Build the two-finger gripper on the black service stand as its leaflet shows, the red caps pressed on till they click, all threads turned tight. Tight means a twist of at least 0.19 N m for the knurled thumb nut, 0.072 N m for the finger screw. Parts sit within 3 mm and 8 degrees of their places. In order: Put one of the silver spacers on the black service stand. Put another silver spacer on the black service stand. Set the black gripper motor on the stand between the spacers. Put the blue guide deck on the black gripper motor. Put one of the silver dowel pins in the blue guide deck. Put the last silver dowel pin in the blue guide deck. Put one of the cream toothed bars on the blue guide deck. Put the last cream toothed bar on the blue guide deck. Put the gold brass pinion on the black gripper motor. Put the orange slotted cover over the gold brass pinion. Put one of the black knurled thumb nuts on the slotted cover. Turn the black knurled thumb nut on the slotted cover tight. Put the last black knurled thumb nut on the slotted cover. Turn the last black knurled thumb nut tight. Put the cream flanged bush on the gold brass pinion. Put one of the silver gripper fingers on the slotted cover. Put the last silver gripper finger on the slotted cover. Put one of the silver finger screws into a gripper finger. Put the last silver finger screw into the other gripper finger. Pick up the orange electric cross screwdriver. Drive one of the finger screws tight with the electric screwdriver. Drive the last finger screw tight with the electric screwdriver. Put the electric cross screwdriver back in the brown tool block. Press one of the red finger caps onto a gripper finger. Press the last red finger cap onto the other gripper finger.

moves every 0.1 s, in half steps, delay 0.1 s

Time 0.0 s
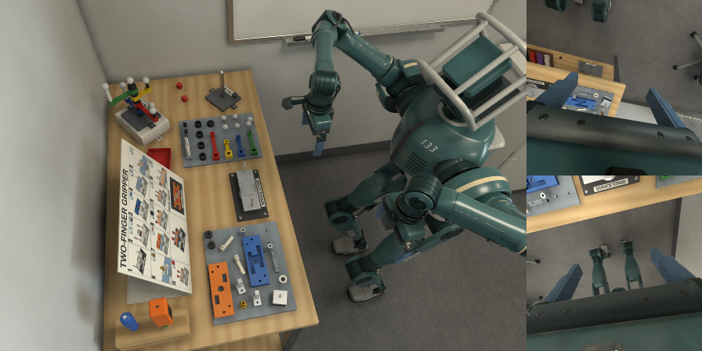C556 R548721431500600499479501598110e561677504 L589717350500600501521501402110e656665315

hold
R500502515500504500500
R501508538500512500500
R503512564500520500500
R503516584500526500500
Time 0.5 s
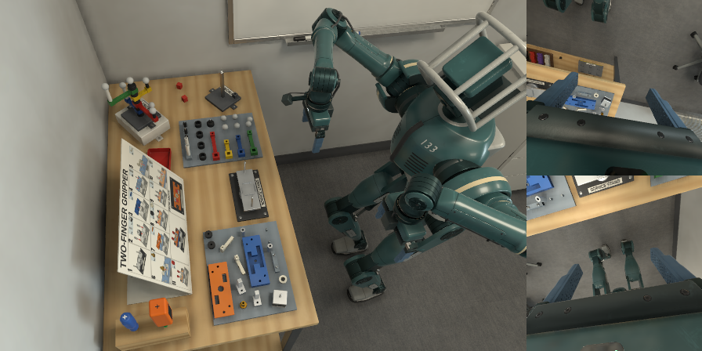C556 R548722438500600499487501599110e562679512 L589718350500600501521501402110e656665315

R503518595500530500500
R504520599500532500500e540522591
R503520601500532500500e546524587
R503520601501532498500e547532583
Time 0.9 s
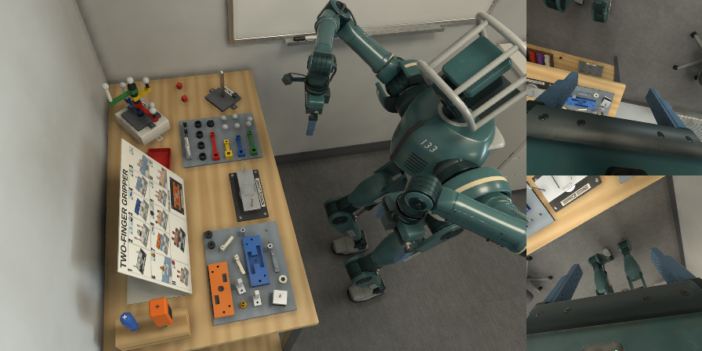C556 R549726459500600499510501599110e570684531 L589718350500600501521501402110e656665315

R505520602501532498500e551536578
R505520600502532501500
R504518593502530501500
R502516581501526498500
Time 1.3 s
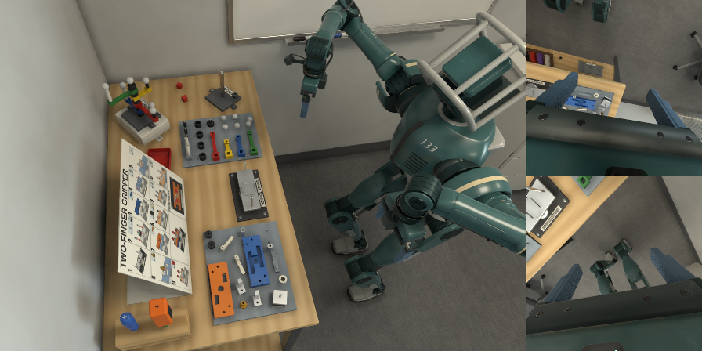C556 R550730480500600499533501594110e582693547 L589717350500600501521501402110e656665315

R501512564501520498500
R503508545502514501500
R501504524502508501500
R500500511
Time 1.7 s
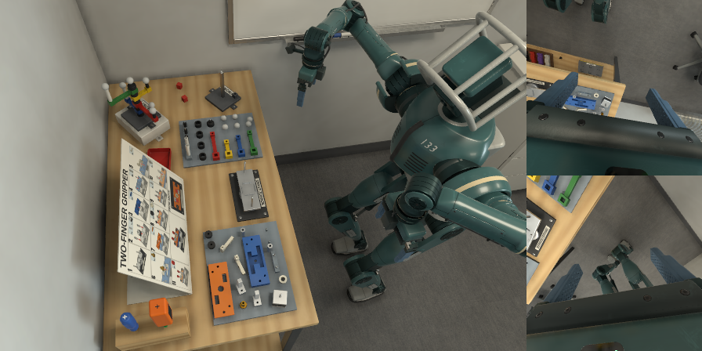C556 R550732491500600499544501590110e588698553 L589717350500600501521501402110e656665315

R499500502
hold
hold
B505501496
B517504487
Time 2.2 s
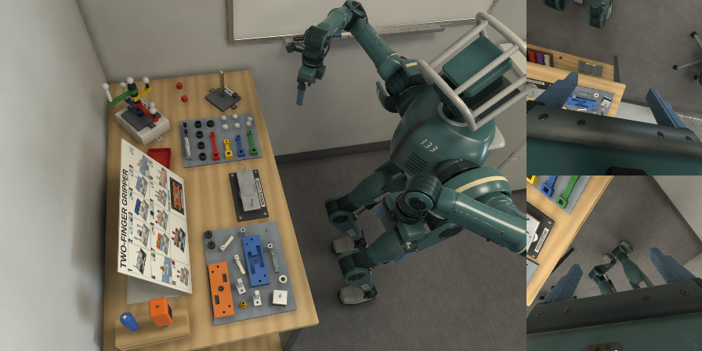C556 R550732491500600499544501590110e588698553 L588717350500600501521501402110e655665315

B533508476
B545510467
B551511462
B550511463
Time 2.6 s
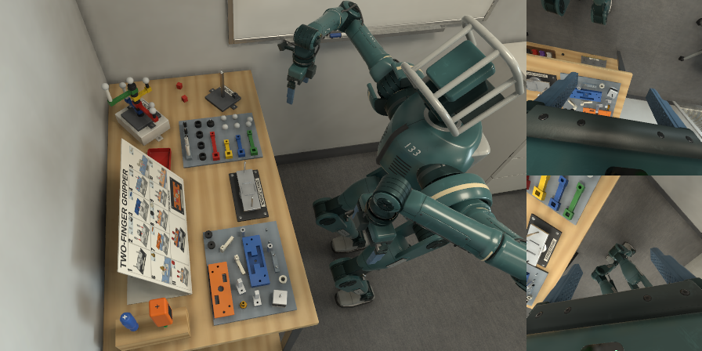C556 R539732493500600499552501585110e583698551 L565718349500600501512501401110e628665308

B542510469
B527506480
hold
hold
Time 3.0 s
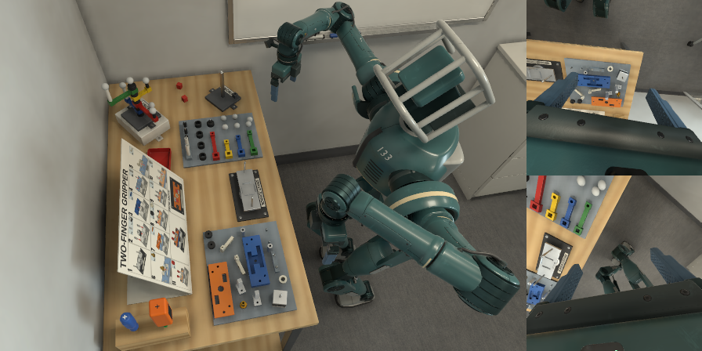C556 R530733494500600499557500582110e579698549 L547718349501600501506501400110e608665304

hold
hold
hold
hold
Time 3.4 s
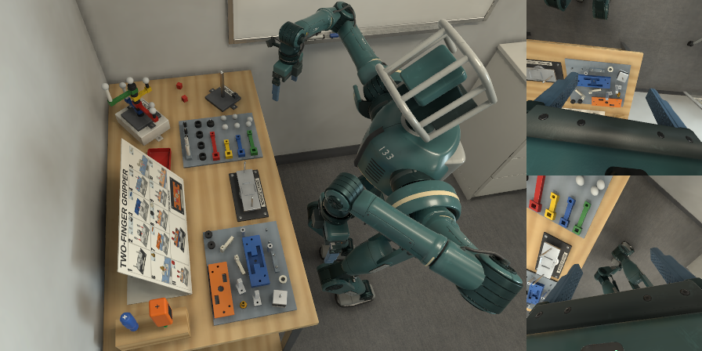C556 R532732495500600499557501582110e579698550 L548718350500600501506501400110e609665305

L500502502500500500460
L490520508500496500460
L480540515500490500460
L471562526500486500460
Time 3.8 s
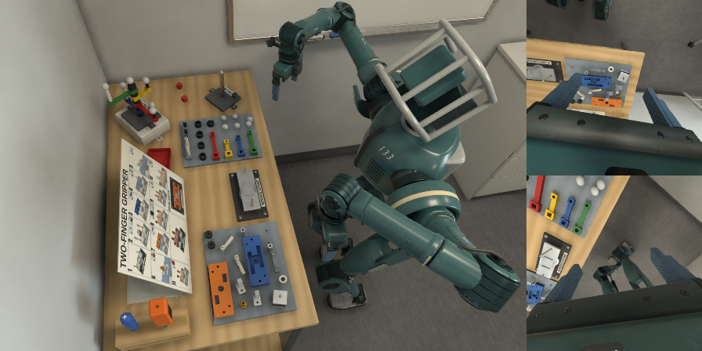C556 R532732495500600499557501582110e579698550 L546722351500600501509501400091e606664306

L463576532500484500460
L459582533500482500460
L458584535500480502460e426508516
L458586535501480502467e415534503
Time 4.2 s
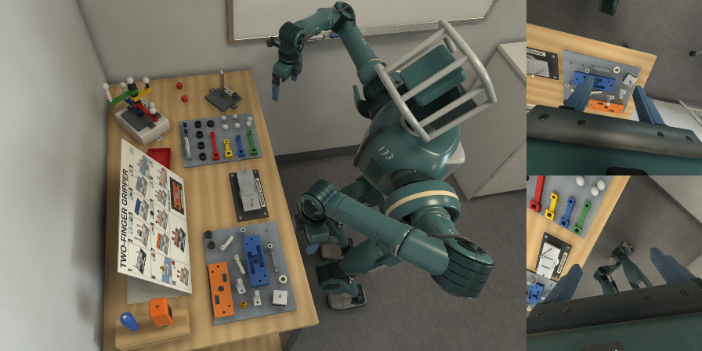C556 R532732495500600499557501582110e579698550 L538739358501600500523499403055e592662311

L456584534501480502500e414548499
L456586536501480502500e412552507
L456586536501480502500e416554514
L456586536502480500500e422550524
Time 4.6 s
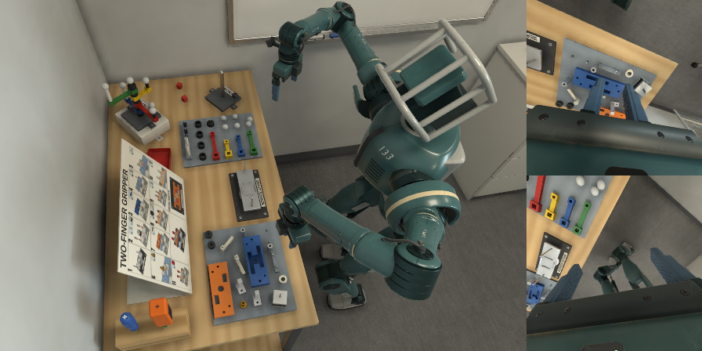C556 R532732495500600499557501582110e579698550 L529757366500600500536500407031e574673313

L456584536502480500500e427540535
L461574531500484502500e439530538
L468564527500486502500e450526535
L476546521501488502500e464528522
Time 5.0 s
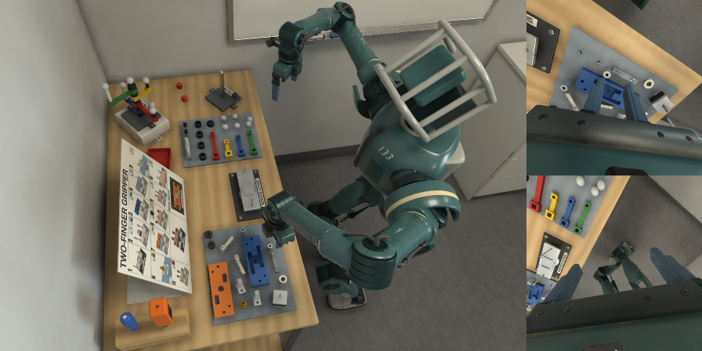C556 R532732495500600499557501582110e579698550 L522774372501600500548499412031e560680321

L484528513e480524507
L490514506e489516501
L498504501500498500500e496508499
L500500500e500502500
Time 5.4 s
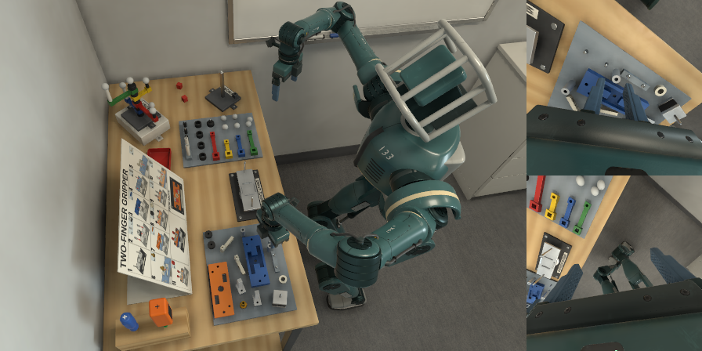C556 R532732495500600499557501582110e579698550 L519778374500600500551500414031e557684322

hold
hold
hold
hold
L501512496
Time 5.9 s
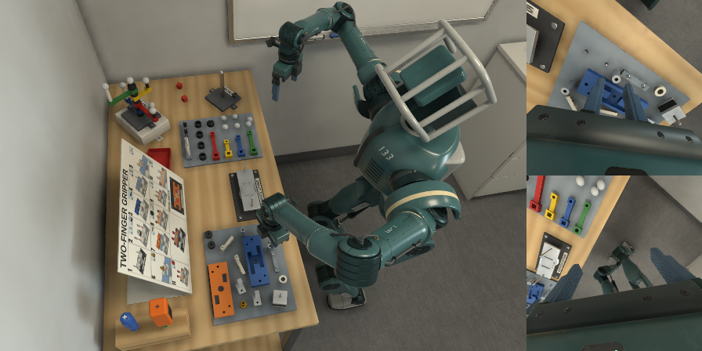C556 R532732495500600499557501582110e579698550 L519778374500600500551500414031e557684322

L502524492500502500500
L501528494
L500526498
L500526500e492516500
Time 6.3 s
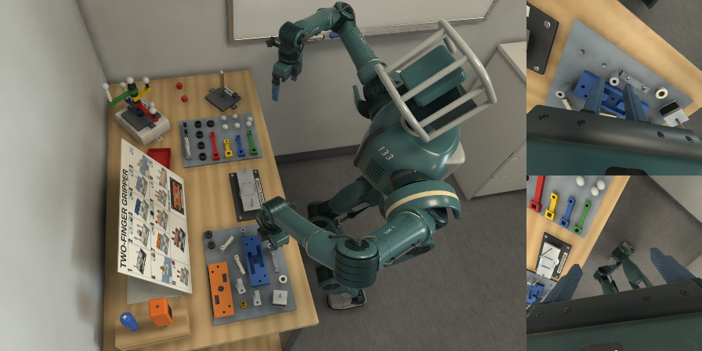C556 R532732495500600499557501582110e579698550 L520782373500600500550500413031e556686322

L500526500e493522496
L498524500e493522496
L498520500e494516499
L500512500
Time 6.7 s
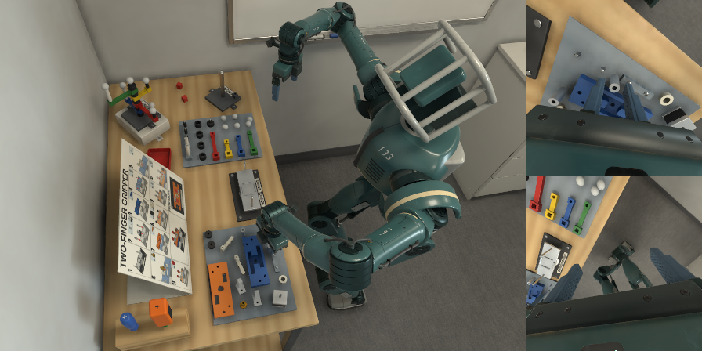C556 R532732495500600499557501582110e579698550 L520788373500600500550500413031e554690321

hold
hold
L500500500500500500469
hold
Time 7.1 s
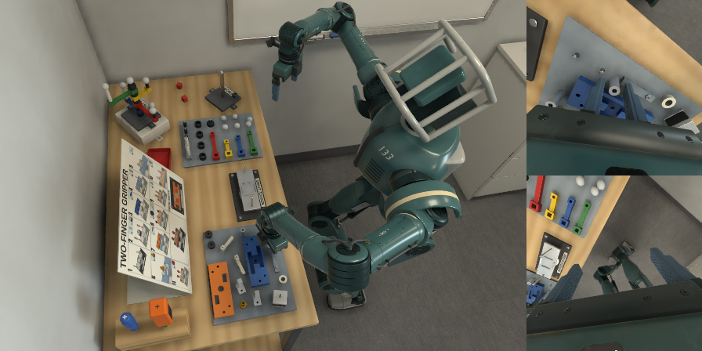C556 R532732495500600499557501582110e579698550 L520789373500600500550500413031e554690322

hold
hold
hold
hold
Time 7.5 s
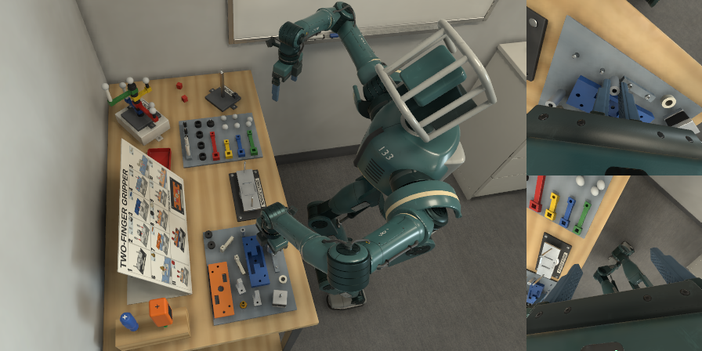C556 R532732495500600499557501582110e579698550 L520789373500600500550500413014e554690322

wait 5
L502500500
hold
hold
hold
L500476500
L500448500
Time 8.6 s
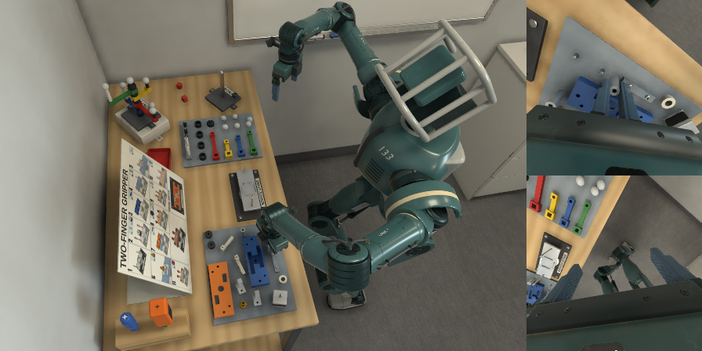C556 R532732495500600499557501582110e579698550 L520788373500600500550500413014e554689321

L507422498
L518412494
L538414487
L560426482e560470457
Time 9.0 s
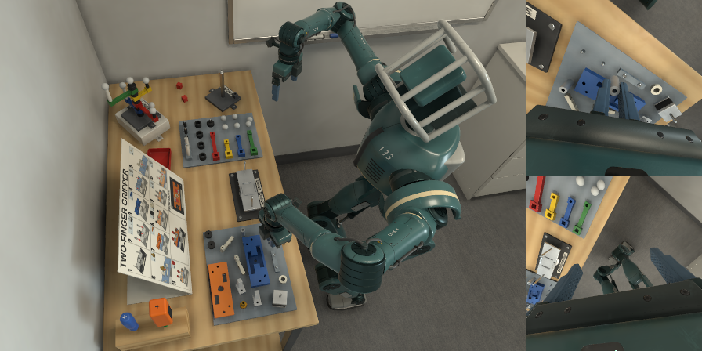C556 R532732495500600499557501582110e579698550 L522771372500600500550500414014e563680317

L578442476e568482451
L585456472498500500500e570492450
L583466471e571496454
L574472477e564502460
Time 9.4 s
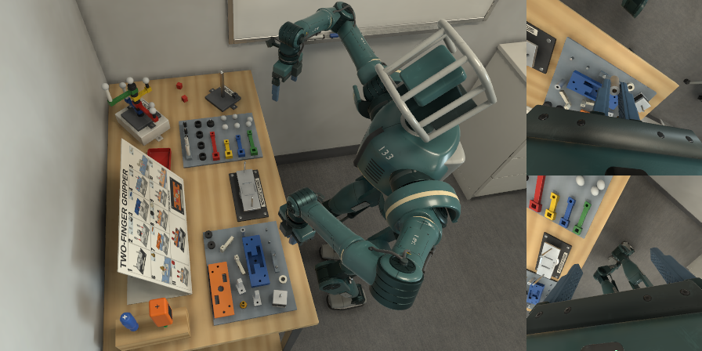C556 R532732495500600499557501582110e579698550 L539759367499600500550500413014e578678306

L558478484
L538486487
L518494492
hold
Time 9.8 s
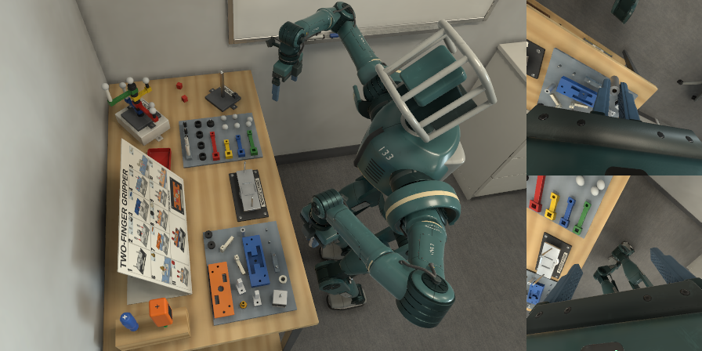C556 R532732495500600499557501582110e579698550 L550755364500600500550500413014e586679301

L500500500
hold
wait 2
Le501490504
hold
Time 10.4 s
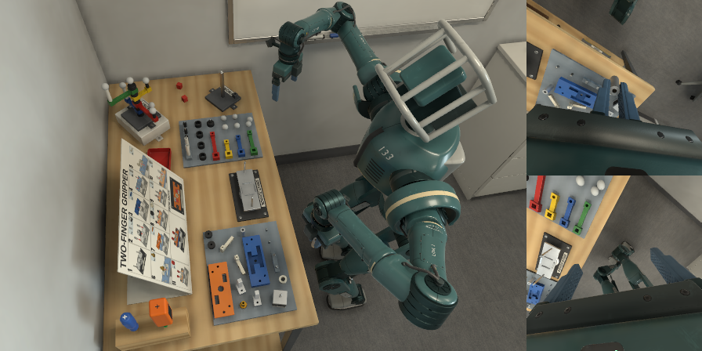C556 R532732495500600499557501582110e579698550 L550755364500600500550500413014e586678301

hold
hold
L500500500
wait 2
L500498498
L500496494500498500500
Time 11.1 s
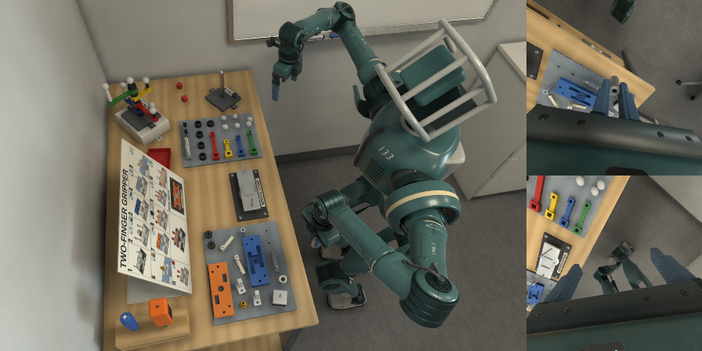C556 R532732495500600499557501582110e579698550 L550755363500600500550500413014e586678302

L499496487500496500500e513496497
L498494483500492500500e520496495
L497490479500490500500e523500491
L498488475500490500500e525502490
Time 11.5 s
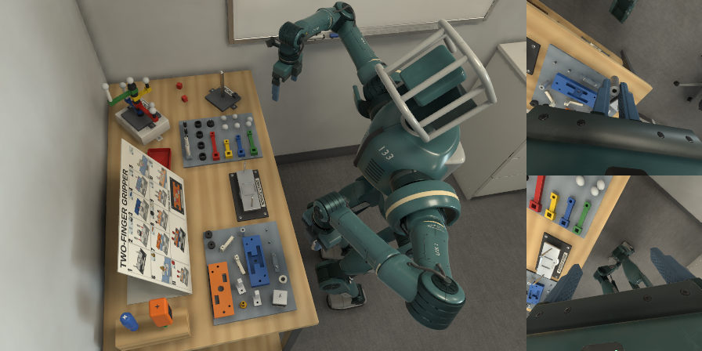C556 R532732495500600499557501582110e579698550 L550754360500600500554500416014e590678300

L499486471500490500500e530500489
L500484467498488500500e534502488
L501484463498486500500e536504488
L503484462500484500500e540504487
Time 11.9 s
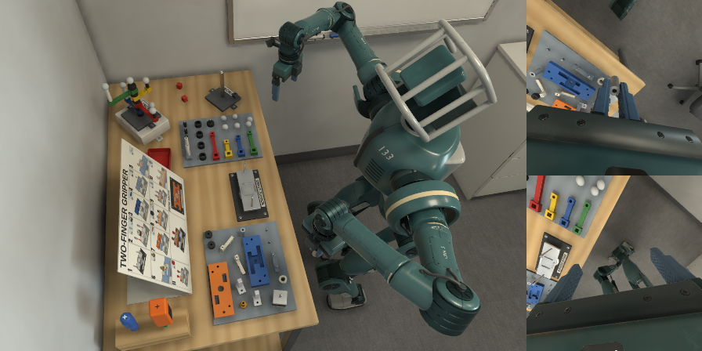C556 R532733495500600499557501582110e579698550 L550750353500600500562500421014e597679298

L505482462500482500500e540504487
L508482461500482500500e542508490
L508482461498482500500e540510489
L510482459498482500500e539510491
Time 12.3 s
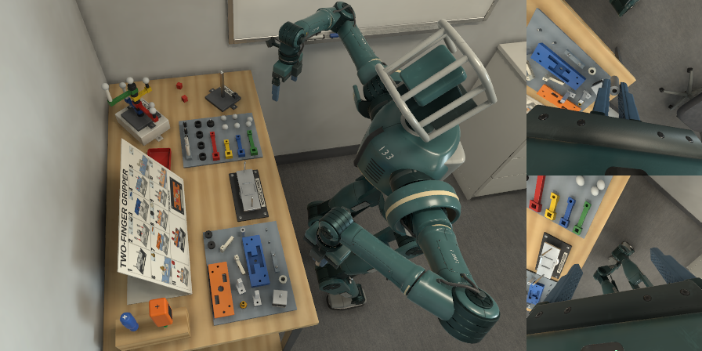C556 R532732495500600499557501582110e579698550 L551747345500600500572500430014e606681295

L512482460498480500500e541510492
L516484463500480500500e541514492
L517486465500482500500e539516493
L518490468498482500500e535520492
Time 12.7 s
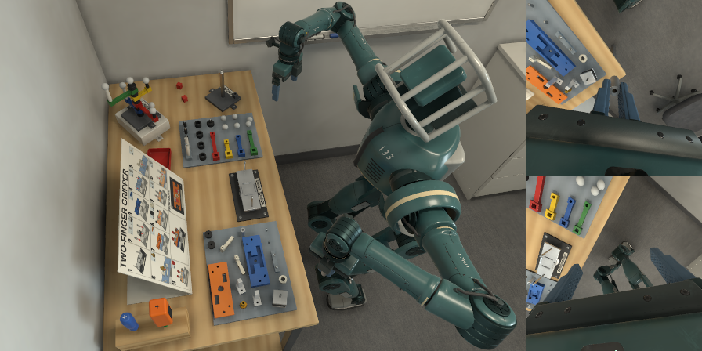C556 R532732495500600499557501582110e579698550 L554743337500600500581500441014e615684293

L522492470498482500500e528542486
L520494476500484500500e516574477
L516496485500490500500e496594474
L510500492e476600480
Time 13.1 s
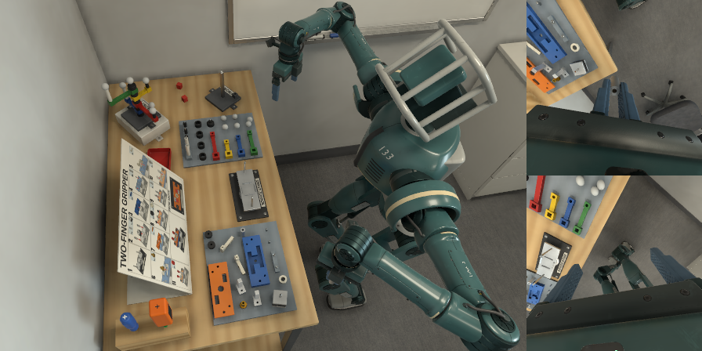C556 R532732494500600499557501582110e579698550 L558742332500600500587501450014e619699289

L505500495498498500500e470586488
L503502497500496498500
L502502499500498498500e482544498
Re500496498 L501500502e488522499
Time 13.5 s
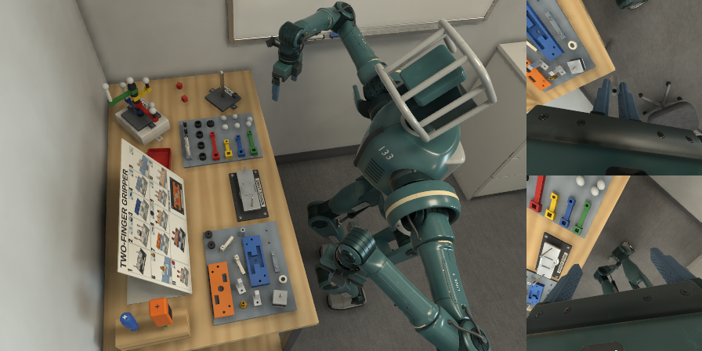C556 R532732495500600499557501582110e579698550 L559742331501600500587500451014e613713287

Le500500500
L501498502
L503498503500502500500e504496501
Re500500498 L501498504500504500500e502490500
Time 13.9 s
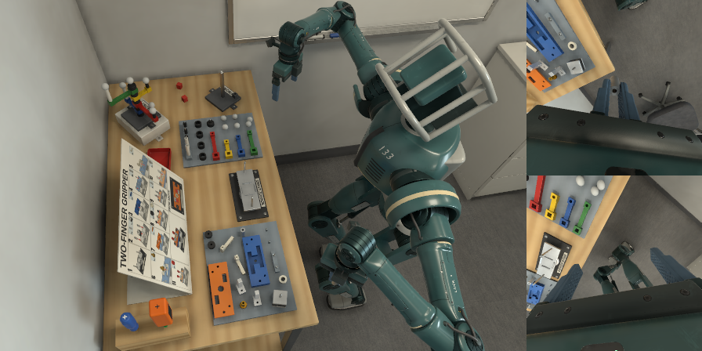C556 R532732495500600499557501582110e579698550 L559742332500600500587500451014e613714287

L500496506500504500500e498496500
L498496508500504502500e486510499
Re500500498 L498498508500506500500e487502501
Re500500498 L496494507500506500500e489496501
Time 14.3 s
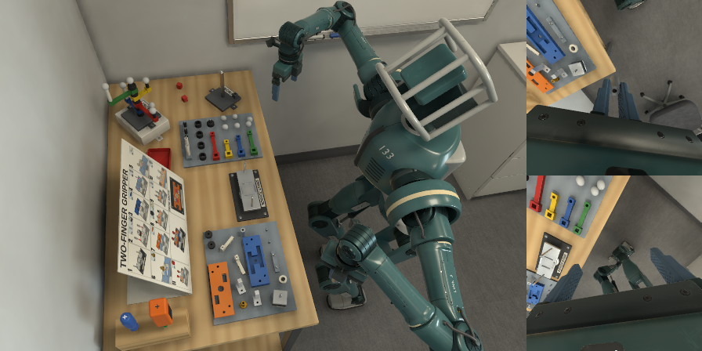C556 R532732495500600499557501582110e579697550 L559741333500600500585500448014e611714287

L496492509500506500500e487498501
Re500508500 L498492510500508500500e487500501
L498492508500508500500e489498503
L497490505500508500500e489496503
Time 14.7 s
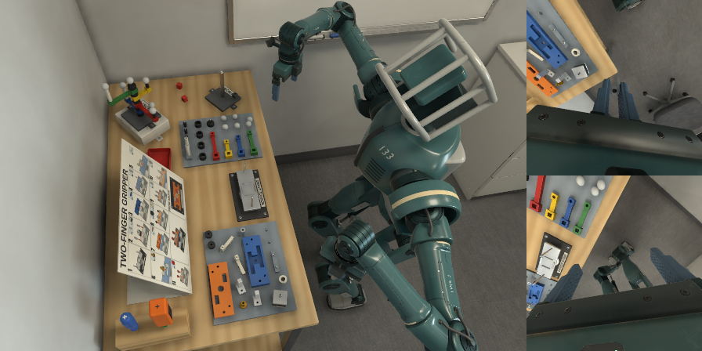C556 R532733495500600499557500582110e579698550 L558739335500600500582500443014e608713287

Re500496498 L496490507500506500500e489492501
L497492505500506500500e494494500
L497490505500506500500e491496502
L497492503500506500500e496496501
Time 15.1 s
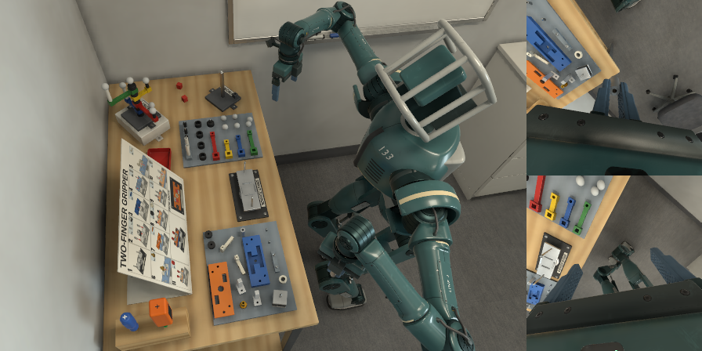C556 R532732495500600499557501582110e579698550 L557737336500600500579500439014e606712287

L497492503e496494501
L499492504500502500500e498494501
L500494502500504500500
L498494501
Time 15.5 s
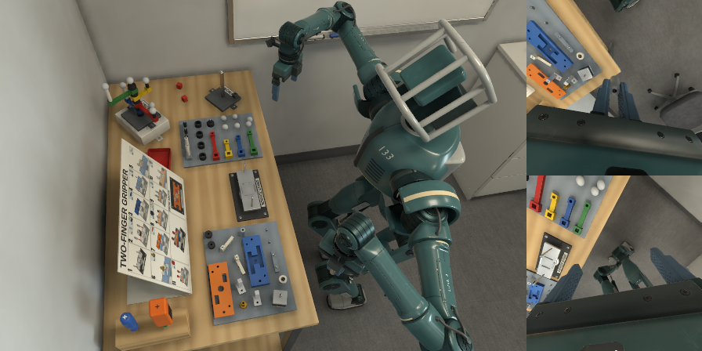C556 R532732495500600499557501582110e579698550 L557736337500600500578500437014e605711288

hold
L500498500
hold
hold
L496480507
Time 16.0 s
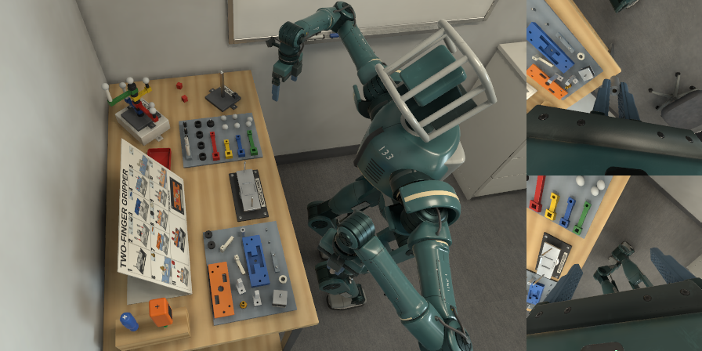C556 R532732495500600499557501582110e579698550 L557735337500600500577500437014e605711288

L489464518
L474480545500496500500e434482514
L459508572500492500500e416480522
L451522587500492500500
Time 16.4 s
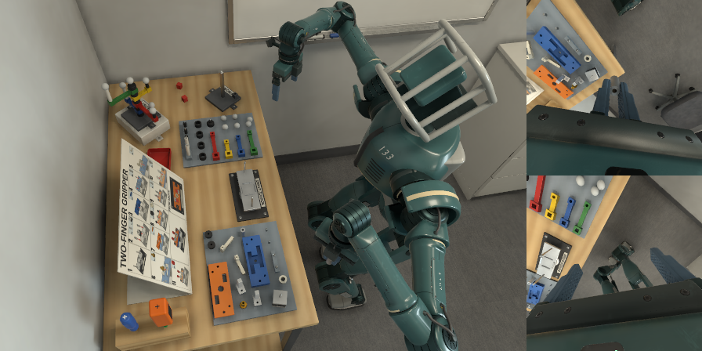C556 R532732494500600500557501582110e579698550 L552732346500600499579500439014e592707291

L448526590502492500500
L448526590502492500500e411482544
L450526591502492500500e415478553
L450524591502492500500e418488556
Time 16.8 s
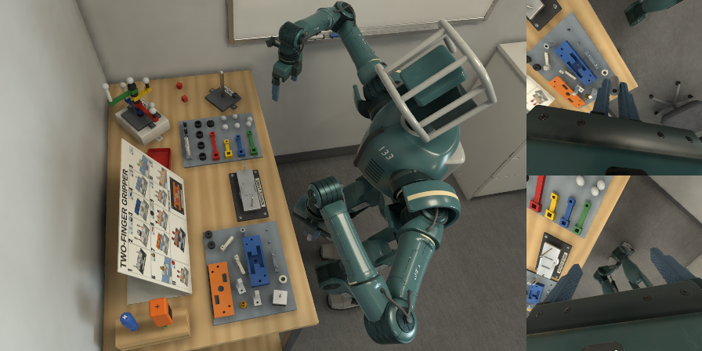C556 R532732494500600500557501582110e579698550 L541737365501600499583499444014e571704300

L448526590502492500500e420494562
L448526590502490500500
L448526590501490502500
L448526592501492502500
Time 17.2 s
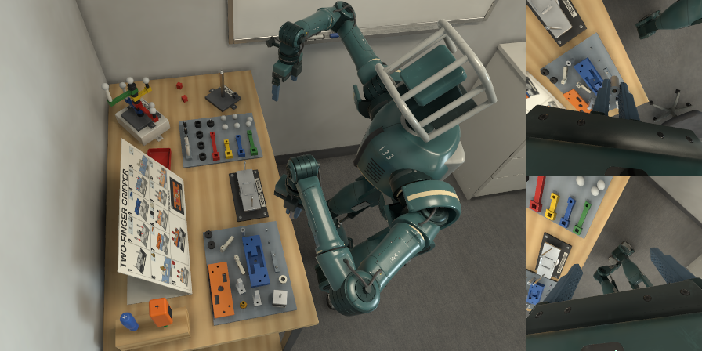C556 R532732495500600500557500582110e579698550 L531743384501600500586499450014e555703315

L448526592502492500500
L448526590502492500500
L449526588502492500500
L448526590501492502500
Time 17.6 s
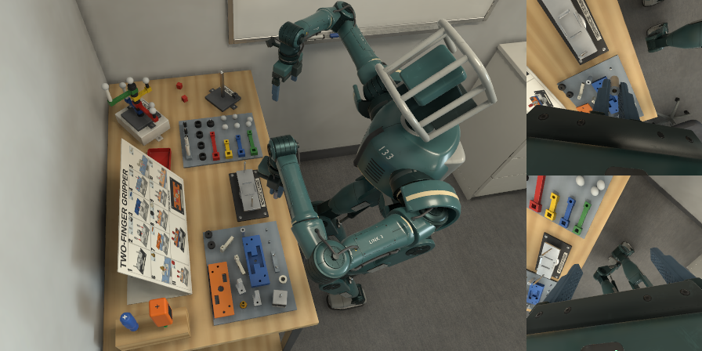C556 R532732495500600500557500582110e579698550 L520748404501600500589499455014e543704334

L448526590501492502500
L448526590502492500500
L449526588502490500500
L448528590500490500500
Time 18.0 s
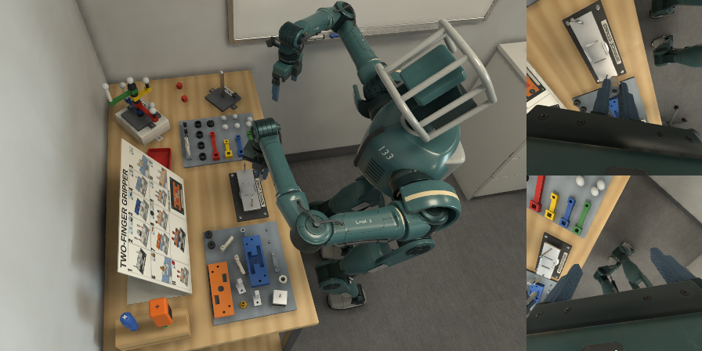C556 R532732495500600500557500582110e579698550 L509754423501600500592499461014e537706354

L451526589500492500500
L458522576502494500500
L465518559501494502500
L474514539
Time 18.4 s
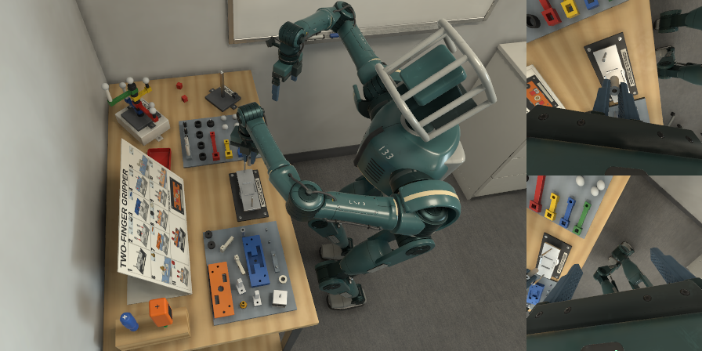C556 R532732495500600500557500582110e579698550 L500759439501600500594499466014e537708374

L484508523
L493504511
hold
hold
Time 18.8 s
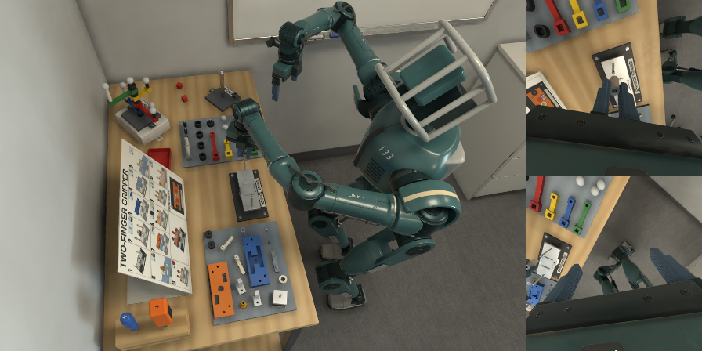C556 R532732495500600499557501582110e579698550 L498760443500600500594500466014e538709379

hold
hold
hold
L499500498
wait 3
L499508504
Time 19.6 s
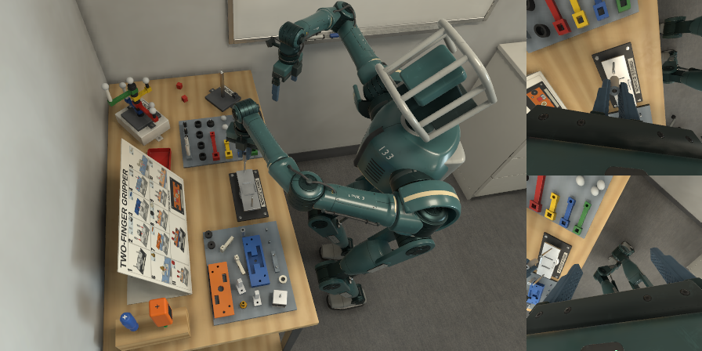C556 R532732495500600499557501582110e579698550 L498760442500600500594500466014e538709378

L498516508
L498520508
L499516506
L500512502
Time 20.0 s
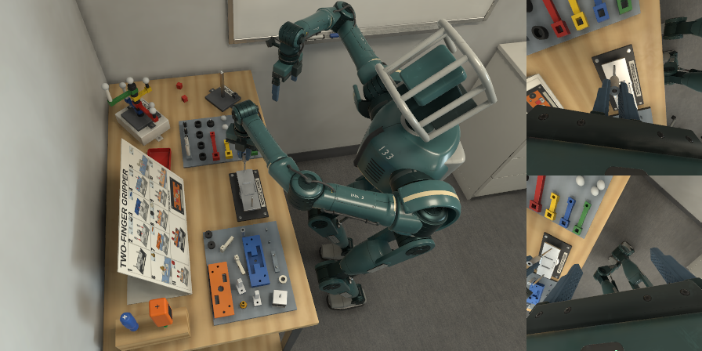C556 R532732495500600499557501582110e579698550 L498763444500600500594500466014e538710380

L500512500
L500512500
L500512500
L500512500
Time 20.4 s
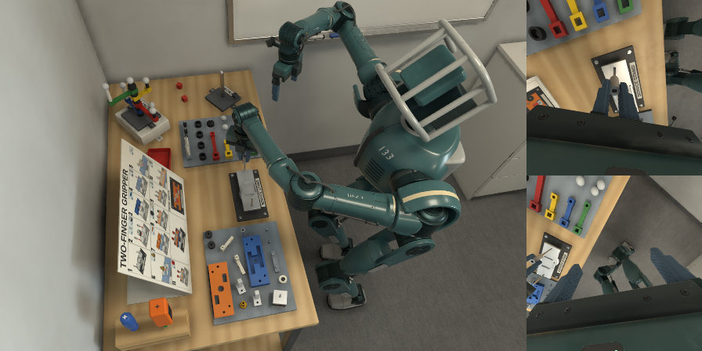C556 R532732495500600499557501582110e579698550 L498766444500600500594500466014e538712380

L500514500
hold
hold
L500500500
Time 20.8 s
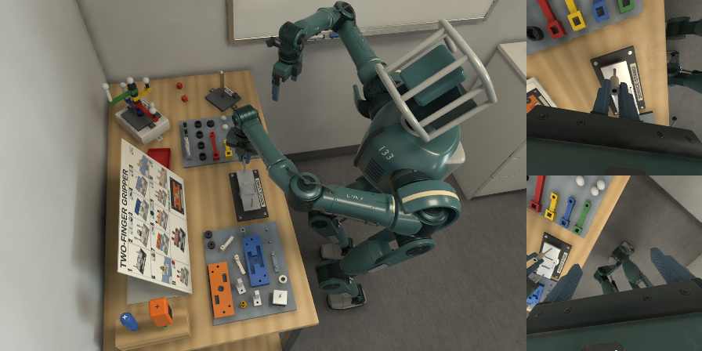C556 R532732495500600499557501582110e579698550 L498768444500600500594500466014e538713380

hold
L500502500
L500516500
L500530500
L500536500
L500536500
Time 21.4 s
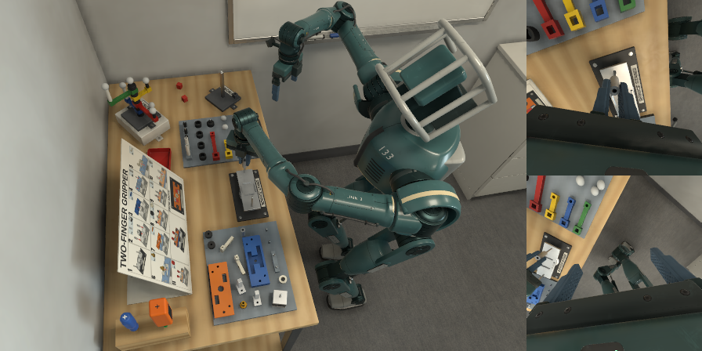C556 R532732495500600499557501582110e579698550 L498773444500600500594500466014e538715380

L500536502
L500536500
L498528500
L498520500
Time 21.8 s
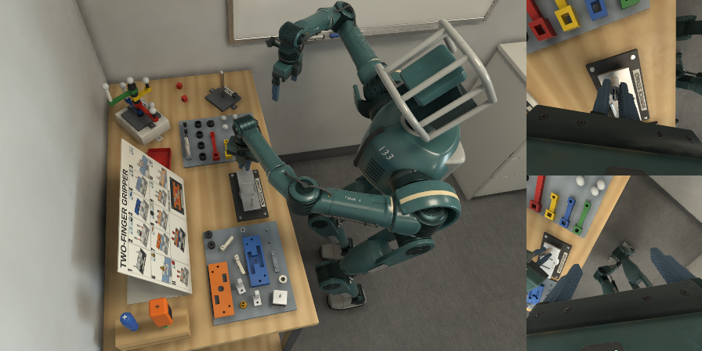C556 R532732495500600499557501582110e579698550 L498780444500600500594500466014e538719380

hold
hold
L500502500500500500512
hold
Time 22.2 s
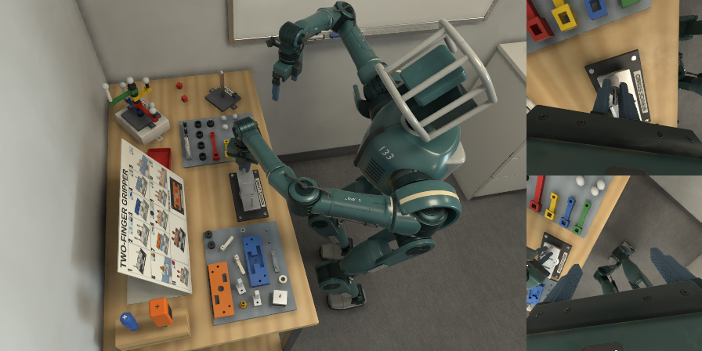C556 R532732495500600499557501582110e579698550 L498781444500600500594500466015e538720381

hold
hold
hold
hold
L500476500
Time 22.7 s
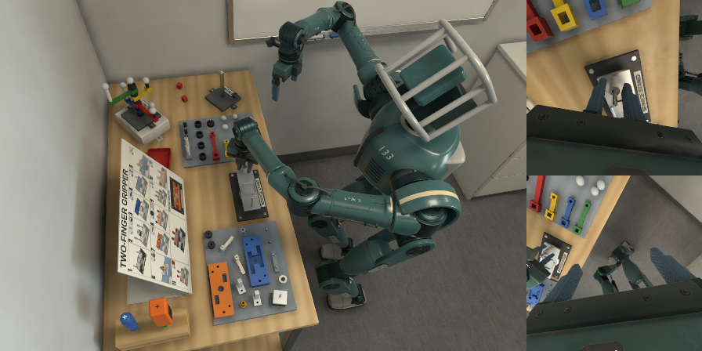C556 R532732495500600499557501582110e579698550 L498781444500600500594500466026e538720381

L500452500500500500504
L500436494
L501440482500498500500
L500458452500496500500
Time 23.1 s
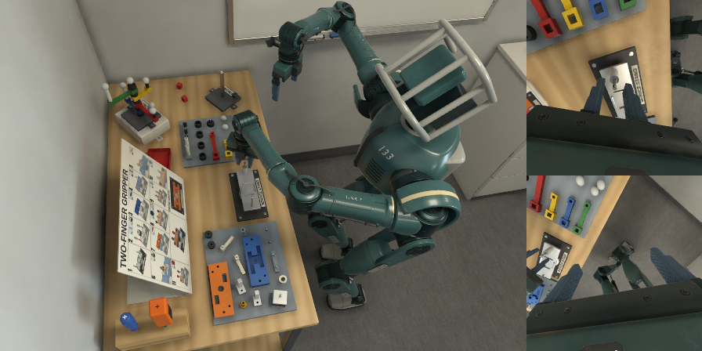C556 R532732495500600499557501582110e579698550 L498769442500600500594500467030e538714378

L501478424500492500500
L499494407500490498500
L498498401500490498500
L499502397500492500500
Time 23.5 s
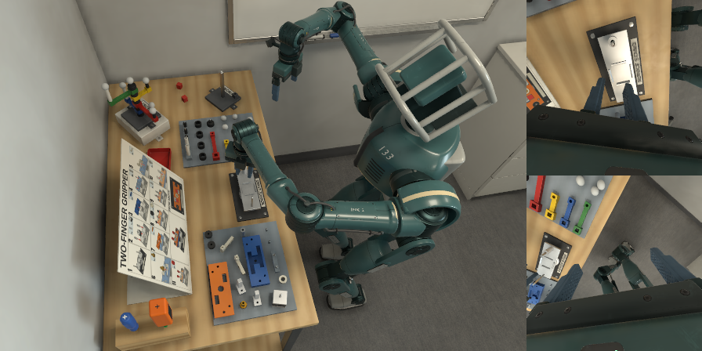C556 R532732495500600499557501582110e579698550 L498767424500600500596500473030e537712359

L499502397500492500500
L501502397500490500500
L501502399498490500500
L500504403499492498500
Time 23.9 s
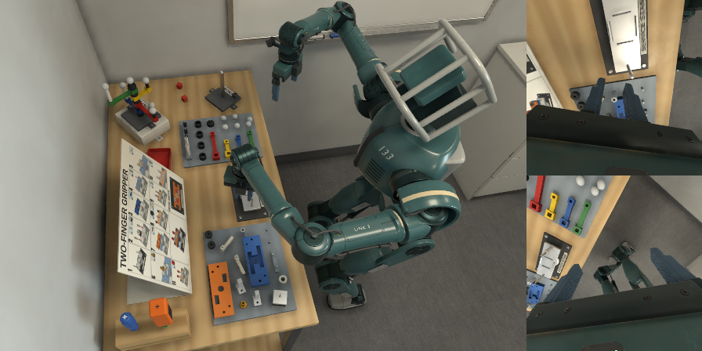C556 R532732495500600499557501582110e579698550 L498767402499600500598501479030e541712339

L500508411500492498500
L500522436
L499536463
L500546484498498500500
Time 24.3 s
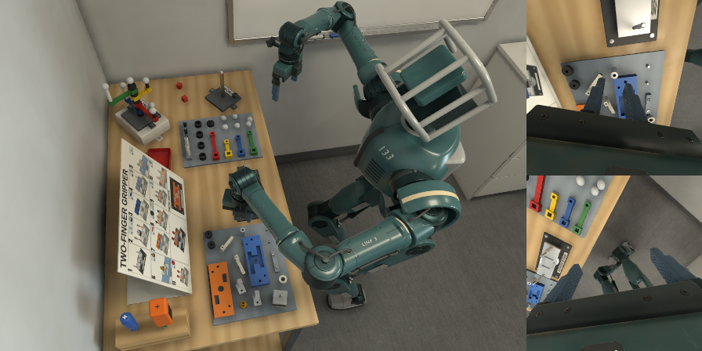C556 R532732494500600499557501582110e579698550 L498772388500600501599500483030e545715329

L500548494
L500546498
L500538502
L500522502
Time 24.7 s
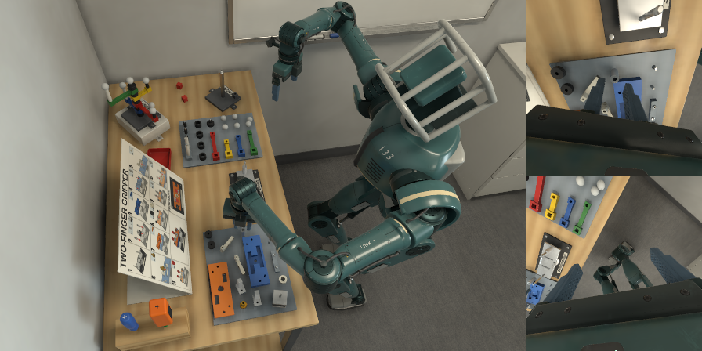C556 R532732495500600499557501582110e579698550 L498781387500600500599500484030e545719329

hold
L500500500
hold
L500502500
L500516500
L502530500500502500500
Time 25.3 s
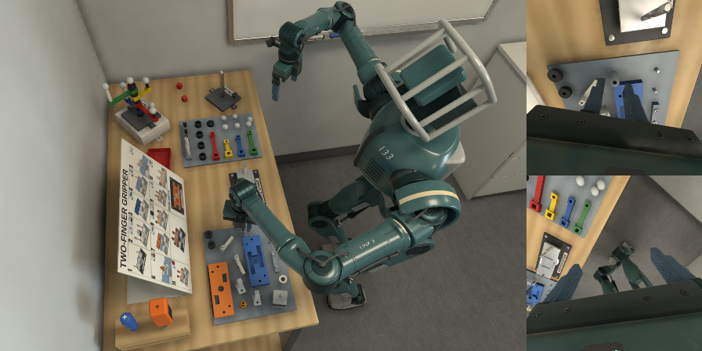C556 R532732495500600499557501582110e579698550 L498783387500600500599500484030e545720329

L502534500
L500528500
L500516500
L500506500
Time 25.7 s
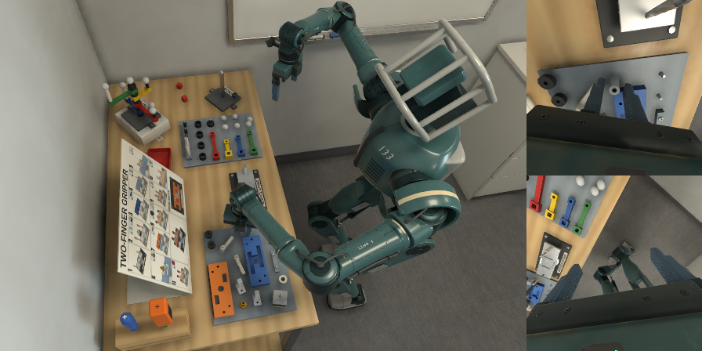C556 R532732495500600499557501582110e579698550 L498789387500600500598500483030e545723329

hold
L500500500500500500470
hold
hold
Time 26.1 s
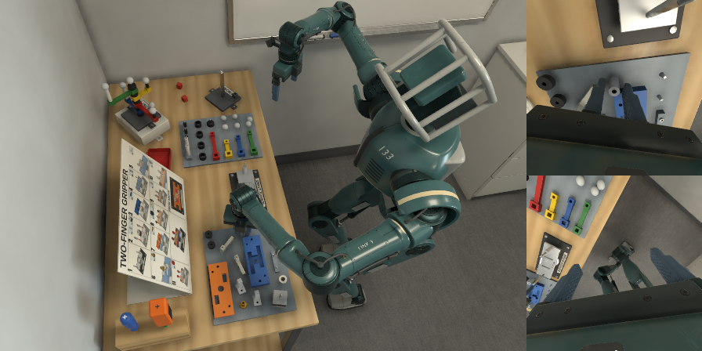C556 R532732495500600499557501582110e579698550 L498789387500600500598500483019e545723330

hold
hold
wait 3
L500474502500498500500
L502446509500496500500
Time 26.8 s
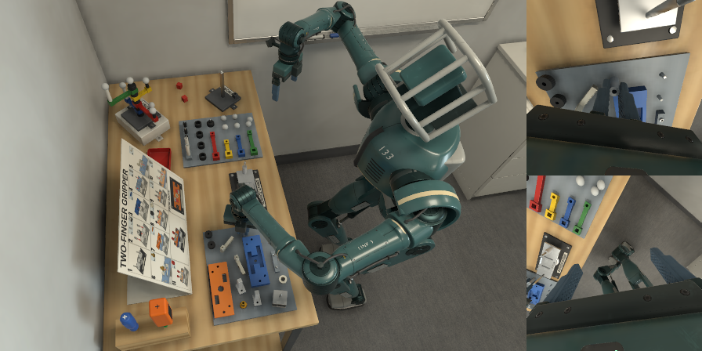C556 R532732495500600499557501582110e579698550 L498789387500600500599500483015e545722329

L509426529500486500500
L518420550500476500500
L521416563500470500500
L521418565500470500500e481456543
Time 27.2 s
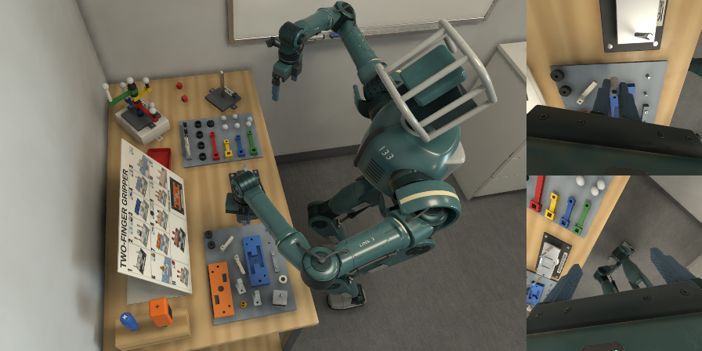C556 R532732495500600499557501582110e579698550 L500773394500600500600500496015e543715334

L520426561500470498500e486454540
L516444549500472498500e489466534
L510482533500482500500e492492525
L505514520
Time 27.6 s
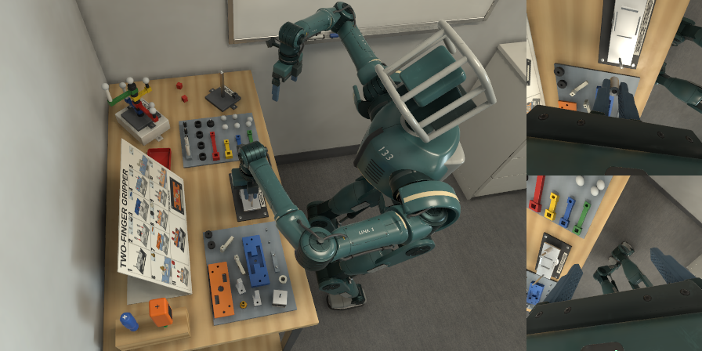C556 R532732495500600499557501582110e579698550 L504759406500600500599500517015e540708341

L502522507
L500508502500500500500
L500500500
hold
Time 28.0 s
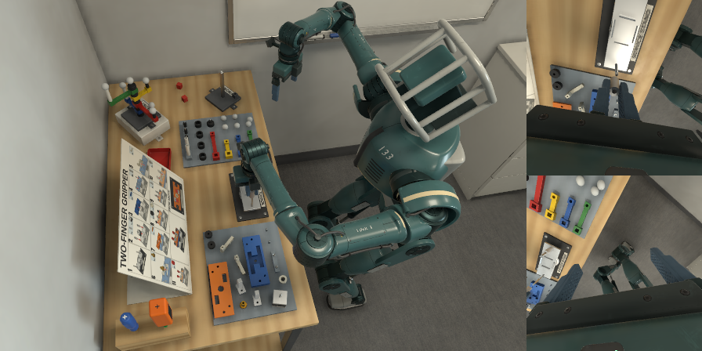C556 R532732495500600499557501582110e579698550 L505762408500600500598500518015e540710342

L500502500
L501508504
L503514511
L502514509
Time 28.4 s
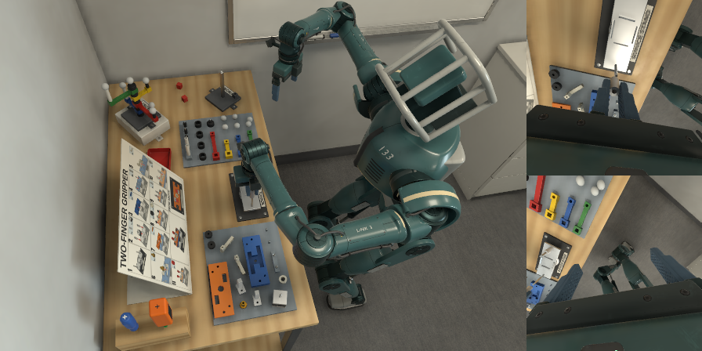C556 R532732495500600499557501582110e579698550 L505763409500600500598500518015e540710342

L501512504
L500512500
L500514500
L500514500
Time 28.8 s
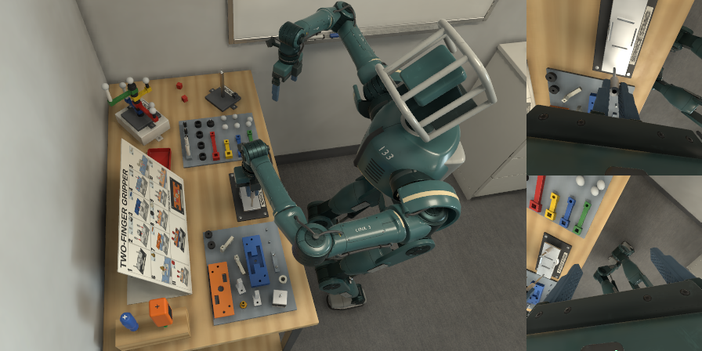C556 R532732495500600499557501582110e579698550 L505766409500600500598500518015e540712343

L500514500
L500510500
hold
L500500500
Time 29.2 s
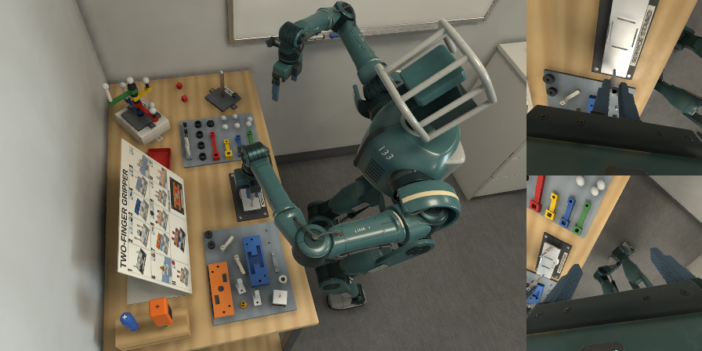C556 R532732495500600499557501582110e579698550 L505768409500600500598500518015e540713343

hold
L500502500
L500514500
L500530500
L500538500
L500538500
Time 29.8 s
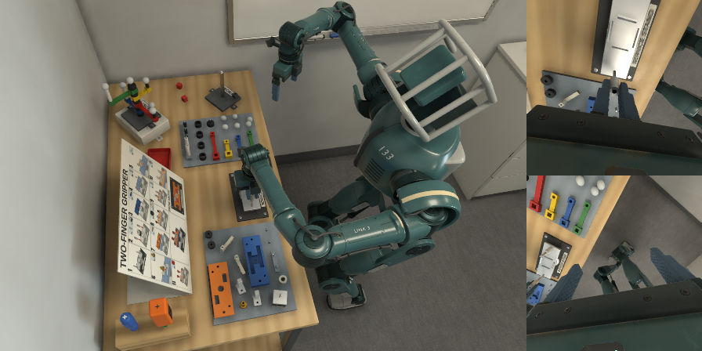C556 R532732495500600499557501582110e579698550 L505772409500600500598500518015e540715343

L500534500
L500534500
L498528501
L500518500
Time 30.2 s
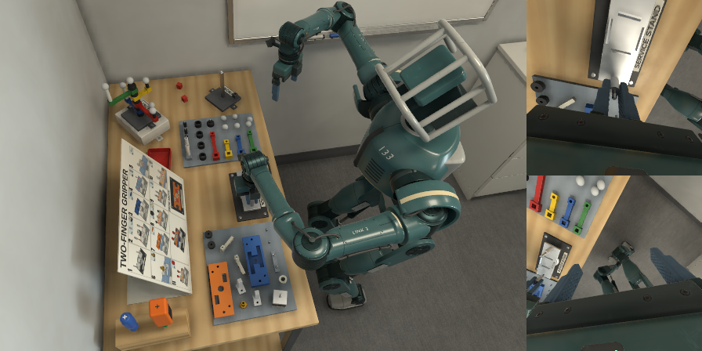C556 R532732495500600499557501582110e579698550 L505780409500600500598500518015e540719343

L500508500
hold
hold
L500504500500500498511
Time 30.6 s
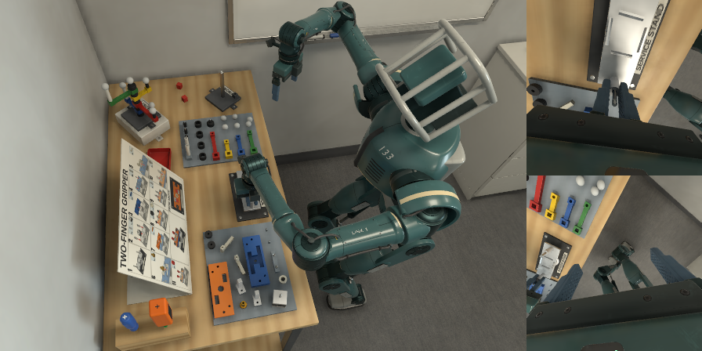C556 R532732495500600499557501582110e579698550 L505781409500600500598500518014e540719343

hold
hold
hold
hold
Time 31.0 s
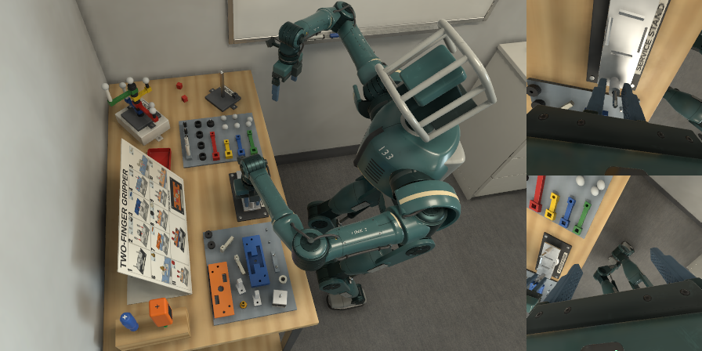C556 R532732495500600499557501582110e579698550 L505782409501600500598499518025e540720343

hold
L501474496
L503452486500496502531
L511458455500480502500
L521480425500462500500
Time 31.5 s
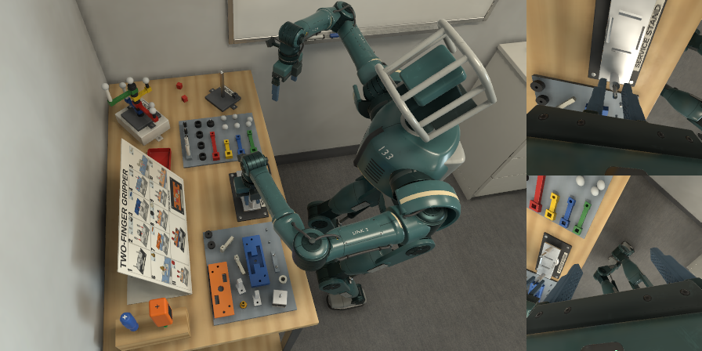C556 R532732495500600499557501582110e579698550 L506775407500600500598500521031e541716339

L526496404500452498500
L528502396500448498500
L529506394500448500500
L529506394500450500500
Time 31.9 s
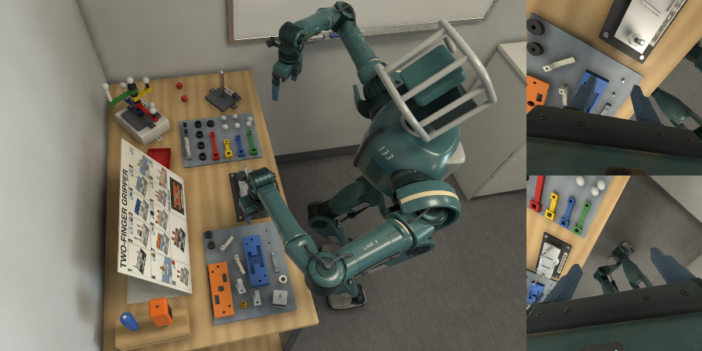C556 R532732495500600499557501582110e579698550 L511774387500600501584500554056e551716319

L529506394499450498500
L529504394499448498500e569490429
L528504396500450500500
L529504394500450500500
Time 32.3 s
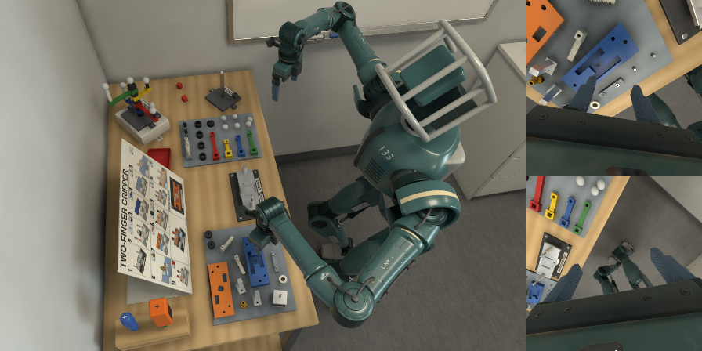C556 R532733495500600499557501582110e579698550 L517775364500600501558500581056e566715303

L531506394500450500500
L530506398498450500500
L525510407498452500500
L520516422500458498500
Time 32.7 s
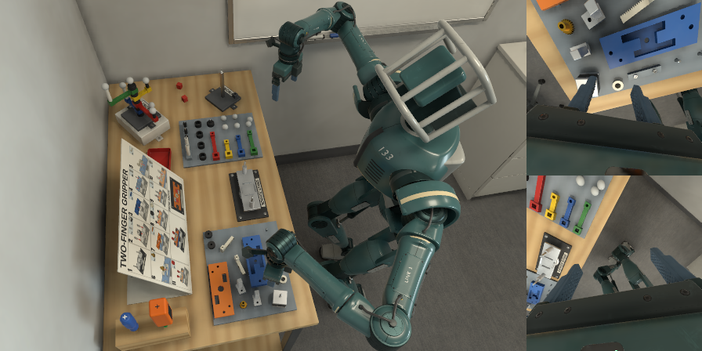C556 R532732495500600499557501582110e579698550 L524777342500600500525500597056e583716293

L513526450500476498500
L506532475
L502522492
hold
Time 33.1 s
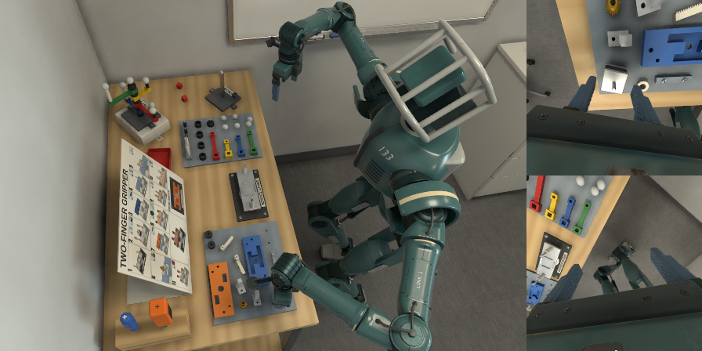C556 R532732495500600499557501582110e579698550 L526782333500600501510499600056e588717291

hold
hold
hold
L501512502500496502500
L503524503500494502500
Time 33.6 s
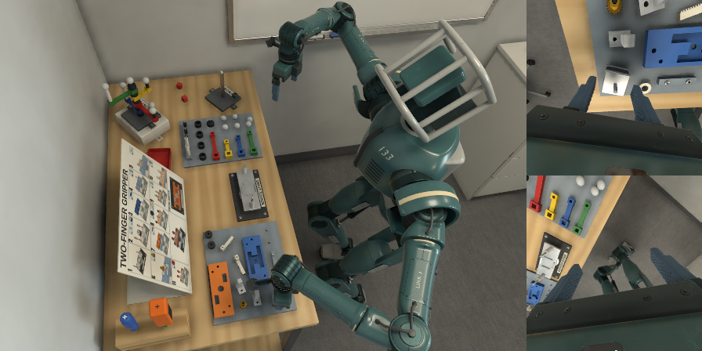C556 R532732495500600499557501582110e579698550 L526782333500600500510500600056e588718291

L505530503
L501526502
L500524500
L500520500
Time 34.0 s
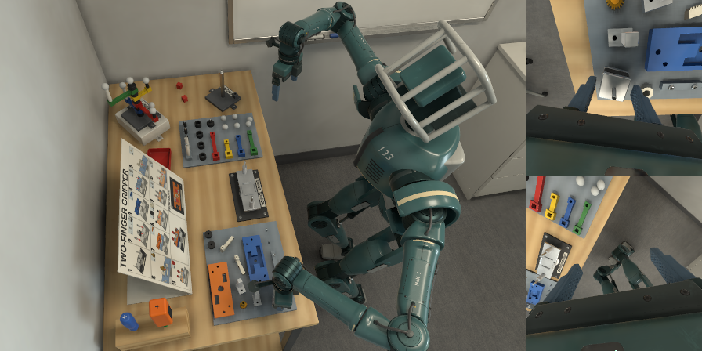C556 R532732495500600499557501582110e579698550 L527788333500600500508500600056e588719292

L500514500
hold
hold
L500500500500500500460
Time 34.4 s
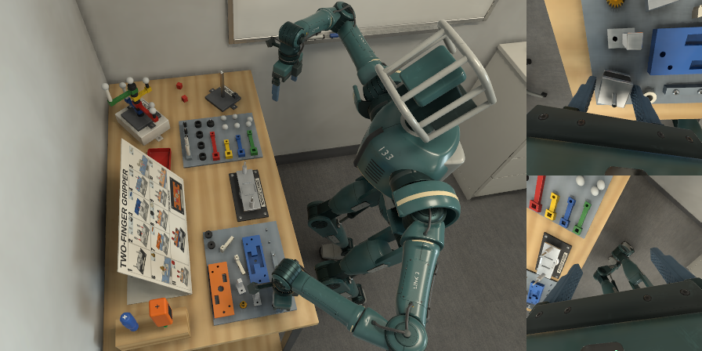C556 R532732495500600499557501582110e579698550 L527791333500600500508500600056e588720292

L500500500500500500460
L500500500500500500460
L500498500500500500460
L500498500500500500490
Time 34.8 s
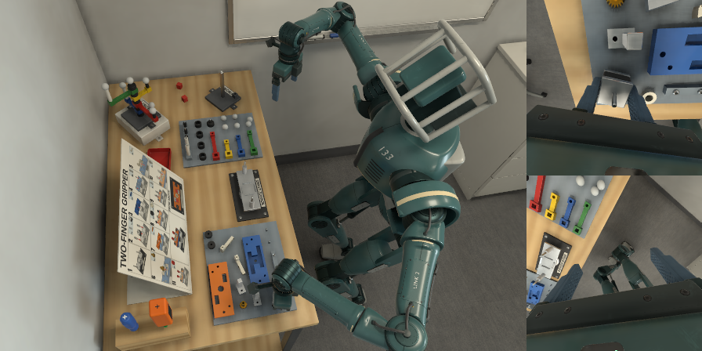C556 R532732495500600499557501582110e579698550 L527791333500600500508500600042e588720292

L500498500500500500490
L500498500500500500490
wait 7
L500498502
hold
hold
hold
L499474504
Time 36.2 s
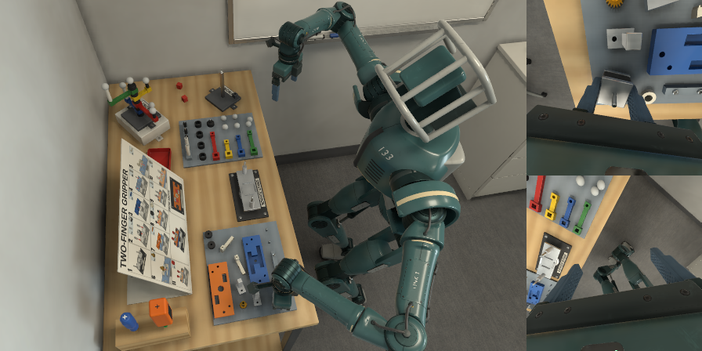C556 R532732495500600499557501582110e579698550 L527791333500600500508500600042e587720292

L497454514500504500500
L490452541500516500500e473484510
L483462568500528500500e450486520
L479468585498534500500
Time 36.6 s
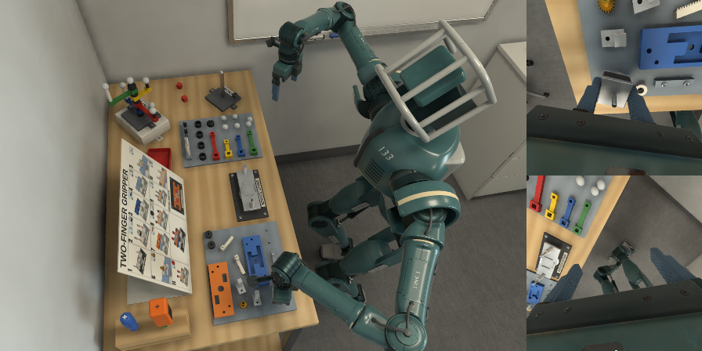C556 R532732494500600500557501582110e579698550 L525783339500600500515500599042e582717294

L478470589500536498500
L476470589500536500500
L476470589500536500500
L478470589500536500500
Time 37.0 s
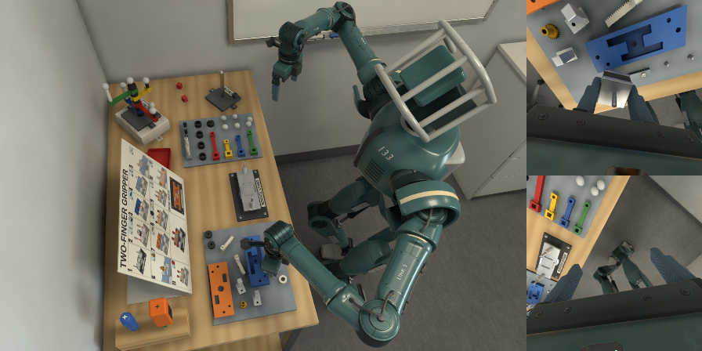C556 R532732495500600500557500582110e579698550 L520777358500600500541500591042e567716303

L475470591502536500500
L478472589502536500500
L477470591500536500500e438484565
L476470589500536500500e446478569
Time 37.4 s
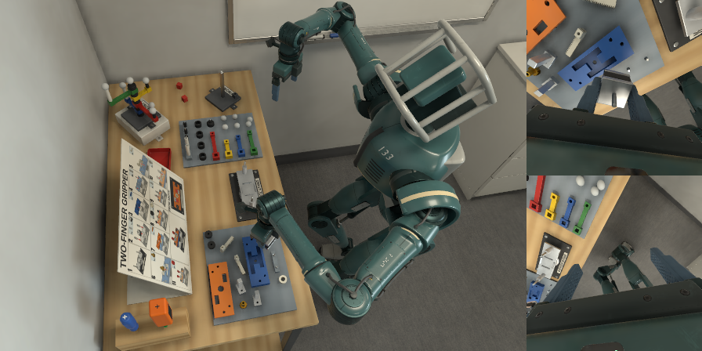C556 R531732495500600500557500582110e579698550 L515771377500600500564499577042e554714316

L476470589500536500500
L478472589500536500500
L477470591501536502500
L478470589501536502500
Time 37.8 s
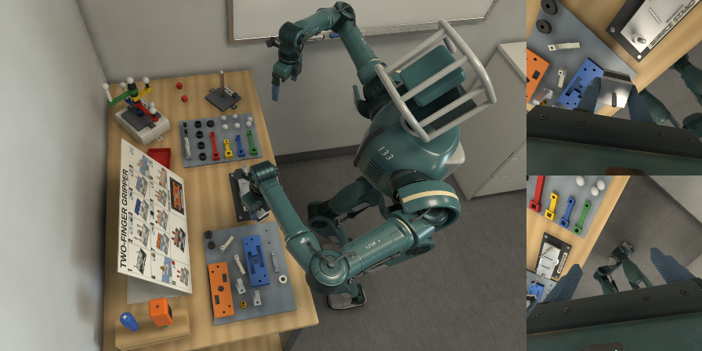C556 R531732495500600500557500582110e579698550 L510765397501600500582499557042e543710332

L476470589500536500500
L476470589500534500500
L478474587500534500500
L481484574502532500500
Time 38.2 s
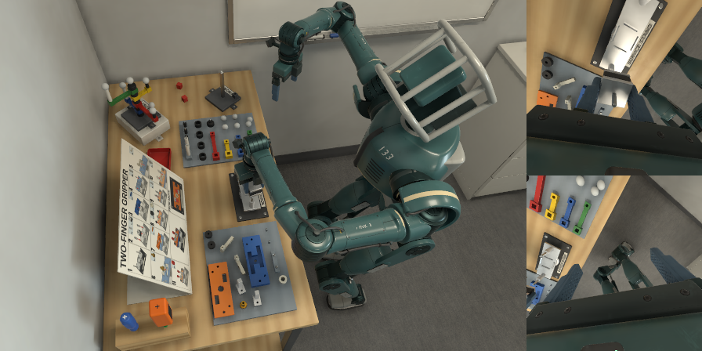C556 R531732495500600500557500582110e579698550 L505759416501600500594499534042e538708352

L486498556502526500500
L489520534501514502500
L495540519
L499550506500500500500
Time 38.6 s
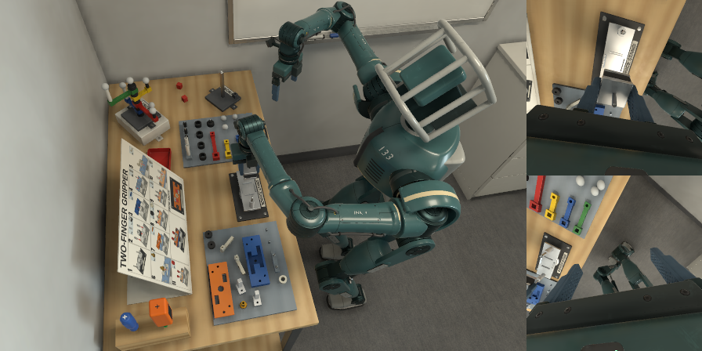C556 R532732495500600500557501582110e579698550 L502760427500600500598500518042e537710360

L500552502
L500552500
L500550500
L500544500
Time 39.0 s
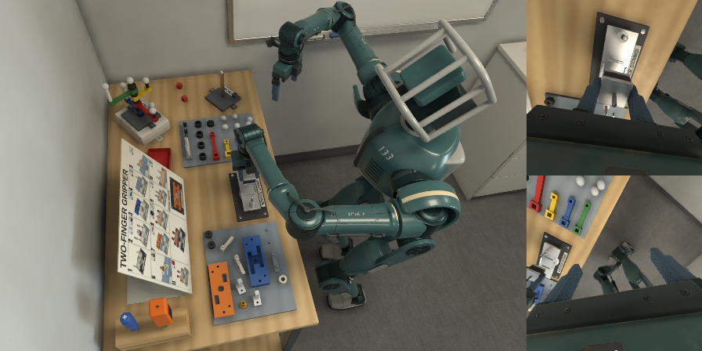C556 R532732495500600499557501582110e579698550 L502772427500600500598500518042e536715360

L500536500
L500520500
hold
hold
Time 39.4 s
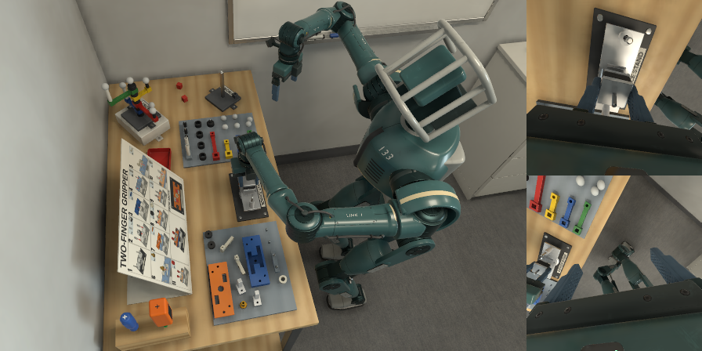C556 R531732495500600499557501582110e579698550 L502778427500600500598500519042e537718361

hold
L500506498
L499514498
L498516500
L500512500
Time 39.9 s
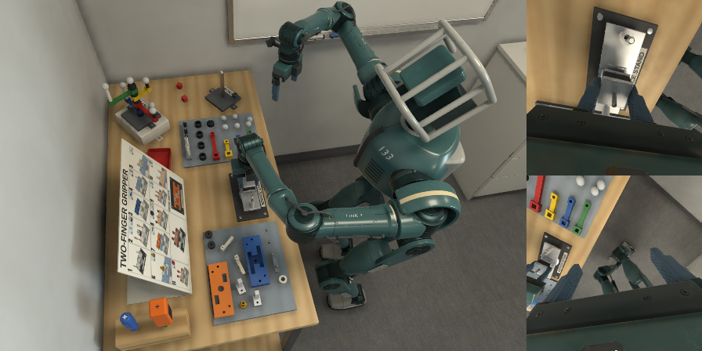C556 R532732495500600499557501582110e579698550 L502780427500600500598500519042e537719361

L502510500
L500508500
hold
hold
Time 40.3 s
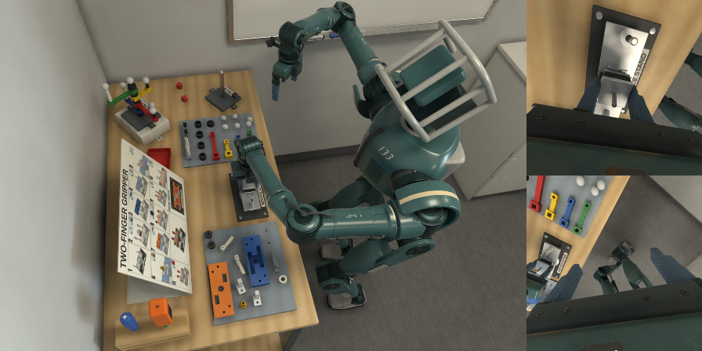C556 R532732495500600499557501582110e579698550 L502783427500600500598500519042e537720361

L500500500
hold
L500500500500500500510
hold
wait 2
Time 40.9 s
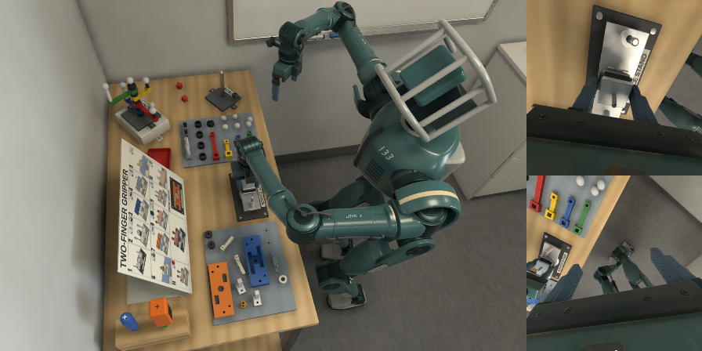C556 R532732495500600499557501582110e579698550 L502783427500600500598500519052e537720361

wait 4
L500502500
hold
L500502500
hold
hold
L500476500
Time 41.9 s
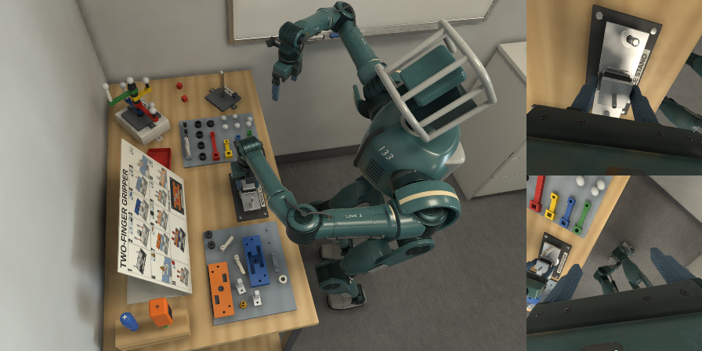C556 R532732495500600499557501582110e579698550 L502783427500600500598500519052e537720361

L501454494500500500512
L503452472
L507470446
L507494421
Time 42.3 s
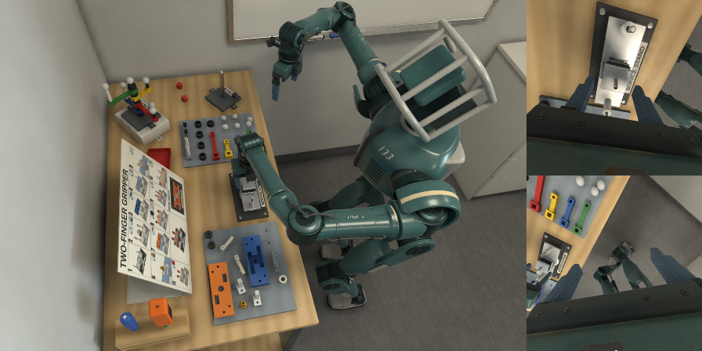C556 R532732495500600499557501582110e579698550 L502775421500600500598500519064e537716354

L511512406
L513522400
L513522400
L510520402
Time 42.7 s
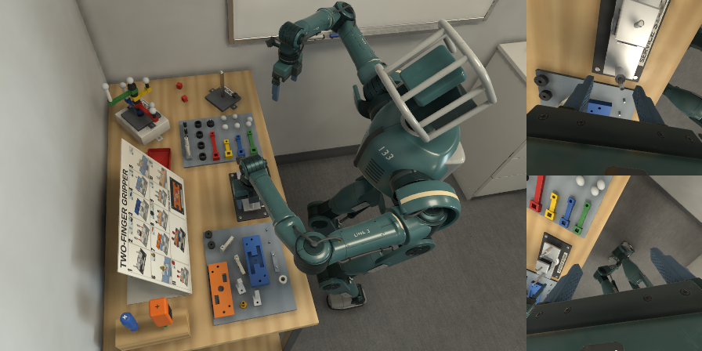C556 R532732495500600499557501582110e579698550 L505778401500600501598500518064e542718335

L511520400
L511522398
L513522400
L511520406
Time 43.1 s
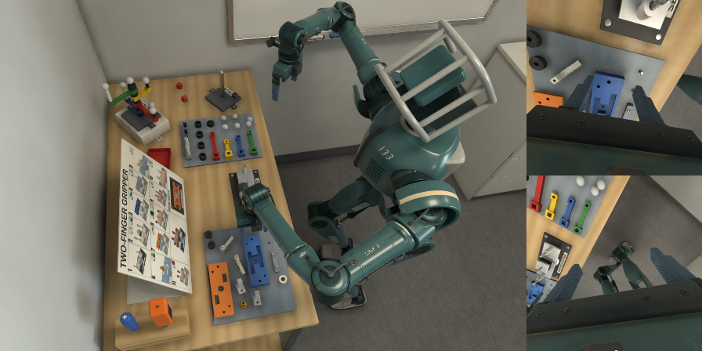C556 R532732495500600499557501582110e579698550 L507783379500600501598500519064e552719319

L509518414
L508520436
L504522460e519500480
L502514482
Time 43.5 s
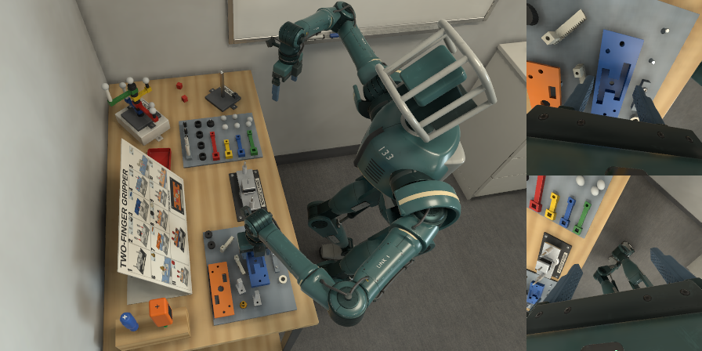C556 R532732494500600499557501582110e579698550 L509787365501600501598499518064e559720310

hold
L500500500
hold
L500502500
L498512500
L499524498
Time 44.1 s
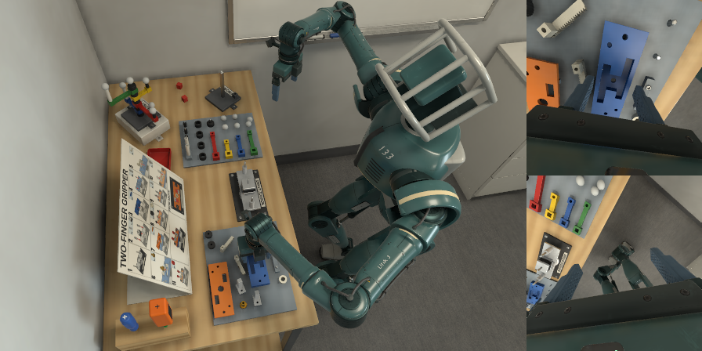C556 R532732495500600499557501582110e579698550 L509788364500600500598500519064e559720310

L499530498
L500526500
L500514502
L500504500
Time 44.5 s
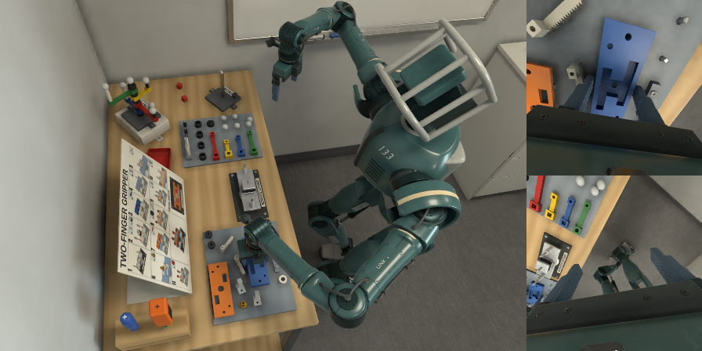C556 R532732495500600499557501582110e579698550 L509793364501600500598499518064e559723310

hold
L500500500500500502460
L500500500500500502460
L500500500500500500460
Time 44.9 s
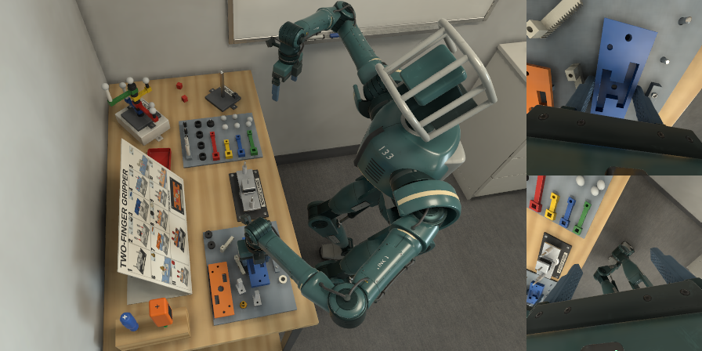C556 R532732495500600499557501582110e579698550 L509794364500600500598500519058e559723310

L500500500500500500490
L500500500500500500490
L500500500500500500490
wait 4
L500476500
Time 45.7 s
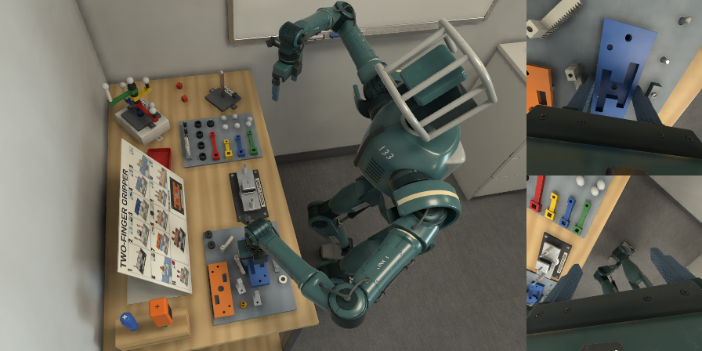C556 R532732495500600499557501582110e579698550 L509794364500600500598500519058e559723310

L500450500
L500432500
L500430500
L500428500
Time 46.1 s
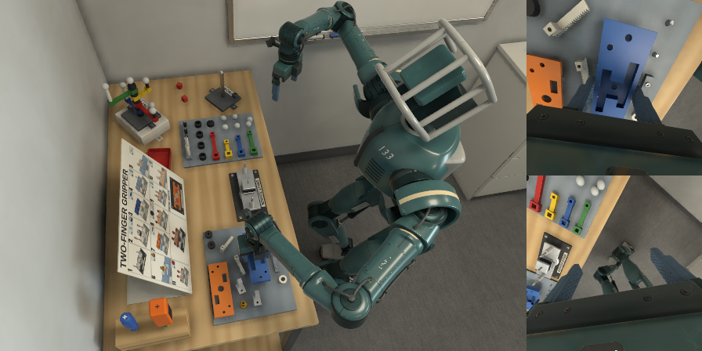C556 R532732495500600499557501582110e579698550 L509781364500600500598500519058e560718309

L500430502
L498434516
L497444536
L492464566
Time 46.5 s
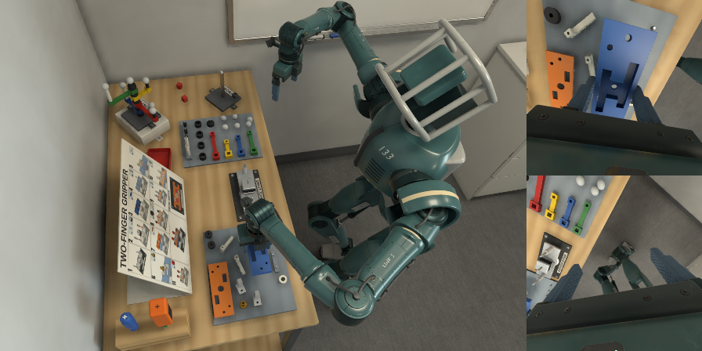C556 R532732494500600500557501582110e579698550 L508768367500600500598500519058e558712311

L490484590e450484560
L487496602
L486498604
L488496606
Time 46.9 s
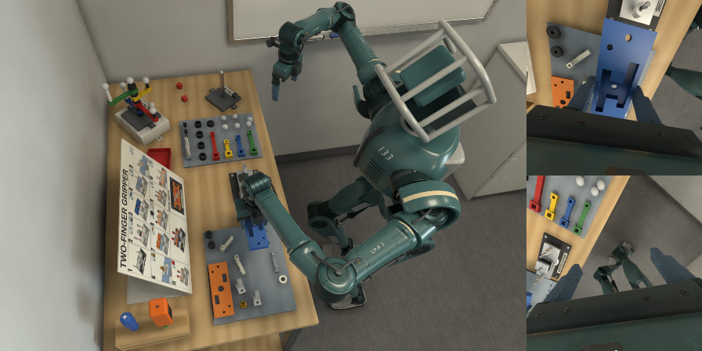C556 R532732495500600500557500582110e579698549 L506766388500600500598500519058e547710325

L488498606
L488498606
L488498604500502500500
L487498600
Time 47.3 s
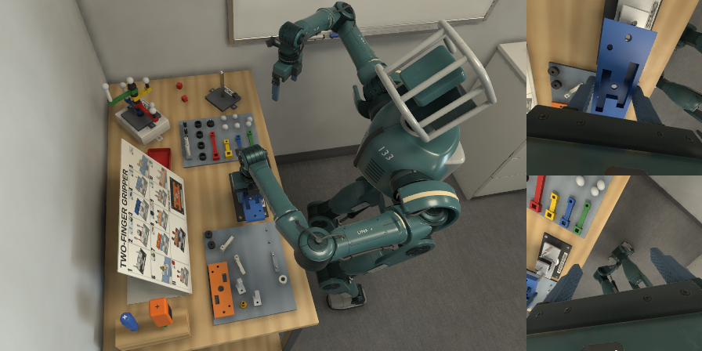C556 R531732495500600500557500582110e579698549 L503765411500600500598500518058e539710345

L488498590
L491504568
L495510544
L497508520
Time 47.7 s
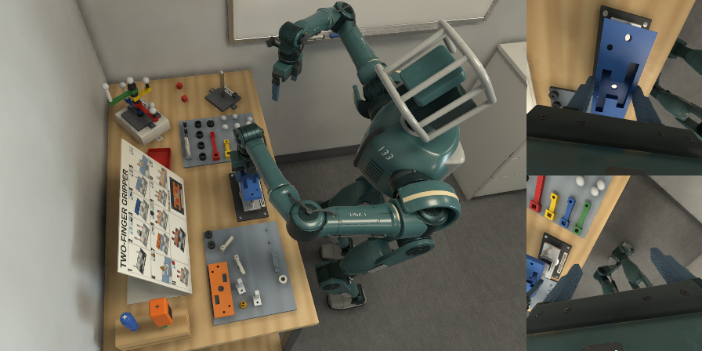C556 R532732495500600500557501582110e579698549 L501766426500600499598500518058e537711360

hold
hold
hold
L502506500
L503512503
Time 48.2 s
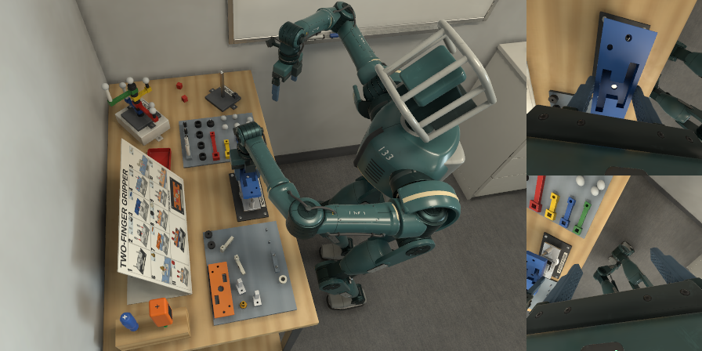C556 R532732495500600499557501582110e579698550 L501767426500600500598500518058e537711360

L504514501
L502510500
L498508500
L498510500
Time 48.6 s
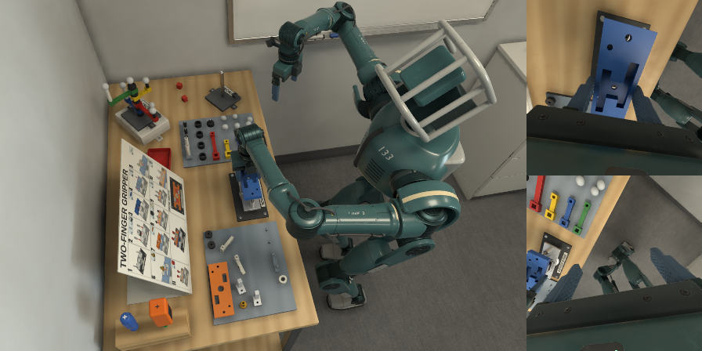C556 R532732495500600499557501582110e579698550 L502769427500600500598500518058e536713360

L500512500
L500512500
L500508500
hold
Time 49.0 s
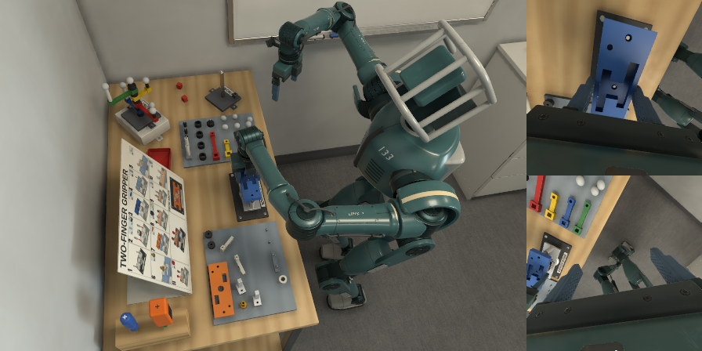C556 R532732495500600499557501582110e579698550 L502772427500600500598500518058e536714360

hold
hold
L500510500
L500522500
L500522500
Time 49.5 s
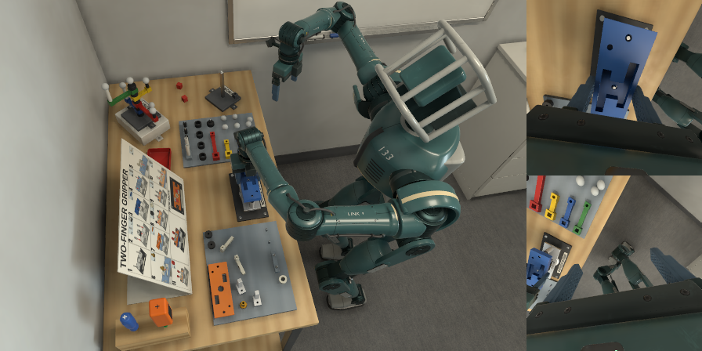C556 R532732495500600499557501582110e579698550 L502774427500600500598500518058e536715360

L500514500
hold
hold
hold
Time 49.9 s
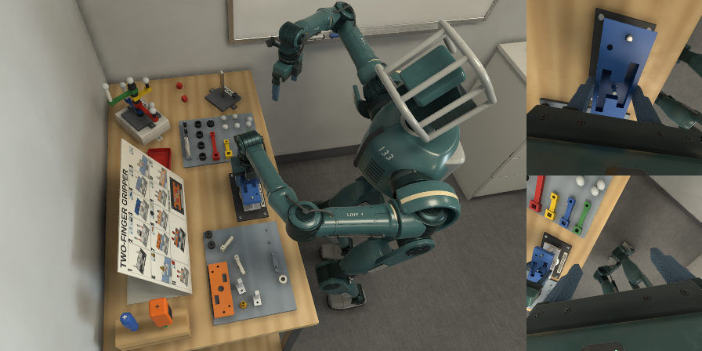C556 R532732495500600499557501582110e579698550 L502776427500600500598500518058e536716360

L500500500500500500510
L500502500
hold
hold
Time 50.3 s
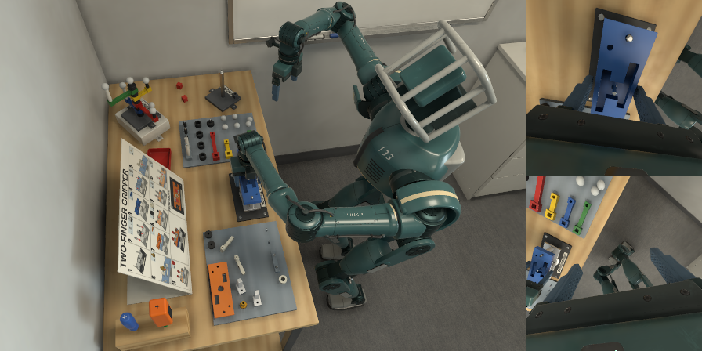C556 R532732495500600499557501582110e579698550 L502777427500600500598500518068e536716360

hold
hold
L500474500
L500450500
L500434500
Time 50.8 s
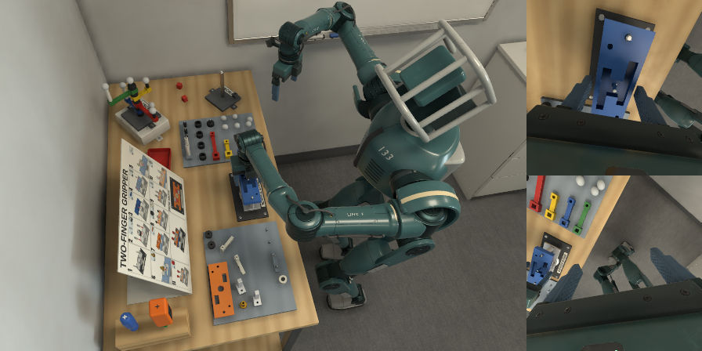C556 R532732495500600499557501582110e579698550 L502772427500600500598500518068e536714360

L502432500
L500428500
L501432496500500500460
L509452482500502498460
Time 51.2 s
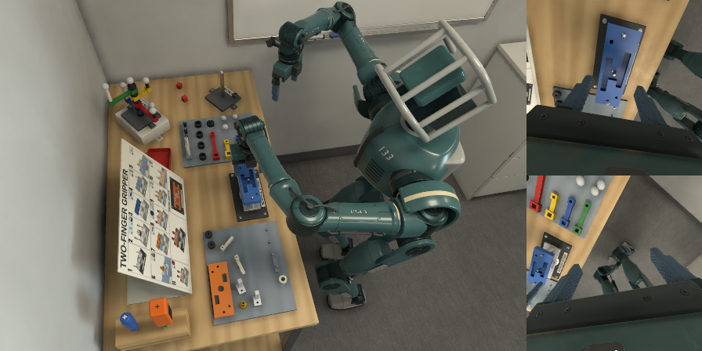C556 R532732495500600499557501582110e579698550 L502757427500600500598500518066e537706360

L516478461498504500460
L521516439500506500464
L527546426500508500500
L530564421500508500500
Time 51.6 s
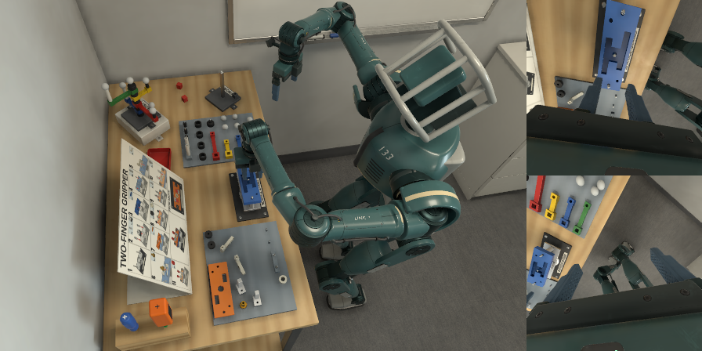C556 R532732495500600499557501582110e579698550 L506758415500600500599500514030e539707347

L530566421500508500500
L530564421500508498500
L530562421499508498500
L531564419498508500500
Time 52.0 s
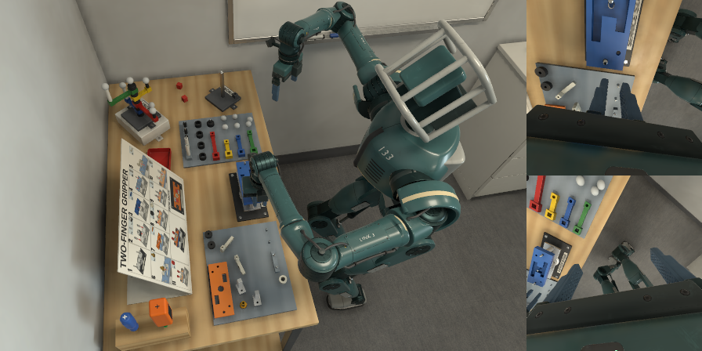C556 R532732495500600499557501582110e579698550 L513772398500600500600500508021e545714330

L530562423500508500500
L526556430500508500500e539516442
L521548439500508500500
L518536455
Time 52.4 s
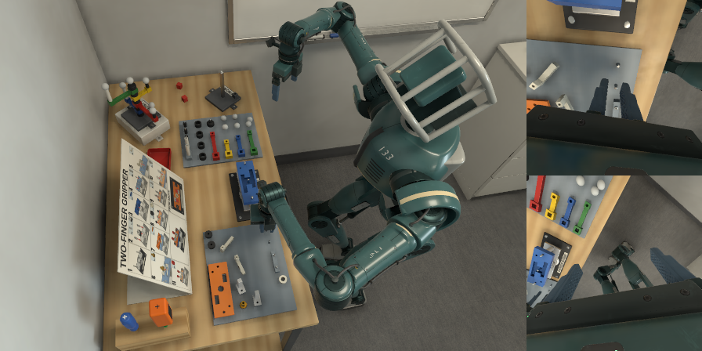C556 R532732495500600499557501582110e579698550 L518784383500600500600500502021e553719317

L512524470
L505510487500502500500
L501504496
hold
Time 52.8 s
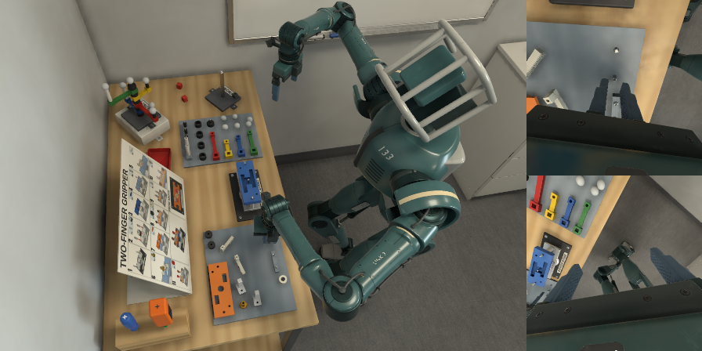C556 R532732495500600499557501582110e579698550 L520788379500600500600500500021e556720314

L500500500
L500502500
L500512500
L500524500
L500528500
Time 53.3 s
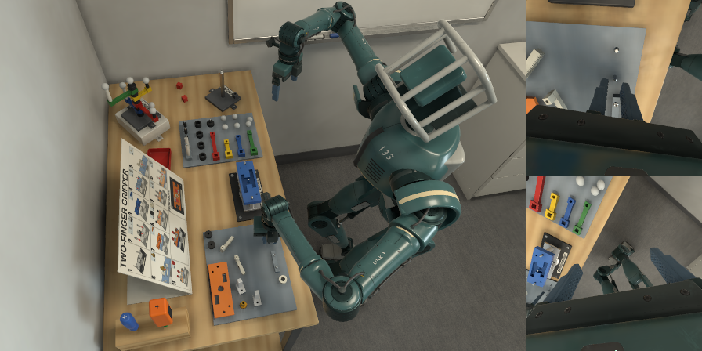C556 R532732495500600499557501582110e579698550 L520789379500600500600500500021e556721314

L500524500
L500514500
hold
hold
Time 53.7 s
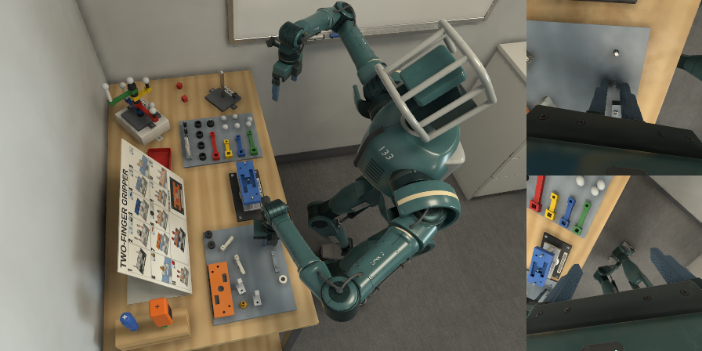C556 R532732495500600499557501582110e579698550 L520794379500600500600500500021e556723314

L500500500498500500480
hold
hold
hold
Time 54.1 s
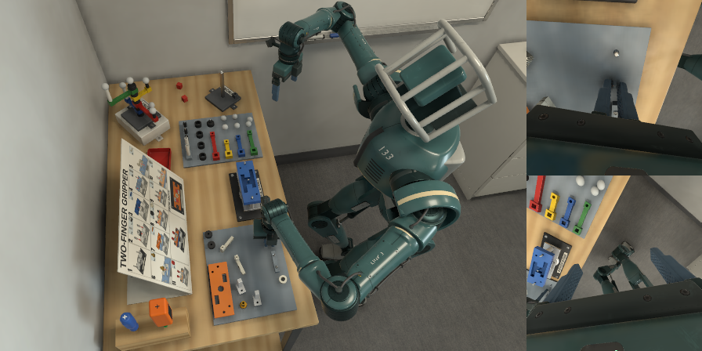C556 R532732495500600499557501582110e579698550 L520794379500600499600500500006e555723315

hold
hold
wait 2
L500472500
L500446500
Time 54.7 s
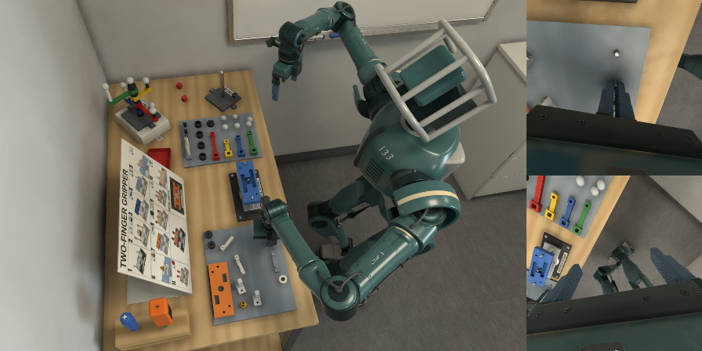C556 R531732495500600499557501582110e579698550 L520792379500600499600500500005e555722314

L500430500
L500428500
L500426500
L501428502
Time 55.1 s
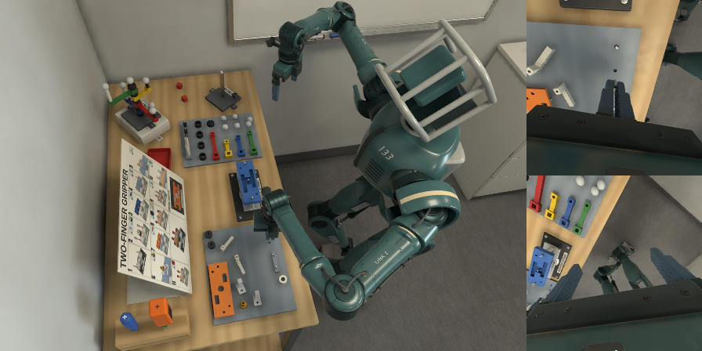C556 R532732495500600499557501582110e579698550 L520776379500600500600500500005e556716313

L496434517
L485442535
L471464565e457478557
L463486590e447484578
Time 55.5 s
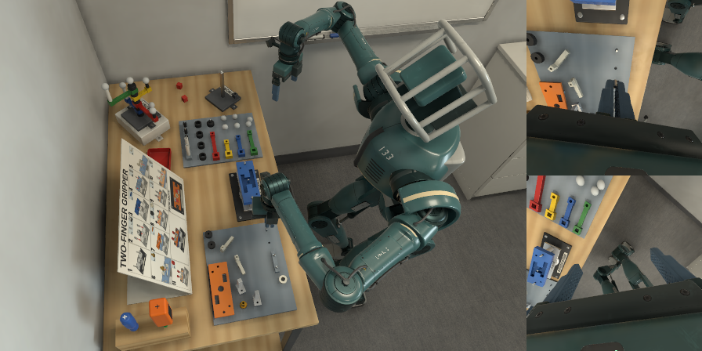C556 R532732494500600500557501582110e579698550 L517764386501600500600499500005e551710320

L458498601
L456500602
L455500604502498500500
L457500605
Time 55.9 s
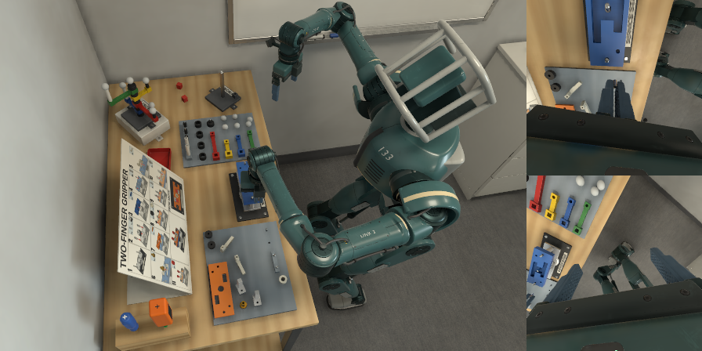C556 R532732495500600500557500582110e579698549 L508764408501600499600499501005e540709341

L458500603
L456500602
L457502596
L464506588
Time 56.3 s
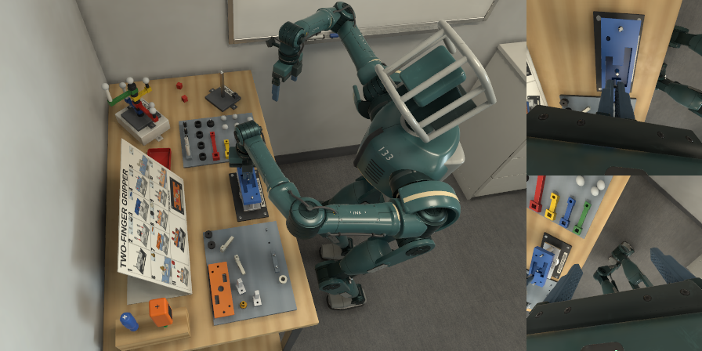C556 R532732495500600500557500582110e579698549 L498764430501600499600499501005e536710366

L475518560
L486528532
L491522510
hold
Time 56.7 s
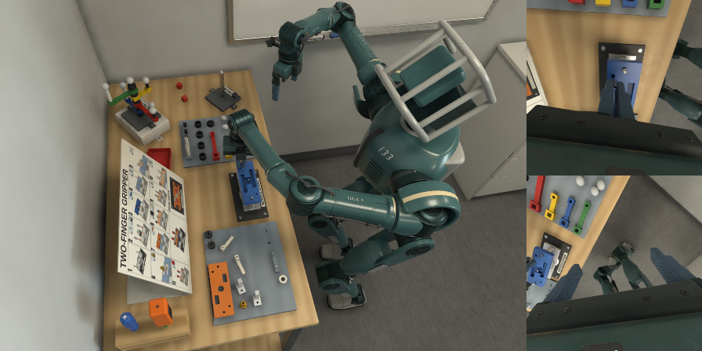C556 R532732495500600500557500582110e579698549 L495768438500600499600500501005e537712377

hold
hold
L498508500
L498514500
L498514500
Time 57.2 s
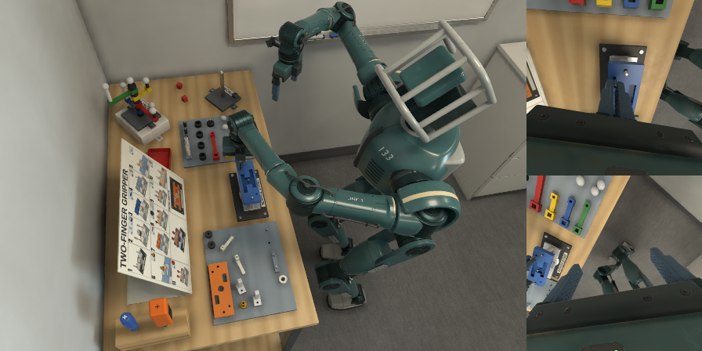C556 R532732495500600499557501582110e579698549 L495769438500600499600500501005e537713377

L500510500
L500510500
L500510500
L500512500
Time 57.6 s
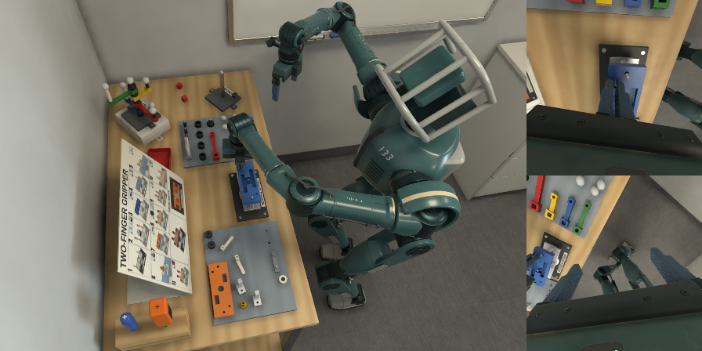C556 R532732495500600499557501582110e579698549 L494771438500600499600500501005e537714377

L500510500
L500506500
hold
hold
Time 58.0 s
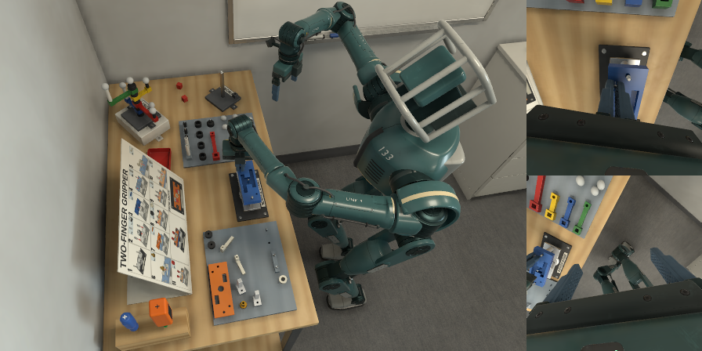C556 R532732495500600499557501582110e579698549 L494773438500600500600500501005e537714377

L500502500500500498510
hold
L500502500500500500500
hold
hold
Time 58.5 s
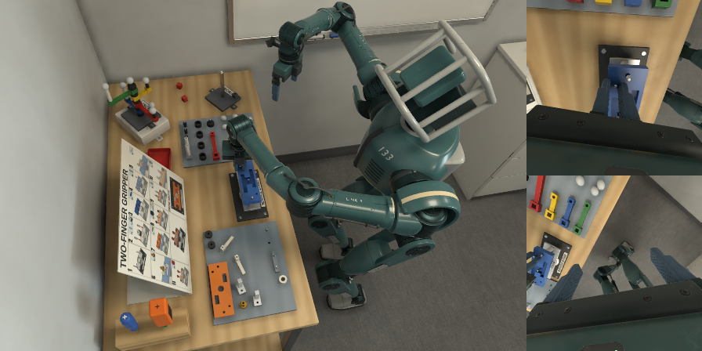C556 R532732495500600499557501582110e579698549 L494773438500600500600500501015e537715377

hold
L503480495500498500505
L508462485500494500500
L518466459500484500500
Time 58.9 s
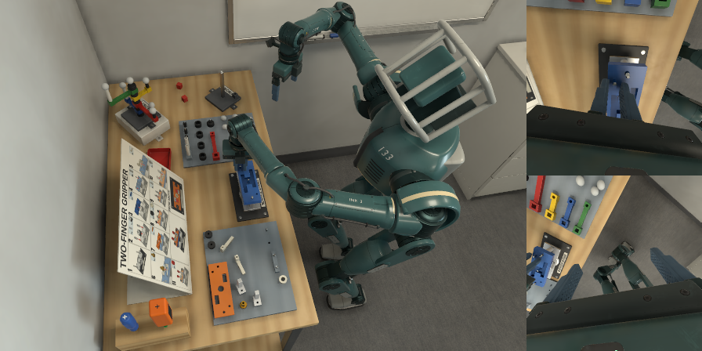C556 R532732495500600499557501582110e579698549 L495769437500600500600500503020e537712375

L531486434500474500500
L539498417500466500500
L544500414500464500500
L545500412500464500500
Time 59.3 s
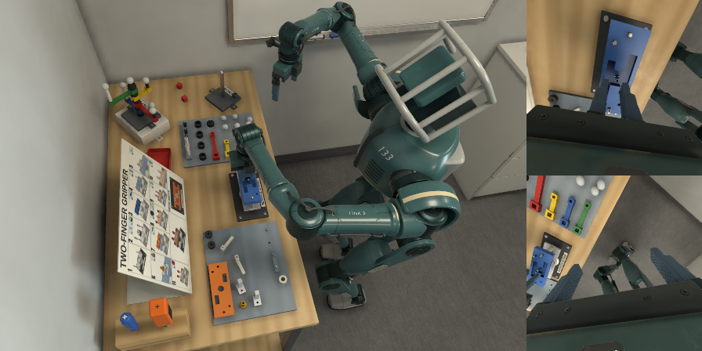C556 R532732495500600499557501582110e579698550 L503767421500600500597500525020e537711354

L545500412500464500500
L543500410499462498500
L543500412499464498500
L541504418500466500500
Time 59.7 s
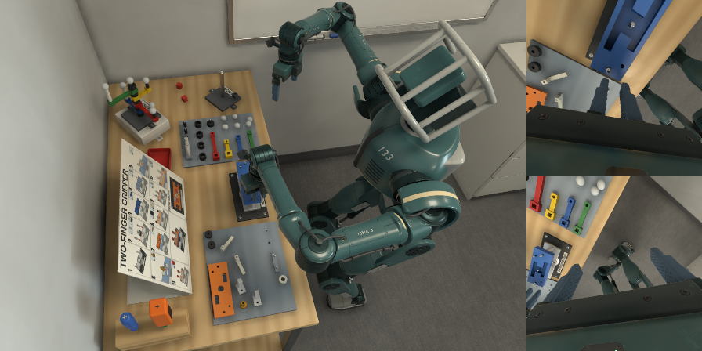C556 R532732495500600499557501582110e579698550 L512767402500600500587500550020e543711334

L537508427500468500500
L528520447500476498500
L516534469499488498500
L508546485498496500500
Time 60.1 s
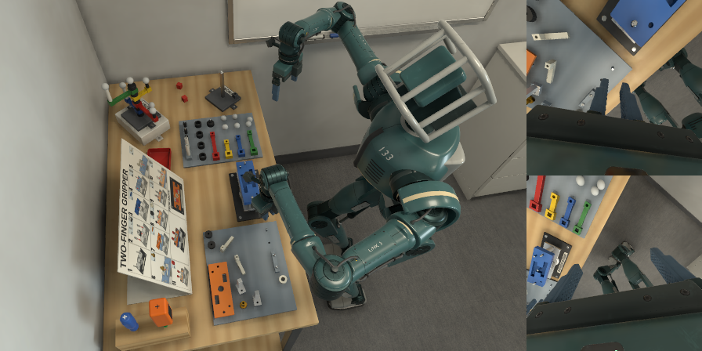C556 R532732495500600499557501582110e579698550 L518771391500600500577499564020e549713322

L501552494
L500552500e500518500
L500552500
L498546500
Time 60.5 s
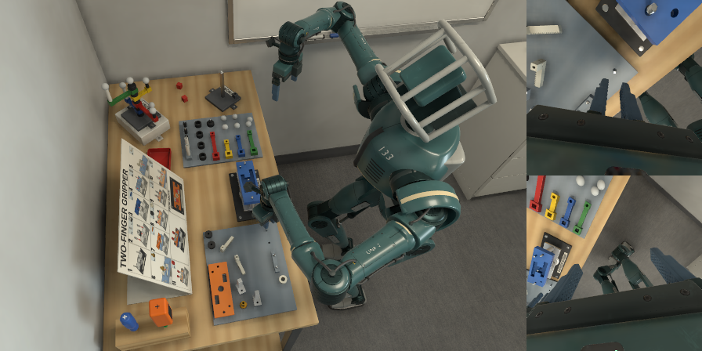C556 R532732494500600499557501582110e579698550 L519782390500600500577500564020e549717322

L498538500
L500522500
hold
hold
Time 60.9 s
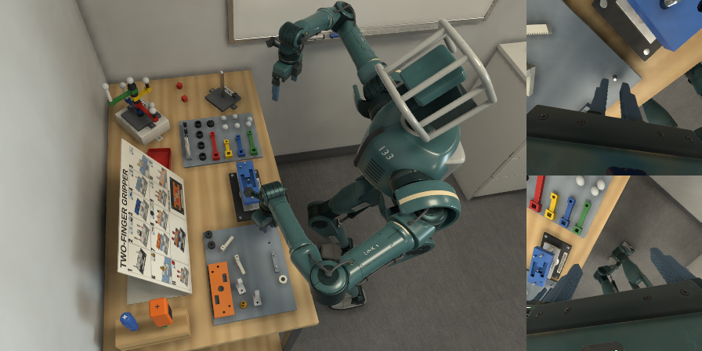C556 R532732495500600499557501582110e579698550 L519788390500600500577500564020e549720323

hold
L500512500
L500524500
L500530500
L500524500
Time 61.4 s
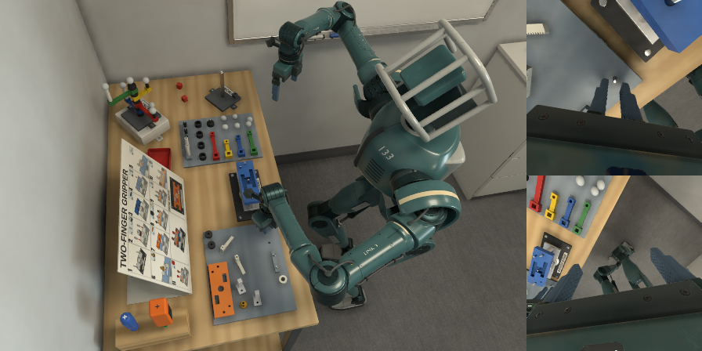C556 R532732495500600499557501582110e579698550 L519791390500600500577500564020e549722323

L500514500
hold
hold
L500500500500498498480
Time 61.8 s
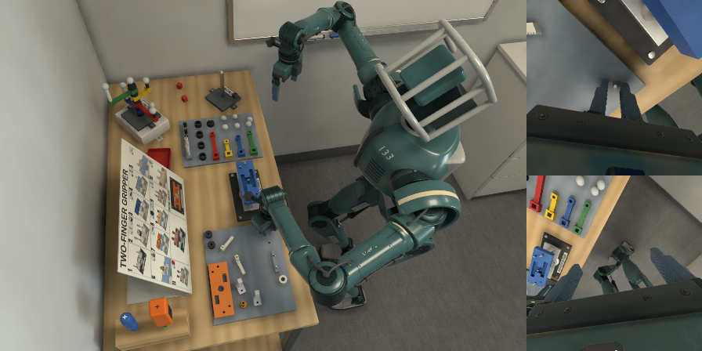C556 R532732495500600499557501582110e579698550 L519794390500600500577500564020e549723323

hold
L500500500500500500500
hold
hold
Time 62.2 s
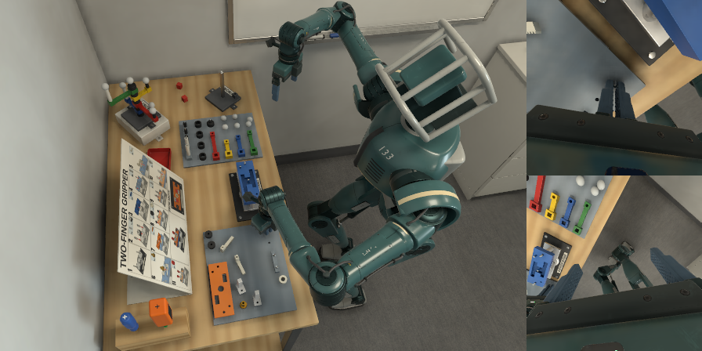C556 R532732495500600499557501582110e579698550 L519794390501600500576500565005e549723323

hold
L500474500
L500448502
L498434508500498500500
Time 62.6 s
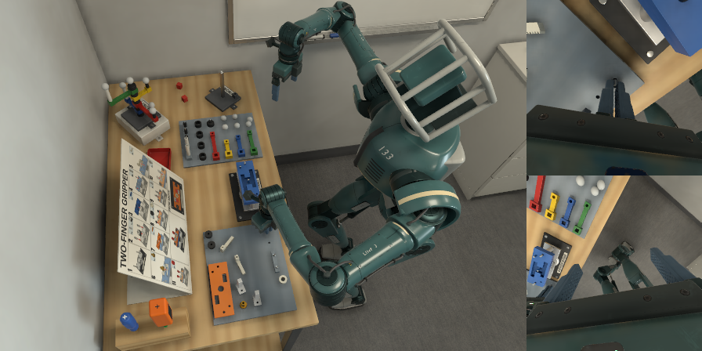C556 R532732495500600499557501582110e579698550 L519788390500600500576500565005e549720323

L495434513500490500500
L488434532500466500500
L481434549500442500500
L476432562500430500500e468464560
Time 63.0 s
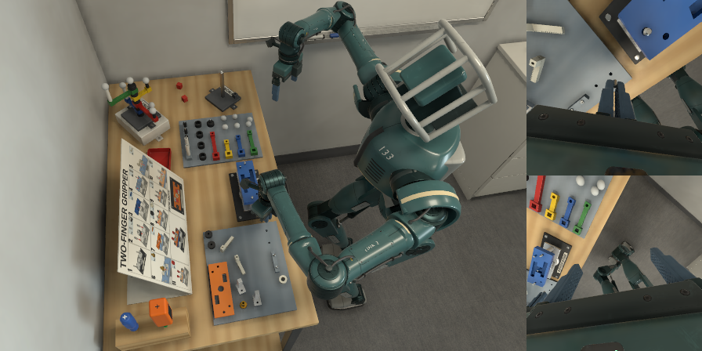C556 R532732495500600500557501582110e579698550 L516774397500600500559500581005e546714328

L473434567500426500500e472458563
L475440566500428500500e476464562
L480456557500434500500
L483486541502454500500
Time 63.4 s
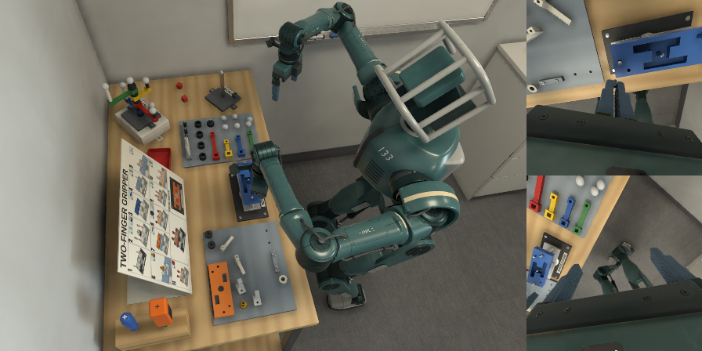C556 R531732495500600499557501582110e579698549 L511761410500600500511500599005e540707341

L489518526502476500500
L495536511500490500500
L499538504
L500524500
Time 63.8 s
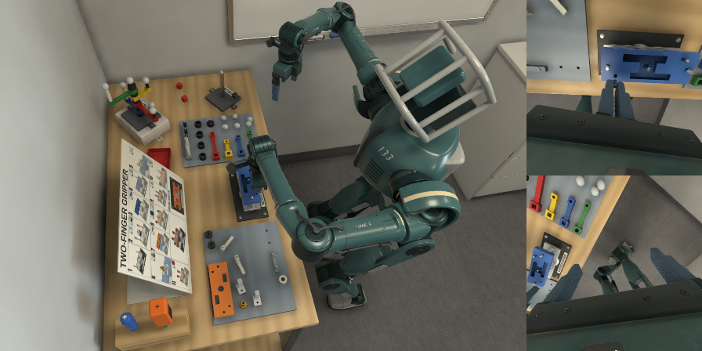C556 R532732495500600499557501582110e579698549 L510767414500600500499500600005e539710345

hold
hold
L500506500
L502514500
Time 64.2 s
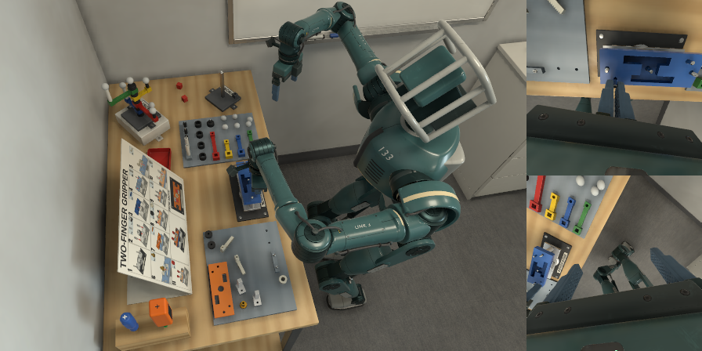C556 R532732495500600499557501582110e579698549 L510768414500600500499500600005e539710344

L502516500
L500512500
L500510500
L500510500
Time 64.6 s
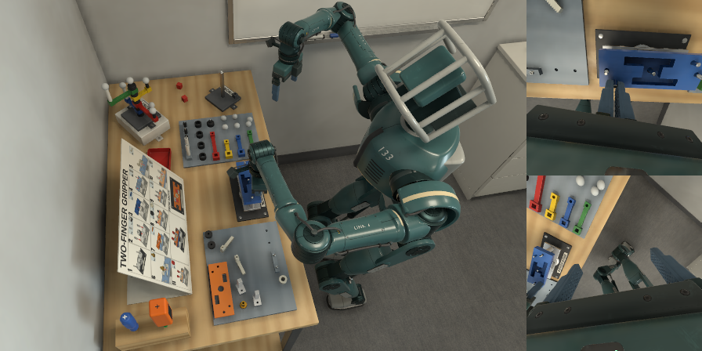C556 R532732495500600499557501582110e579698549 L510771414500600500499500600005e539712345

L500514500
L498516500
hold
hold
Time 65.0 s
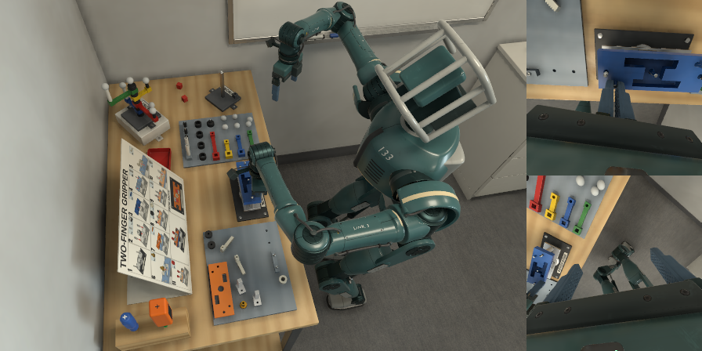C556 R532732495500600499557501582110e579698549 L510773414500600500499500600005e539713345

hold
hold
L500502500500500500510
L500502500500500500509
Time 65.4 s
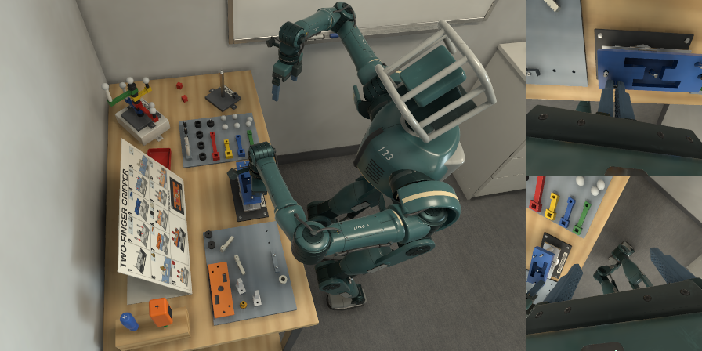C556 R532732495500600499557501582110e579698549 L510773414500600500499500600010e539713345

L500502500
hold
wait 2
L500478500
L499456498500498500514
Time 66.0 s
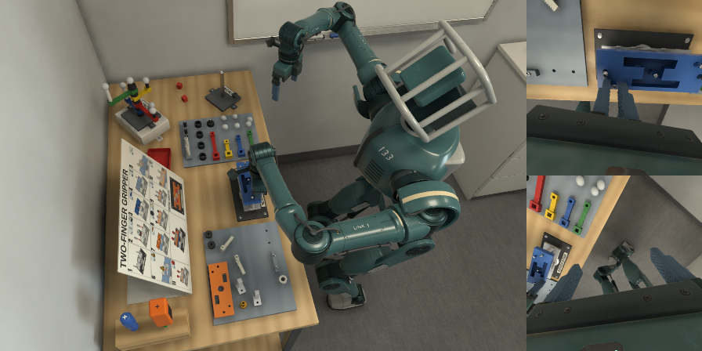C556 R532732495500600499557501582110e579698549 L510773414500600500499500600014e539712345

L495446486502496500500
L491458471500494500500
L484490449500488500500
L477522428500482500500
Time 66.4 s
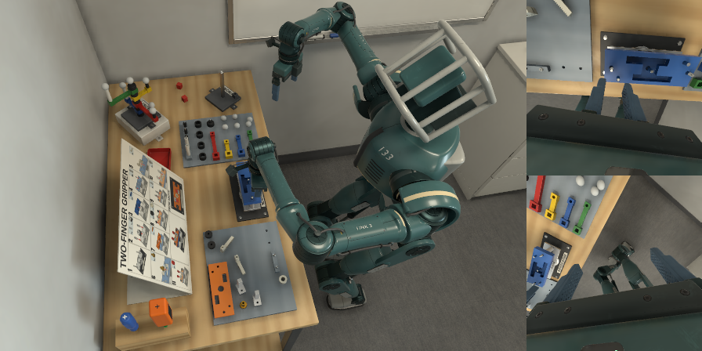C556 R532732495500600499557501582110e579698549 L509763410500600500496500600028e541708340

L473538417500478500500
L472542415500478500500
L470542416500478500500
L470544414500478500500
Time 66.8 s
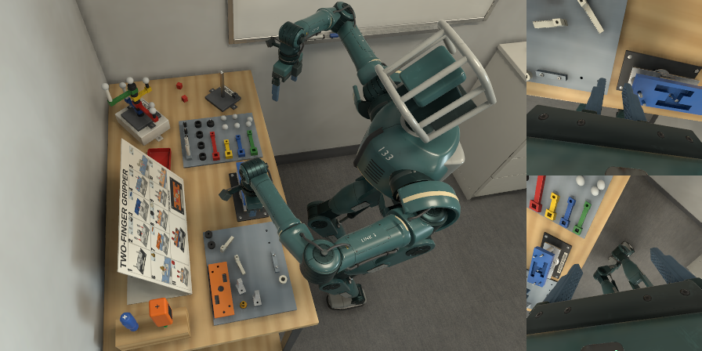C556 R532732495500600499557501582110e579698550 L503771392500600500480499598028e545713328

L472544415500478500500
L474542415500478500500
L475536426500480500500
L479532437500484500500
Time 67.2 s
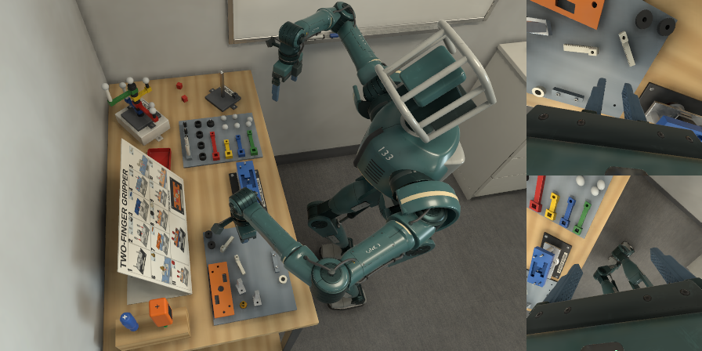C556 R532732495500600499557501582110e579698550 L497780374500600501464499593028e550717320

L485524455500488500500
L489514470500492500500
L495506486
L499502496
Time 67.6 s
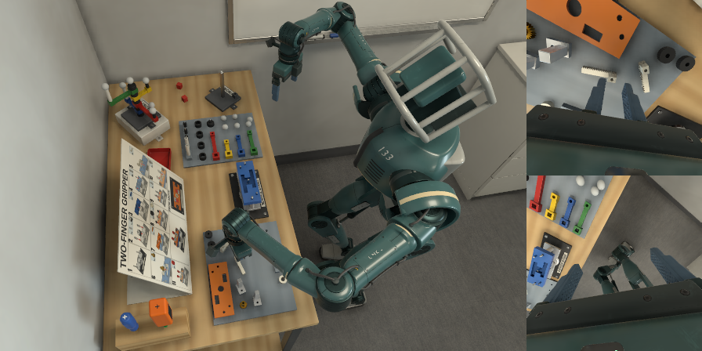C556 R532732495500600499557501582110e579698550 L494785365500600501457499590028e552719318

hold
hold
L500512498498498500500
L499526498
L498530500
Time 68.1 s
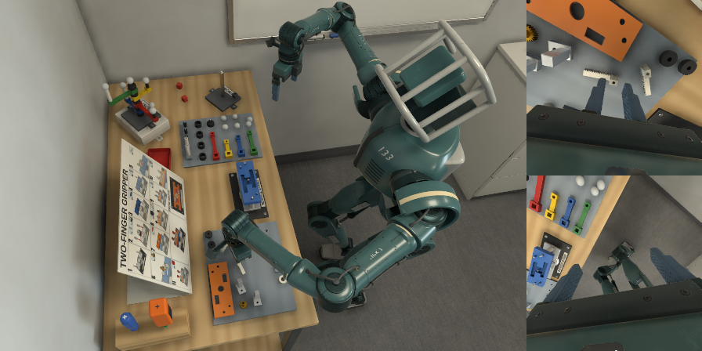C556 R532732495500600499557501582110e579698549 L494787365500600500456500590028e552720319

L500524500
L502514500
Le500494500
hold
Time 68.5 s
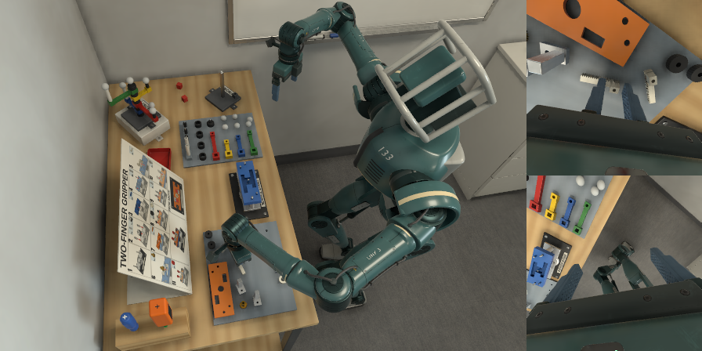C556 R532732495500600499557501582110e579698549 L494791365500600500456500590028e552721319

hold
hold
L500500500500500500472
hold
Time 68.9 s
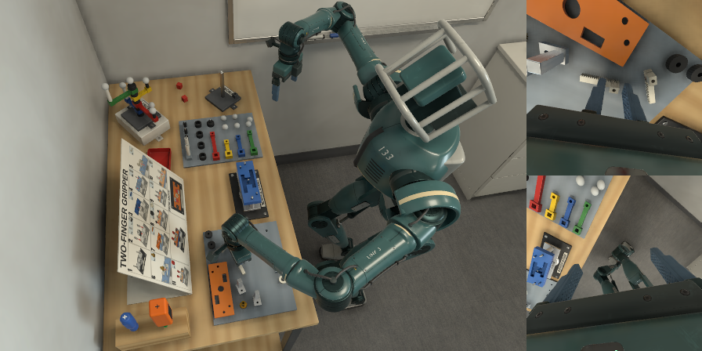C556 R532732495500600499557501582110e579698550 L494791365500600500456500590024e551721319

hold
hold
hold
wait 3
L501476504
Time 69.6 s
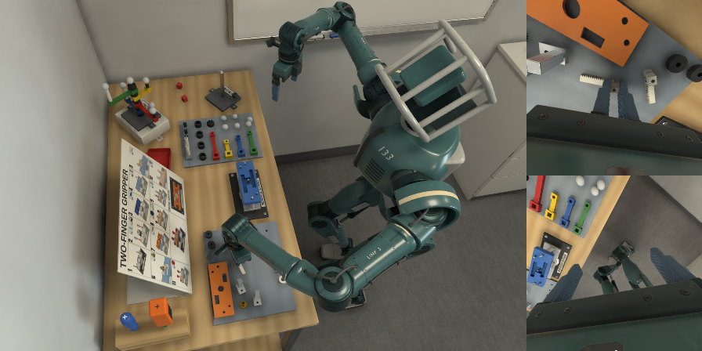C556 R532732495500600499557501582110e579698550 L494791365500600500456500590013e551721319

L502452515500502500500
L505444545500506500500
L511448573500508500500
L514450590500510500500
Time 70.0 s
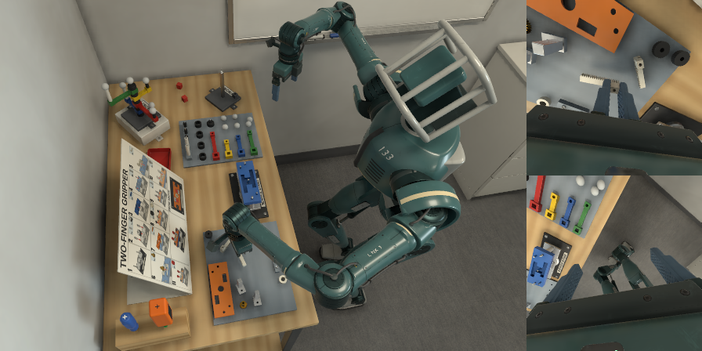C556 R532732495500600499557501582110e579698550 L495780373500600500459500591013e549716322

L515450595500510500500
L515452597500510500500
L513452596500510500500
L513452594500510500500
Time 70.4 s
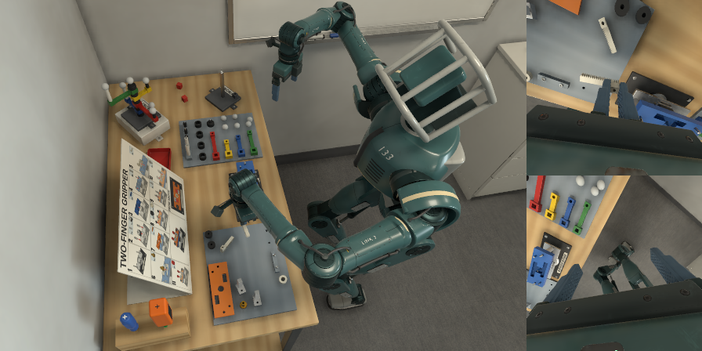C556 R532732495500600500557500582110e579698549 L498770394500600500466500594013e543712334

L515450597500510498500
L515450597500510500500
L513450596502510500500
L513452594502512500500
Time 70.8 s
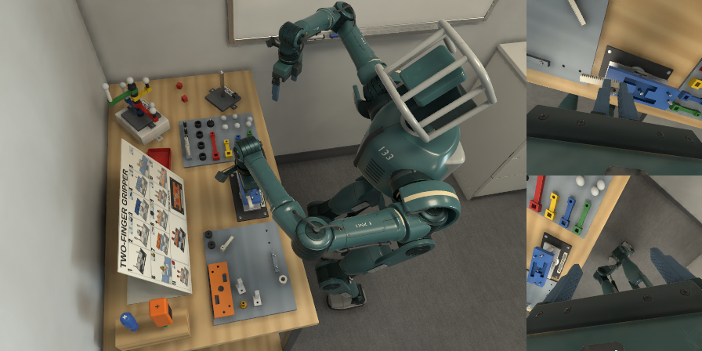C556 R532732495500600500557500582110e579698549 L501759414500600500473500596013e538707349

L514456592500512500500
L513466586500510500500
L511484571500508500500
L507514545
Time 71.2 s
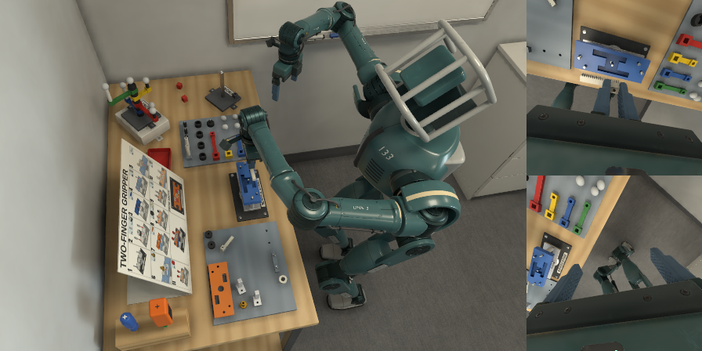C556 R532732495500600500557501582110e579698550 L504752432500600500481500598013e537703365

L503538521
L499552506
L500554500
L500548500
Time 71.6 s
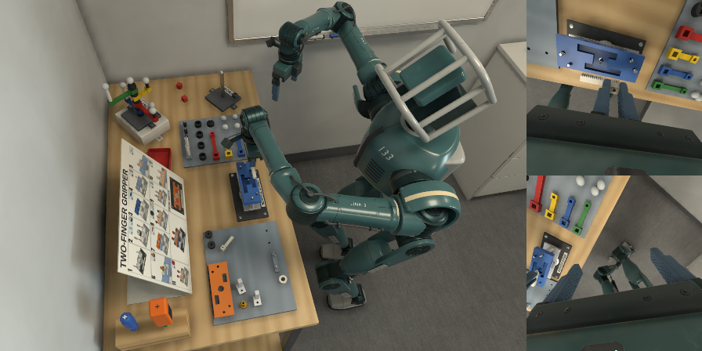C556 R532732495500600499557501582110e579698550 L504762435500600500481500598013e537708367

L500538500
L500524500
hold
hold
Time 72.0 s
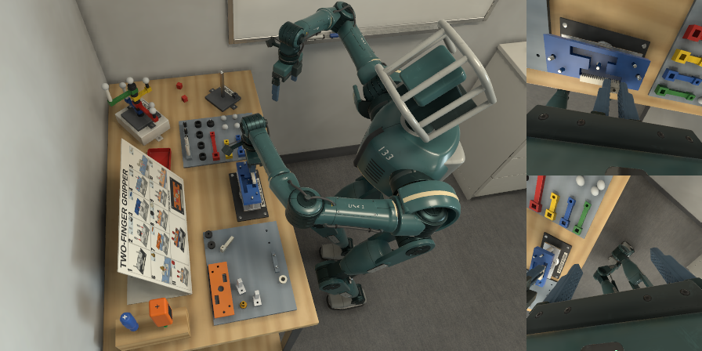C556 R532732495500600499557501582110e579698550 L504767435500600500481500598013e536711367

hold
L498506500
L497512497
L499514498500502500500
L500512498
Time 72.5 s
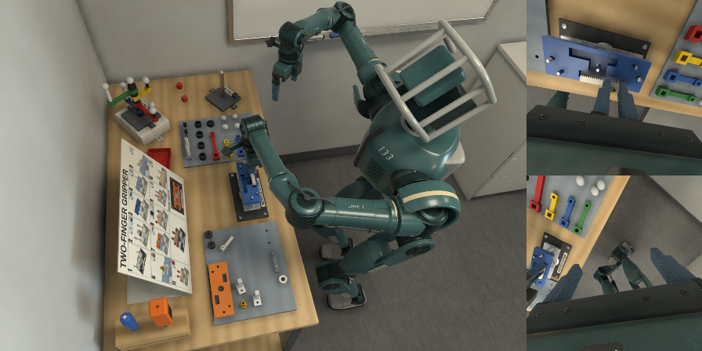C556 R532732495500600499557501582110e579698550 L504769435500600500482500598013e536712367

L500512500
L500512500
L500512500
L500510500
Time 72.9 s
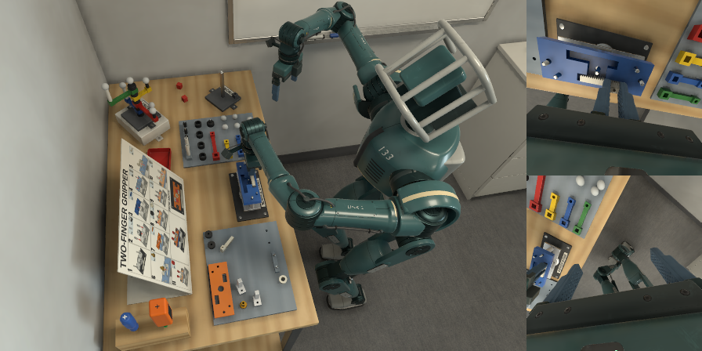C556 R532732495500600499557501582110e579698550 L504772435500600500482500598013e536713367

L500506500
hold
hold
L500502500500500500510
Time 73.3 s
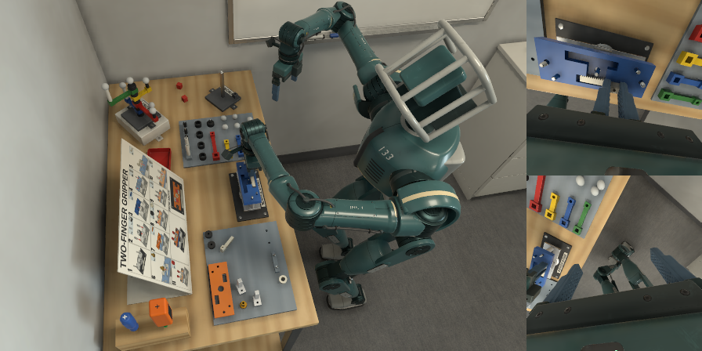C556 R532732495500600499557501582110e579698550 L504772435500600500482500598013e536713367

hold
hold
hold
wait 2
L499474498
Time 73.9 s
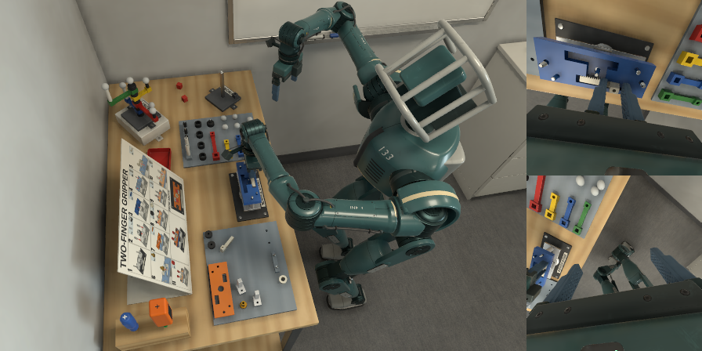C556 R532732495500600499557501582110e579698550 L504773435500600500482500598023e536713367

L497454489500502500505
L486462464500512500500
L477486434500524500500
L470504414500532500500
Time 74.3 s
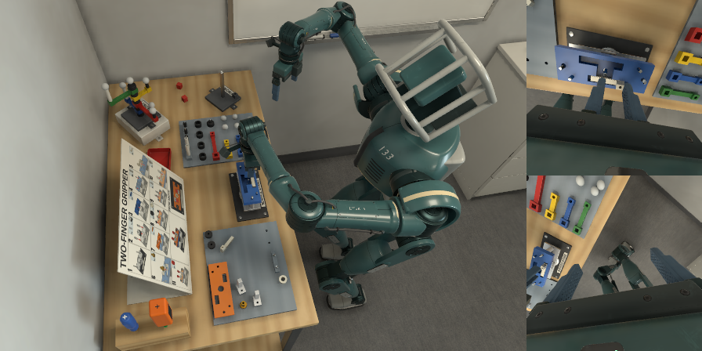C556 R532732495500600499557501582110e579698550 L501766427500600500491500600028e537710361

L468512405500536500500
L465518401500538500500
L466518399500538500500
L466518399500536500500
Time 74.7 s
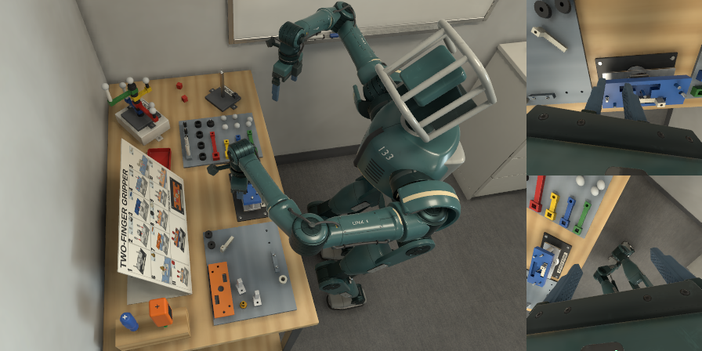C556 R532732495500600499557501582110e579698550 L494769406500600501518499598028e539712346

L466516399498536500500
L465516401498538500500
L465518402500538500500
L469520410500534500500
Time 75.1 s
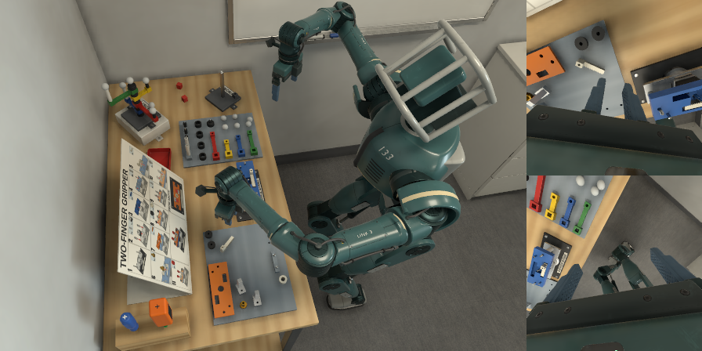C556 R532732495500600499557501582110e579698550 L487772385500600500544500590028e542714335

L474524423500530500500
L482532450500520500500
L490542473
L497544489500502502500
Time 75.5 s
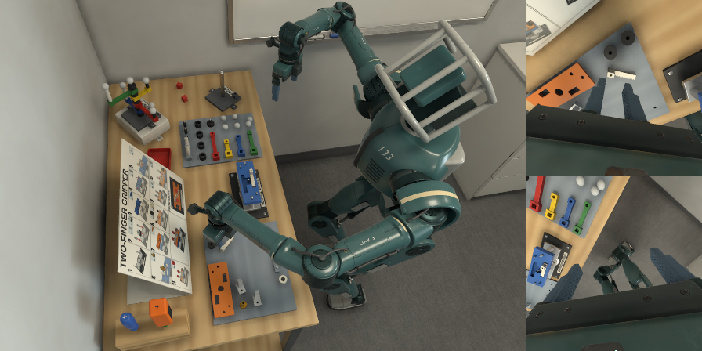C556 R532732495500600499557501582110e579698550 L483779373501600500557499582028e544717331

L499538498
L500524500
hold
hold
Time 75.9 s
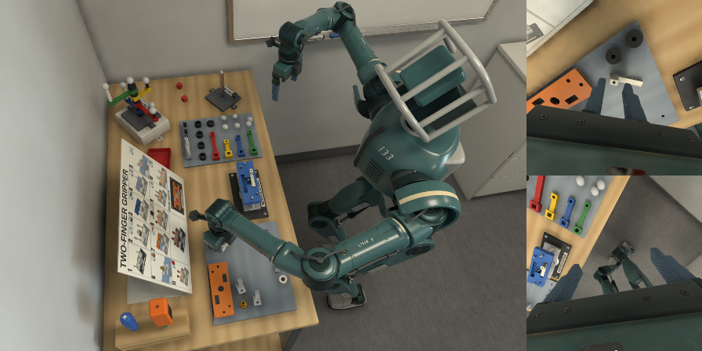C556 R532732495500600499557501582110e579698550 L482785373500600500557500582028e544720331

hold
L500512500
L500526500
L500530500
L500524500
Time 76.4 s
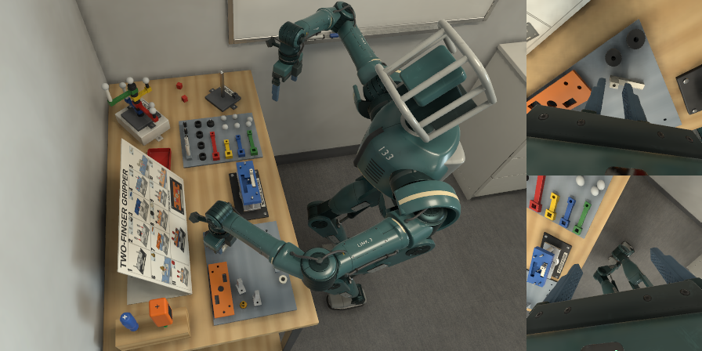C556 R532732495500600499557501582110e579698550 L482789373500600500557500582028e544722331

L500514500
hold
hold
L500500502500500498472
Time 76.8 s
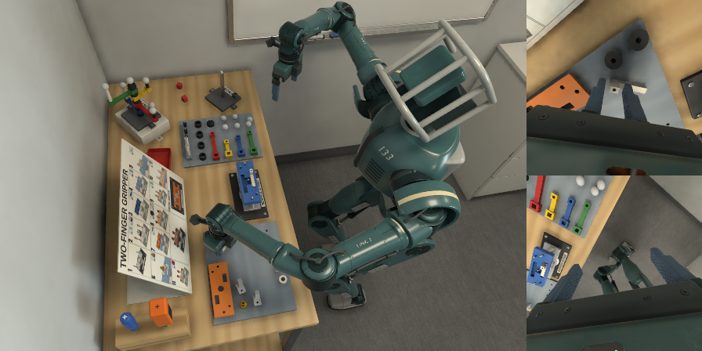C556 R532732495500600499557501582110e579698550 L482791373500600500557500582028e544723332

hold
L500500500
hold
hold
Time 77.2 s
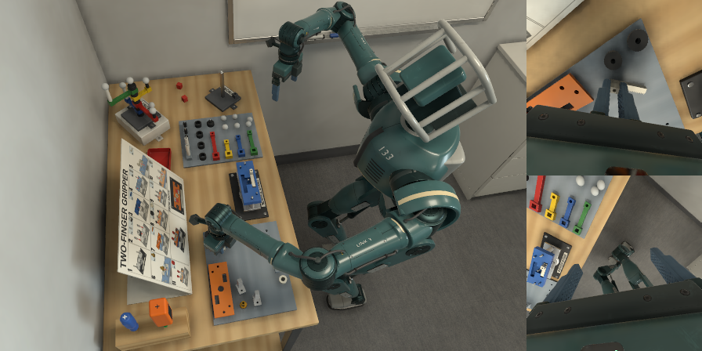C556 R532732495500600499557501582110e579698550 L482791373501600500557499582013e544723332

hold
L500474500
L500448500
L500432500
L500432500e499462498
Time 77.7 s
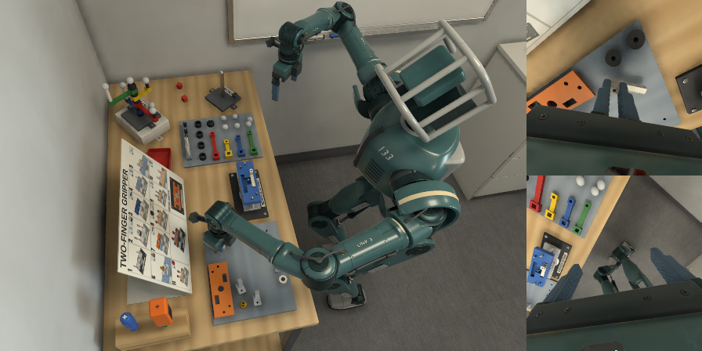C556 R532732495500600499557501582110e579698550 L482784373501600500557499582013e544719331

L500430502
L504432507
L509448521498492500500
L514464536498480500500
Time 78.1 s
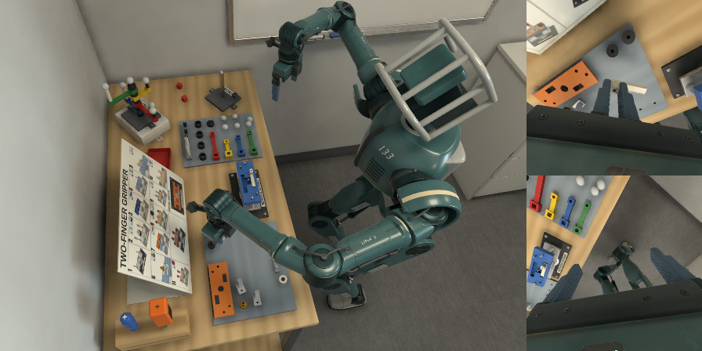C556 R532732495500600499557501582110e579698550 L483769374500600500557499583013e544712331

L519482554500472500500
L525492566500466500500
L527498573500464500500
L527498573500464500500
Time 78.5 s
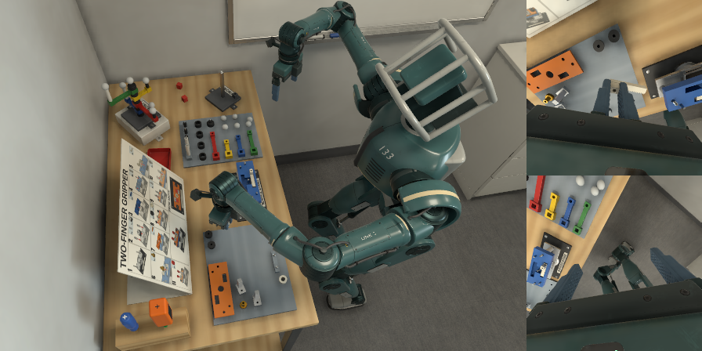C556 R532732495500600499557501582110e579698550 L487766386500600500537500593013e542710336

L527498573500464500500
L525498572502464500500
L525500572502464500500
L528500571500464498500
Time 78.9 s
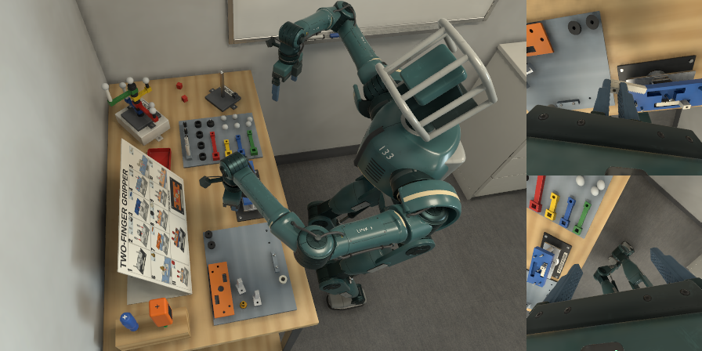C556 R532732495500600499557501582110e579698550 L493765401500600500511500599013e539710344

L526498568500464498500
L523498564500468500500
L517506548500476500500
L509512529500486500500
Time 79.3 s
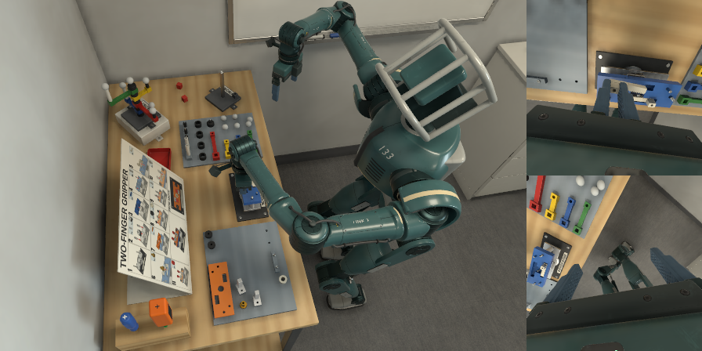C556 R532732495500600499557501582110e579698550 L498765416500600500487500599013e537710352

L503510511
L501504502500498500500
hold
L500500500
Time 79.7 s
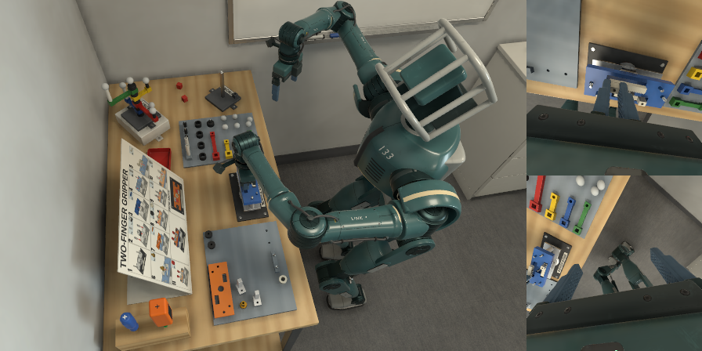C556 R532732495500600499557501582110e579698550 L499767418501600500482500598013e537710353

L500502500
L500508500
L500514500
L500516500
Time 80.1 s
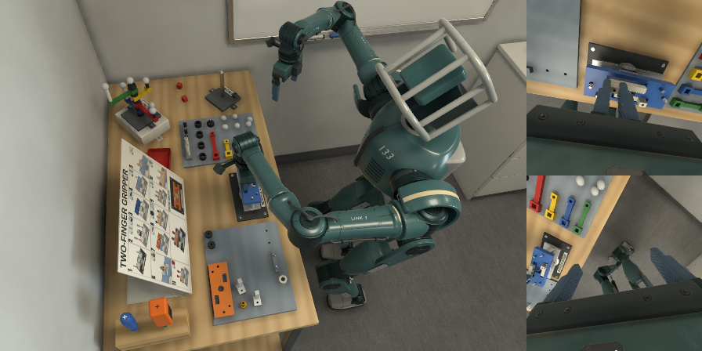C556 R532732495500600499557501582110e579698550 L499768418501600500482500598013e537711353

L500514500
L500510500
L500510500
L500512500
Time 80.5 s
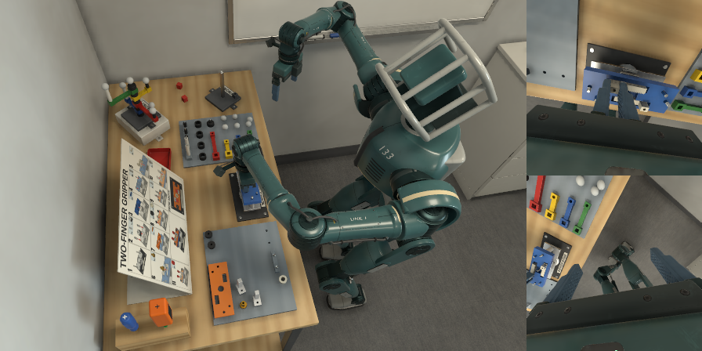C556 R532732495500600499557501582110e579698550 L499771418501600500482500598013e537713353

L500512500
hold
L500502500
L500502500500498500500
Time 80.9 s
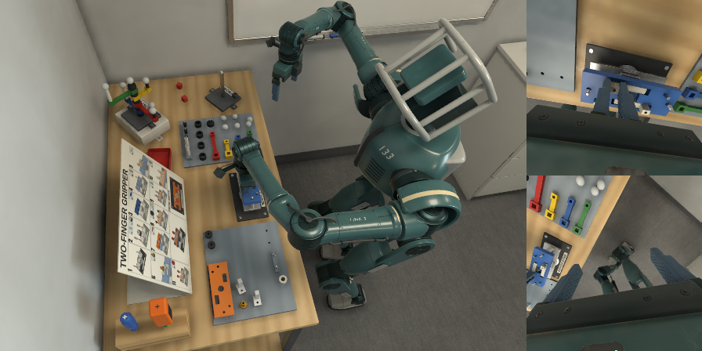C556 R532732495500600499557501582110e579698550 L499772418501600500482500598013e537713353

hold
hold
L500502500500500500510
hold
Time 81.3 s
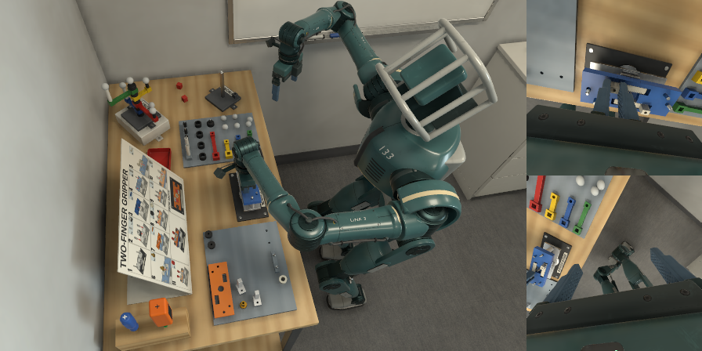C556 R532732495500600499557501582110e579698550 L499773418501600501481499598015e537713353

hold
hold
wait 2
L500474494500500500503
L500454484
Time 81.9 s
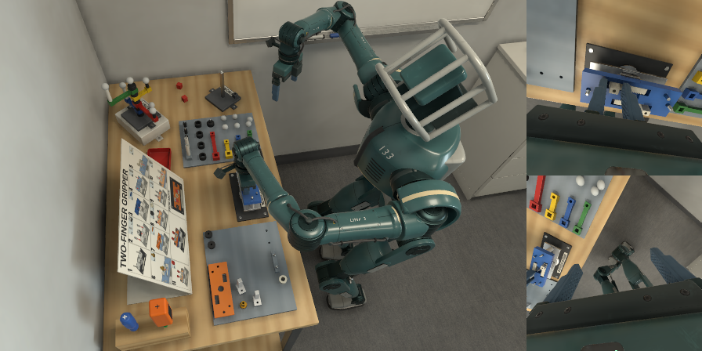C556 R532732495500600499557501582110e579698550 L499772418501600501481500598023e537713353

L500466451
L500492418e518490428
L499508397500500500500e526498414
L500512393e529504417
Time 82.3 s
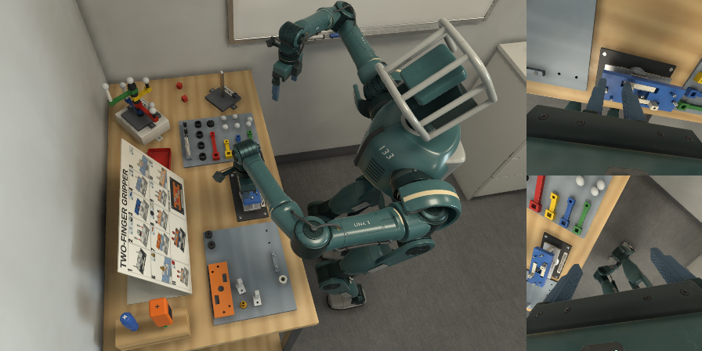C556 R532733495500600499557501582110e579698550 L499767405500600501481499598026e541710340

L499514388e535502418
L499516390e540504421
L501516391498502500500
L501514391
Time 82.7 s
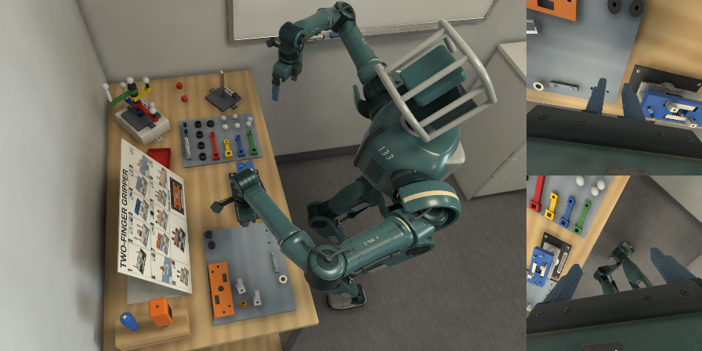C556 R532732495500600499557501582110e579698550 L499770382500600501482499598026e549711323

L501514389
L499516390
L500516393
L499516390
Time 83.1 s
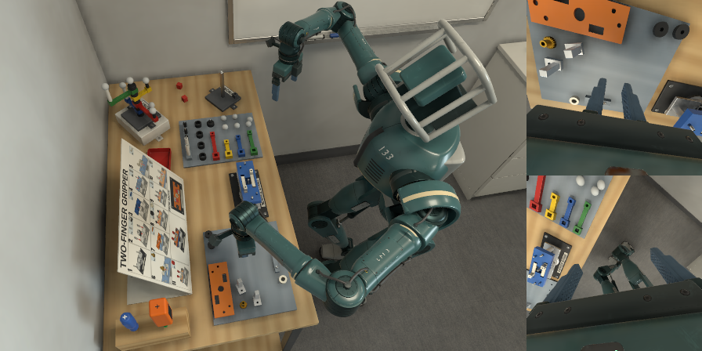C556 R532732495500600499557501582110e579698550 L499773358500600500483500598026e559713310

L499514390
L500516395
L501522414
L500532436
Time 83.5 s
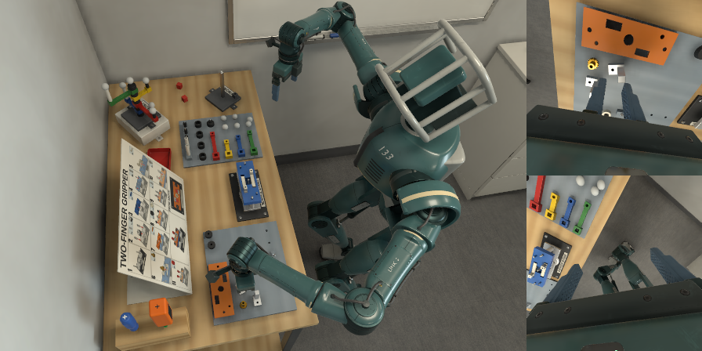C556 R532732495500600499557501582110e579698550 L499777336501600500482500598026e567715303

L499538465
L500538484
L499522496
L500508500
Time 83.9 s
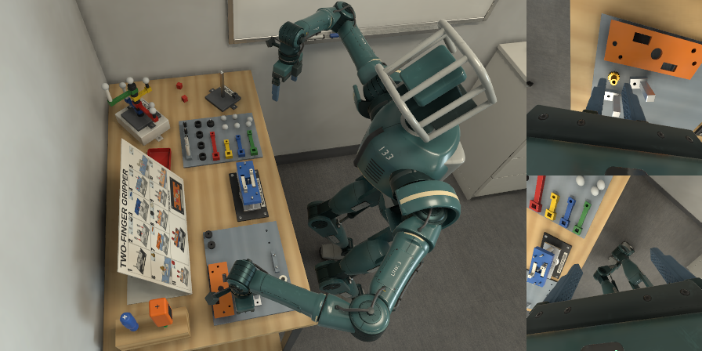C556 R532732495500600499557501582110e579698550 L499784328501600500482500598026e568718302

hold
hold
L501514502
L505526503
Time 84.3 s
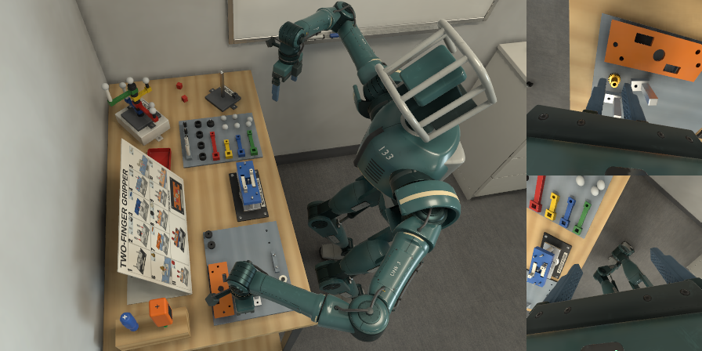C556 R532732495500600499557501582110e579698550 L499786329500600500482500598026e568718302

L505530503
L502524500e498502501
L500516500
hold
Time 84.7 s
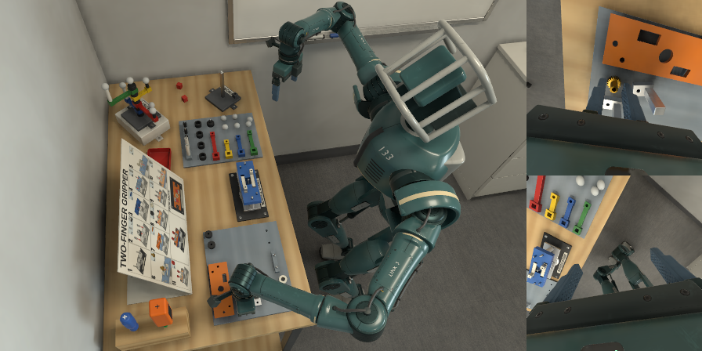C556 R532732495500600499557501582110e579698549 L500791329501600500482500598026e568719302

hold
L500498500502500500474
hold
hold
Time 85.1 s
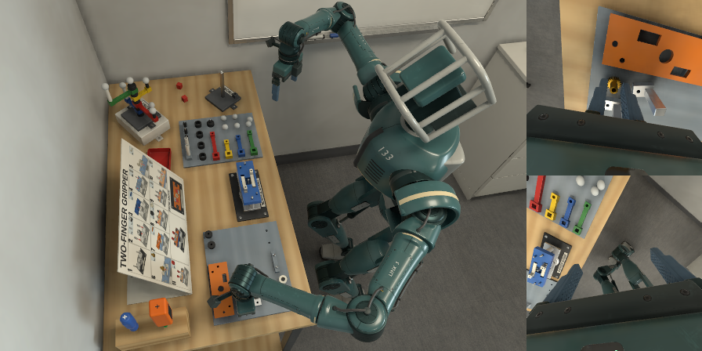C556 R532732495500600499557501582110e579698549 L500791329500600501482499598013e568719302

hold
hold
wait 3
L500476500
L500450500
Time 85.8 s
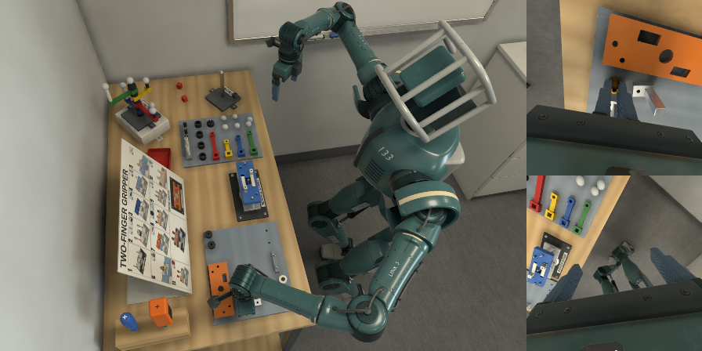C556 R532732495500600499557501582110e579698549 L500790329501600501483499598010e568719302

L500434500
L501432504498502500500
L500436523498510500500
L500448548500522500500
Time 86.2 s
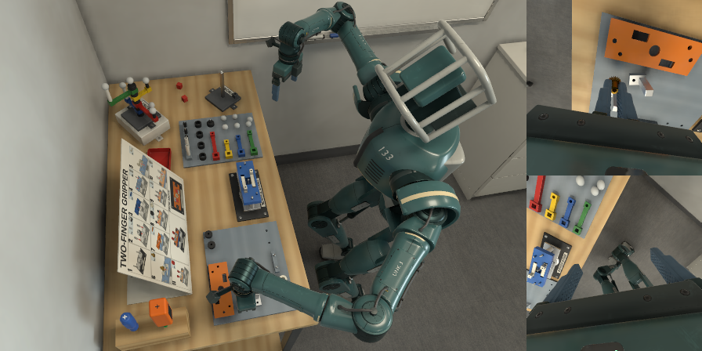C556 R532732495500600499557501582110e579698549 L500777330500600500484500599010e569714302

L502466575500536500500
L503480596500544500500
L503486604500548500500
L502486606500550500500e454488542
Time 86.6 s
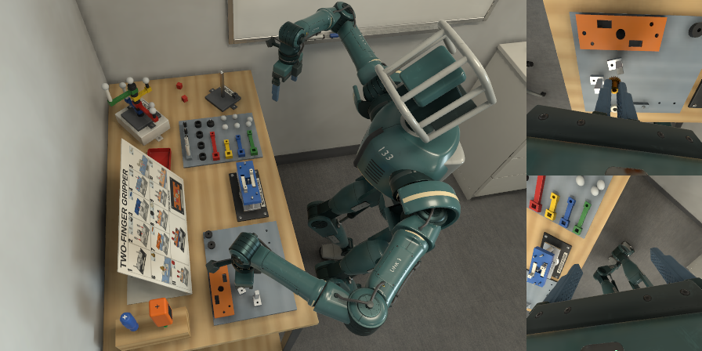C556 R532732495500600500557501582110e579698549 L500770347500600500511500599010e562712307

L502486606500550500500e456484545
L503488604500548500500
L503488604500548500500
L503488604500548498500
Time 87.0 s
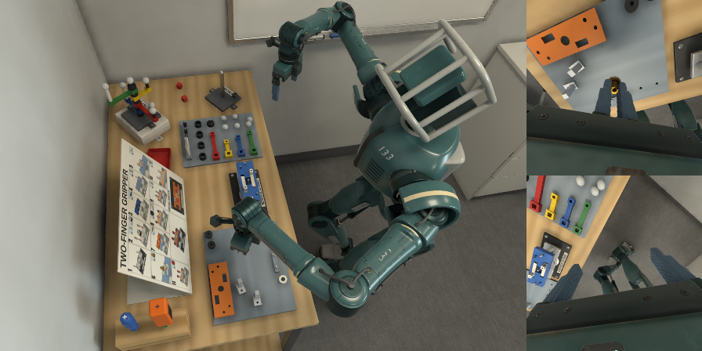C556 R532732495500600499557501582110e579698550 L501767369500600499546500589010e552710318

L501488603502550499500
L501488603502550500500
L502488606500550500500
L503486604500548500500
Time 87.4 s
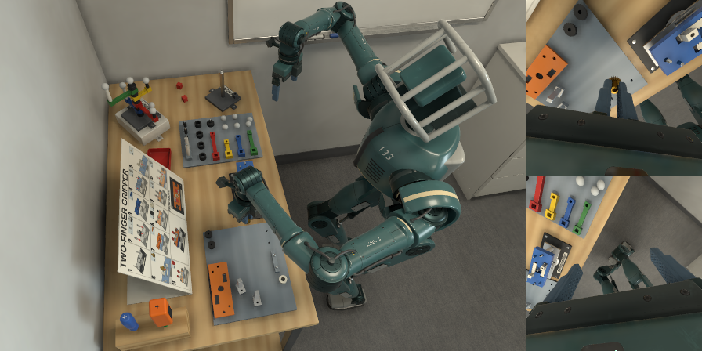C556 R532732495500600500557500582110e579698550 L501764392501600500575500566010e543709333

L504486606500548500500
L503488604501548502500
L502492598502546500500
L501496585500542500500
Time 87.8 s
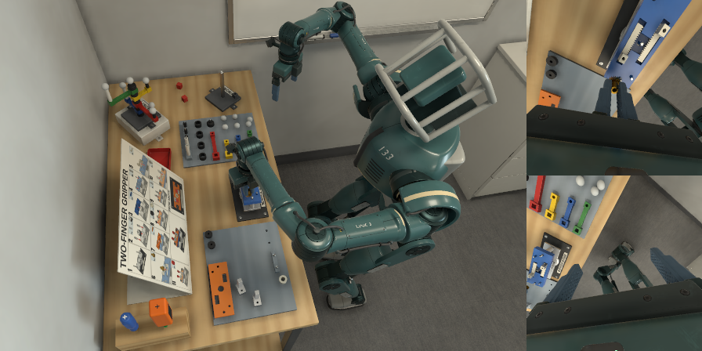C556 R532732495500600500557500582110e579698550 L502762414500600500594500535010e538708351

L500512556500528500500
L499526529
L500522508502502500500
hold
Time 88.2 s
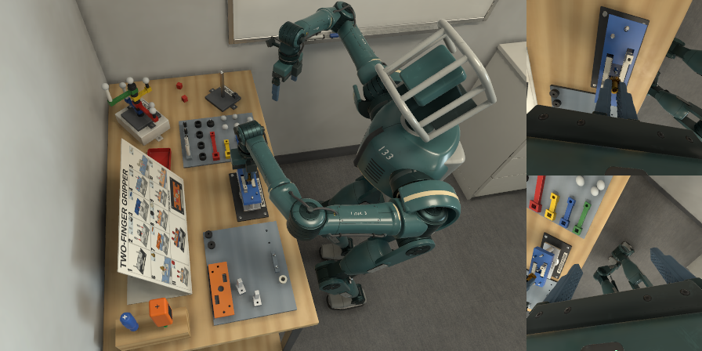C556 R532732495500600500557501582110e579698550 L502765425501600500598499518010e537710358

hold
hold
L499506506
L497512512
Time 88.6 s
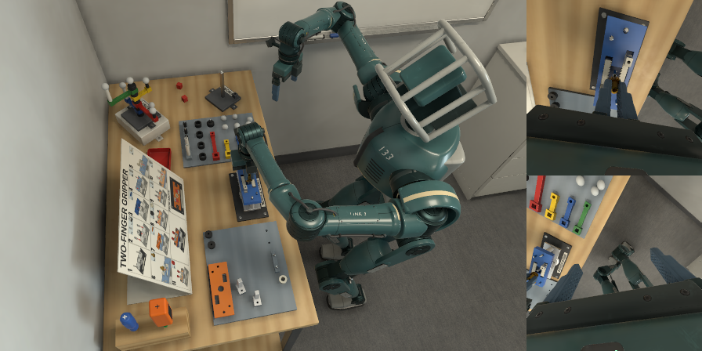C556 R532732495500600499557501582110e579698550 L502766425500600500598500518010e537710359

L498512510
L499510504
L500510502
L500512500
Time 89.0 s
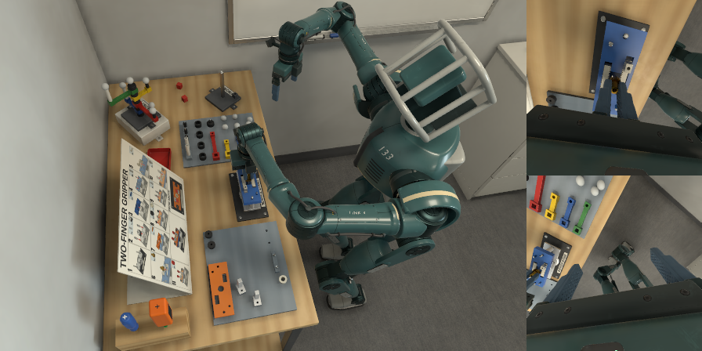C556 R532732495500600499557501582110e579698550 L502768427500600500598500518010e537711360

L500516500
L500520500
L500520500
L500522500
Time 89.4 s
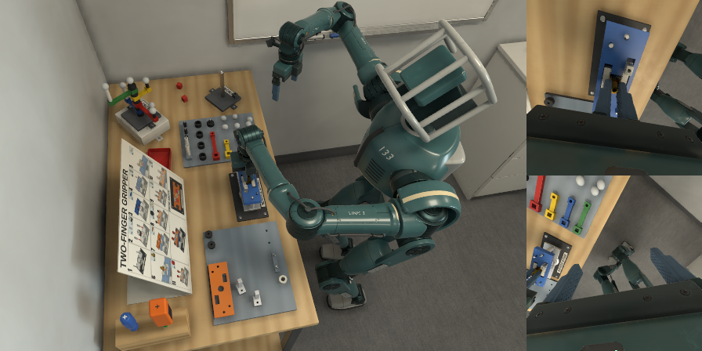C556 R532732494500600499557501582110e579698550 L502770427500600500598500518010e537713360

hold
hold
L500504500
hold
L500504500500500500512
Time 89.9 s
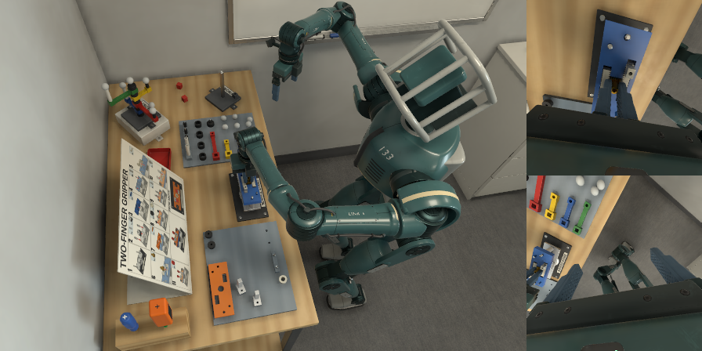C556 R532732495500600499557501582110e579698550 L502772427500600500598500518010e536714360

hold
hold
hold
hold
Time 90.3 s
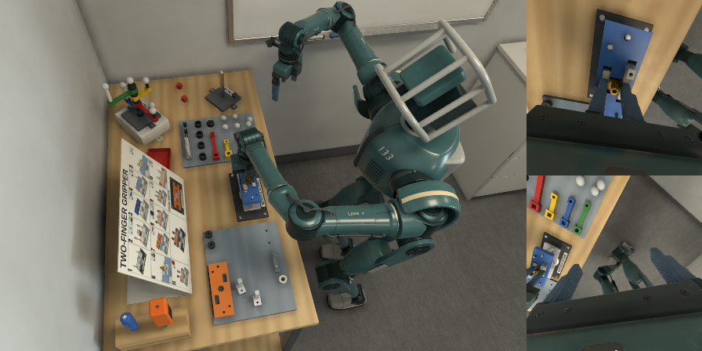C556 R532732495500600499557501582110e579698550 L502773427500600500598500518022e536714360

hold
L500474498
L498452491500500500540
L492456465
L486478434
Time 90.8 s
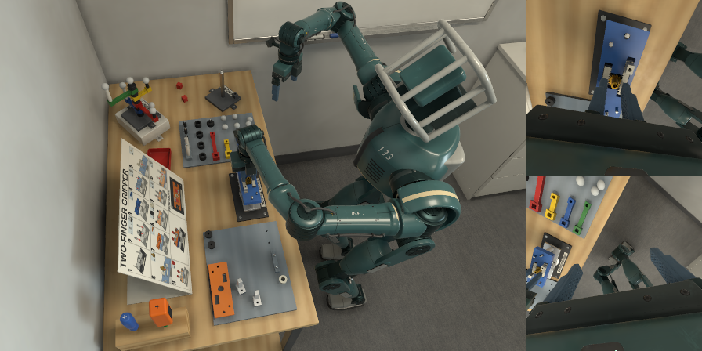C556 R532732495500600499557501582110e579698550 L501767425500600500598500518028e537710357

L481498411
L477510401
L476516397
L478516398
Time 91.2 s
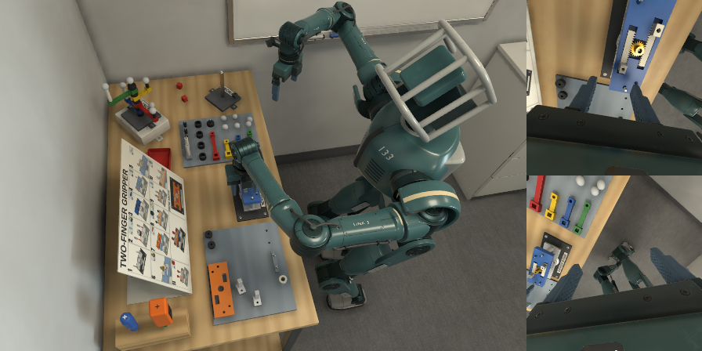C556 R532732495500600499557501582110e579698550 L497767406500600500598500518062e540711342

L478516398
L478518400
L476518397
L476516397
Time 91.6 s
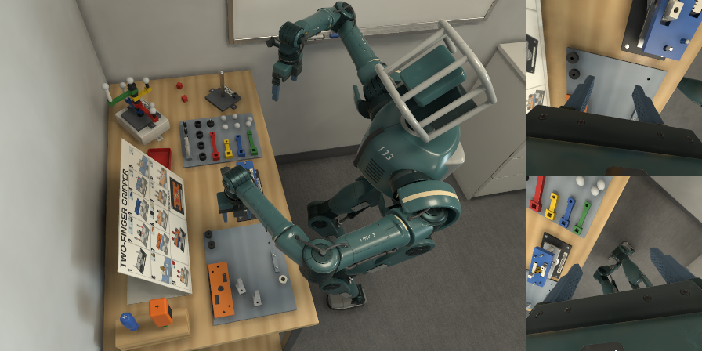C556 R532732495500600499557501582110e579698550 L492770384500600500598500518062e545713329

L476516397e528500455
L478516398498502500500
L478516398
L478518400500500500500
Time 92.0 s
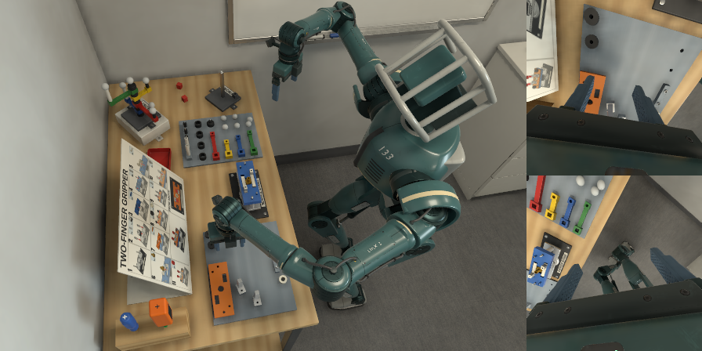C556 R532732495500600499557501582110e579698550 L487773362501600500598500517062e550714320

L479518404
L482518415
L487524443
L493530471
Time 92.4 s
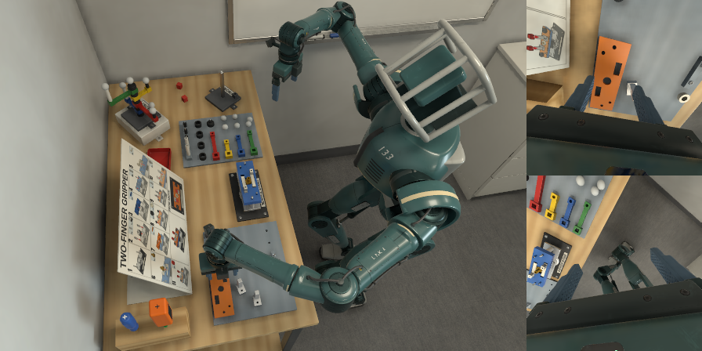C556 R532732495500600499557501582110e579698550 L483777343501600500598499518062e553716317

L496522491
hold
L500500500
hold
L500502500
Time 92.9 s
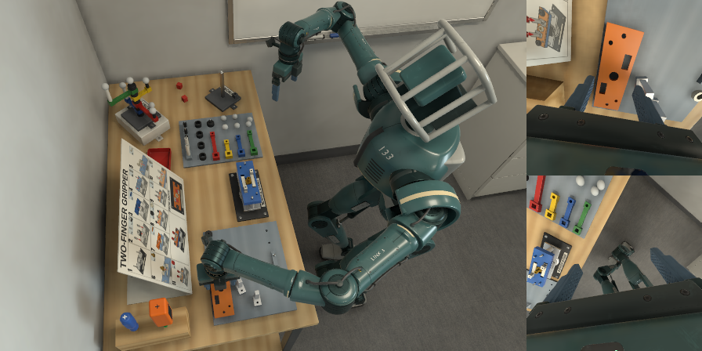C556 R532732495500600499557501582110e579698550 L482781341500600500598500518062e553718317

L500516500
L500530500
L498536500
L498532500
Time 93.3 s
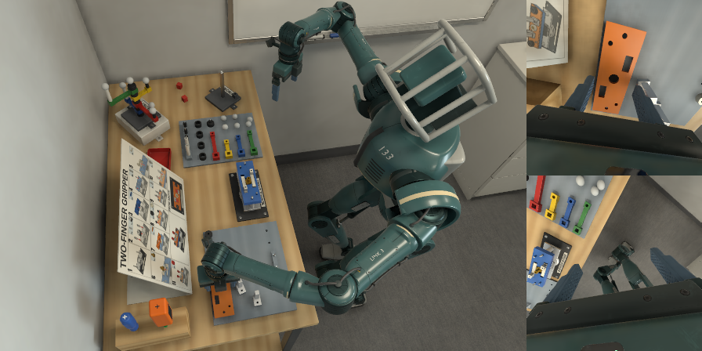C556 R532732495500600499557501582110e579698550 L482786340500600500598500518062e553720317

L500532502
L500530500
L500518500
hold
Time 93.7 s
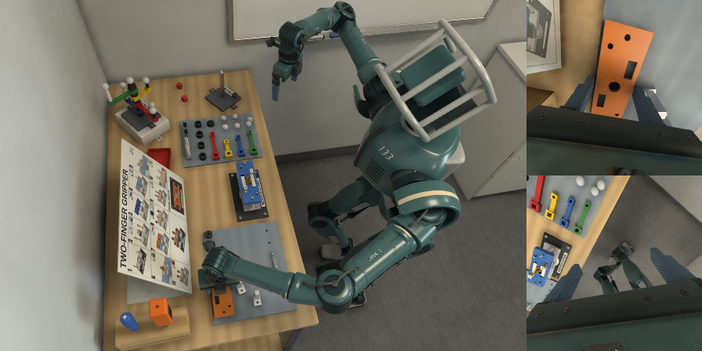C556 R532732495500600499557501582110e579698550 L482792340501600500598500518062e552722318

hold
L500498500500500500460
L500500500500500500460
L500500500500500500460
L500500500500500500490
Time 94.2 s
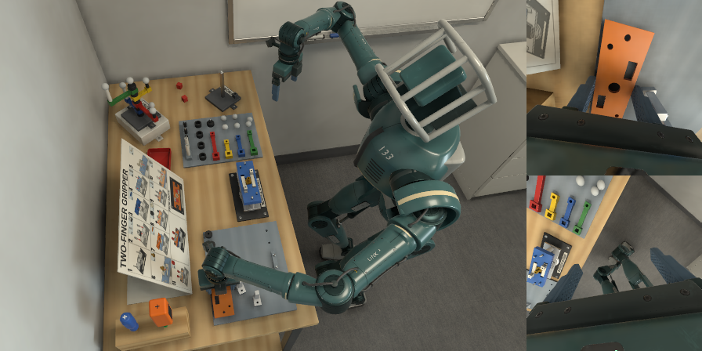C556 R532732495500600499557501582110e579698550 L482792341500600500598500518058e552722318

L500500500500500500490
L500500500500500500490
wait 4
L500474500
L500446500
L501430504
L504432516
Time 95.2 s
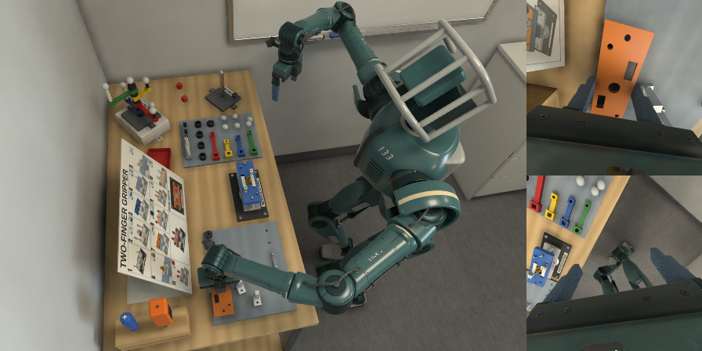C556 R532732495500600499557501582110e579698550 L482785341500600500598500518058e553718317

L510442542
L515456570
L520468594
L521476604
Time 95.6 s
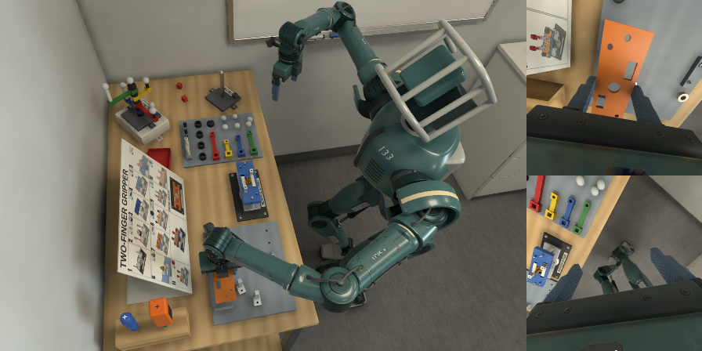C556 R532732495500600499557501582110e579698550 L485773351500600500598500518058e551714319

L523478607500500500500e480484532
L523478607e476480539
L523478605
L525480607
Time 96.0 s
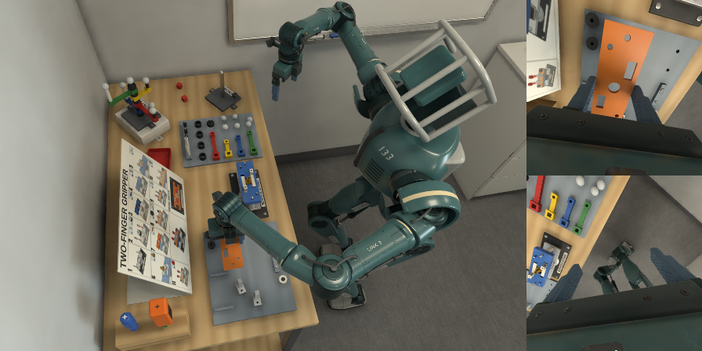C556 R532732495500600500557500582110e579698549 L490769374500600500598500518058e546711327

L523478607
L523478607
L523480607
L523480605
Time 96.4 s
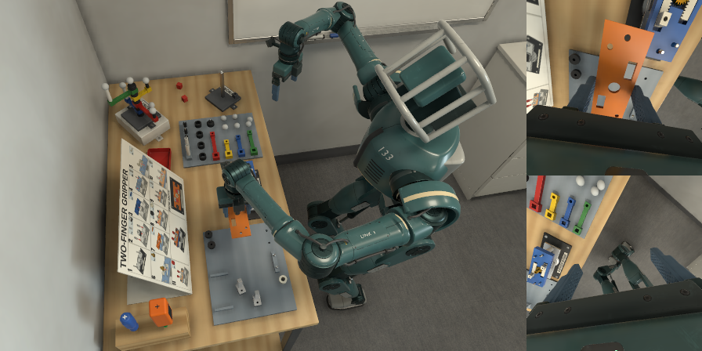C556 R532732495500600500557501582110e579698549 L495764397500600500598500518058e540709340

L523478605
L522482602
L519496589
L514512567
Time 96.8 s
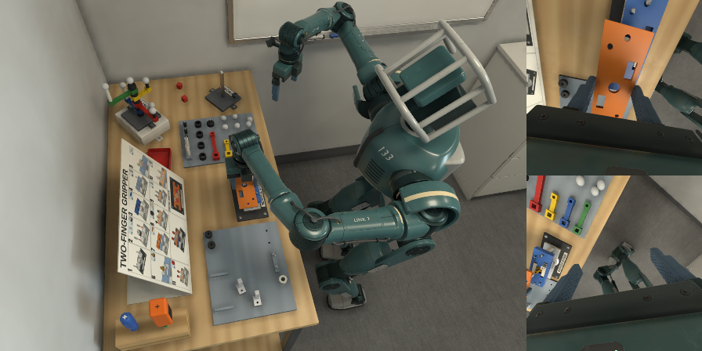C556 R532732495500600500557500582110e579698549 L500760419500600499598500518058e537707357

L509526537
L504534516
L501524504
hold
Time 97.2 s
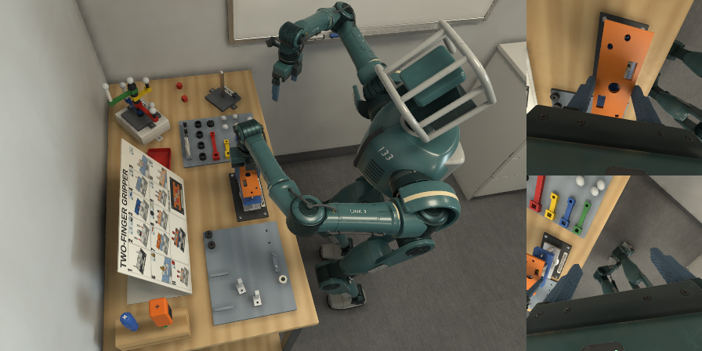C556 R532732495500600500557501582110e579698549 L501766427500600500598500518058e537710361

hold
hold
L500506500500498500500
L502514500
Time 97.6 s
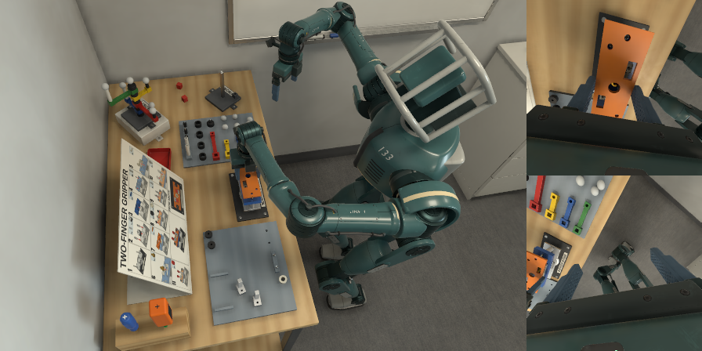C556 R532732495500600499557501582110e579698549 L501767427500600500598500518058e537710361

L504516501
L502512500
L500514500
L498516500
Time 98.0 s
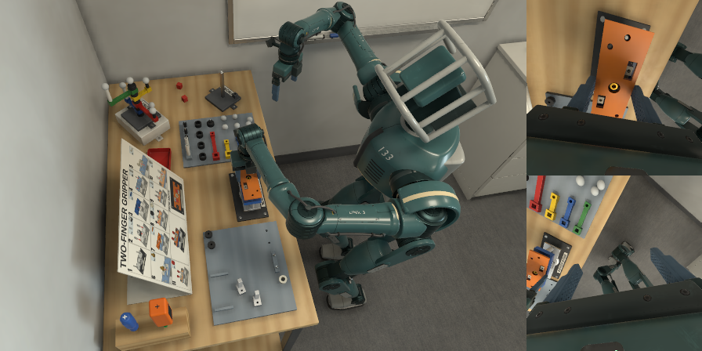C556 R532732495500600499557501582110e579698549 L502770427500600500598500519058e536712360

L500516500
L500514500
L500508500
hold
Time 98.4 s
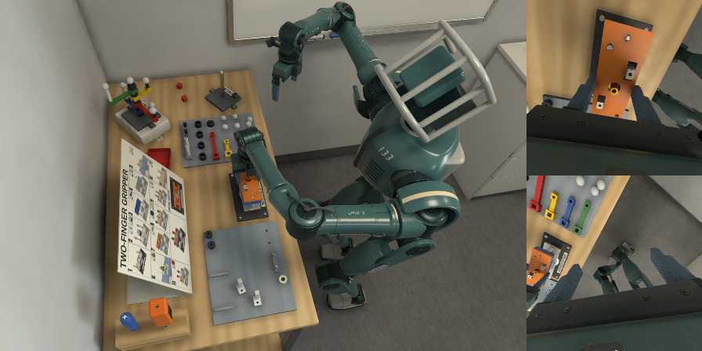C556 R532732495500600499557501582110e579698549 L502773427500600500598500519058e536713360

hold
L500500500500500500510
L500502500
hold
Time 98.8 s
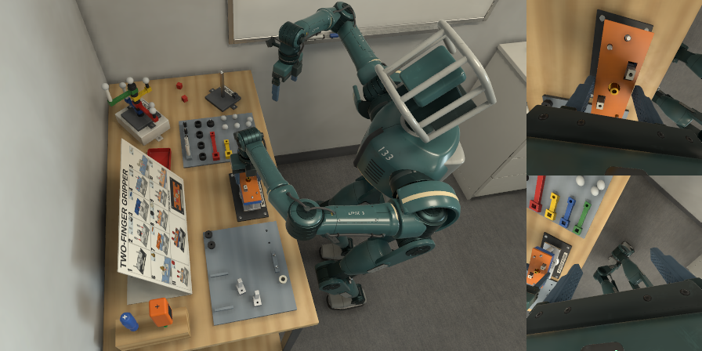C556 R532732495500600499557501582110e579698549 L502773427500600500598500519068e536713360

hold
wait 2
L500474500
L500448500
L500434500
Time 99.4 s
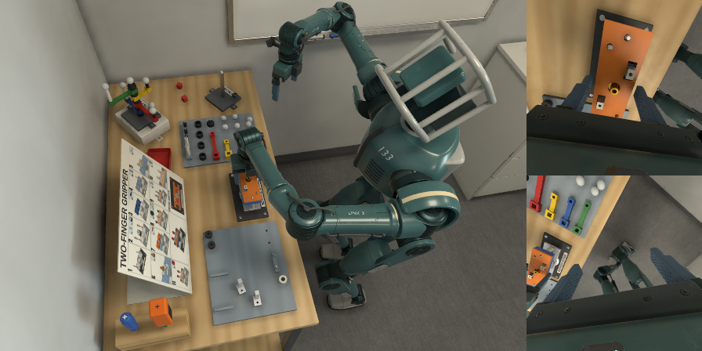C556 R531732495500600499557501582110e579698549 L502769427500600500598500519068e537711360

L500436498500498500467
L494446490500486500500
L489462479500472500500
L482492467500452498500
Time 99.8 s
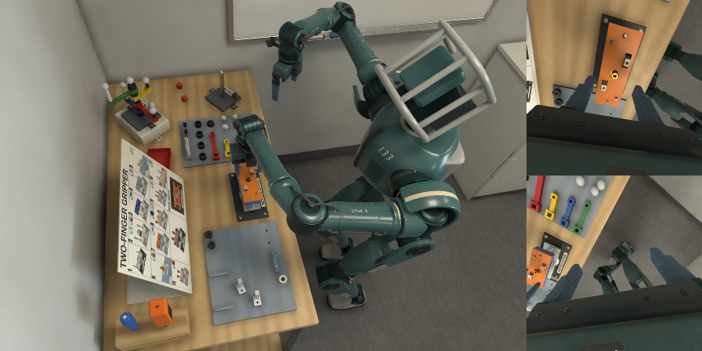C556 R532732495500600499557501582110e579698549 L501757425500600500597500526053e537705359

L476516457500434498500
L471530451500426500500
L471532450500426500500
L472534448500424500500
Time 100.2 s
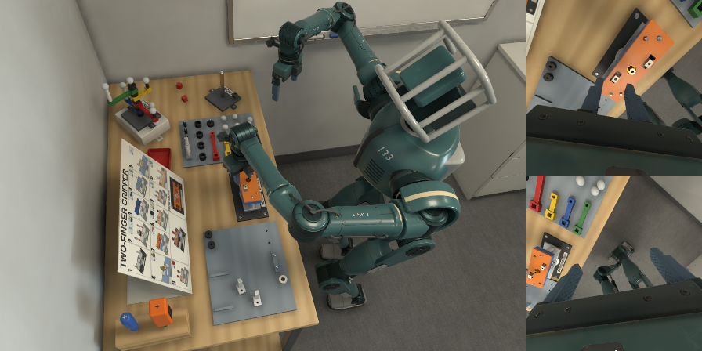C556 R532732495500600499557501582110e579698549 L495760416500600500574500567035e538707353

L471534450500426500500
L471532450500426500500
L471532450500424500500
L471534450500424500500
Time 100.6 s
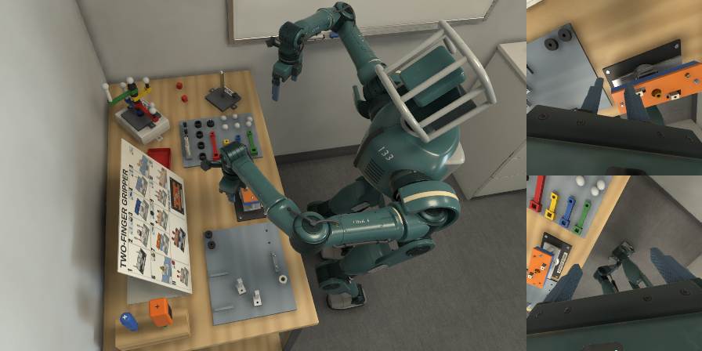C556 R532732495500600499557501582110e579698549 L489767405500600501527499596035e538711347

L471532450498426500500
L471532450498424500500
L471532450500424500500
L471532450500426500500
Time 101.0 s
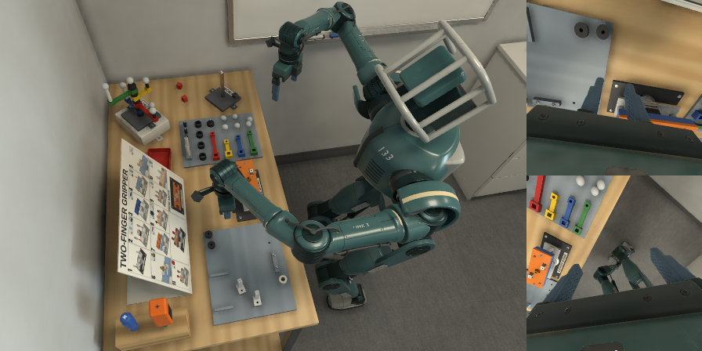C556 R532732495500600499557501582110e579698550 L483774394500600500471500596035e539714344

L471534450500426500500
L471534450500424500500
L471532451500428500500
L476528457500436500500
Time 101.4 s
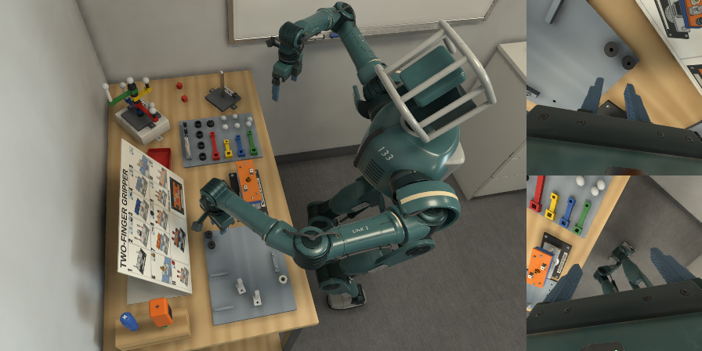C556 R532732495500600499557501582110e579698549 L477781383500600501425500566035e540718343

L480522466500448500500
L486514474500464500500
L491510485500478500500
L498504493500490502500
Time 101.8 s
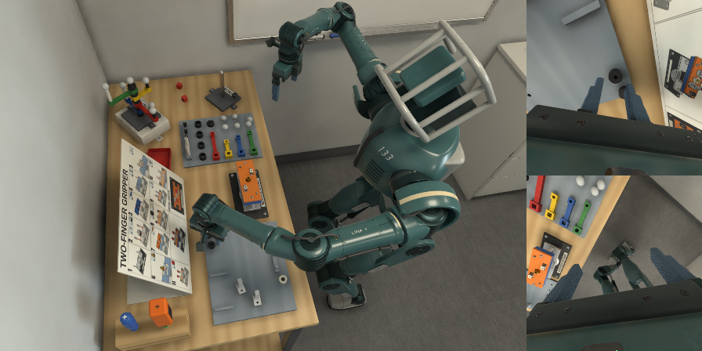C556 R532732495500600499557501582110e579698549 L473786376500600501407500537035e540720343

hold
L500500500
L498500501500500500500
hold
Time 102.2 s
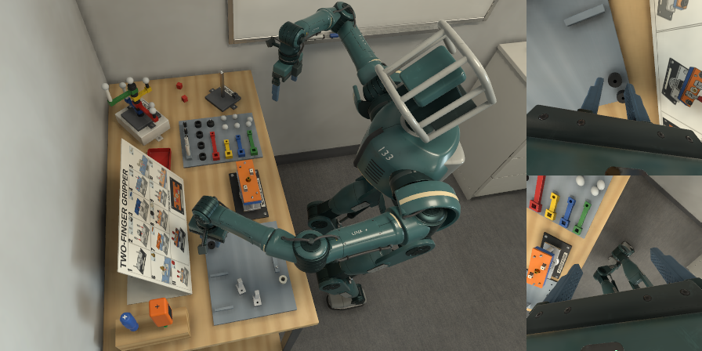C556 R532732495500600499557501582110e579698549 L473786376499600501406499534035e540720343

hold
L500512500
L500526498
L500530498
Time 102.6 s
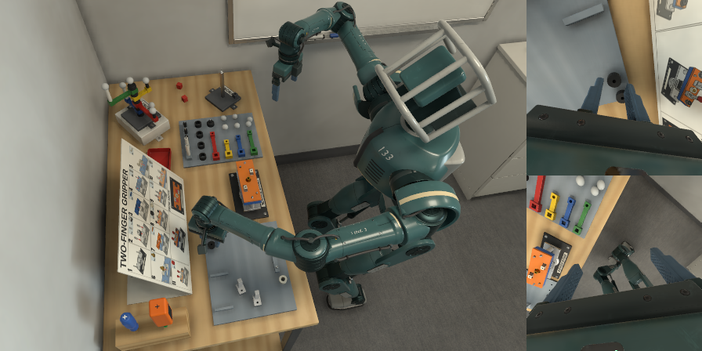C556 R532732495500600499557501582110e579698549 L473788376500600501406499534035e540721343

L500524500
L500514502
L500504500498500500500
hold
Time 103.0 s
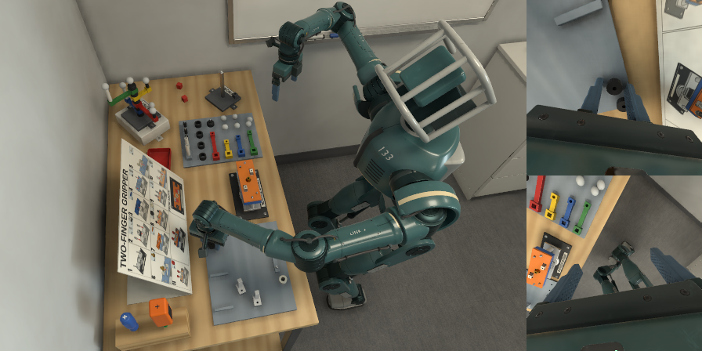C556 R532732495500600499557501582110e579698549 L473792376500600501406499534035e540723344

hold
L498500500500500500465
hold
hold
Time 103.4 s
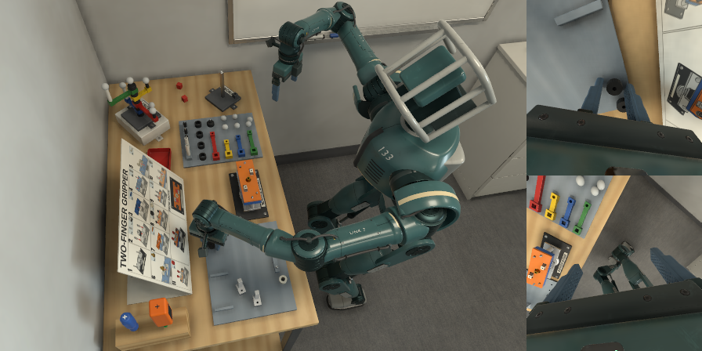C556 R532732495500600499557501582110e579698549 L473792376500600500406500534026e540723344

hold
hold
hold
L503474503500498500500
L512450511
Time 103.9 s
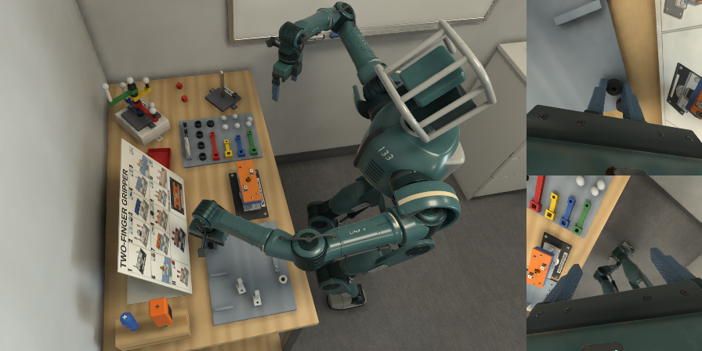C556 R531732495500600499557501582110e579698549 L473790376500600500406500534024e540722344

L531438534500496500500
L550442556500492500500e505460479
L560442567500490500500
L563444569500490498500
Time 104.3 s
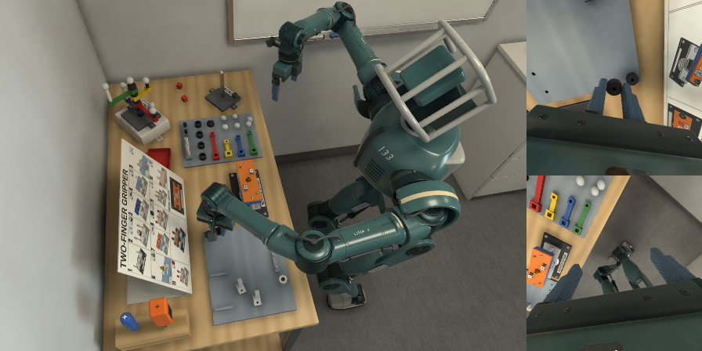C556 R532732495500600499557501582110e579698550 L482777386499600500404499529024e541714339

L565446570500490498500
L564442572500490498500
L563444569500490498500
L563448569500490498500
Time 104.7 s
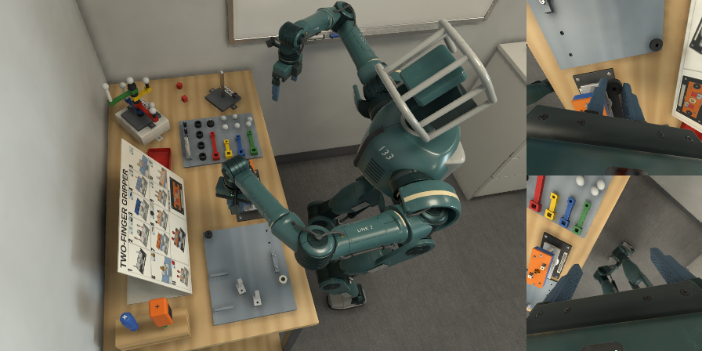C556 R532732495500600499557501582110e579698550 L496765401500600500402500521024e540707341

L555466561500492500500
L544488548500494500500
L526512529
L511528513
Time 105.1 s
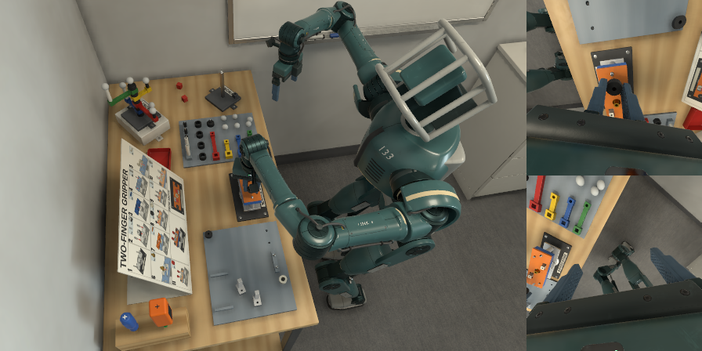C556 R532732495500600499557501582110e579698550 L505762412500600500401500517024e539705345

L503526503
L500510500
L500500500500498500500
hold
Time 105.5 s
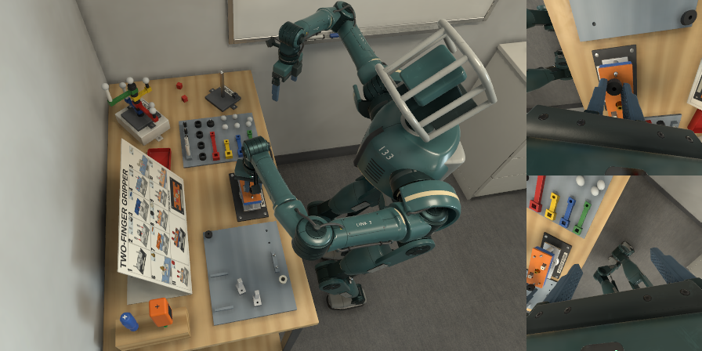C556 R532732495500600499557501582110e579698550 L506765412500600500401500516024e539707345

L500500500
L499502498
L498506491
L498510485
L497512487
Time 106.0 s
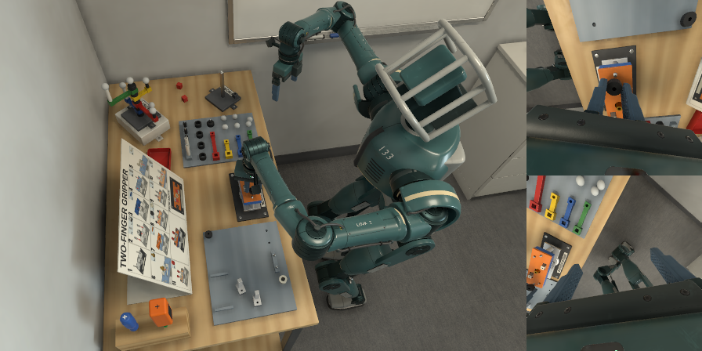C556 R532732495500600499557501582110e579698550 L505766411500600500401500516024e540707344

L498510491
L499510498
L500510500
hold
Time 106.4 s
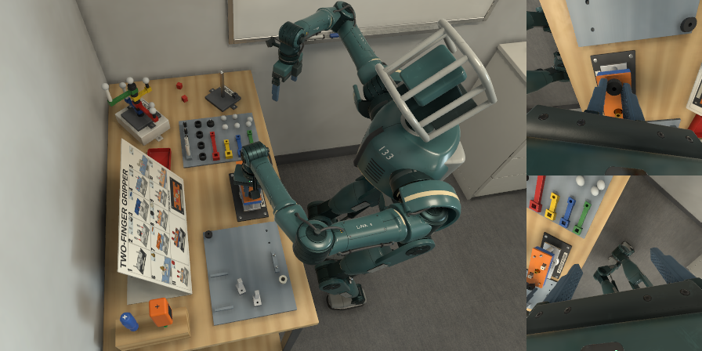C556 R532732495500600499557501582110e579698550 L505768409500600500401500516024e540708343

hold
L500502500500544500500
L498502500500586500500
L498502500500604500500
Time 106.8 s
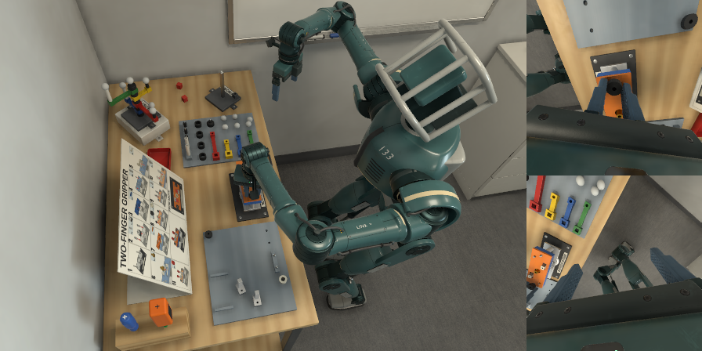C556 R532732495500600499557501582110e579698550 L505768409500600500407500536024e540709343

L498502500500606500500
L498502500500606500500
L498502500500604500500
L498502501500606500500
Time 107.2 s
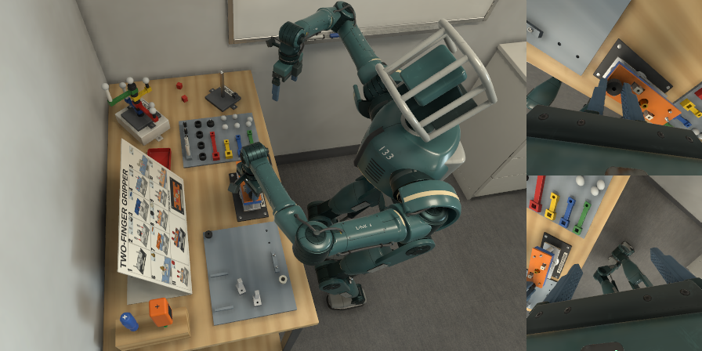C556 R532732495500600499557501582110e579698550 L505768409501600500459500591024e540710343

L498502501500606500500
L498502501500606500500
L498502501500606500500
L498502501500606500500
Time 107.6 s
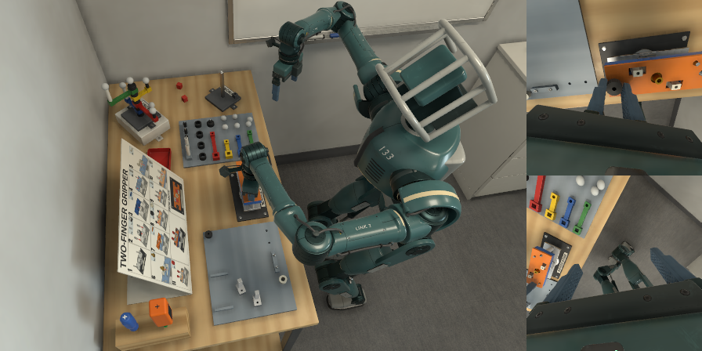C556 R532732495500600499557501582110e579698550 L505768410501600500535500594024e539711343

L498502501500606502500
L498502501500606502500
L498502501500606500500e500498502
L500502502500606500500
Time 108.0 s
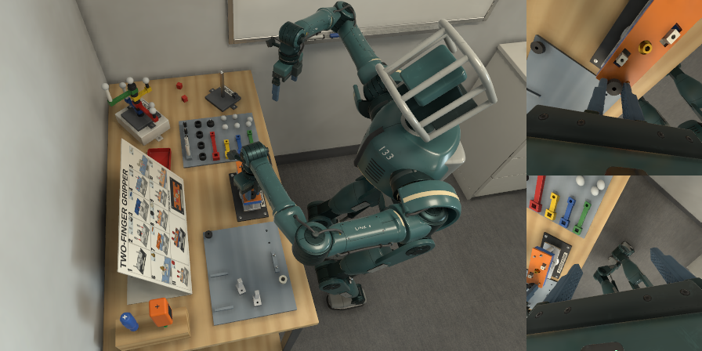C556 R532732495500600499557501582110e579698550 L505768410500600499591500542024e539711343

L500502502500606500500
L500502502500606500500
L500502502502606500500
L500502502500606500500
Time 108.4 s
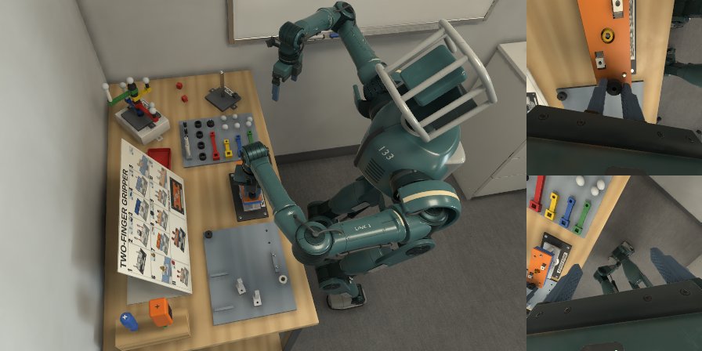C556 R532732495500600499557501582110e579698550 L505768410500600499594500466024e539711343

L500502502500606500500
L500502502500606500500
L500502502500606500500
L500502500500606500500
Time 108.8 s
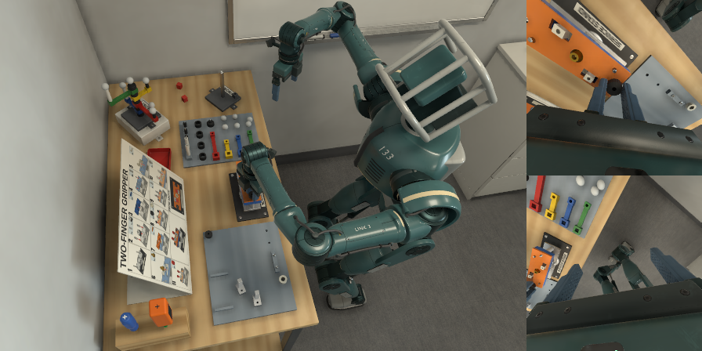C556 R532732494500600499557501582110e579698550 L505768410500600500542500409024e539712343

L500502500500606500500
L500502500500606500500
L500502500500606500500
L500502500500606500500
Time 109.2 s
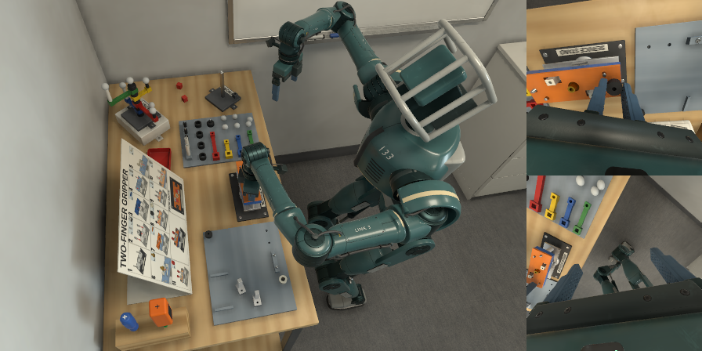C556 R532732495500600499557501582110e579698550 L505768409500600500467500406024e540712343

L500502500500600500500
L500502500500562500500
L500502500500524500500
hold
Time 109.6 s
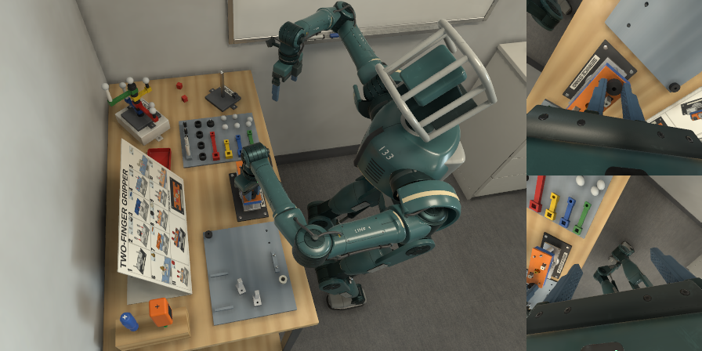C556 R532732495500600499557501582110e579698550 L505768409500600500421500439024e540713342

hold
L500502500500500500510
L500502500500500500507
hold
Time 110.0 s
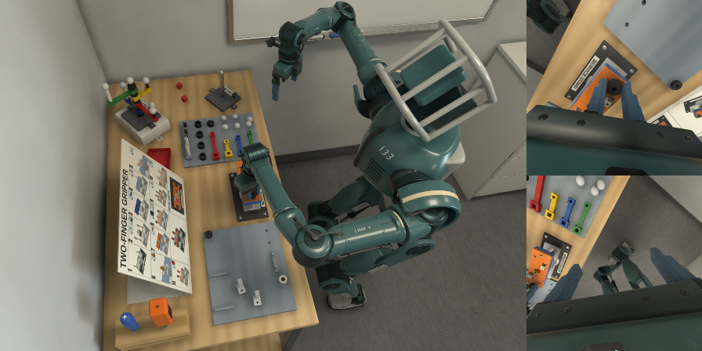C556 R532732495500600499557501582110e579698550 L505769409500600500421500439033e540713342

hold
hold
hold
L498498501500492500500
L498498501500454500500
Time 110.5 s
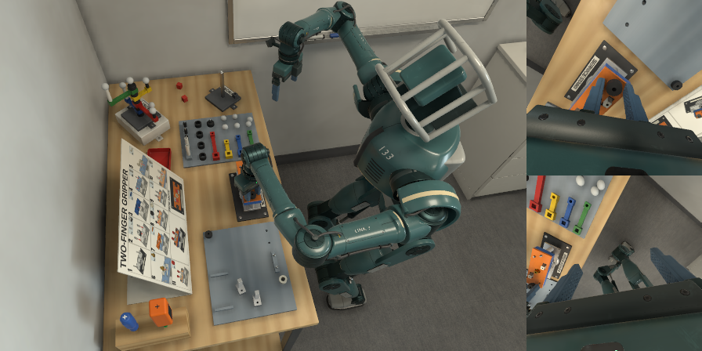C556 R532732495500600499557501582110e579698550 L505769409500600500421500439031e540713343

L500500500500412500500e500492502
L500500500500392500500
L500500500500388500500
L500500500500388500500
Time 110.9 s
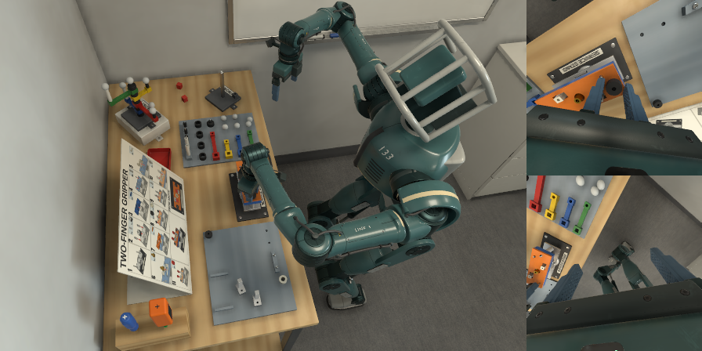C556 R532732495500600499557501582110e579698550 L505769410500600500472500404031e539712343

L500500500500390500500
L500500500502388500500
L500500500502388500500
L500500500500390500500
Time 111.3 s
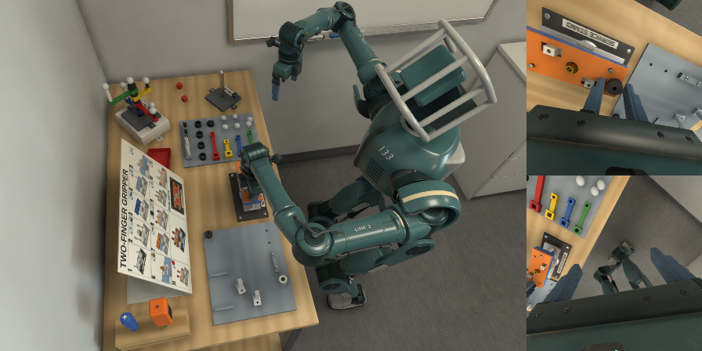C556 R532732495500600499557501582110e579698550 L505769409500600500552500415031e540712343

L500500500500390500500
L500500500500388500500
L500500500500388500500e500494502
L500500500500390500500
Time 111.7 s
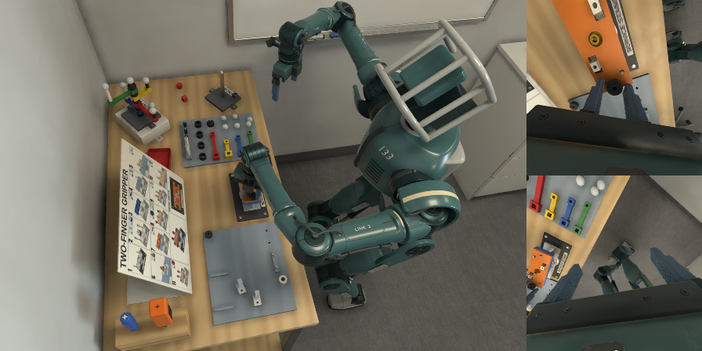C556 R532732495500600499557501582110e579698550 L505769409500600499598500480031e539711343

L500500500502388500500
L500502500502388500500
L500500500500390500500
L502500500500390500500
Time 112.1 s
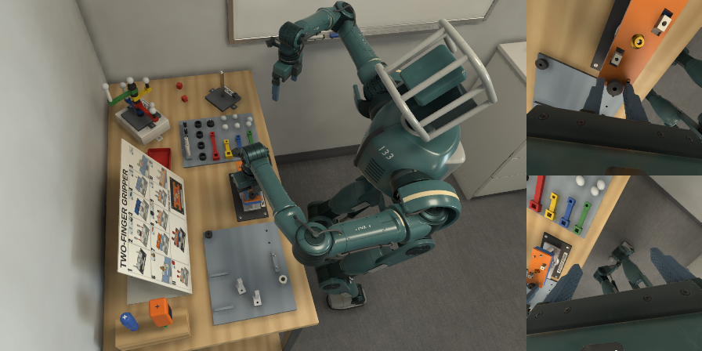C556 R532732495500600499557501582110e579698550 L505769409500600500581500558031e539711343

L502500500500390500500e500494502
L500500500500390500500
L498498500500388500500
L500500500500388500500
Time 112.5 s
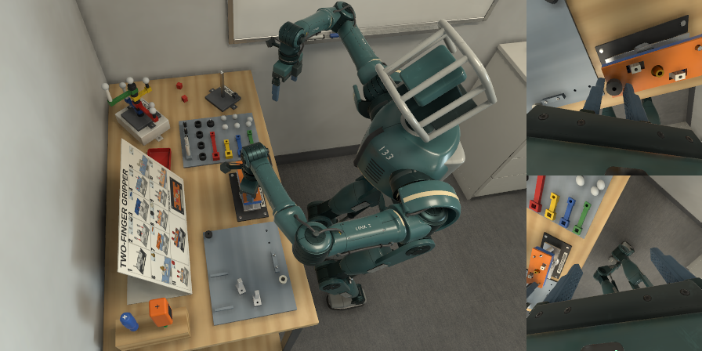C556 R532732495500600499557501582110e579698550 L505769410500600500514500599031e540710343

L500500500500388500500
L500500500500388500500
L500500500500388500500
L500500500500388500500e500492502
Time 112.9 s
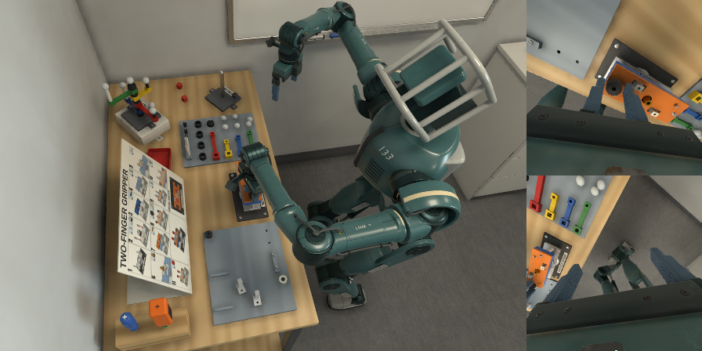C556 R532732495500600499557501582110e579698550 L505769410500600500436500577031e540710343

L500500500500388500500
L500500502502390500500
L500500502502396500500
L500500500500434500500
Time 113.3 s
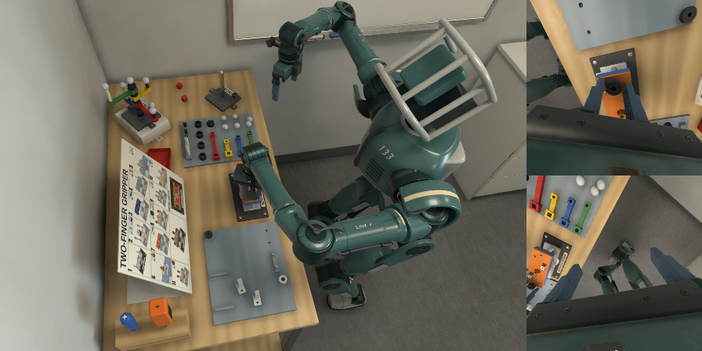C556 R532732495500600499557501582110e579698550 L505769410500600501400500507031e540708343

L500500500500476500500
L500500500500496500500
hold
hold
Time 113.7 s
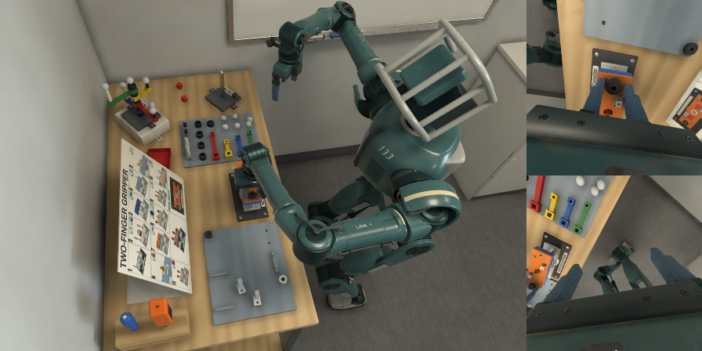C556 R532732495500600499557501582110e579698550 L505769410500600500401500486031e540708343

L500500500500502500469
hold
hold
hold
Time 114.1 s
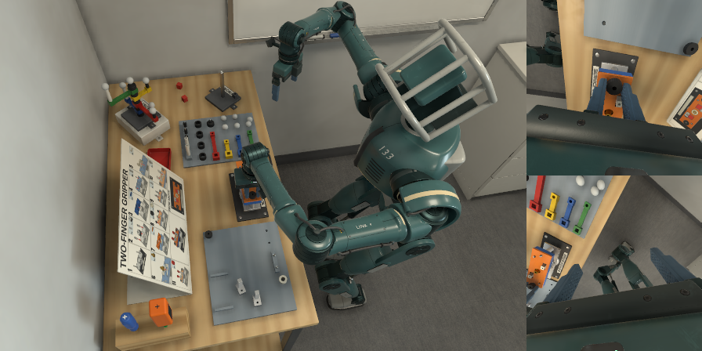C556 R532732495500600499557501582110e579698550 L505769410500600500401500487024e540708343

L500500500500506500500
L500500500500544500500
L500500500500586500500
L500500500500608500500
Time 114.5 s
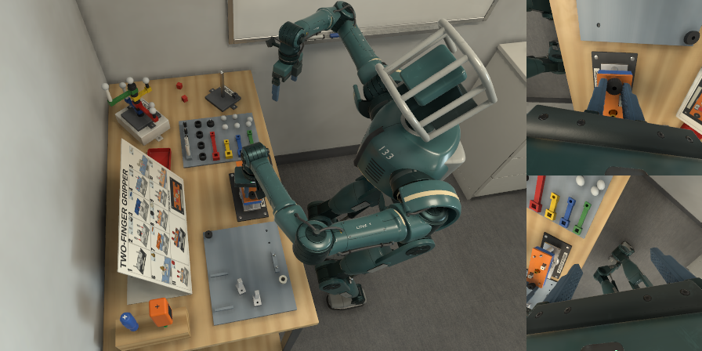C556 R532732495500600499557501582110e579698550 L505769410500600500402500519024e540709343

L498500500500612500500
L498500500500612500500
L498500500500610502500
L498500500500610502500
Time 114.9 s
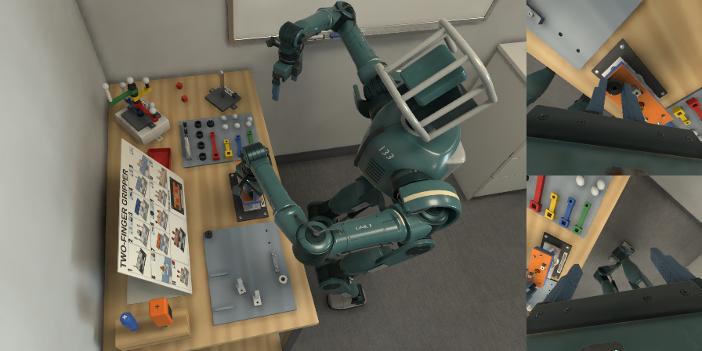C556 R532732495500600499557501582110e579698550 L505769410501600500447500585024e540710343

L498500500500612502500
L498500500500612502500
L498500500500612502500
L498500501500610502500
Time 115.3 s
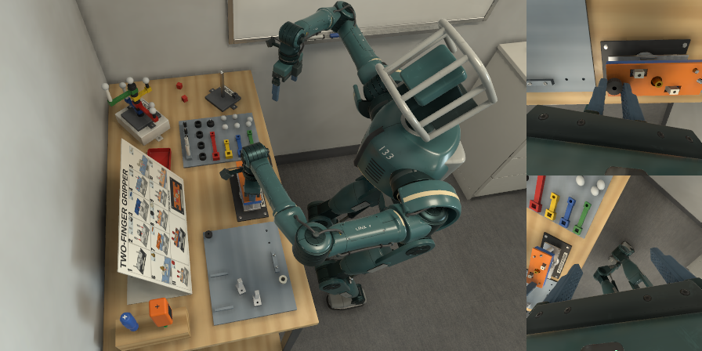C556 R532732495500600499557501582110e579698550 L505769409501600500527500596024e540711343

L498500501500610500500
L498500501500612500500
L498500501500612502500e500496502
L498500501500612502500
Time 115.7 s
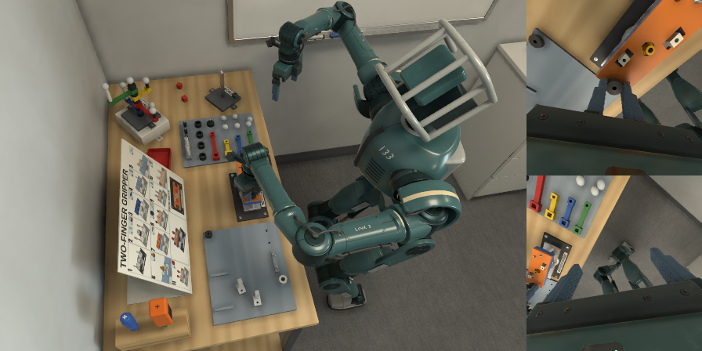C556 R532732494500600499557501582110e579698550 L505769409501600500588500547024e539711343

L498500501500612502500
L498500501500612502500
L500500502500612500500
L500500502500610500500
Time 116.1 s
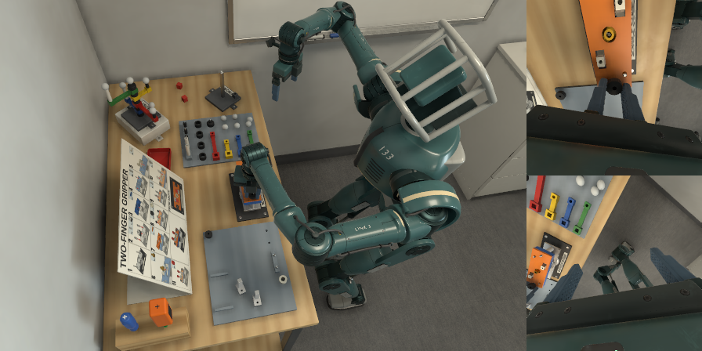C556 R532732495500600499557501582110e579698550 L505769409500600499594499467024e539711343

L500500502502612500500
L500500502500612500500
L500500502500612500500
L500500502500612500500
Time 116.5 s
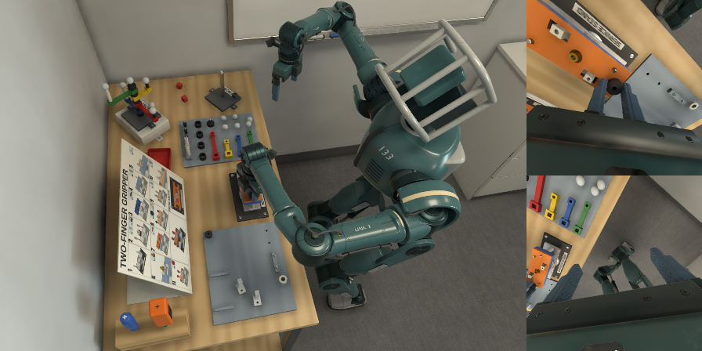C556 R532732495500600499557501582110e579698550 L505769409500600500540500408024e539712343

L500500502500612500500
L500500500500610500500
L500500500500612500500
L500500500500612500500
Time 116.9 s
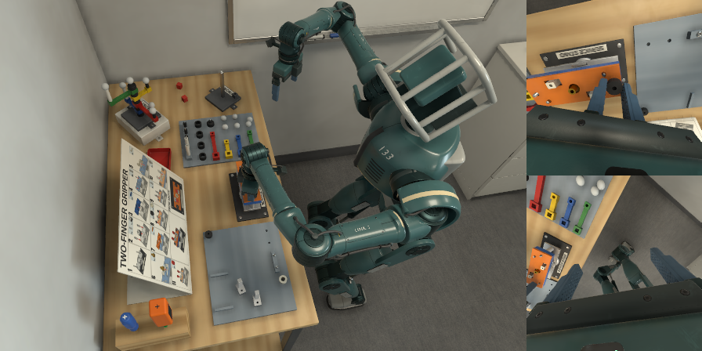C556 R532732495500600499557501582110e579698550 L505769410500600500460500408024e539713343

L500500500500604500500
L500500500500564500500
L500500500500524500500
hold
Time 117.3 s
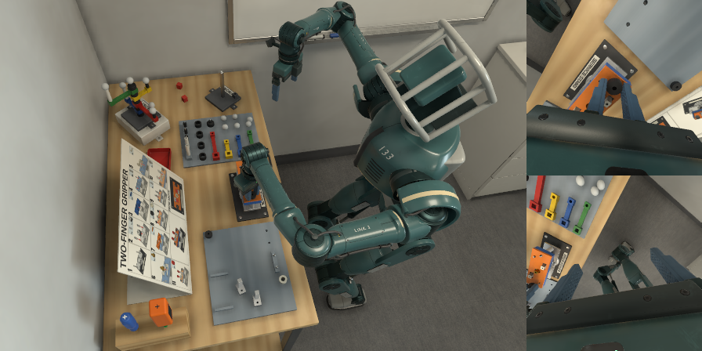C556 R532732495500600499557501582110e579698550 L505769410500600500421500439024e539713343

hold
L500500500500500500510
L500500500500500500507
hold
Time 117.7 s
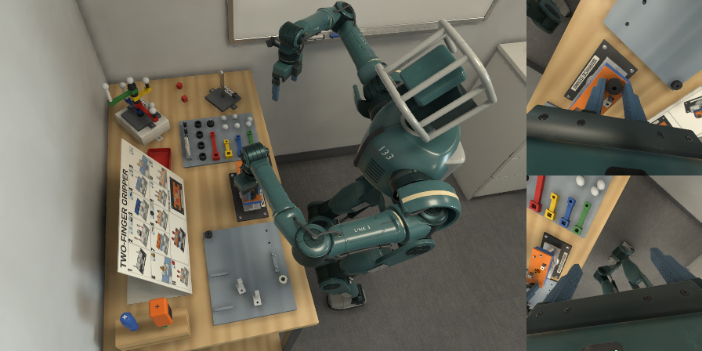C556 R532732495500600499557501582110e579698550 L505769410500600500421500439034e539713343

hold
L500500500500492500500
L500500500500454500500e500490502
L500500500500414500500
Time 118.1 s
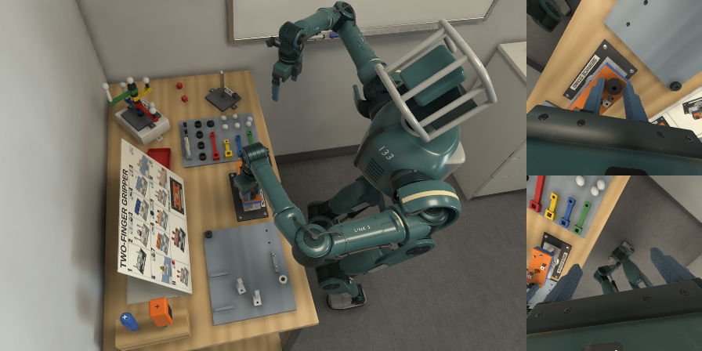C556 R532732495500600499557501582110e579698550 L505769410500600500430500429031e539712343

L500500500500394500500
L500500500500390500500
L500500500500388500500
L500500500502388500500
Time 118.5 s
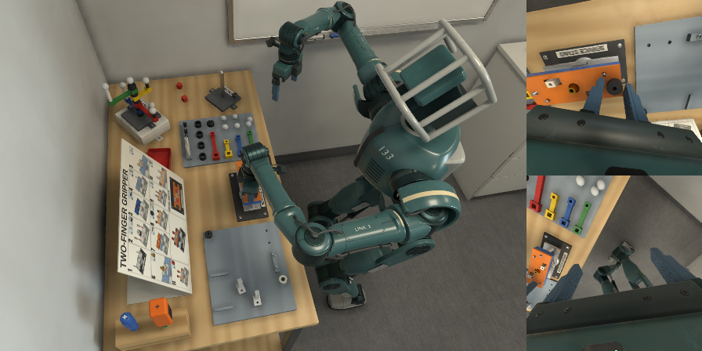C556 R532732495500600499557501582110e579698550 L505769410500600500503500400031e539712343

L500500500502390500500
L500500500500390500500
L500500500500388500500
L500500500500388500500
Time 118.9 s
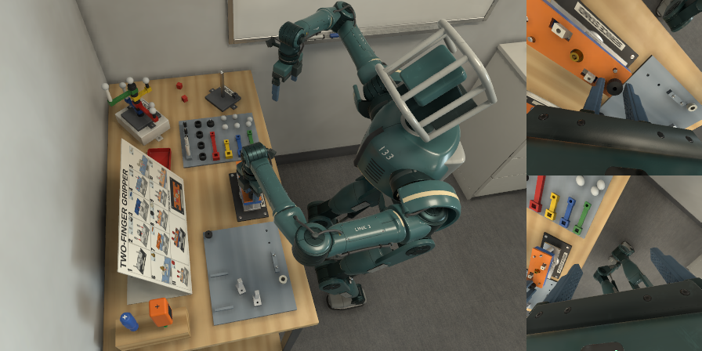C556 R532732495500600499557501582110e579698550 L505769410500600500575500434031e539712343

L500500500500388500500
L500500500500390500500
L500500500502390500500
L500500500502388500500
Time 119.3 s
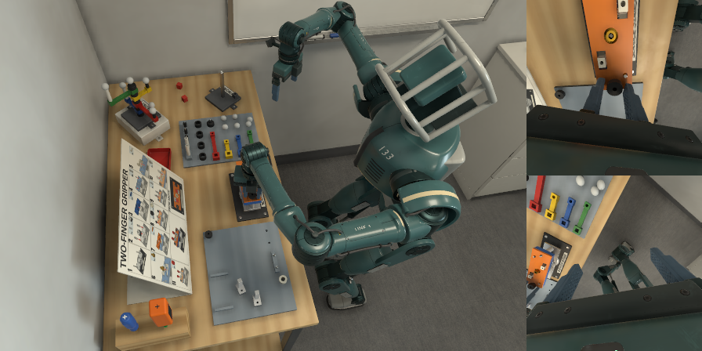C556 R532732495500600499557501582110e579698550 L505769410500600500600500509031e539711343

L500500500500388500500e500494502
L500500500500388500500
L500500500500390500500
L500500498500390500500
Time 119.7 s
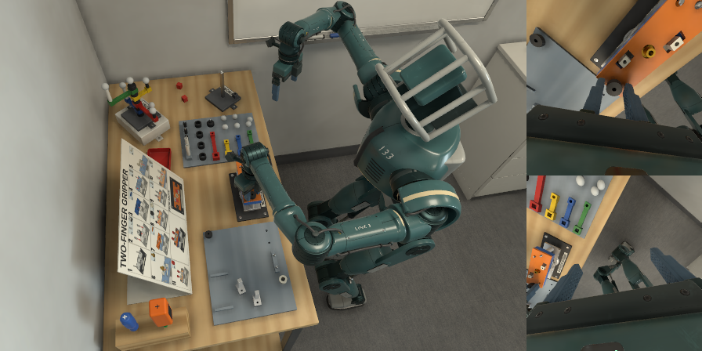C556 R532732495500600499557501582110e579698550 L505769410500600500561500579031e539711343

L500500500500388500500
L500500500500388500500
L500500500500388500500e500494502
L500500500500390500500
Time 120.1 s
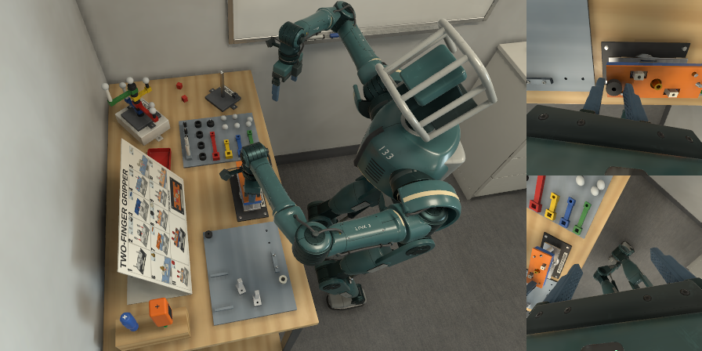C556 R532732495500600499557501582110e579698550 L505769409500600500482500598031e539710343

L500500500502390500500
L500500500502390500500
L500500500500388500500
L500500500500388500500
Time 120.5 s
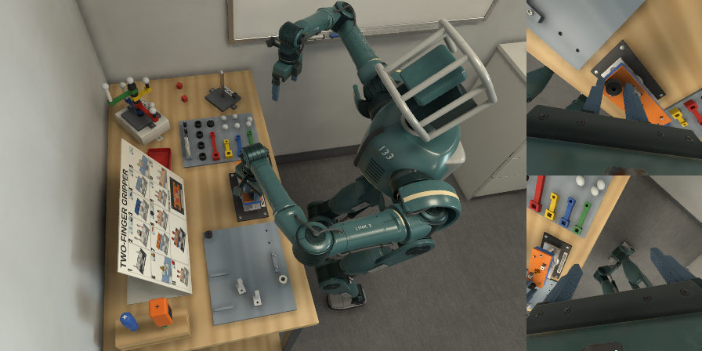C556 R532732495500600499557501582110e579698550 L505769409500600500416500554031e540710343

L500500500500388500500e499492504
L500500500500396498500
L502500500500434498500
L500500500500476500500
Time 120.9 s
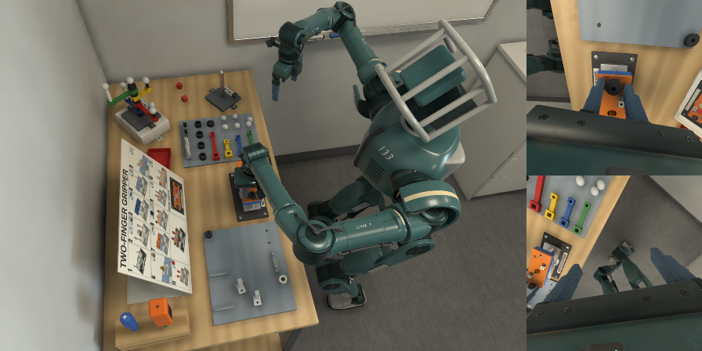C556 R532732495500600499557501582110e579698550 L505769410500600500401500489031e540709343

hold
L500500500500500500469
hold
hold
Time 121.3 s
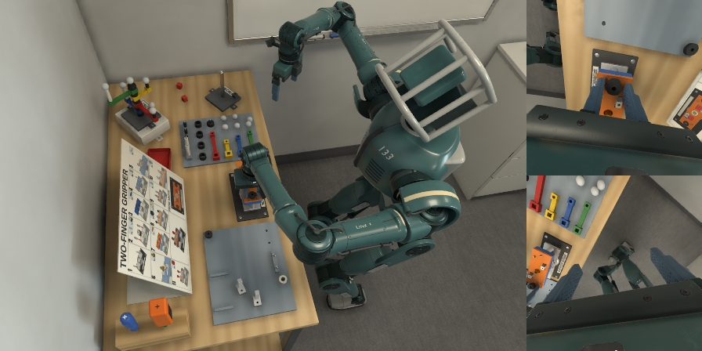C556 R532732495500600499557501582110e579698550 L505769410500600500401500487025e540709343

hold
L500500500500508500500
L500500500500546500500
L500500500500588500500
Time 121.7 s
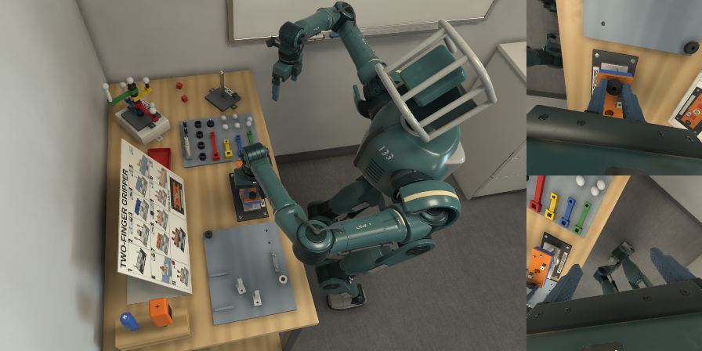C556 R532732495500600499557501582110e579698550 L505769410500600500400500500024e540709343

L500500500500608500500
L500500500500610500500
L498500500500610500500
L498500500500610500500
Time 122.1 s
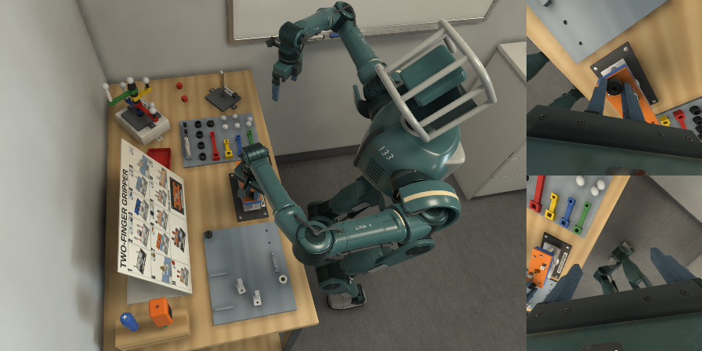C556 R532732495500600499557501582110e579698550 L505769410501600500431500572024e540710343

L498500500500612502500
L498500500500612502500
L498500500500612500500
L498500500500612500500
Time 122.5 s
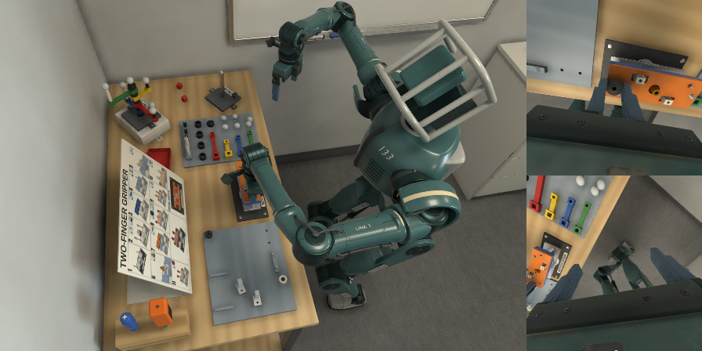C556 R532732495500600499557501582110e579698550 L505769409501600500506500600024e539711343

L498500501500612502500e500496502
L498500501500612502500
L498500501500612500500
L498500501500612500500
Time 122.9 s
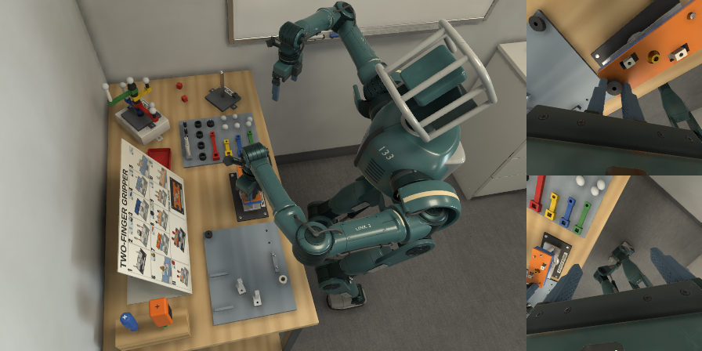C556 R532732494500600499557501582110e579698550 L505769409501600500578500563024e539711343

L498500501500610502500
L498500501500610502500
L498500501500612500500
L500500502502612500500
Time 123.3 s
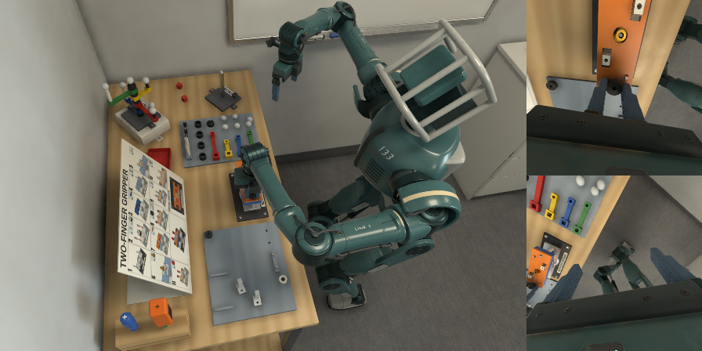C556 R532732495500600499557501582110e579698550 L505769409500600499599499486024e539711343

L500500502502612500500
L500500502500612500500
L500500502500612502500
L500500502500612500500
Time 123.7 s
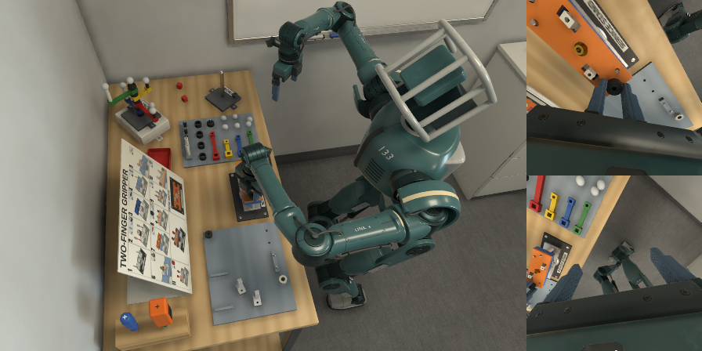C556 R532732495500600499557501582110e579698550 L505769409500600500558500418024e539712343

L500500502500612500500
L500500502500612500500
L500500500500612500500
L500500500500612500500
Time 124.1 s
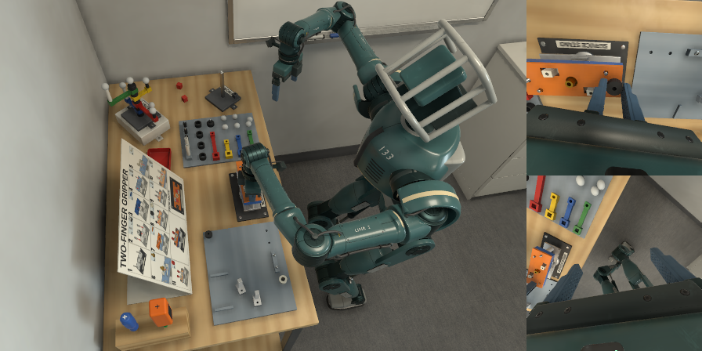C556 R532732495500600499557501582110e579698550 L505769410500600500479500402024e539713343

L500500500500610500500
L500500500500604500500
L500500500500566500500
L500500500500524500500
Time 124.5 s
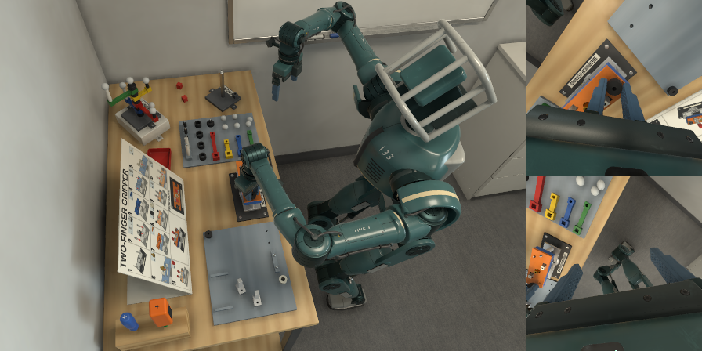C556 R532732495500600499557501582110e579698550 L505769410500600500422500438024e540713343

L500500500500504500500
hold
L500500500500500500510
L500500500500500500507
hold
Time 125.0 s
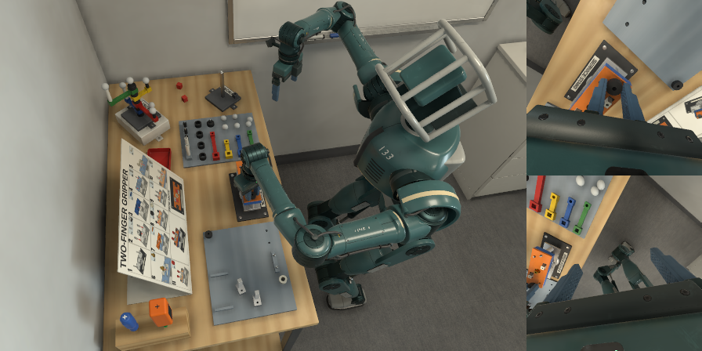C556 R532732495500600499557501582110e579698550 L505769410500600500421500439029e540713343

hold
L500500500500492500500
L500500500500454500500e500490502
L500500500500414500500
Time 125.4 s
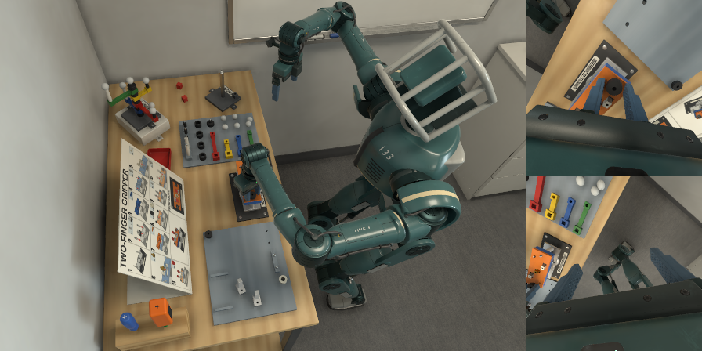C556 R532732495500600499557501582110e579698550 L505769410500600500424500435031e540712343

L500498500500392500500
L500500500500390500500
L500500500500388500500
L500500500500388500500
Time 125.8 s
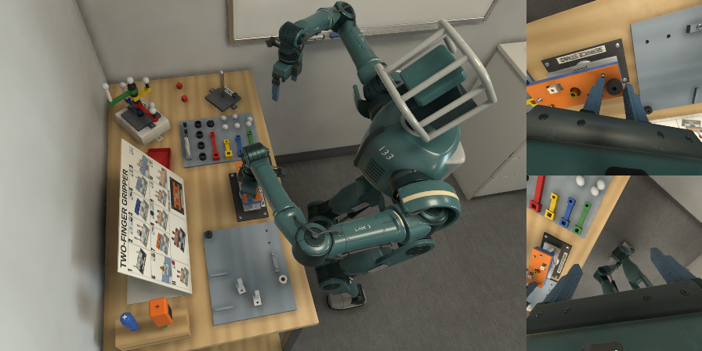C556 R532732495500600499557501582110e579698550 L505769410500600500492500400031e539712343

L500500500502388500500
L500500500502390500500
L500500500500390500500
L500500500500388500500
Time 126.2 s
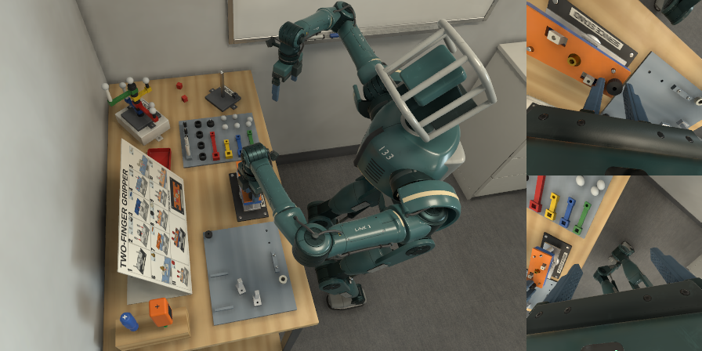C556 R532732495500600499557501582110e579698550 L505769410500600500568500426031e539712343

L500500500500388500500
L500500500500388500500
L500500500500390500500
L500500500500390500500
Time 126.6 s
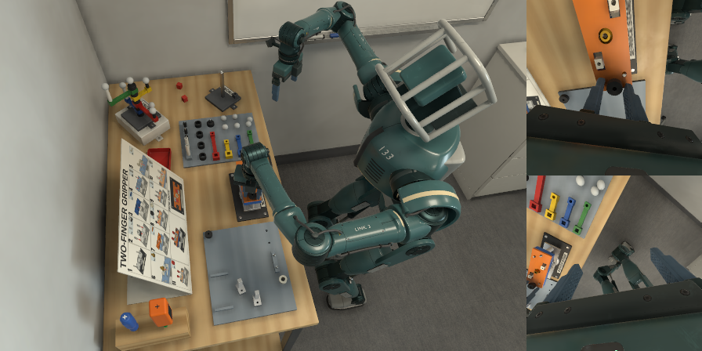C556 R532732495500600499557501582110e579698550 L505769410500600499600500499031e539712343

L500500500502388500500e500492500
L500500500502388500500
L500500500500390500500
L500500500500390500500
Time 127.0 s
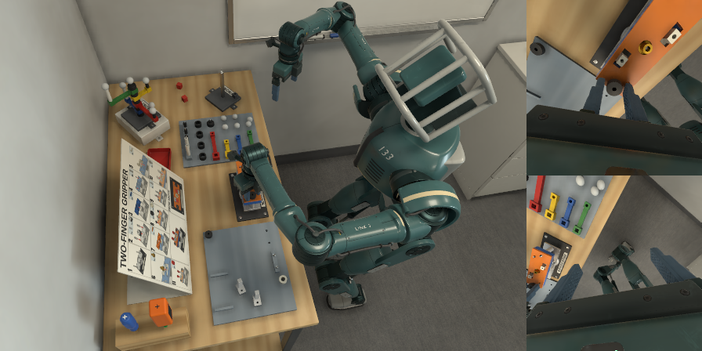C556 R532732495500600499557501582110e579698550 L505769410500600500569500573031e540711343

L500500500500388500500
L500500500500388500500
L500500500500388500500
L500500500500390500500
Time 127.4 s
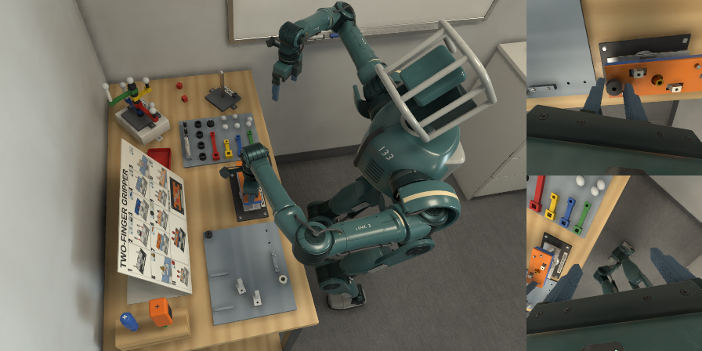C556 R532732495500600499557501582110e579698550 L505769410500600500493500600031e539710343

L500500500500390500500
L500500500500388500500
L500500500500388500500
L500500500500388500500e500492502
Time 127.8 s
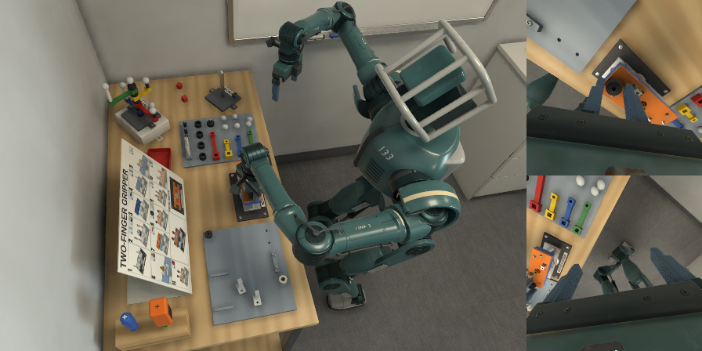C556 R532732495500600499557501582110e579698550 L505769410500600500422500563031e540710343

L500500500502388500500
L500500502502398500500
L500500500500436500500
L500500500500476500500
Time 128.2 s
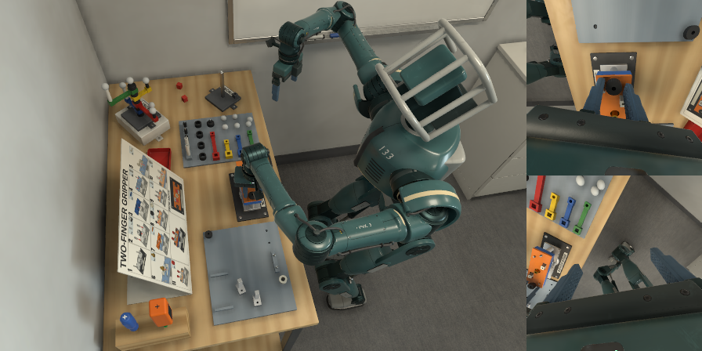C556 R532732495500600499557501582110e579698550 L505769410500600500400500492031e540709343

hold
L500500500500500498469
hold
hold
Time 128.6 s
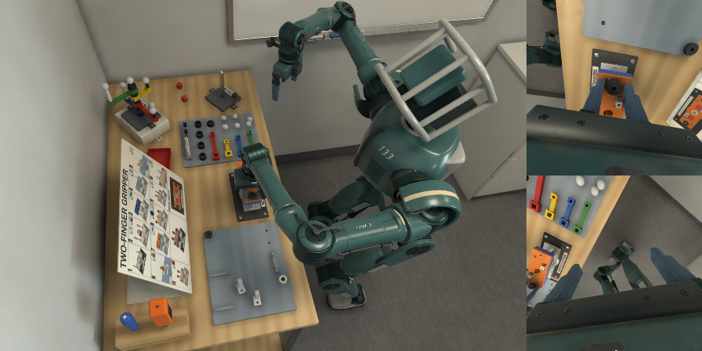C556 R532732495500600499557501582110e579698550 L505769410500600500401500487026e540709343

hold
L500500500500508502500
L500500500500546502500
L500500500500588500500
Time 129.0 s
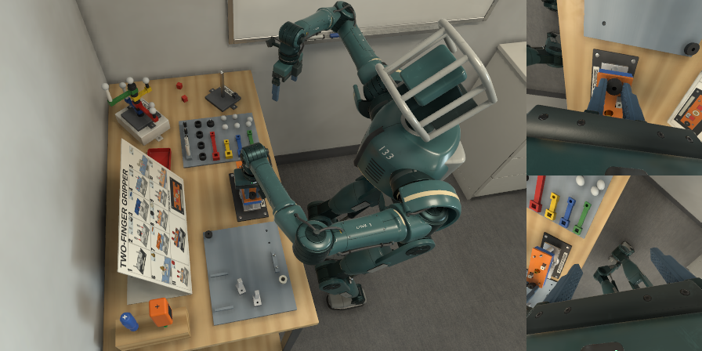C556 R532732495500600499557501582110e579698550 L505769410500600500400500493024e540709343

L500500500500608500500
L498500500500610500500
L498500500500610500500
L498500500500612500500
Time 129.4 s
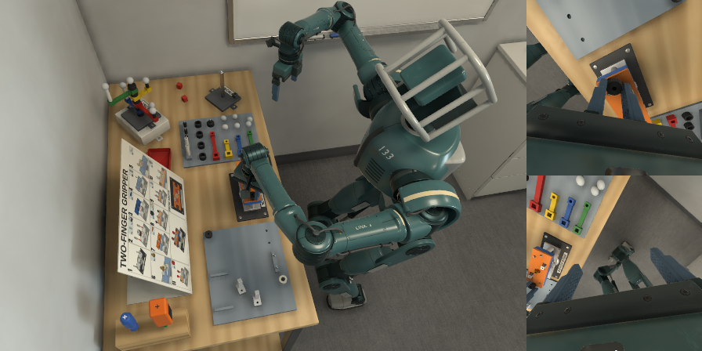C556 R532732495500600499557501582110e579698550 L505769410501600500424500565024e540710343

L498500500500610502500
L498500500500612502500
L498500500500612500500
L498500500500612500500
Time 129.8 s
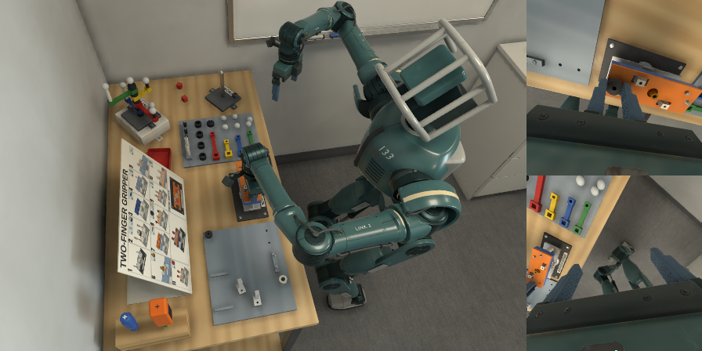C556 R532732495500600499557501582110e579698550 L505769409501600500496500600024e539711343

L498500501500610502500
L498500501500612502500
L498500501500610500500
L498500501500612500500
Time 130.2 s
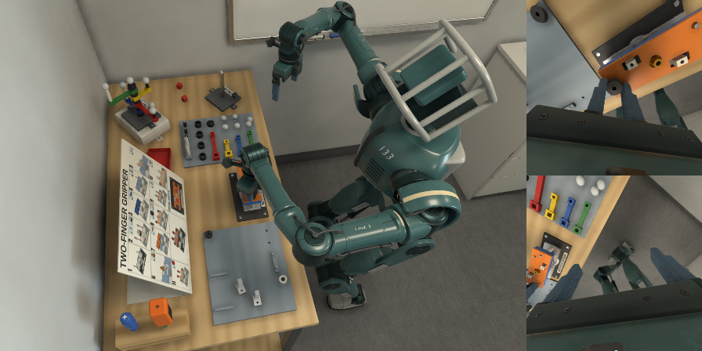C556 R532732494500600499557501582110e579698550 L505769409501600500571500571024e539712343

L498500501500612502500
L498500501500612502500
L498500501500612500500
L500500502502610500500e500494500
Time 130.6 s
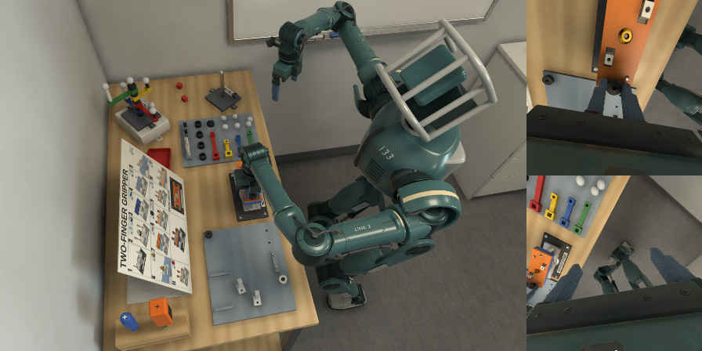C556 R532732495500600499557501582110e579698550 L505769409500600499600500497024e539712343

L500500502502612500500
L500500502500612500500
L500500502500612500500
L500500502500612500500
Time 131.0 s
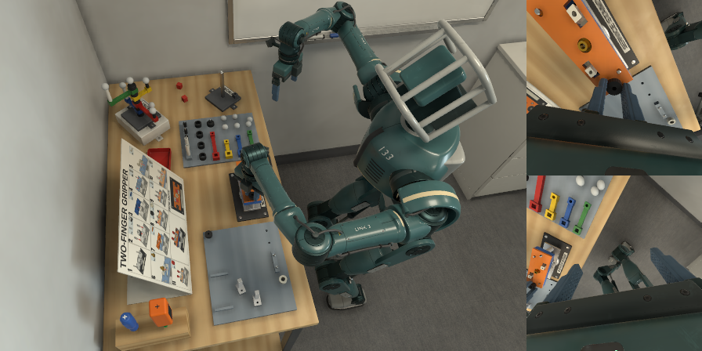C556 R532732495500600499557501582110e579698550 L505769409500600500566500425024e539712343

L500500502500612500500
L500500502500610500500
L500500500500612500500
L500500500500612500500
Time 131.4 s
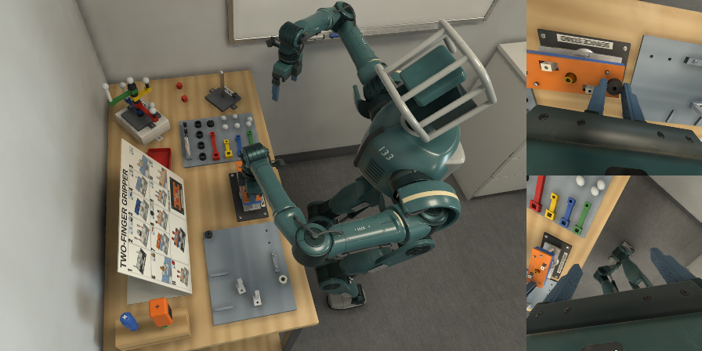C556 R532732495500600499557501582110e579698550 L505769410500600500490500401024e539712343

L500500500500612500500
L500500500500606500500
L500500500500566500500
L500500500500524500500
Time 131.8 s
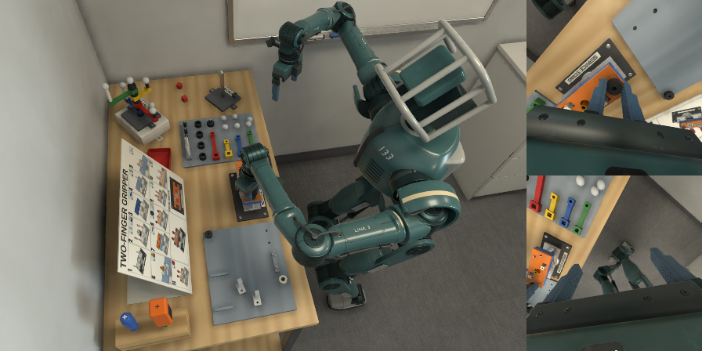C556 R532732495500600499557501582110e579698550 L505769410500600500423500436024e539713343

hold
hold
L500500500500500500510
L500500500500500500507
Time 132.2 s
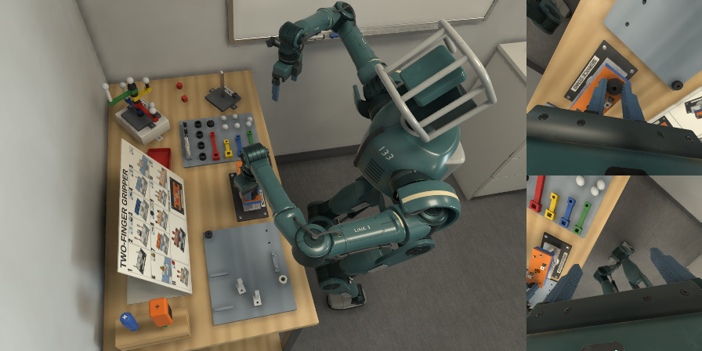C556 R532732495500600499557501582110e579698550 L505769410500600500421500439024e539713343

hold
hold
L500500500500492500500
L500500500500454500500
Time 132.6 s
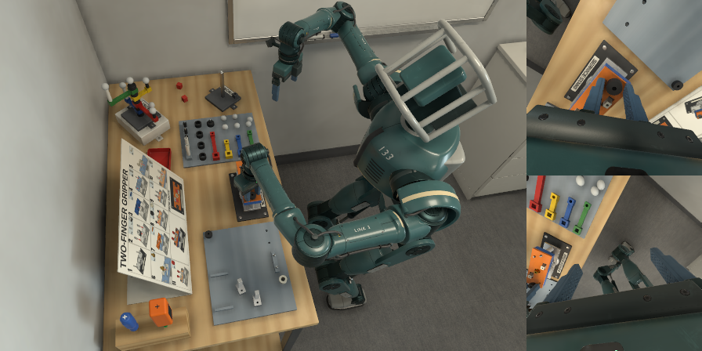C556 R532732495500600499557501582110e579698550 L505769410500600500422500438031e539713343

L500500500500414500500
L500500500500394500500
L500500500500388500500
L500500500500388500500e500492502
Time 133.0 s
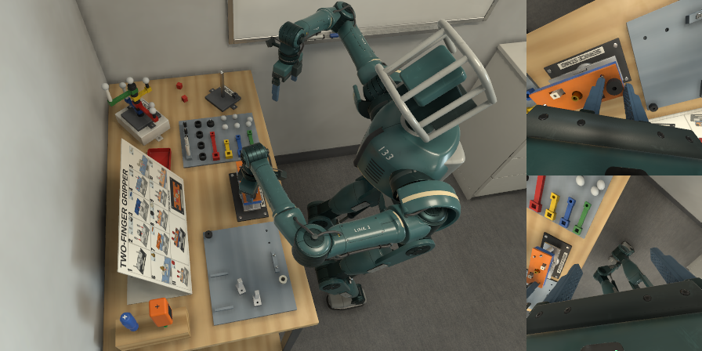C556 R532732495500600499557501582110e579698550 L505769410500600500482500402031e539713343

L500500500500388500500
L500500500502388500500
L500500500502390500500
L500500500500388500500
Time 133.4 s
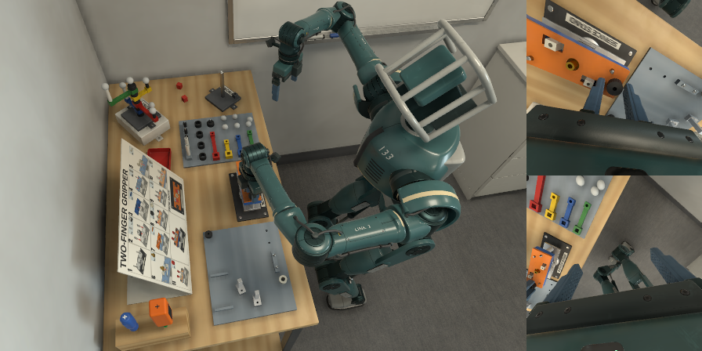C556 R532732495500600499557501582110e579698550 L505769410500600500560500420031e540712343

L500500500500388500500
L500500500500388500500
L500500500500388500500
L500500500500388500500
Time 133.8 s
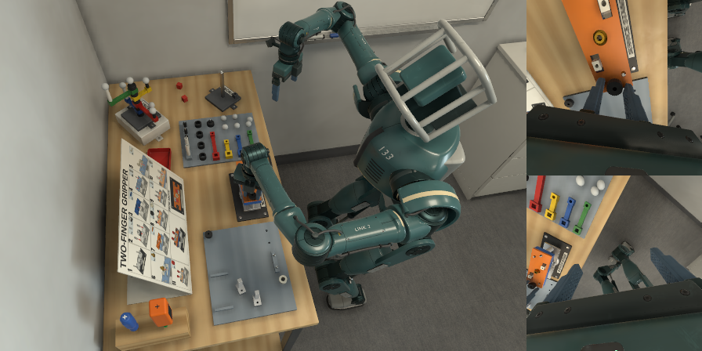C556 R532732495500600499557501582110e579698550 L505769410500600500599500489031e539712343

L500500500500390500500
L500500500500390500500
L500500500502388500500e500490500
L500500500502390500500
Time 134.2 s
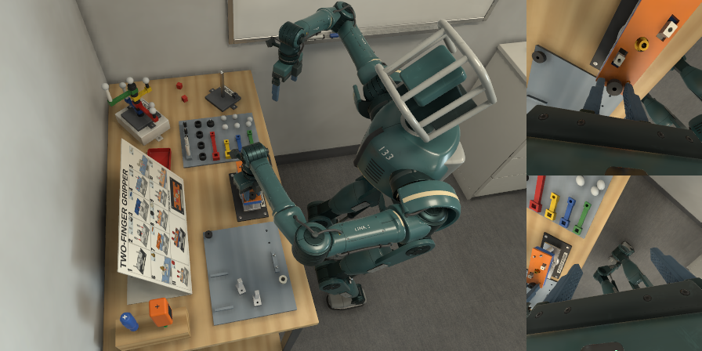C556 R532732495500600499557501582110e579698550 L505769410500600500575500566031e539711343

L500500500500390500500
L500500500500388500500
L500500500500388500500
L500500500500388500500
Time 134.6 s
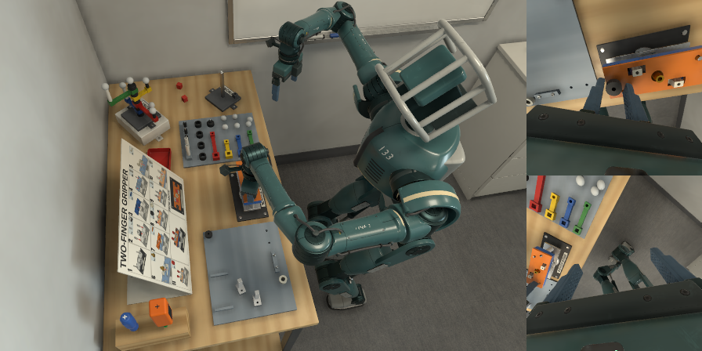C556 R532732495500600499557501582110e579698550 L505769410500600500503500600031e539710343

L500500500500390500500
L500500500500390500500
L500500500500390500500
L500500500500388500500
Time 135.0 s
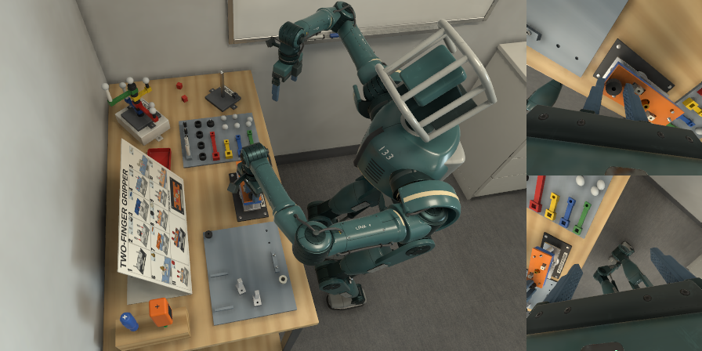C556 R532732495500600499557501582110e579698550 L505769410500600500429500570031e540710343

L500500500500388500500
L500500500502390500500
L500500500502398500500
L500500500500434500500
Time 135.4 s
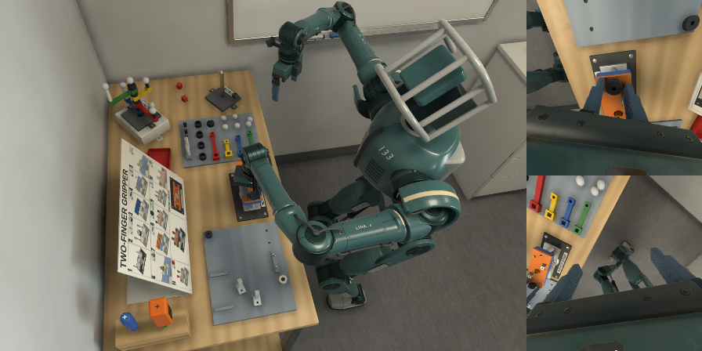C556 R532732495500600499557501582110e579698550 L505769410500600501400500498031e540709343

L500500500500474500500
hold
L500500500500500498469
hold
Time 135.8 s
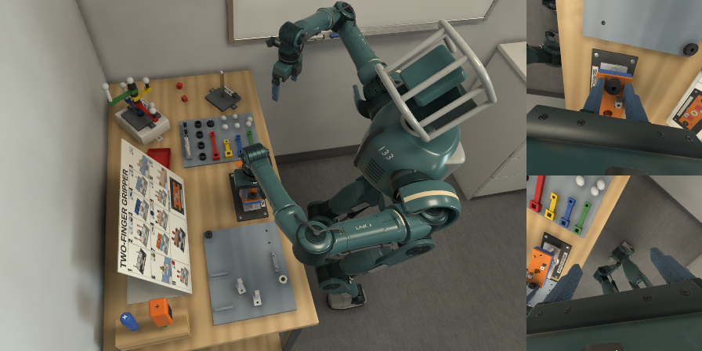C556 R532732495500600499557501582110e579698550 L505769410500600500401500486031e540709343

hold
hold
L500500500500508502500
L500500500500546502500
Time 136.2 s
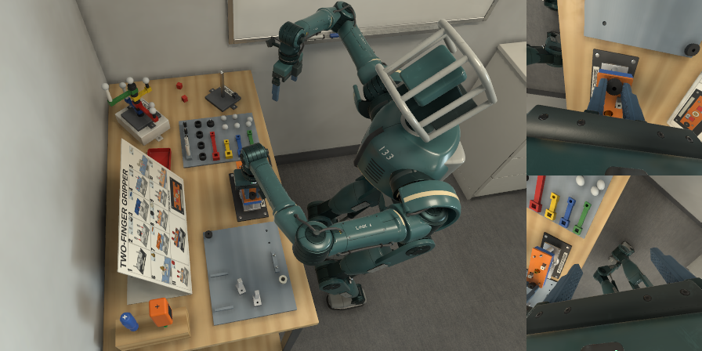C556 R532732495500600499557501582110e579698550 L505769410500600500401500489024e540710343

L500500500500588500500
L500500500500608500500
L498500500500610500500e500496502
L498500500500610500500
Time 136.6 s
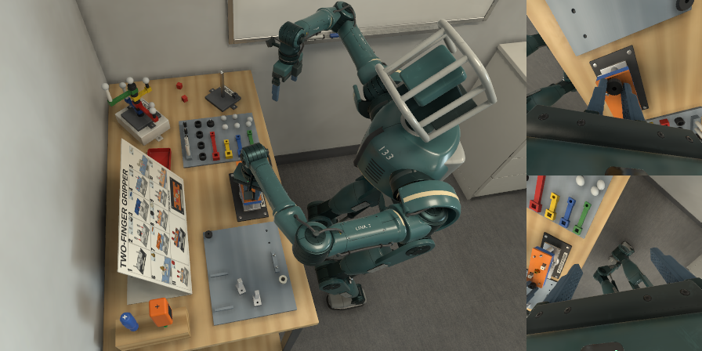C556 R532732495500600499557501582110e579698550 L505769410501600500418500557024e540710343

L498500500500612502500
L498500500500612502500
L498500500500610500500
L498500500500610500500
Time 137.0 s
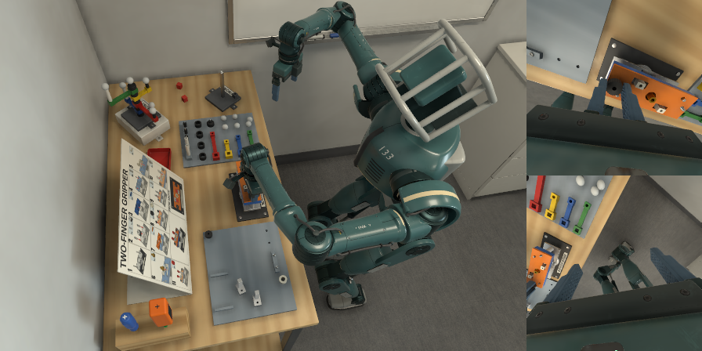C556 R532732495500600499557501582110e579698550 L505769409501600500485500599024e539710343

L498500500500612500500
L498500501500612502500
L498500501500610502500
L498500501500612500500
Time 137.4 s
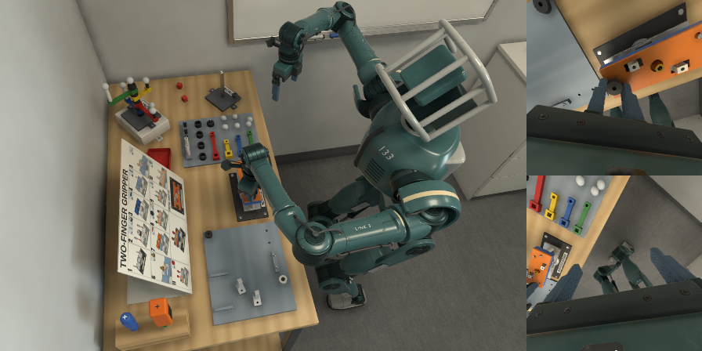C556 R532732494500600499557501582110e579698550 L505769409500600500563500578024e539711343

L498500501500612500500
L498500501500612500500
L498500501500612500500
L498500501502610500500
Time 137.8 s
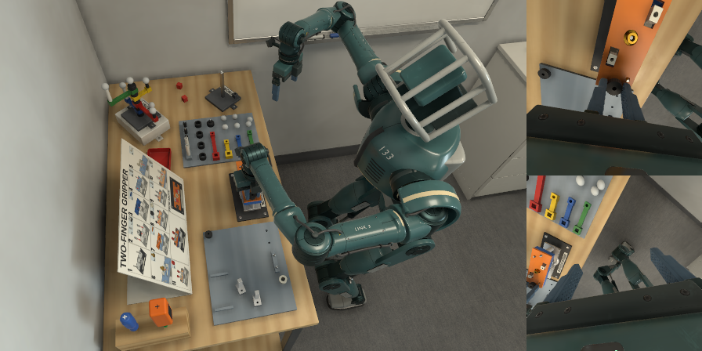C556 R532732495500600499557501582110e579698550 L505769409500600499600500507024e539712343

L500500502502610500500
L500500502500612500500
L500500502500612500500
L500500502500612500500
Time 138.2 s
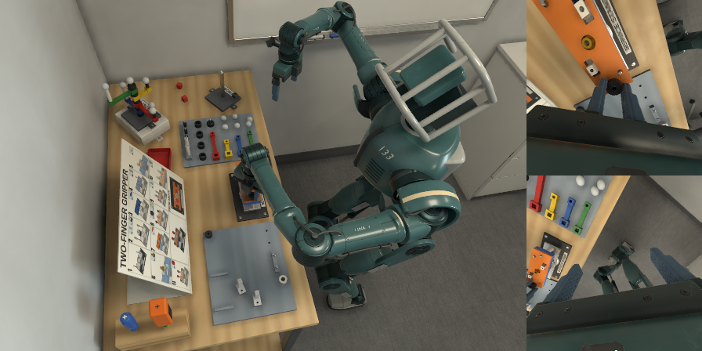C556 R532732495500600499557501582110e579698550 L505769409500600500573500432024e539712343

L500500502500612500500
L500500502500610500500
L500500502500612500500
L500500500500612500500
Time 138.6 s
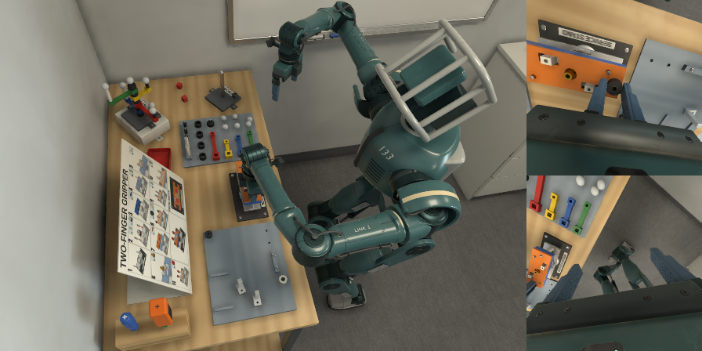C556 R532732494500600499557501582110e579698550 L505769410500600500500500400024e539713343

L500500500500612500500
L500500500500612500500e500492502
L500500500500604500500
L500500500500566500500
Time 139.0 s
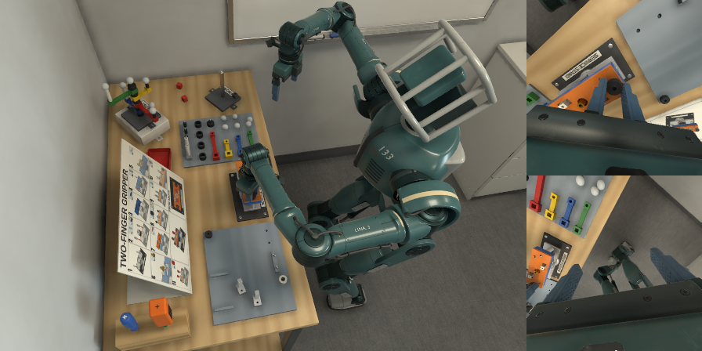C556 R532732495500600499557501582110e579698550 L505769410500600500428500431024e539712343

hold
hold
hold
L500500500500500500510
L500500500500500500507
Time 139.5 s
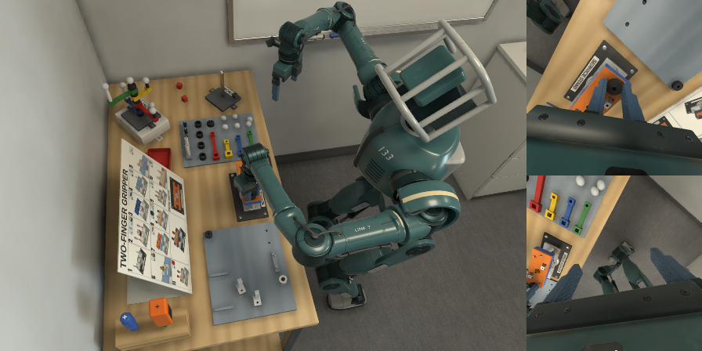C556 R532732495500600499557501582110e579698550 L505769410500600500421500439024e540712343

hold
hold
L500500500500476500500
L500500500500434500500
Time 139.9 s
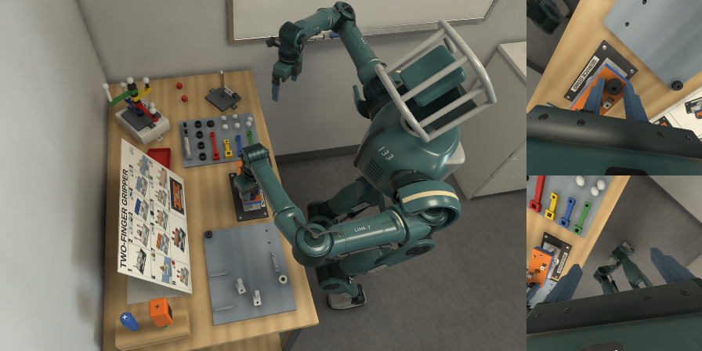C556 R532732495500600499557501582110e579698550 L505769410500600500422500438031e540712343

L500500500500404500500
L500500500500394500500
L500500500500394500500
L500500500500394500500
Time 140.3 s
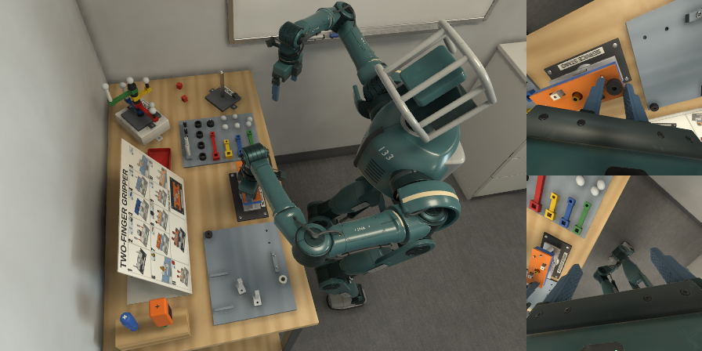C556 R532732495500600499557501582110e579698550 L505769410500600500479500402031e539712343

L500500500500394500500
L500500500500392500500
L500500500502394500500
L500500500502394500500
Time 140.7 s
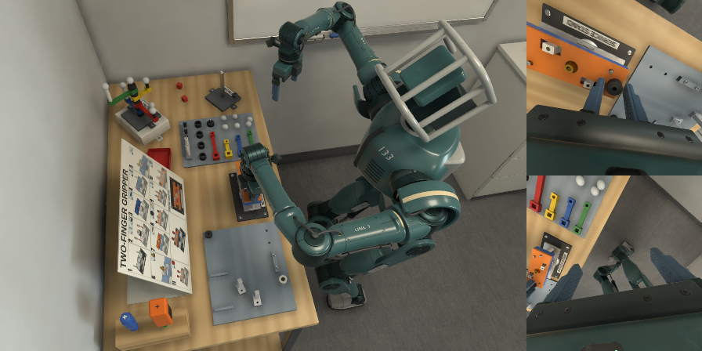C556 R532732495500600499557501582110e579698550 L505769410500600500555500417031e539712343

L500500500500394500500
L500500500500392500500
L500500500500394500500
L500500500500394500500
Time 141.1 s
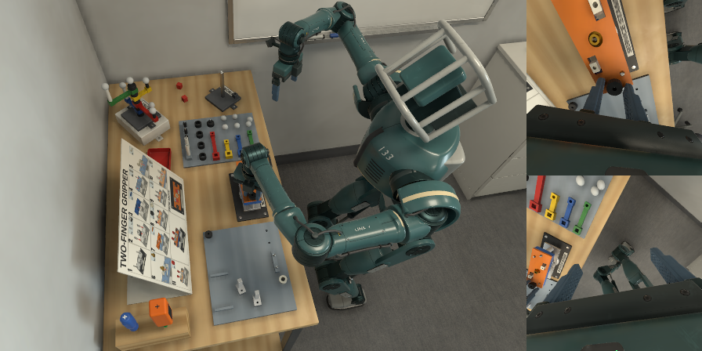C556 R532732495500600499557501582110e579698550 L505769410500600500598500480031e539712343

L500500500500394500500
L500500500500392500500e500492502
L500500500500392500500
L500500500500394500500
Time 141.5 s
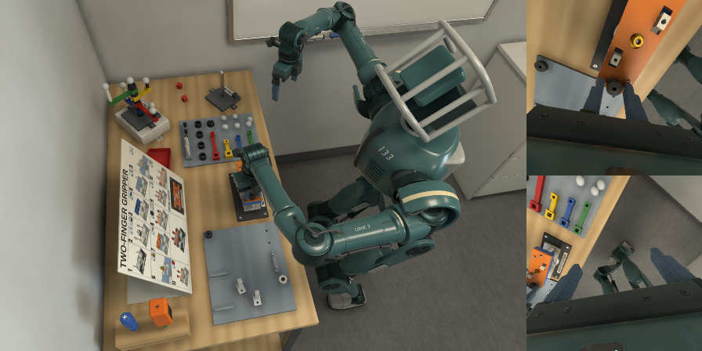C556 R532732495500600499557501582110e579698550 L505769409500600499583500556031e539711343

L500500500500394500500
L500500500502394500500
L500500500502394500500
L500500500500394500500
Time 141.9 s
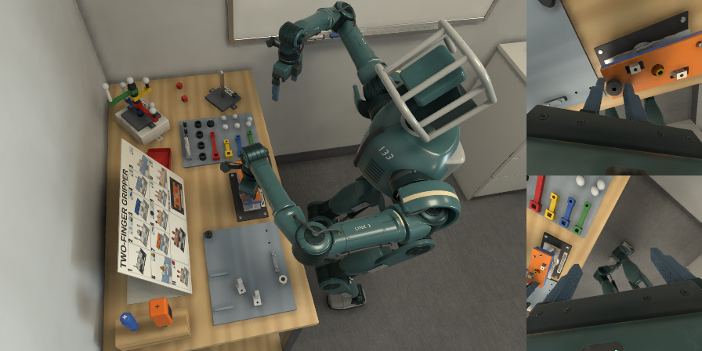C556 R532732495500600499557501582110e579698550 L505769410500600500519500598031e540711343

L500500500500416500500
L500500500500458500500
L500500500
hold
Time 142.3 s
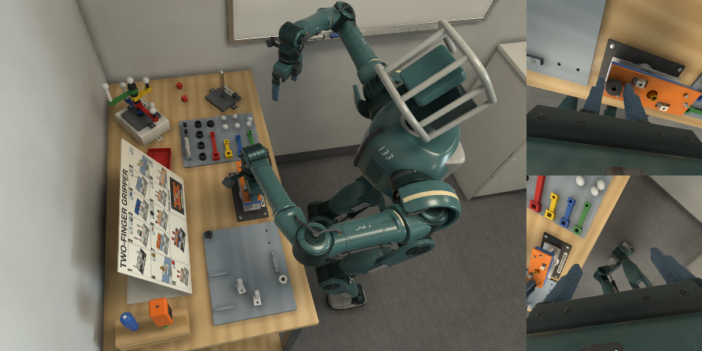C556 R532732495500600499557501582110e579698550 L505770409500600500471500596031e540711343

L500500500500502500469
L500500500
hold
hold
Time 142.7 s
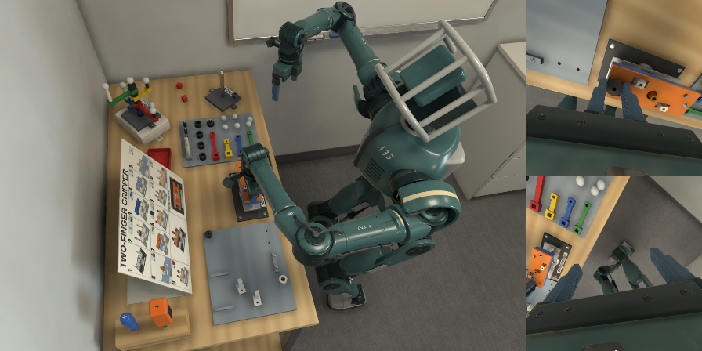C556 R532732495500600499557501582110e579698550 L505770409500600500472500596024e540711343

L500500500500522500500
L500500500500562500500
L500500500500592500500
L500500500500602500500
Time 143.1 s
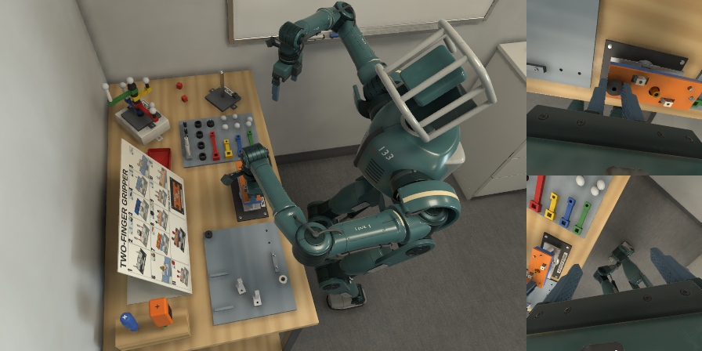C556 R532732495500600499557501582110e579698550 L505770409500600500501500600024e540711343

L500500500500602500500
L500500500500602500500
L500500500500602500500
L500500500500602502500
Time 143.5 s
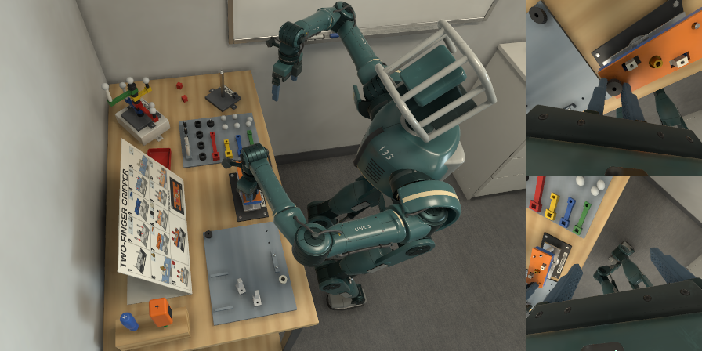C556 R532732495500600499557501582110e579698550 L505770410500600500569500572024e539712343

L500500500500604502500e500496500
L500500500500602502500
L498500500500604502500
L498500500500604500500
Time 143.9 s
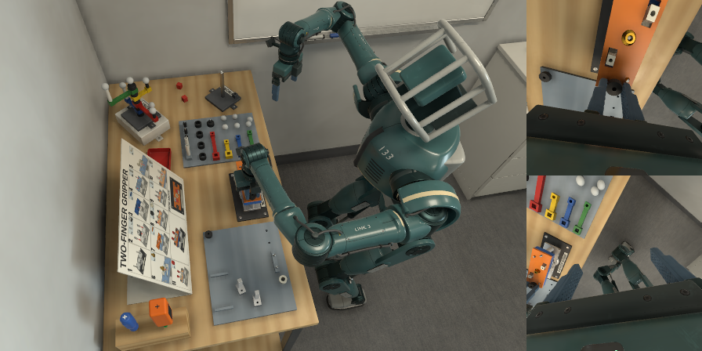C556 R532732495500600499557501582110e579698550 L505770410500600500600500505024e539712343

L498500500500602502500
L498500500500602502500
L498500500500604502500
L498500500500604502500
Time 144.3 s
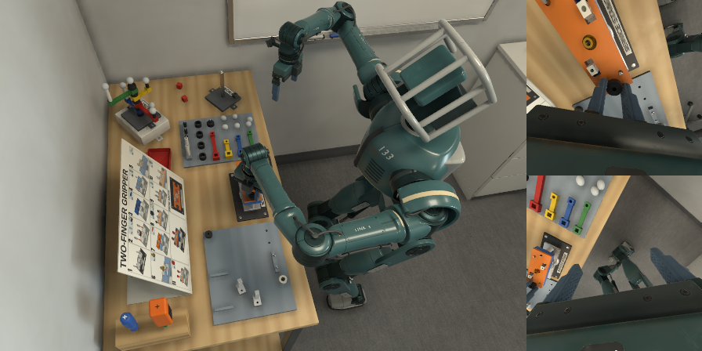C556 R532732495500600499557501582110e579698550 L505770410500600500576500434024e540712343

L498500500500602502500
L498500500500604500500
L498500500500604500500
L498500500500604502500
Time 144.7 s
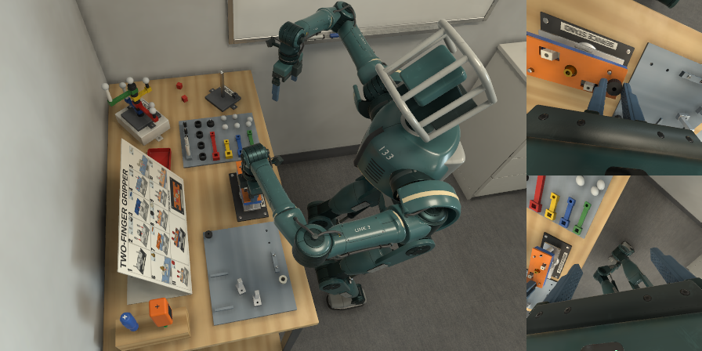C556 R532732495500600499557501582110e579698550 L505770409500600500510500401024e540713343

L500500502500604502500
L502500500500604500500
L502500500500582500500
L500500500500542500500
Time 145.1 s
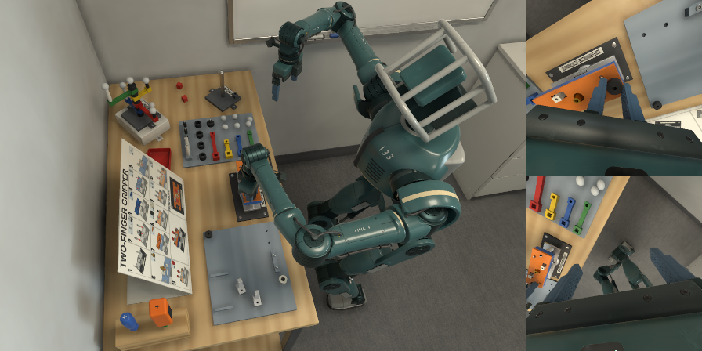C556 R532732495500600499557501582110e579698550 L505770410500600501441500419025e540713343

hold
hold
L500500500500516500500
L500500500500528500500
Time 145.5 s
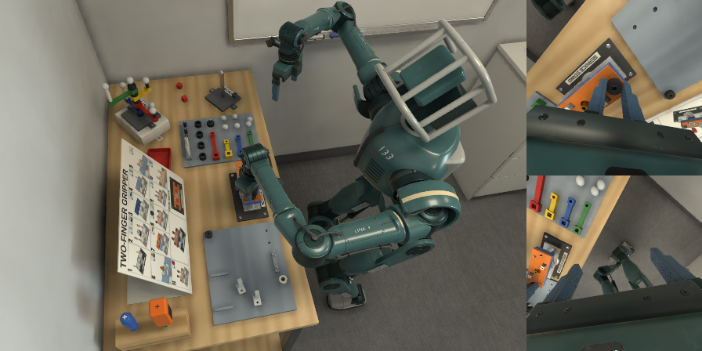C556 R532732495500600499557501582110e579698550 L505770410500600501432500426024e540713343

L500500500500522500500
hold
hold
L500500500498500500510
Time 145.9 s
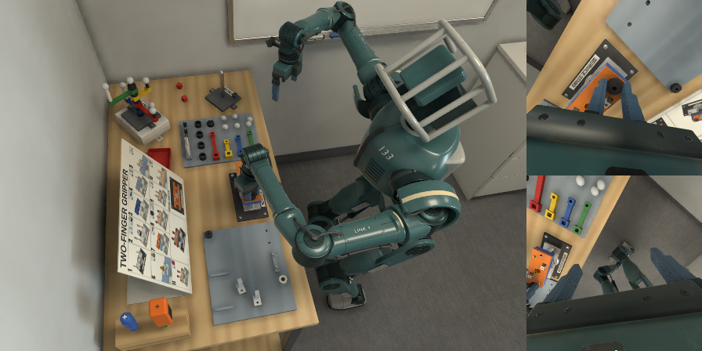C556 R532732495500600499557501582110e579698550 L505770410500600501424500435024e540713343

L500500500498500500508
L500500500500500500500
hold
hold
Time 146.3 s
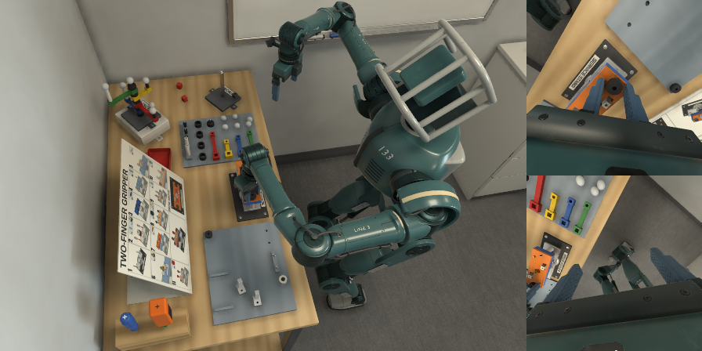C556 R532732495500600499557501582110e579698550 L505770410500600500424500435032e539713343

hold
L500476500
L500452498500500500507
L495442495500496500500
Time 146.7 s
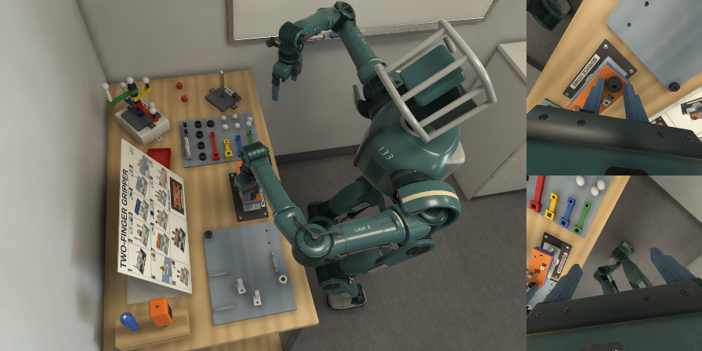C556 R532732495500600499557501582110e579698550 L505765410500600500424500435034e540711343

L486452490500488500500
L469484478500466500500
L453522467500444500500e501502496
L442546459500430500500
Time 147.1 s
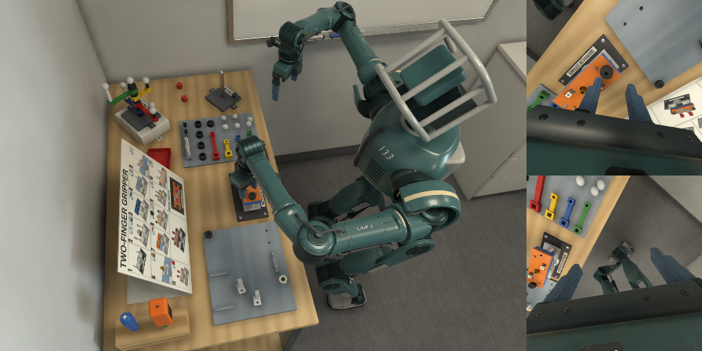C556 R532732495500600499557501582110e579698550 L499761405500600500441500419039e540708342

L438552458500428500500
L437556455500428500500
L435556457500428500500
L437556457500426500500
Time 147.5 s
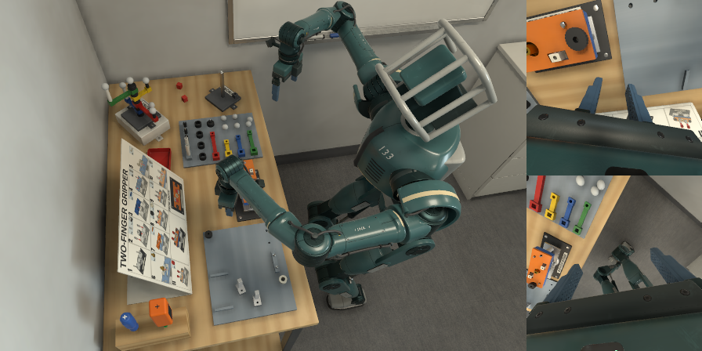C556 R532732495500600499557501582110e579698550 L485772396500600500491500400039e539714344

L437556457500428500500
L442550461500434502500
L451544465500444502500
L465532477500460502500
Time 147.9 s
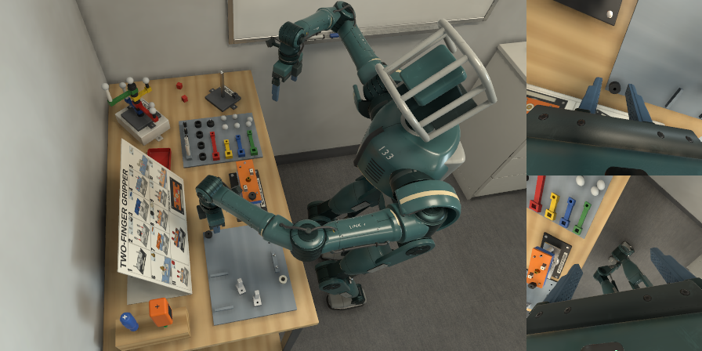C556 R532732495500600499557501582110e579698550 L473783387500600500539500408039e538720350

L477520484500474500500
L487510493500486500500
hold
hold
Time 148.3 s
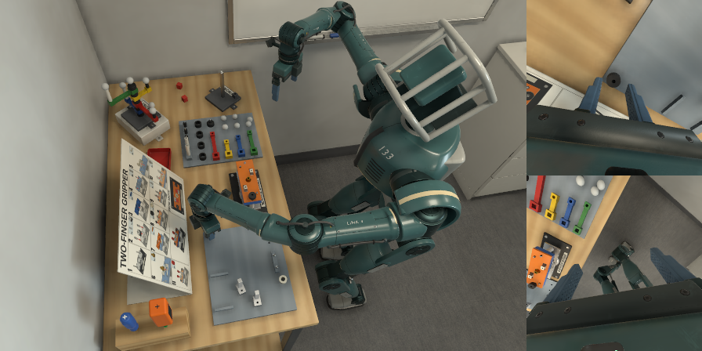C556 R532732495500600499557501582110e579698550 L470786385500600500551500414039e537721354

hold
L500512500
L500524502
L500530502
L500524500
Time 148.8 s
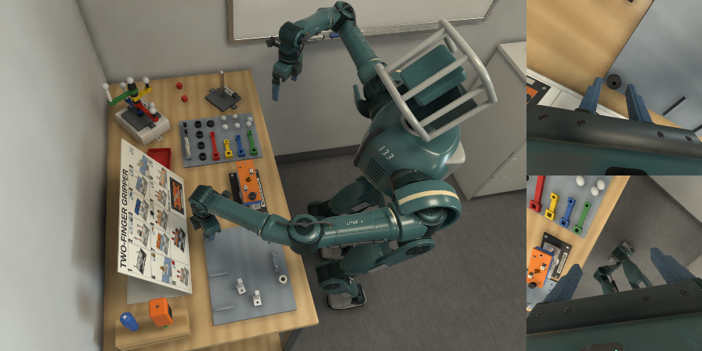C556 R532732495500600499557501582110e579698550 L470789385500600500550500414039e538723355

L500516500
hold
L500500500
L500498500500500500461
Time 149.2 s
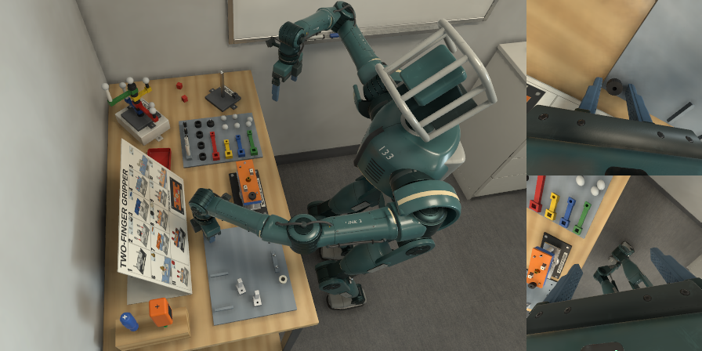C556 R532732495500600499557501582110e579698550 L470792385500600500550500414039e538725356

hold
L500500500
hold
hold
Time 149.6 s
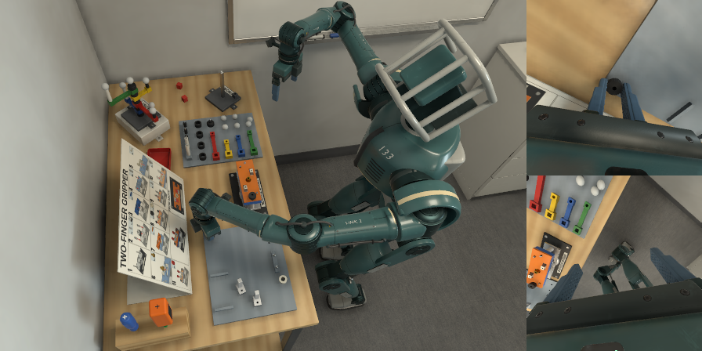C556 R532732495500600499557501582110e579698550 L470792385500600500550500414024e538724356

hold
L501478502500498500500
L504456507500490500500
L510456519500466502500
L515472531500440500500
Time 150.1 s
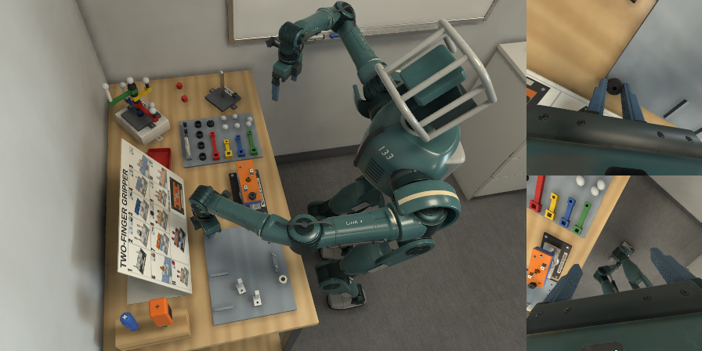C556 R532732495500600499557501582110e579698550 L470786386500600500556500417023e537721354

L517478537500428500500
L519478540500424498500
L519478540500424500500
L518478542500424500500
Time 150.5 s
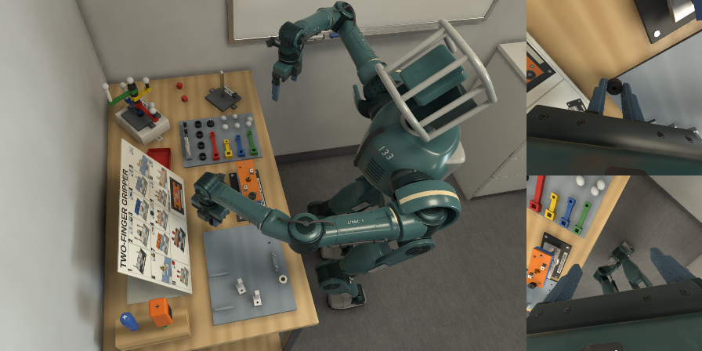C556 R532732495500600499557501582110e579698550 L474781394500600499590500457023e537719354

L521480540500424500500
L521480540502422499500
L521478540500422500500
L518478542500424500500
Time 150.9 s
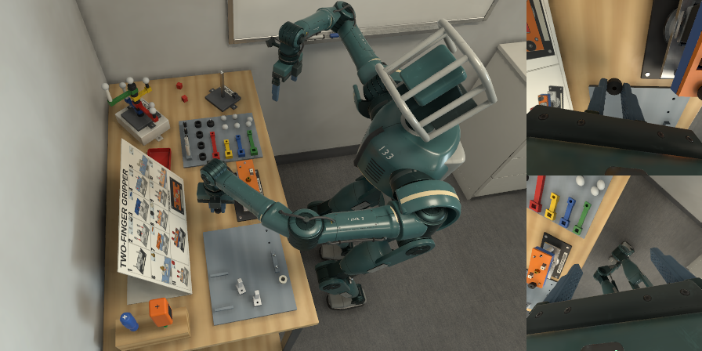C556 R532732495500600499557501582110e579698550 L478777403500600500599500512023e537716356

L518480542500424500500
L519480540500422498500
L521480540500422500500
L521480540500424500500
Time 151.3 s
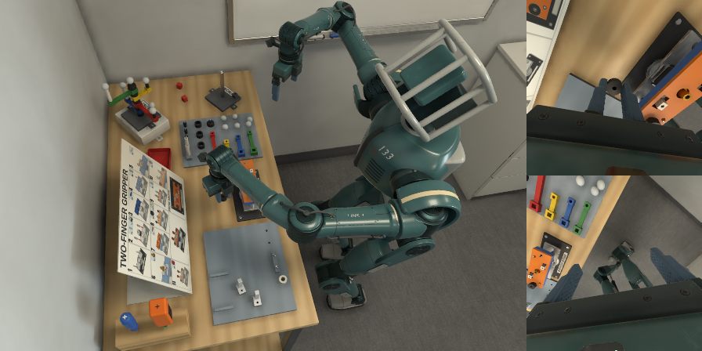C556 R532732495500600499557501582110e579698550 L482772412500600500577500564023e536714360

L519480540500424500500
L518478542500422500500
L520478542500422500500
L521480540500424498500
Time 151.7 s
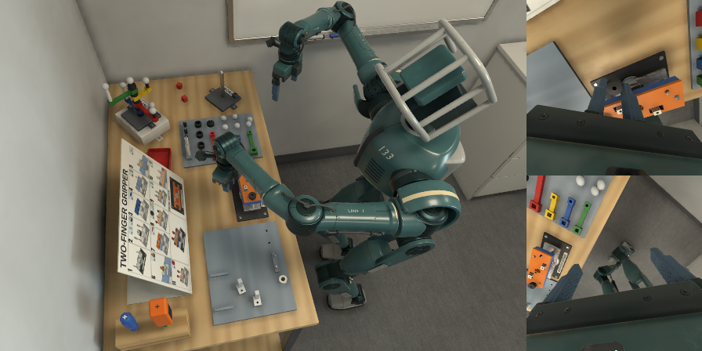C556 R532732495500600499557501582110e579698550 L487768421500600500531500595023e536712365

L519480540500424498500
L519480540500424500500
L520480542500422500500
L519480540500422500500
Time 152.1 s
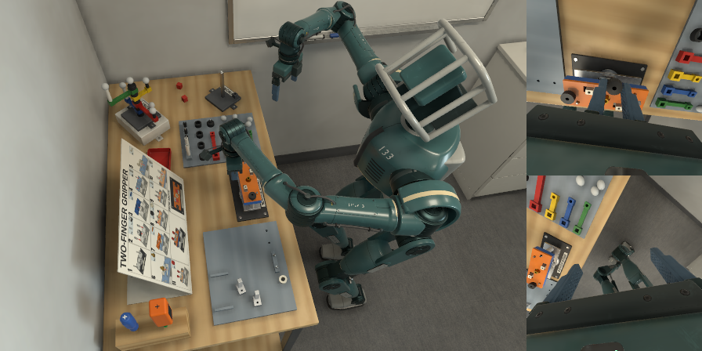C556 R532732495500600499557501582110e579698550 L491764429500600500475500597023e537709370

L519478540500424500500
L519480540500424500500
L521480540500424498500
L519480540500424498500
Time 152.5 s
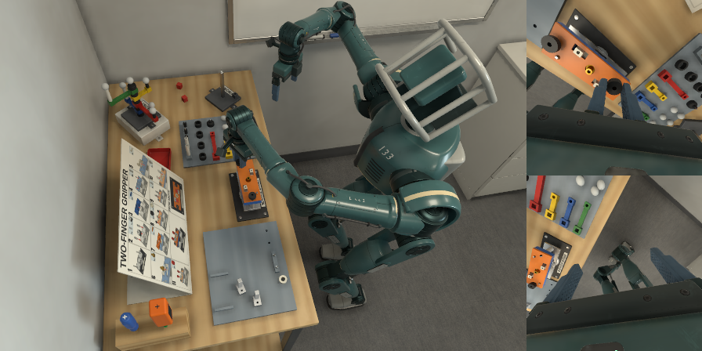C556 R532732495500600499557501582110e579698550 L495759438500600500427500568023e538707377

L516486535500426500500
L514498528498432500500
L511516523500454500500
L508530518500476500500
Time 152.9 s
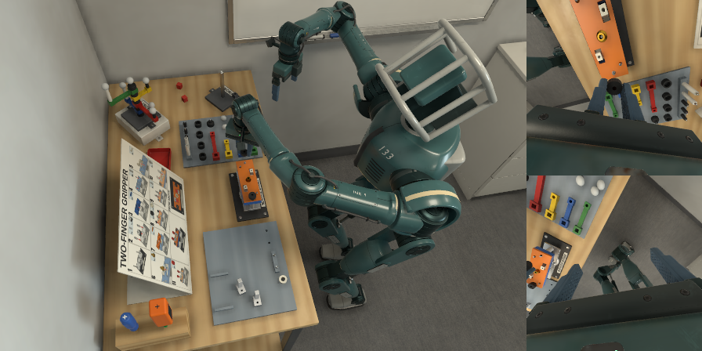C556 R532732495500600499557501582110e579698550 L498757445500600500403500523023e539706382

L506538510500490500500
L501536502
L500522500
hold
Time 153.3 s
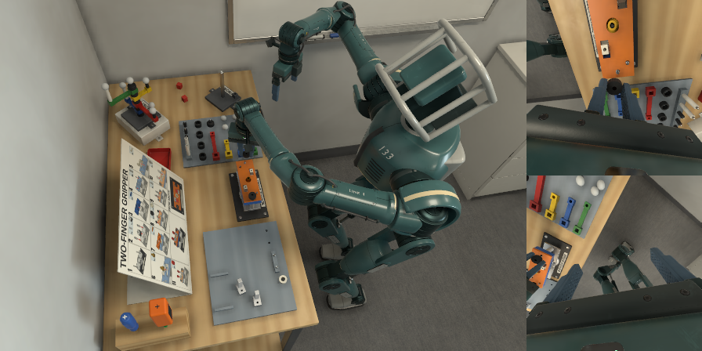C556 R532732495500600499557501582110e579698550 L499765447500600500401500517023e539709383

hold
hold
L496506491
L492510483
L494512484
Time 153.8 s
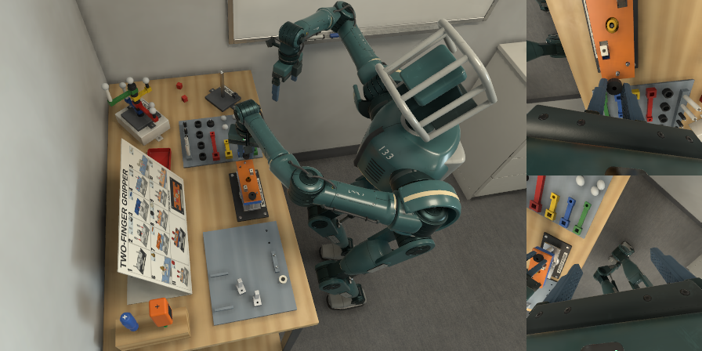C556 R532732495500600499557501582110e579698550 L499766446500600500401500517023e538710381

L496510491
L499510498
L500510500
hold
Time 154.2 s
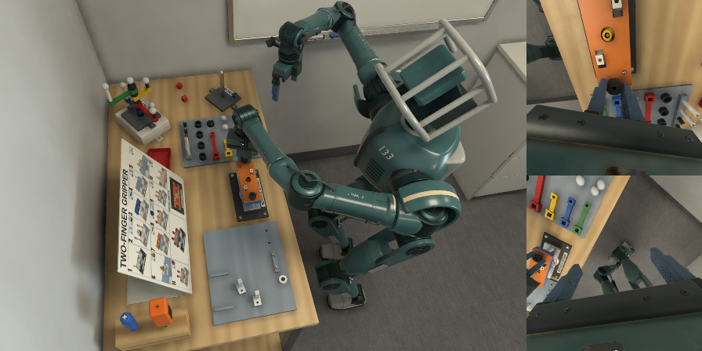C556 R532732495500600499557501582110e579698550 L498768444500600500401500517023e538711380

hold
L500502500500546500500
L500502500500592500500
L500502500500610500500
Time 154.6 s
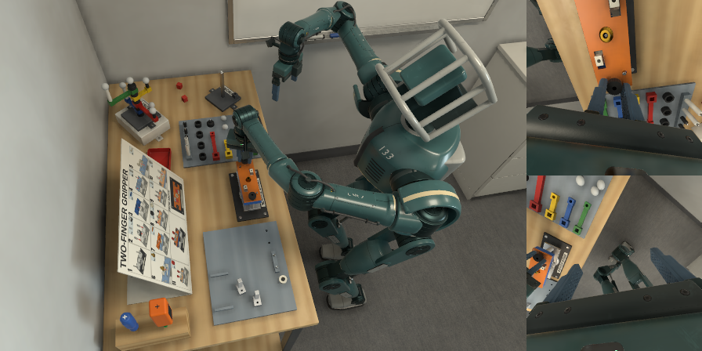C556 R532732495500600499557501582110e579698550 L498768444500600500408500539023e538711380

L500502500500610500500
L498502500500612500500
L498502500500612500500
L498502500500612500500
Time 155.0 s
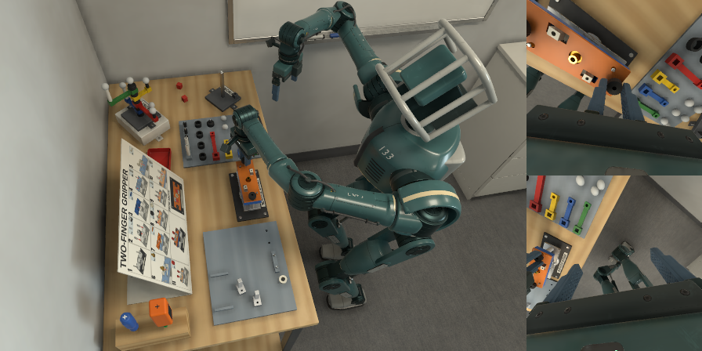C556 R532732495500600499557501582110e579698550 L498768444500600500465500594023e538711380

L498502500500612500500
L498502500500614500500
L498502500500612500500
L498502500500610500500
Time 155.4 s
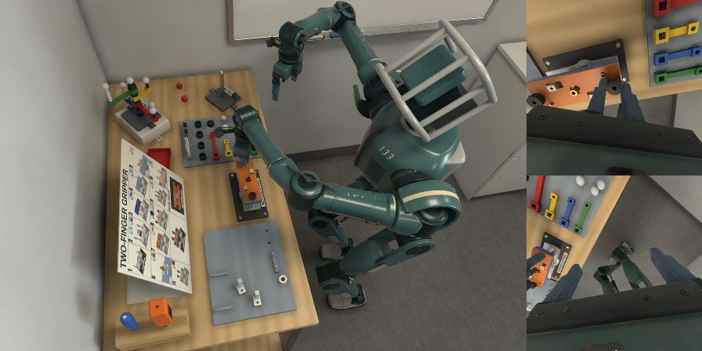C556 R532732495500600499557501582110e579698550 L498768444500600499546501589023e538712380

L498502500500612500500
L498502500500612500500
L498502500500612500500
L498502500500612500500
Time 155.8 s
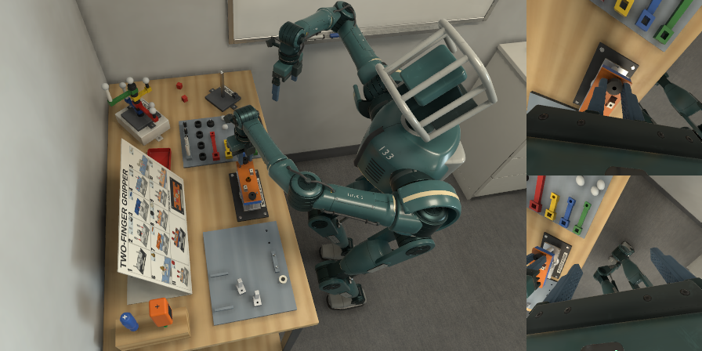C556 R532732495500600499557501582110e579698550 L498768444500600499596501527023e538712380

L498502500500614500500
L498502501500612500500
L498502501500612500500
L498502501500612500500
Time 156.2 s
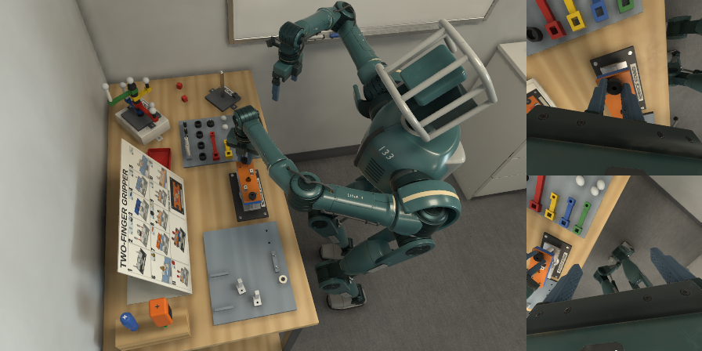C556 R532732495500600499557501582110e579698550 L498768444499600500585500447023e538712380

L498502501500612500500
L498502501500612500500
L498502501500612500500
L498502501500612500500
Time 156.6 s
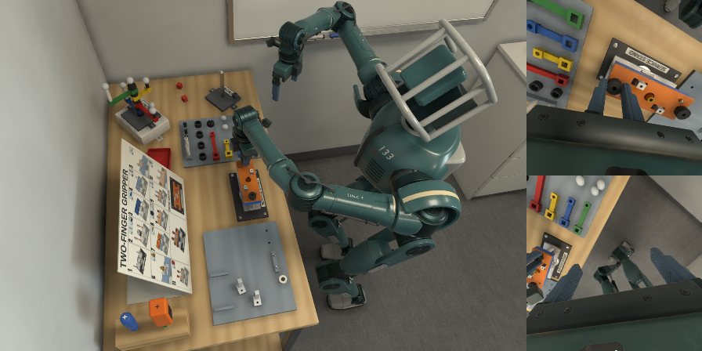C556 R532732495500600499557501582110e579698550 L498768444500600500518500402023e538712380

L500502500500612500500
L500502500500612500500
L500502500500604500500
L500502500500566500500
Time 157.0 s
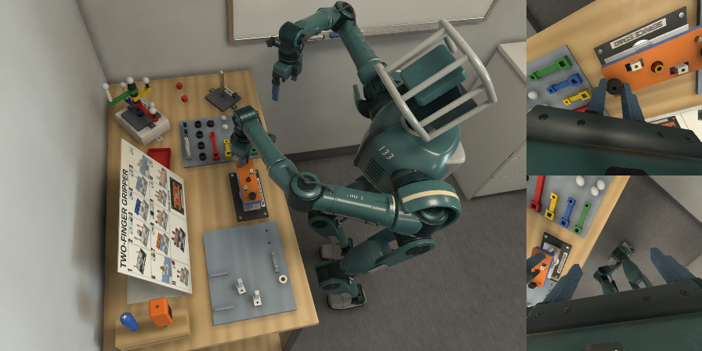C556 R532732495500600499557501582110e579698550 L498768444500600500441500419023e538712380

L500502500500526500500
hold
hold
L498502500500498500510
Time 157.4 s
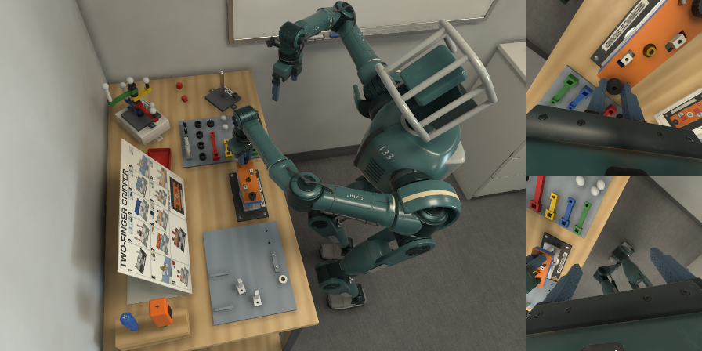C556 R532732495500600499557501582110e579698550 L498768444500600500426500433023e538712380

L498502500500498500508
hold
hold
hold
hold
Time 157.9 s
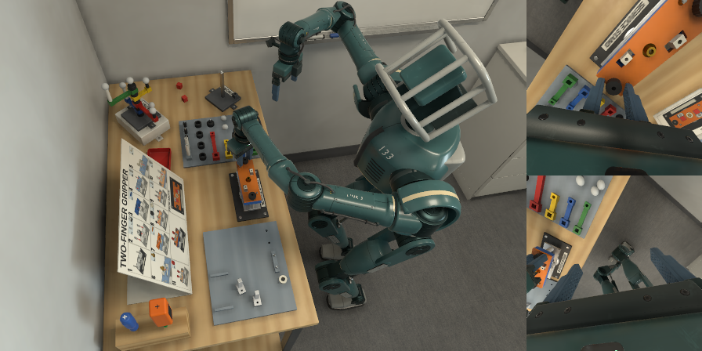C556 R532732495500600499557501582110e579698550 L498769444500600500426500433031e538713380

L500498500500494500500
L500498500500454500500
L500498500500412500500
L500500498500392500500
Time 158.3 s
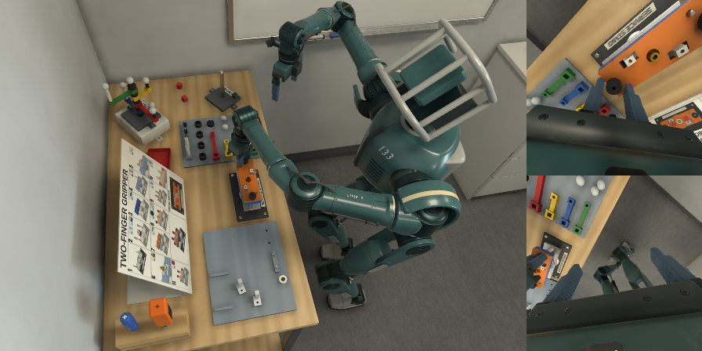C556 R532732495500600499557501582110e579698550 L498768444500600500452500413031e538712380

L500500498500390500500
L500500500500390500500
L501500502500390500500
L501500502500388500500
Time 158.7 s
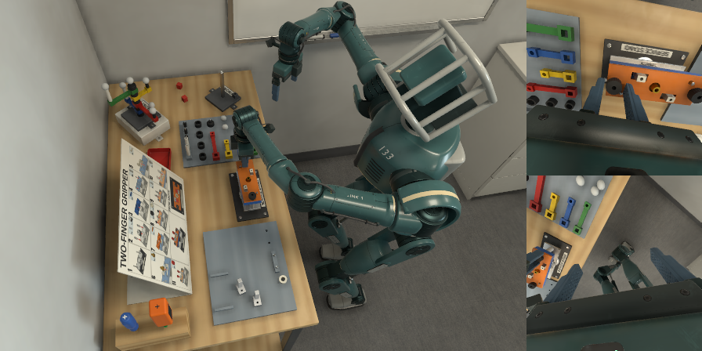C556 R532732495500600499557501582110e579698550 L498768444499600500531500405031e538712380

L500500500500388500500
L500500498500388500500
L500500500500388500500
L500500500500390500500
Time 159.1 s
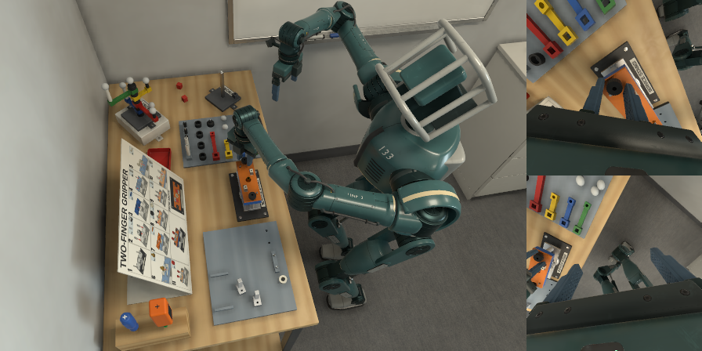C556 R532732495500600499557501582110e579698550 L498768444500600500591500458031e538712380

L500500500500390500500
L500500500500388500500
L498500500500388500500
L500500500500388500500
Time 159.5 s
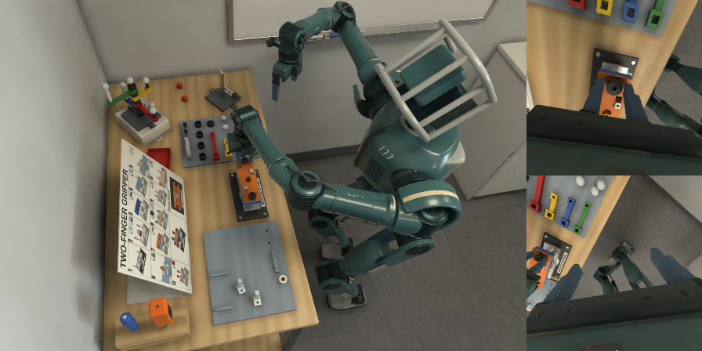C556 R532732495500600499557501582110e579698550 L498768444500600499593500538031e538711381

L500500500500388500500
L500500500500388500500
L500500500500388500500
L500500500500390500500
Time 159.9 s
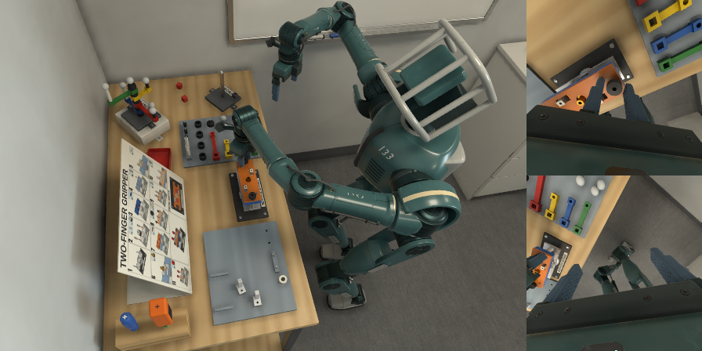C556 R532732495500600499557501582110e579698550 L498768444500600500535500594031e538711381

L500500500500388500500
L500500500500388500500
L500500500500390500500
L500500500500390500500
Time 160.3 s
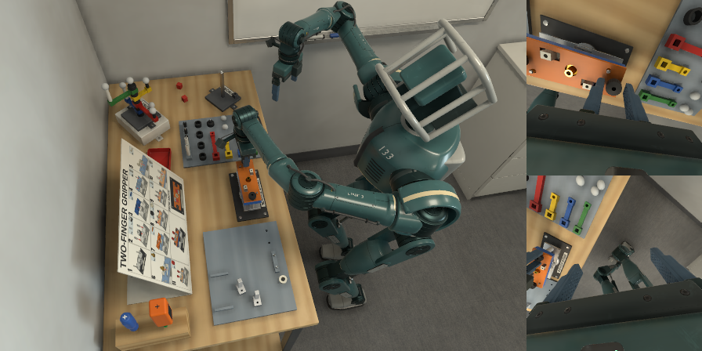C556 R532732495500600499557501582110e579698550 L498768444500600500455500589031e538711380

L500500500500388500500
L500500500500388500500
L500500500500388500500
L500500500500390498500
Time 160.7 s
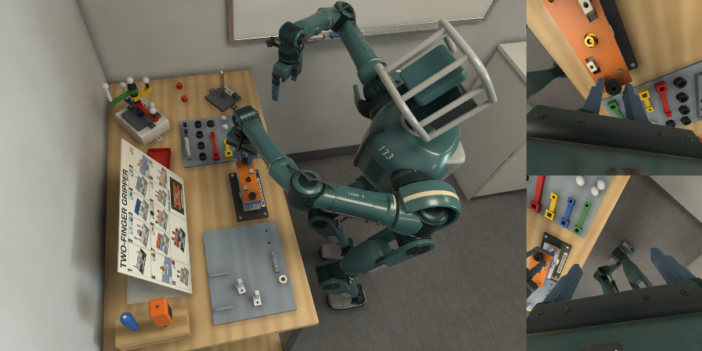C556 R532732495500600499557501582110e579698550 L498768444500600500404500528031e538710380

L500500500500396498500
L500500500500434500500
hold
hold
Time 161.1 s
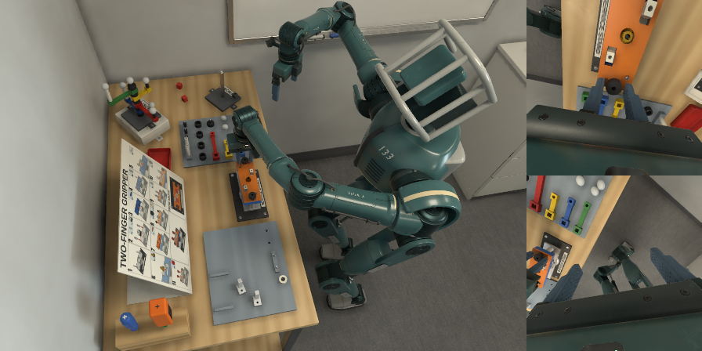C556 R532732495500600499557501582110e579698550 L498768444500600501402500478031e538710380

hold
L500500500500500500469
hold
hold
hold
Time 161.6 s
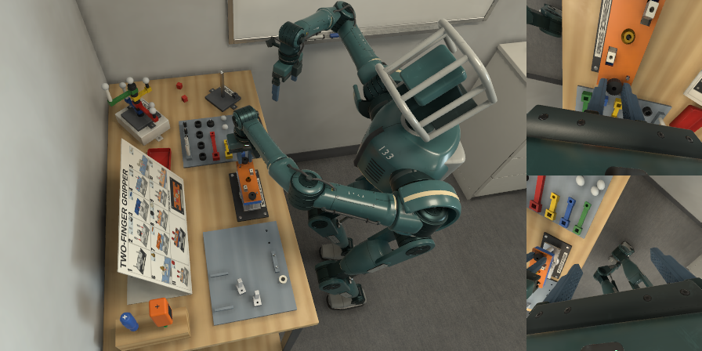C556 R532732495500600499557501582110e579698550 L498768444500600501402500478024e538710380

L500500500500524500500
L500500500500568500500
L500500500500600500500
L498500500500610500500
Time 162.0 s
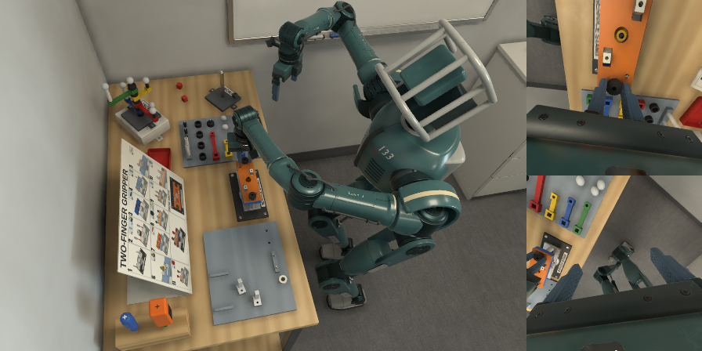C556 R532732495500600499557501582110e579698550 L498768444500600500401500510023e538710380

L498500500500612500500
L498500500500610500500
L498500500500612500500
L498500500500612500500
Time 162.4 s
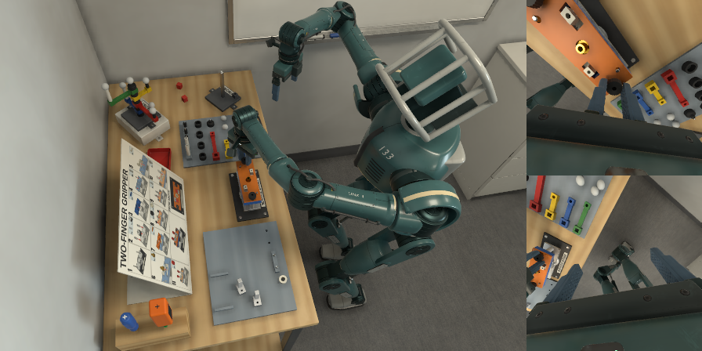C556 R532732495500600499557501582110e579698550 L498768444501600500440500580023e538711380

L498500500500610500500
L498500500500610500500
L498500500502612500500
L498500500502612500500
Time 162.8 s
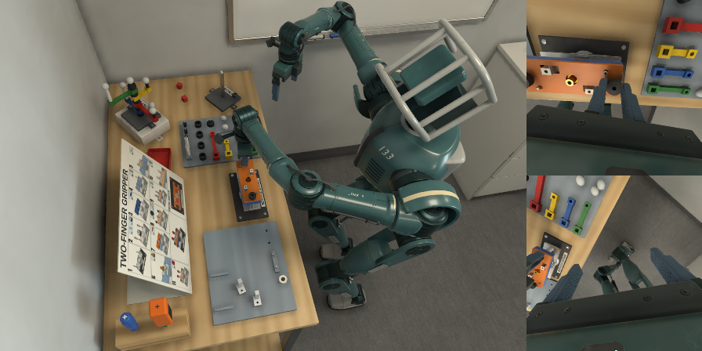C556 R532732495500600499557501582110e579698550 L498768444501600500518500598023e538711380

L498500500500610500500
L498500500502610500500
L498500500502612500500
L498500500500610500500
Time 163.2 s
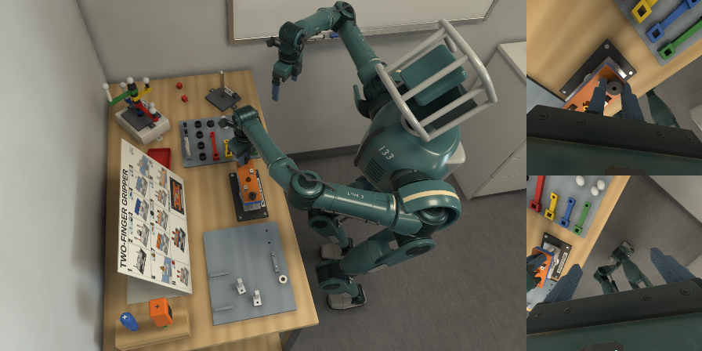C556 R532732495500600499557501582110e579698550 L498768444500600500584500554023e538711380

L498500500500612500500
L498500500502612500500
L498500500502612500500
L498500500500610500500
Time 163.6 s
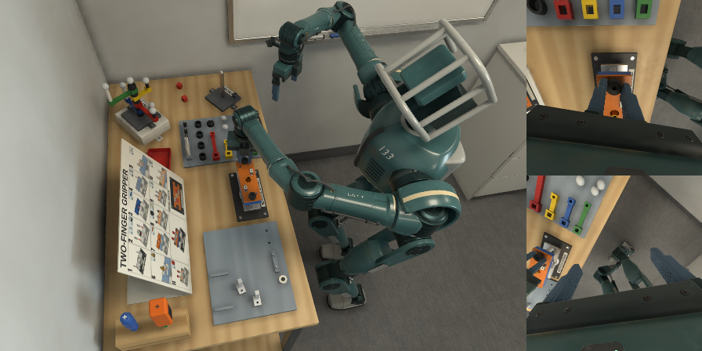C556 R532732495500600499557501582110e579698550 L498769444500600500597500475023e538712380

L498500500500612500500
L498500500500612500500
L498500500500612500500
L500500500502610500500
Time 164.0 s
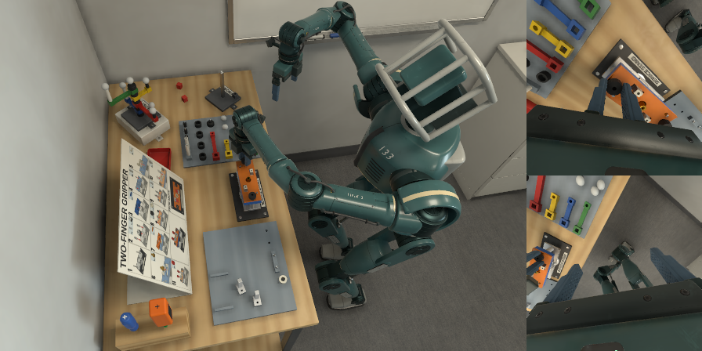C556 R532732495500600499557501582110e579698550 L498769444500600500547500412023e538712380

L500500500502610500500
L500500500500612500500
L500500500500612500500
L498500500502612500500
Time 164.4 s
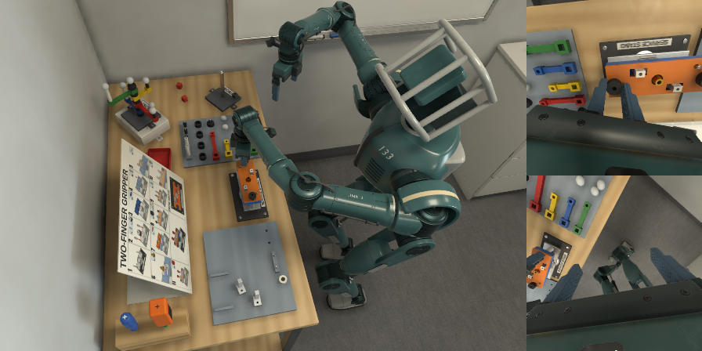C556 R532732495500600499557501582110e579698550 L498769444500600500467500406023e538712380

L498500500500586500500
L498500500500542500500
hold
hold
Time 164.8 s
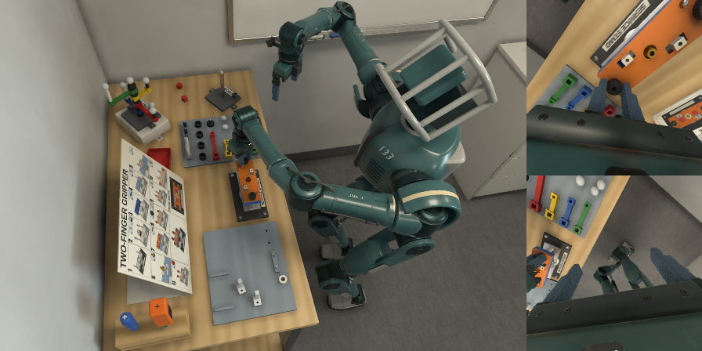C556 R532732495500600499557501582110e579698550 L498769444500600500426500433023e538712380

L498500500500500500510
L498500500500500500508
L500500500
hold
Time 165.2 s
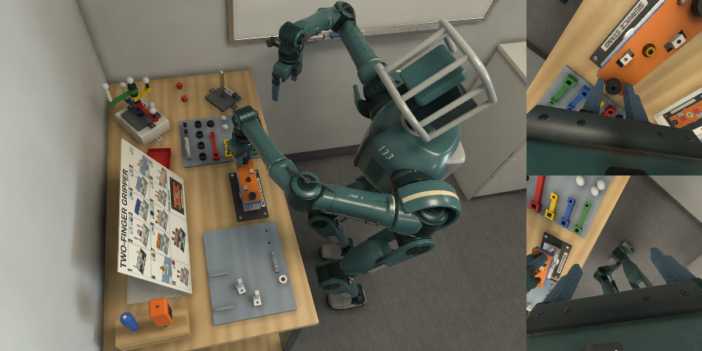C556 R531732495500600499557501582110e579698550 L498769444500600500426500433031e538712380

L502500500500490500500
L500500500500452500500
L500500500500414500500
L500500500500394500500
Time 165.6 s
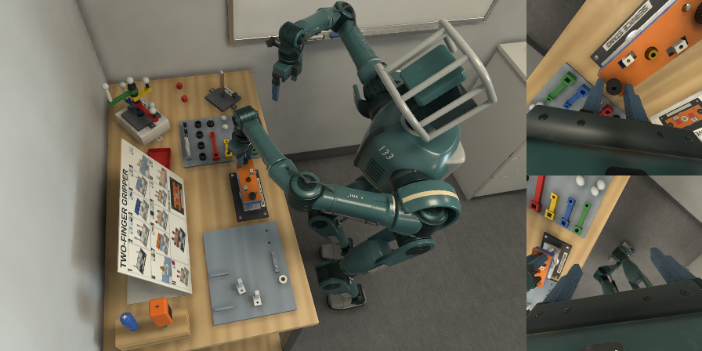C556 R532732495500600499557501582110e579698550 L498769444500600500443500418031e538712380

L500500500500390500500
L500500500500388500500
L500500500500388500500
L500500500500388500500
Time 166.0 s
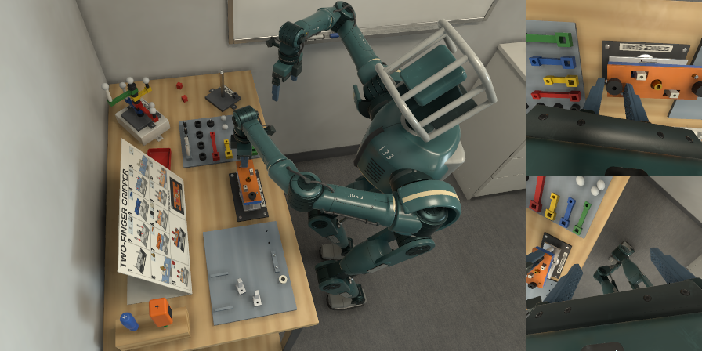C556 R532732495500600499557501582110e579698550 L498769444500600500521500402031e538712380

L500500500500388500500
L500500500500388500500
L500500500500388500500
L500500500500390500500
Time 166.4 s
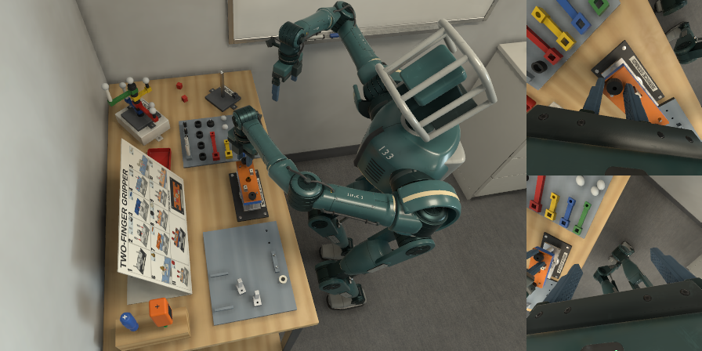C556 R532732495500600499557501582110e579698550 L498769444500600500586500449031e538712380

L500500500500390500500
L500500500500388500500
L500500500500388500500
L500500500500388500500
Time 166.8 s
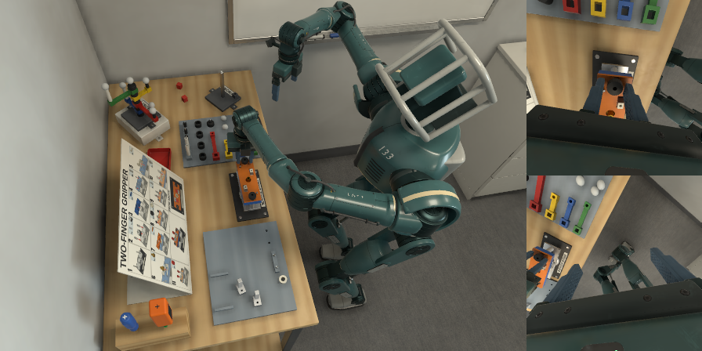C556 R532732495500600499557501582110e579698550 L498769444500600500596500528031e538711380

L500500500500388500500
L502500500500390500500
L502500500500388500500
L500500500500388500500
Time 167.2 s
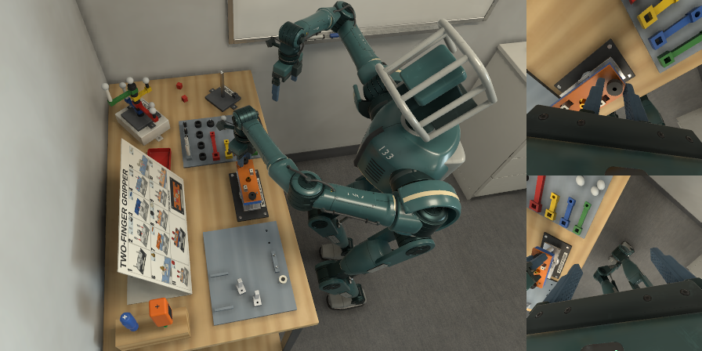C556 R532732495500600499557501582110e579698550 L498769444500600500545500589031e538711380

L498500500500388498500
L500500500500388498500
L500500500498388500500
L500500500498390500500
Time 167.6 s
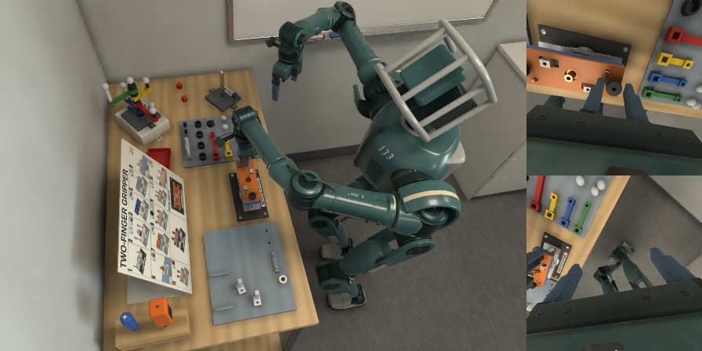C556 R532732495500600499557501582110e579698550 L498769444500600500465500594031e538710380

L500500500500388500500
L500500500500388500500e501504496
L500500500500388500500
L500498500500390500500
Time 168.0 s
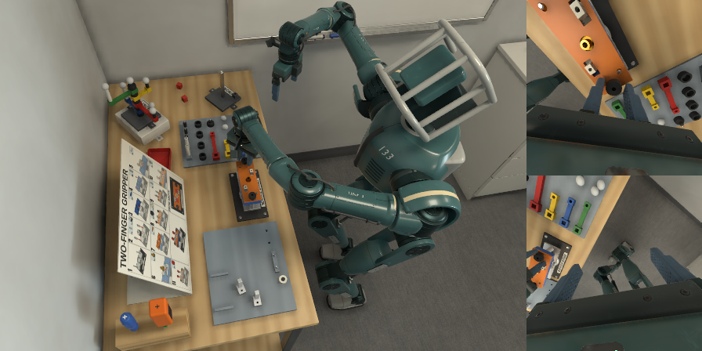C556 R532733495500600500557500582110e579699549 L498769444500600500407500538031e538711380

L500498500500396500500
L500500500500434500500
hold
L500500500500496500500
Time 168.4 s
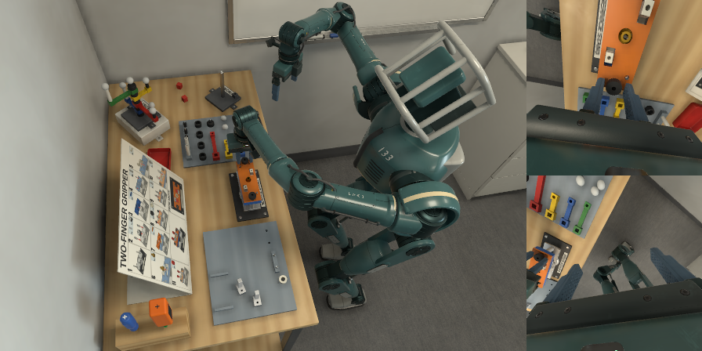C556 R532732495500600499557501582110e579699549 L498768444500600500402500479031e538710380

L500502500500500500469
hold
hold
hold
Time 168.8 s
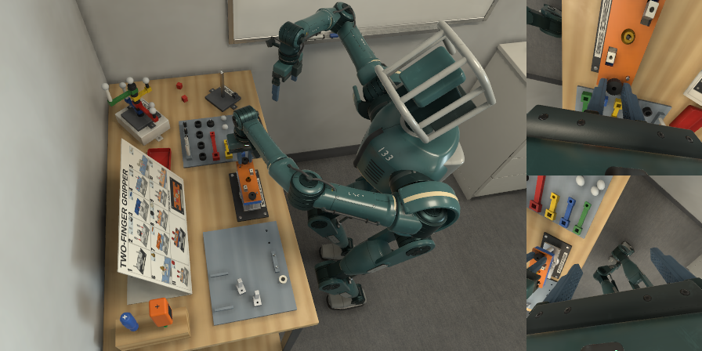C556 R532732495500600499557501582110e579699549 L498769444500600500402500478024e538710380

L500500500500508500500
L500500500500546500500
L500500500500586500500
L498500500500608500500
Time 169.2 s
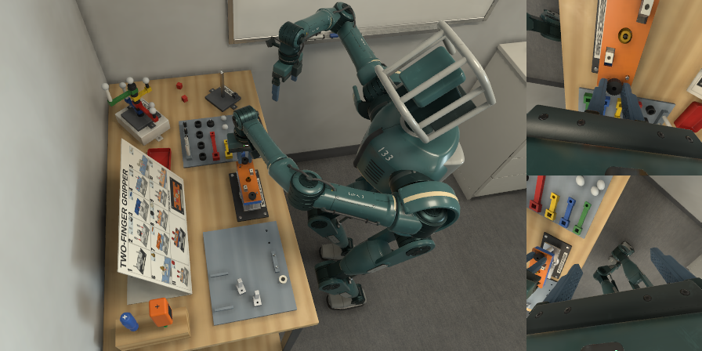C556 R532732495500600499557501582110e579699549 L498769444500600500400500501023e538710380

L498500500500610500500
L498500500500612500500
L498500500500612500500
L498500500500610500500
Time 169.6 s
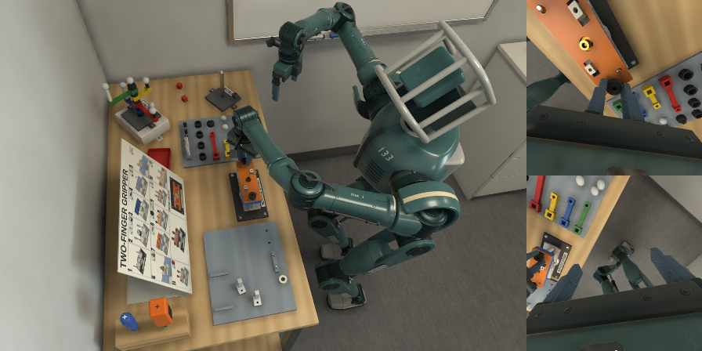C556 R532732495500600499557501582110e579699549 L498769444500600500432500574023e538711380

L498500500500612500500
L498500500500612500500
L498500500500612500500
L498500500500610500500
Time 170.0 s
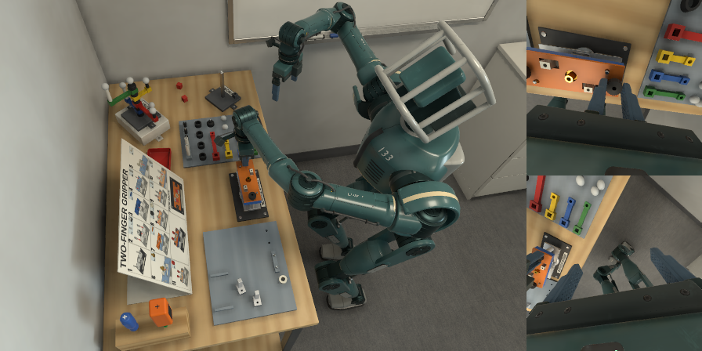C556 R532732495500600499557501582110e579699549 L498769444501600500508500600023e538711381

L498500500500610500500
L498500500502612500500
L498500500502612500500
L498500500500612500500
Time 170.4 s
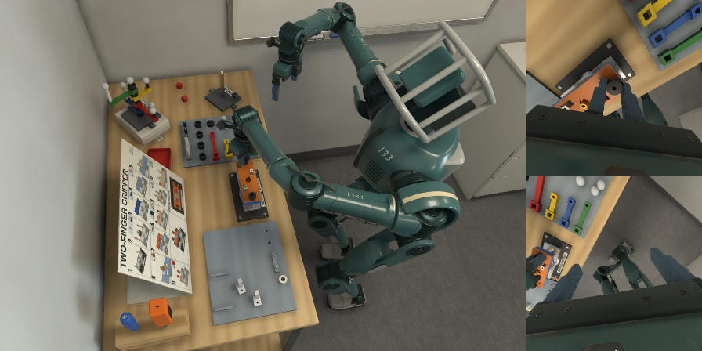C556 R532732495500600499557501582110e579699549 L498769444500600500579500562023e538712380

L498500500500610500500
L498500500502612500500
L498500500502612500500
L498500500500612500500
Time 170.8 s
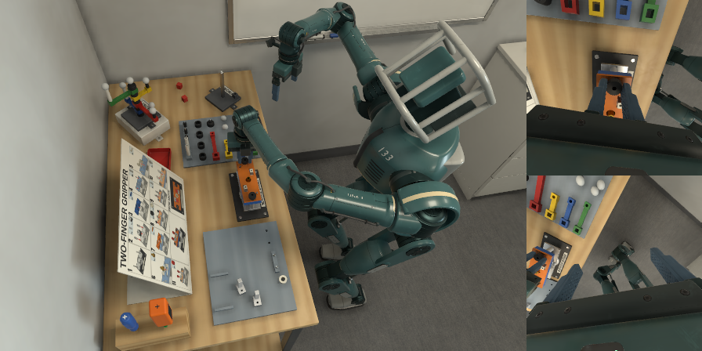C556 R532732495500600499557501582110e579699549 L498769444500600500599500485024e538712380

L498500500500612500500
L498500500500612500500
L498500500500610500500
L498500500500612500500
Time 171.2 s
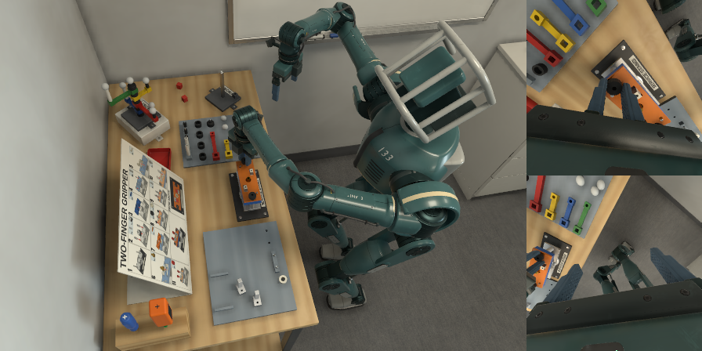C556 R532732495500600499557501582110e579699549 L498769444500600500556500417023e538713380

L498500500500610500500
L498500500502612500500
L498500500502612500500
L498500500500612500500
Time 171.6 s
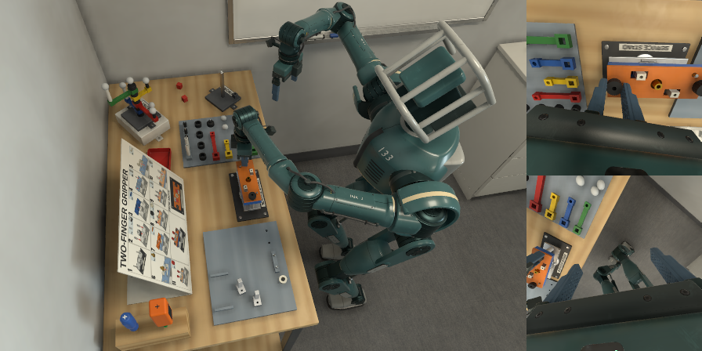C556 R532732495500600499557501582110e579699549 L498769444500600500477500403024e538713380

L498500500500604500500
L498500500500566500500
hold
L498500500500504500500
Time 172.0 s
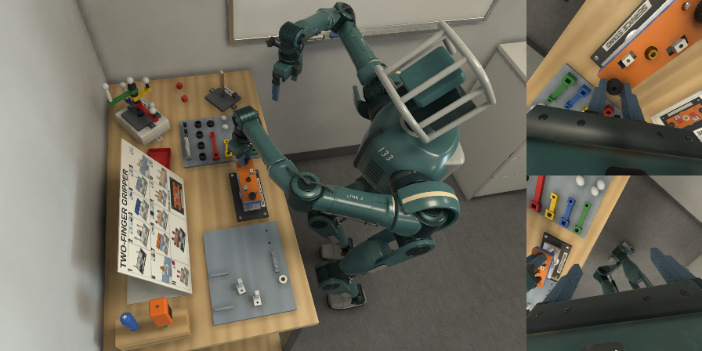C556 R532732495500600499557501582110e579699549 L498769444500600500426500432023e538713380

hold
hold
L498500500500498500510
L498500500500498500508
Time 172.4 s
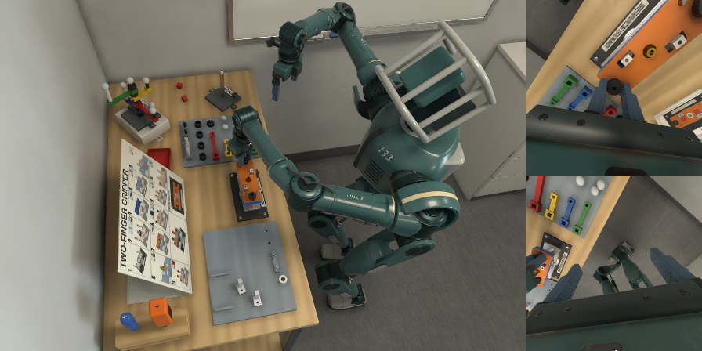C556 R532732495500600499557501582110e579699549 L498769444500600500426500433024e538713380

hold
hold
L502500500500492500500
L502500500500454500500
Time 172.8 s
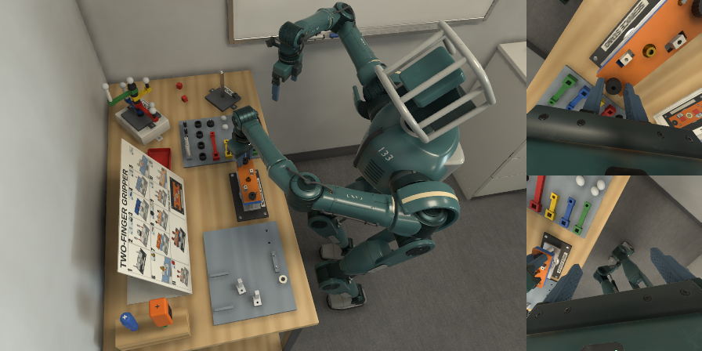C556 R532732495500600499557501582110e579699549 L498769444500600500427500432031e538713380

L500500500500414500500
L500500500500394500500
L500500500500390500500
L500500500500388500500
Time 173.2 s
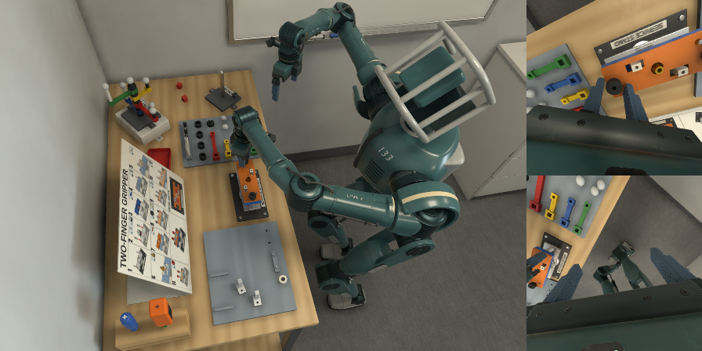C556 R532732495500600499557501582110e579699549 L498769444500600500480500402031e538713380

L500500500500388500500
L500500500500388500500
L500500500500388500500
L500500500500388500500
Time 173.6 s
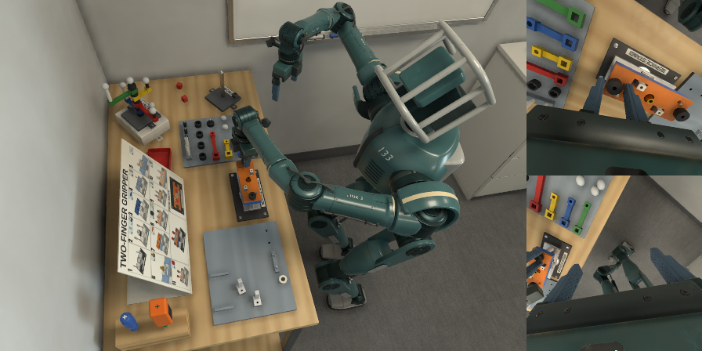C556 R532732495500600499557501582110e579699549 L498769444500600500559500419031e538712380

L500500500500390500500
L500500500500390500500
L500500500500388500500
L500500500500388500500
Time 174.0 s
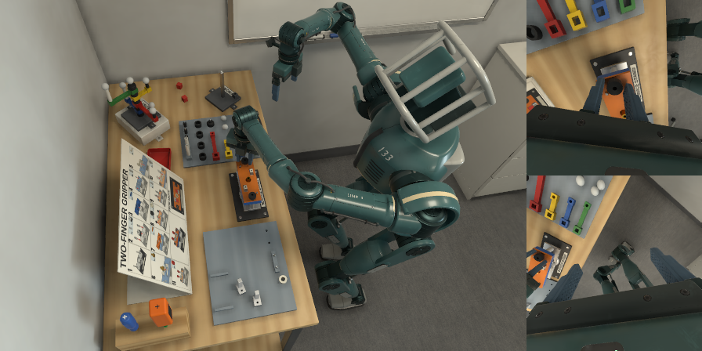C556 R532732495500600499557501582110e579699549 L498769444500600500599500488031e538712380

L500500500500390500500
L500500500500388500500
L500500500500388500500
L500500500500390500500
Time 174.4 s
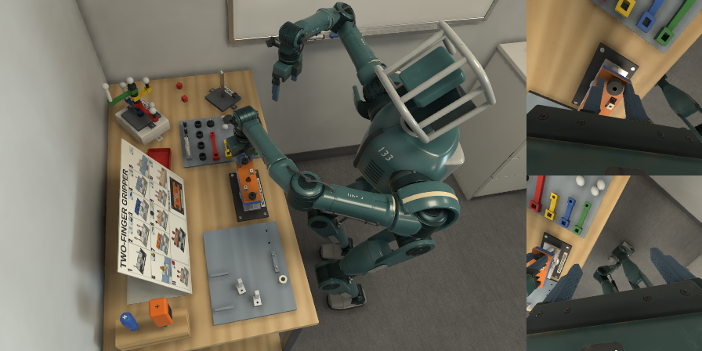C556 R532732495500600499557501582110e579699549 L498769444500600500576500565031e538712380

L500500500500390500500
L500500500500388500500
L500500500500388500500
L500500500498388500500
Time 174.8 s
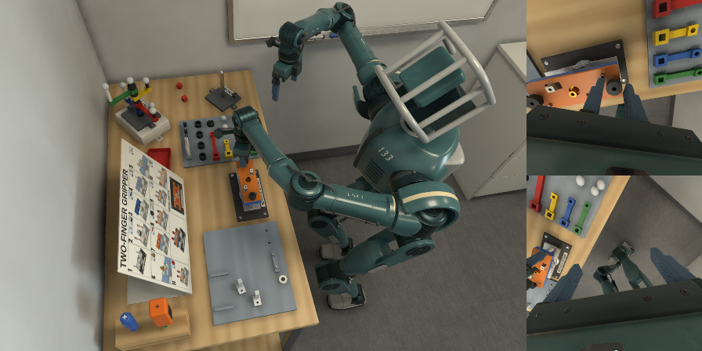C556 R532732495500600499557501582110e579699549 L498769444500600500504500600031e538711380

L500500500499390498500
L500500500500388500500
L500500500500388500500
L500500500500388500500
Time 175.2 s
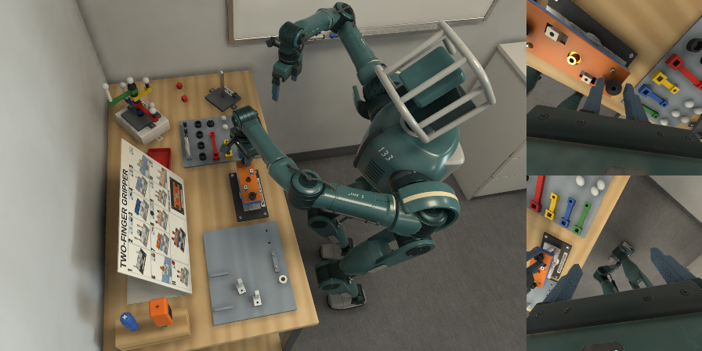C556 R532732495500600499557501582110e579699549 L498769444500600500430500571031e538710380

L500500500500388500500
L500500500500390500500
L500500500500398500500
L500500500500434500500
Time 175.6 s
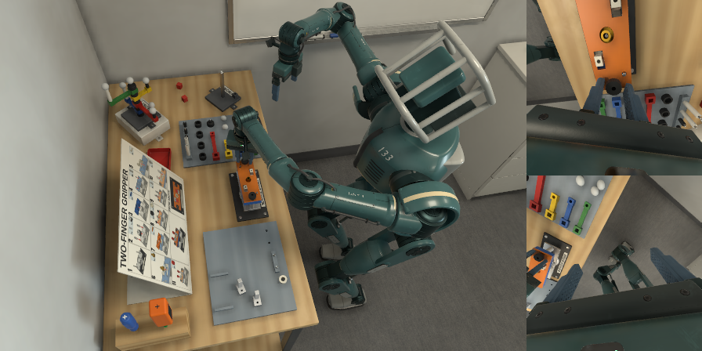C556 R532732495500600499557501582110e579699549 L498769444500600500400500498031e538710380

hold
hold
L500500500500500500469
hold
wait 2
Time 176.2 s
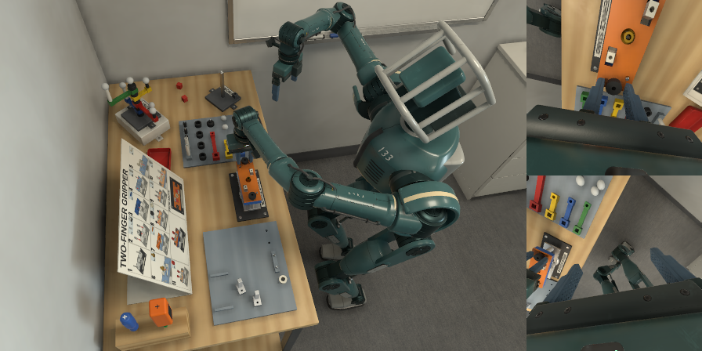C556 R532732495500600499557501582110e579699549 L498769444500600500402500478031e538710380

hold
hold
L500500500500508500500
L500500500500546500500
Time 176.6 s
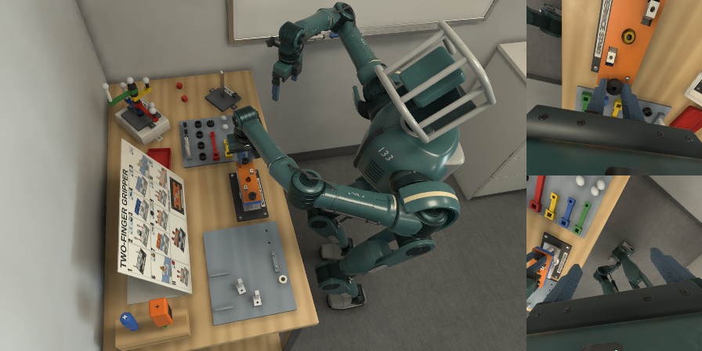C556 R532732495500600499557501582110e579699549 L498769444500600500402500479024e538710380

L500500500500586500500
L498500500500606500500
L498500500500610500500
L498500500500612500500
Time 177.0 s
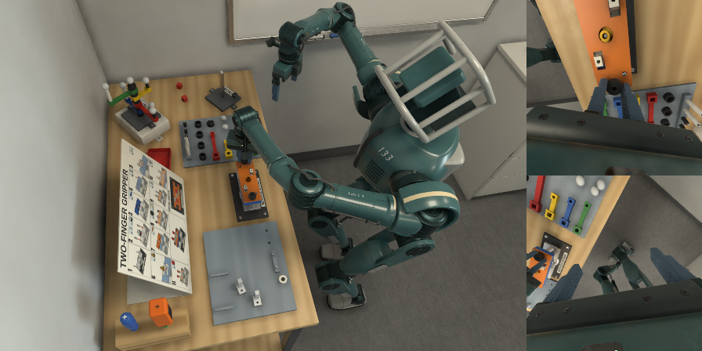C556 R532732495500600499557501582110e579699549 L498769444500600500408500540023e538710380

L498500500500612500500
L498500500500612500500
L498500500500612500500
L498500500500610500500
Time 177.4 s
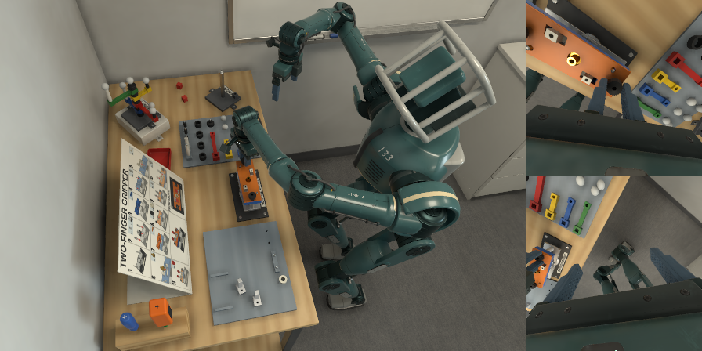C556 R532732495500600499557501582110e579699549 L498769444500600500468500595023e538711380

L498500500500610500500
L498500500500612500500
L498500500500612500500
L498500500500610500500
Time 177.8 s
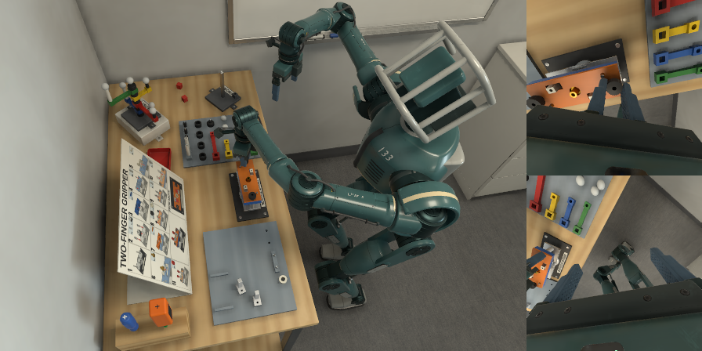C556 R532732495500600499557501582110e579699549 L498769444500600499547500588023e538711380

L498500500502610500500
L498500500502610500500
L498500500500612500500
L498500501500612500500
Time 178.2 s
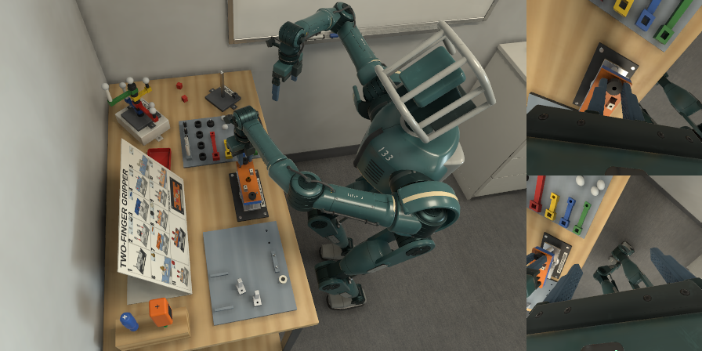C556 R532732495500600499557501582110e579699549 L498769444500600500597500526023e538712380

L498500501500610500500
L498500500500610500500
L498500500500612500500
L498500500500612500500
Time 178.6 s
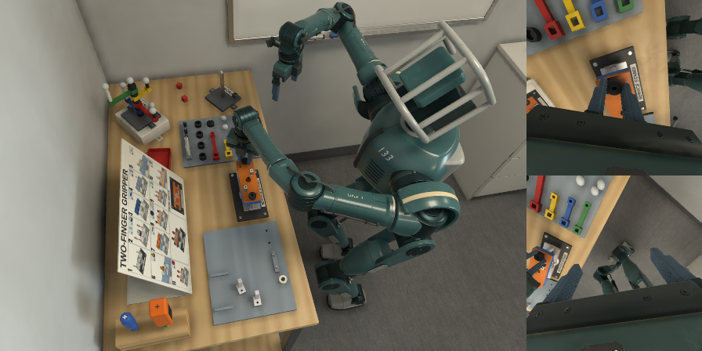C556 R532732495500600499557501582110e579699549 L498769444500600499585500447023e538712380

L500500500500612500500
L500500500500612500500
L500500500500612500500
L500500500500612500500
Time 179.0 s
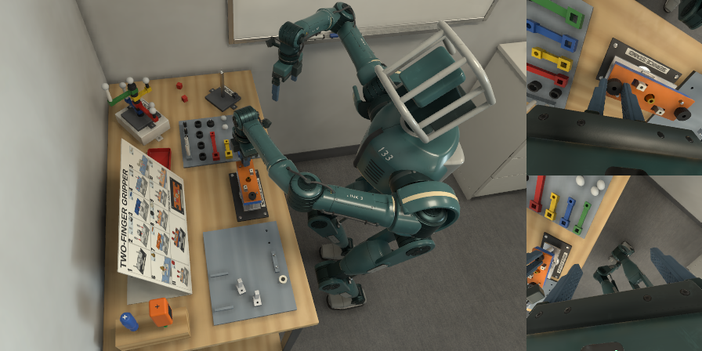C556 R532732495500600499557501582110e579699549 L498769444499600500519500402023e538713380

L500500500500612500500
L500500500500612500500
L500500500500604500500
L500500500500566500500
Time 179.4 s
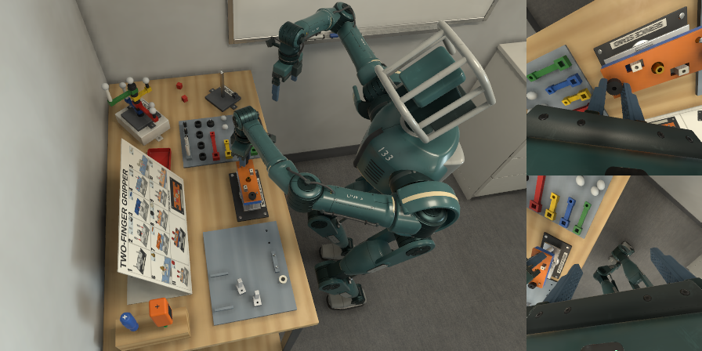C556 R532732495500600499557501582110e579699549 L498769444500600500441500419023e538713380

L500500500500524500500
hold
hold
L498500500500500500510
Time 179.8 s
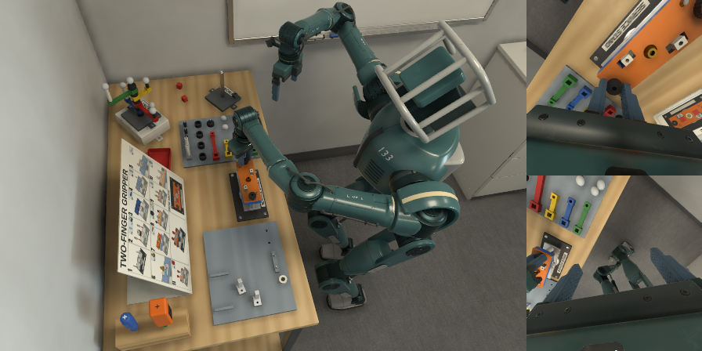C556 R532732495500600499557501582110e579699549 L498769444500600500427500432023e538713380

L498500500500500500508
L500500500
hold
L500500500500492500500
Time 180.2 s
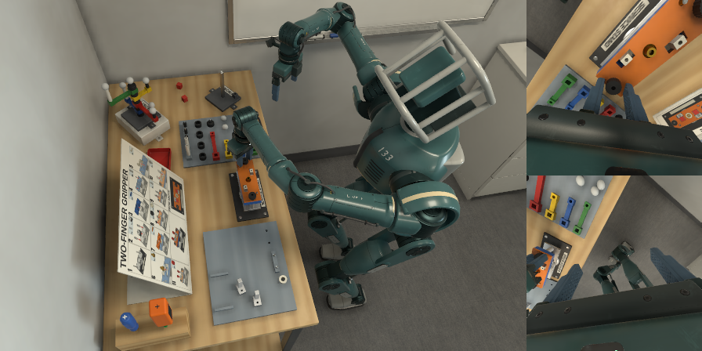C556 R532732495500600499557501582110e579699549 L498769444500600500427500432031e538713380

L500500500500454500500
L500500500500414500500
L502500500500394500500
L500500500500390500500
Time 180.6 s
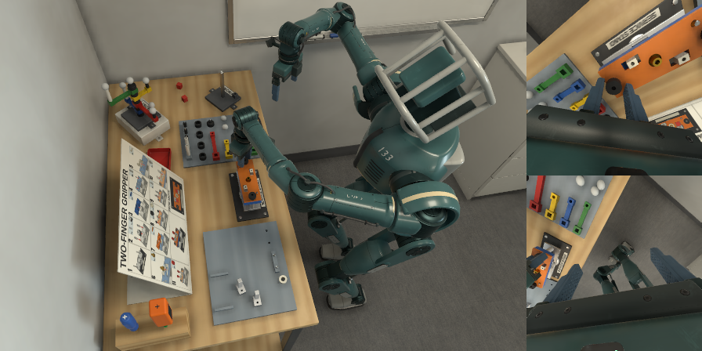C556 R532732495500600499557501582110e579699549 L498769444500600500461500408031e538713380

L500500500500388500500
L500500500500390500500
L500500500500390500500
L500500500500388500500
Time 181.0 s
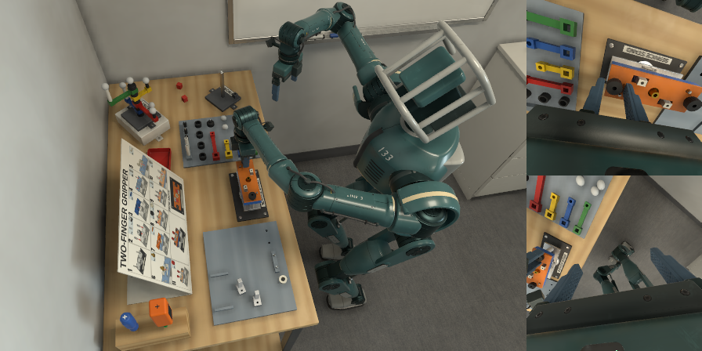C556 R532732495500600499557501582110e579699549 L498769444500600500540500408031e538712380

L500500500500388500500
L500500500500390500500
L500500500500388500500
L500500500500388500500
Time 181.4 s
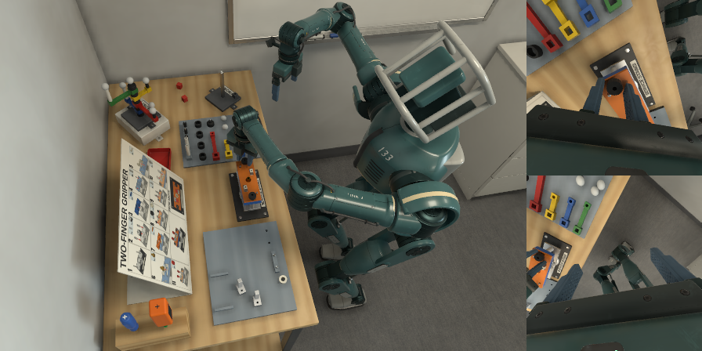C556 R532732495500600499557501582110e579699549 L498769444500600499595500467031e538712381

L500500500500390500500
L500500500500390500500
L500500500500388500500
L500500500500388500500
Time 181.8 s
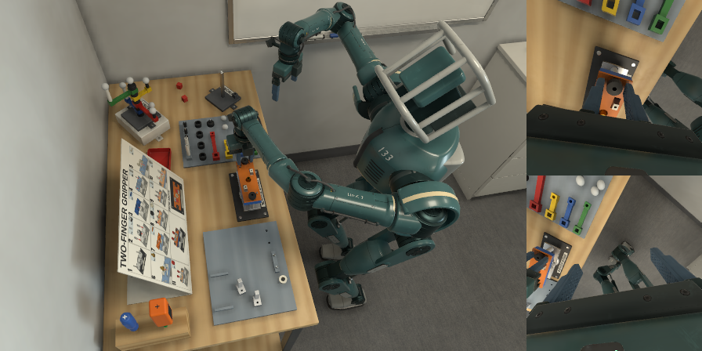C556 R532732495500600499557501582110e579699549 L498769444501600500588500547031e538712381

L500500500500390500500
L500500500500388500500
L500500500500388500500
L500500500498388500500
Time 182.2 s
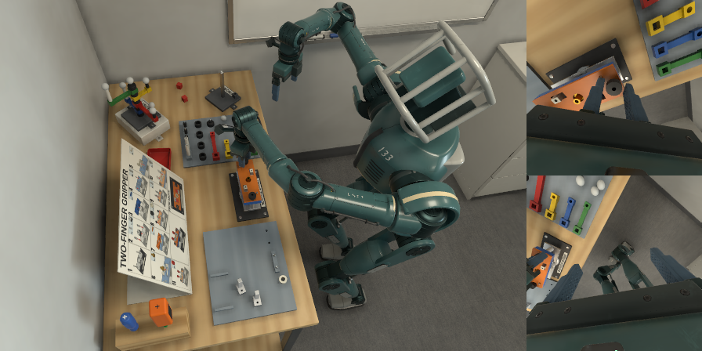C556 R532732495500600499557501582110e579699549 L498769444500600500525500597031e538711380

L500500500498390500500
L500498500500390500500
L500498500500388500500
L500500500500388500500
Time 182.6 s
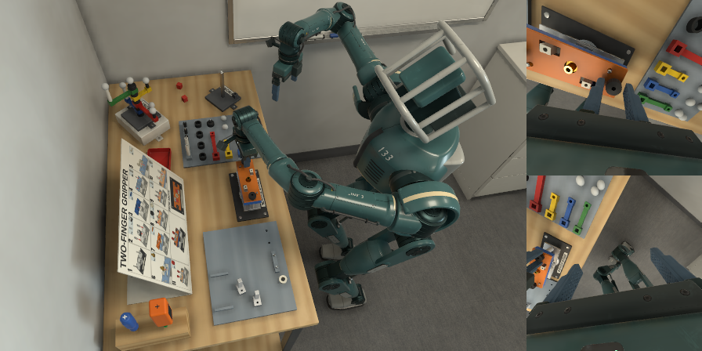C556 R532732495500600499557501582110e579699549 L498769444500600500447500585031e538710380

L500502500500390500500
L500500500500390500500
L500500500500388500500
L500500500500396500500
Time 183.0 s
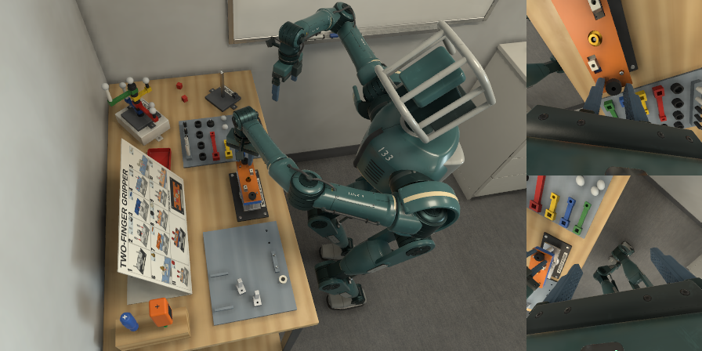C556 R532732495500600499557501582110e579699549 L498769444500600500402500519031e538710380

L500500500500436498500
L500500500500476498500
hold
L500500500500500500469
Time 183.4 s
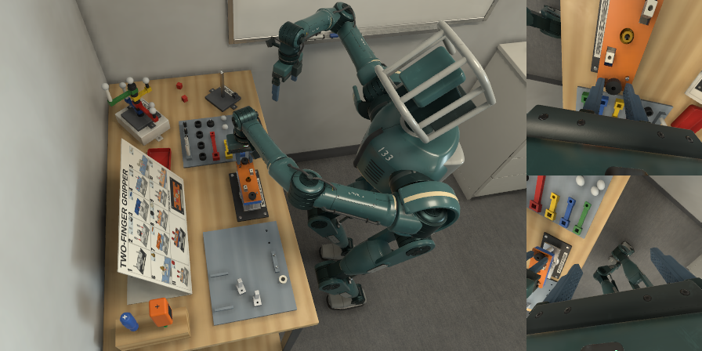C556 R532732495500600499557501582110e579699549 L498769444500600501402500479031e538709380

hold
hold
hold
L500500500500508502500
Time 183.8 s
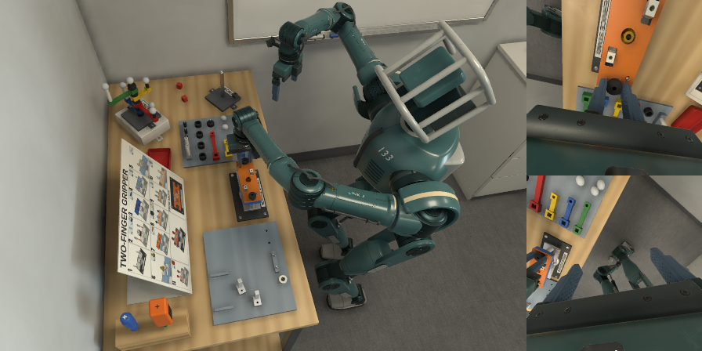C556 R532732495500600499557501582110e579699549 L498769444500600501402501479024e538709380

L500500500500546502500
L498500500500588500500
L498500500500608500500
L498500500500610500500
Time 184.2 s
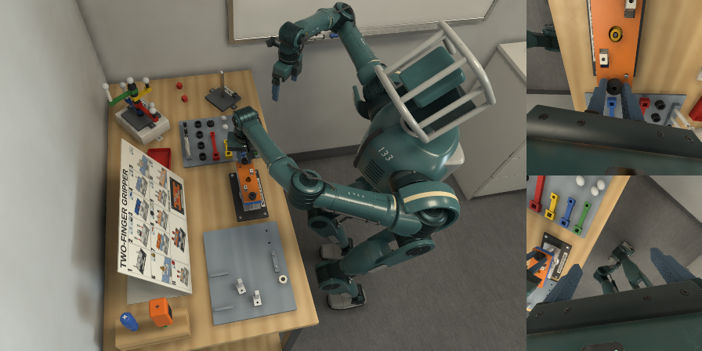C556 R532732495500600499557501582110e579699549 L498769444500600500402500522023e538710380

L498500500500612500500
L498500500500610500500
L498500500500610500500
L498500500500610500500
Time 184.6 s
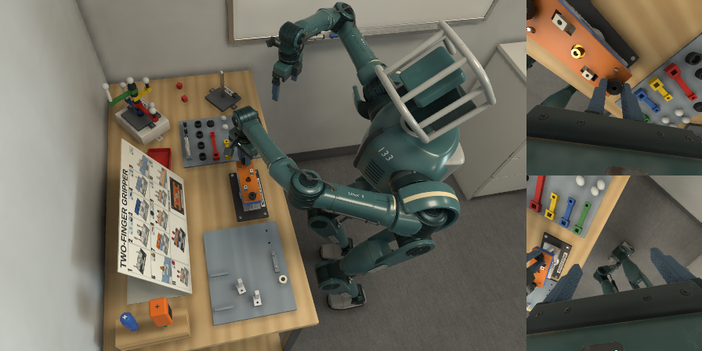C556 R532732495500600499557501582110e579699549 L498769444501600500450500586023e538711381

L498500500500612500500
L498500500502612500500
L498500500502612500500
L498500500502612500500
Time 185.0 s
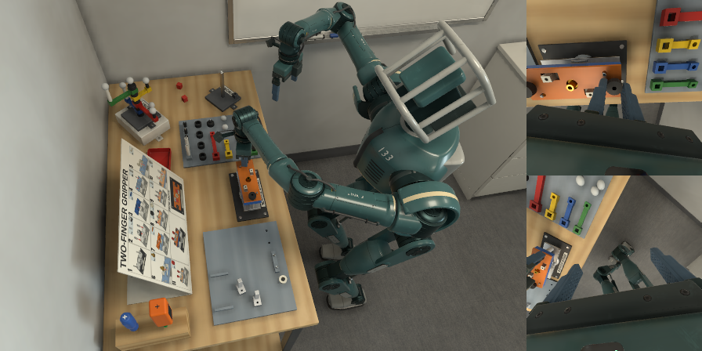C556 R532732495500600499557501582110e579699549 L498769444501600499529500596023e538711381

L498500500502610500500
L498500501502612500500
L498500501502612500500
L498500501502610500500
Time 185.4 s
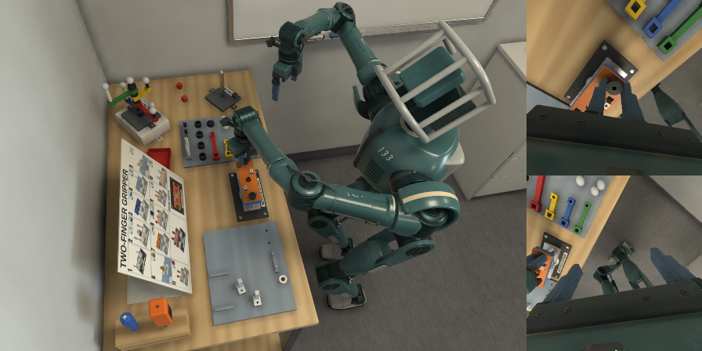C556 R532732495500600499557501582110e579699549 L498769444500600499590500544023e538712380

L498500501502612500500
L498500501500612500500
L498500501500610500500
L500500502502612500500
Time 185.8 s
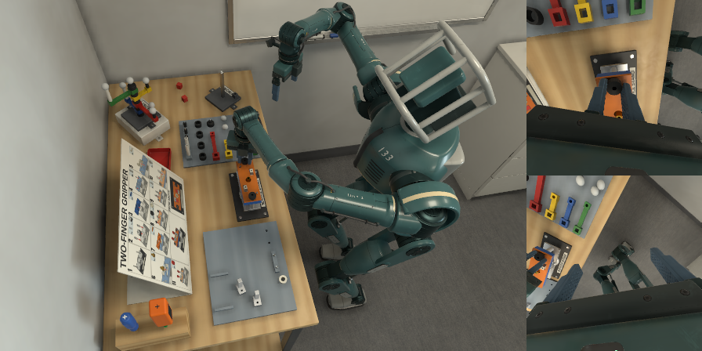C556 R532732495500600499557501582110e579699549 L498769444500600499593500464023e538712380

L500500502502612500500
L500500500500610500500
L500500500500612500500
L500500500500612500500
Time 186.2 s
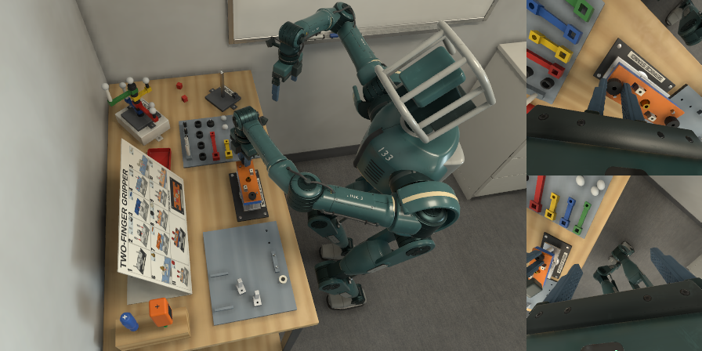C556 R532732495500600499557501582110e579699549 L498769444499600500538500407023e538713380

L500500500500612500500
L500500500500612500500
L500500500500612500500
L500500500500604500500
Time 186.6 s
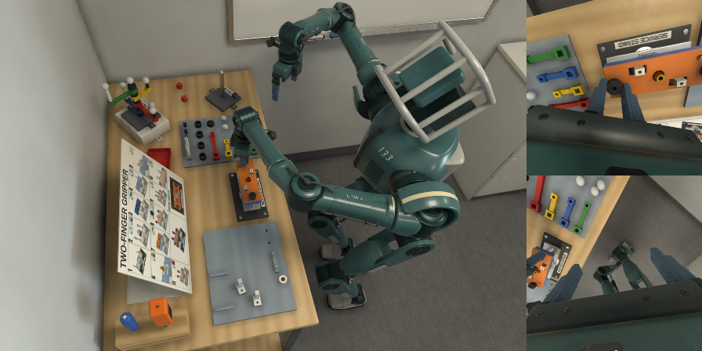C556 R532732495500600499557501582110e579699549 L498769444500600500457500410023e538713380

L500500500500566500500
L500500500500526500500
hold
hold
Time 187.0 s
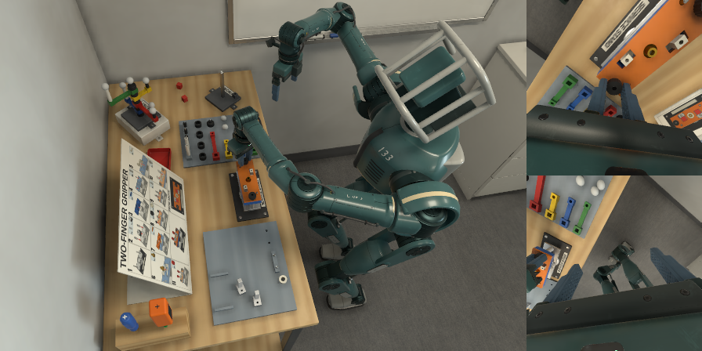C556 R532732495500600499557501582110e579699549 L498769444500600500425500434023e538713380

L500500500500500500510
L500500500500500500508
hold
hold
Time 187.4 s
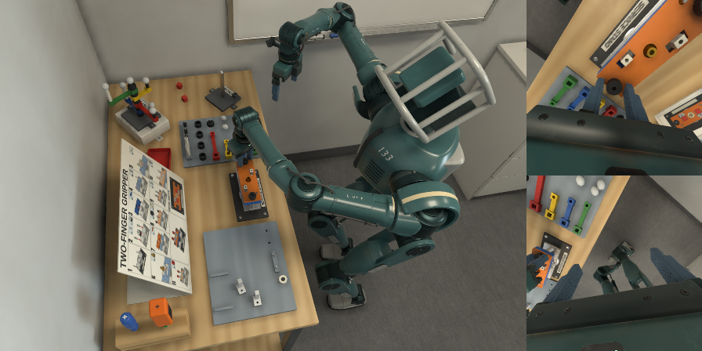C556 R532732495500600499557501582110e579699549 L498769444500600500425500434031e538713380

L500500500500492500500
L500500500500454500500
L500500500500414500500
L500500500500396500500
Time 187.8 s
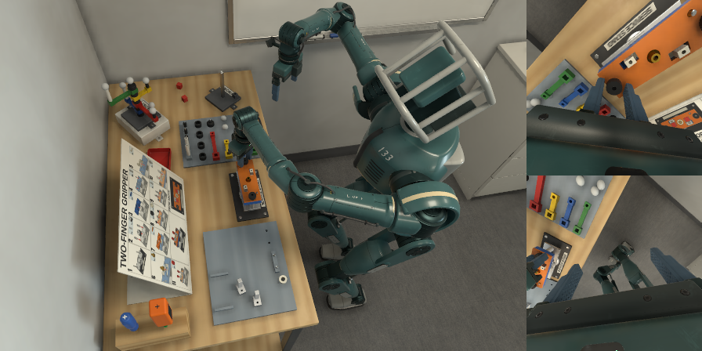C556 R532732495500600499557501582110e579699549 L498769444500600500450500413031e538713380

L500500500500392500500
L500500500500392500500
L500500500500390500500
L500500500500390500500
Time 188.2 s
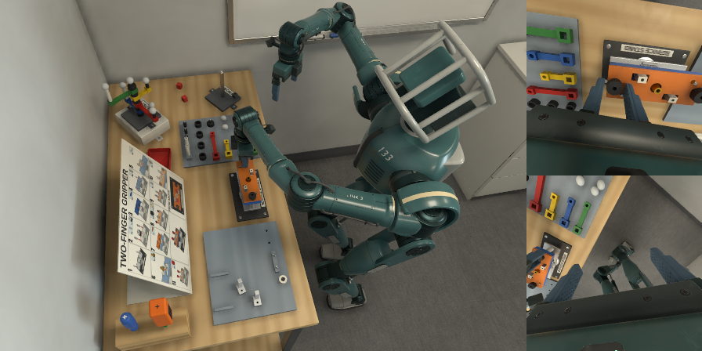C556 R532732495500600499557501582110e579699549 L498769444500600500528500404031e538713380

L500500500500390500500
L500500500500392500500
L500500500500392500500
L500500500500390500500
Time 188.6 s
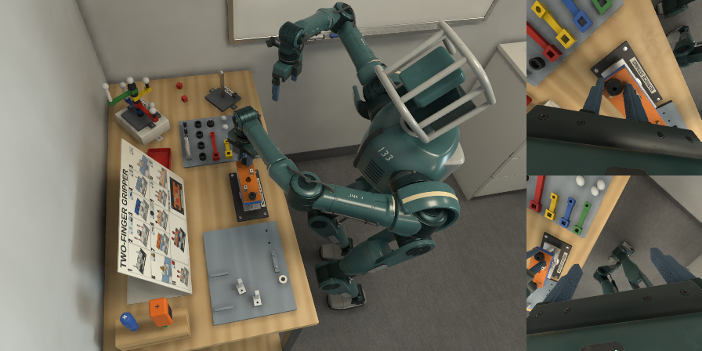C556 R532732495500600499557501582110e579699549 L498769444500600499589500453031e538712380

L500500500500390500500
L500500500500390500500
L500500500500392500500
L500500500500392500500
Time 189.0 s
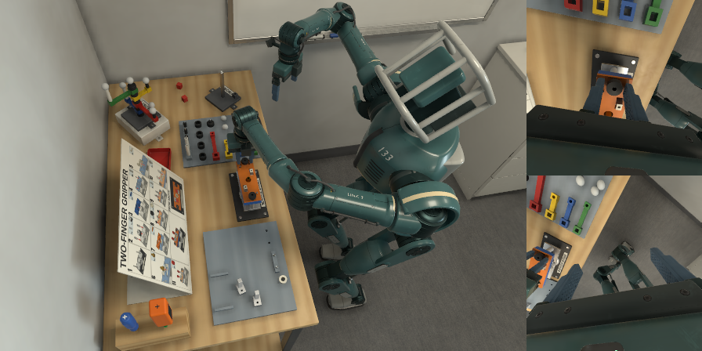C556 R532732495500600499557501582110e579699549 L498769444500600499595500532031e538712381

L500500500500390500500
L498500500500390500500
L499500498500390500500
L500500498500392500500
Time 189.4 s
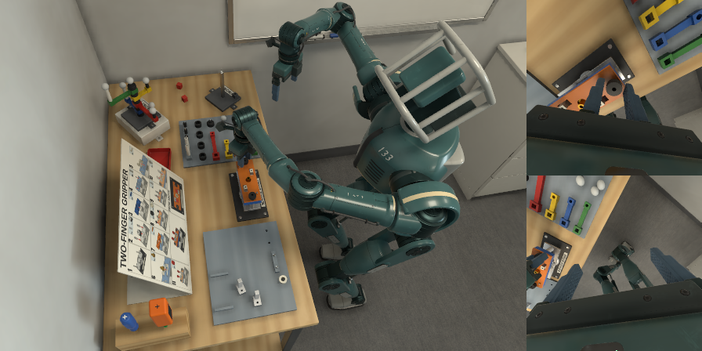C556 R532732495500600499557501582110e579699549 L498769444500600500543500590031e538711380

L500498500500390500500
L500498500500390500500
L502500500498398500500
L500500500498436500500
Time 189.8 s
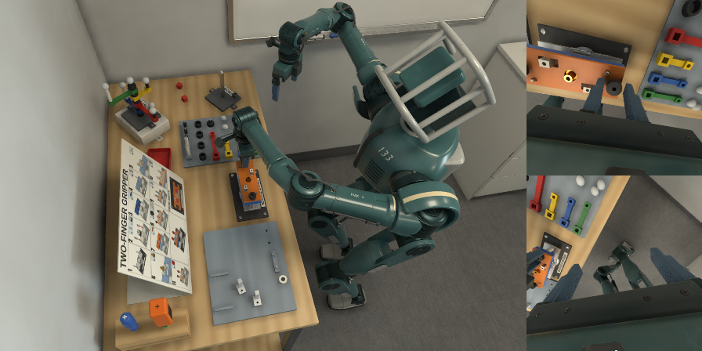C556 R532732495500600499557501582110e579699549 L498769444500600500466500594031e538711380

L500500502500476500500
hold
L500502500500500500469
hold
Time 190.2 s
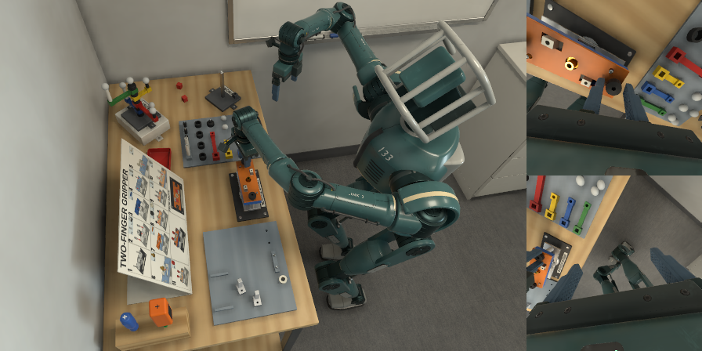C556 R532732495500600499557501582110e579699549 L498769444500600500456500590029e538711380

L500500500
hold
L500500500500508500500
L500500500500544500500
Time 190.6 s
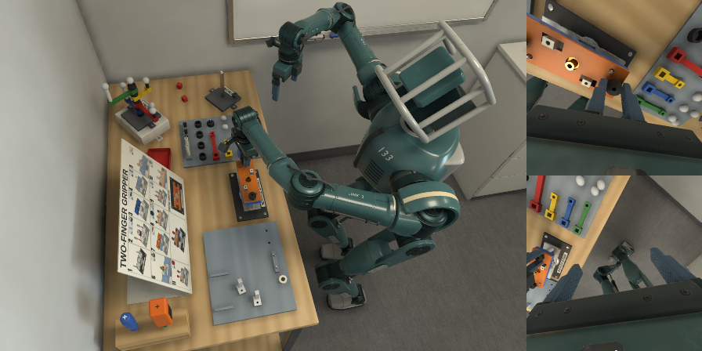C556 R532732495500600499557501582110e579699549 L498769444500600500458500591024e538711381

L500500500500582500500
L500500500500600500500
L500500500500604500500
L500500500500604500500
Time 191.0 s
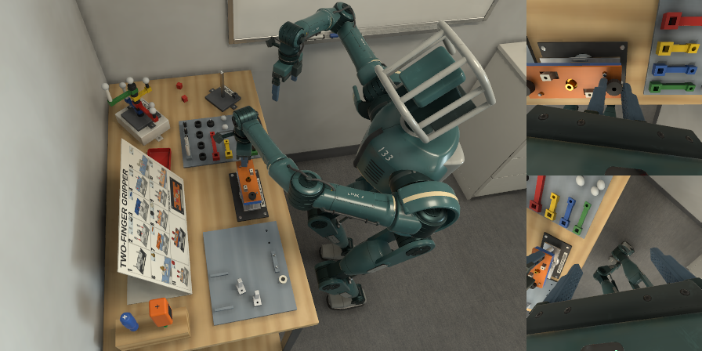C556 R532732495500600499557501582110e579699549 L498769444500600499524501597024e538711381

L500500500500604500500
L500500500500606500500
L500500500500604500500
L500500498500604500500
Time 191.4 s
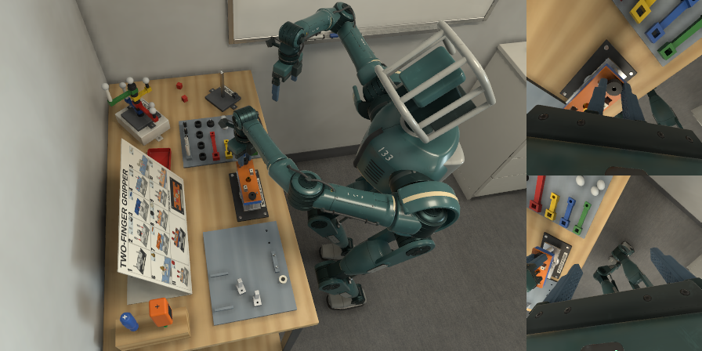C556 R532732495500600499557501582110e579699549 L498769444500600499585501553024e538712381

L500500498500604500500
L499500498500604500500
L499500498500604500500
L498500500500604500500
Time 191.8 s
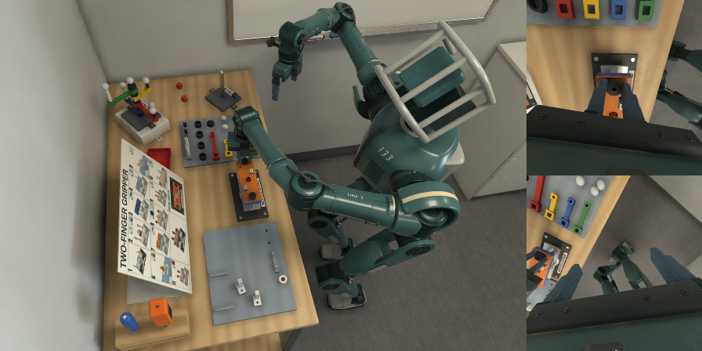C556 R532732495500600499557501582110e579699549 L498769444499600500598500479024e538712380

L498500500500606500500
L498500500500604500500
L498500500500604500500
L498500500500604500500
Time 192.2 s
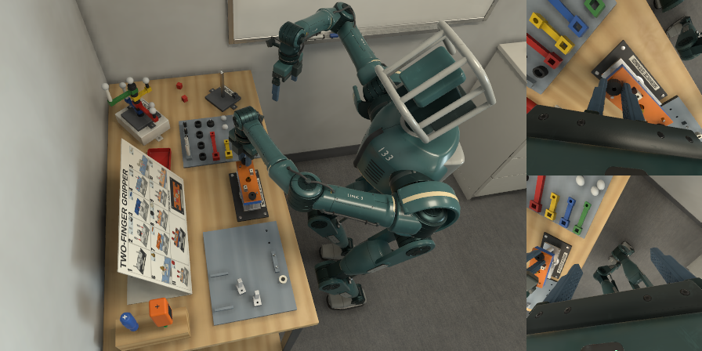C556 R532732495500600499557501582110e579699549 L498769444500600500555500417024e538712380

L498500500500606500500
L498500500500606500500
L500500500500606500500
L500500500500606500500
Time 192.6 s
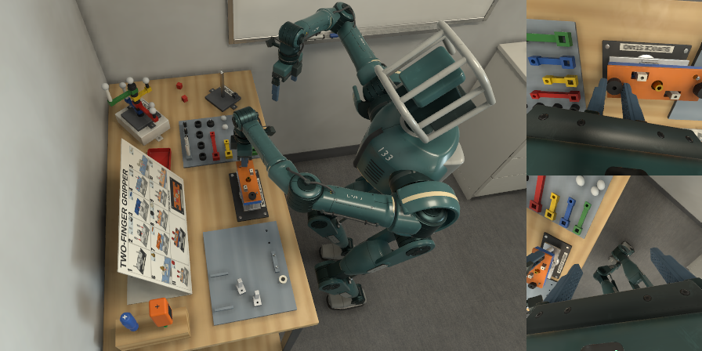C556 R531732495500600499557501582110e579699549 L498769444500600500482500402024e538713380

L500500500500600500500
L500500500500564500500
L500500498500526500500
hold
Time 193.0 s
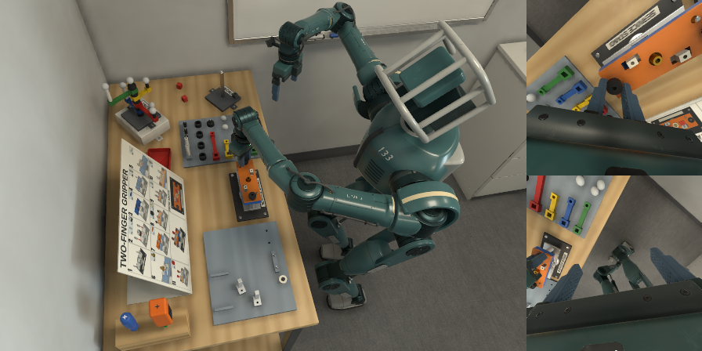C556 R532732495500600499557501582110e579699549 L498769444500600500439500421024e538713380

hold
L500500500500514500500
L500500500500528500500
L500500500500522500500
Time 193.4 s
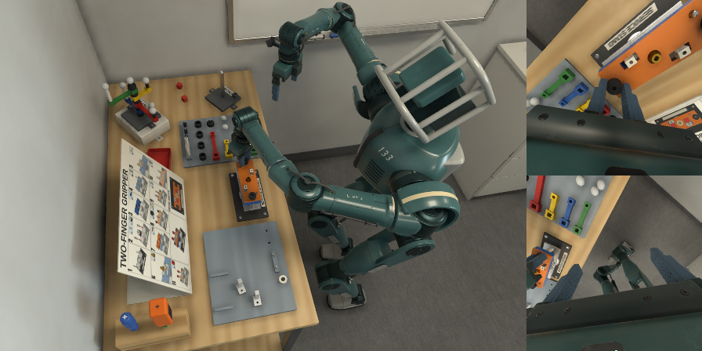C556 R532732495500600499557501582110e579699549 L498769444500600500432500427024e538713380

hold
hold
L500500498500502500510
L500500498500502500508
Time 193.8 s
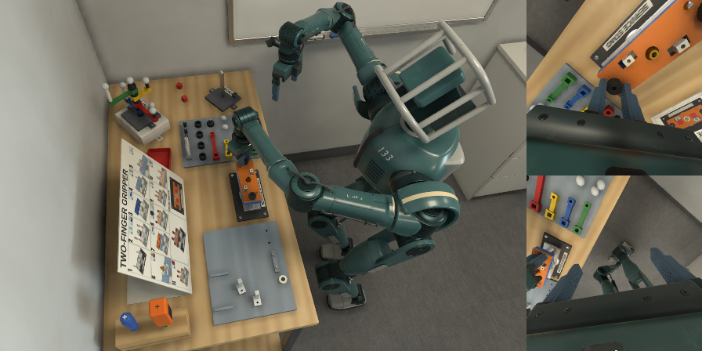C556 R532732495500600499557501582110e579699549 L498769444500600500429500429029e538713380

hold
hold
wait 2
L500474502
L500446500
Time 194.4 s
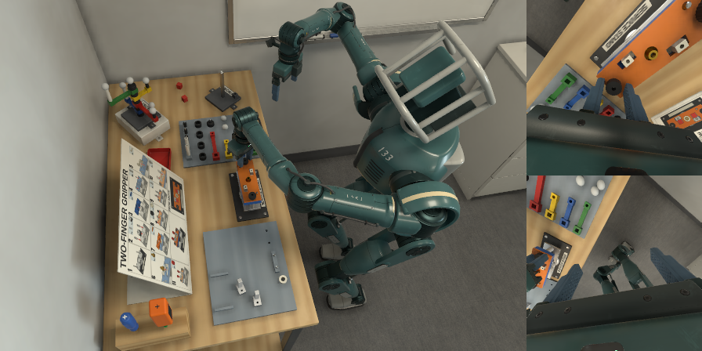C556 R532732495500600499557501582110e579699549 L498769444500600500429500430032e538712380

L500430500
L500430498500500500505
L504432491500496500500
L508446475500486500500
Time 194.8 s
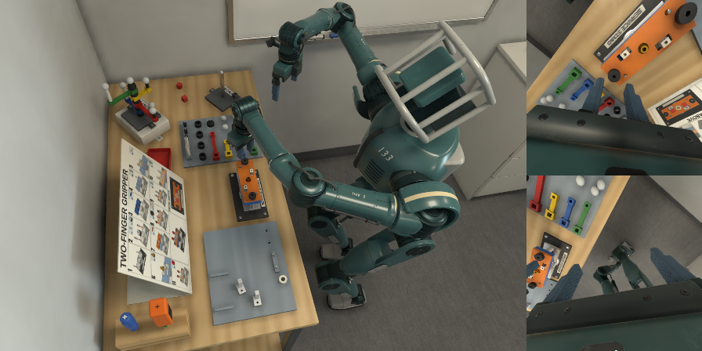C556 R532732495500600499557501582110e579699549 L498754444500600501429500429037e539704380

L516480446500466500500
L524516420500446500500
L531536403500436500500
L531540401500434500500
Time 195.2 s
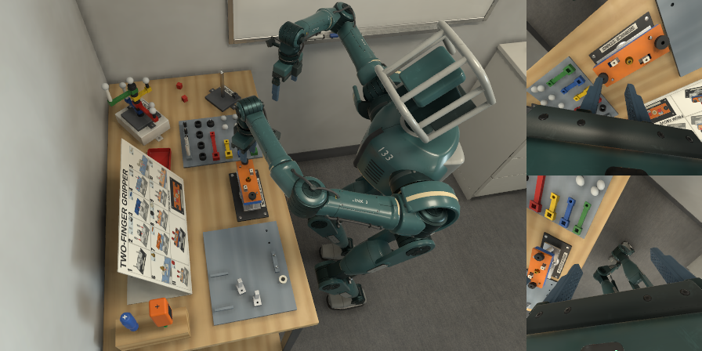C556 R532732495500600499557501582110e579699549 L502752431499600501452500412037e537704361

L531542401500434498500
L531544401499436498500
L531542401499434498500
L533540401500434500500
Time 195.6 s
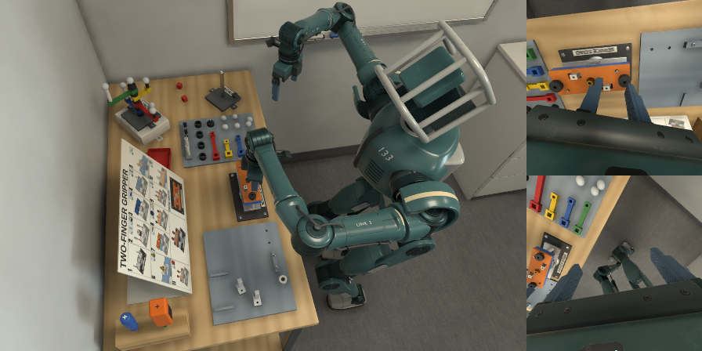C556 R532732495500600499557501582110e579699549 L509761410499600500498500400037e541708338

L533542401500436500500
L531542403500436498500
L531542403500436498500
L533540403500436500500
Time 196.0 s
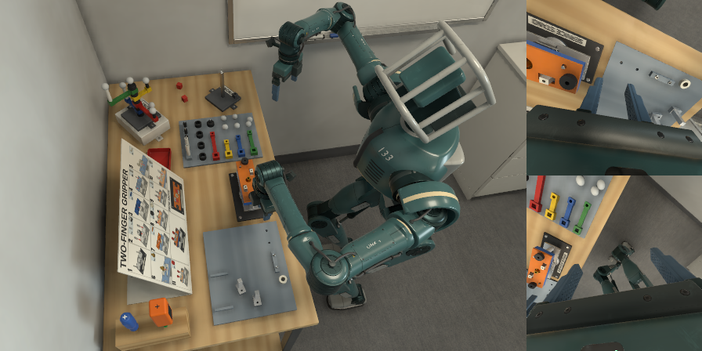C556 R532732495500600499557501582110e579699549 L516770388499600500545501411037e551713319

L531540401500436500500
L531540403500436500500
L531540403499436498500
L530538404500438498500
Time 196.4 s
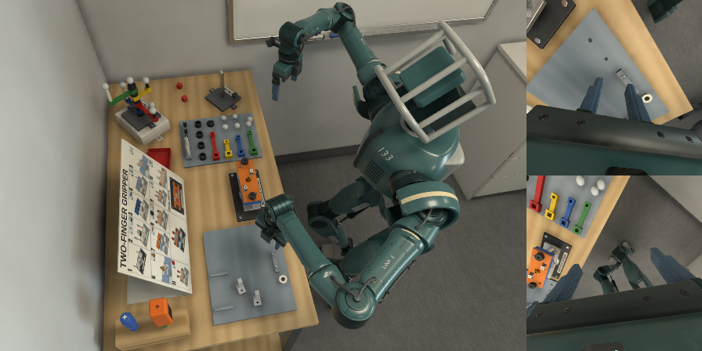C556 R532732495500600499557501582110e579699549 L523778367499600500581501442037e566717303

L528534414500444500500
L524528430500454500500
L517522451498468500500
L510514469498480500500
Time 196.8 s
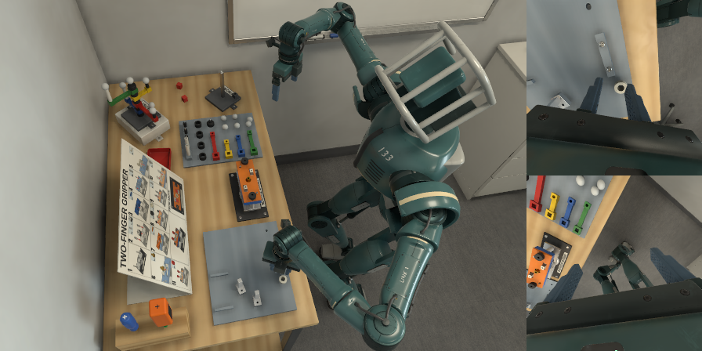C556 R532732495500600499557501582110e579699549 L528785350500600500597500477037e579719295

L505506487500490500500
hold
hold
hold
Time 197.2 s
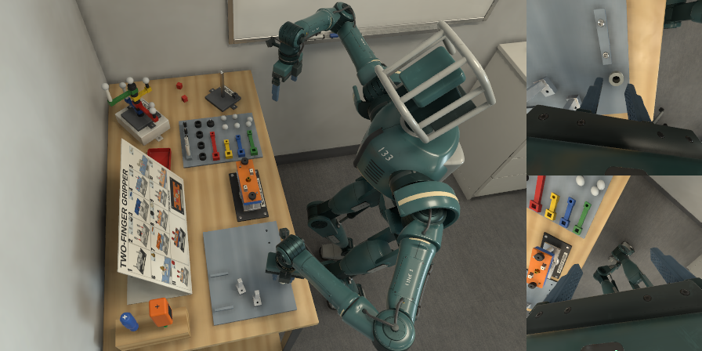C556 R532732495500600499557501582110e579699549 L529786348500600500599500483037e581719294

L501512502
L505526505e493502504
L505530505
L501524502
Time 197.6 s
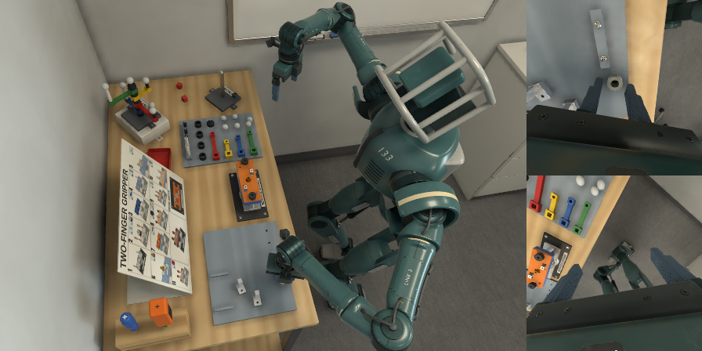C556 R532732495500600499557501582110e579699549 L530791348500600500599500483037e580720295

hold
L500506500
hold
L500500500500500500463
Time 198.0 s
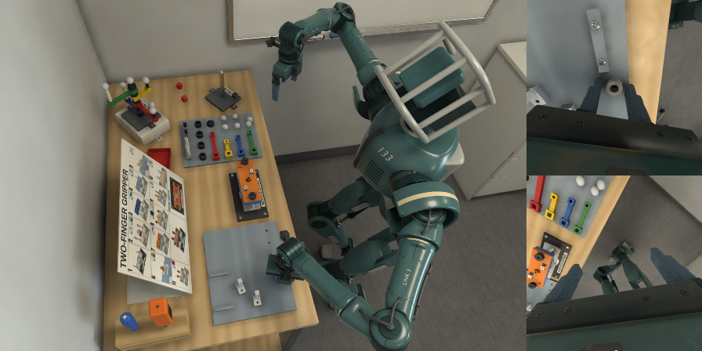C556 R532732495500600499557501582110e579699549 L530793348500600500599500483037e580720295

hold
hold
hold
hold
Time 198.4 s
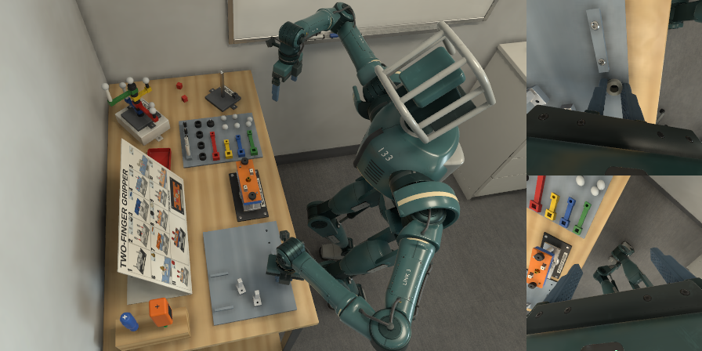C556 R532732495500600499557501582110e579699549 L530792348500600500599500483023e580720295

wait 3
L497476503
L495454513500502500500
L484448539500506500500
L473456567500510500500
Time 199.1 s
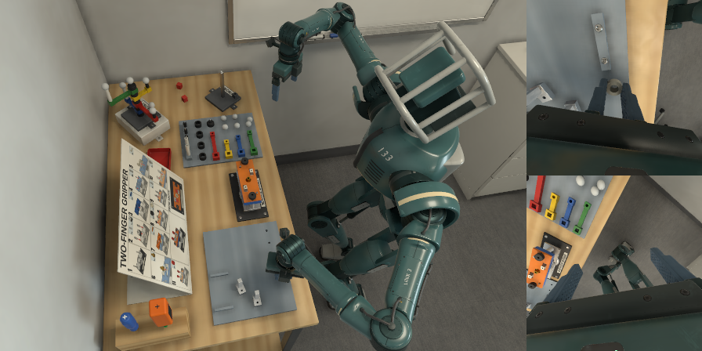C556 R532732495500600499557501582110e579699549 L529786350499600500598500482023e577718296

L466460584500512500500
L465460590500512500500
L465458590500512500500e423480561
L463460590500512500500e430480565
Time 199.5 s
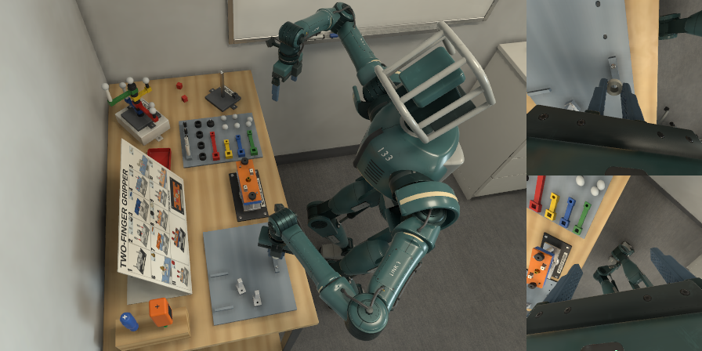C556 R532732495500600500557500582110e579699549 L522777368500600500597500474023e561716308

L463460590500512500500e435478570
L465460590500510500500
L465458590500510500500
L463460588502512500500
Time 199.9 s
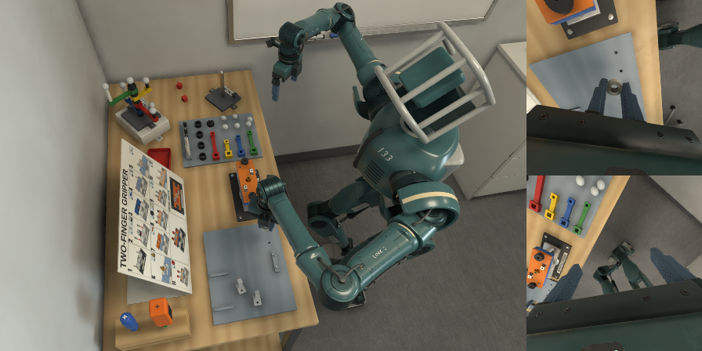C556 R532732495500600500557500582110e579699549 L514769388500600499594500466023e548711324

L464460588502512500500
L465460590502512500500
L465460590500512500500
L466462586500512500500
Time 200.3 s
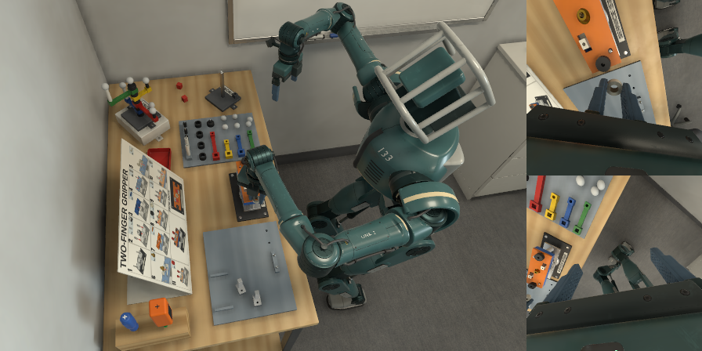C556 R532732495500600500557500582110e579699549 L506760407500600500591500458023e540707343

L468472579500510502500
L473490565501508502500
L483516543502506500500
L491538520
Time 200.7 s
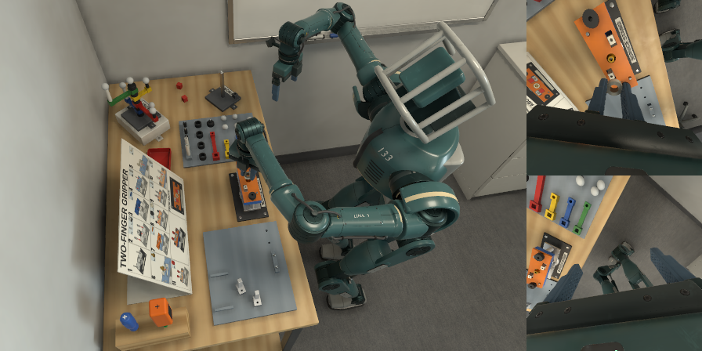C556 R532732495500600500557501582110e579699549 L500756423500600500587500451023e537706358

L497546505
L498540500
L498522500
hold
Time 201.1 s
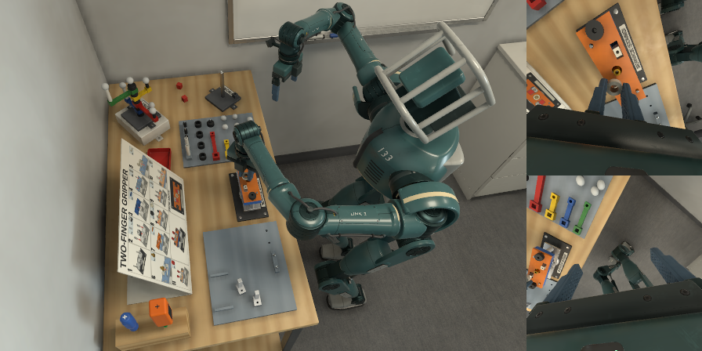C556 R532732495500600499557501582110e579699549 L499764424500600500587500451023e537710359

L502500500
hold
hold
L505506505
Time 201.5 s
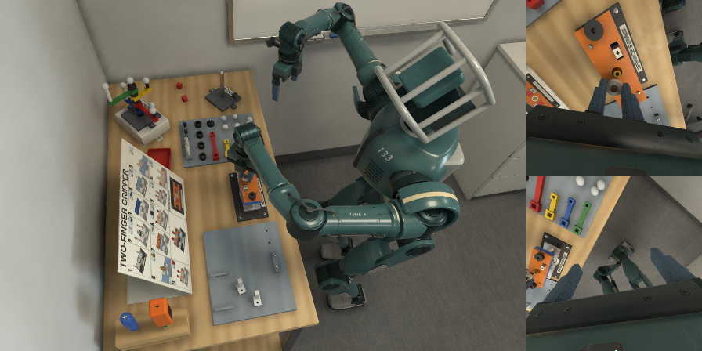C556 R532732495500600499557501582110e579699549 L500764424500600500587500451023e537710359

L509510513
L511512515498500501500
L508512510
L505512505
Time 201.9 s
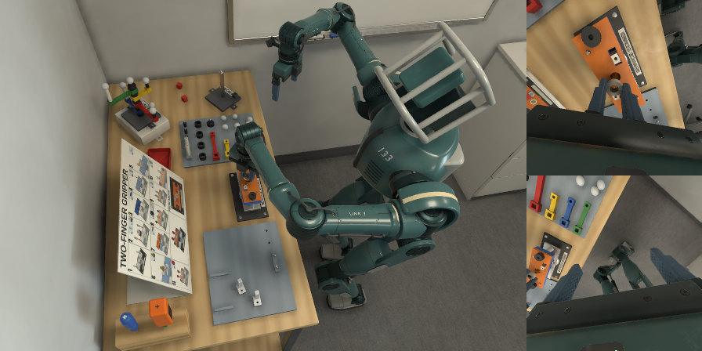C556 R532732495500600499557501582110e579699549 L501766426500600499587500451023e537711360

L501510502
L500514502
L500522500
L500520500
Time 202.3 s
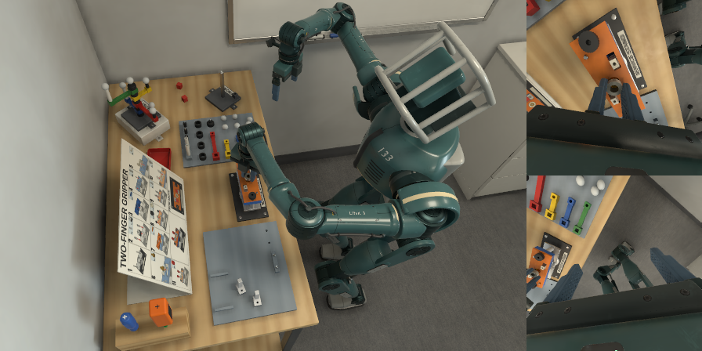C556 R532732495500600499557501582110e579699549 L502769427499600499587500451023e537713361

L500514500
hold
hold
hold
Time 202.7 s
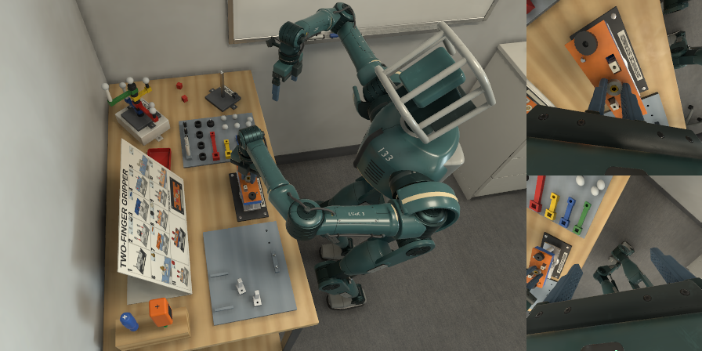C556 R532732495500600499557501582110e579699549 L502771427499600499587500451023e536713360

L500504500500500500510
L500504500500500500509
hold
hold
hold
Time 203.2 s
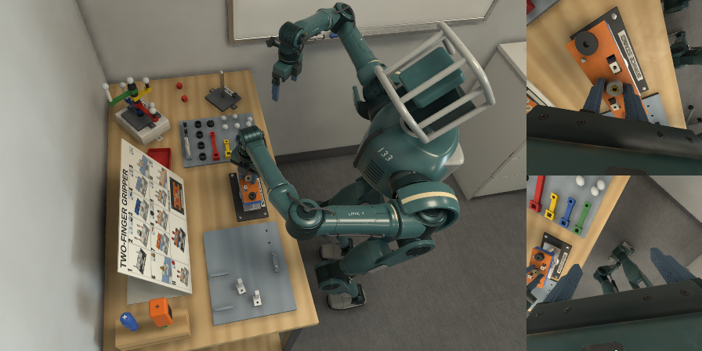C556 R532732495500600499557501582110e579699549 L502771427499600499587500451031e536714361

hold
L500478498
L501454496500500500495
L501446480502496500500
L504456458500492500500
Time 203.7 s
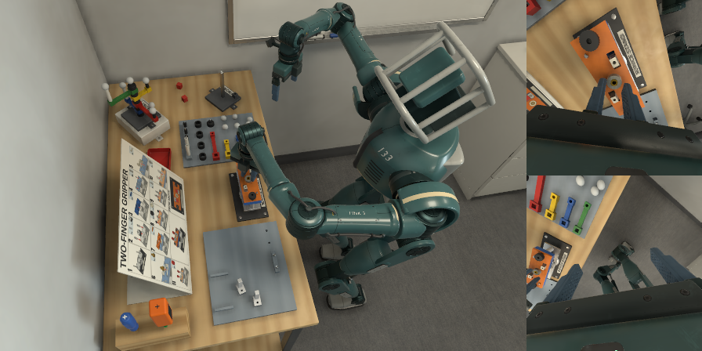C556 R532732495500600499557501582110e579699549 L502764425499600500588500452026e537710359

L505482429500484500500
L508506411500480500500
L509518399500478498500
L507518397500478498500
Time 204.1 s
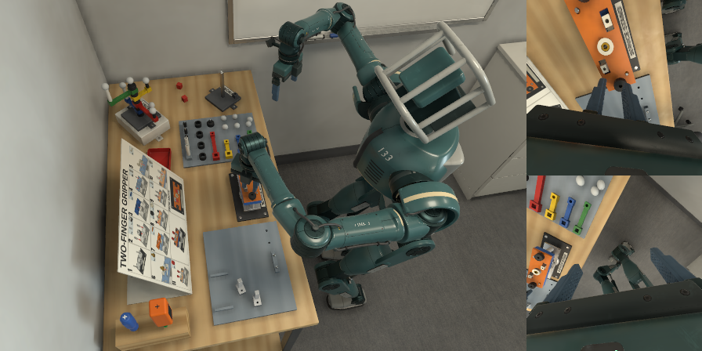C556 R532732495500600499557501582110e579699549 L503763407499600500593501464026e540710342

L507518397500478500500
L509520397498478500500
L509520397498478500500
L509518399500478500500e548502425
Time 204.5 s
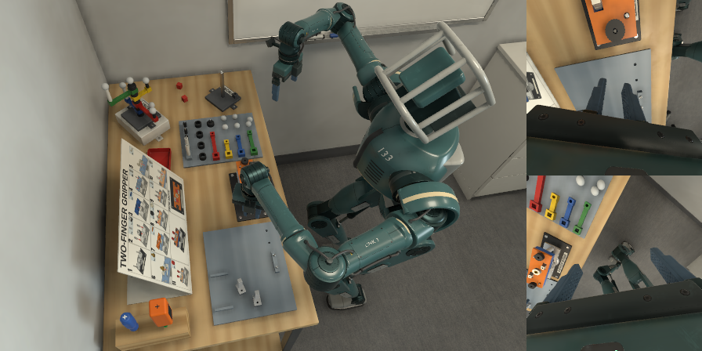C556 R532732495500600499557501582110e579699549 L505767385499600499598500480026e548712324

L509518399500478500500
L509518397500478498500
L509518397500478498500
L507518399498478500500
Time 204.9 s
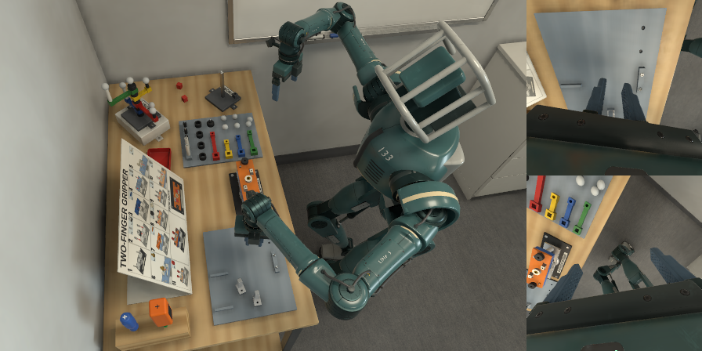C556 R532732495500600499557501582110e579699549 L507771363500600500600500496026e559713309

L507518399498478500500
L508518401500478500500
L508516411500480500500
L506512427500484500500
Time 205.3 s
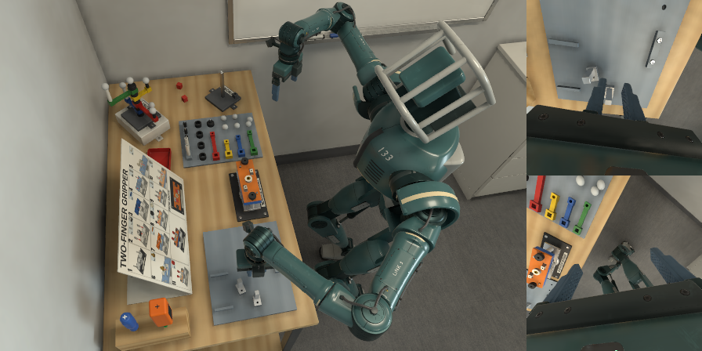C556 R532732494500600499557501582110e579699549 L509775343500600500599500512026e571715300

L504508450500488500500
L502506468498492500500
hold
L501500496
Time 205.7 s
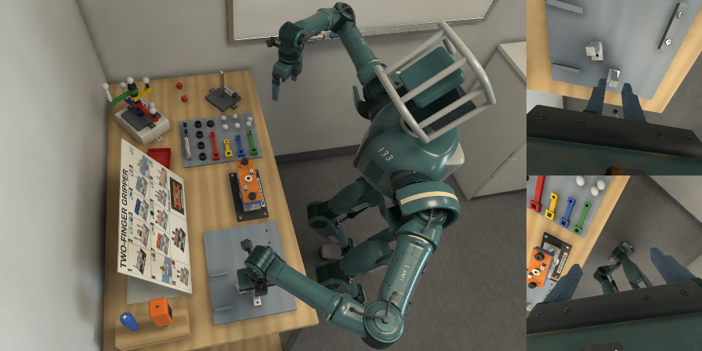C556 R532732495500600499557501582110e579699549 L509776335500600499598500518026e574716298

hold
L500500500
L500502500
L498514500
L498526500502502500500
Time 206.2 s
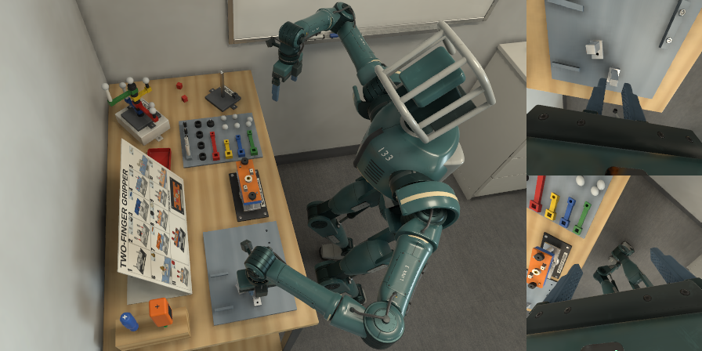C556 R532732495500600499557501582110e579699549 L509777335500600499598500518026e574716298

L500530500e502502499
L500528498
L500526500
L500524500
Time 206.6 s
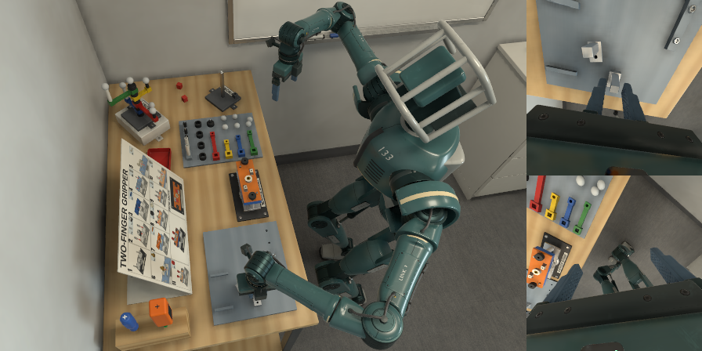C556 R532732495500600499557501582110e579698549 L509783334500600500598500517026e574717298

L500514500
hold
hold
L500500500500500500474
hold
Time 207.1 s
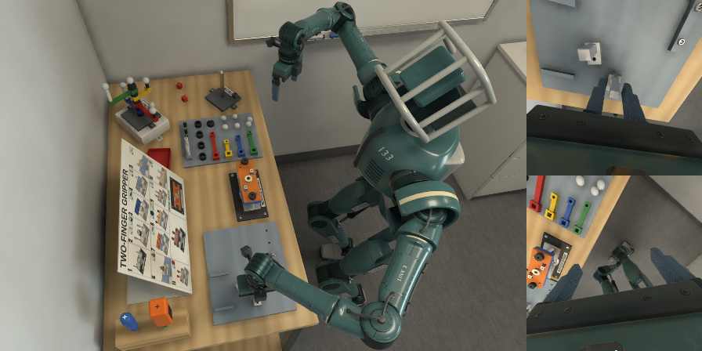C556 R532732495500600499557501582110e579698549 L509785334500600500598500517026e574718298

hold
hold
hold
hold
L500476506500502500500
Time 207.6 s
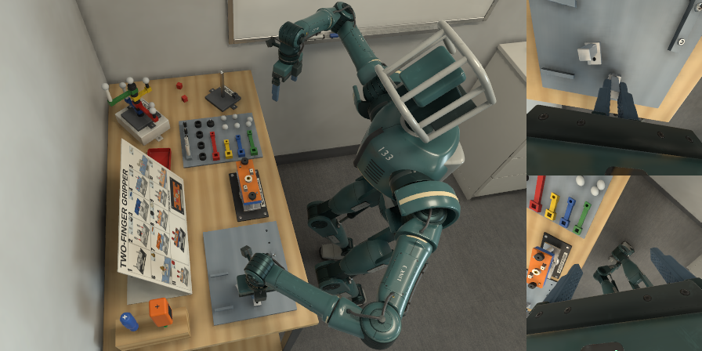C556 R532732495500600499557501582110e579698549 L509785334500600500598500517012e574718298

L498452518500510500500
L494446550500528500500
L490456582498544500500
L488462598498552500500
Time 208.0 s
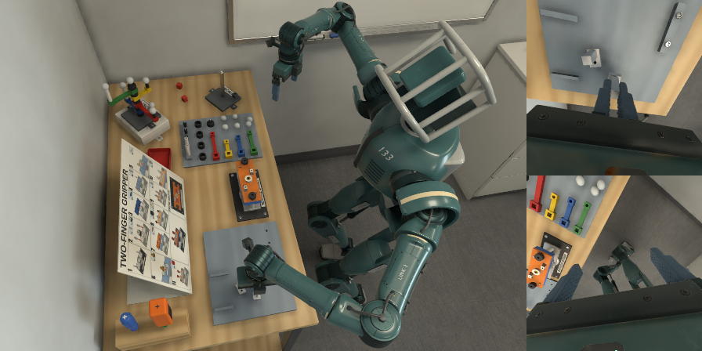C556 R532732494500600500557501582110e579698549 L509777342500600500600500504012e569715301

L488462604500556500500
L488462604500556500500e444480550
L488462604500554500500e442480558
L486460604500554500500e446482561
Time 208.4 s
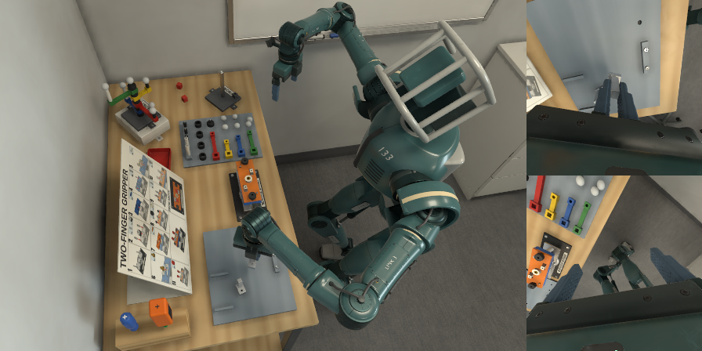C556 R532732495500600500557500582110e579699549 L506769364500600499593500463012e557712312

L488460604502556500500e448478565
L489464602500556500500e451478572
L487464602500556500500
L486460604500556500500
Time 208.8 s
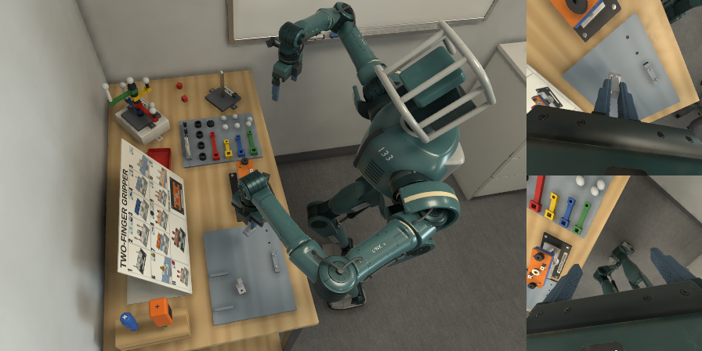C556 R532732495500600500557500582110e579699549 L503760386500600499570500429012e546707328

L488460604500556500500
L489462602500554500500
L488468596502552500500
L491492576502542500500
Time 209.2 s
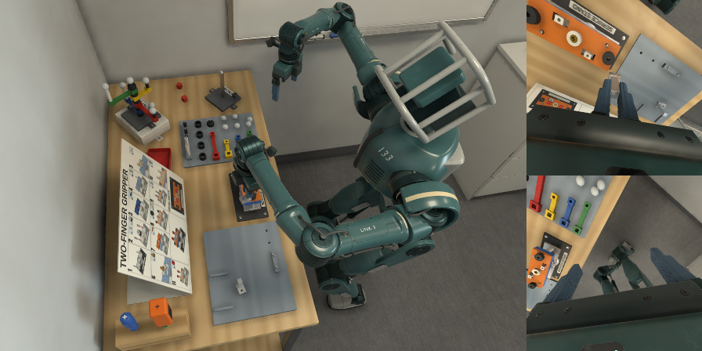C556 R532732495500600500557501582110e579699549 L501752408500600499536499407012e539704347

L495514554500530500500
L495532528500516500500
L498536510
L500526500
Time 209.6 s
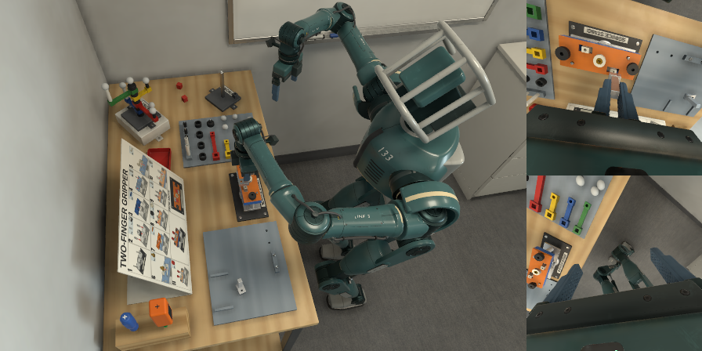C556 R532732495500600499557501582110e579699549 L499756418500600500517500402012e538706354

hold
L500500500
hold
L500500500500500502500
L506502500504500507500
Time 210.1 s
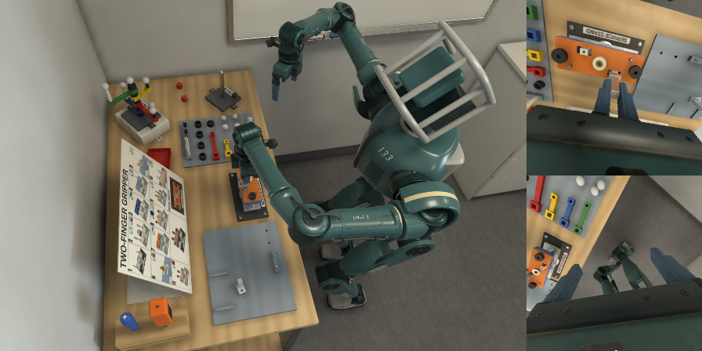C556 R532732495500600499557501582110e579699549 L499758418500600500518500402012e538707354

L515506498509500515500
L519508499510500519500
L519508499510498519500
L515506500510498517500
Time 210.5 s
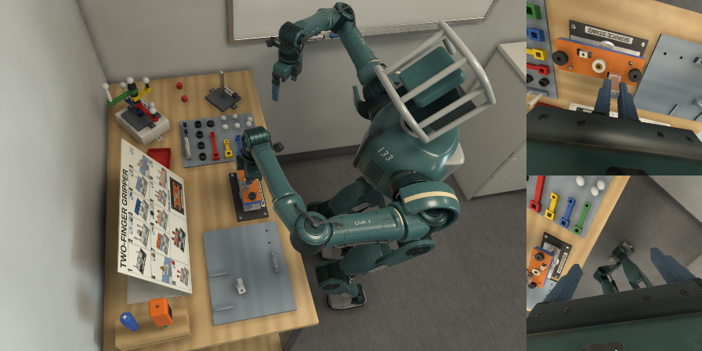C556 R532732494500600499557501582110e579699549 L502759418489599505517507402012e539708345

L513506499507500512500
L509506498504500507500
L504508499
L500504502
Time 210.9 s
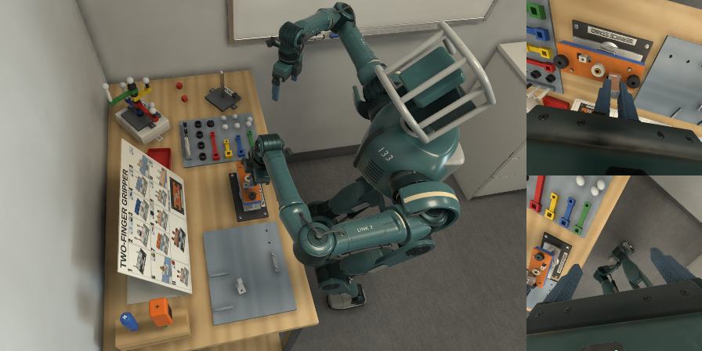C556 R532732495500600499557501582110e579699549 L505760418481598510517513402012e540709341

L499502506
L497500505
hold
L496500501
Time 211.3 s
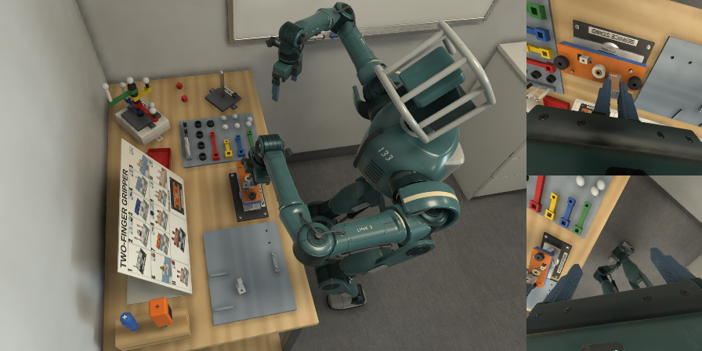C556 R532732495500600499557501582110e579699549 L504761418481598510517513402012e540709342

L496500501499500498500
L496500501497500495500
L498502501497500495500
L498502501496500493500
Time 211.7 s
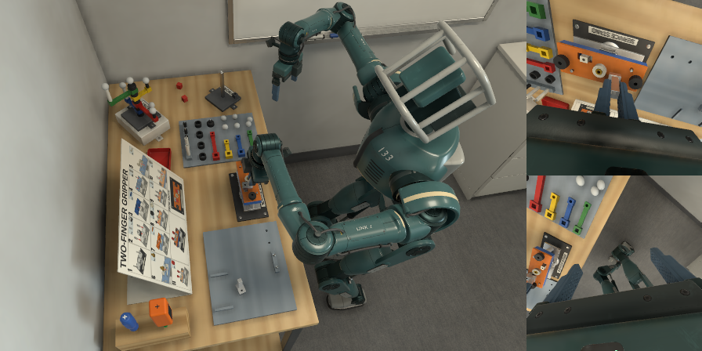C556 R532732495500600499557501582110e579699549 L504761419484598509518512402012e539709344

L498502501494500490500
L498500501493500486500
L498500500492500483500
L498500500491502485500
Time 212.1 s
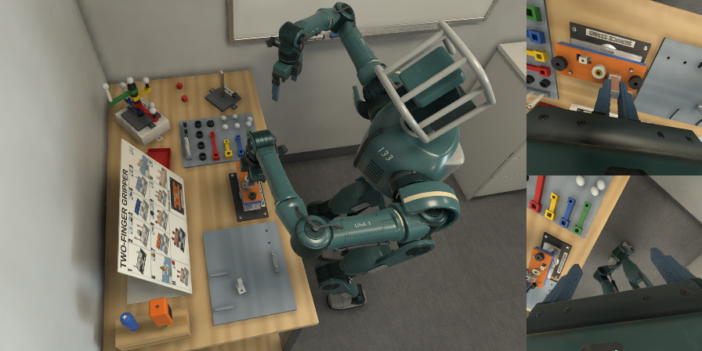C556 R532732495500600499557501582110e579699549 L503761419492600504518506402012e538709349

L498502500493502488500
L498500500496500493500
hold
L500500500
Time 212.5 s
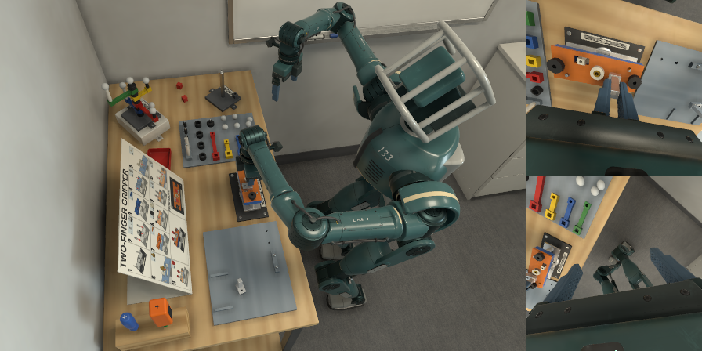C556 R532732495500600499557501582110e579699549 L503761419500600500518500402012e538709352

hold
hold
L500504502
L500508502
L500508502
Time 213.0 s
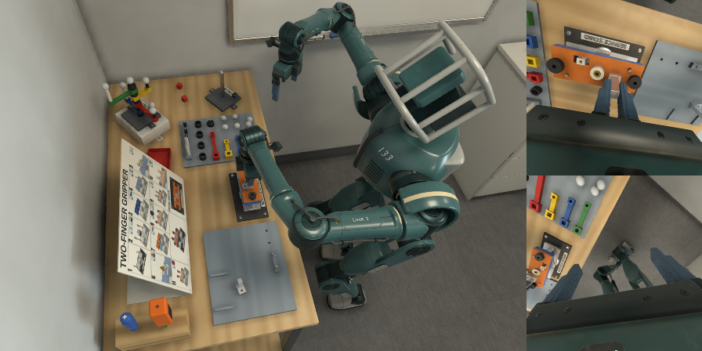C556 R532732495500600499557501582110e579699549 L503762419500600500518500402012e538709352

hold
hold
L500502500500500500510
hold
hold
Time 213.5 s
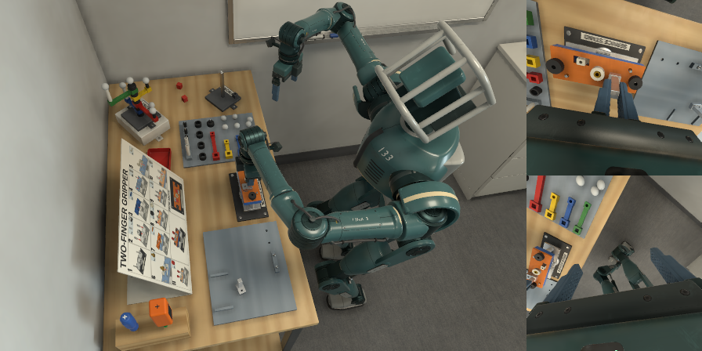C556 R532732495500600499557501582110e579699549 L503763419499600500518500402018e538709352

hold
hold
hold
L500476500
L500452498500500500505
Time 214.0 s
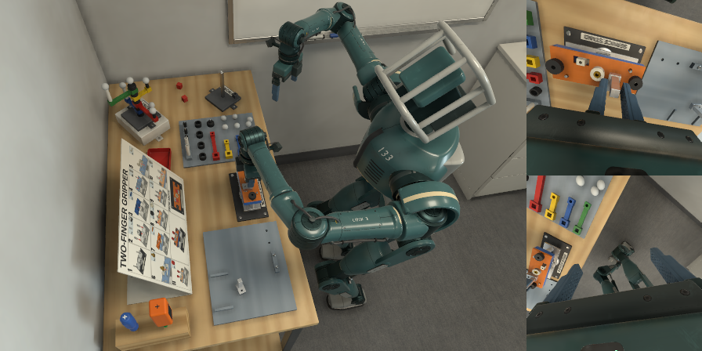C556 R531732495500600499557501582110e579699549 L503761419500600500518500402022e538709352

L500444485
L498454467500498500500
L494484441500494500500
L494516418500492500500
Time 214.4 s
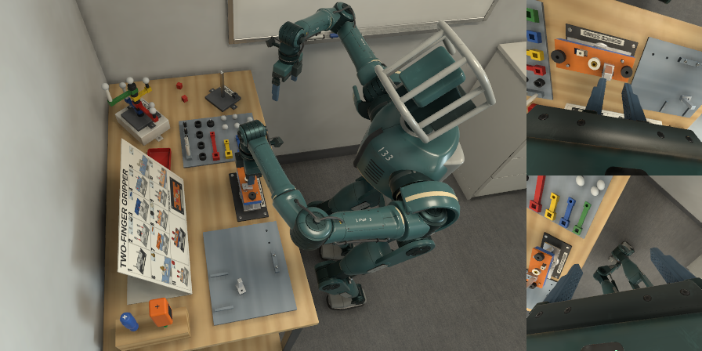C556 R532732495500600499557501582110e579699549 L502752412499600500520500402027e539704347

L491532405500492498500
L491534403500492498500
L493534403498492500500
L493536403498492500500
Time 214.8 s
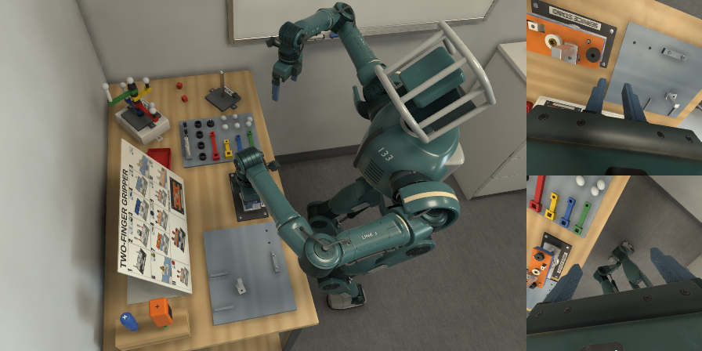C556 R532732495500600499557501582110e579699549 L501759392500600500526500403027e544709331

L491534403500492500500e534510438
L491534403500492500500
L491532403500492500500
L493532403500492500500
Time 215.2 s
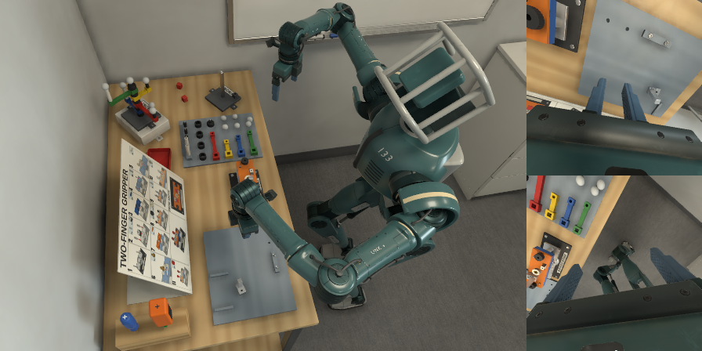C556 R532732495500600499557501582110e579699549 L499767371500600500531500405027e552712318

L491534403500492500500
L492532407500492500500
L492530416498492500500
L493526428498494500500
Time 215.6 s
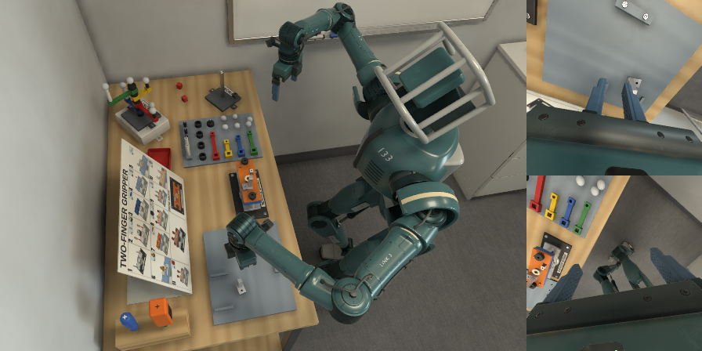C556 R532732495500600499557501582110e579699549 L497774351500600500537500407027e560715309

L496518450500496500500
L498512468
L500504485
hold
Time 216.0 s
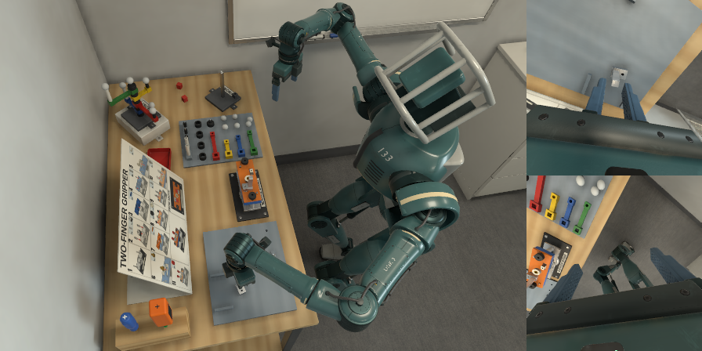C556 R532732495500600499557501582110e579699549 L497776343500600500539500408027e562717307

hold
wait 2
L498514500500498500500
L498526500500496500500
L498530500500496500500
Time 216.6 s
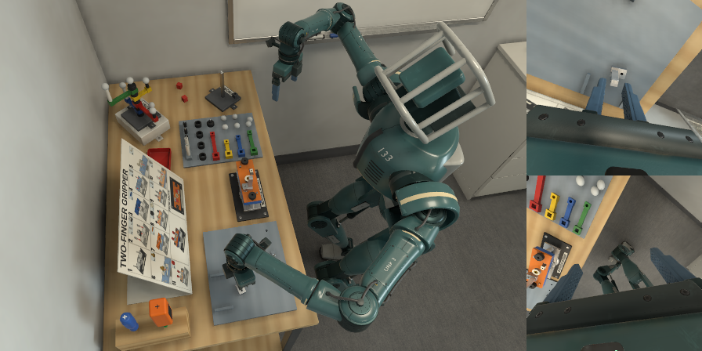C556 R532732495500600499557501582110e579699549 L497778343500600500540500408027e562718307

L500528500
L500526500
L500524500
L500514500
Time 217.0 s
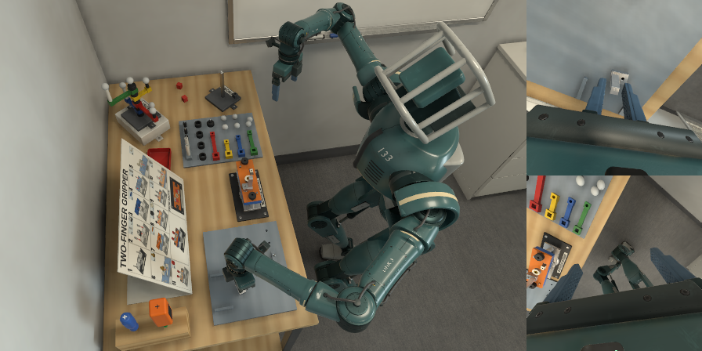C556 R532732495500600499557501582110e579699549 L497784343500600500541500409027e562720307

hold
hold
L500500500500500500473
hold
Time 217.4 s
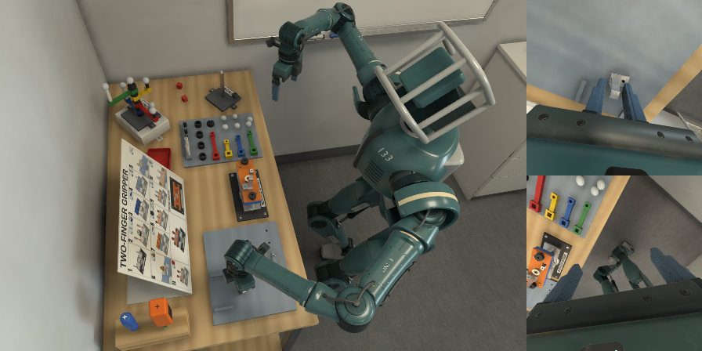C556 R532732495500600499557501582110e579699549 L497785343500600500541500409026e562720307

hold
hold
hold
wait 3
L499476504500498500500
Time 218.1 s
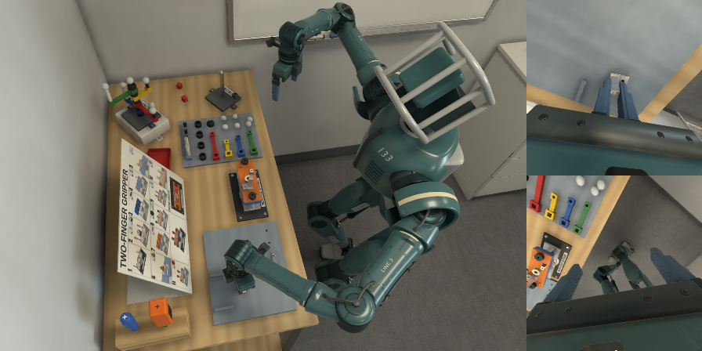C556 R532732495500600499557501582110e579699549 L497785343500600500541500409012e562720307

L501454513500496500500
L501446537500484500500
L503454561500472500500e479478519
L504458575500466500500e470478528
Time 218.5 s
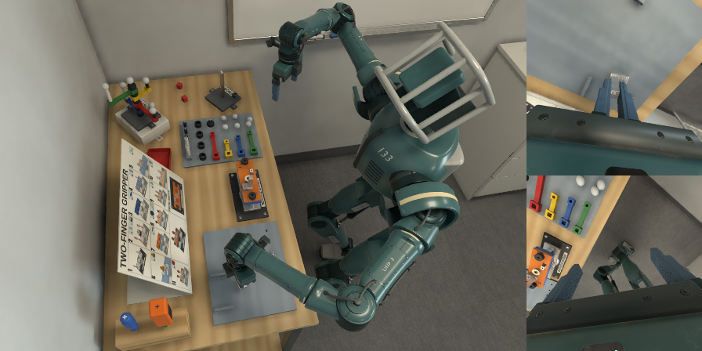C556 R532732494500600500557501582110e579699549 L497777349500600500548500413012e559716309

L505458580500464500500e469476533
L504458583500464500500
L504458583500464500500
L504458581500464500500
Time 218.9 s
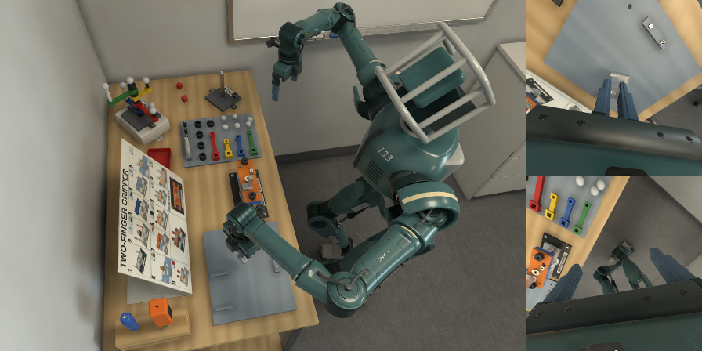C556 R532732495500600499557501582110e579699549 L497768366500600499570500428012e553712317

L506458582502464500500
L504458581502464499500
L504456583500462498500
L504458583500462500500
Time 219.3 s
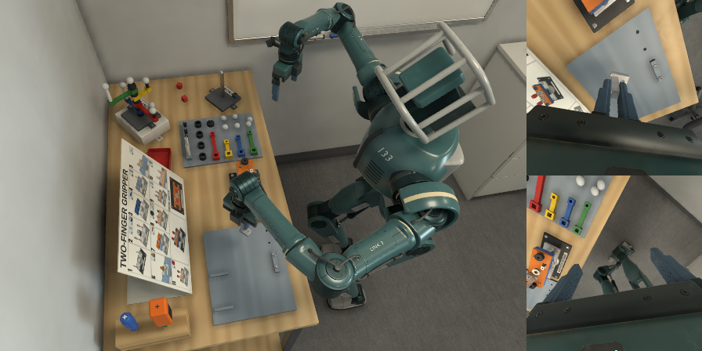C556 R532732495500600500557500582110e579699549 L498758383500600500586500449012e546707328

L504458583500464502500
L504458581500464500500
L504458581500464500500
L504458581502464500500
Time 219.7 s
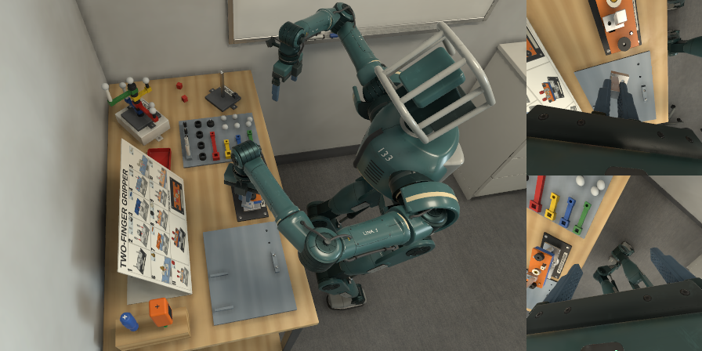C556 R532732495500600500557500582110e579699549 L499749401500600499597499475012e541702342

L504458581502464500500
L504458581500464500500
L505460580500464500500
L505472569500468500500
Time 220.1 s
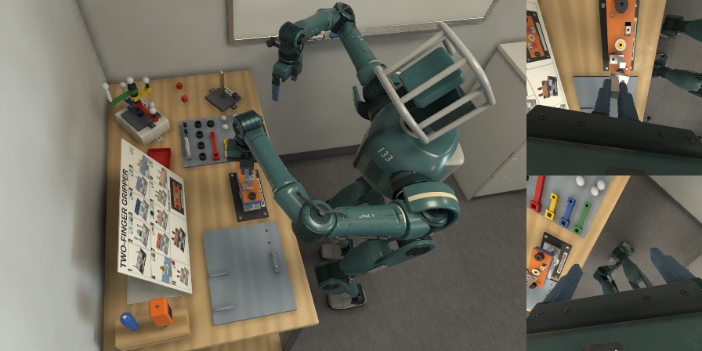C556 R532732495500600500557500582110e579699549 L500740419500600499600500502012e539697358

L502486556500472500500
L501514537502482500500
L500536523
L500550508
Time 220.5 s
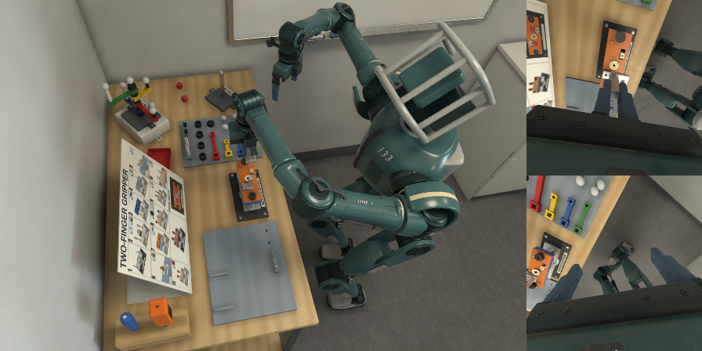C556 R532732495500600499557501582110e579699549 L501740429500600500598500519012e539697366

L500552502
L500552500500500500500
L498552500
L500548500
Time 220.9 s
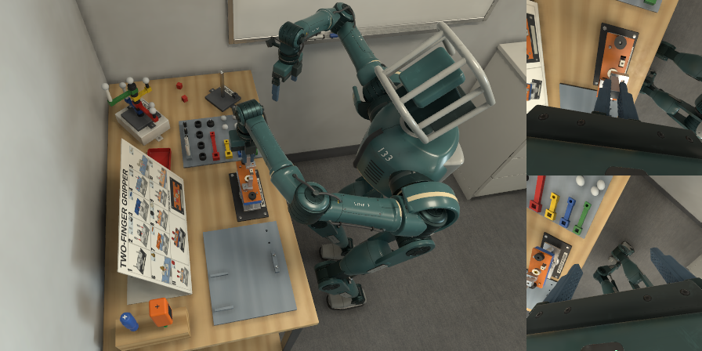C556 R532732495500600499557501582110e579699549 L501751430500600500598500519012e537703365

L500538500
L500520500
L500506500
L500500500
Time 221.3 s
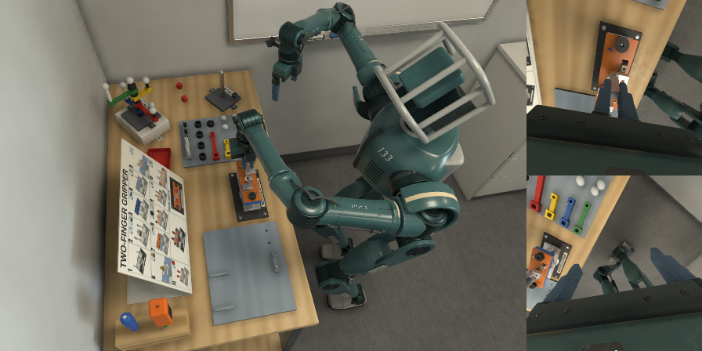C556 R532732495500600499557501582110e579699549 L501758430500600500598500519012e537705364

hold
L500500500500500502500
L501500502502500507500
L504502507507500514500
L504504509511498521500
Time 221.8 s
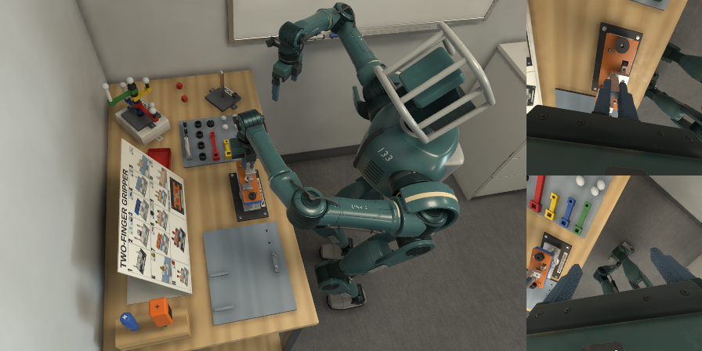C556 R532732495500600499557501582110e579699549 L501758431497600501598503519012e537705362

L503504511511500521500
L504502509510500517500
L502502507507500512500
L501504502
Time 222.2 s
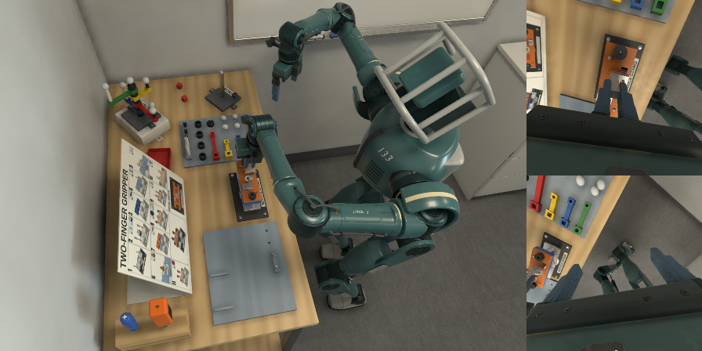C556 R532732495500600499557501582110e579699549 L502759433483598509597515520012e537705357

L500506502
L500506502
L499502504
L497500503
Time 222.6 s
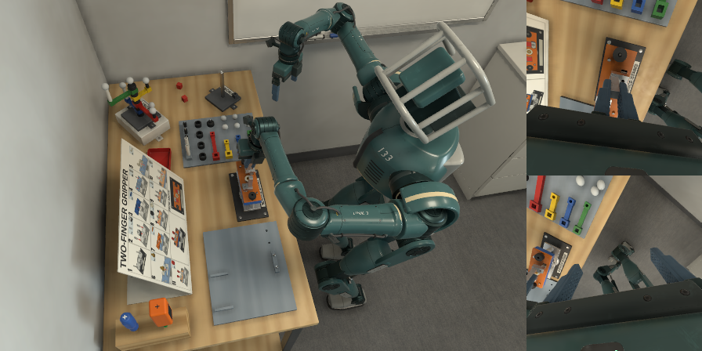C556 R532732495500600499557501582110e579699549 L502760433481598510597516520012e537705357

hold
L498500501
L496500501
L496502501499500498500
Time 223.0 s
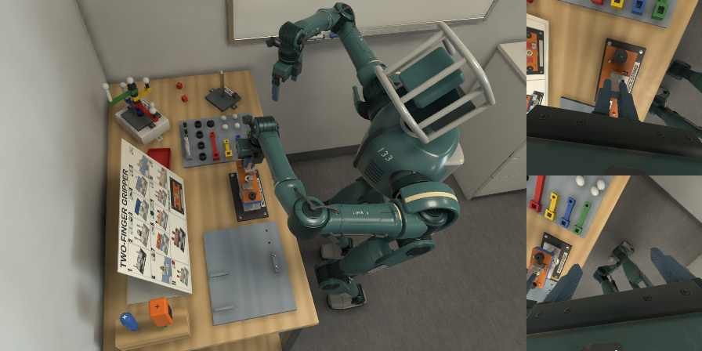C556 R532732495500600499557501582110e579699549 L501760433481598510597516520012e537706358

L498502501
L498504501497500495500
L498504501497500495500
L496504501496500493500
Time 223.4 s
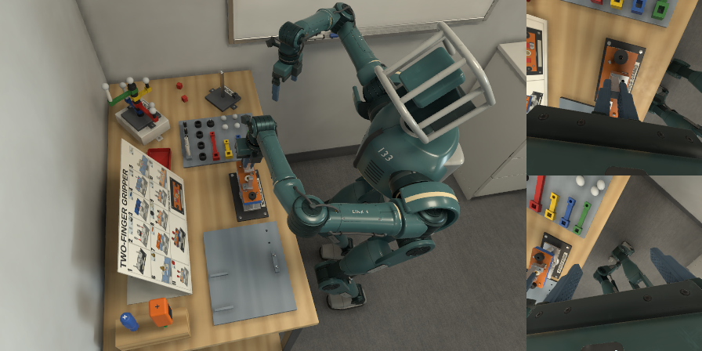C556 R532732495500600499557501582110e579699549 L501760434485599508597513520012e537706360

L496502501494500490500
L498504501493500486500
L498504500491500485500
L498504500491500487500
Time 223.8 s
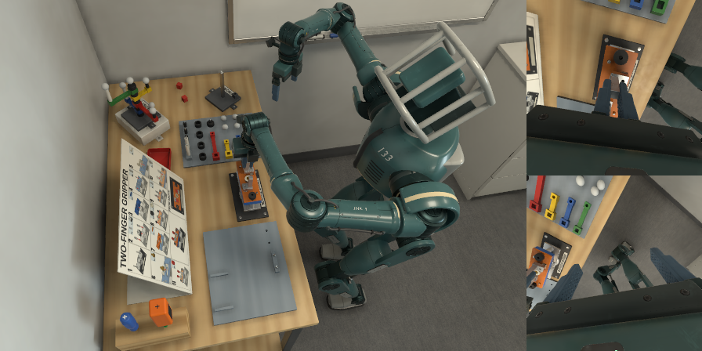C556 R532732495500600499557501582110e579699549 L500761434493600504598506519012e537707365

L500504500494500490500
L500502500498500493500
hold
L500500500
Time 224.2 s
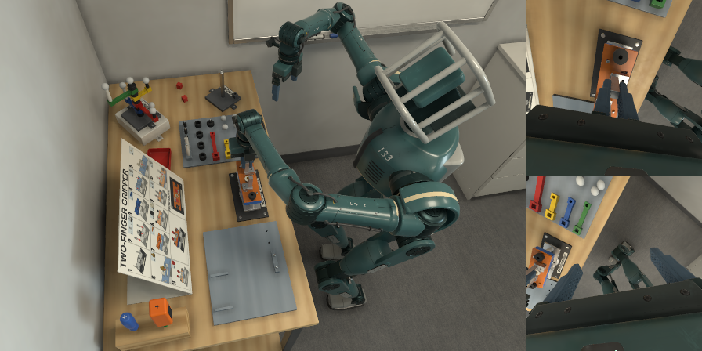C556 R532732495500600499557501582110e579699549 L500762434500600500598500519012e537707368

hold
hold
L500504502
L500508502
L500508502
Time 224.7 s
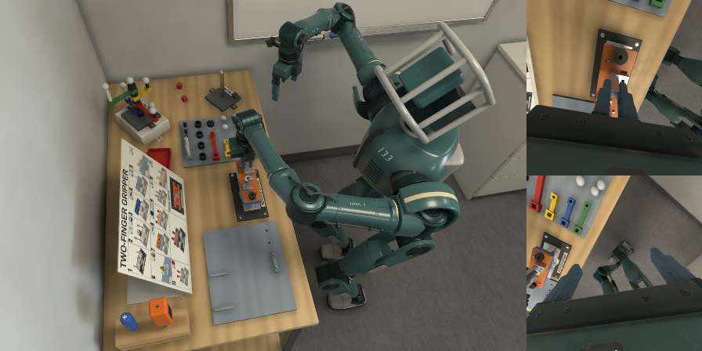C556 R532732495500600499557501582110e579699549 L500762434500600500598500519012e537708369

hold
hold
L500504500500500500510
hold
hold
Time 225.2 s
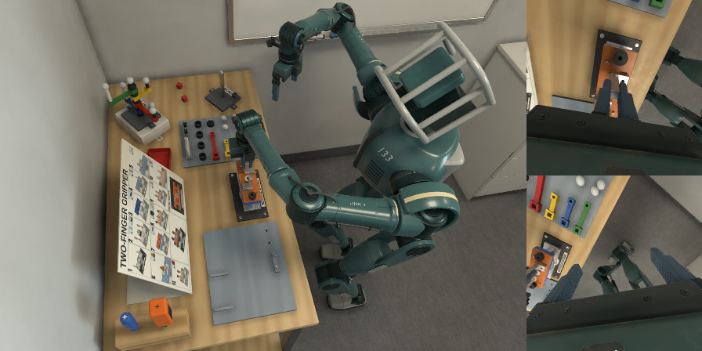C556 R532732495500600499557501582110e579699549 L500763434500600500598500519018e537708369

hold
hold
hold
L500474500
L500448500
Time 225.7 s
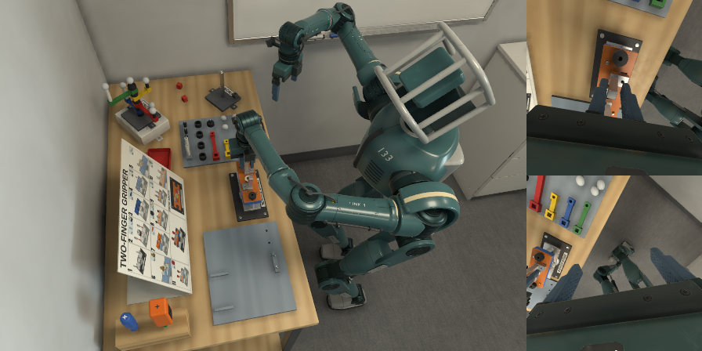C556 R532732495500600499557501582110e579699549 L500763434500600500598500519022e537707369

L500432500
L502434499
L506446483498494500500
L514468462500486500500
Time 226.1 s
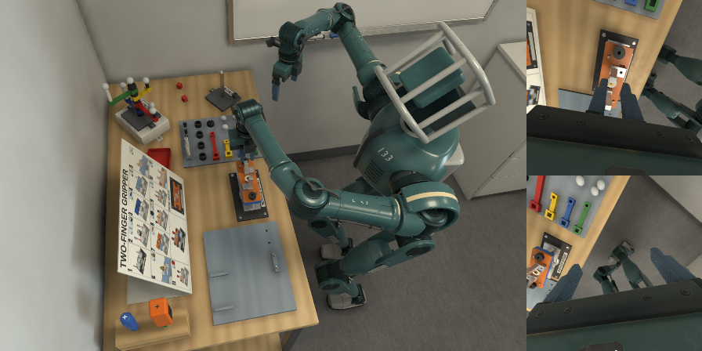C556 R532732495500600499557501582110e579699549 L500749434500600500598500520022e538700368

L520504437500474500500
L527534418500468500500e505506404
L529550408500466500500
L531550409500464498500
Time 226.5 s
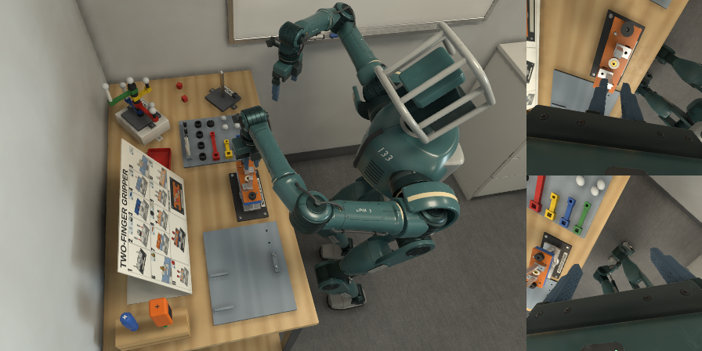C556 R531732495500600499557501582110e579699549 L505751419499600500592501538022e539701350

L531550409500464498500
L531548409500466500500
L531550409498464500500
L531548409499464498500
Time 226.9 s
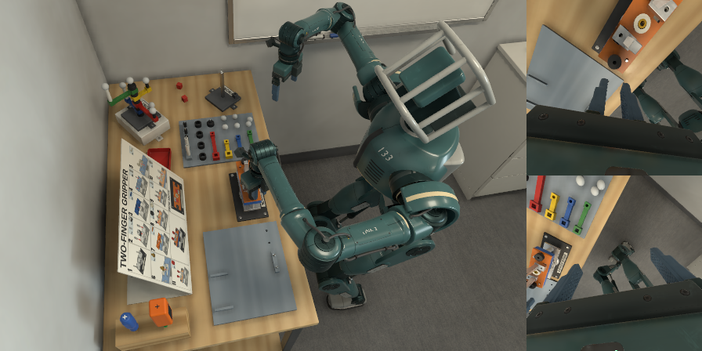C556 R532732495500600499557501582110e579699549 L512762400500600500579500561022e545706330

L531550409500464498500
L531550409500466500500
L531548409500466500500
L529548408500464500500
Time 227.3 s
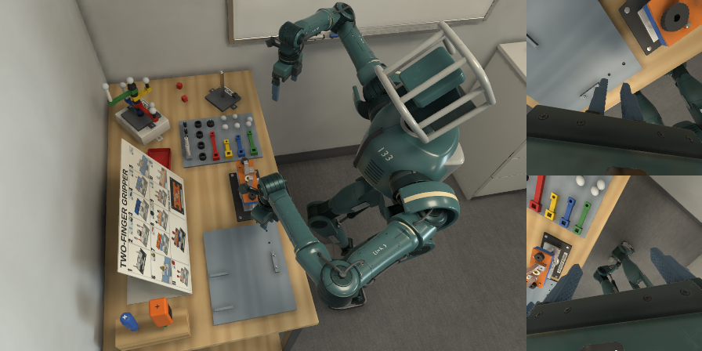C556 R532732495500600499557501582110e579699549 L519773380500600500561500580022e556711313

L529548410500466500500e565514438
L529546417498468500500
L523536434498474500500
L516528454500482500500
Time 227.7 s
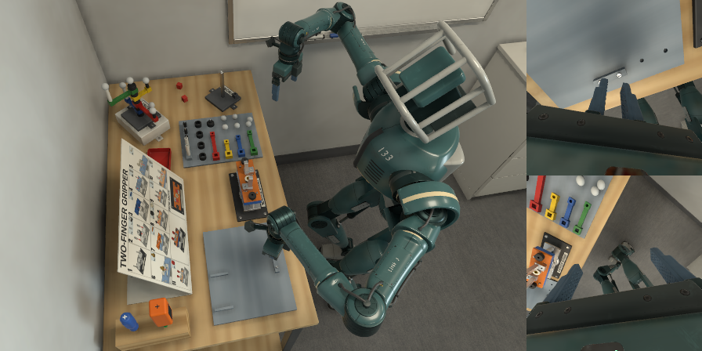C556 R532732495500600499557501582110e579699549 L525782362500600500539500592022e569715301

L508516477
hold
L500500500
hold
L500502500
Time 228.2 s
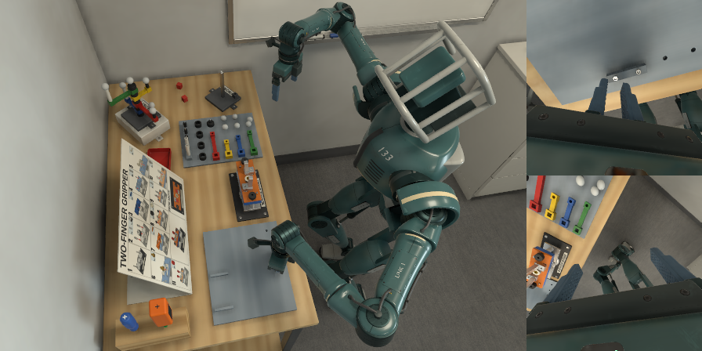C556 R532732495500600499557501582110e579699549 L526785357500600500534500594022e572716299

L500512502
L499524504
L500528502
L500524500
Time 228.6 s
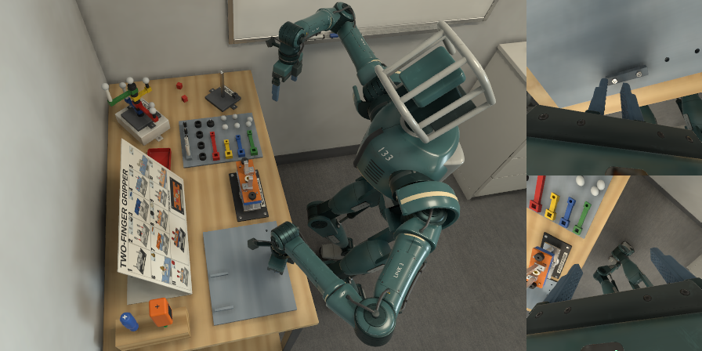C556 R532732495500600499557501582110e579699549 L526789358500600500534500594022e571717300

L500516500
L500506500
L500502500500500500494
hold
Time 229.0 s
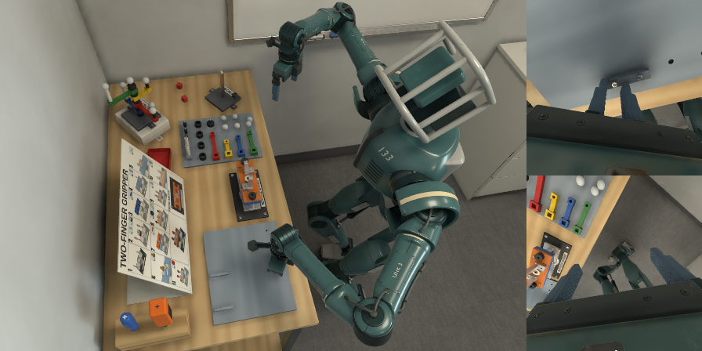C556 R532732495500600499557501582110e579699549 L526791358500600500534500594017e571718300

L500502500500500500494
hold
L500502500500500500496
hold
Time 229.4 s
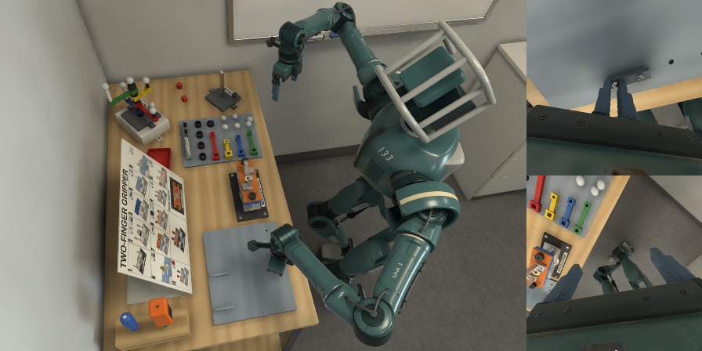C556 R532732495500600499557501582110e579699549 L526791358500600500534500594009e571718300

L500502500500500500497
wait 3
L499476506500498500500
L496452517500496500500
L488446548500492500500
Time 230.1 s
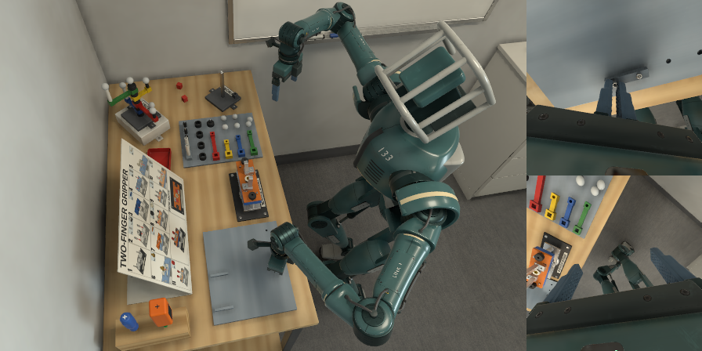C556 R532732494500600499557501582110e579699549 L526786359500600500533500594008e570716301

L482452578500486500500e441478547
L478456596500480498500e429478561
L477458599500480500500e429482571
L477458601500480500500e434480574
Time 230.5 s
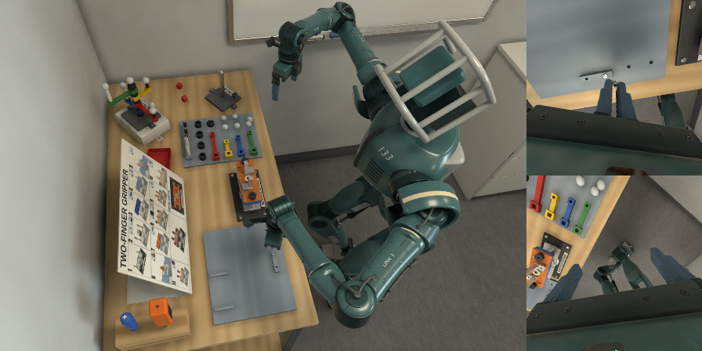C556 R532732495500600500557501582110e579698549 L522776378501600500521500598008e557712312

L477458601502480500500
L477458599500480500500
L477458599500480500500
L477458601502480500500
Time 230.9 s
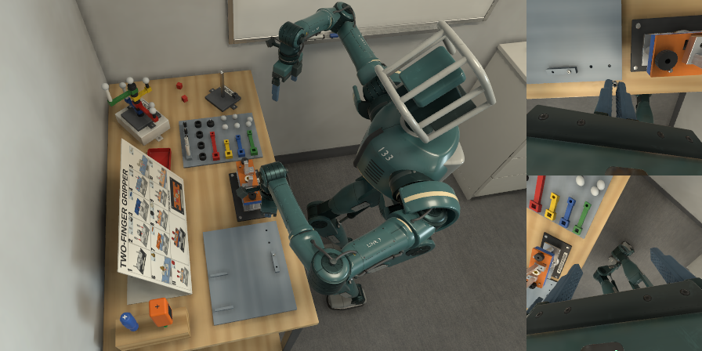C556 R532732495500600500557500582110e579698549 L516767400501600500506500600008e545708330

L477458599502480500500
L477458599500482500500
L475458599500482500500
L478464596500480500500
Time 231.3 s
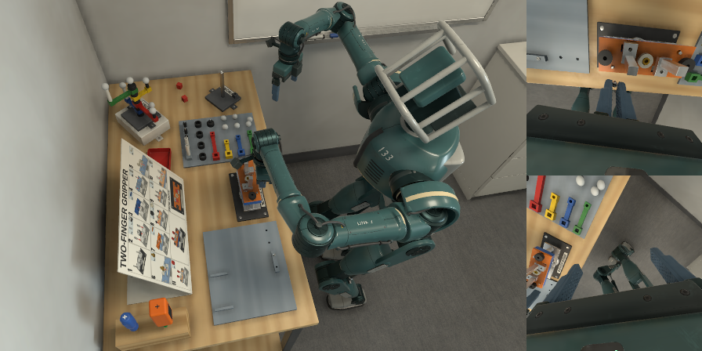C556 R532732495500600500557500582110e579698549 L511758421501600500491500600008e538704351

L480472586502482500500
L486500563502488500500
L490528539
L494544517500496502500
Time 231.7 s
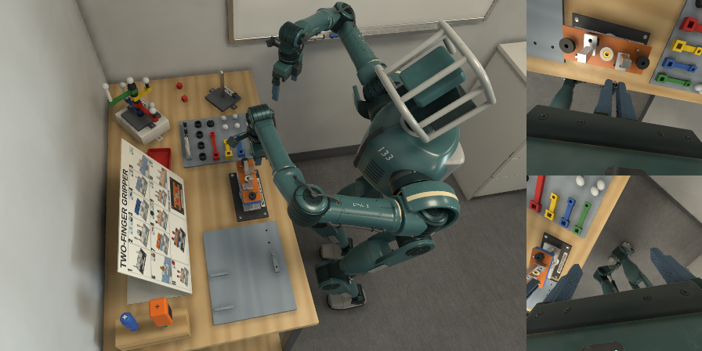C556 R532732495500600500557501582110e579698549 L508758435501600500482500598008e537704366

L497540505
L500524500
hold
hold
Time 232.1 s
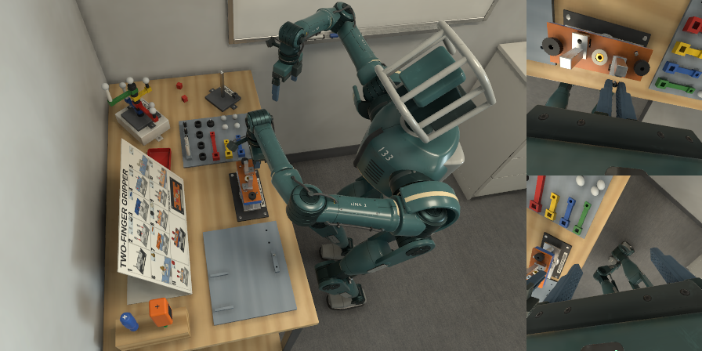C556 R532732495500600499557501582110e579698549 L508763436500600500481500598008e537706367

hold
L492504498
L484510496
L484512496
L486510497
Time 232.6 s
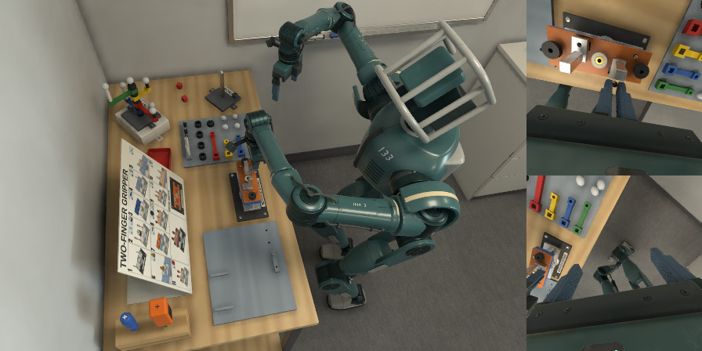C556 R532732495500600499557501582110e579698549 L506764435500600500481500598008e537707367

L492510500
L498510501
L500510500
L500510500
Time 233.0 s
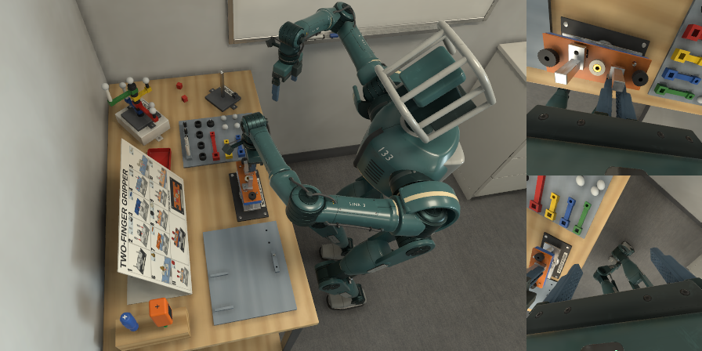C556 R532732495500600499557501582110e579698549 L505766435500600500481500598008e537708367

hold
hold
L500502500500500500511
hold
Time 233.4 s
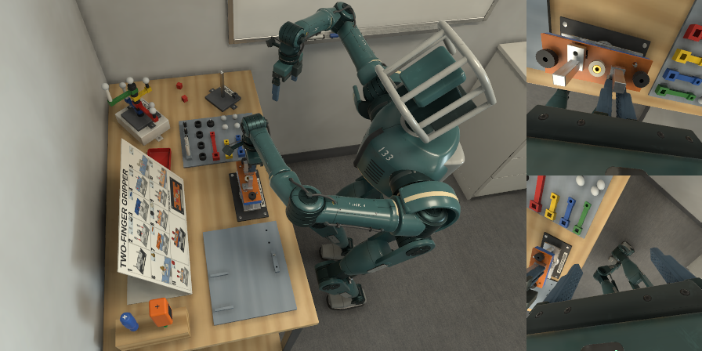C556 R532732495500600499557501582110e579698549 L505767435500600500481500598009e537708367

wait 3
L500500500
hold
hold
L500474500
L500446500
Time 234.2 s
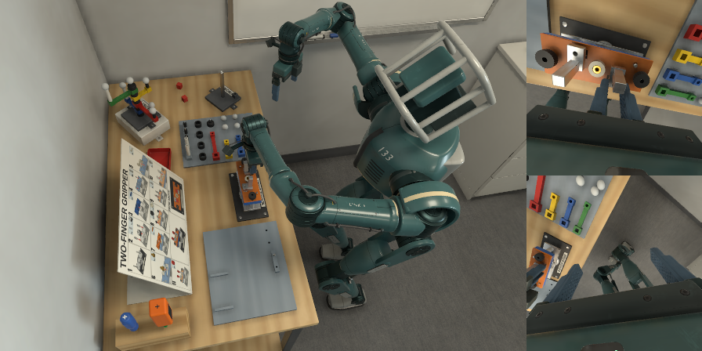C556 R532732495500600499557501582110e579698549 L505767435500600500481500598019e537708367

L500430500
L502430500
L500428498
L504434491500502498504
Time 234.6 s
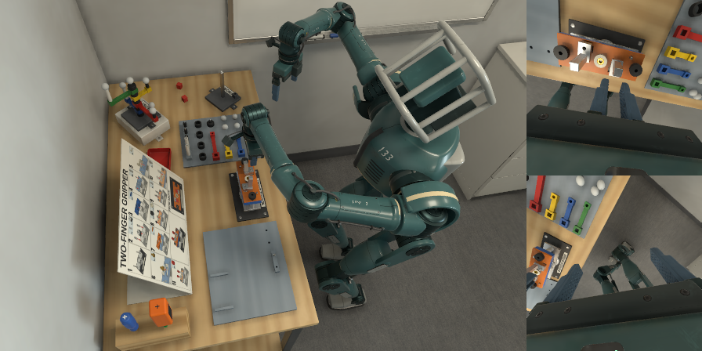C556 R532732495500600499557501582110e579698549 L505752435500600500481500598019e538700368

L511468464500508498500
L519508435500516500500
L521538415500520500500
L525552409500520500500
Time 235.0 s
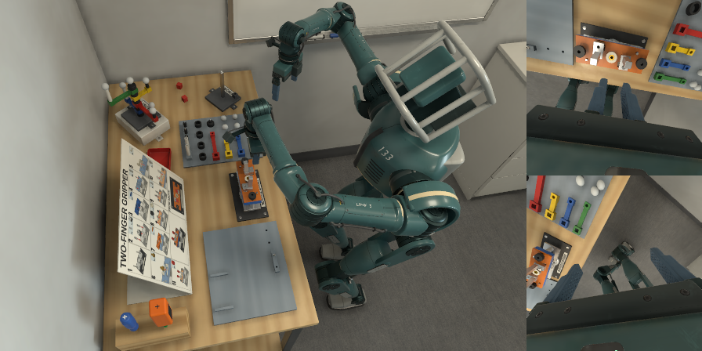C556 R532732495500600499557501582110e579698549 L507748426500600500489500599023e539700354

L527558410500520500500
L527558410500522500500
L527558410498522500500e528526414
L527558410498520500500e536520416
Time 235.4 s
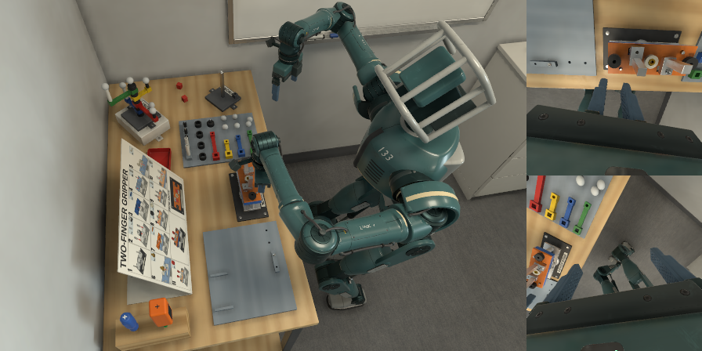C556 R532732495500600499557501582110e579698549 L513760406500600501504499600023e543706334

L527558410498520500500
L526556412500520498500
L525558409500520500500
L525558409500520500500
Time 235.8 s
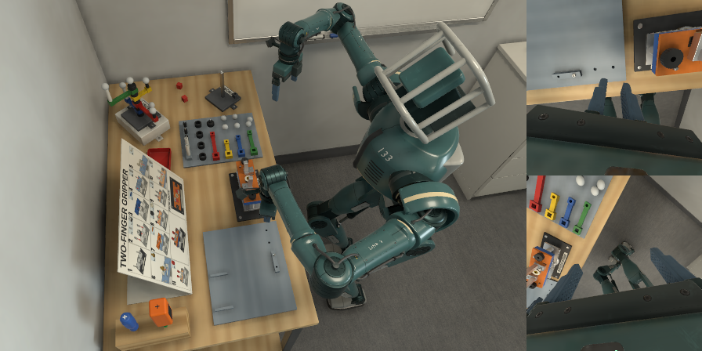C556 R532732495500600499557501582110e579699549 L519773387501600500519499598023e553712317

L524552420498518500500
L521544431498516500500
L515532450500512500500
L508520467500506500500
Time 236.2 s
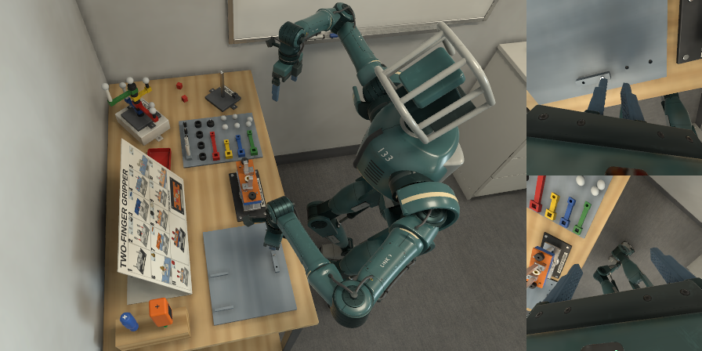C556 R532732495500600499557501582110e579699549 L524783370500600500532500595023e563716306

L504510484
hold
L500498500500502500500
hold
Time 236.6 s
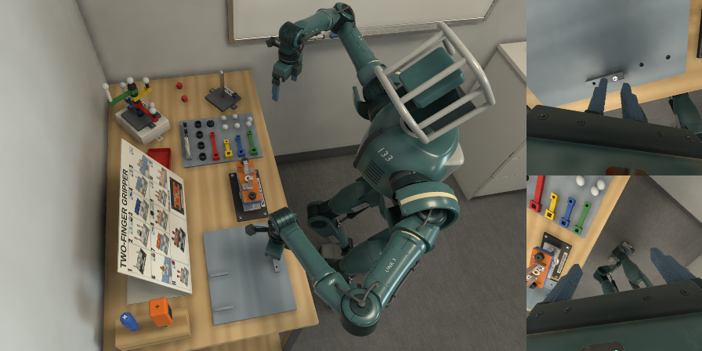C556 R532732495500600499557501582110e579699549 L525785368500600500534500594023e564717305

hold
L500514502
L500526502500498500500
L500530500
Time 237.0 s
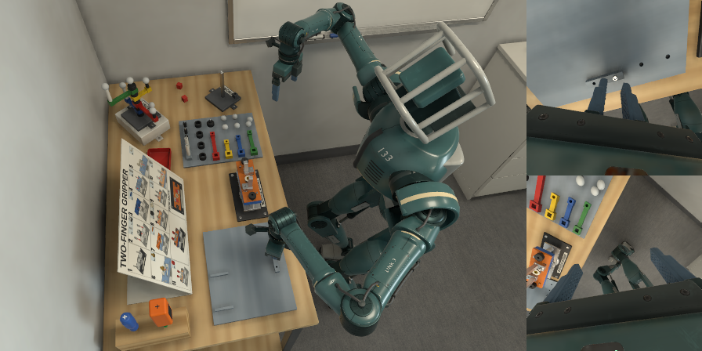C556 R532732495500600499557501582110e579699549 L525787368500600500534500594023e564718305

L500524500
L500514500
hold
hold
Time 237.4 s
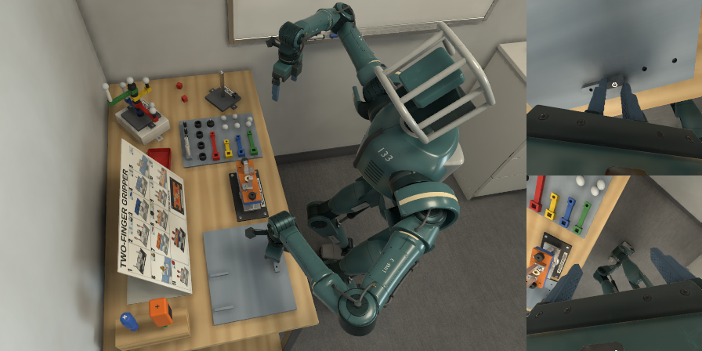C556 R532732495500600499557501582110e579699549 L525791368500600500534500594023e564719306

L500500500500500500494
hold
L500502500500500500494
hold
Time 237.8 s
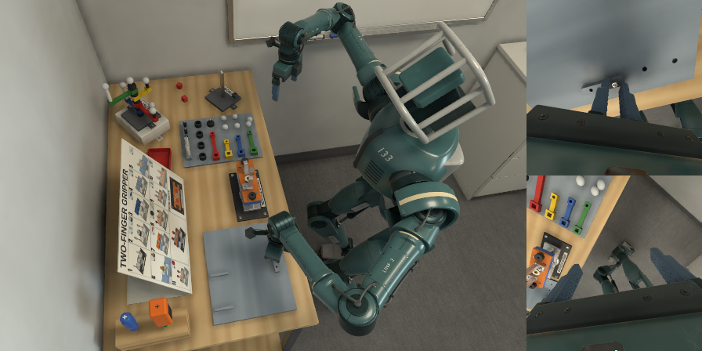C556 R532732495500600499557501582110e579699549 L524791368500600500534500594012e564719306

L500500500500500500496
hold
L500500500500500500497
hold
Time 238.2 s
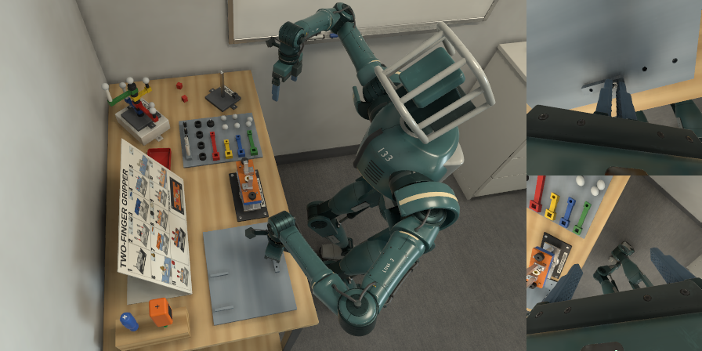C556 R532732495500600499557501582110e579699549 L525791368500600500534500594008e564719306

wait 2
L497476503500504500500
L494454509500512500500e492474506
L486450523500536500500
L478460540500560500500
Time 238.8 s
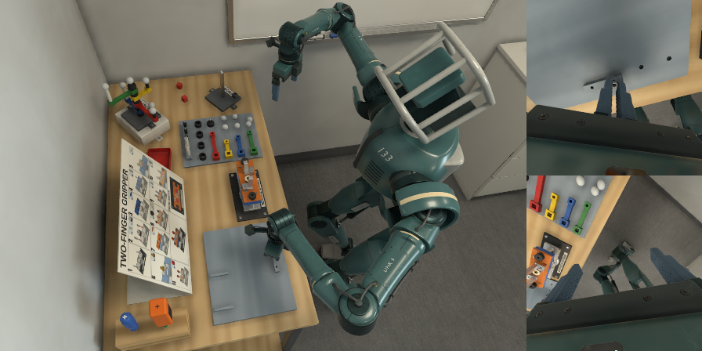C556 R532732495500600500557501582110e579698549 L523785369500600500540500592008e562715307

L471464548498574500500
L469464550498578500500
L468464552500578500500
L468466554500578500500
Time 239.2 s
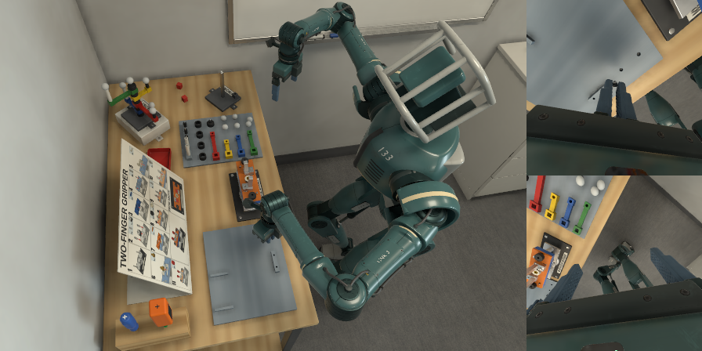C556 R532732495500600500557501582110e579698549 L517777379500600499582500557008e553713316

L470466552500578500500
L468464552500580500500
L469464550500578500500e471478550
L468464554500580500500
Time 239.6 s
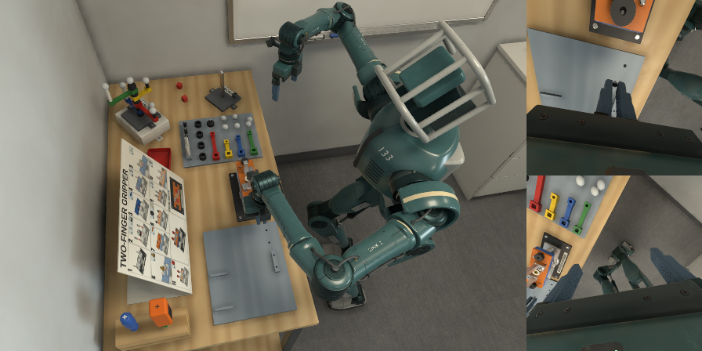C556 R532732495500600500557501582110e579699549 L511769390500600499600500503008e546709327

L470466552500580500500
L471466550500578500500
L468466552500578500500
L468464552500580500500
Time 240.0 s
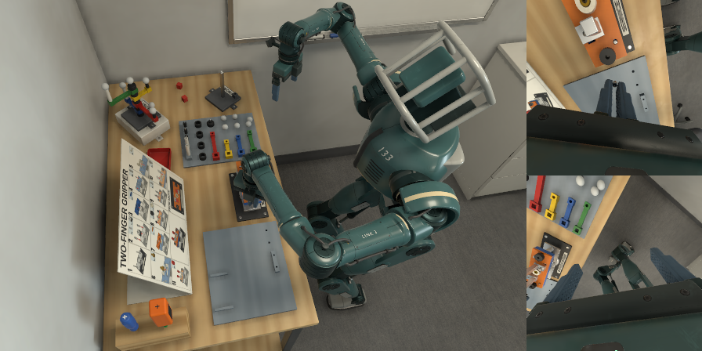C556 R532732495500600500557500582110e579699549 L504762402500600499585499447008e541707339

L468464552500580500500
L471466550500578502500
L475478543501572502500
L479492534500564500500
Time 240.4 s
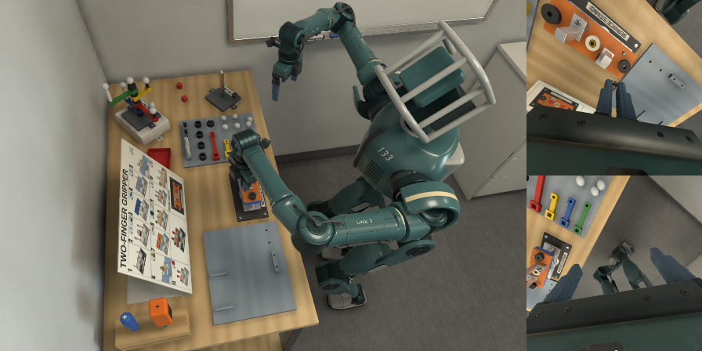C556 R532732495500600500557501582110e579699549 L498755413500600499542500409008e538704351

L483516525500540500500
L489536518500518500500
L496546509
L500540502
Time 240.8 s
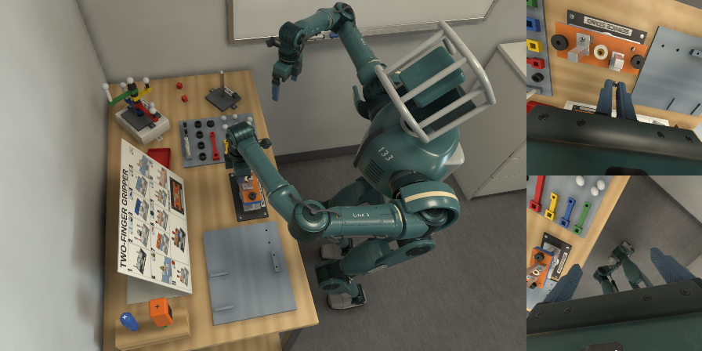C556 R532732495500600500557501582110e579699549 L494759418500600500518500402008e537708356

L500526500
hold
L500500500
hold
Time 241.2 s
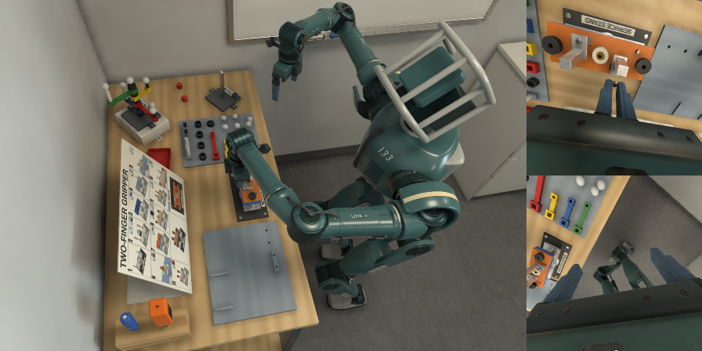C556 R532732495500600499557501582110e579699549 L494763418500600500518500402008e537709356

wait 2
L508504500
L516508502
L518510502500502500500
L514510503
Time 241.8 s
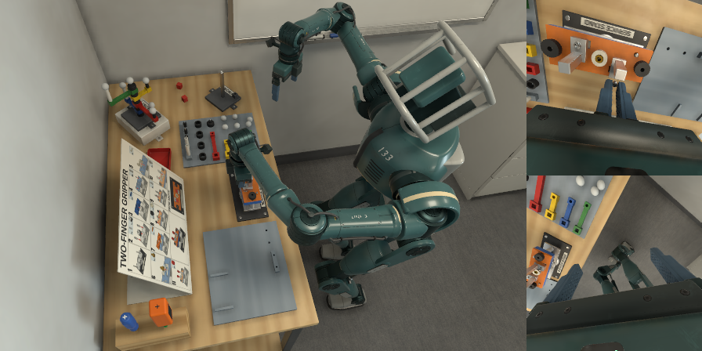C556 R532732495500600499557501582110e579699549 L497764418500600500518500402008e537710354

L506510501
L502508500
L500508500
L500510500
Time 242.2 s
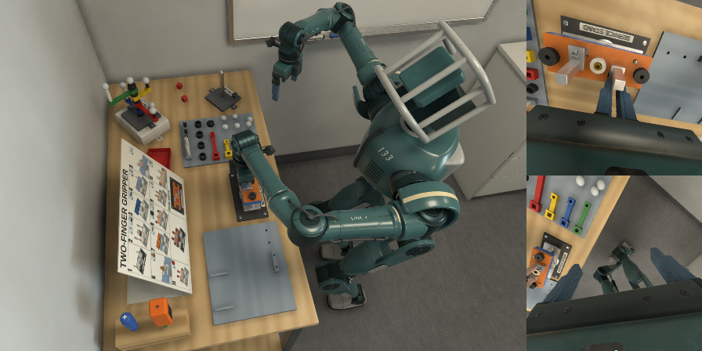C556 R532732495500600499557501582110e579699549 L498766418500600500518500402008e537711354

hold
hold
L500502500500500500511
hold
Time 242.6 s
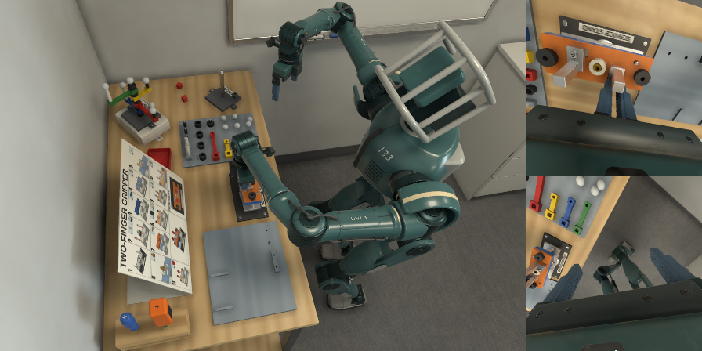C556 R532732495500600499557501582110e579699549 L498767418500600500518500402008e537711354

hold
hold
hold
hold
L500474498
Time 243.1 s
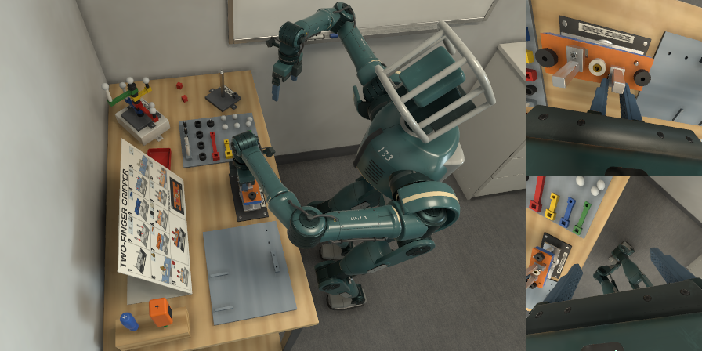C556 R532732495500600499557501582110e579699549 L498767418500600500518500402019e537711354

L500448498
L500432500
L500434500
L500442500
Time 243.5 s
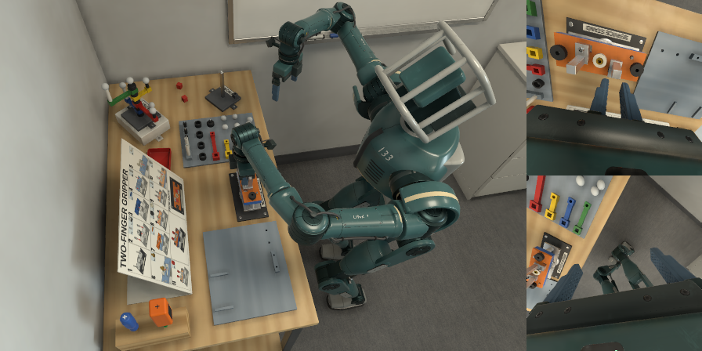C556 R532732495500600499557501582110e579699549 L498755418500600500518500402019e538705354

L500454500
L500474500
hold
hold
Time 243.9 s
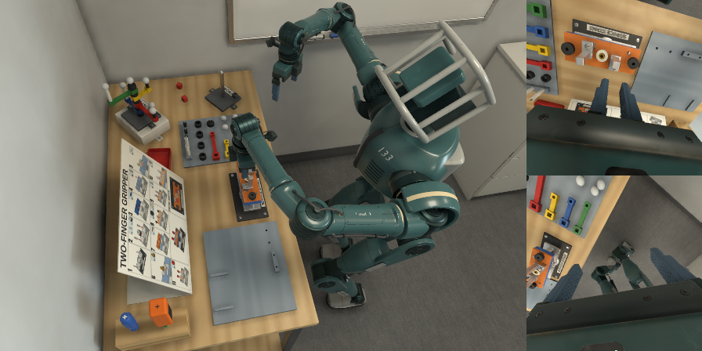C556 R532732495500600499557501582110e579699549 L498748418500600500518500402019e538702355

hold
B501500496
B505502483
B510505466
L500502502 B515507450
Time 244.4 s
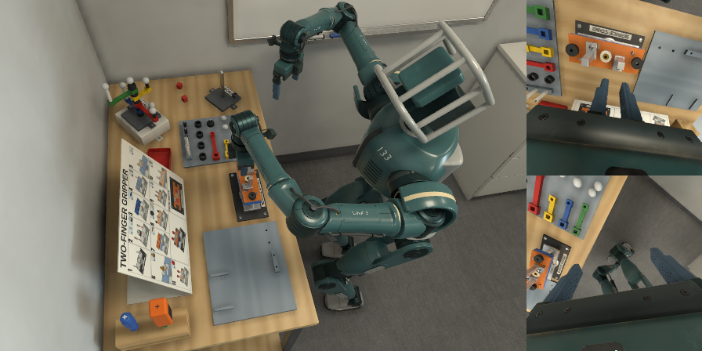C556 R533732498500600499561501579110e584699550 L496748423500600500513500401019e533702358

B519508439
B521508434
B520508437
B517507444
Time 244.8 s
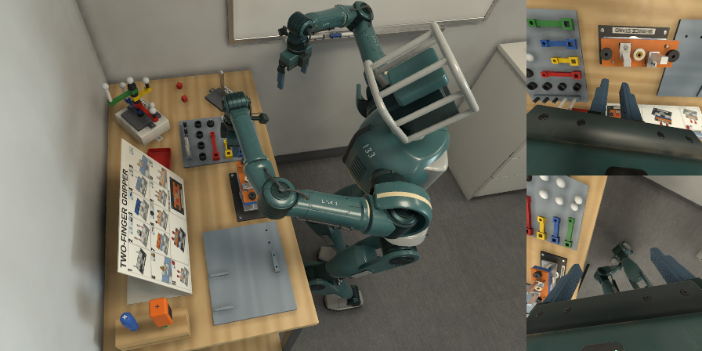C556 R540732510500600499575501566110e600699552 L490749443500600500494500400019e514702373

B513506457
B508504474
hold
hold
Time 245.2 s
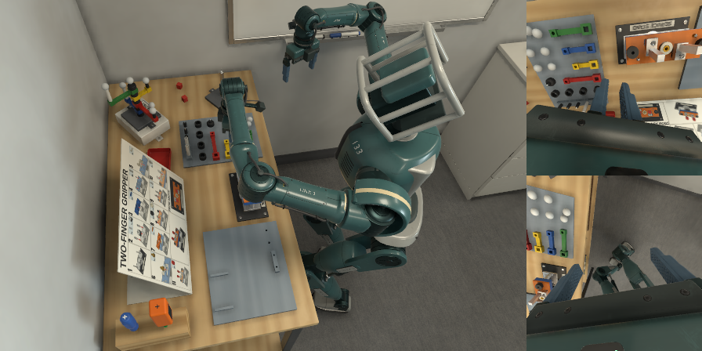C556 R544732515500600499580501559110e607699552 L488749453500600500485500401019e506702381

hold
hold
hold
E506498
E526492
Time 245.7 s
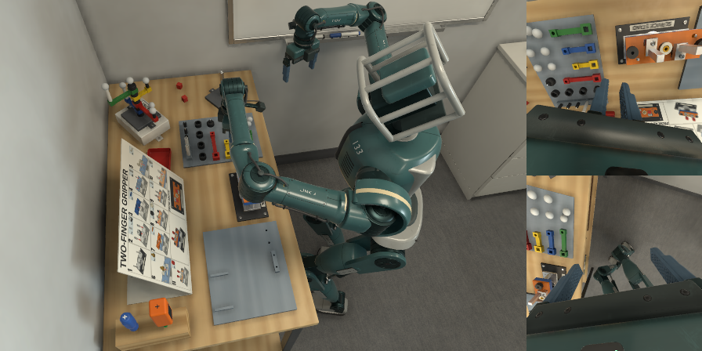C556 R545732515500600500580501560110e607699552 L489749453500600500486500401019e507702380

E557484
E584476
E594473
E582477
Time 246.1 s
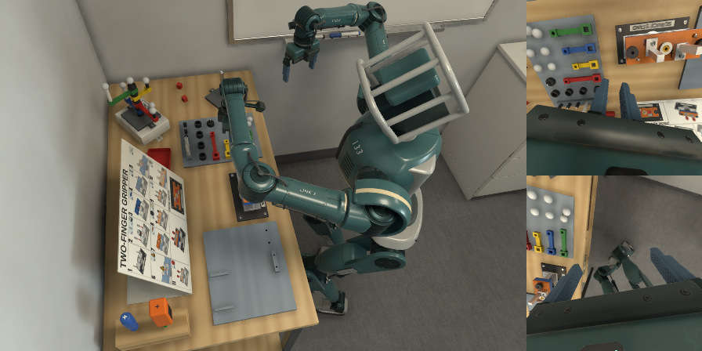C556 R545732515500600500580501560110e607699552 L489749453500600500486500401019e507702380

E552485
hold
hold
hold
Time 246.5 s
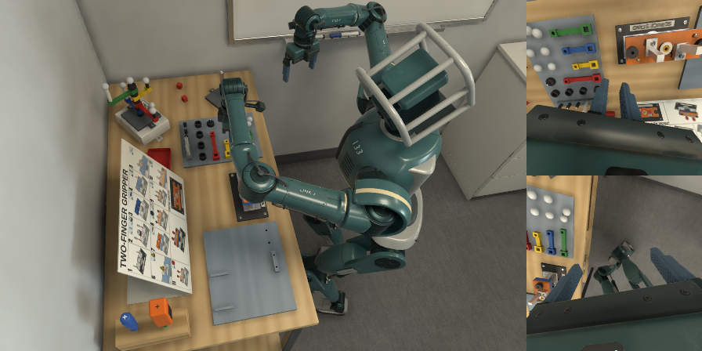C556 R545732515500600500580501560110e607699552 L489749453500600500486500401019e507702380

hold
hold
hold
L494498478500484500539
L486494451500466500500
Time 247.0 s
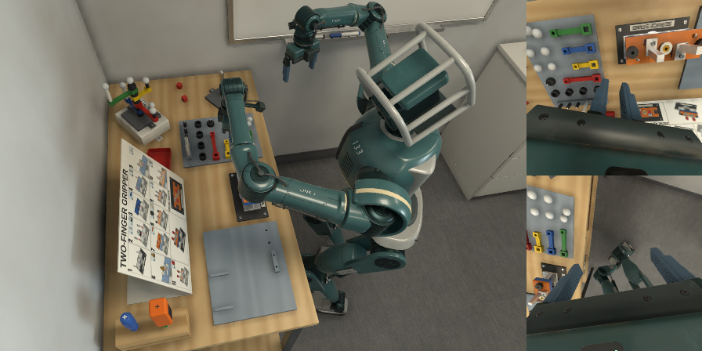C556 R545732515500600499580501560110e607699552 L488749451500600500490500401024e506702379

L476492423500448500500
L472490408500436500500
L471488399500428500500
L471488394500426500500
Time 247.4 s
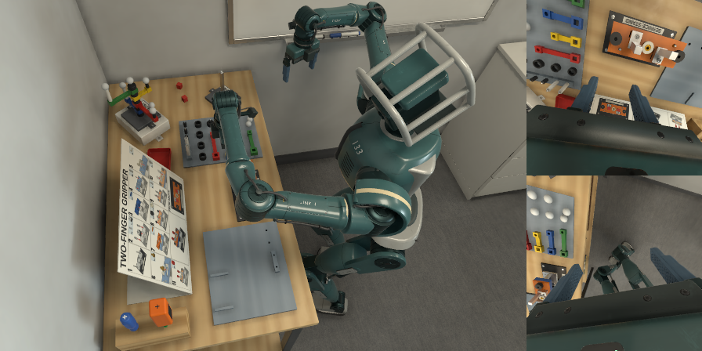C556 R545732515500600499580501560110e607699552 L483746433500600500534500406058e505701362

L470488396500426500500
L468490395500426500500
L469490394501424498500
L469488394501424498500
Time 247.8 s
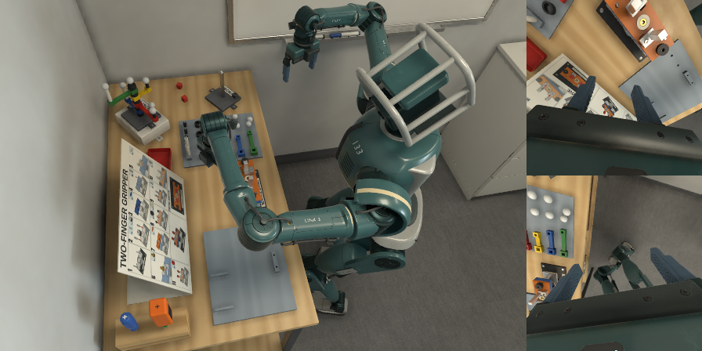C556 R545732515500600499580501560110e607699552 L476744410500600500579500439058e509701343

L471488394498426499500e526494433
L470490396498426499500e528492438
L470490396500426500500
L469488394500424500500
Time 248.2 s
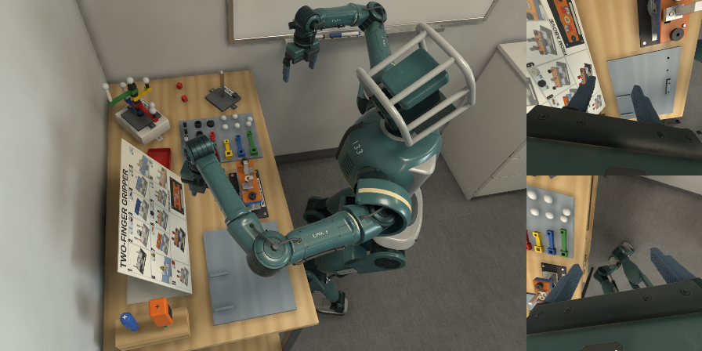C556 R545732515500600499580501560110e607699552 L469742387500600500599500490058e515700329

L469488394500426500500
L468488395500426500500
L468490395500426500500
L470490396498426499500
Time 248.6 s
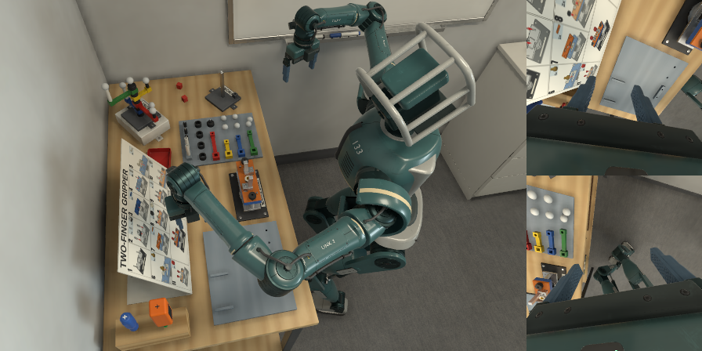C556 R545732515500600500580501560110e607699552 L462739364500600501590499544058e520701320

L470488396498426499500
L468488395500426500500
L469490394500426500500
L470490396499426502500
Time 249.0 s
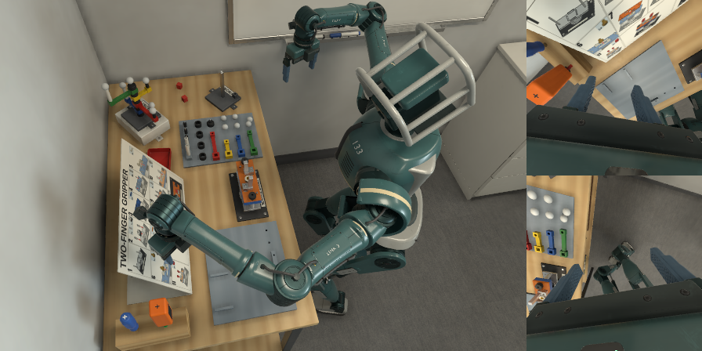C556 R545732515500600500580501560110e607699552 L456737342501600501553499585058e523702316

L469490398497426501500e501490503
L470490401498428499500e492484514
L475490416500440500500
L479492432500452500500
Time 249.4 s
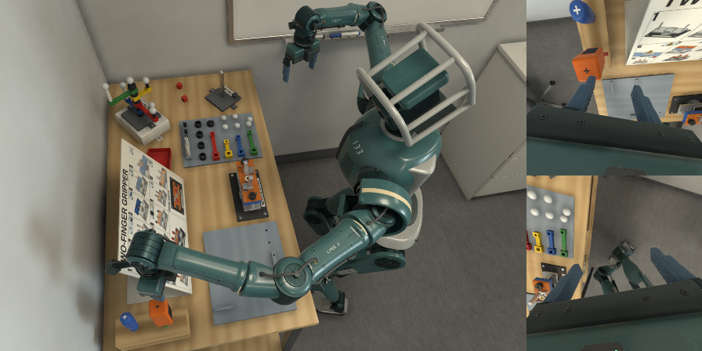C556 R545732515500600500580501560110e607699552 L450735321500600501504499600058e522699318

L485496454497468501500
L491498475497482501500
L496498490
L497500497500498500500
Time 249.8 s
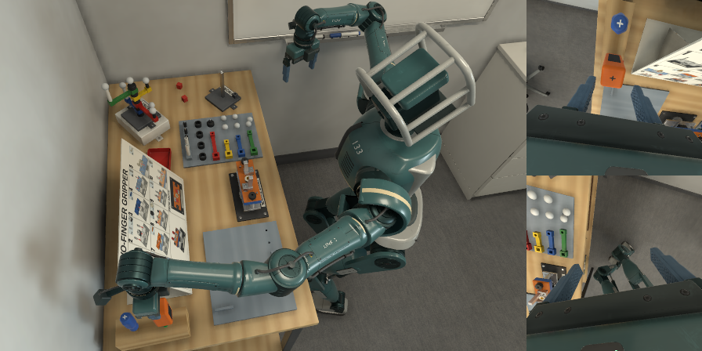C556 R545732515500600500580501560110e607699552 L448734314500600500486500599058e520698321

hold
hold
hold
hold
L501508498500492500500
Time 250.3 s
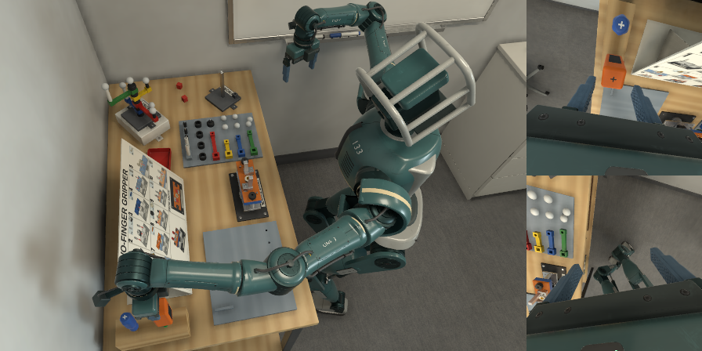C556 R545732515500600500580501560110e607699552 L448734314500600500486500599058e520698322

L499516497500486500500
L499522497500488500500
L501526498
L501530498
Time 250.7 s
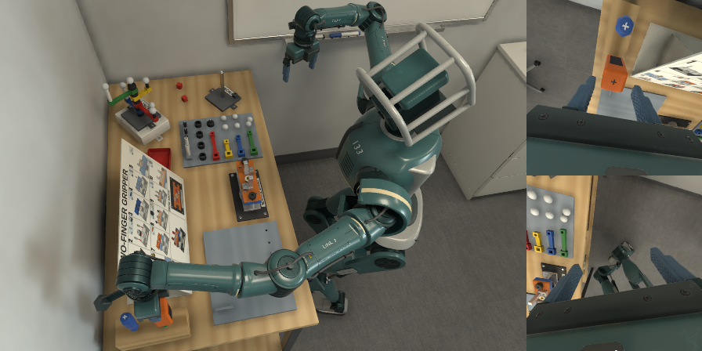C556 R545732515500600500580501560110e607699552 L448738313500600500479500598058e521700320

L500532500
L499532502
L500532500
L500532500
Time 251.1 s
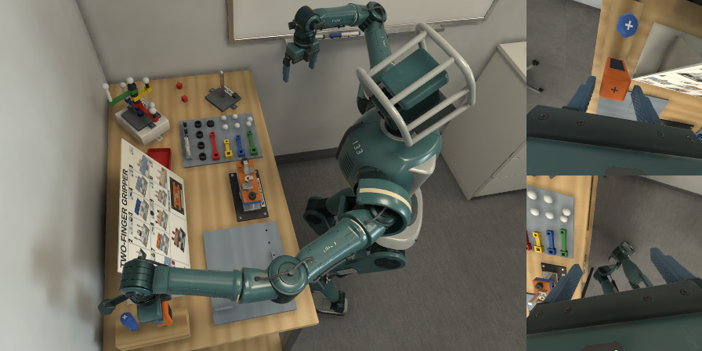C556 R545732515500600500580501560110e607699552 L448744313500600500479500598058e521703318

L500532500
L500530500
L500530500
L500530500
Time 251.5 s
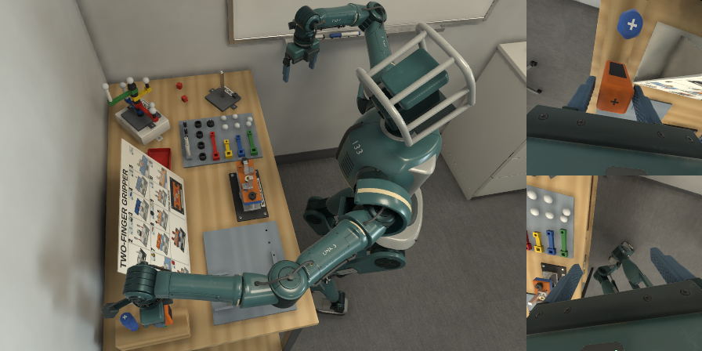C556 R545732515500600500580501560110e607699552 L448751313500600500479500598058e522706316

L500528500
L500518500
hold
hold
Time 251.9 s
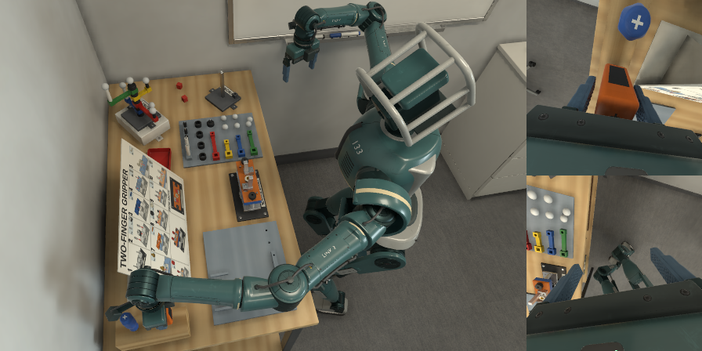C556 R545732515500600500580501560110e607699552 L448756313500600500479500598058e522708316

L500500500500500500460
L500500500500500500460
L500500500500500500460
L500500500500500500460
L499498502500500500490
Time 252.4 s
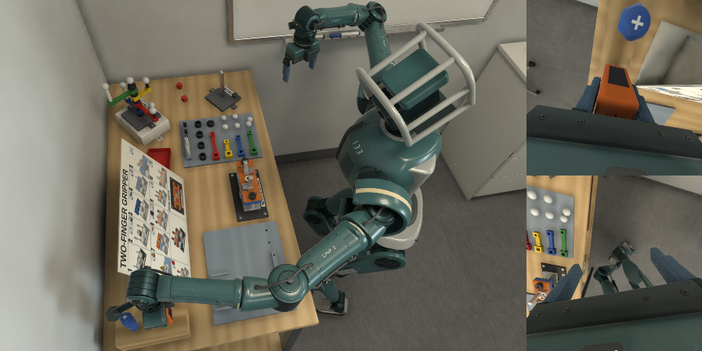C556 R545732515500600500580501560110e607699552 L448756313500600500479500598042e522708316

L499498502500500500490
L499498502500500500490
hold
hold
hold
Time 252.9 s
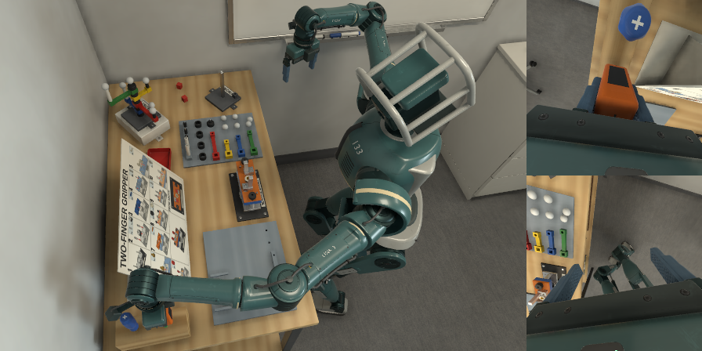C556 R545732515500600500580501560110e607699552 L448756313501600499479501598042e522708316

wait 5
L499472502
L499446502
L502428501
L502428501
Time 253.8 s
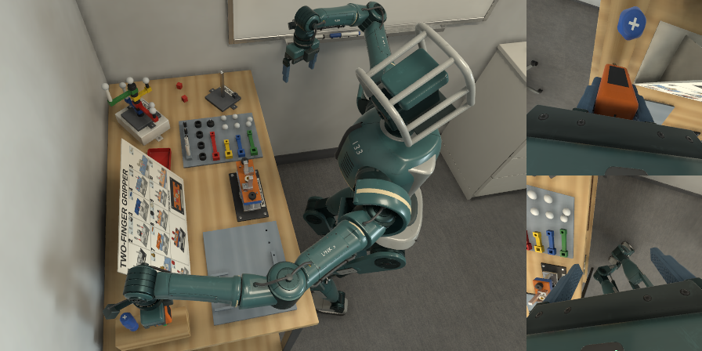C556 R544732515500600500580500560110e607699552 L447749313501600499479501598042e521704318

L503428508501502503500
L509434519500506500500
L524450547500518500500
L538468575500530500500
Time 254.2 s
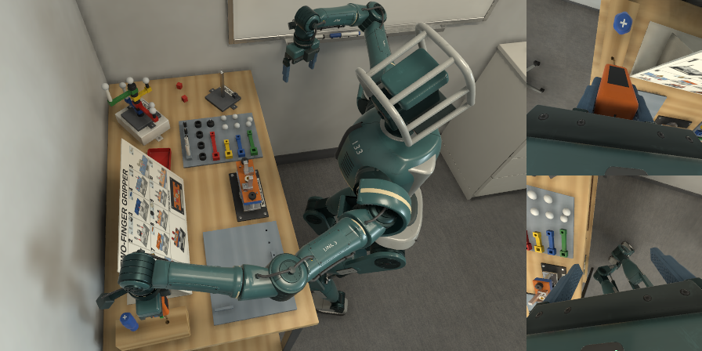C556 R545732515500600500580500560110e607698552 L449735316500600500482500598042e522699318

L547476589500534500500
L549478595500536500500e519494480
L547478594500536500500
L548478596501536498500
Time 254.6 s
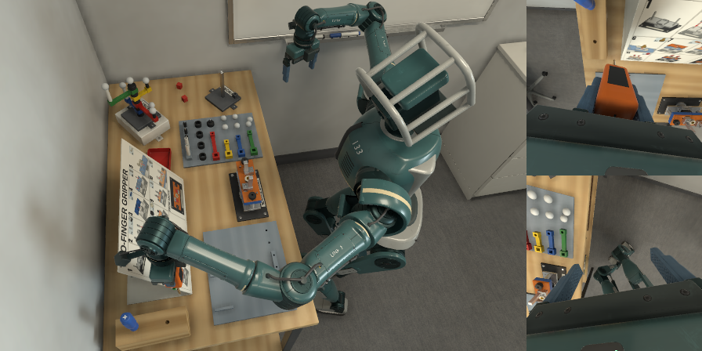C556 R544732515500600500580500560110e607698552 L458730336500600499508501600042e526699313

L546480596501536498500
L546480596501536498500
L546478596503536499500e496474516
L548478596502538501500e494468519
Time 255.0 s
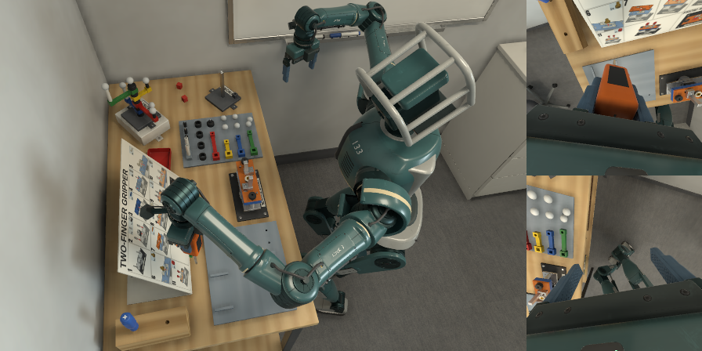C556 R544732515500600500580500560110e607699552 L468726356500600500534500594042e525696315

L548478596500538500500e492466525
L546478596501536498500e486466533
L546478596501536498500e484468539
L546480596500536500500e481470544
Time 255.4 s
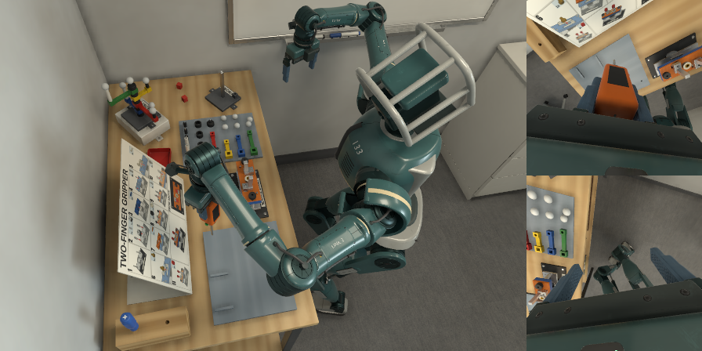C556 R544732515500600500580500560110e607699552 L478721376501600500558500581042e523689322

L547478594500536500500
L546478596500536500500
L546480596501536498500e487460557
L547480594501536498500e491458561
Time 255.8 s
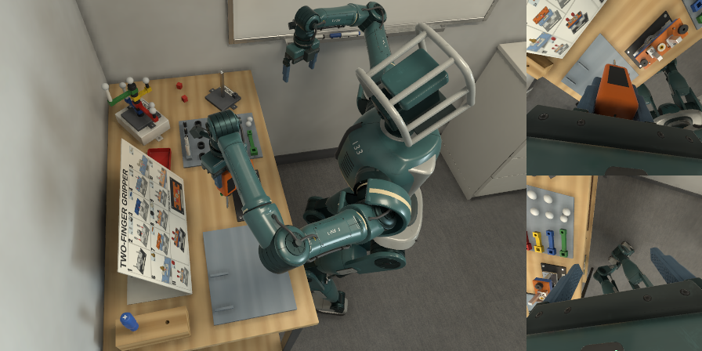C556 R545732515500600500580500560110e607698552 L489717397500600500578500563042e519682333

L547478594500536500500e489466567
L545478593500536500500e487476573
L545476593500534500500e490476576
L546480591500534500500e493480578
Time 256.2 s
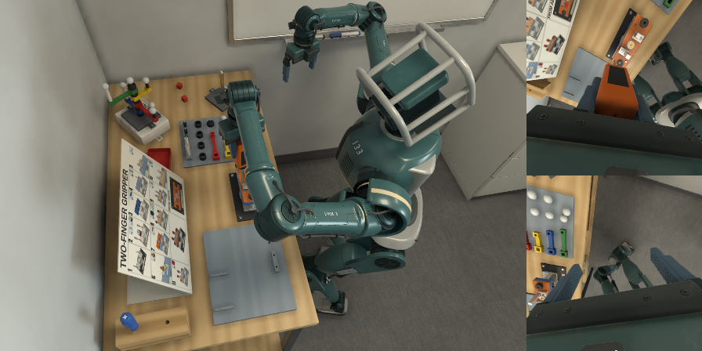C556 R545732515500600500580500560110e607699552 L499713417501600499592500540042e517676349

L540490580502532501500e495486568
L532504563503528499500e497494553
L519522538501516498500
L509538519
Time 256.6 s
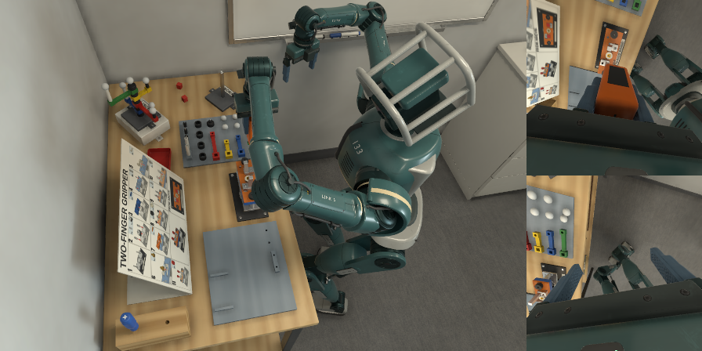C556 R545732515500600500580500560110e607699552 L507712433501600500598499519042e516675361

L503544508
L501538503
L500522500
hold
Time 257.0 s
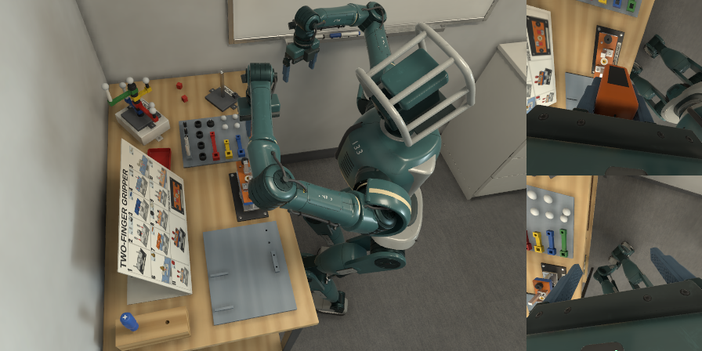C556 R545732515500600500580501560110e607699552 L507721434501600499598499518042e514678361

hold
hold
L490506502
L483514504
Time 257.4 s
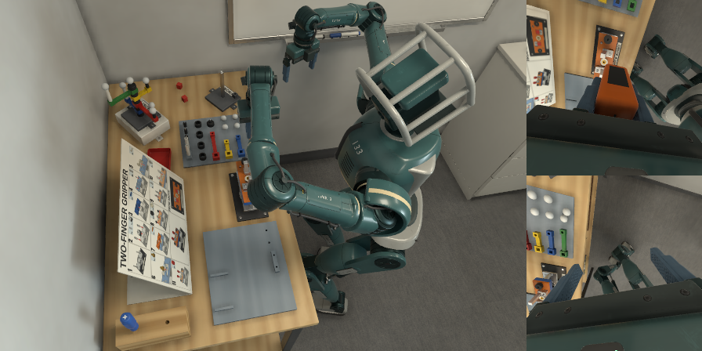C556 R545732515500600500580501560110e607699552 L507722434501600499598499518042e514678361

L482518506
L484516506
L490514504
L497510501
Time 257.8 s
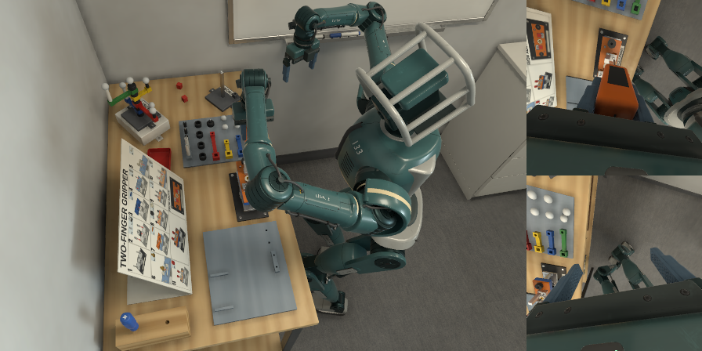C556 R545732515500600500580501560110e607699552 L503726435501600499598499518042e512680362

L500510500
L500508500
L500504500
L500500500
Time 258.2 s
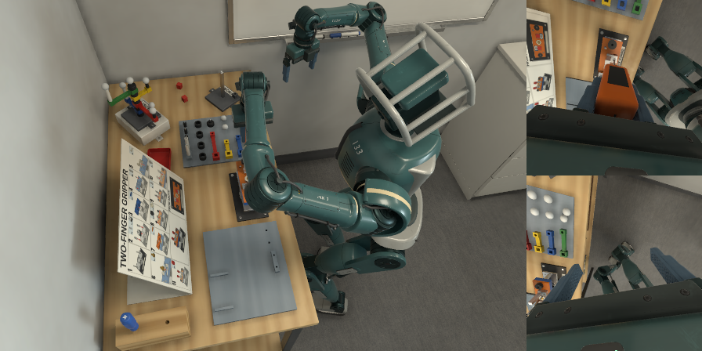C556 R545732515500600500580501560110e607699552 L503728435501600499598499518042e512681362

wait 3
L500502500
L500504500
L500506500
L500508500
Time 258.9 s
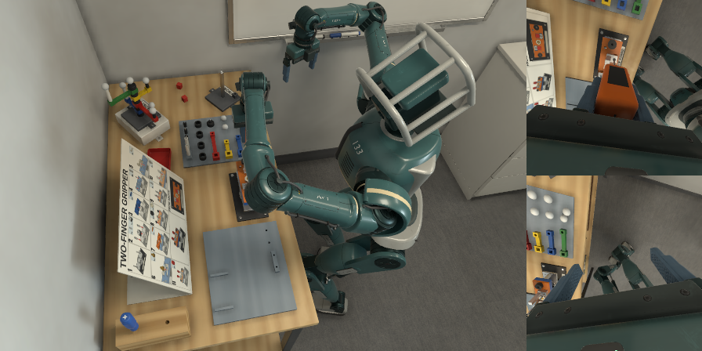C556 R545732515500600500580501560110e607699552 L503728435501600499598499518042e512681362

hold
hold
hold
hold
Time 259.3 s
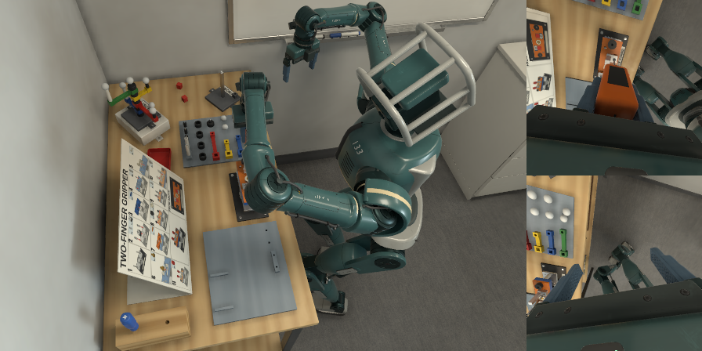C556 R545732515500600500580501560110e607699552 L503728435501600499598499519042e512681362

hold
hold
L497508501
hold
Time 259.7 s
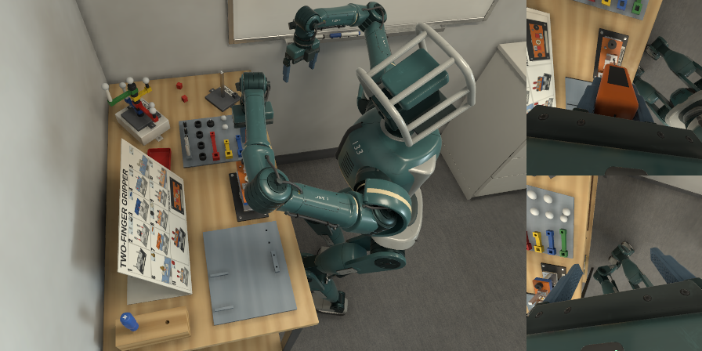C556 R545732515500600500580501560110e607699552 L503728435501600499598499519042e512681362

hold
L500508500
hold
hold
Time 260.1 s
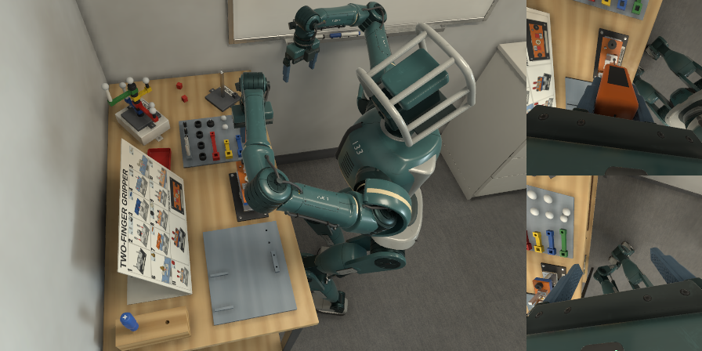C556 R545732515500600500580501560110e607699552 L503728435501600499598499519042e512681362

hold
hold
hold
hold
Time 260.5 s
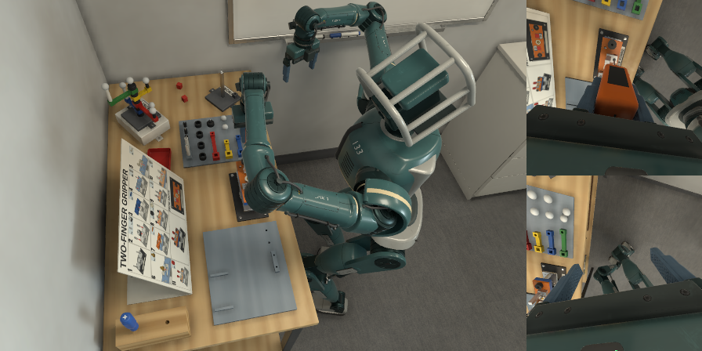C556 R545732515500600500580501560110e607699552 L503728435501600499598499519042e512681362

hold
L499508502
hold
hold
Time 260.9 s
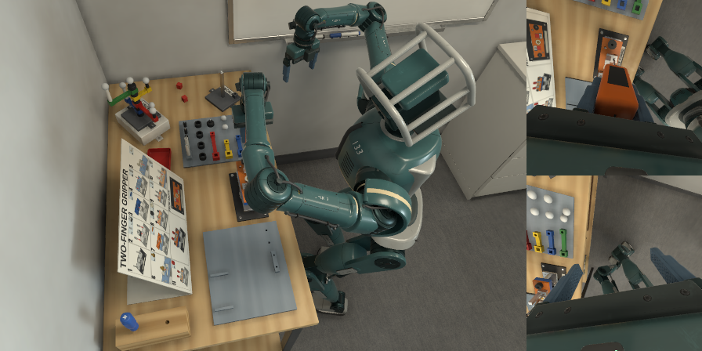C556 R545732515500600500580501560110e607699552 L503728435501600499598499519042e512681362

hold
hold
L500508500
hold
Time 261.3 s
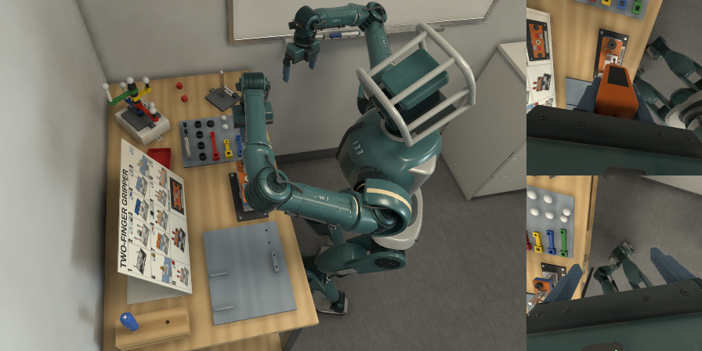C556 R545732515500600500580501560110e607699552 L503728435501600499598499519042e512681362

hold
hold
hold
hold
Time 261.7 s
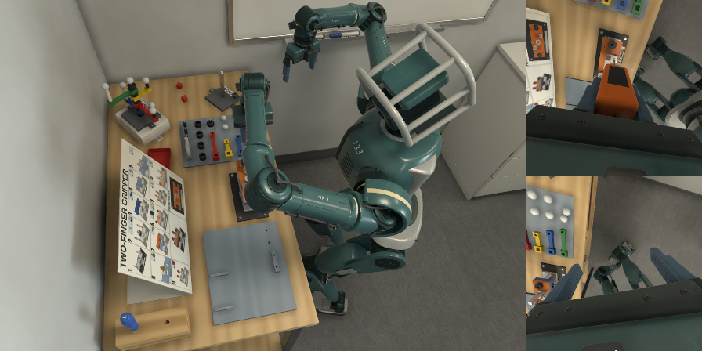C556 R545732515500600500580501560110e607699552 L503728435501600499598499519042e512682362

hold
hold
hold
L498508499
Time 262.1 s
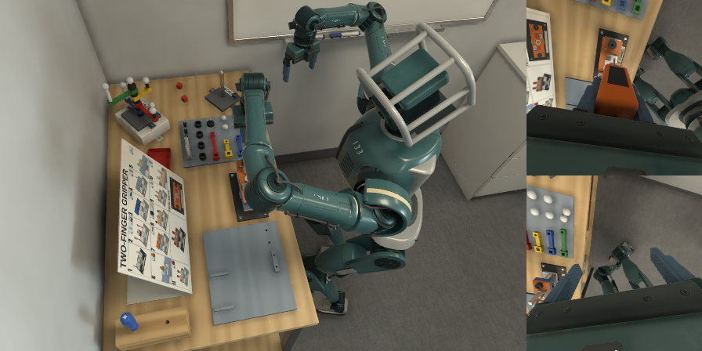C556 R545732515500600500580501560110e607699552 L503728435501600499598499519042e512682362

hold
hold
L499508502
hold
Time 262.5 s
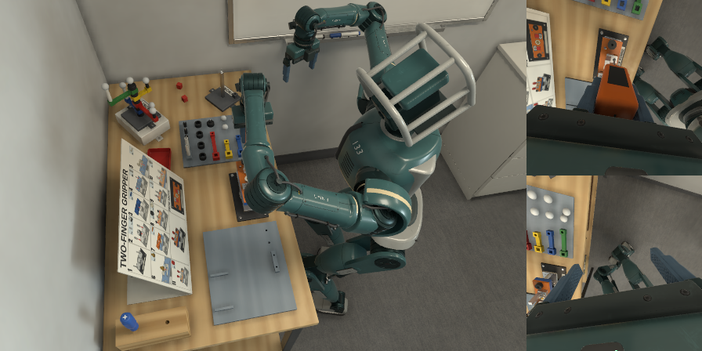C556 R545732515500600500580501560110e607699552 L503728435501600499598499519042e512682362

hold
hold
hold
hold
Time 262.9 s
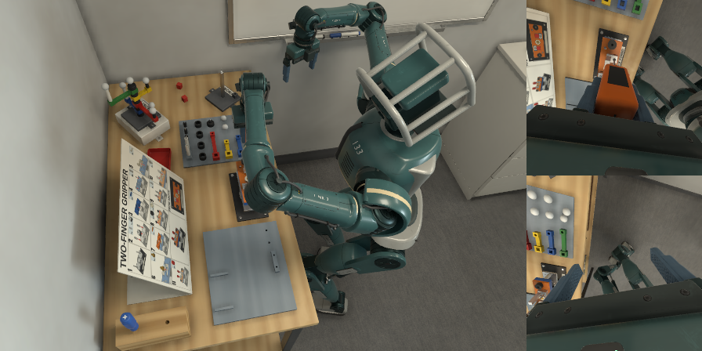C556 R545732515500600500580501560110e607699552 L503729435501600499598499519042e512682362

hold
hold
hold
hold
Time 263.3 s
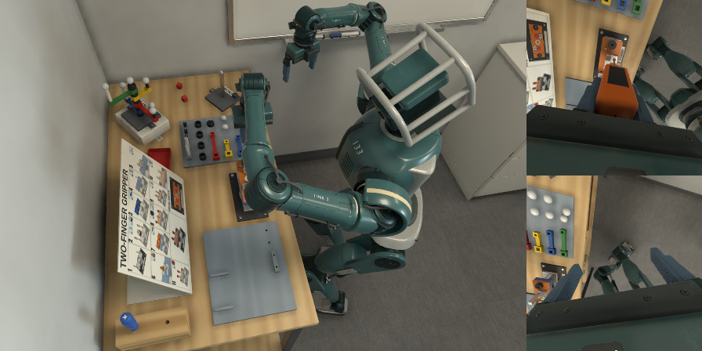C556 R545732515500600500580501560110e607699552 L503729435501600499598499519042e512682362

hold
hold
L500508500
hold
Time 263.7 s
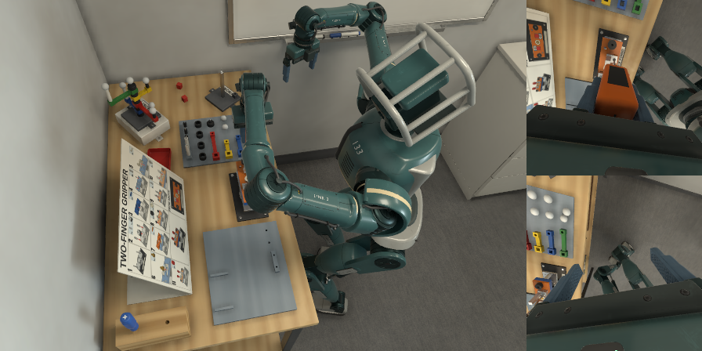C556 R545732515500600500580501560110e607699552 L503729435501600499598499519042e512682362

hold
hold
hold
hold
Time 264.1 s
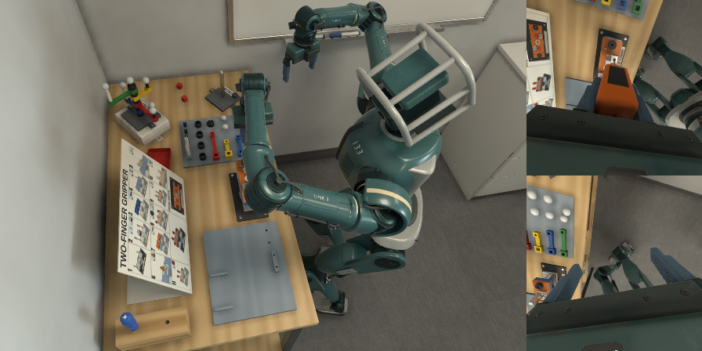C556 R545732515500600500580501560110e607699552 L503729435501600499598499519042e512682362

hold
hold
hold
hold
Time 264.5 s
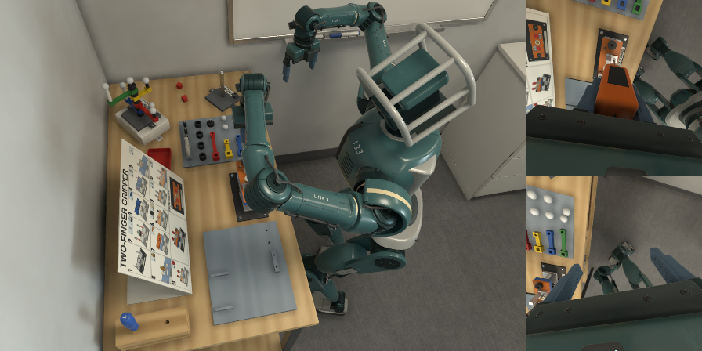C556 R545732515500600500580501560110e607699552 L503729435501600499598499519042e512682362

hold
hold
hold
L498508499
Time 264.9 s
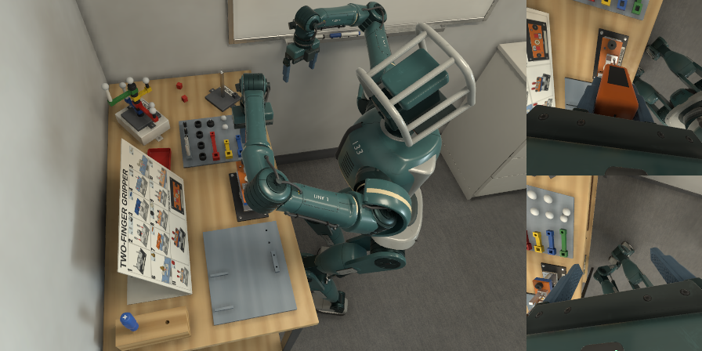C556 R545732515500600500580501560110e607699552 L504729436502600499598499519042e512682362

hold
hold
hold
hold
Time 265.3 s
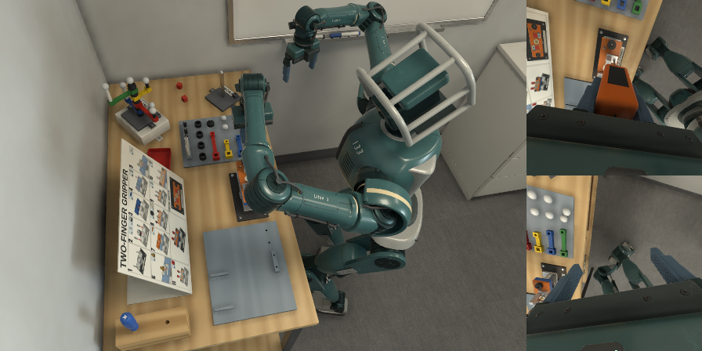C556 R545732515500600500580501560110e607699552 L503729435502600499598498519042e512682362

hold
hold
hold
hold
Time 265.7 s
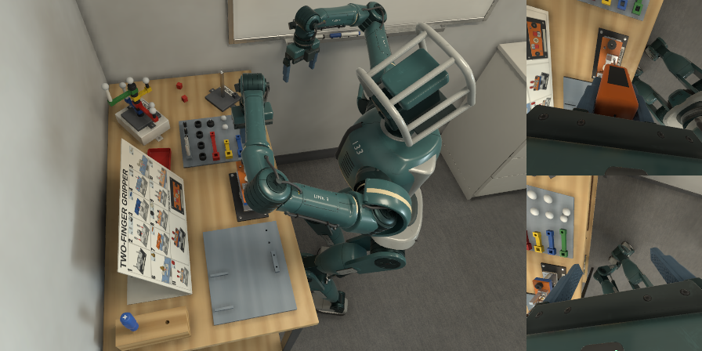C556 R545732515500600500580501560110e607699552 L503729435502600499598498521042e512682362

hold
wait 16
L498484499
L498458499
L499432497
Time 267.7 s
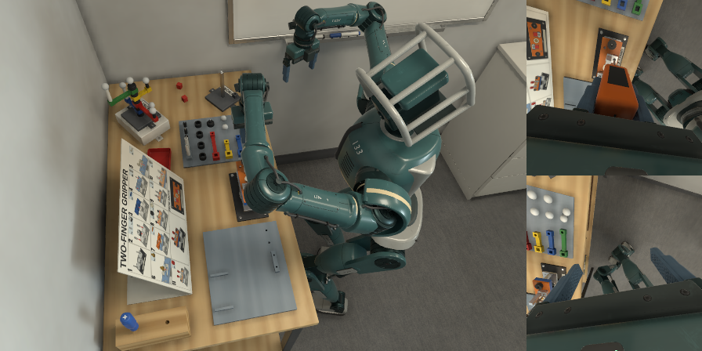C556 R544733515500600499580500560110e607699552 L503729435503600499598497520041e512682362

L500406494
L497436471
L483462447
L478484428
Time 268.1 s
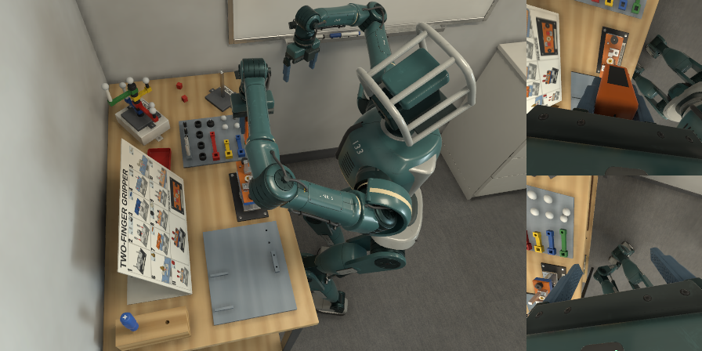C556 R544732515500600499580501560110e607699552 L501713430501600499598499518042e515677358

L481504427e506508435
L486526446
L491538470
L497542488
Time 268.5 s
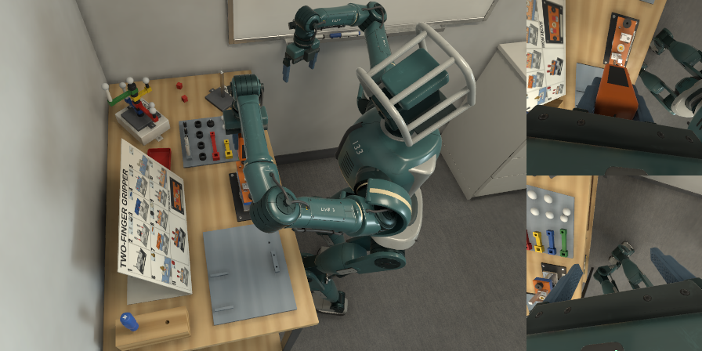C556 R545732515500600500580501560110e607698552 L498718418501600500598499518042e515680347

L499536497
L502520501
L500506500
hold
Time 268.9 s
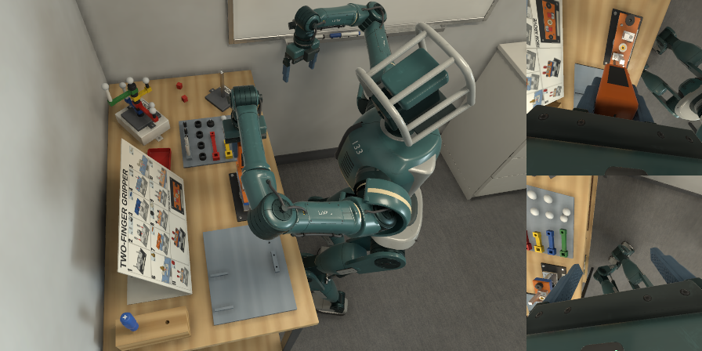C556 R545732515500600500580501560110e607698552 L498723417501600499598499518042e514682346

hold
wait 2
L502506505
L504514510
L503516508
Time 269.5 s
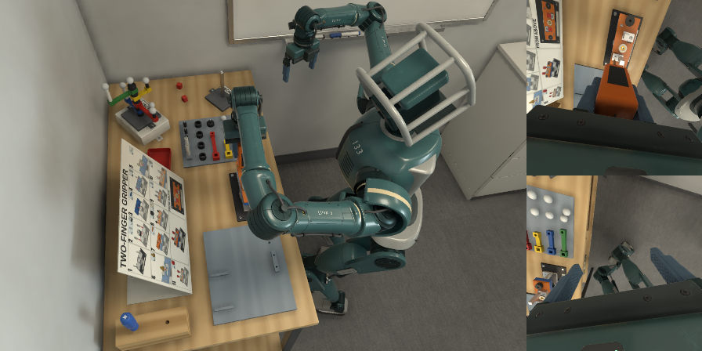C556 R545732515500600500580501560110e607698552 L498725418501600499598499519042e514683347

L501512503
L500510500
L500508500
L500504500
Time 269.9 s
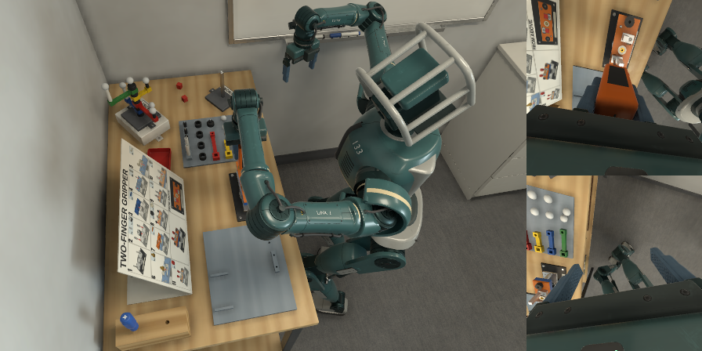C556 R545732515500600500580501560110e607698552 L499728419501600499598499518042e513684347

hold
hold
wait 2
L500500500
L501500498499500502500
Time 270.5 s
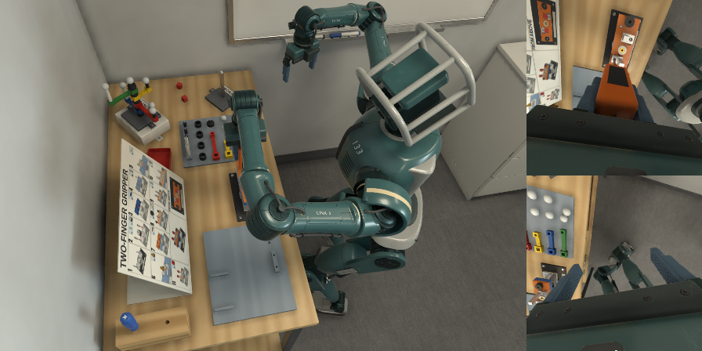C556 R545732515500600500580501560110e607698552 L499728419501600499598499518042e513684346

hold
hold
hold
L500502500
L500506500
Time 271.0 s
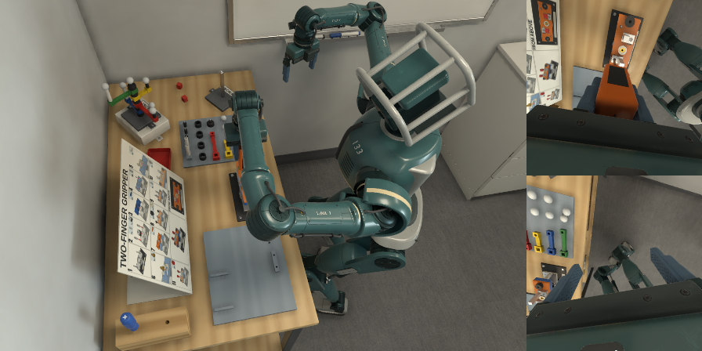C556 R545732515500600500580501560110e607698552 L499728419501600499598499518042e513684346

L500508500
hold
L498510499
hold
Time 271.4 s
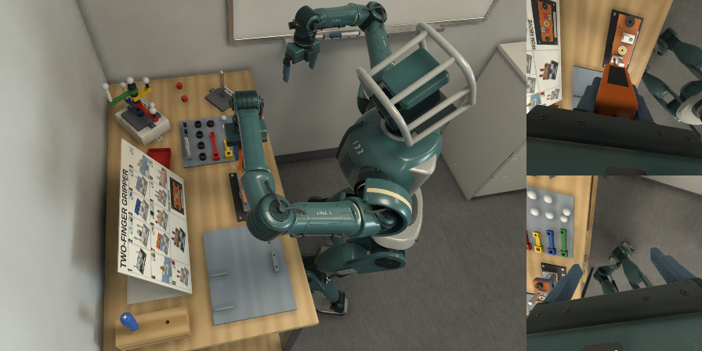C556 R545732515500600500580501560110e607698552 L499728419500600499598500518042e513684346

hold
hold
hold
hold
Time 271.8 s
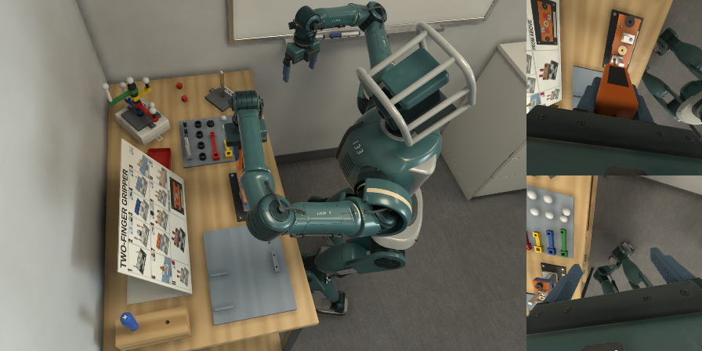C556 R545732515500600500580501560110e607698552 L499728419501600499598499518042e513684346

hold
hold
hold
L500510500
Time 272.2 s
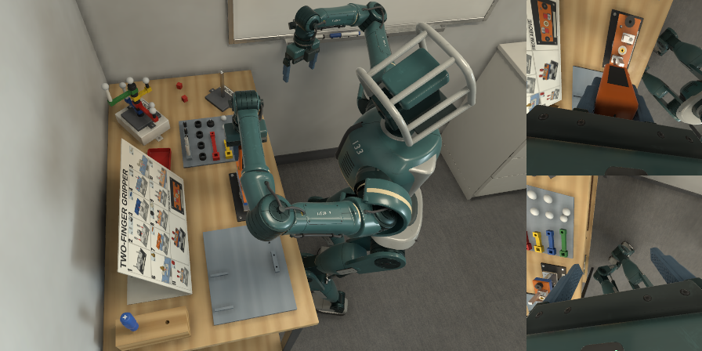C556 R545732515500600500580501560110e607698552 L499728419501600499598499518042e513684346

hold
hold
hold
hold
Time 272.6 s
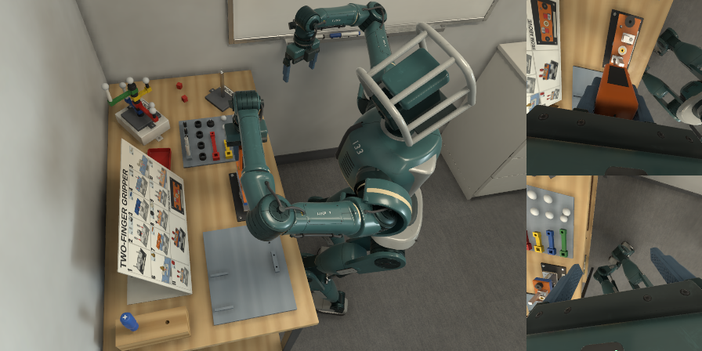C556 R545732515500600500580501560110e607698552 L499728419500600499598500519042e513684346

hold
hold
hold
hold
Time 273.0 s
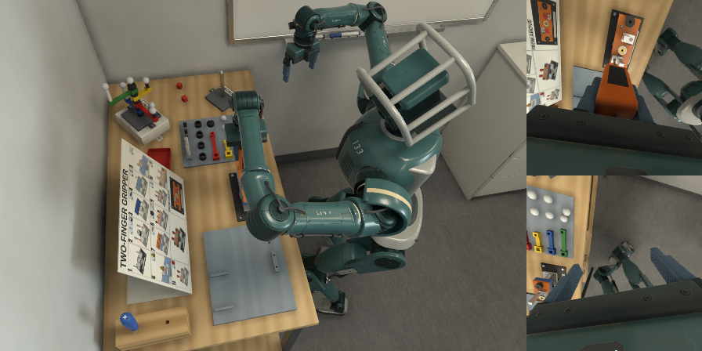C556 R545732515500600500580501560110e607698552 L499728419500600499598500518042e513684346

hold
hold
L498508499
hold
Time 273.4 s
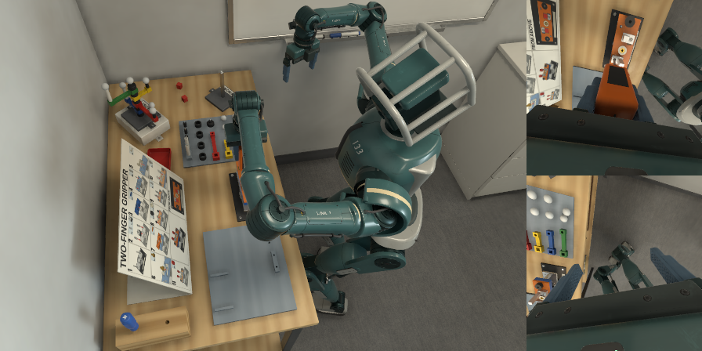C556 R545732515500600500580501560110e607698552 L499728419500600499598500518042e513684346

hold
hold
hold
hold
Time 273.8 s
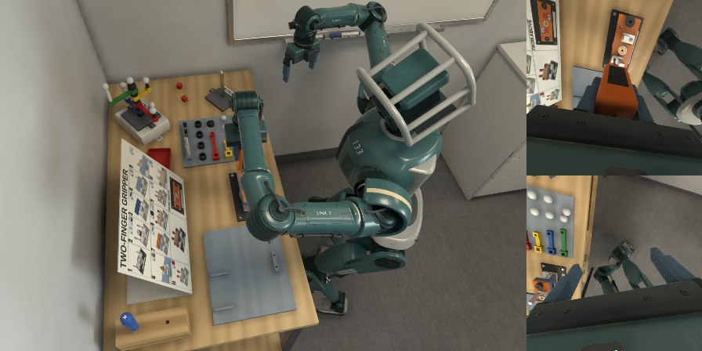C556 R545732515500600500580501560110e607698552 L499729419501600499598500518042e513684346

L498508499
hold
hold
hold
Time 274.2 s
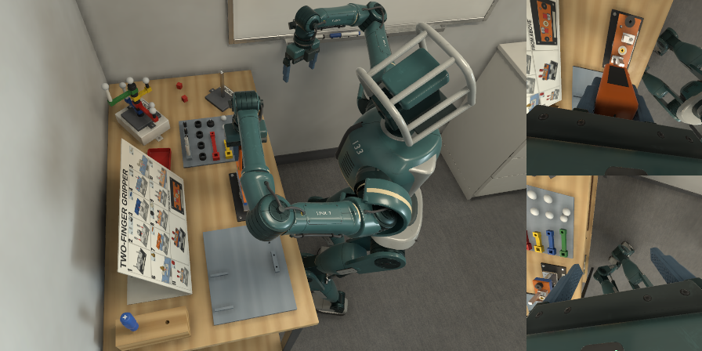C556 R545732515500600500580501560110e607698552 L499729419501600499598499518042e513684346

L501508498
hold
L498508499
L498508499
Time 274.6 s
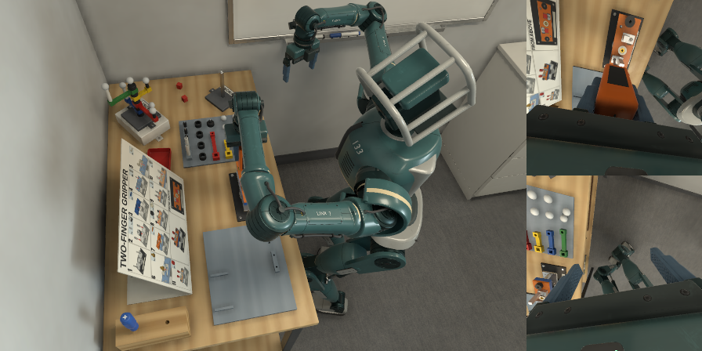C556 R545732515500600500580501560110e607698552 L499729419500600499598500518042e513684346

hold
hold
hold
hold
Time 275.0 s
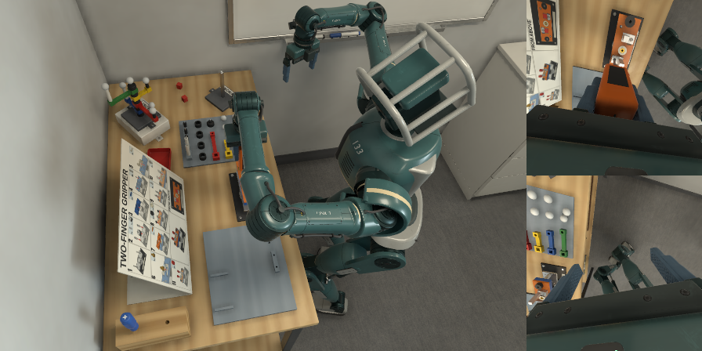C556 R545732515500600500580501560110e607698552 L499729419500600499598500518042e513684346

hold
hold
L498508499
hold
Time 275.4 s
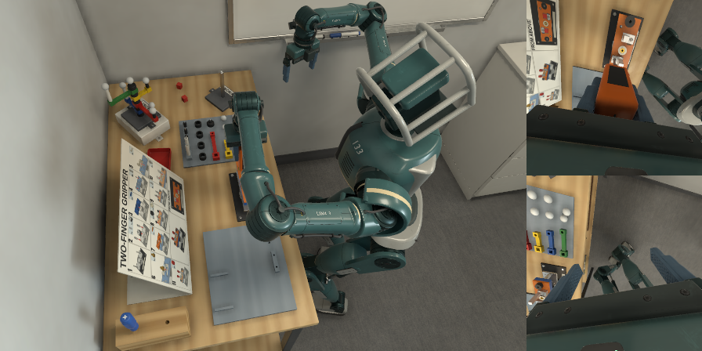C556 R545732515500600500580501560110e607698552 L499729419501600499598500518042e513685346

hold
hold
hold
hold
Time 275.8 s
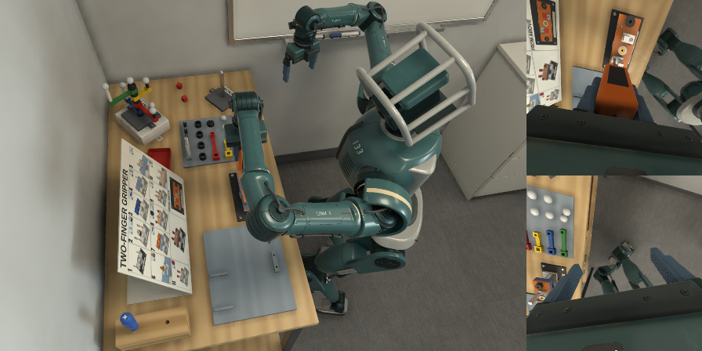C556 R545732515500600500580501560110e607698552 L499729419501600499598499519042e513685346

hold
hold
hold
hold
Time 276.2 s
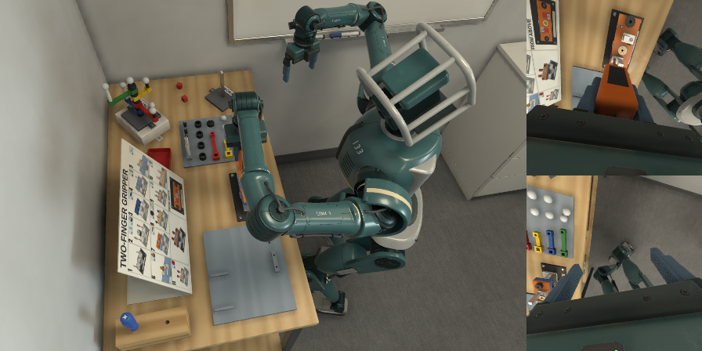C556 R545732515500600500580501560110e607698552 L499729419501600499598499519042e513685346

L501510498
hold
L498510499
L498510499
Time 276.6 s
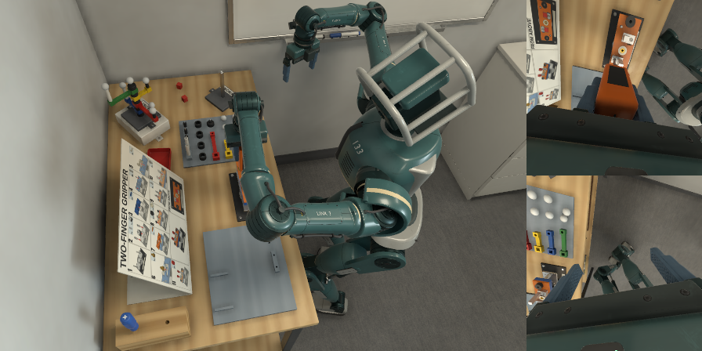C556 R545732515500600500580501560110e607698552 L499729419500600499598500520042e513685346

hold
hold
hold
hold
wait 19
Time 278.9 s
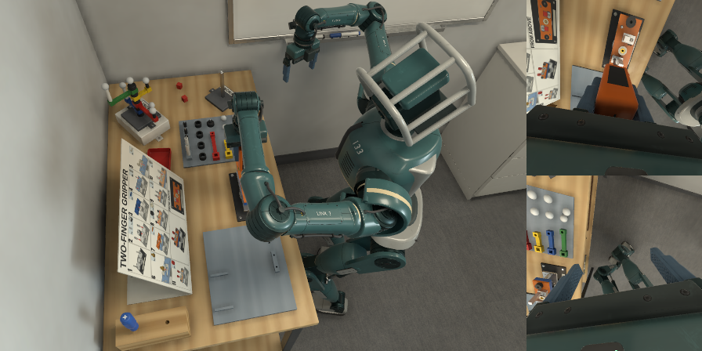C556 R545732515500600500580501560110e607698552 L499729419501600499598500521042e513685346

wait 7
L498486495
L495466487500502500500
L482464460500490500500
L470466431497476503500e521488455
L463478413495466507500
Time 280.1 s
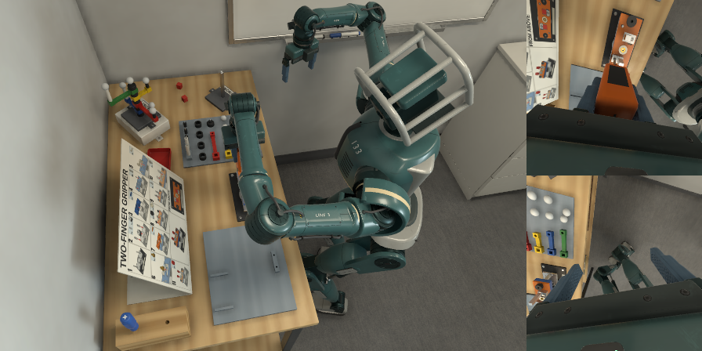C556 R544732515500600499580500560110e607698552 L496726413502600501596498527042e515684340

L460506416497462501500
L457510412500462500500
L459508411500462500500
L460506414500462500500
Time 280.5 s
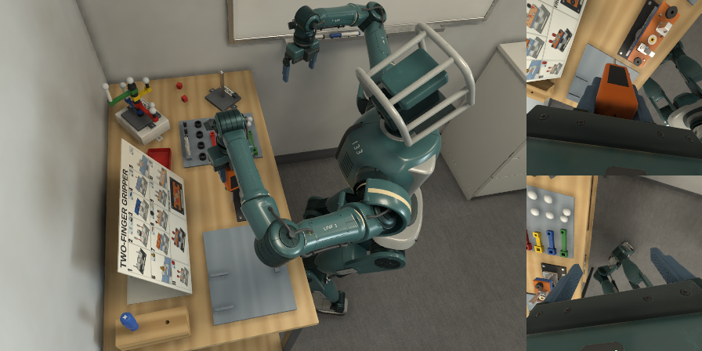C556 R544732515500600500580501560110e607699552 L487726395501600500586500552042e520688327

L459508413500462500500
L459508413500462500500e524514458
L460508414500462500500e524510464
L460506416500462500500
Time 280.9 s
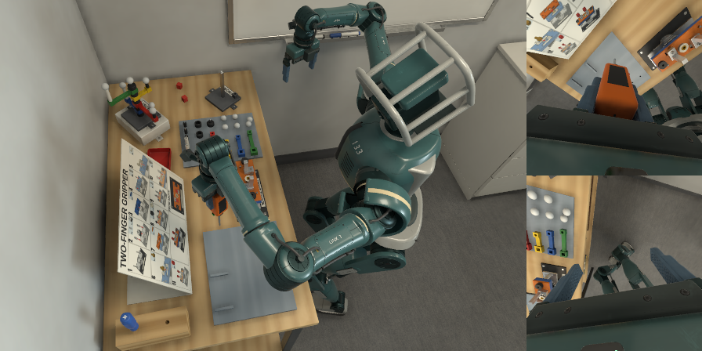C556 R544732515500600500580501560110e607699552 L478728376501600500568499574042e525691318

L460506414500462500500
L460508414500464500500
L460508414500464500500
L460508416498462499500
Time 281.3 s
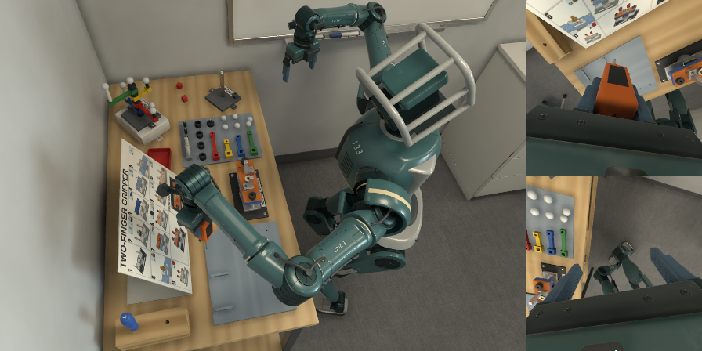C556 R545732515500600500580501560110e607699552 L470730357501600501545499589042e528695313

L459508413498462499500
L460508416499462502500
L460508416499462502500e500500500
L460506416500464500500e494494508
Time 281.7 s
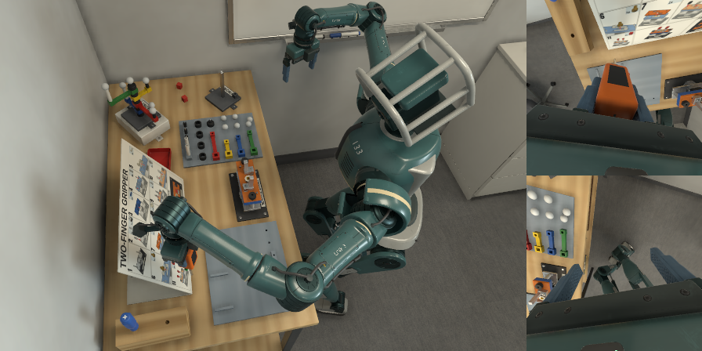C556 R544732515500600500580501560110e607699552 L461733339501600501517499599042e528696313

L458506415500464500500
L459508417499464502500
L461508423499466502500
L470510442500474500500
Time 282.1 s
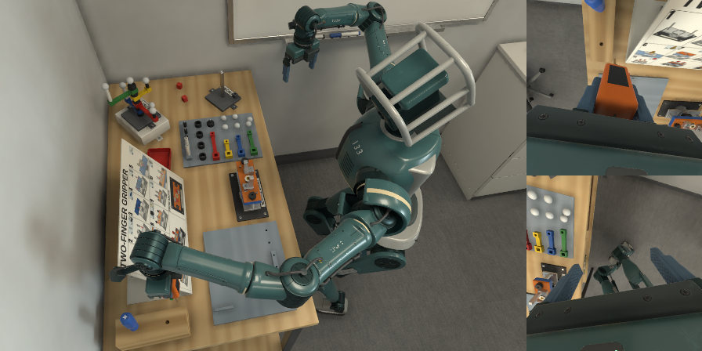C556 R544732515500600500580501560110e607699552 L452735320501600501490499600042e524696317

L479512463500482500500
L490506483497492501500
hold
hold
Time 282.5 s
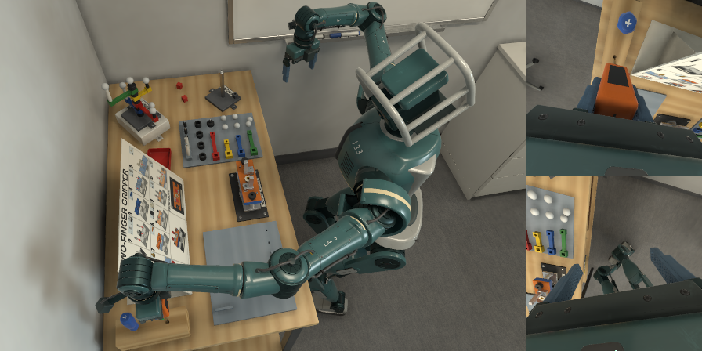C556 R544732515500600500580500560110e607699552 L449737313501600501479500598042e521697320

L499498502
hold
hold
L497506501501500498500
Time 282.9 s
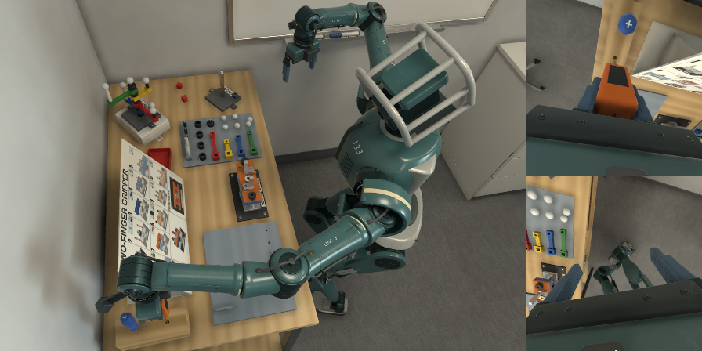C556 R544732515500600500580501560110e607699552 L448737313501600500479500598042e521697320

L494516500502500496500
L494518500
L497518501
L500520500
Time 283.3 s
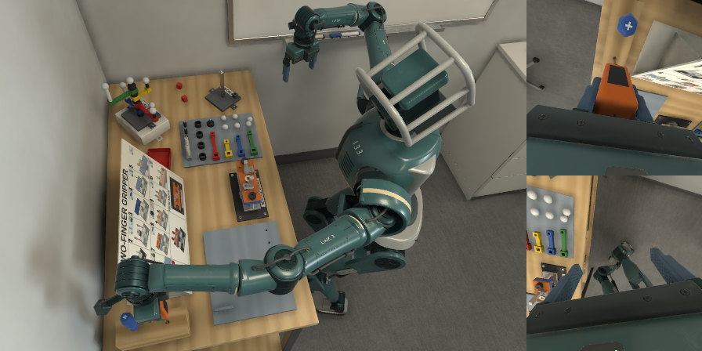C556 R544732515500600500580500560110e607699552 L447740313503600501479500598042e519698322

L500528500
L499538502
L500548500
L500544500
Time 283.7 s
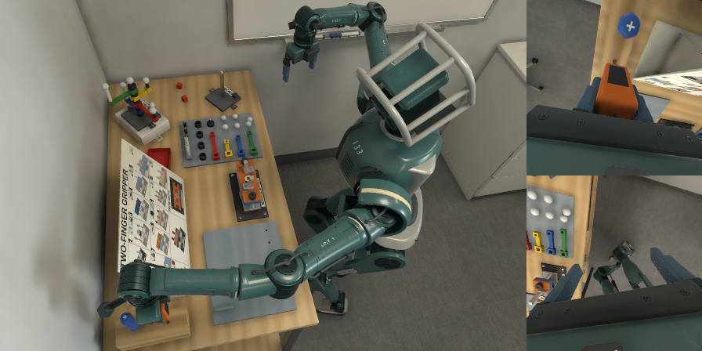C556 R544732515500600500580501560110e607699552 L447747313503600501479500598042e520702320

L500538500
L500526500
L500514500
L500506500
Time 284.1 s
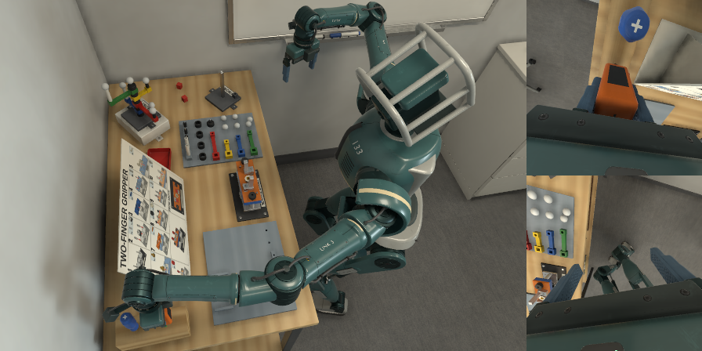C556 R544732515500600500580501560110e607699552 L448755313503600501479500598042e521704318

L500500500
hold
hold
L500500500500498500516
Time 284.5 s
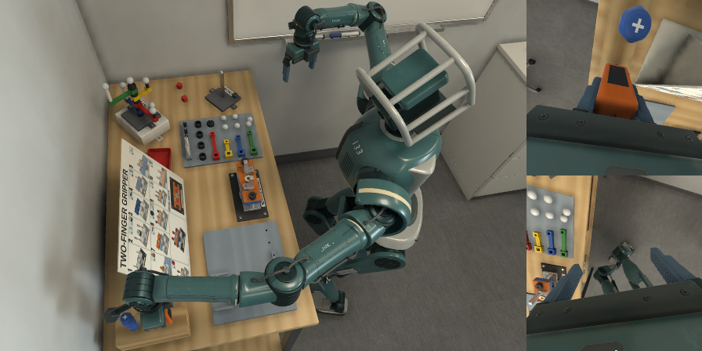C556 R545732515500600500580501560110e607699552 L448756313503600501479500598042e521705318

hold
hold
hold
hold
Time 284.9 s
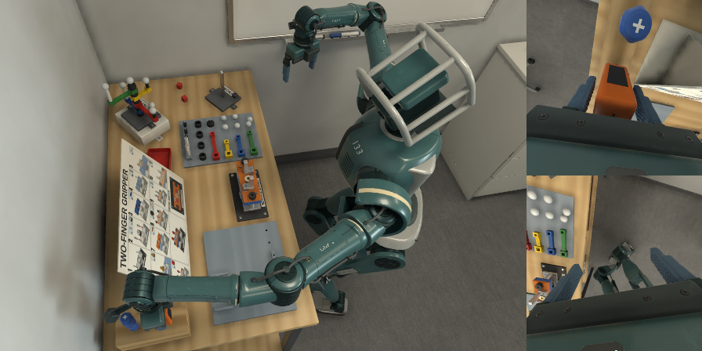C556 R545732515500600500580501560110e607699552 L448756313503600501478499598058e521705318

hold
L500474500
L500446500
L502430501
L503430503500502500500
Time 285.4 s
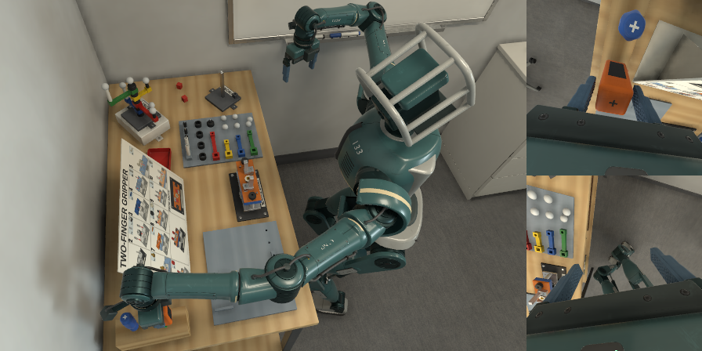C556 R545732515500600500580501560110e607699552 L448746313503600501478499598058e520701320

L515438515498504499500
L532450527498506499500
L551470543500510500500
L566486559500512500500
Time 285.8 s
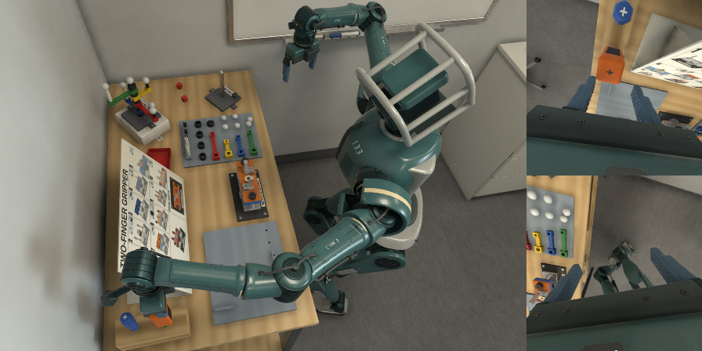C556 R545732515500600500580501560110e607699552 L454736319503600500483500599058e526697315

L577494569500514500500e556506445
L582496574500514500500e549506456
L583496576501514498500
L583496576501516498500
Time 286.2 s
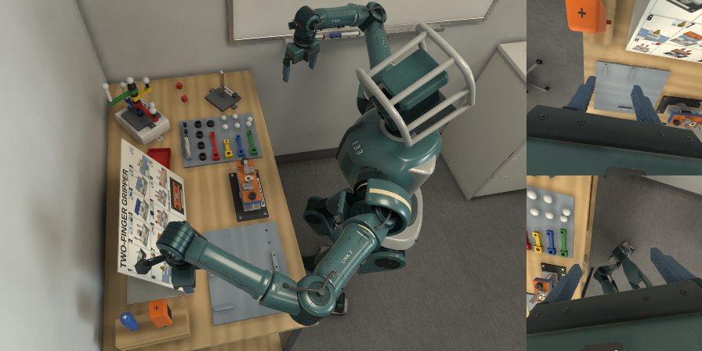C556 R545732515500600500580501560110e607699552 L471735334502600500493501600058e536699305

L581496576501516498500
L583498576501516498500
L583496576503516499500
L583496576503516499500
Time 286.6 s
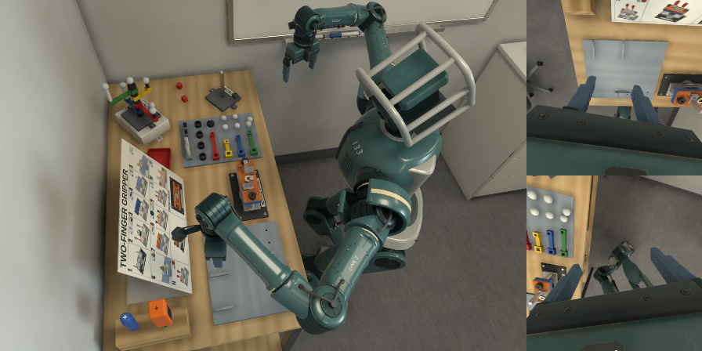C556 R545732515500600500580501560110e607699552 L488734350502600499505501600058e540701301

L576496571501514498500
L567498563501512498500e498484506
L551498548501510498500
L534498532
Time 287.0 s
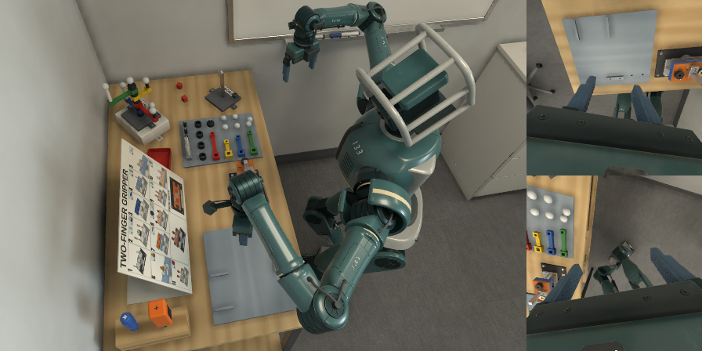C556 R545732515500600500580501560110e607699552 L503733363502600499514501599058e540698302

L516500518501502498500
L506500507
hold
hold
B500499502
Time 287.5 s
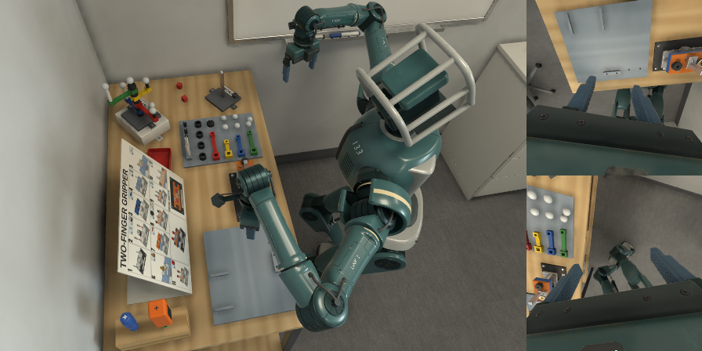C556 R545732515500600500580501560110e607699552 L505733365503600499515500599058e539698303

B500497509
B501493519
B502488531
B503484542
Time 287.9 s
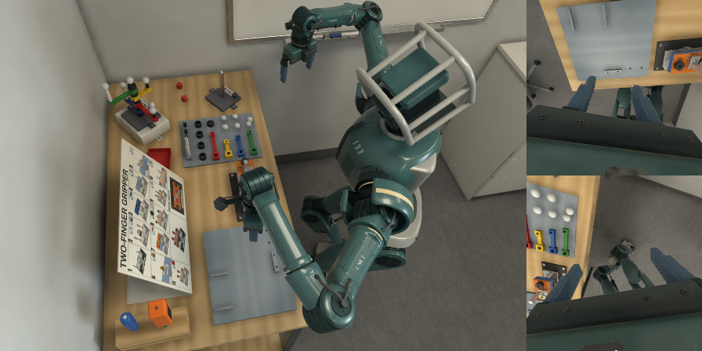C556 R540732514500600500577501564110e600699554 L508733362503600500510500599058e546698302

B504481553
B504478561
B505475567
B505473573
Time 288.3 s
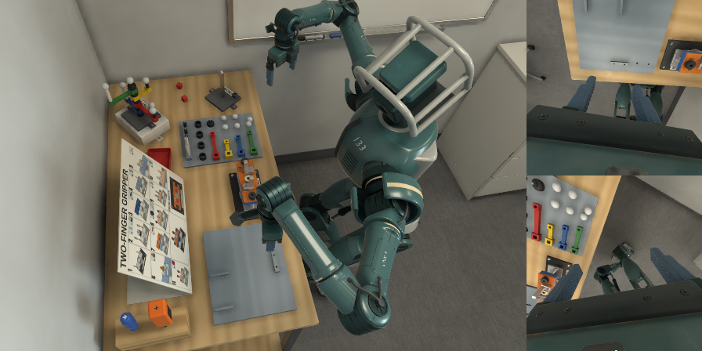C556 R524732510500600500565500576110e577699560 L520733355503600500492500600058e567698302

B506472576
B506471579
B506471579
B506471578
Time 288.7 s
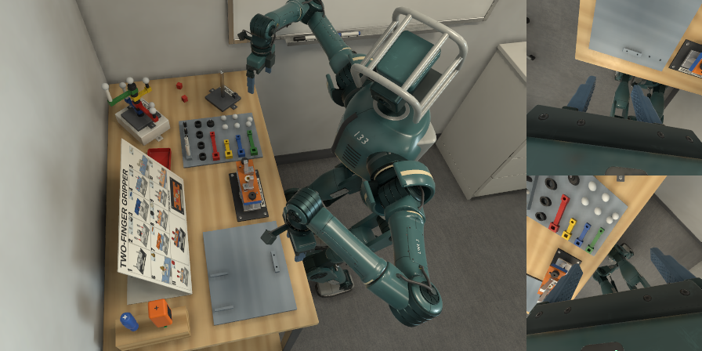C556 R506732500500600499545500589110e545699561 L536733349503600501470500595058e595698308

B506473574
B505475568
B504477562
B503480554
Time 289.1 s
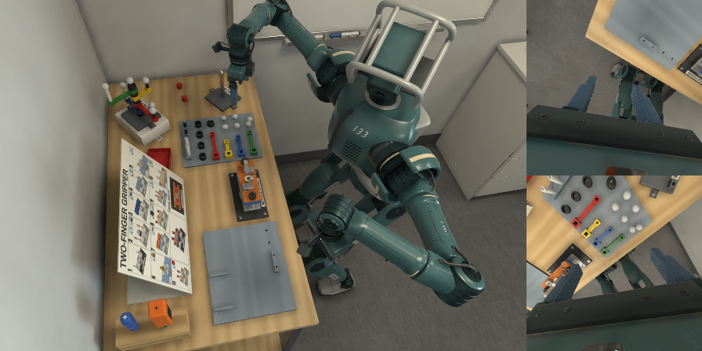C556 R491732488500600500526500597110e517699556 L552733346502600501450500587058e619698319

B503484545
B502488534
B502492522
B501496511
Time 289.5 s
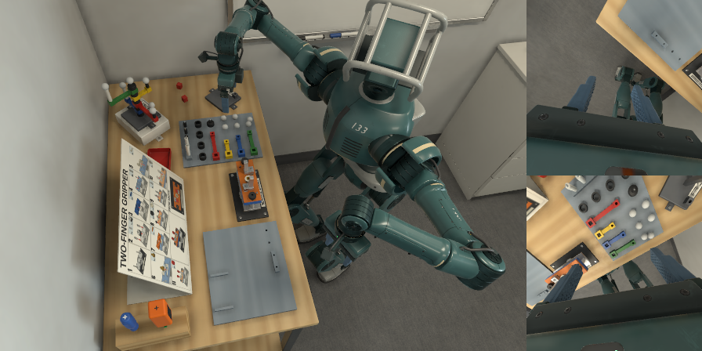C556 R484732481500600500515500599110e503699551 L561733347502600501441500581058e630698326

hold
hold
hold
hold
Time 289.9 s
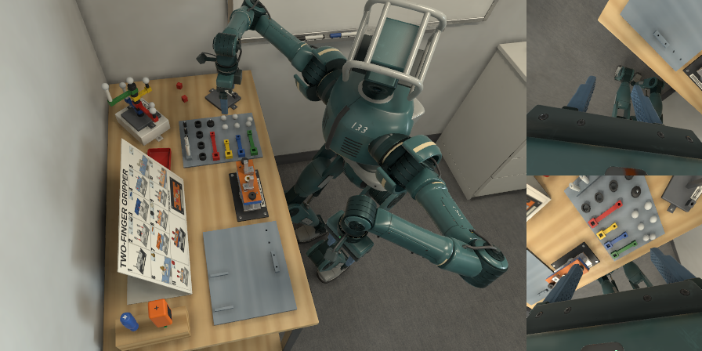C556 R484732481500600499515501599110e502699551 L561733346502600501441500581058e630698327

hold
E491501
E471502
E441503
E409504
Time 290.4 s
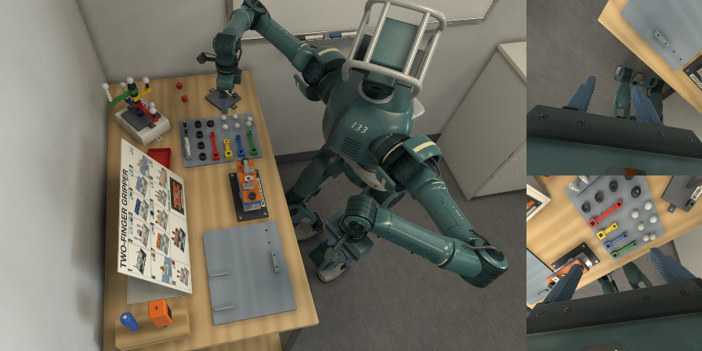C556 R484732481500600499515501599110e502699551 L561733346502600501441500581058e630698327

E380506
E359507
E345508
E340508
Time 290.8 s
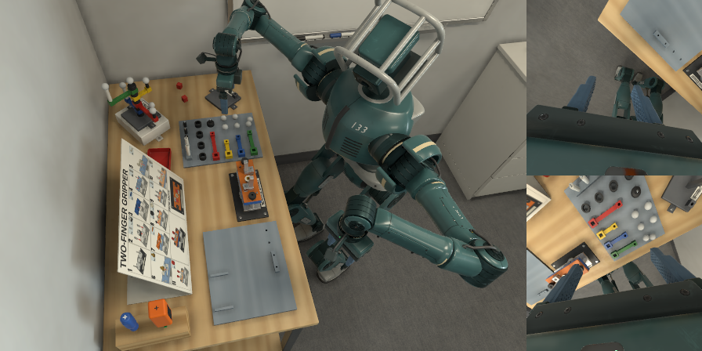C556 R484732481500600499515501599110e502699551 L561733346502600501441500581058e630698327

E344508
E358508
E381506
E410505
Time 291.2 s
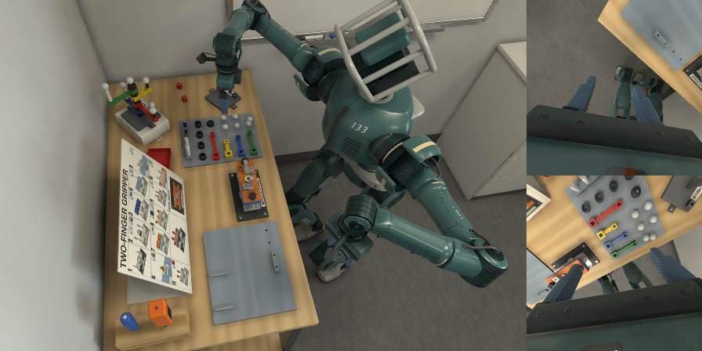C556 R484732481500600499515501599110e502699551 L561733346502600501441500581058e630698327

E444503
hold
hold
hold
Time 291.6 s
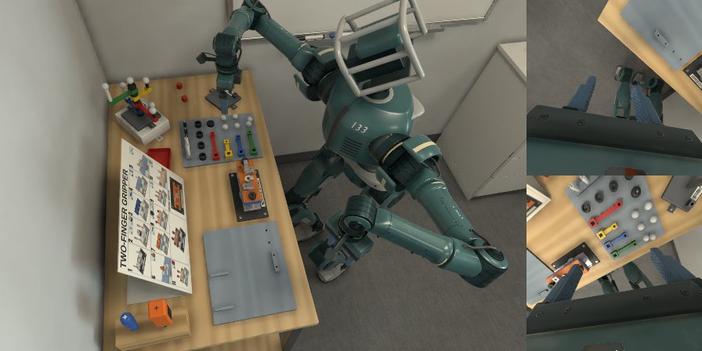C556 R484732481500600499515501599110e502699551 L561733346502600501441500581058e630698327

hold
hold
hold
R488512514500504500460
R475528533500510500460
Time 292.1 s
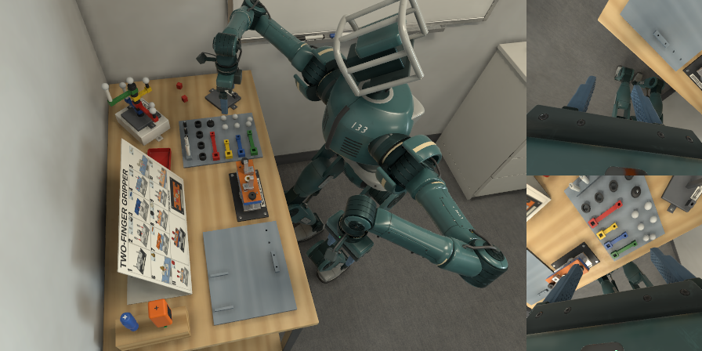C556 R483733481500600499516501599106e503699552 L561733346502600501441500581058e630698327

R461542550500516500460
R451550559500520500460
R447554565500522500460
R445556567500522500460
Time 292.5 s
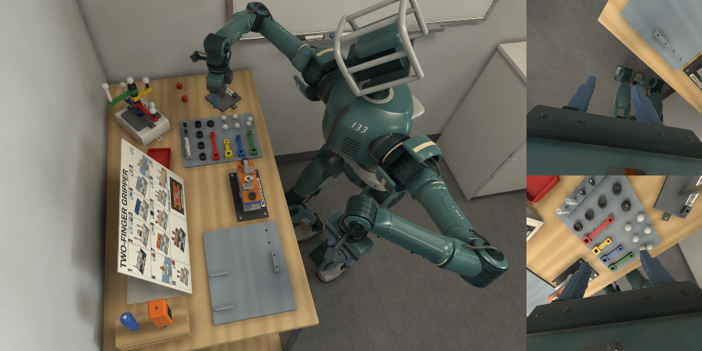C556 R473743494500600499529501596070e508707558 L561733346502600501441500581058e630698327

R447556567500522500463
R445556567503522501500
R445556567503522501500
R445558567500522500500
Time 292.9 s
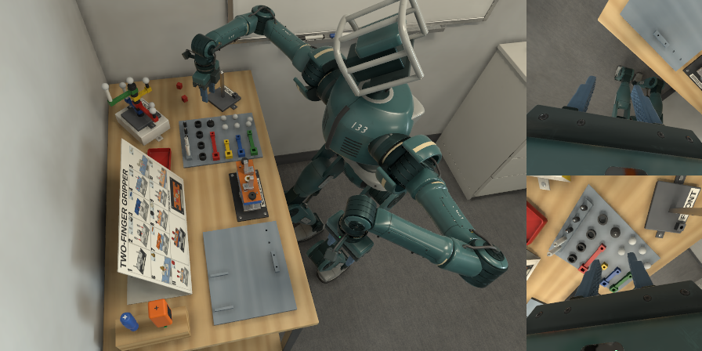C556 R462756508500600500544500590034e512712562 L561733346502600501441500581058e630698327

R445558567500524500500
R445556565501522502500
R445556565501522502500
R447556565501522502500
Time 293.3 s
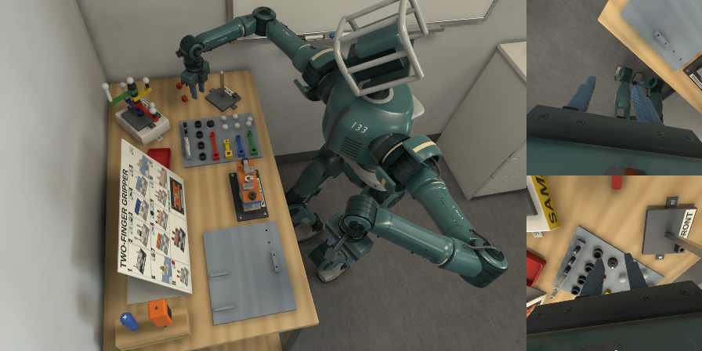C556 R450768522501600500559500581033e513714563 L561733346502600501441500581058e630698327

R445556567501522502500
R445554565500522500500
R451548557500520500500e476494478
R460540546501516502500e479494479
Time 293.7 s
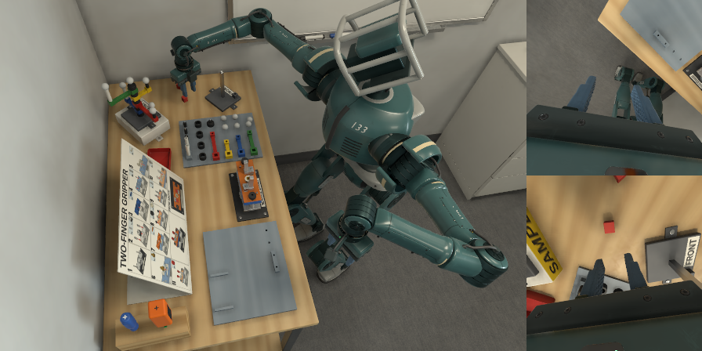C556 R439780537501600500571499570033e509714560 L561733347502600501441500581058e630698327

R472528532501512502500e482498483
R481516519e488498487
R490506507501502502500
hold
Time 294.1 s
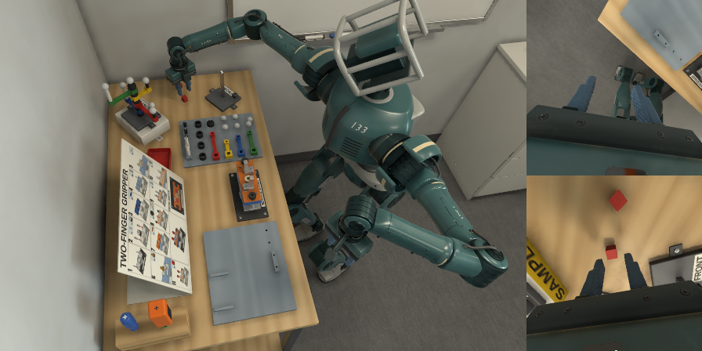C556 R434784542500600500575500566033e506713558 L561733346502600501441500581058e630698327

R500500500
hold
R500502500500502500500
R497510497500504500500
R492520496500508500500
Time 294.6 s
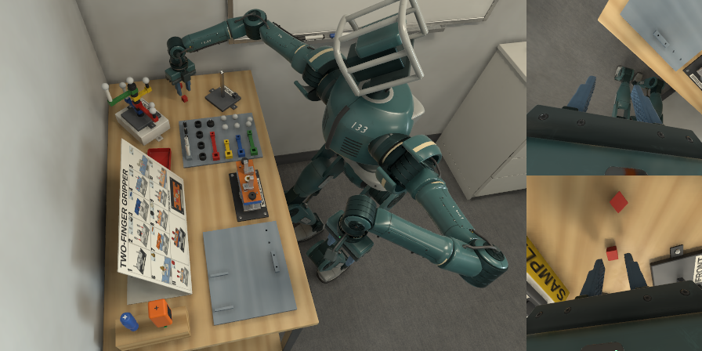C556 R434784542500600500576500565033e506713557 L561733346502600501441500581058e630698327

R495526497
R498526501
R500524500
R500524500
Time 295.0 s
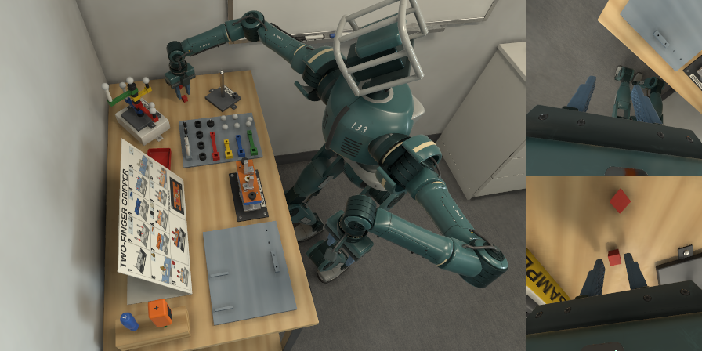C556 R433789541500600500578500563033e504714556 L561733347502600501441500581058e630698327

R500524500
R500522500
R500514500
hold
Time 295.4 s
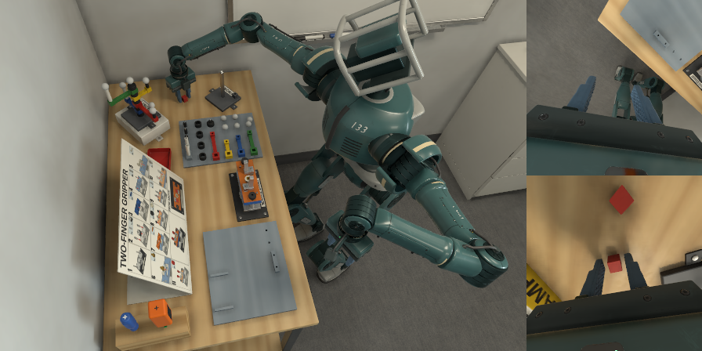C556 R433794541500600500578500563033e503715555 L561733346502600501441500581058e630698327

R500500500
R500500500500500500467
hold
hold
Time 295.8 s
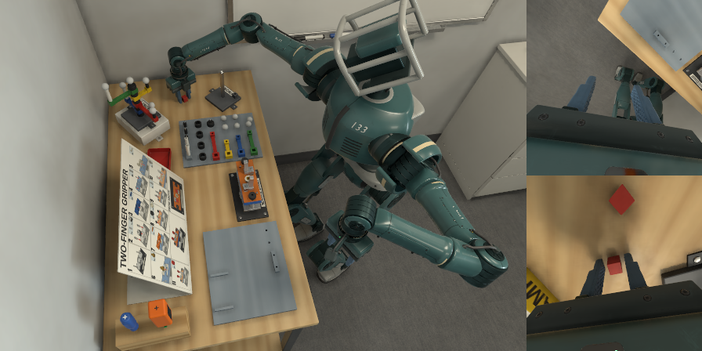C556 R433795541500600500578500563023e503715555 L561733346502600501441500581058e630698327

hold
hold
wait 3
R503474495500498500500
R509452482500496500500
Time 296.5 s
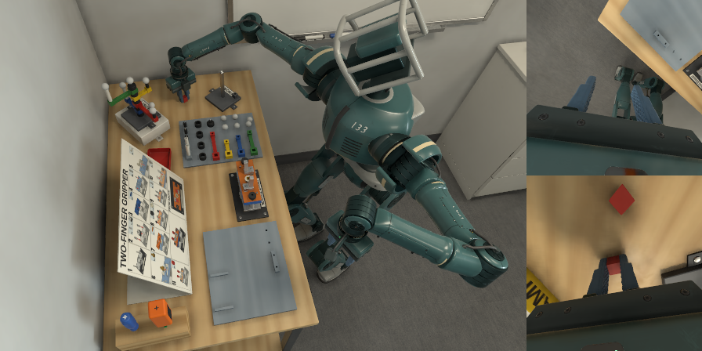C556 R434794541500600500578500563018e504715555 L561733346502600501441500581058e630698327

R526450454500490500500
R540462427499482498500
R549468414499478498500
R549470409499476498500
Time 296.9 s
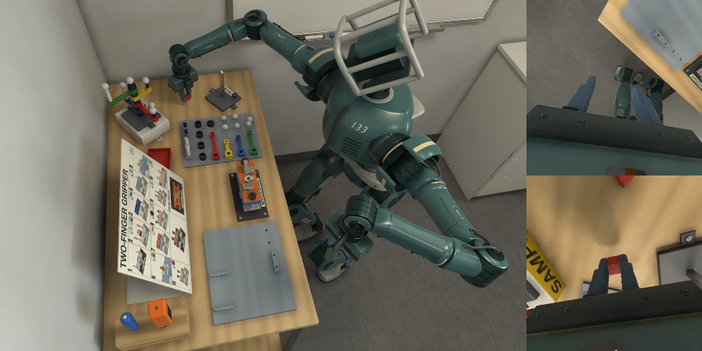C556 R440784529500600500571500570018e508714559 L561733346502600501441500581058e630698327

R549470409500476500500
R549468407500476500500
R551468407499476498500e487486485
R549468407499476498500e482482483
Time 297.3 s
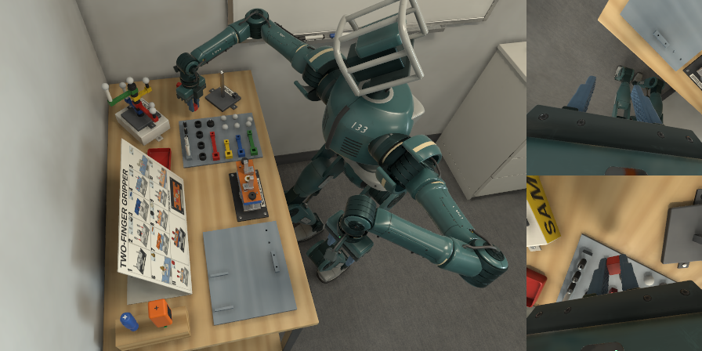C556 R450778510500600500557500582018e507712558 L561733346502600501441500581058e630698327

R549468407500478500500e475482474
R551468407500478500500e475478472
R549468409499476498500
R549468409499476498500
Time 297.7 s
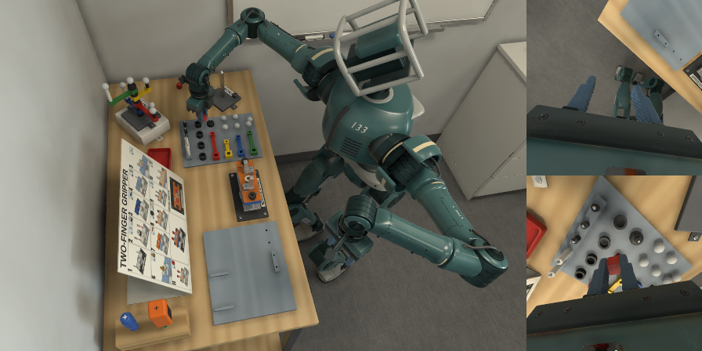C556 R461771490499600501543500590018e501708552 L561733346502600501441500581058e630698327

R551470407497476499500
R549470407498476501500
R549468407500476500500
R551468407500478500500
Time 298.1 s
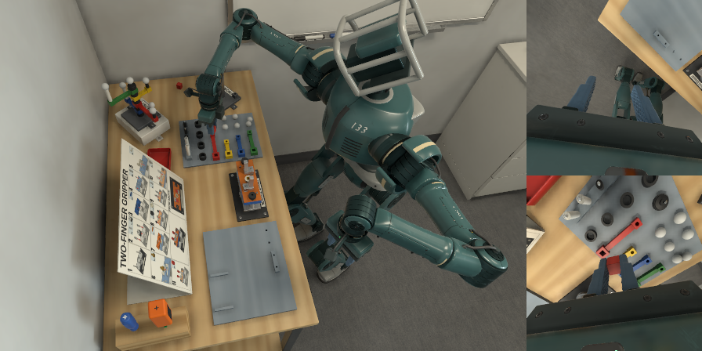C556 R472764470500600500526500597018e493702540 L561733347502600501441500581058e630698327

R551468407499478498500e470462423
R549468409499476498500
R549468409498476501500
R549470407498476501500
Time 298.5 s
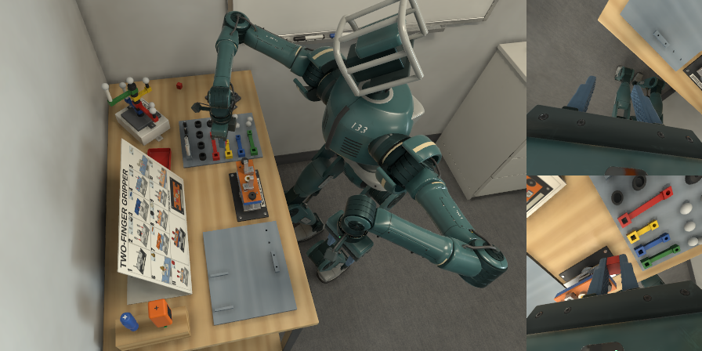C556 R483757450500600501509499600018e487695523 L561733346502600501441500581058e630698327

R549468407500478500500
R549468407499478498500
R548468412500478500500e501472410
R544474417498478501500e508472416
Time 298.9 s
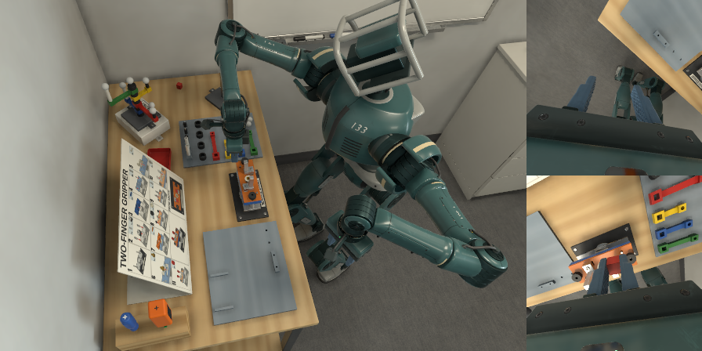C556 R493750430500600501492499600018e485690503 L561733346502600501441500581058e630698327

R533490437498484501500e506488437
R520510462499490498500
R508512485
hold
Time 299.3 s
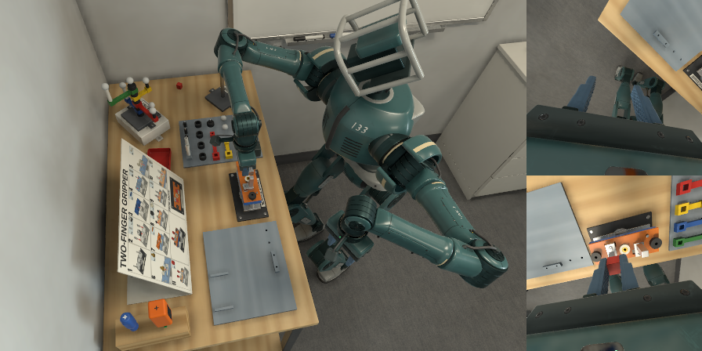C556 R499749419501600501481499598018e486689493 L561733346502600501441500581058e630698327

R500500500
hold
R502502499
R508508500499500503500
R517514501499500504500
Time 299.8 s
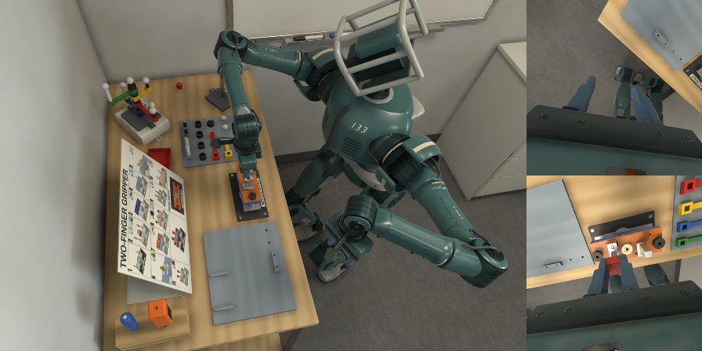C556 R500750419500600500481500598018e486689493 L561733346502600501441500581058e630698327

R521516502499500504500
R521514500499500503500
R514514498
R506514500
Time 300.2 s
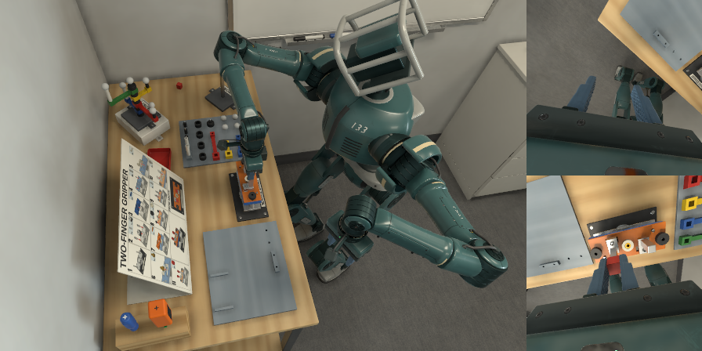C556 R504753419498600499481500598018e486689491 L561733346502600501441500581058e630698327

R502512499
R500510500501500502500
R500506500
hold
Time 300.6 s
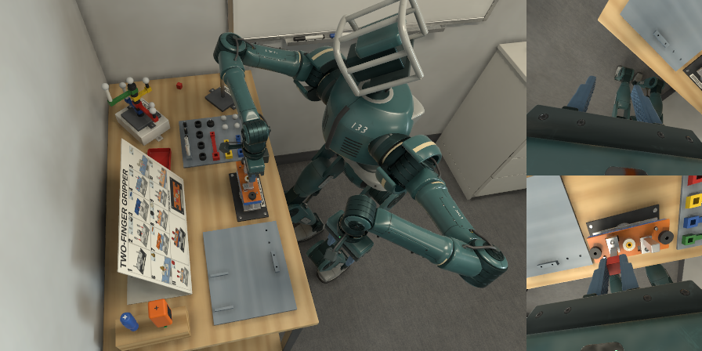C556 R505756419497600500481500598018e486690491 L561733346502600501441500581058e630698327

hold
R497510499
R497520499
R499522498
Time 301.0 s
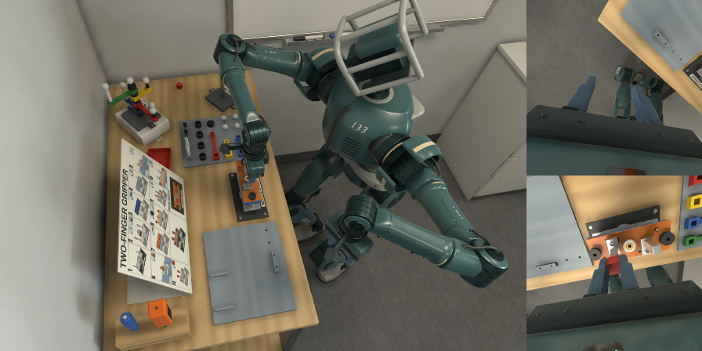C556 R504758419497600500481500598018e486691491 L561733346502600501441500581058e630698327

R500518500
R500516500
R500522500
R498522501
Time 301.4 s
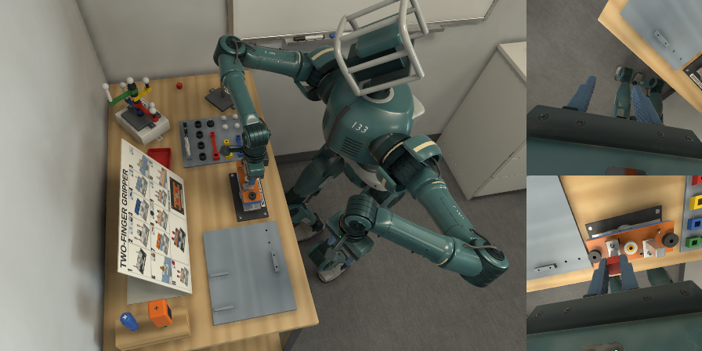C556 R504759419496600499481500598018e485692490 L562733347502600501441500581058e630698327

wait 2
R500512500
R500502500
R500496500
R500494500
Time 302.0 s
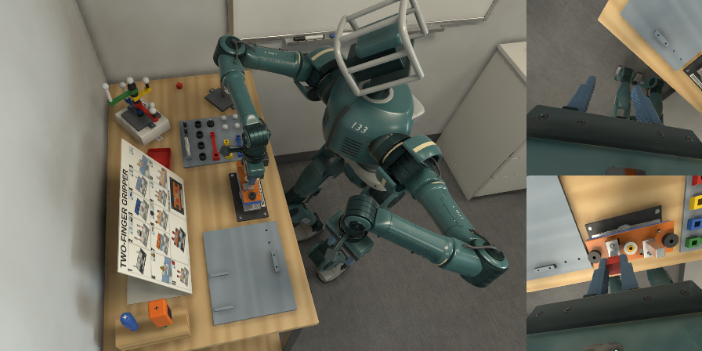C556 R504759419497600500481500598018e485692490 L561733346502600501441500581058e630698327

R500494500
hold
hold
R500498500
R500500500
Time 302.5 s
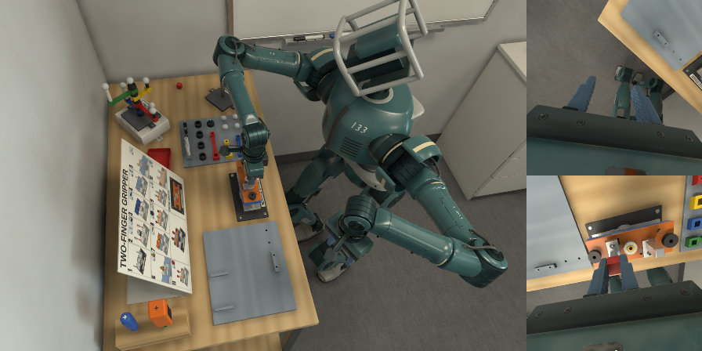C556 R504759419497600499481500598018e485692491 L561733346502600501441500581058e630698327

R497500499
R496500499
hold
R498500501500500500510
R498500501500500500506
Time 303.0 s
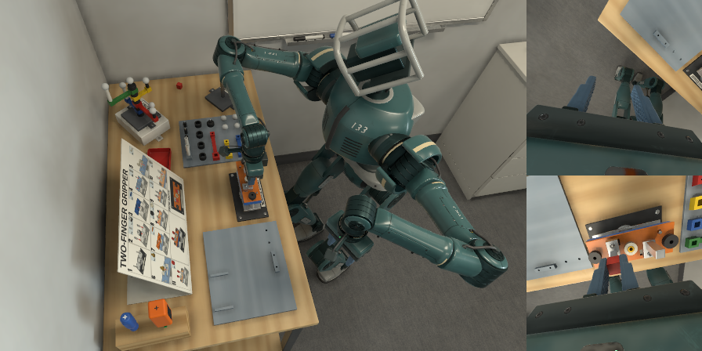C556 R504759418497600499481500598022e485692491 L561733346502600501441500581058e630698327

R500500500
hold
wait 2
R501474502e506482505
R497452505500502500509e508472512
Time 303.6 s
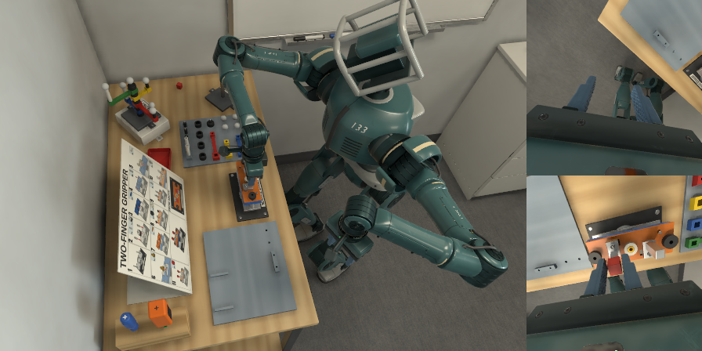C556 R504759419497600500481500598024e486691491 L561733346502600501441500581058e630698327

R488454523500510500500
R476474545500520500500
R464494566500528500500
R458512580501534502500
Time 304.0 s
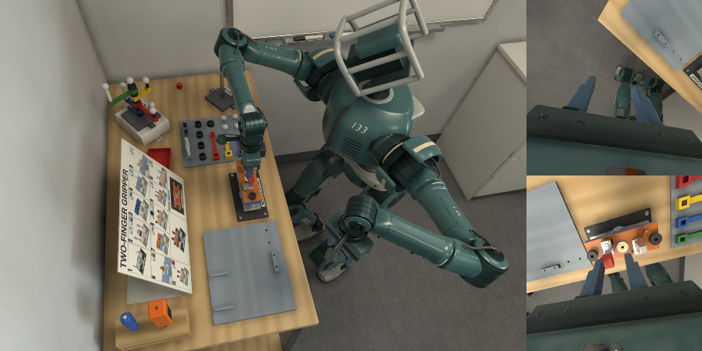C556 R500750425497600499491500600033e486689501 L561733346502600501441500581058e630698327

R453522586501538502500
R454522588501538502500e507514592
R454522588500536500500e513518588
R455520585500536500500e518520585
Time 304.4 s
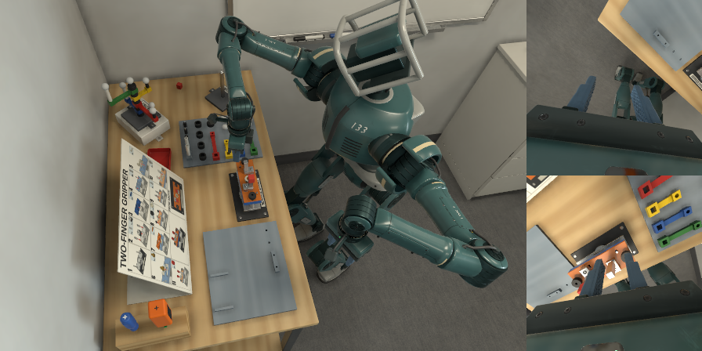C556 R490754443496600500519500598033e487692520 L561733346502600501441500581058e630698327

R453522586503538501500
R453522586503536501500
R453522586501536502500
R455522585501536502500
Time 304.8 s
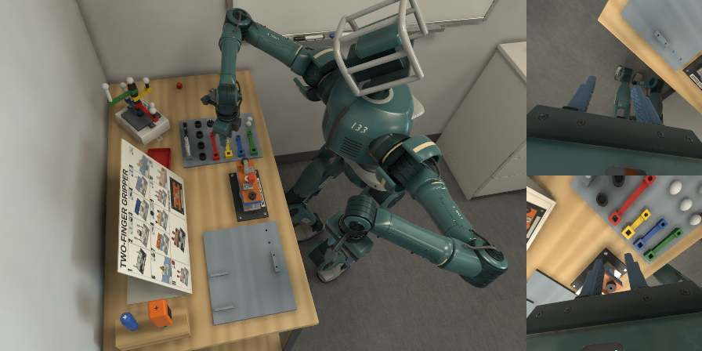C556 R480759462496600502544500590033e493699537 L561733346502600501441500581058e630698327

R456520587503538501500
R455520585503538501500e534524556
R453522586501536502500e537522553
R453522586500536500500
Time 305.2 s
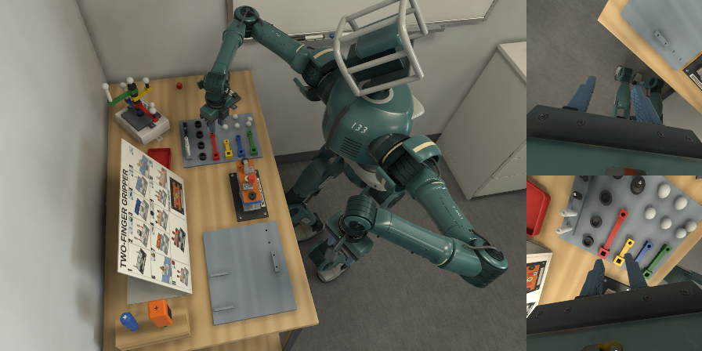C556 R471764480496600504567500574033e500704550 L561733346502600501441500581058e630698327

R453520586502538499500
R455520585503538501500
R455522585503536501500
R456522587503536501500
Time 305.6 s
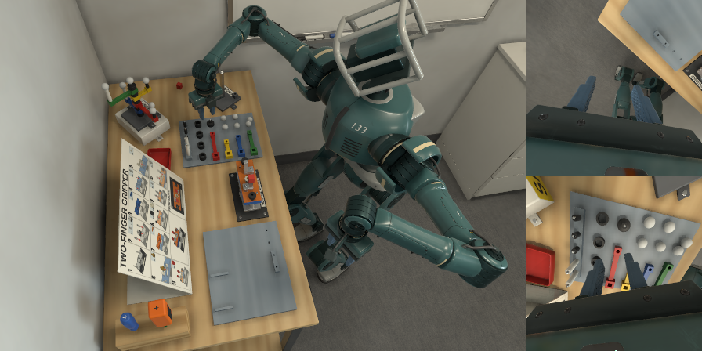C556 R461768499497600505585500553033e507710558 L561733346502600501441500581058e630698327

R455520585503536501500
R455520585501536502500
R453522586501538502500
R453522586502538499500
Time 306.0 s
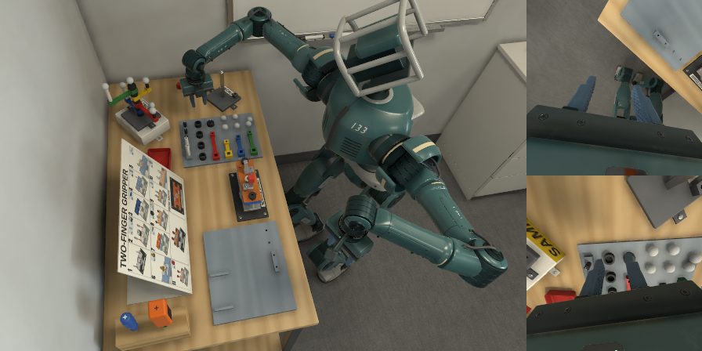C556 R451773518498600506596500528033e511713561 L561733346502600501441500581058e630698327

R455520583502536499500
R455520585503536501500
R455520585503536501500e488494489
R455520583503536501500e480488481
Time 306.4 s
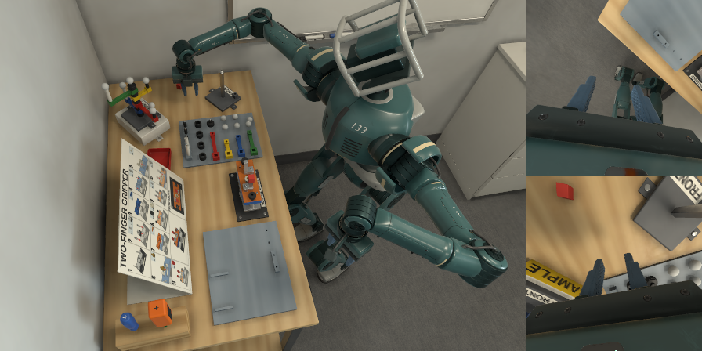C556 R441777536501600508600499500033e509713560 L561733346502600501441500581058e630698327

R454520581503536501500
R457520578501534502500
R466516565501528502500
R473512548503522501500
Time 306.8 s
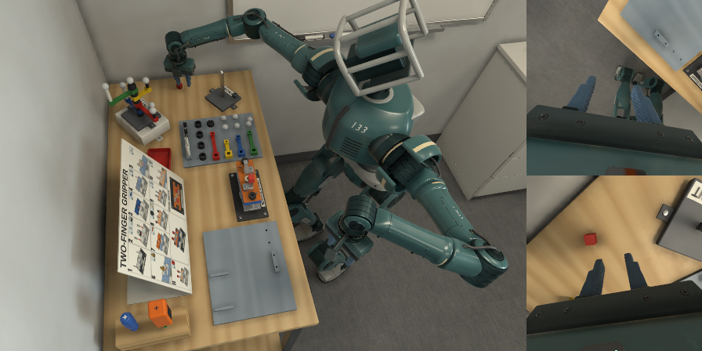C556 R432782553502600508597500474033e504712555 L561733346502600501441500581058e630698327

R482506531502514499500
R489504518500508500500
R494502508
hold
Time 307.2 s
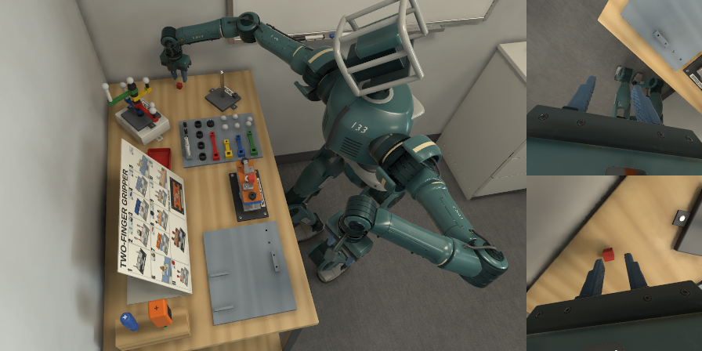C556 R429783560503600508594500465033e500713551 L561733346502600501441500581058e630698327

hold
hold
R492510500500498500500
R484522503500496500500
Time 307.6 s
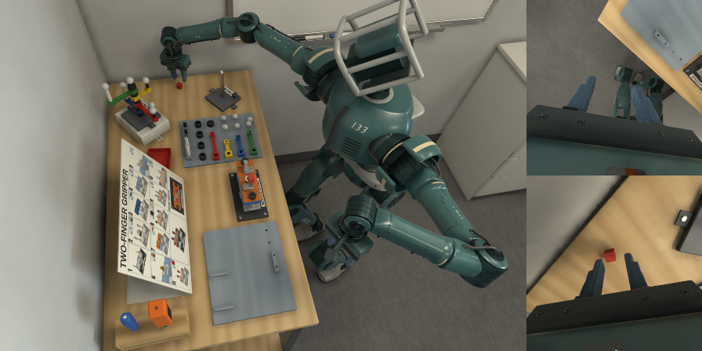C556 R428783560503600508594500466033e500713550 L561733346502600501441500581058e630698327

R486528502
R494526502
R500526500
R500526500
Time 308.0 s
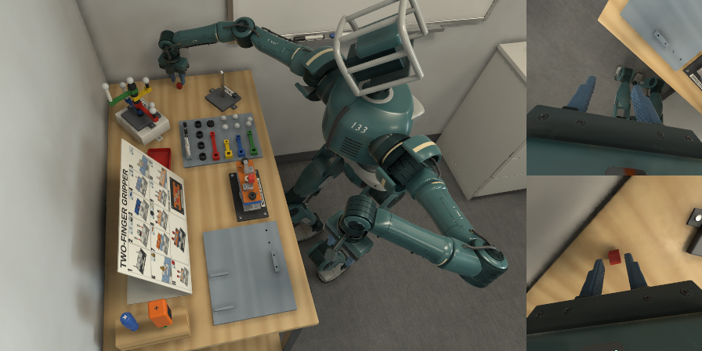C556 R426789560503600508594500467033e497716547 L561733346502600501441500581058e630698327

R500524500
R500522500
R500514500
hold
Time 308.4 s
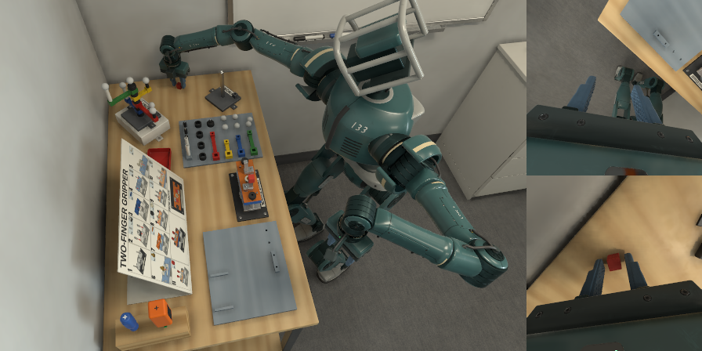C556 R426794560503600508594500467033e496717546 L561733346502600501441500581058e630698327

hold
R500500500500500500467
hold
hold
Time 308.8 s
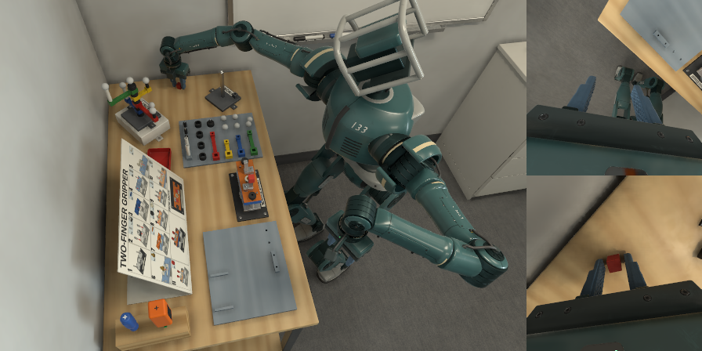C556 R426794560503600508594500467023e496717546 L561733346502600501441500581058e630698327

hold
hold
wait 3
R503476495
R507456487500496500500
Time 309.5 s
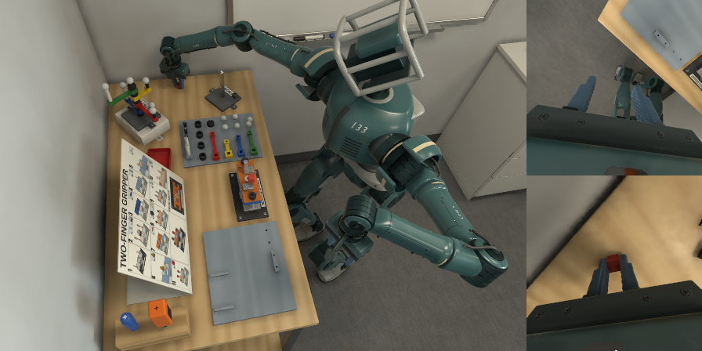C556 R426794560503600508594500467019e497717547 L561733346502600501441500581058e630698327

R521456466500482500500
R535468443500470500500
R541474429500466500500
R542476424499464498500
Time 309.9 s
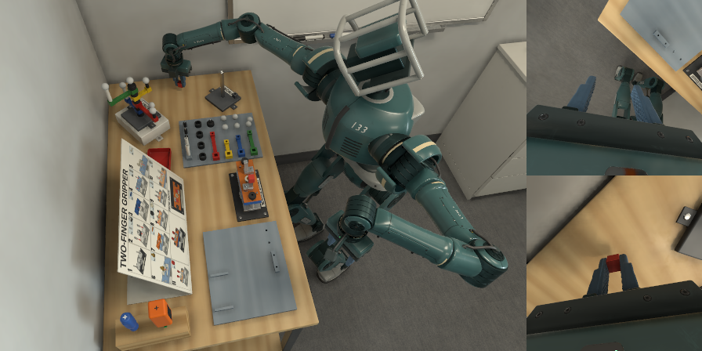C556 R431785551501600509598501482019e504713556 L561733346502600501441500581058e630698327

R543476422499464498500
R543476424500464500500
R543476424500464500500
R543476424499464498500
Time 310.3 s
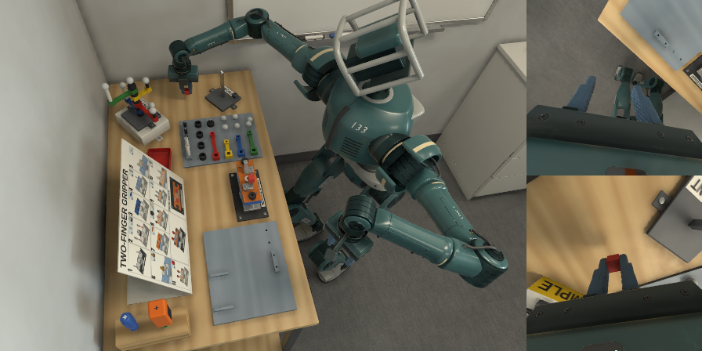C556 R440780535498600509600501509019e509713560 L561733346502600501441500581058e630698327

R543478424499464498500
R543478424499464498500
R543476424499464498500
R543476422499462498500
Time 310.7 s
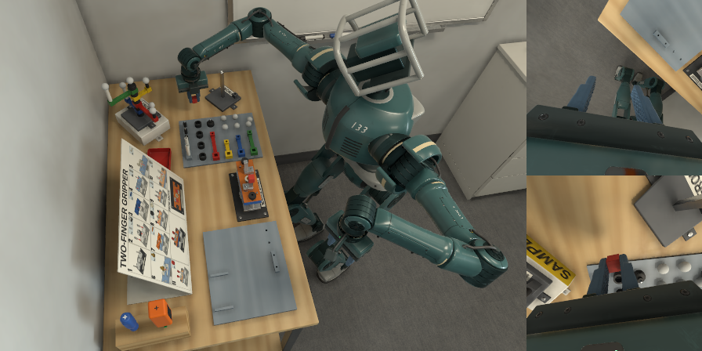C556 R450775518497600509594500535019e510713560 L561733347502600501441500581058e630698327

R543476424500464500500
R543476424500464500500
R543476424499464498500
R543478424499464498500e475480474
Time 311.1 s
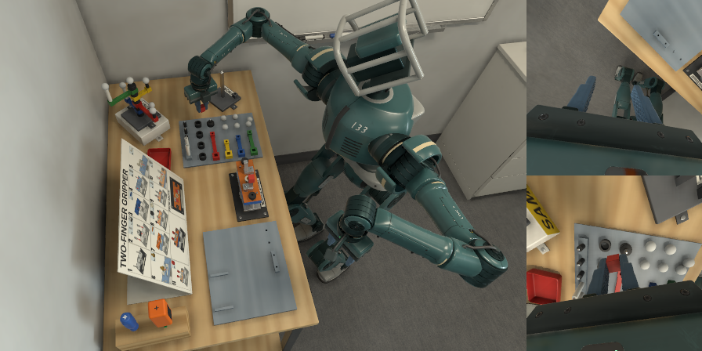C556 R459770501494600508581500559019e506711557 L561733347502600501441500581058e630698327

R542478424500464500500e475474472
R543476422498464501500
R543476422499464498500
R543476424499464498500
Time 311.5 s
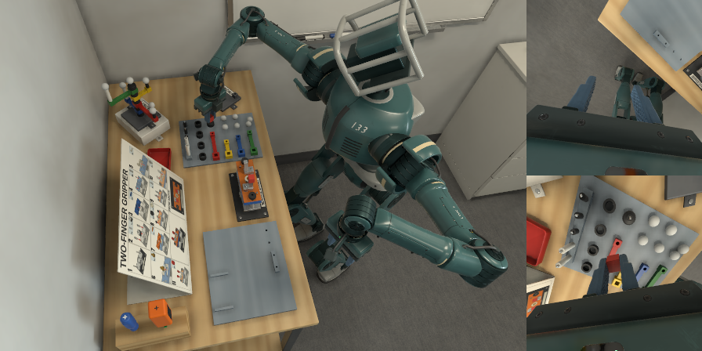C556 R469765485492600506562500578019e500706550 L561733346502600501441500581058e630698327

R543476422500462500500
R545476423500464500500
R543476424499464498500e471470446
R543476424499464498500e473466439
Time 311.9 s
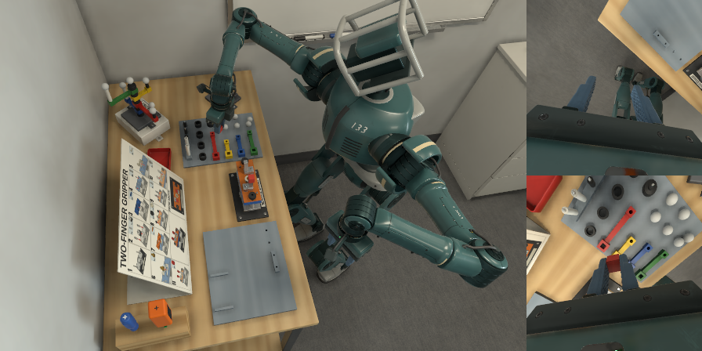C556 R478759468491600504539499592019e493700539 L561733346502600501441500581058e630698327

R543476422500464500500e474468437
R543476422498464501500e477474434
R543476422497464499500e481476431
R543476424499464498500e484474428
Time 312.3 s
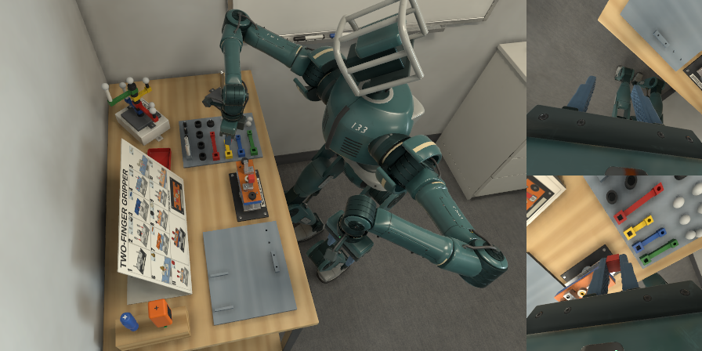C556 R487754452491600501512500599019e488694524 L561733346502600501441500581058e630698327

R542478426500464500500e489474424
R539480429500468500500
R528494449500476500500
R518508469500486500500
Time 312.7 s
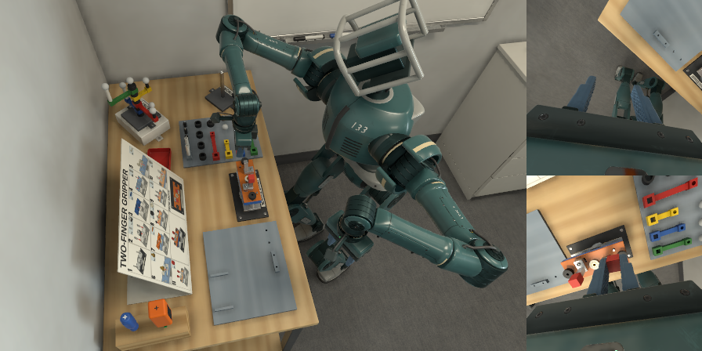C556 R496750436491600500488499599019e486690509 L561733346502600501441500581058e630698327

R509508487498494501500
hold
R500500500
hold
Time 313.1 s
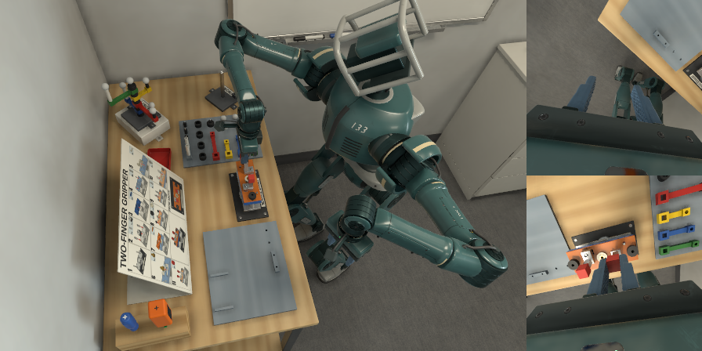C556 R498751434491600498483500599019e486690508 L561733347502600501441500581058e630698327

R500502500499500498500
R505508503500500494500
R509512503501500491500
R509514503502500493500
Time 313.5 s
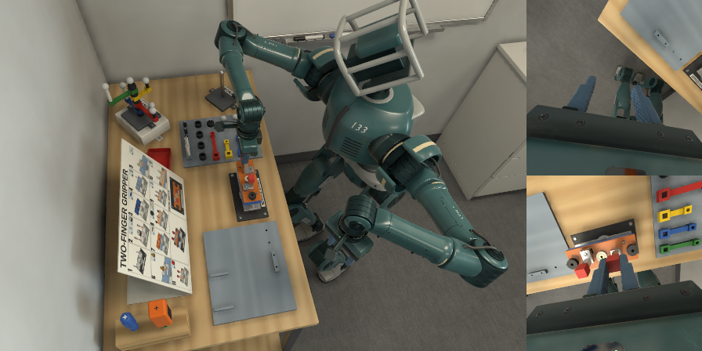C556 R499753434495600499483500599019e485692508 L561733347502600501441500581058e630698327

R504512501
R503512501
R500510500
R500510500
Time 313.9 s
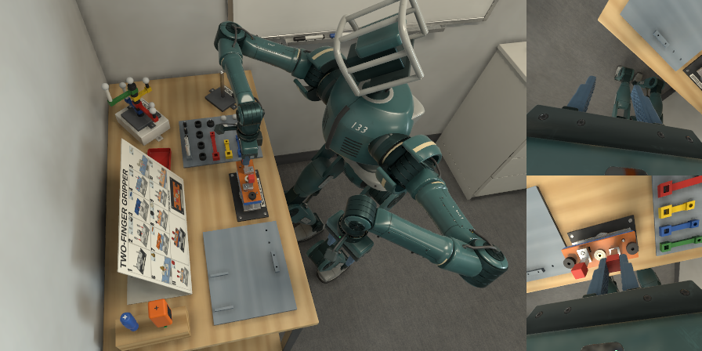C556 R499754434496600499483500599019e485692508 L561733347502600501441500581058e630698327

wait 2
R498500501
R496490501
R491486499499498504500
R489486497499498509500
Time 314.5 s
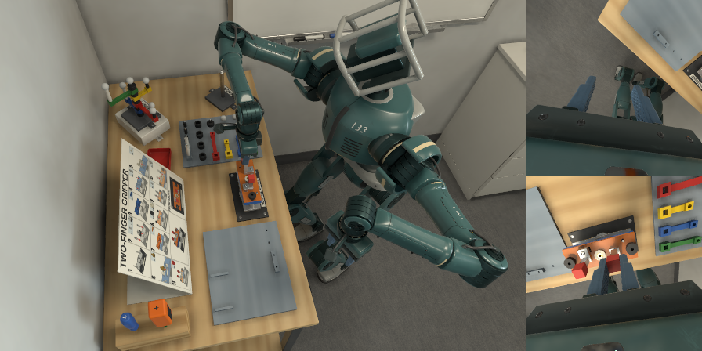C556 R498753434495600499483500598019e485692508 L561733346502600501441500581058e630698327

R491494497499500509500
R496498499
R500500500500500500500
hold
hold
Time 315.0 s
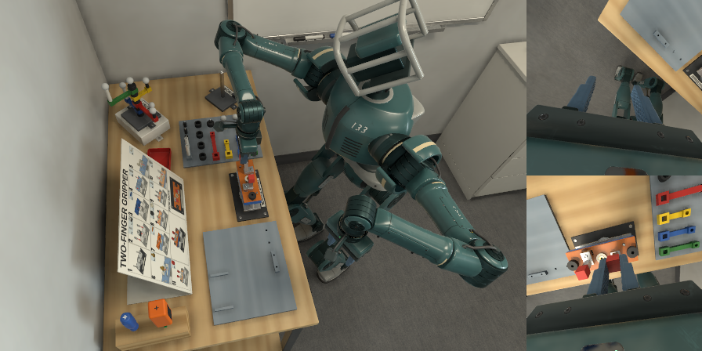C556 R497752434491600498482500598019e485691508 L561733346502600501441500581058e630698327

R507504502501500496500
R514510504501500491500
R513512502501500491500
R506512500
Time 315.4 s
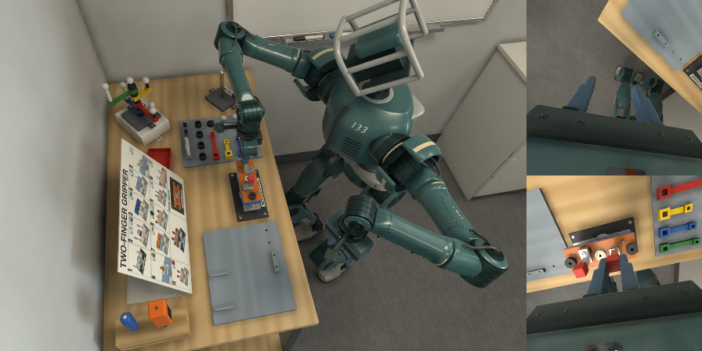C556 R499753434496600499482500598019e485692508 L561733347502600501441500581058e630698327

R502512499
R500510500
R500506500
hold
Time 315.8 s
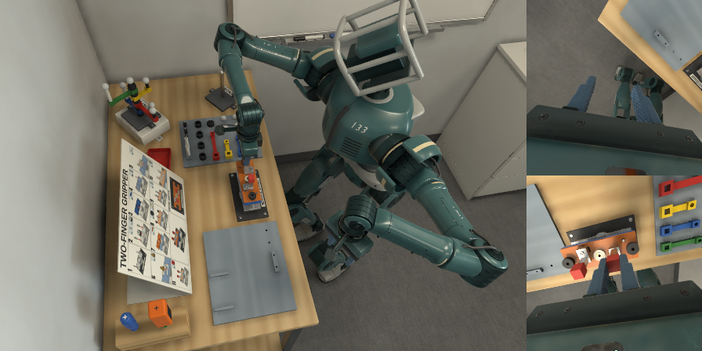C556 R500755434496600499482500598019e485693508 L561733346502600501441500581058e630698327

hold
hold
R501510497
R503520497
R501522497
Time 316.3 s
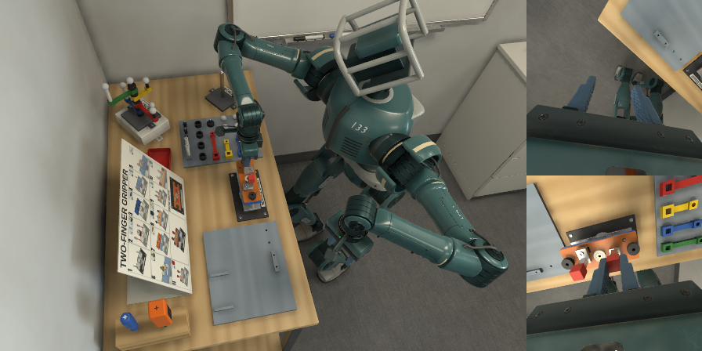C556 R500757434496600499483500598019e484694507 L561733346502600501441500581058e630698327

R500518500
R500518500
R500522500e500502494
R500522500
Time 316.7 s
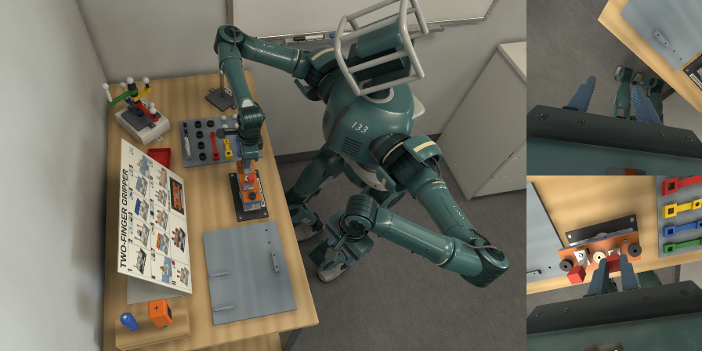C556 R500759434496600499483500598019e484694507 L562733347502600501441500581058e630698327

R500522500
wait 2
R500512500
R500502500
R500498500
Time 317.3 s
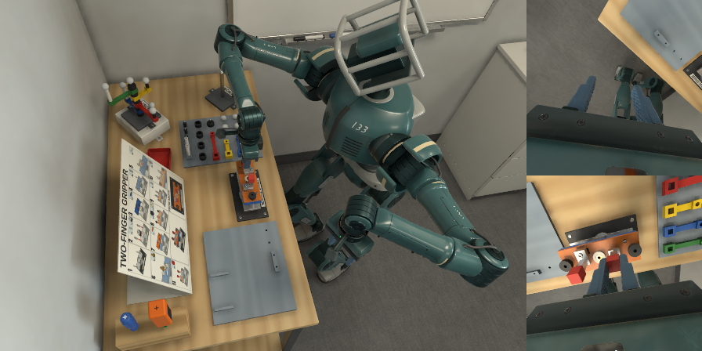C556 R500758434496600499482500598019e484694507 L561733347502600501441500581058e630698327

R500494500
hold
hold
R500498500
R500500500
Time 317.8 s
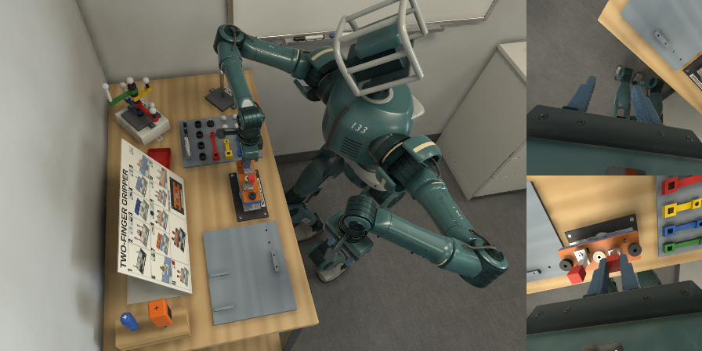C556 R500758434496600499482500598019e484694507 L561733346502600501441500581058e630698327

R502500499
R504500501
hold
R503500501500500500510
R502500499501500497506
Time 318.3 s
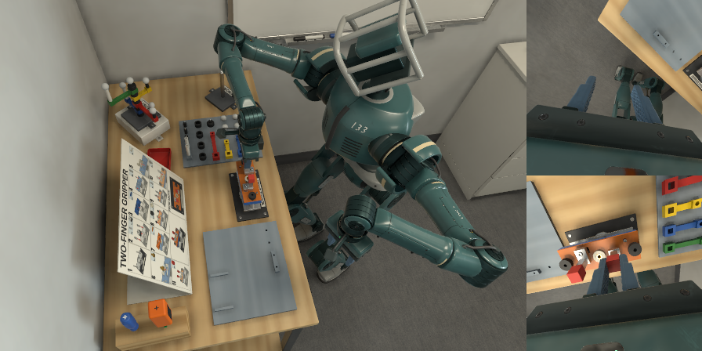C556 R500758434496600499482500598020e484694507 L561733346502600501441500581058e630698327

hold
hold
hold
hold
R501482502
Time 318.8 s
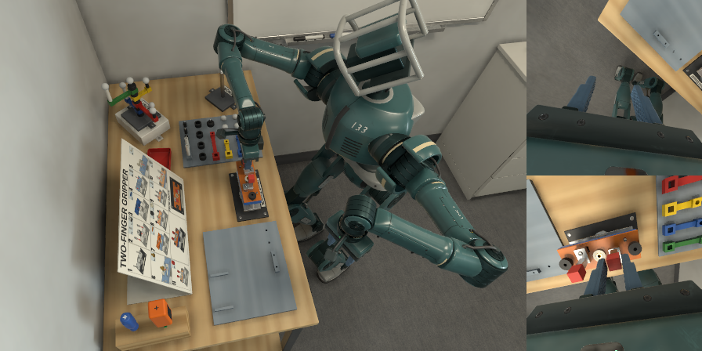C556 R501758434497600500482500598025e484694507 L561733346502600501441500581058e630698327

R501462502500500500525
R504450505
R510450512
R523448528
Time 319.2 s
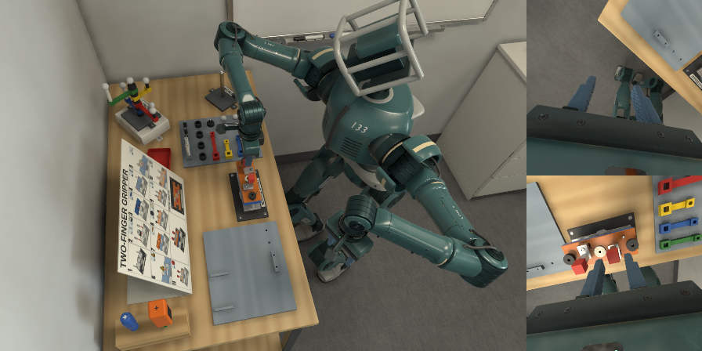C556 R501750435497600500482500598041e486690509 L561733346502600501441500581058e630698327

R536444541
R539442546e518470538
R538448543500500500500e519472536
R529460533
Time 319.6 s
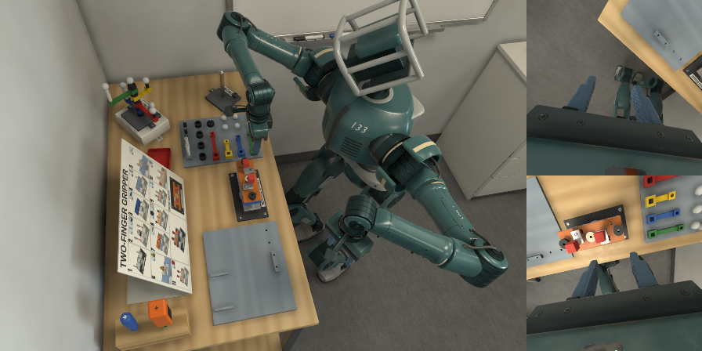C556 R508738443496600499482500598050e489685517 L561733347502600501441500581058e630698327

R520472523
R510486512
hold
hold
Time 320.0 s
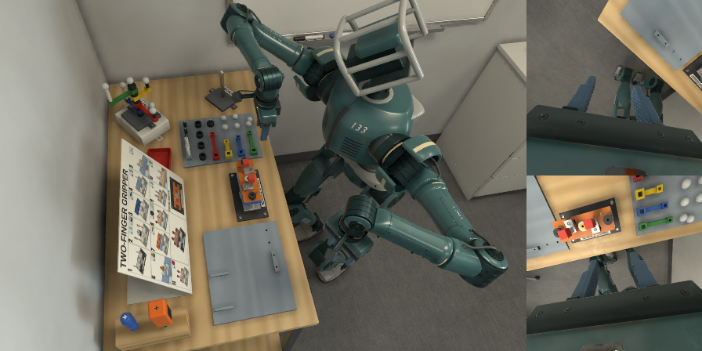C556 R512733447496600499482500598050e491683519 L561733346502600501441500581058e630698327

hold
hold
hold
hold
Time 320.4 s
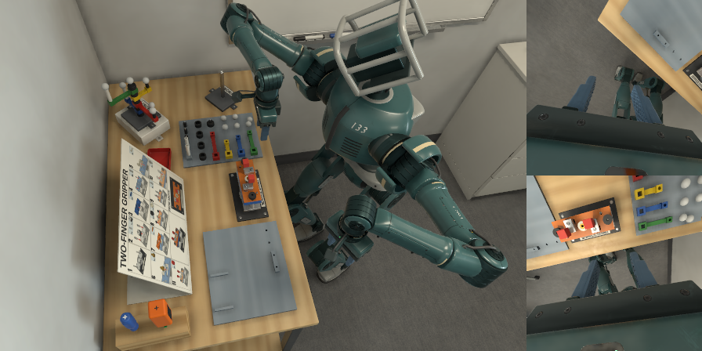C556 R512733447496600499482500598050e491683519 L561733346502600501441500581058e630698327

hold
hold
hold
hold
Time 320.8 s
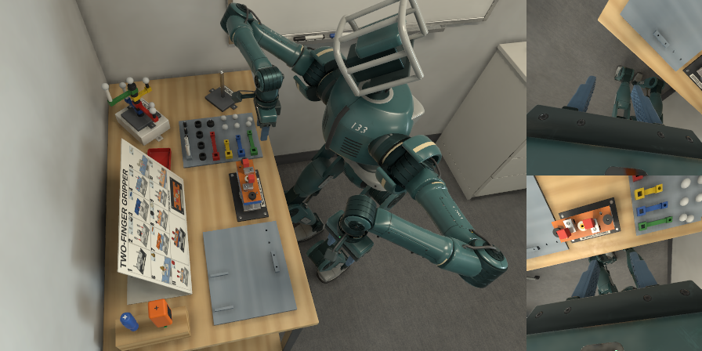C556 R512733447497600499482500598050e491683519 L561733346502600501441500581058e630698327

done
